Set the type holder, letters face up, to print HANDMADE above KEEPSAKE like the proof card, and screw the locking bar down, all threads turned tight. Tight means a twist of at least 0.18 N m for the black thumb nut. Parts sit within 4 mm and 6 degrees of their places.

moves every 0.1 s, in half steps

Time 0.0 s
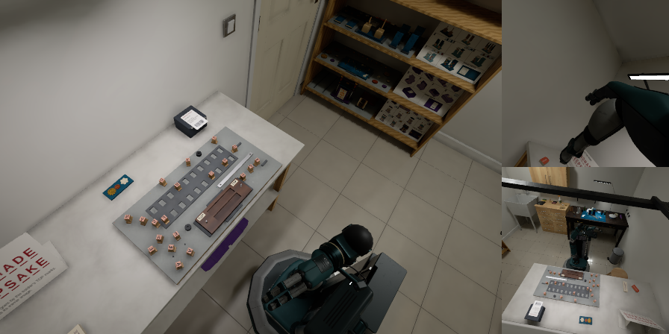C557 R532663269430554453449416479096t515488623i521606624m504606625e607743317

hold
R500498500
R500492500e500492500
R500484500e501484501
R500478500e503476503
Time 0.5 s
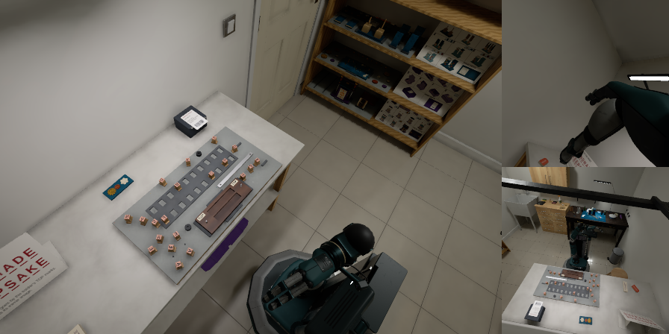C557 R532660269430554453449416479096t515488623i521606624m504606625e606741317

R500472500e501470501
R500464500e500464500
R500456500e494458497
R500450500e487456493
R500450500e487456493
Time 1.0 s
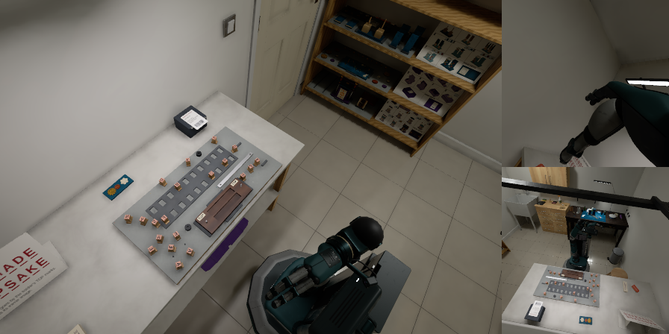C557 R532649269430554453449416479096t515488623i521606624m504606625e605731316

R500454500e494458497
R500456500e497458497
R500458500e499458499
R500458500e500460500
R501458501e500458500
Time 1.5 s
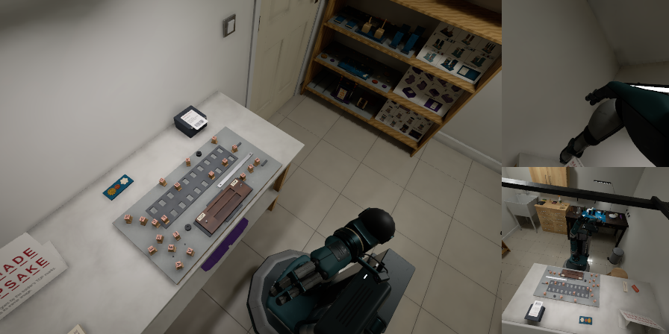C557 R532636269430554453449416479096t515488623i521606624m504606625e603719316

R500460500e503460503
R500460500e501460501
R500460500e501460501
R500462500e503460503
R500462500e504460501
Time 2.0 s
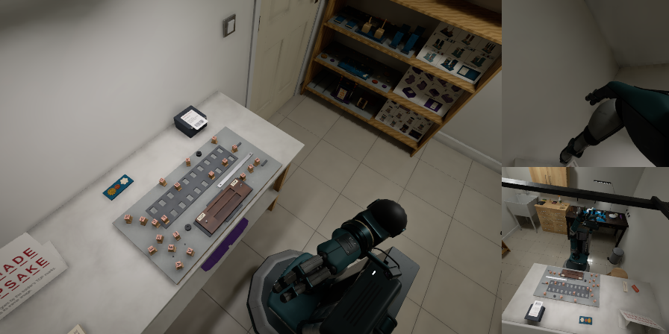C557 R532626269430554453449416479096t515488623i521606624m504606625e604708316

R500458500e499460499
R500458500e499458499
R500460500e501460501
R500458500e499460499
R500458500e499460499
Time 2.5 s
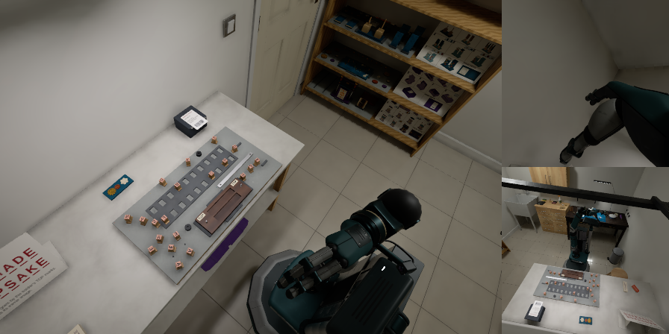C557 R532615269430554453449416479096t515488623i521606624m504606625e603697316

R500462500e503460503
R501460501e500460500
R500460500e500460500
R499462499e506460503
R500458500e500458500
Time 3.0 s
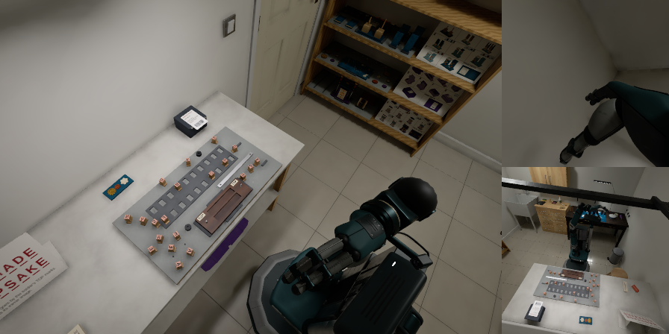C557 R532605269430554453449416479096t515488623i521606624m504606625e604686316

R501456501e497458497
R500460500e500460500
R500462500e503460503
R500460500e501460501
R500460500e501460501
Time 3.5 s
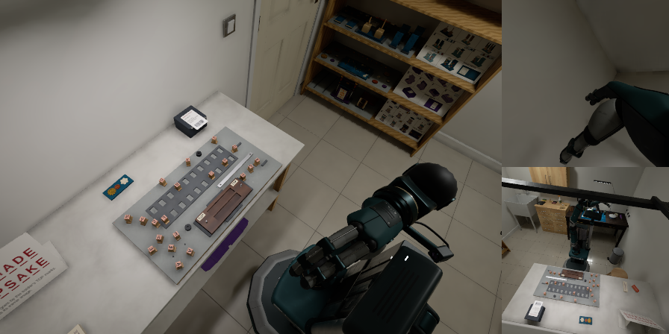C557 R532592269430554453449416479096t515488623i521606624m504606625e604674316

R500460500e501460501
R500458500e500460500
R500458500e500458500
R500462500e509460505
R501470501e520462510
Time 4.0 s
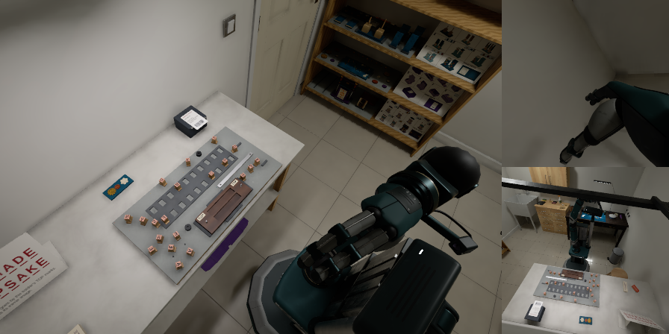C557 R532582269430554453449416479096t515488623i521606624m504606625e604663316

R501476501e517470511
R500484500e506482503
R499492499e499492499
hold
R501498501
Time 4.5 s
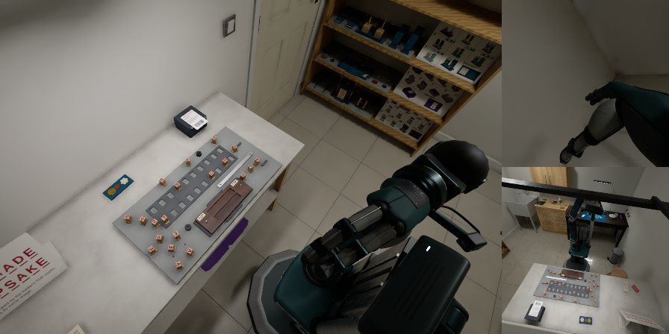C557 R532579269430554453449416479096t515488623i521606624m504606625e607659317

hold
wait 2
R500494500e499496499
R500488500e499488499
R500482500e500480500
R500474500e501474501
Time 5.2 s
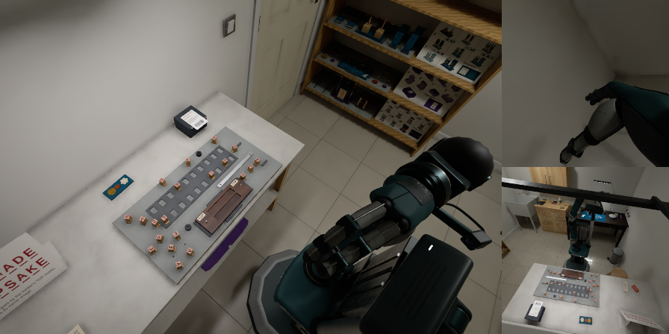C557 R532577269430554453449416479096t515488623i521606624m504606625e606656317

R500466500e501466501
R500460500e499460499
R500454500e491458495
R500448500e481456488
R500454500e490458493
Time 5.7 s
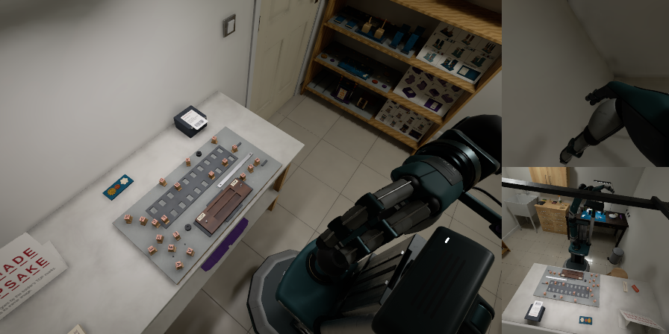C557 R532565269430554453449416479096t515488623i521606624m504606625e604646316

R500456500e497460497
R501458501e500458500
R500460500e501460501
R500458500e499460499
R500460500e501460501
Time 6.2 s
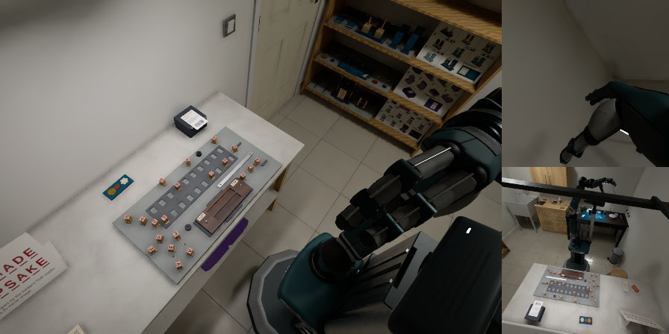C557 R532553269430554453449416479096t515488623i521606624m504606625e603634316

R500460500e501460501
R500460500e501460501
R500458500e499458499
R500458500e500458500
R500458500e499458499
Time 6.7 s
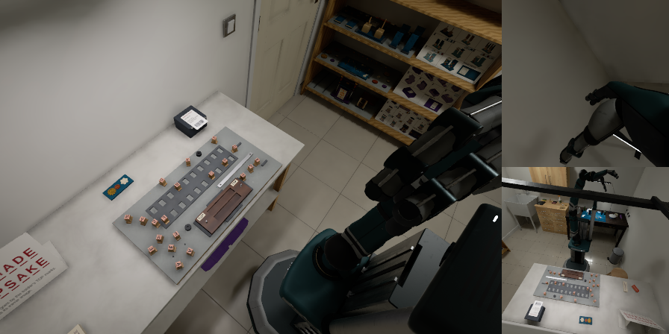C557 R532542269430554453449416479096t515488623i521606624m504606625e604623316

R500458500e500460500
R500460500e503460503
R500462500e506460503
R501458501e500460500
R500458500e500460500
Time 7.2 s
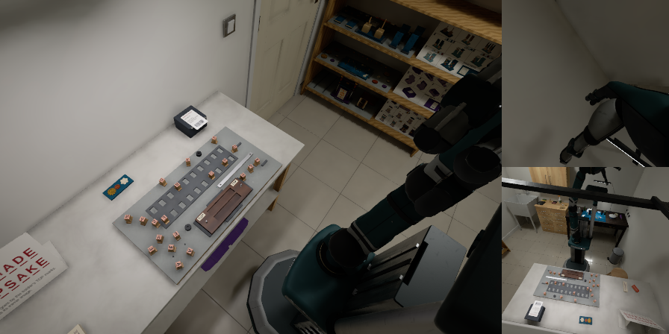C557 R532531269430554453449416479096t515488623i521606624m504606625e604612316

R499458499e499458499
R500460500e501460501
R501460501e500460500
R501460501e501460501
R500460500e501460501
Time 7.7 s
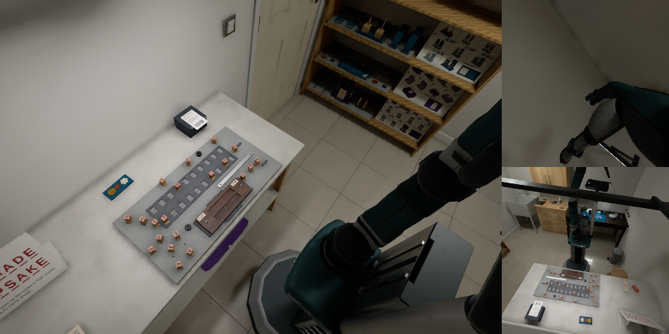C557 R532519269430554453449416479096t515488623i521606624m504606625e604601316

R500460500e501460501
R500458500e499460499
R500460500e500460500
R500460500e500460500
R500460500e501460501
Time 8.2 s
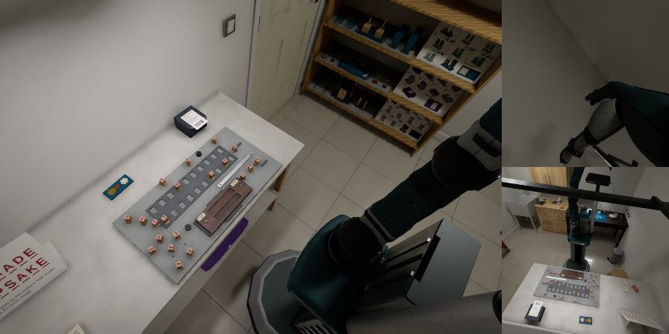C557 R532508269430554453449416479096t515488623i521606624m504606625e604589316

R500458500e500458500
R500458500e501458501
R500462500e506460503
R500466500e513462507
R501472501e519466512
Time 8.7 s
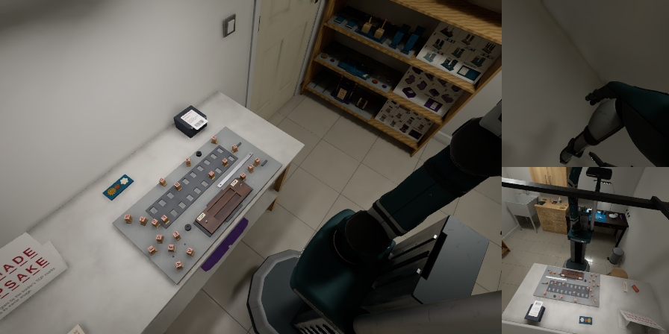C557 R532498269430554453449416479096t515488623i521606624m504606625e605578316

R501478501e513474507
R500486500e501486501
hold
hold
hold
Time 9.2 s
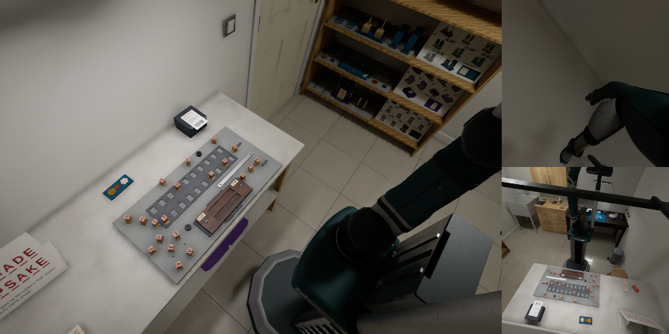C557 R532495269430554453449416479096t515488623i521606624m504606625e607575317

hold
Rt500509501m500486501
Ri501488503m500483501
Rt500510500i502483504m499485501
Rt500505500i503483504m499483499
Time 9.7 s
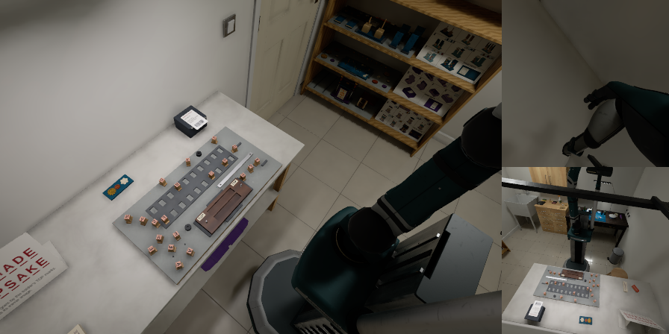C557 R532495269430554453449416479085t515496624i522599626m504592626e607575317

Ri502483502m500484498
Ri500483501m501484497
Ri499483500m501484496
Ri498483498m501485495
Ri498483497m501485494
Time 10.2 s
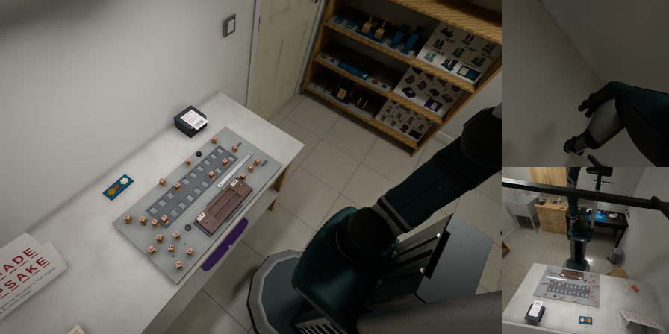C557 R532495269430554453449416479053t515500624i523569629m504565622e607575317

Ri498484496m500486493
Ri499487496m500487492
Ri499490496m500488491
R497502500i500493497m501488491
R484510496501502499500i500495497m501489490
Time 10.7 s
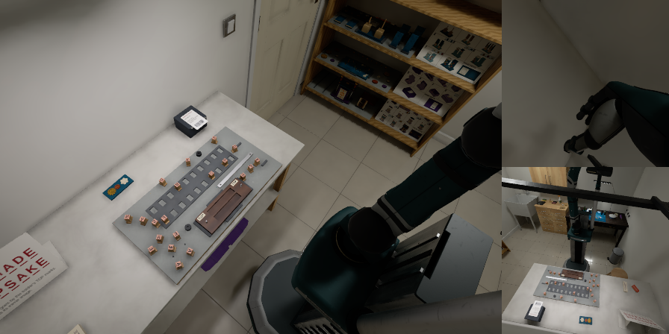C557 R532495269430554453449416479032t515500624i521549623m505545609e607575317

R467522489506502497500i500496497m500490489
R445536482510504495500m500491489
R428548480512506492500i499497497m500492488
R414564478514506491500i499497497m500493488
R403576479515508489500i500497497m500495489
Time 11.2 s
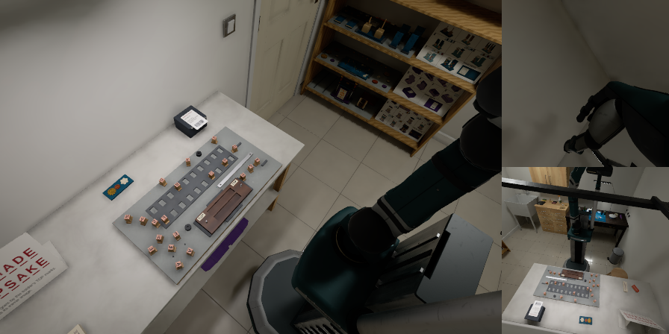C557 R516506264432562461444422474022t515500624i520543618m505530591e605574316

R400584484516508488500i500497496m500498491
R402590489516508488500m500500493
R408594494516508488500i500497496m500501494
R412598501516508488500m500501495
R415602506515506489500m500502495
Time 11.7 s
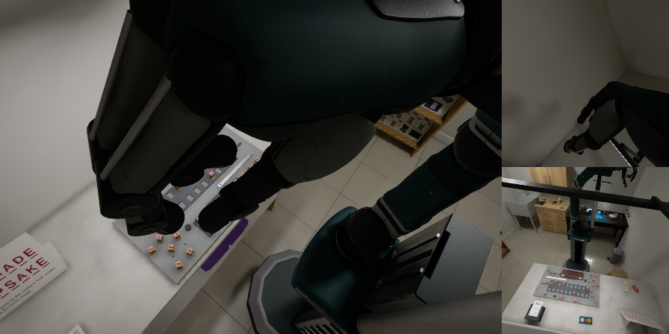C557 R490532262437574477433433467019t515500624i520538612m505529579e600573312

R418604509515506489500m500502496
R424606514516506488500m500503496
R430610520516506488500m500503496
R434614524516506488500m500503496
R439612528515506487500m500503496
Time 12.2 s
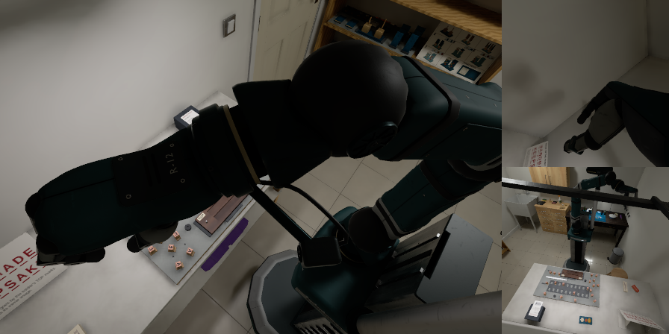C557 R470563266445583492425446462021t515500624i520538612m505533571e594573310

R445616533515506487500m500503497
R451618536514506488500m500503497
R458618540514504488500m500503497
R462618544515504487500m500503497
R469620548515504487500m500503497
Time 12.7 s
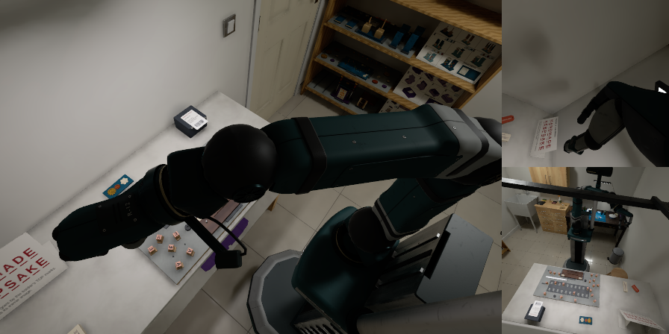C557 R457595276456589506417461459023t515500624i520538612m506538566e588573308

R475620551515504487500
R484620553514504485500
R488620557512504487500
R493620558512504487500
R500618559514504485500
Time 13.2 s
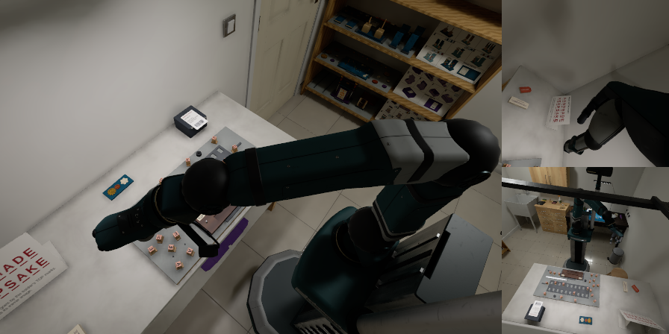C557 R453626289467593517412476459024t515500624i520538612m506540564e581574308

R508618562514502485500
R515616563512502487500
R522614564511502485500
R528612567511502485500
R534612567511502485500
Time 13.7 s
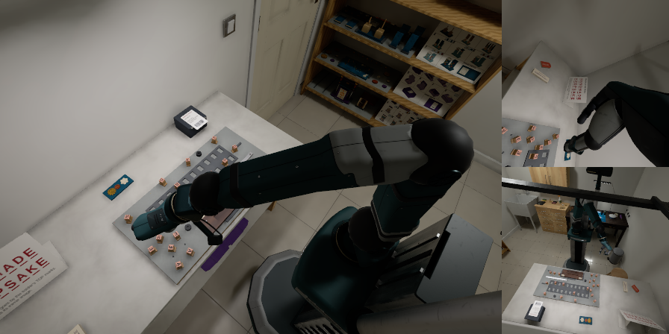C557 R458661308481594529409495459024t515500624i520538612m506540564e573575309

R540610566511502485500
R548606566511502485500
R554602566509500484500
R559600565509500484500
R564598567509500484500
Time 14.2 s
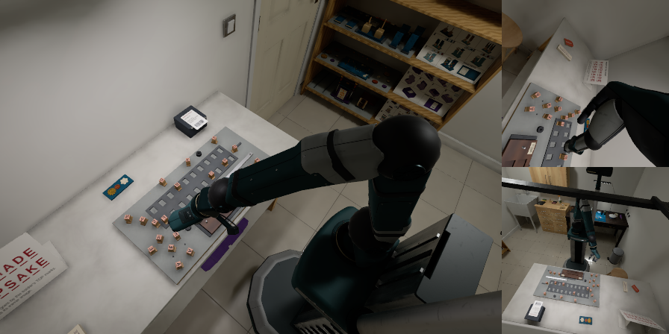C557 R472690325495592538409512460024t515500624i520538612m506540564e564578312

R569594566509500484500
R575590566509500484500
R582588565509500484500
R585586564508500486500
R588580564509498487500
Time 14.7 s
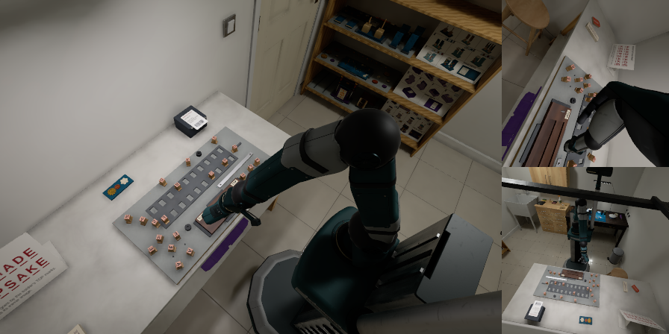C557 R493715342508589546412528462024t515500624i520538612m506540564e554583320

R588576564509498487500
R579564559508498488500
R564550551507498490500
R547536541507500493500
R534524528504500496500
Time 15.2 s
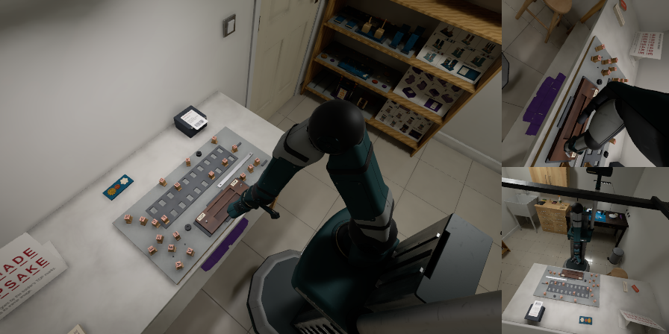C557 R512731355516584552416539463024t515500624i520538612m506540564e547589332

R519512518
hold
hold
hold
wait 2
B500500503
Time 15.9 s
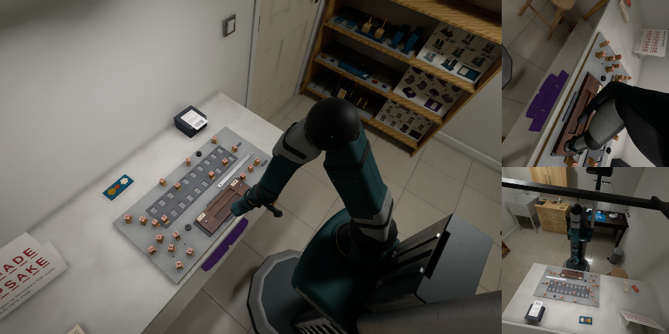C557 R515733358517583553416540463024t515500624i520538612m506540564e547590334

B500500512
B500500525
B500500538
R500500497 B500500549
R500500497500498500500 B500500558
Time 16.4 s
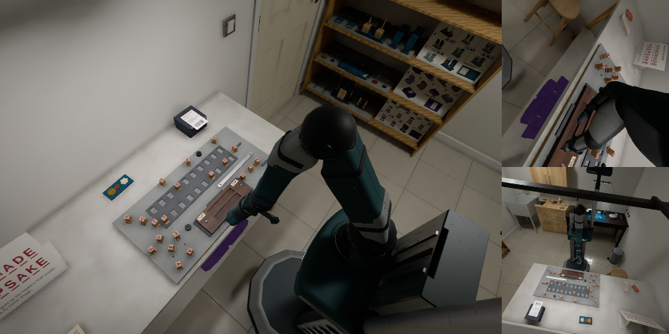C557 R509733348511583554420540454024t515500624i520538612m506540564e543590327

B500500566
B500500572
B500500575
B500500575
B500500574
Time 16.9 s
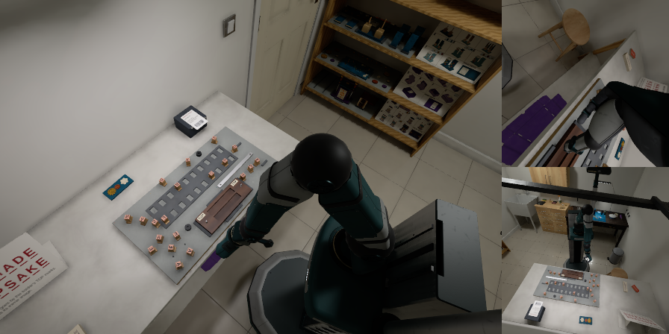C557 R499733320495583555436540434024t515500624i520538612m506540564e538590310

B500500570
B500500563
B500500555
B500500546
B500500534
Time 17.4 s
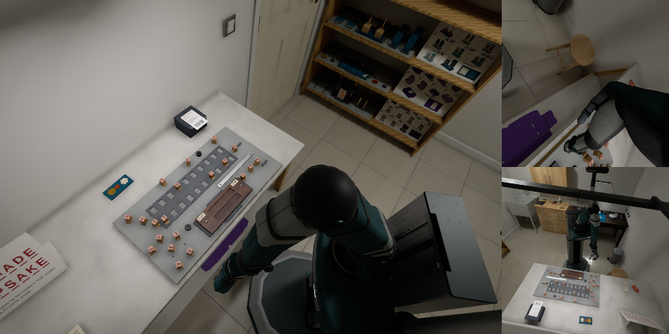C557 R497733296483583553453540422024t515500624i520538612m506540564e537590295

B500500521
R499500501 B501500508
B509500494
R499500501 B523500481
B539499469
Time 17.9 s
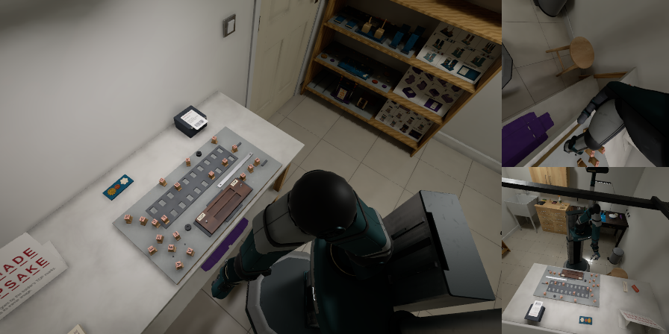C557 R493732295482583553454540421024t515500624i520538612m506540564e532590294

B549498461
R497502503499502499500 B552498459
B549498463
R503498500500500500500 B540499469
B527499480
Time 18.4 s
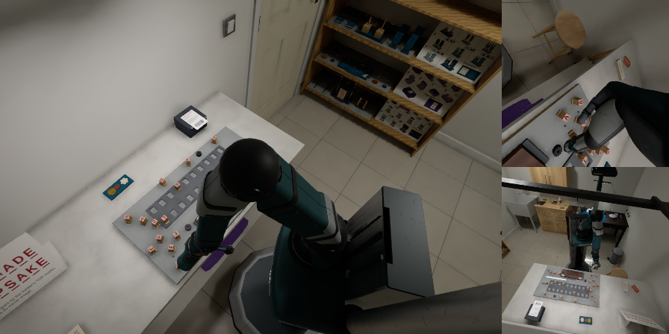C557 R468733315490583555443540429024t515500624i520538612m506540564e507590308

hold
hold
hold
R500500500
hold
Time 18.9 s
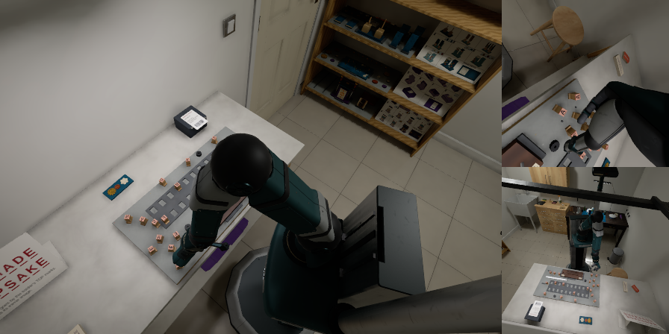C557 R465733316491583555442540429024t515500624i520538612m506540564e505590309

hold
hold
hold
hold
hold
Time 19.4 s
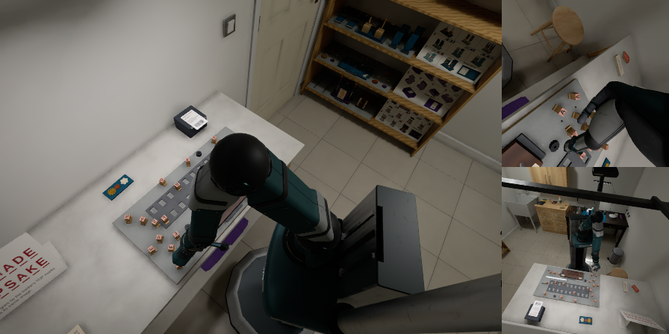C557 R465733317491583555442540429024t515500624i520538612m506540564e505590309

R499500507501500499500
R497502519503500497500
R494504536505498494500
R492506556507496493500
R488506576509494490500
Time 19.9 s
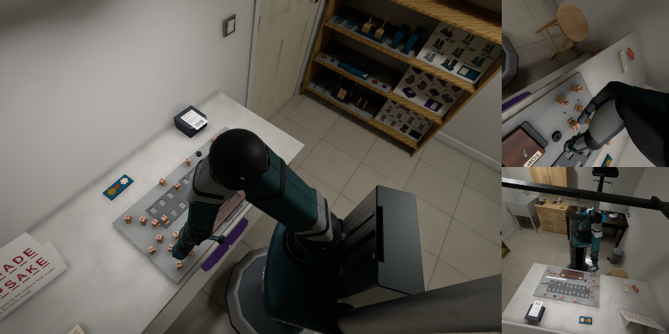C557 R464733324493581558445545430024t515500624i520538612m506540564e504591313

R484508594511492485500
R483510610512490484500
R484510618511488483500
R484510621508486483500
R482510622506484481500
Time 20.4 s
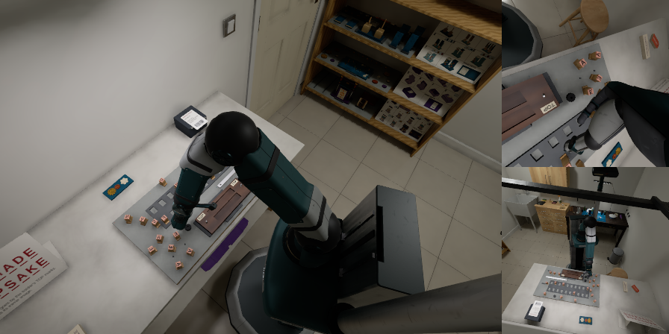C557 R460736352499576564460559430024t515500624i520538612m506540564e501597328

R484510621505482483500
R485508622502482483500
R485508622501480484500
R485510620498478485500
R484510618497476486500
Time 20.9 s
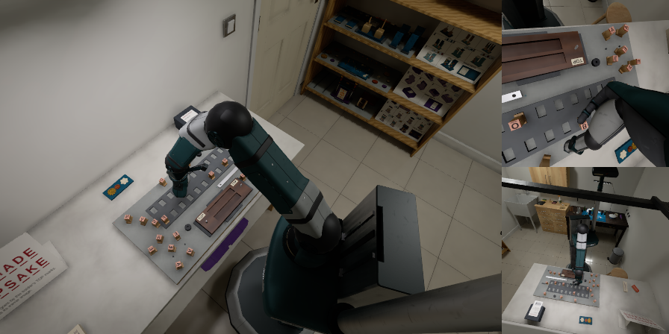C557 R455739385499576565484564425024t515500624i520538612m506540564e499607345

R484510615495476487500
R486510610495478487500
R487514597495478490500
R492522571495484493500
R493528546497490497500
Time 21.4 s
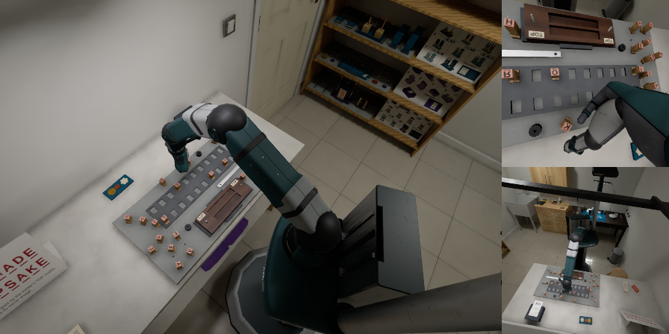C557 R451743412495580560506560421024t515500624i520538612m506540564e498624360

R495526523499494499500
R497518506500498500500
R500510500
hold
hold
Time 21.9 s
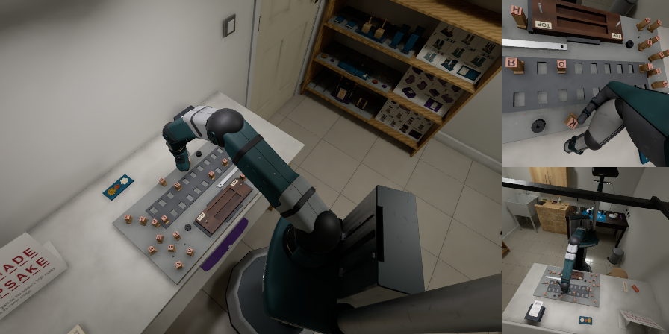C557 R451747415494580560509560420024t515500624i520538612m506540564e497629362

hold
R500510497
R500520497
R499530499
R499534499
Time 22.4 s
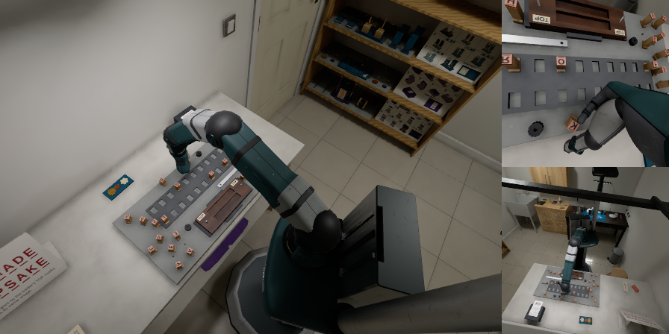C557 R450752414494580560508560420024t515500624i520538612m506540564e496632362

R501530499
R500524500
R500516500
R500510500
R500504500
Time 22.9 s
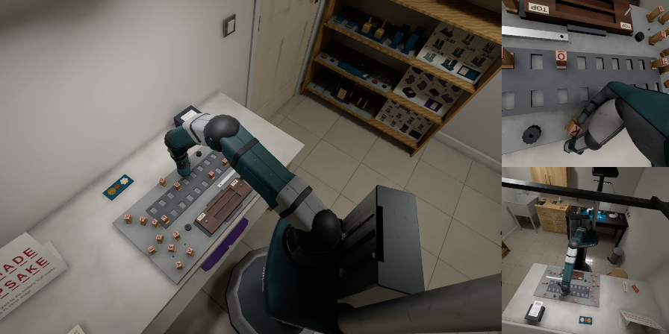C557 R450757414494580560508560420024t515500624i520538612m506540564e495636363

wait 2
Rt500515500
hold
Rt500512500
Rt500513499
R500502500t500517499
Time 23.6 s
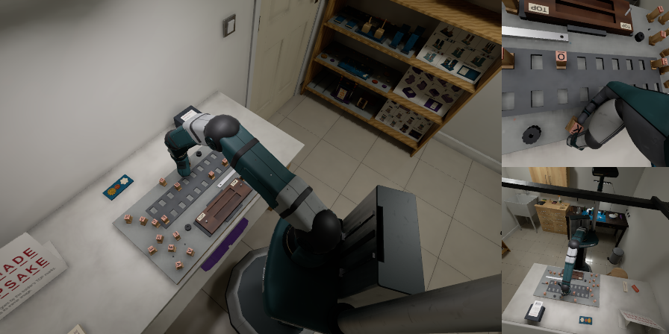C557 R451757414494580560508560421017t515508624i520539612m506540564e495636363

Rt500520499i500498498
Rt500520499i500496497
Rt500518500i500494497
Ri499492496
hold
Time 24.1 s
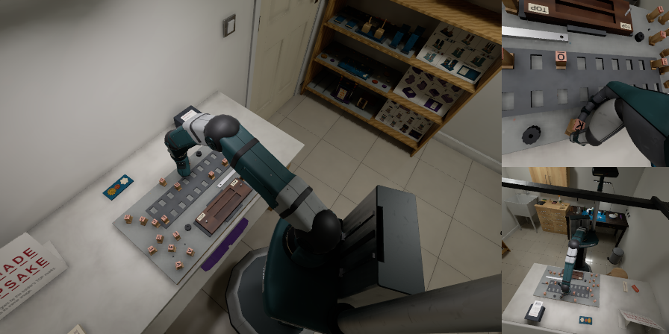C557 R451757414494580560508560421010t513515625i520541613m506540564e495636363

hold
hold
R500498500
R500490500
R500472500
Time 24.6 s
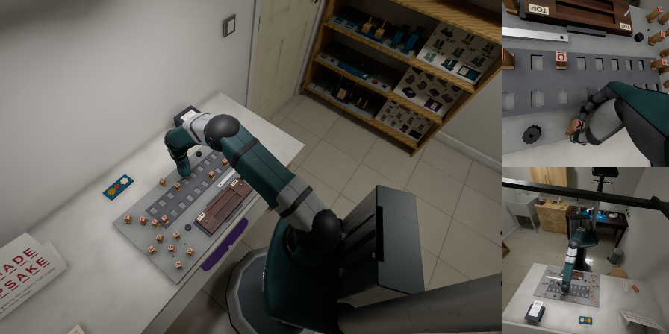C557 R451756414494580560508560421010t512515626i520540614m506540564e495635363

R500452500
R506436497501506501500
R512430490501518501500
R526446481502540504500
R540470471503558506500
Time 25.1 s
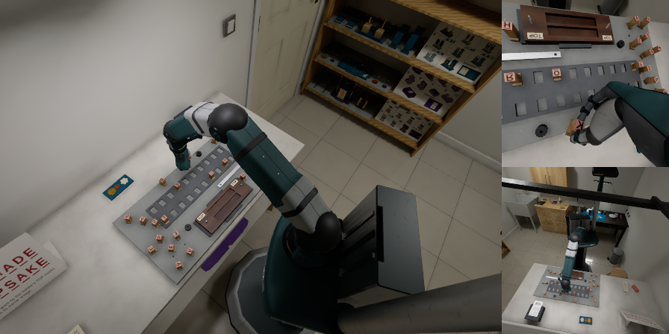C557 R454741412502579561495561421010t511515626i520540614m506540564e499621359

R545486468502568507500
R547492467502570507500
R545498468500570508500
R547500470500568508500
R547498470500568508500
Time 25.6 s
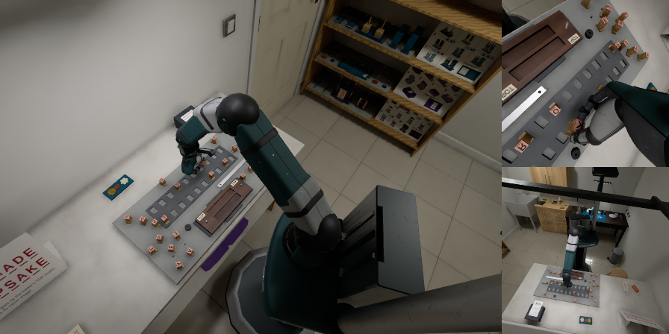C557 R468739403533579551444560443011t511515626i520540614m506540564e504611357

R546498471499570510500
R547500473499570510500
R547500473498570511500
R547498473498570511500
R548498474498570511500
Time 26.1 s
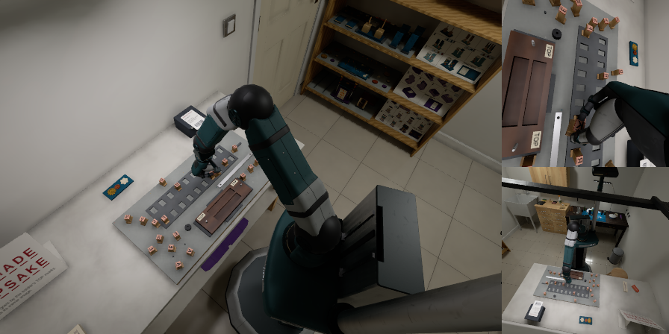C557 R481739394550584521415552491011t511515626i520540614m506540564e511604356

R550498475496570513500
R548500474498570514500
R550502475498570514500
R550502475496570513500
R549506477496566513500
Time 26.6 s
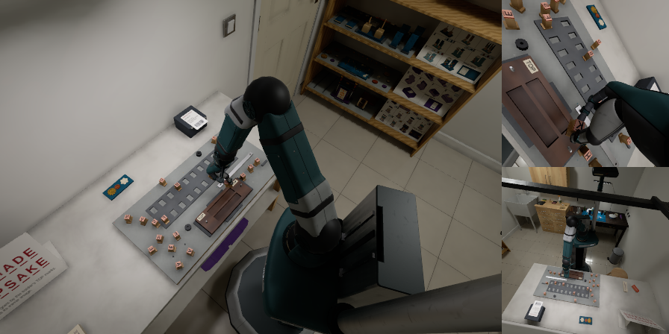C557 R494739385541590487422542547011t511515626i520540614m506540564e519598355

R546512477496562513500
R535522483498548511500
R525530490499530507500
R513530495500514503500
R504526498
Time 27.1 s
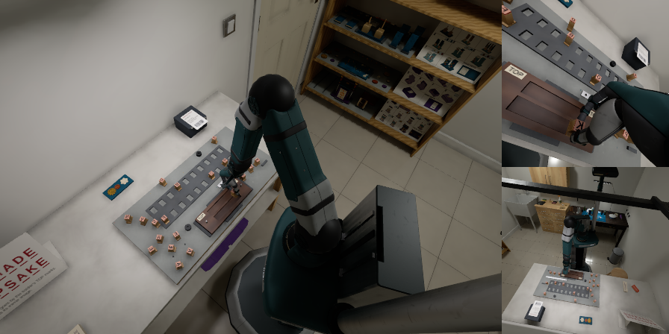C557 R502745381525593473442537572011t511515626i520540614m506540564e520600359

R503514500
R501504501500500500500
hold
hold
hold
R510506509503502503500
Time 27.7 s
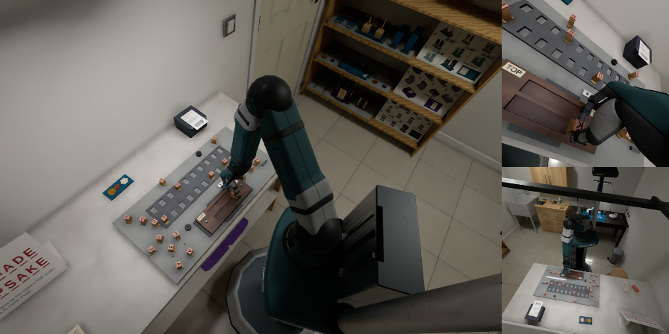C557 R502747381525593473442537572011t511515626i520540614m506540564e520602361

R519514515506504503500
R515516511
R506512505
R503508503
R501506501
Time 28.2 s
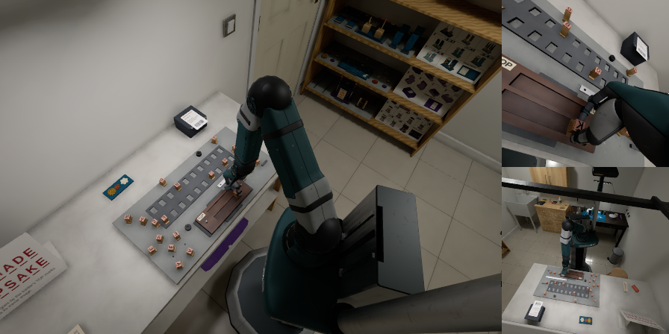C557 R505751383524594475443535574011t511515626i520540614m506540564e521605364

R499504501
R497502503503500503500
R499498499510500507500
R503496494519500512500
R504498493522500515500
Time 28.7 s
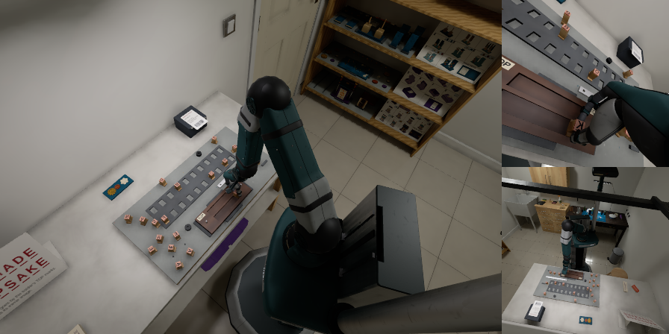C557 R505751383519596482441526577011t511515626i520540614m506540564e520605364

R504498493520500513500
R504502496513500507500
R504506498506500503500
R503506503
R503504503
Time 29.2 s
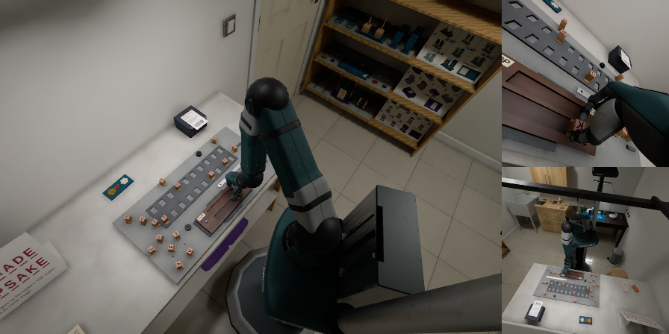C557 R505752383513599492440514579011t511515626i520540614m506540564e520607366

R503504503
R503504503
hold
hold
hold
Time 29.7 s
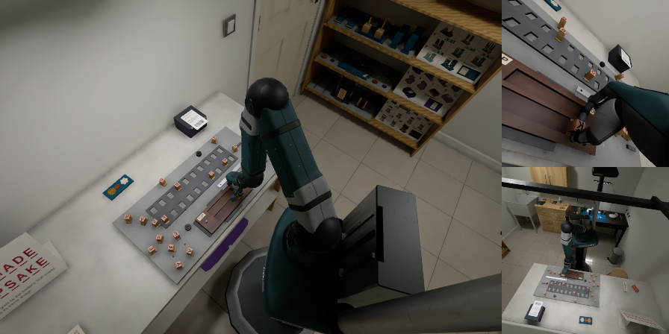C557 R506752383513599492440514579011t511515626i520540614m506540564e520608366

Rt505482499i501504504
Rt509476498i501505505
Rt511477497i501506505
Rt502488498i500505504
Rt496501499
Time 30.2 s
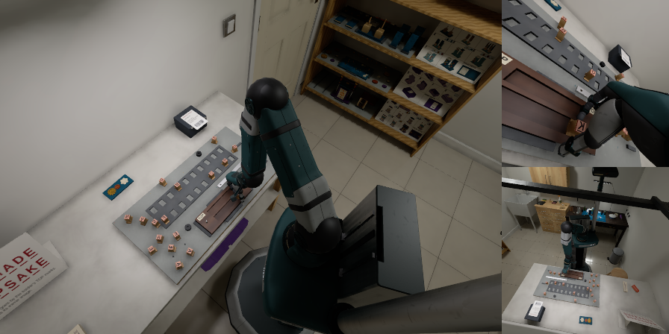C557 R506752383513599492440514579037t521492624i521546620m506540564e520608366

Rt494508501i500503503
Rt496509501
Rt499507501i500501501
hold
hold
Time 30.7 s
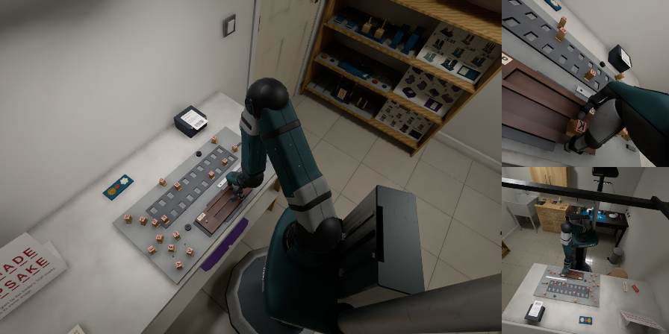C557 R506752383513599492440514579029t515501625i521549623m506540564e520608366

R500492500t500501500
R499480499
R493464496
R485452489494500500500
R462458470486504501500
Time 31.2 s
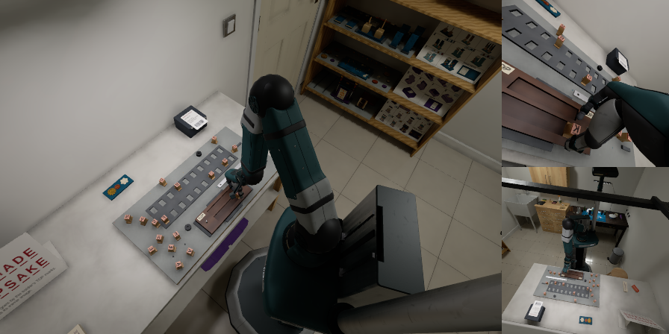C557 R505747383513599491440515578027t515503625i521549623m506540564e522601361

R434472453479506502500
R414486440476506502500
R407496433473508500500
R402500429473510497500
R402500426476512494500
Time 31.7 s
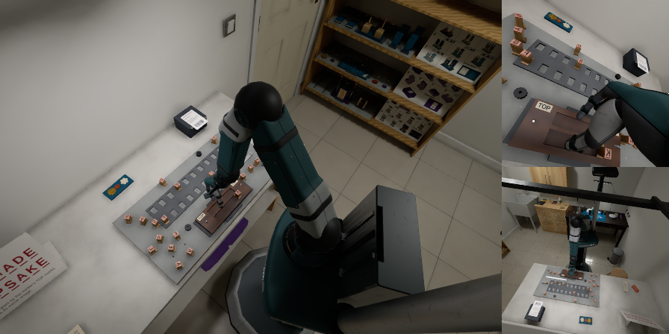C557 R485741368511595471445531577027t515503625i521549623m506540564e512597348

R401502425477514492500
R401502425480514490500
R404504428482516487500
R409506430485516486500
R424512441490514488500
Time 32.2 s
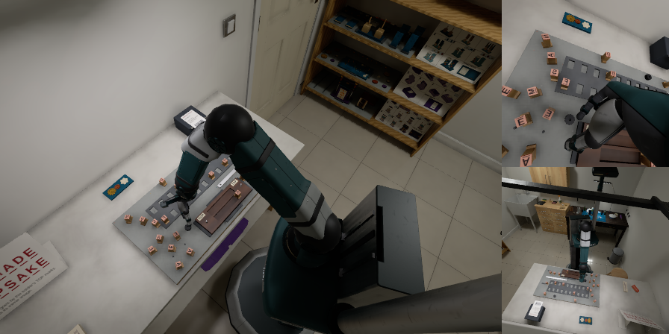C557 R457742346515585450461552576027t515503625i521549623m506540564e498602336

R441518454493512490500
R468524476
R488528492499502499500
R499518499
hold
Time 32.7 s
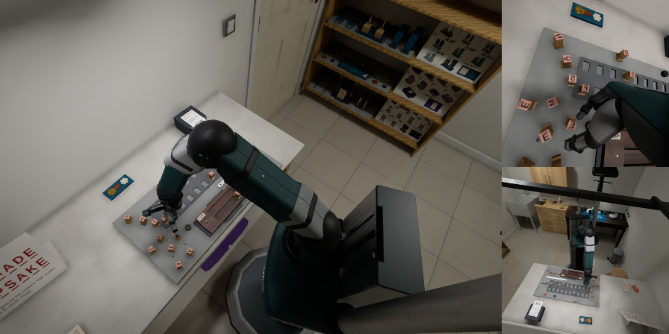C557 R449747340517582446468557576027t515503625i521549623m506540564e491609333

hold
Rt500498500i500495497
hold
Ri499495497
Ri499497497
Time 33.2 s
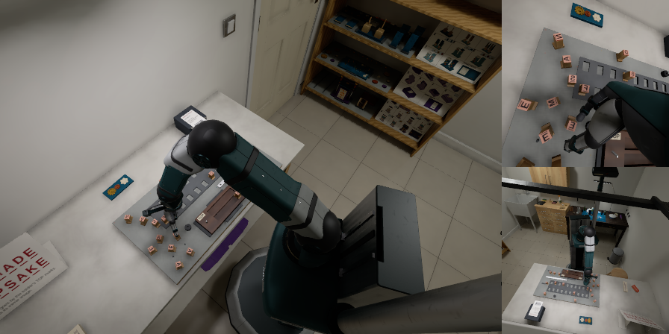C557 R449747340517582446468556576027t515501625i521544620m506540564e491609333

Ri499497497
Ri500498497
Ri500497497
Ri500497497
Ri500497496
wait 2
R500510500
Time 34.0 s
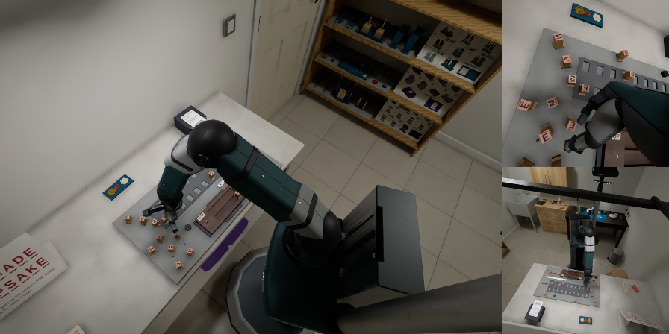C557 R449747340517582446468556576024t515501625i520538612m506540564e491609333

R501522499
R501530499
R503534500
R501530501
R500524500
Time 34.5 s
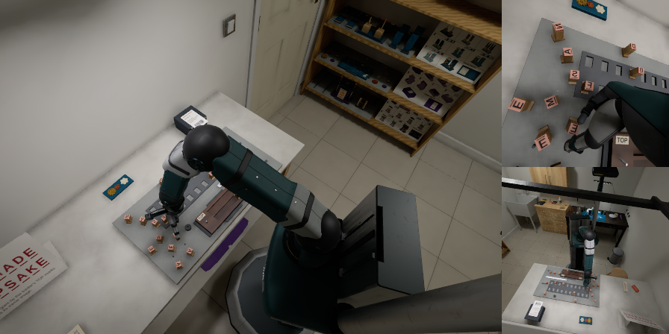C557 R450755340517582446468556576024t515501625i520538612m506540564e488615335

R500516500
R500510500
hold
hold
hold
Rt500514500
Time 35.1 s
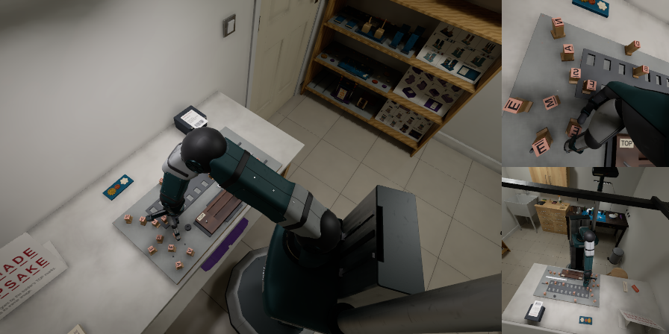C557 R450757340517582446468556576024t515501625i520538612m506540564e487617335

hold
hold
Rt500513499
Rt499516498
Rt499519498i500498499
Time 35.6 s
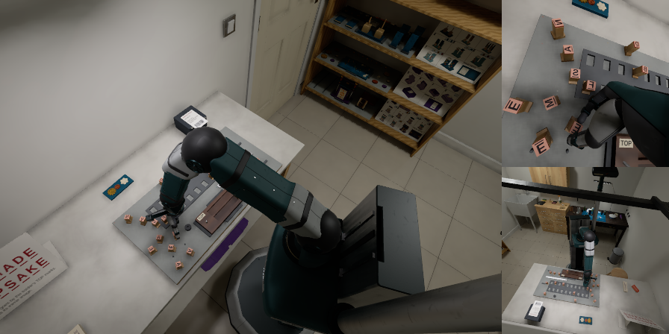C557 R449757340516582446467556576015t515510625i520540612m506540564e487617335

Rt499520498i499496498
Rt500520499i499494497
Rt501517500i498492496
Rt504499500i500497498
Rt507495500i499494495
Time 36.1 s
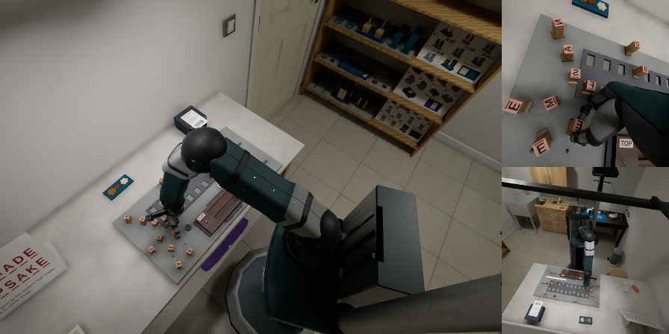C557 R449757340516582446467556576011t512515625i520540614m506540564e487617335

Rt509493499i500493493
Rt507494500i500493493
R500496500t503498500i500494494
R500488500t497505501i500498498
R500468500
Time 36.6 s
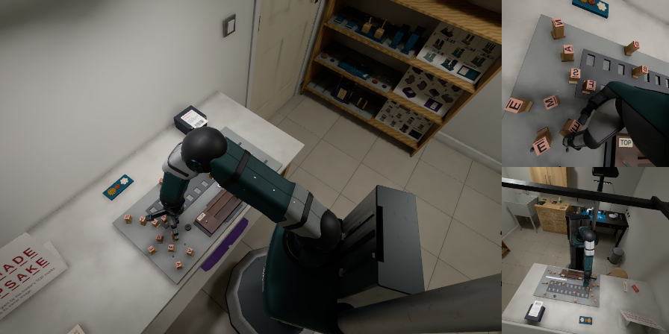C557 R450757340517582446468556576017t521505625i520534607m506540564e487616335

R501450501
R512432508501498501500
R526424519501494501500i500504505
R557442542504486504500t502504500i500505505
R583470563507480507500t502504500i501506506
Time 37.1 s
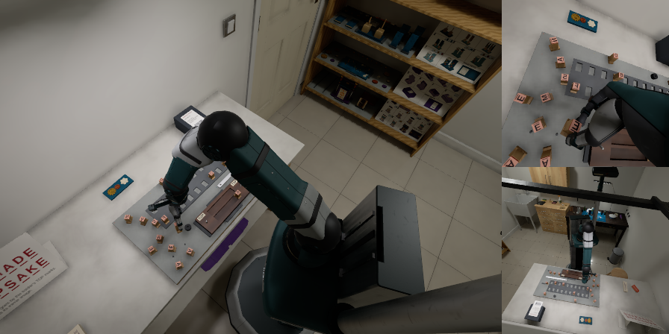C557 R456740345517584449462554575015t517509625i520539612m506540564e498602335

R596488572510480507500t501504500i501505504
R601496576512482505500t498504500i501501502
R601500576513482504500t497503499i499497498
R602502575514484502500i499495495
R598504574514486499500t497502500i499493494
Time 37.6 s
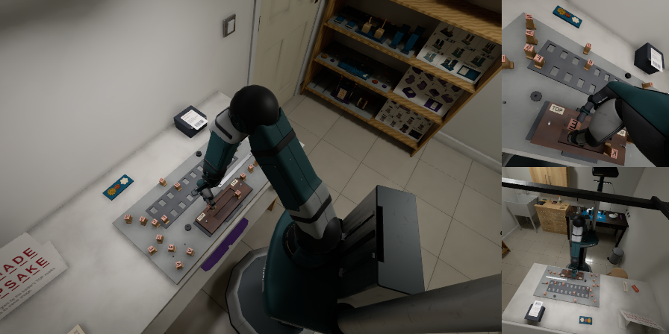C557 R483739365520590462447543573013t516513625i520541614m506540564e513596347

R592508568514486499500t497503500i500492493
R570522554511490500500i501491492
R548536536507494498500i500492493
R526538522504496498500t501505500i499494494
R510528509t503505500i499496497
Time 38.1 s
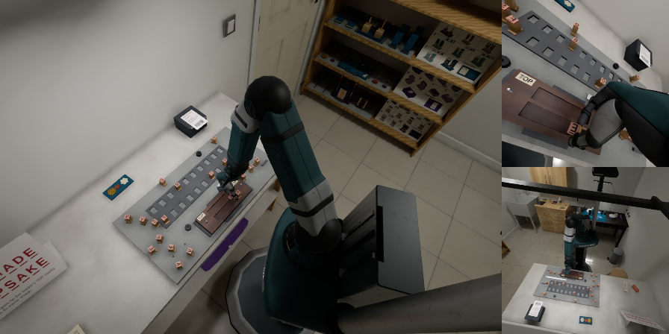C557 R499744377524593471442538572014t512509625i520536609m506540564e518600357

R503514503
R501504501
hold
hold
hold
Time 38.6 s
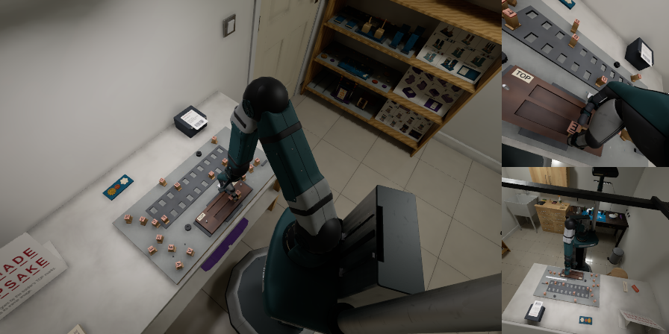C557 R499747377524593472442537572014t514509625i520536609m506540564e518601359

R500502503495494493500
R500502506491488489500
R499504507490484488500
R499504507491484489500
R500506506493492493500
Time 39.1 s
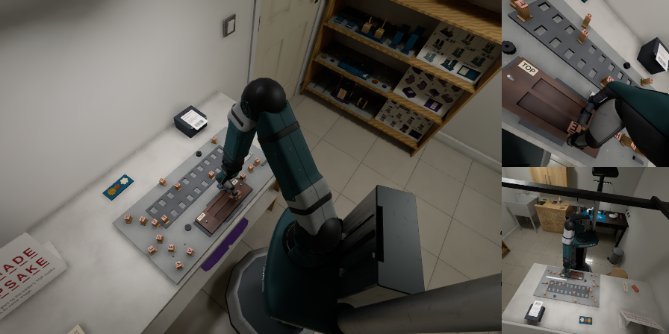C557 R500748379536588468438547562014t514509625i520536609m506540564e517603360

R502508504497498497500
R503508503
R501506501
R499504501
R497502503501500501500
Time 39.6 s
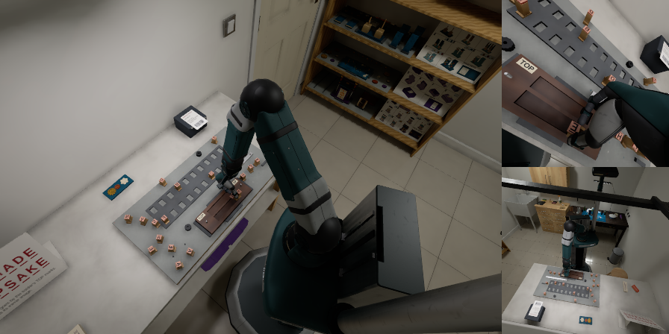C557 R500750379536588468438548562014t514509625i520536609m506540564e516605361

R499498499510500507500
R503496494518498513500
R505496491520498516500
R507498493519500515500
R504502496512500508500
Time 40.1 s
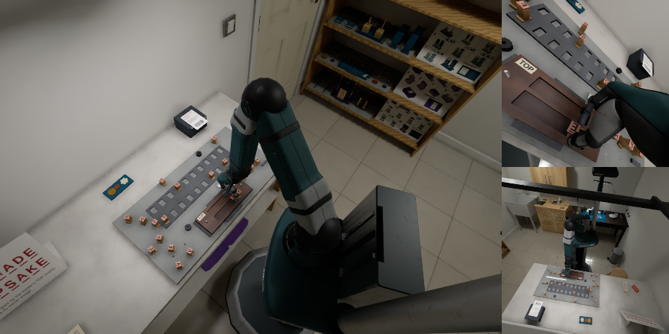C557 R500749378527594481433532567014t514509625i520536609m506540564e517603360

R503504500504500504500
R504506501
R506506505500500500500
R505506507
R504506504
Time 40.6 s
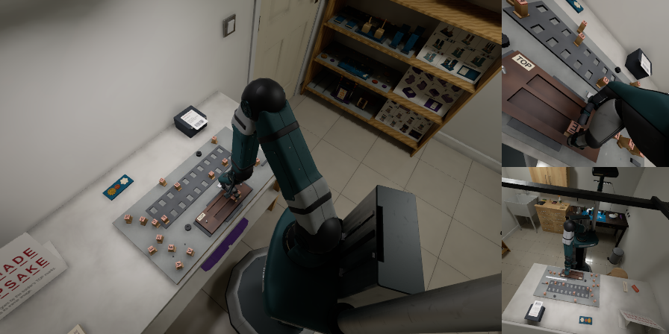C557 R501751379526595483433530568014t514509625i520535609m506540564e517604361

R503504503500500500500
hold
hold
hold
R500496500
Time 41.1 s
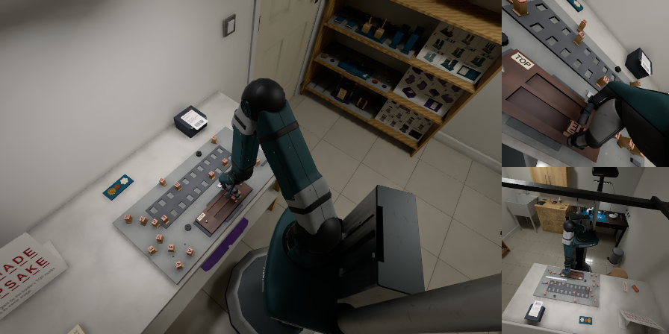C557 R501751380526595483433530568014t514509625i520535609m506540564e517605362

R500492500
R499488499499500499500
R497484497497500497500
R493486496493500496500
R490488493490500493500
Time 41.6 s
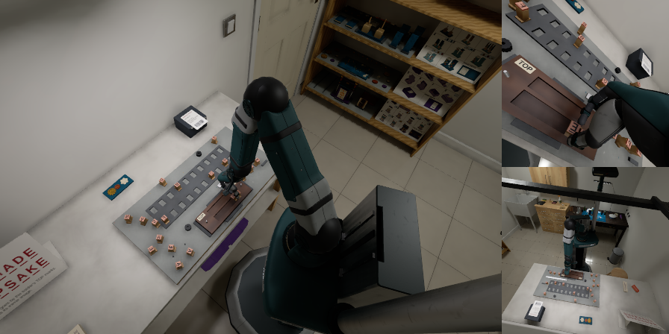C557 R501748379527594481433533567014t514509625i520535609m506540564e518602360

R487490493487500491500
R486492492487500491500
R488494492488500492500
R490496493490500493500
R491496495493500496500
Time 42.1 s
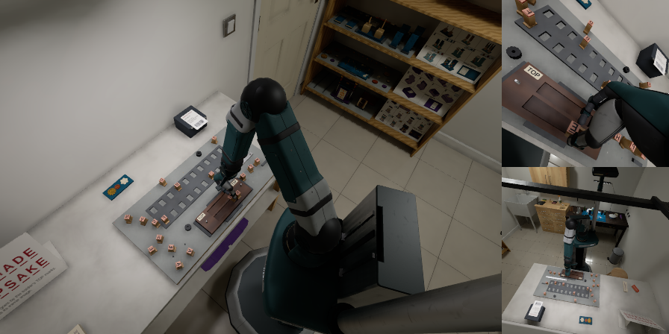C557 R498746377535589470436546562014t515509625i520535609m506540564e517601358

R494498497496500496500
hold
R499500499
hold
hold
hold
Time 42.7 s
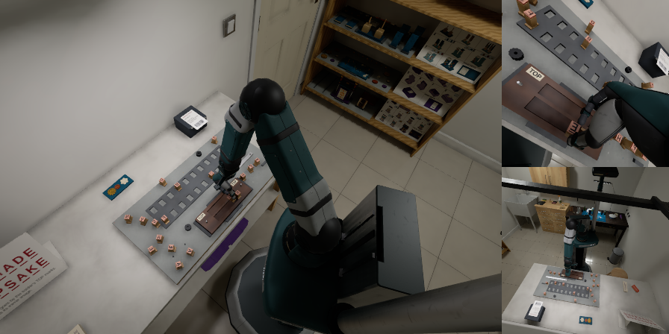C557 R497745376536588469437547561014t515509625i520535609m506540564e516601357

R509510511501500501500
R519518520504500501500
R516518518
R507514510
R503510503
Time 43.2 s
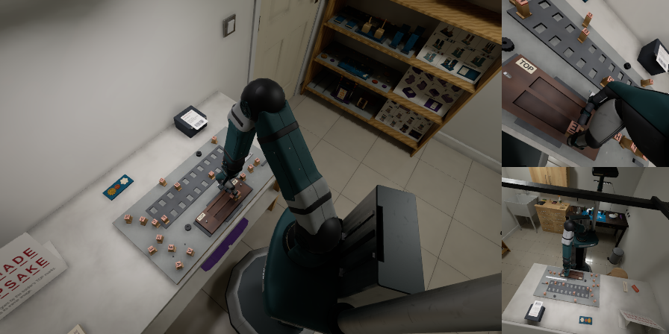C557 R500749379535589470437546562014t515509625i520535609m506540564e517604361

R500506500
R499502501
R497500503501500501500
R500498500510500507500
R503498494518500513500
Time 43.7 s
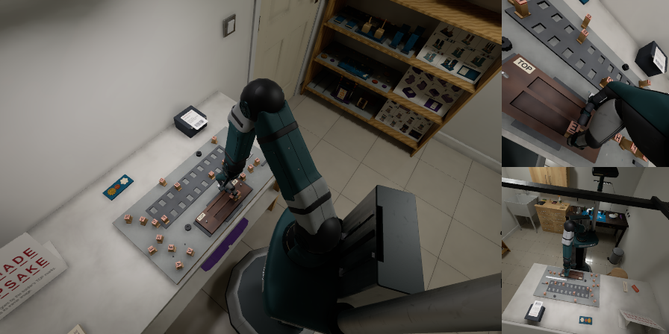C557 R500750380532591475435540564014t515509625i520535609m506540564e517604361

R505496491520500516500
R507498493519500515500
R504502496512500508500
R503506500
R503506503
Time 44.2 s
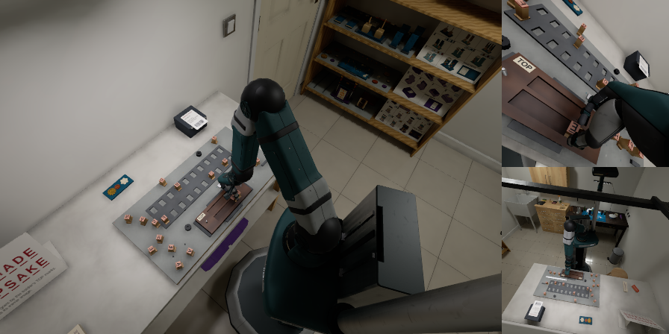C557 R501750379524596485432528568014t515509625i520535609m506540564e517604361

R504506504
R506506505
R505504507
hold
hold
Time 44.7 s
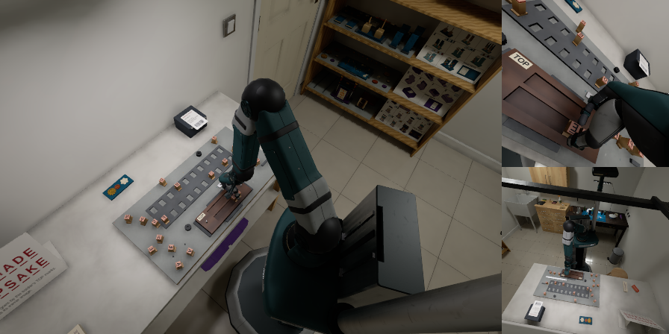C557 R501751380525596485432528568015t514508625i519535608m506540564e517605362

R500502500501498501500
hold
R500502500500500500500
R500500500
R500496500
R500492500
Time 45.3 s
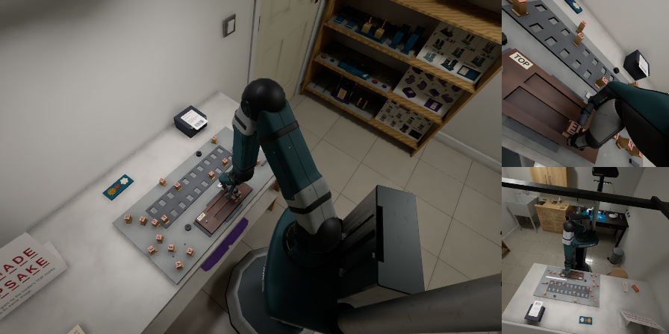C557 R501751380524596486432528568014t515508625i519535609m506540564e517605362

R499488499499500499500
R497486497494500497500
R494486497490502493500
R491488495484502491500
R490492493483502489500
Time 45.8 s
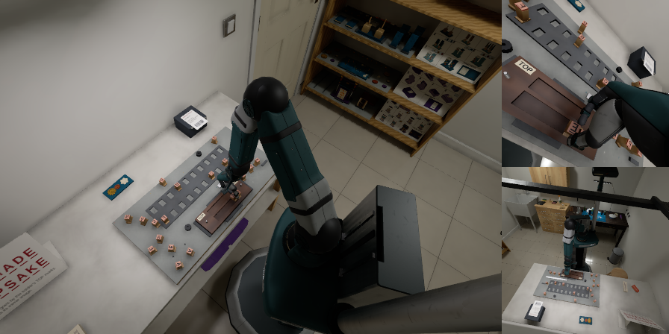C557 R500747379529593477435537566014t514508625i519535609m506540564e518602359

R488494495483502489500
R490496496485502489500
R493498496487502491500
R496498496490502493500
R494498497494500495500
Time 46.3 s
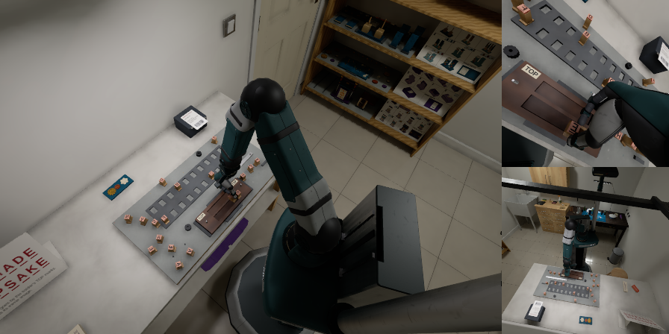C557 R498746377536587465439550562014t515508625i520535609m506540564e516602359

hold
R500500500500500500500
hold
hold
hold
R507508510506498503500
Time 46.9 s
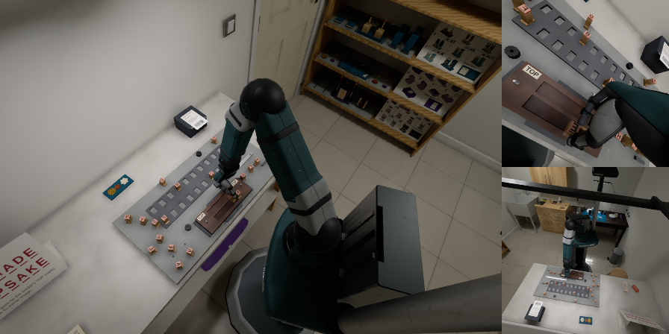C557 R498746377537586465439551561014t515508625i520535609m506540564e516603359

R515514516512496508500
R513514515509496505500
R507512507
R503510503
R501506501
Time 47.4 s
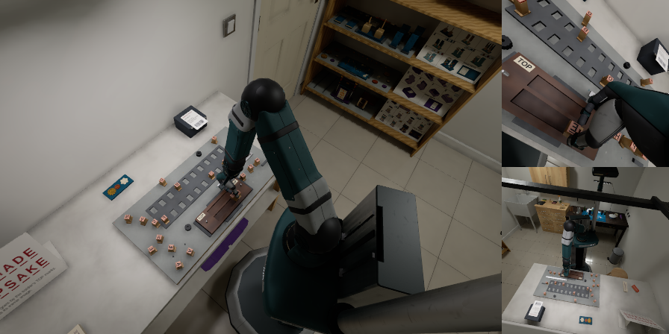C557 R501750380535589471436545562014t515508625i520535609m506540564e517605362

R497502503
R497500503503500503500
R499498499510500507500
R503496494516500512500
R504496493522500515500
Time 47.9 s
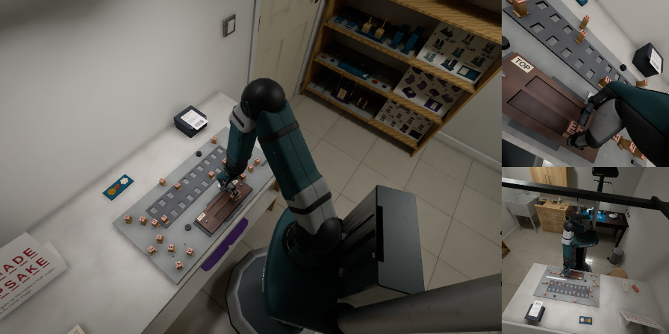C557 R500750380530592477434538565014t514509625i520535609m506540564e517604361

R507498493522498515500
R504502496
R501506499503500503500
R503506503
R504506504
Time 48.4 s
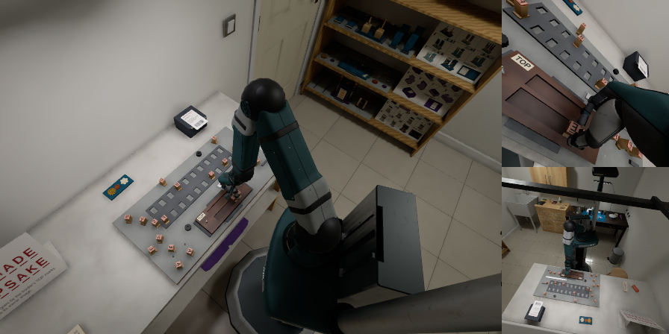C557 R501751380524596486432527568014t514509625i520535609m506540564e517605362

R504504504500500500500
R503504503
hold
hold
hold
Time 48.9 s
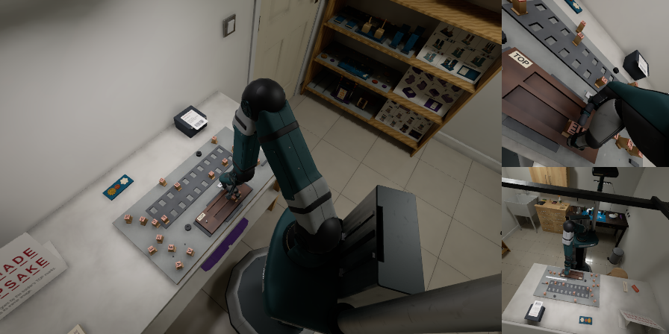C557 R502751380524596486432527568014t515508625i519534608m506540564e517605362

Rt503487499i501506506
Rt504482499i501510508
Rt505481498i501513509
Rt500496499i500508506
Rt497507500i500503503
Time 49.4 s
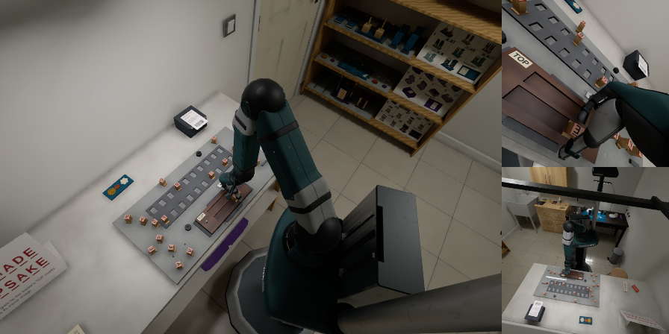C557 R502751380524596486432527568038t519490623i520546618m506540564e517605362

Rt496511501i500501502
Rt498508501i500502503
Rt499505500i500503503
Ri500503503
Ri501504503
Ri501505503
Ri501504502
R501498501
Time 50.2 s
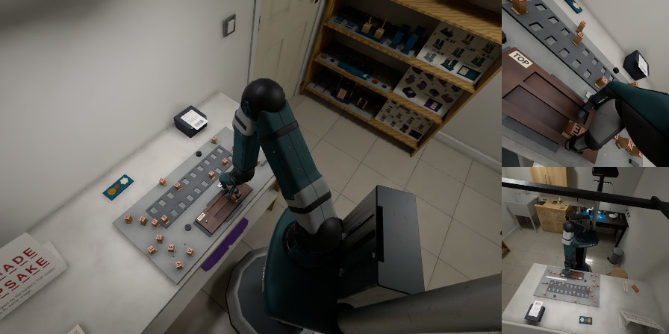C557 R502751380524596486432527568029t515503624i521554625m506540564e517605362

R501492501
R499482499
R491466495500496500500
R482456487500490497500
R463462469497478494500
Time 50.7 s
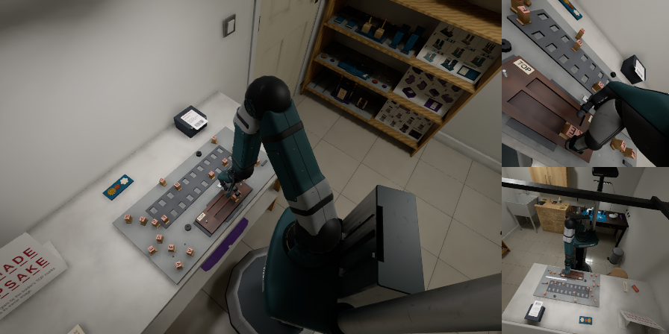C557 R500745379525596487430527566030t515503624i522555625m506540564e519599357

R443474453495466490500
R427486441495458490500
R419496434495456490500
R418500430495454487500
R416502428495454487500
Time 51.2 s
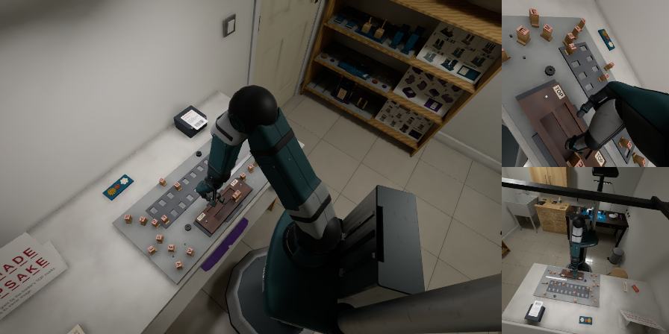C557 R482741365538592496413537534030t515503624i522555625m506540564e509597345

R415502427497456489500
R413502426497456489500
R415500424497456489500
R415500424497458489500
R415502424497458489500
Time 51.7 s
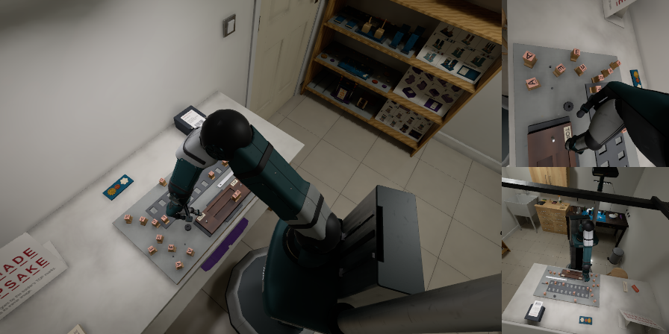C557 R460741346547588511412547495030t515503624i522555625m506540564e497602331

R415502424500460489500
R415502424500462489500
R416502426500462489500
R418504427500464489500
R422506431500466489500
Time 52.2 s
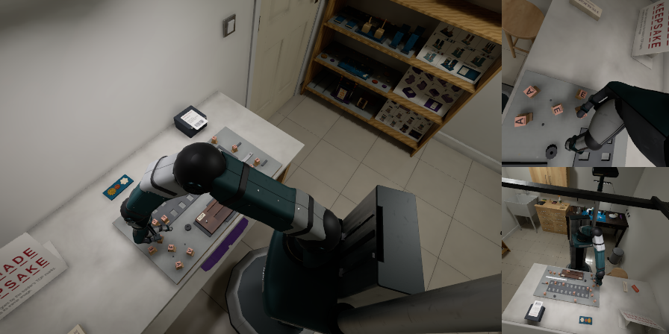C557 R437741327549582528426557464030t515503624i522555625m506540564e485612318

R434512442500472492500
R450518457500480494500
R472526477500490497500
R491528492
R500518500
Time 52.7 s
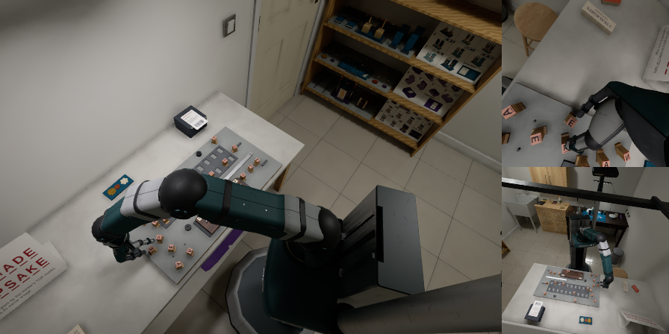C557 R426746317549580536436561453030t515503624i522555625m506540564e478624312

hold
hold
hold
Rt500497500i499492496
hold
Ri499493496
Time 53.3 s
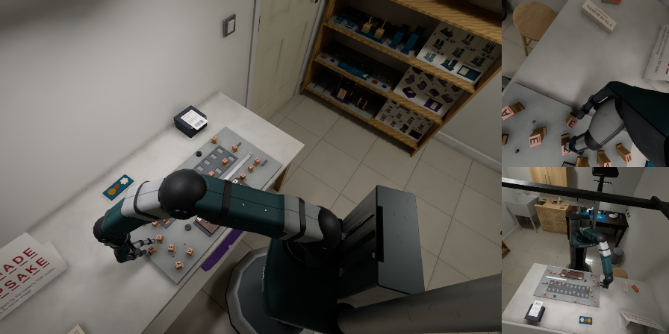C557 R426747317549580535435560453029t515501624i521549622m506540564e478624312

Ri500495496
Ri500495496
Ri500496496
Ri499496496
Ri499496496
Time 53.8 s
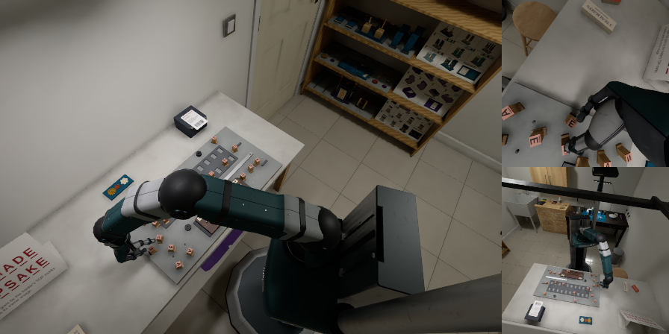C557 R426747317549580535435560453026t515500624i520542616m506540564e478624312

Ri500496496
hold
hold
R500510500500498500500
R500522500
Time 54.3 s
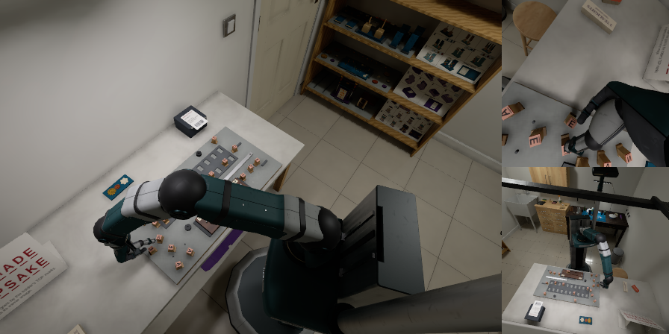C557 R426748317548580536436560453024t515500624i520538612m506540564e478625312

R499530499500498500500
R499532499
R501530499
R500524500
R500516500
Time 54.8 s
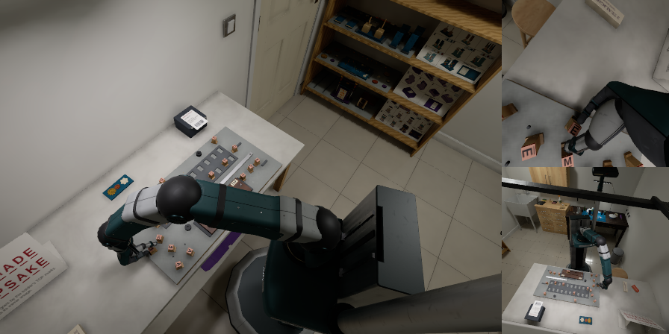C557 R426756317548580536436560452024t515500624i520538612m506540564e476631312

R500510500
hold
hold
hold
Rt500515500
hold
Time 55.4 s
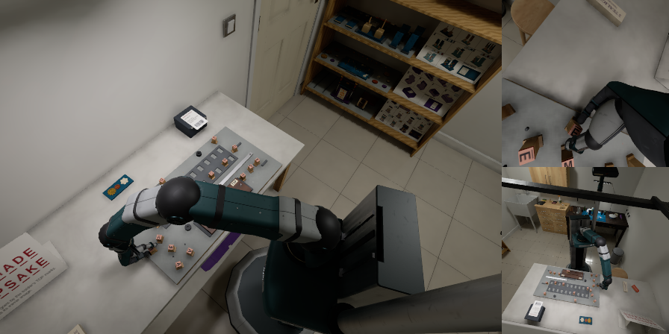C557 R426757317548580536436560452018t515506624i520538612m506540564e475632312

Rt500512500
Rt500512500i500500499
Rt500516499i500499498
Rt500520499i500498498
Ri500496497
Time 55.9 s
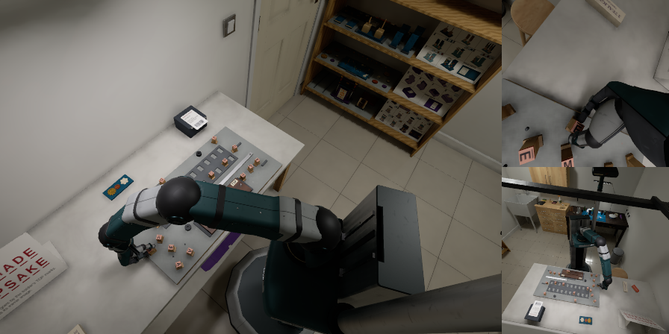C557 R426757317548580536436560452012t514513625i520541613m506540564e475631312

Rt501517500i499494497
Rt502513500i499491495
hold
hold
hold
R501498501
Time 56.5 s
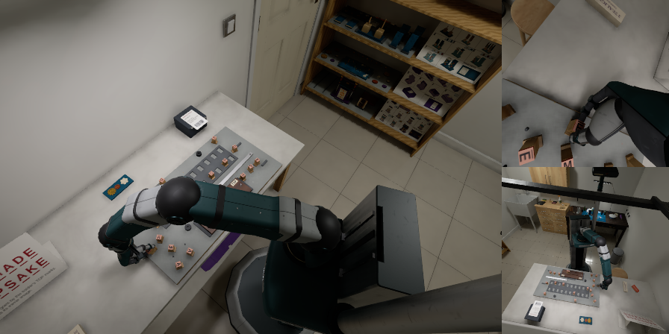C557 R426757317548580536436560452011t513514626i520540613m506540564e475631312

R501492501
R501474501
R501454501
R507436504500506503500
R517428511500514506500
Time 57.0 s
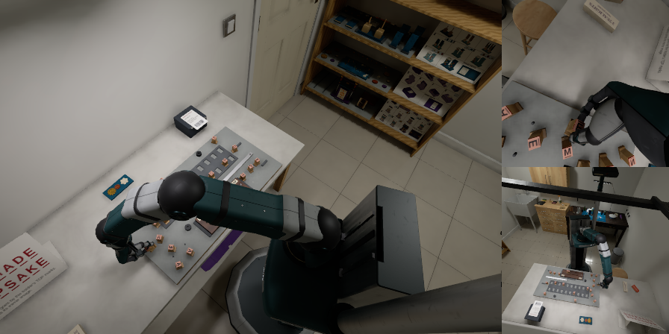C557 R426748317548580535435559453011t513514626i520540614m506540564e478623312

R536444525500528511500
R557466539499544516500
R568482544498552520500
R571492544498554523500
R571496544497556521500
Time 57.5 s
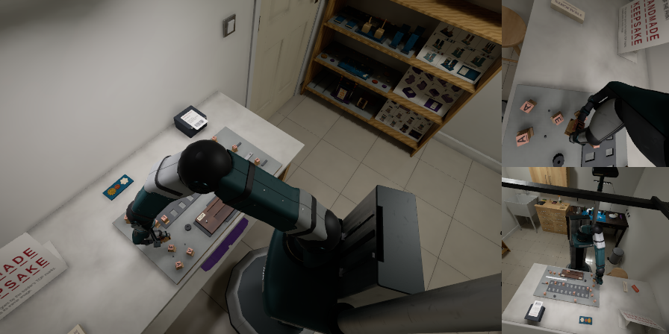C557 R441739326544588516413546484011t513514626i520540614m506540564e490605319

R570498545495556523500
R570500545495554523500
R571504547495554523500
R570512545494554521500
R567522543494550521500
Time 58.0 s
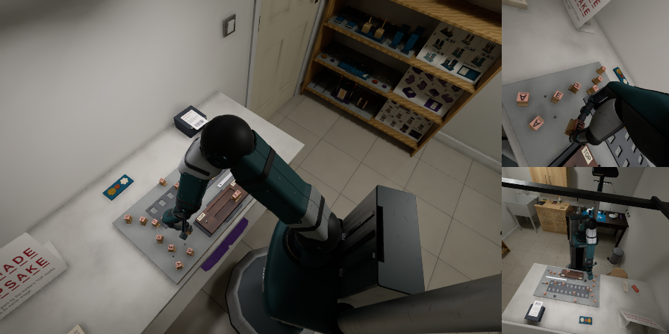C557 R459740337525596492409526531011t513514626i520540614m506540564e499598327

R548546531496536516500
R526566519498520509500
R510566509
R503552506
R503532503
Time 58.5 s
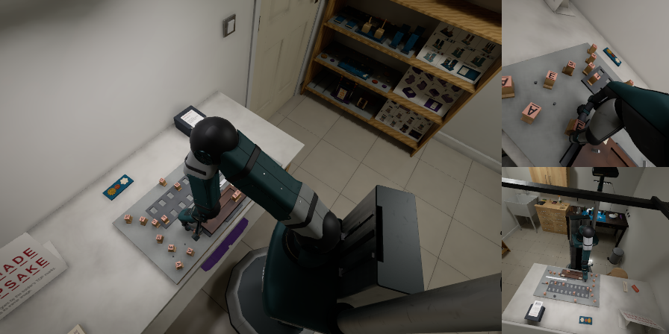C557 R466753341515598486414520546011t513514626i520540614m506540564e491610335

R501514501
R501506501
hold
hold
Rt501492500i500504504
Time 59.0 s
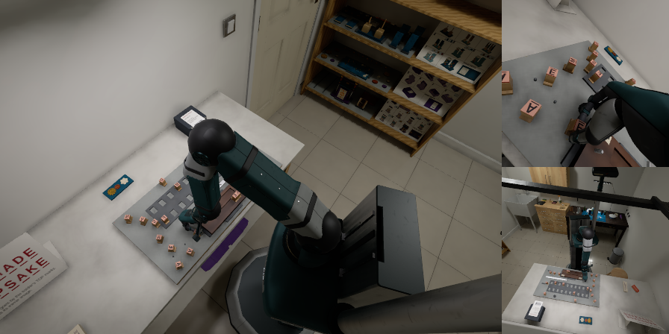C557 R466756341515598486414520546011t513514626i520540613m506540564e491611336

Rt503477497
Rt505477497i501505505
Rt503484497i501505504
Rt499500499
Rt498509501i500503503
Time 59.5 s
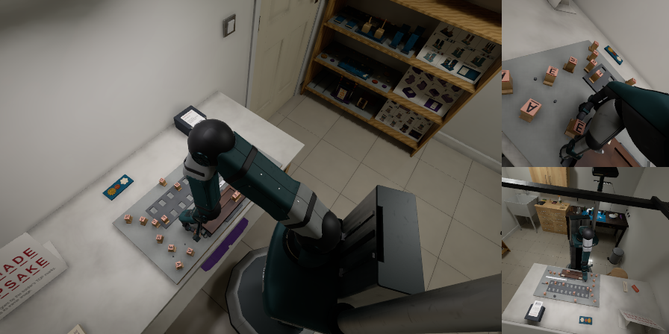C557 R466757341515598486414520546037t518491623i521546619m506540564e490612336

Rt498511501
Rt499508501
hold
Rt500502500i500499500
hold
hold
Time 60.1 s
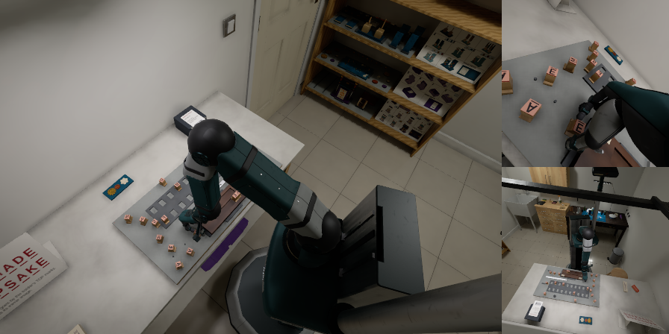C557 R466757341515598486414520546025t515504624i521548622m506540564e490612336

R500492500
R500480500
R500462500
R500448500501496499500
R501448496508476494500
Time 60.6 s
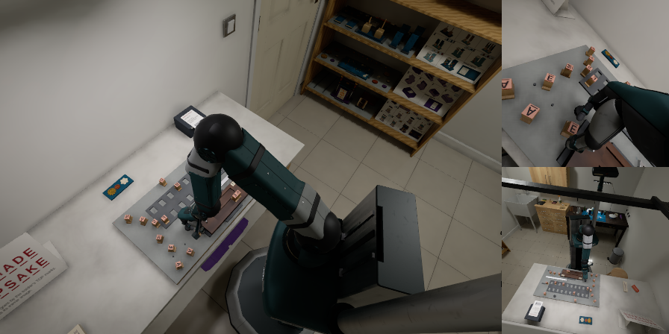C557 R466749341516598487413520545025t515504624i521547622m506540564e495604334

R502460491515454487500
R501474490519438482500
R502484489522428479500
R504492487520424481500
R505496486520424481500
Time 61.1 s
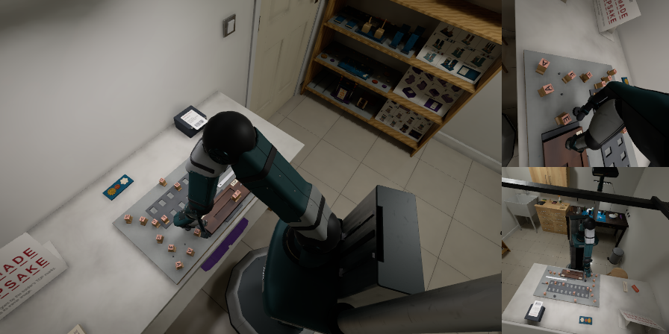C557 R468742340529595514404529501025t515504624i521547622m506540564e500598328

R507496487519424482500
R508498488519424482500
R511500488516424482500
R511500488516422482500
R509500490515422484500
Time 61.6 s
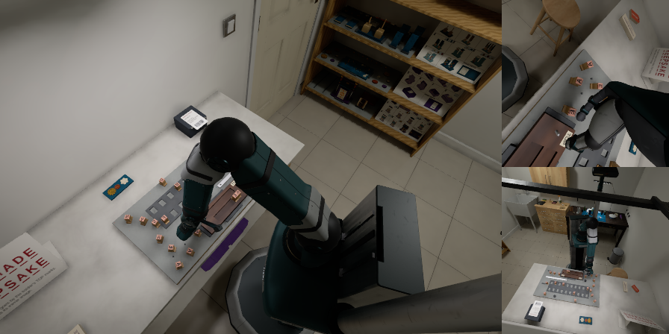C557 R470741338520584550431548446025t515504624i521547622m506540564e499597324

R511500491514422485500
R512502492514422485500
R514502494511422485500
R515502495511420485500
R514500497508420486500
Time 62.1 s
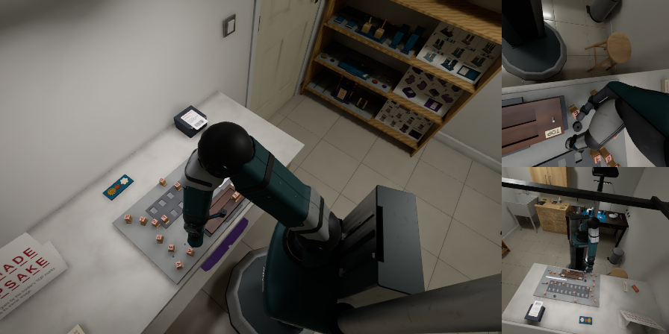C557 R472741336487577563492562422025t515504624i521547622m506540564e498597321

R513502498507420487500
R513504498505420486500
R514504499504422487500
R513504501502426489500
R508508500500438489500
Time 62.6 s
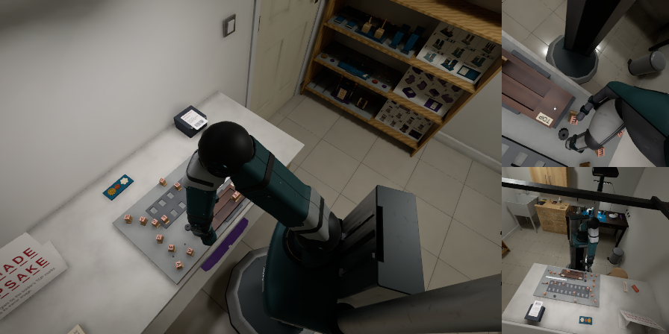C557 R474742335452578541557563448025t515504624i521547622m506540564e498597322

R506514500500452492500
R501520501498472496500
R501524501
R501516501500498500500
hold
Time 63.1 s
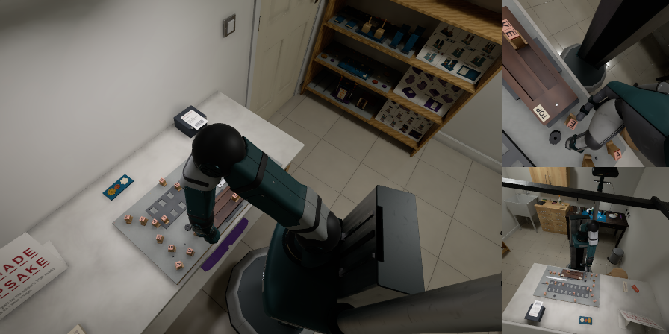C557 R475747334447580528571560462025t515504624i521547622m506540564e495601323

R500500500
hold
Rt500498500i500497497
Rt500496500
Ri499497497
Ri499496496
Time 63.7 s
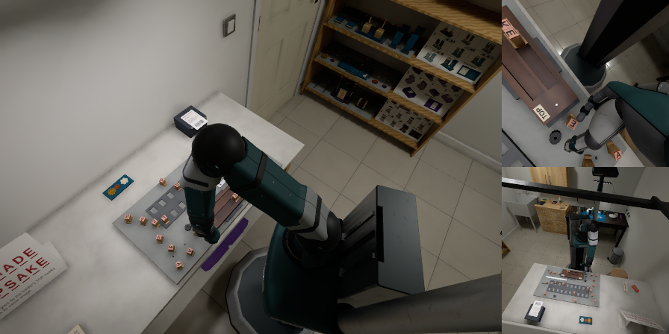C557 R475747334447580528571560463026t515501624i521544618m506540564e495601323

hold
Ri500497496
Ri500497496
hold
hold
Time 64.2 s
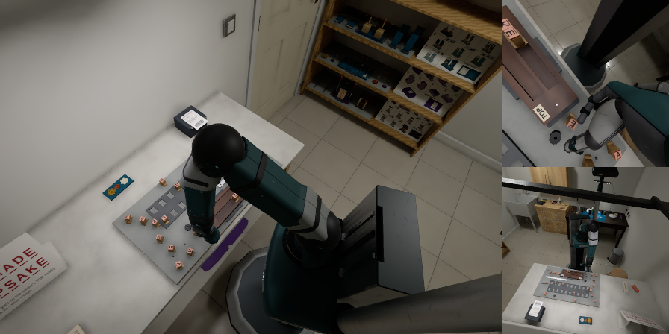C557 R475747334447580528571560462024t515500624i520538612m506540564e495601323

hold
R500510497500504500500
R498522496500508500500
R496532496500510500500
R497534497500508500500
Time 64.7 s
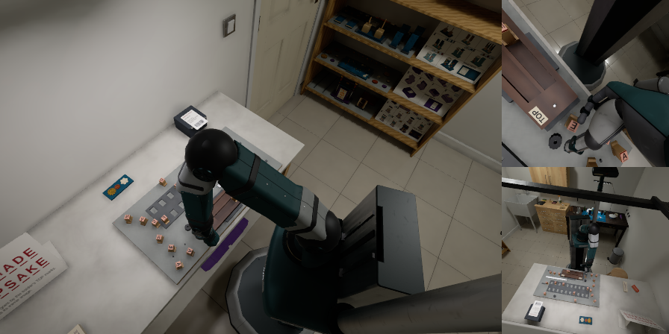C557 R474752334449580531568560458024t515500624i520538612m506540564e492605323

R500530497500504500500
R501524499
R500518500
R500512500
hold
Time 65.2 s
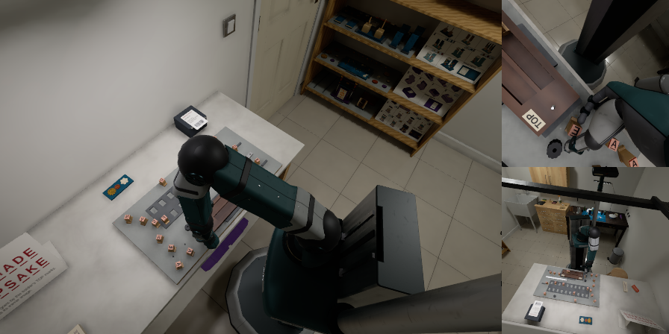C557 R474757334449580532568560458024t515500624i520538612m506540564e487610324

hold
hold
Rt500514500
hold
Rt500512500
Rt500513499
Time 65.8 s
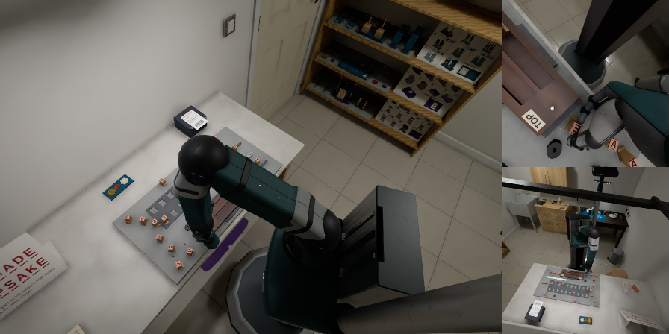C557 R474757333449580532568560458017t515508624i520539612m506540564e487610324

Rt500517499i500498499
Rt500520499i500497499
Ri500495498
Rt500518500i500493496
Rt501515500i500491494
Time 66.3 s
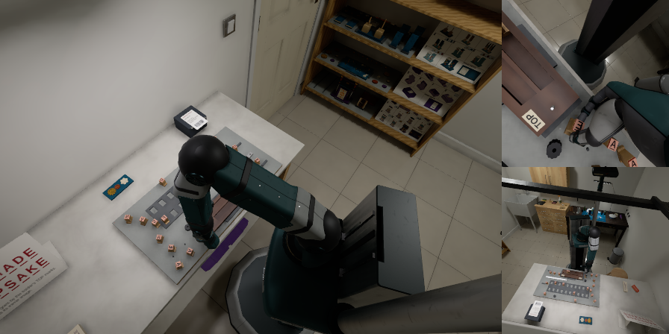C557 R474757333449580532568560458011t513514625i520540614m506540564e488610324

hold
hold
hold
R499498501
R499490501
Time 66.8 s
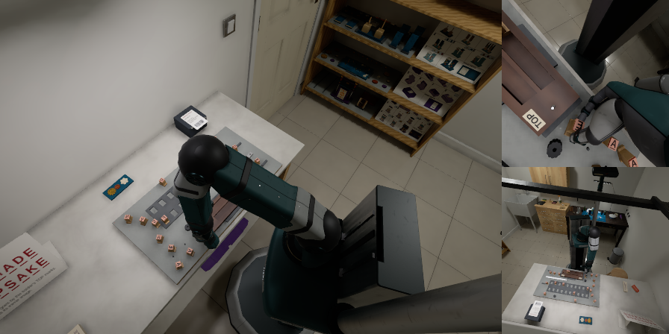C557 R474757334449580532568560458011t512515626i520540614m506540564e488610324

R500472500
R503452500500502500500
R503436503500510500500
R503432508500522503500
R508450518502544504500
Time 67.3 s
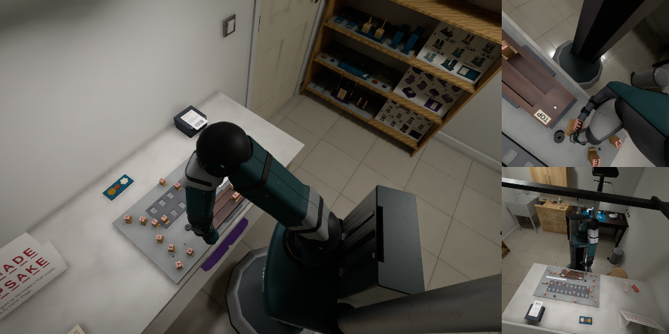C557 R475742335452579538561561450010t512515626i520540614m506540564e497598322

R512472525500566506500
R511486529500576506500
R513492531499578507500
R513494531499578507500
R513496531497578506500
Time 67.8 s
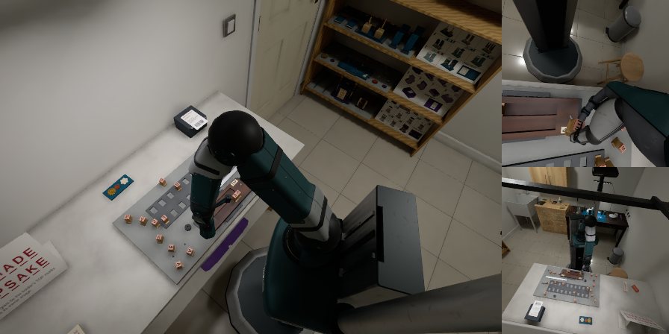C557 R480739344485578561509563423010t512515626i520540614m506540564e502595326

R511498532497578506500
R510498534498578509500
R513500533498578509500
R513500533496578507500
R511500535496578507500
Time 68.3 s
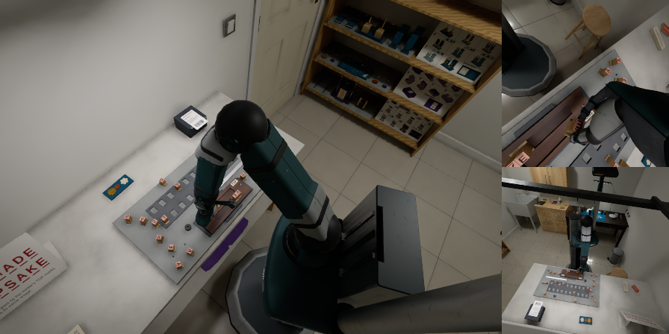C557 R485739353525580554450559437011t512515626i520540614m506540564e505595333

R511498535496578510500
R513498536496578510500
R514498538496578510500
R516500536496578510500
R517500538495578512500
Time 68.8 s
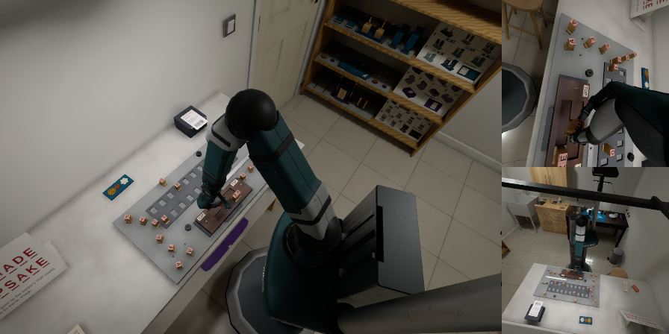C557 R489739361547586522414550488011t512515626i520540614m506540564e510595341

R517500538495578512500
R519500539495578512500
R520502537495576512500
R520504537495576514500
R521508536495574514500
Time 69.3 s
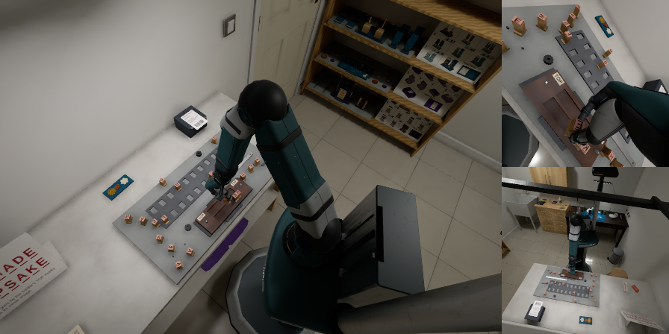C557 R494740370538591484423541548011t512515626i520540614m506540564e515595348

R521512533496568513500
R518520528496552510500
R513528518497536506500
R507528510499518504500
R504524504
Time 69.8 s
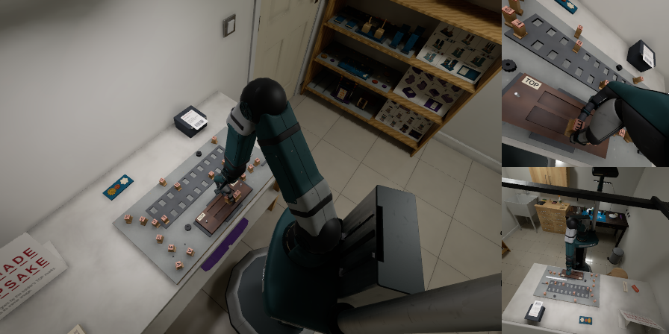C557 R496746374523593470442538572011t512515626i520540614m506540564e516600356

R503514500
hold
hold
hold
hold
R510508509506498503500
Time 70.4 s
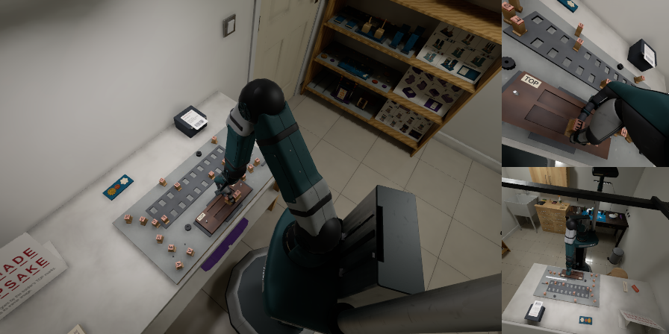C557 R497747374523593471442537572011t512515626i520540614m506540564e516601357

R520516516512496505500
R518516513510496504500
R509512508
R503510503
R500508500
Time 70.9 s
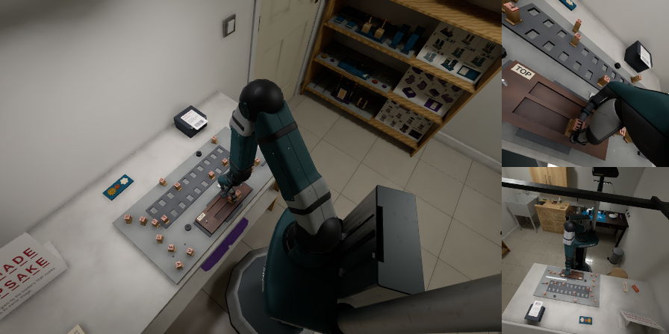C557 R499751377522595477439532573011t512515626i520540614m506540564e516605361

R499504501
R497500503501500501500
R500498500509500505500
R501496496516500512500
R504498493520500516500
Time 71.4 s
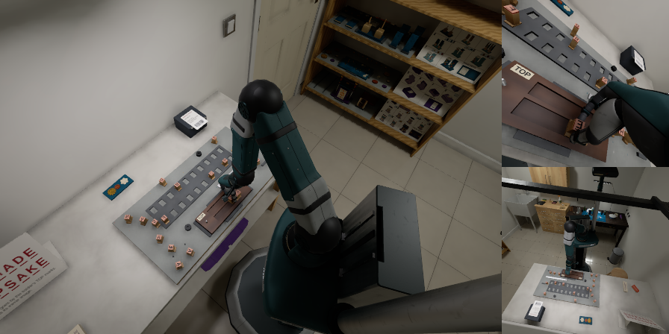C557 R499751377516598484438522575011t512514626i520540614m506540564e516605361

R504498493520500516500
R503502497513500509500
R503506500
R501506501
R501504501
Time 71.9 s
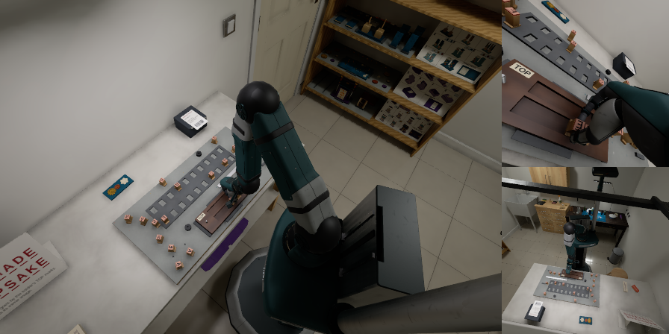C557 R500752376510599492437512576011t512514626i520540614m506540564e515608363

R501504501
hold
hold
hold
Rt504482499i500504504
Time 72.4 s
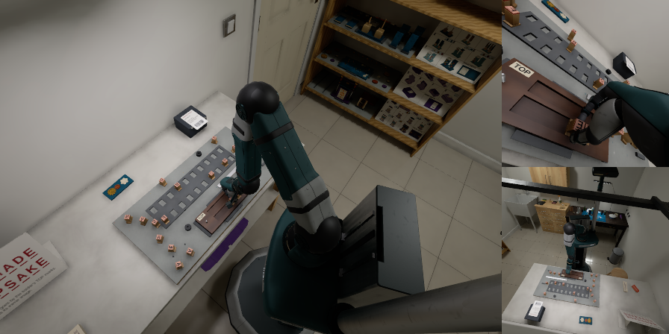C557 R500752377510599492437512576011t512514626i520540614m506540564e514608363

Rt508475497i500505504
Rt511476497i500506505
Rt502488497i500505504
Rt496502500
Rt494509501i501503503
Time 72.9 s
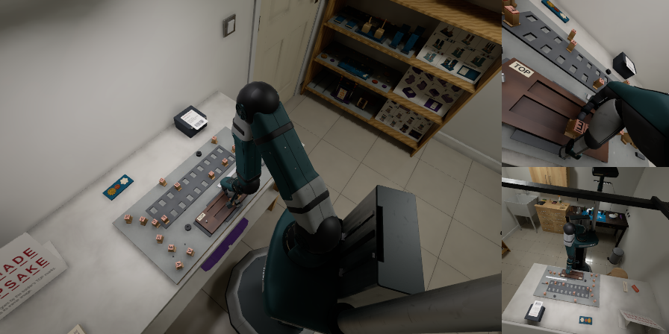C557 R500752377510599492437512576038t518491623i520547621m506540564e514608363

Rt497510501
Rt499508500
hold
hold
Rt500501500
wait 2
R500494500
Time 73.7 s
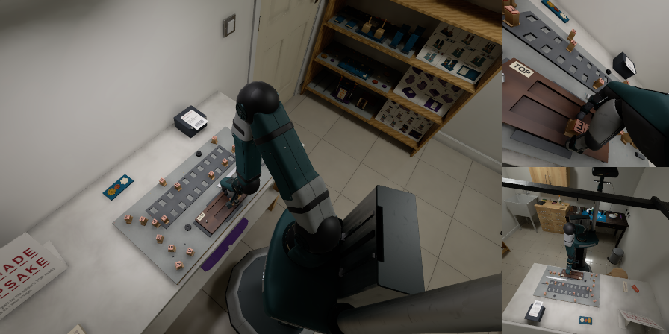C557 R500752377510599492437512576027t515503624i521549622m506540564e514608363

R501484501
R502466504499500499500
R505454513497502497500
R516458536491506492500
R527470563484510485500
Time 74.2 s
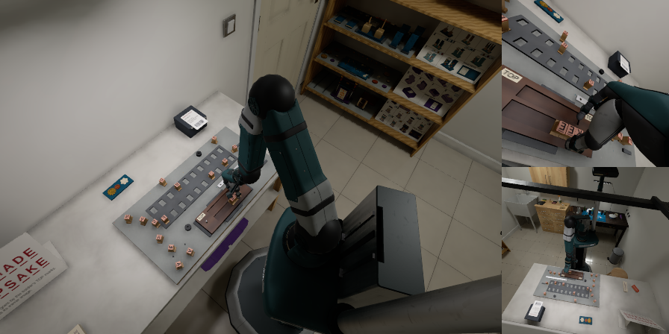C557 R502744380513599489439516577027t515503624i521549622m506540564e521599359

R533482582478514483500
R539492593475514483500
R545498596474512481500
R545500596474510484500
R544504594473510486500
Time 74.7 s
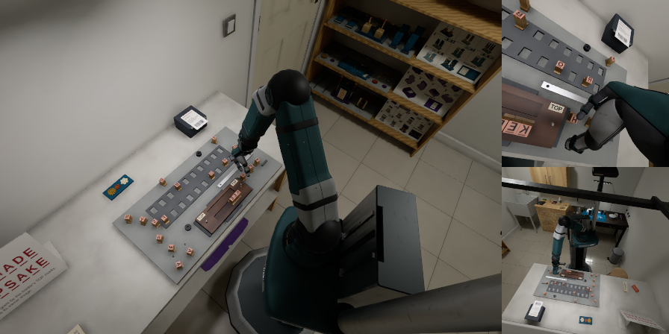C557 R512741403526590465453543577027t515503624i521549622m506540564e531602367

R542508587473508488500
R536514574478506491500
R526520554484504494500
R514524529491502498500
R503526508
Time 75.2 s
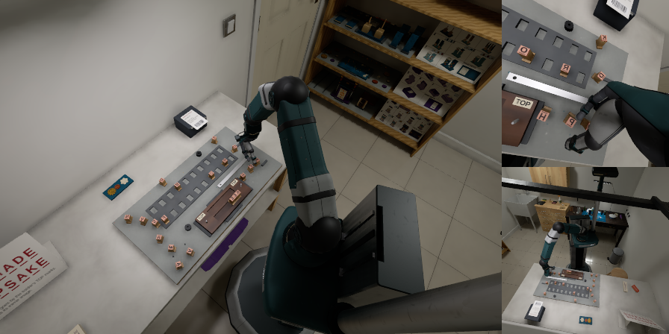C557 R521746420530580447461561569027t515503624i521549622m506540564e535615379

R500516500
hold
hold
Rt500497500i499495496
hold
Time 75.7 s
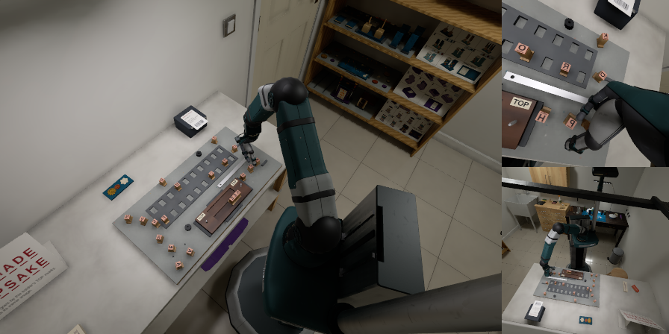C557 R521747420530580448461560569027t515502624i520546620m506540564e535617379

Ri500495496
Ri500496496
Ri500496496
Ri500496496
Ri500497496
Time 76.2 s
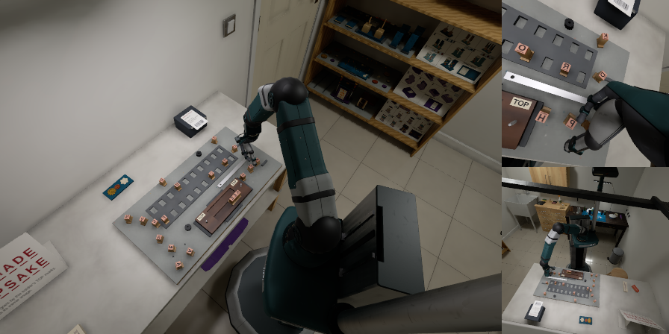C557 R520747420530580448461560570025t515500624i520540614m506540564e535616379

hold
hold
R500510497
R500522497
R500530497
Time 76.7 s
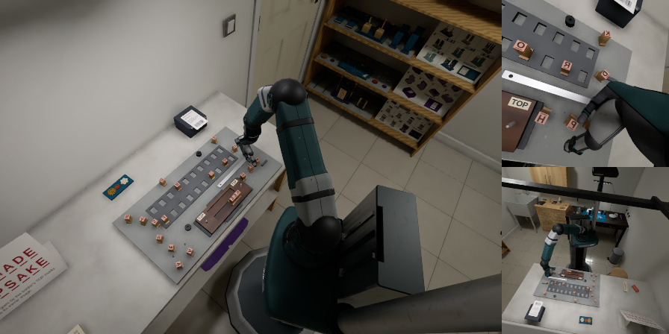C557 R520749420530580448461560570024t515500624i520538612m506540564e534618380

R501532499
R500530500
R500524500500498500500
R500516500
R500510500500500500500
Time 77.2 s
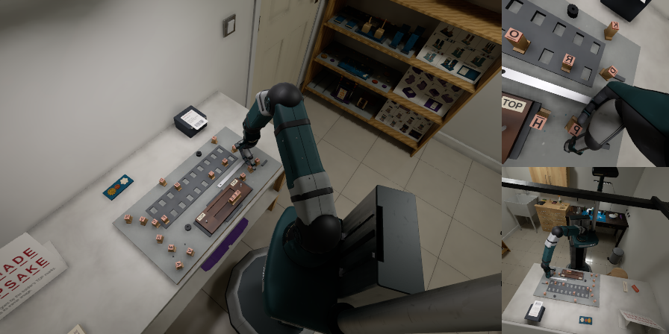C557 R521757420530580448460560569024t515500624i520538612m506540564e534623383

hold
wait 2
Rt500514500
hold
hold
Rt500511500i500499500
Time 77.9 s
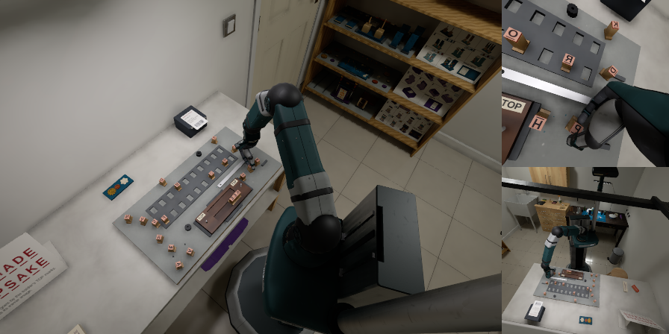C557 R521757420530580448460560569016t515509624i520539612m506540564e534624383

Rt499516499i500498499
Rt499519499i500497499
Rt499519499i500495498
Rt500518500i499494498
Rt501516500i499492496
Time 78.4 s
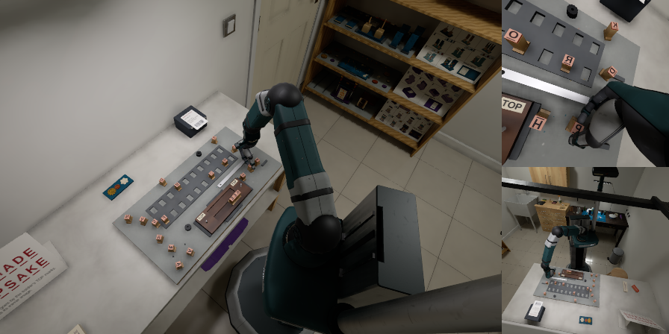C557 R520756420530580448460560569014t512511625i520539613m506540564e534623383

hold
hold
hold
R501500499
R501494499
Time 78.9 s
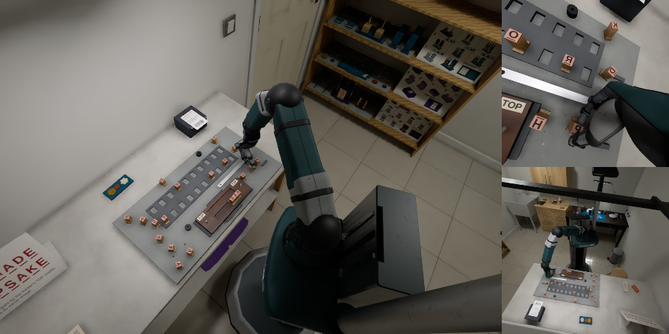C557 R520756420530580448460560569015t512510625i520539614m506540564e534623383

R501476499
R500456497
R494436489
R486426477503500500500
R469444445509498502500
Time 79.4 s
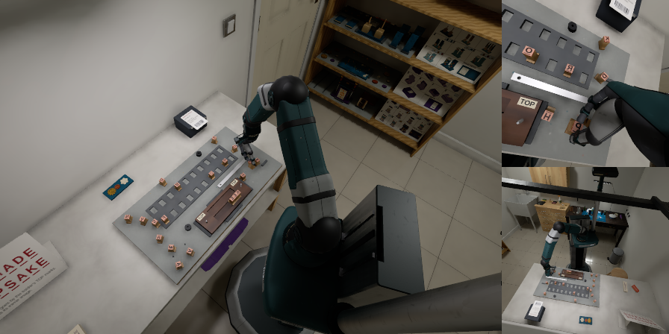C557 R520745418530580448460560570011t512514626i520540615m506540564e534612376

R454468411512496505500
R446484396513496507500
R445494395512494508500
R445500398512492508500
R445500398510490509500
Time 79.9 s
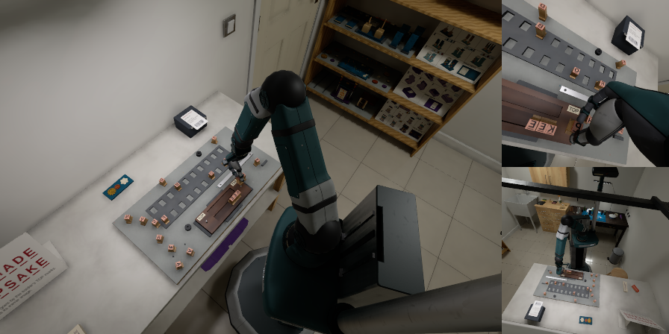C557 R505739391527588461452548574011t512514626i520540615m506540564e526599361

R446504399510488509500
R449510407509488511500
R460524431506492508500
R474536454503494506500
R485536478
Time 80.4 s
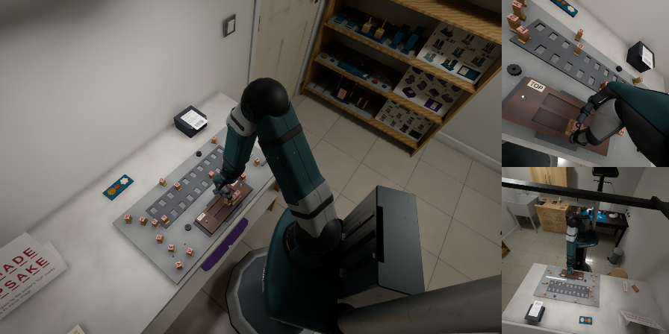C557 R495744371523593470442538572011t512514626i520540615m506540564e516599354

R494526492
R497514497
hold
hold
R500500500
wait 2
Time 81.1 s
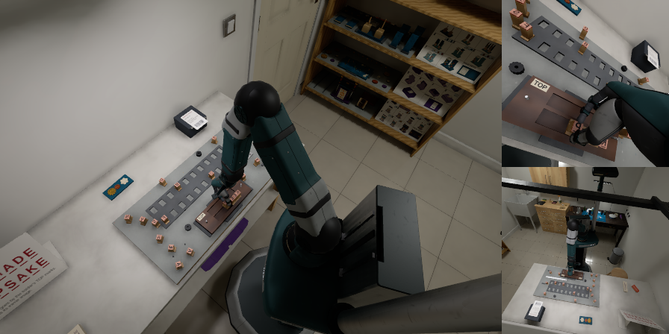C557 R494748370522593470442538572011t512514626i520540615m506540564e513602355

R507502510493500493500
R515504519488498486500
R512506516
R505508510
R502508504
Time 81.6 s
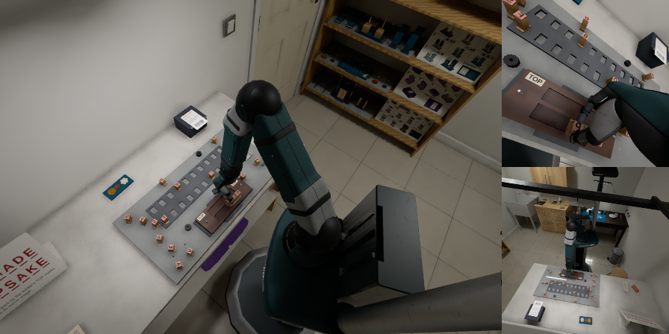C557 R496749373528589465444545569011t512514626i520540615m506540564e514603358

R501508501
R500504503
R497500503
R499498499507500507500
R503498494516500512500
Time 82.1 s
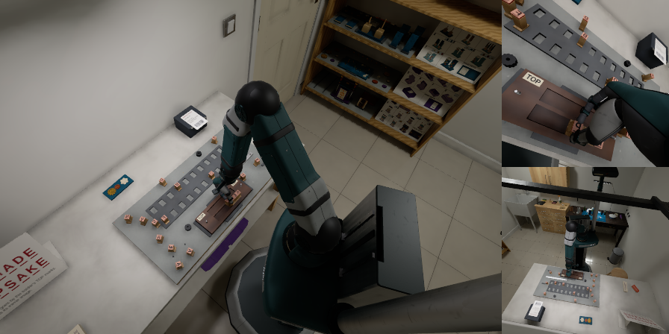C557 R496750373526591467443542570011t512514626i520540615m506540564e514604358

R507498493520500516500
R507498493519500515500
R504500496510500509500
R503504497504500504500
R501506501
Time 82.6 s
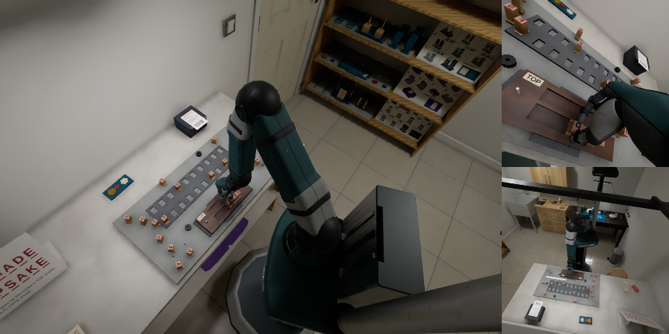C557 R497750372516596479439527575011t512514626i520540615m506540564e514604358

R501506501
R501504501
hold
hold
R500502500t503492500i501504504
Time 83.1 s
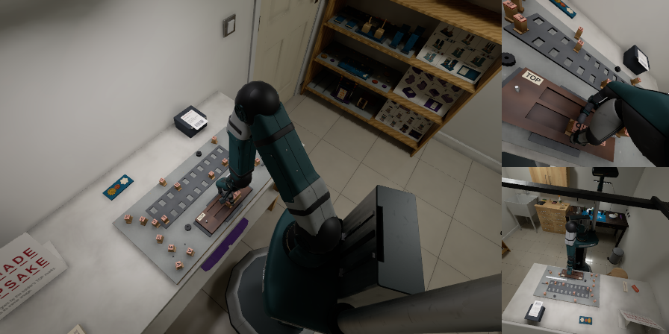C557 R497751373517596479439527575011t512514626i520539615m506540564e514605359

Rt506476498i501509506
Rt509477497i501513507
Rt504483497i500511506
Rt498500499i500505503
Rt496508501i500502502
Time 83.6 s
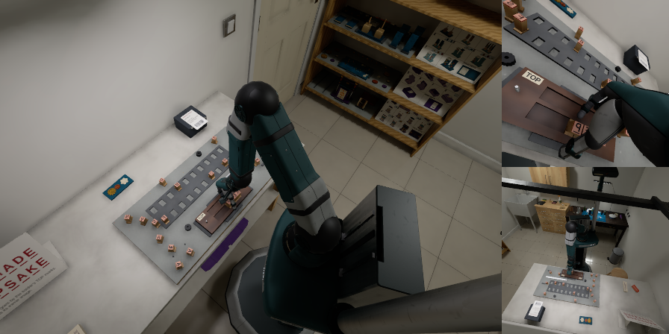C557 R497751373517596479439527575041t519491623i521553623m506540564e513605359

Rt497510501i500502502
Rt499507501
hold
Rt500502500
hold
hold
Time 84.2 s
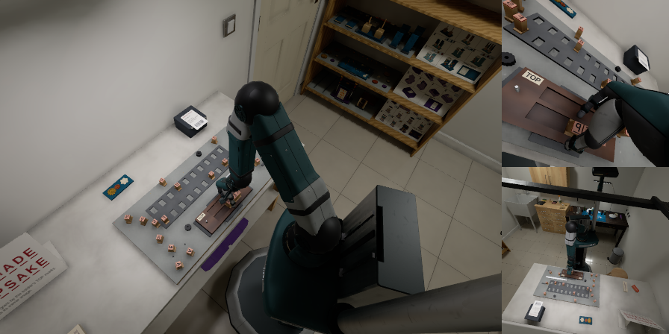C557 R497751373517596479439527575031t515502625i521555625m506540564e513605359

R500492500
R501482501
R503472503497510500500
R506466505490522502500
R510472512486538503500
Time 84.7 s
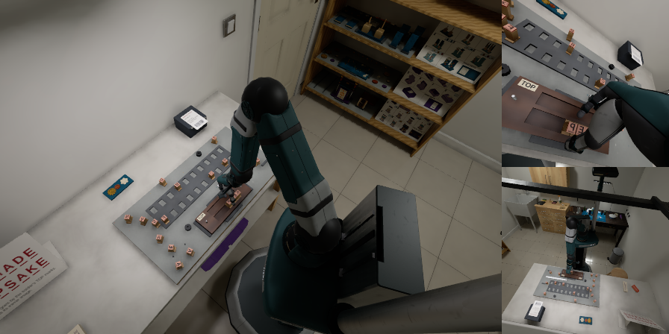C557 R498745373513595473448530580030t515502624i521555625m506540564e517600356

R515482519482554505500
R519488523479568505500
R522492523476574505500
R522494523478574504500
R524496524479574502500
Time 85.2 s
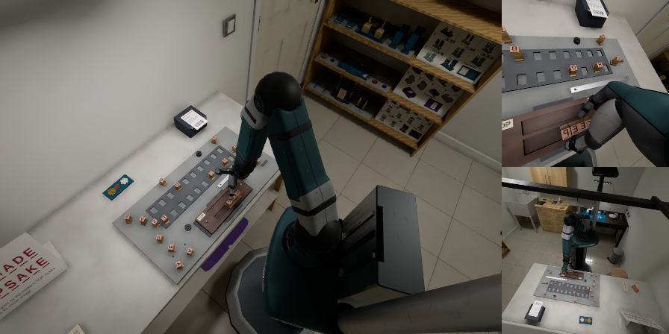C557 R502742378483588455504546589030t515502624i521555625m506540564e524597358

R524496524480574501500
R524498522480576501500
R523500519482576499500
R522500520483576498500
R522500520484576496500
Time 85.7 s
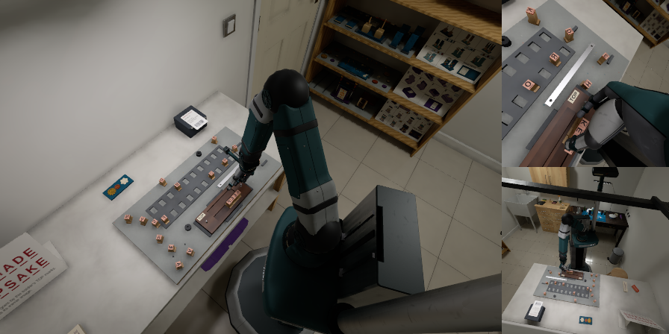C557 R506741384453580464559559555030t515502624i521555625m506540564e528598361

R522500517484574494500
R519500518484576491500
R518500516485576489500
R515500516487574488500
R515500516487574485500
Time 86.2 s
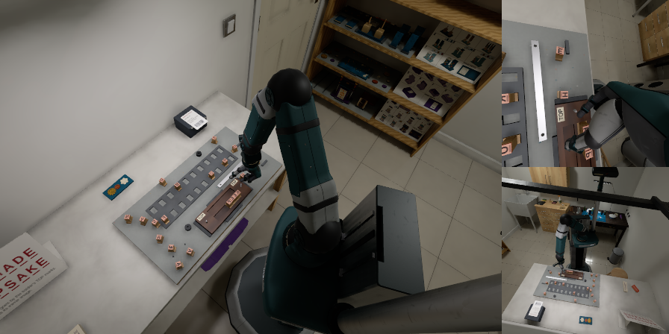C557 R511741390444582492583556494030t515502624i521555625m506540564e530599363

R512500516488574484500
R511502518491574481500
R511504518491572478500
R511504518491570478500
R508506515492558479500
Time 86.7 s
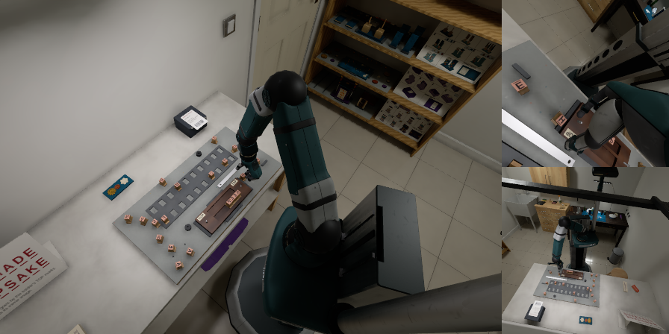C557 R516742396464592516567538436030t515502624i521555625m506540564e529603367

R506510511495544482500
R503518506498526490500
R500524503500510497500
R500518500
R500506500500500500500
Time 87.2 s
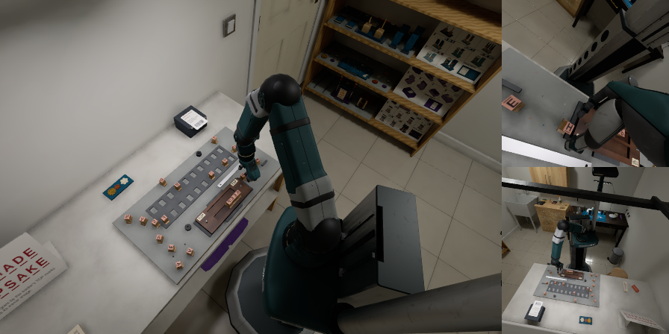C557 R517747397473594520558532425030t515502624i521555625m506540564e527608371

R500500500
hold
Rt500498500i500493497
Ri500492496
hold
Ri499495497
Ri499496497
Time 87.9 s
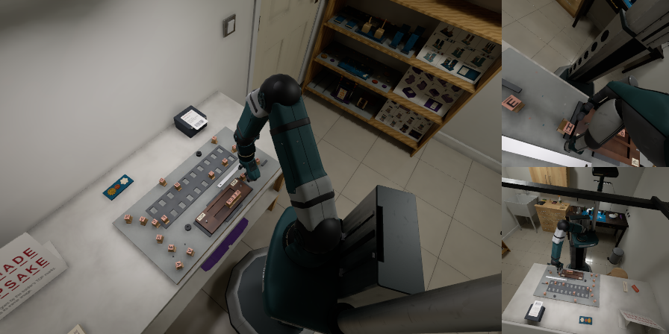C557 R517746397473594520558532425028t515501624i521547622m506540564e527608371

Ri500496497
Ri500497497
Ri500497497
Ri500497497
Ri500497496
Ri500497496
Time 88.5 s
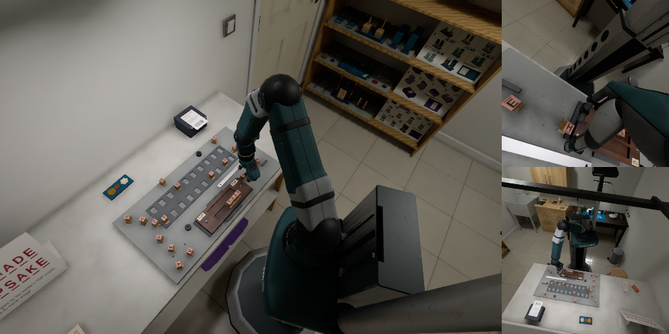C557 R517746397473594520558532425025t515501624i520540615m506540564e527608371

Ri499498497
hold
hold
R500510500
R500522500500498500500
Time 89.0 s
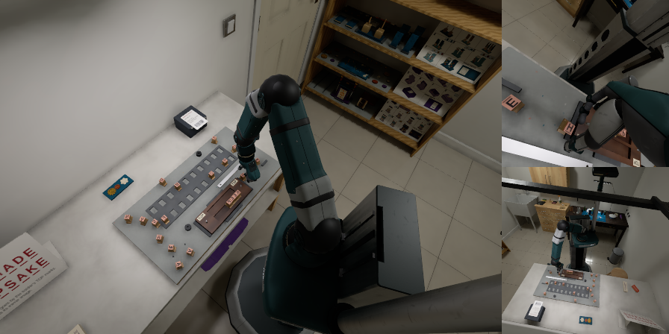C557 R517748397473594520558532425024t515501624i520538612m506540564e527609371

R500530500
R500534500
R500530500
R500524500500500500500
R500516500
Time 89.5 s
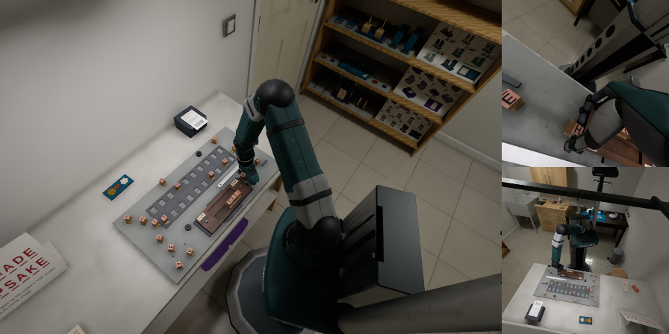C557 R517756397473594519558532425024t515501624i520538612m506540564e526615375

R501510499
hold
R500502500
hold
hold
Rt500513500
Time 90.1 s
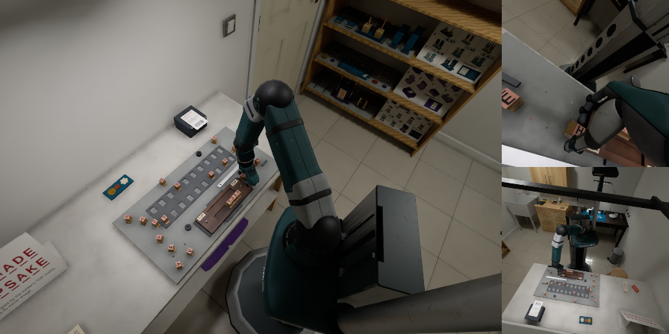C557 R517757397473594519558532425024t515501624i520538612m506540564e525616376

Rt500514500
hold
Rt500507500
Rt500510499i500499499
Rt500511500
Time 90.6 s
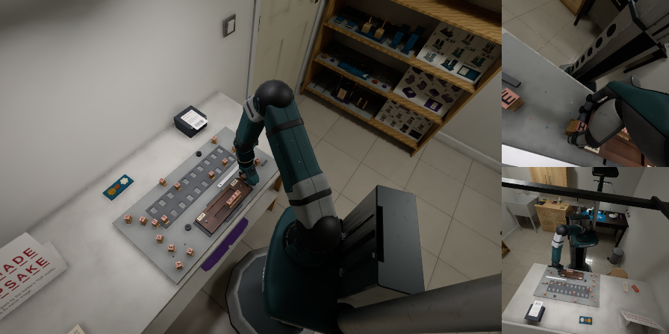C557 R517757397473594519558532425014t515511625i520539612m506540564e525616376

R500500500t501511500i499497498
Ri500496497
Rt502508501i500494496
hold
hold
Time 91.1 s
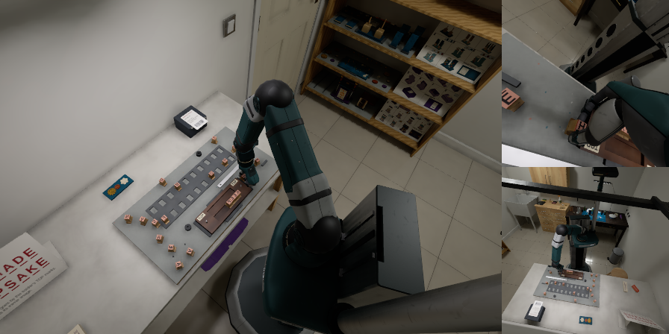C557 R517757397473594519558532425012t514513625i520540613m506540564e525616375

hold
R500496500
R500490500
R500474500
R500454500500498500500
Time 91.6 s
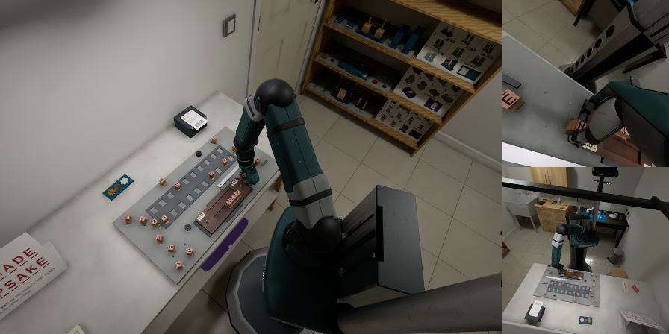C557 R517754397473594519558532425012t515513626i520540613m506540564e526614374

R499440499500490503500
R497436497500478508500
R493452496502456515500
R488474495504438522500
R484488494505428524500
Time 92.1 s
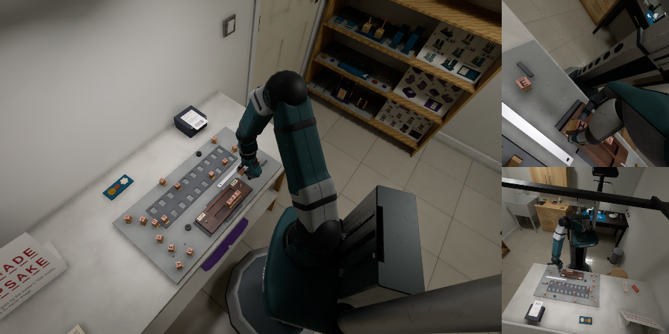C557 R514740396457590510574541447012t515513626i520540613m506540564e530602367

R483492495507426522500
R483496495508426521500
R483498495509424519500
R481498497509424517500
R481498497512424514500
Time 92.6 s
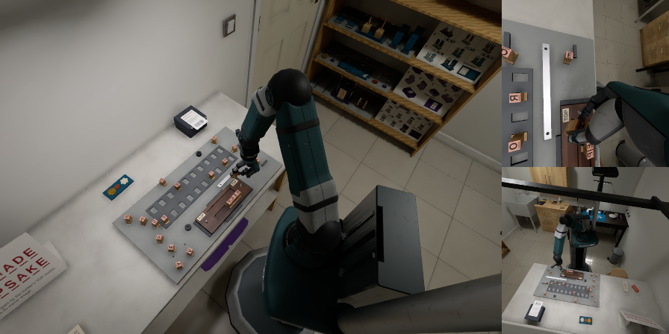C557 R509739394445581479581558510012t515513626i520540613m506540564e530599364

R480498495513424512500
R480498495512422511500
R480500495512422508500
R479500494513424507500
R477500492514424505500
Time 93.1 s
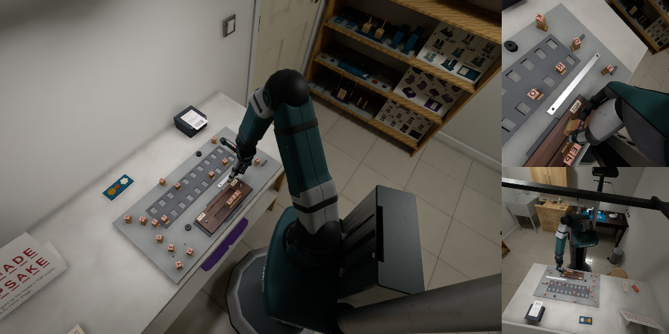C557 R504739391463581453547559566012t515513626i520540613m506540564e529599363

R476500491516422504500
R476502491516424501500
R477502490516424501500
R477502490517424499500
R475502488518424498500
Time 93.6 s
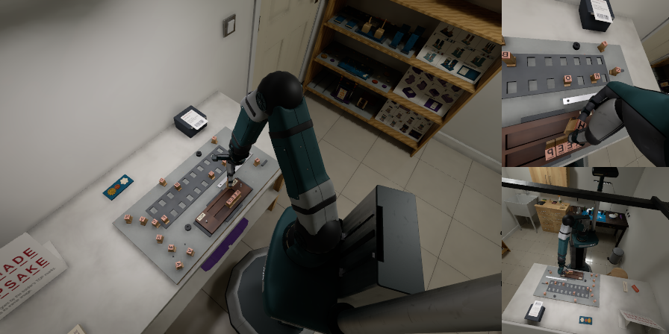C557 R499739389499588452487547587012t515513626i520540613m506540564e525599360

R477506487517428496500
R478510485517434496500
R484520488514448497500
R488526492510464498500
R493528496504482498500
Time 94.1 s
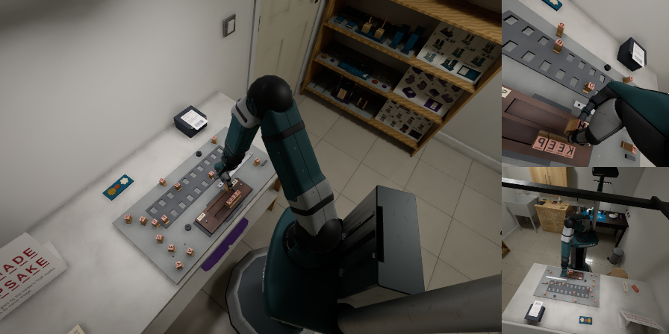C557 R496743387523593470445538574012t515513626i520540613m506540564e519601359

R497524497
R499514499
hold
hold
R501500499
hold
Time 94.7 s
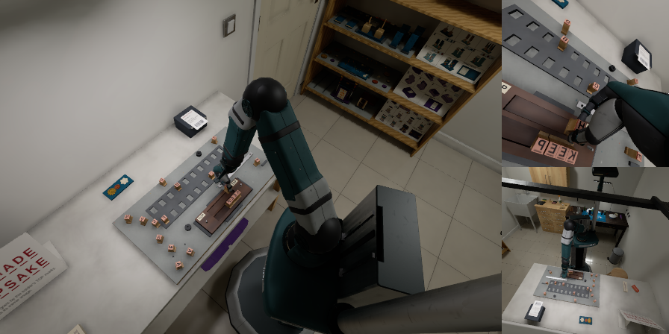C557 R495747387525593472442537572012t515513626i520540613m506540564e518604361

hold
hold
R510512509503494500500
R519524518506488497500
R515522514504490498500
R507514507
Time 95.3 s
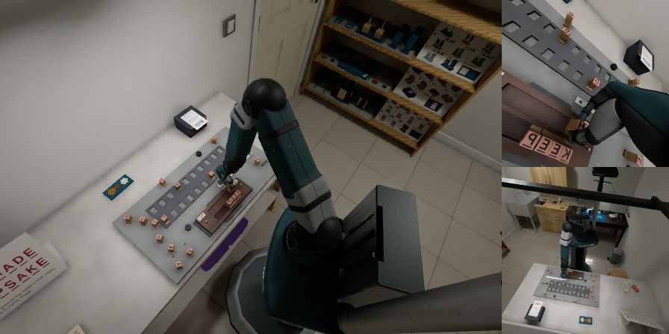C557 R498751389527593476438536570012t515513626i520540613m506540564e518606364

R501508501
R500506500
R499504501
R497502503501500501500
R500498500510500507500
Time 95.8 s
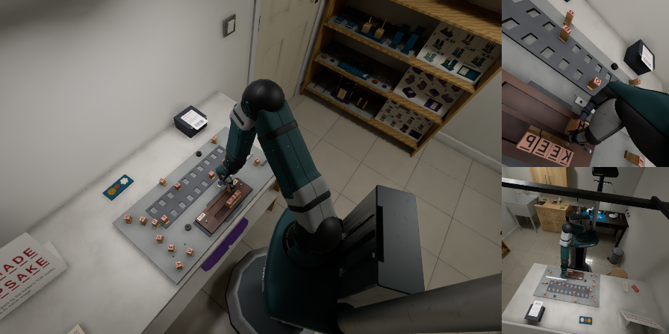C557 R498752390526594478437534570012t515513626i520540613m506540564e517608365

R501496496519498512500
R504496493522498515500
R504498493520500513500
R503502497512500508500
R503506500
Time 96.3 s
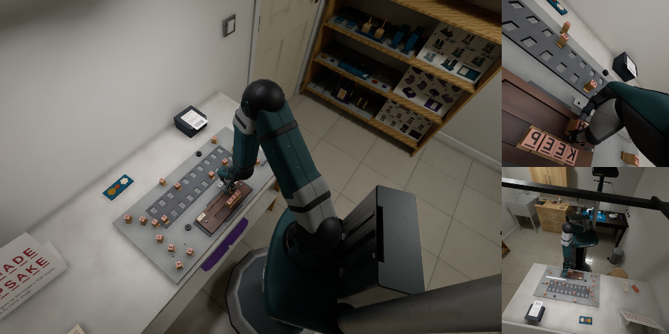C557 R498752389517598493434517573012t515513626i520540613m506540564e517608365

R501506501
R503504503501500501500
R503502500504500504500
R503500497507500504500
R503500497504500504500
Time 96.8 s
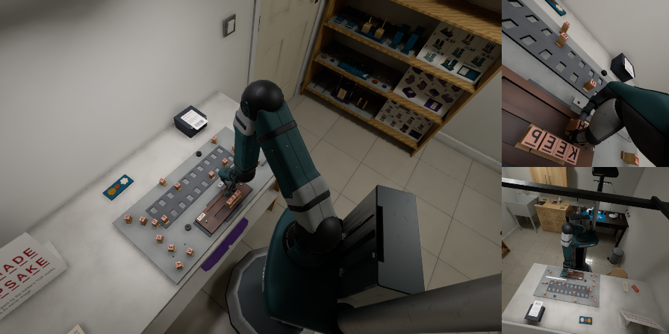C557 R499753389515599496434513574012t515513626i520540613m506540564e517609366

hold
hold
R500502500500500500500t500501498i500504504
Rt500499497i500505504
Ri500506505
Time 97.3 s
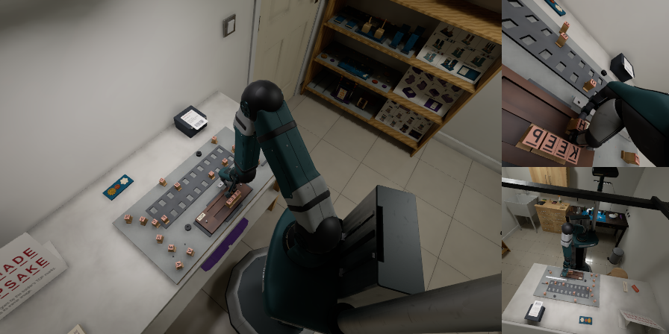C557 R499753389514599496434512574015t515513624i520544617m506540564e517609366

Rt500500498i499505504
Rt500501499
Rt500502501i500502503
Ri500502502
hold
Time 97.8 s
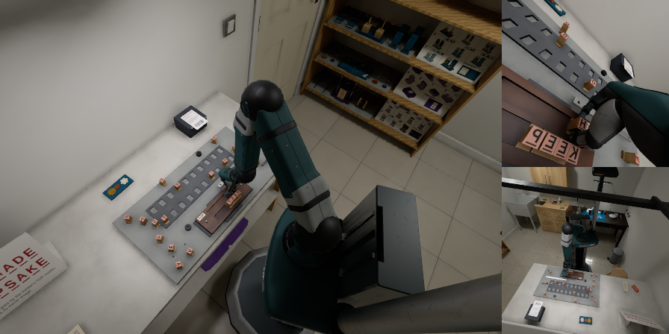C557 R499753389514599496434512574016t515513624i519549622m506540564e517609366

Rt500503502
Rt501504501
Rt501506501
R500500500t501502501
Rt501500500
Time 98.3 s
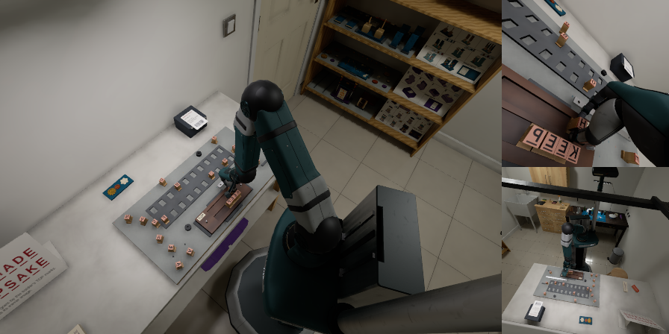C557 R499753389514599496434512574015t515515626i519549622m506540564e517609366

R500498500t500497500
R501496499t500494499
R501488499
R500480500t500501499i501500501
R499470499t500504499
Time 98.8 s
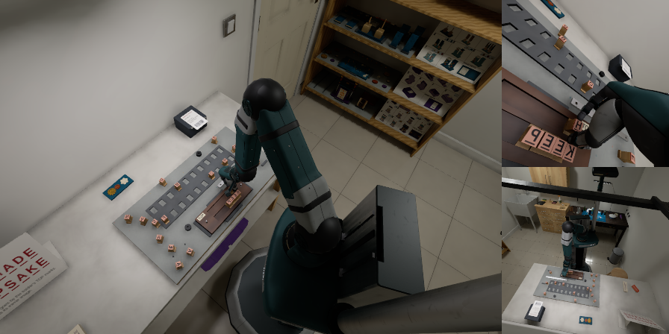C557 R499750389514599497434512574019t515511625i520550622m506540564e518607364

R494462495500496497500
R475462485500482494500
R454468476500468489500t500501500
R433478466499454483500
R419488458498446479500
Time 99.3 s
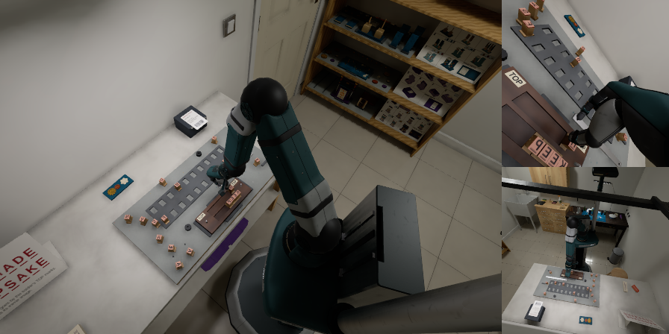C557 R488741383525597502418520553016t515514624i520549623m506540564e516599355

R415496454498444479500
R414500451499444480500
R413502450501444482500
R412502448501444482500
R412502448501444482500
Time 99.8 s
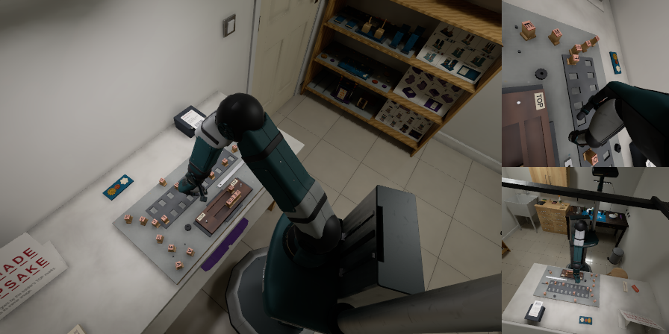C557 R468741373537592517407535509016t515514624i520549623m506540564e504601345

R413500450501444482500
R414502448499446483500
R413502447501446484500
R414500448501446484500
R414500448499446483500
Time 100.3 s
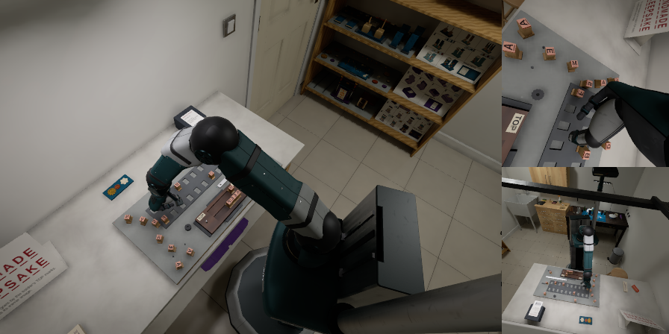C557 R442741359536584539425552459016t515514624i520549623m506540564e492609335

R416502450499448483500
R416502450499448486500
R417502451499450486500
R420506454499452486500
R432512462498460487500
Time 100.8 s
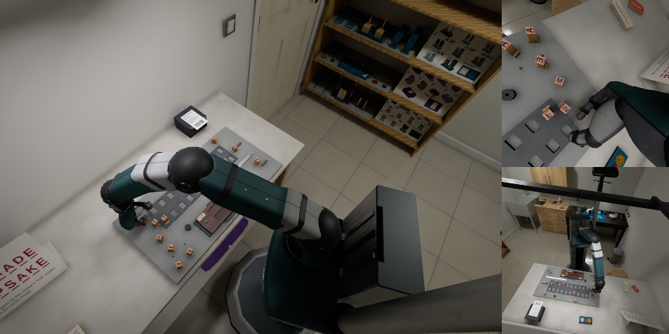C557 R421741348527581553457559432016t515514624i520549623m506540564e481623326

R448518471498470490500
R471524484498482496500
R490526496
R499518501
hold
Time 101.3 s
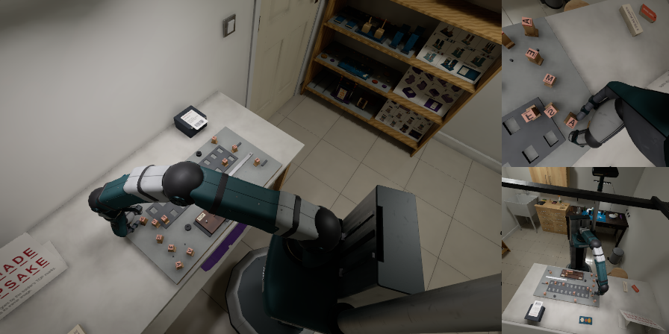C557 R414747344523580556470560426016t515514624i520549623m506540564e476634324

hold
hold
Rt500489500i500495497
Rt500487500
Rt500488500i500496497
Ri500497497
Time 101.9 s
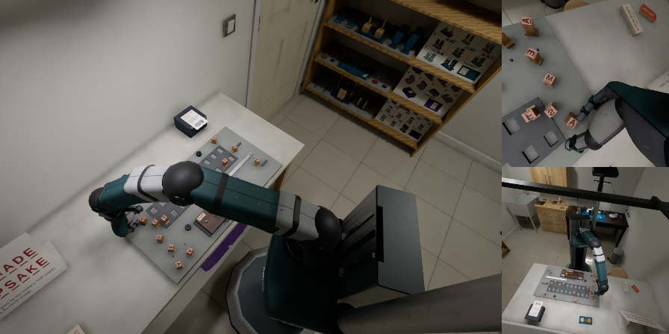C557 R414747344523580556470560426025t515503624i520545620m506540564e476634324

Ri500497497
Ri500497497
Ri500497496
Ri500497496
Ri500497496
hold
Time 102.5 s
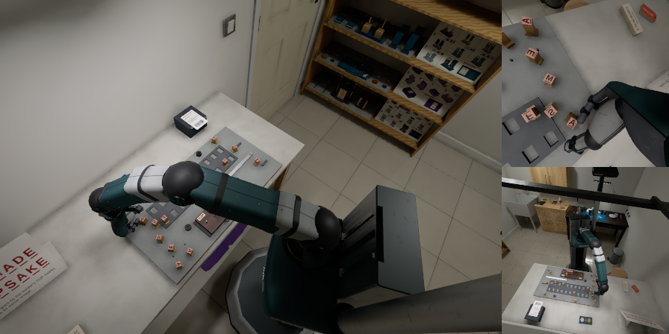C557 R414747344523580556470560426024t515501624i520538612m506540564e476634324

Ri500499499
hold
hold
R501510499500498500500
R501522499
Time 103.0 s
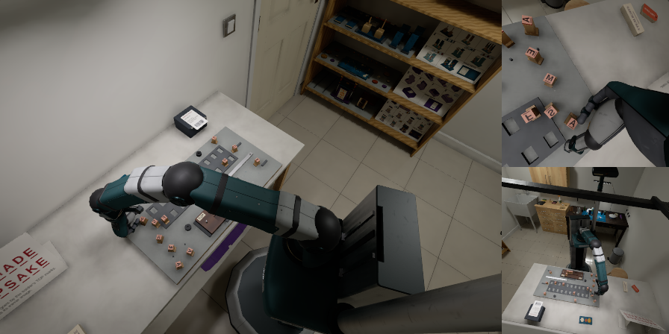C557 R414749344522580556471560426024t515501624i520538612m506540564e476634324

R501532499500498500500
R500534500
R500530500
R500524500
R500518500
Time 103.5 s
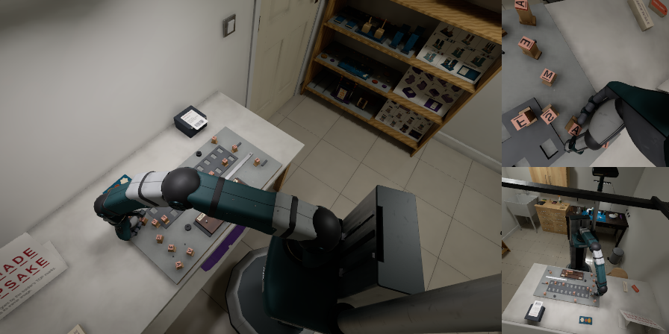C557 R414757344522580556471560426024t515501624i520538612m506540564e474641324

R500510500
hold
hold
R500500500
hold
Rt500514500
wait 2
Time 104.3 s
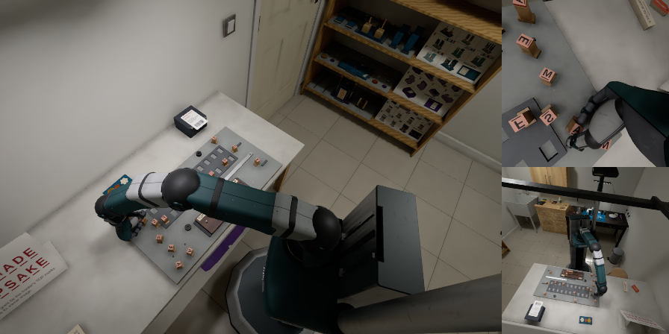C557 R414757344522580556471560426018t515506625i520538612m506540564e474642324

Rt500513499
Rt500517499
Rt500520499i500498499
Ri499496498
Rt500517500i499494497
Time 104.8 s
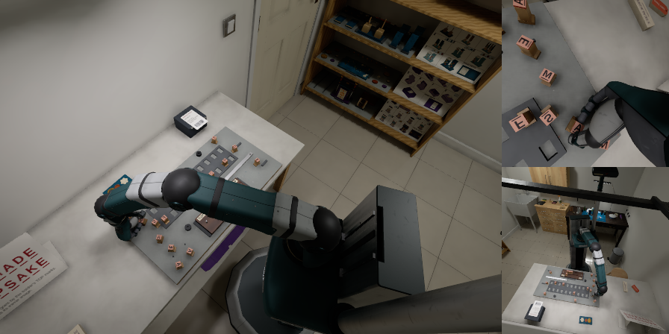C557 R414757343522580556471560426014t514512625i520540613m506540564e474641324

Rt501516500i498492495
hold
hold
hold
R502502504
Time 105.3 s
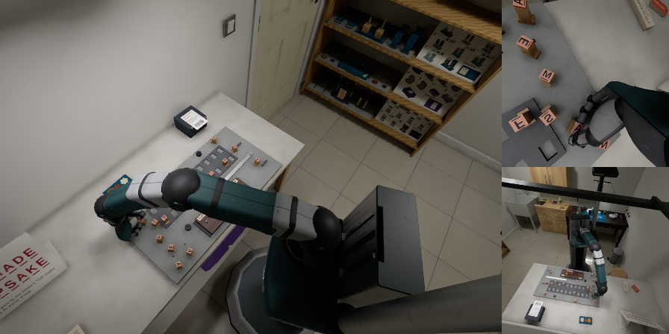C557 R414757343522580556471560426014t513511625i520539613m506540564e474641324

R502494504
R501476501
R501456501
R509436505501504501500
R520428510500514503500
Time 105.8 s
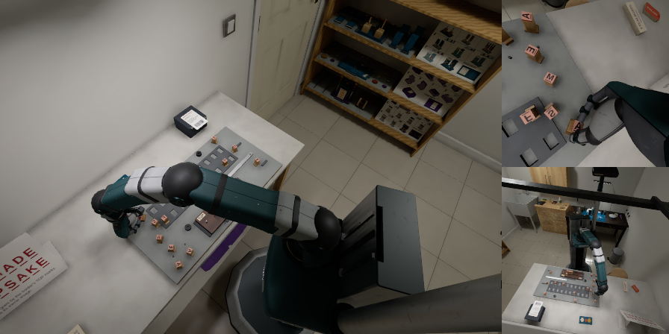C557 R415748344522580556470560426011t513515626i520540614m506540564e476633324

R543444524502530504500
R564468537500546506500
R574486544500552506500
R575494542499554507500
R575498542499556507500
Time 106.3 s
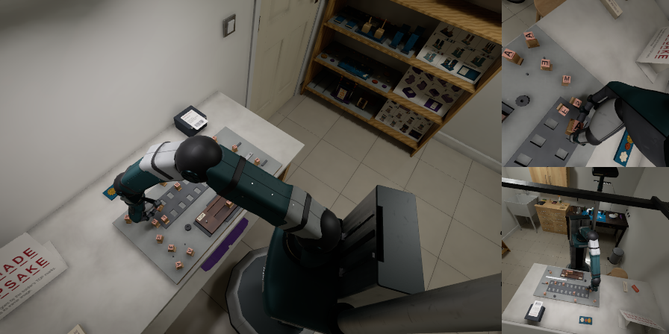C557 R432739353538582544440558445011t513515626i520540614m506540564e485616330

R575498542499556507500
R575498542499556507500
R577500544499556507500
R574500544499556510500
R574498544499556510500
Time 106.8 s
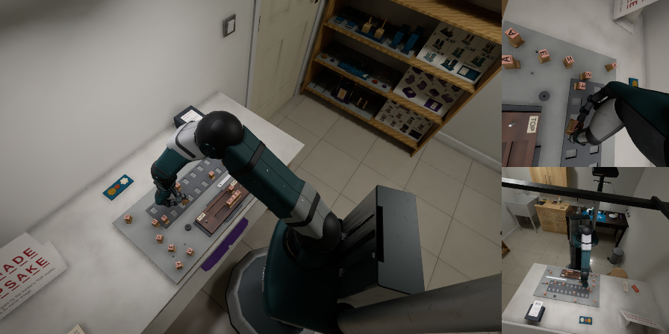C557 R453739363548585519415551485011t513515626i520540614m506540564e496607339

R574498544498556509500
R577500544498558509500
R577500544498558509500
R577498544499558510500
R577500544499558510500
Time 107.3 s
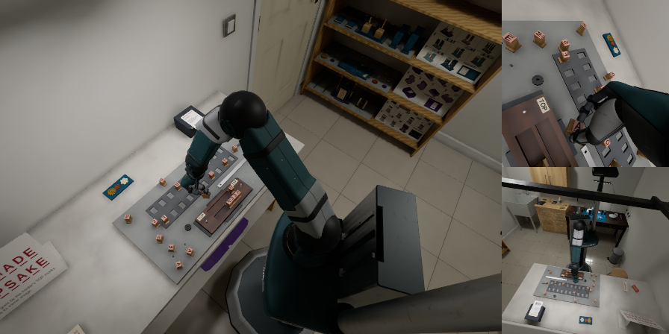C557 R473739373543590492416544532011t513515626i520540614m506540564e507601347

R575502542499558510500
R574506541499556510500
R568510538499552510500
R552522529499538507500
R536532520499524504500
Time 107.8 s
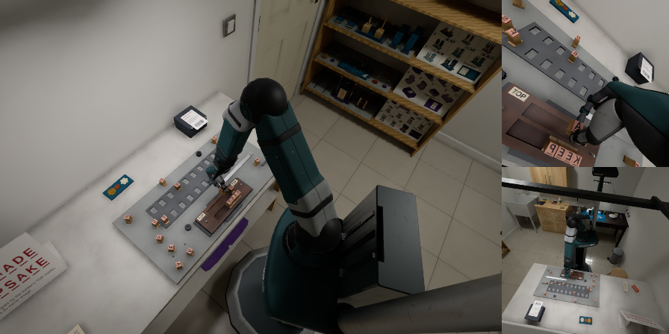C557 R490742382526593473438537569011t513515626i520540614m506540564e516600356

R519534512500512503500
R507526504
R504514501500500500500
R501504501
hold
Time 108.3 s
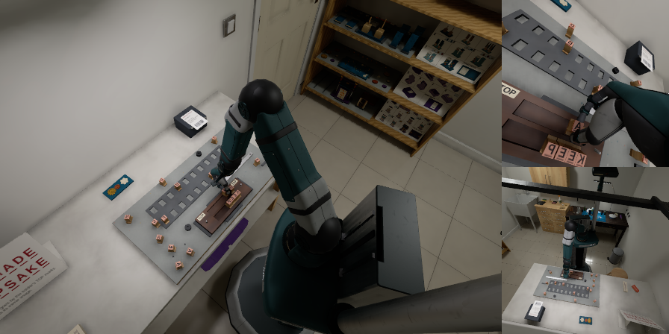C557 R492748383524593472441537572011t513515626i520540614m506540564e516604360

hold
hold
R509502508494502495500
R516506515490504491500
R513510512491502492500
R507510507
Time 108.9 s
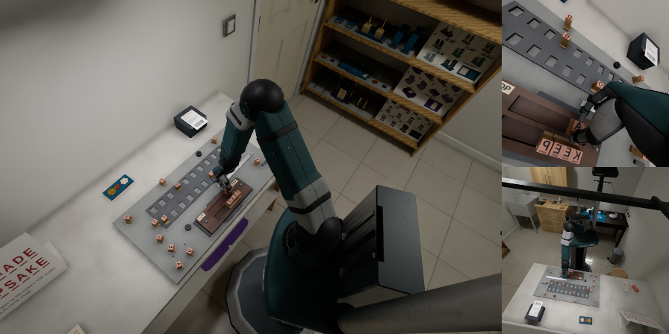C557 R495749385527590466444543571011t513515626i520540614m506540564e516606362

R503508503
R501506501
R499504501
R497502503501500501500
R499498499510500507500
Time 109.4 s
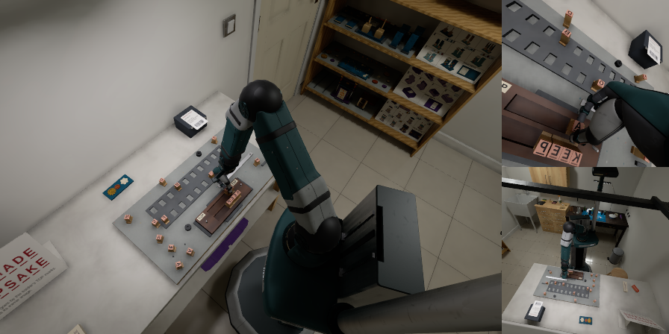C557 R495751386527590466444543571011t513515626i520540614m506540564e516607363

R503496494518500513500
R504496493520500516500
R507498493519500515500
R504502496513500509500
R501506499
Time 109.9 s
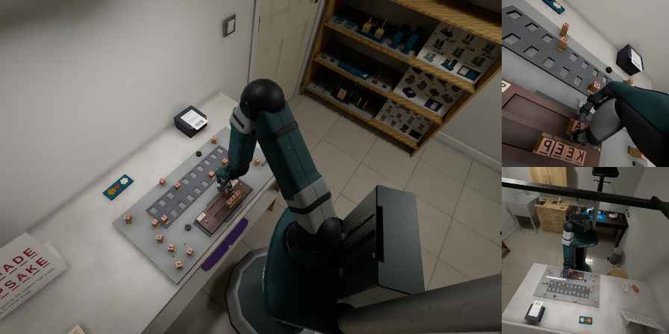C557 R495750385517597481440525576011t513515626i520540614m506540564e517606362

R501506501
R501506501
R503504500503500503500
R504500498507500504500
R503500497506500503500
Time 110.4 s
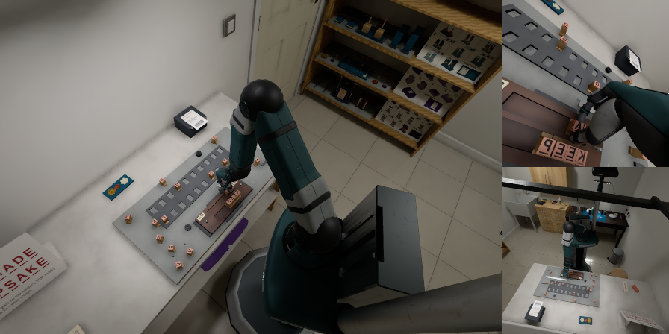C557 R496751385515598484440522577011t512515626i520540614m506540564e516607363

hold
hold
R500500500500500500500t504498498i501504504
Rt505495498i502509506
Rt507494498i503512507
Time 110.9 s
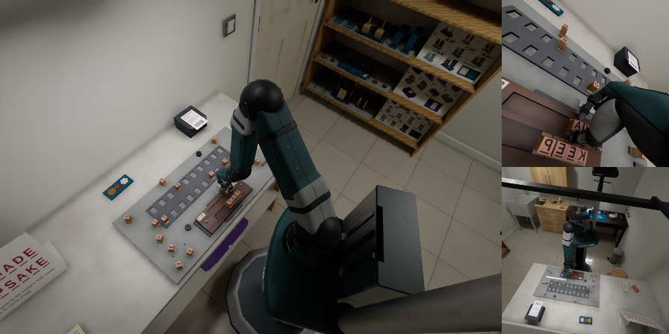C557 R496751385514598485440521577014t515513624i521544617m506540564e516607363

Ri503512506
Rt499502500i500504503
Rt497504501
Rt496505501i498499501
hold
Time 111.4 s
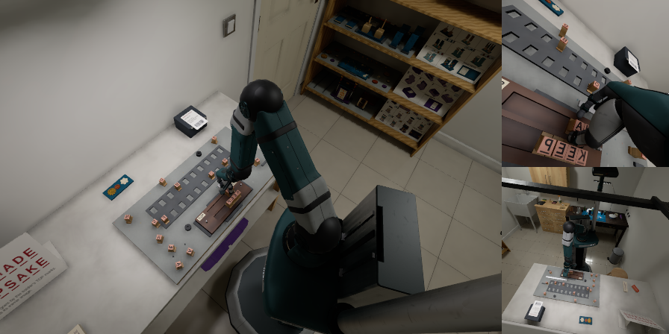C557 R496751385514598485440521577019t516513624i522553623m506540564e516607363

Ri499502502
Ri500502502
Ri500502501
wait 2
R503500500
R504498498
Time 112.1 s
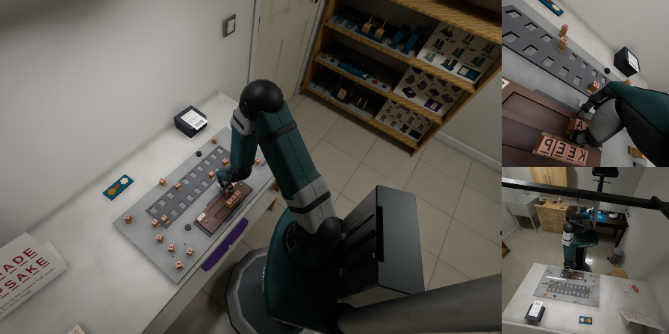C557 R496751385514598485440521577019t515514625i522555625m506540564e516607363

R503490497
R500482497
R494472497
R487464496499498499500
R465466484494492497500
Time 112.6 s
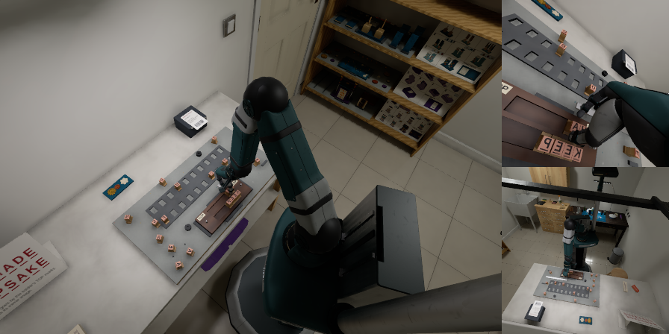C557 R496746384514598485439521577019t515514625i522556625m506540564e518601359

R442472471490488496500
R416484461487486493500
R402494453484484491500
R395498449484484488500
R390500448485484489500
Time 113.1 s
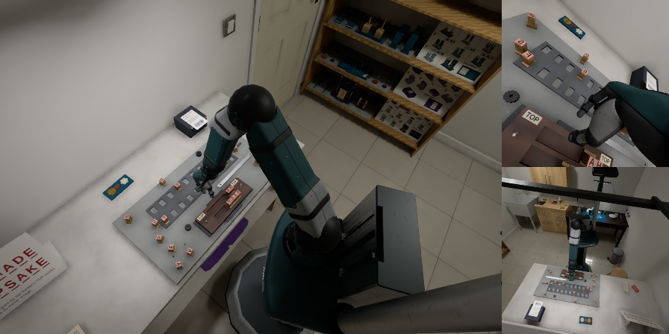C557 R474741374524594475432535564019t515514625i522556625m506540564e509600349

R389500447487486488500
R390500445487488488500
R390502445488490486500
R392502446489492485500
R393504448491492486500
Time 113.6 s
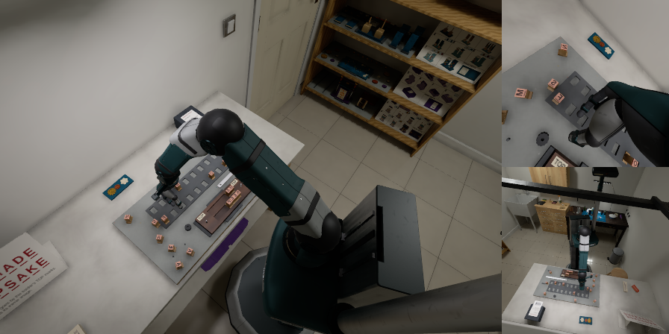C557 R447741361538587469430549552019t515514625i522556625m506540564e493611340

R399506450494494486500
R418512460495496487500
R438518470495498490500
R467526483
R488526495500500500500
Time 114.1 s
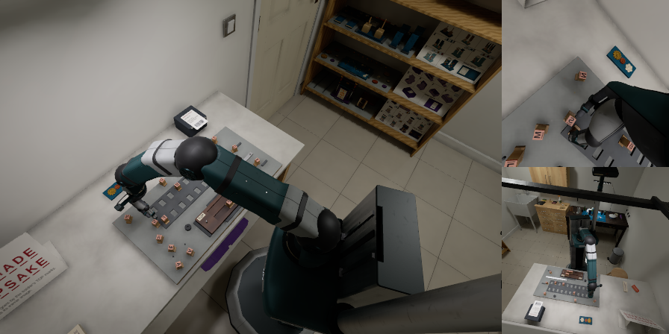C557 R426744350549580465435560546019t515514625i522556625m506540564e482626335

R500516500
hold
hold
hold
R500500500t500489500i499491496
Rt500486500
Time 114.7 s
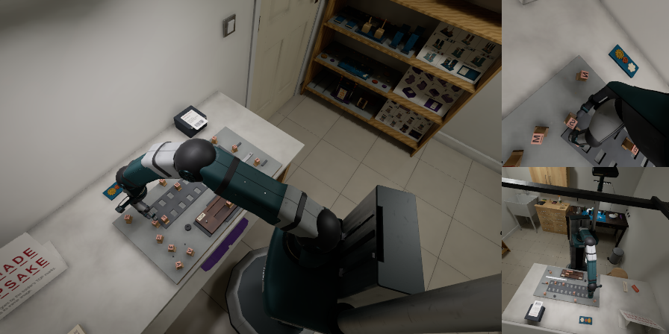C557 R425747350549580465435560546020t515512625i521554624m506540564e481628335

Ri499492496
Ri500495496
Ri500496497
Ri500496497
Ri499497496
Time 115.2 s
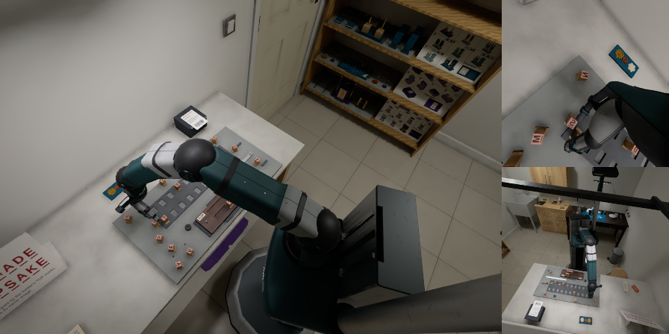C557 R425747350549580465435560546026t515501625i521542618m506540564e481628335

Ri499497497
Ri500497497
Ri500497497
Ri500498497
hold
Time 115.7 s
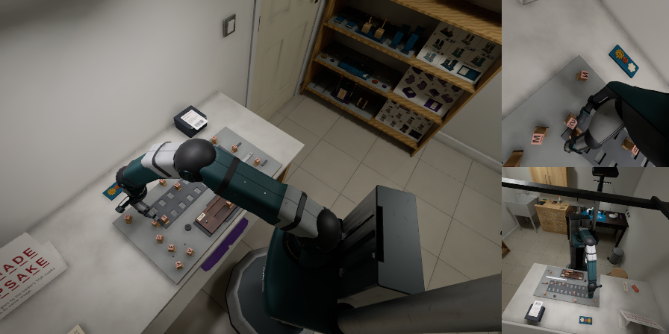C557 R425747350549580465435560546024t515500625i520538612m506540564e481628335

R500502500
R500510500500498500500
R497520500
R497530500
R499534499
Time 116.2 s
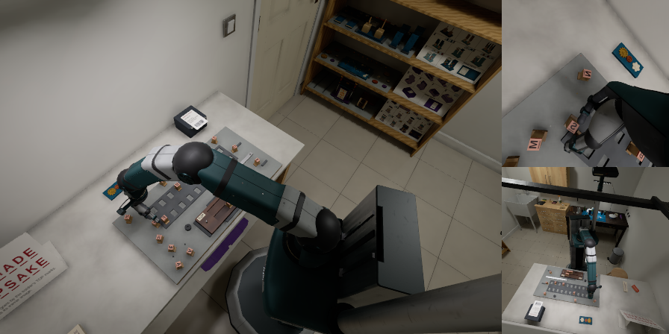C557 R425752350550580466434560545024t515500625i520538612m506540564e480631336

R500530500
R500524500
R500516500
R500510500
R500504500
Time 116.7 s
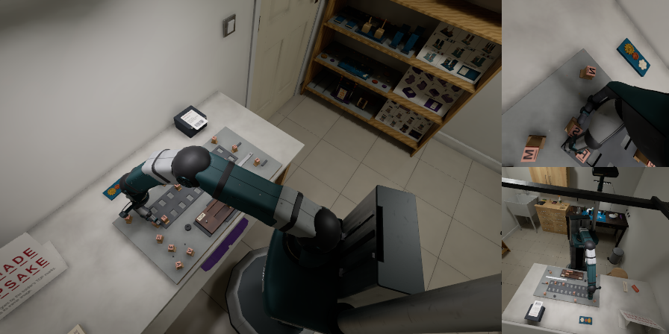C557 R425757350550580466434560545024t515500625i520538612m506540564e479635336

hold
R500500500
hold
Rt500512500
Rt500514500
hold
Rt500512499
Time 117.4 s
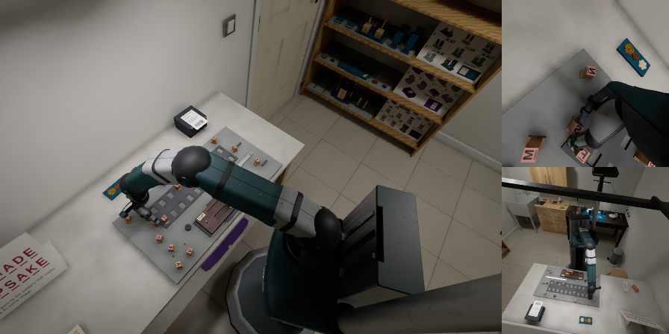C557 R425757350549580466434560545017t515508625i520539612m506540564e479635336

Rt501516499i500499499
Rt501519499i500498498
Rt501520499i500496497
Ri500493496
Rt501515499i500491495
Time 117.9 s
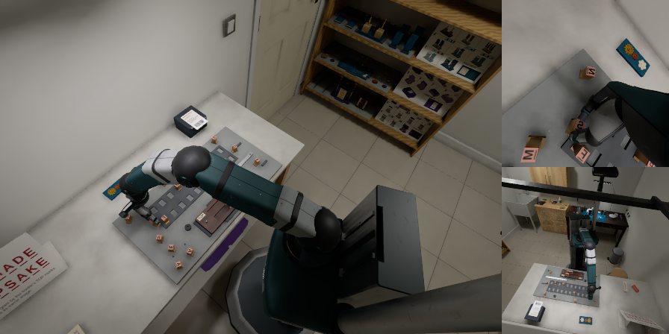C557 R425757350549580466434560545010t514516625i520541613m506540564e479635336

hold
hold
hold
R503498500
R503492500
R501474499
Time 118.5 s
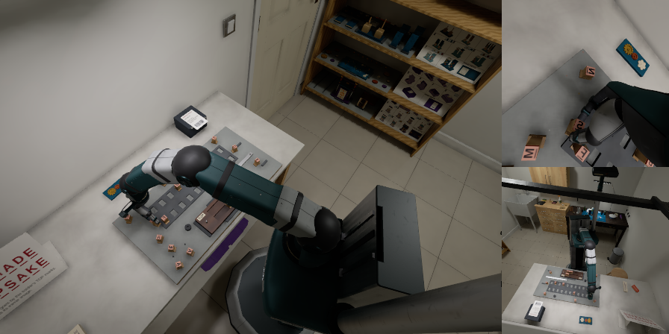C557 R425756350549580466434560545011t514515625i520541614m506540564e479635336

R503454500
R509434502
R524426506501500501500
R562442516503504506500
R596466526503506508500
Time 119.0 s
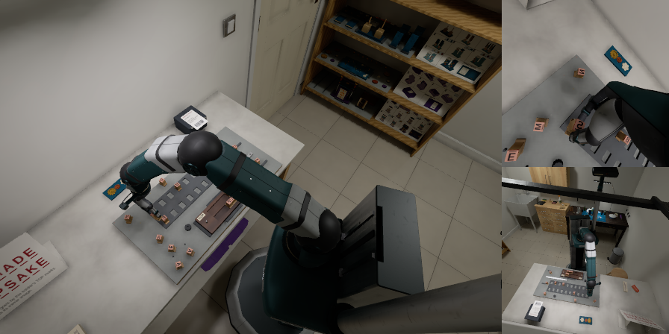C557 R431741351547582466433558547011t514515625i520541614m506540564e486618336

R613484531505508510500
R616494531505510510500
R614500529506512508500
R614500529506514508500
R616498531507514510500
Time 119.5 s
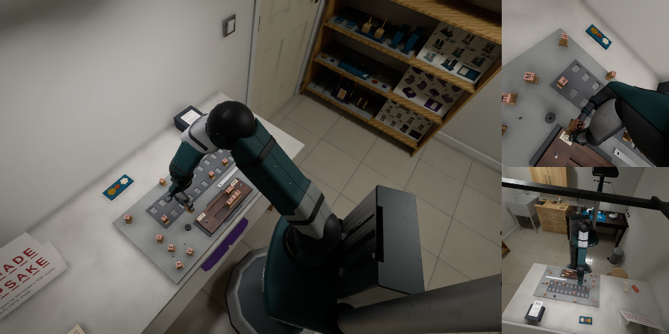C557 R462739359535588467433548557011t514515625i520541614m506540564e502602341

R614500529507516510500
R610504528507518507500
R600510527506518505500
R575524522504514504500
R547536516504508501500
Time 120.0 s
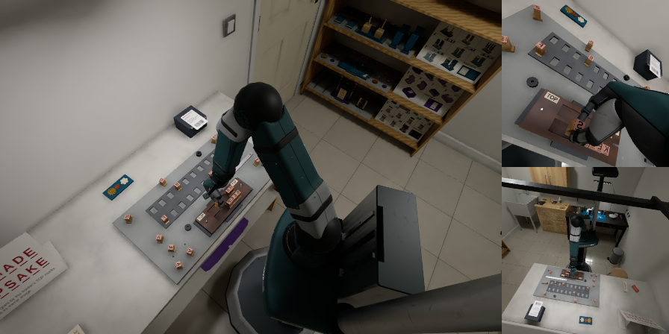C557 R488742366523592468440539570011t513515625i520541614m506540564e513597349

R524536509
R510526504
R503514503501500501500
hold
hold
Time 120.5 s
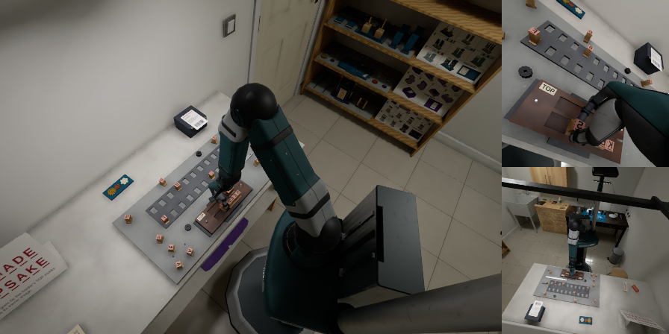C557 R491748367522592469441538571011t513515625i520541614m506540564e511602353

hold
hold
R507506507503494500500
R513512512506490500500
R512514511504492498500
R507512507
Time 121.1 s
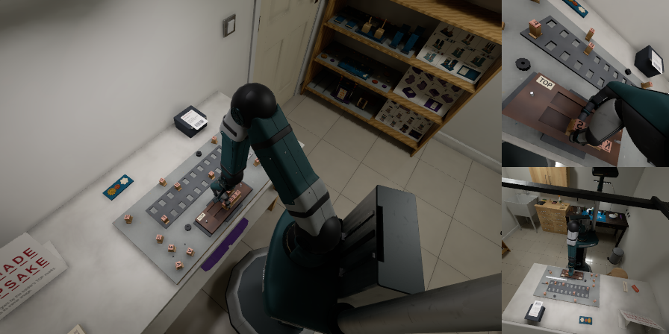C557 R493750369524593473437536569011t513515625i520541614m506540564e511603355

R503510503
R500508500
R497504503
R496500504501500501500
R500498500509500508500
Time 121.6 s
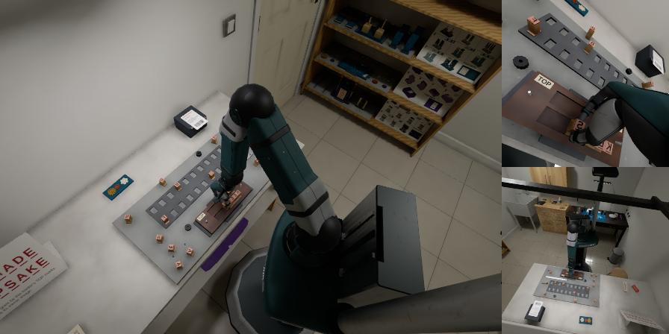C557 R493751369524593473437536569011t513515625i520541614m506540564e511605357

R504496496516500515500
R505496494519500518500
R505498494518500516500
R503502497510500509500
R501506499
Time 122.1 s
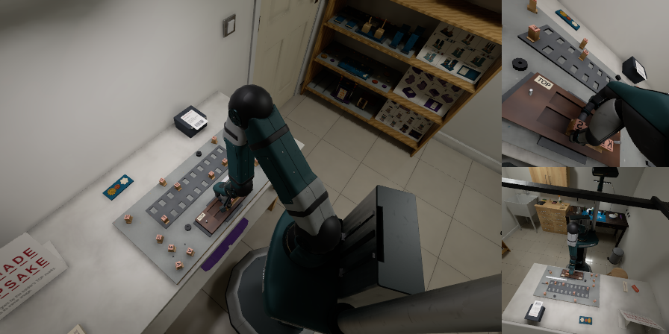C557 R494751369511598487434518573011t513515625i520541614m506540564e510606357

R501508501
R501506501
R501502501
R501502501
hold
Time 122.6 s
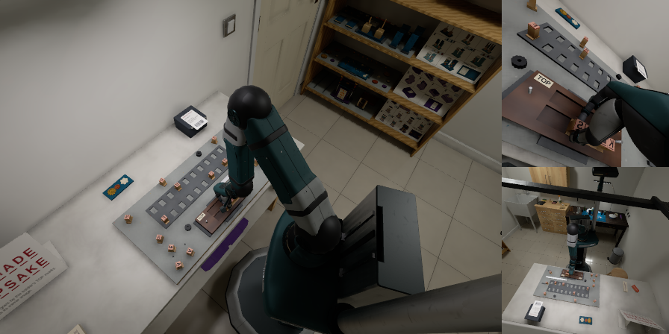C557 R494752369512598487434518573011t513515625i520541614m506540564e510607358

hold
hold
Rt503482499i500504504
Rt505478498i500505504
Rt507478498i500507505
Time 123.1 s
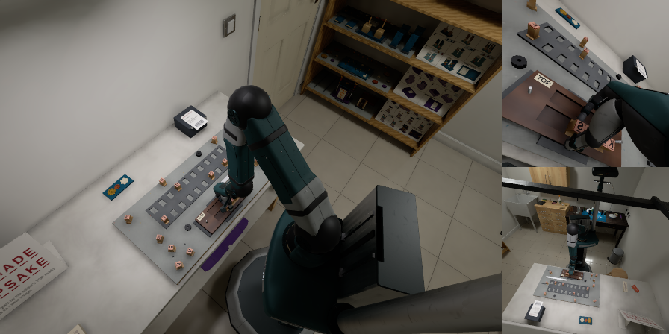C557 R494752369512598487434518573024t516503625i520543617m506540564e510607358

Rt501489498i500505504
Rt497501500i500502503
Rt496508500i501501502
Rt498509501i501502502
hold
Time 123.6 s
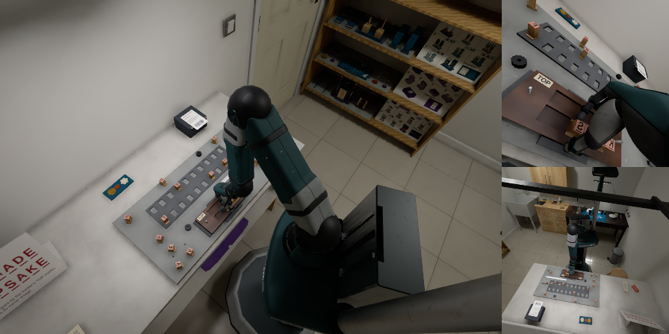C557 R494752369512598487434518573029t515500624i521549622m506540564e510607358

Ri500501501
Rt500502500
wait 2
R500492500
R499480499500498500500
R498466496501492499500
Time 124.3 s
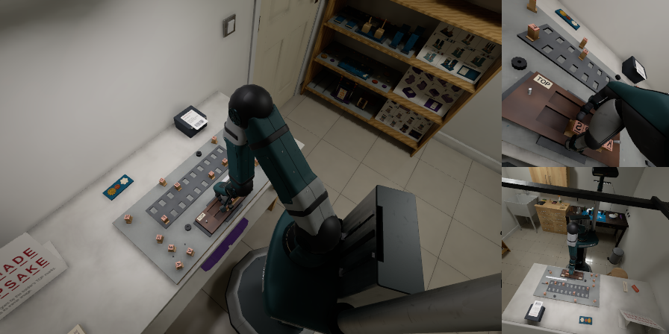C557 R494750369512598487433518572027t516503624i521549623m506540564e511605357

R495456490503484494500
R488462478505464488500
R482476467509444481500
R478486458510432477500
R477490454510428477500
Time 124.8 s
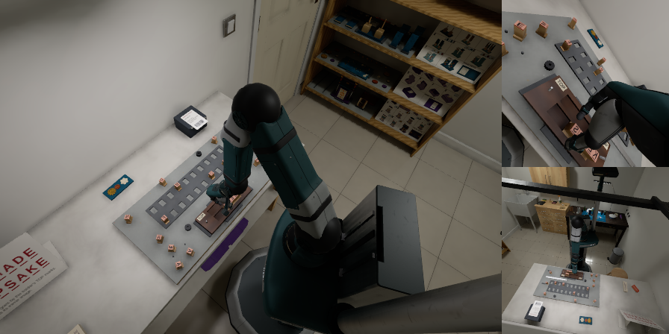C557 R492742363527596502413524542027t516503624i521549623m506540564e512597347

R477494451510424477500
R478498450512424478500
R477500451510424480500
R480500451512424481500
R481502450511422483500
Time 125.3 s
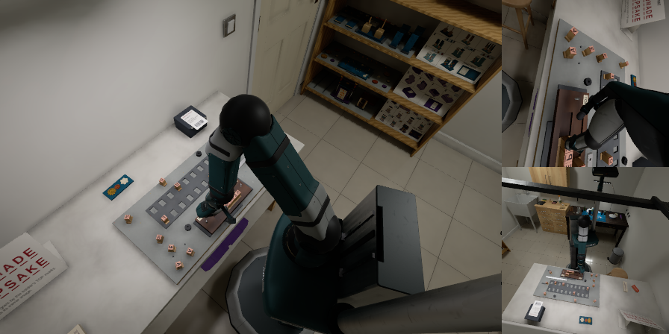C557 R487741353533589532409539485027t516503624i521549623m506540564e506595336

R482502451511422483500
R482502451511422483500
R484502453509422484500
R485500454509422487500
R485500454509422487500
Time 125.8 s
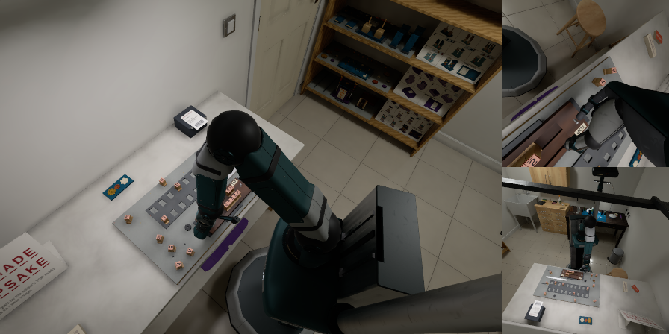C557 R481741341508579560455557431027t516503624i521549623m506540564e501595326

R487502455508422486500
R487502455508422486500
R485500457508422488500
R487500458507422490500
R486502460505422488500
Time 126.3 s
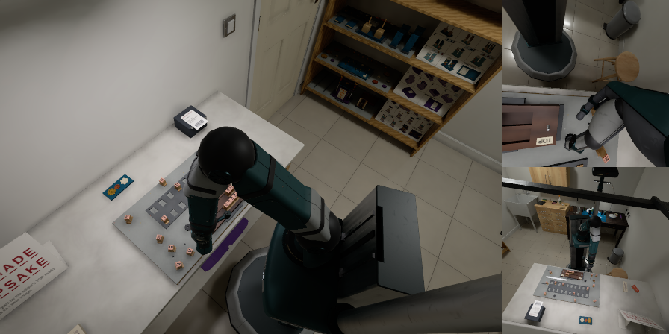C557 R476741329471576558519564426027t516503624i521549623m506540564e499596316

R484502461504422487500
R484504461504424487500
R483506462502426489500
R486508468501438490500
R489512476501452493500
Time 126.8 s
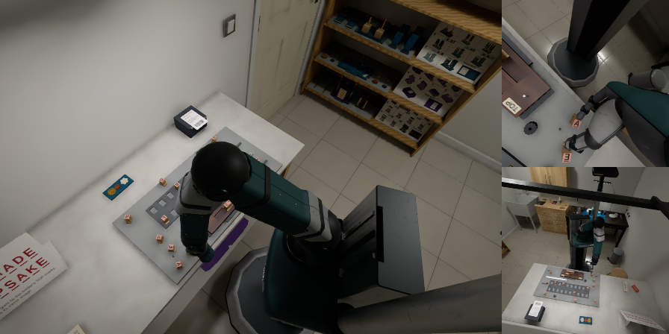C557 R471742319448579534565562455027t516503624i521549623m506540564e496597310

R494522486500472497500
R498526496
R499518501500498500500
hold
hold
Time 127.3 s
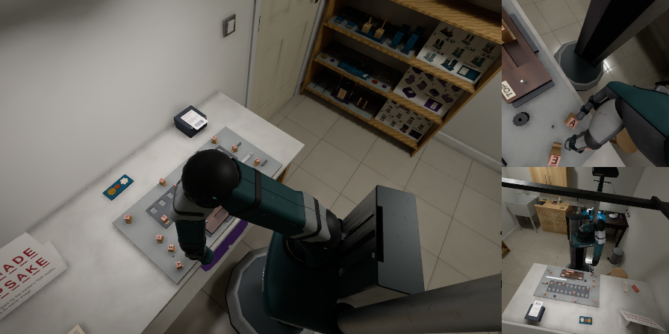C557 R470747316445580524573560468027t516503624i521549623m506540564e493601309

hold
Rt500497500i500495497
hold
Ri500496497
Ri500497497
Ri499497497
Ri499497497
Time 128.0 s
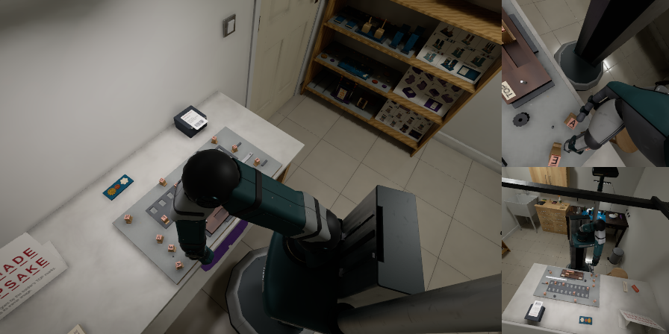C557 R470747316445580524573560468026t515500624i521543618m506540564e493601309

Ri500497496
Ri500497496
Ri500497496
hold
hold
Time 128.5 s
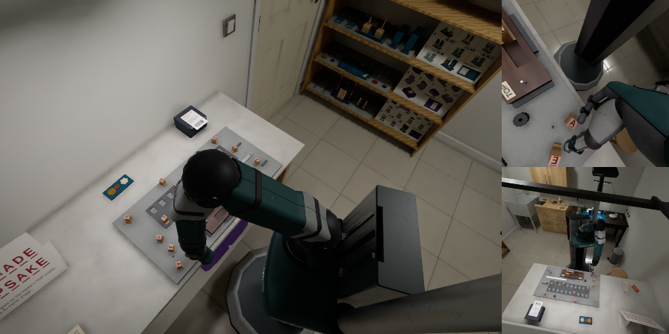C557 R470747316445580524573560468024t515500624i520538612m506540564e493601309

R501510499500502500500
R500522497
R500530497500502500500
R500532500
R500530500
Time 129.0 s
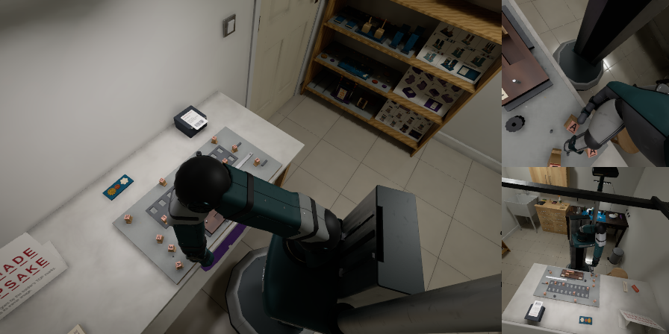C557 R470753315446580525573560467024t515500624i520538612m506540564e488607309

R500524500
R501516499
R500510500
hold
R501502501
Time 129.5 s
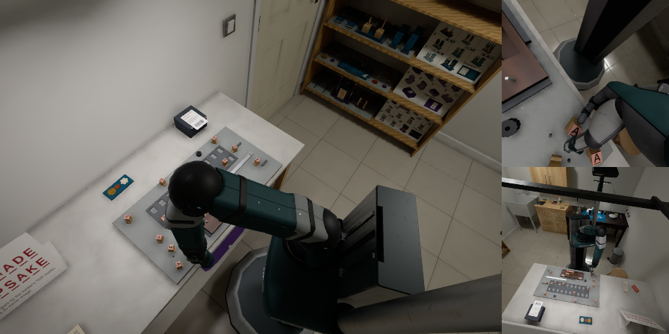C557 R470757315446580525573560467024t515500624i520538612m506540564e486610308

hold
hold
Rt500513500
Rt500514500
hold
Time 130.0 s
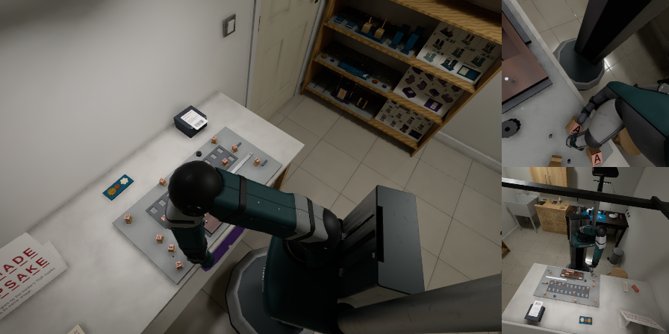C557 R470757315446580525573560467017t515508625i520538612m506540564e486610309

Rt499512499
Rt499517499
Rt499520499i500498499
Rt499521499i500497499
Rt500519499i499495498
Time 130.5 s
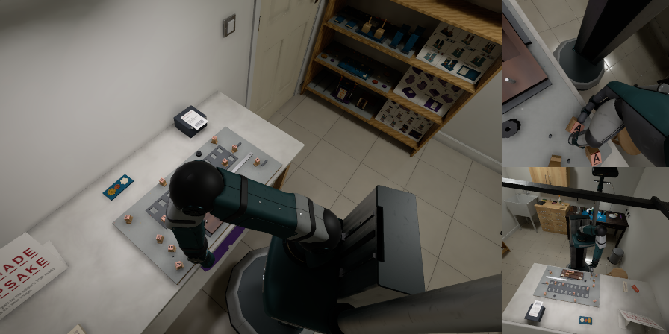C557 R471757315445580525573560467014t513511625i520540613m506540564e486610308

Rt501518500i499493497
hold
hold
hold
R499496499
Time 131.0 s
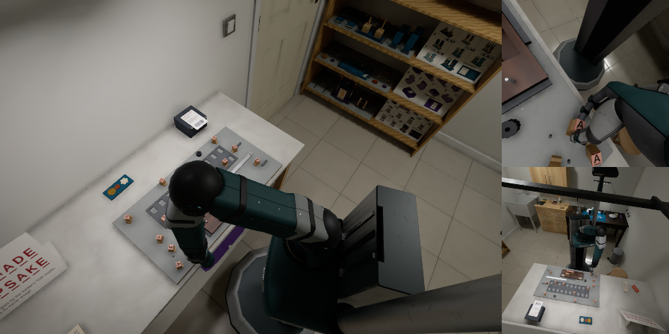C557 R470757315445580525573560467010t512516626i520541615m506540564e486610309

R497490500
R499472501
R501450501500502500500
R504436504500512503500
R503432511500526503500
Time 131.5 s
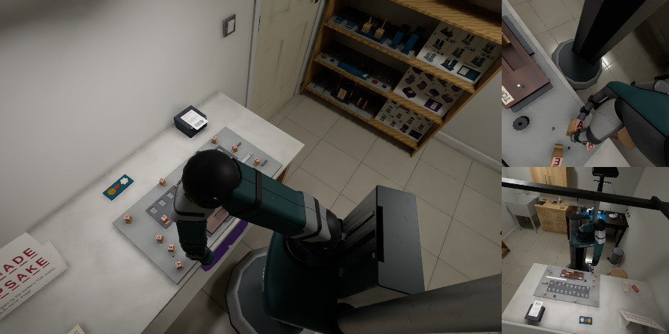C557 R470747316446579527571561464009t511517626i520541615m506540564e493601309

R507450522500548503500
R510472531499570504500
R510486534497580506500
R509492535497580506500
R509496535496580507500
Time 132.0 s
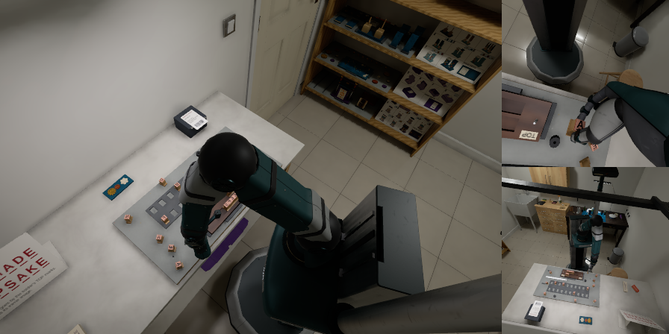C557 R474739326472578556527562427010t511516626i520541615m506540564e500595313

R507498537496580507500
R507498537496580507500
R507498539496580507500
R507500539496582507500
R509500538493582507500
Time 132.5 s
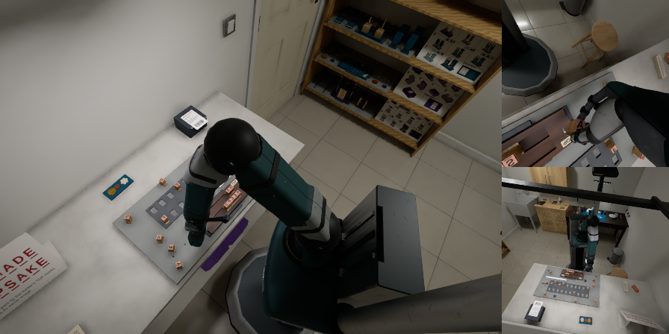C557 R477739335509580560470559425010t511516626i520541615m506540564e501594321

R510500539493580507500
R509498541495580509500
R509498544495582509500
R510498545493580507500
R512500543492580509500
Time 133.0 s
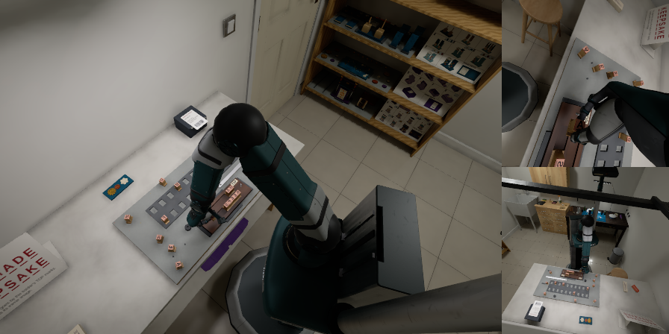C557 R481739346543585530419551472010t511516626i520541615m506540564e504594331

R513500542493580510500
R515500543493580510500
R516500545493580510500
R517502546492580512500
R519504545493580513500
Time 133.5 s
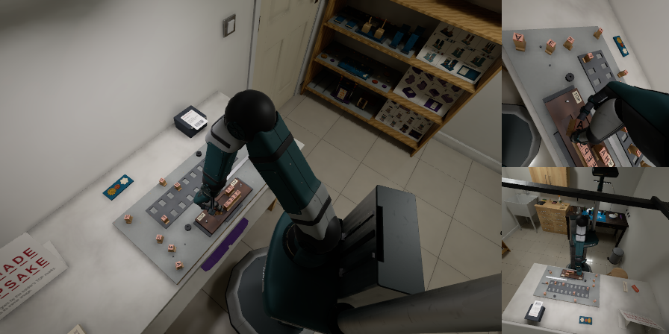C557 R485739356541591489416542535010t511516626i520541615m506540564e509595340

R519508542493576513500
R519510539492570512500
R515520530495554509500
R511528524496538507500
R506530514499520504500
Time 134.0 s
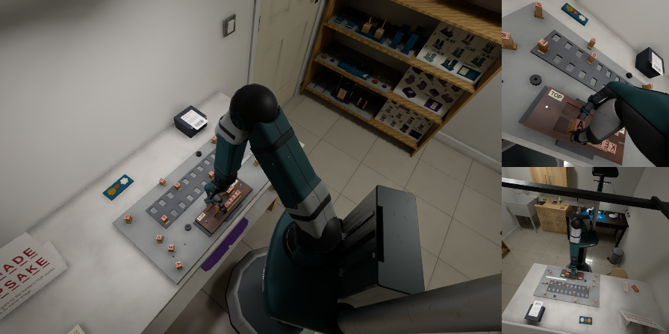C557 R488744363521592467441539571010t511516626i520541615m506540564e511598349

R503526506
R501514501
R503504500
hold
hold
hold
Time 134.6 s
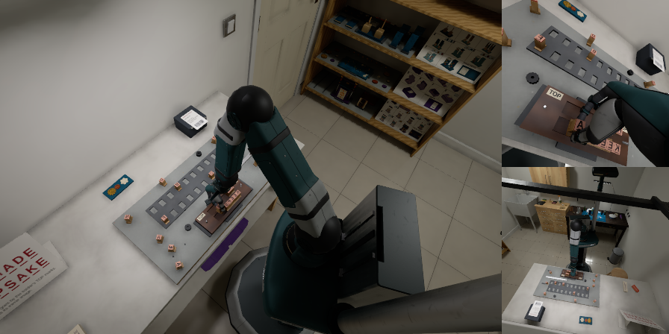C557 R488747363521592468442538572010t511516626i520541615m506540564e509601351

R512510508503508503500
R525520515503514506500
R520518513502512504500
R509512508501504501500
R503510503
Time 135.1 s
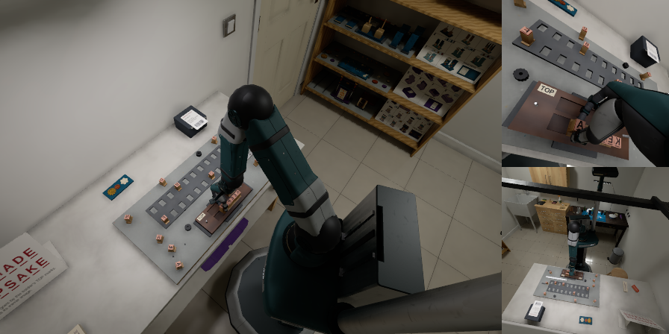C557 R492751366516593468446536576010t511516626i520541615m506540564e510604355

R501508501
R499502504
R497500503501500501500
R500498500509500508500
R503498497515500514500
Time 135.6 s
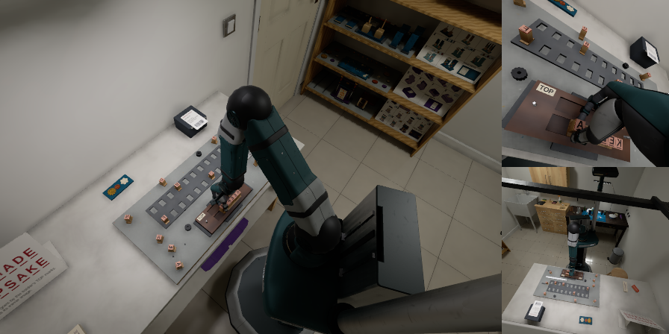C557 R491752366514595470445532577010t511516626i520541615m506540564e509605356

R505498494518500516500
R505500494518500516500
R503502497512500511500
R501506499
hold
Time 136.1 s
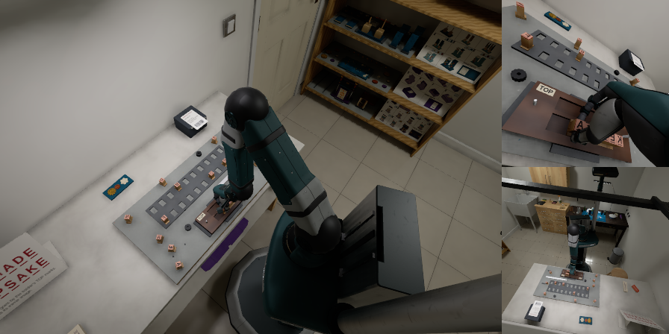C557 R492752366503598481442517580010t511516626i520541615m506540564e508608357

R501504501
R500504500
hold
hold
hold
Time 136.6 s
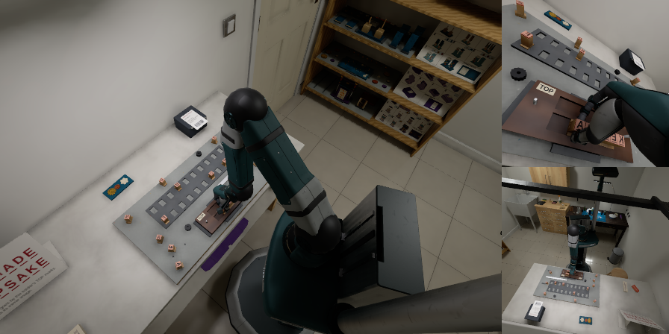C557 R492753366503598481442517580010t511516626i520541615m506540564e508609358

Rt503488498i501505504
Rt508480498
Rt512478498i501506505
Rt505487498i500505503
Rt498498499i500503503
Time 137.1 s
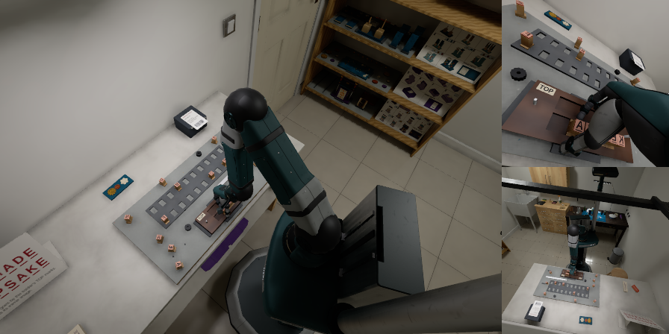C557 R492753366503598481442517580034t520495624i521548621m506540564e508609358

Rt494504500i500503502
Rt496505500i500502502
Rt498505501i500503502
hold
Ri500501501
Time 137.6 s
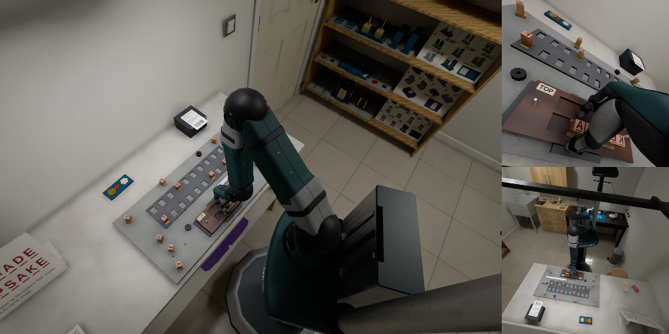C557 R492753366503598481442517580030t515501624i521552624m506540564e508609358

Rt500502500
hold
hold
R500492500
R500482500
R499464504
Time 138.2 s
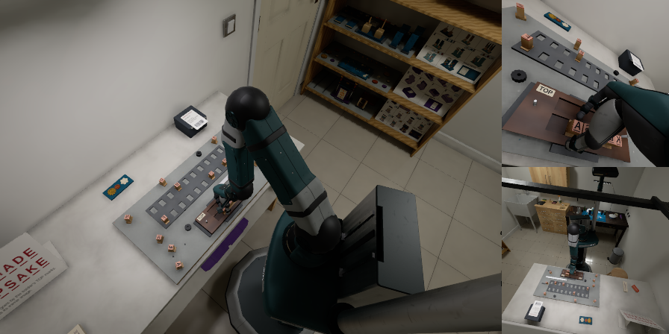C557 R492750366503598481442517580028t515503624i521552624m506540564e509607357

R496452516501500499500
R489456544501496493500
R482468576500494489500
R479482600501492487500
R476492611502490486500
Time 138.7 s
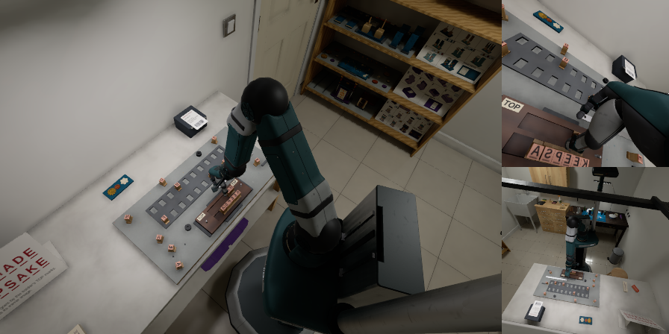C557 R488741384512598483440521577028t515503624i521552624m506540564e517598354

R476498614499486486500
R476500614499486486500
R476500614499484486500
R476500614501482487500
R476500611500482489500
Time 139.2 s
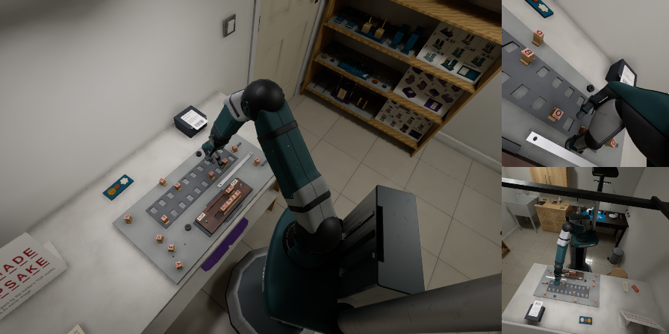C557 R482741415528595484432531567028t515503624i521552624m506540564e517608365

R476500611498482487500
R476500611500482489500
R476500611498480490500
R475502610498480490500
R476504606500480492500
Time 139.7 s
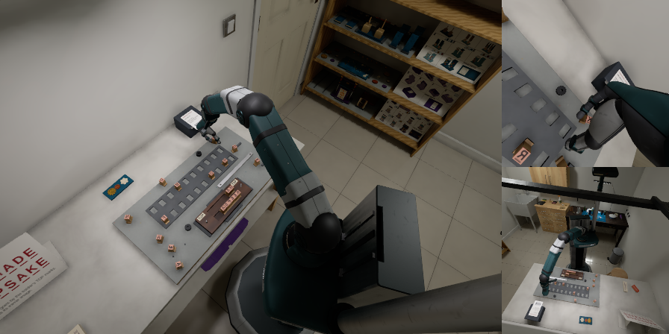C557 R476742445540591487425541552028t515503624i521552624m506540564e515628376

R481510589498484493500
R484514567498488496500
R492520539501492499500
R498524514
R500516503
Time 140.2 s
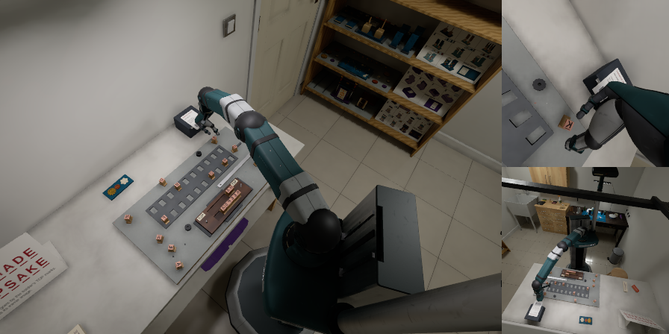C557 R473746457545589490423544546028t515503624i521552624m506540564e514650382

hold
hold
hold
Rt500497500i499495497
hold
Ri500495497
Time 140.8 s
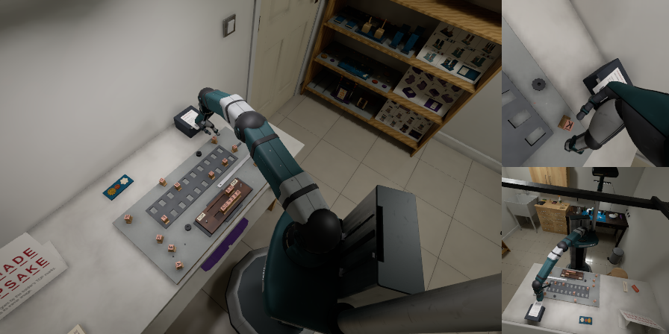C557 R473747457544589490423543546028t515501624i520548622m506540564e514650382

Ri500496497
Ri500496497
Ri500496497
Ri500497497
Ri500497497
Ri499498497
Ri499498496
Ri500498496
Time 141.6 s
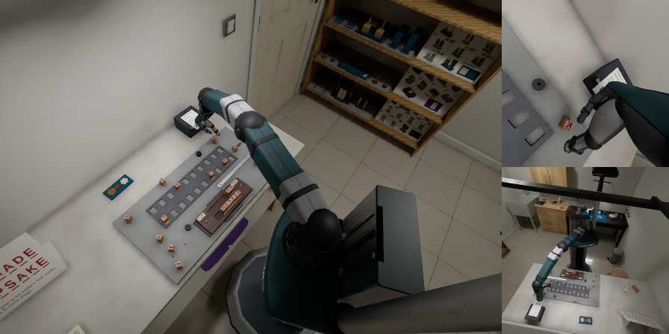C557 R473747457544589490423543546025t515500624i520540614m506540564e514650382

hold
R500502500i500499499
R500510500
R500520500499502499500
R499530499
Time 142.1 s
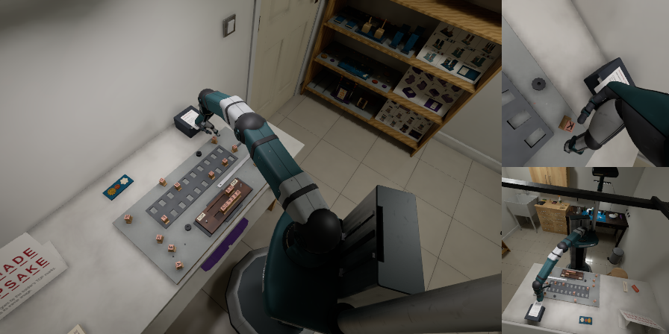C557 R473749457544589490423544546024t515500624i520538612m506540564e514653382

R500534497500502500500
R501530499
R500524500
R500516500
R500512500
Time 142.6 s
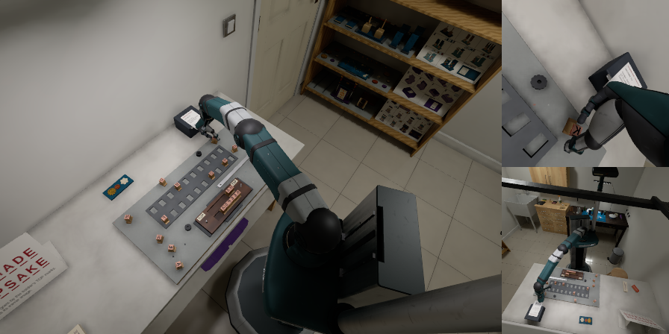C557 R473755457544589489423543547024t515500624i520538612m506539563e514659382

Rm500501501
Rm500503502
Rm499503504
Rm499504505
Rt500513500m499503505
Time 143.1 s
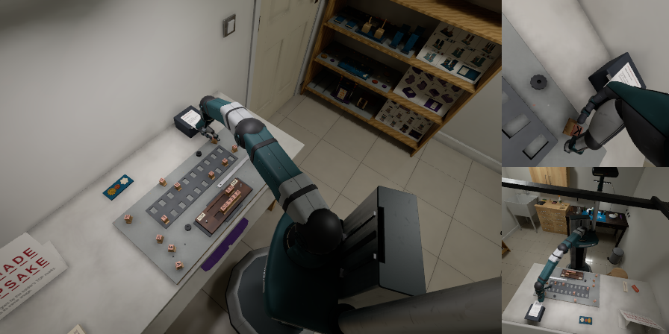C557 R473756457543590491423541548025t515500624i520538612m505541564e514658382

R500508500t500514500m500502505
Rt500512500m501500504
Rt500508499m502499502
R500508503t500511499m502498500
Rt500513500i500498500m501499498
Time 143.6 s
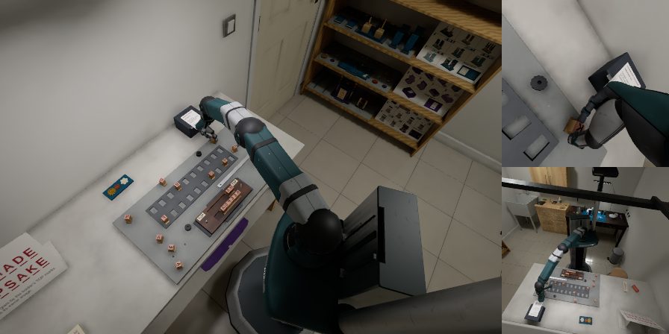C557 R473756456542590491423541549013t515512624i520539612m507539565e514657382

Rt501513500i499496499m499500497
Rt501511501i499494498m497503498
R504508501t502510501i499492495m496504500
R504508501
hold
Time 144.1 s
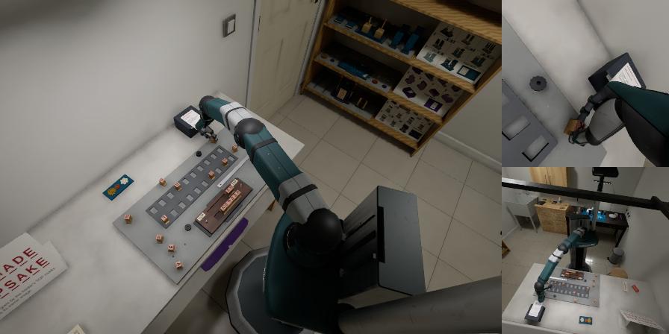C557 R473756457542590490423541549013t514513626i520539614m504541560e514658382

hold
R503504500
R503496500
R501478501
R503456500t502500498i500498497m503498504
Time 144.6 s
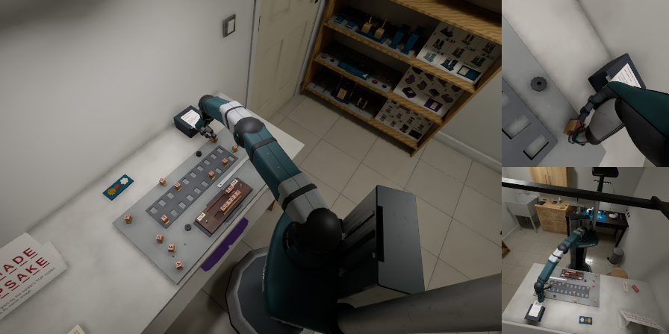C557 R472754457543590490423543548013t514513626i520540614m503542562e514656382

R507436487496502499500t502498497
R509428470497506500500t503499497i500498496m502498501
R511444434497510503500t503502498i500497496
R516470400496516504500t502504499i499497496
R516488385496518504500t500508500i499497498m500501500
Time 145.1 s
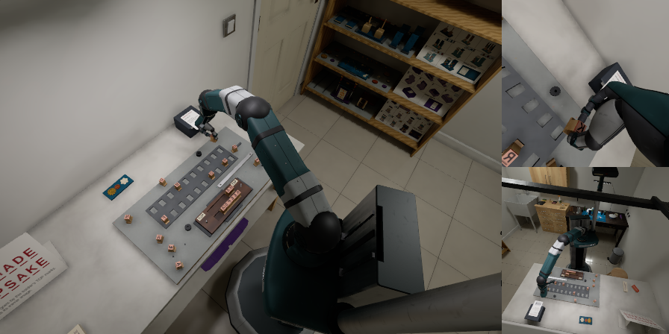C557 R475740443541590485426542553013t517511623i520538610m506540564e515630377

R515496383496518504500
R515498383496518504500
R516500382496518504500
R516500382494518503500
R515500383494516503500
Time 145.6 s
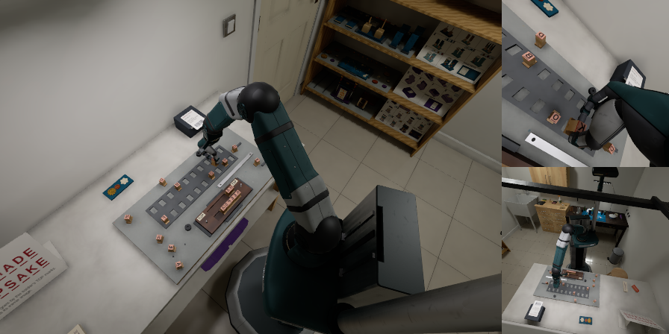C557 R479740414534591477433540562013t515512623i520539611m506541564e515609365

R513500382494514503500
R515500380496514504500
R515500380496512504500
R515500383494510503500
R514504385494508503500
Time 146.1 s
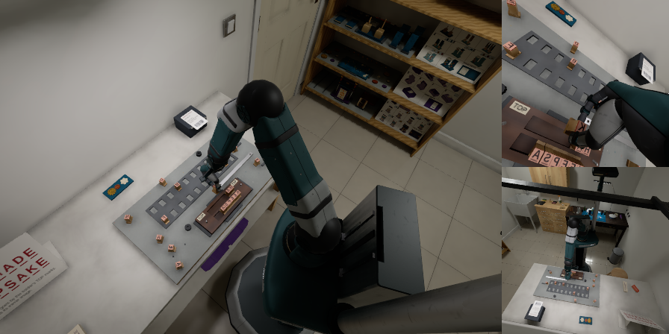C557 R483739381526592470439540569013t515512624i520539611m506541564e514599352

R511512393494506503500
R508526420496504502500
R505536450499502501500
R500534476
R498526490
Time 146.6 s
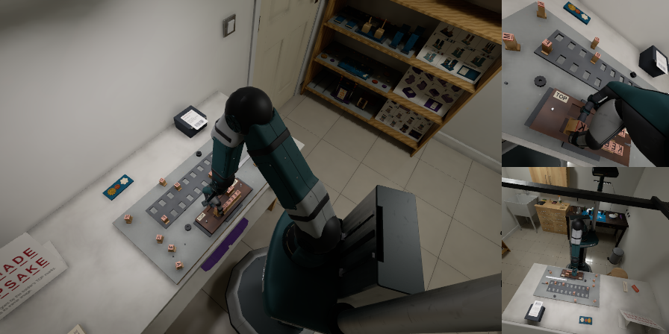C557 R486746360522591466441540570013t515512624i520539611m506541564e508600348

R498514496
R499504499500500500500
hold
hold
hold
R507510510498494496500
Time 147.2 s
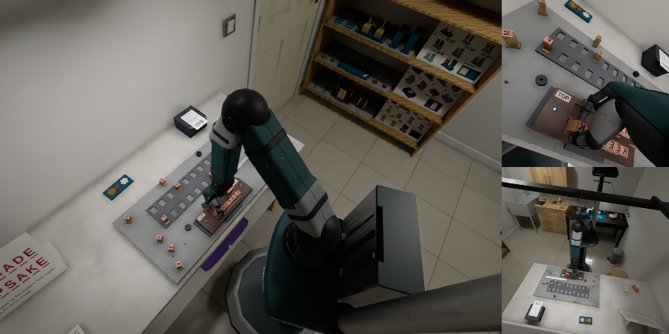C557 R486748360523591466441541570013t515512624i520539611m506541564e507602349

R513520515498490493500
R510520512500492494500
R507514507
R503508503
R499506501500500500500
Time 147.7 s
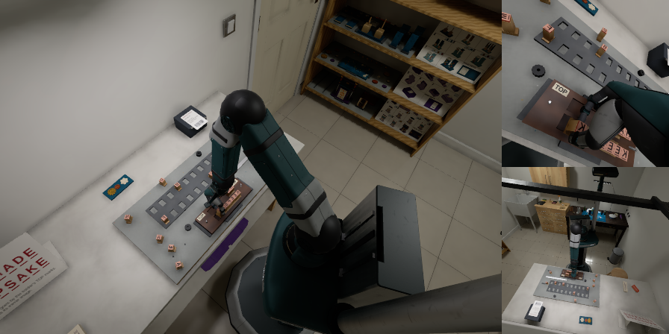C557 R488752362527590467439543566013t515512624i520539611m506541564e506606353

R496504502
R496500502501500501500
R500498500506500508500
R503498497513500515500
R504498496516500518500
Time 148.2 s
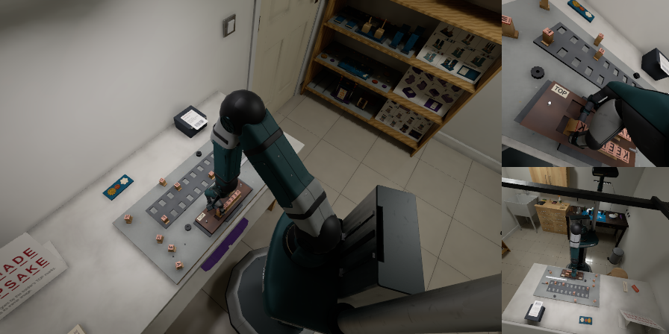C557 R488752362520594473436534569013t515512624i520539611m506541564e506606353

R504498496516500518500
R503502497510500512500
R501504499
R501506499
R500506500
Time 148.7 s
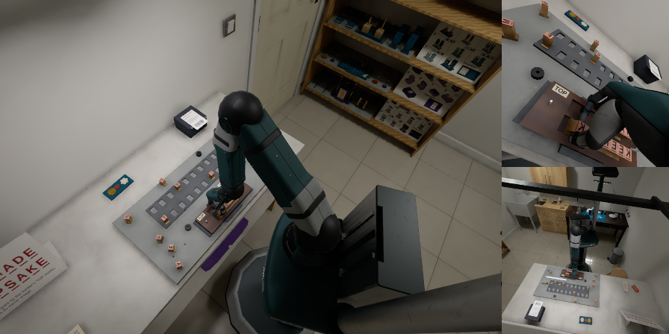C557 R488753362514597479434525571013t515512624i520539611m506541564e505607353

R499504499
R499504499
hold
hold
hold
R500496500
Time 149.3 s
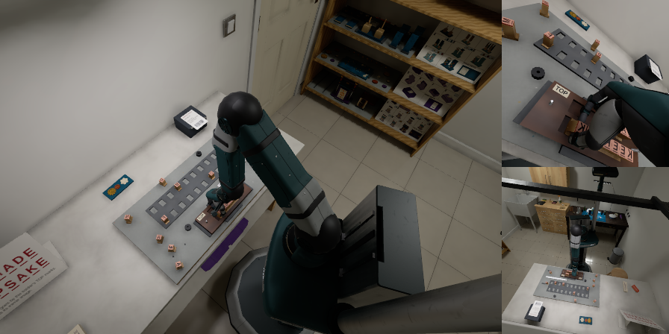C557 R488754361514597478434525571013t515511623i520538611m506541564e504608353

R500492500
R499486499497500497500
R497482497494500495500
R494484497490500491500
R491488498488500486500
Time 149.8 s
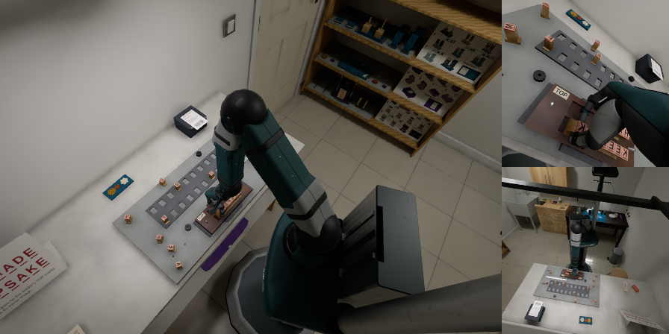C557 R487750361518595475435531570013t515512623i520539611m506541564e506604351

R491492498488500486500
R494494497490502488500
R494494497493502490500
R496496499494500495500
R497498500
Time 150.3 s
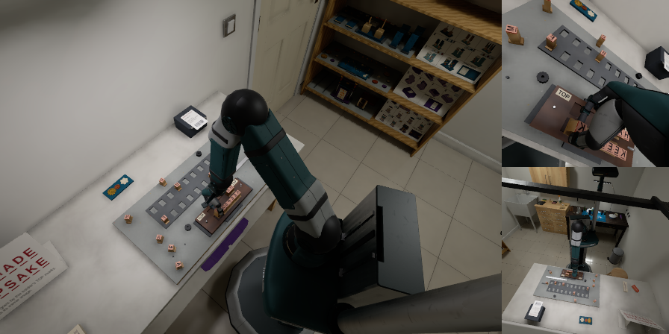C557 R486748360526590466439543567013t515512623i520539611m506541564e507602349

R500500500499500499500
R500500500
hold
hold
R507508507501498501500
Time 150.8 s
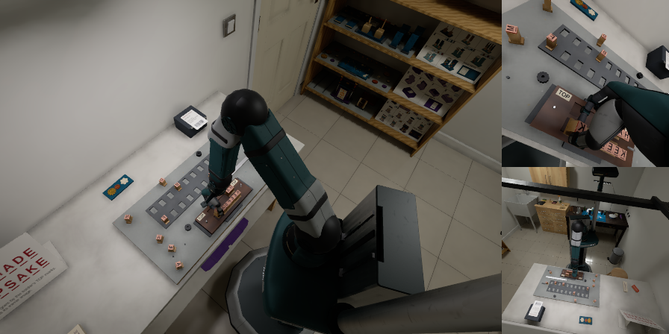C557 R486749360527590466439543566013t515512623i520539611m506541564e507603349

R513516512
R510516509501500501500
R505514507
R501510501
R500506500
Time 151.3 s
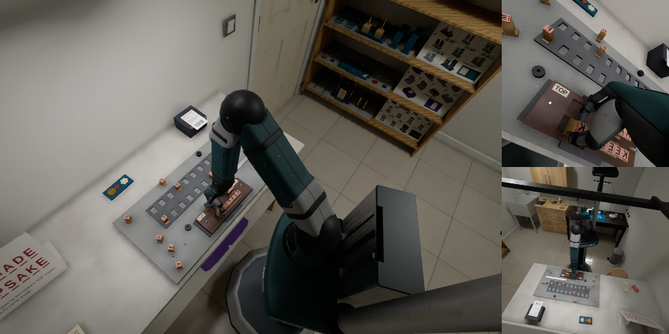C557 R488752362527591467439542567013t515512623i520539611m506541564e506606352

R499502501
R497500503501500501500
R499500501507500507500
R503498497513500515500
R504496496518500519500
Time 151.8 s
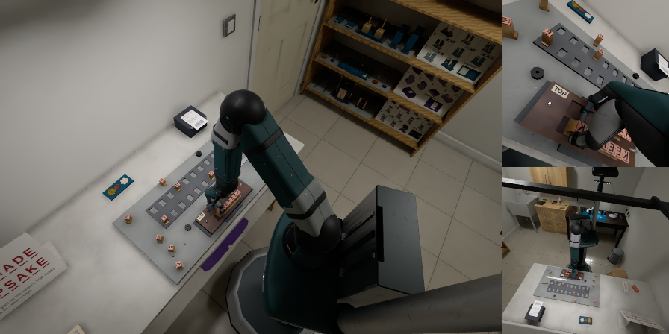C557 R488752362519594473436533569013t515512623i520538611m506541564e506606353

R504498496516500518500
R503502497509500511500
R501506499
R500506497
R499504499
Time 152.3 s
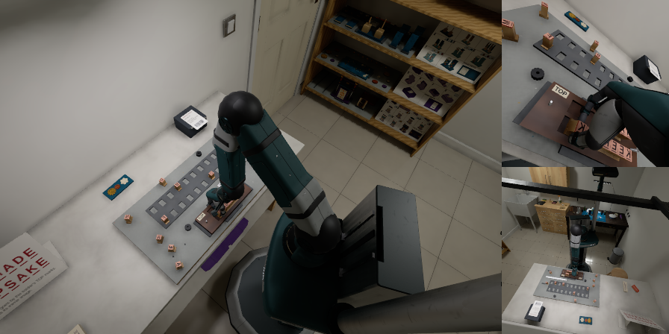C557 R488753362513597479434524571013t515512623i520538611m506541564e505607353

R500504500
R500504500
hold
hold
R499496499t501506502i500500502
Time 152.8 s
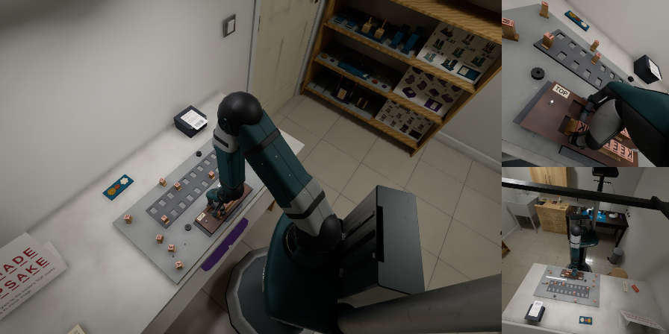C557 R488754361513597479434524571013t515511623i520538611m506541564e504608353

R499492499t502512501i500499502
R499488499499500499500t502512501
R497484500496500496500t502512501i500496499
R494484500493500490500t501509501i500493496
R493486499488500486500t501506501i500491493
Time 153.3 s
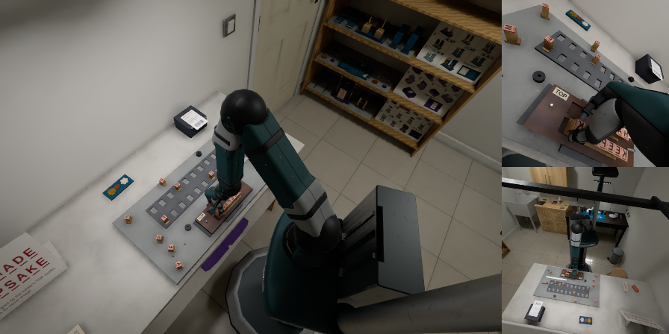C557 R487750361518595474435531570012t515514626i520541615m506541564e506604351

R493490496488500486500
R493492496490500488500
R493496499491500492500
R496498499494500495500
R499498499497500497500
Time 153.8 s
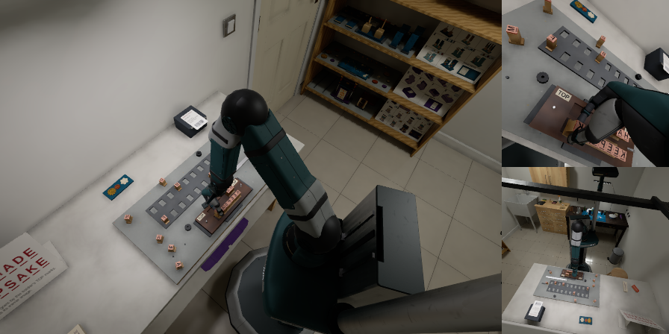C557 R486748360526591467438542567014t515511627i520539613m506541564e507602349

hold
hold
hold
R507504507506498505500
R512506514512496511500
R510508512509496508500
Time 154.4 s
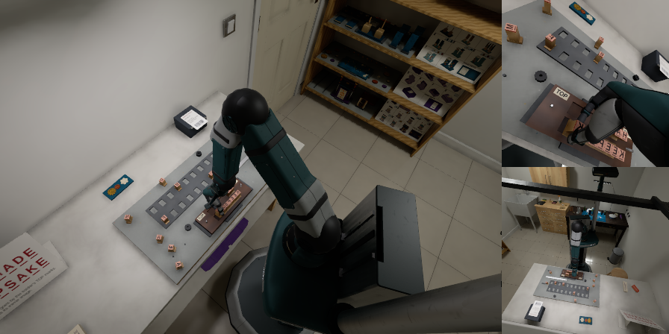C557 R487749362523593471436536567014t515511627i520539613m506541564e507603350

R506510505
R501510501
R500506500500500500500
R499502501
R497500503501500501500
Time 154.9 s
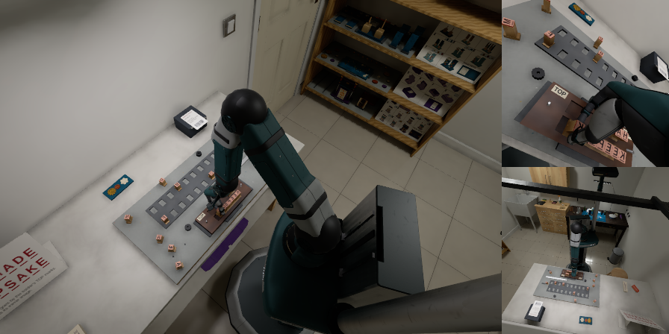C557 R488751362522594473435535568014t515511627i520539613m506541564e507604352

R500500500507500510500
R504498496513500515500
R505498494516500518500
R505498494516500518500
R503502497509500511500
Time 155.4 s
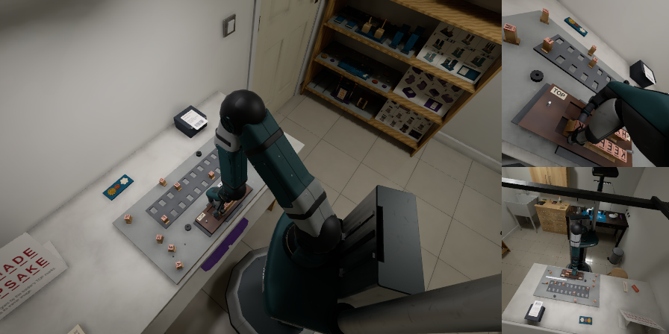C557 R488751362510598484431518571014t515511627i520539613m506541564e506606353

R501506499
R501506499501500501500
R500504500
R500502500500500500500
R499502499
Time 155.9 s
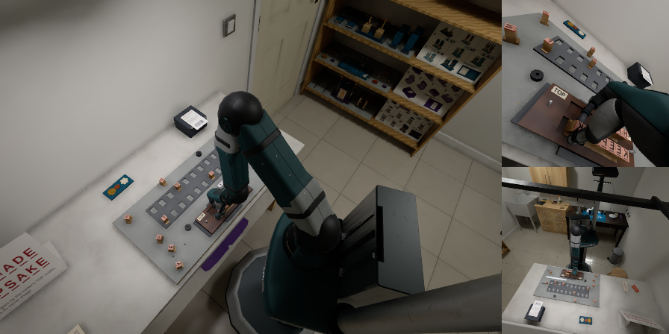C557 R488752362508599486431516571014t515511627i520539613m506541564e505608353

R499502499
hold
hold
hold
R500496500
R500492500
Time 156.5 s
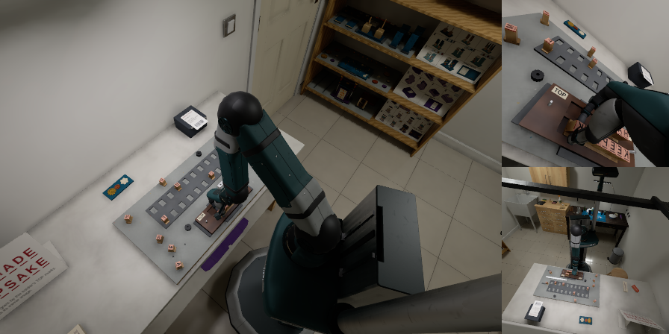C557 R488752362508599485431516571014t515511627i520538613m506541564e505607353

R499486499497500497500
R496482499494500495500
R494484497491500492500
R491486498487500488500
R489490498488500486500
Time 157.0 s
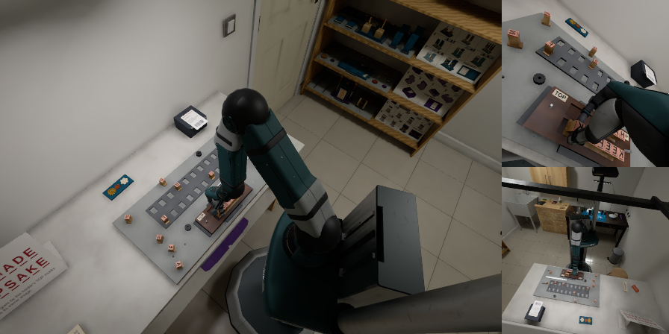C557 R487748361514597479433525570014t515511627i520538613m506541564e507602350

R491492498490500488500
R494494497491500492500
R494496497494500495500
hold
R500500500499500499500
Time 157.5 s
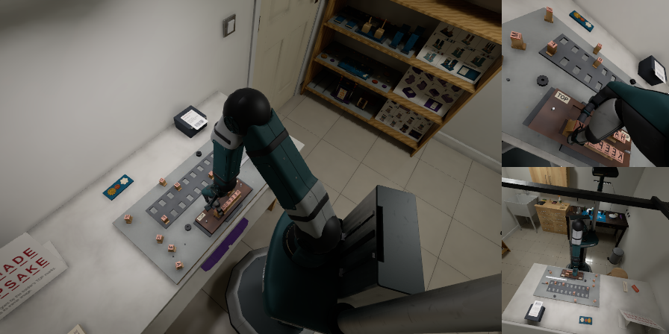C557 R485746360521594473435534568014t515511627i520538613m506541564e508601348

hold
R500500500
hold
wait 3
R503510503
R506520503
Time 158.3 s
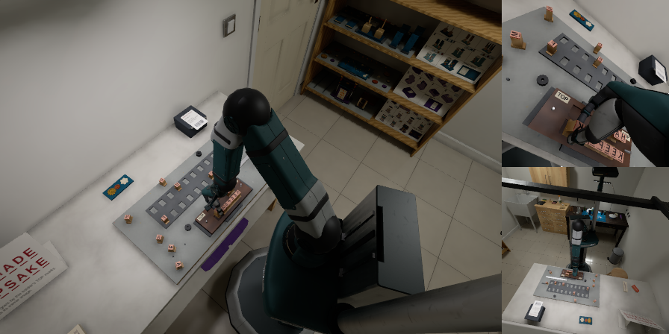C557 R486747360521594472435535568014t515511627i520538613m506541564e507601349

R504520504
R503514503500500500500
R501508501
R500506500
R499504501
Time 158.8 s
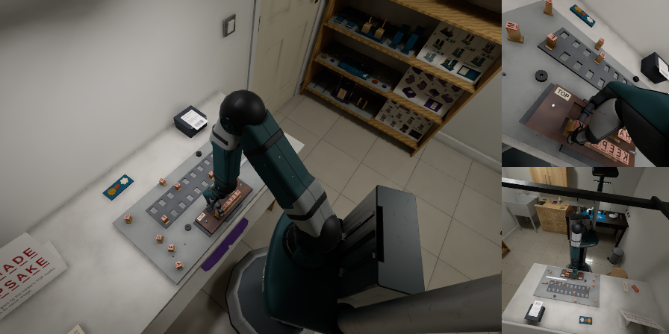C557 R486751361521594472435535568014t515511627i520538613m506541564e506604351

R497500503
R500498500506500508500
R503498497513500515500
R505498494515500519500
R504498493515500519500
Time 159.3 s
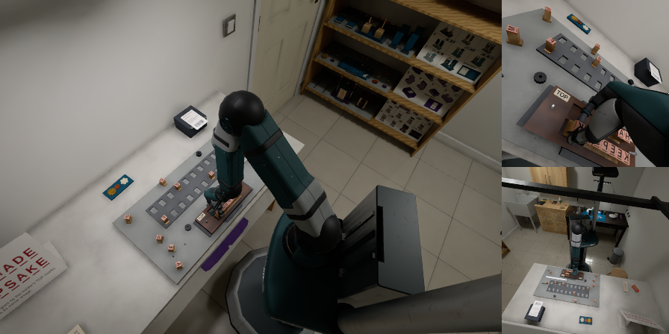C557 R487751361513597480432523570014t515511627i520538613m506541564e505605351

R500502492510500512500
R497504492503500506500
R495504493
R497502494
R497502494
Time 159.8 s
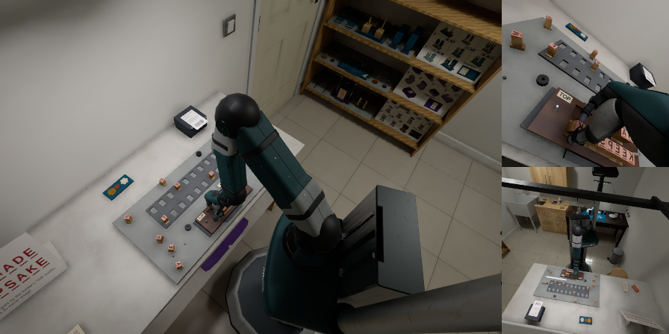C557 R486751359507598484431516571014t515511627i520538613m506541564e503607351

R496500496497500500500
R497500497
R499500499
hold
hold
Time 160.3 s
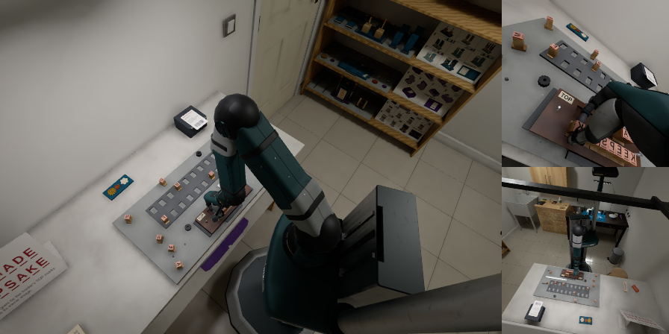C557 R485752358507598483431517570014t515511627i520538613m506541564e503607351

hold
R504500504501500501500
R507502510
R510502512503502500500
R510500512
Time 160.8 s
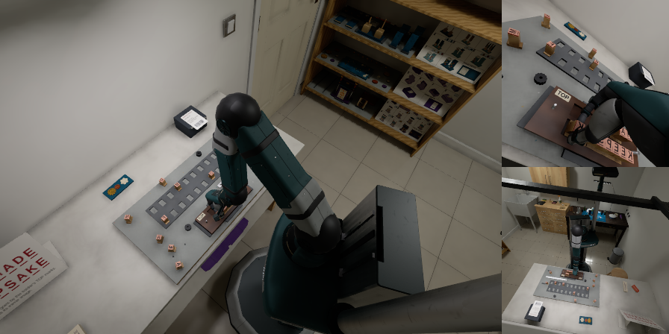C557 R487752360506599484432516571014t515511627i520538613m506541564e504608352

R507500510501500499500
R506500508
R505500507501500499500
R503500506
R503502503
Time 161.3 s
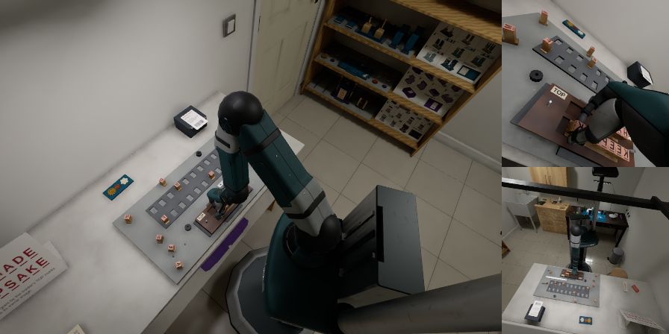C557 R488752362507599485432516571014t515511627i520538613m506541564e505608353

hold
R500502500
hold
R500502500
hold
hold
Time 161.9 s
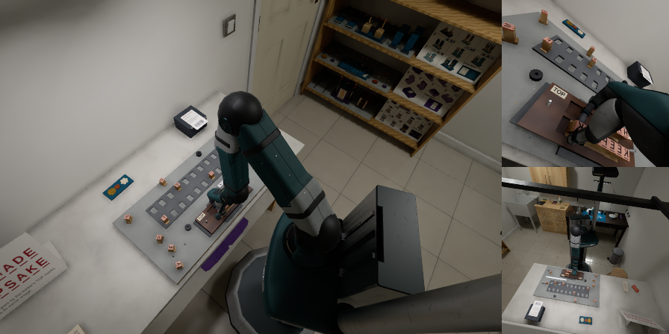C557 R488752362507599485432516571014t515511627i520538613m506541564e505608354

Rt501490498i500504504
Rt502488497i500509506
Rt503489498i499513508
Rt500494499i500509506
Rt498498499i500504503
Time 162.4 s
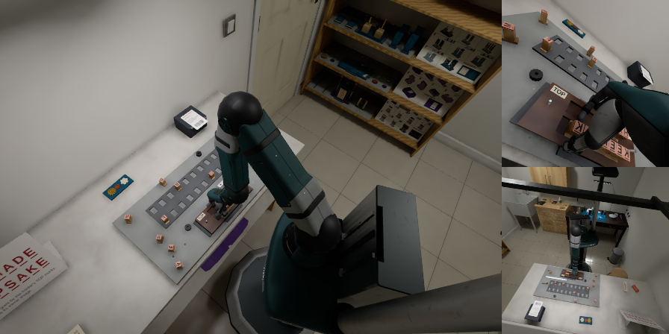C557 R488752362507599485432516571032t517499624i520551621m506541564e505608354

Ri501502502
Ri501502502
Rt499500500i501502502
Ri501503502
hold
Ri500502501
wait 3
R500492500
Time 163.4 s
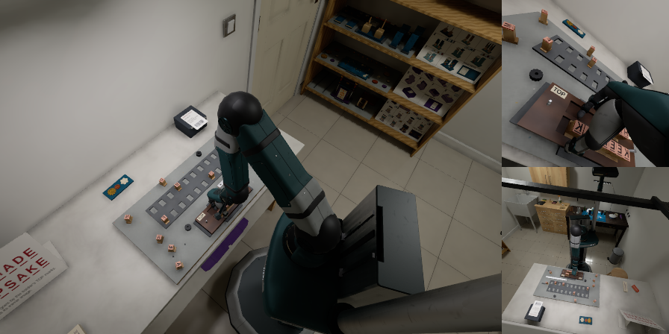C557 R488752362507599485432516571034t514500624i521555625m506541564e505608354

R500482500
R502464504501498499500
R506452511503492494500
R517458529504482484500
R528472550506470476500
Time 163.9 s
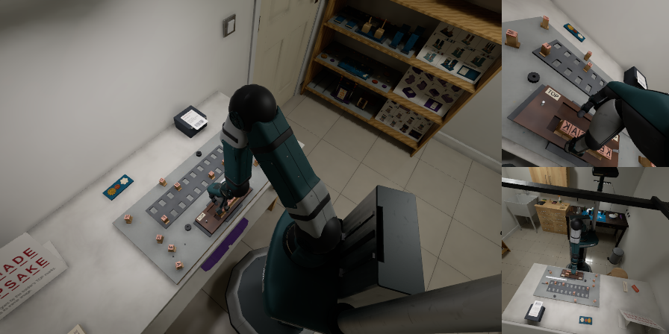C557 R490743365514598488428518567034t514500624i521555625m506541564e512599350

R535484565506460470500
R540494572504456469500
R541498573502454469500
R544500573500450470500
R544500573497450473500
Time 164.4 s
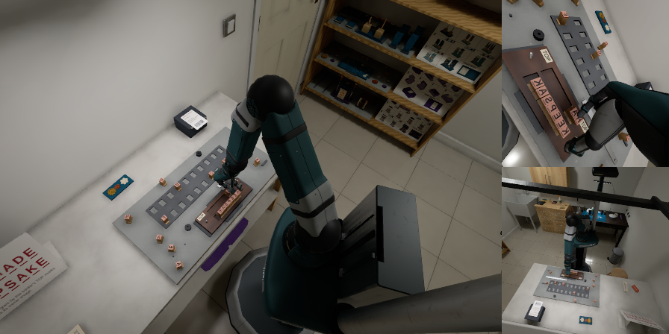C557 R501741384543590504414539534034t514500624i521555625m506541564e520597356

R545502572496450475500
R547502570493448478500
R547500573492448479500
R547500573491446483500
R547502570489446485500
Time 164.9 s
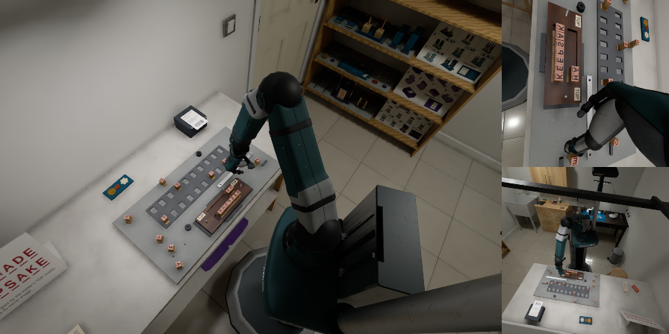C557 R514741404554581523419557488034t514500624i521555625m506541564e526602365

R547504567488448486500
R544506565487450491500
R536510555490458493500
R527516541493468496500
R515522522496482499500
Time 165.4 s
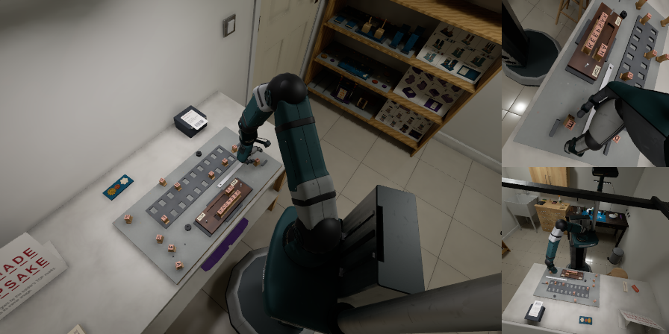C557 R524743420549580535435560453034t514500624i521555625m506541564e532610374

R505526507
R500518500
R499506499500500500500
hold
hold
Rt500499500i500492496
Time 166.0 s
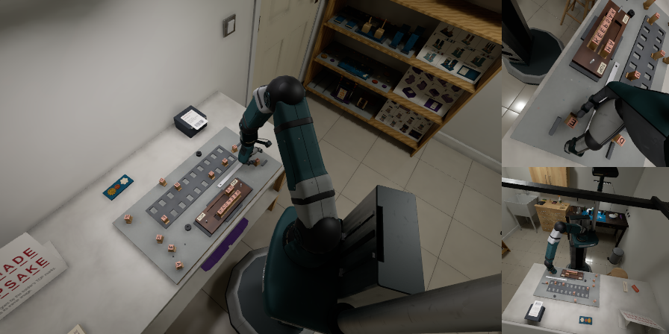C557 R525747422547580537438560449034t514500624i521555625m506541564e532613376

Rt501500500i500491496
Ri500492496
Ri499494496
hold
Ri499496497
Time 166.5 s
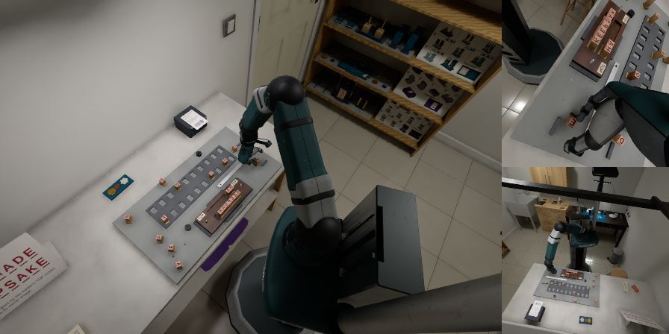C557 R525747422547580537438560449028t515500624i520543618m506541564e532613376

Ri500497497
Ri500497497
Ri500498497
Ri500498497
Ri500498497
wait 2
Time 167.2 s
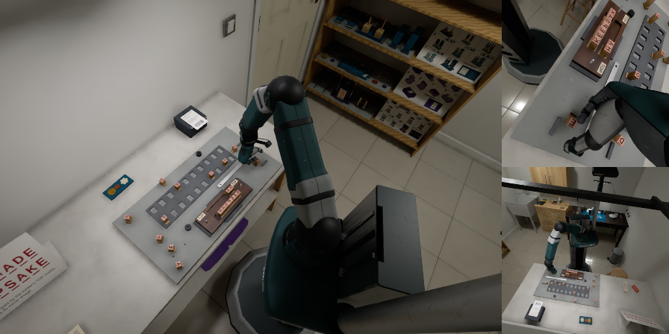C557 R525747422547580537438560449025t515500624i520538612m506541564e532613376

R500510500
R500522500501500501500
R500530500
R499532499
R499528499501498501500
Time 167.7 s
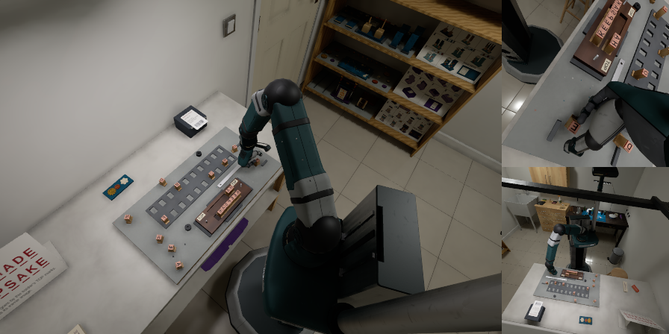C557 R525754421547580537438560449025t515500624i520538612m506541564e531617378

R500524500
R500516500500500500500
R500510500
hold
hold
hold
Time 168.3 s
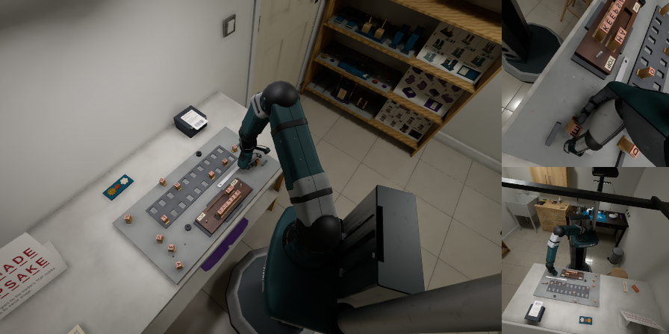C557 R525757421547580538438560449025t515500624i520538612m506541564e530620380

Rt500515501
hold
hold
Rt500510499
Rt500515498i500499499
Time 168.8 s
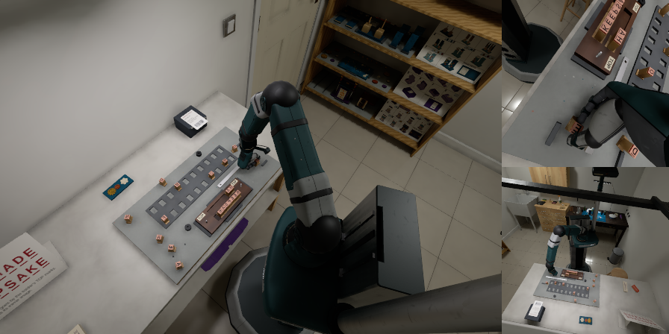C557 R525757421547580538438560449016t515509625i520539612m506541564e530620380

Rt500518498i500498498
Rt500519498i499496497
Rt500519499i499494496
Rt500516500i498491495
hold
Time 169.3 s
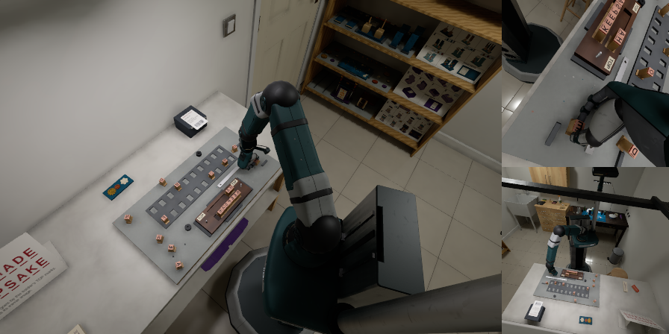C557 R525757421547580538438560449011t512515625i520540613m506541564e530620380

hold
hold
R501498501
R501490501
R500472500
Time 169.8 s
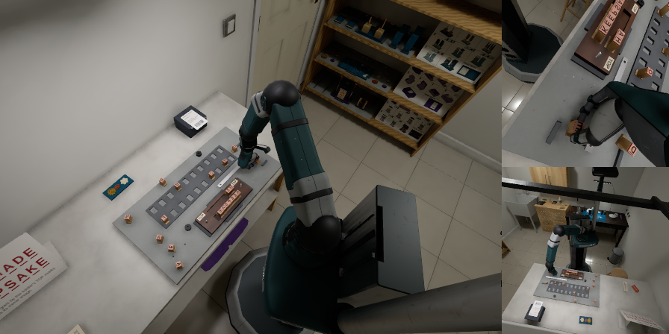C557 R525755422547580538438560449010t511515625i520539614m506541564e530619379

R499452499
R493434490501508501500
R485428478501516501500
R470446456504532501500
R455470437504548504500
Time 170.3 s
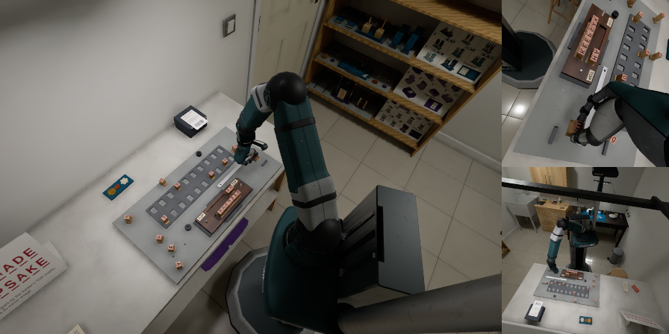C557 R520740414552580531429560463010t511516625i520539614m506541564e530606371

R449488429506556505500
R449496426505558507500
R450498427503556508500
R449498426505556510500
R449500426503556511500
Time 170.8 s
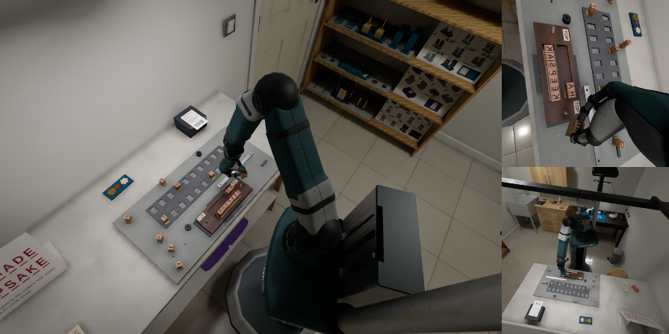C557 R506739393555583505417555508011t511515625i520540614m506541564e523600361

R450500424502556513500
R450498424501556514500
R450498421499556513500
R450500421498554514500
R450502421498554517500
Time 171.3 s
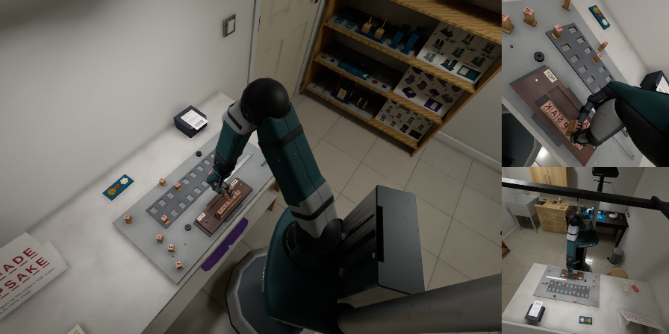C557 R493739371540589479426545550011t511515625i520540614m506541564e517596351

R453504424495552517500
R456510430494546516500
R465524446495534512500
R477534463496522507500
R488534481497512506500
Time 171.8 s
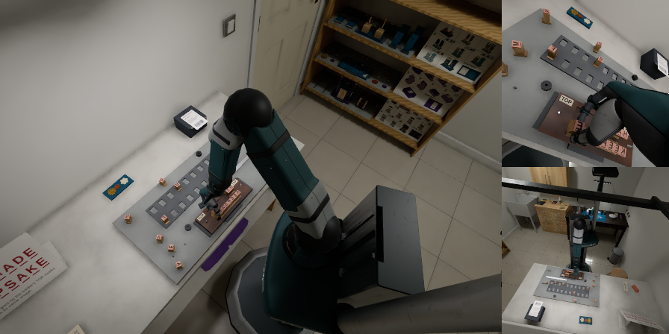C557 R483745357521591465441540570011t511515625i520540614m506541564e508598345

R494528492
hold
R500504500
hold
hold
hold
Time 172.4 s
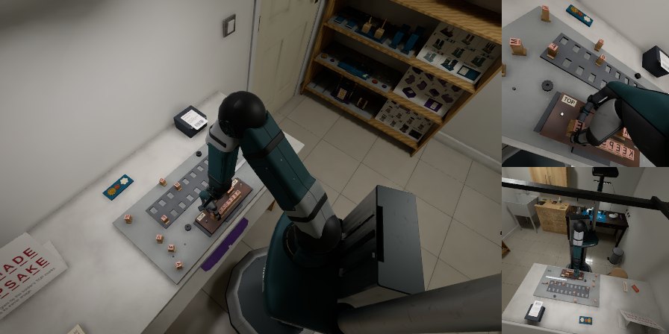C557 R483747356520592465441539571011t511515625i520540614m506541564e505602347

R510506507501504501500
R519514515501508501500
R516516512501508501500
R507512510
R504508504
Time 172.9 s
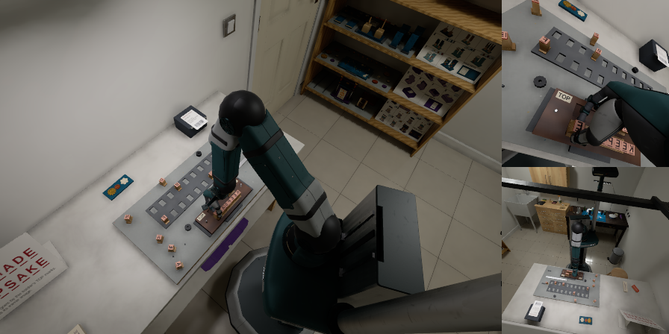C557 R486751359517592465444538574011t511515625i520540614m506541564e505604350

R501506501
R499504501
R497502503501500501500
R500498500506500508500
R503498497513500515500
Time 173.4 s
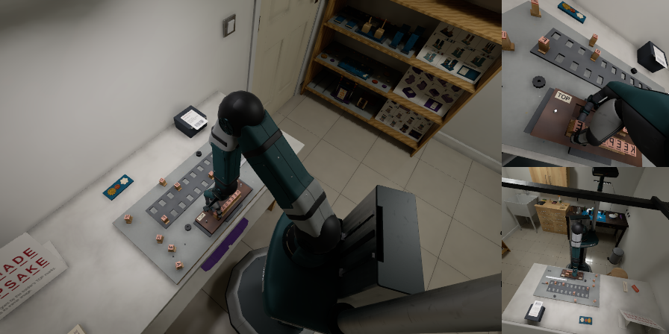C557 R486751359513594468443533575011t511515625i520540614m506541564e505605351

R504498496515500519500
R505498494516500518500
R506502497510500512500
R503506500
R500506500
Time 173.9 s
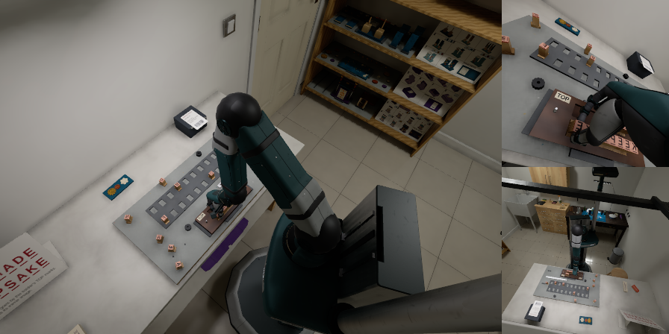C557 R486752359503597477440520577011t511515625i520540614m506541564e504607352

hold
R499502499
hold
R500502500
hold
hold
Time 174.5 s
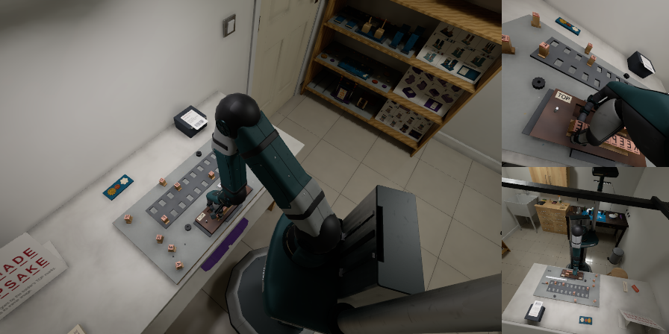C557 R486752358503597477440520577011t511515625i520540614m506541564e503608352

Rt504492500i501504504
Rt507477498i501505504
Rt511477498i501506505
Rt504483498i501505504
Rt498499500i500503503
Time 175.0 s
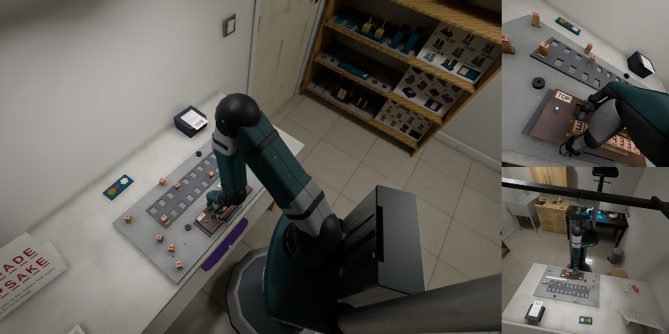C557 R486752358503597477440520577034t520494624i521545619m506541564e503608352

Rt495508501i500503503
Rt496510501i499503503
Rt498507500i500502502
hold
Rt500502500
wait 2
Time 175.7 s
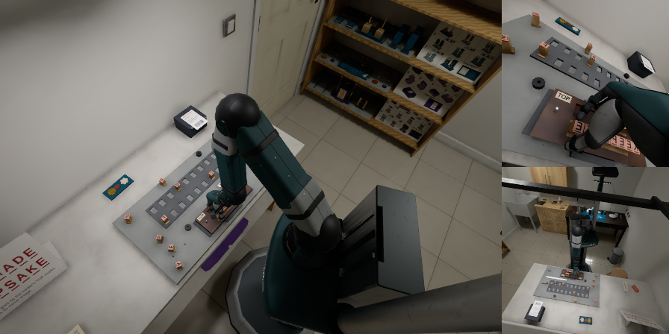C557 R486752358503597477440520577028t515502625i521550623m506541564e503608352

R500492500
R499480499
R493462499499500499500
R482452499496502499500
R449458499489508498500
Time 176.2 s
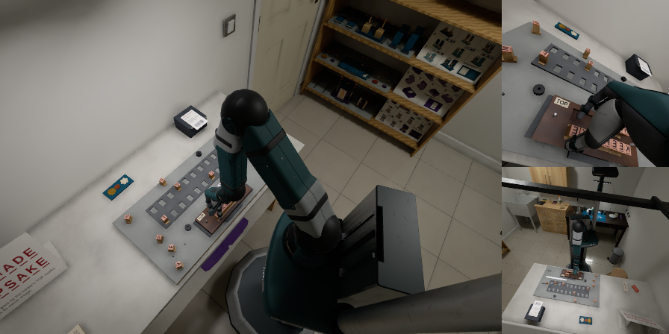C557 R484745358503597475440521577028t515503625i521550623m506541564e507601347

R416472499481514497500
R395486499479518494500
R385494498479522494500
R381498496480526492500
R384502496481526491500
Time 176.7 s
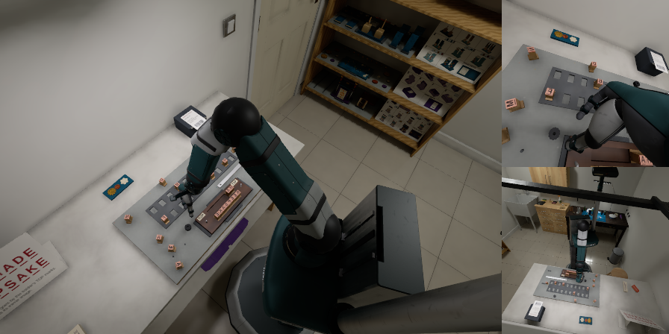C557 R457741357502590457457540581028t515503625i521550623m506541564e501602341

R384502496483528489500
R384500496484530488500
R387500496487530488500
R387502496488530489500
R388502498490530488500
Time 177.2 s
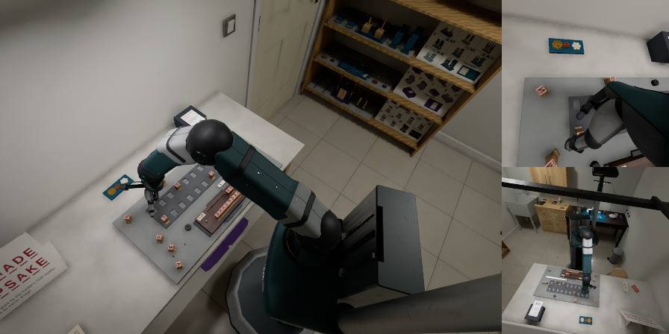C557 R425741356498583444485555582028t515503625i521550623m506541564e488617338

R394504497491530486500
R411510497494526489500
R432516497497520492500
R462524500
R486526501500504500500
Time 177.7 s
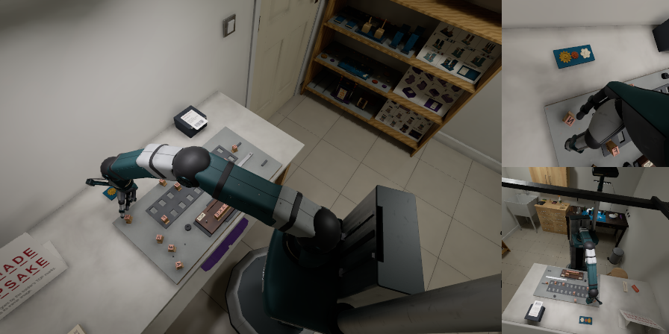C557 R404745355495580440508560579028t515503625i521550623m506541564e479638337

R497516500
hold
hold
hold
Rt500498500i499496497
hold
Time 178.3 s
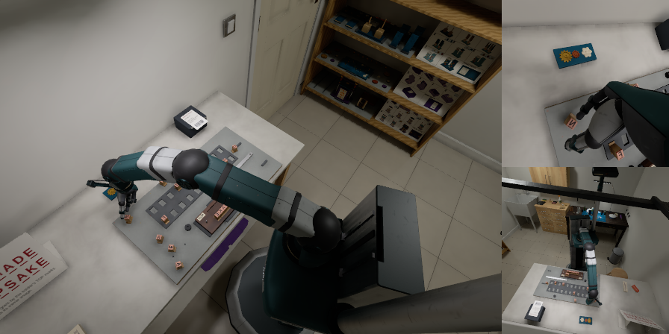C557 R404747355494580440509560579028t515502625i521549623m506541564e478640337

Ri499496497
Ri500496497
Ri500496497
Ri500497497
Ri500497497
Ri500497497
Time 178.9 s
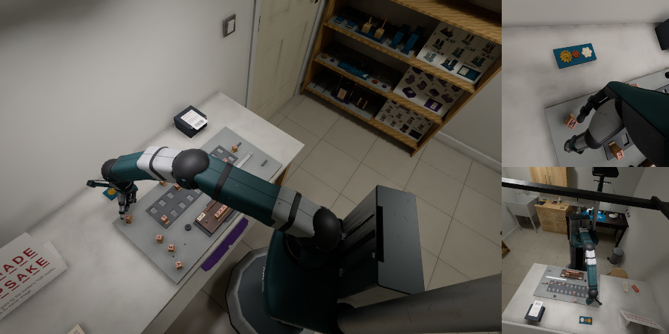C557 R404747355494580440508560579026t515501625i520542617m506541564e478640337

Ri500497497
Ri499498497
hold
hold
R503512500
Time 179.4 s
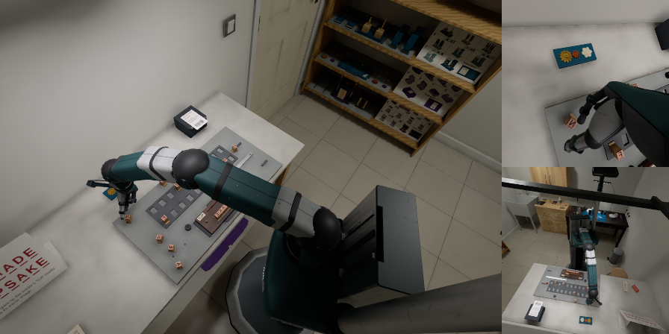C557 R404747355494580440508560579024t515501625i520538612m506541564e478640337

R503524500500502500500
R500530500
R500532500
R501532499
R500524500
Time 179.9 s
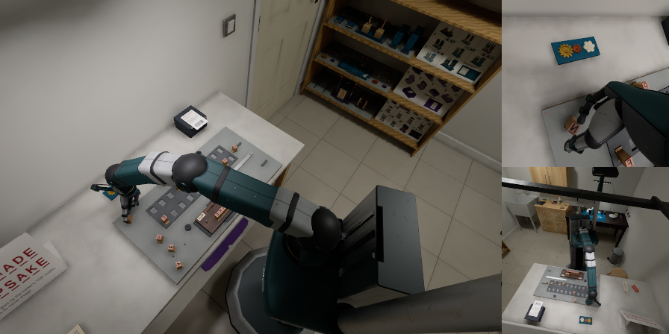C557 R404755355493580440509560579024t515501625i520538612m506541564e477645338

R500518500
R500510500
hold
hold
hold
Rt500514500
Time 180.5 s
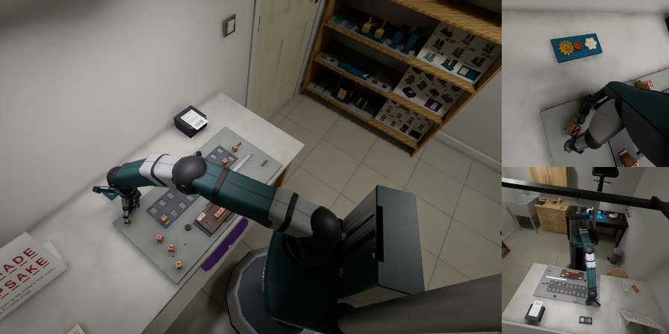C557 R404757355493580440509560579024t515501625i520538612m506541564e477647338

hold
hold
Rt501513499i500499499
R500502500t502515499i499498498
Rt503518498i499497496
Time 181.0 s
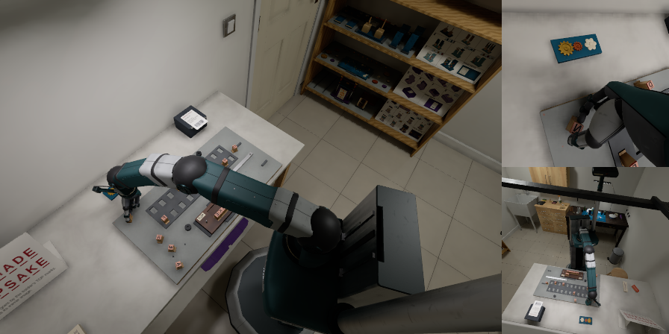C557 R404757355493580440509560579016t514510625i520540613m506541564e477647338

Rt503519499i499494495
Rt503519499i498492494
Ri499490494
hold
Rt500500499i500496498
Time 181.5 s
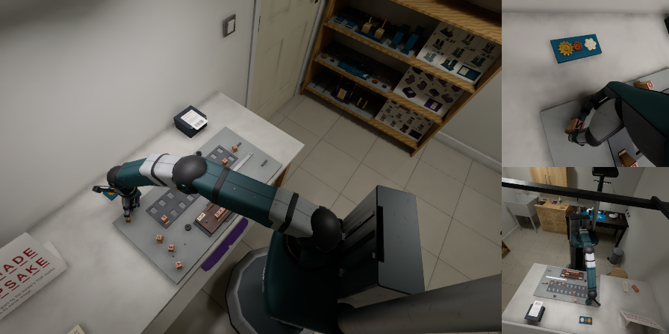C557 R404757355493580440509560579011t515514625i520540613m506541564e477647338

Rt499498499i500495497
Rt499496500i500493496
R500496500t499498500i499492495
R500488500t499501501i499493495
R500472500t499506501i499496496
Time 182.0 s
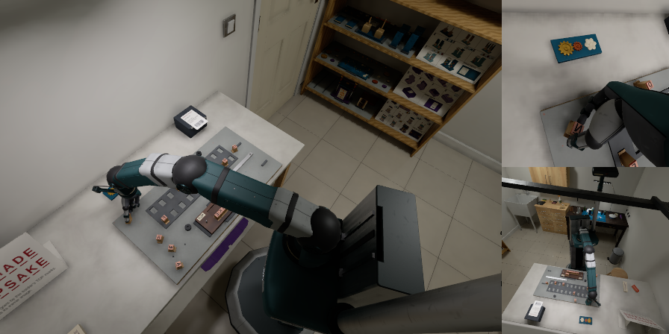C557 R404756355493580440509560579016t514507625i520535610m506541564e477647338

R501454501
R509436502500498500500
R521426506501494501500
R553442516502484504500
R583466525503474506500
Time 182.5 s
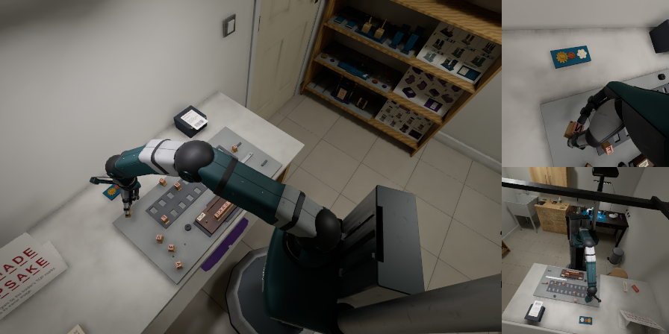C557 R410741357495580441503560580015t513508625i519535610m506541564e482629338

R599484528505468507500
R603494530506468505500
R602498528506468505500
R602500528507470504500
R605500528507472504500
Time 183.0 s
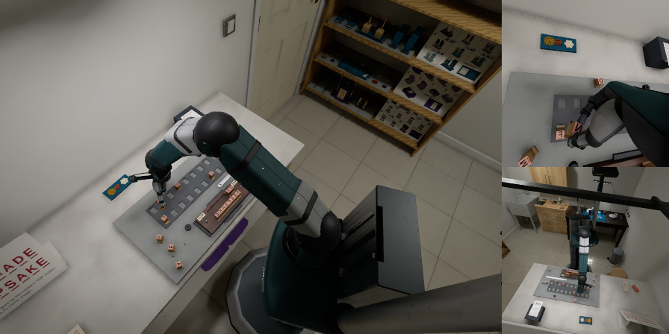C557 R438739365507584446476554581015t513508625i519535610m506541564e494612343

R605500528510472504500
R603498530510472504500
R605498528511472502500
R606500530510474501500
R606500530511476500500
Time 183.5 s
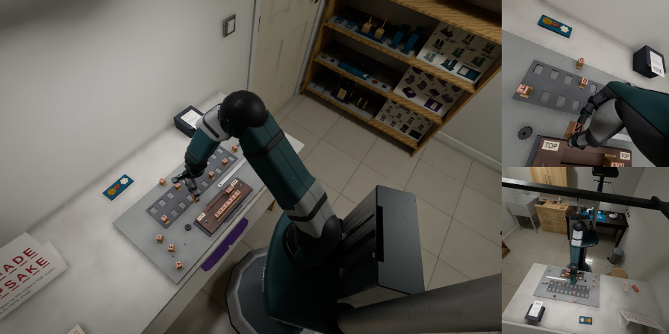C557 R467739373516589458454545576015t513508625i519535610m506541564e507602349

R602504528511478500500
R595510527511480500500
R572524520510486498500
R546534512507492498500
R523534508
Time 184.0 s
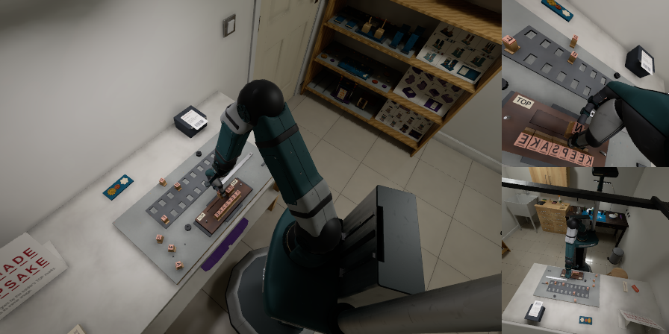C557 R487743378522592469443538572015t513508625i519535610m506541564e515601355

R509528505
R503514503
hold
R500500500
hold
hold
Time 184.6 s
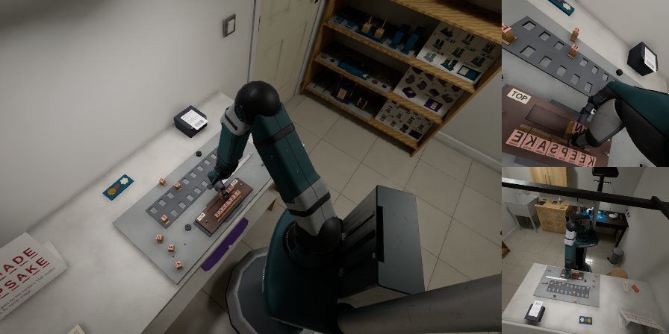C557 R489748379523593470442538572015t513508625i519535610m506541564e514604358

hold
R506508511500494497500
R511516521501488496500
R509518517
R506514508501496499500
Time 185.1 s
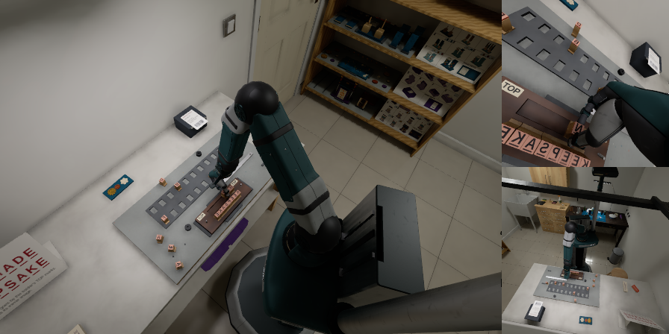C557 R491751382526592472439539569015t513508625i519535610m506541564e513606360

R503508503
R500506500
R497504503
R497500503501500501500
R500496500509500508500
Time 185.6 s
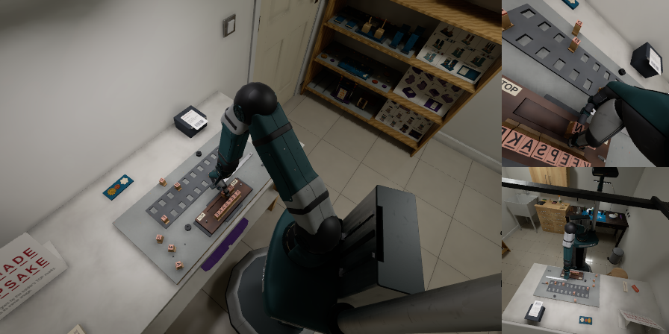C557 R491752383526593473438537569015t513508625i519535610m506541564e513607361

R503496494518500513500
R504496493519500515500
R505498494519500515500
R504502496
R501506499503500503500
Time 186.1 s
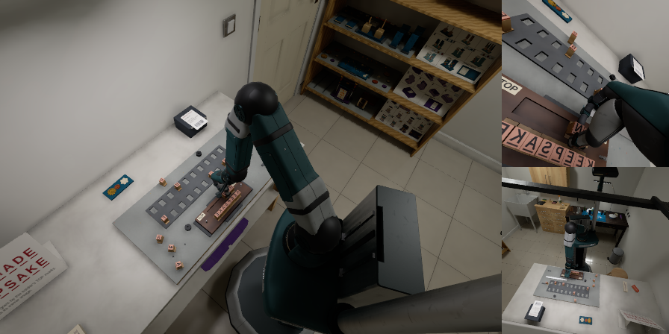C557 R492751382515598486435520573015t513508625i519535610m506541564e513607361

R501506501
R503504503501500501500
R504502501504500504500
R504500498506500505500
R503500497504500504500
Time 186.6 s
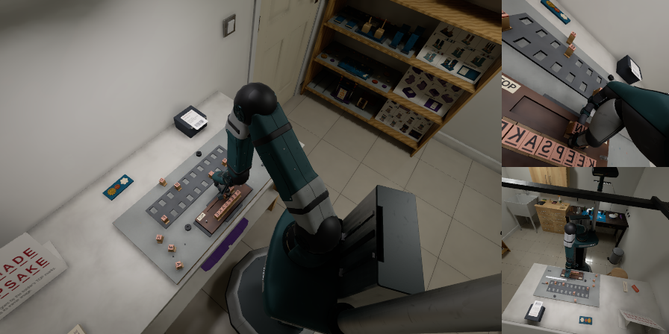C557 R492752382512599490435516574015t513508625i519535610m506541564e513608362

hold
Rt503508499i501504503
Rt505510498i501506504
Rt506512498i501506506
Rt506511498i501502503
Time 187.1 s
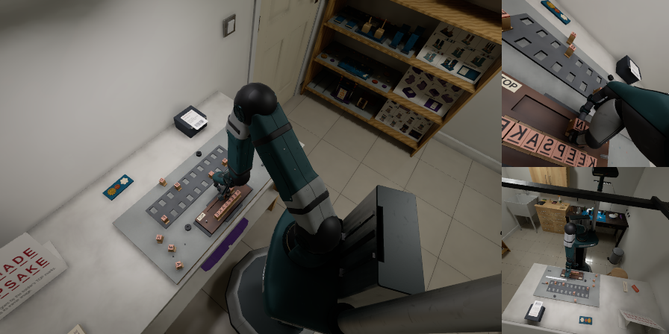C557 R492752382512599490435515574014t516513624i521542616m506541564e513608362

Rt505511499i499498501
Rt504509500i499495499
Rt502510501i499493498
Rt501512501i500493498
Rt500512501i500495499
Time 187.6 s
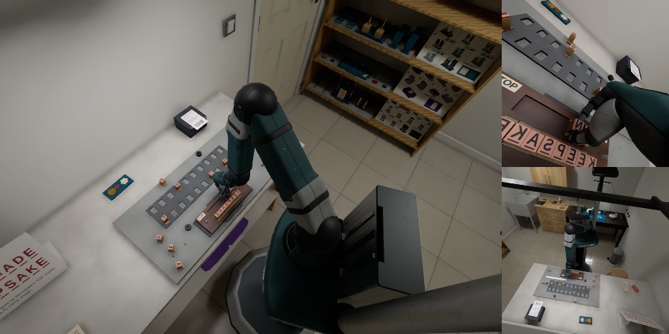C557 R492752382512599490435516574013t515513625i520540617m506541564e513608362

hold
hold
hold
hold
Rt500500498i501509505
Rt500498497i501512506
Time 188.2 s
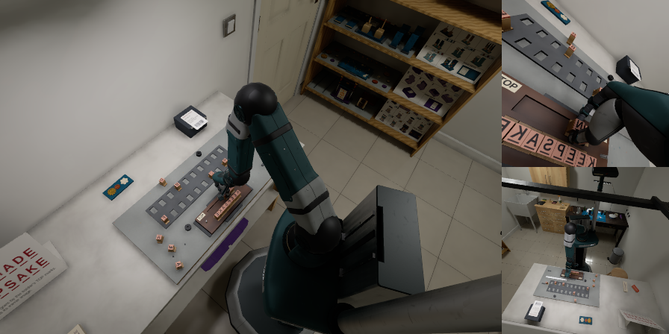C557 R492752382512599490435516574015t515513625i521544621m506541564e513608362

Rt500501497i501515506
Rt501501498i501508504
Rt500501500i500501502
Rt500502501i500499500
Rt501506502i500498500
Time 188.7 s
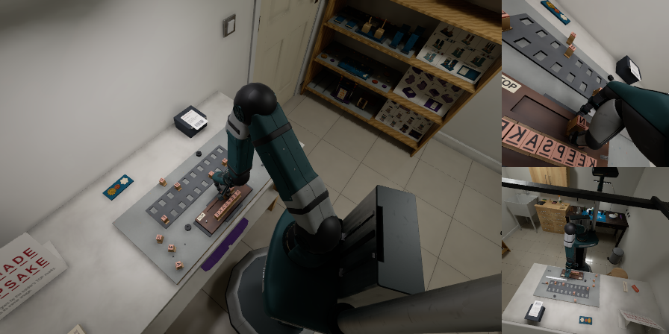C557 R492752382512599490435515574019t515513624i521553626m506541564e513608362

Rt501511502i500499500
Rt502512501
Rt501509501
Rt501504501
Rt500499500
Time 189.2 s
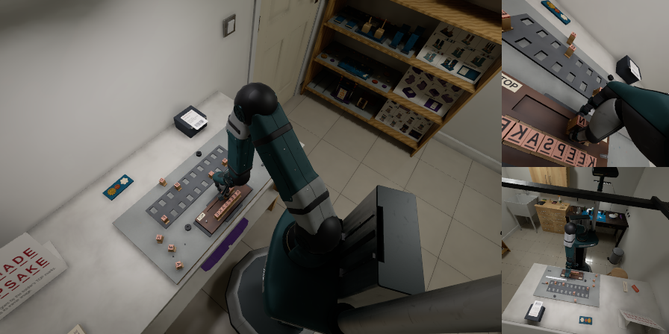C557 R492752382512599490435516574017t515515626i521553626m506541564e513608362

Rt500495499
Rt500492498
Rt500495498
R501498501501500501500t500498498
R501490501t500504499i500503500
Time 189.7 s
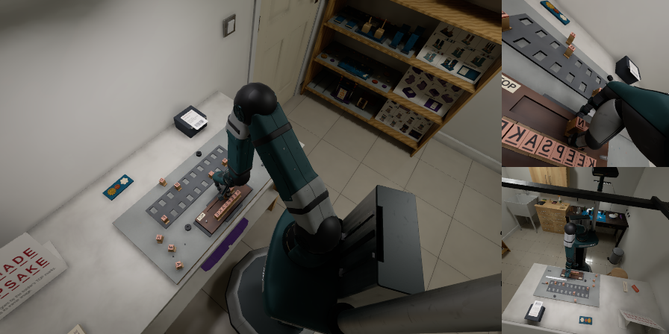C557 R492752382512599491435515574023t515509624i521553626m506541564e513608362

R499480501t500505500i500505501
R496468502
R485460502497496497500t500503501i500501500
R458462507494492495500i500500499
R426470516491488492500
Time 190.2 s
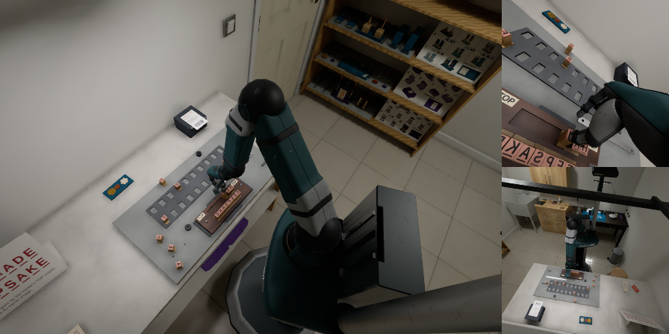C557 R488744383514598489433517572020t515514625i521556626m506541564e515601356

R398484523487486488500i500499499
R382494525484484485500
R376498525484484485500
R375500524487486485500
R375500524487488485500
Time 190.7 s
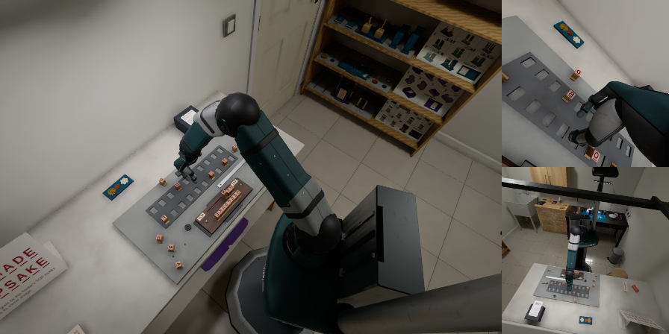C557 R454741391531593478427538557019t515515625i521555625m506541564e504609354

R375502524487490485500
R378502523488490486500
R386506523490492488500
R405512521491494489500
R430518514494494492500
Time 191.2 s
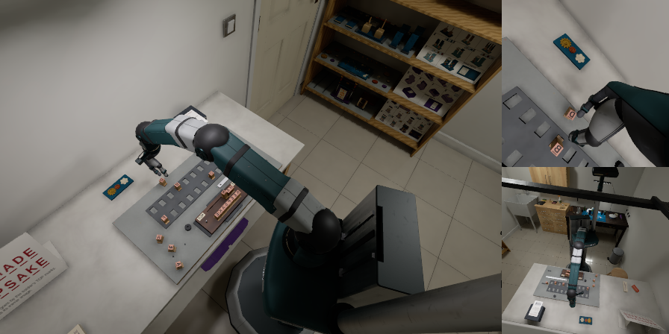C557 R426744396545584471429554546019t515515625i521555625m506541564e489638356

R463524507
R489524503
R499512501
hold
hold
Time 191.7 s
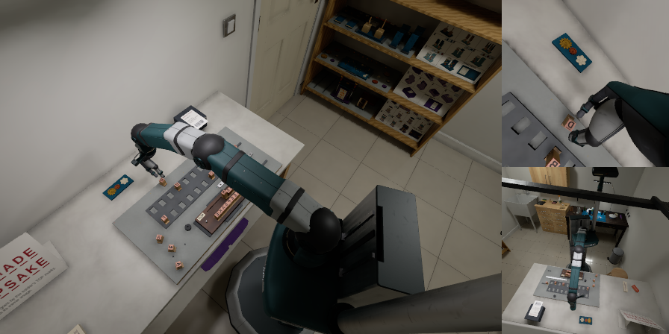C557 R423747397546584471429554545019t515515625i521555625m506541564e487648357

hold
Rt500491500i499492497
Rt500486500
Ri499493497
Ri500497497
Ri500498498
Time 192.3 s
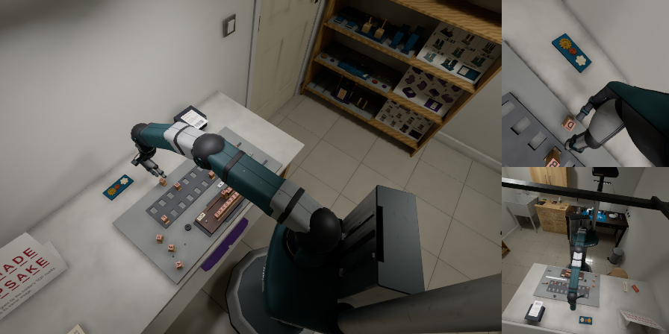C557 R423747397546584471429554545027t515501625i520546621m506541564e487648357

Ri500497498
Ri500496497
Ri500497497
Ri500498497
Ri500498497
Ri500497497
Ri500497496
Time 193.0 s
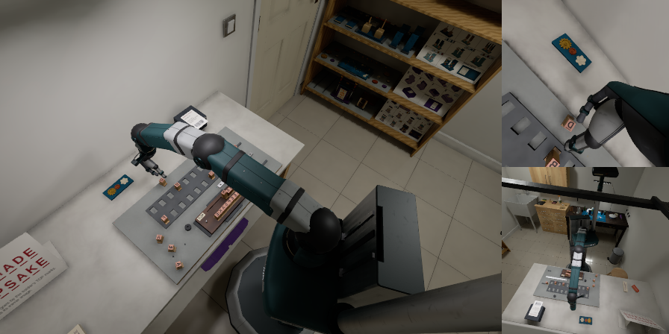C557 R423747397546584471429554545025t515501625i521540615m506541564e487648357

Ri499498497
hold
hold
hold
hold
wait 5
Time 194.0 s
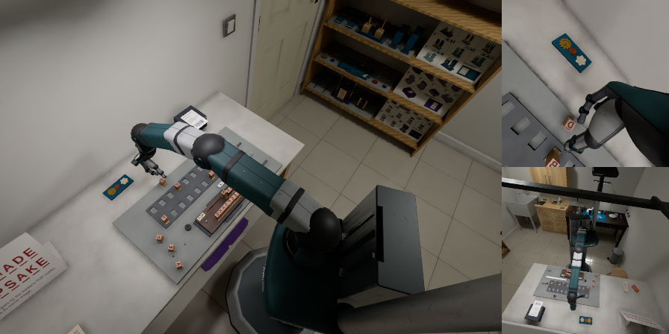C557 R423747397546584471429554545024t515501625i520538612m506541564e487648357

R500510497499500499500
R501522496499502499500
R500530497
R500532497
R500530497
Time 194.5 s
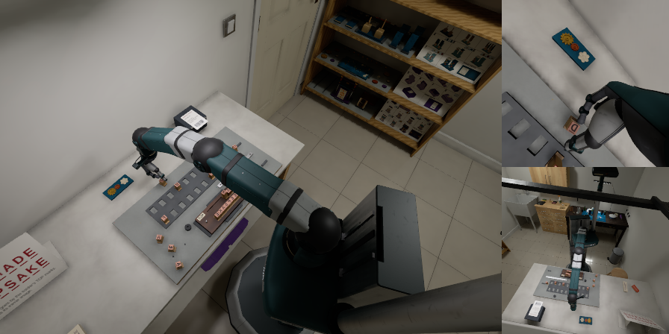C557 R423753396546584470430555546024t515501625i520538612m506541564e486653357

R501524499
R500516500
R500510500
hold
R500502500
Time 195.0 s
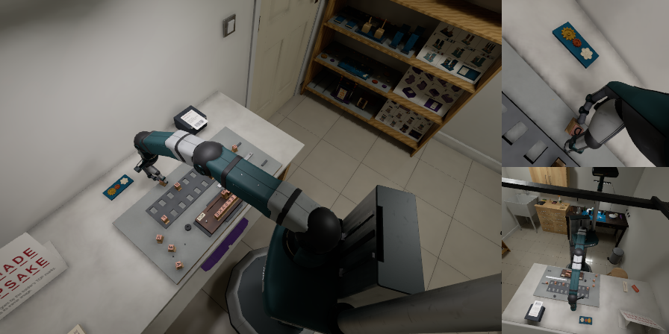C557 R423757396546584471430555546024t515501625i520538612m506541564e486656357

hold
hold
Rt500511500
Rt500514500
hold
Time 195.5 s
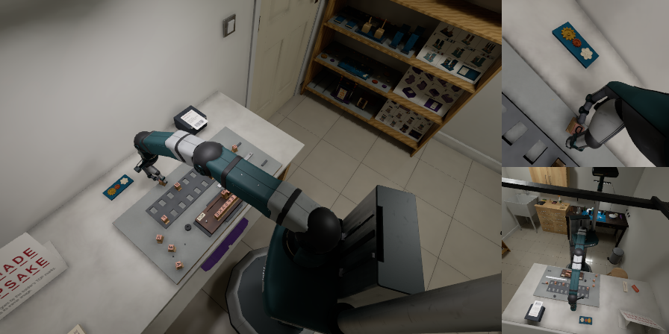C557 R423757396546584471430555546018t514507625i520539612m506541564e486657357

Rt501513499
Rt502515498i499498498
Rt503517498i499496497
Rt504517499i498494496
Ri498491495
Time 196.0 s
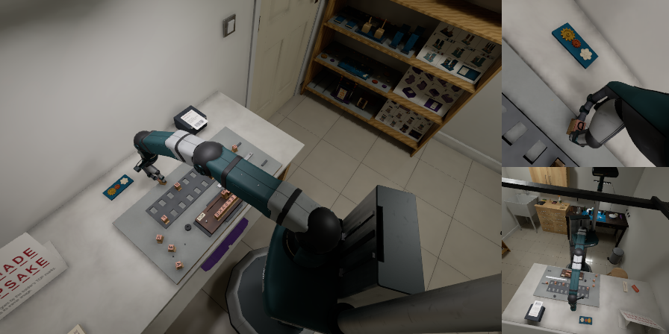C557 R423757396546584471430554546011t514515624i520541613m506541564e486656357

Rt504512501i499490494
hold
hold
hold
R501498499
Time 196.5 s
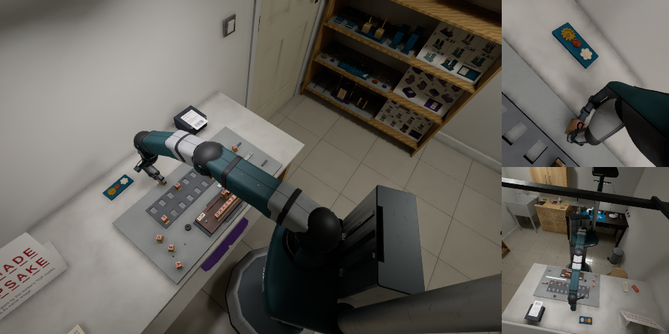C557 R423757396546584471430555546013t517513626i520539613m506541564e486656357

R500492500
R500474500
R503454500
R508434497
R521426495500502500500
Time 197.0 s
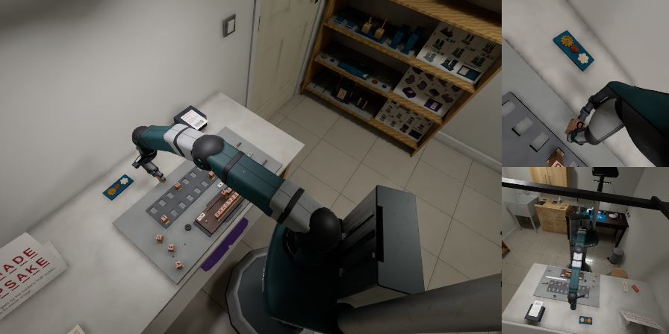C557 R424748395546584471430554546012t517513626i520540614m506541564e487647356

R552440485503506503500
R587464474503510506500
R606482467505512507500
R610494466505514507500
R610498466503514506500
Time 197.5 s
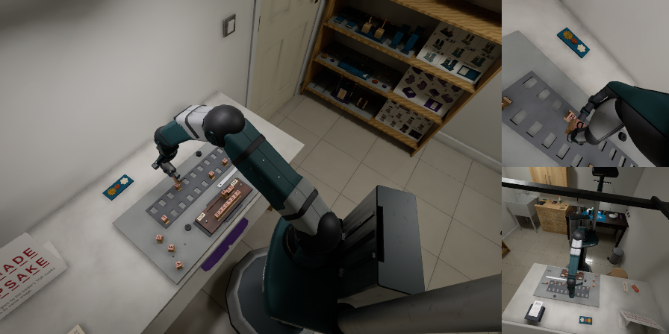C557 R446739389538588470431548554012t517513626i520540614m506541564e498616354

R613500466503514506500
R613500466505516507500
R612500467505518507500
R606504467503518506500
R598510470503516506500
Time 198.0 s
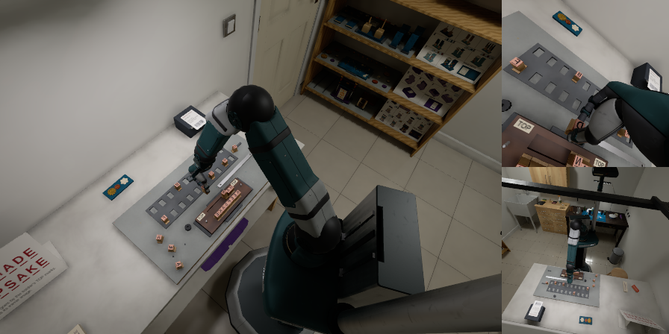C557 R473739380527591470437541566012t517513626i520540614m506541564e511600351

R574524479503512503500
R549536488501508501500
R524536495
R510528498
R501514501
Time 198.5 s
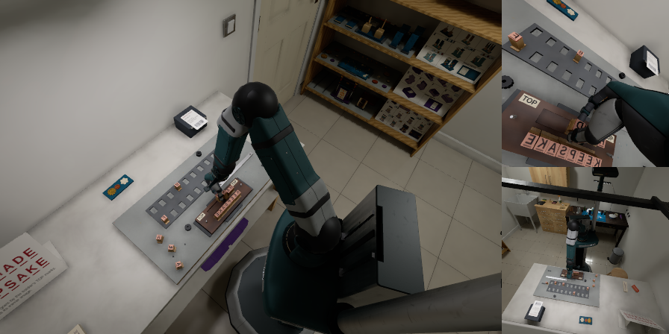C557 R487747376522592469441538572012t517513626i520540614m506541564e512603355

hold
R500500500
hold
hold
R507510507503488497500
R513518512504478496500
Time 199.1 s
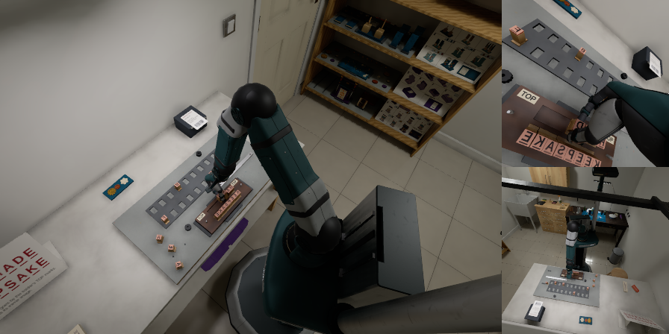C557 R488749377526592472438538568012t517513626i520540614m506541564e512604356

R510518512504484496500
R506514508
R503510503
R500506500
R499502501
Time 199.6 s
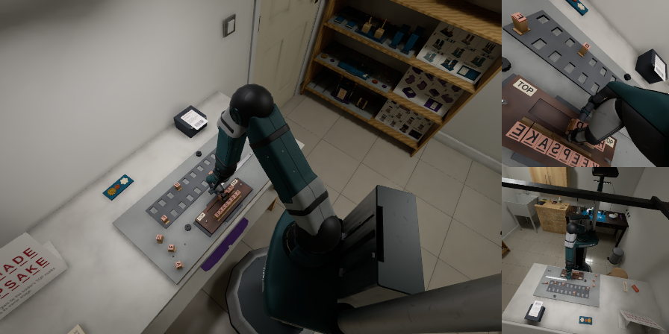C557 R489752378528592474435538566012t517513626i520540614m506541564e511607359

R497500503501500501500
R500498500509498508500
R503498497516498515500
R504498496518500516500
R505498494518500516500
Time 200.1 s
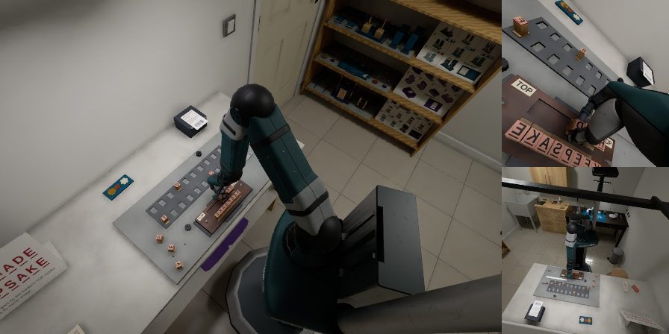C557 R489751378519597485431524569012t517513626i520539614m506541564e511606359

R503502497512500511500
R501506499
R501506501
R503504503
R504502501503500503500
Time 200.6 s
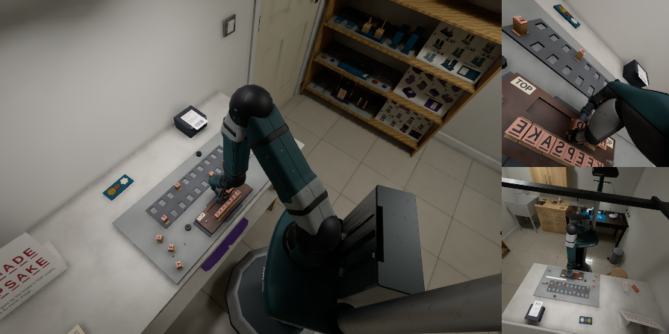C557 R490752378516598489431519570012t517513626i520539614m506541564e511608359

R504502498506500505500
R501502499504500504500
hold
hold
Rt497501498i500504504
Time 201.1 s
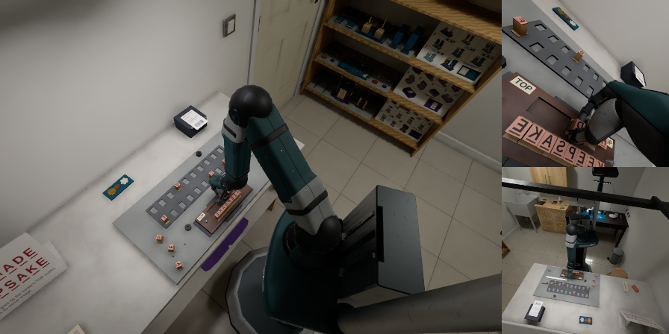C557 R490753378513599492430515570012t517513626i520539614m506541564e510608360

Rt495499498i500505505
Rt494498497i500506505
Rt495498498i501506504
Rt500501499i501504503
Rt503502501i500503503
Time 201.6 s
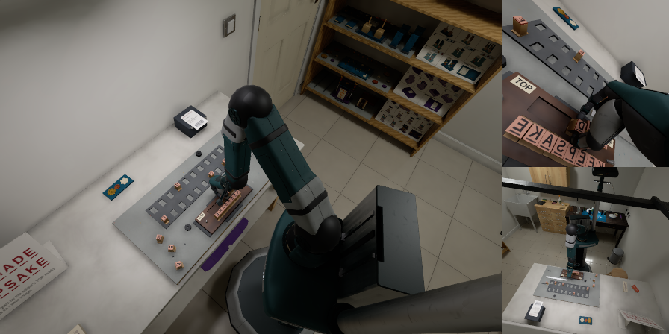C557 R490753378513599492430515570018t511512623i521548621m506541564e510608360

Rt504503501i500502502
Rt503502501
hold
Rt502502501
hold
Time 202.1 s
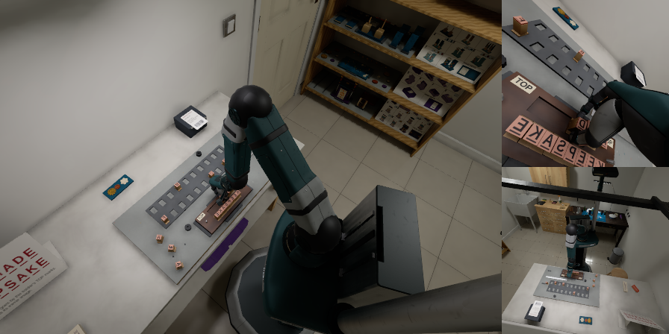C557 R490753378513599492430515570017t515514624i521550623m506541564e510608360

Rt502502501
R500498500
R501498499t501500501
R503496500t499498501
R503488500t498498500
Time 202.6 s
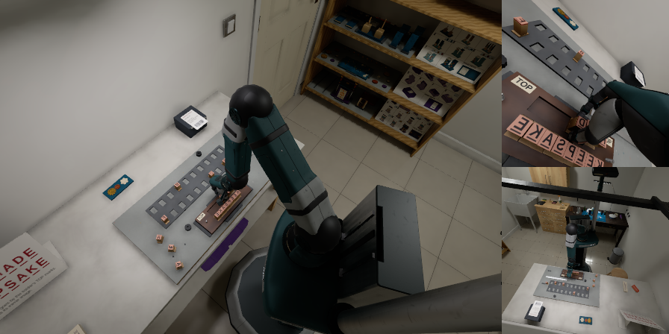C557 R490752378513599492430515570017t516513626i521550623m506541564e511608360

R500480500t499500499
R499470499500498500500
R494464495501494499500t500501499
R482464484501482493500
R468470470501466487500
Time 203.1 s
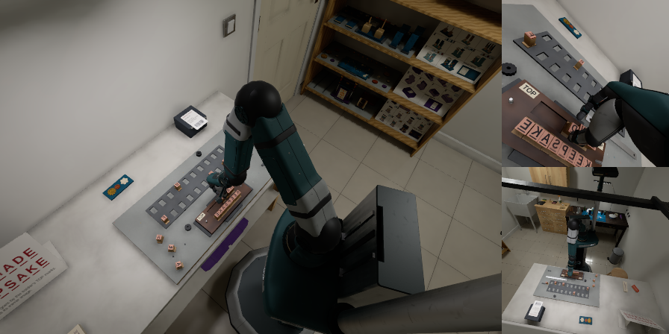C557 R488743375517598494424517563016t515514625i521550623m506541564e513601354

R453478459502452483500
R444488451502444480500
R441494446502440480500
R441498443503440481500
R441500443503440481500
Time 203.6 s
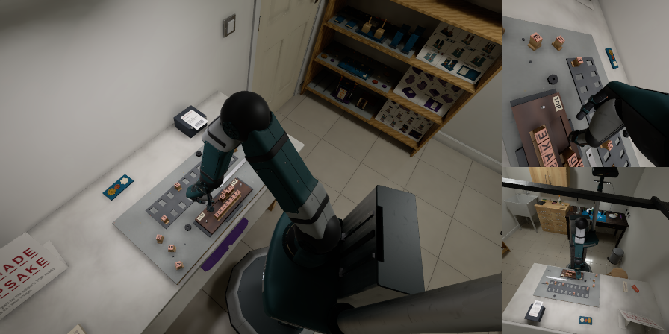C557 R474741363534593512407532516016t515514625i521550623m506541564e507598342

R442502442503440481500
R441502440503440481500
R442502442502440483500
R442500442504440484500
R444502440504440484500
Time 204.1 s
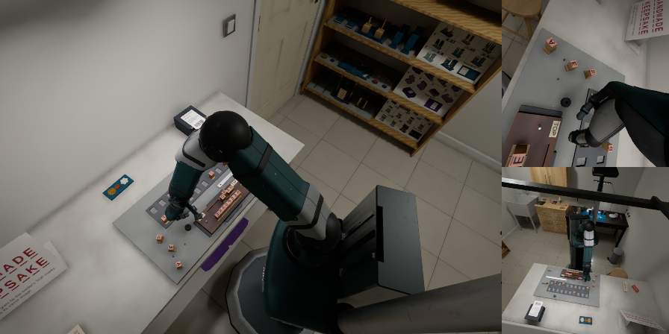C557 R459741349535586536419547466016t515514625i521550623m506541564e498601332

R444502440504440484500
R445502441502440483500
R444500443501442484500
R445500444502442486500
R447502446501444487500
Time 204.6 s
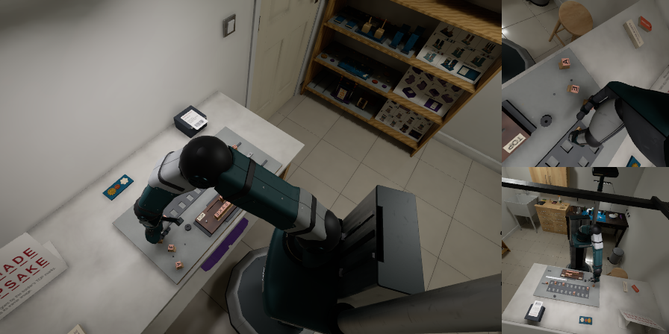C557 R445741336524581553453557433016t515514625i521550623m506541564e489607321

R450506448501446487500
R457512455500454489500
R466518466500466492500
R481524482500482494500
R496526496500494497500
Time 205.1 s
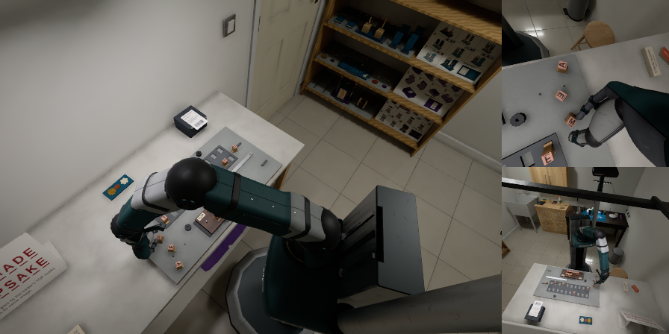C557 R434746326511580559487560421016t515514625i521550623m506541564e483616314

R501518501
hold
R500500500
hold
Rt500498500i500495497
Rt500486500
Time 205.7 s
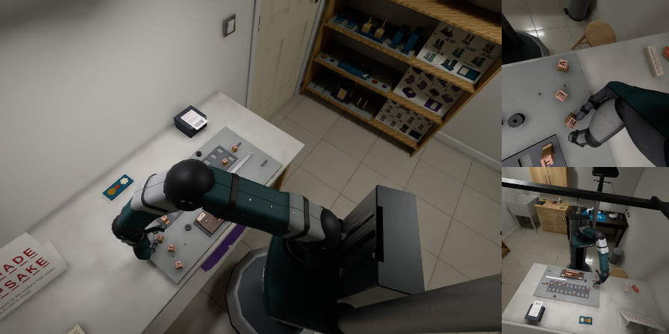C557 R434747326510580559487560421016t515513625i521547621m506541564e482617314

Ri500495497
Ri500496497
Ri499497497
Ri499498497
Ri500498497
Ri500497497
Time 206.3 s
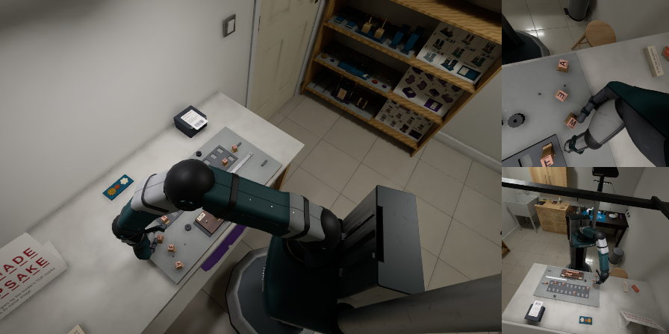C557 R434747326510580559487560421026t515501625i520541616m506541564e482617314

Ri500497496
hold
hold
R500510500500498500500
R500522500
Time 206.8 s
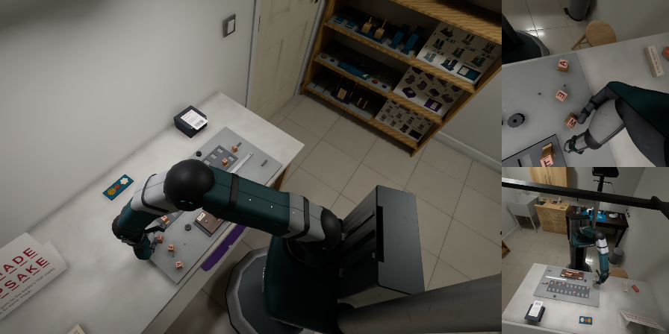C557 R434748326510580559487560421024t515500625i520538612m506541564e481618314

R500532500500498503500
R500536500
R501532499500498500500
R500524500
R500516500
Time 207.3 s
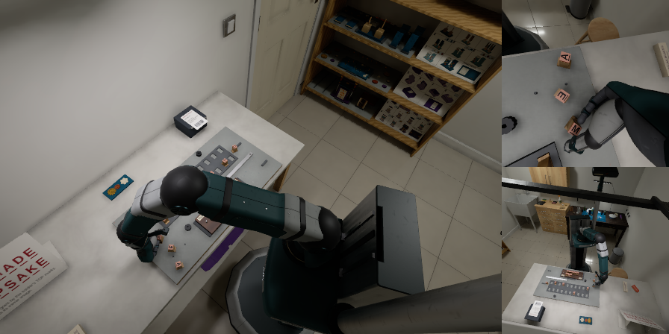C557 R434756326509580560488560421024t515500625i520538612m506541564e478624314

R500510500
hold
R500502500
hold
hold
Rt500512500
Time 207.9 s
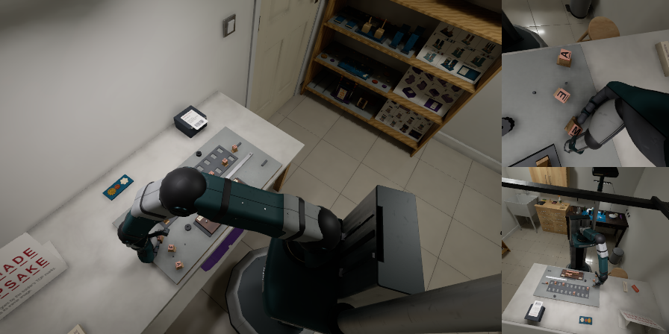C557 R434758326509580560488560421024t515501625i520538612m506541564e478625314

Rt500514500
hold
Rt501514499
Rt501517499i500498499
Rt501521498
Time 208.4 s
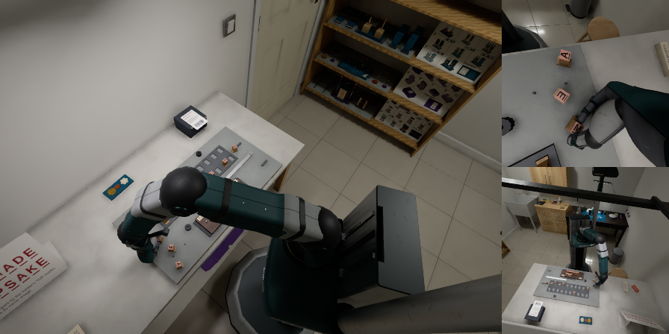C557 R434757325508580560488560421016t515510624i520540613m506541564e478625314

Rt501522499i499495498
Rt500521499i499493497
Rt500519499i498491495
hold
Rt503499499i500497496
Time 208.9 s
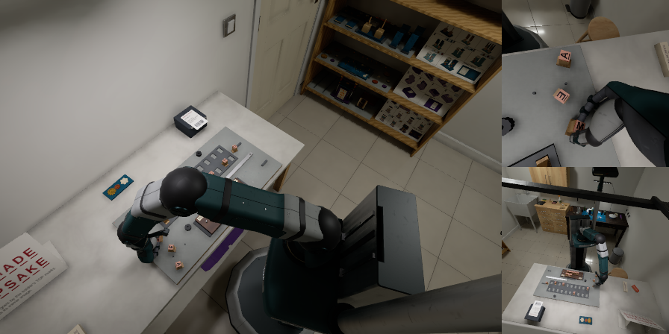C557 R434757325508580560488560421011t512514625i520539614m506541564e478624314

Rt506497499
Rt507495499i500497496
R500496500t506498500i500496496
R500488500t502501501
R500470500t497508502i500497499
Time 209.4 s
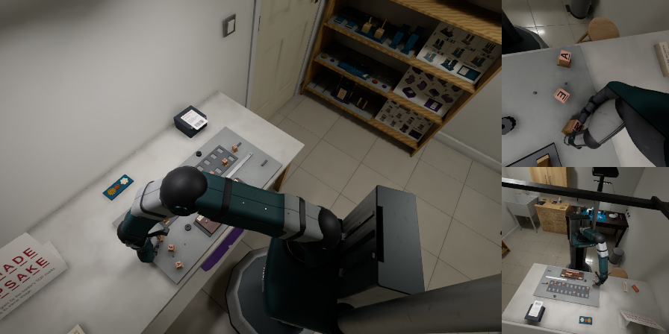C557 R434756326509580560488560421016t520508625i520536609m506541564e478624314

R501450501500502500500
R507432507500510500500
R516428515500520503500t496508498i500501502
R530446533500540506500t495509496i500501501
R543470548499560507500
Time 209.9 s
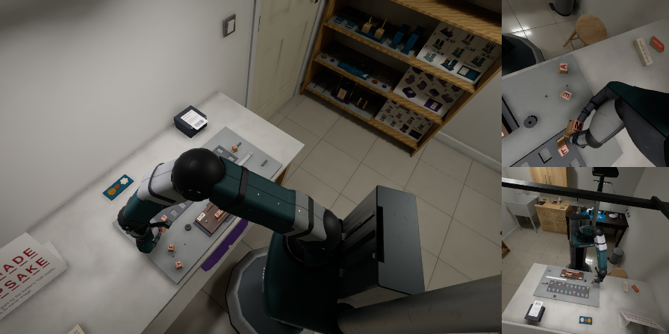C557 R439740331519580556468559426013t512513624i520540614m506541564e486611316

R550488555499568507500i500498498
R550494555499570507500t503505500i500495496
R550498555498570509500t506504500i500493494
R552500556498570509500
R552498556498570509500
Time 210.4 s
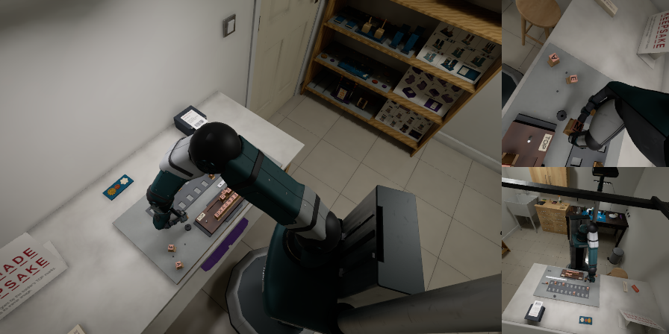C557 R454739345544584533425554462013t515512623i520538611m506541564e493604327

R552498556498570509500
R552498556496570510500
R552500556496570510500
R552500556496570510500
R553500557496570510500
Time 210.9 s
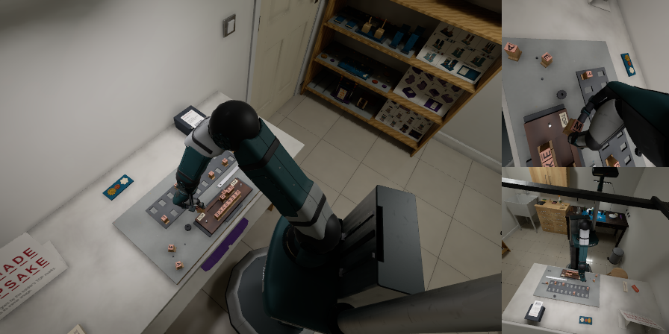C557 R467739357547588501412546512013t515512623i520538611m506541564e502600338

R555500556498570511500
R556500554496570513500
R555504553498568511500
R553512549496562510500
R541524538498546509500
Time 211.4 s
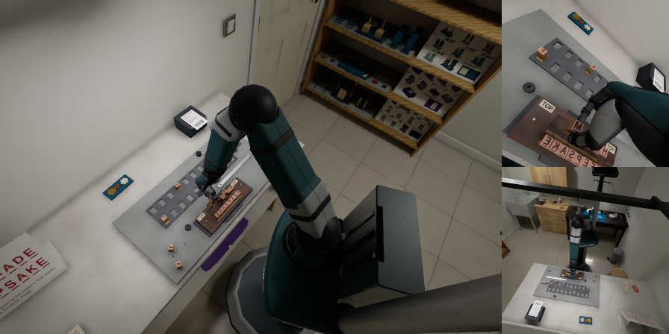C557 R481741370526592471435539566013t515511623i520538611m506541564e511598348

R529532527499530507500
R516532515500516503500
R506526505
R503516503
hold
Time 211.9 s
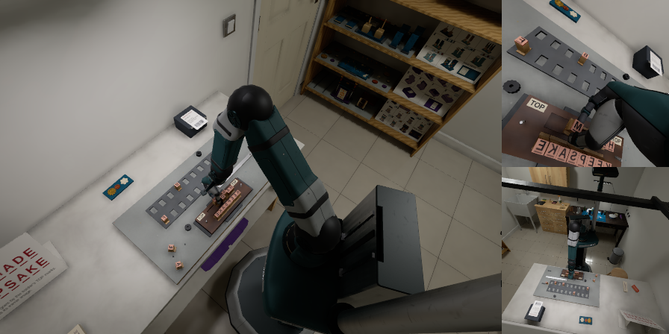C557 R484748372521593468442538572013t515511623i520538611m506541564e510603354

hold
hold
hold
R502502504500490497500
R503506508500480492500
R506510508498478490500
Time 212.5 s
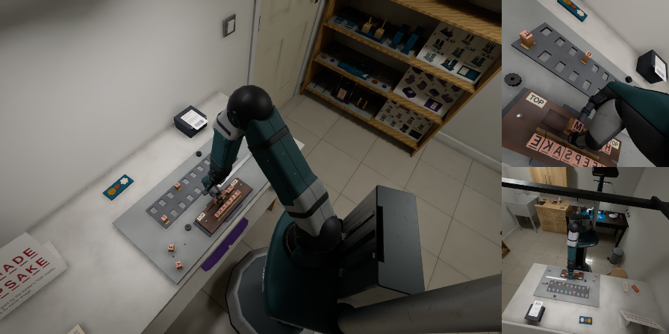C557 R485749374527592471437540566013t515511623i520538611m506541564e509604355

R506510508498480490500
R505508507500486494500
R503510506
R503510503
R501506501
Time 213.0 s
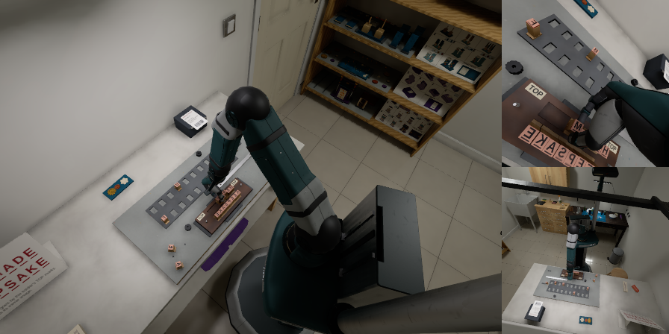C557 R486751375533590473433543561013t515511623i520538611m506541564e509607357

R499502501
R496500502501500501500
R499498499507500507500
R503496497515500514500
R504498496519500518500
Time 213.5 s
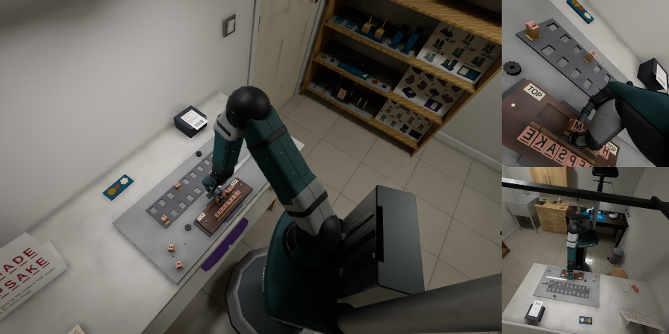C557 R486751375526594479430533563013t515511623i520538611m506541564e509606356

R505500494518500516500
R504502496510500509500
R503504500i500500501
R501506501i500500502
R501504501501500501500
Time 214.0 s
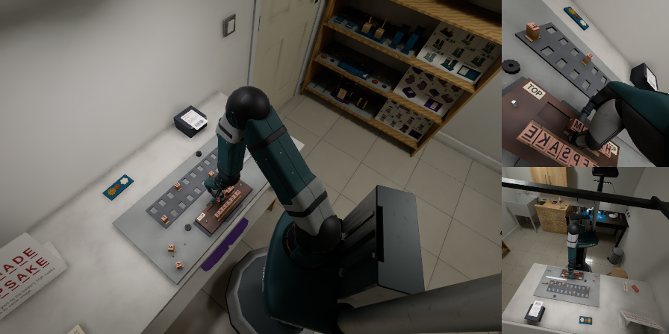C557 R487752375520597486428525565014t516512623i520540613m506541564e509607357

R503502500504500504500i500498500
R504500498506500505500i500496498
R501500499504500504500i500495496
hold
hold
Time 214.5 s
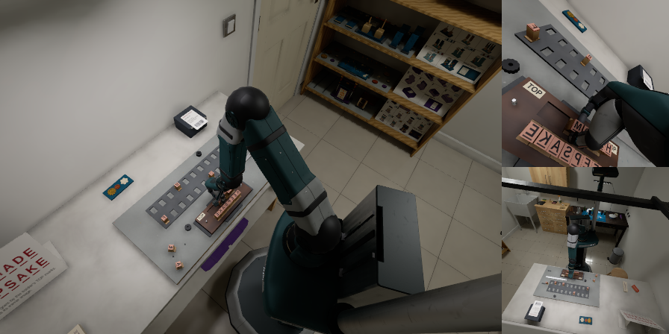C557 R487752375517598489427520566013t516512623i520538613m506541564e509607357

Rt499500500i500504504
hold
Ri500505505
Ri499505504
hold
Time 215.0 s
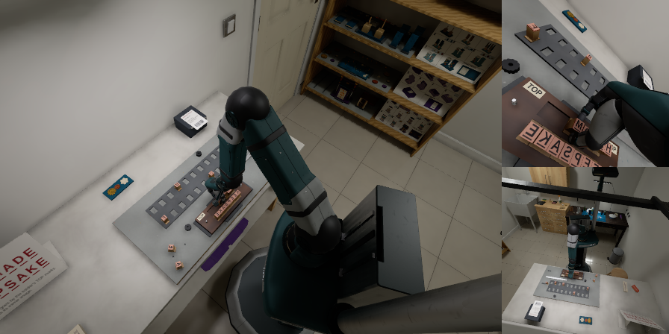C557 R487752375517598489427520566017t515511623i519545619m506541564e509607357

Ri500503503
Ri501503503
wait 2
R503500500
R504498498
R501490499
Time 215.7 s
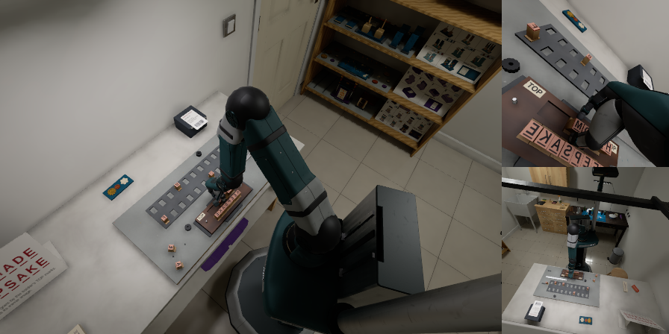C557 R487752375517598489428520566019t515511623i520549622m506541564e509607357

R500482500
R500470497499502501500
R500462492496508502500i500501500
R495464479487522505500
R487472467481536509500
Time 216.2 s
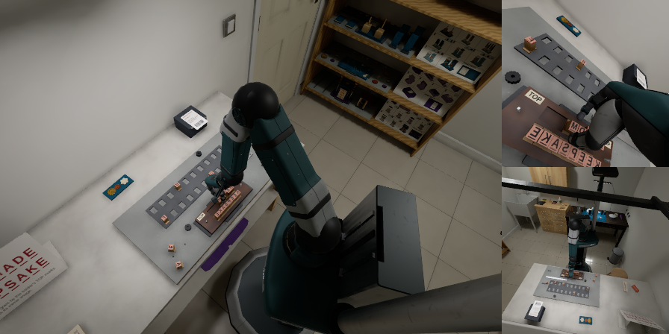C557 R487744372514598484433522571019t515511623i520549622m506541564e512600352

R482482451475550510500
R479490443471558511500t501500500
R479496437469562510500
R477500433469564507500
R477502430471564505500
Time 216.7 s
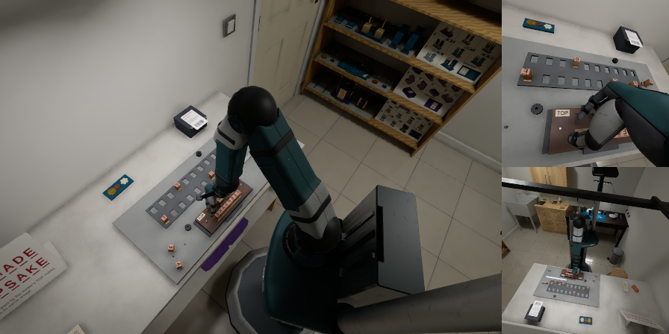C557 R481741356489590457474539588019t515511623i520550622m506541564e509597344

R477502427472564504500
R476502426472564501500
R474502425474564498500
R474500422476562497500
R474500419479562494500
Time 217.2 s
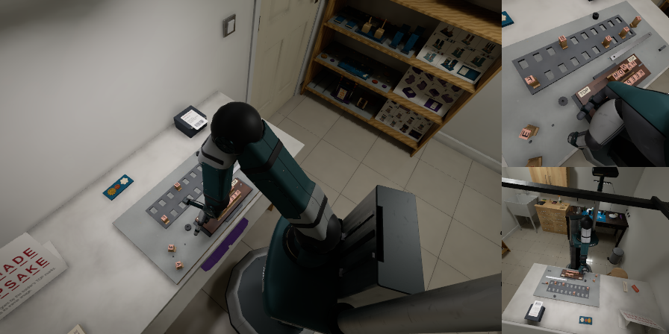C557 R473741336460578452525560576019t516511623i520550622m506541564e502597332

R473500418481564491500
R473500418484562488500
R473502418488560486500
R473504420492560488500
R476510432495550490500
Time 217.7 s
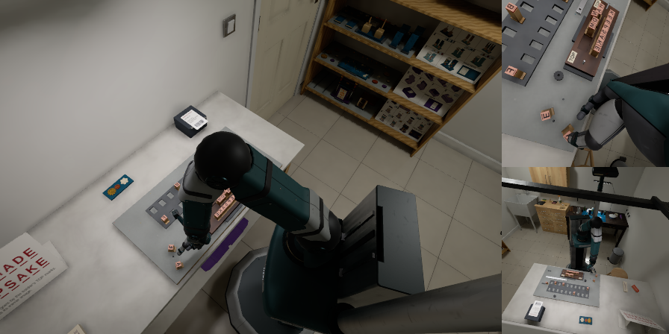C557 R465742315444578471567563540019t516511623i520550622m506541564e497597314

R481516447498538490500
R489524471500522494500
R495526490
R500518500500502500500
hold
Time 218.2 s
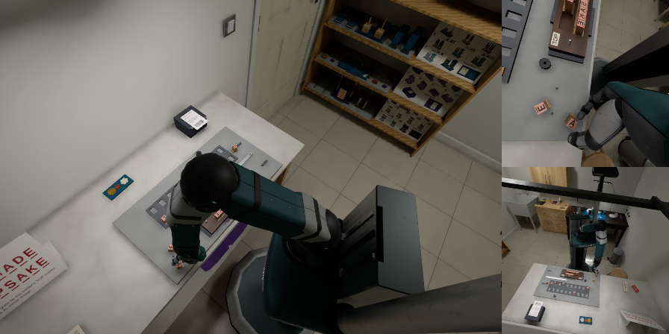C557 R463747308443580481576560526019t516511623i520550622m506541564e492602307

hold
hold
Rt500492501i500494496
hold
Rt500492501i500494496
Rt500495500i500496496
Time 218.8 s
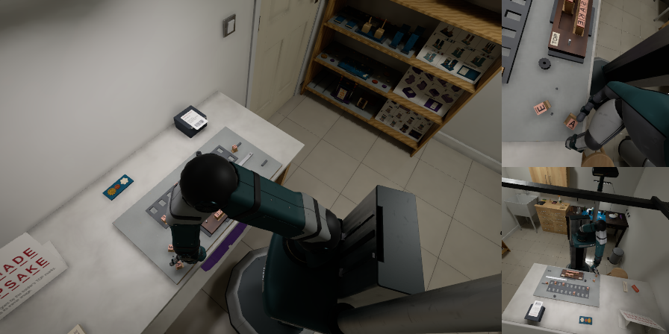C557 R463747308443580481576560526024t515504624i520544619m506541564e492602307

Ri500496496
Ri500497496
Ri500497496
hold
hold
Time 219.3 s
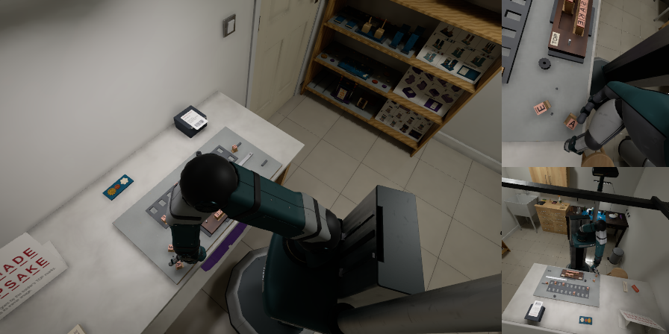C557 R463747308443580481576560526024t516501624i520538612m506541564e492602307

R500510500
R501522499
R500530497
R500532497
R500528500
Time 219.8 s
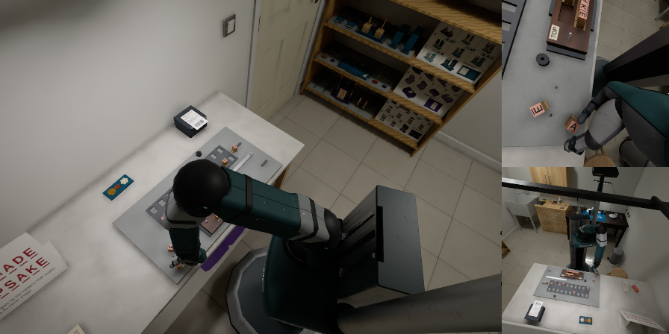C557 R463752307443580481576560526024t516501624i520538612m506541564e488607307

R500524500
R501516501
R500510500
hold
hold
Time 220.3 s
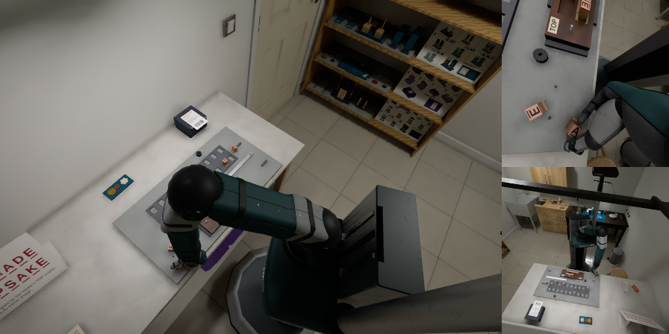C557 R463757307443580481576560526024t516501624i520538612m506541564e485611307

hold
Rt500514500
hold
hold
Rt499512500
Rt499517499i500498499
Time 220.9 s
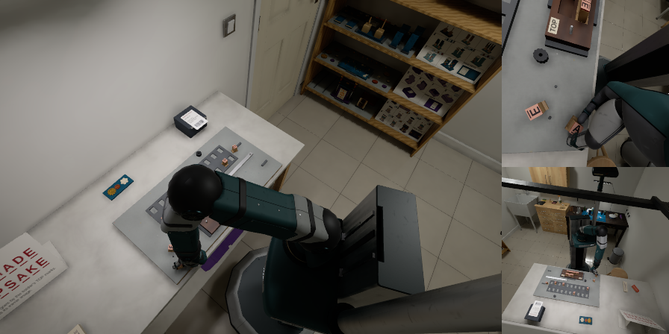C557 R463757307443580481576560526017t515509624i520539612m506541564e485611307

Rt499521499i500497499
Ri500496498
Rt500518500i499494498
Rt502517500i499493496
hold
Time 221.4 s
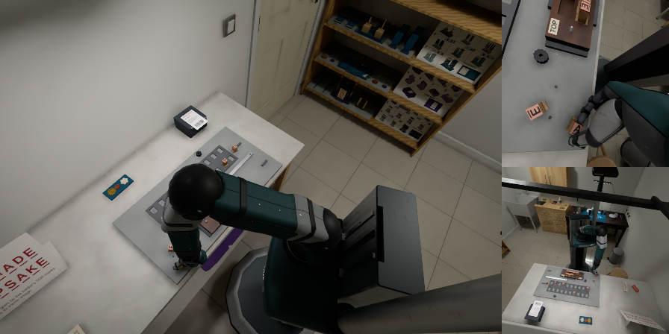C557 R463757307443580481575560526015t512510625i520539613m506541564e486610307

hold
hold
R500500500
R501492499
R501474499
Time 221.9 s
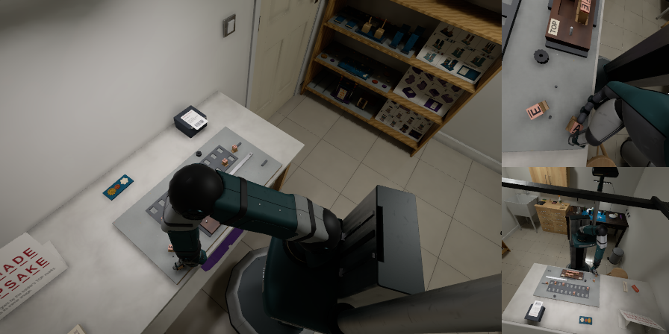C557 R463756307443580481576560526014t513512626i520540614m506541564e486610307

R501454501500498500500
R503436511500492500500t503499499i500497497
R507430525500482503500t504496498i500496496
R512448552500462506500t505496497i500496495
R519472574503446508500t504499498i500495495
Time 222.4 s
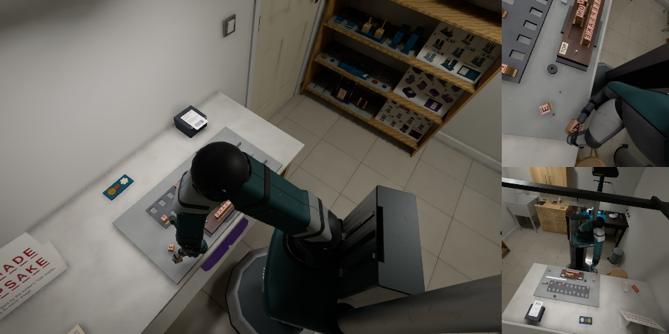C557 R465741313445579472569562537015t517510624i520538611m506541564e497597312

R522488583506438508500t501501499i499496496
R522496583507436507500t498507500
R519498583510436507500
R519500583513436507500
R520500581514436505500
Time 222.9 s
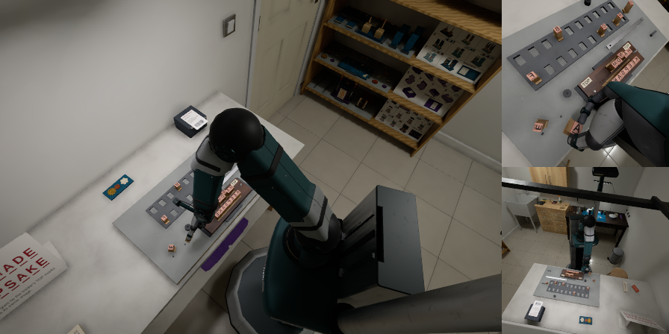C557 R470739332461578451535561571014t515510623i520537610m506541564e503595329

R520500578516436504500
R519500577517436502500
R517500576517434499500
R517500573518434498500t500508502i500502504
R518502569520434496500t500512502
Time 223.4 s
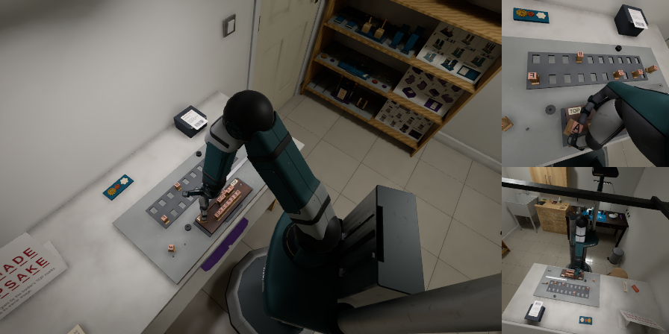C557 R476739354496586450480548585014t515511624i520538611m506541564e509596342

R520506564520436496500t500514502i500503504
R517510559518440495500t500516499i500499500
R512522543514454497500t501512499i501495496
R508532529510470498500t502506498i500492493
R505532515504484498500
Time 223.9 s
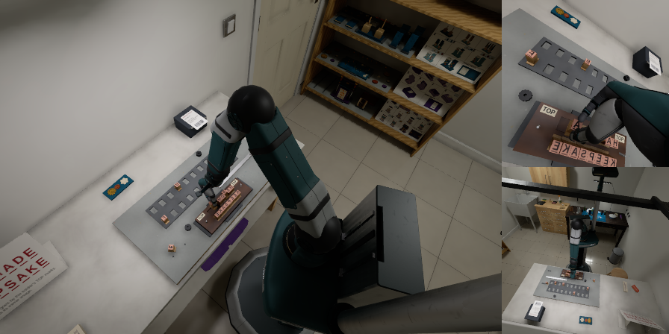C557 R481744368519592467443538573011t514516626i520543615m506541564e509600350

R503526506501494499500
R501514501
R500504500
hold
hold
hold
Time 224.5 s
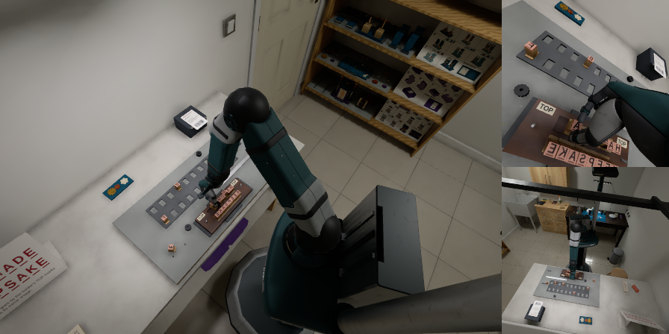C557 R481748369521592468441538571012t515514625i520540613m506541564e508603352

R507500507500494497500
R513500515500488494500
R512504514500492494500
R506510508
R503510503
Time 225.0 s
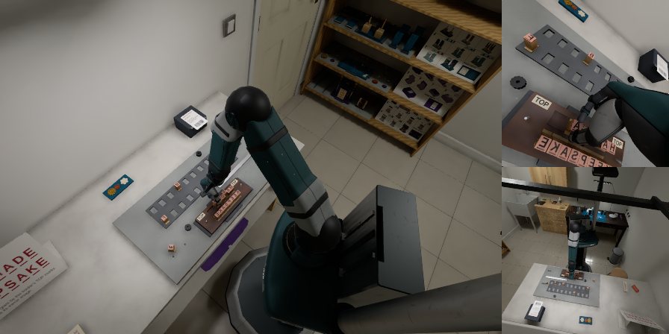C557 R484749371525592469439540568012t515514625i520540613m506541564e508604354

R501506501
R499502501
R497500503501500501500
R500498500509500508500
R504498496513500515500
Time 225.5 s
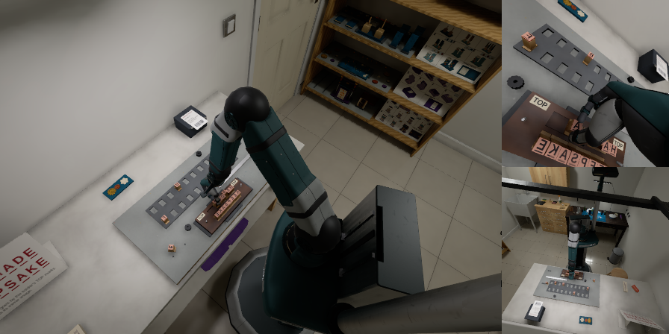C557 R483750372524592470438539568012t515514625i520540613m506541564e508605354

R507498493516500518500
R507498493516500518500
R504502496512500511500
R503506500
R501506501
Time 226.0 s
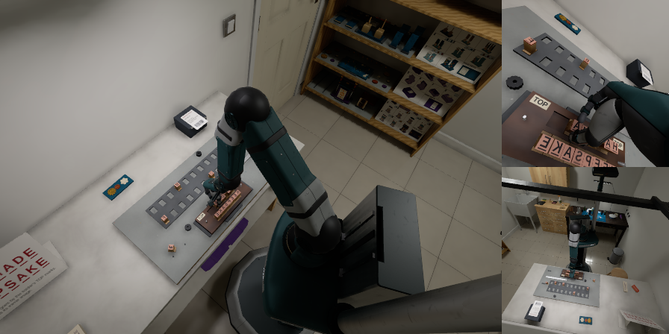C557 R484750371512598482434521572012t515514625i520540613m506541564e508605354

R501504501
R503502500503500503500
R504500498506500505500
R503500497504500504500
hold
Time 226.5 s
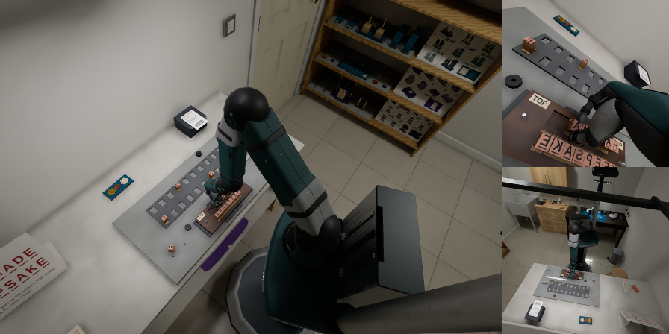C557 R485750371509598485434518573012t515514625i520540613m506541564e508606355

hold
Rt500500499i501504504
Rt500498500i501509507
Rt500496500i501513507
Ri500513506
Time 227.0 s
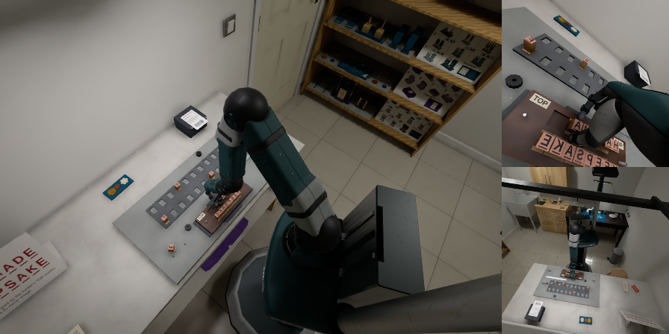C557 R485750371510598484434518573018t515512625i521548619m506541564e508606355

Rt501501500i500504503
Rt501503500i500498501
Ri500496501
Rt500502500i500499502
Ri500502502
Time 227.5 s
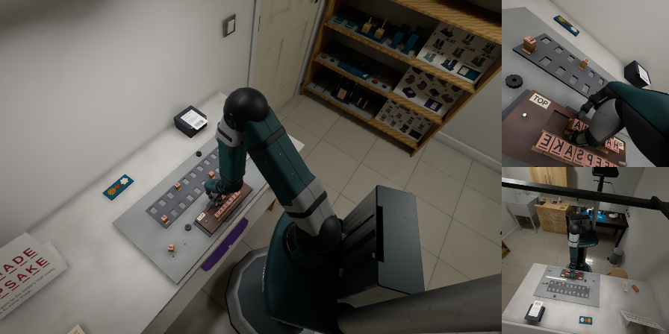C557 R485750371509598484434518573018t515514625i521552623m506541564e508606355

Ri500504502
hold
hold
R501498499
R503496500
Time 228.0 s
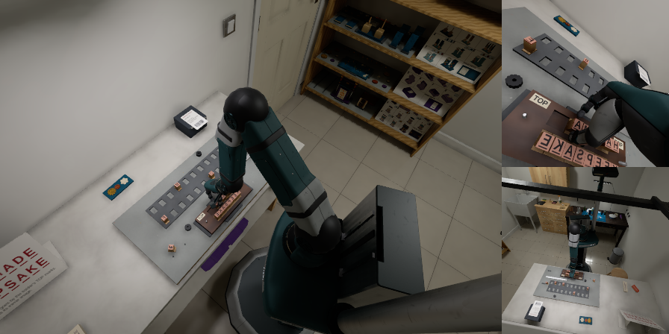C557 R485750371509598484434518573020t515514625i521556625m506541564e508606355

R503490500
R500482500
R502472504501498499500
R502468513501494496500
R503470532502486489500
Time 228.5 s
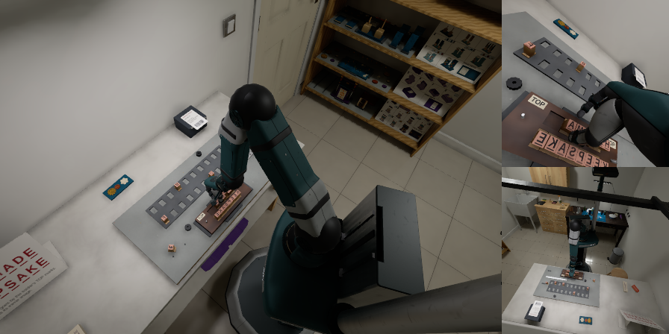C557 R485746371510598485433518572019t515514625i521556625m506541564e511601352

R505478554503478481500
R509486570503470476500
R512492582502462474500
R513498586500458473500
R512500587499458475500
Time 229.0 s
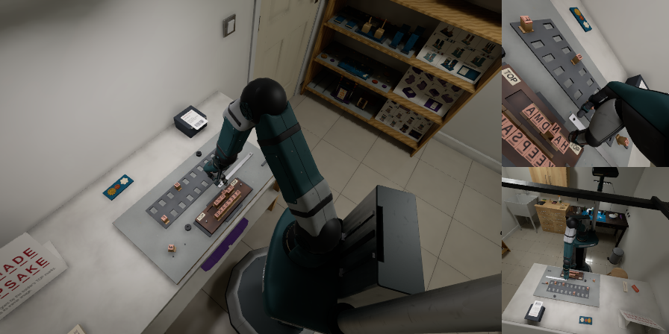C557 R489741391535593495419533549019t515514625i521556625m506541564e517601357

R513502586498456476500
R516502586496456478500
R516500586496454480500
R515500584494454483500
R515502584491454483500
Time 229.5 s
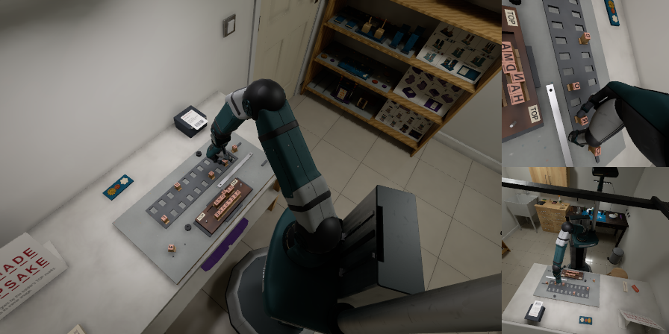C557 R493741415552585510415551511019t515514625i521556625m506541564e518610367

R515502584489452485500
R515504581490452488500
R516506577490456491500
R514512565491464492500
R510518548493472496500
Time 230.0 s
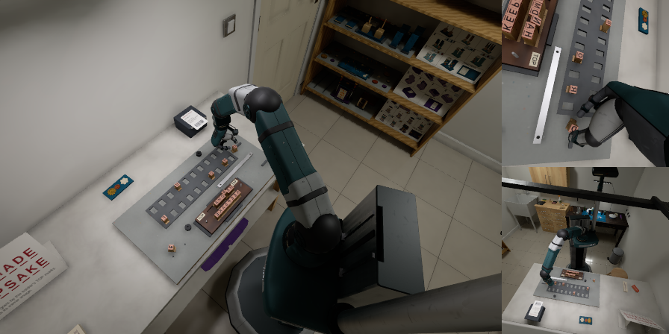C557 R497743437555580524425560471019t515514625i521556625m506541564e520624377

R505522527497484497500
R502524510499494499500
R500516500
hold
hold
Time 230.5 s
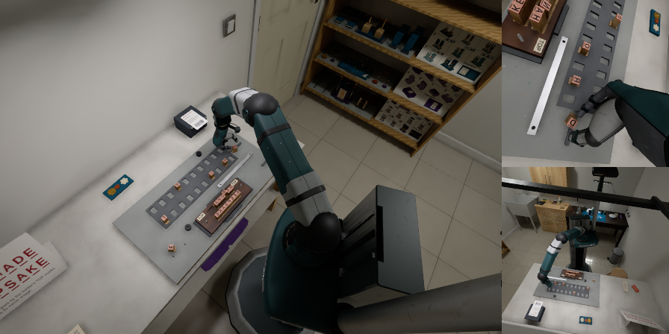C557 R498747440554580527429560464019t515514625i521556625m506541564e519631380

hold
Rt500496500i499492496
Rt500486500i499491496
R500500500i500492496
Ri500494496
hold
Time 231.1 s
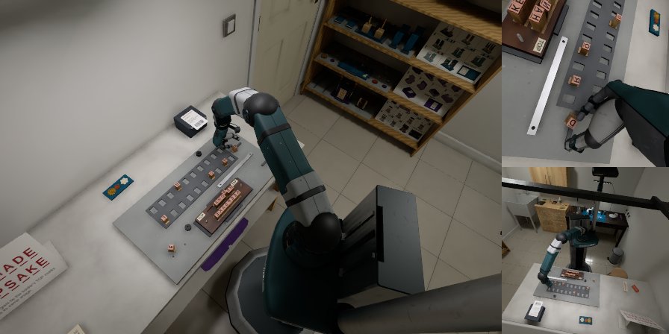C557 R498747440554580527428560464027t515501625i521546620m506541564e519630380

Ri500496497
Ri500497497
Ri500497497
Ri499497497
Ri499498497
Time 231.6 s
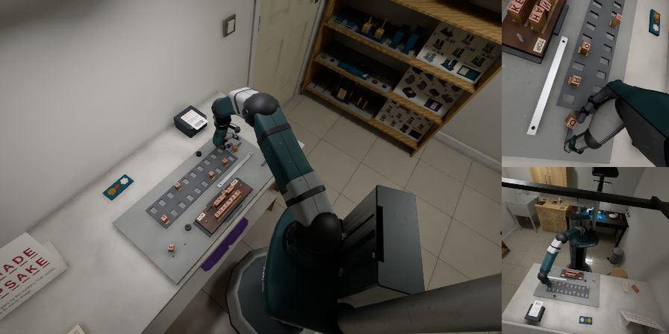C557 R498747440554580527428560464025t515500625i520540615m506541564e519630380

Ri500498497
hold
R500502500i500499499
R500510500
R500520500
R500528500
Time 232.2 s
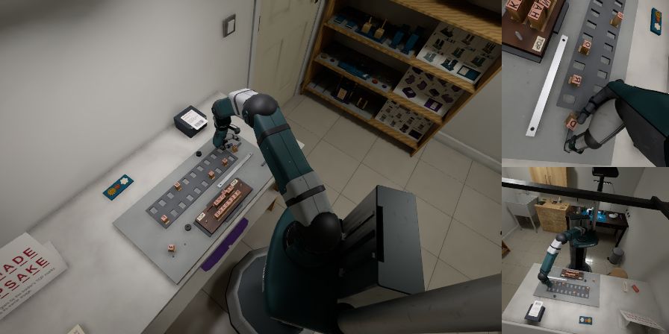C557 R498749440554580527428560464024t515500625i520538612m506541564e519632380

R500532500500498500500
R499530501
R500524500
R500516500
R500510500
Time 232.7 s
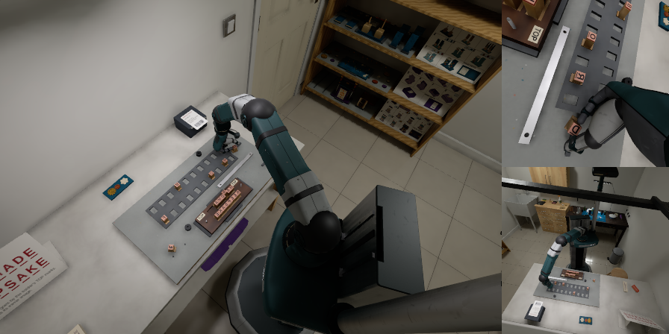C557 R498756440554580527429560464024t515500625i520538612m506541564e518638382

hold
hold
hold
Rt500514500
hold
hold
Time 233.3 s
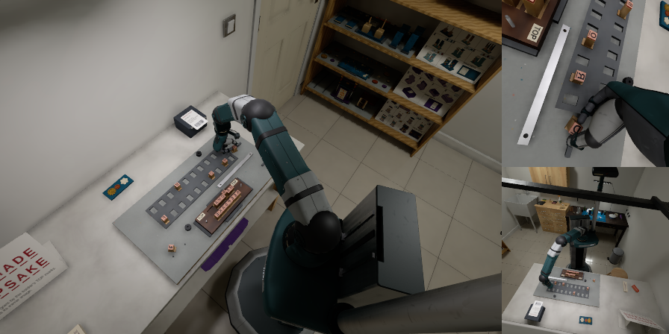C557 R498757440554580527429560464017t515508625i520538612m506541564e518638382

Rt500511499
Rt500514499i500499499
Rt500517499i500498498
Rt500519499i500497497
Rt500519499i499495496
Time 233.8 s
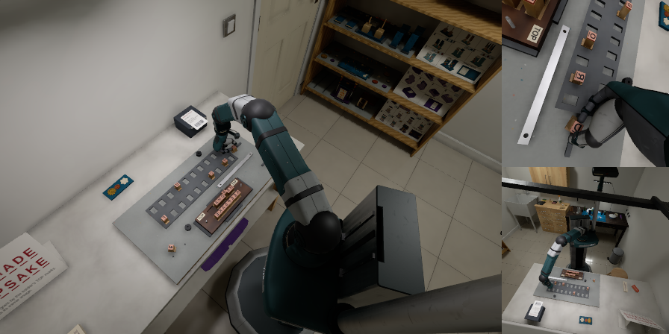C557 R498756440554580527429560464014t514512625i520541613m506541564e518638382

Rt501519499i499493494
hold
hold
hold
R500498500
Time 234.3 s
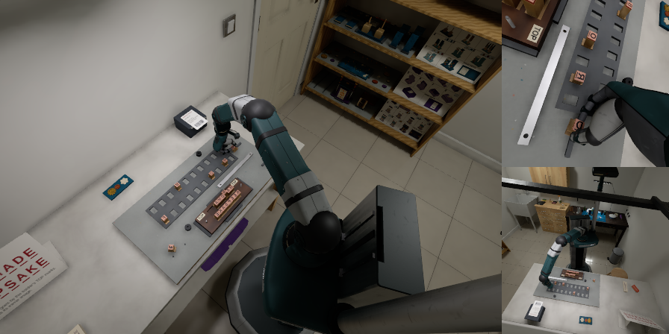C557 R498757440554580527429560464010t513516625i520540612m506541564e518638382

R500492500
R500474500
R500454497501502501500
R498434490501506501500
R495428479501512501500
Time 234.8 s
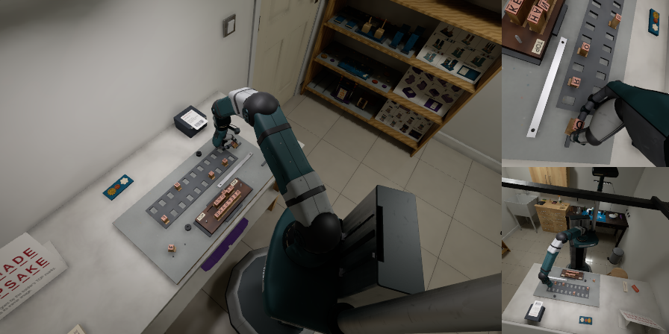C557 R497745439554580526427560467011t513516625i520541613m506541564e519630379

R487446452503528503500
R480470427504542504500
R477486416506548505500
R477494413505550507500
R477498413505550510500
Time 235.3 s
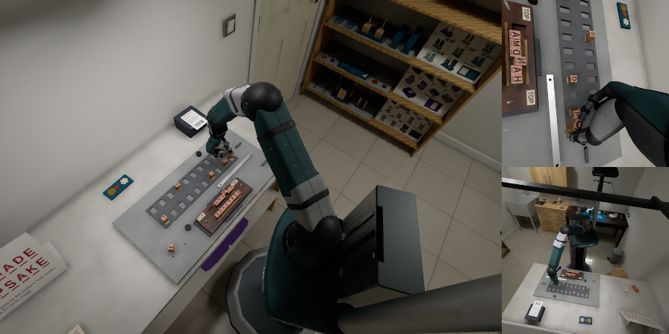C557 R492739420557582510418557498011t513516625i520541613m506541564e518613369

R477498413505550510500
R478498412502550510500
R478500412500550511500
R478500412502548513500
R478498409499548513500
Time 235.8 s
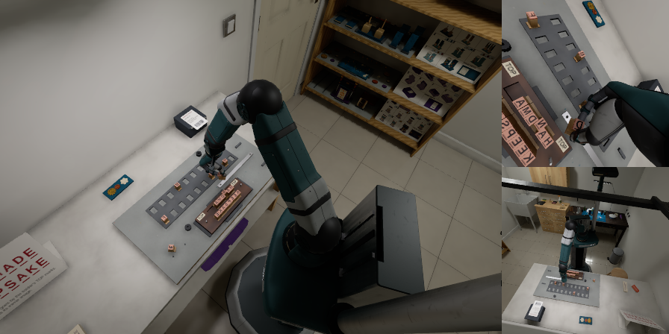C557 R486739395547587487421548538011t513516625i520541613m506541564e515604359

R478498409498548514500
R478500409498546514500
R479504413496542516500
R480512419495538514500
R485524437496528510500
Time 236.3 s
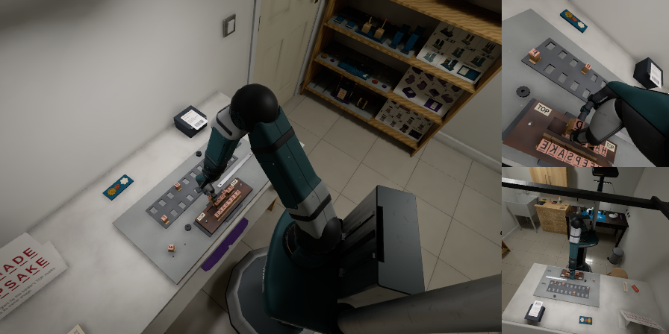C557 R480740371525592470437539567011t513516625i520541613m506541564e511598349

R490536458496518507500
R494534480499510504500
R498526493
R499514499
hold
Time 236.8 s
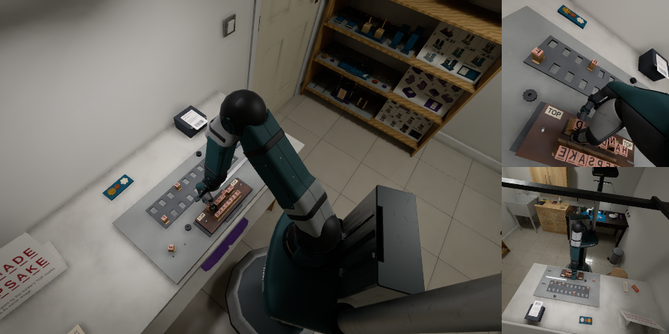C557 R479747365519592467442538572011t513516625i520541613m506541564e506603350

hold
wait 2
R510506507501494499500
R519512512503490497500
R516514512
R509512508501498499500
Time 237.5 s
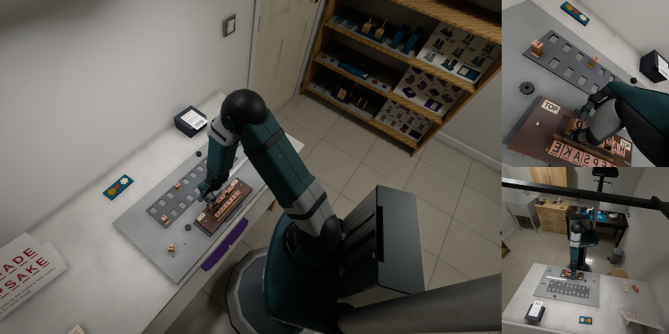C557 R481750367522592469439538569011t513516625i520541613m506541564e506605352

R503510503
R500506500
R499504501
R497502503501500501500
R500500500507500507500
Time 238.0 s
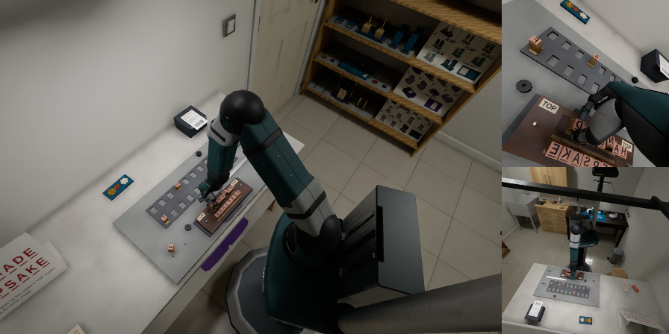C557 R481751368522593469439538569011t513516625i520541613m506541564e506606353

R504498496513500515500
R507496495516500518500
R507498495516500518500
R504502496509500511500
R501506499
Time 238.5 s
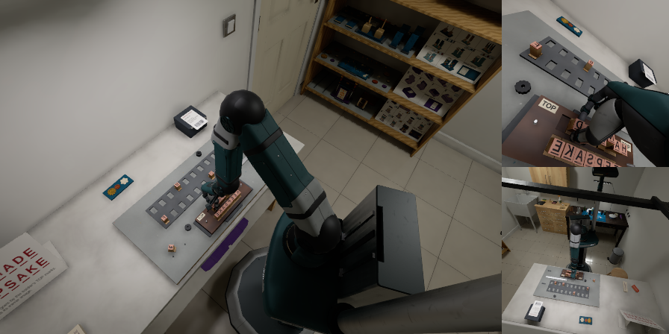C557 R482751367509598481435520573011t513516625i520541613m506541564e506606353

R501506501
R501504501501500501500
R501502499504500504500
R503500497506500505500
R501500499504500504500
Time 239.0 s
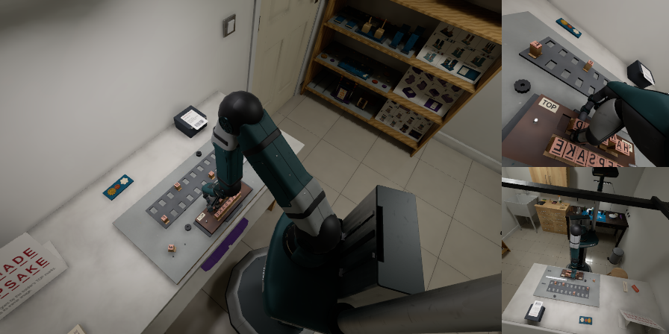C557 R482752367507598483434517573011t513516625i520541613m506541564e505608354

R501500499
hold
hold
hold
hold
Rt504495499i501504505
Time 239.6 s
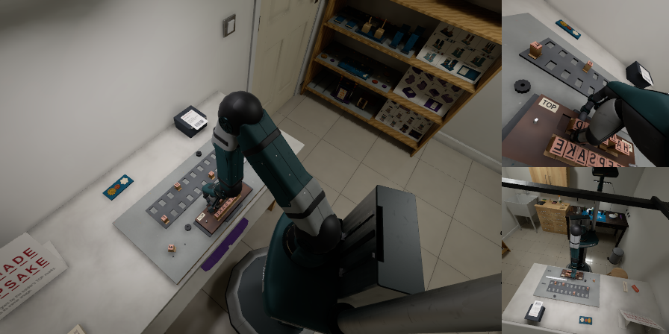C557 R482752367506599484434516573011t513516625i520541613m506541564e505608354

Rt506490499i501505505
Rt507489499i501506505
Rt503494499i500506505
Rt498503500
Rt494509500i500503503
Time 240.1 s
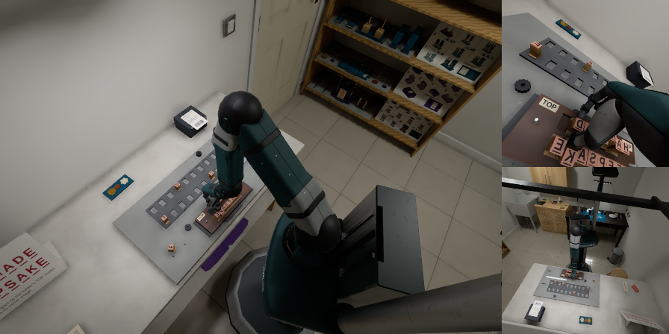C557 R482752367506599484434516573023t519508624i521550621m506541564e505608354

Rt494511500
Rt498505500i500500501
Ri500499501
Rt502499500
Rt501499500
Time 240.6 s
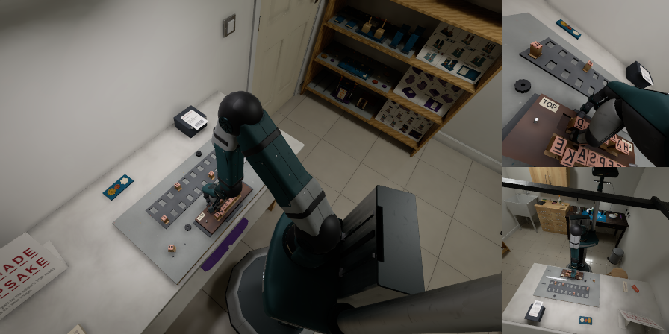C557 R482752367506599484434516573015t514516624i521550623m506541564e505608354

Rt501499500
hold
hold
hold
R501496499
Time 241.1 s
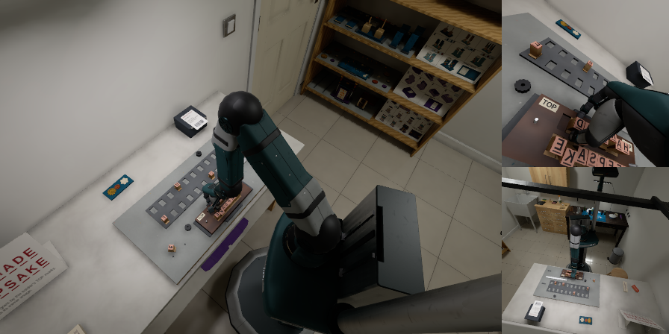C557 R482752367506599484434516573016t515515624i521550623m506541564e505608354

R501488499
R501482499
R499472499501496499500
R496466496503490497500
R490468488505474491500
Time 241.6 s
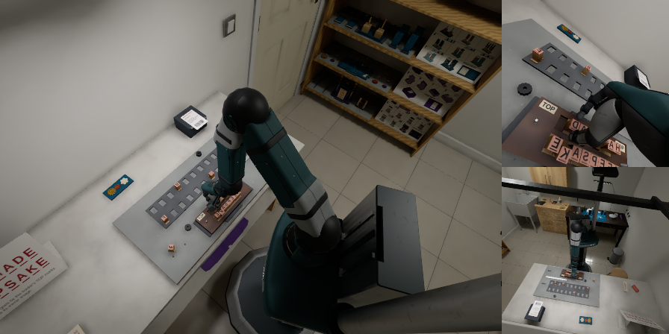C557 R482746367508599485431516571016t515515624i521550623m506541564e508602350

R483476477509456484500
R477482468513440480500
R474488463515430478500
R474492460516426477500
R476496459515424478500
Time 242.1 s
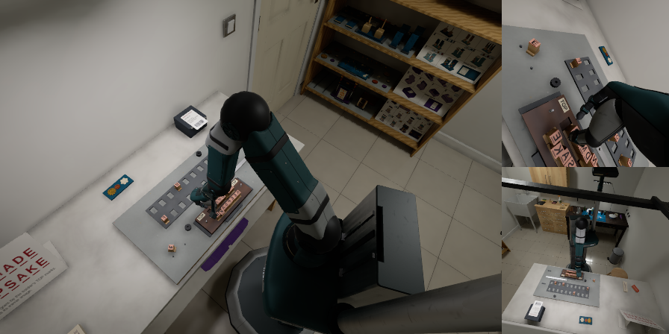C557 R478742360526596505408524532016t515515624i521550623m506541564e506597341

R476498459515424478500
R477500457515424481500
R477500457513424482500
R478500458513424482500
R481502458513424482500
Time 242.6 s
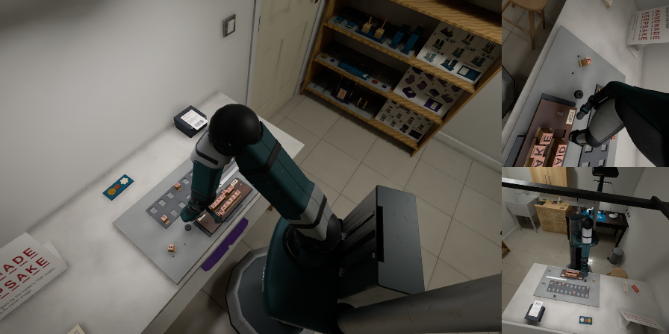C557 R472741350526586543417543464016t515515624i521550623m506541564e502597332

R481502458512424484500
R483502460514424485500
R483502460514422485500
R484502461511422485500
R483500462511422485500
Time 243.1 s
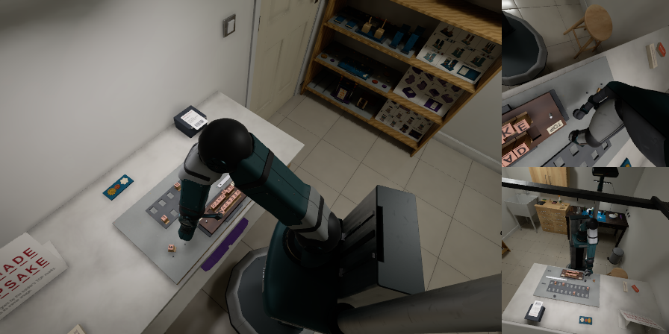C557 R466741340497578563468559426016t515515624i521550623m506541564e498598323

R484500464509422487500
R484500464509424487500
R483502465508424488500
R482502467508422488500
R480500468507422487500
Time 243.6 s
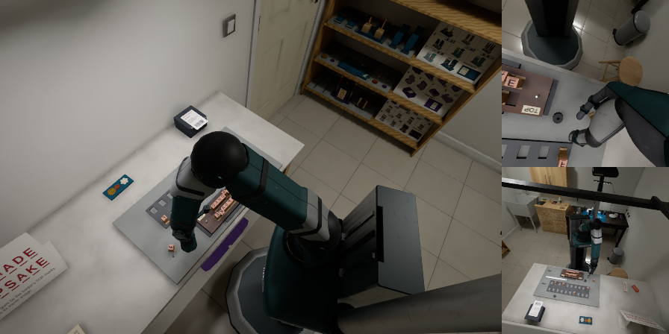C557 R461741331465575556526565429016t515515624i521550623m506541564e495599317

R482500470505422488500
R482504470504424490500
R480506471502428489500
R482510475501438490500
R485514481501452493500
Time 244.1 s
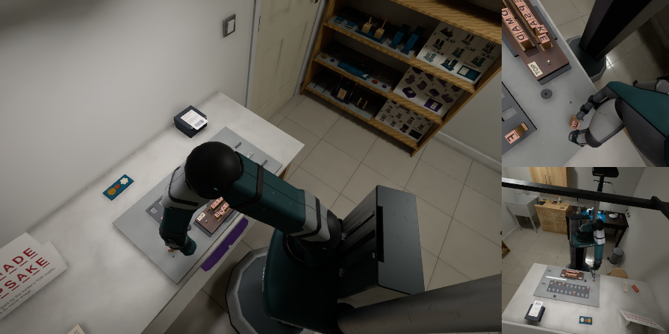C557 R454743321443579522573561471016t515515624i521550623m506541564e493601313

R491520489500472497500
R497524497500490497500
R500516500
R501506501500500500500
hold
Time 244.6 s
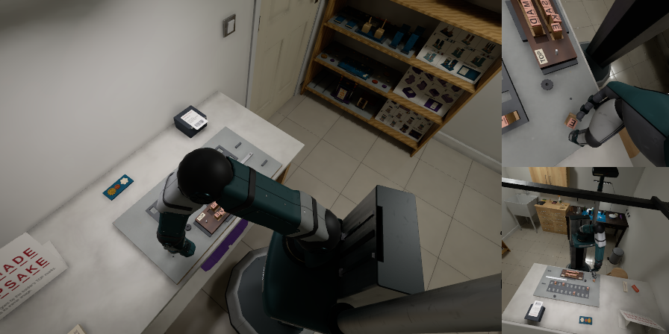C557 R453747320442580514578560481016t515515624i521550623m506541564e490605312

R500500500
Rt500497500i499495497
Rt500486500
Ri499495497
Ri500496497
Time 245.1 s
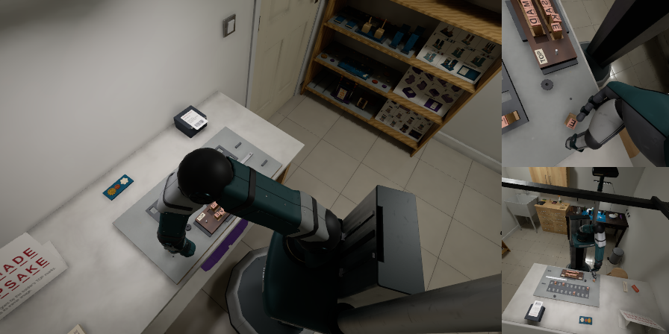C557 R453747320442580514578560481025t515503625i520545620m506541564e490605312

Rt500496500i500497497
Rt500498500i500498497
Ri500498497
Ri500497497
Ri500497496
hold
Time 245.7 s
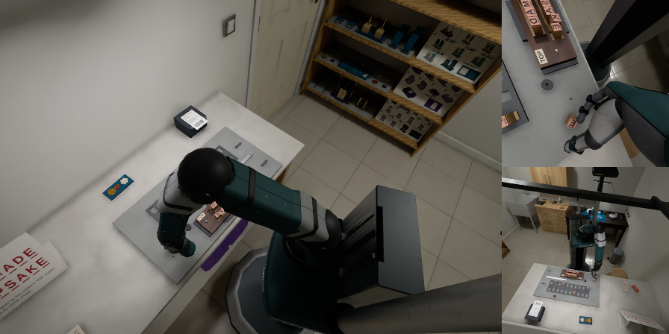C557 R453747320442580514578560481025t515500624i520540615m506541564e490605312

hold
hold
R500510500
R501522501
R501530501500502503500
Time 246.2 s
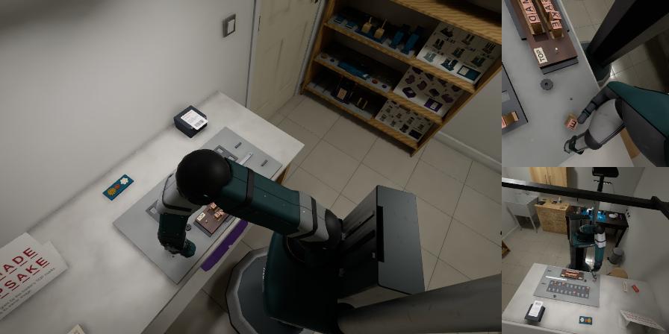C557 R453750320442580514578560481025t515500624i520538612m506541564e488607312

R501534499
R501530499500500500500
R500524500
R500516500
R500508500
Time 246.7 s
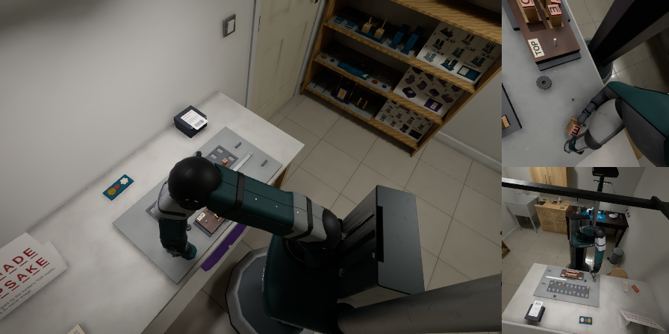C557 R453757319441580515577560480025t515500624i520538612m506541564e484613312

R501504501
hold
hold
hold
Rt500514500
hold
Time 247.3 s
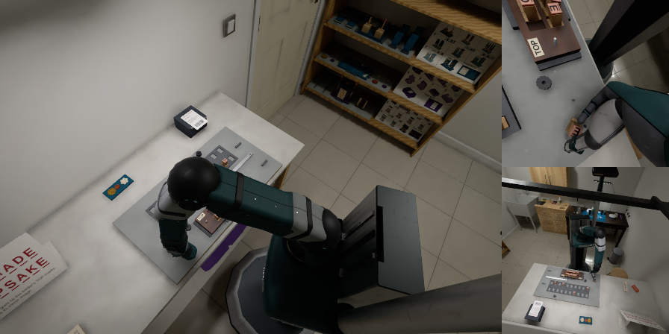C557 R453757320441580515577560480024t515500625i520538612m506541564e484613313

Rt500512500
Rt501513499
Rt501516499i500498499
Rt501519499i500496498
Rt501521499i500495497
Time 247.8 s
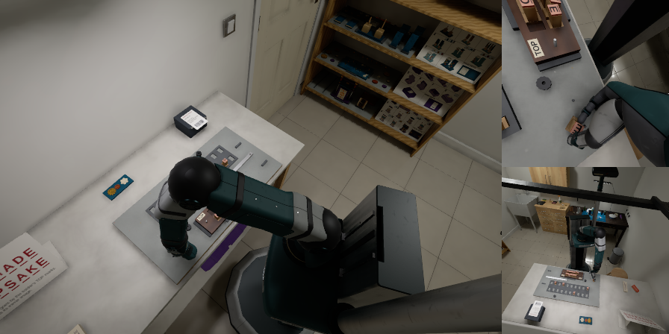C557 R454757320441580515577560480015t515510625i520540613m506541564e484613313

Rt500521499i499493496
Ri499492495
hold
hold
R499500499
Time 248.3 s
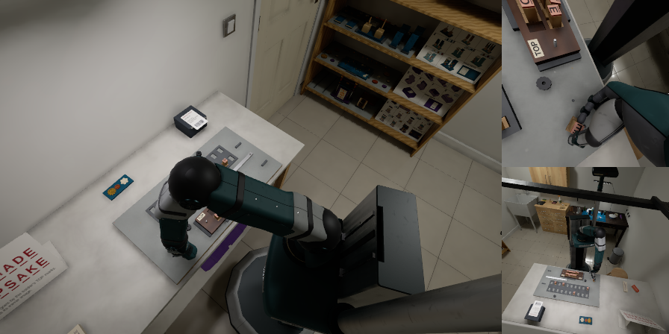C557 R454757320441580515577561480015t514511625i520540613m506541564e484612313

R499494499
R497476500
R499454501500502500500
R502438504500512500500
R506436508500526503500
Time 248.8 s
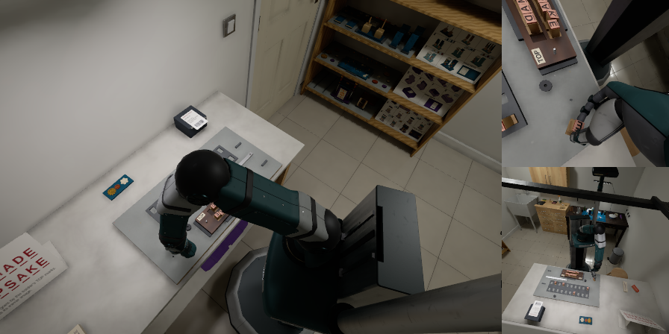C557 R454747320442580517576561477010t512516625i520541615m506541564e490605312

R509454517499548504500
R512474522499566504500
R512486525497576506500
R512492528497578506500
R511494529497578506500
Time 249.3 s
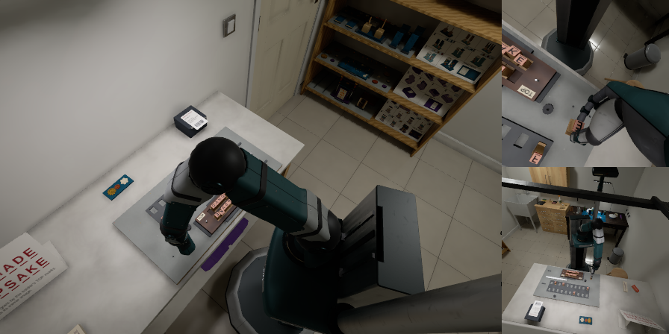C557 R457740327458577547547563438011t512516625i520541615m506541564e495599314

R511496529496578507500
R511498529496578507500
R510498528495578506500
R510500531495578506500
R510500531495578506500
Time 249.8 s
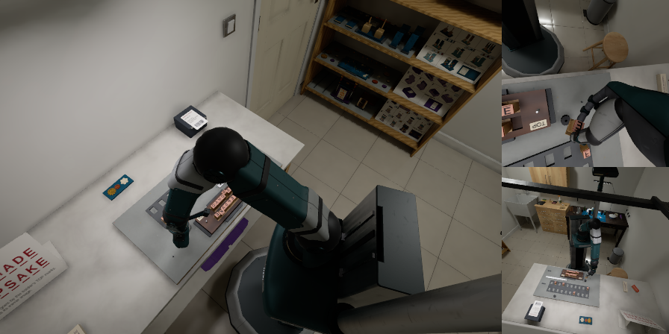C557 R462739336496579562488561422011t512516625i520541615m506541564e497598320

R510500531493578507500
R511498532493578507500
R511498532493578507500
R510500534492578509500
R511500535492578509500
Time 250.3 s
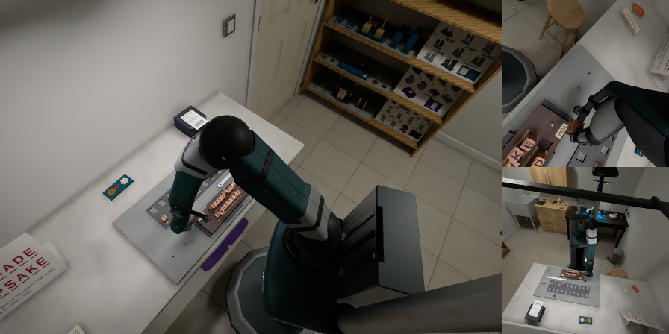C557 R466739343529583548437554444011t512516625i520541615m506541564e499598327

R513500536492578509500
R514498538492578509500
R516500536492578509500
R516500536491578510500
R517502538491578510500
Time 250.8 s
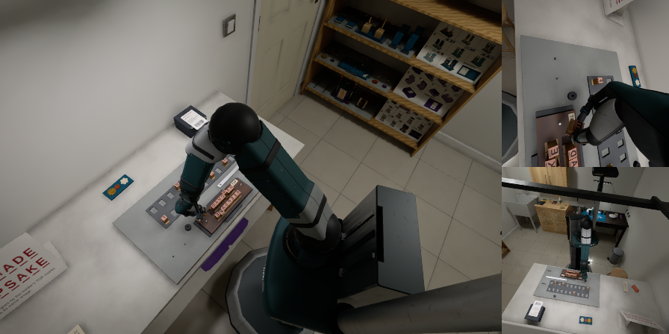C557 R470739352545589507411544506011t512516625i520541615m506541564e502598335

R517504538491578510500
R520504537491576510500
R521506536492574512500
R520512532492568512500
R515520525493552510500
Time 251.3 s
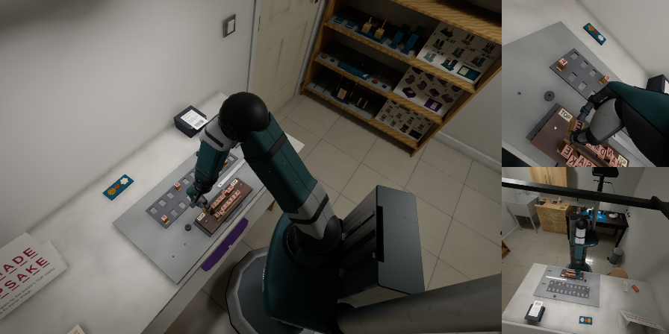C557 R474741360527592472431539561011t512516625i520541615m506541564e506599343

R511528518496536507500
R507530510497518503500
R504526504
R501514501
hold
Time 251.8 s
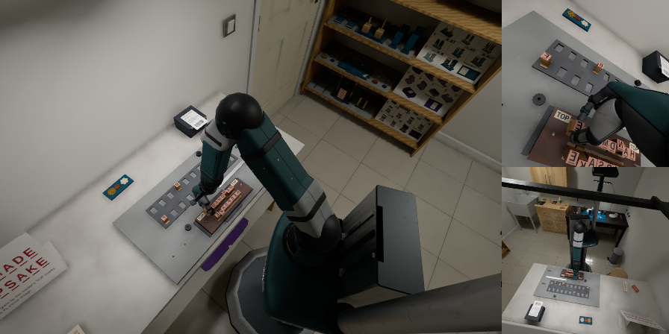C557 R475748361519592466441539571011t512516625i520541615m506541564e504604347

hold
hold
hold
R510504509497504497500
R520508516497506494500
R516510515
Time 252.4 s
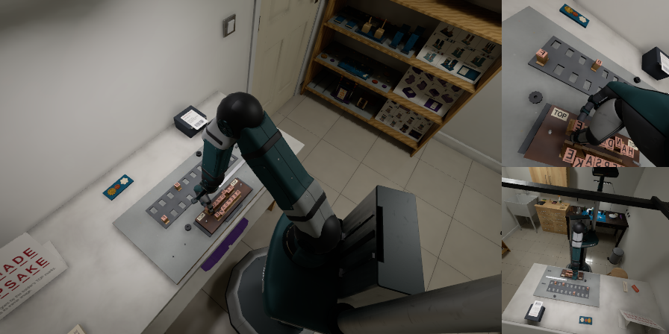C557 R478749363520591464443541572011t512516625i520541615m506541564e505604349

R509510508500500497500
R503508503
R501506501
R499504501
R497502503501500501500
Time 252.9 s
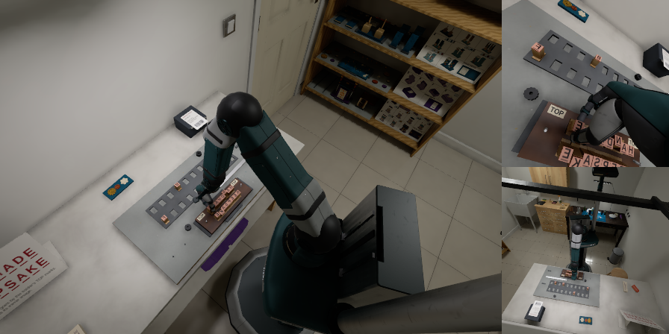C557 R479751364521591464444541571011t512516625i520541615m506541564e504606351

R500498500506500508500
R506498497513500515500
R507498495516500521500
R505498494515500519500
R503502497509500511500
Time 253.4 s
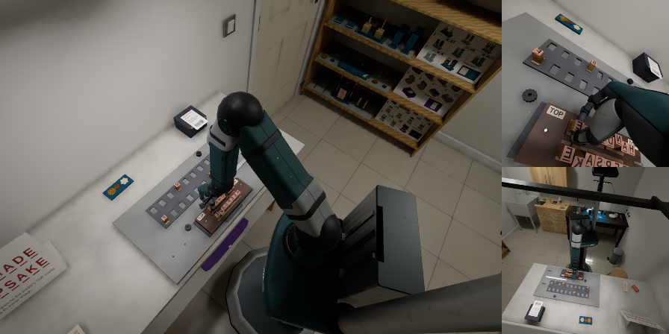C557 R479750364509596474439526575011t512516625i520541615m506541564e504606351

R503506500
hold
R500504500
R501502499502500504500
R503500497506500508500
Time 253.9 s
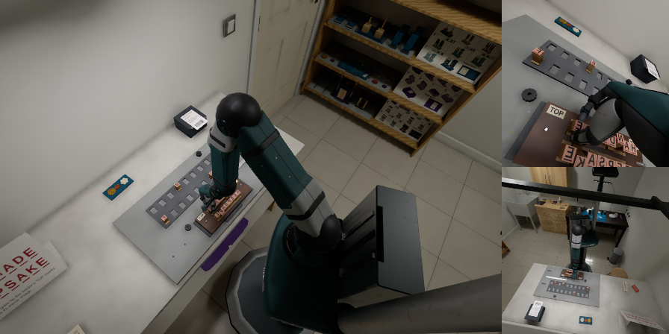C557 R479752364507597476439523576011t512516625i520541615m506541564e504607351

R503500497
hold
hold
Rt505495499i501505504
Rt507491499
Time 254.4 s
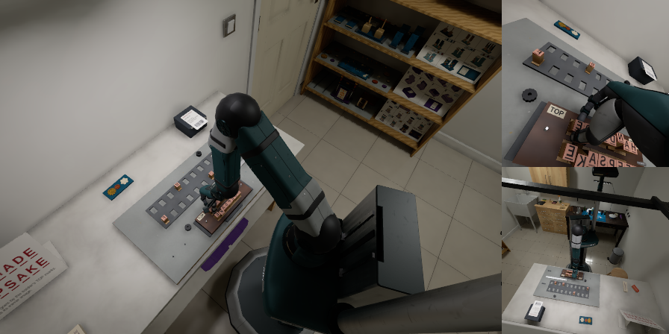C557 R480751364504597478438520576011t513515625i520542615m506541564e503607351

Rt509490499i501506505
Rt504494499i500505504
Rt498504500i500503503
Rt494509500i500503503
Ri500502502
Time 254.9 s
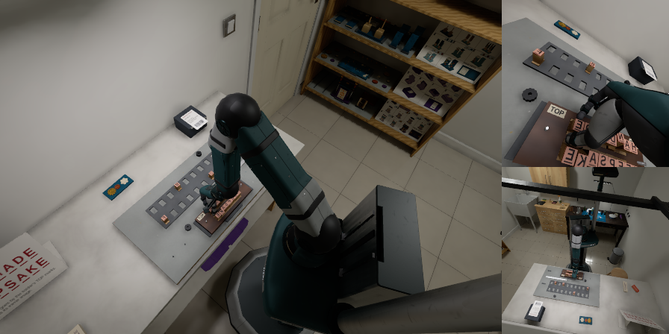C557 R480752364504597478438520576021t518509624i521549622m506541564e503607352

Rt498504500i500502502
hold
hold
R500498500
R501496499
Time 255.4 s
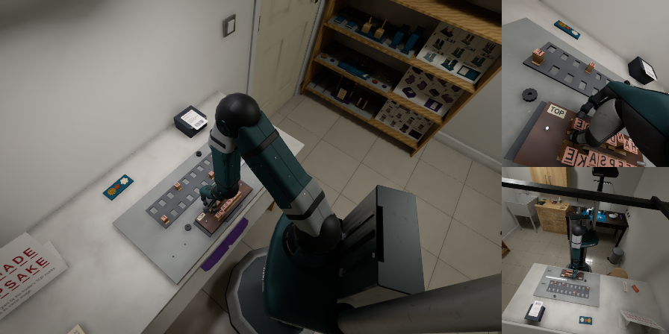C557 R480751364504597478438520576017t515515624i521552624m506541564e503607351

R501488499
R501480499
R501472499
R503462500
R513454498506492500500
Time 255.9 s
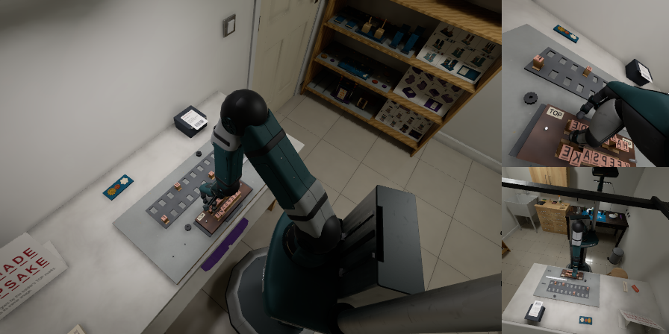C557 R480745363504598478438519576017t515515624i521552624m506541564e507601348

R527452492511482497500
R532468489514478497500
R531486490514478497500
R522496493511484497500
R513498495507490498500
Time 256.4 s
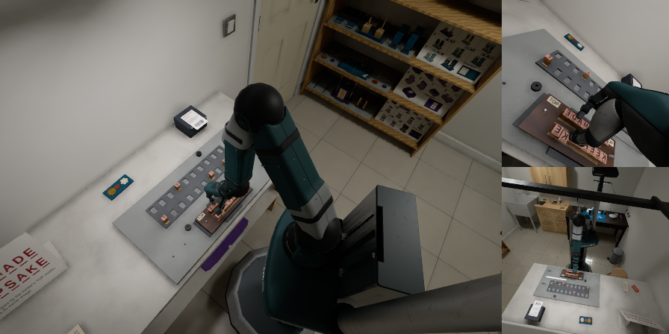C557 R487738362509599491426513566017t515515624i521552624m506541564e513594345

hold
hold
hold
R501500501t505502501i500506502m500499501
Rt528516499i502528504m499498518
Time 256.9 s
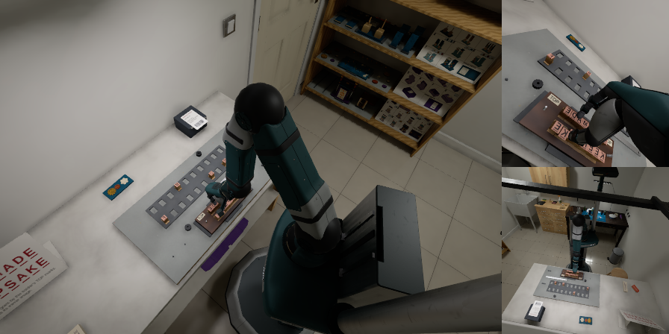C557 R488738362509599492425512565017t518516625i521555625m506540565e513594345

Rt549538487i504564494m499523553
Rt548558469i505578476m499579556
Rt521567456i503562469m499613517
Rt494555461m499584490
Rt485532476m500536481
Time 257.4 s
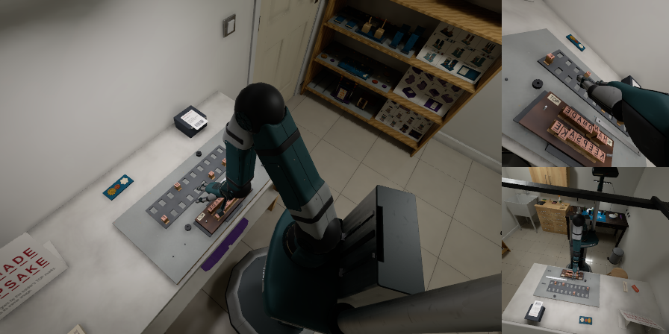C557 R488738362509599492425512565036t570590583i526641600m504641614e514594345

Rt492510492i499499501m500505496
Rt496494505i494477519m499478513
Rt493479513i491445530m499431513
Rt482465513i492419523m501405479
Rt470456502i496433509m503426453
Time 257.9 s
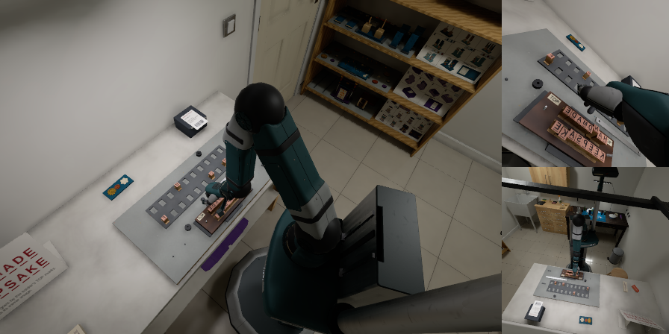C557 R488738362509599492425512565000t547576589i516577629m505559609e514594345

Rt472463494m502467455
Rt480476493i501487498
Rt492490497i500497499m500499493
Rt497497499i500497499
Rt498498499i500496499
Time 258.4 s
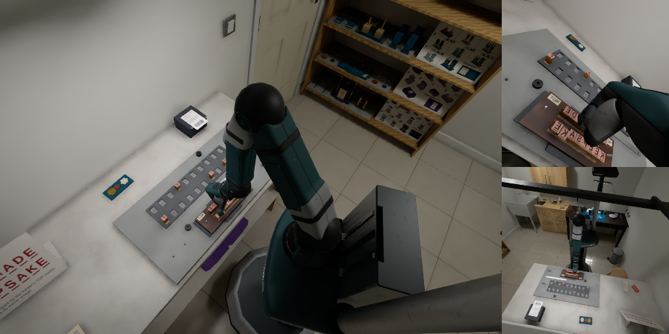C557 R488738362509599492425512565000t523545582i517550625m506544575e514594345

Ri500497499
Rt499499499
Rt499500499i500499500
Rt499500499
hold
hold
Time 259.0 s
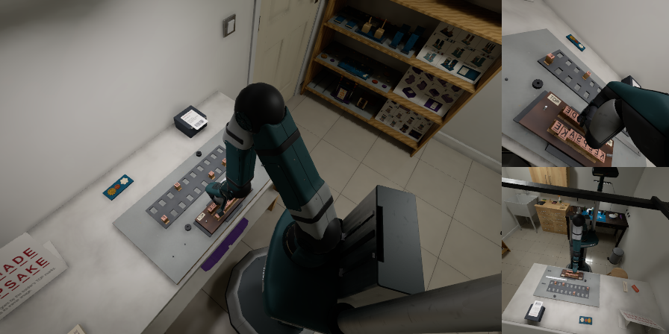C557 R488738362509599492425512565000t521544580i517547624m506544575e514594345

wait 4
R500502500e493500505
Re488500510
Re482500513
Re478500518
Re475500521
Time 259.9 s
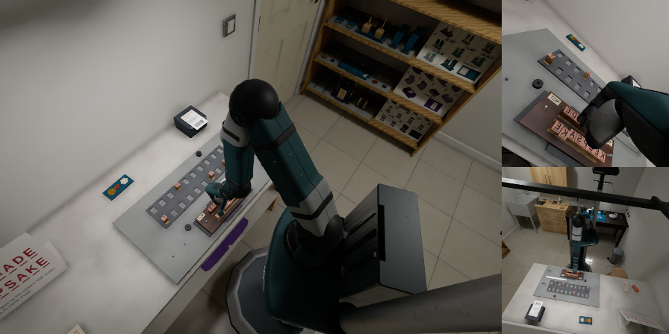C557 R488738362509599492425512565000t521544580i517547624m506544575e510594348

Re474500522
Re474502522
Re474502522
Re475502521
Re477502519
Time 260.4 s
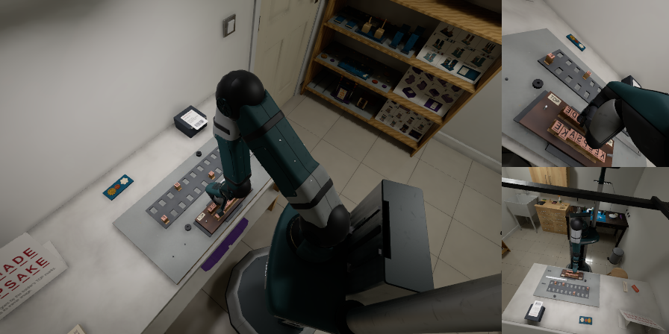C557 R488738362509599492425512565000t521544580i517547624m506544575e503594354

Re479502516
Re482502513
R500498500e488500510
Re490500507
Re492500506
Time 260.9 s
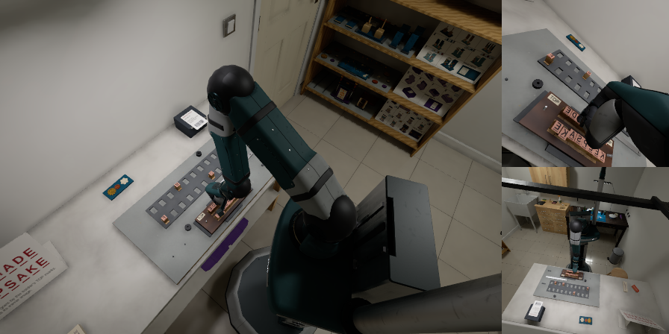C557 R488738362509599492425512565000t521544580i517547624m506544575e499595357

hold
hold
hold
hold
hold
R512506490
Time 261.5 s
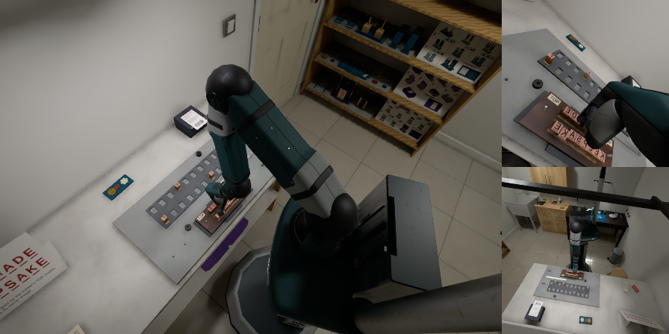C557 R488738362509599492425512565000t521544580i517547624m506544575e499595358

R525512479
R527514476
R523514478
R514520488
R501524499
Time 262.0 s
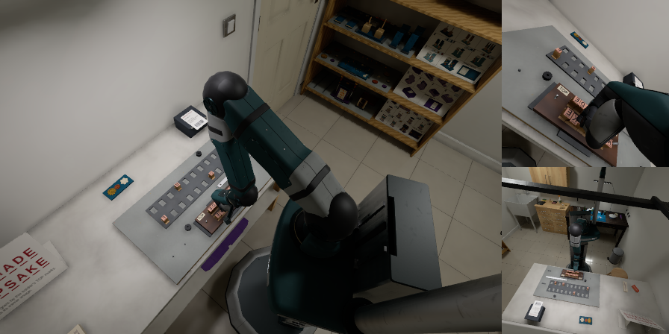C557 R494741356509599492425512565000t521544580i517547624m506544575e496601359

R496520502
R497512503
R499506501
hold
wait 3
R500504500i500502501
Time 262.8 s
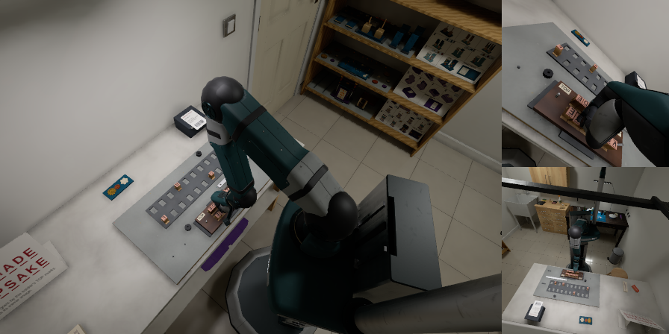C557 R493745357509599492425512565000t521544580i517547624m506544575e495604360

R500506500
R500508500
R500508500i499504501
R501508499i499504501
R500508500i499507502
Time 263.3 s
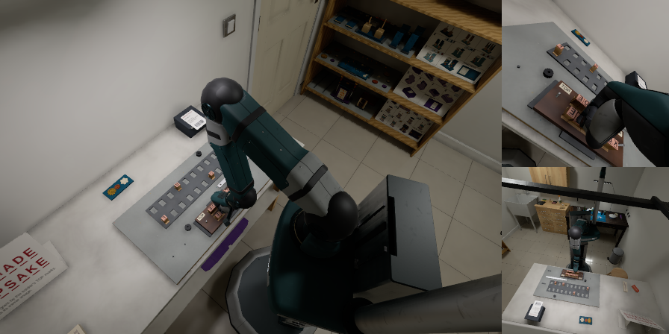C557 R493746357509599492425512565000t521544580i518543622m506544575e495605360

R499508501
R497508503i498509504
R497508503i498510504
R497508503
R496510504501498499500
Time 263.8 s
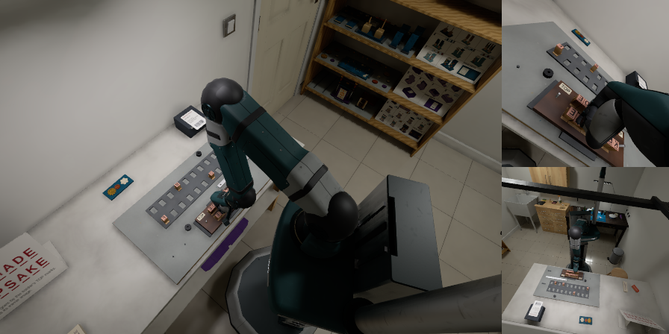C557 R493746357509599492425512565000t521544580i518541622m506544575e495605360

Ri497513504
R496508504500500500500i497515505
R496510504i497516505
R495510506i497517506
R495508506i497518506
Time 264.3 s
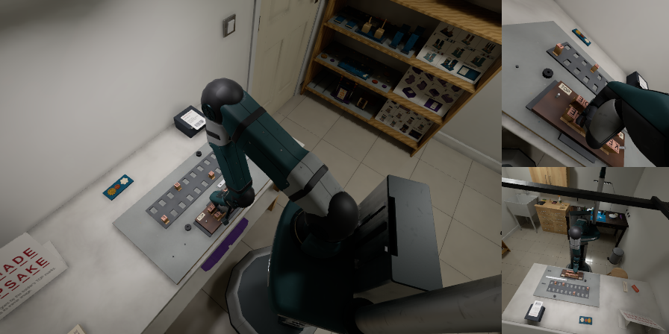C557 R492747358509599492425513564000t521544580i518542621m506544575e495605360

R495508506i496519506
Ri497518506
Ri496519506
Ri497513505
Ri497516506
Ri498509504
Ri497513505
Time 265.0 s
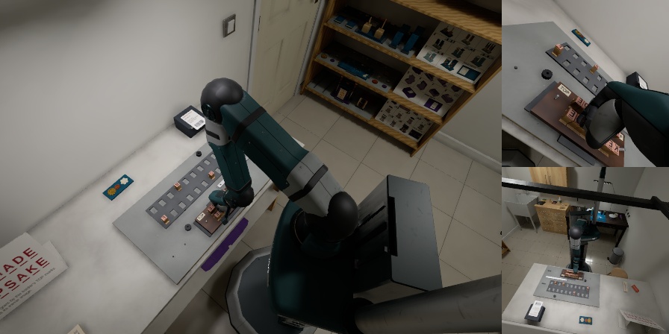C557 R491747358509599492425512564000t521544580i518543621m506544575e495605360

Ri498507503
Ri498509504
Ri499505503
Ri498507503
Ri499506503
Ri499504502
hold
Ri499503501
hold
Ri499503501
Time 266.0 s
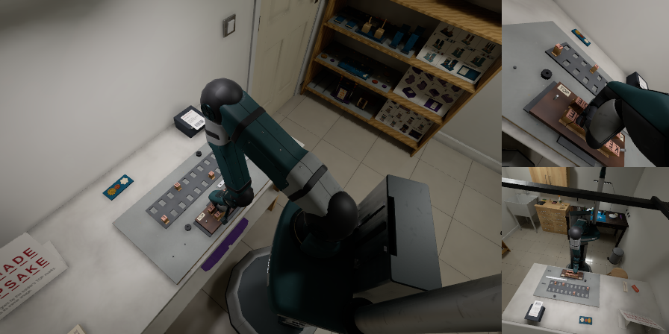C557 R491747358509599492425512564000t521544580i519540620m506544575e495605360

R500498500
R501496501i499503502
R503494500i499502502
R503486500i499504502
R502480504
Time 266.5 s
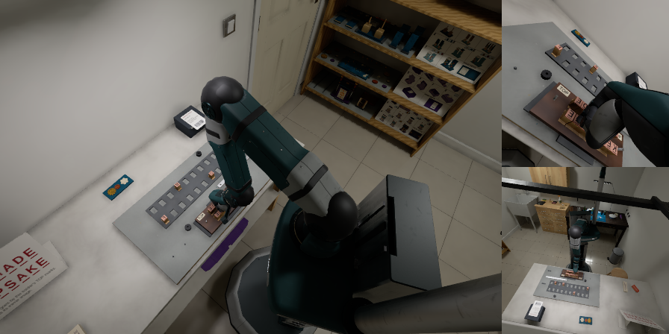C557 R491745358509599492425512564000t521544580i518545624m506544575e495603360

R500480511500504500500i500502501
R501484525500506500500i500502501
R502488545500510500500
R504494558500514500500i499502501
R506498568500516500500
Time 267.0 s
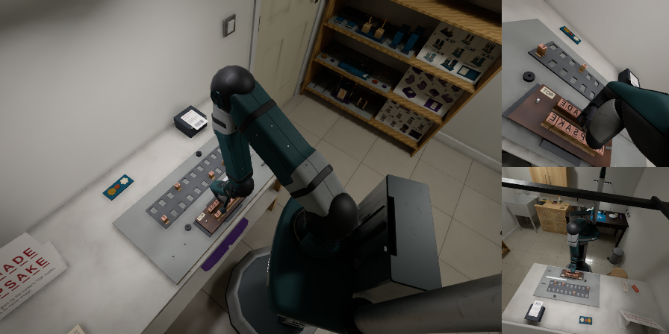C557 R492741367509599491430512570000t521544580i518547624m506544575e501598363

R506500568500516500500
R505500559500512500500
R506500544500508500500
R504500528501506501500
R503500514
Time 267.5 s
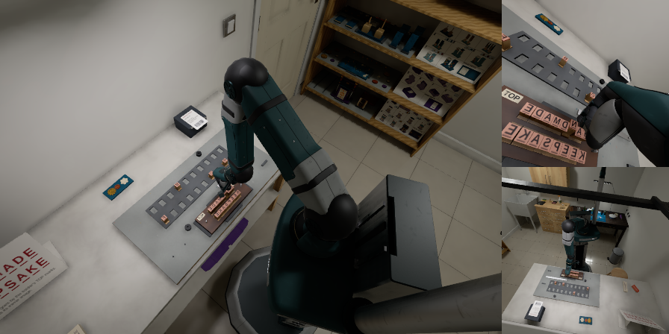C557 R493741381508599490438512577000t521544580i517547624m506544575e508597368

R502500507
hold
hold
R504500493
R508502488499500499500
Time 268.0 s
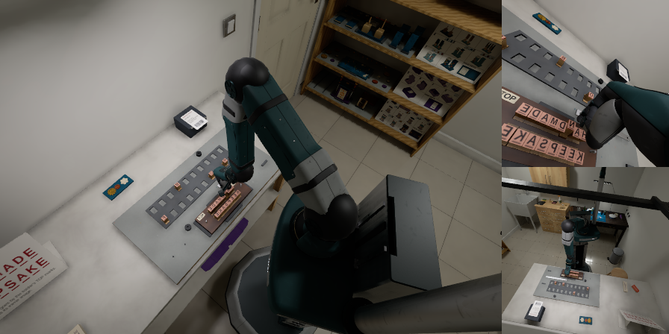C557 R493741381507599491438512577000t521544580i517547624m506544575e508598368

R508512488
R507522493
R503520497
R501512499
hold
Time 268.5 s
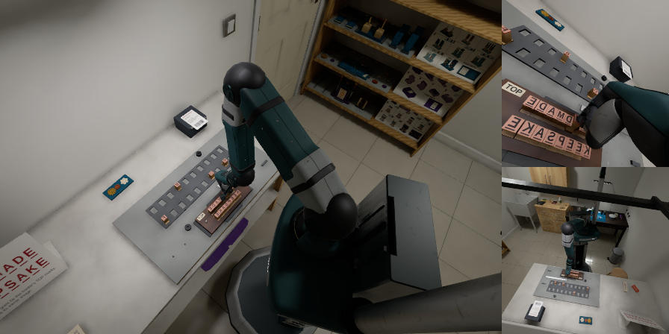C557 R494745379508599490438513577000t521544580i517547624m506544575e507601370

hold
hold
R500504500
R500508500
R501508499
R501508499
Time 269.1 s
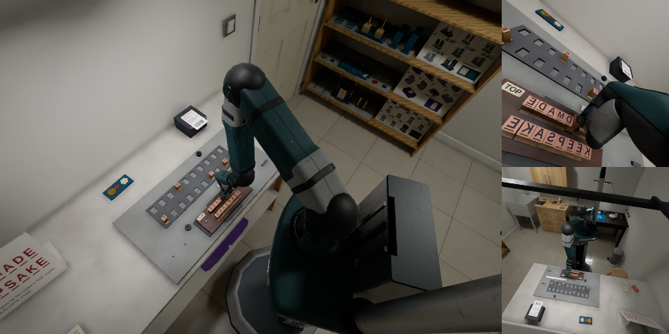C557 R494746379508599491438512577000t521544580i518545623m506544575e507602370

R501510499
R503510497
R504510496
R505512494
R508512494
Ri499504501
R508512494i499505501
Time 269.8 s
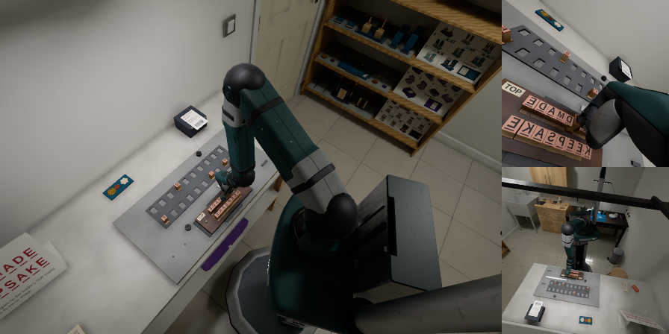C557 R494746379507599491438512578000t521544580i518545624m506544575e507602370

R510514493
R510514493i499504501
R511514491
R511514491i499504501
R511512491499502499500
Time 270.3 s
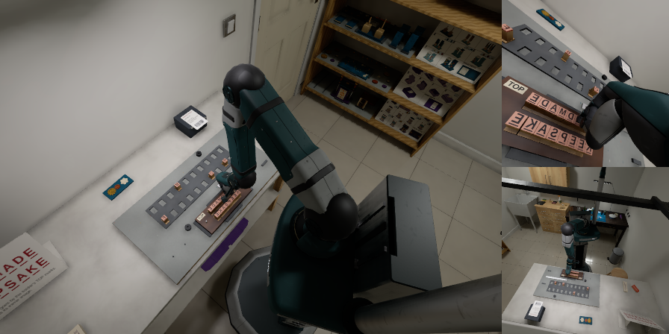C557 R495746378507599491438512578000t521544580i518545624m506544575e507603370

Ri499505502
R508510497i499505502
R508512497i499506502
R507512495i499507502
hold
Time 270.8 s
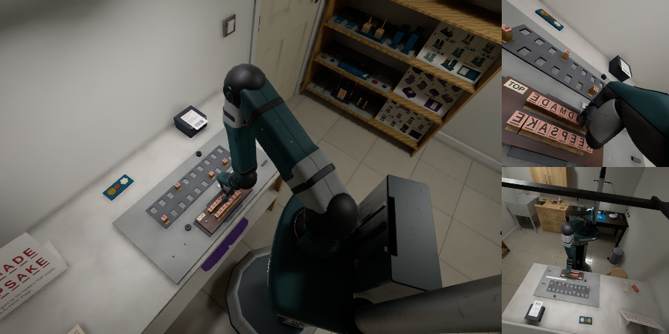C557 R496746378507599491439512578000t521544580i517547624m506544575e507603370

Ri499508502
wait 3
Ri498509502
hold
hold
Ri498510502
hold
hold
Ri498511503
R500500500500500500500
Ri498511502
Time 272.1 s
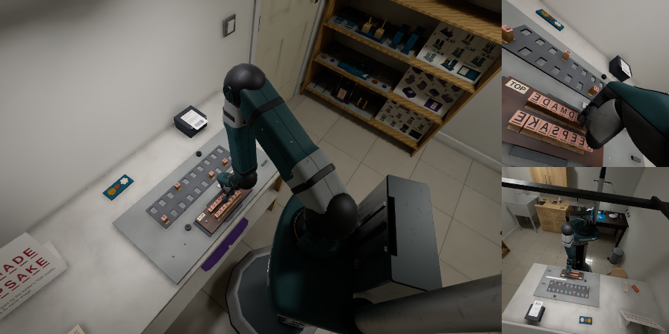C557 R496745377507599491439512578000t521544580i517551625m506544575e507602370

R503502500499500499500
R504496501i499506501
R503486503i499506501
R503474503501498499500i500500499
R505466507i500497499
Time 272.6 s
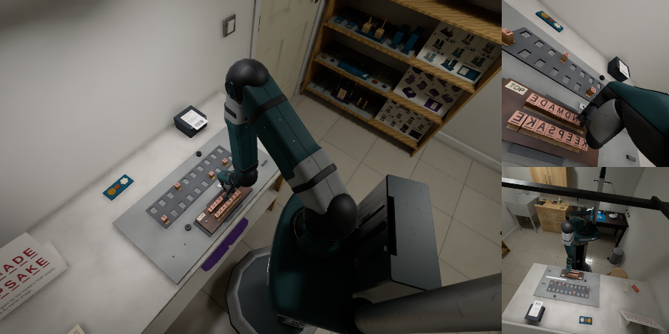C557 R497741378508599491438512578000t521544580i517550625m506544575e508599369

R511466526507498498500i501497499
R518472549513494495500
R527482568517490494500
R533490582522488491500
R536496590524488489500i499502501
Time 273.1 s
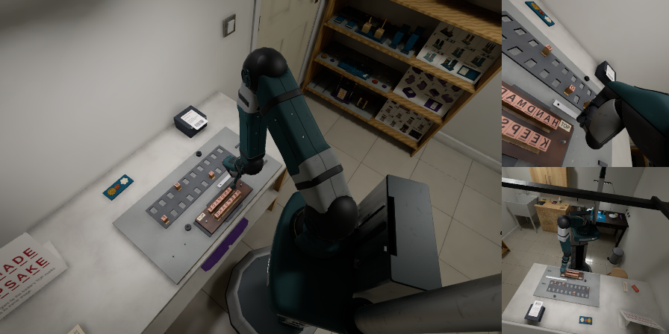C557 R503736395514599506433505574000t521544580i518546624m506544575e517593372

R538500592523488486500
R539500590525486485500
R538502589523486483500
R536502585522486482500
R534500578521488484500
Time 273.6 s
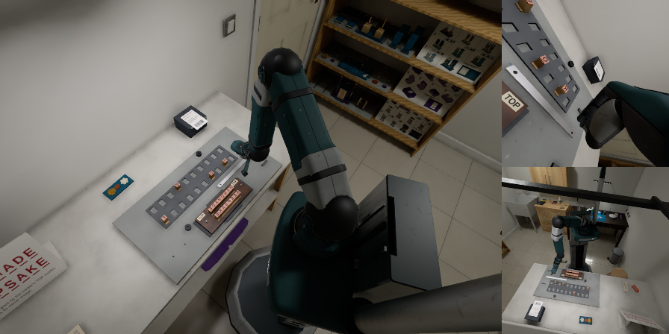C557 R513736420526592529424501565000t521544580i517548625m506544575e527597379

R528502564518490487500
R520502549514492488500
R516500533510494493500
R509500519507498495500
R505500510
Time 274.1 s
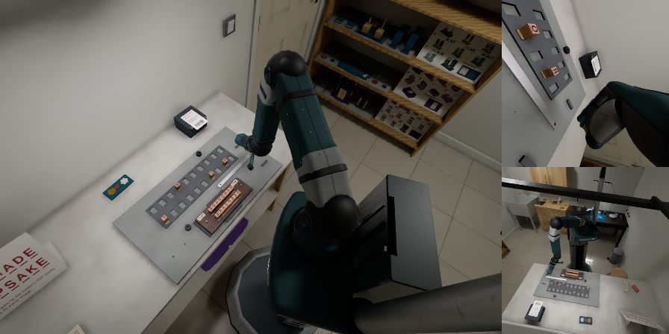C557 R518736430531587539421501561000t521544580i517548625m506544575e531601383

hold
R500500500500500500500
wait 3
Rt500500501i500501500
Rt500501511i499513503
Rt497487534i497534504
Rt495461542i498545501
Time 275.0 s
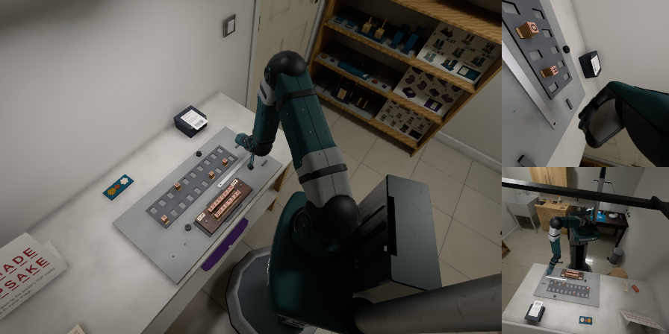C557 R518736431531587540421501561000t520544594i516562628m506544575e531601383

Rt495448530i499543496
Rt497458511
Rt499476499
Rt500490498
Rt500495499
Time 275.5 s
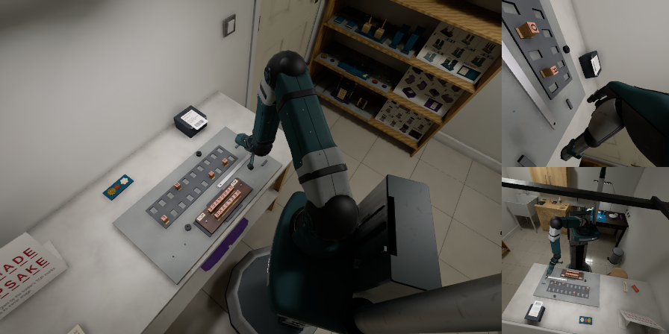C557 R518736431531587540421501561070t515490623i515605624m506544575e531601383

Rt500502501i501497501
R500504500t500515501i500484499
R500512500i500484498
R500530500t500511499i500487494
R499548499t500507494i501487484
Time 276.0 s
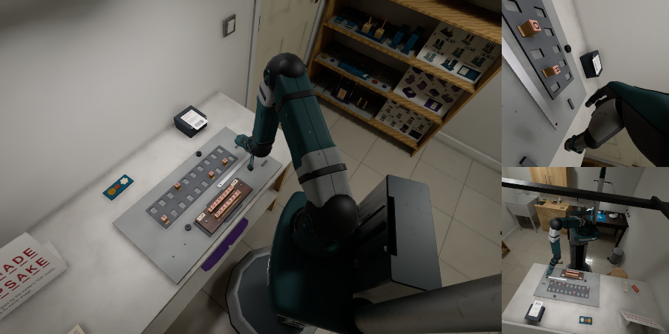C557 R518738431531587540421500561049t515502625i515589623m506544575e530604384

R497556500t500511487i501489486
R497556500t500511484i501490490
R499542499t501510487i501491497
R499526499t501511493i501494499
R497512500t501507499i500499500
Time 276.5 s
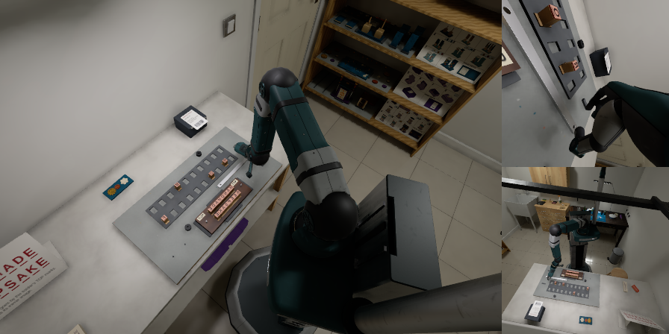C557 R517751431531587539421501561025t516517608i517571608m506544575e529616387

Rt500504499i501494498m500500498
Rt500501500i500498500m501500500
hold
Rt500501499i500498500
Rt500508497i501492497m500500497
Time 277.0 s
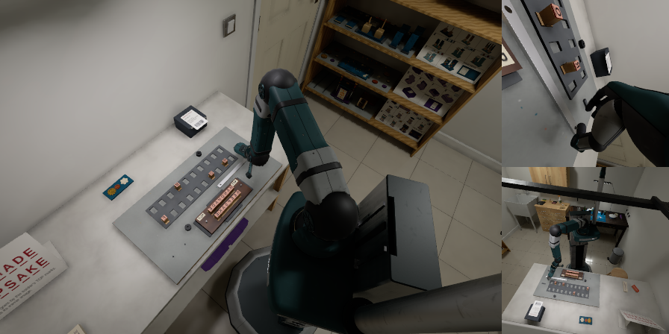C557 R517752431531587540420500561016t517524606i517567607m507544574e529617387

Rt501502500i500501500m499500500
R501508499t500500501
R501520499i499505502m500500502
R500530500503500500500
R500534500
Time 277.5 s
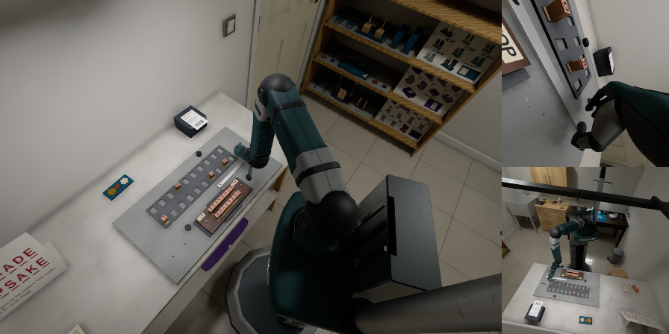C557 R517756431530586540420500561016t517526606i517568608m506543574e529621388

R500532497500500500500
R500524500
R500516500
R500510500
hold
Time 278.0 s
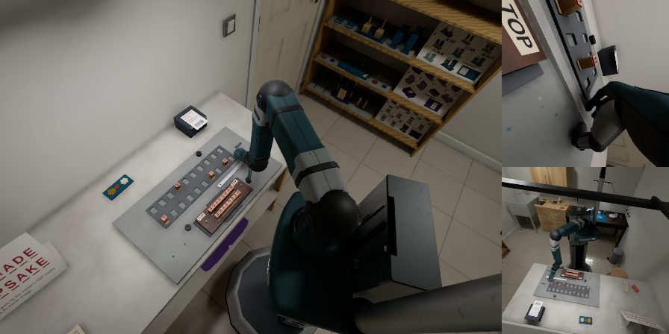C557 R517762431530586540420500561016t517526606i517568607m506543574e529626388

hold
Rt501505500i500495500
hold
hold
Ri501496500
Ri500496501
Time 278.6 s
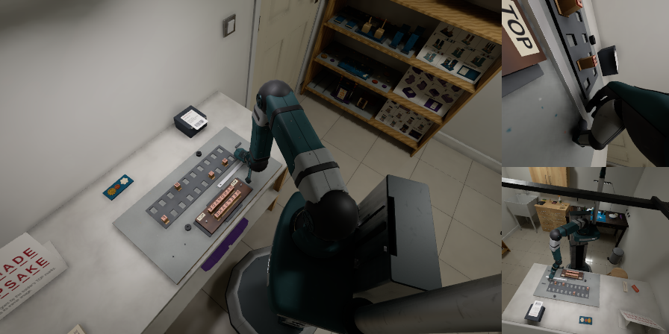C557 R517762431530586540420500561009t517530606i518564607m506543574e528626388

Rt500502500i500496501
Rt500503500i500496501
R501504499t500504500i500495500
Rt500499500i500499500
Rt501502498i501497498m500500498
Rt501505497i501494497m500500497
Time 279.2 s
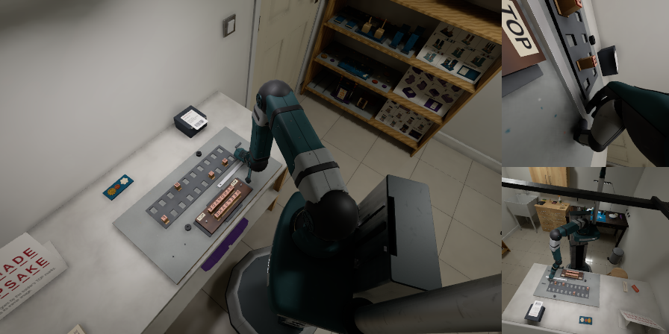C557 R517762431530586540420499561005t517532606i518560607m507544573e528626388

Rt501507497i501493497m500500497
Rt501507497i501493497m500500497
Ri501492497m500500497
Rt501507497m500500497
R501504499m500500497
hold
Rm500500497
hold
Rm500500497
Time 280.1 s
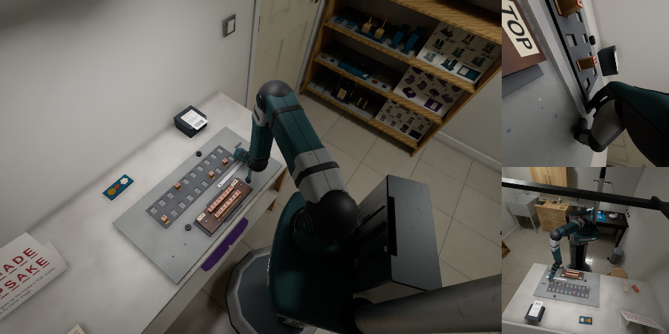C557 R517761431530586540420499561005t517533606i518560607m507544565e528626388

hold
hold
R506504497496504502500m500501499
R511502494492508503500
R515502489489514506500
R519502485488518510500
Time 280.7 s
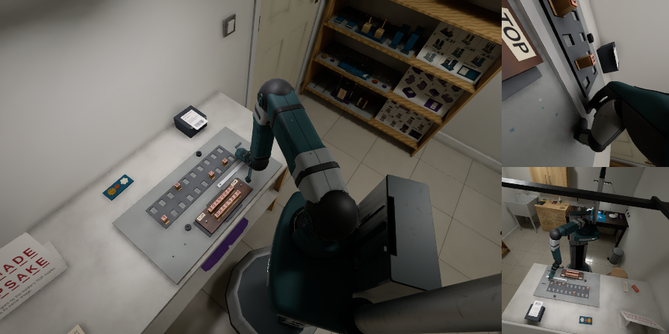C557 R518761430530588536423500564005t517533606i518560607m507545563e529625389

R522502482486522512500
R522502482485524513500
R522502482488524513500
R519502482488522513500
R516502482491518510500
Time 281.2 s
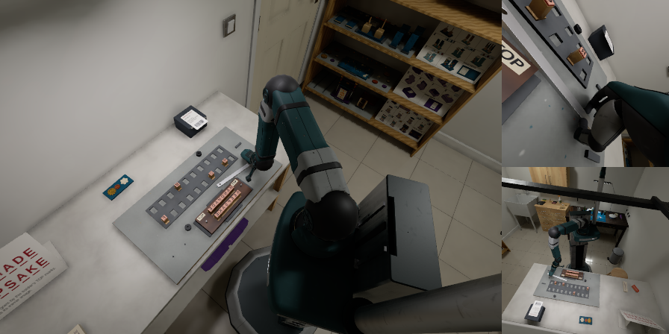C557 R523762424524595518439500579005t517533606i518560608m507545563e533622389

R514502485493514507500
R508502491495510506500
R506502497497506503500
R504500498499504501500
hold
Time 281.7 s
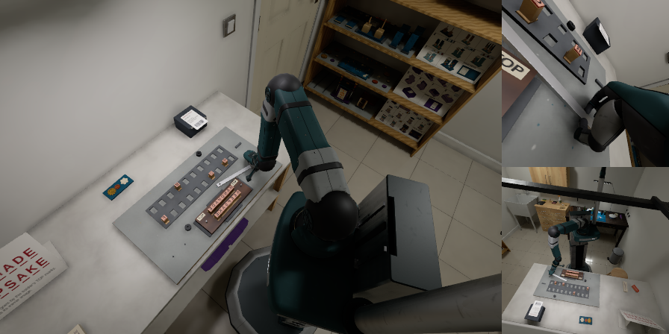C557 R525762422520597513446500584005t517533606i518560608m507545563e534622390

hold
Rt501505498i501494497
Rt500502499i500497499
Rt500499500i500501500
Rt500497500i500503500
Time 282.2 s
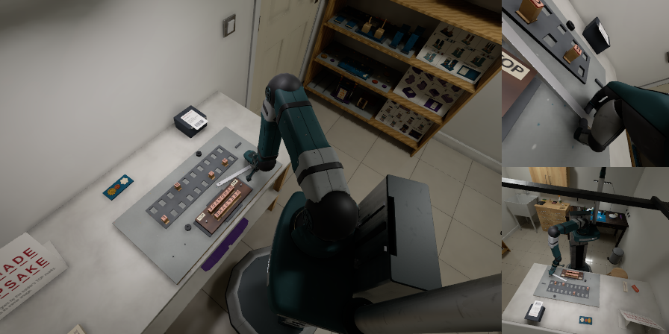C557 R525762422520597513446500584006t517532606i518561608m507545563e534622390

Rt500495500i500505500
Rt500493500i499508500m500499504
Ri499507500m500499507
Rt500498500i499506500m500499507
Rm500500506
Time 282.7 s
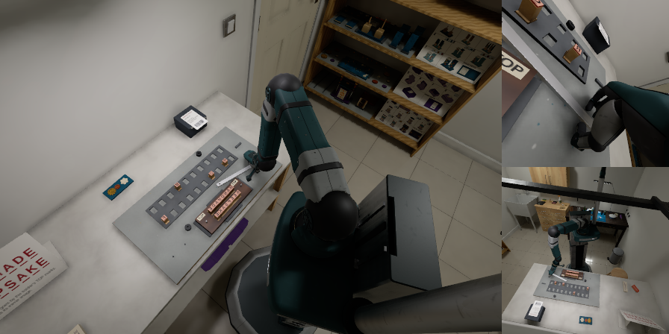C557 R525762422520597513446500584016t517525606i517569608m507543568e534622390

Rm500500504
Rm500500503
hold
Ri500499500
Ri500498500
R500496500
R500490500
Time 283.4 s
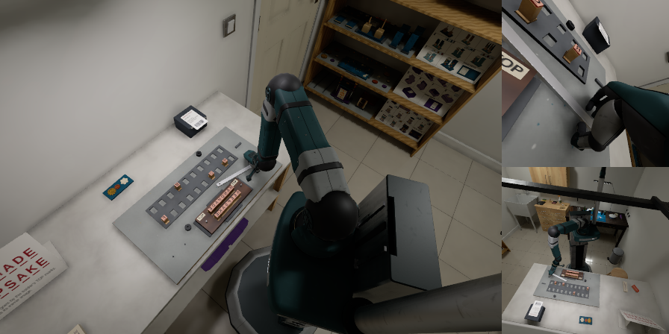C557 R525762422520597512446500584016t517525606i517570608m507543574e534621390

R499484501i500499500
R500480500
R500472500
R500462500
R499448499
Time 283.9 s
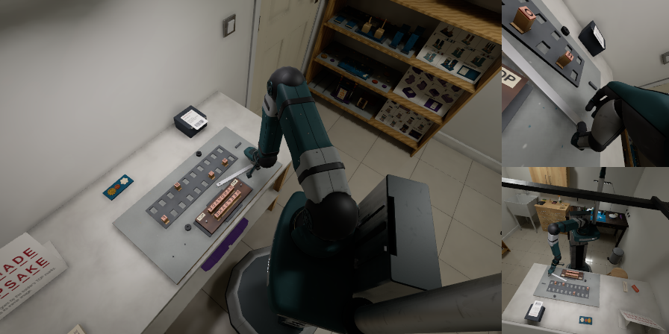C557 R525755422520597513446500584016t517526606i517568608m507543574e534614388

R497432497500500500500
R477432484499500504500
R445448466493500510500
R429484456492500512500
R433522457492500512500
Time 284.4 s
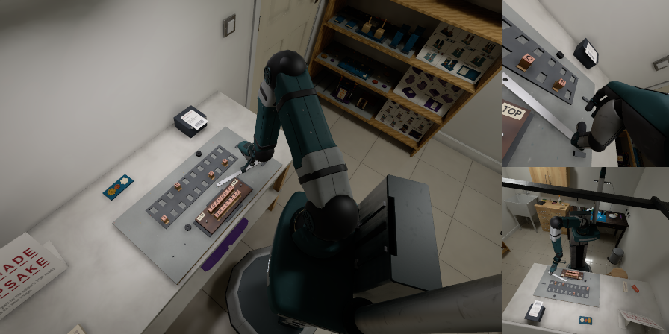C557 R515741416514599510446500584016t517526606i517568608m507543574e529601382

R455546472493500507500
R480554487
R493544496
R497526497
R499512499
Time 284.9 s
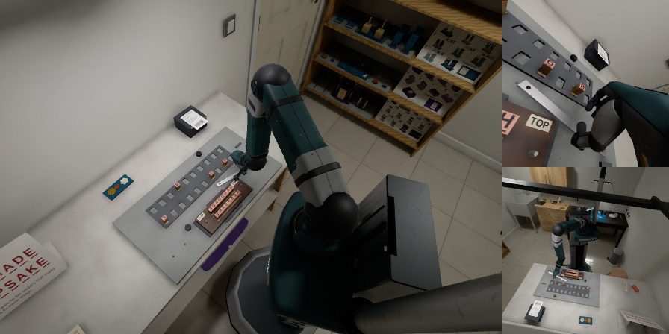C557 R509752412511599506446500584016t517526606i517568608m507543574e523611384

hold
hold
R501510499501496499500
R503520494504494496500
R503528494504492496500
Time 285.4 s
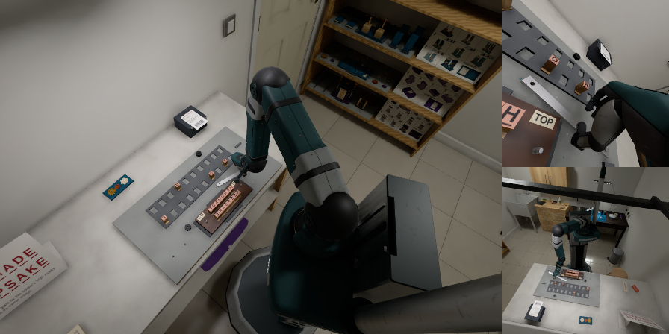C557 R509754411512599508444500583016t517526606i517568608m507543574e523614384

R503530497504494496500
R503528497503496497500
R501522499
R500516500
R499510499
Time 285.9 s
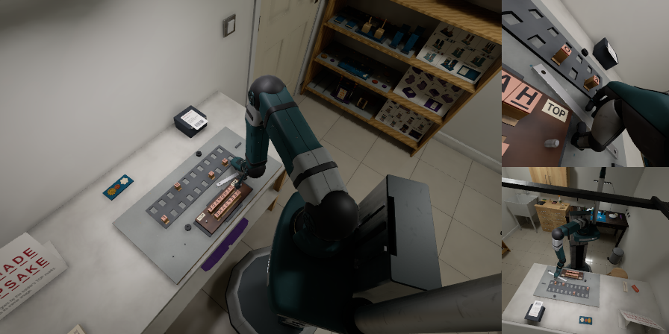C557 R510762411514599510441500581016t517526606i517568608m507543574e522621385

R499504499
hold
hold
Rt500504500i500495500
hold
Rt500504500
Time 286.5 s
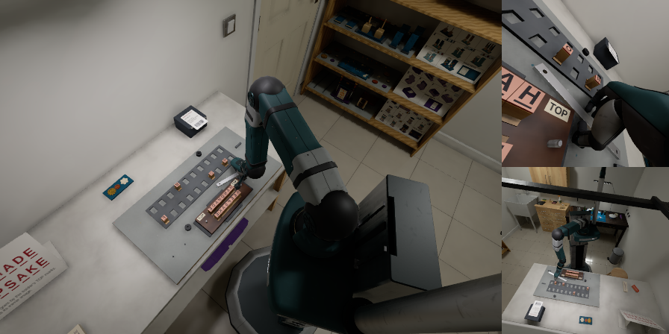C557 R510762411513599510441500581010t517529606i518564607m507543574e522622385

Ri500495500
Rt500502500
Rt500498500i501495500
Rt500497500i501495500
Rt500501499i500498499
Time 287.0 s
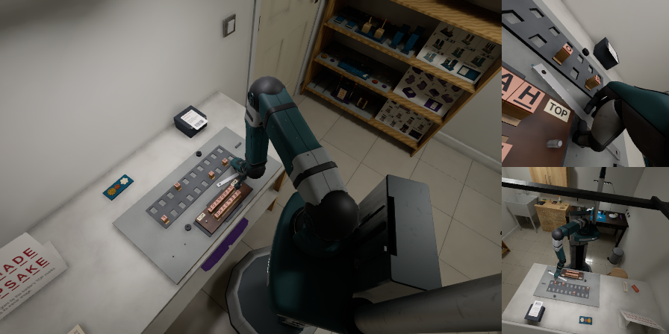C557 R510762411513599510441500581008t517528606i519558608m507543574e522622385

Rt501506498i501497498m500500497
Rt501509497i501495497
Ri501495497m500500497
Rt500507497i501492496m500500497
Rm500500497
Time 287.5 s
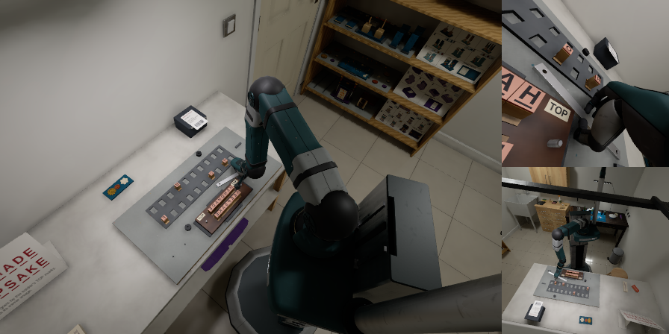C557 R510762411514599510441500581005t518532606i518560608m507543570e522622385

Ri501492496m500500497
Rm500500497
R501500501
R501496501m500500497
R500486500
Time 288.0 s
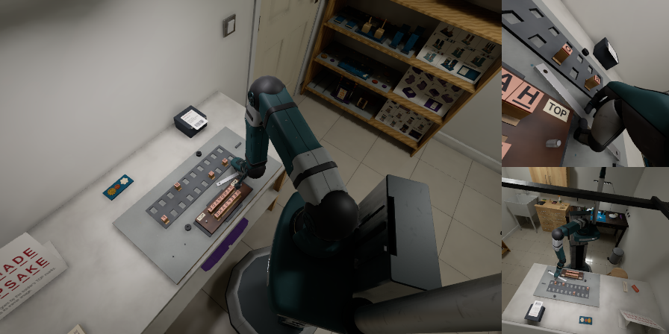C557 R510761411514599510441500581005t518532606i518560608m507543565e522621385

R500474500
R501458499i502491496m500501498
R500442500
R500430500
R499420499
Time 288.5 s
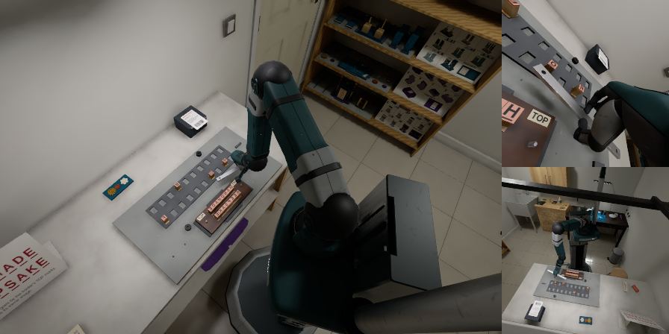C557 R510749411513599511441499581005t518532606i519559608m507544563e524608383

R492428482499498501500
R478450456496498504500
R469474436495496506500
R466490428495494506500
R463498425495494506500
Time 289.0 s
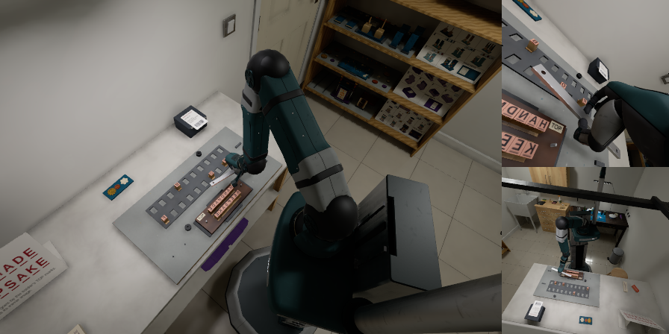C557 R504737398509599508438500579005t518532607i519559608m507544563e519596375

R463500425493492507500
R463500425495492506500
R464500426495492506500
R469500436495492506500
R474500449496492504500
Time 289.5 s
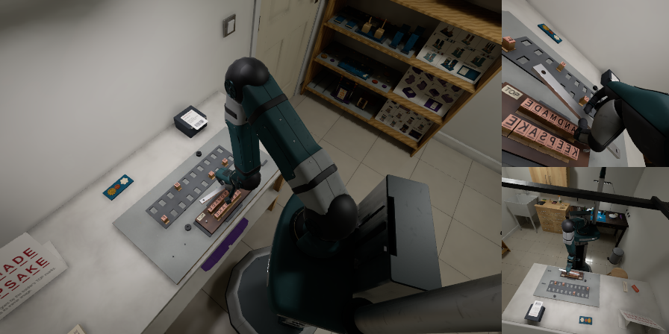C557 R495737379503600504433499574005t518532607i519559608m507544563e508597368

R479502461494494503500
R485500475
R492500485499498501500
hold
hold
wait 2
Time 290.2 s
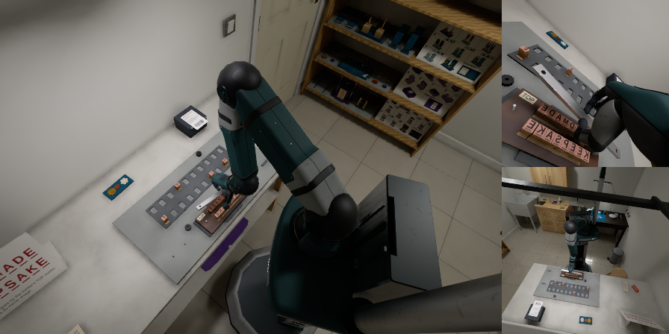C557 R492737373501600501430500572005t518532607i519559608m507544563e504598365

hold
R500506500
R499514499
R499524499
R499528499499502501500
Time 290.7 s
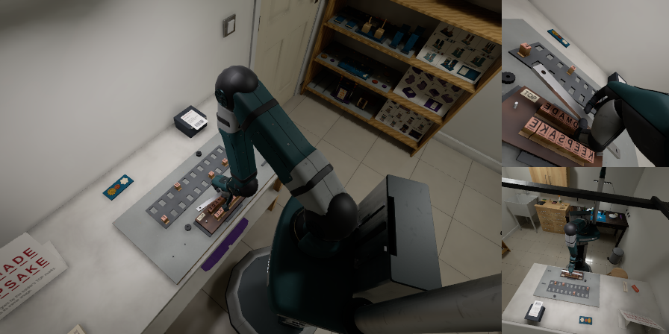C557 R492741372501600501430500572005t518532607i519559608m507544563e503601366

R501526499
R501522499
R500520500
R500518500
R500516500
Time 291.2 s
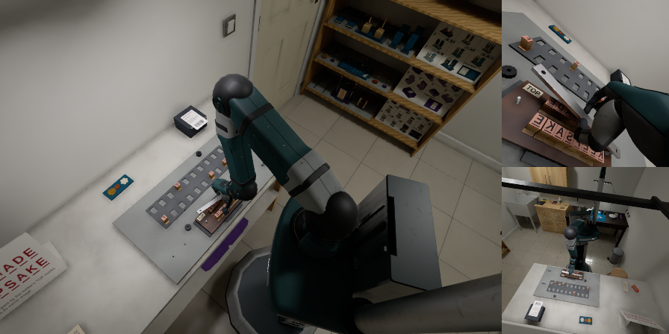C557 R492747372501600501431500572005t518532607i519559608m507544563e501608368

R500516500
R500510500
R500506500
hold
hold
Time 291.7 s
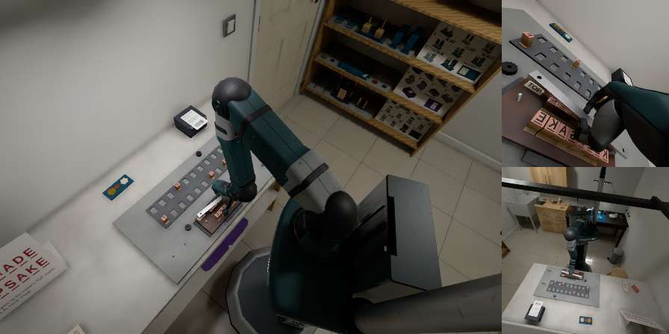C557 R492749372501600501431500572005t518532607i519559608m507544563e500611368

hold
Rt500503498i500495497
Rt499500500i500499500
Rt500497500i500502500
Rt500495501i500504500
Rt499493499i499510499m500499503
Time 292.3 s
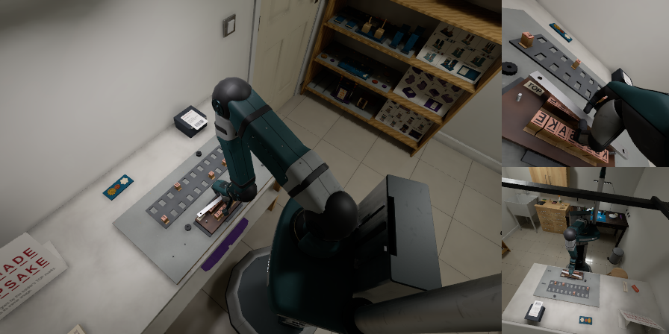C557 R492749372501600501431500572007t517531607i519561609m507544563e500611368

Rt500495499i499508499m500499506
Rm500498507
Ri499501500m500500506
Rm499501505
Ri500499500m499501504
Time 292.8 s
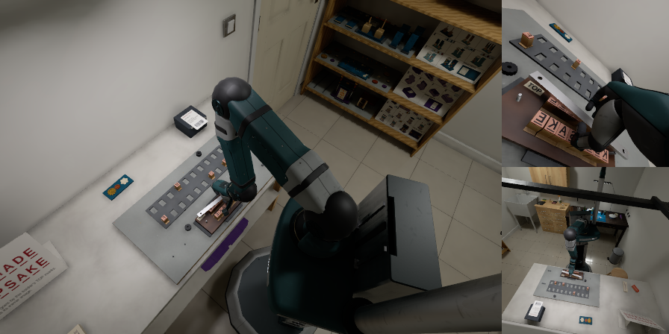C557 R492749372501600501431500572017t517525606i517569608m506543571e500611368

hold
hold
R500494500
R499488499
R491484489497500503500
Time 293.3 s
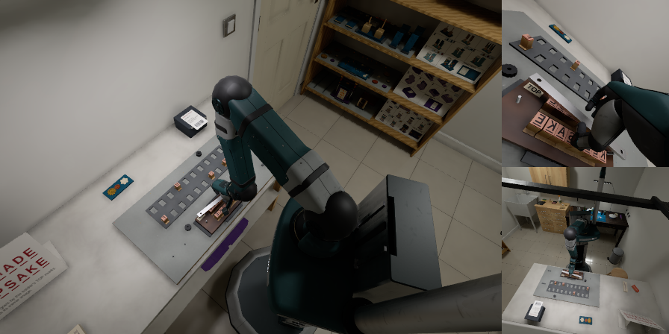C557 R491748372501600500431500572017t517525606i517569608m506544574e500609368

R479482478496500504500
R466484466493500507500
R454490455491500510500
R451496452491500510500
R450500454491498510500
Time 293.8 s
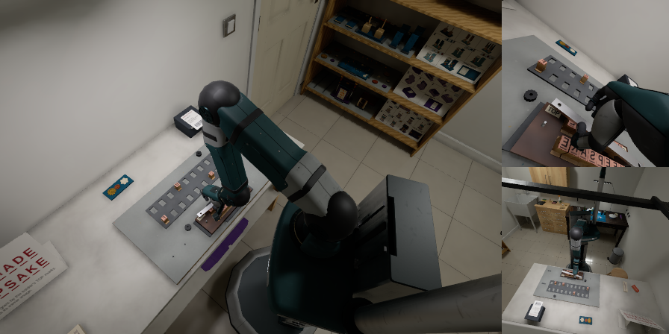C557 R480745361493599493431500572017t517525606i517569608m506544574e494606359

R457500461492498509500
R468500467492500506500
R479500478
R488500486497500503500
hold
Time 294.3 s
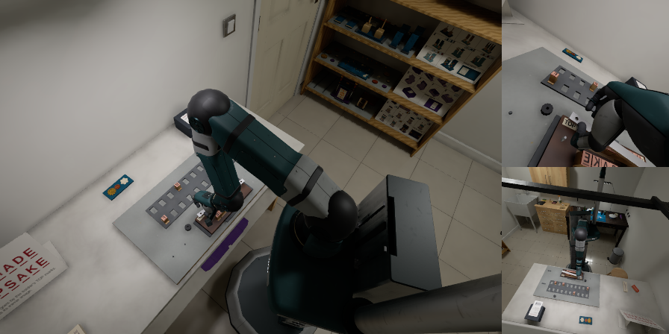C557 R474745355488599488430500572017t517525606i517569608m506544574e489607353

hold
hold
R499508499
R500516497
R501520499
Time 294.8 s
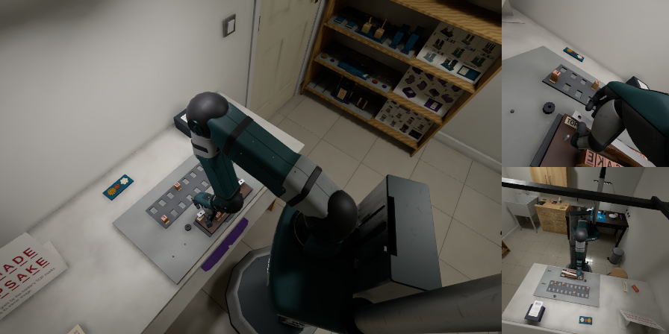C557 R474747355488599488430500572017t517525606i517569608m506544574e488609353

R500518500
R500516500
R500512500
hold
R500502500
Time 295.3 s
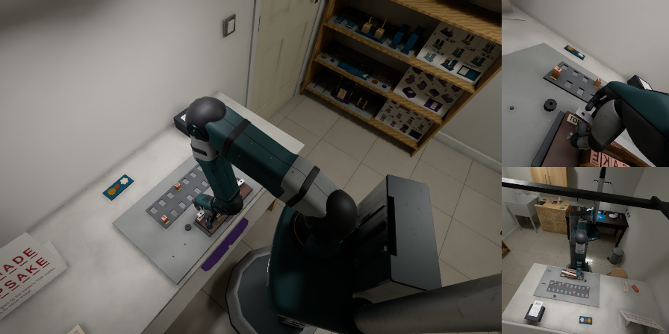C557 R474750355488599488430500572017t517525606i517569608m506544574e487613353

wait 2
Rt500504501i500495500
hold
Rt500504500i500495500
Rt500503500i501495500
Ri501495500
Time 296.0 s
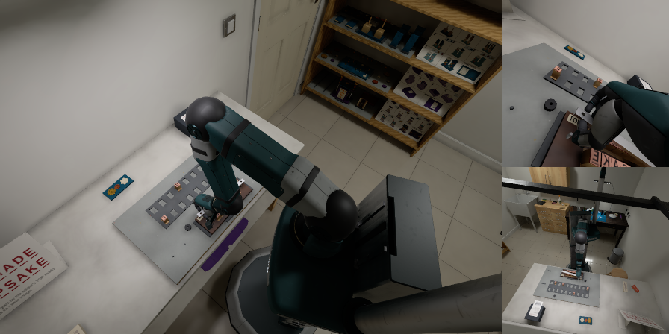C557 R474750355488599488430500572009t517529606i518563608m506543574e487613353

Rt500502500i501495500
Rt500503500i500495500
Rt500499499i500499499
Rt500501498i500498498m500500499
Rt501504498i501496497m501500497
hold
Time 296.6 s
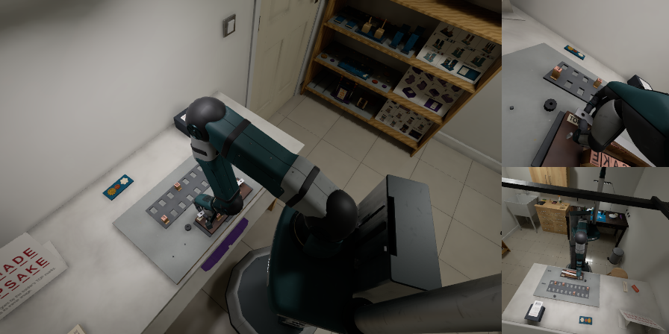C557 R474750355488599488430500572006t517530606i518559607m506543573e487613353

Ri501495498m500500497
Rt500504498m500500497
Rm500500497
Ri501494498m500500497
Rm500500497
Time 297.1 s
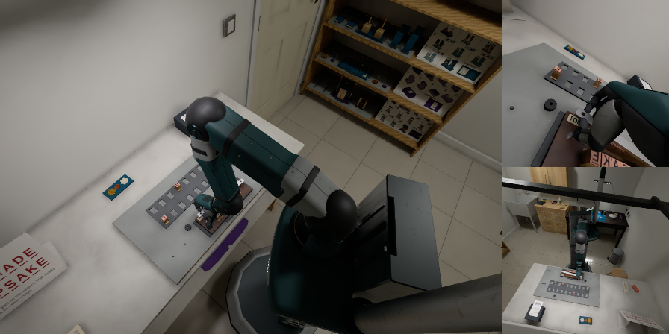C557 R474750355488599488430500572004t518533606i519559608m507544568e487613353

R500498500
R500494500m500500497
R499490501
R497486506499504501500
R493480510497508506500t500503498m500501498
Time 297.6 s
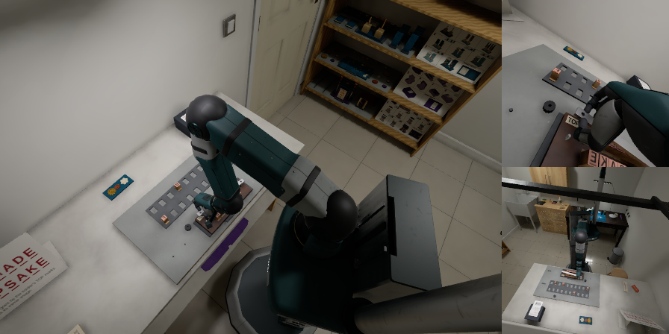C557 R473748355488598488431500572004t518533606i519559608m506544564e488611353

R492474514497510506500
R495474514496510504500
R496476513497508503500
R498482509499506501500
R499486504499504501500
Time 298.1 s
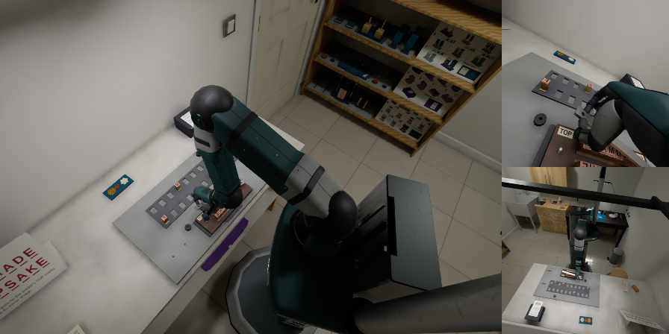C557 R472742358483598486437500578005t518533606i519559608m506545563e490605354

R500492503
R501494501
hold
hold
hold
R501498501500500497500
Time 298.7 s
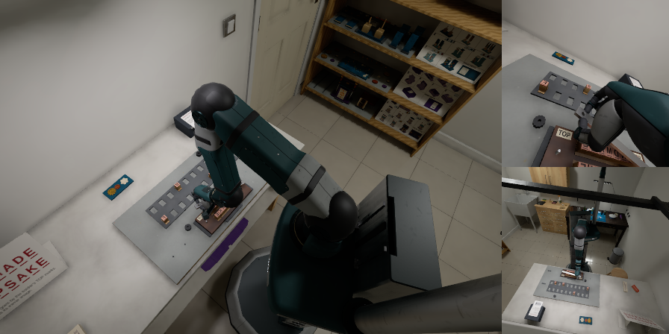C557 R472741359482597486438500578005t518533606i519559608m506545563e491603354

R503494503500498497500
R504488501
R506486503501500499500
R506484505
R506482505501500499500
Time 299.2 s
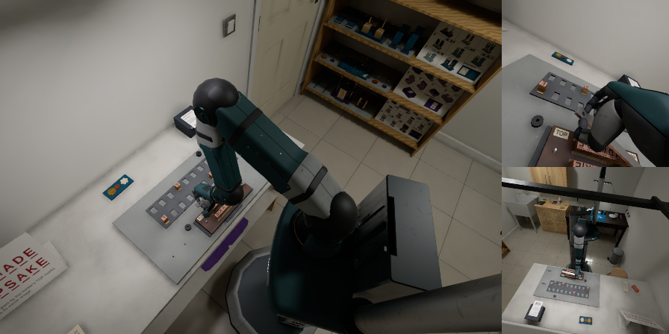C557 R473738359484598487437500578005t518533606i519559608m506545563e492600353

R508482500503496497500
R511484494504492496500
R516488488507488493500
R519494482508484491500
R519500479508484491500
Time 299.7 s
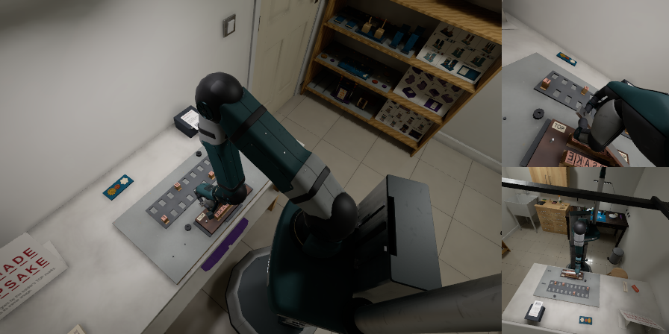C557 R477734357490599490430500572005t518533606i519559609m506545563e494596352

R517506478507484493500t500502499i501493496
R513510480505486494500
R511512485504488496500
R509510490504492496500
R508506491503494497500
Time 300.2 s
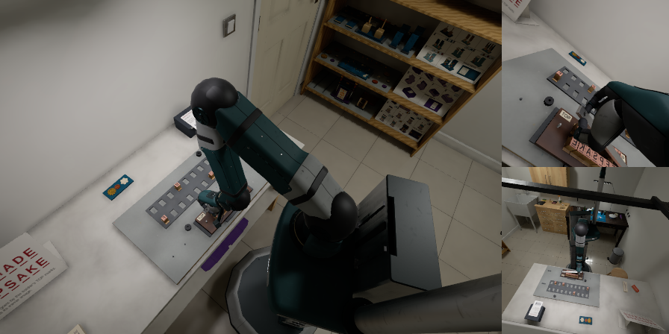C557 R481737353496600494422500563005t518533606i518559608m506545563e491598351

R507502493503494497500
R505502494
R501502499
R494502503499504501500
R492502506497506503500
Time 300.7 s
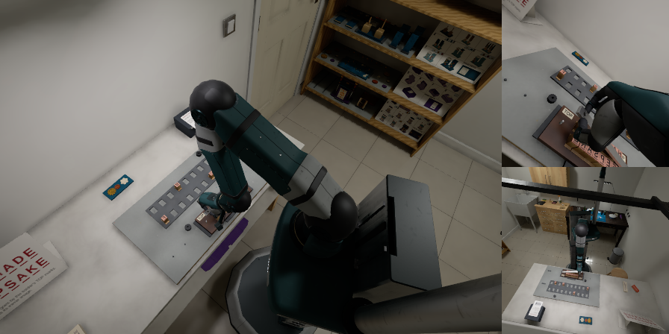C557 R481738352497600495421501561005t518533606i518559608m506545563e491599351

R492504506497506503500
R499504501500502500500
R503504497501498499500
R504502496
R503500500
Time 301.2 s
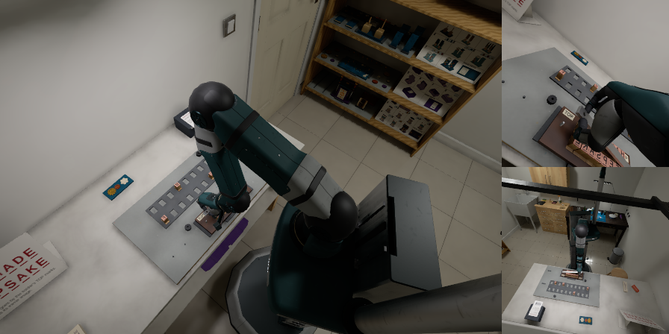C557 R480739352496600494422500563005t518533606i518559608m506545563e490601351

hold
hold
R500506500501498499500
R500512497
R498514496
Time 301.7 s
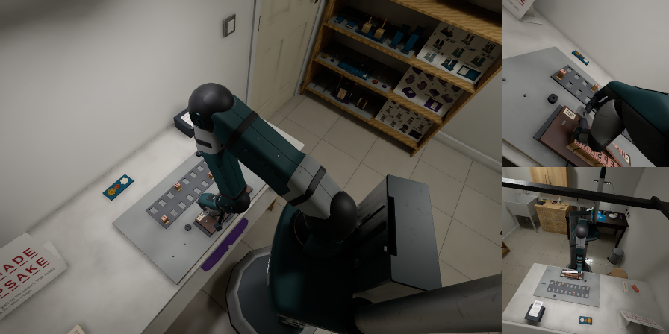C557 R481740352496600494421501562005t518533606i519559608m506545563e490602351

R497518497501500501500
R497520497
R497518497500500500500
R499518499
R500520497
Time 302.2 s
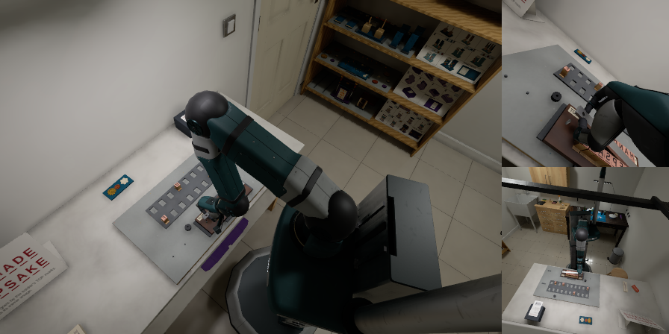C557 R480744351496600494421500561005t518533606i519559608m506545563e488608352

R500522497499500501500
R499522499
R499518499
R499510499
R500506500
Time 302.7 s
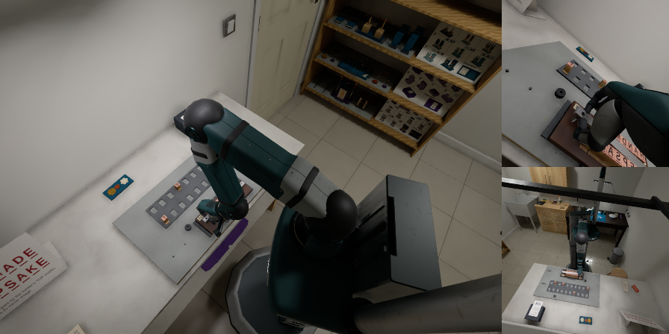C557 R479750350495600494421500561005t519532607i519559608m506545563e486613352

hold
Rt498502498
hold
hold
R500502500
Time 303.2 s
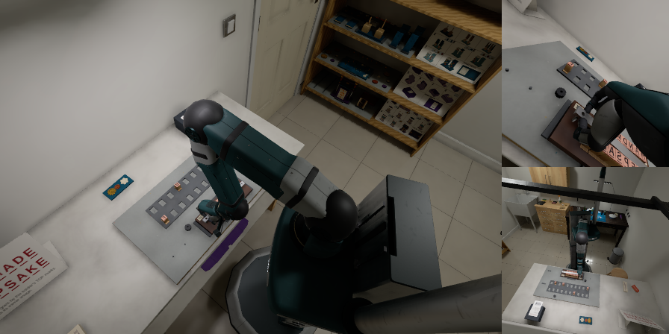C557 R479751350495600494421500561005t518532606i519559608m506545563e486614352

R501506499
R501510499
R501510499500498500500
R500508500
R500506500500500500500
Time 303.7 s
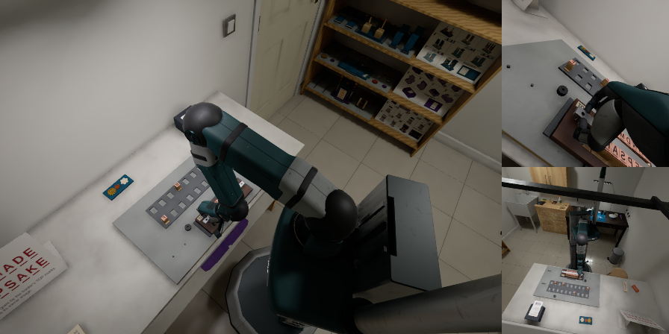C557 R480753350496600494421500561005t518532606i519559608m506545563e485616352

R500506500
R500508500
R500510500
R501510499
R501510499
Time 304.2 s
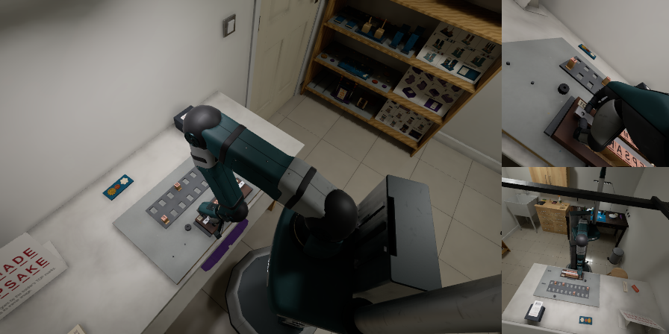C557 R480755350496600494421500561005t518532606i519559608m506545563e485619353

R500510500
R500508500
R500506500
R500506500
hold
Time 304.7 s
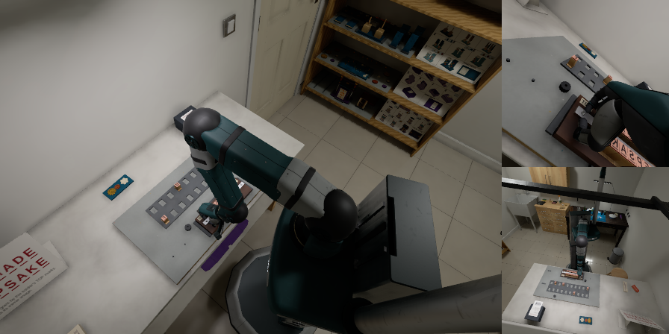C557 R480757350496600494421500561005t518532606i519559608m506545563e485621353

hold
hold
R500500500
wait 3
Rt499502499i501496498
Rt500501500i500499500
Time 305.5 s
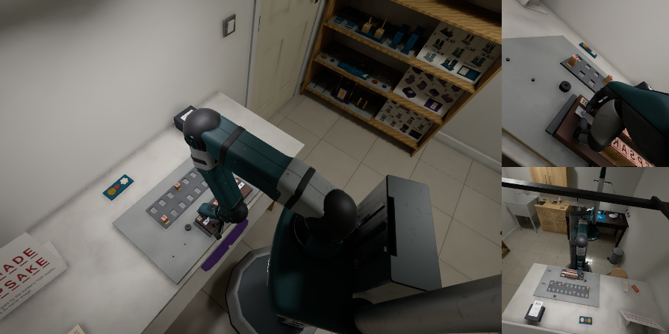C557 R480757350496600494421500561005t518532606i519559608m506545563e485621353

Rt500498500i500501500
R500500500t499496500i499503500
Rt499494500i499508499m500500501
Rt499493501i499509500m500499506
Rt499497500i499506500m500499508
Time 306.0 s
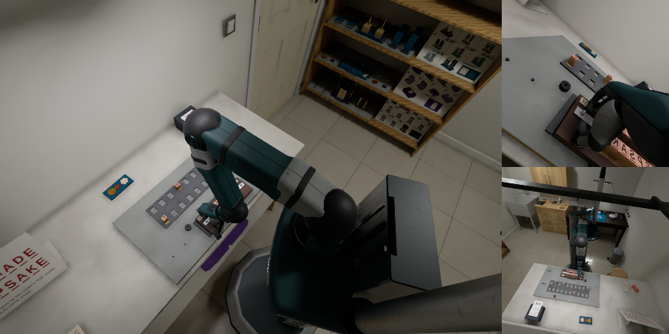C557 R480757350495600494421500561015t518526607i518567608m506544564e485621353

Rt499500500i499501500m500499507
Ri500499500m500500506
hold
hold
R500490500m500500501
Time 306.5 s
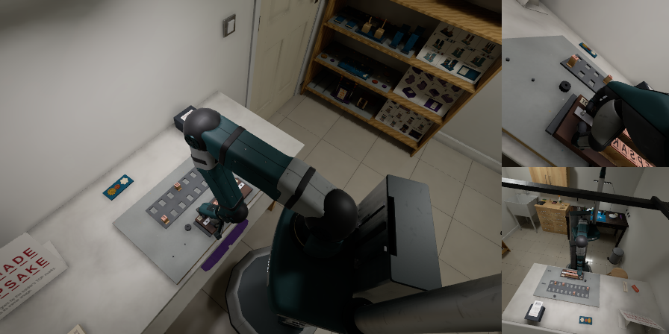C557 R480757350495600494421500561015t517526607i517568608m506543573e485621353

R500478497
R500468497
R500460500
R500456500
R500460500
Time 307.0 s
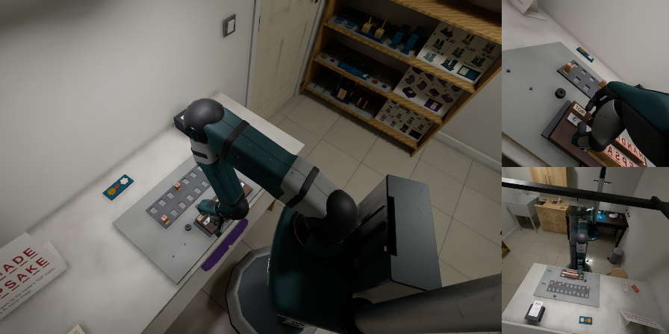C557 R480748350495600494421500561014t517526607i517568608m506543574e486611352

R500472500
R500482500
hold
hold
hold
Rt500499501i500501502m500500501
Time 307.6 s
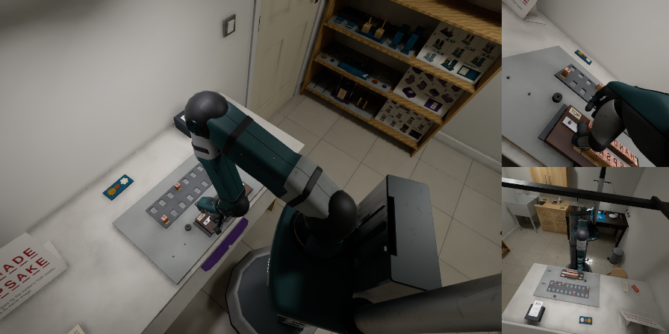C557 R480744350495600494421500561015t517526607i517568608m506543574e487607351

Rt501494509i499509511m499501512
Rt501482516i501523517m498510532
Rt500470515i503532513m499538546
Rt501471508i506526505m501559537
Rt499479501i506513500m502545518
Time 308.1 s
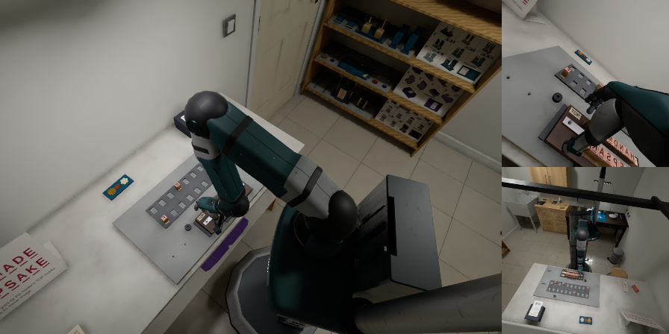C557 R480744350495600494421500561076t518498624i520601625m505577622e487607351

Rt498490499i504505499m502526502
Rt497496499m500512500
Rm500508500
Rt499503501i500497501m500495500
R499494499t500511501i500488501m500489500
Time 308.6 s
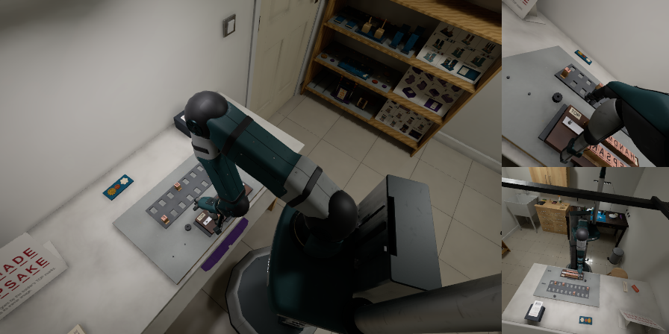C557 R480744350495600494421500561096t515490624i524604625m506601625e487607351

R496488499500498500500t500511501m500488500
R486486492501494499500t500512500i500489500m500488500
R473488486501488499500t500511500i500490500m500488500
R457492479504480498500t500512500i500489500m500488500
R445496471506474497500t500513500i500490500m500488500
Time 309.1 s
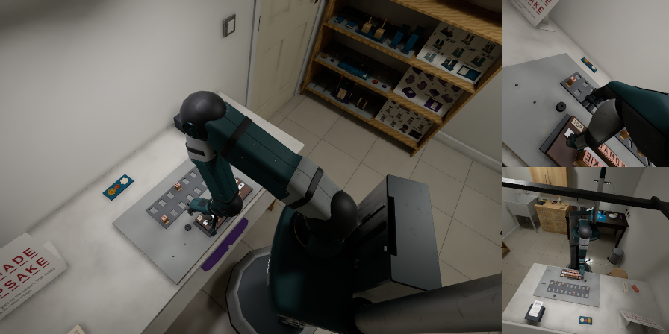C557 R472741347497600496414500551059t515509625i523584626m506582625e486602346

R442508468507472495500t500511500i500489500m500488500
R445522471506476497500t500510500i500489500m500495500
R462534479504484498500t500502500i500495500m500495500
R485540489t500502500i500496500m500498500
R496534496t500499500m500499500
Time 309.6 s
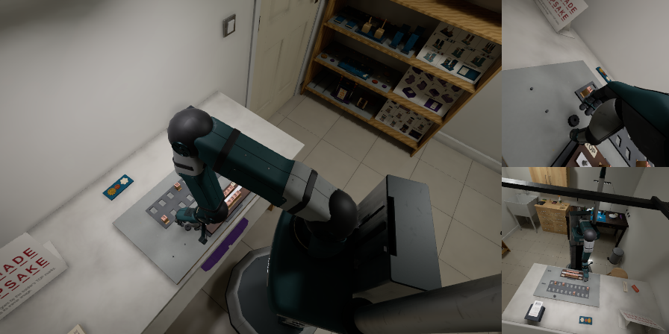C557 R463748342500600500407500538040t515518625i523573626m506573625e481607339

R499520499t500505499i500496499m500498499
R501508499t500501500i500499500m500499500
Rt500505499i500498499m500497499
R500500500t500501500i500501500m500501500
Rm500501500
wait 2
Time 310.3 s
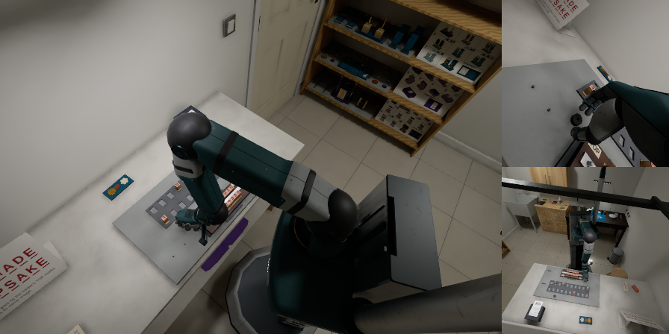C557 R463750341500600500407500538035t515522624i523571625m506572625e480610339

R494506503
R489514509
R488520510
R489522509
R493522507
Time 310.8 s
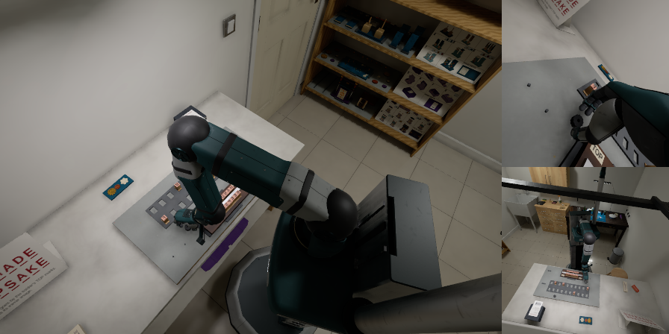C557 R460755343500600500407500538035t515522624i523571625m506572625e479614340

R497518503
R500514500
R500508500
hold
hold
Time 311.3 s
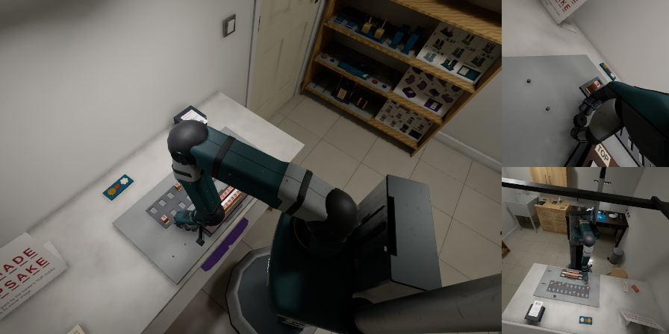C557 R460758344500600500407500538035t515522624i523571625m506572625e479617340

hold
Rt500504500i500496500m500496500
hold
Rt500504500i500496500m500496500
Rt500504500i500496500m500496500
Ri500496500m500496500
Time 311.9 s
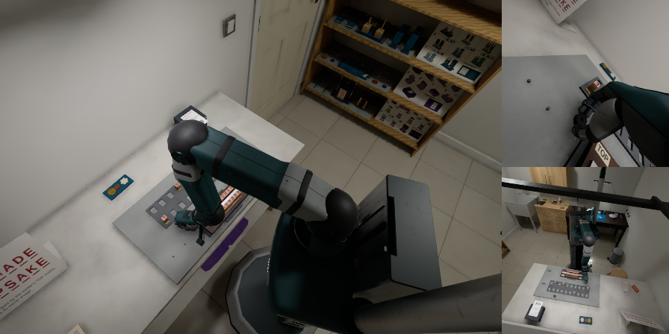C557 R460758344500600500407500538026t515526624i523567625m506567625e479617340

Rt500503500i500495500m500496500
Rt500504500i500495500m500496500
Rt500499500i500495500m500496500
Rt500503500i500499500m500499500
Rt500509498i499497499m500498499
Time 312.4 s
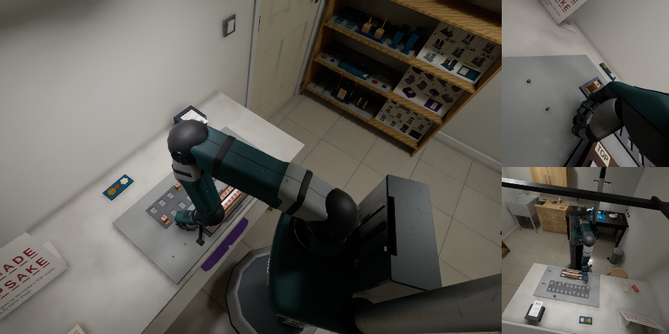C557 R460758344500600500407500538021t515527625i524562626m506563625e479617340

Rt501516496i499495498m500496498
Rt501517495i499493497m500494497
Rt502516495i499491497m500492497
hold
hold
R500496500
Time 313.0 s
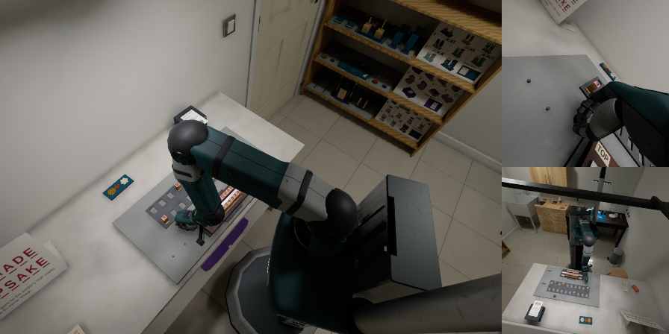C557 R460758344500600500407500538018t516530624i524562625m507563625e479617340

R500490500
R500474500
R501460501
R513446504500502500500
R529442507500506500500
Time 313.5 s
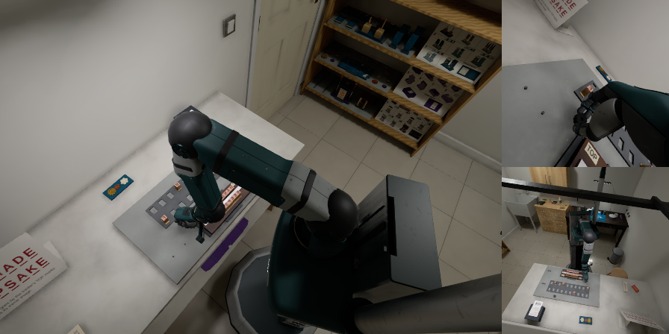C557 R461749344500600500408500538018t516530624i524562625m507563625e481609340

R554460515499510499500
R572482520499514499500
R567498518500514500500
R553508513500512500500
R531516507
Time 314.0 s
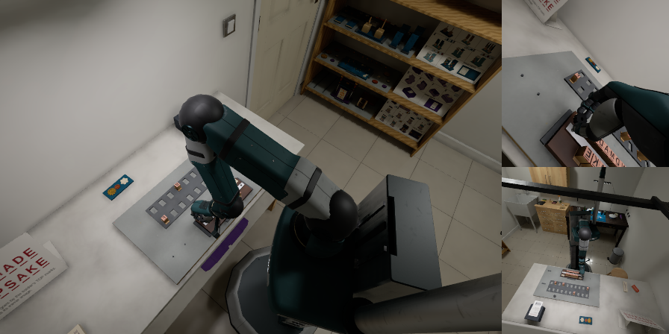C557 R477744348500600500413500549018t516530624i524562625m507563625e486606347

R512518505
R503512503
hold
hold
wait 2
R500502500
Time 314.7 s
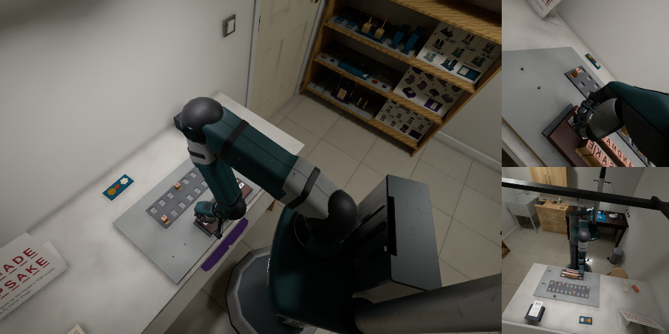C557 R478747348500600500413500549018t516530624i524562625m507563625e485609348

R501504499
R501504499
R501506499
R500506500
R501508501
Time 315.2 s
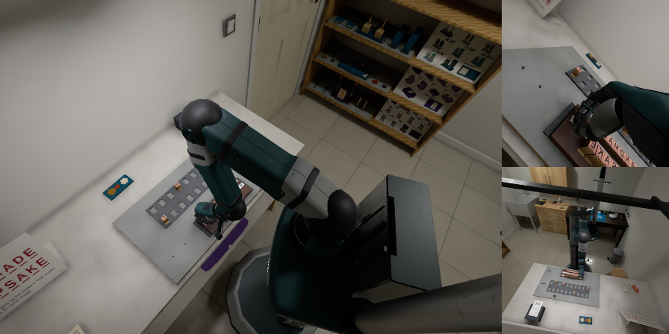C557 R478748348500600500413500549018t516530624i524562625m507563625e485610349

R501508501
R500506500
R500506500
hold
R500502500
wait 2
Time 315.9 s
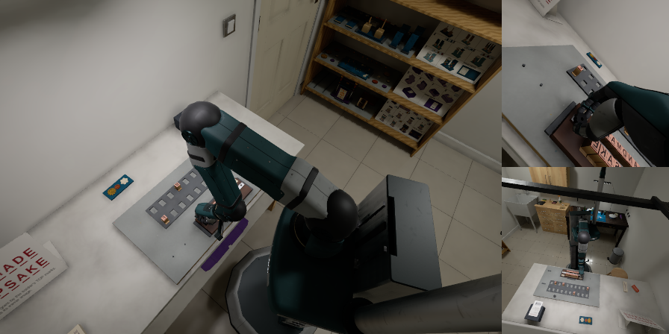C557 R478750348500600500413500549019t516529624i524563626m507563625e484612349

hold
Rt501508498i499496499m500496499
Rt501500500i500500501m500499500
Rt500498500i500502500m500502500
Rt500496500i500504500m500504500
Ri500504499m500504500
Rm500503500
Ri500503500m500502500
Rm500502500
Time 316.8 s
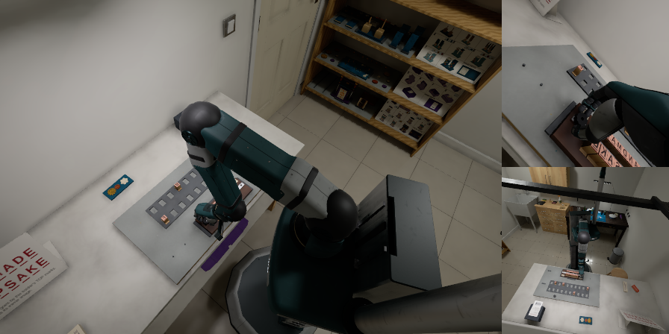C557 R478750348500600500413500549029t516525624i524568625m507568625e484612349

Rt499500500
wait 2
R498500496
R498500487499498501500
R501498482500496500500
R506498481500494500500
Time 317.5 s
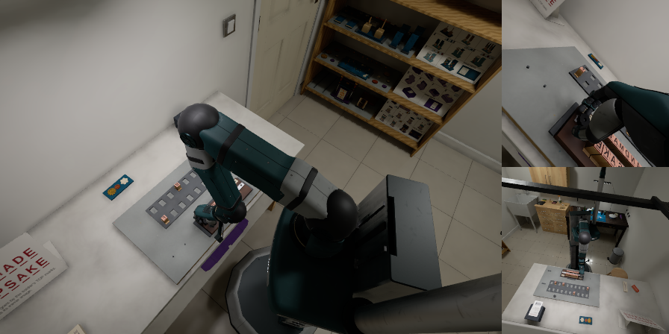C557 R478750346500600500412500548030t515525624i524569625m507570626e483613347

R510500498500500500500
R515502516500508500500m500498499
R520502529500512500500m499496499
R517500532500512500500
R491500533i499497499
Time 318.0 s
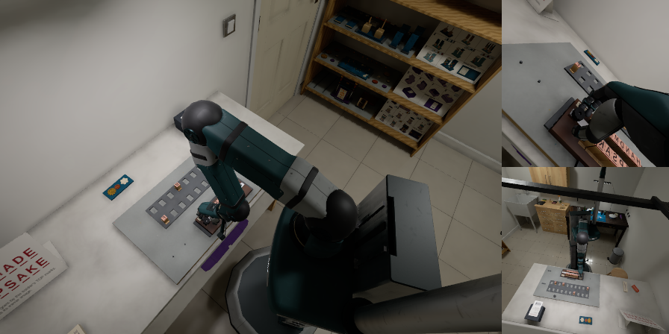C557 R481750350500600500415500553031t515525624i525572626m506569625e486613352

R466500528
R465500506500496500500m500501500
R477500481500490500500
R480500471500488500500t504503500
R483500468500490500500t508506500
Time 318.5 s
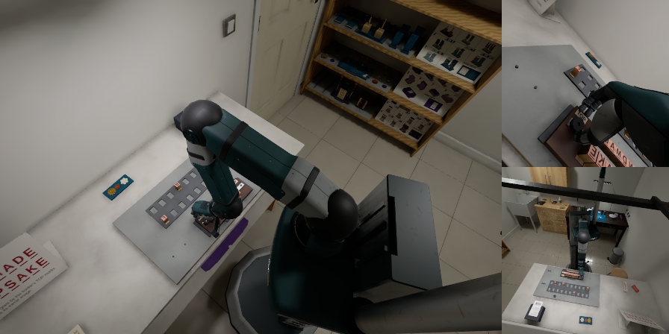C557 R476750350500600500413500550035t507519624i524568625m506569625e484611348

R506498470500494503500t510509500
R532500477t508511499
R535500497500504500500t503505499
R525500517500510500500t499500500
R520502529500512500500t497498500
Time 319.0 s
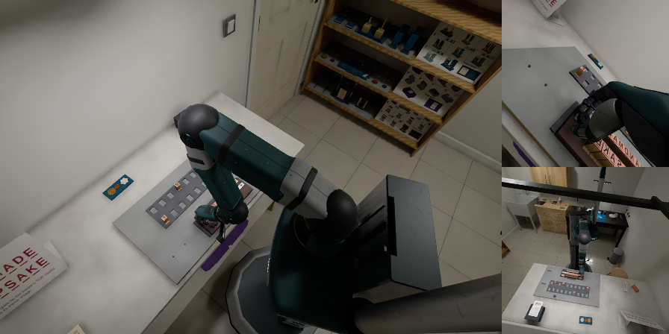C557 R479750346499600500412499548028t518527624i524568625m506572626e484613349

R515502530500512500500m500496499
R493500531
R469500528i499497500m500499500
R465500506500496500500
R475500480500490500500
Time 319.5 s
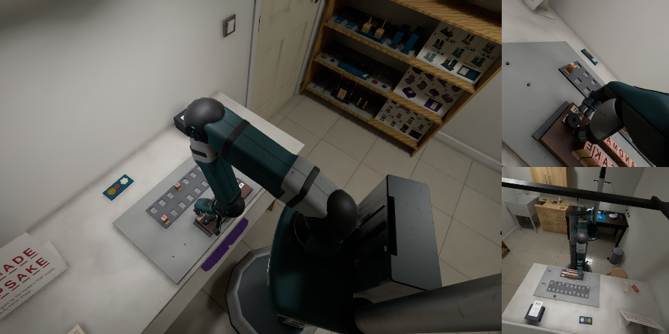C557 R477750352499600500415500553032t512522624i524569625m506568625e486612351

R478498471500488500500t503503500
R482500470500490500500t508506500
R506500470500494500500t510510500
R533500476t508512499
R535500497500504500500t503505499
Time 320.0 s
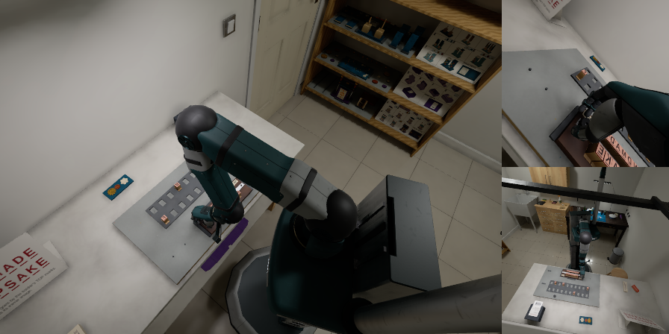C557 R477750345500600500411500546028t517526624i524568625m506569625e483613346

R525500517500510500500t499500500
R521502527500512500500t497498500
R517502532500512500500
R493500531
R467500527
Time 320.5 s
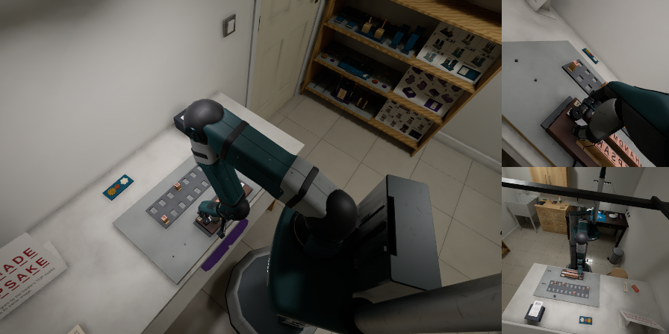C557 R481750350500600500416500554029t515526624i524570626m506569625e486613352

R465500506500496500500t500499500
R475500483500490500500
R479500473500488500500t503504500
R483500468500490500500t507506500
R506500470t510510500
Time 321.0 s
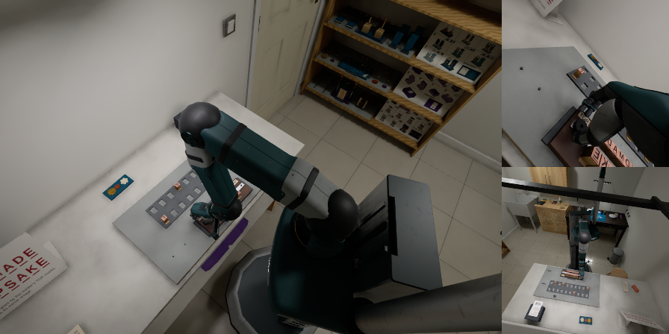C557 R474750347500600500412500547037t511517625i524568625m506568625e483612347

R532500477t508512499
R535500497500504500500t503506499
R525500517500508500500t499500500
R521502527500512500500t497497500
R517502529500512500500m500497499
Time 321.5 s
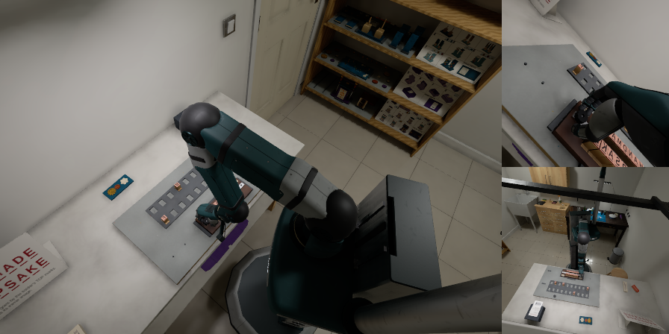C557 R481750348500600500414500551029t517526624i524571626m506569625e485614350

R493500531
R467500530
R465500506500496500500
R475500480500490500500
R479500470500488500500
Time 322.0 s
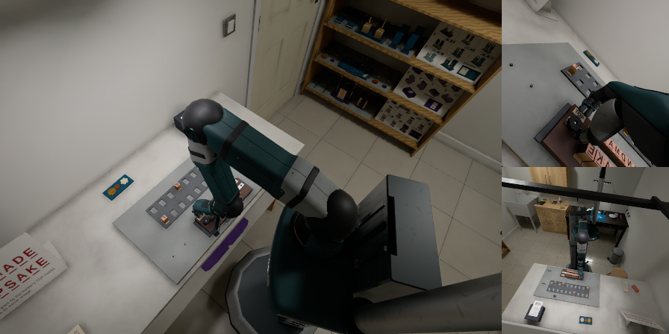C557 R476751351500600500414500551034t508520624i524569625m506568625e485612350

R483500468500490500500t508506500
R506500470t510510500
R533500476t508512500
R535500497500504500500t502506500
R525500517500508500500t498500500
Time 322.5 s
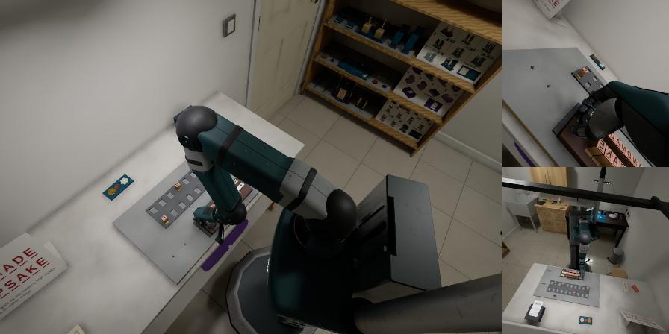C557 R479750345500600500412500547028t518528624i524568625m507571626e483613347

R521500527500512500500t497497500
R517500532500512500500
R493500534
R466500528
R465500506500496500500
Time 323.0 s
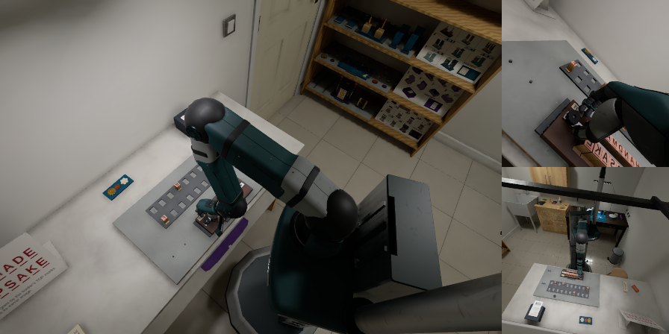C557 R478751353500600500416500553030t515524625i524569625m506569625e486612352

R477500481500492500500
R479500470500488500500t503504500
R483500468500488500500t508506500
R506500470t510510499
R533500476t508512498
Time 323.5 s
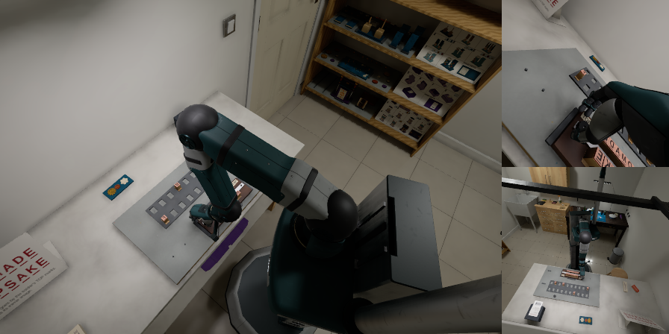C557 R475751346500600500411500546032t515522625i524568625m506569625e483612346

R537502496499504501500t502505499
R525502517500510500500t499500500
R520502529500512500500t497497501m500497500
R517500532500512500500
R493500531
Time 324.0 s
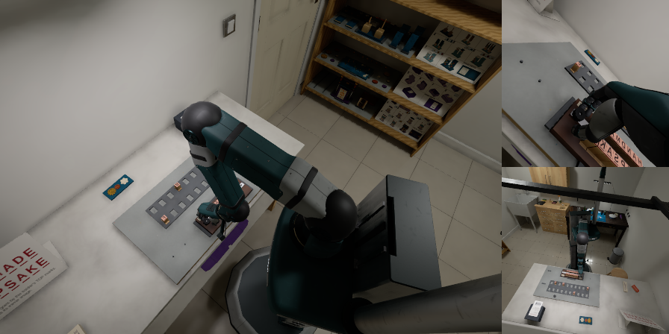C557 R481751350500600500415500553030t516525624i524571626m507569625e485614352

R466500528
R465500506500496500500
R477500481500490500500
R480500471500488500500t503504500
R483500468500490500500t508507500
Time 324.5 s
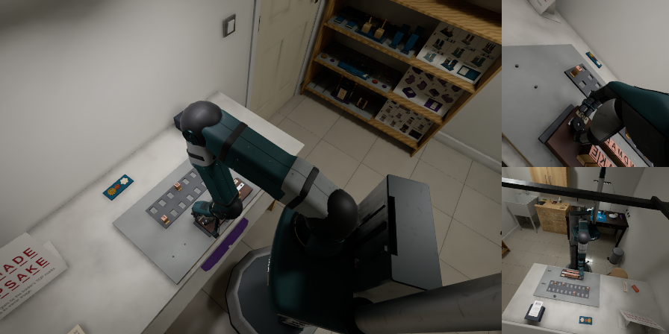C557 R475751349500600500413500549037t508517625i524568625m507569626e484612348

R506500470501494501500t510510499
R532500477t508512498
R535500497500504500500t502505499
R525500517500510500500t498499500
R521502527500512500500
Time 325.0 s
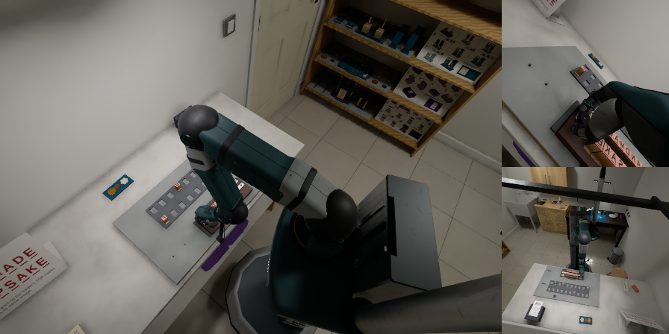C557 R479751346500600500412500548028t518528624i524568625m507572626e484614349

R520500529500512500500
R515500519
hold
Ri499496499
hold
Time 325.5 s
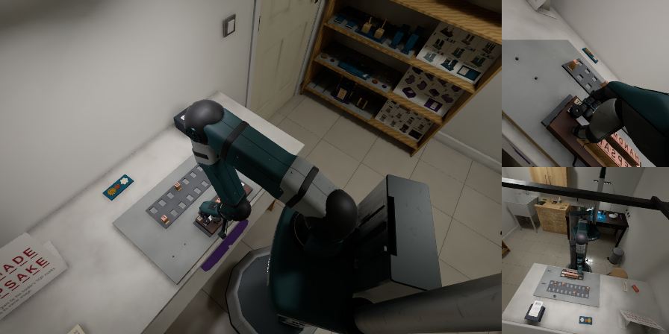C557 R482751350499600500416499554030t516525624i524571626m507569626e486614353

R497500503i499496499
R479500514i500496499
R461500519i500496499
R463500502500496500500i501500500
R475498480500490500500i500502501
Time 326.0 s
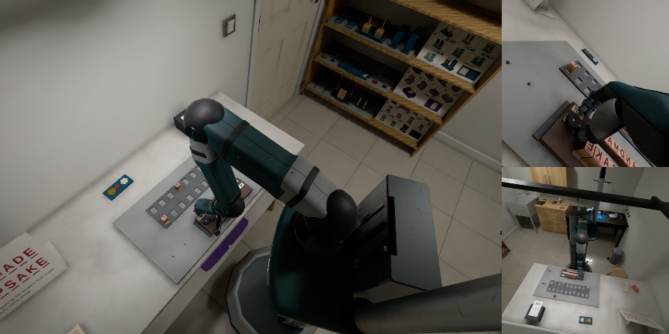C557 R477751352500600500415500552031t512522624i524567625m507569626e486613351

R479498470500488500500
R483500468500490500500t507506500
R504500472t509510500
R532500477t507511499
R537500496500504500500t502505500
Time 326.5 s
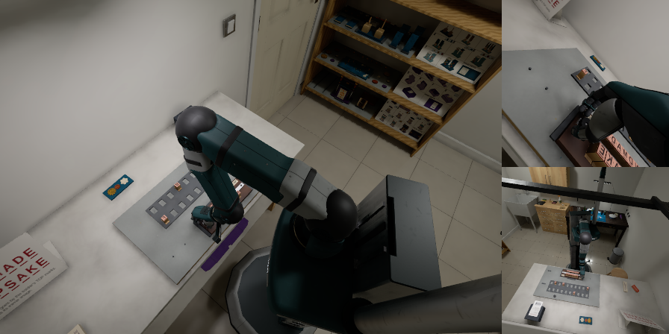C557 R476751345500600500411500546030t516524625i524569626m507569626e483614346

R526500516500510500500t499500500
R521502527500512500500t498498500
R517502532500512500500t498498500
R493500534
R466500528i500496499
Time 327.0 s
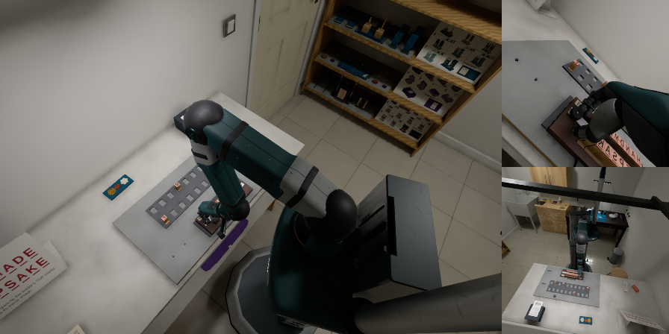C557 R480751351499600500416500554029t515525624i524570626m507569626e486614352

R465500506500496500500
R477500481500490500500i500499500
R480500471500488500500i500501500
R483500468500490500500t508506500
R506500470500494500500t510510499
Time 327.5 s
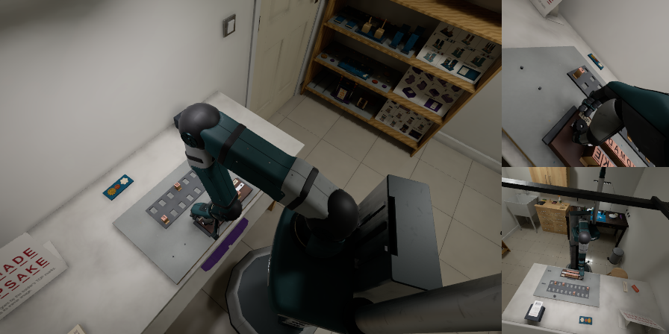C557 R474751347500600500412500547037t511517625i524569625m507569626e483612347

R532500477t508512499
R535500497500504500500t502505499
R525500517499510501500t499500500
R521502527500512500500t497497500
R515502530500512500500
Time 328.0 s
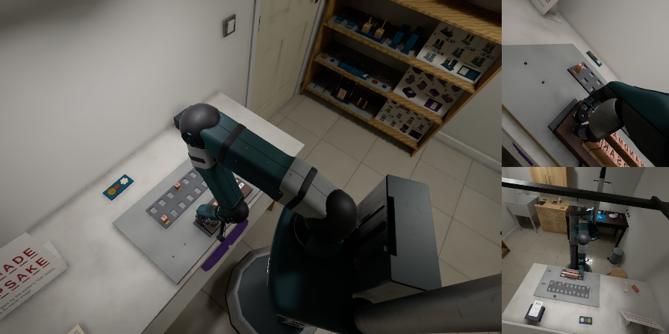C557 R481751348500600500414500551030t516526624i525571626m507570626e485614350

R493500531i499497500
R467500527i499496500
R465500506500494500500i500499500
R475500483500490500500
R480500471500488500500t503504500
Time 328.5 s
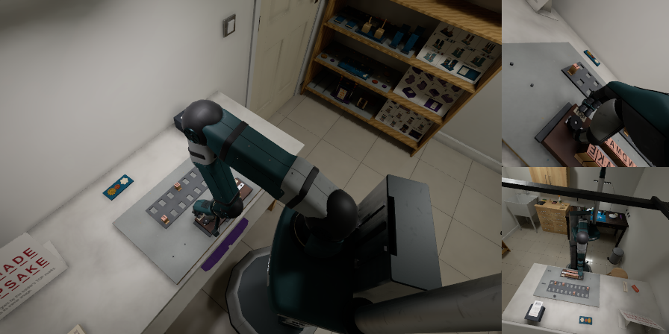C557 R476751351500600500414500551034t509520624i524569625m507569626e485613350

R483500468500490500500t508506500
R506500470t510510500
R533500476t508512499
R537500496500504500500t502506500
R525500517500508500500t499500500
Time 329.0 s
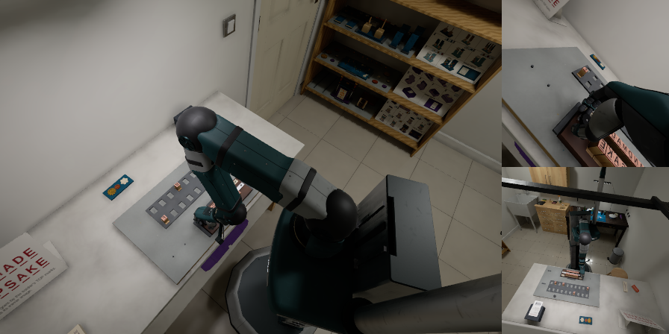C557 R478751345500600500412500547028t518527624i524569625m507570626e483614347

R520502529500512500500t497497500m499497499
R515502530500512500500
R493500531
R469500528i499496499
R465500506500496500500i499499500
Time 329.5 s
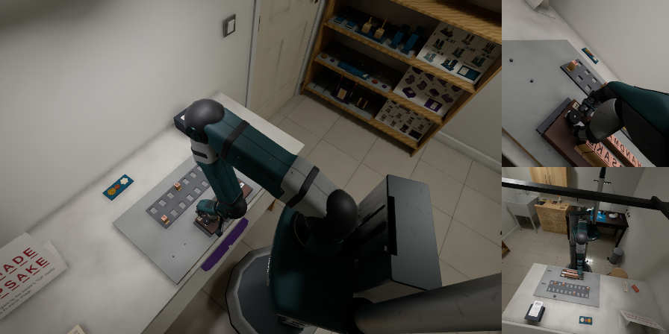C557 R479751352500600500416500554030t515525624i524569626m506569625e486613352

R474500481500490500500
R479500470500488500500t503504500
R483500468500490500500t508506500
R506500470501494501500t510510500
R532500477t508512499
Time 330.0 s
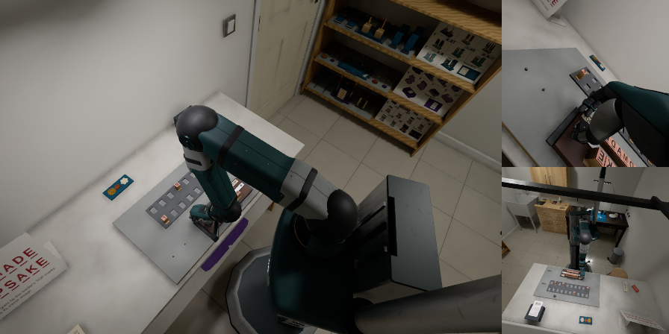C557 R475751346500600500411500546032t515522625i523569626m506569625e483613346

R535500497500504500500t502506499
R525500517499510501500t499500500
R521502527500512500500t497497500m500498499
R517502532500512500500m500497499
R493500531i500497499
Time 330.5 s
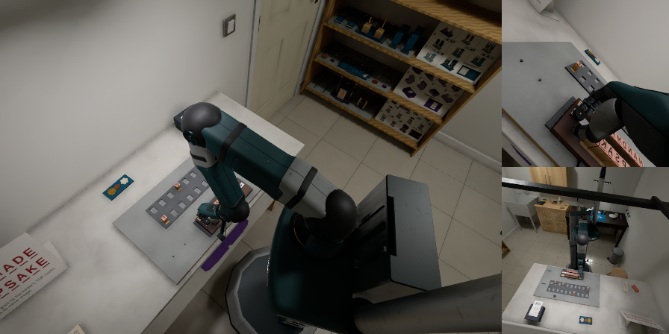C557 R481751349499600500415499552030t516526624i524572626m506569625e485615352

R467500527
R465500506500496500500
R475500483500490500500
R479500470500488500500t503504500
R483500468500490500500t507507500i500501500
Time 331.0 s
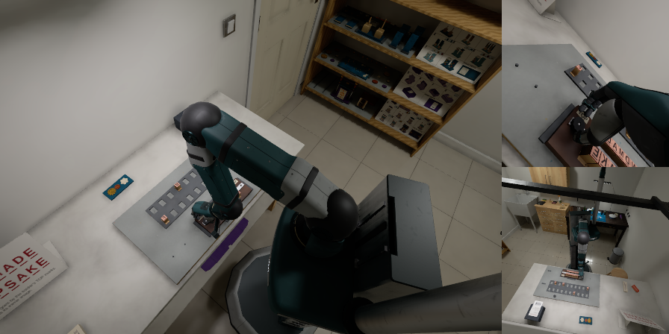C557 R475752350500600500413500550035t508518624i524568625m506569625e484613348

R506500470500494500500t510510500
R532500477t508512499
R535500497500504500500t503505499
R525500517500510500500t499500500
R521502527500512500500t497497500
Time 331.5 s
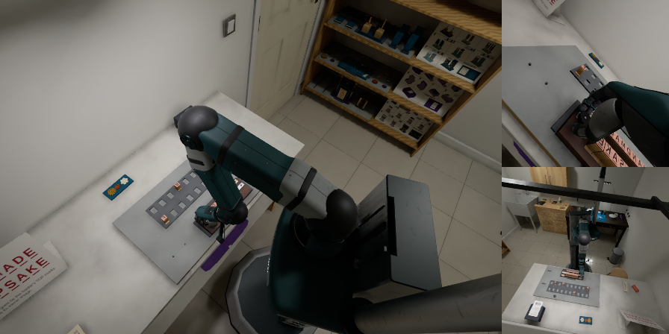C557 R480751347500600500413500549028t518527624i524569625m507572626e484615349

R515502530500512500500
R493500531i499497500
R467498527i499496500
R466500504500496500500i500499500
R474500481500490500500
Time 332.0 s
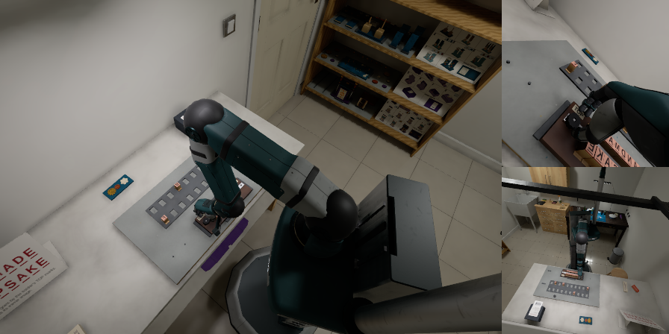C557 R477752353500600500415500553032t514522624i524568625m506569625e486613351

R478500471500488500500t503504500
R483500468500490500500t508506500
R507500469501494501500t513509500
R531500475t512512500
R535500497500506500500t504506500
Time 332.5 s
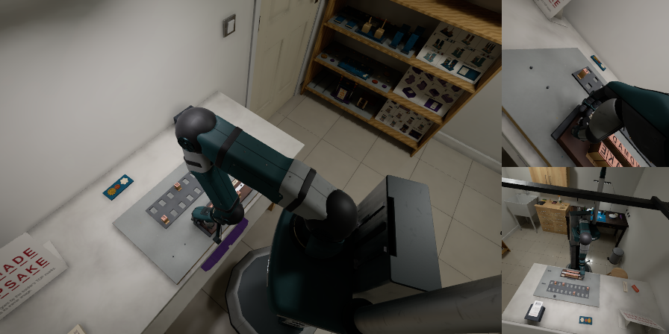C557 R477752345500600500411500546029t517526624i524569625m506569625e482614346

R525500520500510500500t499500500
R521502527500512500500t497497500
R517500529500512500500
R493500531
R467500530i499496500
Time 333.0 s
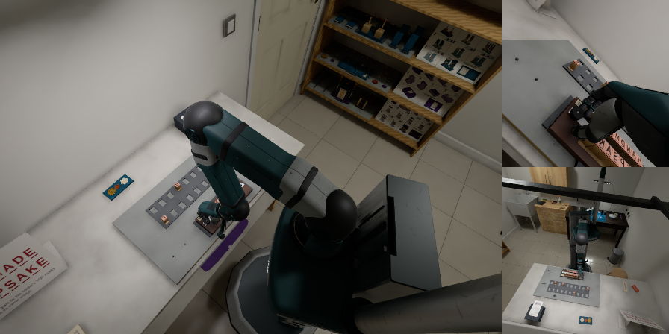C557 R480752351499600500416499554030t516525624i524570625m506569625e486614352

R465500506500496500500
R474500481500490500500i500499500
R479500470500488500500t502505500i500501500
R480500471500490500500t507507500i500501500
R501500487500498500500t510510499
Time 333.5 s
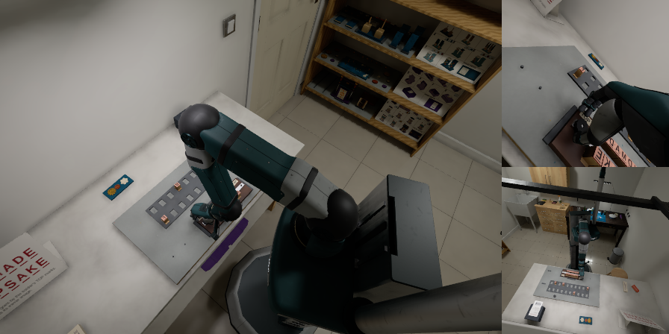C557 R474752348500600500412500547037t510517625i524569626m506569625e483613347

R523500502500506500500t509513499
R521498506t506511498
R510498504t502508499
Rt500505499
Rt498504499
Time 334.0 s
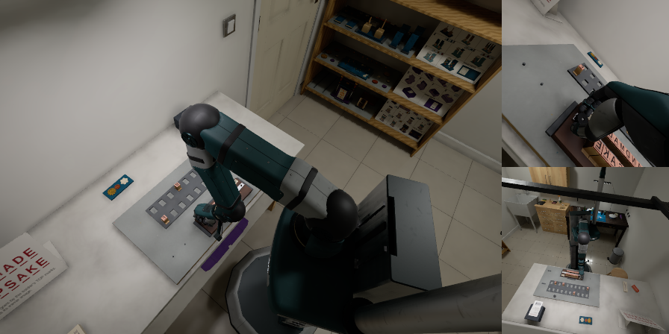C557 R478752348500600500413500549026t519528624i524569626m506569625e484614349

R499500501503498500500t498502499
R497498500513482498500t497502499
R497496497524464492500t496501500
R498498493529456489500
R498498493528456490500t496501500
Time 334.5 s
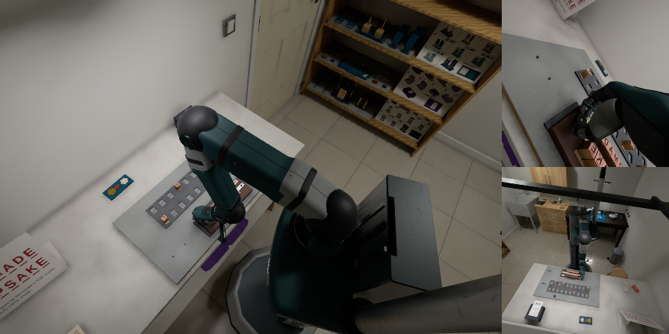C557 R478751348503599512406499533028t517526624i524569626m506569625e483614347

R500498497518472495500
R500500500507490498500t497501499
R500500500
hold
Rt500500501i500494500m500495500
Rt501499501
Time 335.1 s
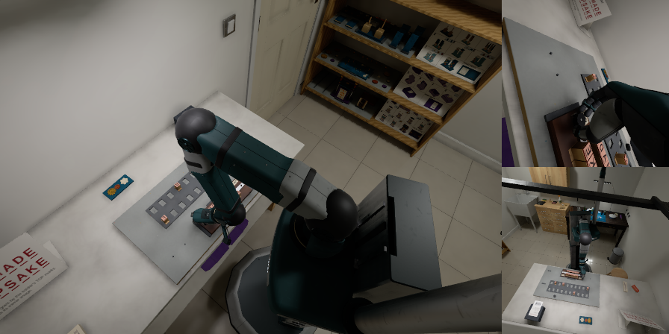C557 R478751348503597524401499517028t514526624i524569626m506569625e482614346

Ri500494499m500495500
Rt501499500i500494500m500495500
Ri500497500m500495500
Ri500501500m500495500
Rt500503499i500497499m500500499
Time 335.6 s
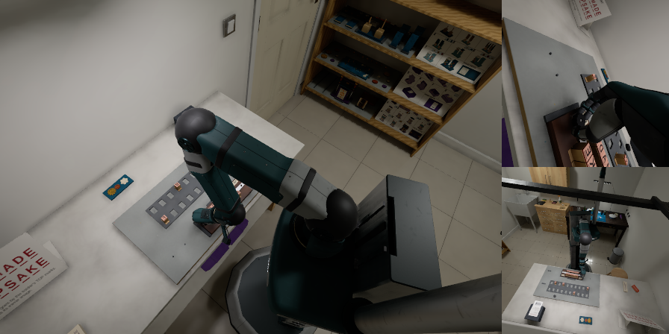C557 R477751348503597524401499517023t515524625i524562626m506560626e482614346

Rt501515497i499492498m500495498
Rt502524493i498487496m499490495
Rt503523493i498487496m499489495
Rt503524493i497486496m499488495
Rt503524492i497486495
Rt504526491m500488494
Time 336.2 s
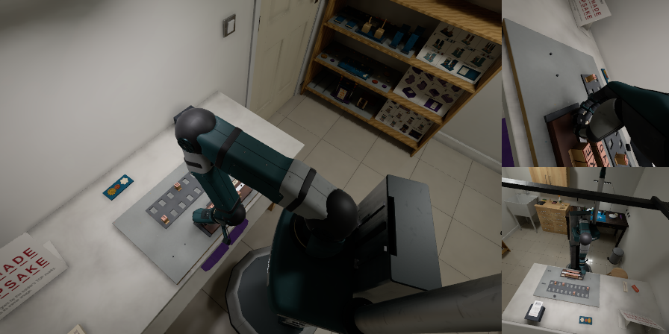C557 R477751348503597524401499517017t514527624i524559626m506560625e482614346

Rt505528490i497486495m500487494
Rt505529489
R501500501499502499500t505530489i497486494m499486493
R500500503493512502500t505532487i497484493m499485492
R500500506486522503500
R502500507483526504500t506532487
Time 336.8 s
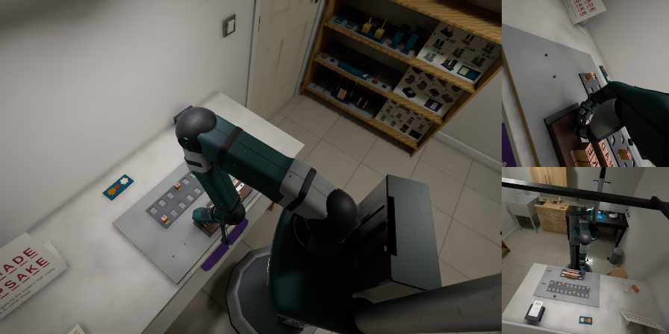C557 R477751348504598518403499525017t512528624i525558625m508560625e483614346

R502500504482526505500t507532487i496485494
R502500504483526506500
R503500506483526506500t510532487m497483492
R503500506485526508500
R503500506485526508500
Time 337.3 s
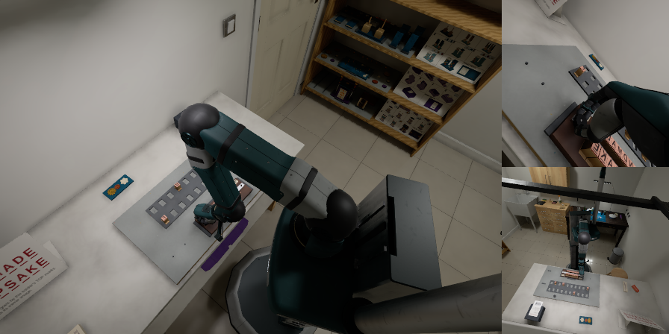C557 R477751348501600503411499545017t511528624i524559625m507560625e484613349

R503500506485528511500t512532487i497484493m499484492
R503500506485528511500
R504500504485526511500
R503500503486526512500
R503500503486526512500
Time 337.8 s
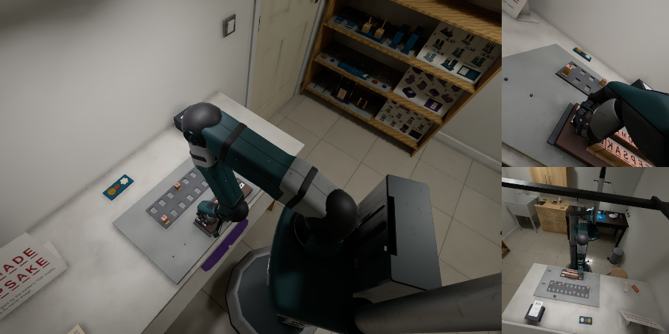C557 R478751349489599489427499568017t510528624i524559625m508560625e485615351

R503502503486526512500t514532487i497483493
R501502501492516509500
R501500501
Rt516532487m497483492
hold
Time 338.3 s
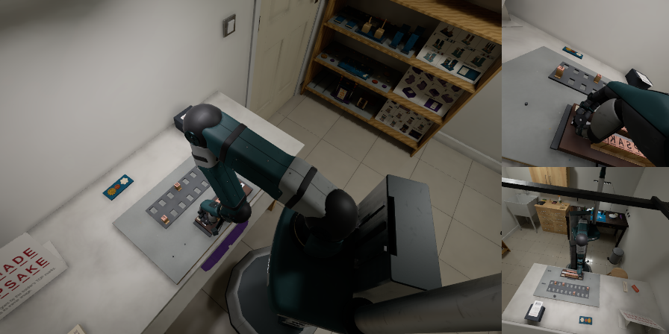C557 R478751349481597485435499576016t509529623i525559625m507560625e485617352

Rt517532487
Ri495482492m500485493
hold
hold
Rt505517495i498491497m500493497
Rt499500500i501500500m499500500
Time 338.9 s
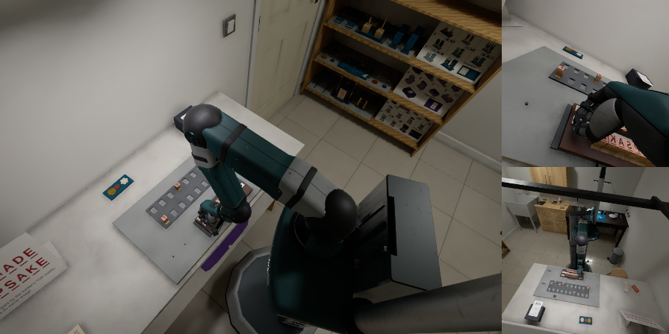C557 R478751349481597485435499576017t516528624i525559626m505560625e485617352

Rt499498500i500502500m499502500
Rt500496500i500504500m499504500
Rt501495500i500510500m500508500
Ri499509500m501507501
Rt501500500i499505500m502505500
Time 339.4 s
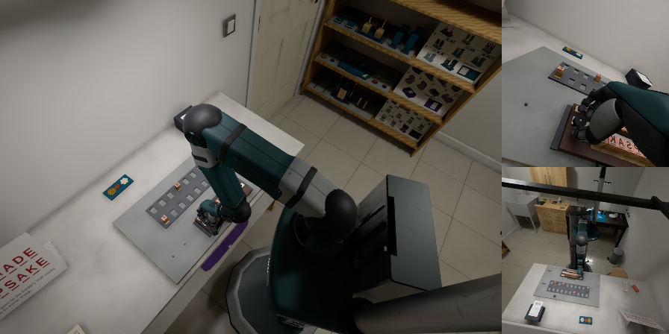C557 R478751349481597485435499576032t515522624i525569626m505568625e485617352

Rt500502500
Rt500503500
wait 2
R497500497511480491500
R497500494523460483500
R495500493529452480500
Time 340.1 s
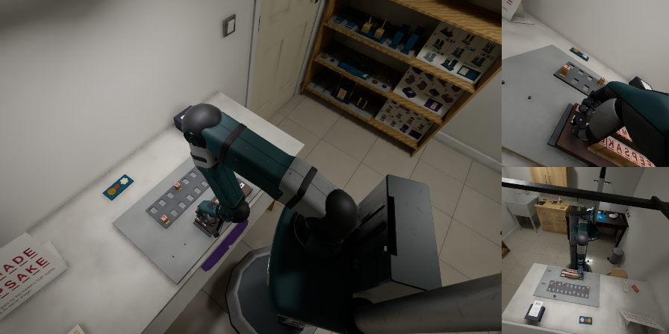C557 R478751349487599489428498569030t516524624i524569626m506569625e485616351

R495498493529450480500
R497500492529450480500
R497500492528452482500
R497500494518470489500
hold
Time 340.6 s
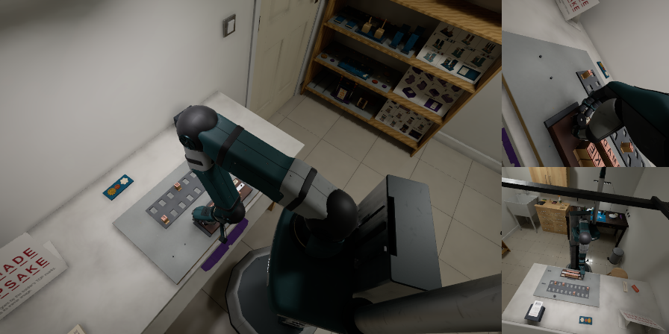C557 R478751348504599515404500529030t516525624i524569626m506569625e483613347

hold
hold
Rt499505500i500494500m500496500
hold
Rt500505500i500493499m500496500
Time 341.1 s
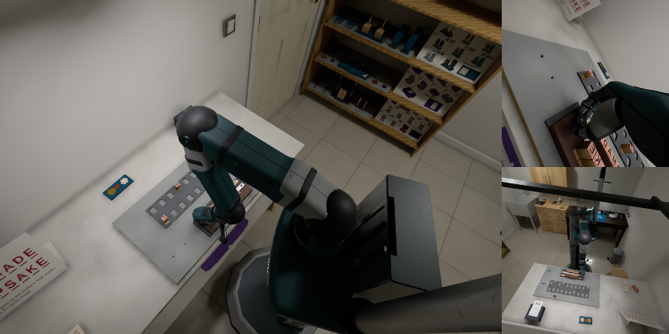C557 R478751348504599515404500529023t515527625i524564626m506566625e483614347

Rt500499500i499493500m500496501
Rm500496501
Ri499500500m500495500
Ri500501499m500494499
Rt501509498i499493498m500497498
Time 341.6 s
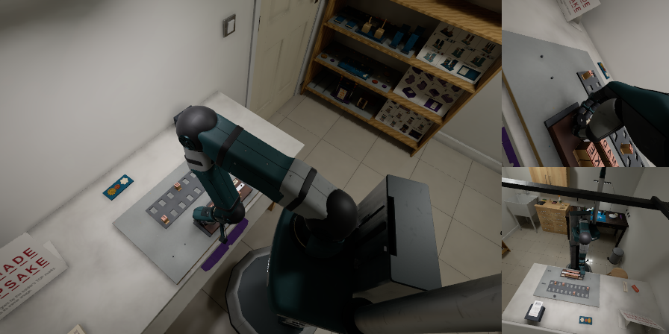C557 R478751348504599515404500529021t515526625i524562626m506561626e483613347

Rt502520494i498487496m500492496
Rt502525492i498485496m499490495
Rm499489495
hold
Rt502526491i497485495m500489495
Rt503529489i497484494m500487494
Rt503532487i496483493m500486493
R501500501497504500500m499486493
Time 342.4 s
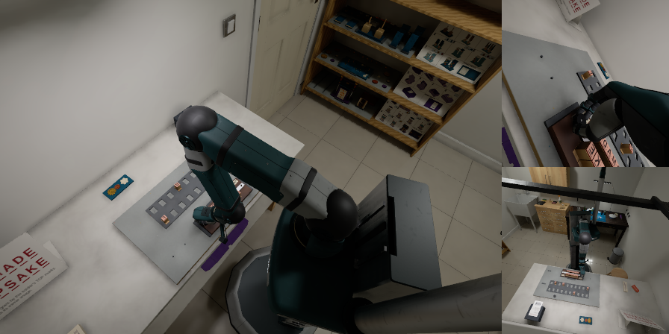C557 R478751348504599514404499529017t515528624i524559626m507560625e483613347

R501500501493510502500
R502500504490516502500t504532487
R502500504489518503500
R502500504489518503500
R502500504490516505500
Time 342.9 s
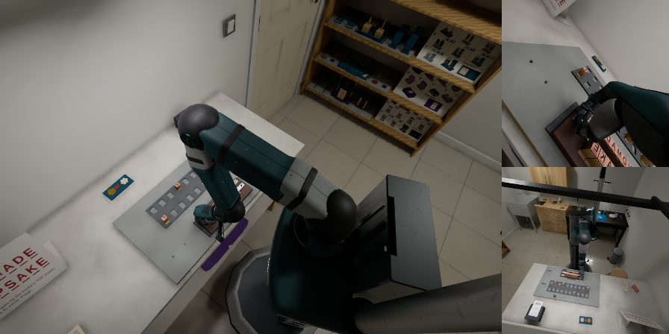C557 R478751348502600504410500543017t512529624i523559626m506561625e483613348

R502500504490516505500
R503500506490518505500
R503500506490518505500
R504500504490518505500t510532488
R504500504490518507500
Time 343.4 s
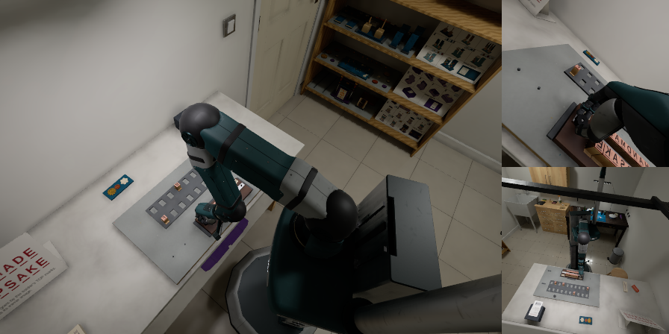C557 R478751348497600495417500556017t510529624i523558626m506562625e484614349

R504500504490518507500
R504500504490518507500
R504500504490518507500t512531488i497483493m499484493
R504500504493514505500
R504500504496508502500t513532487
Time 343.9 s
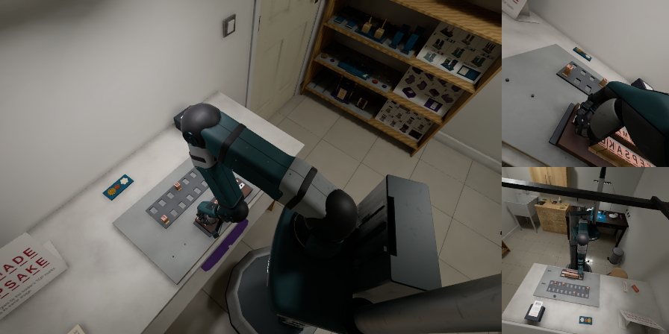C557 R478751348490599489426500567016t510529624i524558626m505562625e485615351

R503500503
hold
hold
Rt514531487i496482492
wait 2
Rt507517496i498491497m501492497
Rt499500500i500499500m500499500
Rt500498500i500502500m500502500
Rt500496500i500504500m499504500
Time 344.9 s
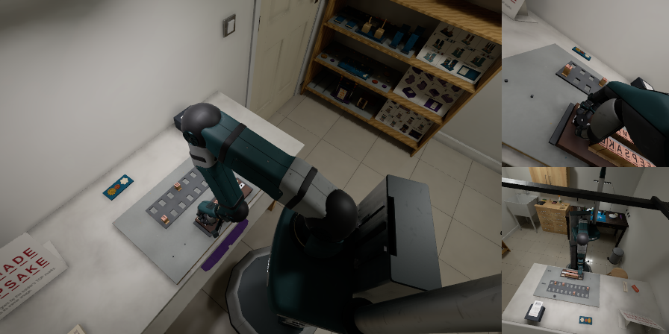C557 R478751348490599489426500568021t510527624i525561626m505564626e485615351

Rt502494500i501511500m500507500
Rt504495500i500511499m501507500
Rt504499500i499507499m501503500
Rt503502500i499501499
Ri499498500m501499500
hold
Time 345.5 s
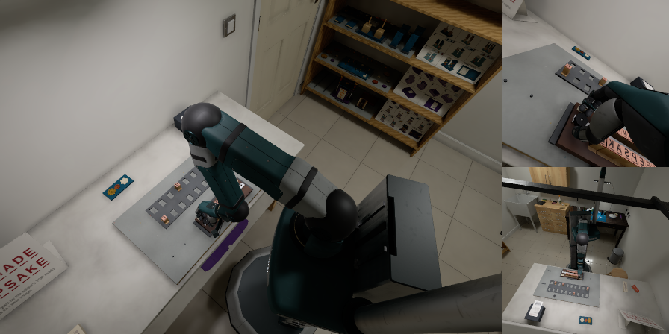C557 R478751348490599488427500568031t514524624i524570625m506569625e485615351

hold
Rt501500500
hold
R499500499506492497500
R497500497515476492500
R497498497522464488500
R498498496523462486500
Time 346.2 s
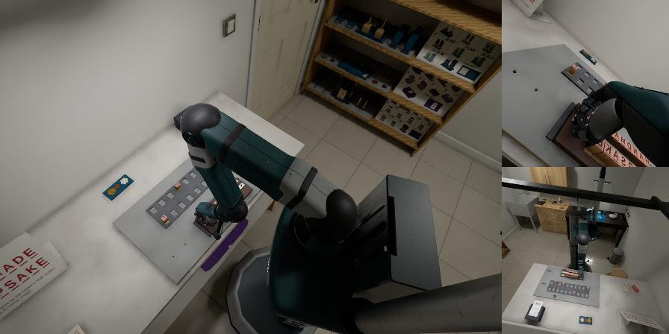C557 R478751348496600497417498555030t515525624i524569625m506569625e484614350

R498500496523462486500
R497500494523462486500
R496500496518470489500
R499500499
hold
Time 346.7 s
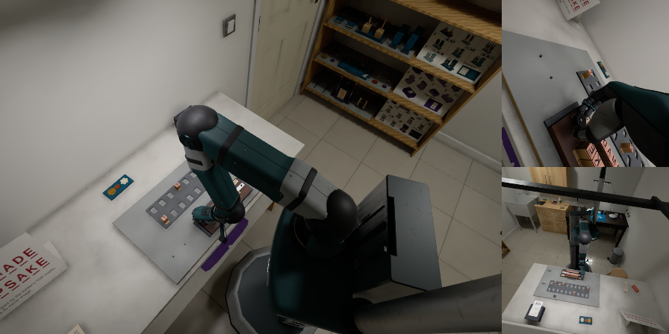C557 R478751348504599514404500530030t515525624i524569625m506569625e483613347

R500498500500500500500
hold
hold
Rt500504500i500495500m500495500
hold
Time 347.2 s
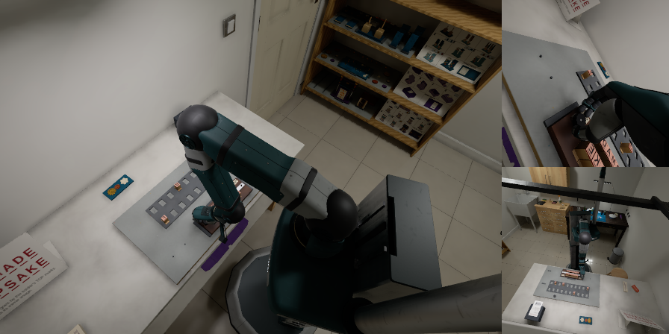C557 R478751348504599514404500529026t515526624i524566626m506567626e483613347

Ri500495500m500495500
Rt500498500i500495500m500495500
Ri500495500m500495500
Ri500494500m500494500
Rt500505499i499497499m500497499
Rt501518496i498492497m500493496
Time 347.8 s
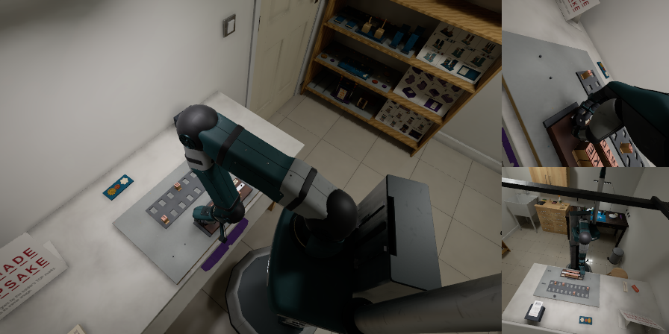C557 R478751348504599514404500529020t515525624i524560626m506560626e483613347

Rt503529490i497487494m499488493
Rt503531488i497484493m499486492
R501500499t503531488i497483493m499485492
Rt503530489m499485493
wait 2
R501500501496506502500
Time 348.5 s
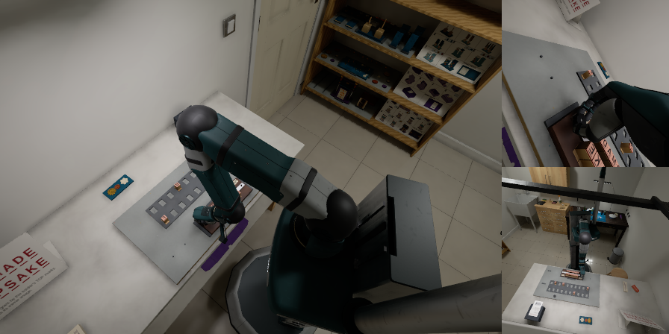C557 R478751348504599514404500529017t515528624i523560625m504559625e483613347

R500500503492514503500
R502500504490516505500
R502500504490516505500
R502500504490518505500
R502500504490518505500
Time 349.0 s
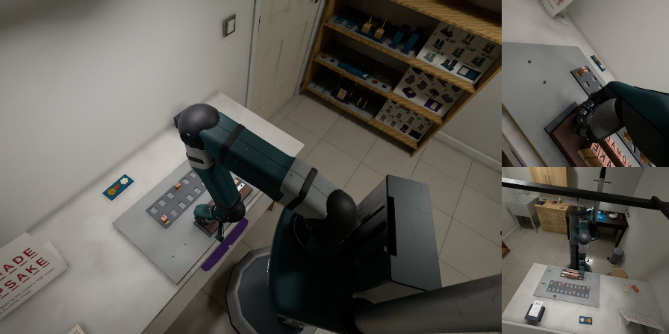C557 R478751348501600504410500544017t512528624i523560625m504559625e484613348

R502500504490516505500
R502500504490516505500
R504500504490518505500
R504500504490518507500
R504500504490518507500
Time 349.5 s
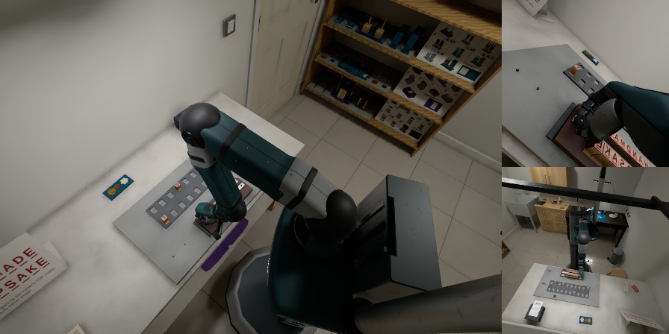C557 R478751348496600495418499557016t510529623i523559625m504560625e484614349

R504500504490518507500
R504500504492518506500t510530489i498485494
R504500504492516506500
R504500504494510503500
Rt512530489
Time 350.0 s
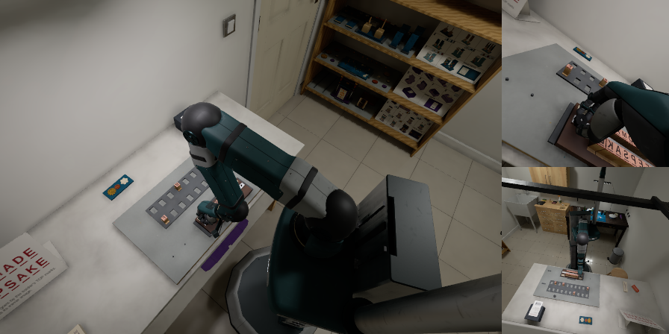C557 R478751348491599489425500566015t509530623i525559625m504560625e485615351

R501500501499502501500
hold
Rt512529488i496484493
hold
Rt513529488
hold
Rt510522493i496487495m501488495
Rt504508498i499496498m501496498
Rt500499500i500501500m500501500
Rt500497500i500503500m499503500
Rt500495500i500505500m499504500
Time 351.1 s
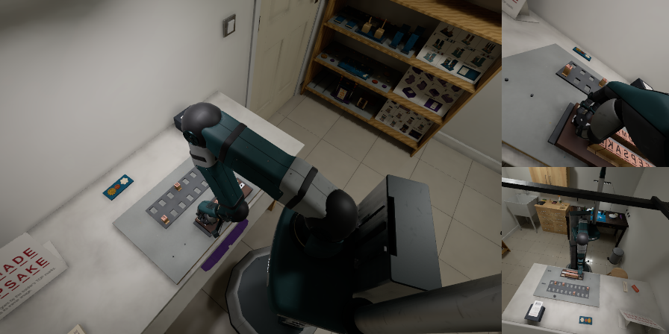C557 R478751348490599489426500567020t509528623i525561625m504562625e485615351

Rt503494501i500509500m501507500
Rt505497501i499508500
Rt505500501i499504500m502503500
Ri499500500
hold
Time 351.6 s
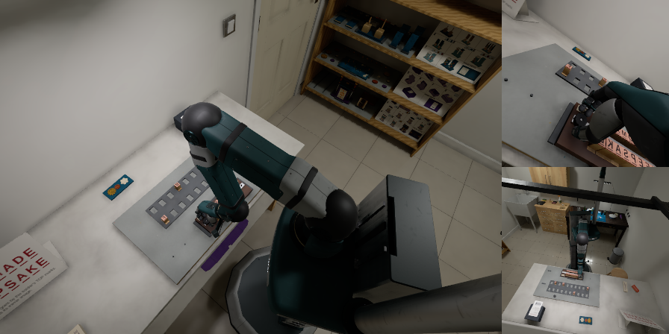C557 R478751348490599489426500567030t514524624i524569625m506569625e485615351

hold
R500492500t500498500i500503500m500503500
R500480503500500500500
R498466514500502500500
R494458530501504499500t501499500
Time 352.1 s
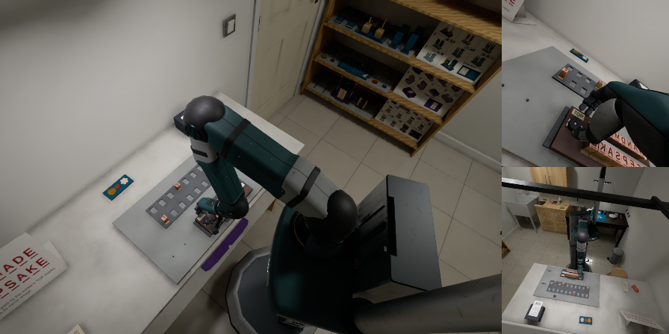C557 R478745350490599490427500568035t514522624i524572625m506572625e486610351

R488464560503508497500
R483476590503514497500
R479488611504516496500
R478496621504514496500
R478498624505512494500
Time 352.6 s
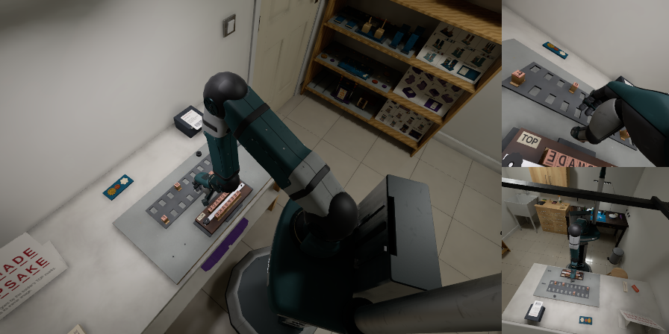C557 R472741377493600493435500576035t515522624i524572625m506572625e497601360

R478498627505510494500
R480498628507508495500
R480500628507506495500
R478500627504506496500
R480502625504506496500
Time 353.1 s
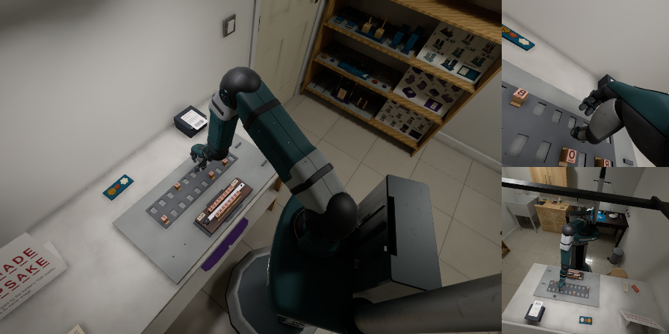C557 R466741412497600498441500580035t515522624i524572625m506572625e505604369

R482506617504504496500
R484514603504502496500
R490532570
R494544536
R499538513
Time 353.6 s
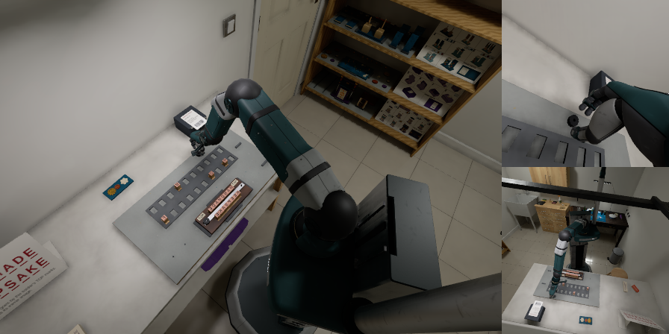C557 R463748431500600499442501581035t515522624i524572625m506572625e507617376

R500524503
R501510499
R501504499
hold
hold
hold
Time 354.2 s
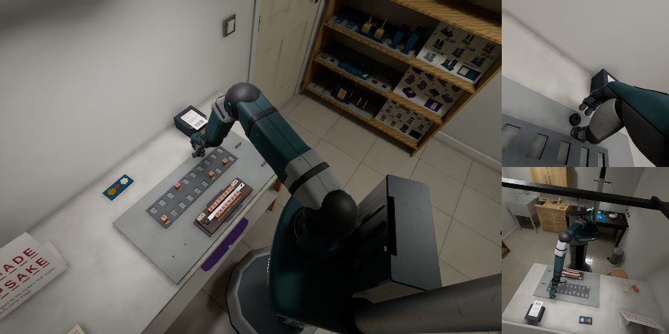C557 R463751431500600500442500581035t515522624i524572625m506572625e507620377

R497506503
R495512509
R492518512
R493522510500498500500
R497522506
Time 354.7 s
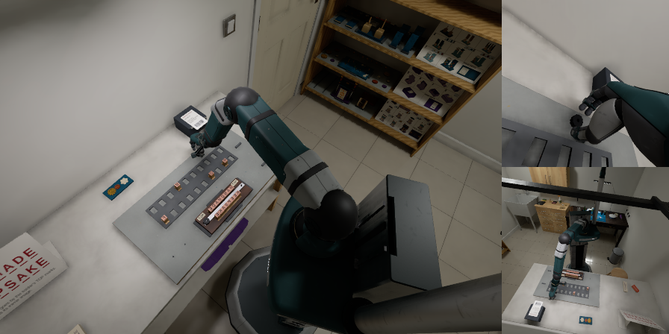C557 R461754433500600500442500581035t515522624i524572625m506572625e507625377

R500518503500500500500
R500514500
hold
R500502500
R500502500
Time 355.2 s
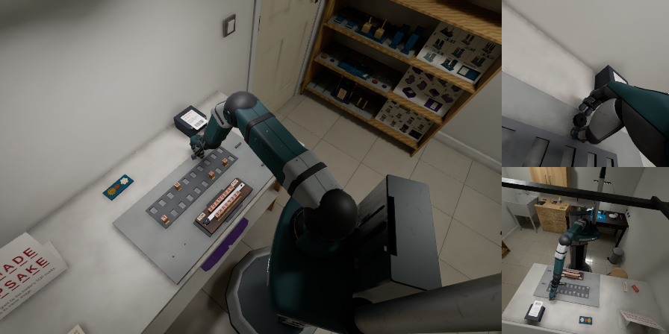C557 R461757434500600500442500581035t515522624i524572625m506572625e507628377

hold
hold
Rt500505500i500495500m500495500
hold
Rt500505500i500495500m500495500
Rt500505500i500495500m500495500
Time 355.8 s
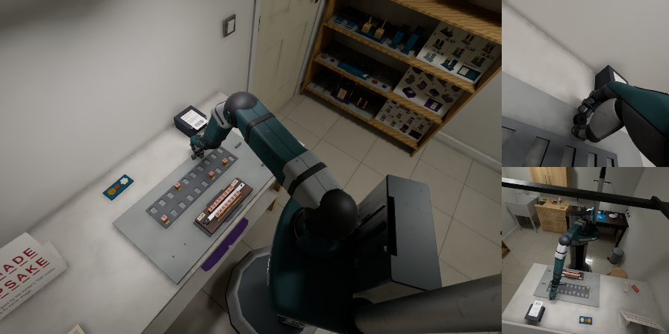C557 R461758434500600500442500581027t515526625i524567625m506567625e506628377

Rt500505500i500495500m500495500
Rt500505500i500495500m500495500
Rt500501500i500494500m500499500
Rt500504499i499498499m500498499
Rt500510497i499496498m500496498
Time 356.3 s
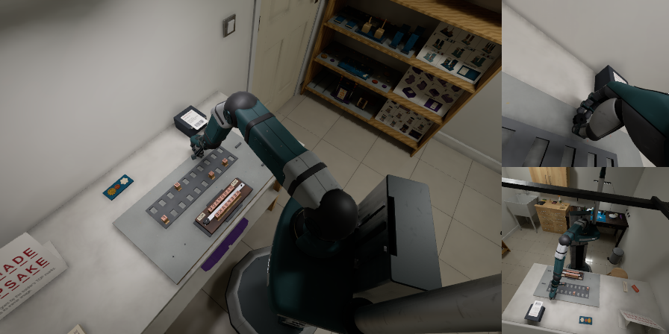C557 R461757434500600500442500581021t515528625i525562626m506563626e506628377

Rt501517495i498495498m500493497
Rt501517495i499493498m500493497
Ri499492498m500492497
hold
hold
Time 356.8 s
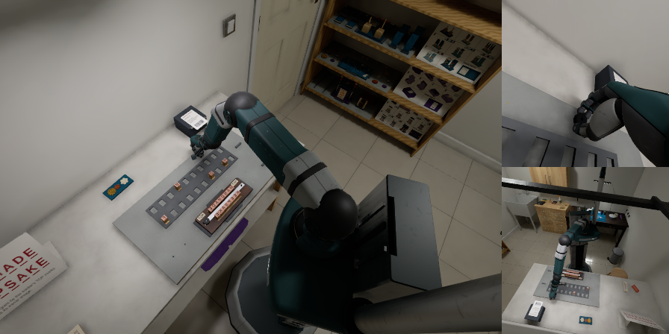C557 R461758434500600500442500581018t515530624i524562625m506563625e506628377

R500496500
R500488500
R500468500
R503452497
R522446482
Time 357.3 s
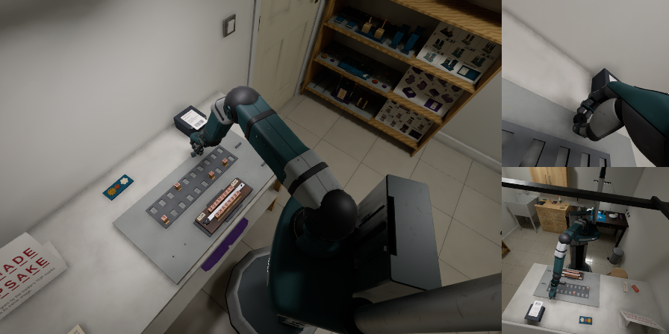C557 R461751434500600500442500581018t515530624i524562625m506562625e507622377

R544448464500502500500
R567464442500504500500
R585484429500506500500
R592496424499508499500
R593500423499508499500
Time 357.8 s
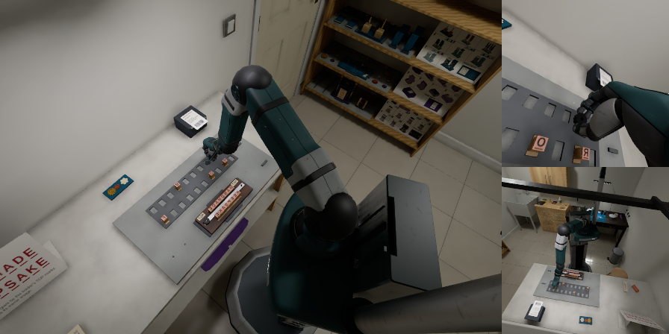C557 R480743418500600501445499584018t515530624i524562625m506562625e512606376

R593500423499508499500
R592502421499510499500
R589502424500510500500
R582504431500510500500
R568506443499508499500
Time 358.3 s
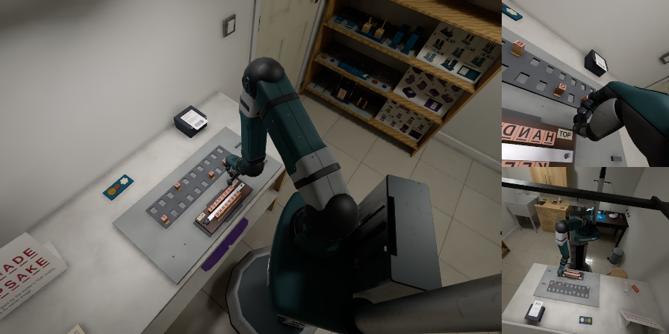C557 R504743397499600501453499588018t515530624i524562625m506562625e518603378

R553508457499508499500
R534514475
R515518489
R504512498
hold
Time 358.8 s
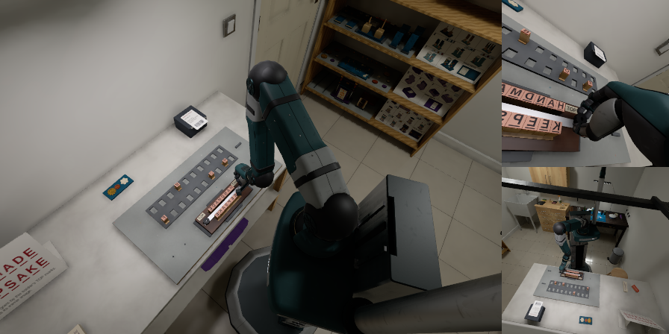C557 R512746391500600500456500590018t515530624i524562625m506562625e520607381

hold
Rt502516495
R500500500
hold
hold
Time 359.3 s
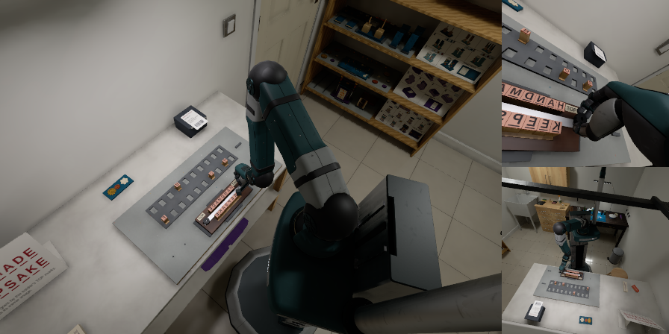C557 R512747391500600500456500590018t516530624i524562626m506563625e521607381

R501502499
R501506499
R501508499
R501506499
R501506499
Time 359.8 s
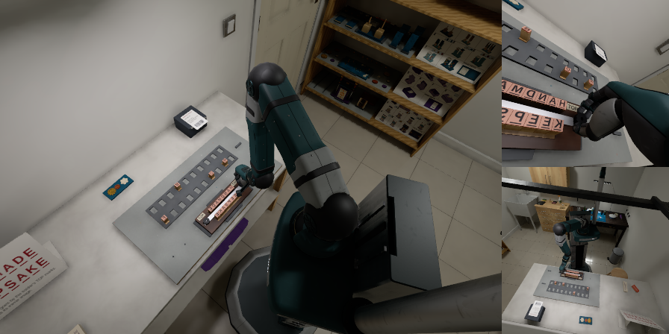C557 R512748390500600500456500590018t516530624i524562626m506563625e520609381

R500506500
R500506500
R500508500
R500506500
R500504500
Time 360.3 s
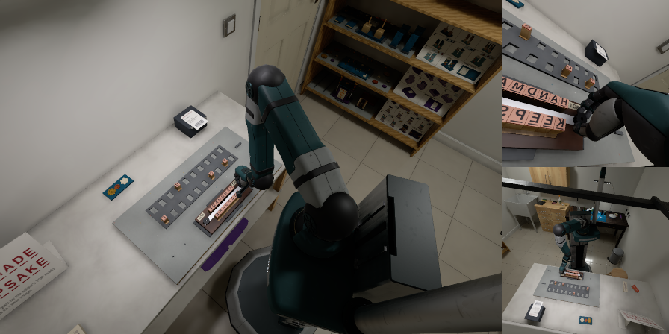C557 R512750390500600500456500590018t516530624i524562626m506562625e520611382

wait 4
Rt501508498i499496499m500496499
Rt500499500i500499500m500499500
Rt500498500i500502500m500502500
Rt500496500i500504500m500504500
Rt500496500i500505500m500505500
R500502500t500497500
Rt500499500i500503500
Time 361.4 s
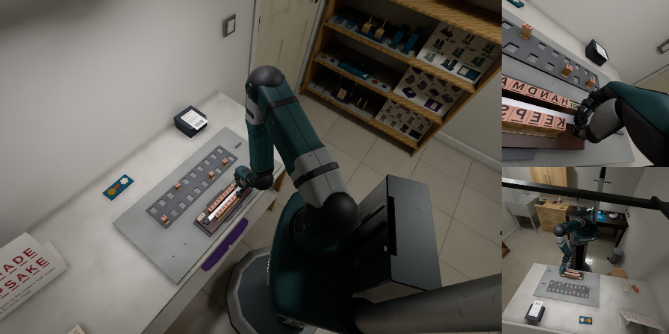C557 R512750390500600500456500590028t515525624i525567626m506568625e520611382

Rm500501500
Ri499501500
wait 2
R496498496
R490496491499498501500
R489498485500496500500
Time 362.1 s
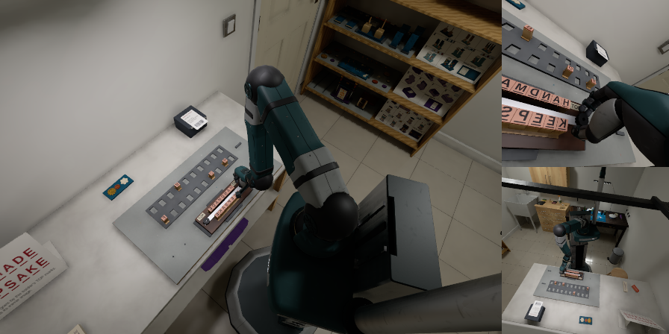C557 R511750389500600500455500589030t515525624i524569626m506569626e519611381

R495500482500496500500
R508500491500502500500
R523500505499506499500
R532502510499510499500m500496499
R532502516500512500500m500495498
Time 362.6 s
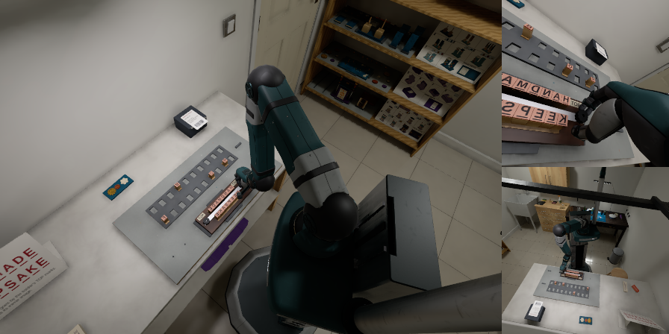C557 R513750389500600500456500590032t515525624i524571626m507572626e521611382

R513500531i499496499m500497499
R489500542i499495499m500499500
R474500525500496500500m500501500
R469500498500492500500i501500500
R467500489500490500500i500501500m500501500
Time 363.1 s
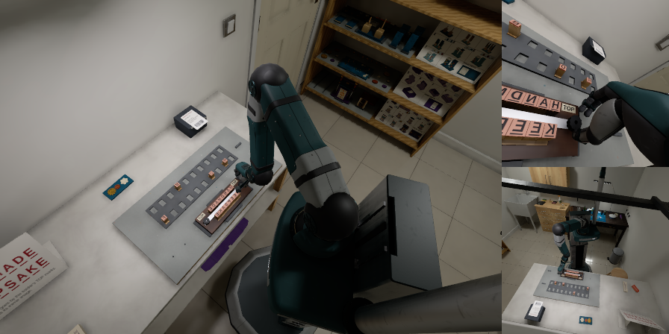C557 R511750394500600499458500591034t509520624i524568625m507569625e521610382

R468500484500490500500t507506500
R488500472t508510499
R514500461t506511499
R527500476500504500500t502505499
R530500500500508500500t499500500
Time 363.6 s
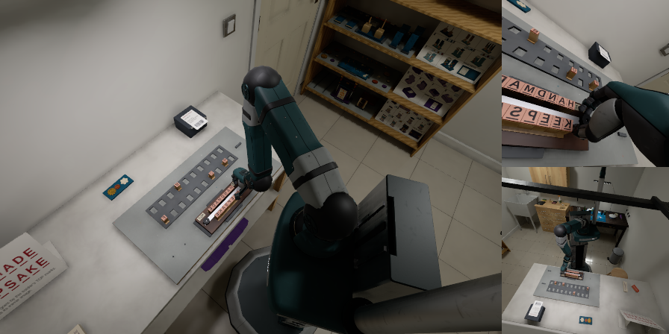C557 R510750388500600500454500589029t517527624i524569625m507572626e518611381

R533502511500510500500t498498500
R532502516500510500500m499495499
R513500531i500497500
R489500542i499496499m500499500
R474500525500496500500
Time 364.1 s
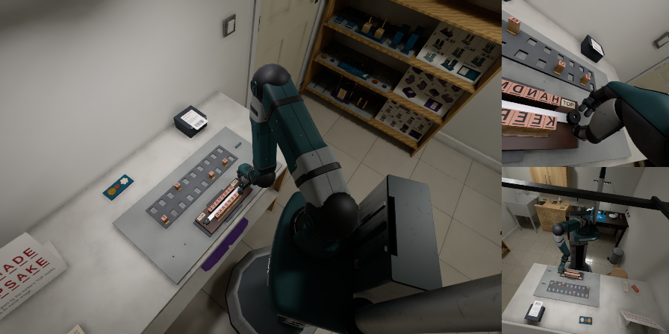C557 R514750394500600500460500592029t515525624i524569625m506568625e523610383

R469500498500492500500m500501500
R467500489500490500500t503503500
R468500484500490500500t507506500
R488500472t509510500
R514500461t507511499
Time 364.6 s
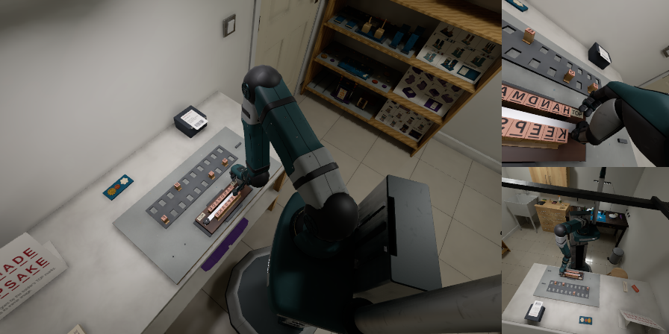C557 R508750392500600499453501588035t513519625i523568625m506569625e518610381

R527500476501504501500t503505499
R530500500500508500500t499500500
R533502511499512499500t498498501
R532502516500512500500m500495499
R513500531i500497500
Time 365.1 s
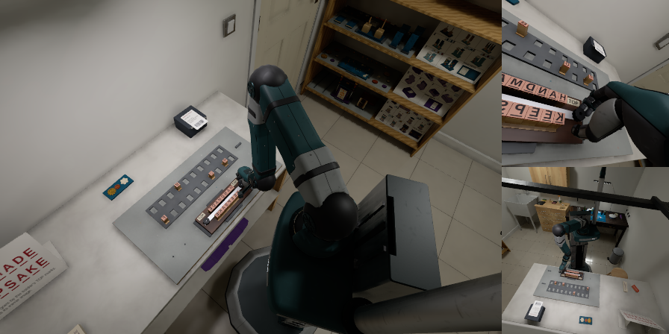C557 R515750390500600500460500591031t516526625i524572625m506569625e522611383

R489500542t499499500i500496500m500499500
R474500525500496500500
R469500498500490500500m500501500
R465500487500488500500t503503499i500501500
R468500484500490500500t508506499i500501500
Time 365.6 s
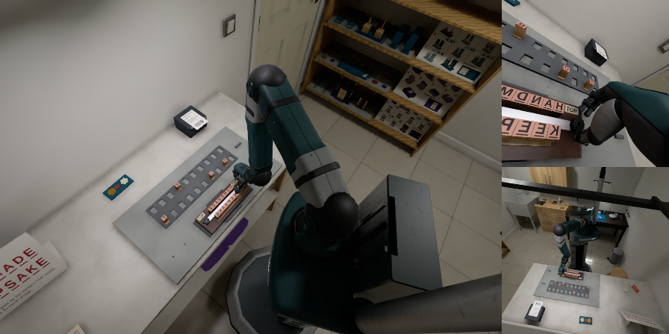C557 R510750394500600499456501590035t508519625i524568625m506569625e520610382

R488500472t510510499
R514500461t507511499
R527500476500504500500t502505499
R530500500500508500500t499500500
R533500511500512500500t498498501
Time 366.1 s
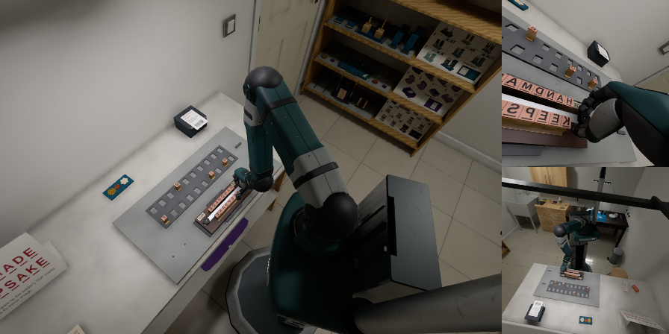C557 R511750388500600500455500589029t518527624i524569625m507573626e519611382

R532500516500512500500m499495499
R513502531i499497500m500497500
R489502542i499496499m500499500
R474500525500496500500t499500500
R469498498500490500500m500501500
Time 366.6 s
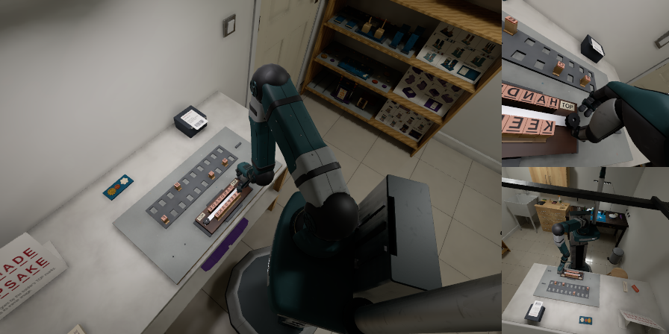C557 R513751395500600499459501591032t513522625i524568625m506568625e522611383

R465498487500490500500
R468500484500490500500t507506499
R488500472t509510499i500501501
R513500463t508511498
R527500476500504500500t503505499
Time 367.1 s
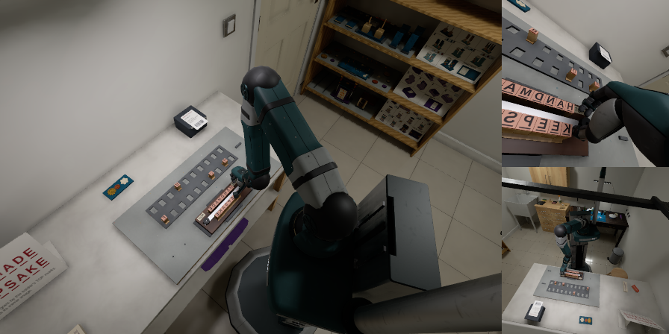C557 R508750390500600499453501588030t516525624i524569625m506569625e518611381

R530500500500508500500t499499500
R533502511500512500500
R532502516500512500500m500495499
R513500531i499497499
R489500542i499496499m500499500
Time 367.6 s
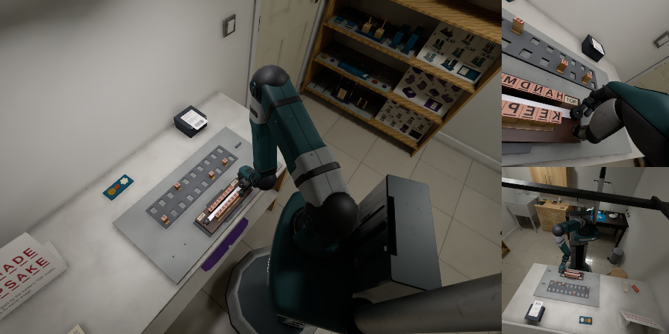C557 R515751392500600500460500592029t516525624i524570626m507568625e523611384

R474500525500496500500m500501500
R469500498500492500500
R465500487500490500500
R467500483500490500500t507506500
R488500472501494501500t509510500i500501500
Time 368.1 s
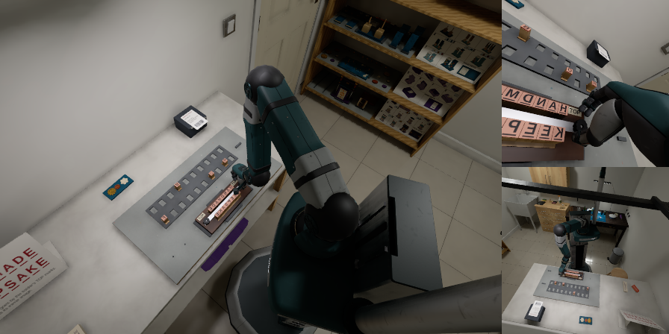C557 R508751392500600499454501589037t512517625i524568625m507569625e518610381

R514500461t507511499
R529500478500504500500t502505500
R531500502500508500500t499500500
R533502511500510500500t498498500m499497499
R532502516500510500500t498498500i500499500m499495499
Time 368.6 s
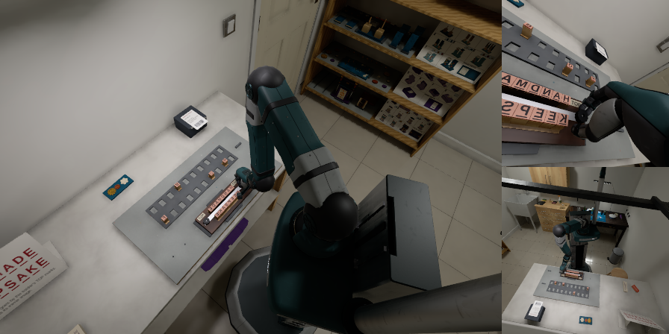C557 R513751389500600500457500590030t517527624i524571626m507571626e521612383

R511500529m500498500
R488500540i499496499
R474500525500496500500i500499500m500501500
R469500498500492500500
R467498489500490500500
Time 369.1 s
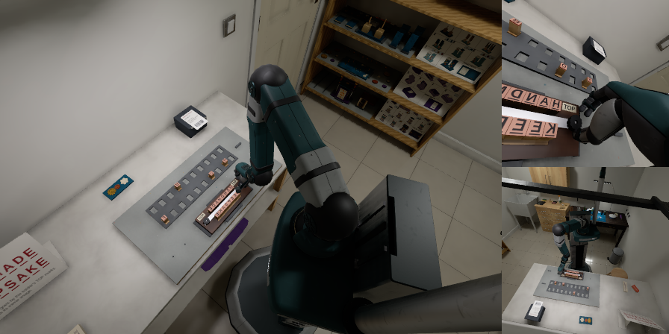C557 R511751394500600500457500590034t509520624i524569625m506569625e521611382

R468500484500490500500t507506500
R488500472t509510500
R513500463t508511499
R527500476500504500500t503505499
R530500500500508500500t499500500
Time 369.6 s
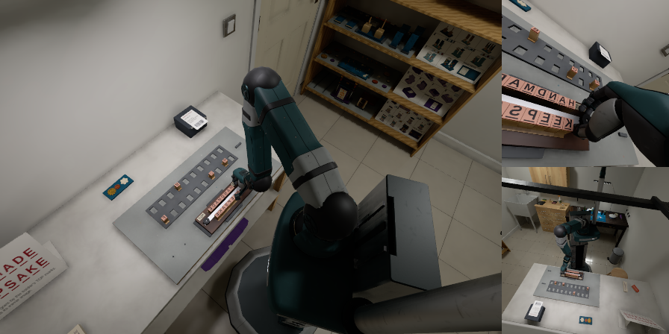C557 R510751388500600500453500589028t517527624i524569626m506571625e518612381

R533502511500512500500t498498500
R533502511500512500500m500495499
R523500508t499498500m500498500
Ri499496499
Ri499495499
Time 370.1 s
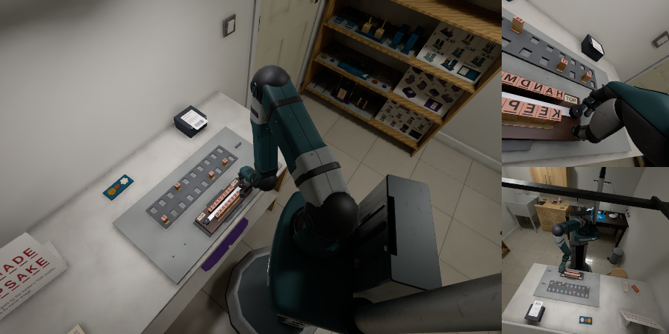C557 R516751390500600500460500592030t516525624i524572626m506568625e523612384

hold
R500500503i499495499
R491500522
R479500538i499496499
R470500524500496500500i500499500
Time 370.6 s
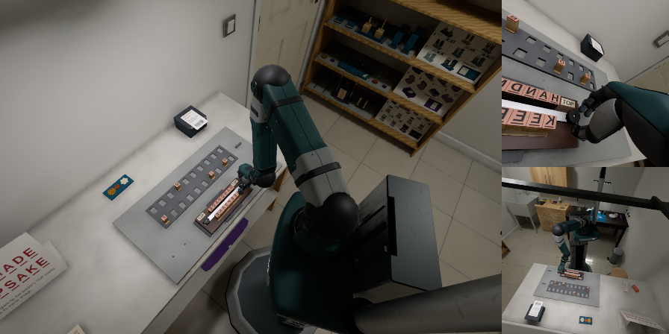C557 R515751393500600500460500592028t516525624i523567625m506568625e523611384

R467500497500490500500i501502500
R465498487500490500500t503503500i501502501
R467500483500490500500t507506500
R488500472501494501500t509510500i500501500
R513500463t507511499
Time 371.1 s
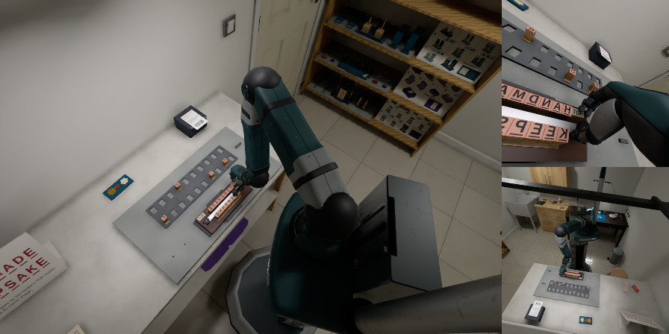C557 R508751392500600499453501588034t513519625i524568626m506568625e518611381

R529500478500504500500t503505499
R533500500500508500500t499500500
R533502511500512500500t498498500
R530502517500512500500
R513500531t499498500
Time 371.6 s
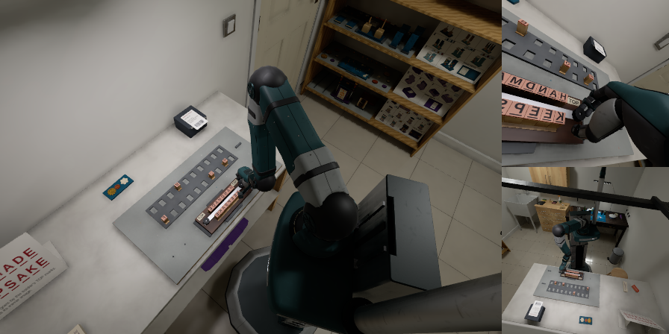C557 R515751390500600500459500591030t516526624i524571625m506569625e522612383

R489500542t499499500i499497500
R473500524500496500500
R469500498500492500500
R465500487500490500500
R467500483500490500500t508506500
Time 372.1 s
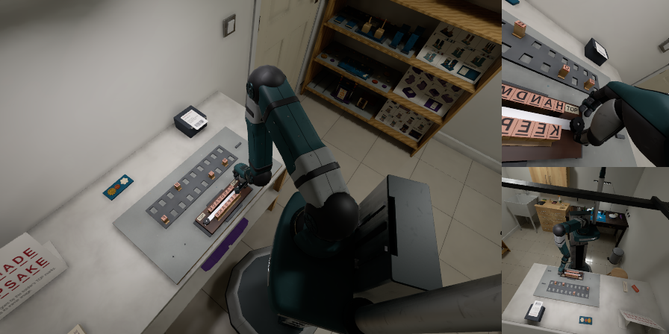C557 R510751393500600499456501590036t508517624i524568625m506569625e520611382

R488500472t510510500
R513500463t508512499
R529500478500504500500
R533500500500508500500t499500500
R533500511500510500500t497497500
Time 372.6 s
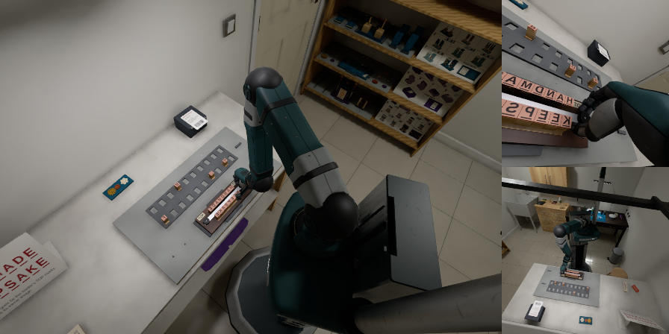C557 R512751389500600500456500590028t518528624i524569626m507572626e520612382

R530500517500510500500
R513502531
R489502542
R473500524500496500500
R469498498500492500500
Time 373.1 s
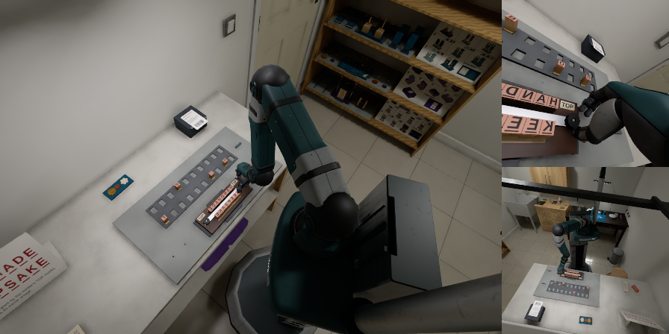C557 R513751395500600500459500591032t512522624i524569625m506569625e522611383

R467498486500490500500
R467500483500490500500t508505500
R488500472t510509500
R513500463t508511500
R527500476500504500500t504507500
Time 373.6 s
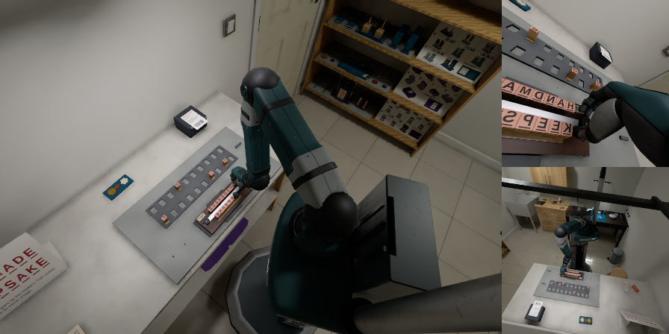C557 R509751389500600500453501588029t517525624i524569625m506569625e517612381

R531500502500508500500t499501500
R533502511500512500500t497498500
R532500516500512500500t497497500
R513500531
R489502542
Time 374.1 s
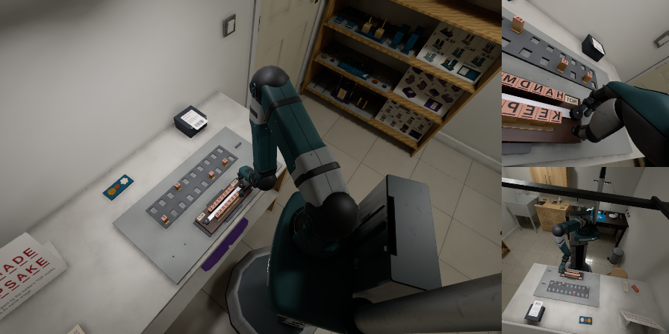C557 R515751392500600500460500592029t515525625i524569626m506569625e523612384

R473500524500496500500
R469498498500492500500
R467498489500490500500
R468500484500490500500t508506500
R488500472501494501500t510510499
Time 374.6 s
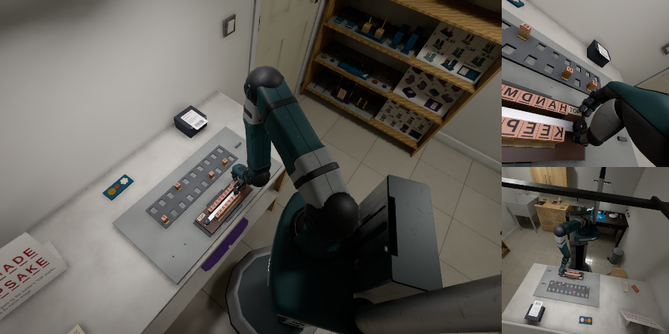C557 R508751392500600499454501589037t510517625i524569625m506569625e518611381

R513500463t509512499
R527500476500504500500t505508499
R531500499500508500500t500501500
R533502511500510500500t497498500
R530502517499512499500t497497500
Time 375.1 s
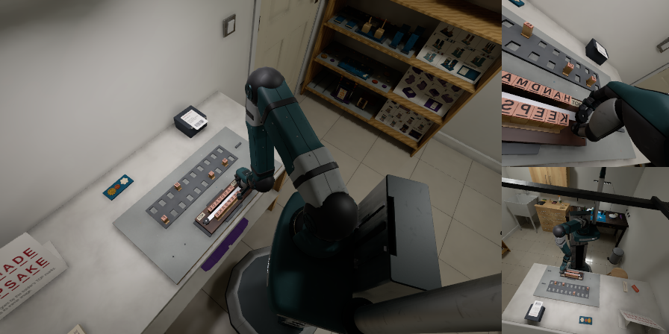C557 R514751389500600500457500590028t517527624i524571626m506570626e521613383

R513500531t498497500
R489500542500502500500
R473500524500496500500
R469500498500490500500
R465500487500490500500t503503500
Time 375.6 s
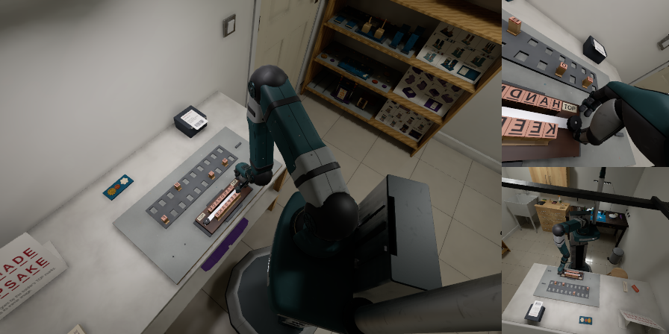C557 R511751395500600499457501590034t509520624i524569625m506569625e521611383

R467500483501490501500t507506500
R488500472t510510500
R513500463t510512500
R527500476500504500500t506509499
R531500502500508500500t500501500
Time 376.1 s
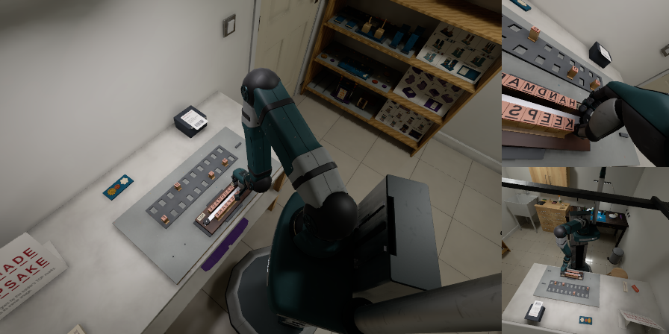C557 R510751388500600500454500589027t518528624i524569625m507571626e518613382

R533502511499512499500t497498500
R530500517499512499500t497496500
R513500531m500498499
R489500542
R474500522500496500500m500501500
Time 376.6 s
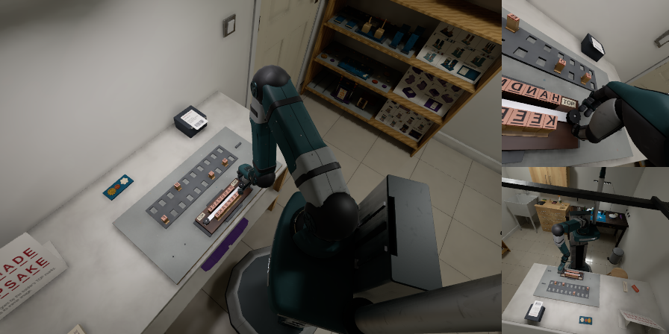C557 R514752395500600499460501592029t515524624i524569625m506568625e523612384

R467500497500492500500m500501500
R465498487500490500500
R468498484501490501500t508505500
R489500471501494501500t514507501
R511500461t516511500
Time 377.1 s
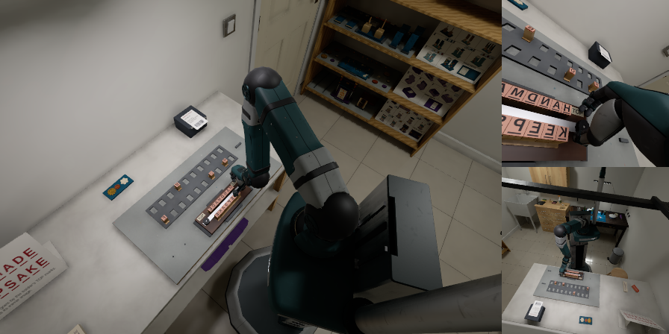C557 R508751391500600500453500588033t513521625i524569625m506569625e518612381

R526500478500504500500t506507500
R531500502500508500500t499501500
R533500511500512500500t497498500
R530500517500512500500t497498500m500497500
R511500532
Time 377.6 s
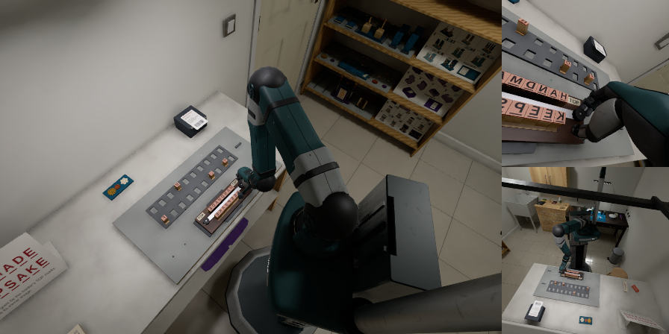C557 R515751390500600500459500591030t516525624i524571626m506569625e522613384

R489500542
R474500522499496499500
R467500497500492500500
R465500487501490501500
R468500487500490500500t508506500m500501500
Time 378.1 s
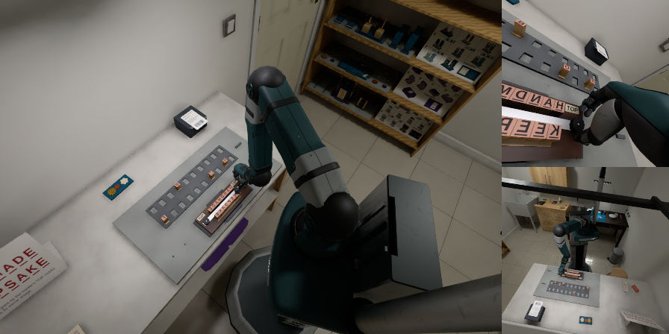C557 R510752394500600500456500590035t505518624i524569625m507568625e520612382

R494500489500498500500t512509500
R518498489501504501500t515512499
R520498494t510512498
R510500498500502500500t505508498
hold
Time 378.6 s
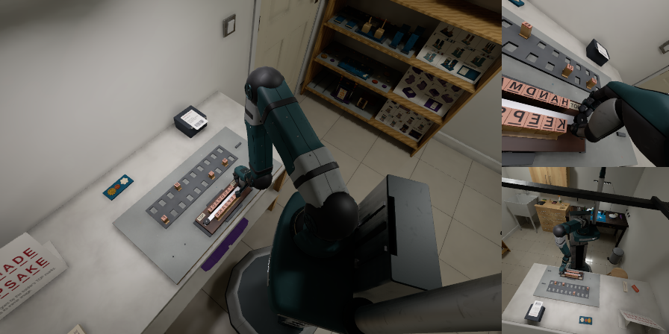C557 R511752391500600500456500590028t520527624i524569625m507569625e520612382

Rt499504499
R500498500501498499500t498503500
R499498499507482490500t497503500
R497498497515464481500t497502500
R496498496519456477500t496502500
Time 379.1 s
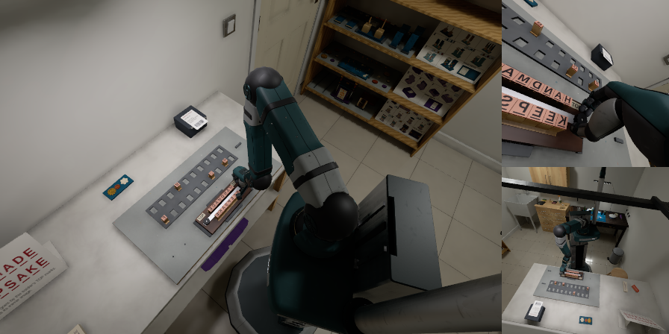C557 R511751391507600506444499583027t520527624i524569625m507569625e519612382

R497498494519458477500t495501500
R497498497512474484500t495501500
R499500499503490494500t496501500
Rt497501499
R500500500500500500500t498501499
Rt500502500i500495500m500495500
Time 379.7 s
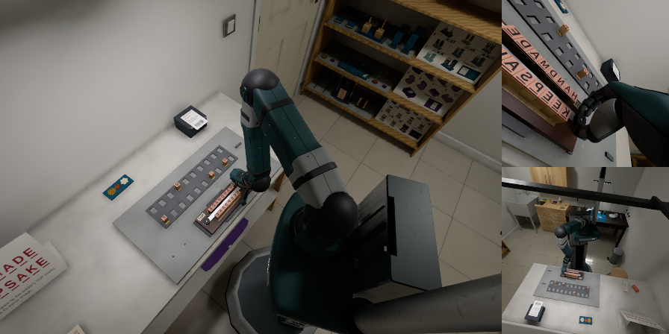C557 R511751391517597517428500570028t514526624i524569625m507569625e517613381

Rt501500500
Rt501499500i500495500m500495500
Ri500494500m500495500
Rm500495500
Ri500500499m500494500
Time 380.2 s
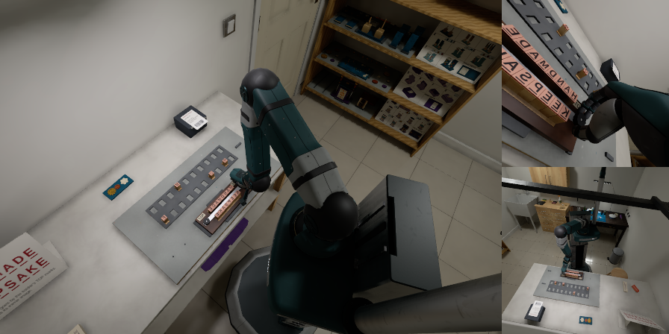C557 R511751391516597517428500570022t515525624i524562626m507562626e517613381

Rt501501500i500497499m500499499
Rt501514497i499492498m499495497
Rt502523493i498487496m499491495
Rt502523493m499490495
Rt502522493i498487495m500489495
Rt502525492i497485495m500488495
Rt503528490i497484494m499487494
Rt503531488i497483493m499486493
Ri497483493
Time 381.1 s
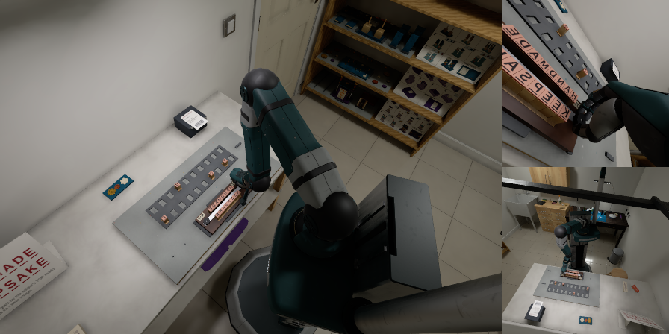C557 R511751391516597517428500570017t515528624i524560626m506559625e517613381

R500500500499502501500
R500498500495510506500
R501498501491520510500
R503500503488524513500
R503498503489526515500
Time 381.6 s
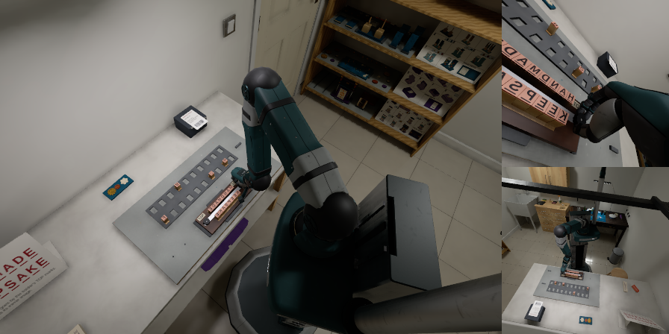C557 R511751391511599509438500578017t514528624i525559625m507560625e518612381

R503498503489526515500
R503500503489526515500
R503498503492526514500
R504498504494526516500t509530488i496485494
R504500504494526516500
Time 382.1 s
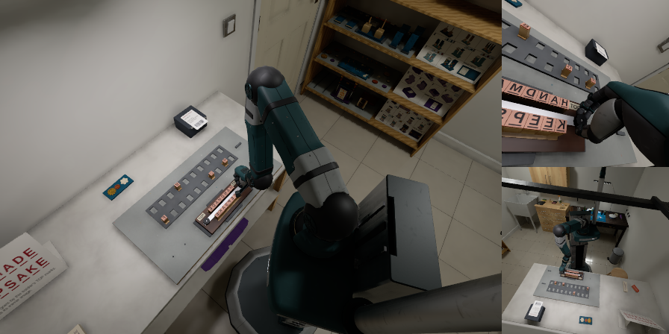C557 R511751391498600499459500591016t509528623i525558625m507560625e520612382

R504500501492526517500
R506500500494528519500t512531488
R506500500495528517500
R506502500495526517500
R506502500495524517500t514531488
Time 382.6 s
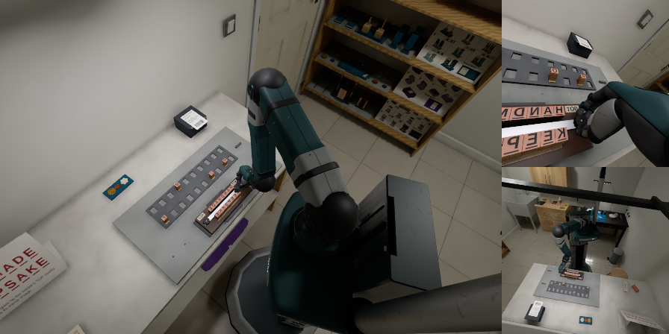C557 R511751391483598497480500598016t509529623i525558625m507561624e522614384

R503502500498516511500
R503502500t515531488
R503502500499502501500
Rt516532487i496485493
R500502500
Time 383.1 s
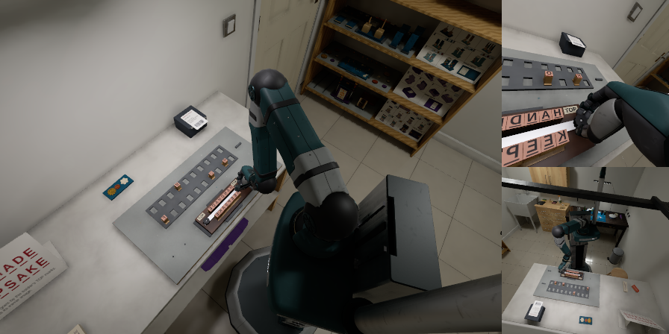C557 R512751391476597498489499599016t509528624i525558625m507561624e522615384

hold
hold
Rt509517495i498492497m499492497
Rt499500500i500499500m500499500
Rt500498500i500502500m500502500
Rt500496500i500504500m500504500
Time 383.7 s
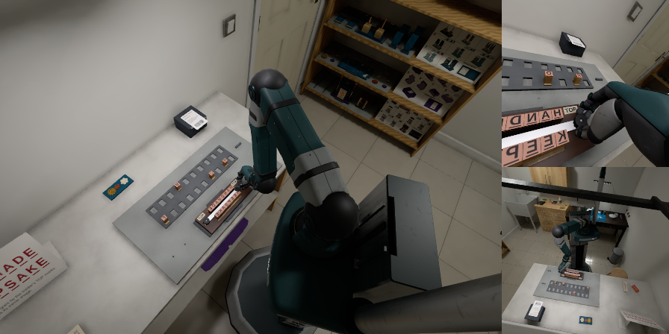C557 R512751391476597498489500599020t509526624i525559626m507561624e522615384

Rt503495500i501510500m500508501
Rt505496500i500510499m500508501
Rt504500501i499507500m499505501
Ri498502500m499501500
Rt502503500
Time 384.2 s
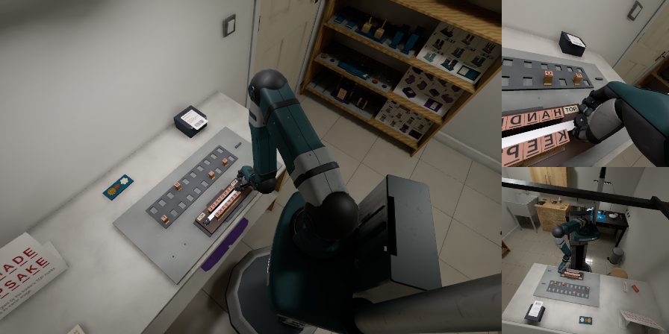C557 R512751391476597497490500599031t514524624i524569625m506569625e522615384

Rm500499500
Rt501501500
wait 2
R499500499505484488500
R496498499509468478500
R496498499510462474500
R496500499510460474500
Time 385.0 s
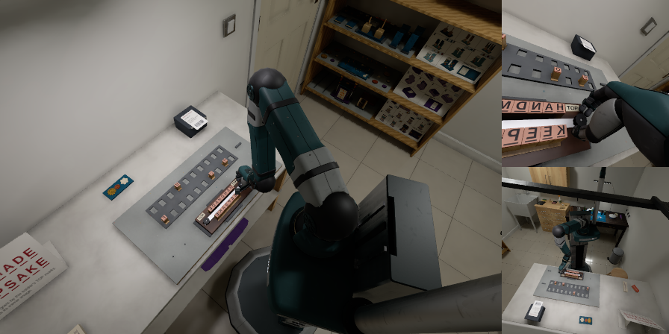C557 R512751391489599499471497596030t515525624i524569625m506569625e521614383

R494500497510460474500
R494498497512460475500
R496498496512460475500
R496500496510462477500
R497502497505476486500
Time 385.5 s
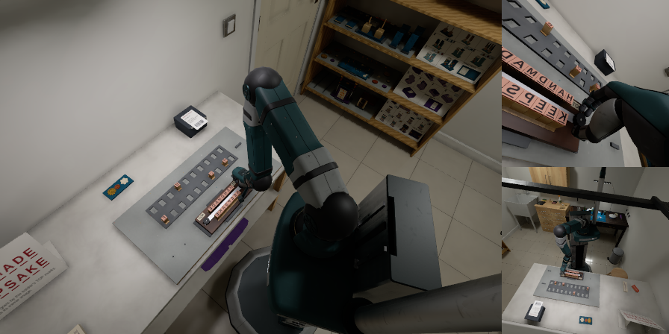C557 R511751391512599510437499578030t515525624i524569625m506569625e518612381

R499500499501492496500
hold
R500500500
Rt500505500i500496500m500496500
hold
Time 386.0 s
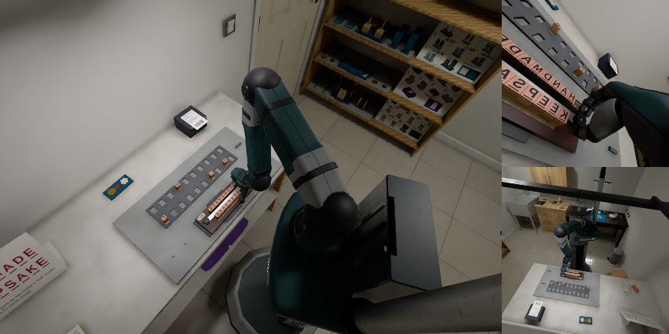C557 R511751391513598512434500576026t515526625i524567625m506567625e518612381

Rt500505500i500496500m500496500
Rt500499500i500496500m500496500
Ri500496500m500496500
R499500501500500500500i500495500m500495500
R500500500t501508498i500498499m500498499
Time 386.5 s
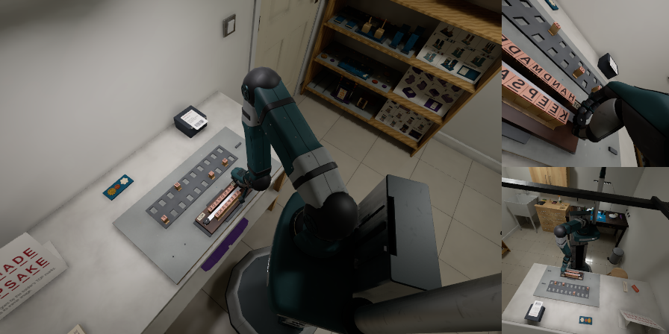C557 R511751391513598512434500576022t515525625i524562626m507562625e518612381

Rt502521494i499494498m499494497
Rt503532488i498489495m499489494
Rt504533487i497486495m499487494
Ri497485494m500486493
hold
Ri498485495
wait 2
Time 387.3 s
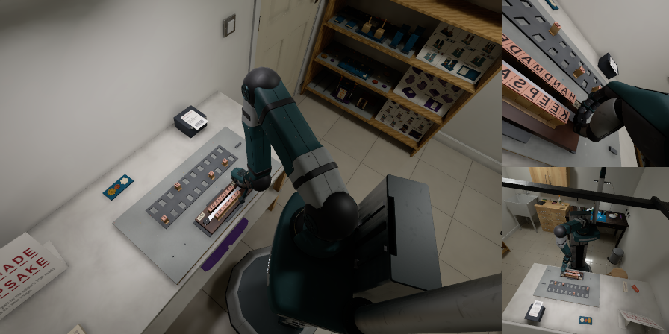C557 R511751391513598511434500575018t514530624i524562625m507562625e518612381

R501498501496508504500
R503498503493516510500
R503500503492520512500
R503500503492520512500
R503498503493520510500
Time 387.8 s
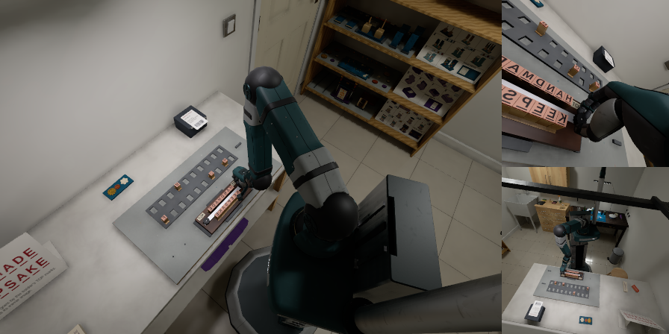C557 R511751391507600505445500584017t512530624i525561625m507562624e519612382

R503498503493520510500t508531487
R501500501493520510500
R503500503495520512500
R503500503495520512500t511531487
R504500501495520512500
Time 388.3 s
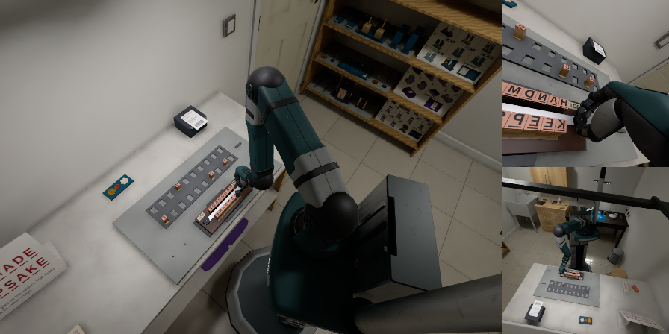C557 R511751391496600499461500592017t510530624i525561625m508562624e520612382

R504500501495520512500
R504500501496520513500
R504500501495522514500t512531487m498484493
R504500501496520513500
R504500501498512509500
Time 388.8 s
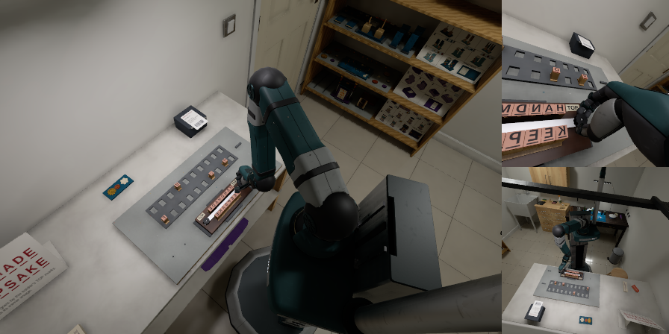C557 R512751391485599497477500597017t511530624i525560625m508563624e521614383

Rt514531487
hold
hold
hold
Rt507517495i498493497m498491497
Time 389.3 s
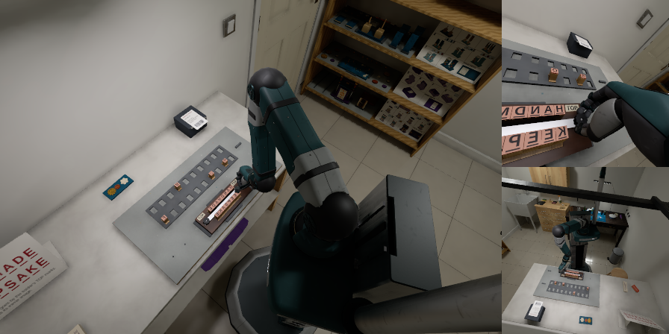C557 R512751391482598497480500598017t512530624i525561625m508563624e522614384

Rt499500500i500499500m500499500
Rt500498500i500502500m500502500
Rt500496500i500504500m501504500
Rt502495500i500507500m500506500
Rt503496500i499507500
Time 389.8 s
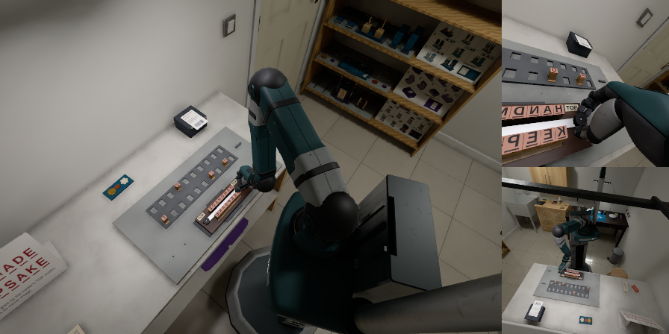C557 R512751391482598497481500598028t512525624i525567625m508568625e522614384

Rt503498500i499504500m499502500
Rt502500500i499501500
hold
Rt501501500
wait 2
R497500500505482488500
R494500500510464477500
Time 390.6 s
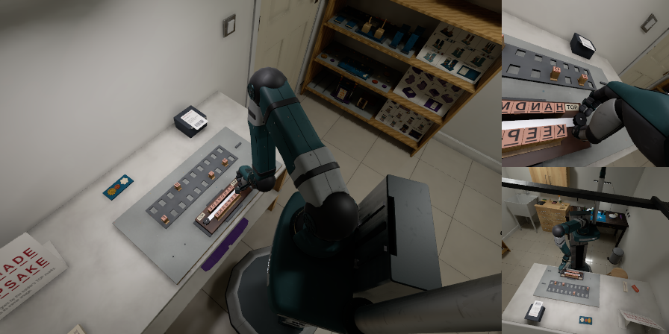C557 R512751391488599498472499596030t515525624i524569625m507569625e522613383

R493500499512458473500
R493500496512458473500
R493500496513458474500
R494500497512460475500
R496500499506474484500
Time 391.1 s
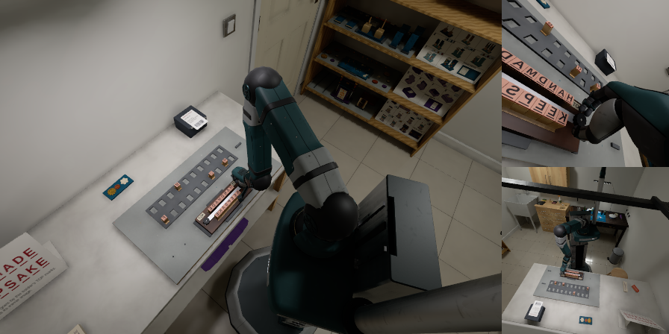C557 R511751391510599508440500580030t515525624i524569625m507569625e518612381

hold
hold
Rt500504500i500496500m500496500
hold
Rt500501500i500496500
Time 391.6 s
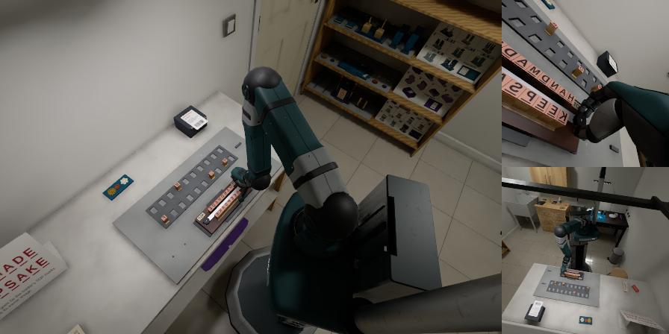C557 R511751391512599509437500578025t515526624i524566625m507566625e518611381

Rt500498500i500495500m500496500
Rm500496501
Ri500495500
Ri500499500m500495500
Rm500494500
Rt501506499i499497499m499497499
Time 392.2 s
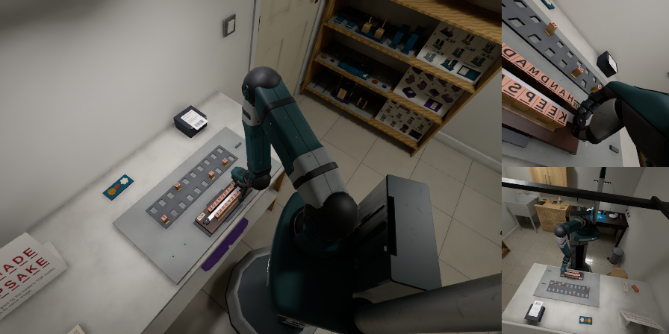C557 R511751391512599509437500578023t514524624i524562626m507560626e518611381

Rt502518496i498491497m499493496
Rt502519495i498490497m499492495
Rt502521494i499490497m499490495
Rt503523493i498488496m499489495
Rt504526491i498487495m499488494
Rm500487494
Rt504530489i497485494m500486493
R501500501499508504500
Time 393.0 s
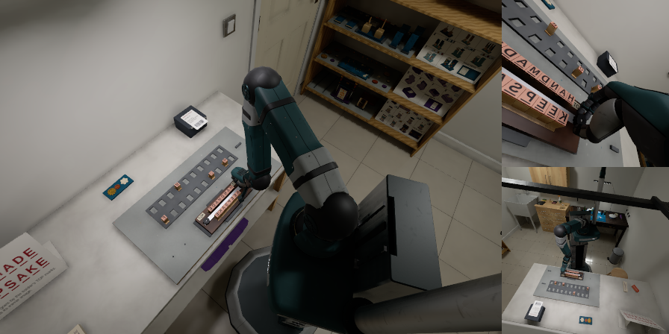C557 R511751391512599509437500578018t514527624i524559625m507560625e518612381

R501500501495514509500
R503500503492516509500
R503500503493518510500
R503500503493518510500
R504500501495518509500t508530489
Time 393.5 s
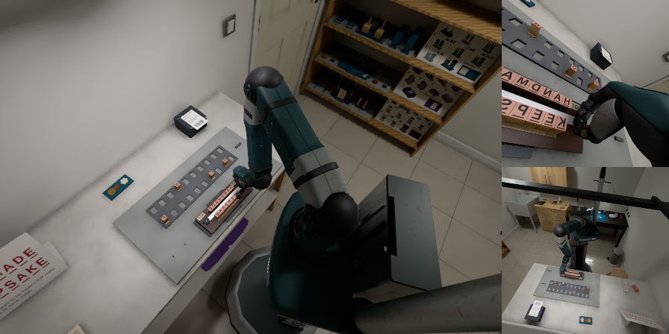C557 R511751391504600502449500586018t511527624i523559625m507560625e519611382

R504500501496518510500
R504500501496518510500
R504500501495518509500
R503500500495518509500t510530488
R503500500496518510500
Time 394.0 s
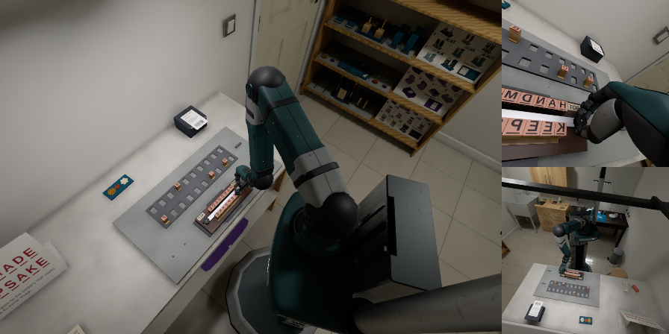C557 R511751391494600498465500594017t511528624i523559625m507560625e520612382

R504500501498518511500
R504502501498518511500
R504502501496516510500
R501502501496510507500t511530489
R501502501
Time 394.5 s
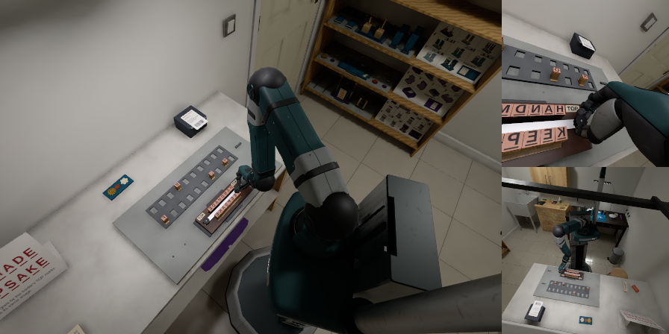C557 R511751391485599497477500597017t510528623i523558625m507560625e521613383

hold
Rt513530488
hold
hold
R500500500500500500500
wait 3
Rt508519495i498491497m499491497
Rt501503500i500498500m500498500
Rt500498500i500502500m500502500
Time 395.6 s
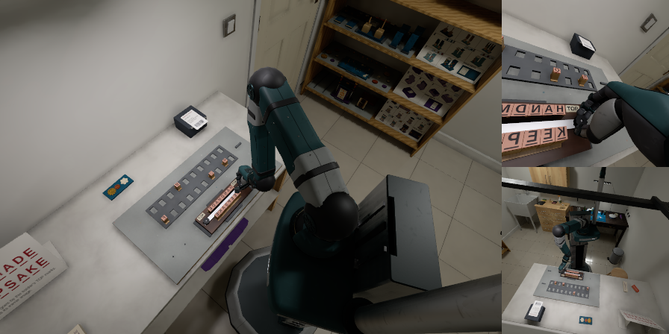C557 R511751391485599497476499597018t511527624i524559625m507561625e521613383

Rt500497500i500504500m500504500
Rt501495500i500509500m500507500
Rt503496500i500509500m500507500
Rt503500500i500506500m500504500
Ri500502500
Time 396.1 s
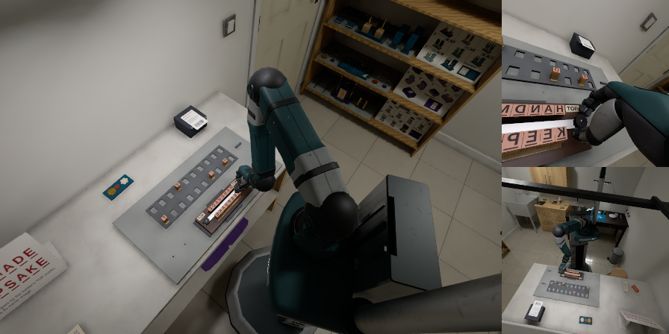C557 R511751391485599497477500597032t513522624i524568625m507568625e521613383

Rt502503500
hold
hold
R499500499504484490500
R497500497509468478500
R497500497512462475500
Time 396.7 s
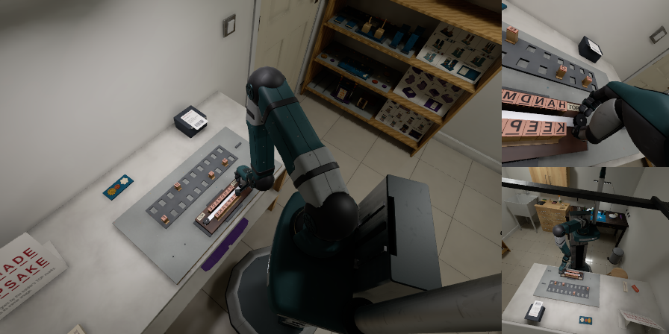C557 R511751391495600500462499592030t515525624i524569625m507569625e521613383

R497502497512462475500
R496502496512462475500
R496500496510464477500
R497500497507478487500
hold
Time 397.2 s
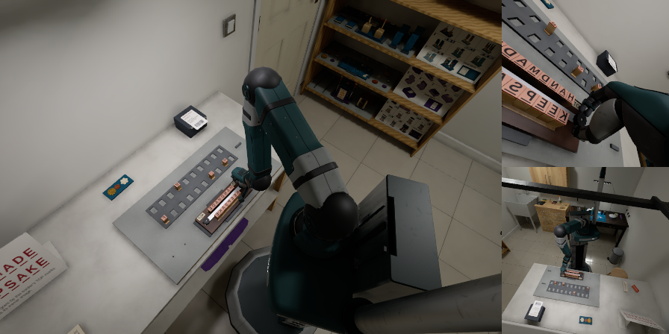C557 R511751391512599509437500578030t515525624i524569625m507569625e518612381

hold
R500500500500500500500t500504500i500495500m500496500
hold
Ri500495500m500496500
Rt500498500i500495500m500496500
Ri500495500m500496500
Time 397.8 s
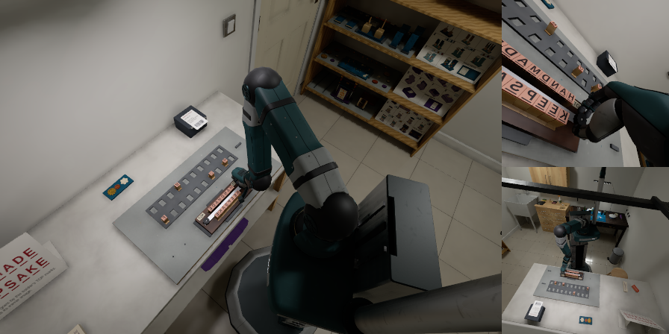C557 R511751391512599509437500578023t515527624i524564626m507564625e518612381

Ri500500499m500495500
Ri500501499m500495500
Rt501511498i499493498m499496498
Rt502521494i498488497m499492495
Rt501515497i499491499m499495497
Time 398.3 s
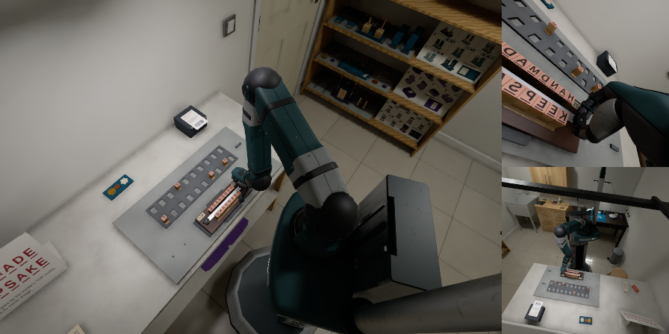C557 R511751391512599509437500578019t515527624i524561625m506561625e518612381

Rt502516496i498491498m499493497
Rt502519494i498490496m499492496
Rt503521494i498489496m500491496
Rt503522493i498487496m500489496
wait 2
R501500501497506503500
R501500501493514507500
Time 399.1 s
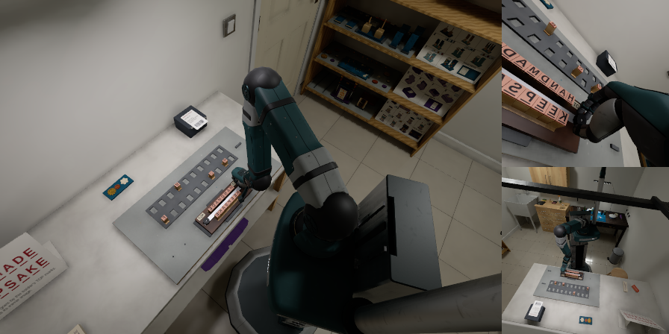C557 R511751391511599509439500579018t514528624i524560626m506560625e518612381

R503500503492518509500
R503500503493518510500t505526491i497486494m499488494
R504500501493518510500t506529490i497485494m499487494
R504500501495516509500t507532487i496484493m499486493
R504500501495516509500
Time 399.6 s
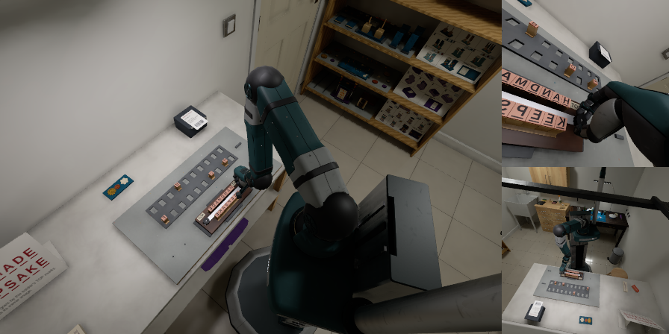C557 R511751391503600502451500587017t512528624i525559625m506560625e520612382

R504500501493518510500i496484493
R504500501495518512500t510531488i497483493
R504500501496518510500
R504500501496518510500
R504500501496518510500
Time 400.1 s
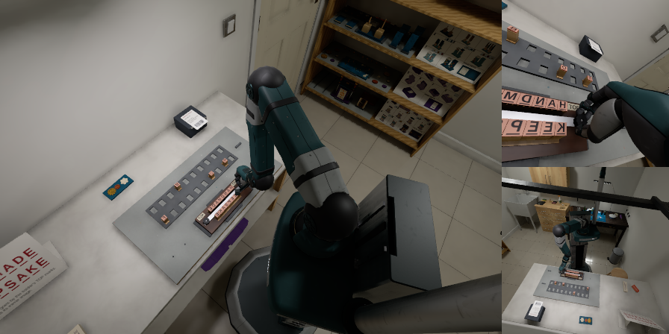C557 R511751391494600498465500594016t510528624i526558625m505560625e521612383

R504502501495518512500t512532488
R504502501496516510500
R503500500497510506500t512532487i495483492
hold
R500502500499502501500
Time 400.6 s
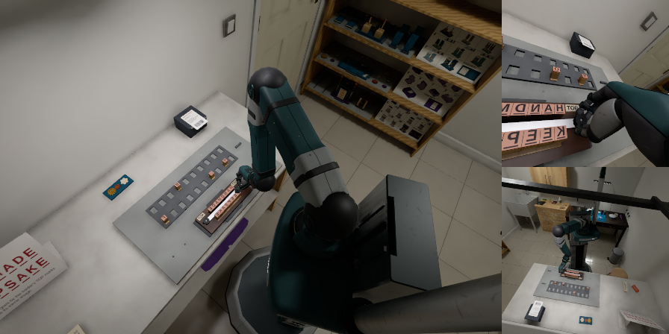C557 R512751391485599496477500597016t511528624i526558625m505560624e522613383

hold
hold
R500500500500500500500
Rt513532487i494482492m500487495
hold
hold
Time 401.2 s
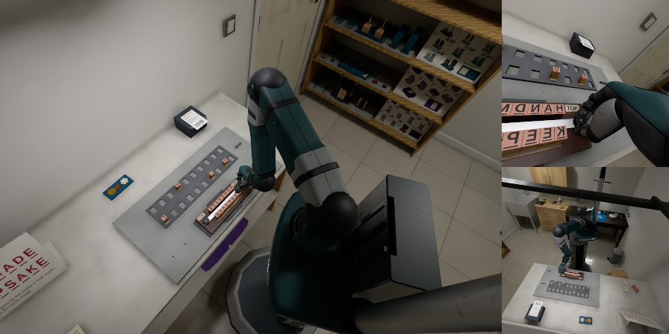C557 R512751391485599497477500597017t512528624i522560626m505560624e522613383

R500500500500500500500
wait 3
Rt509523493i500486495m500491497
Rt503507499i500496499m500497499
Rt500499500i499501500m500501500
Rt500497500i498504500m500503500
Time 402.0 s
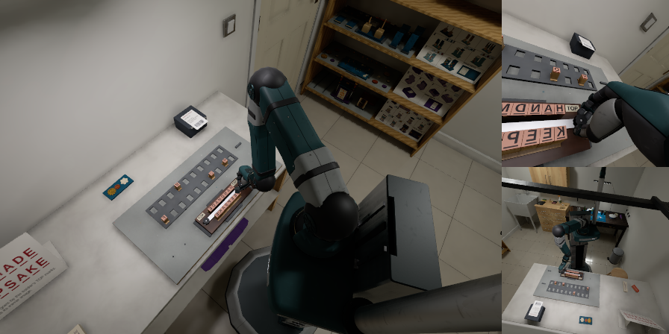C557 R512751391485599497477500597020t512526624i522561626m505560625e522613383

Rt500495500i499506500m500506500
Rt502496499i501508499m500508500
Rt502499500i502507499m501507500
Rt502501500i502503500m501503501
Rt501502500
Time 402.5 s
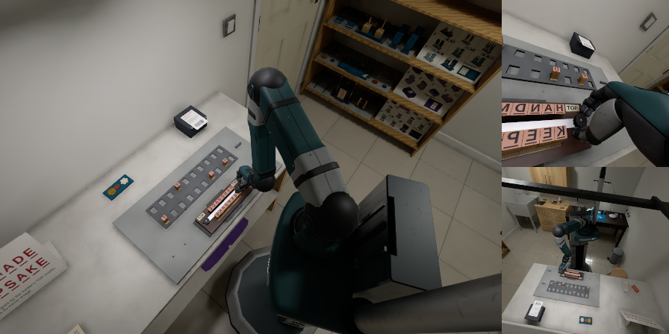C557 R512751391485599497477500597032t514523624i523570625m506569625e522613383

Rt501502500i501499500
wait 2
R499500499504484490500
R496500499509466478500
R494500497513458474500
R496502496513458474500
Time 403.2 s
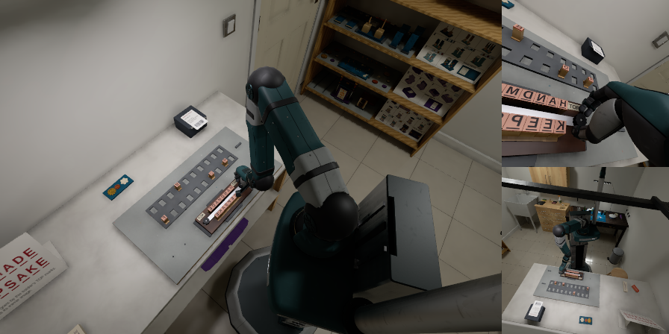C557 R512751391498600501457498590030t515525624i524569625m506569626e520612382

R496502496513458474500
R496500496512460475500
R497500497508474486500
R499500499
hold
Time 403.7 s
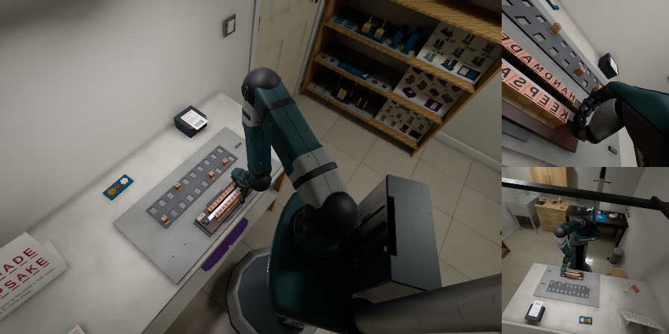C557 R511751391514598512434500575030t515525624i524569625m506569626e518612381

hold
R500500500500500500500t500504500i500496500m500494500
hold
Rt500504500i500496500m500494499
Rt500499500i500496500m500494500
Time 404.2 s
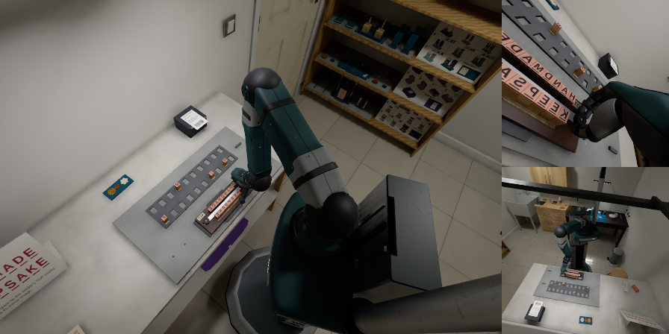C557 R512751390514598512434500575022t515527624i524565625m506563625e518612381

Rt500498500i500496500m500495500
Ri500495500m500501500
Ri500497500m500501499
Rt501513497i499495498m500493497
Rt502522493i498491496m499487495
Rt502520494m499489496
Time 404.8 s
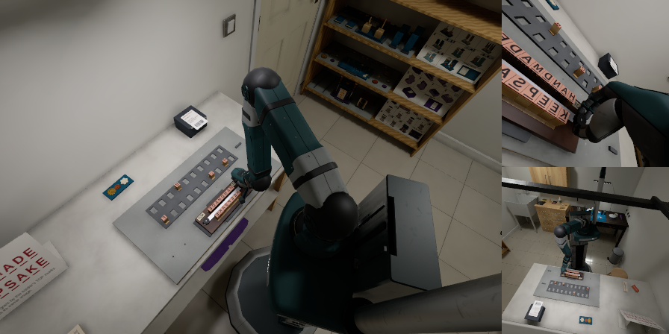C557 R511751391514598512434500575018t515528624i524561625m506560625e518612381

Rt502522493i498490496m499488495
Rt502523493
Rt503526491i498488496m499486494
Rt504529489i498487495m499485493
Rt503526491i498488496m500486494
R500500500497506503500t504530488i498486495m500484492
R501500501493514507500
R503498503492518509500t504527490i498488496m499485493
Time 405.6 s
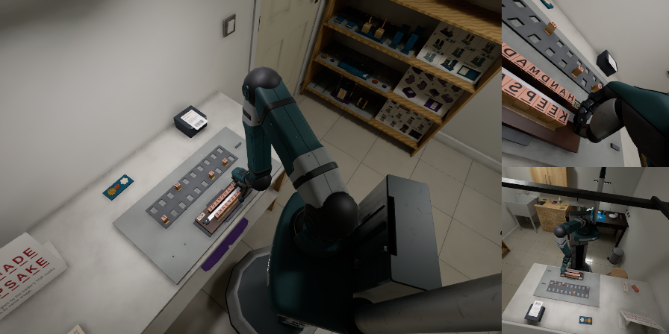C557 R511751391511599508439500579017t514529624i524560625m506560625e518612381

R503498503492520512500t504528489
R503500503492520512500t505530488i497487495m499484492
R503500503492520512500t506530488
R503500503493520513500t507530488
R504500501493522513500
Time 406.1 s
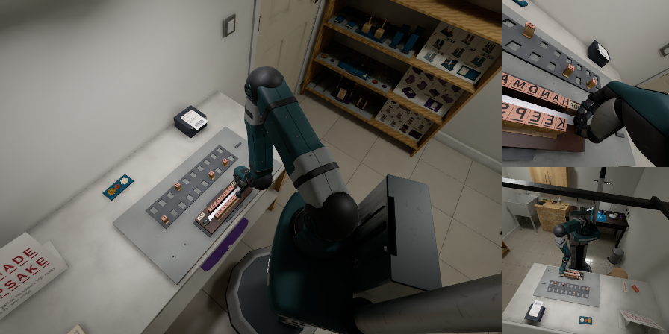C557 R511751391500600500455500589017t510528624i524560625m506560625e520612382

R504500501493522513500
R504500501495520512500t511530488m500483491
R504500501495520512500
R504500501493522513500
R504500501495522514500
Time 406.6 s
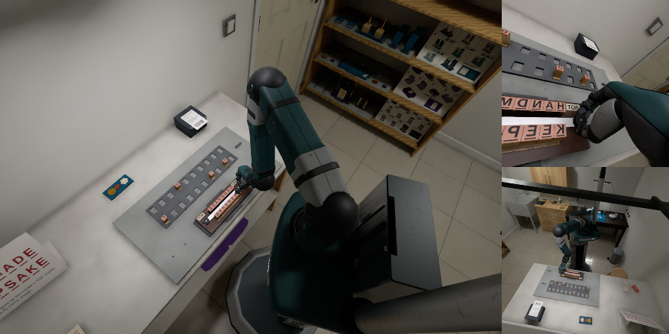C557 R512751391489599497471500596017t509529623i524560625m508562625e521613383

R504502498495522514500t513530488m497481491
R503502500496516510500
Rt516530488m497480490
R503502500499504501500
hold
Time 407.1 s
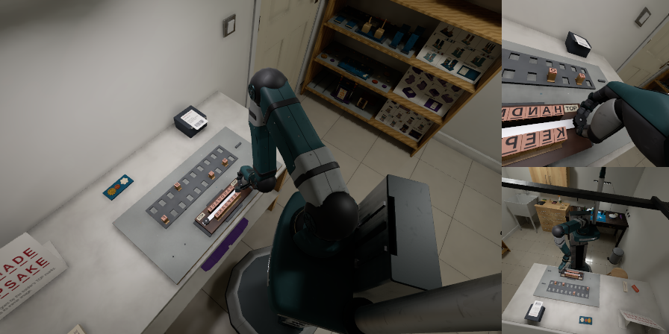C557 R512751391481598497482500598017t509529623i524560625m511562625e522614384

Rt517530488m494479490
hold
Rt518530487m494479489
hold
hold
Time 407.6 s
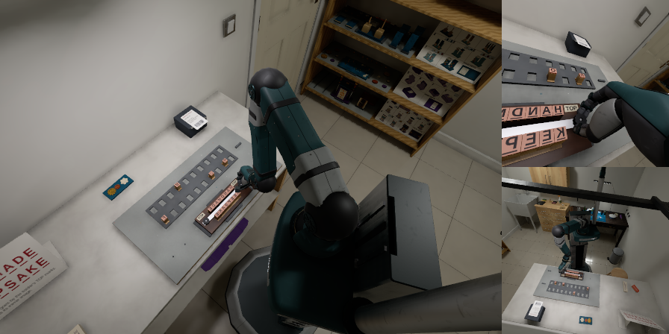C557 R512751391481598497482500598018t514528624i524560625m511562625e522614384

hold
hold
Rt513531487m494478488
hold
hold
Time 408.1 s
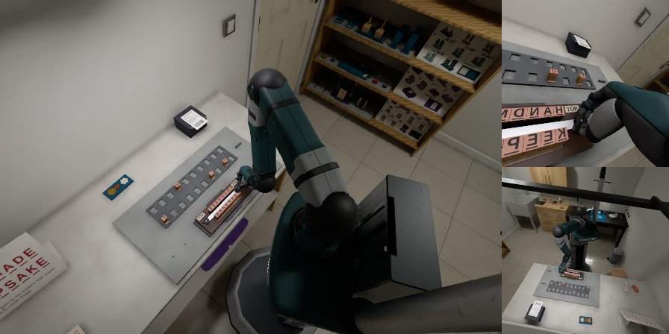C557 R512751391481598497482500598018t516528624i524559625m508562626e522614384

Ri498489496m497479489
Rt506529488m498479489
R503500497500500500500t495520492m499480489
Rt490506498i499493497m499487494
hold
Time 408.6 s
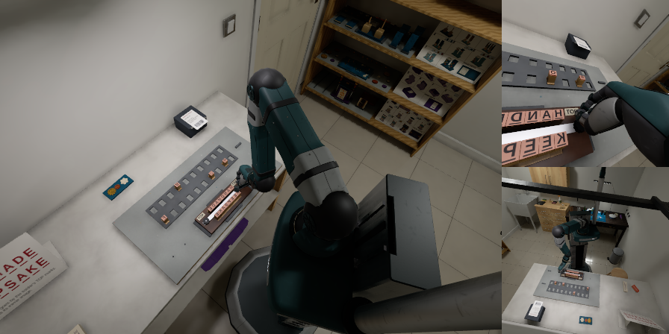C557 R511751392480598498482498598000t528549617i523555623m503557624e521614384

R505500491
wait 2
Rt495504499i499493497m500488494
Rt494493503i500500499m500496497
Rt492481506i500510502m501506500
Rt489474507i501514503m501511501
Rt487471507m501512501
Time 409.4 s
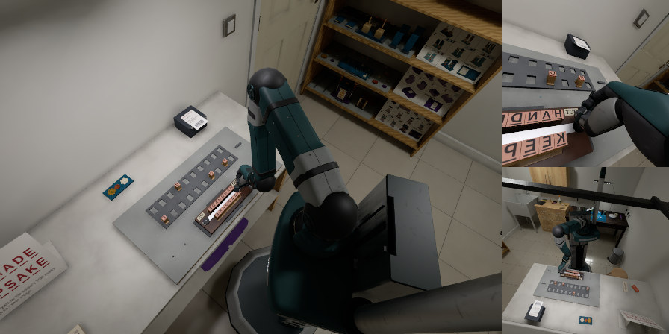C557 R511750392480598498483498598006t527546617i523567626m506565625e522614384

Rt488469508
Rt486467507i500501500m500502500
Rt484464507
Rt481462506
Rt480462505i500499499
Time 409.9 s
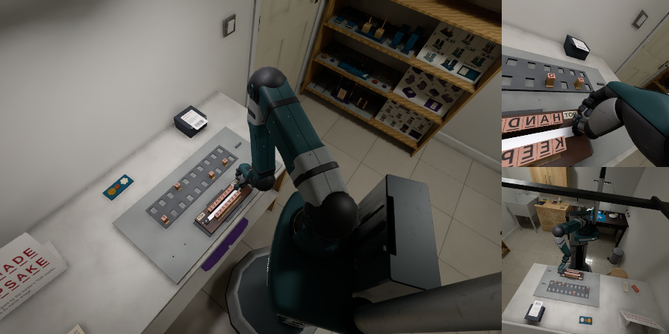C557 R510749393479598499483498599016t525539620i524569626m506569625e522613383

Rt478462504
Rt476462502
Rt474462501
R504504498t488490499
R501492501499500499500t508515501
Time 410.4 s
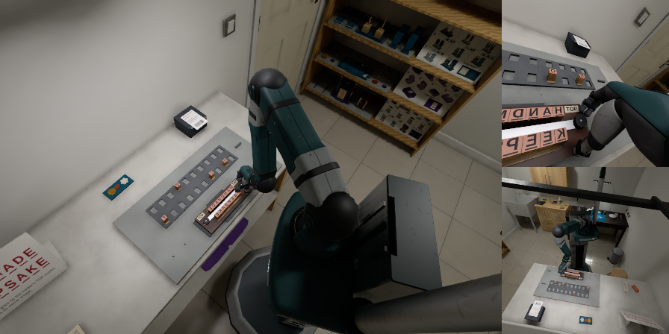C557 R512750391481598497483500598050t502504623i524568625m506569625e522614384

R503482500t513521502
R503474500t511517500
R501468499
R497464500
R499464499
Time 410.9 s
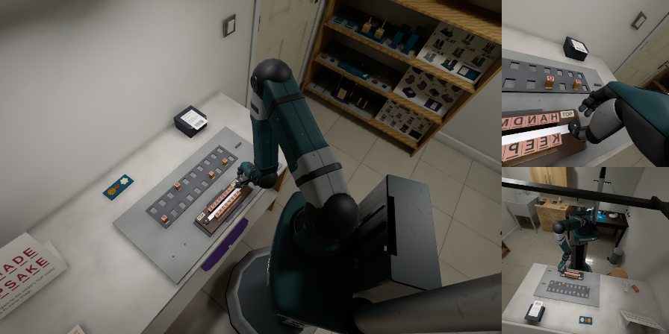C557 R512743391481598497483500599030t514524624i524568625m506569625e523606382

R500472500
R500482500
hold
R500498500
hold
hold
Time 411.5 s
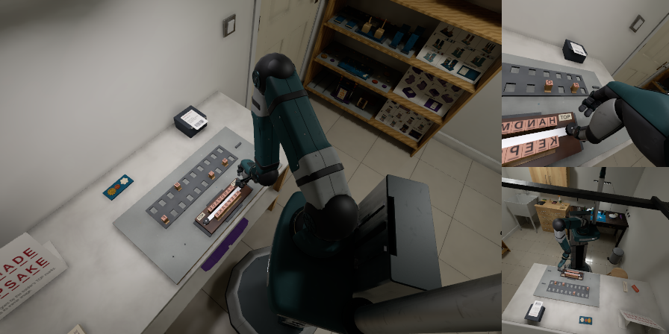C557 R512739391481598496483500598030t514524624i524568625m506569625e524601380

R503492500498498496500
R507482501498494493500
R511466502498488487500
R516452504495484482500
R519442503494482480500
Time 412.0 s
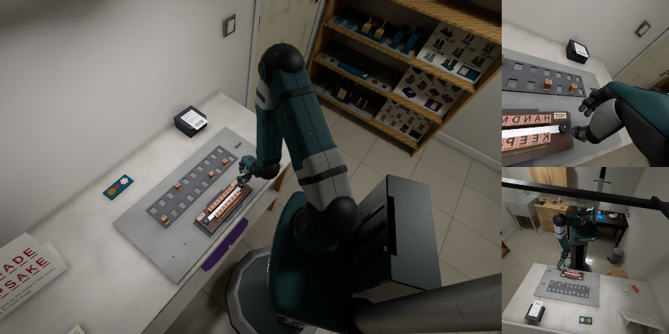C557 R515732391491599493475504597030t515524624i524569625m506569625e527591376

R519440503494480480500
R516452504494482483500
R512466505495488487500
R506482503497494494500
hold
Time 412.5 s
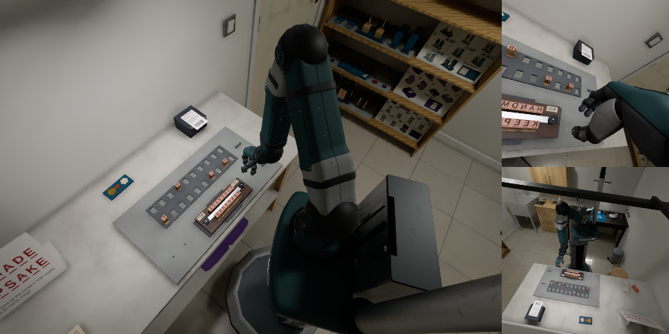C557 R519721392504599489463512592030t515524624i524569625m506569625e533577367

hold
hold
hold
hold
hold
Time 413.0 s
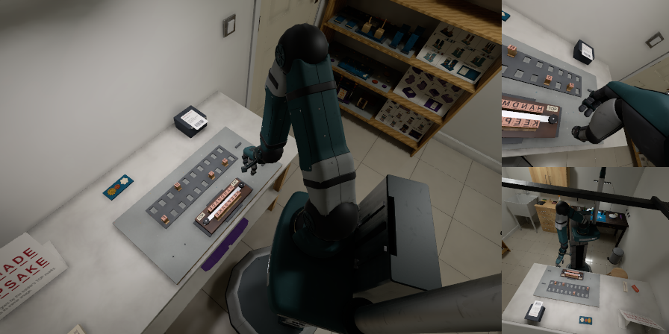C557 R519721392505599488463513592030t515524624i524569625m506569625e533577367

hold
hold
hold
hold
hold
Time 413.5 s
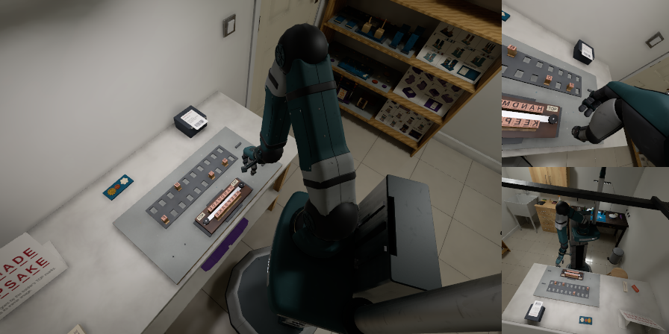C557 R519721392505599488463513592030t515524624i524569625m506569625e533577367

done
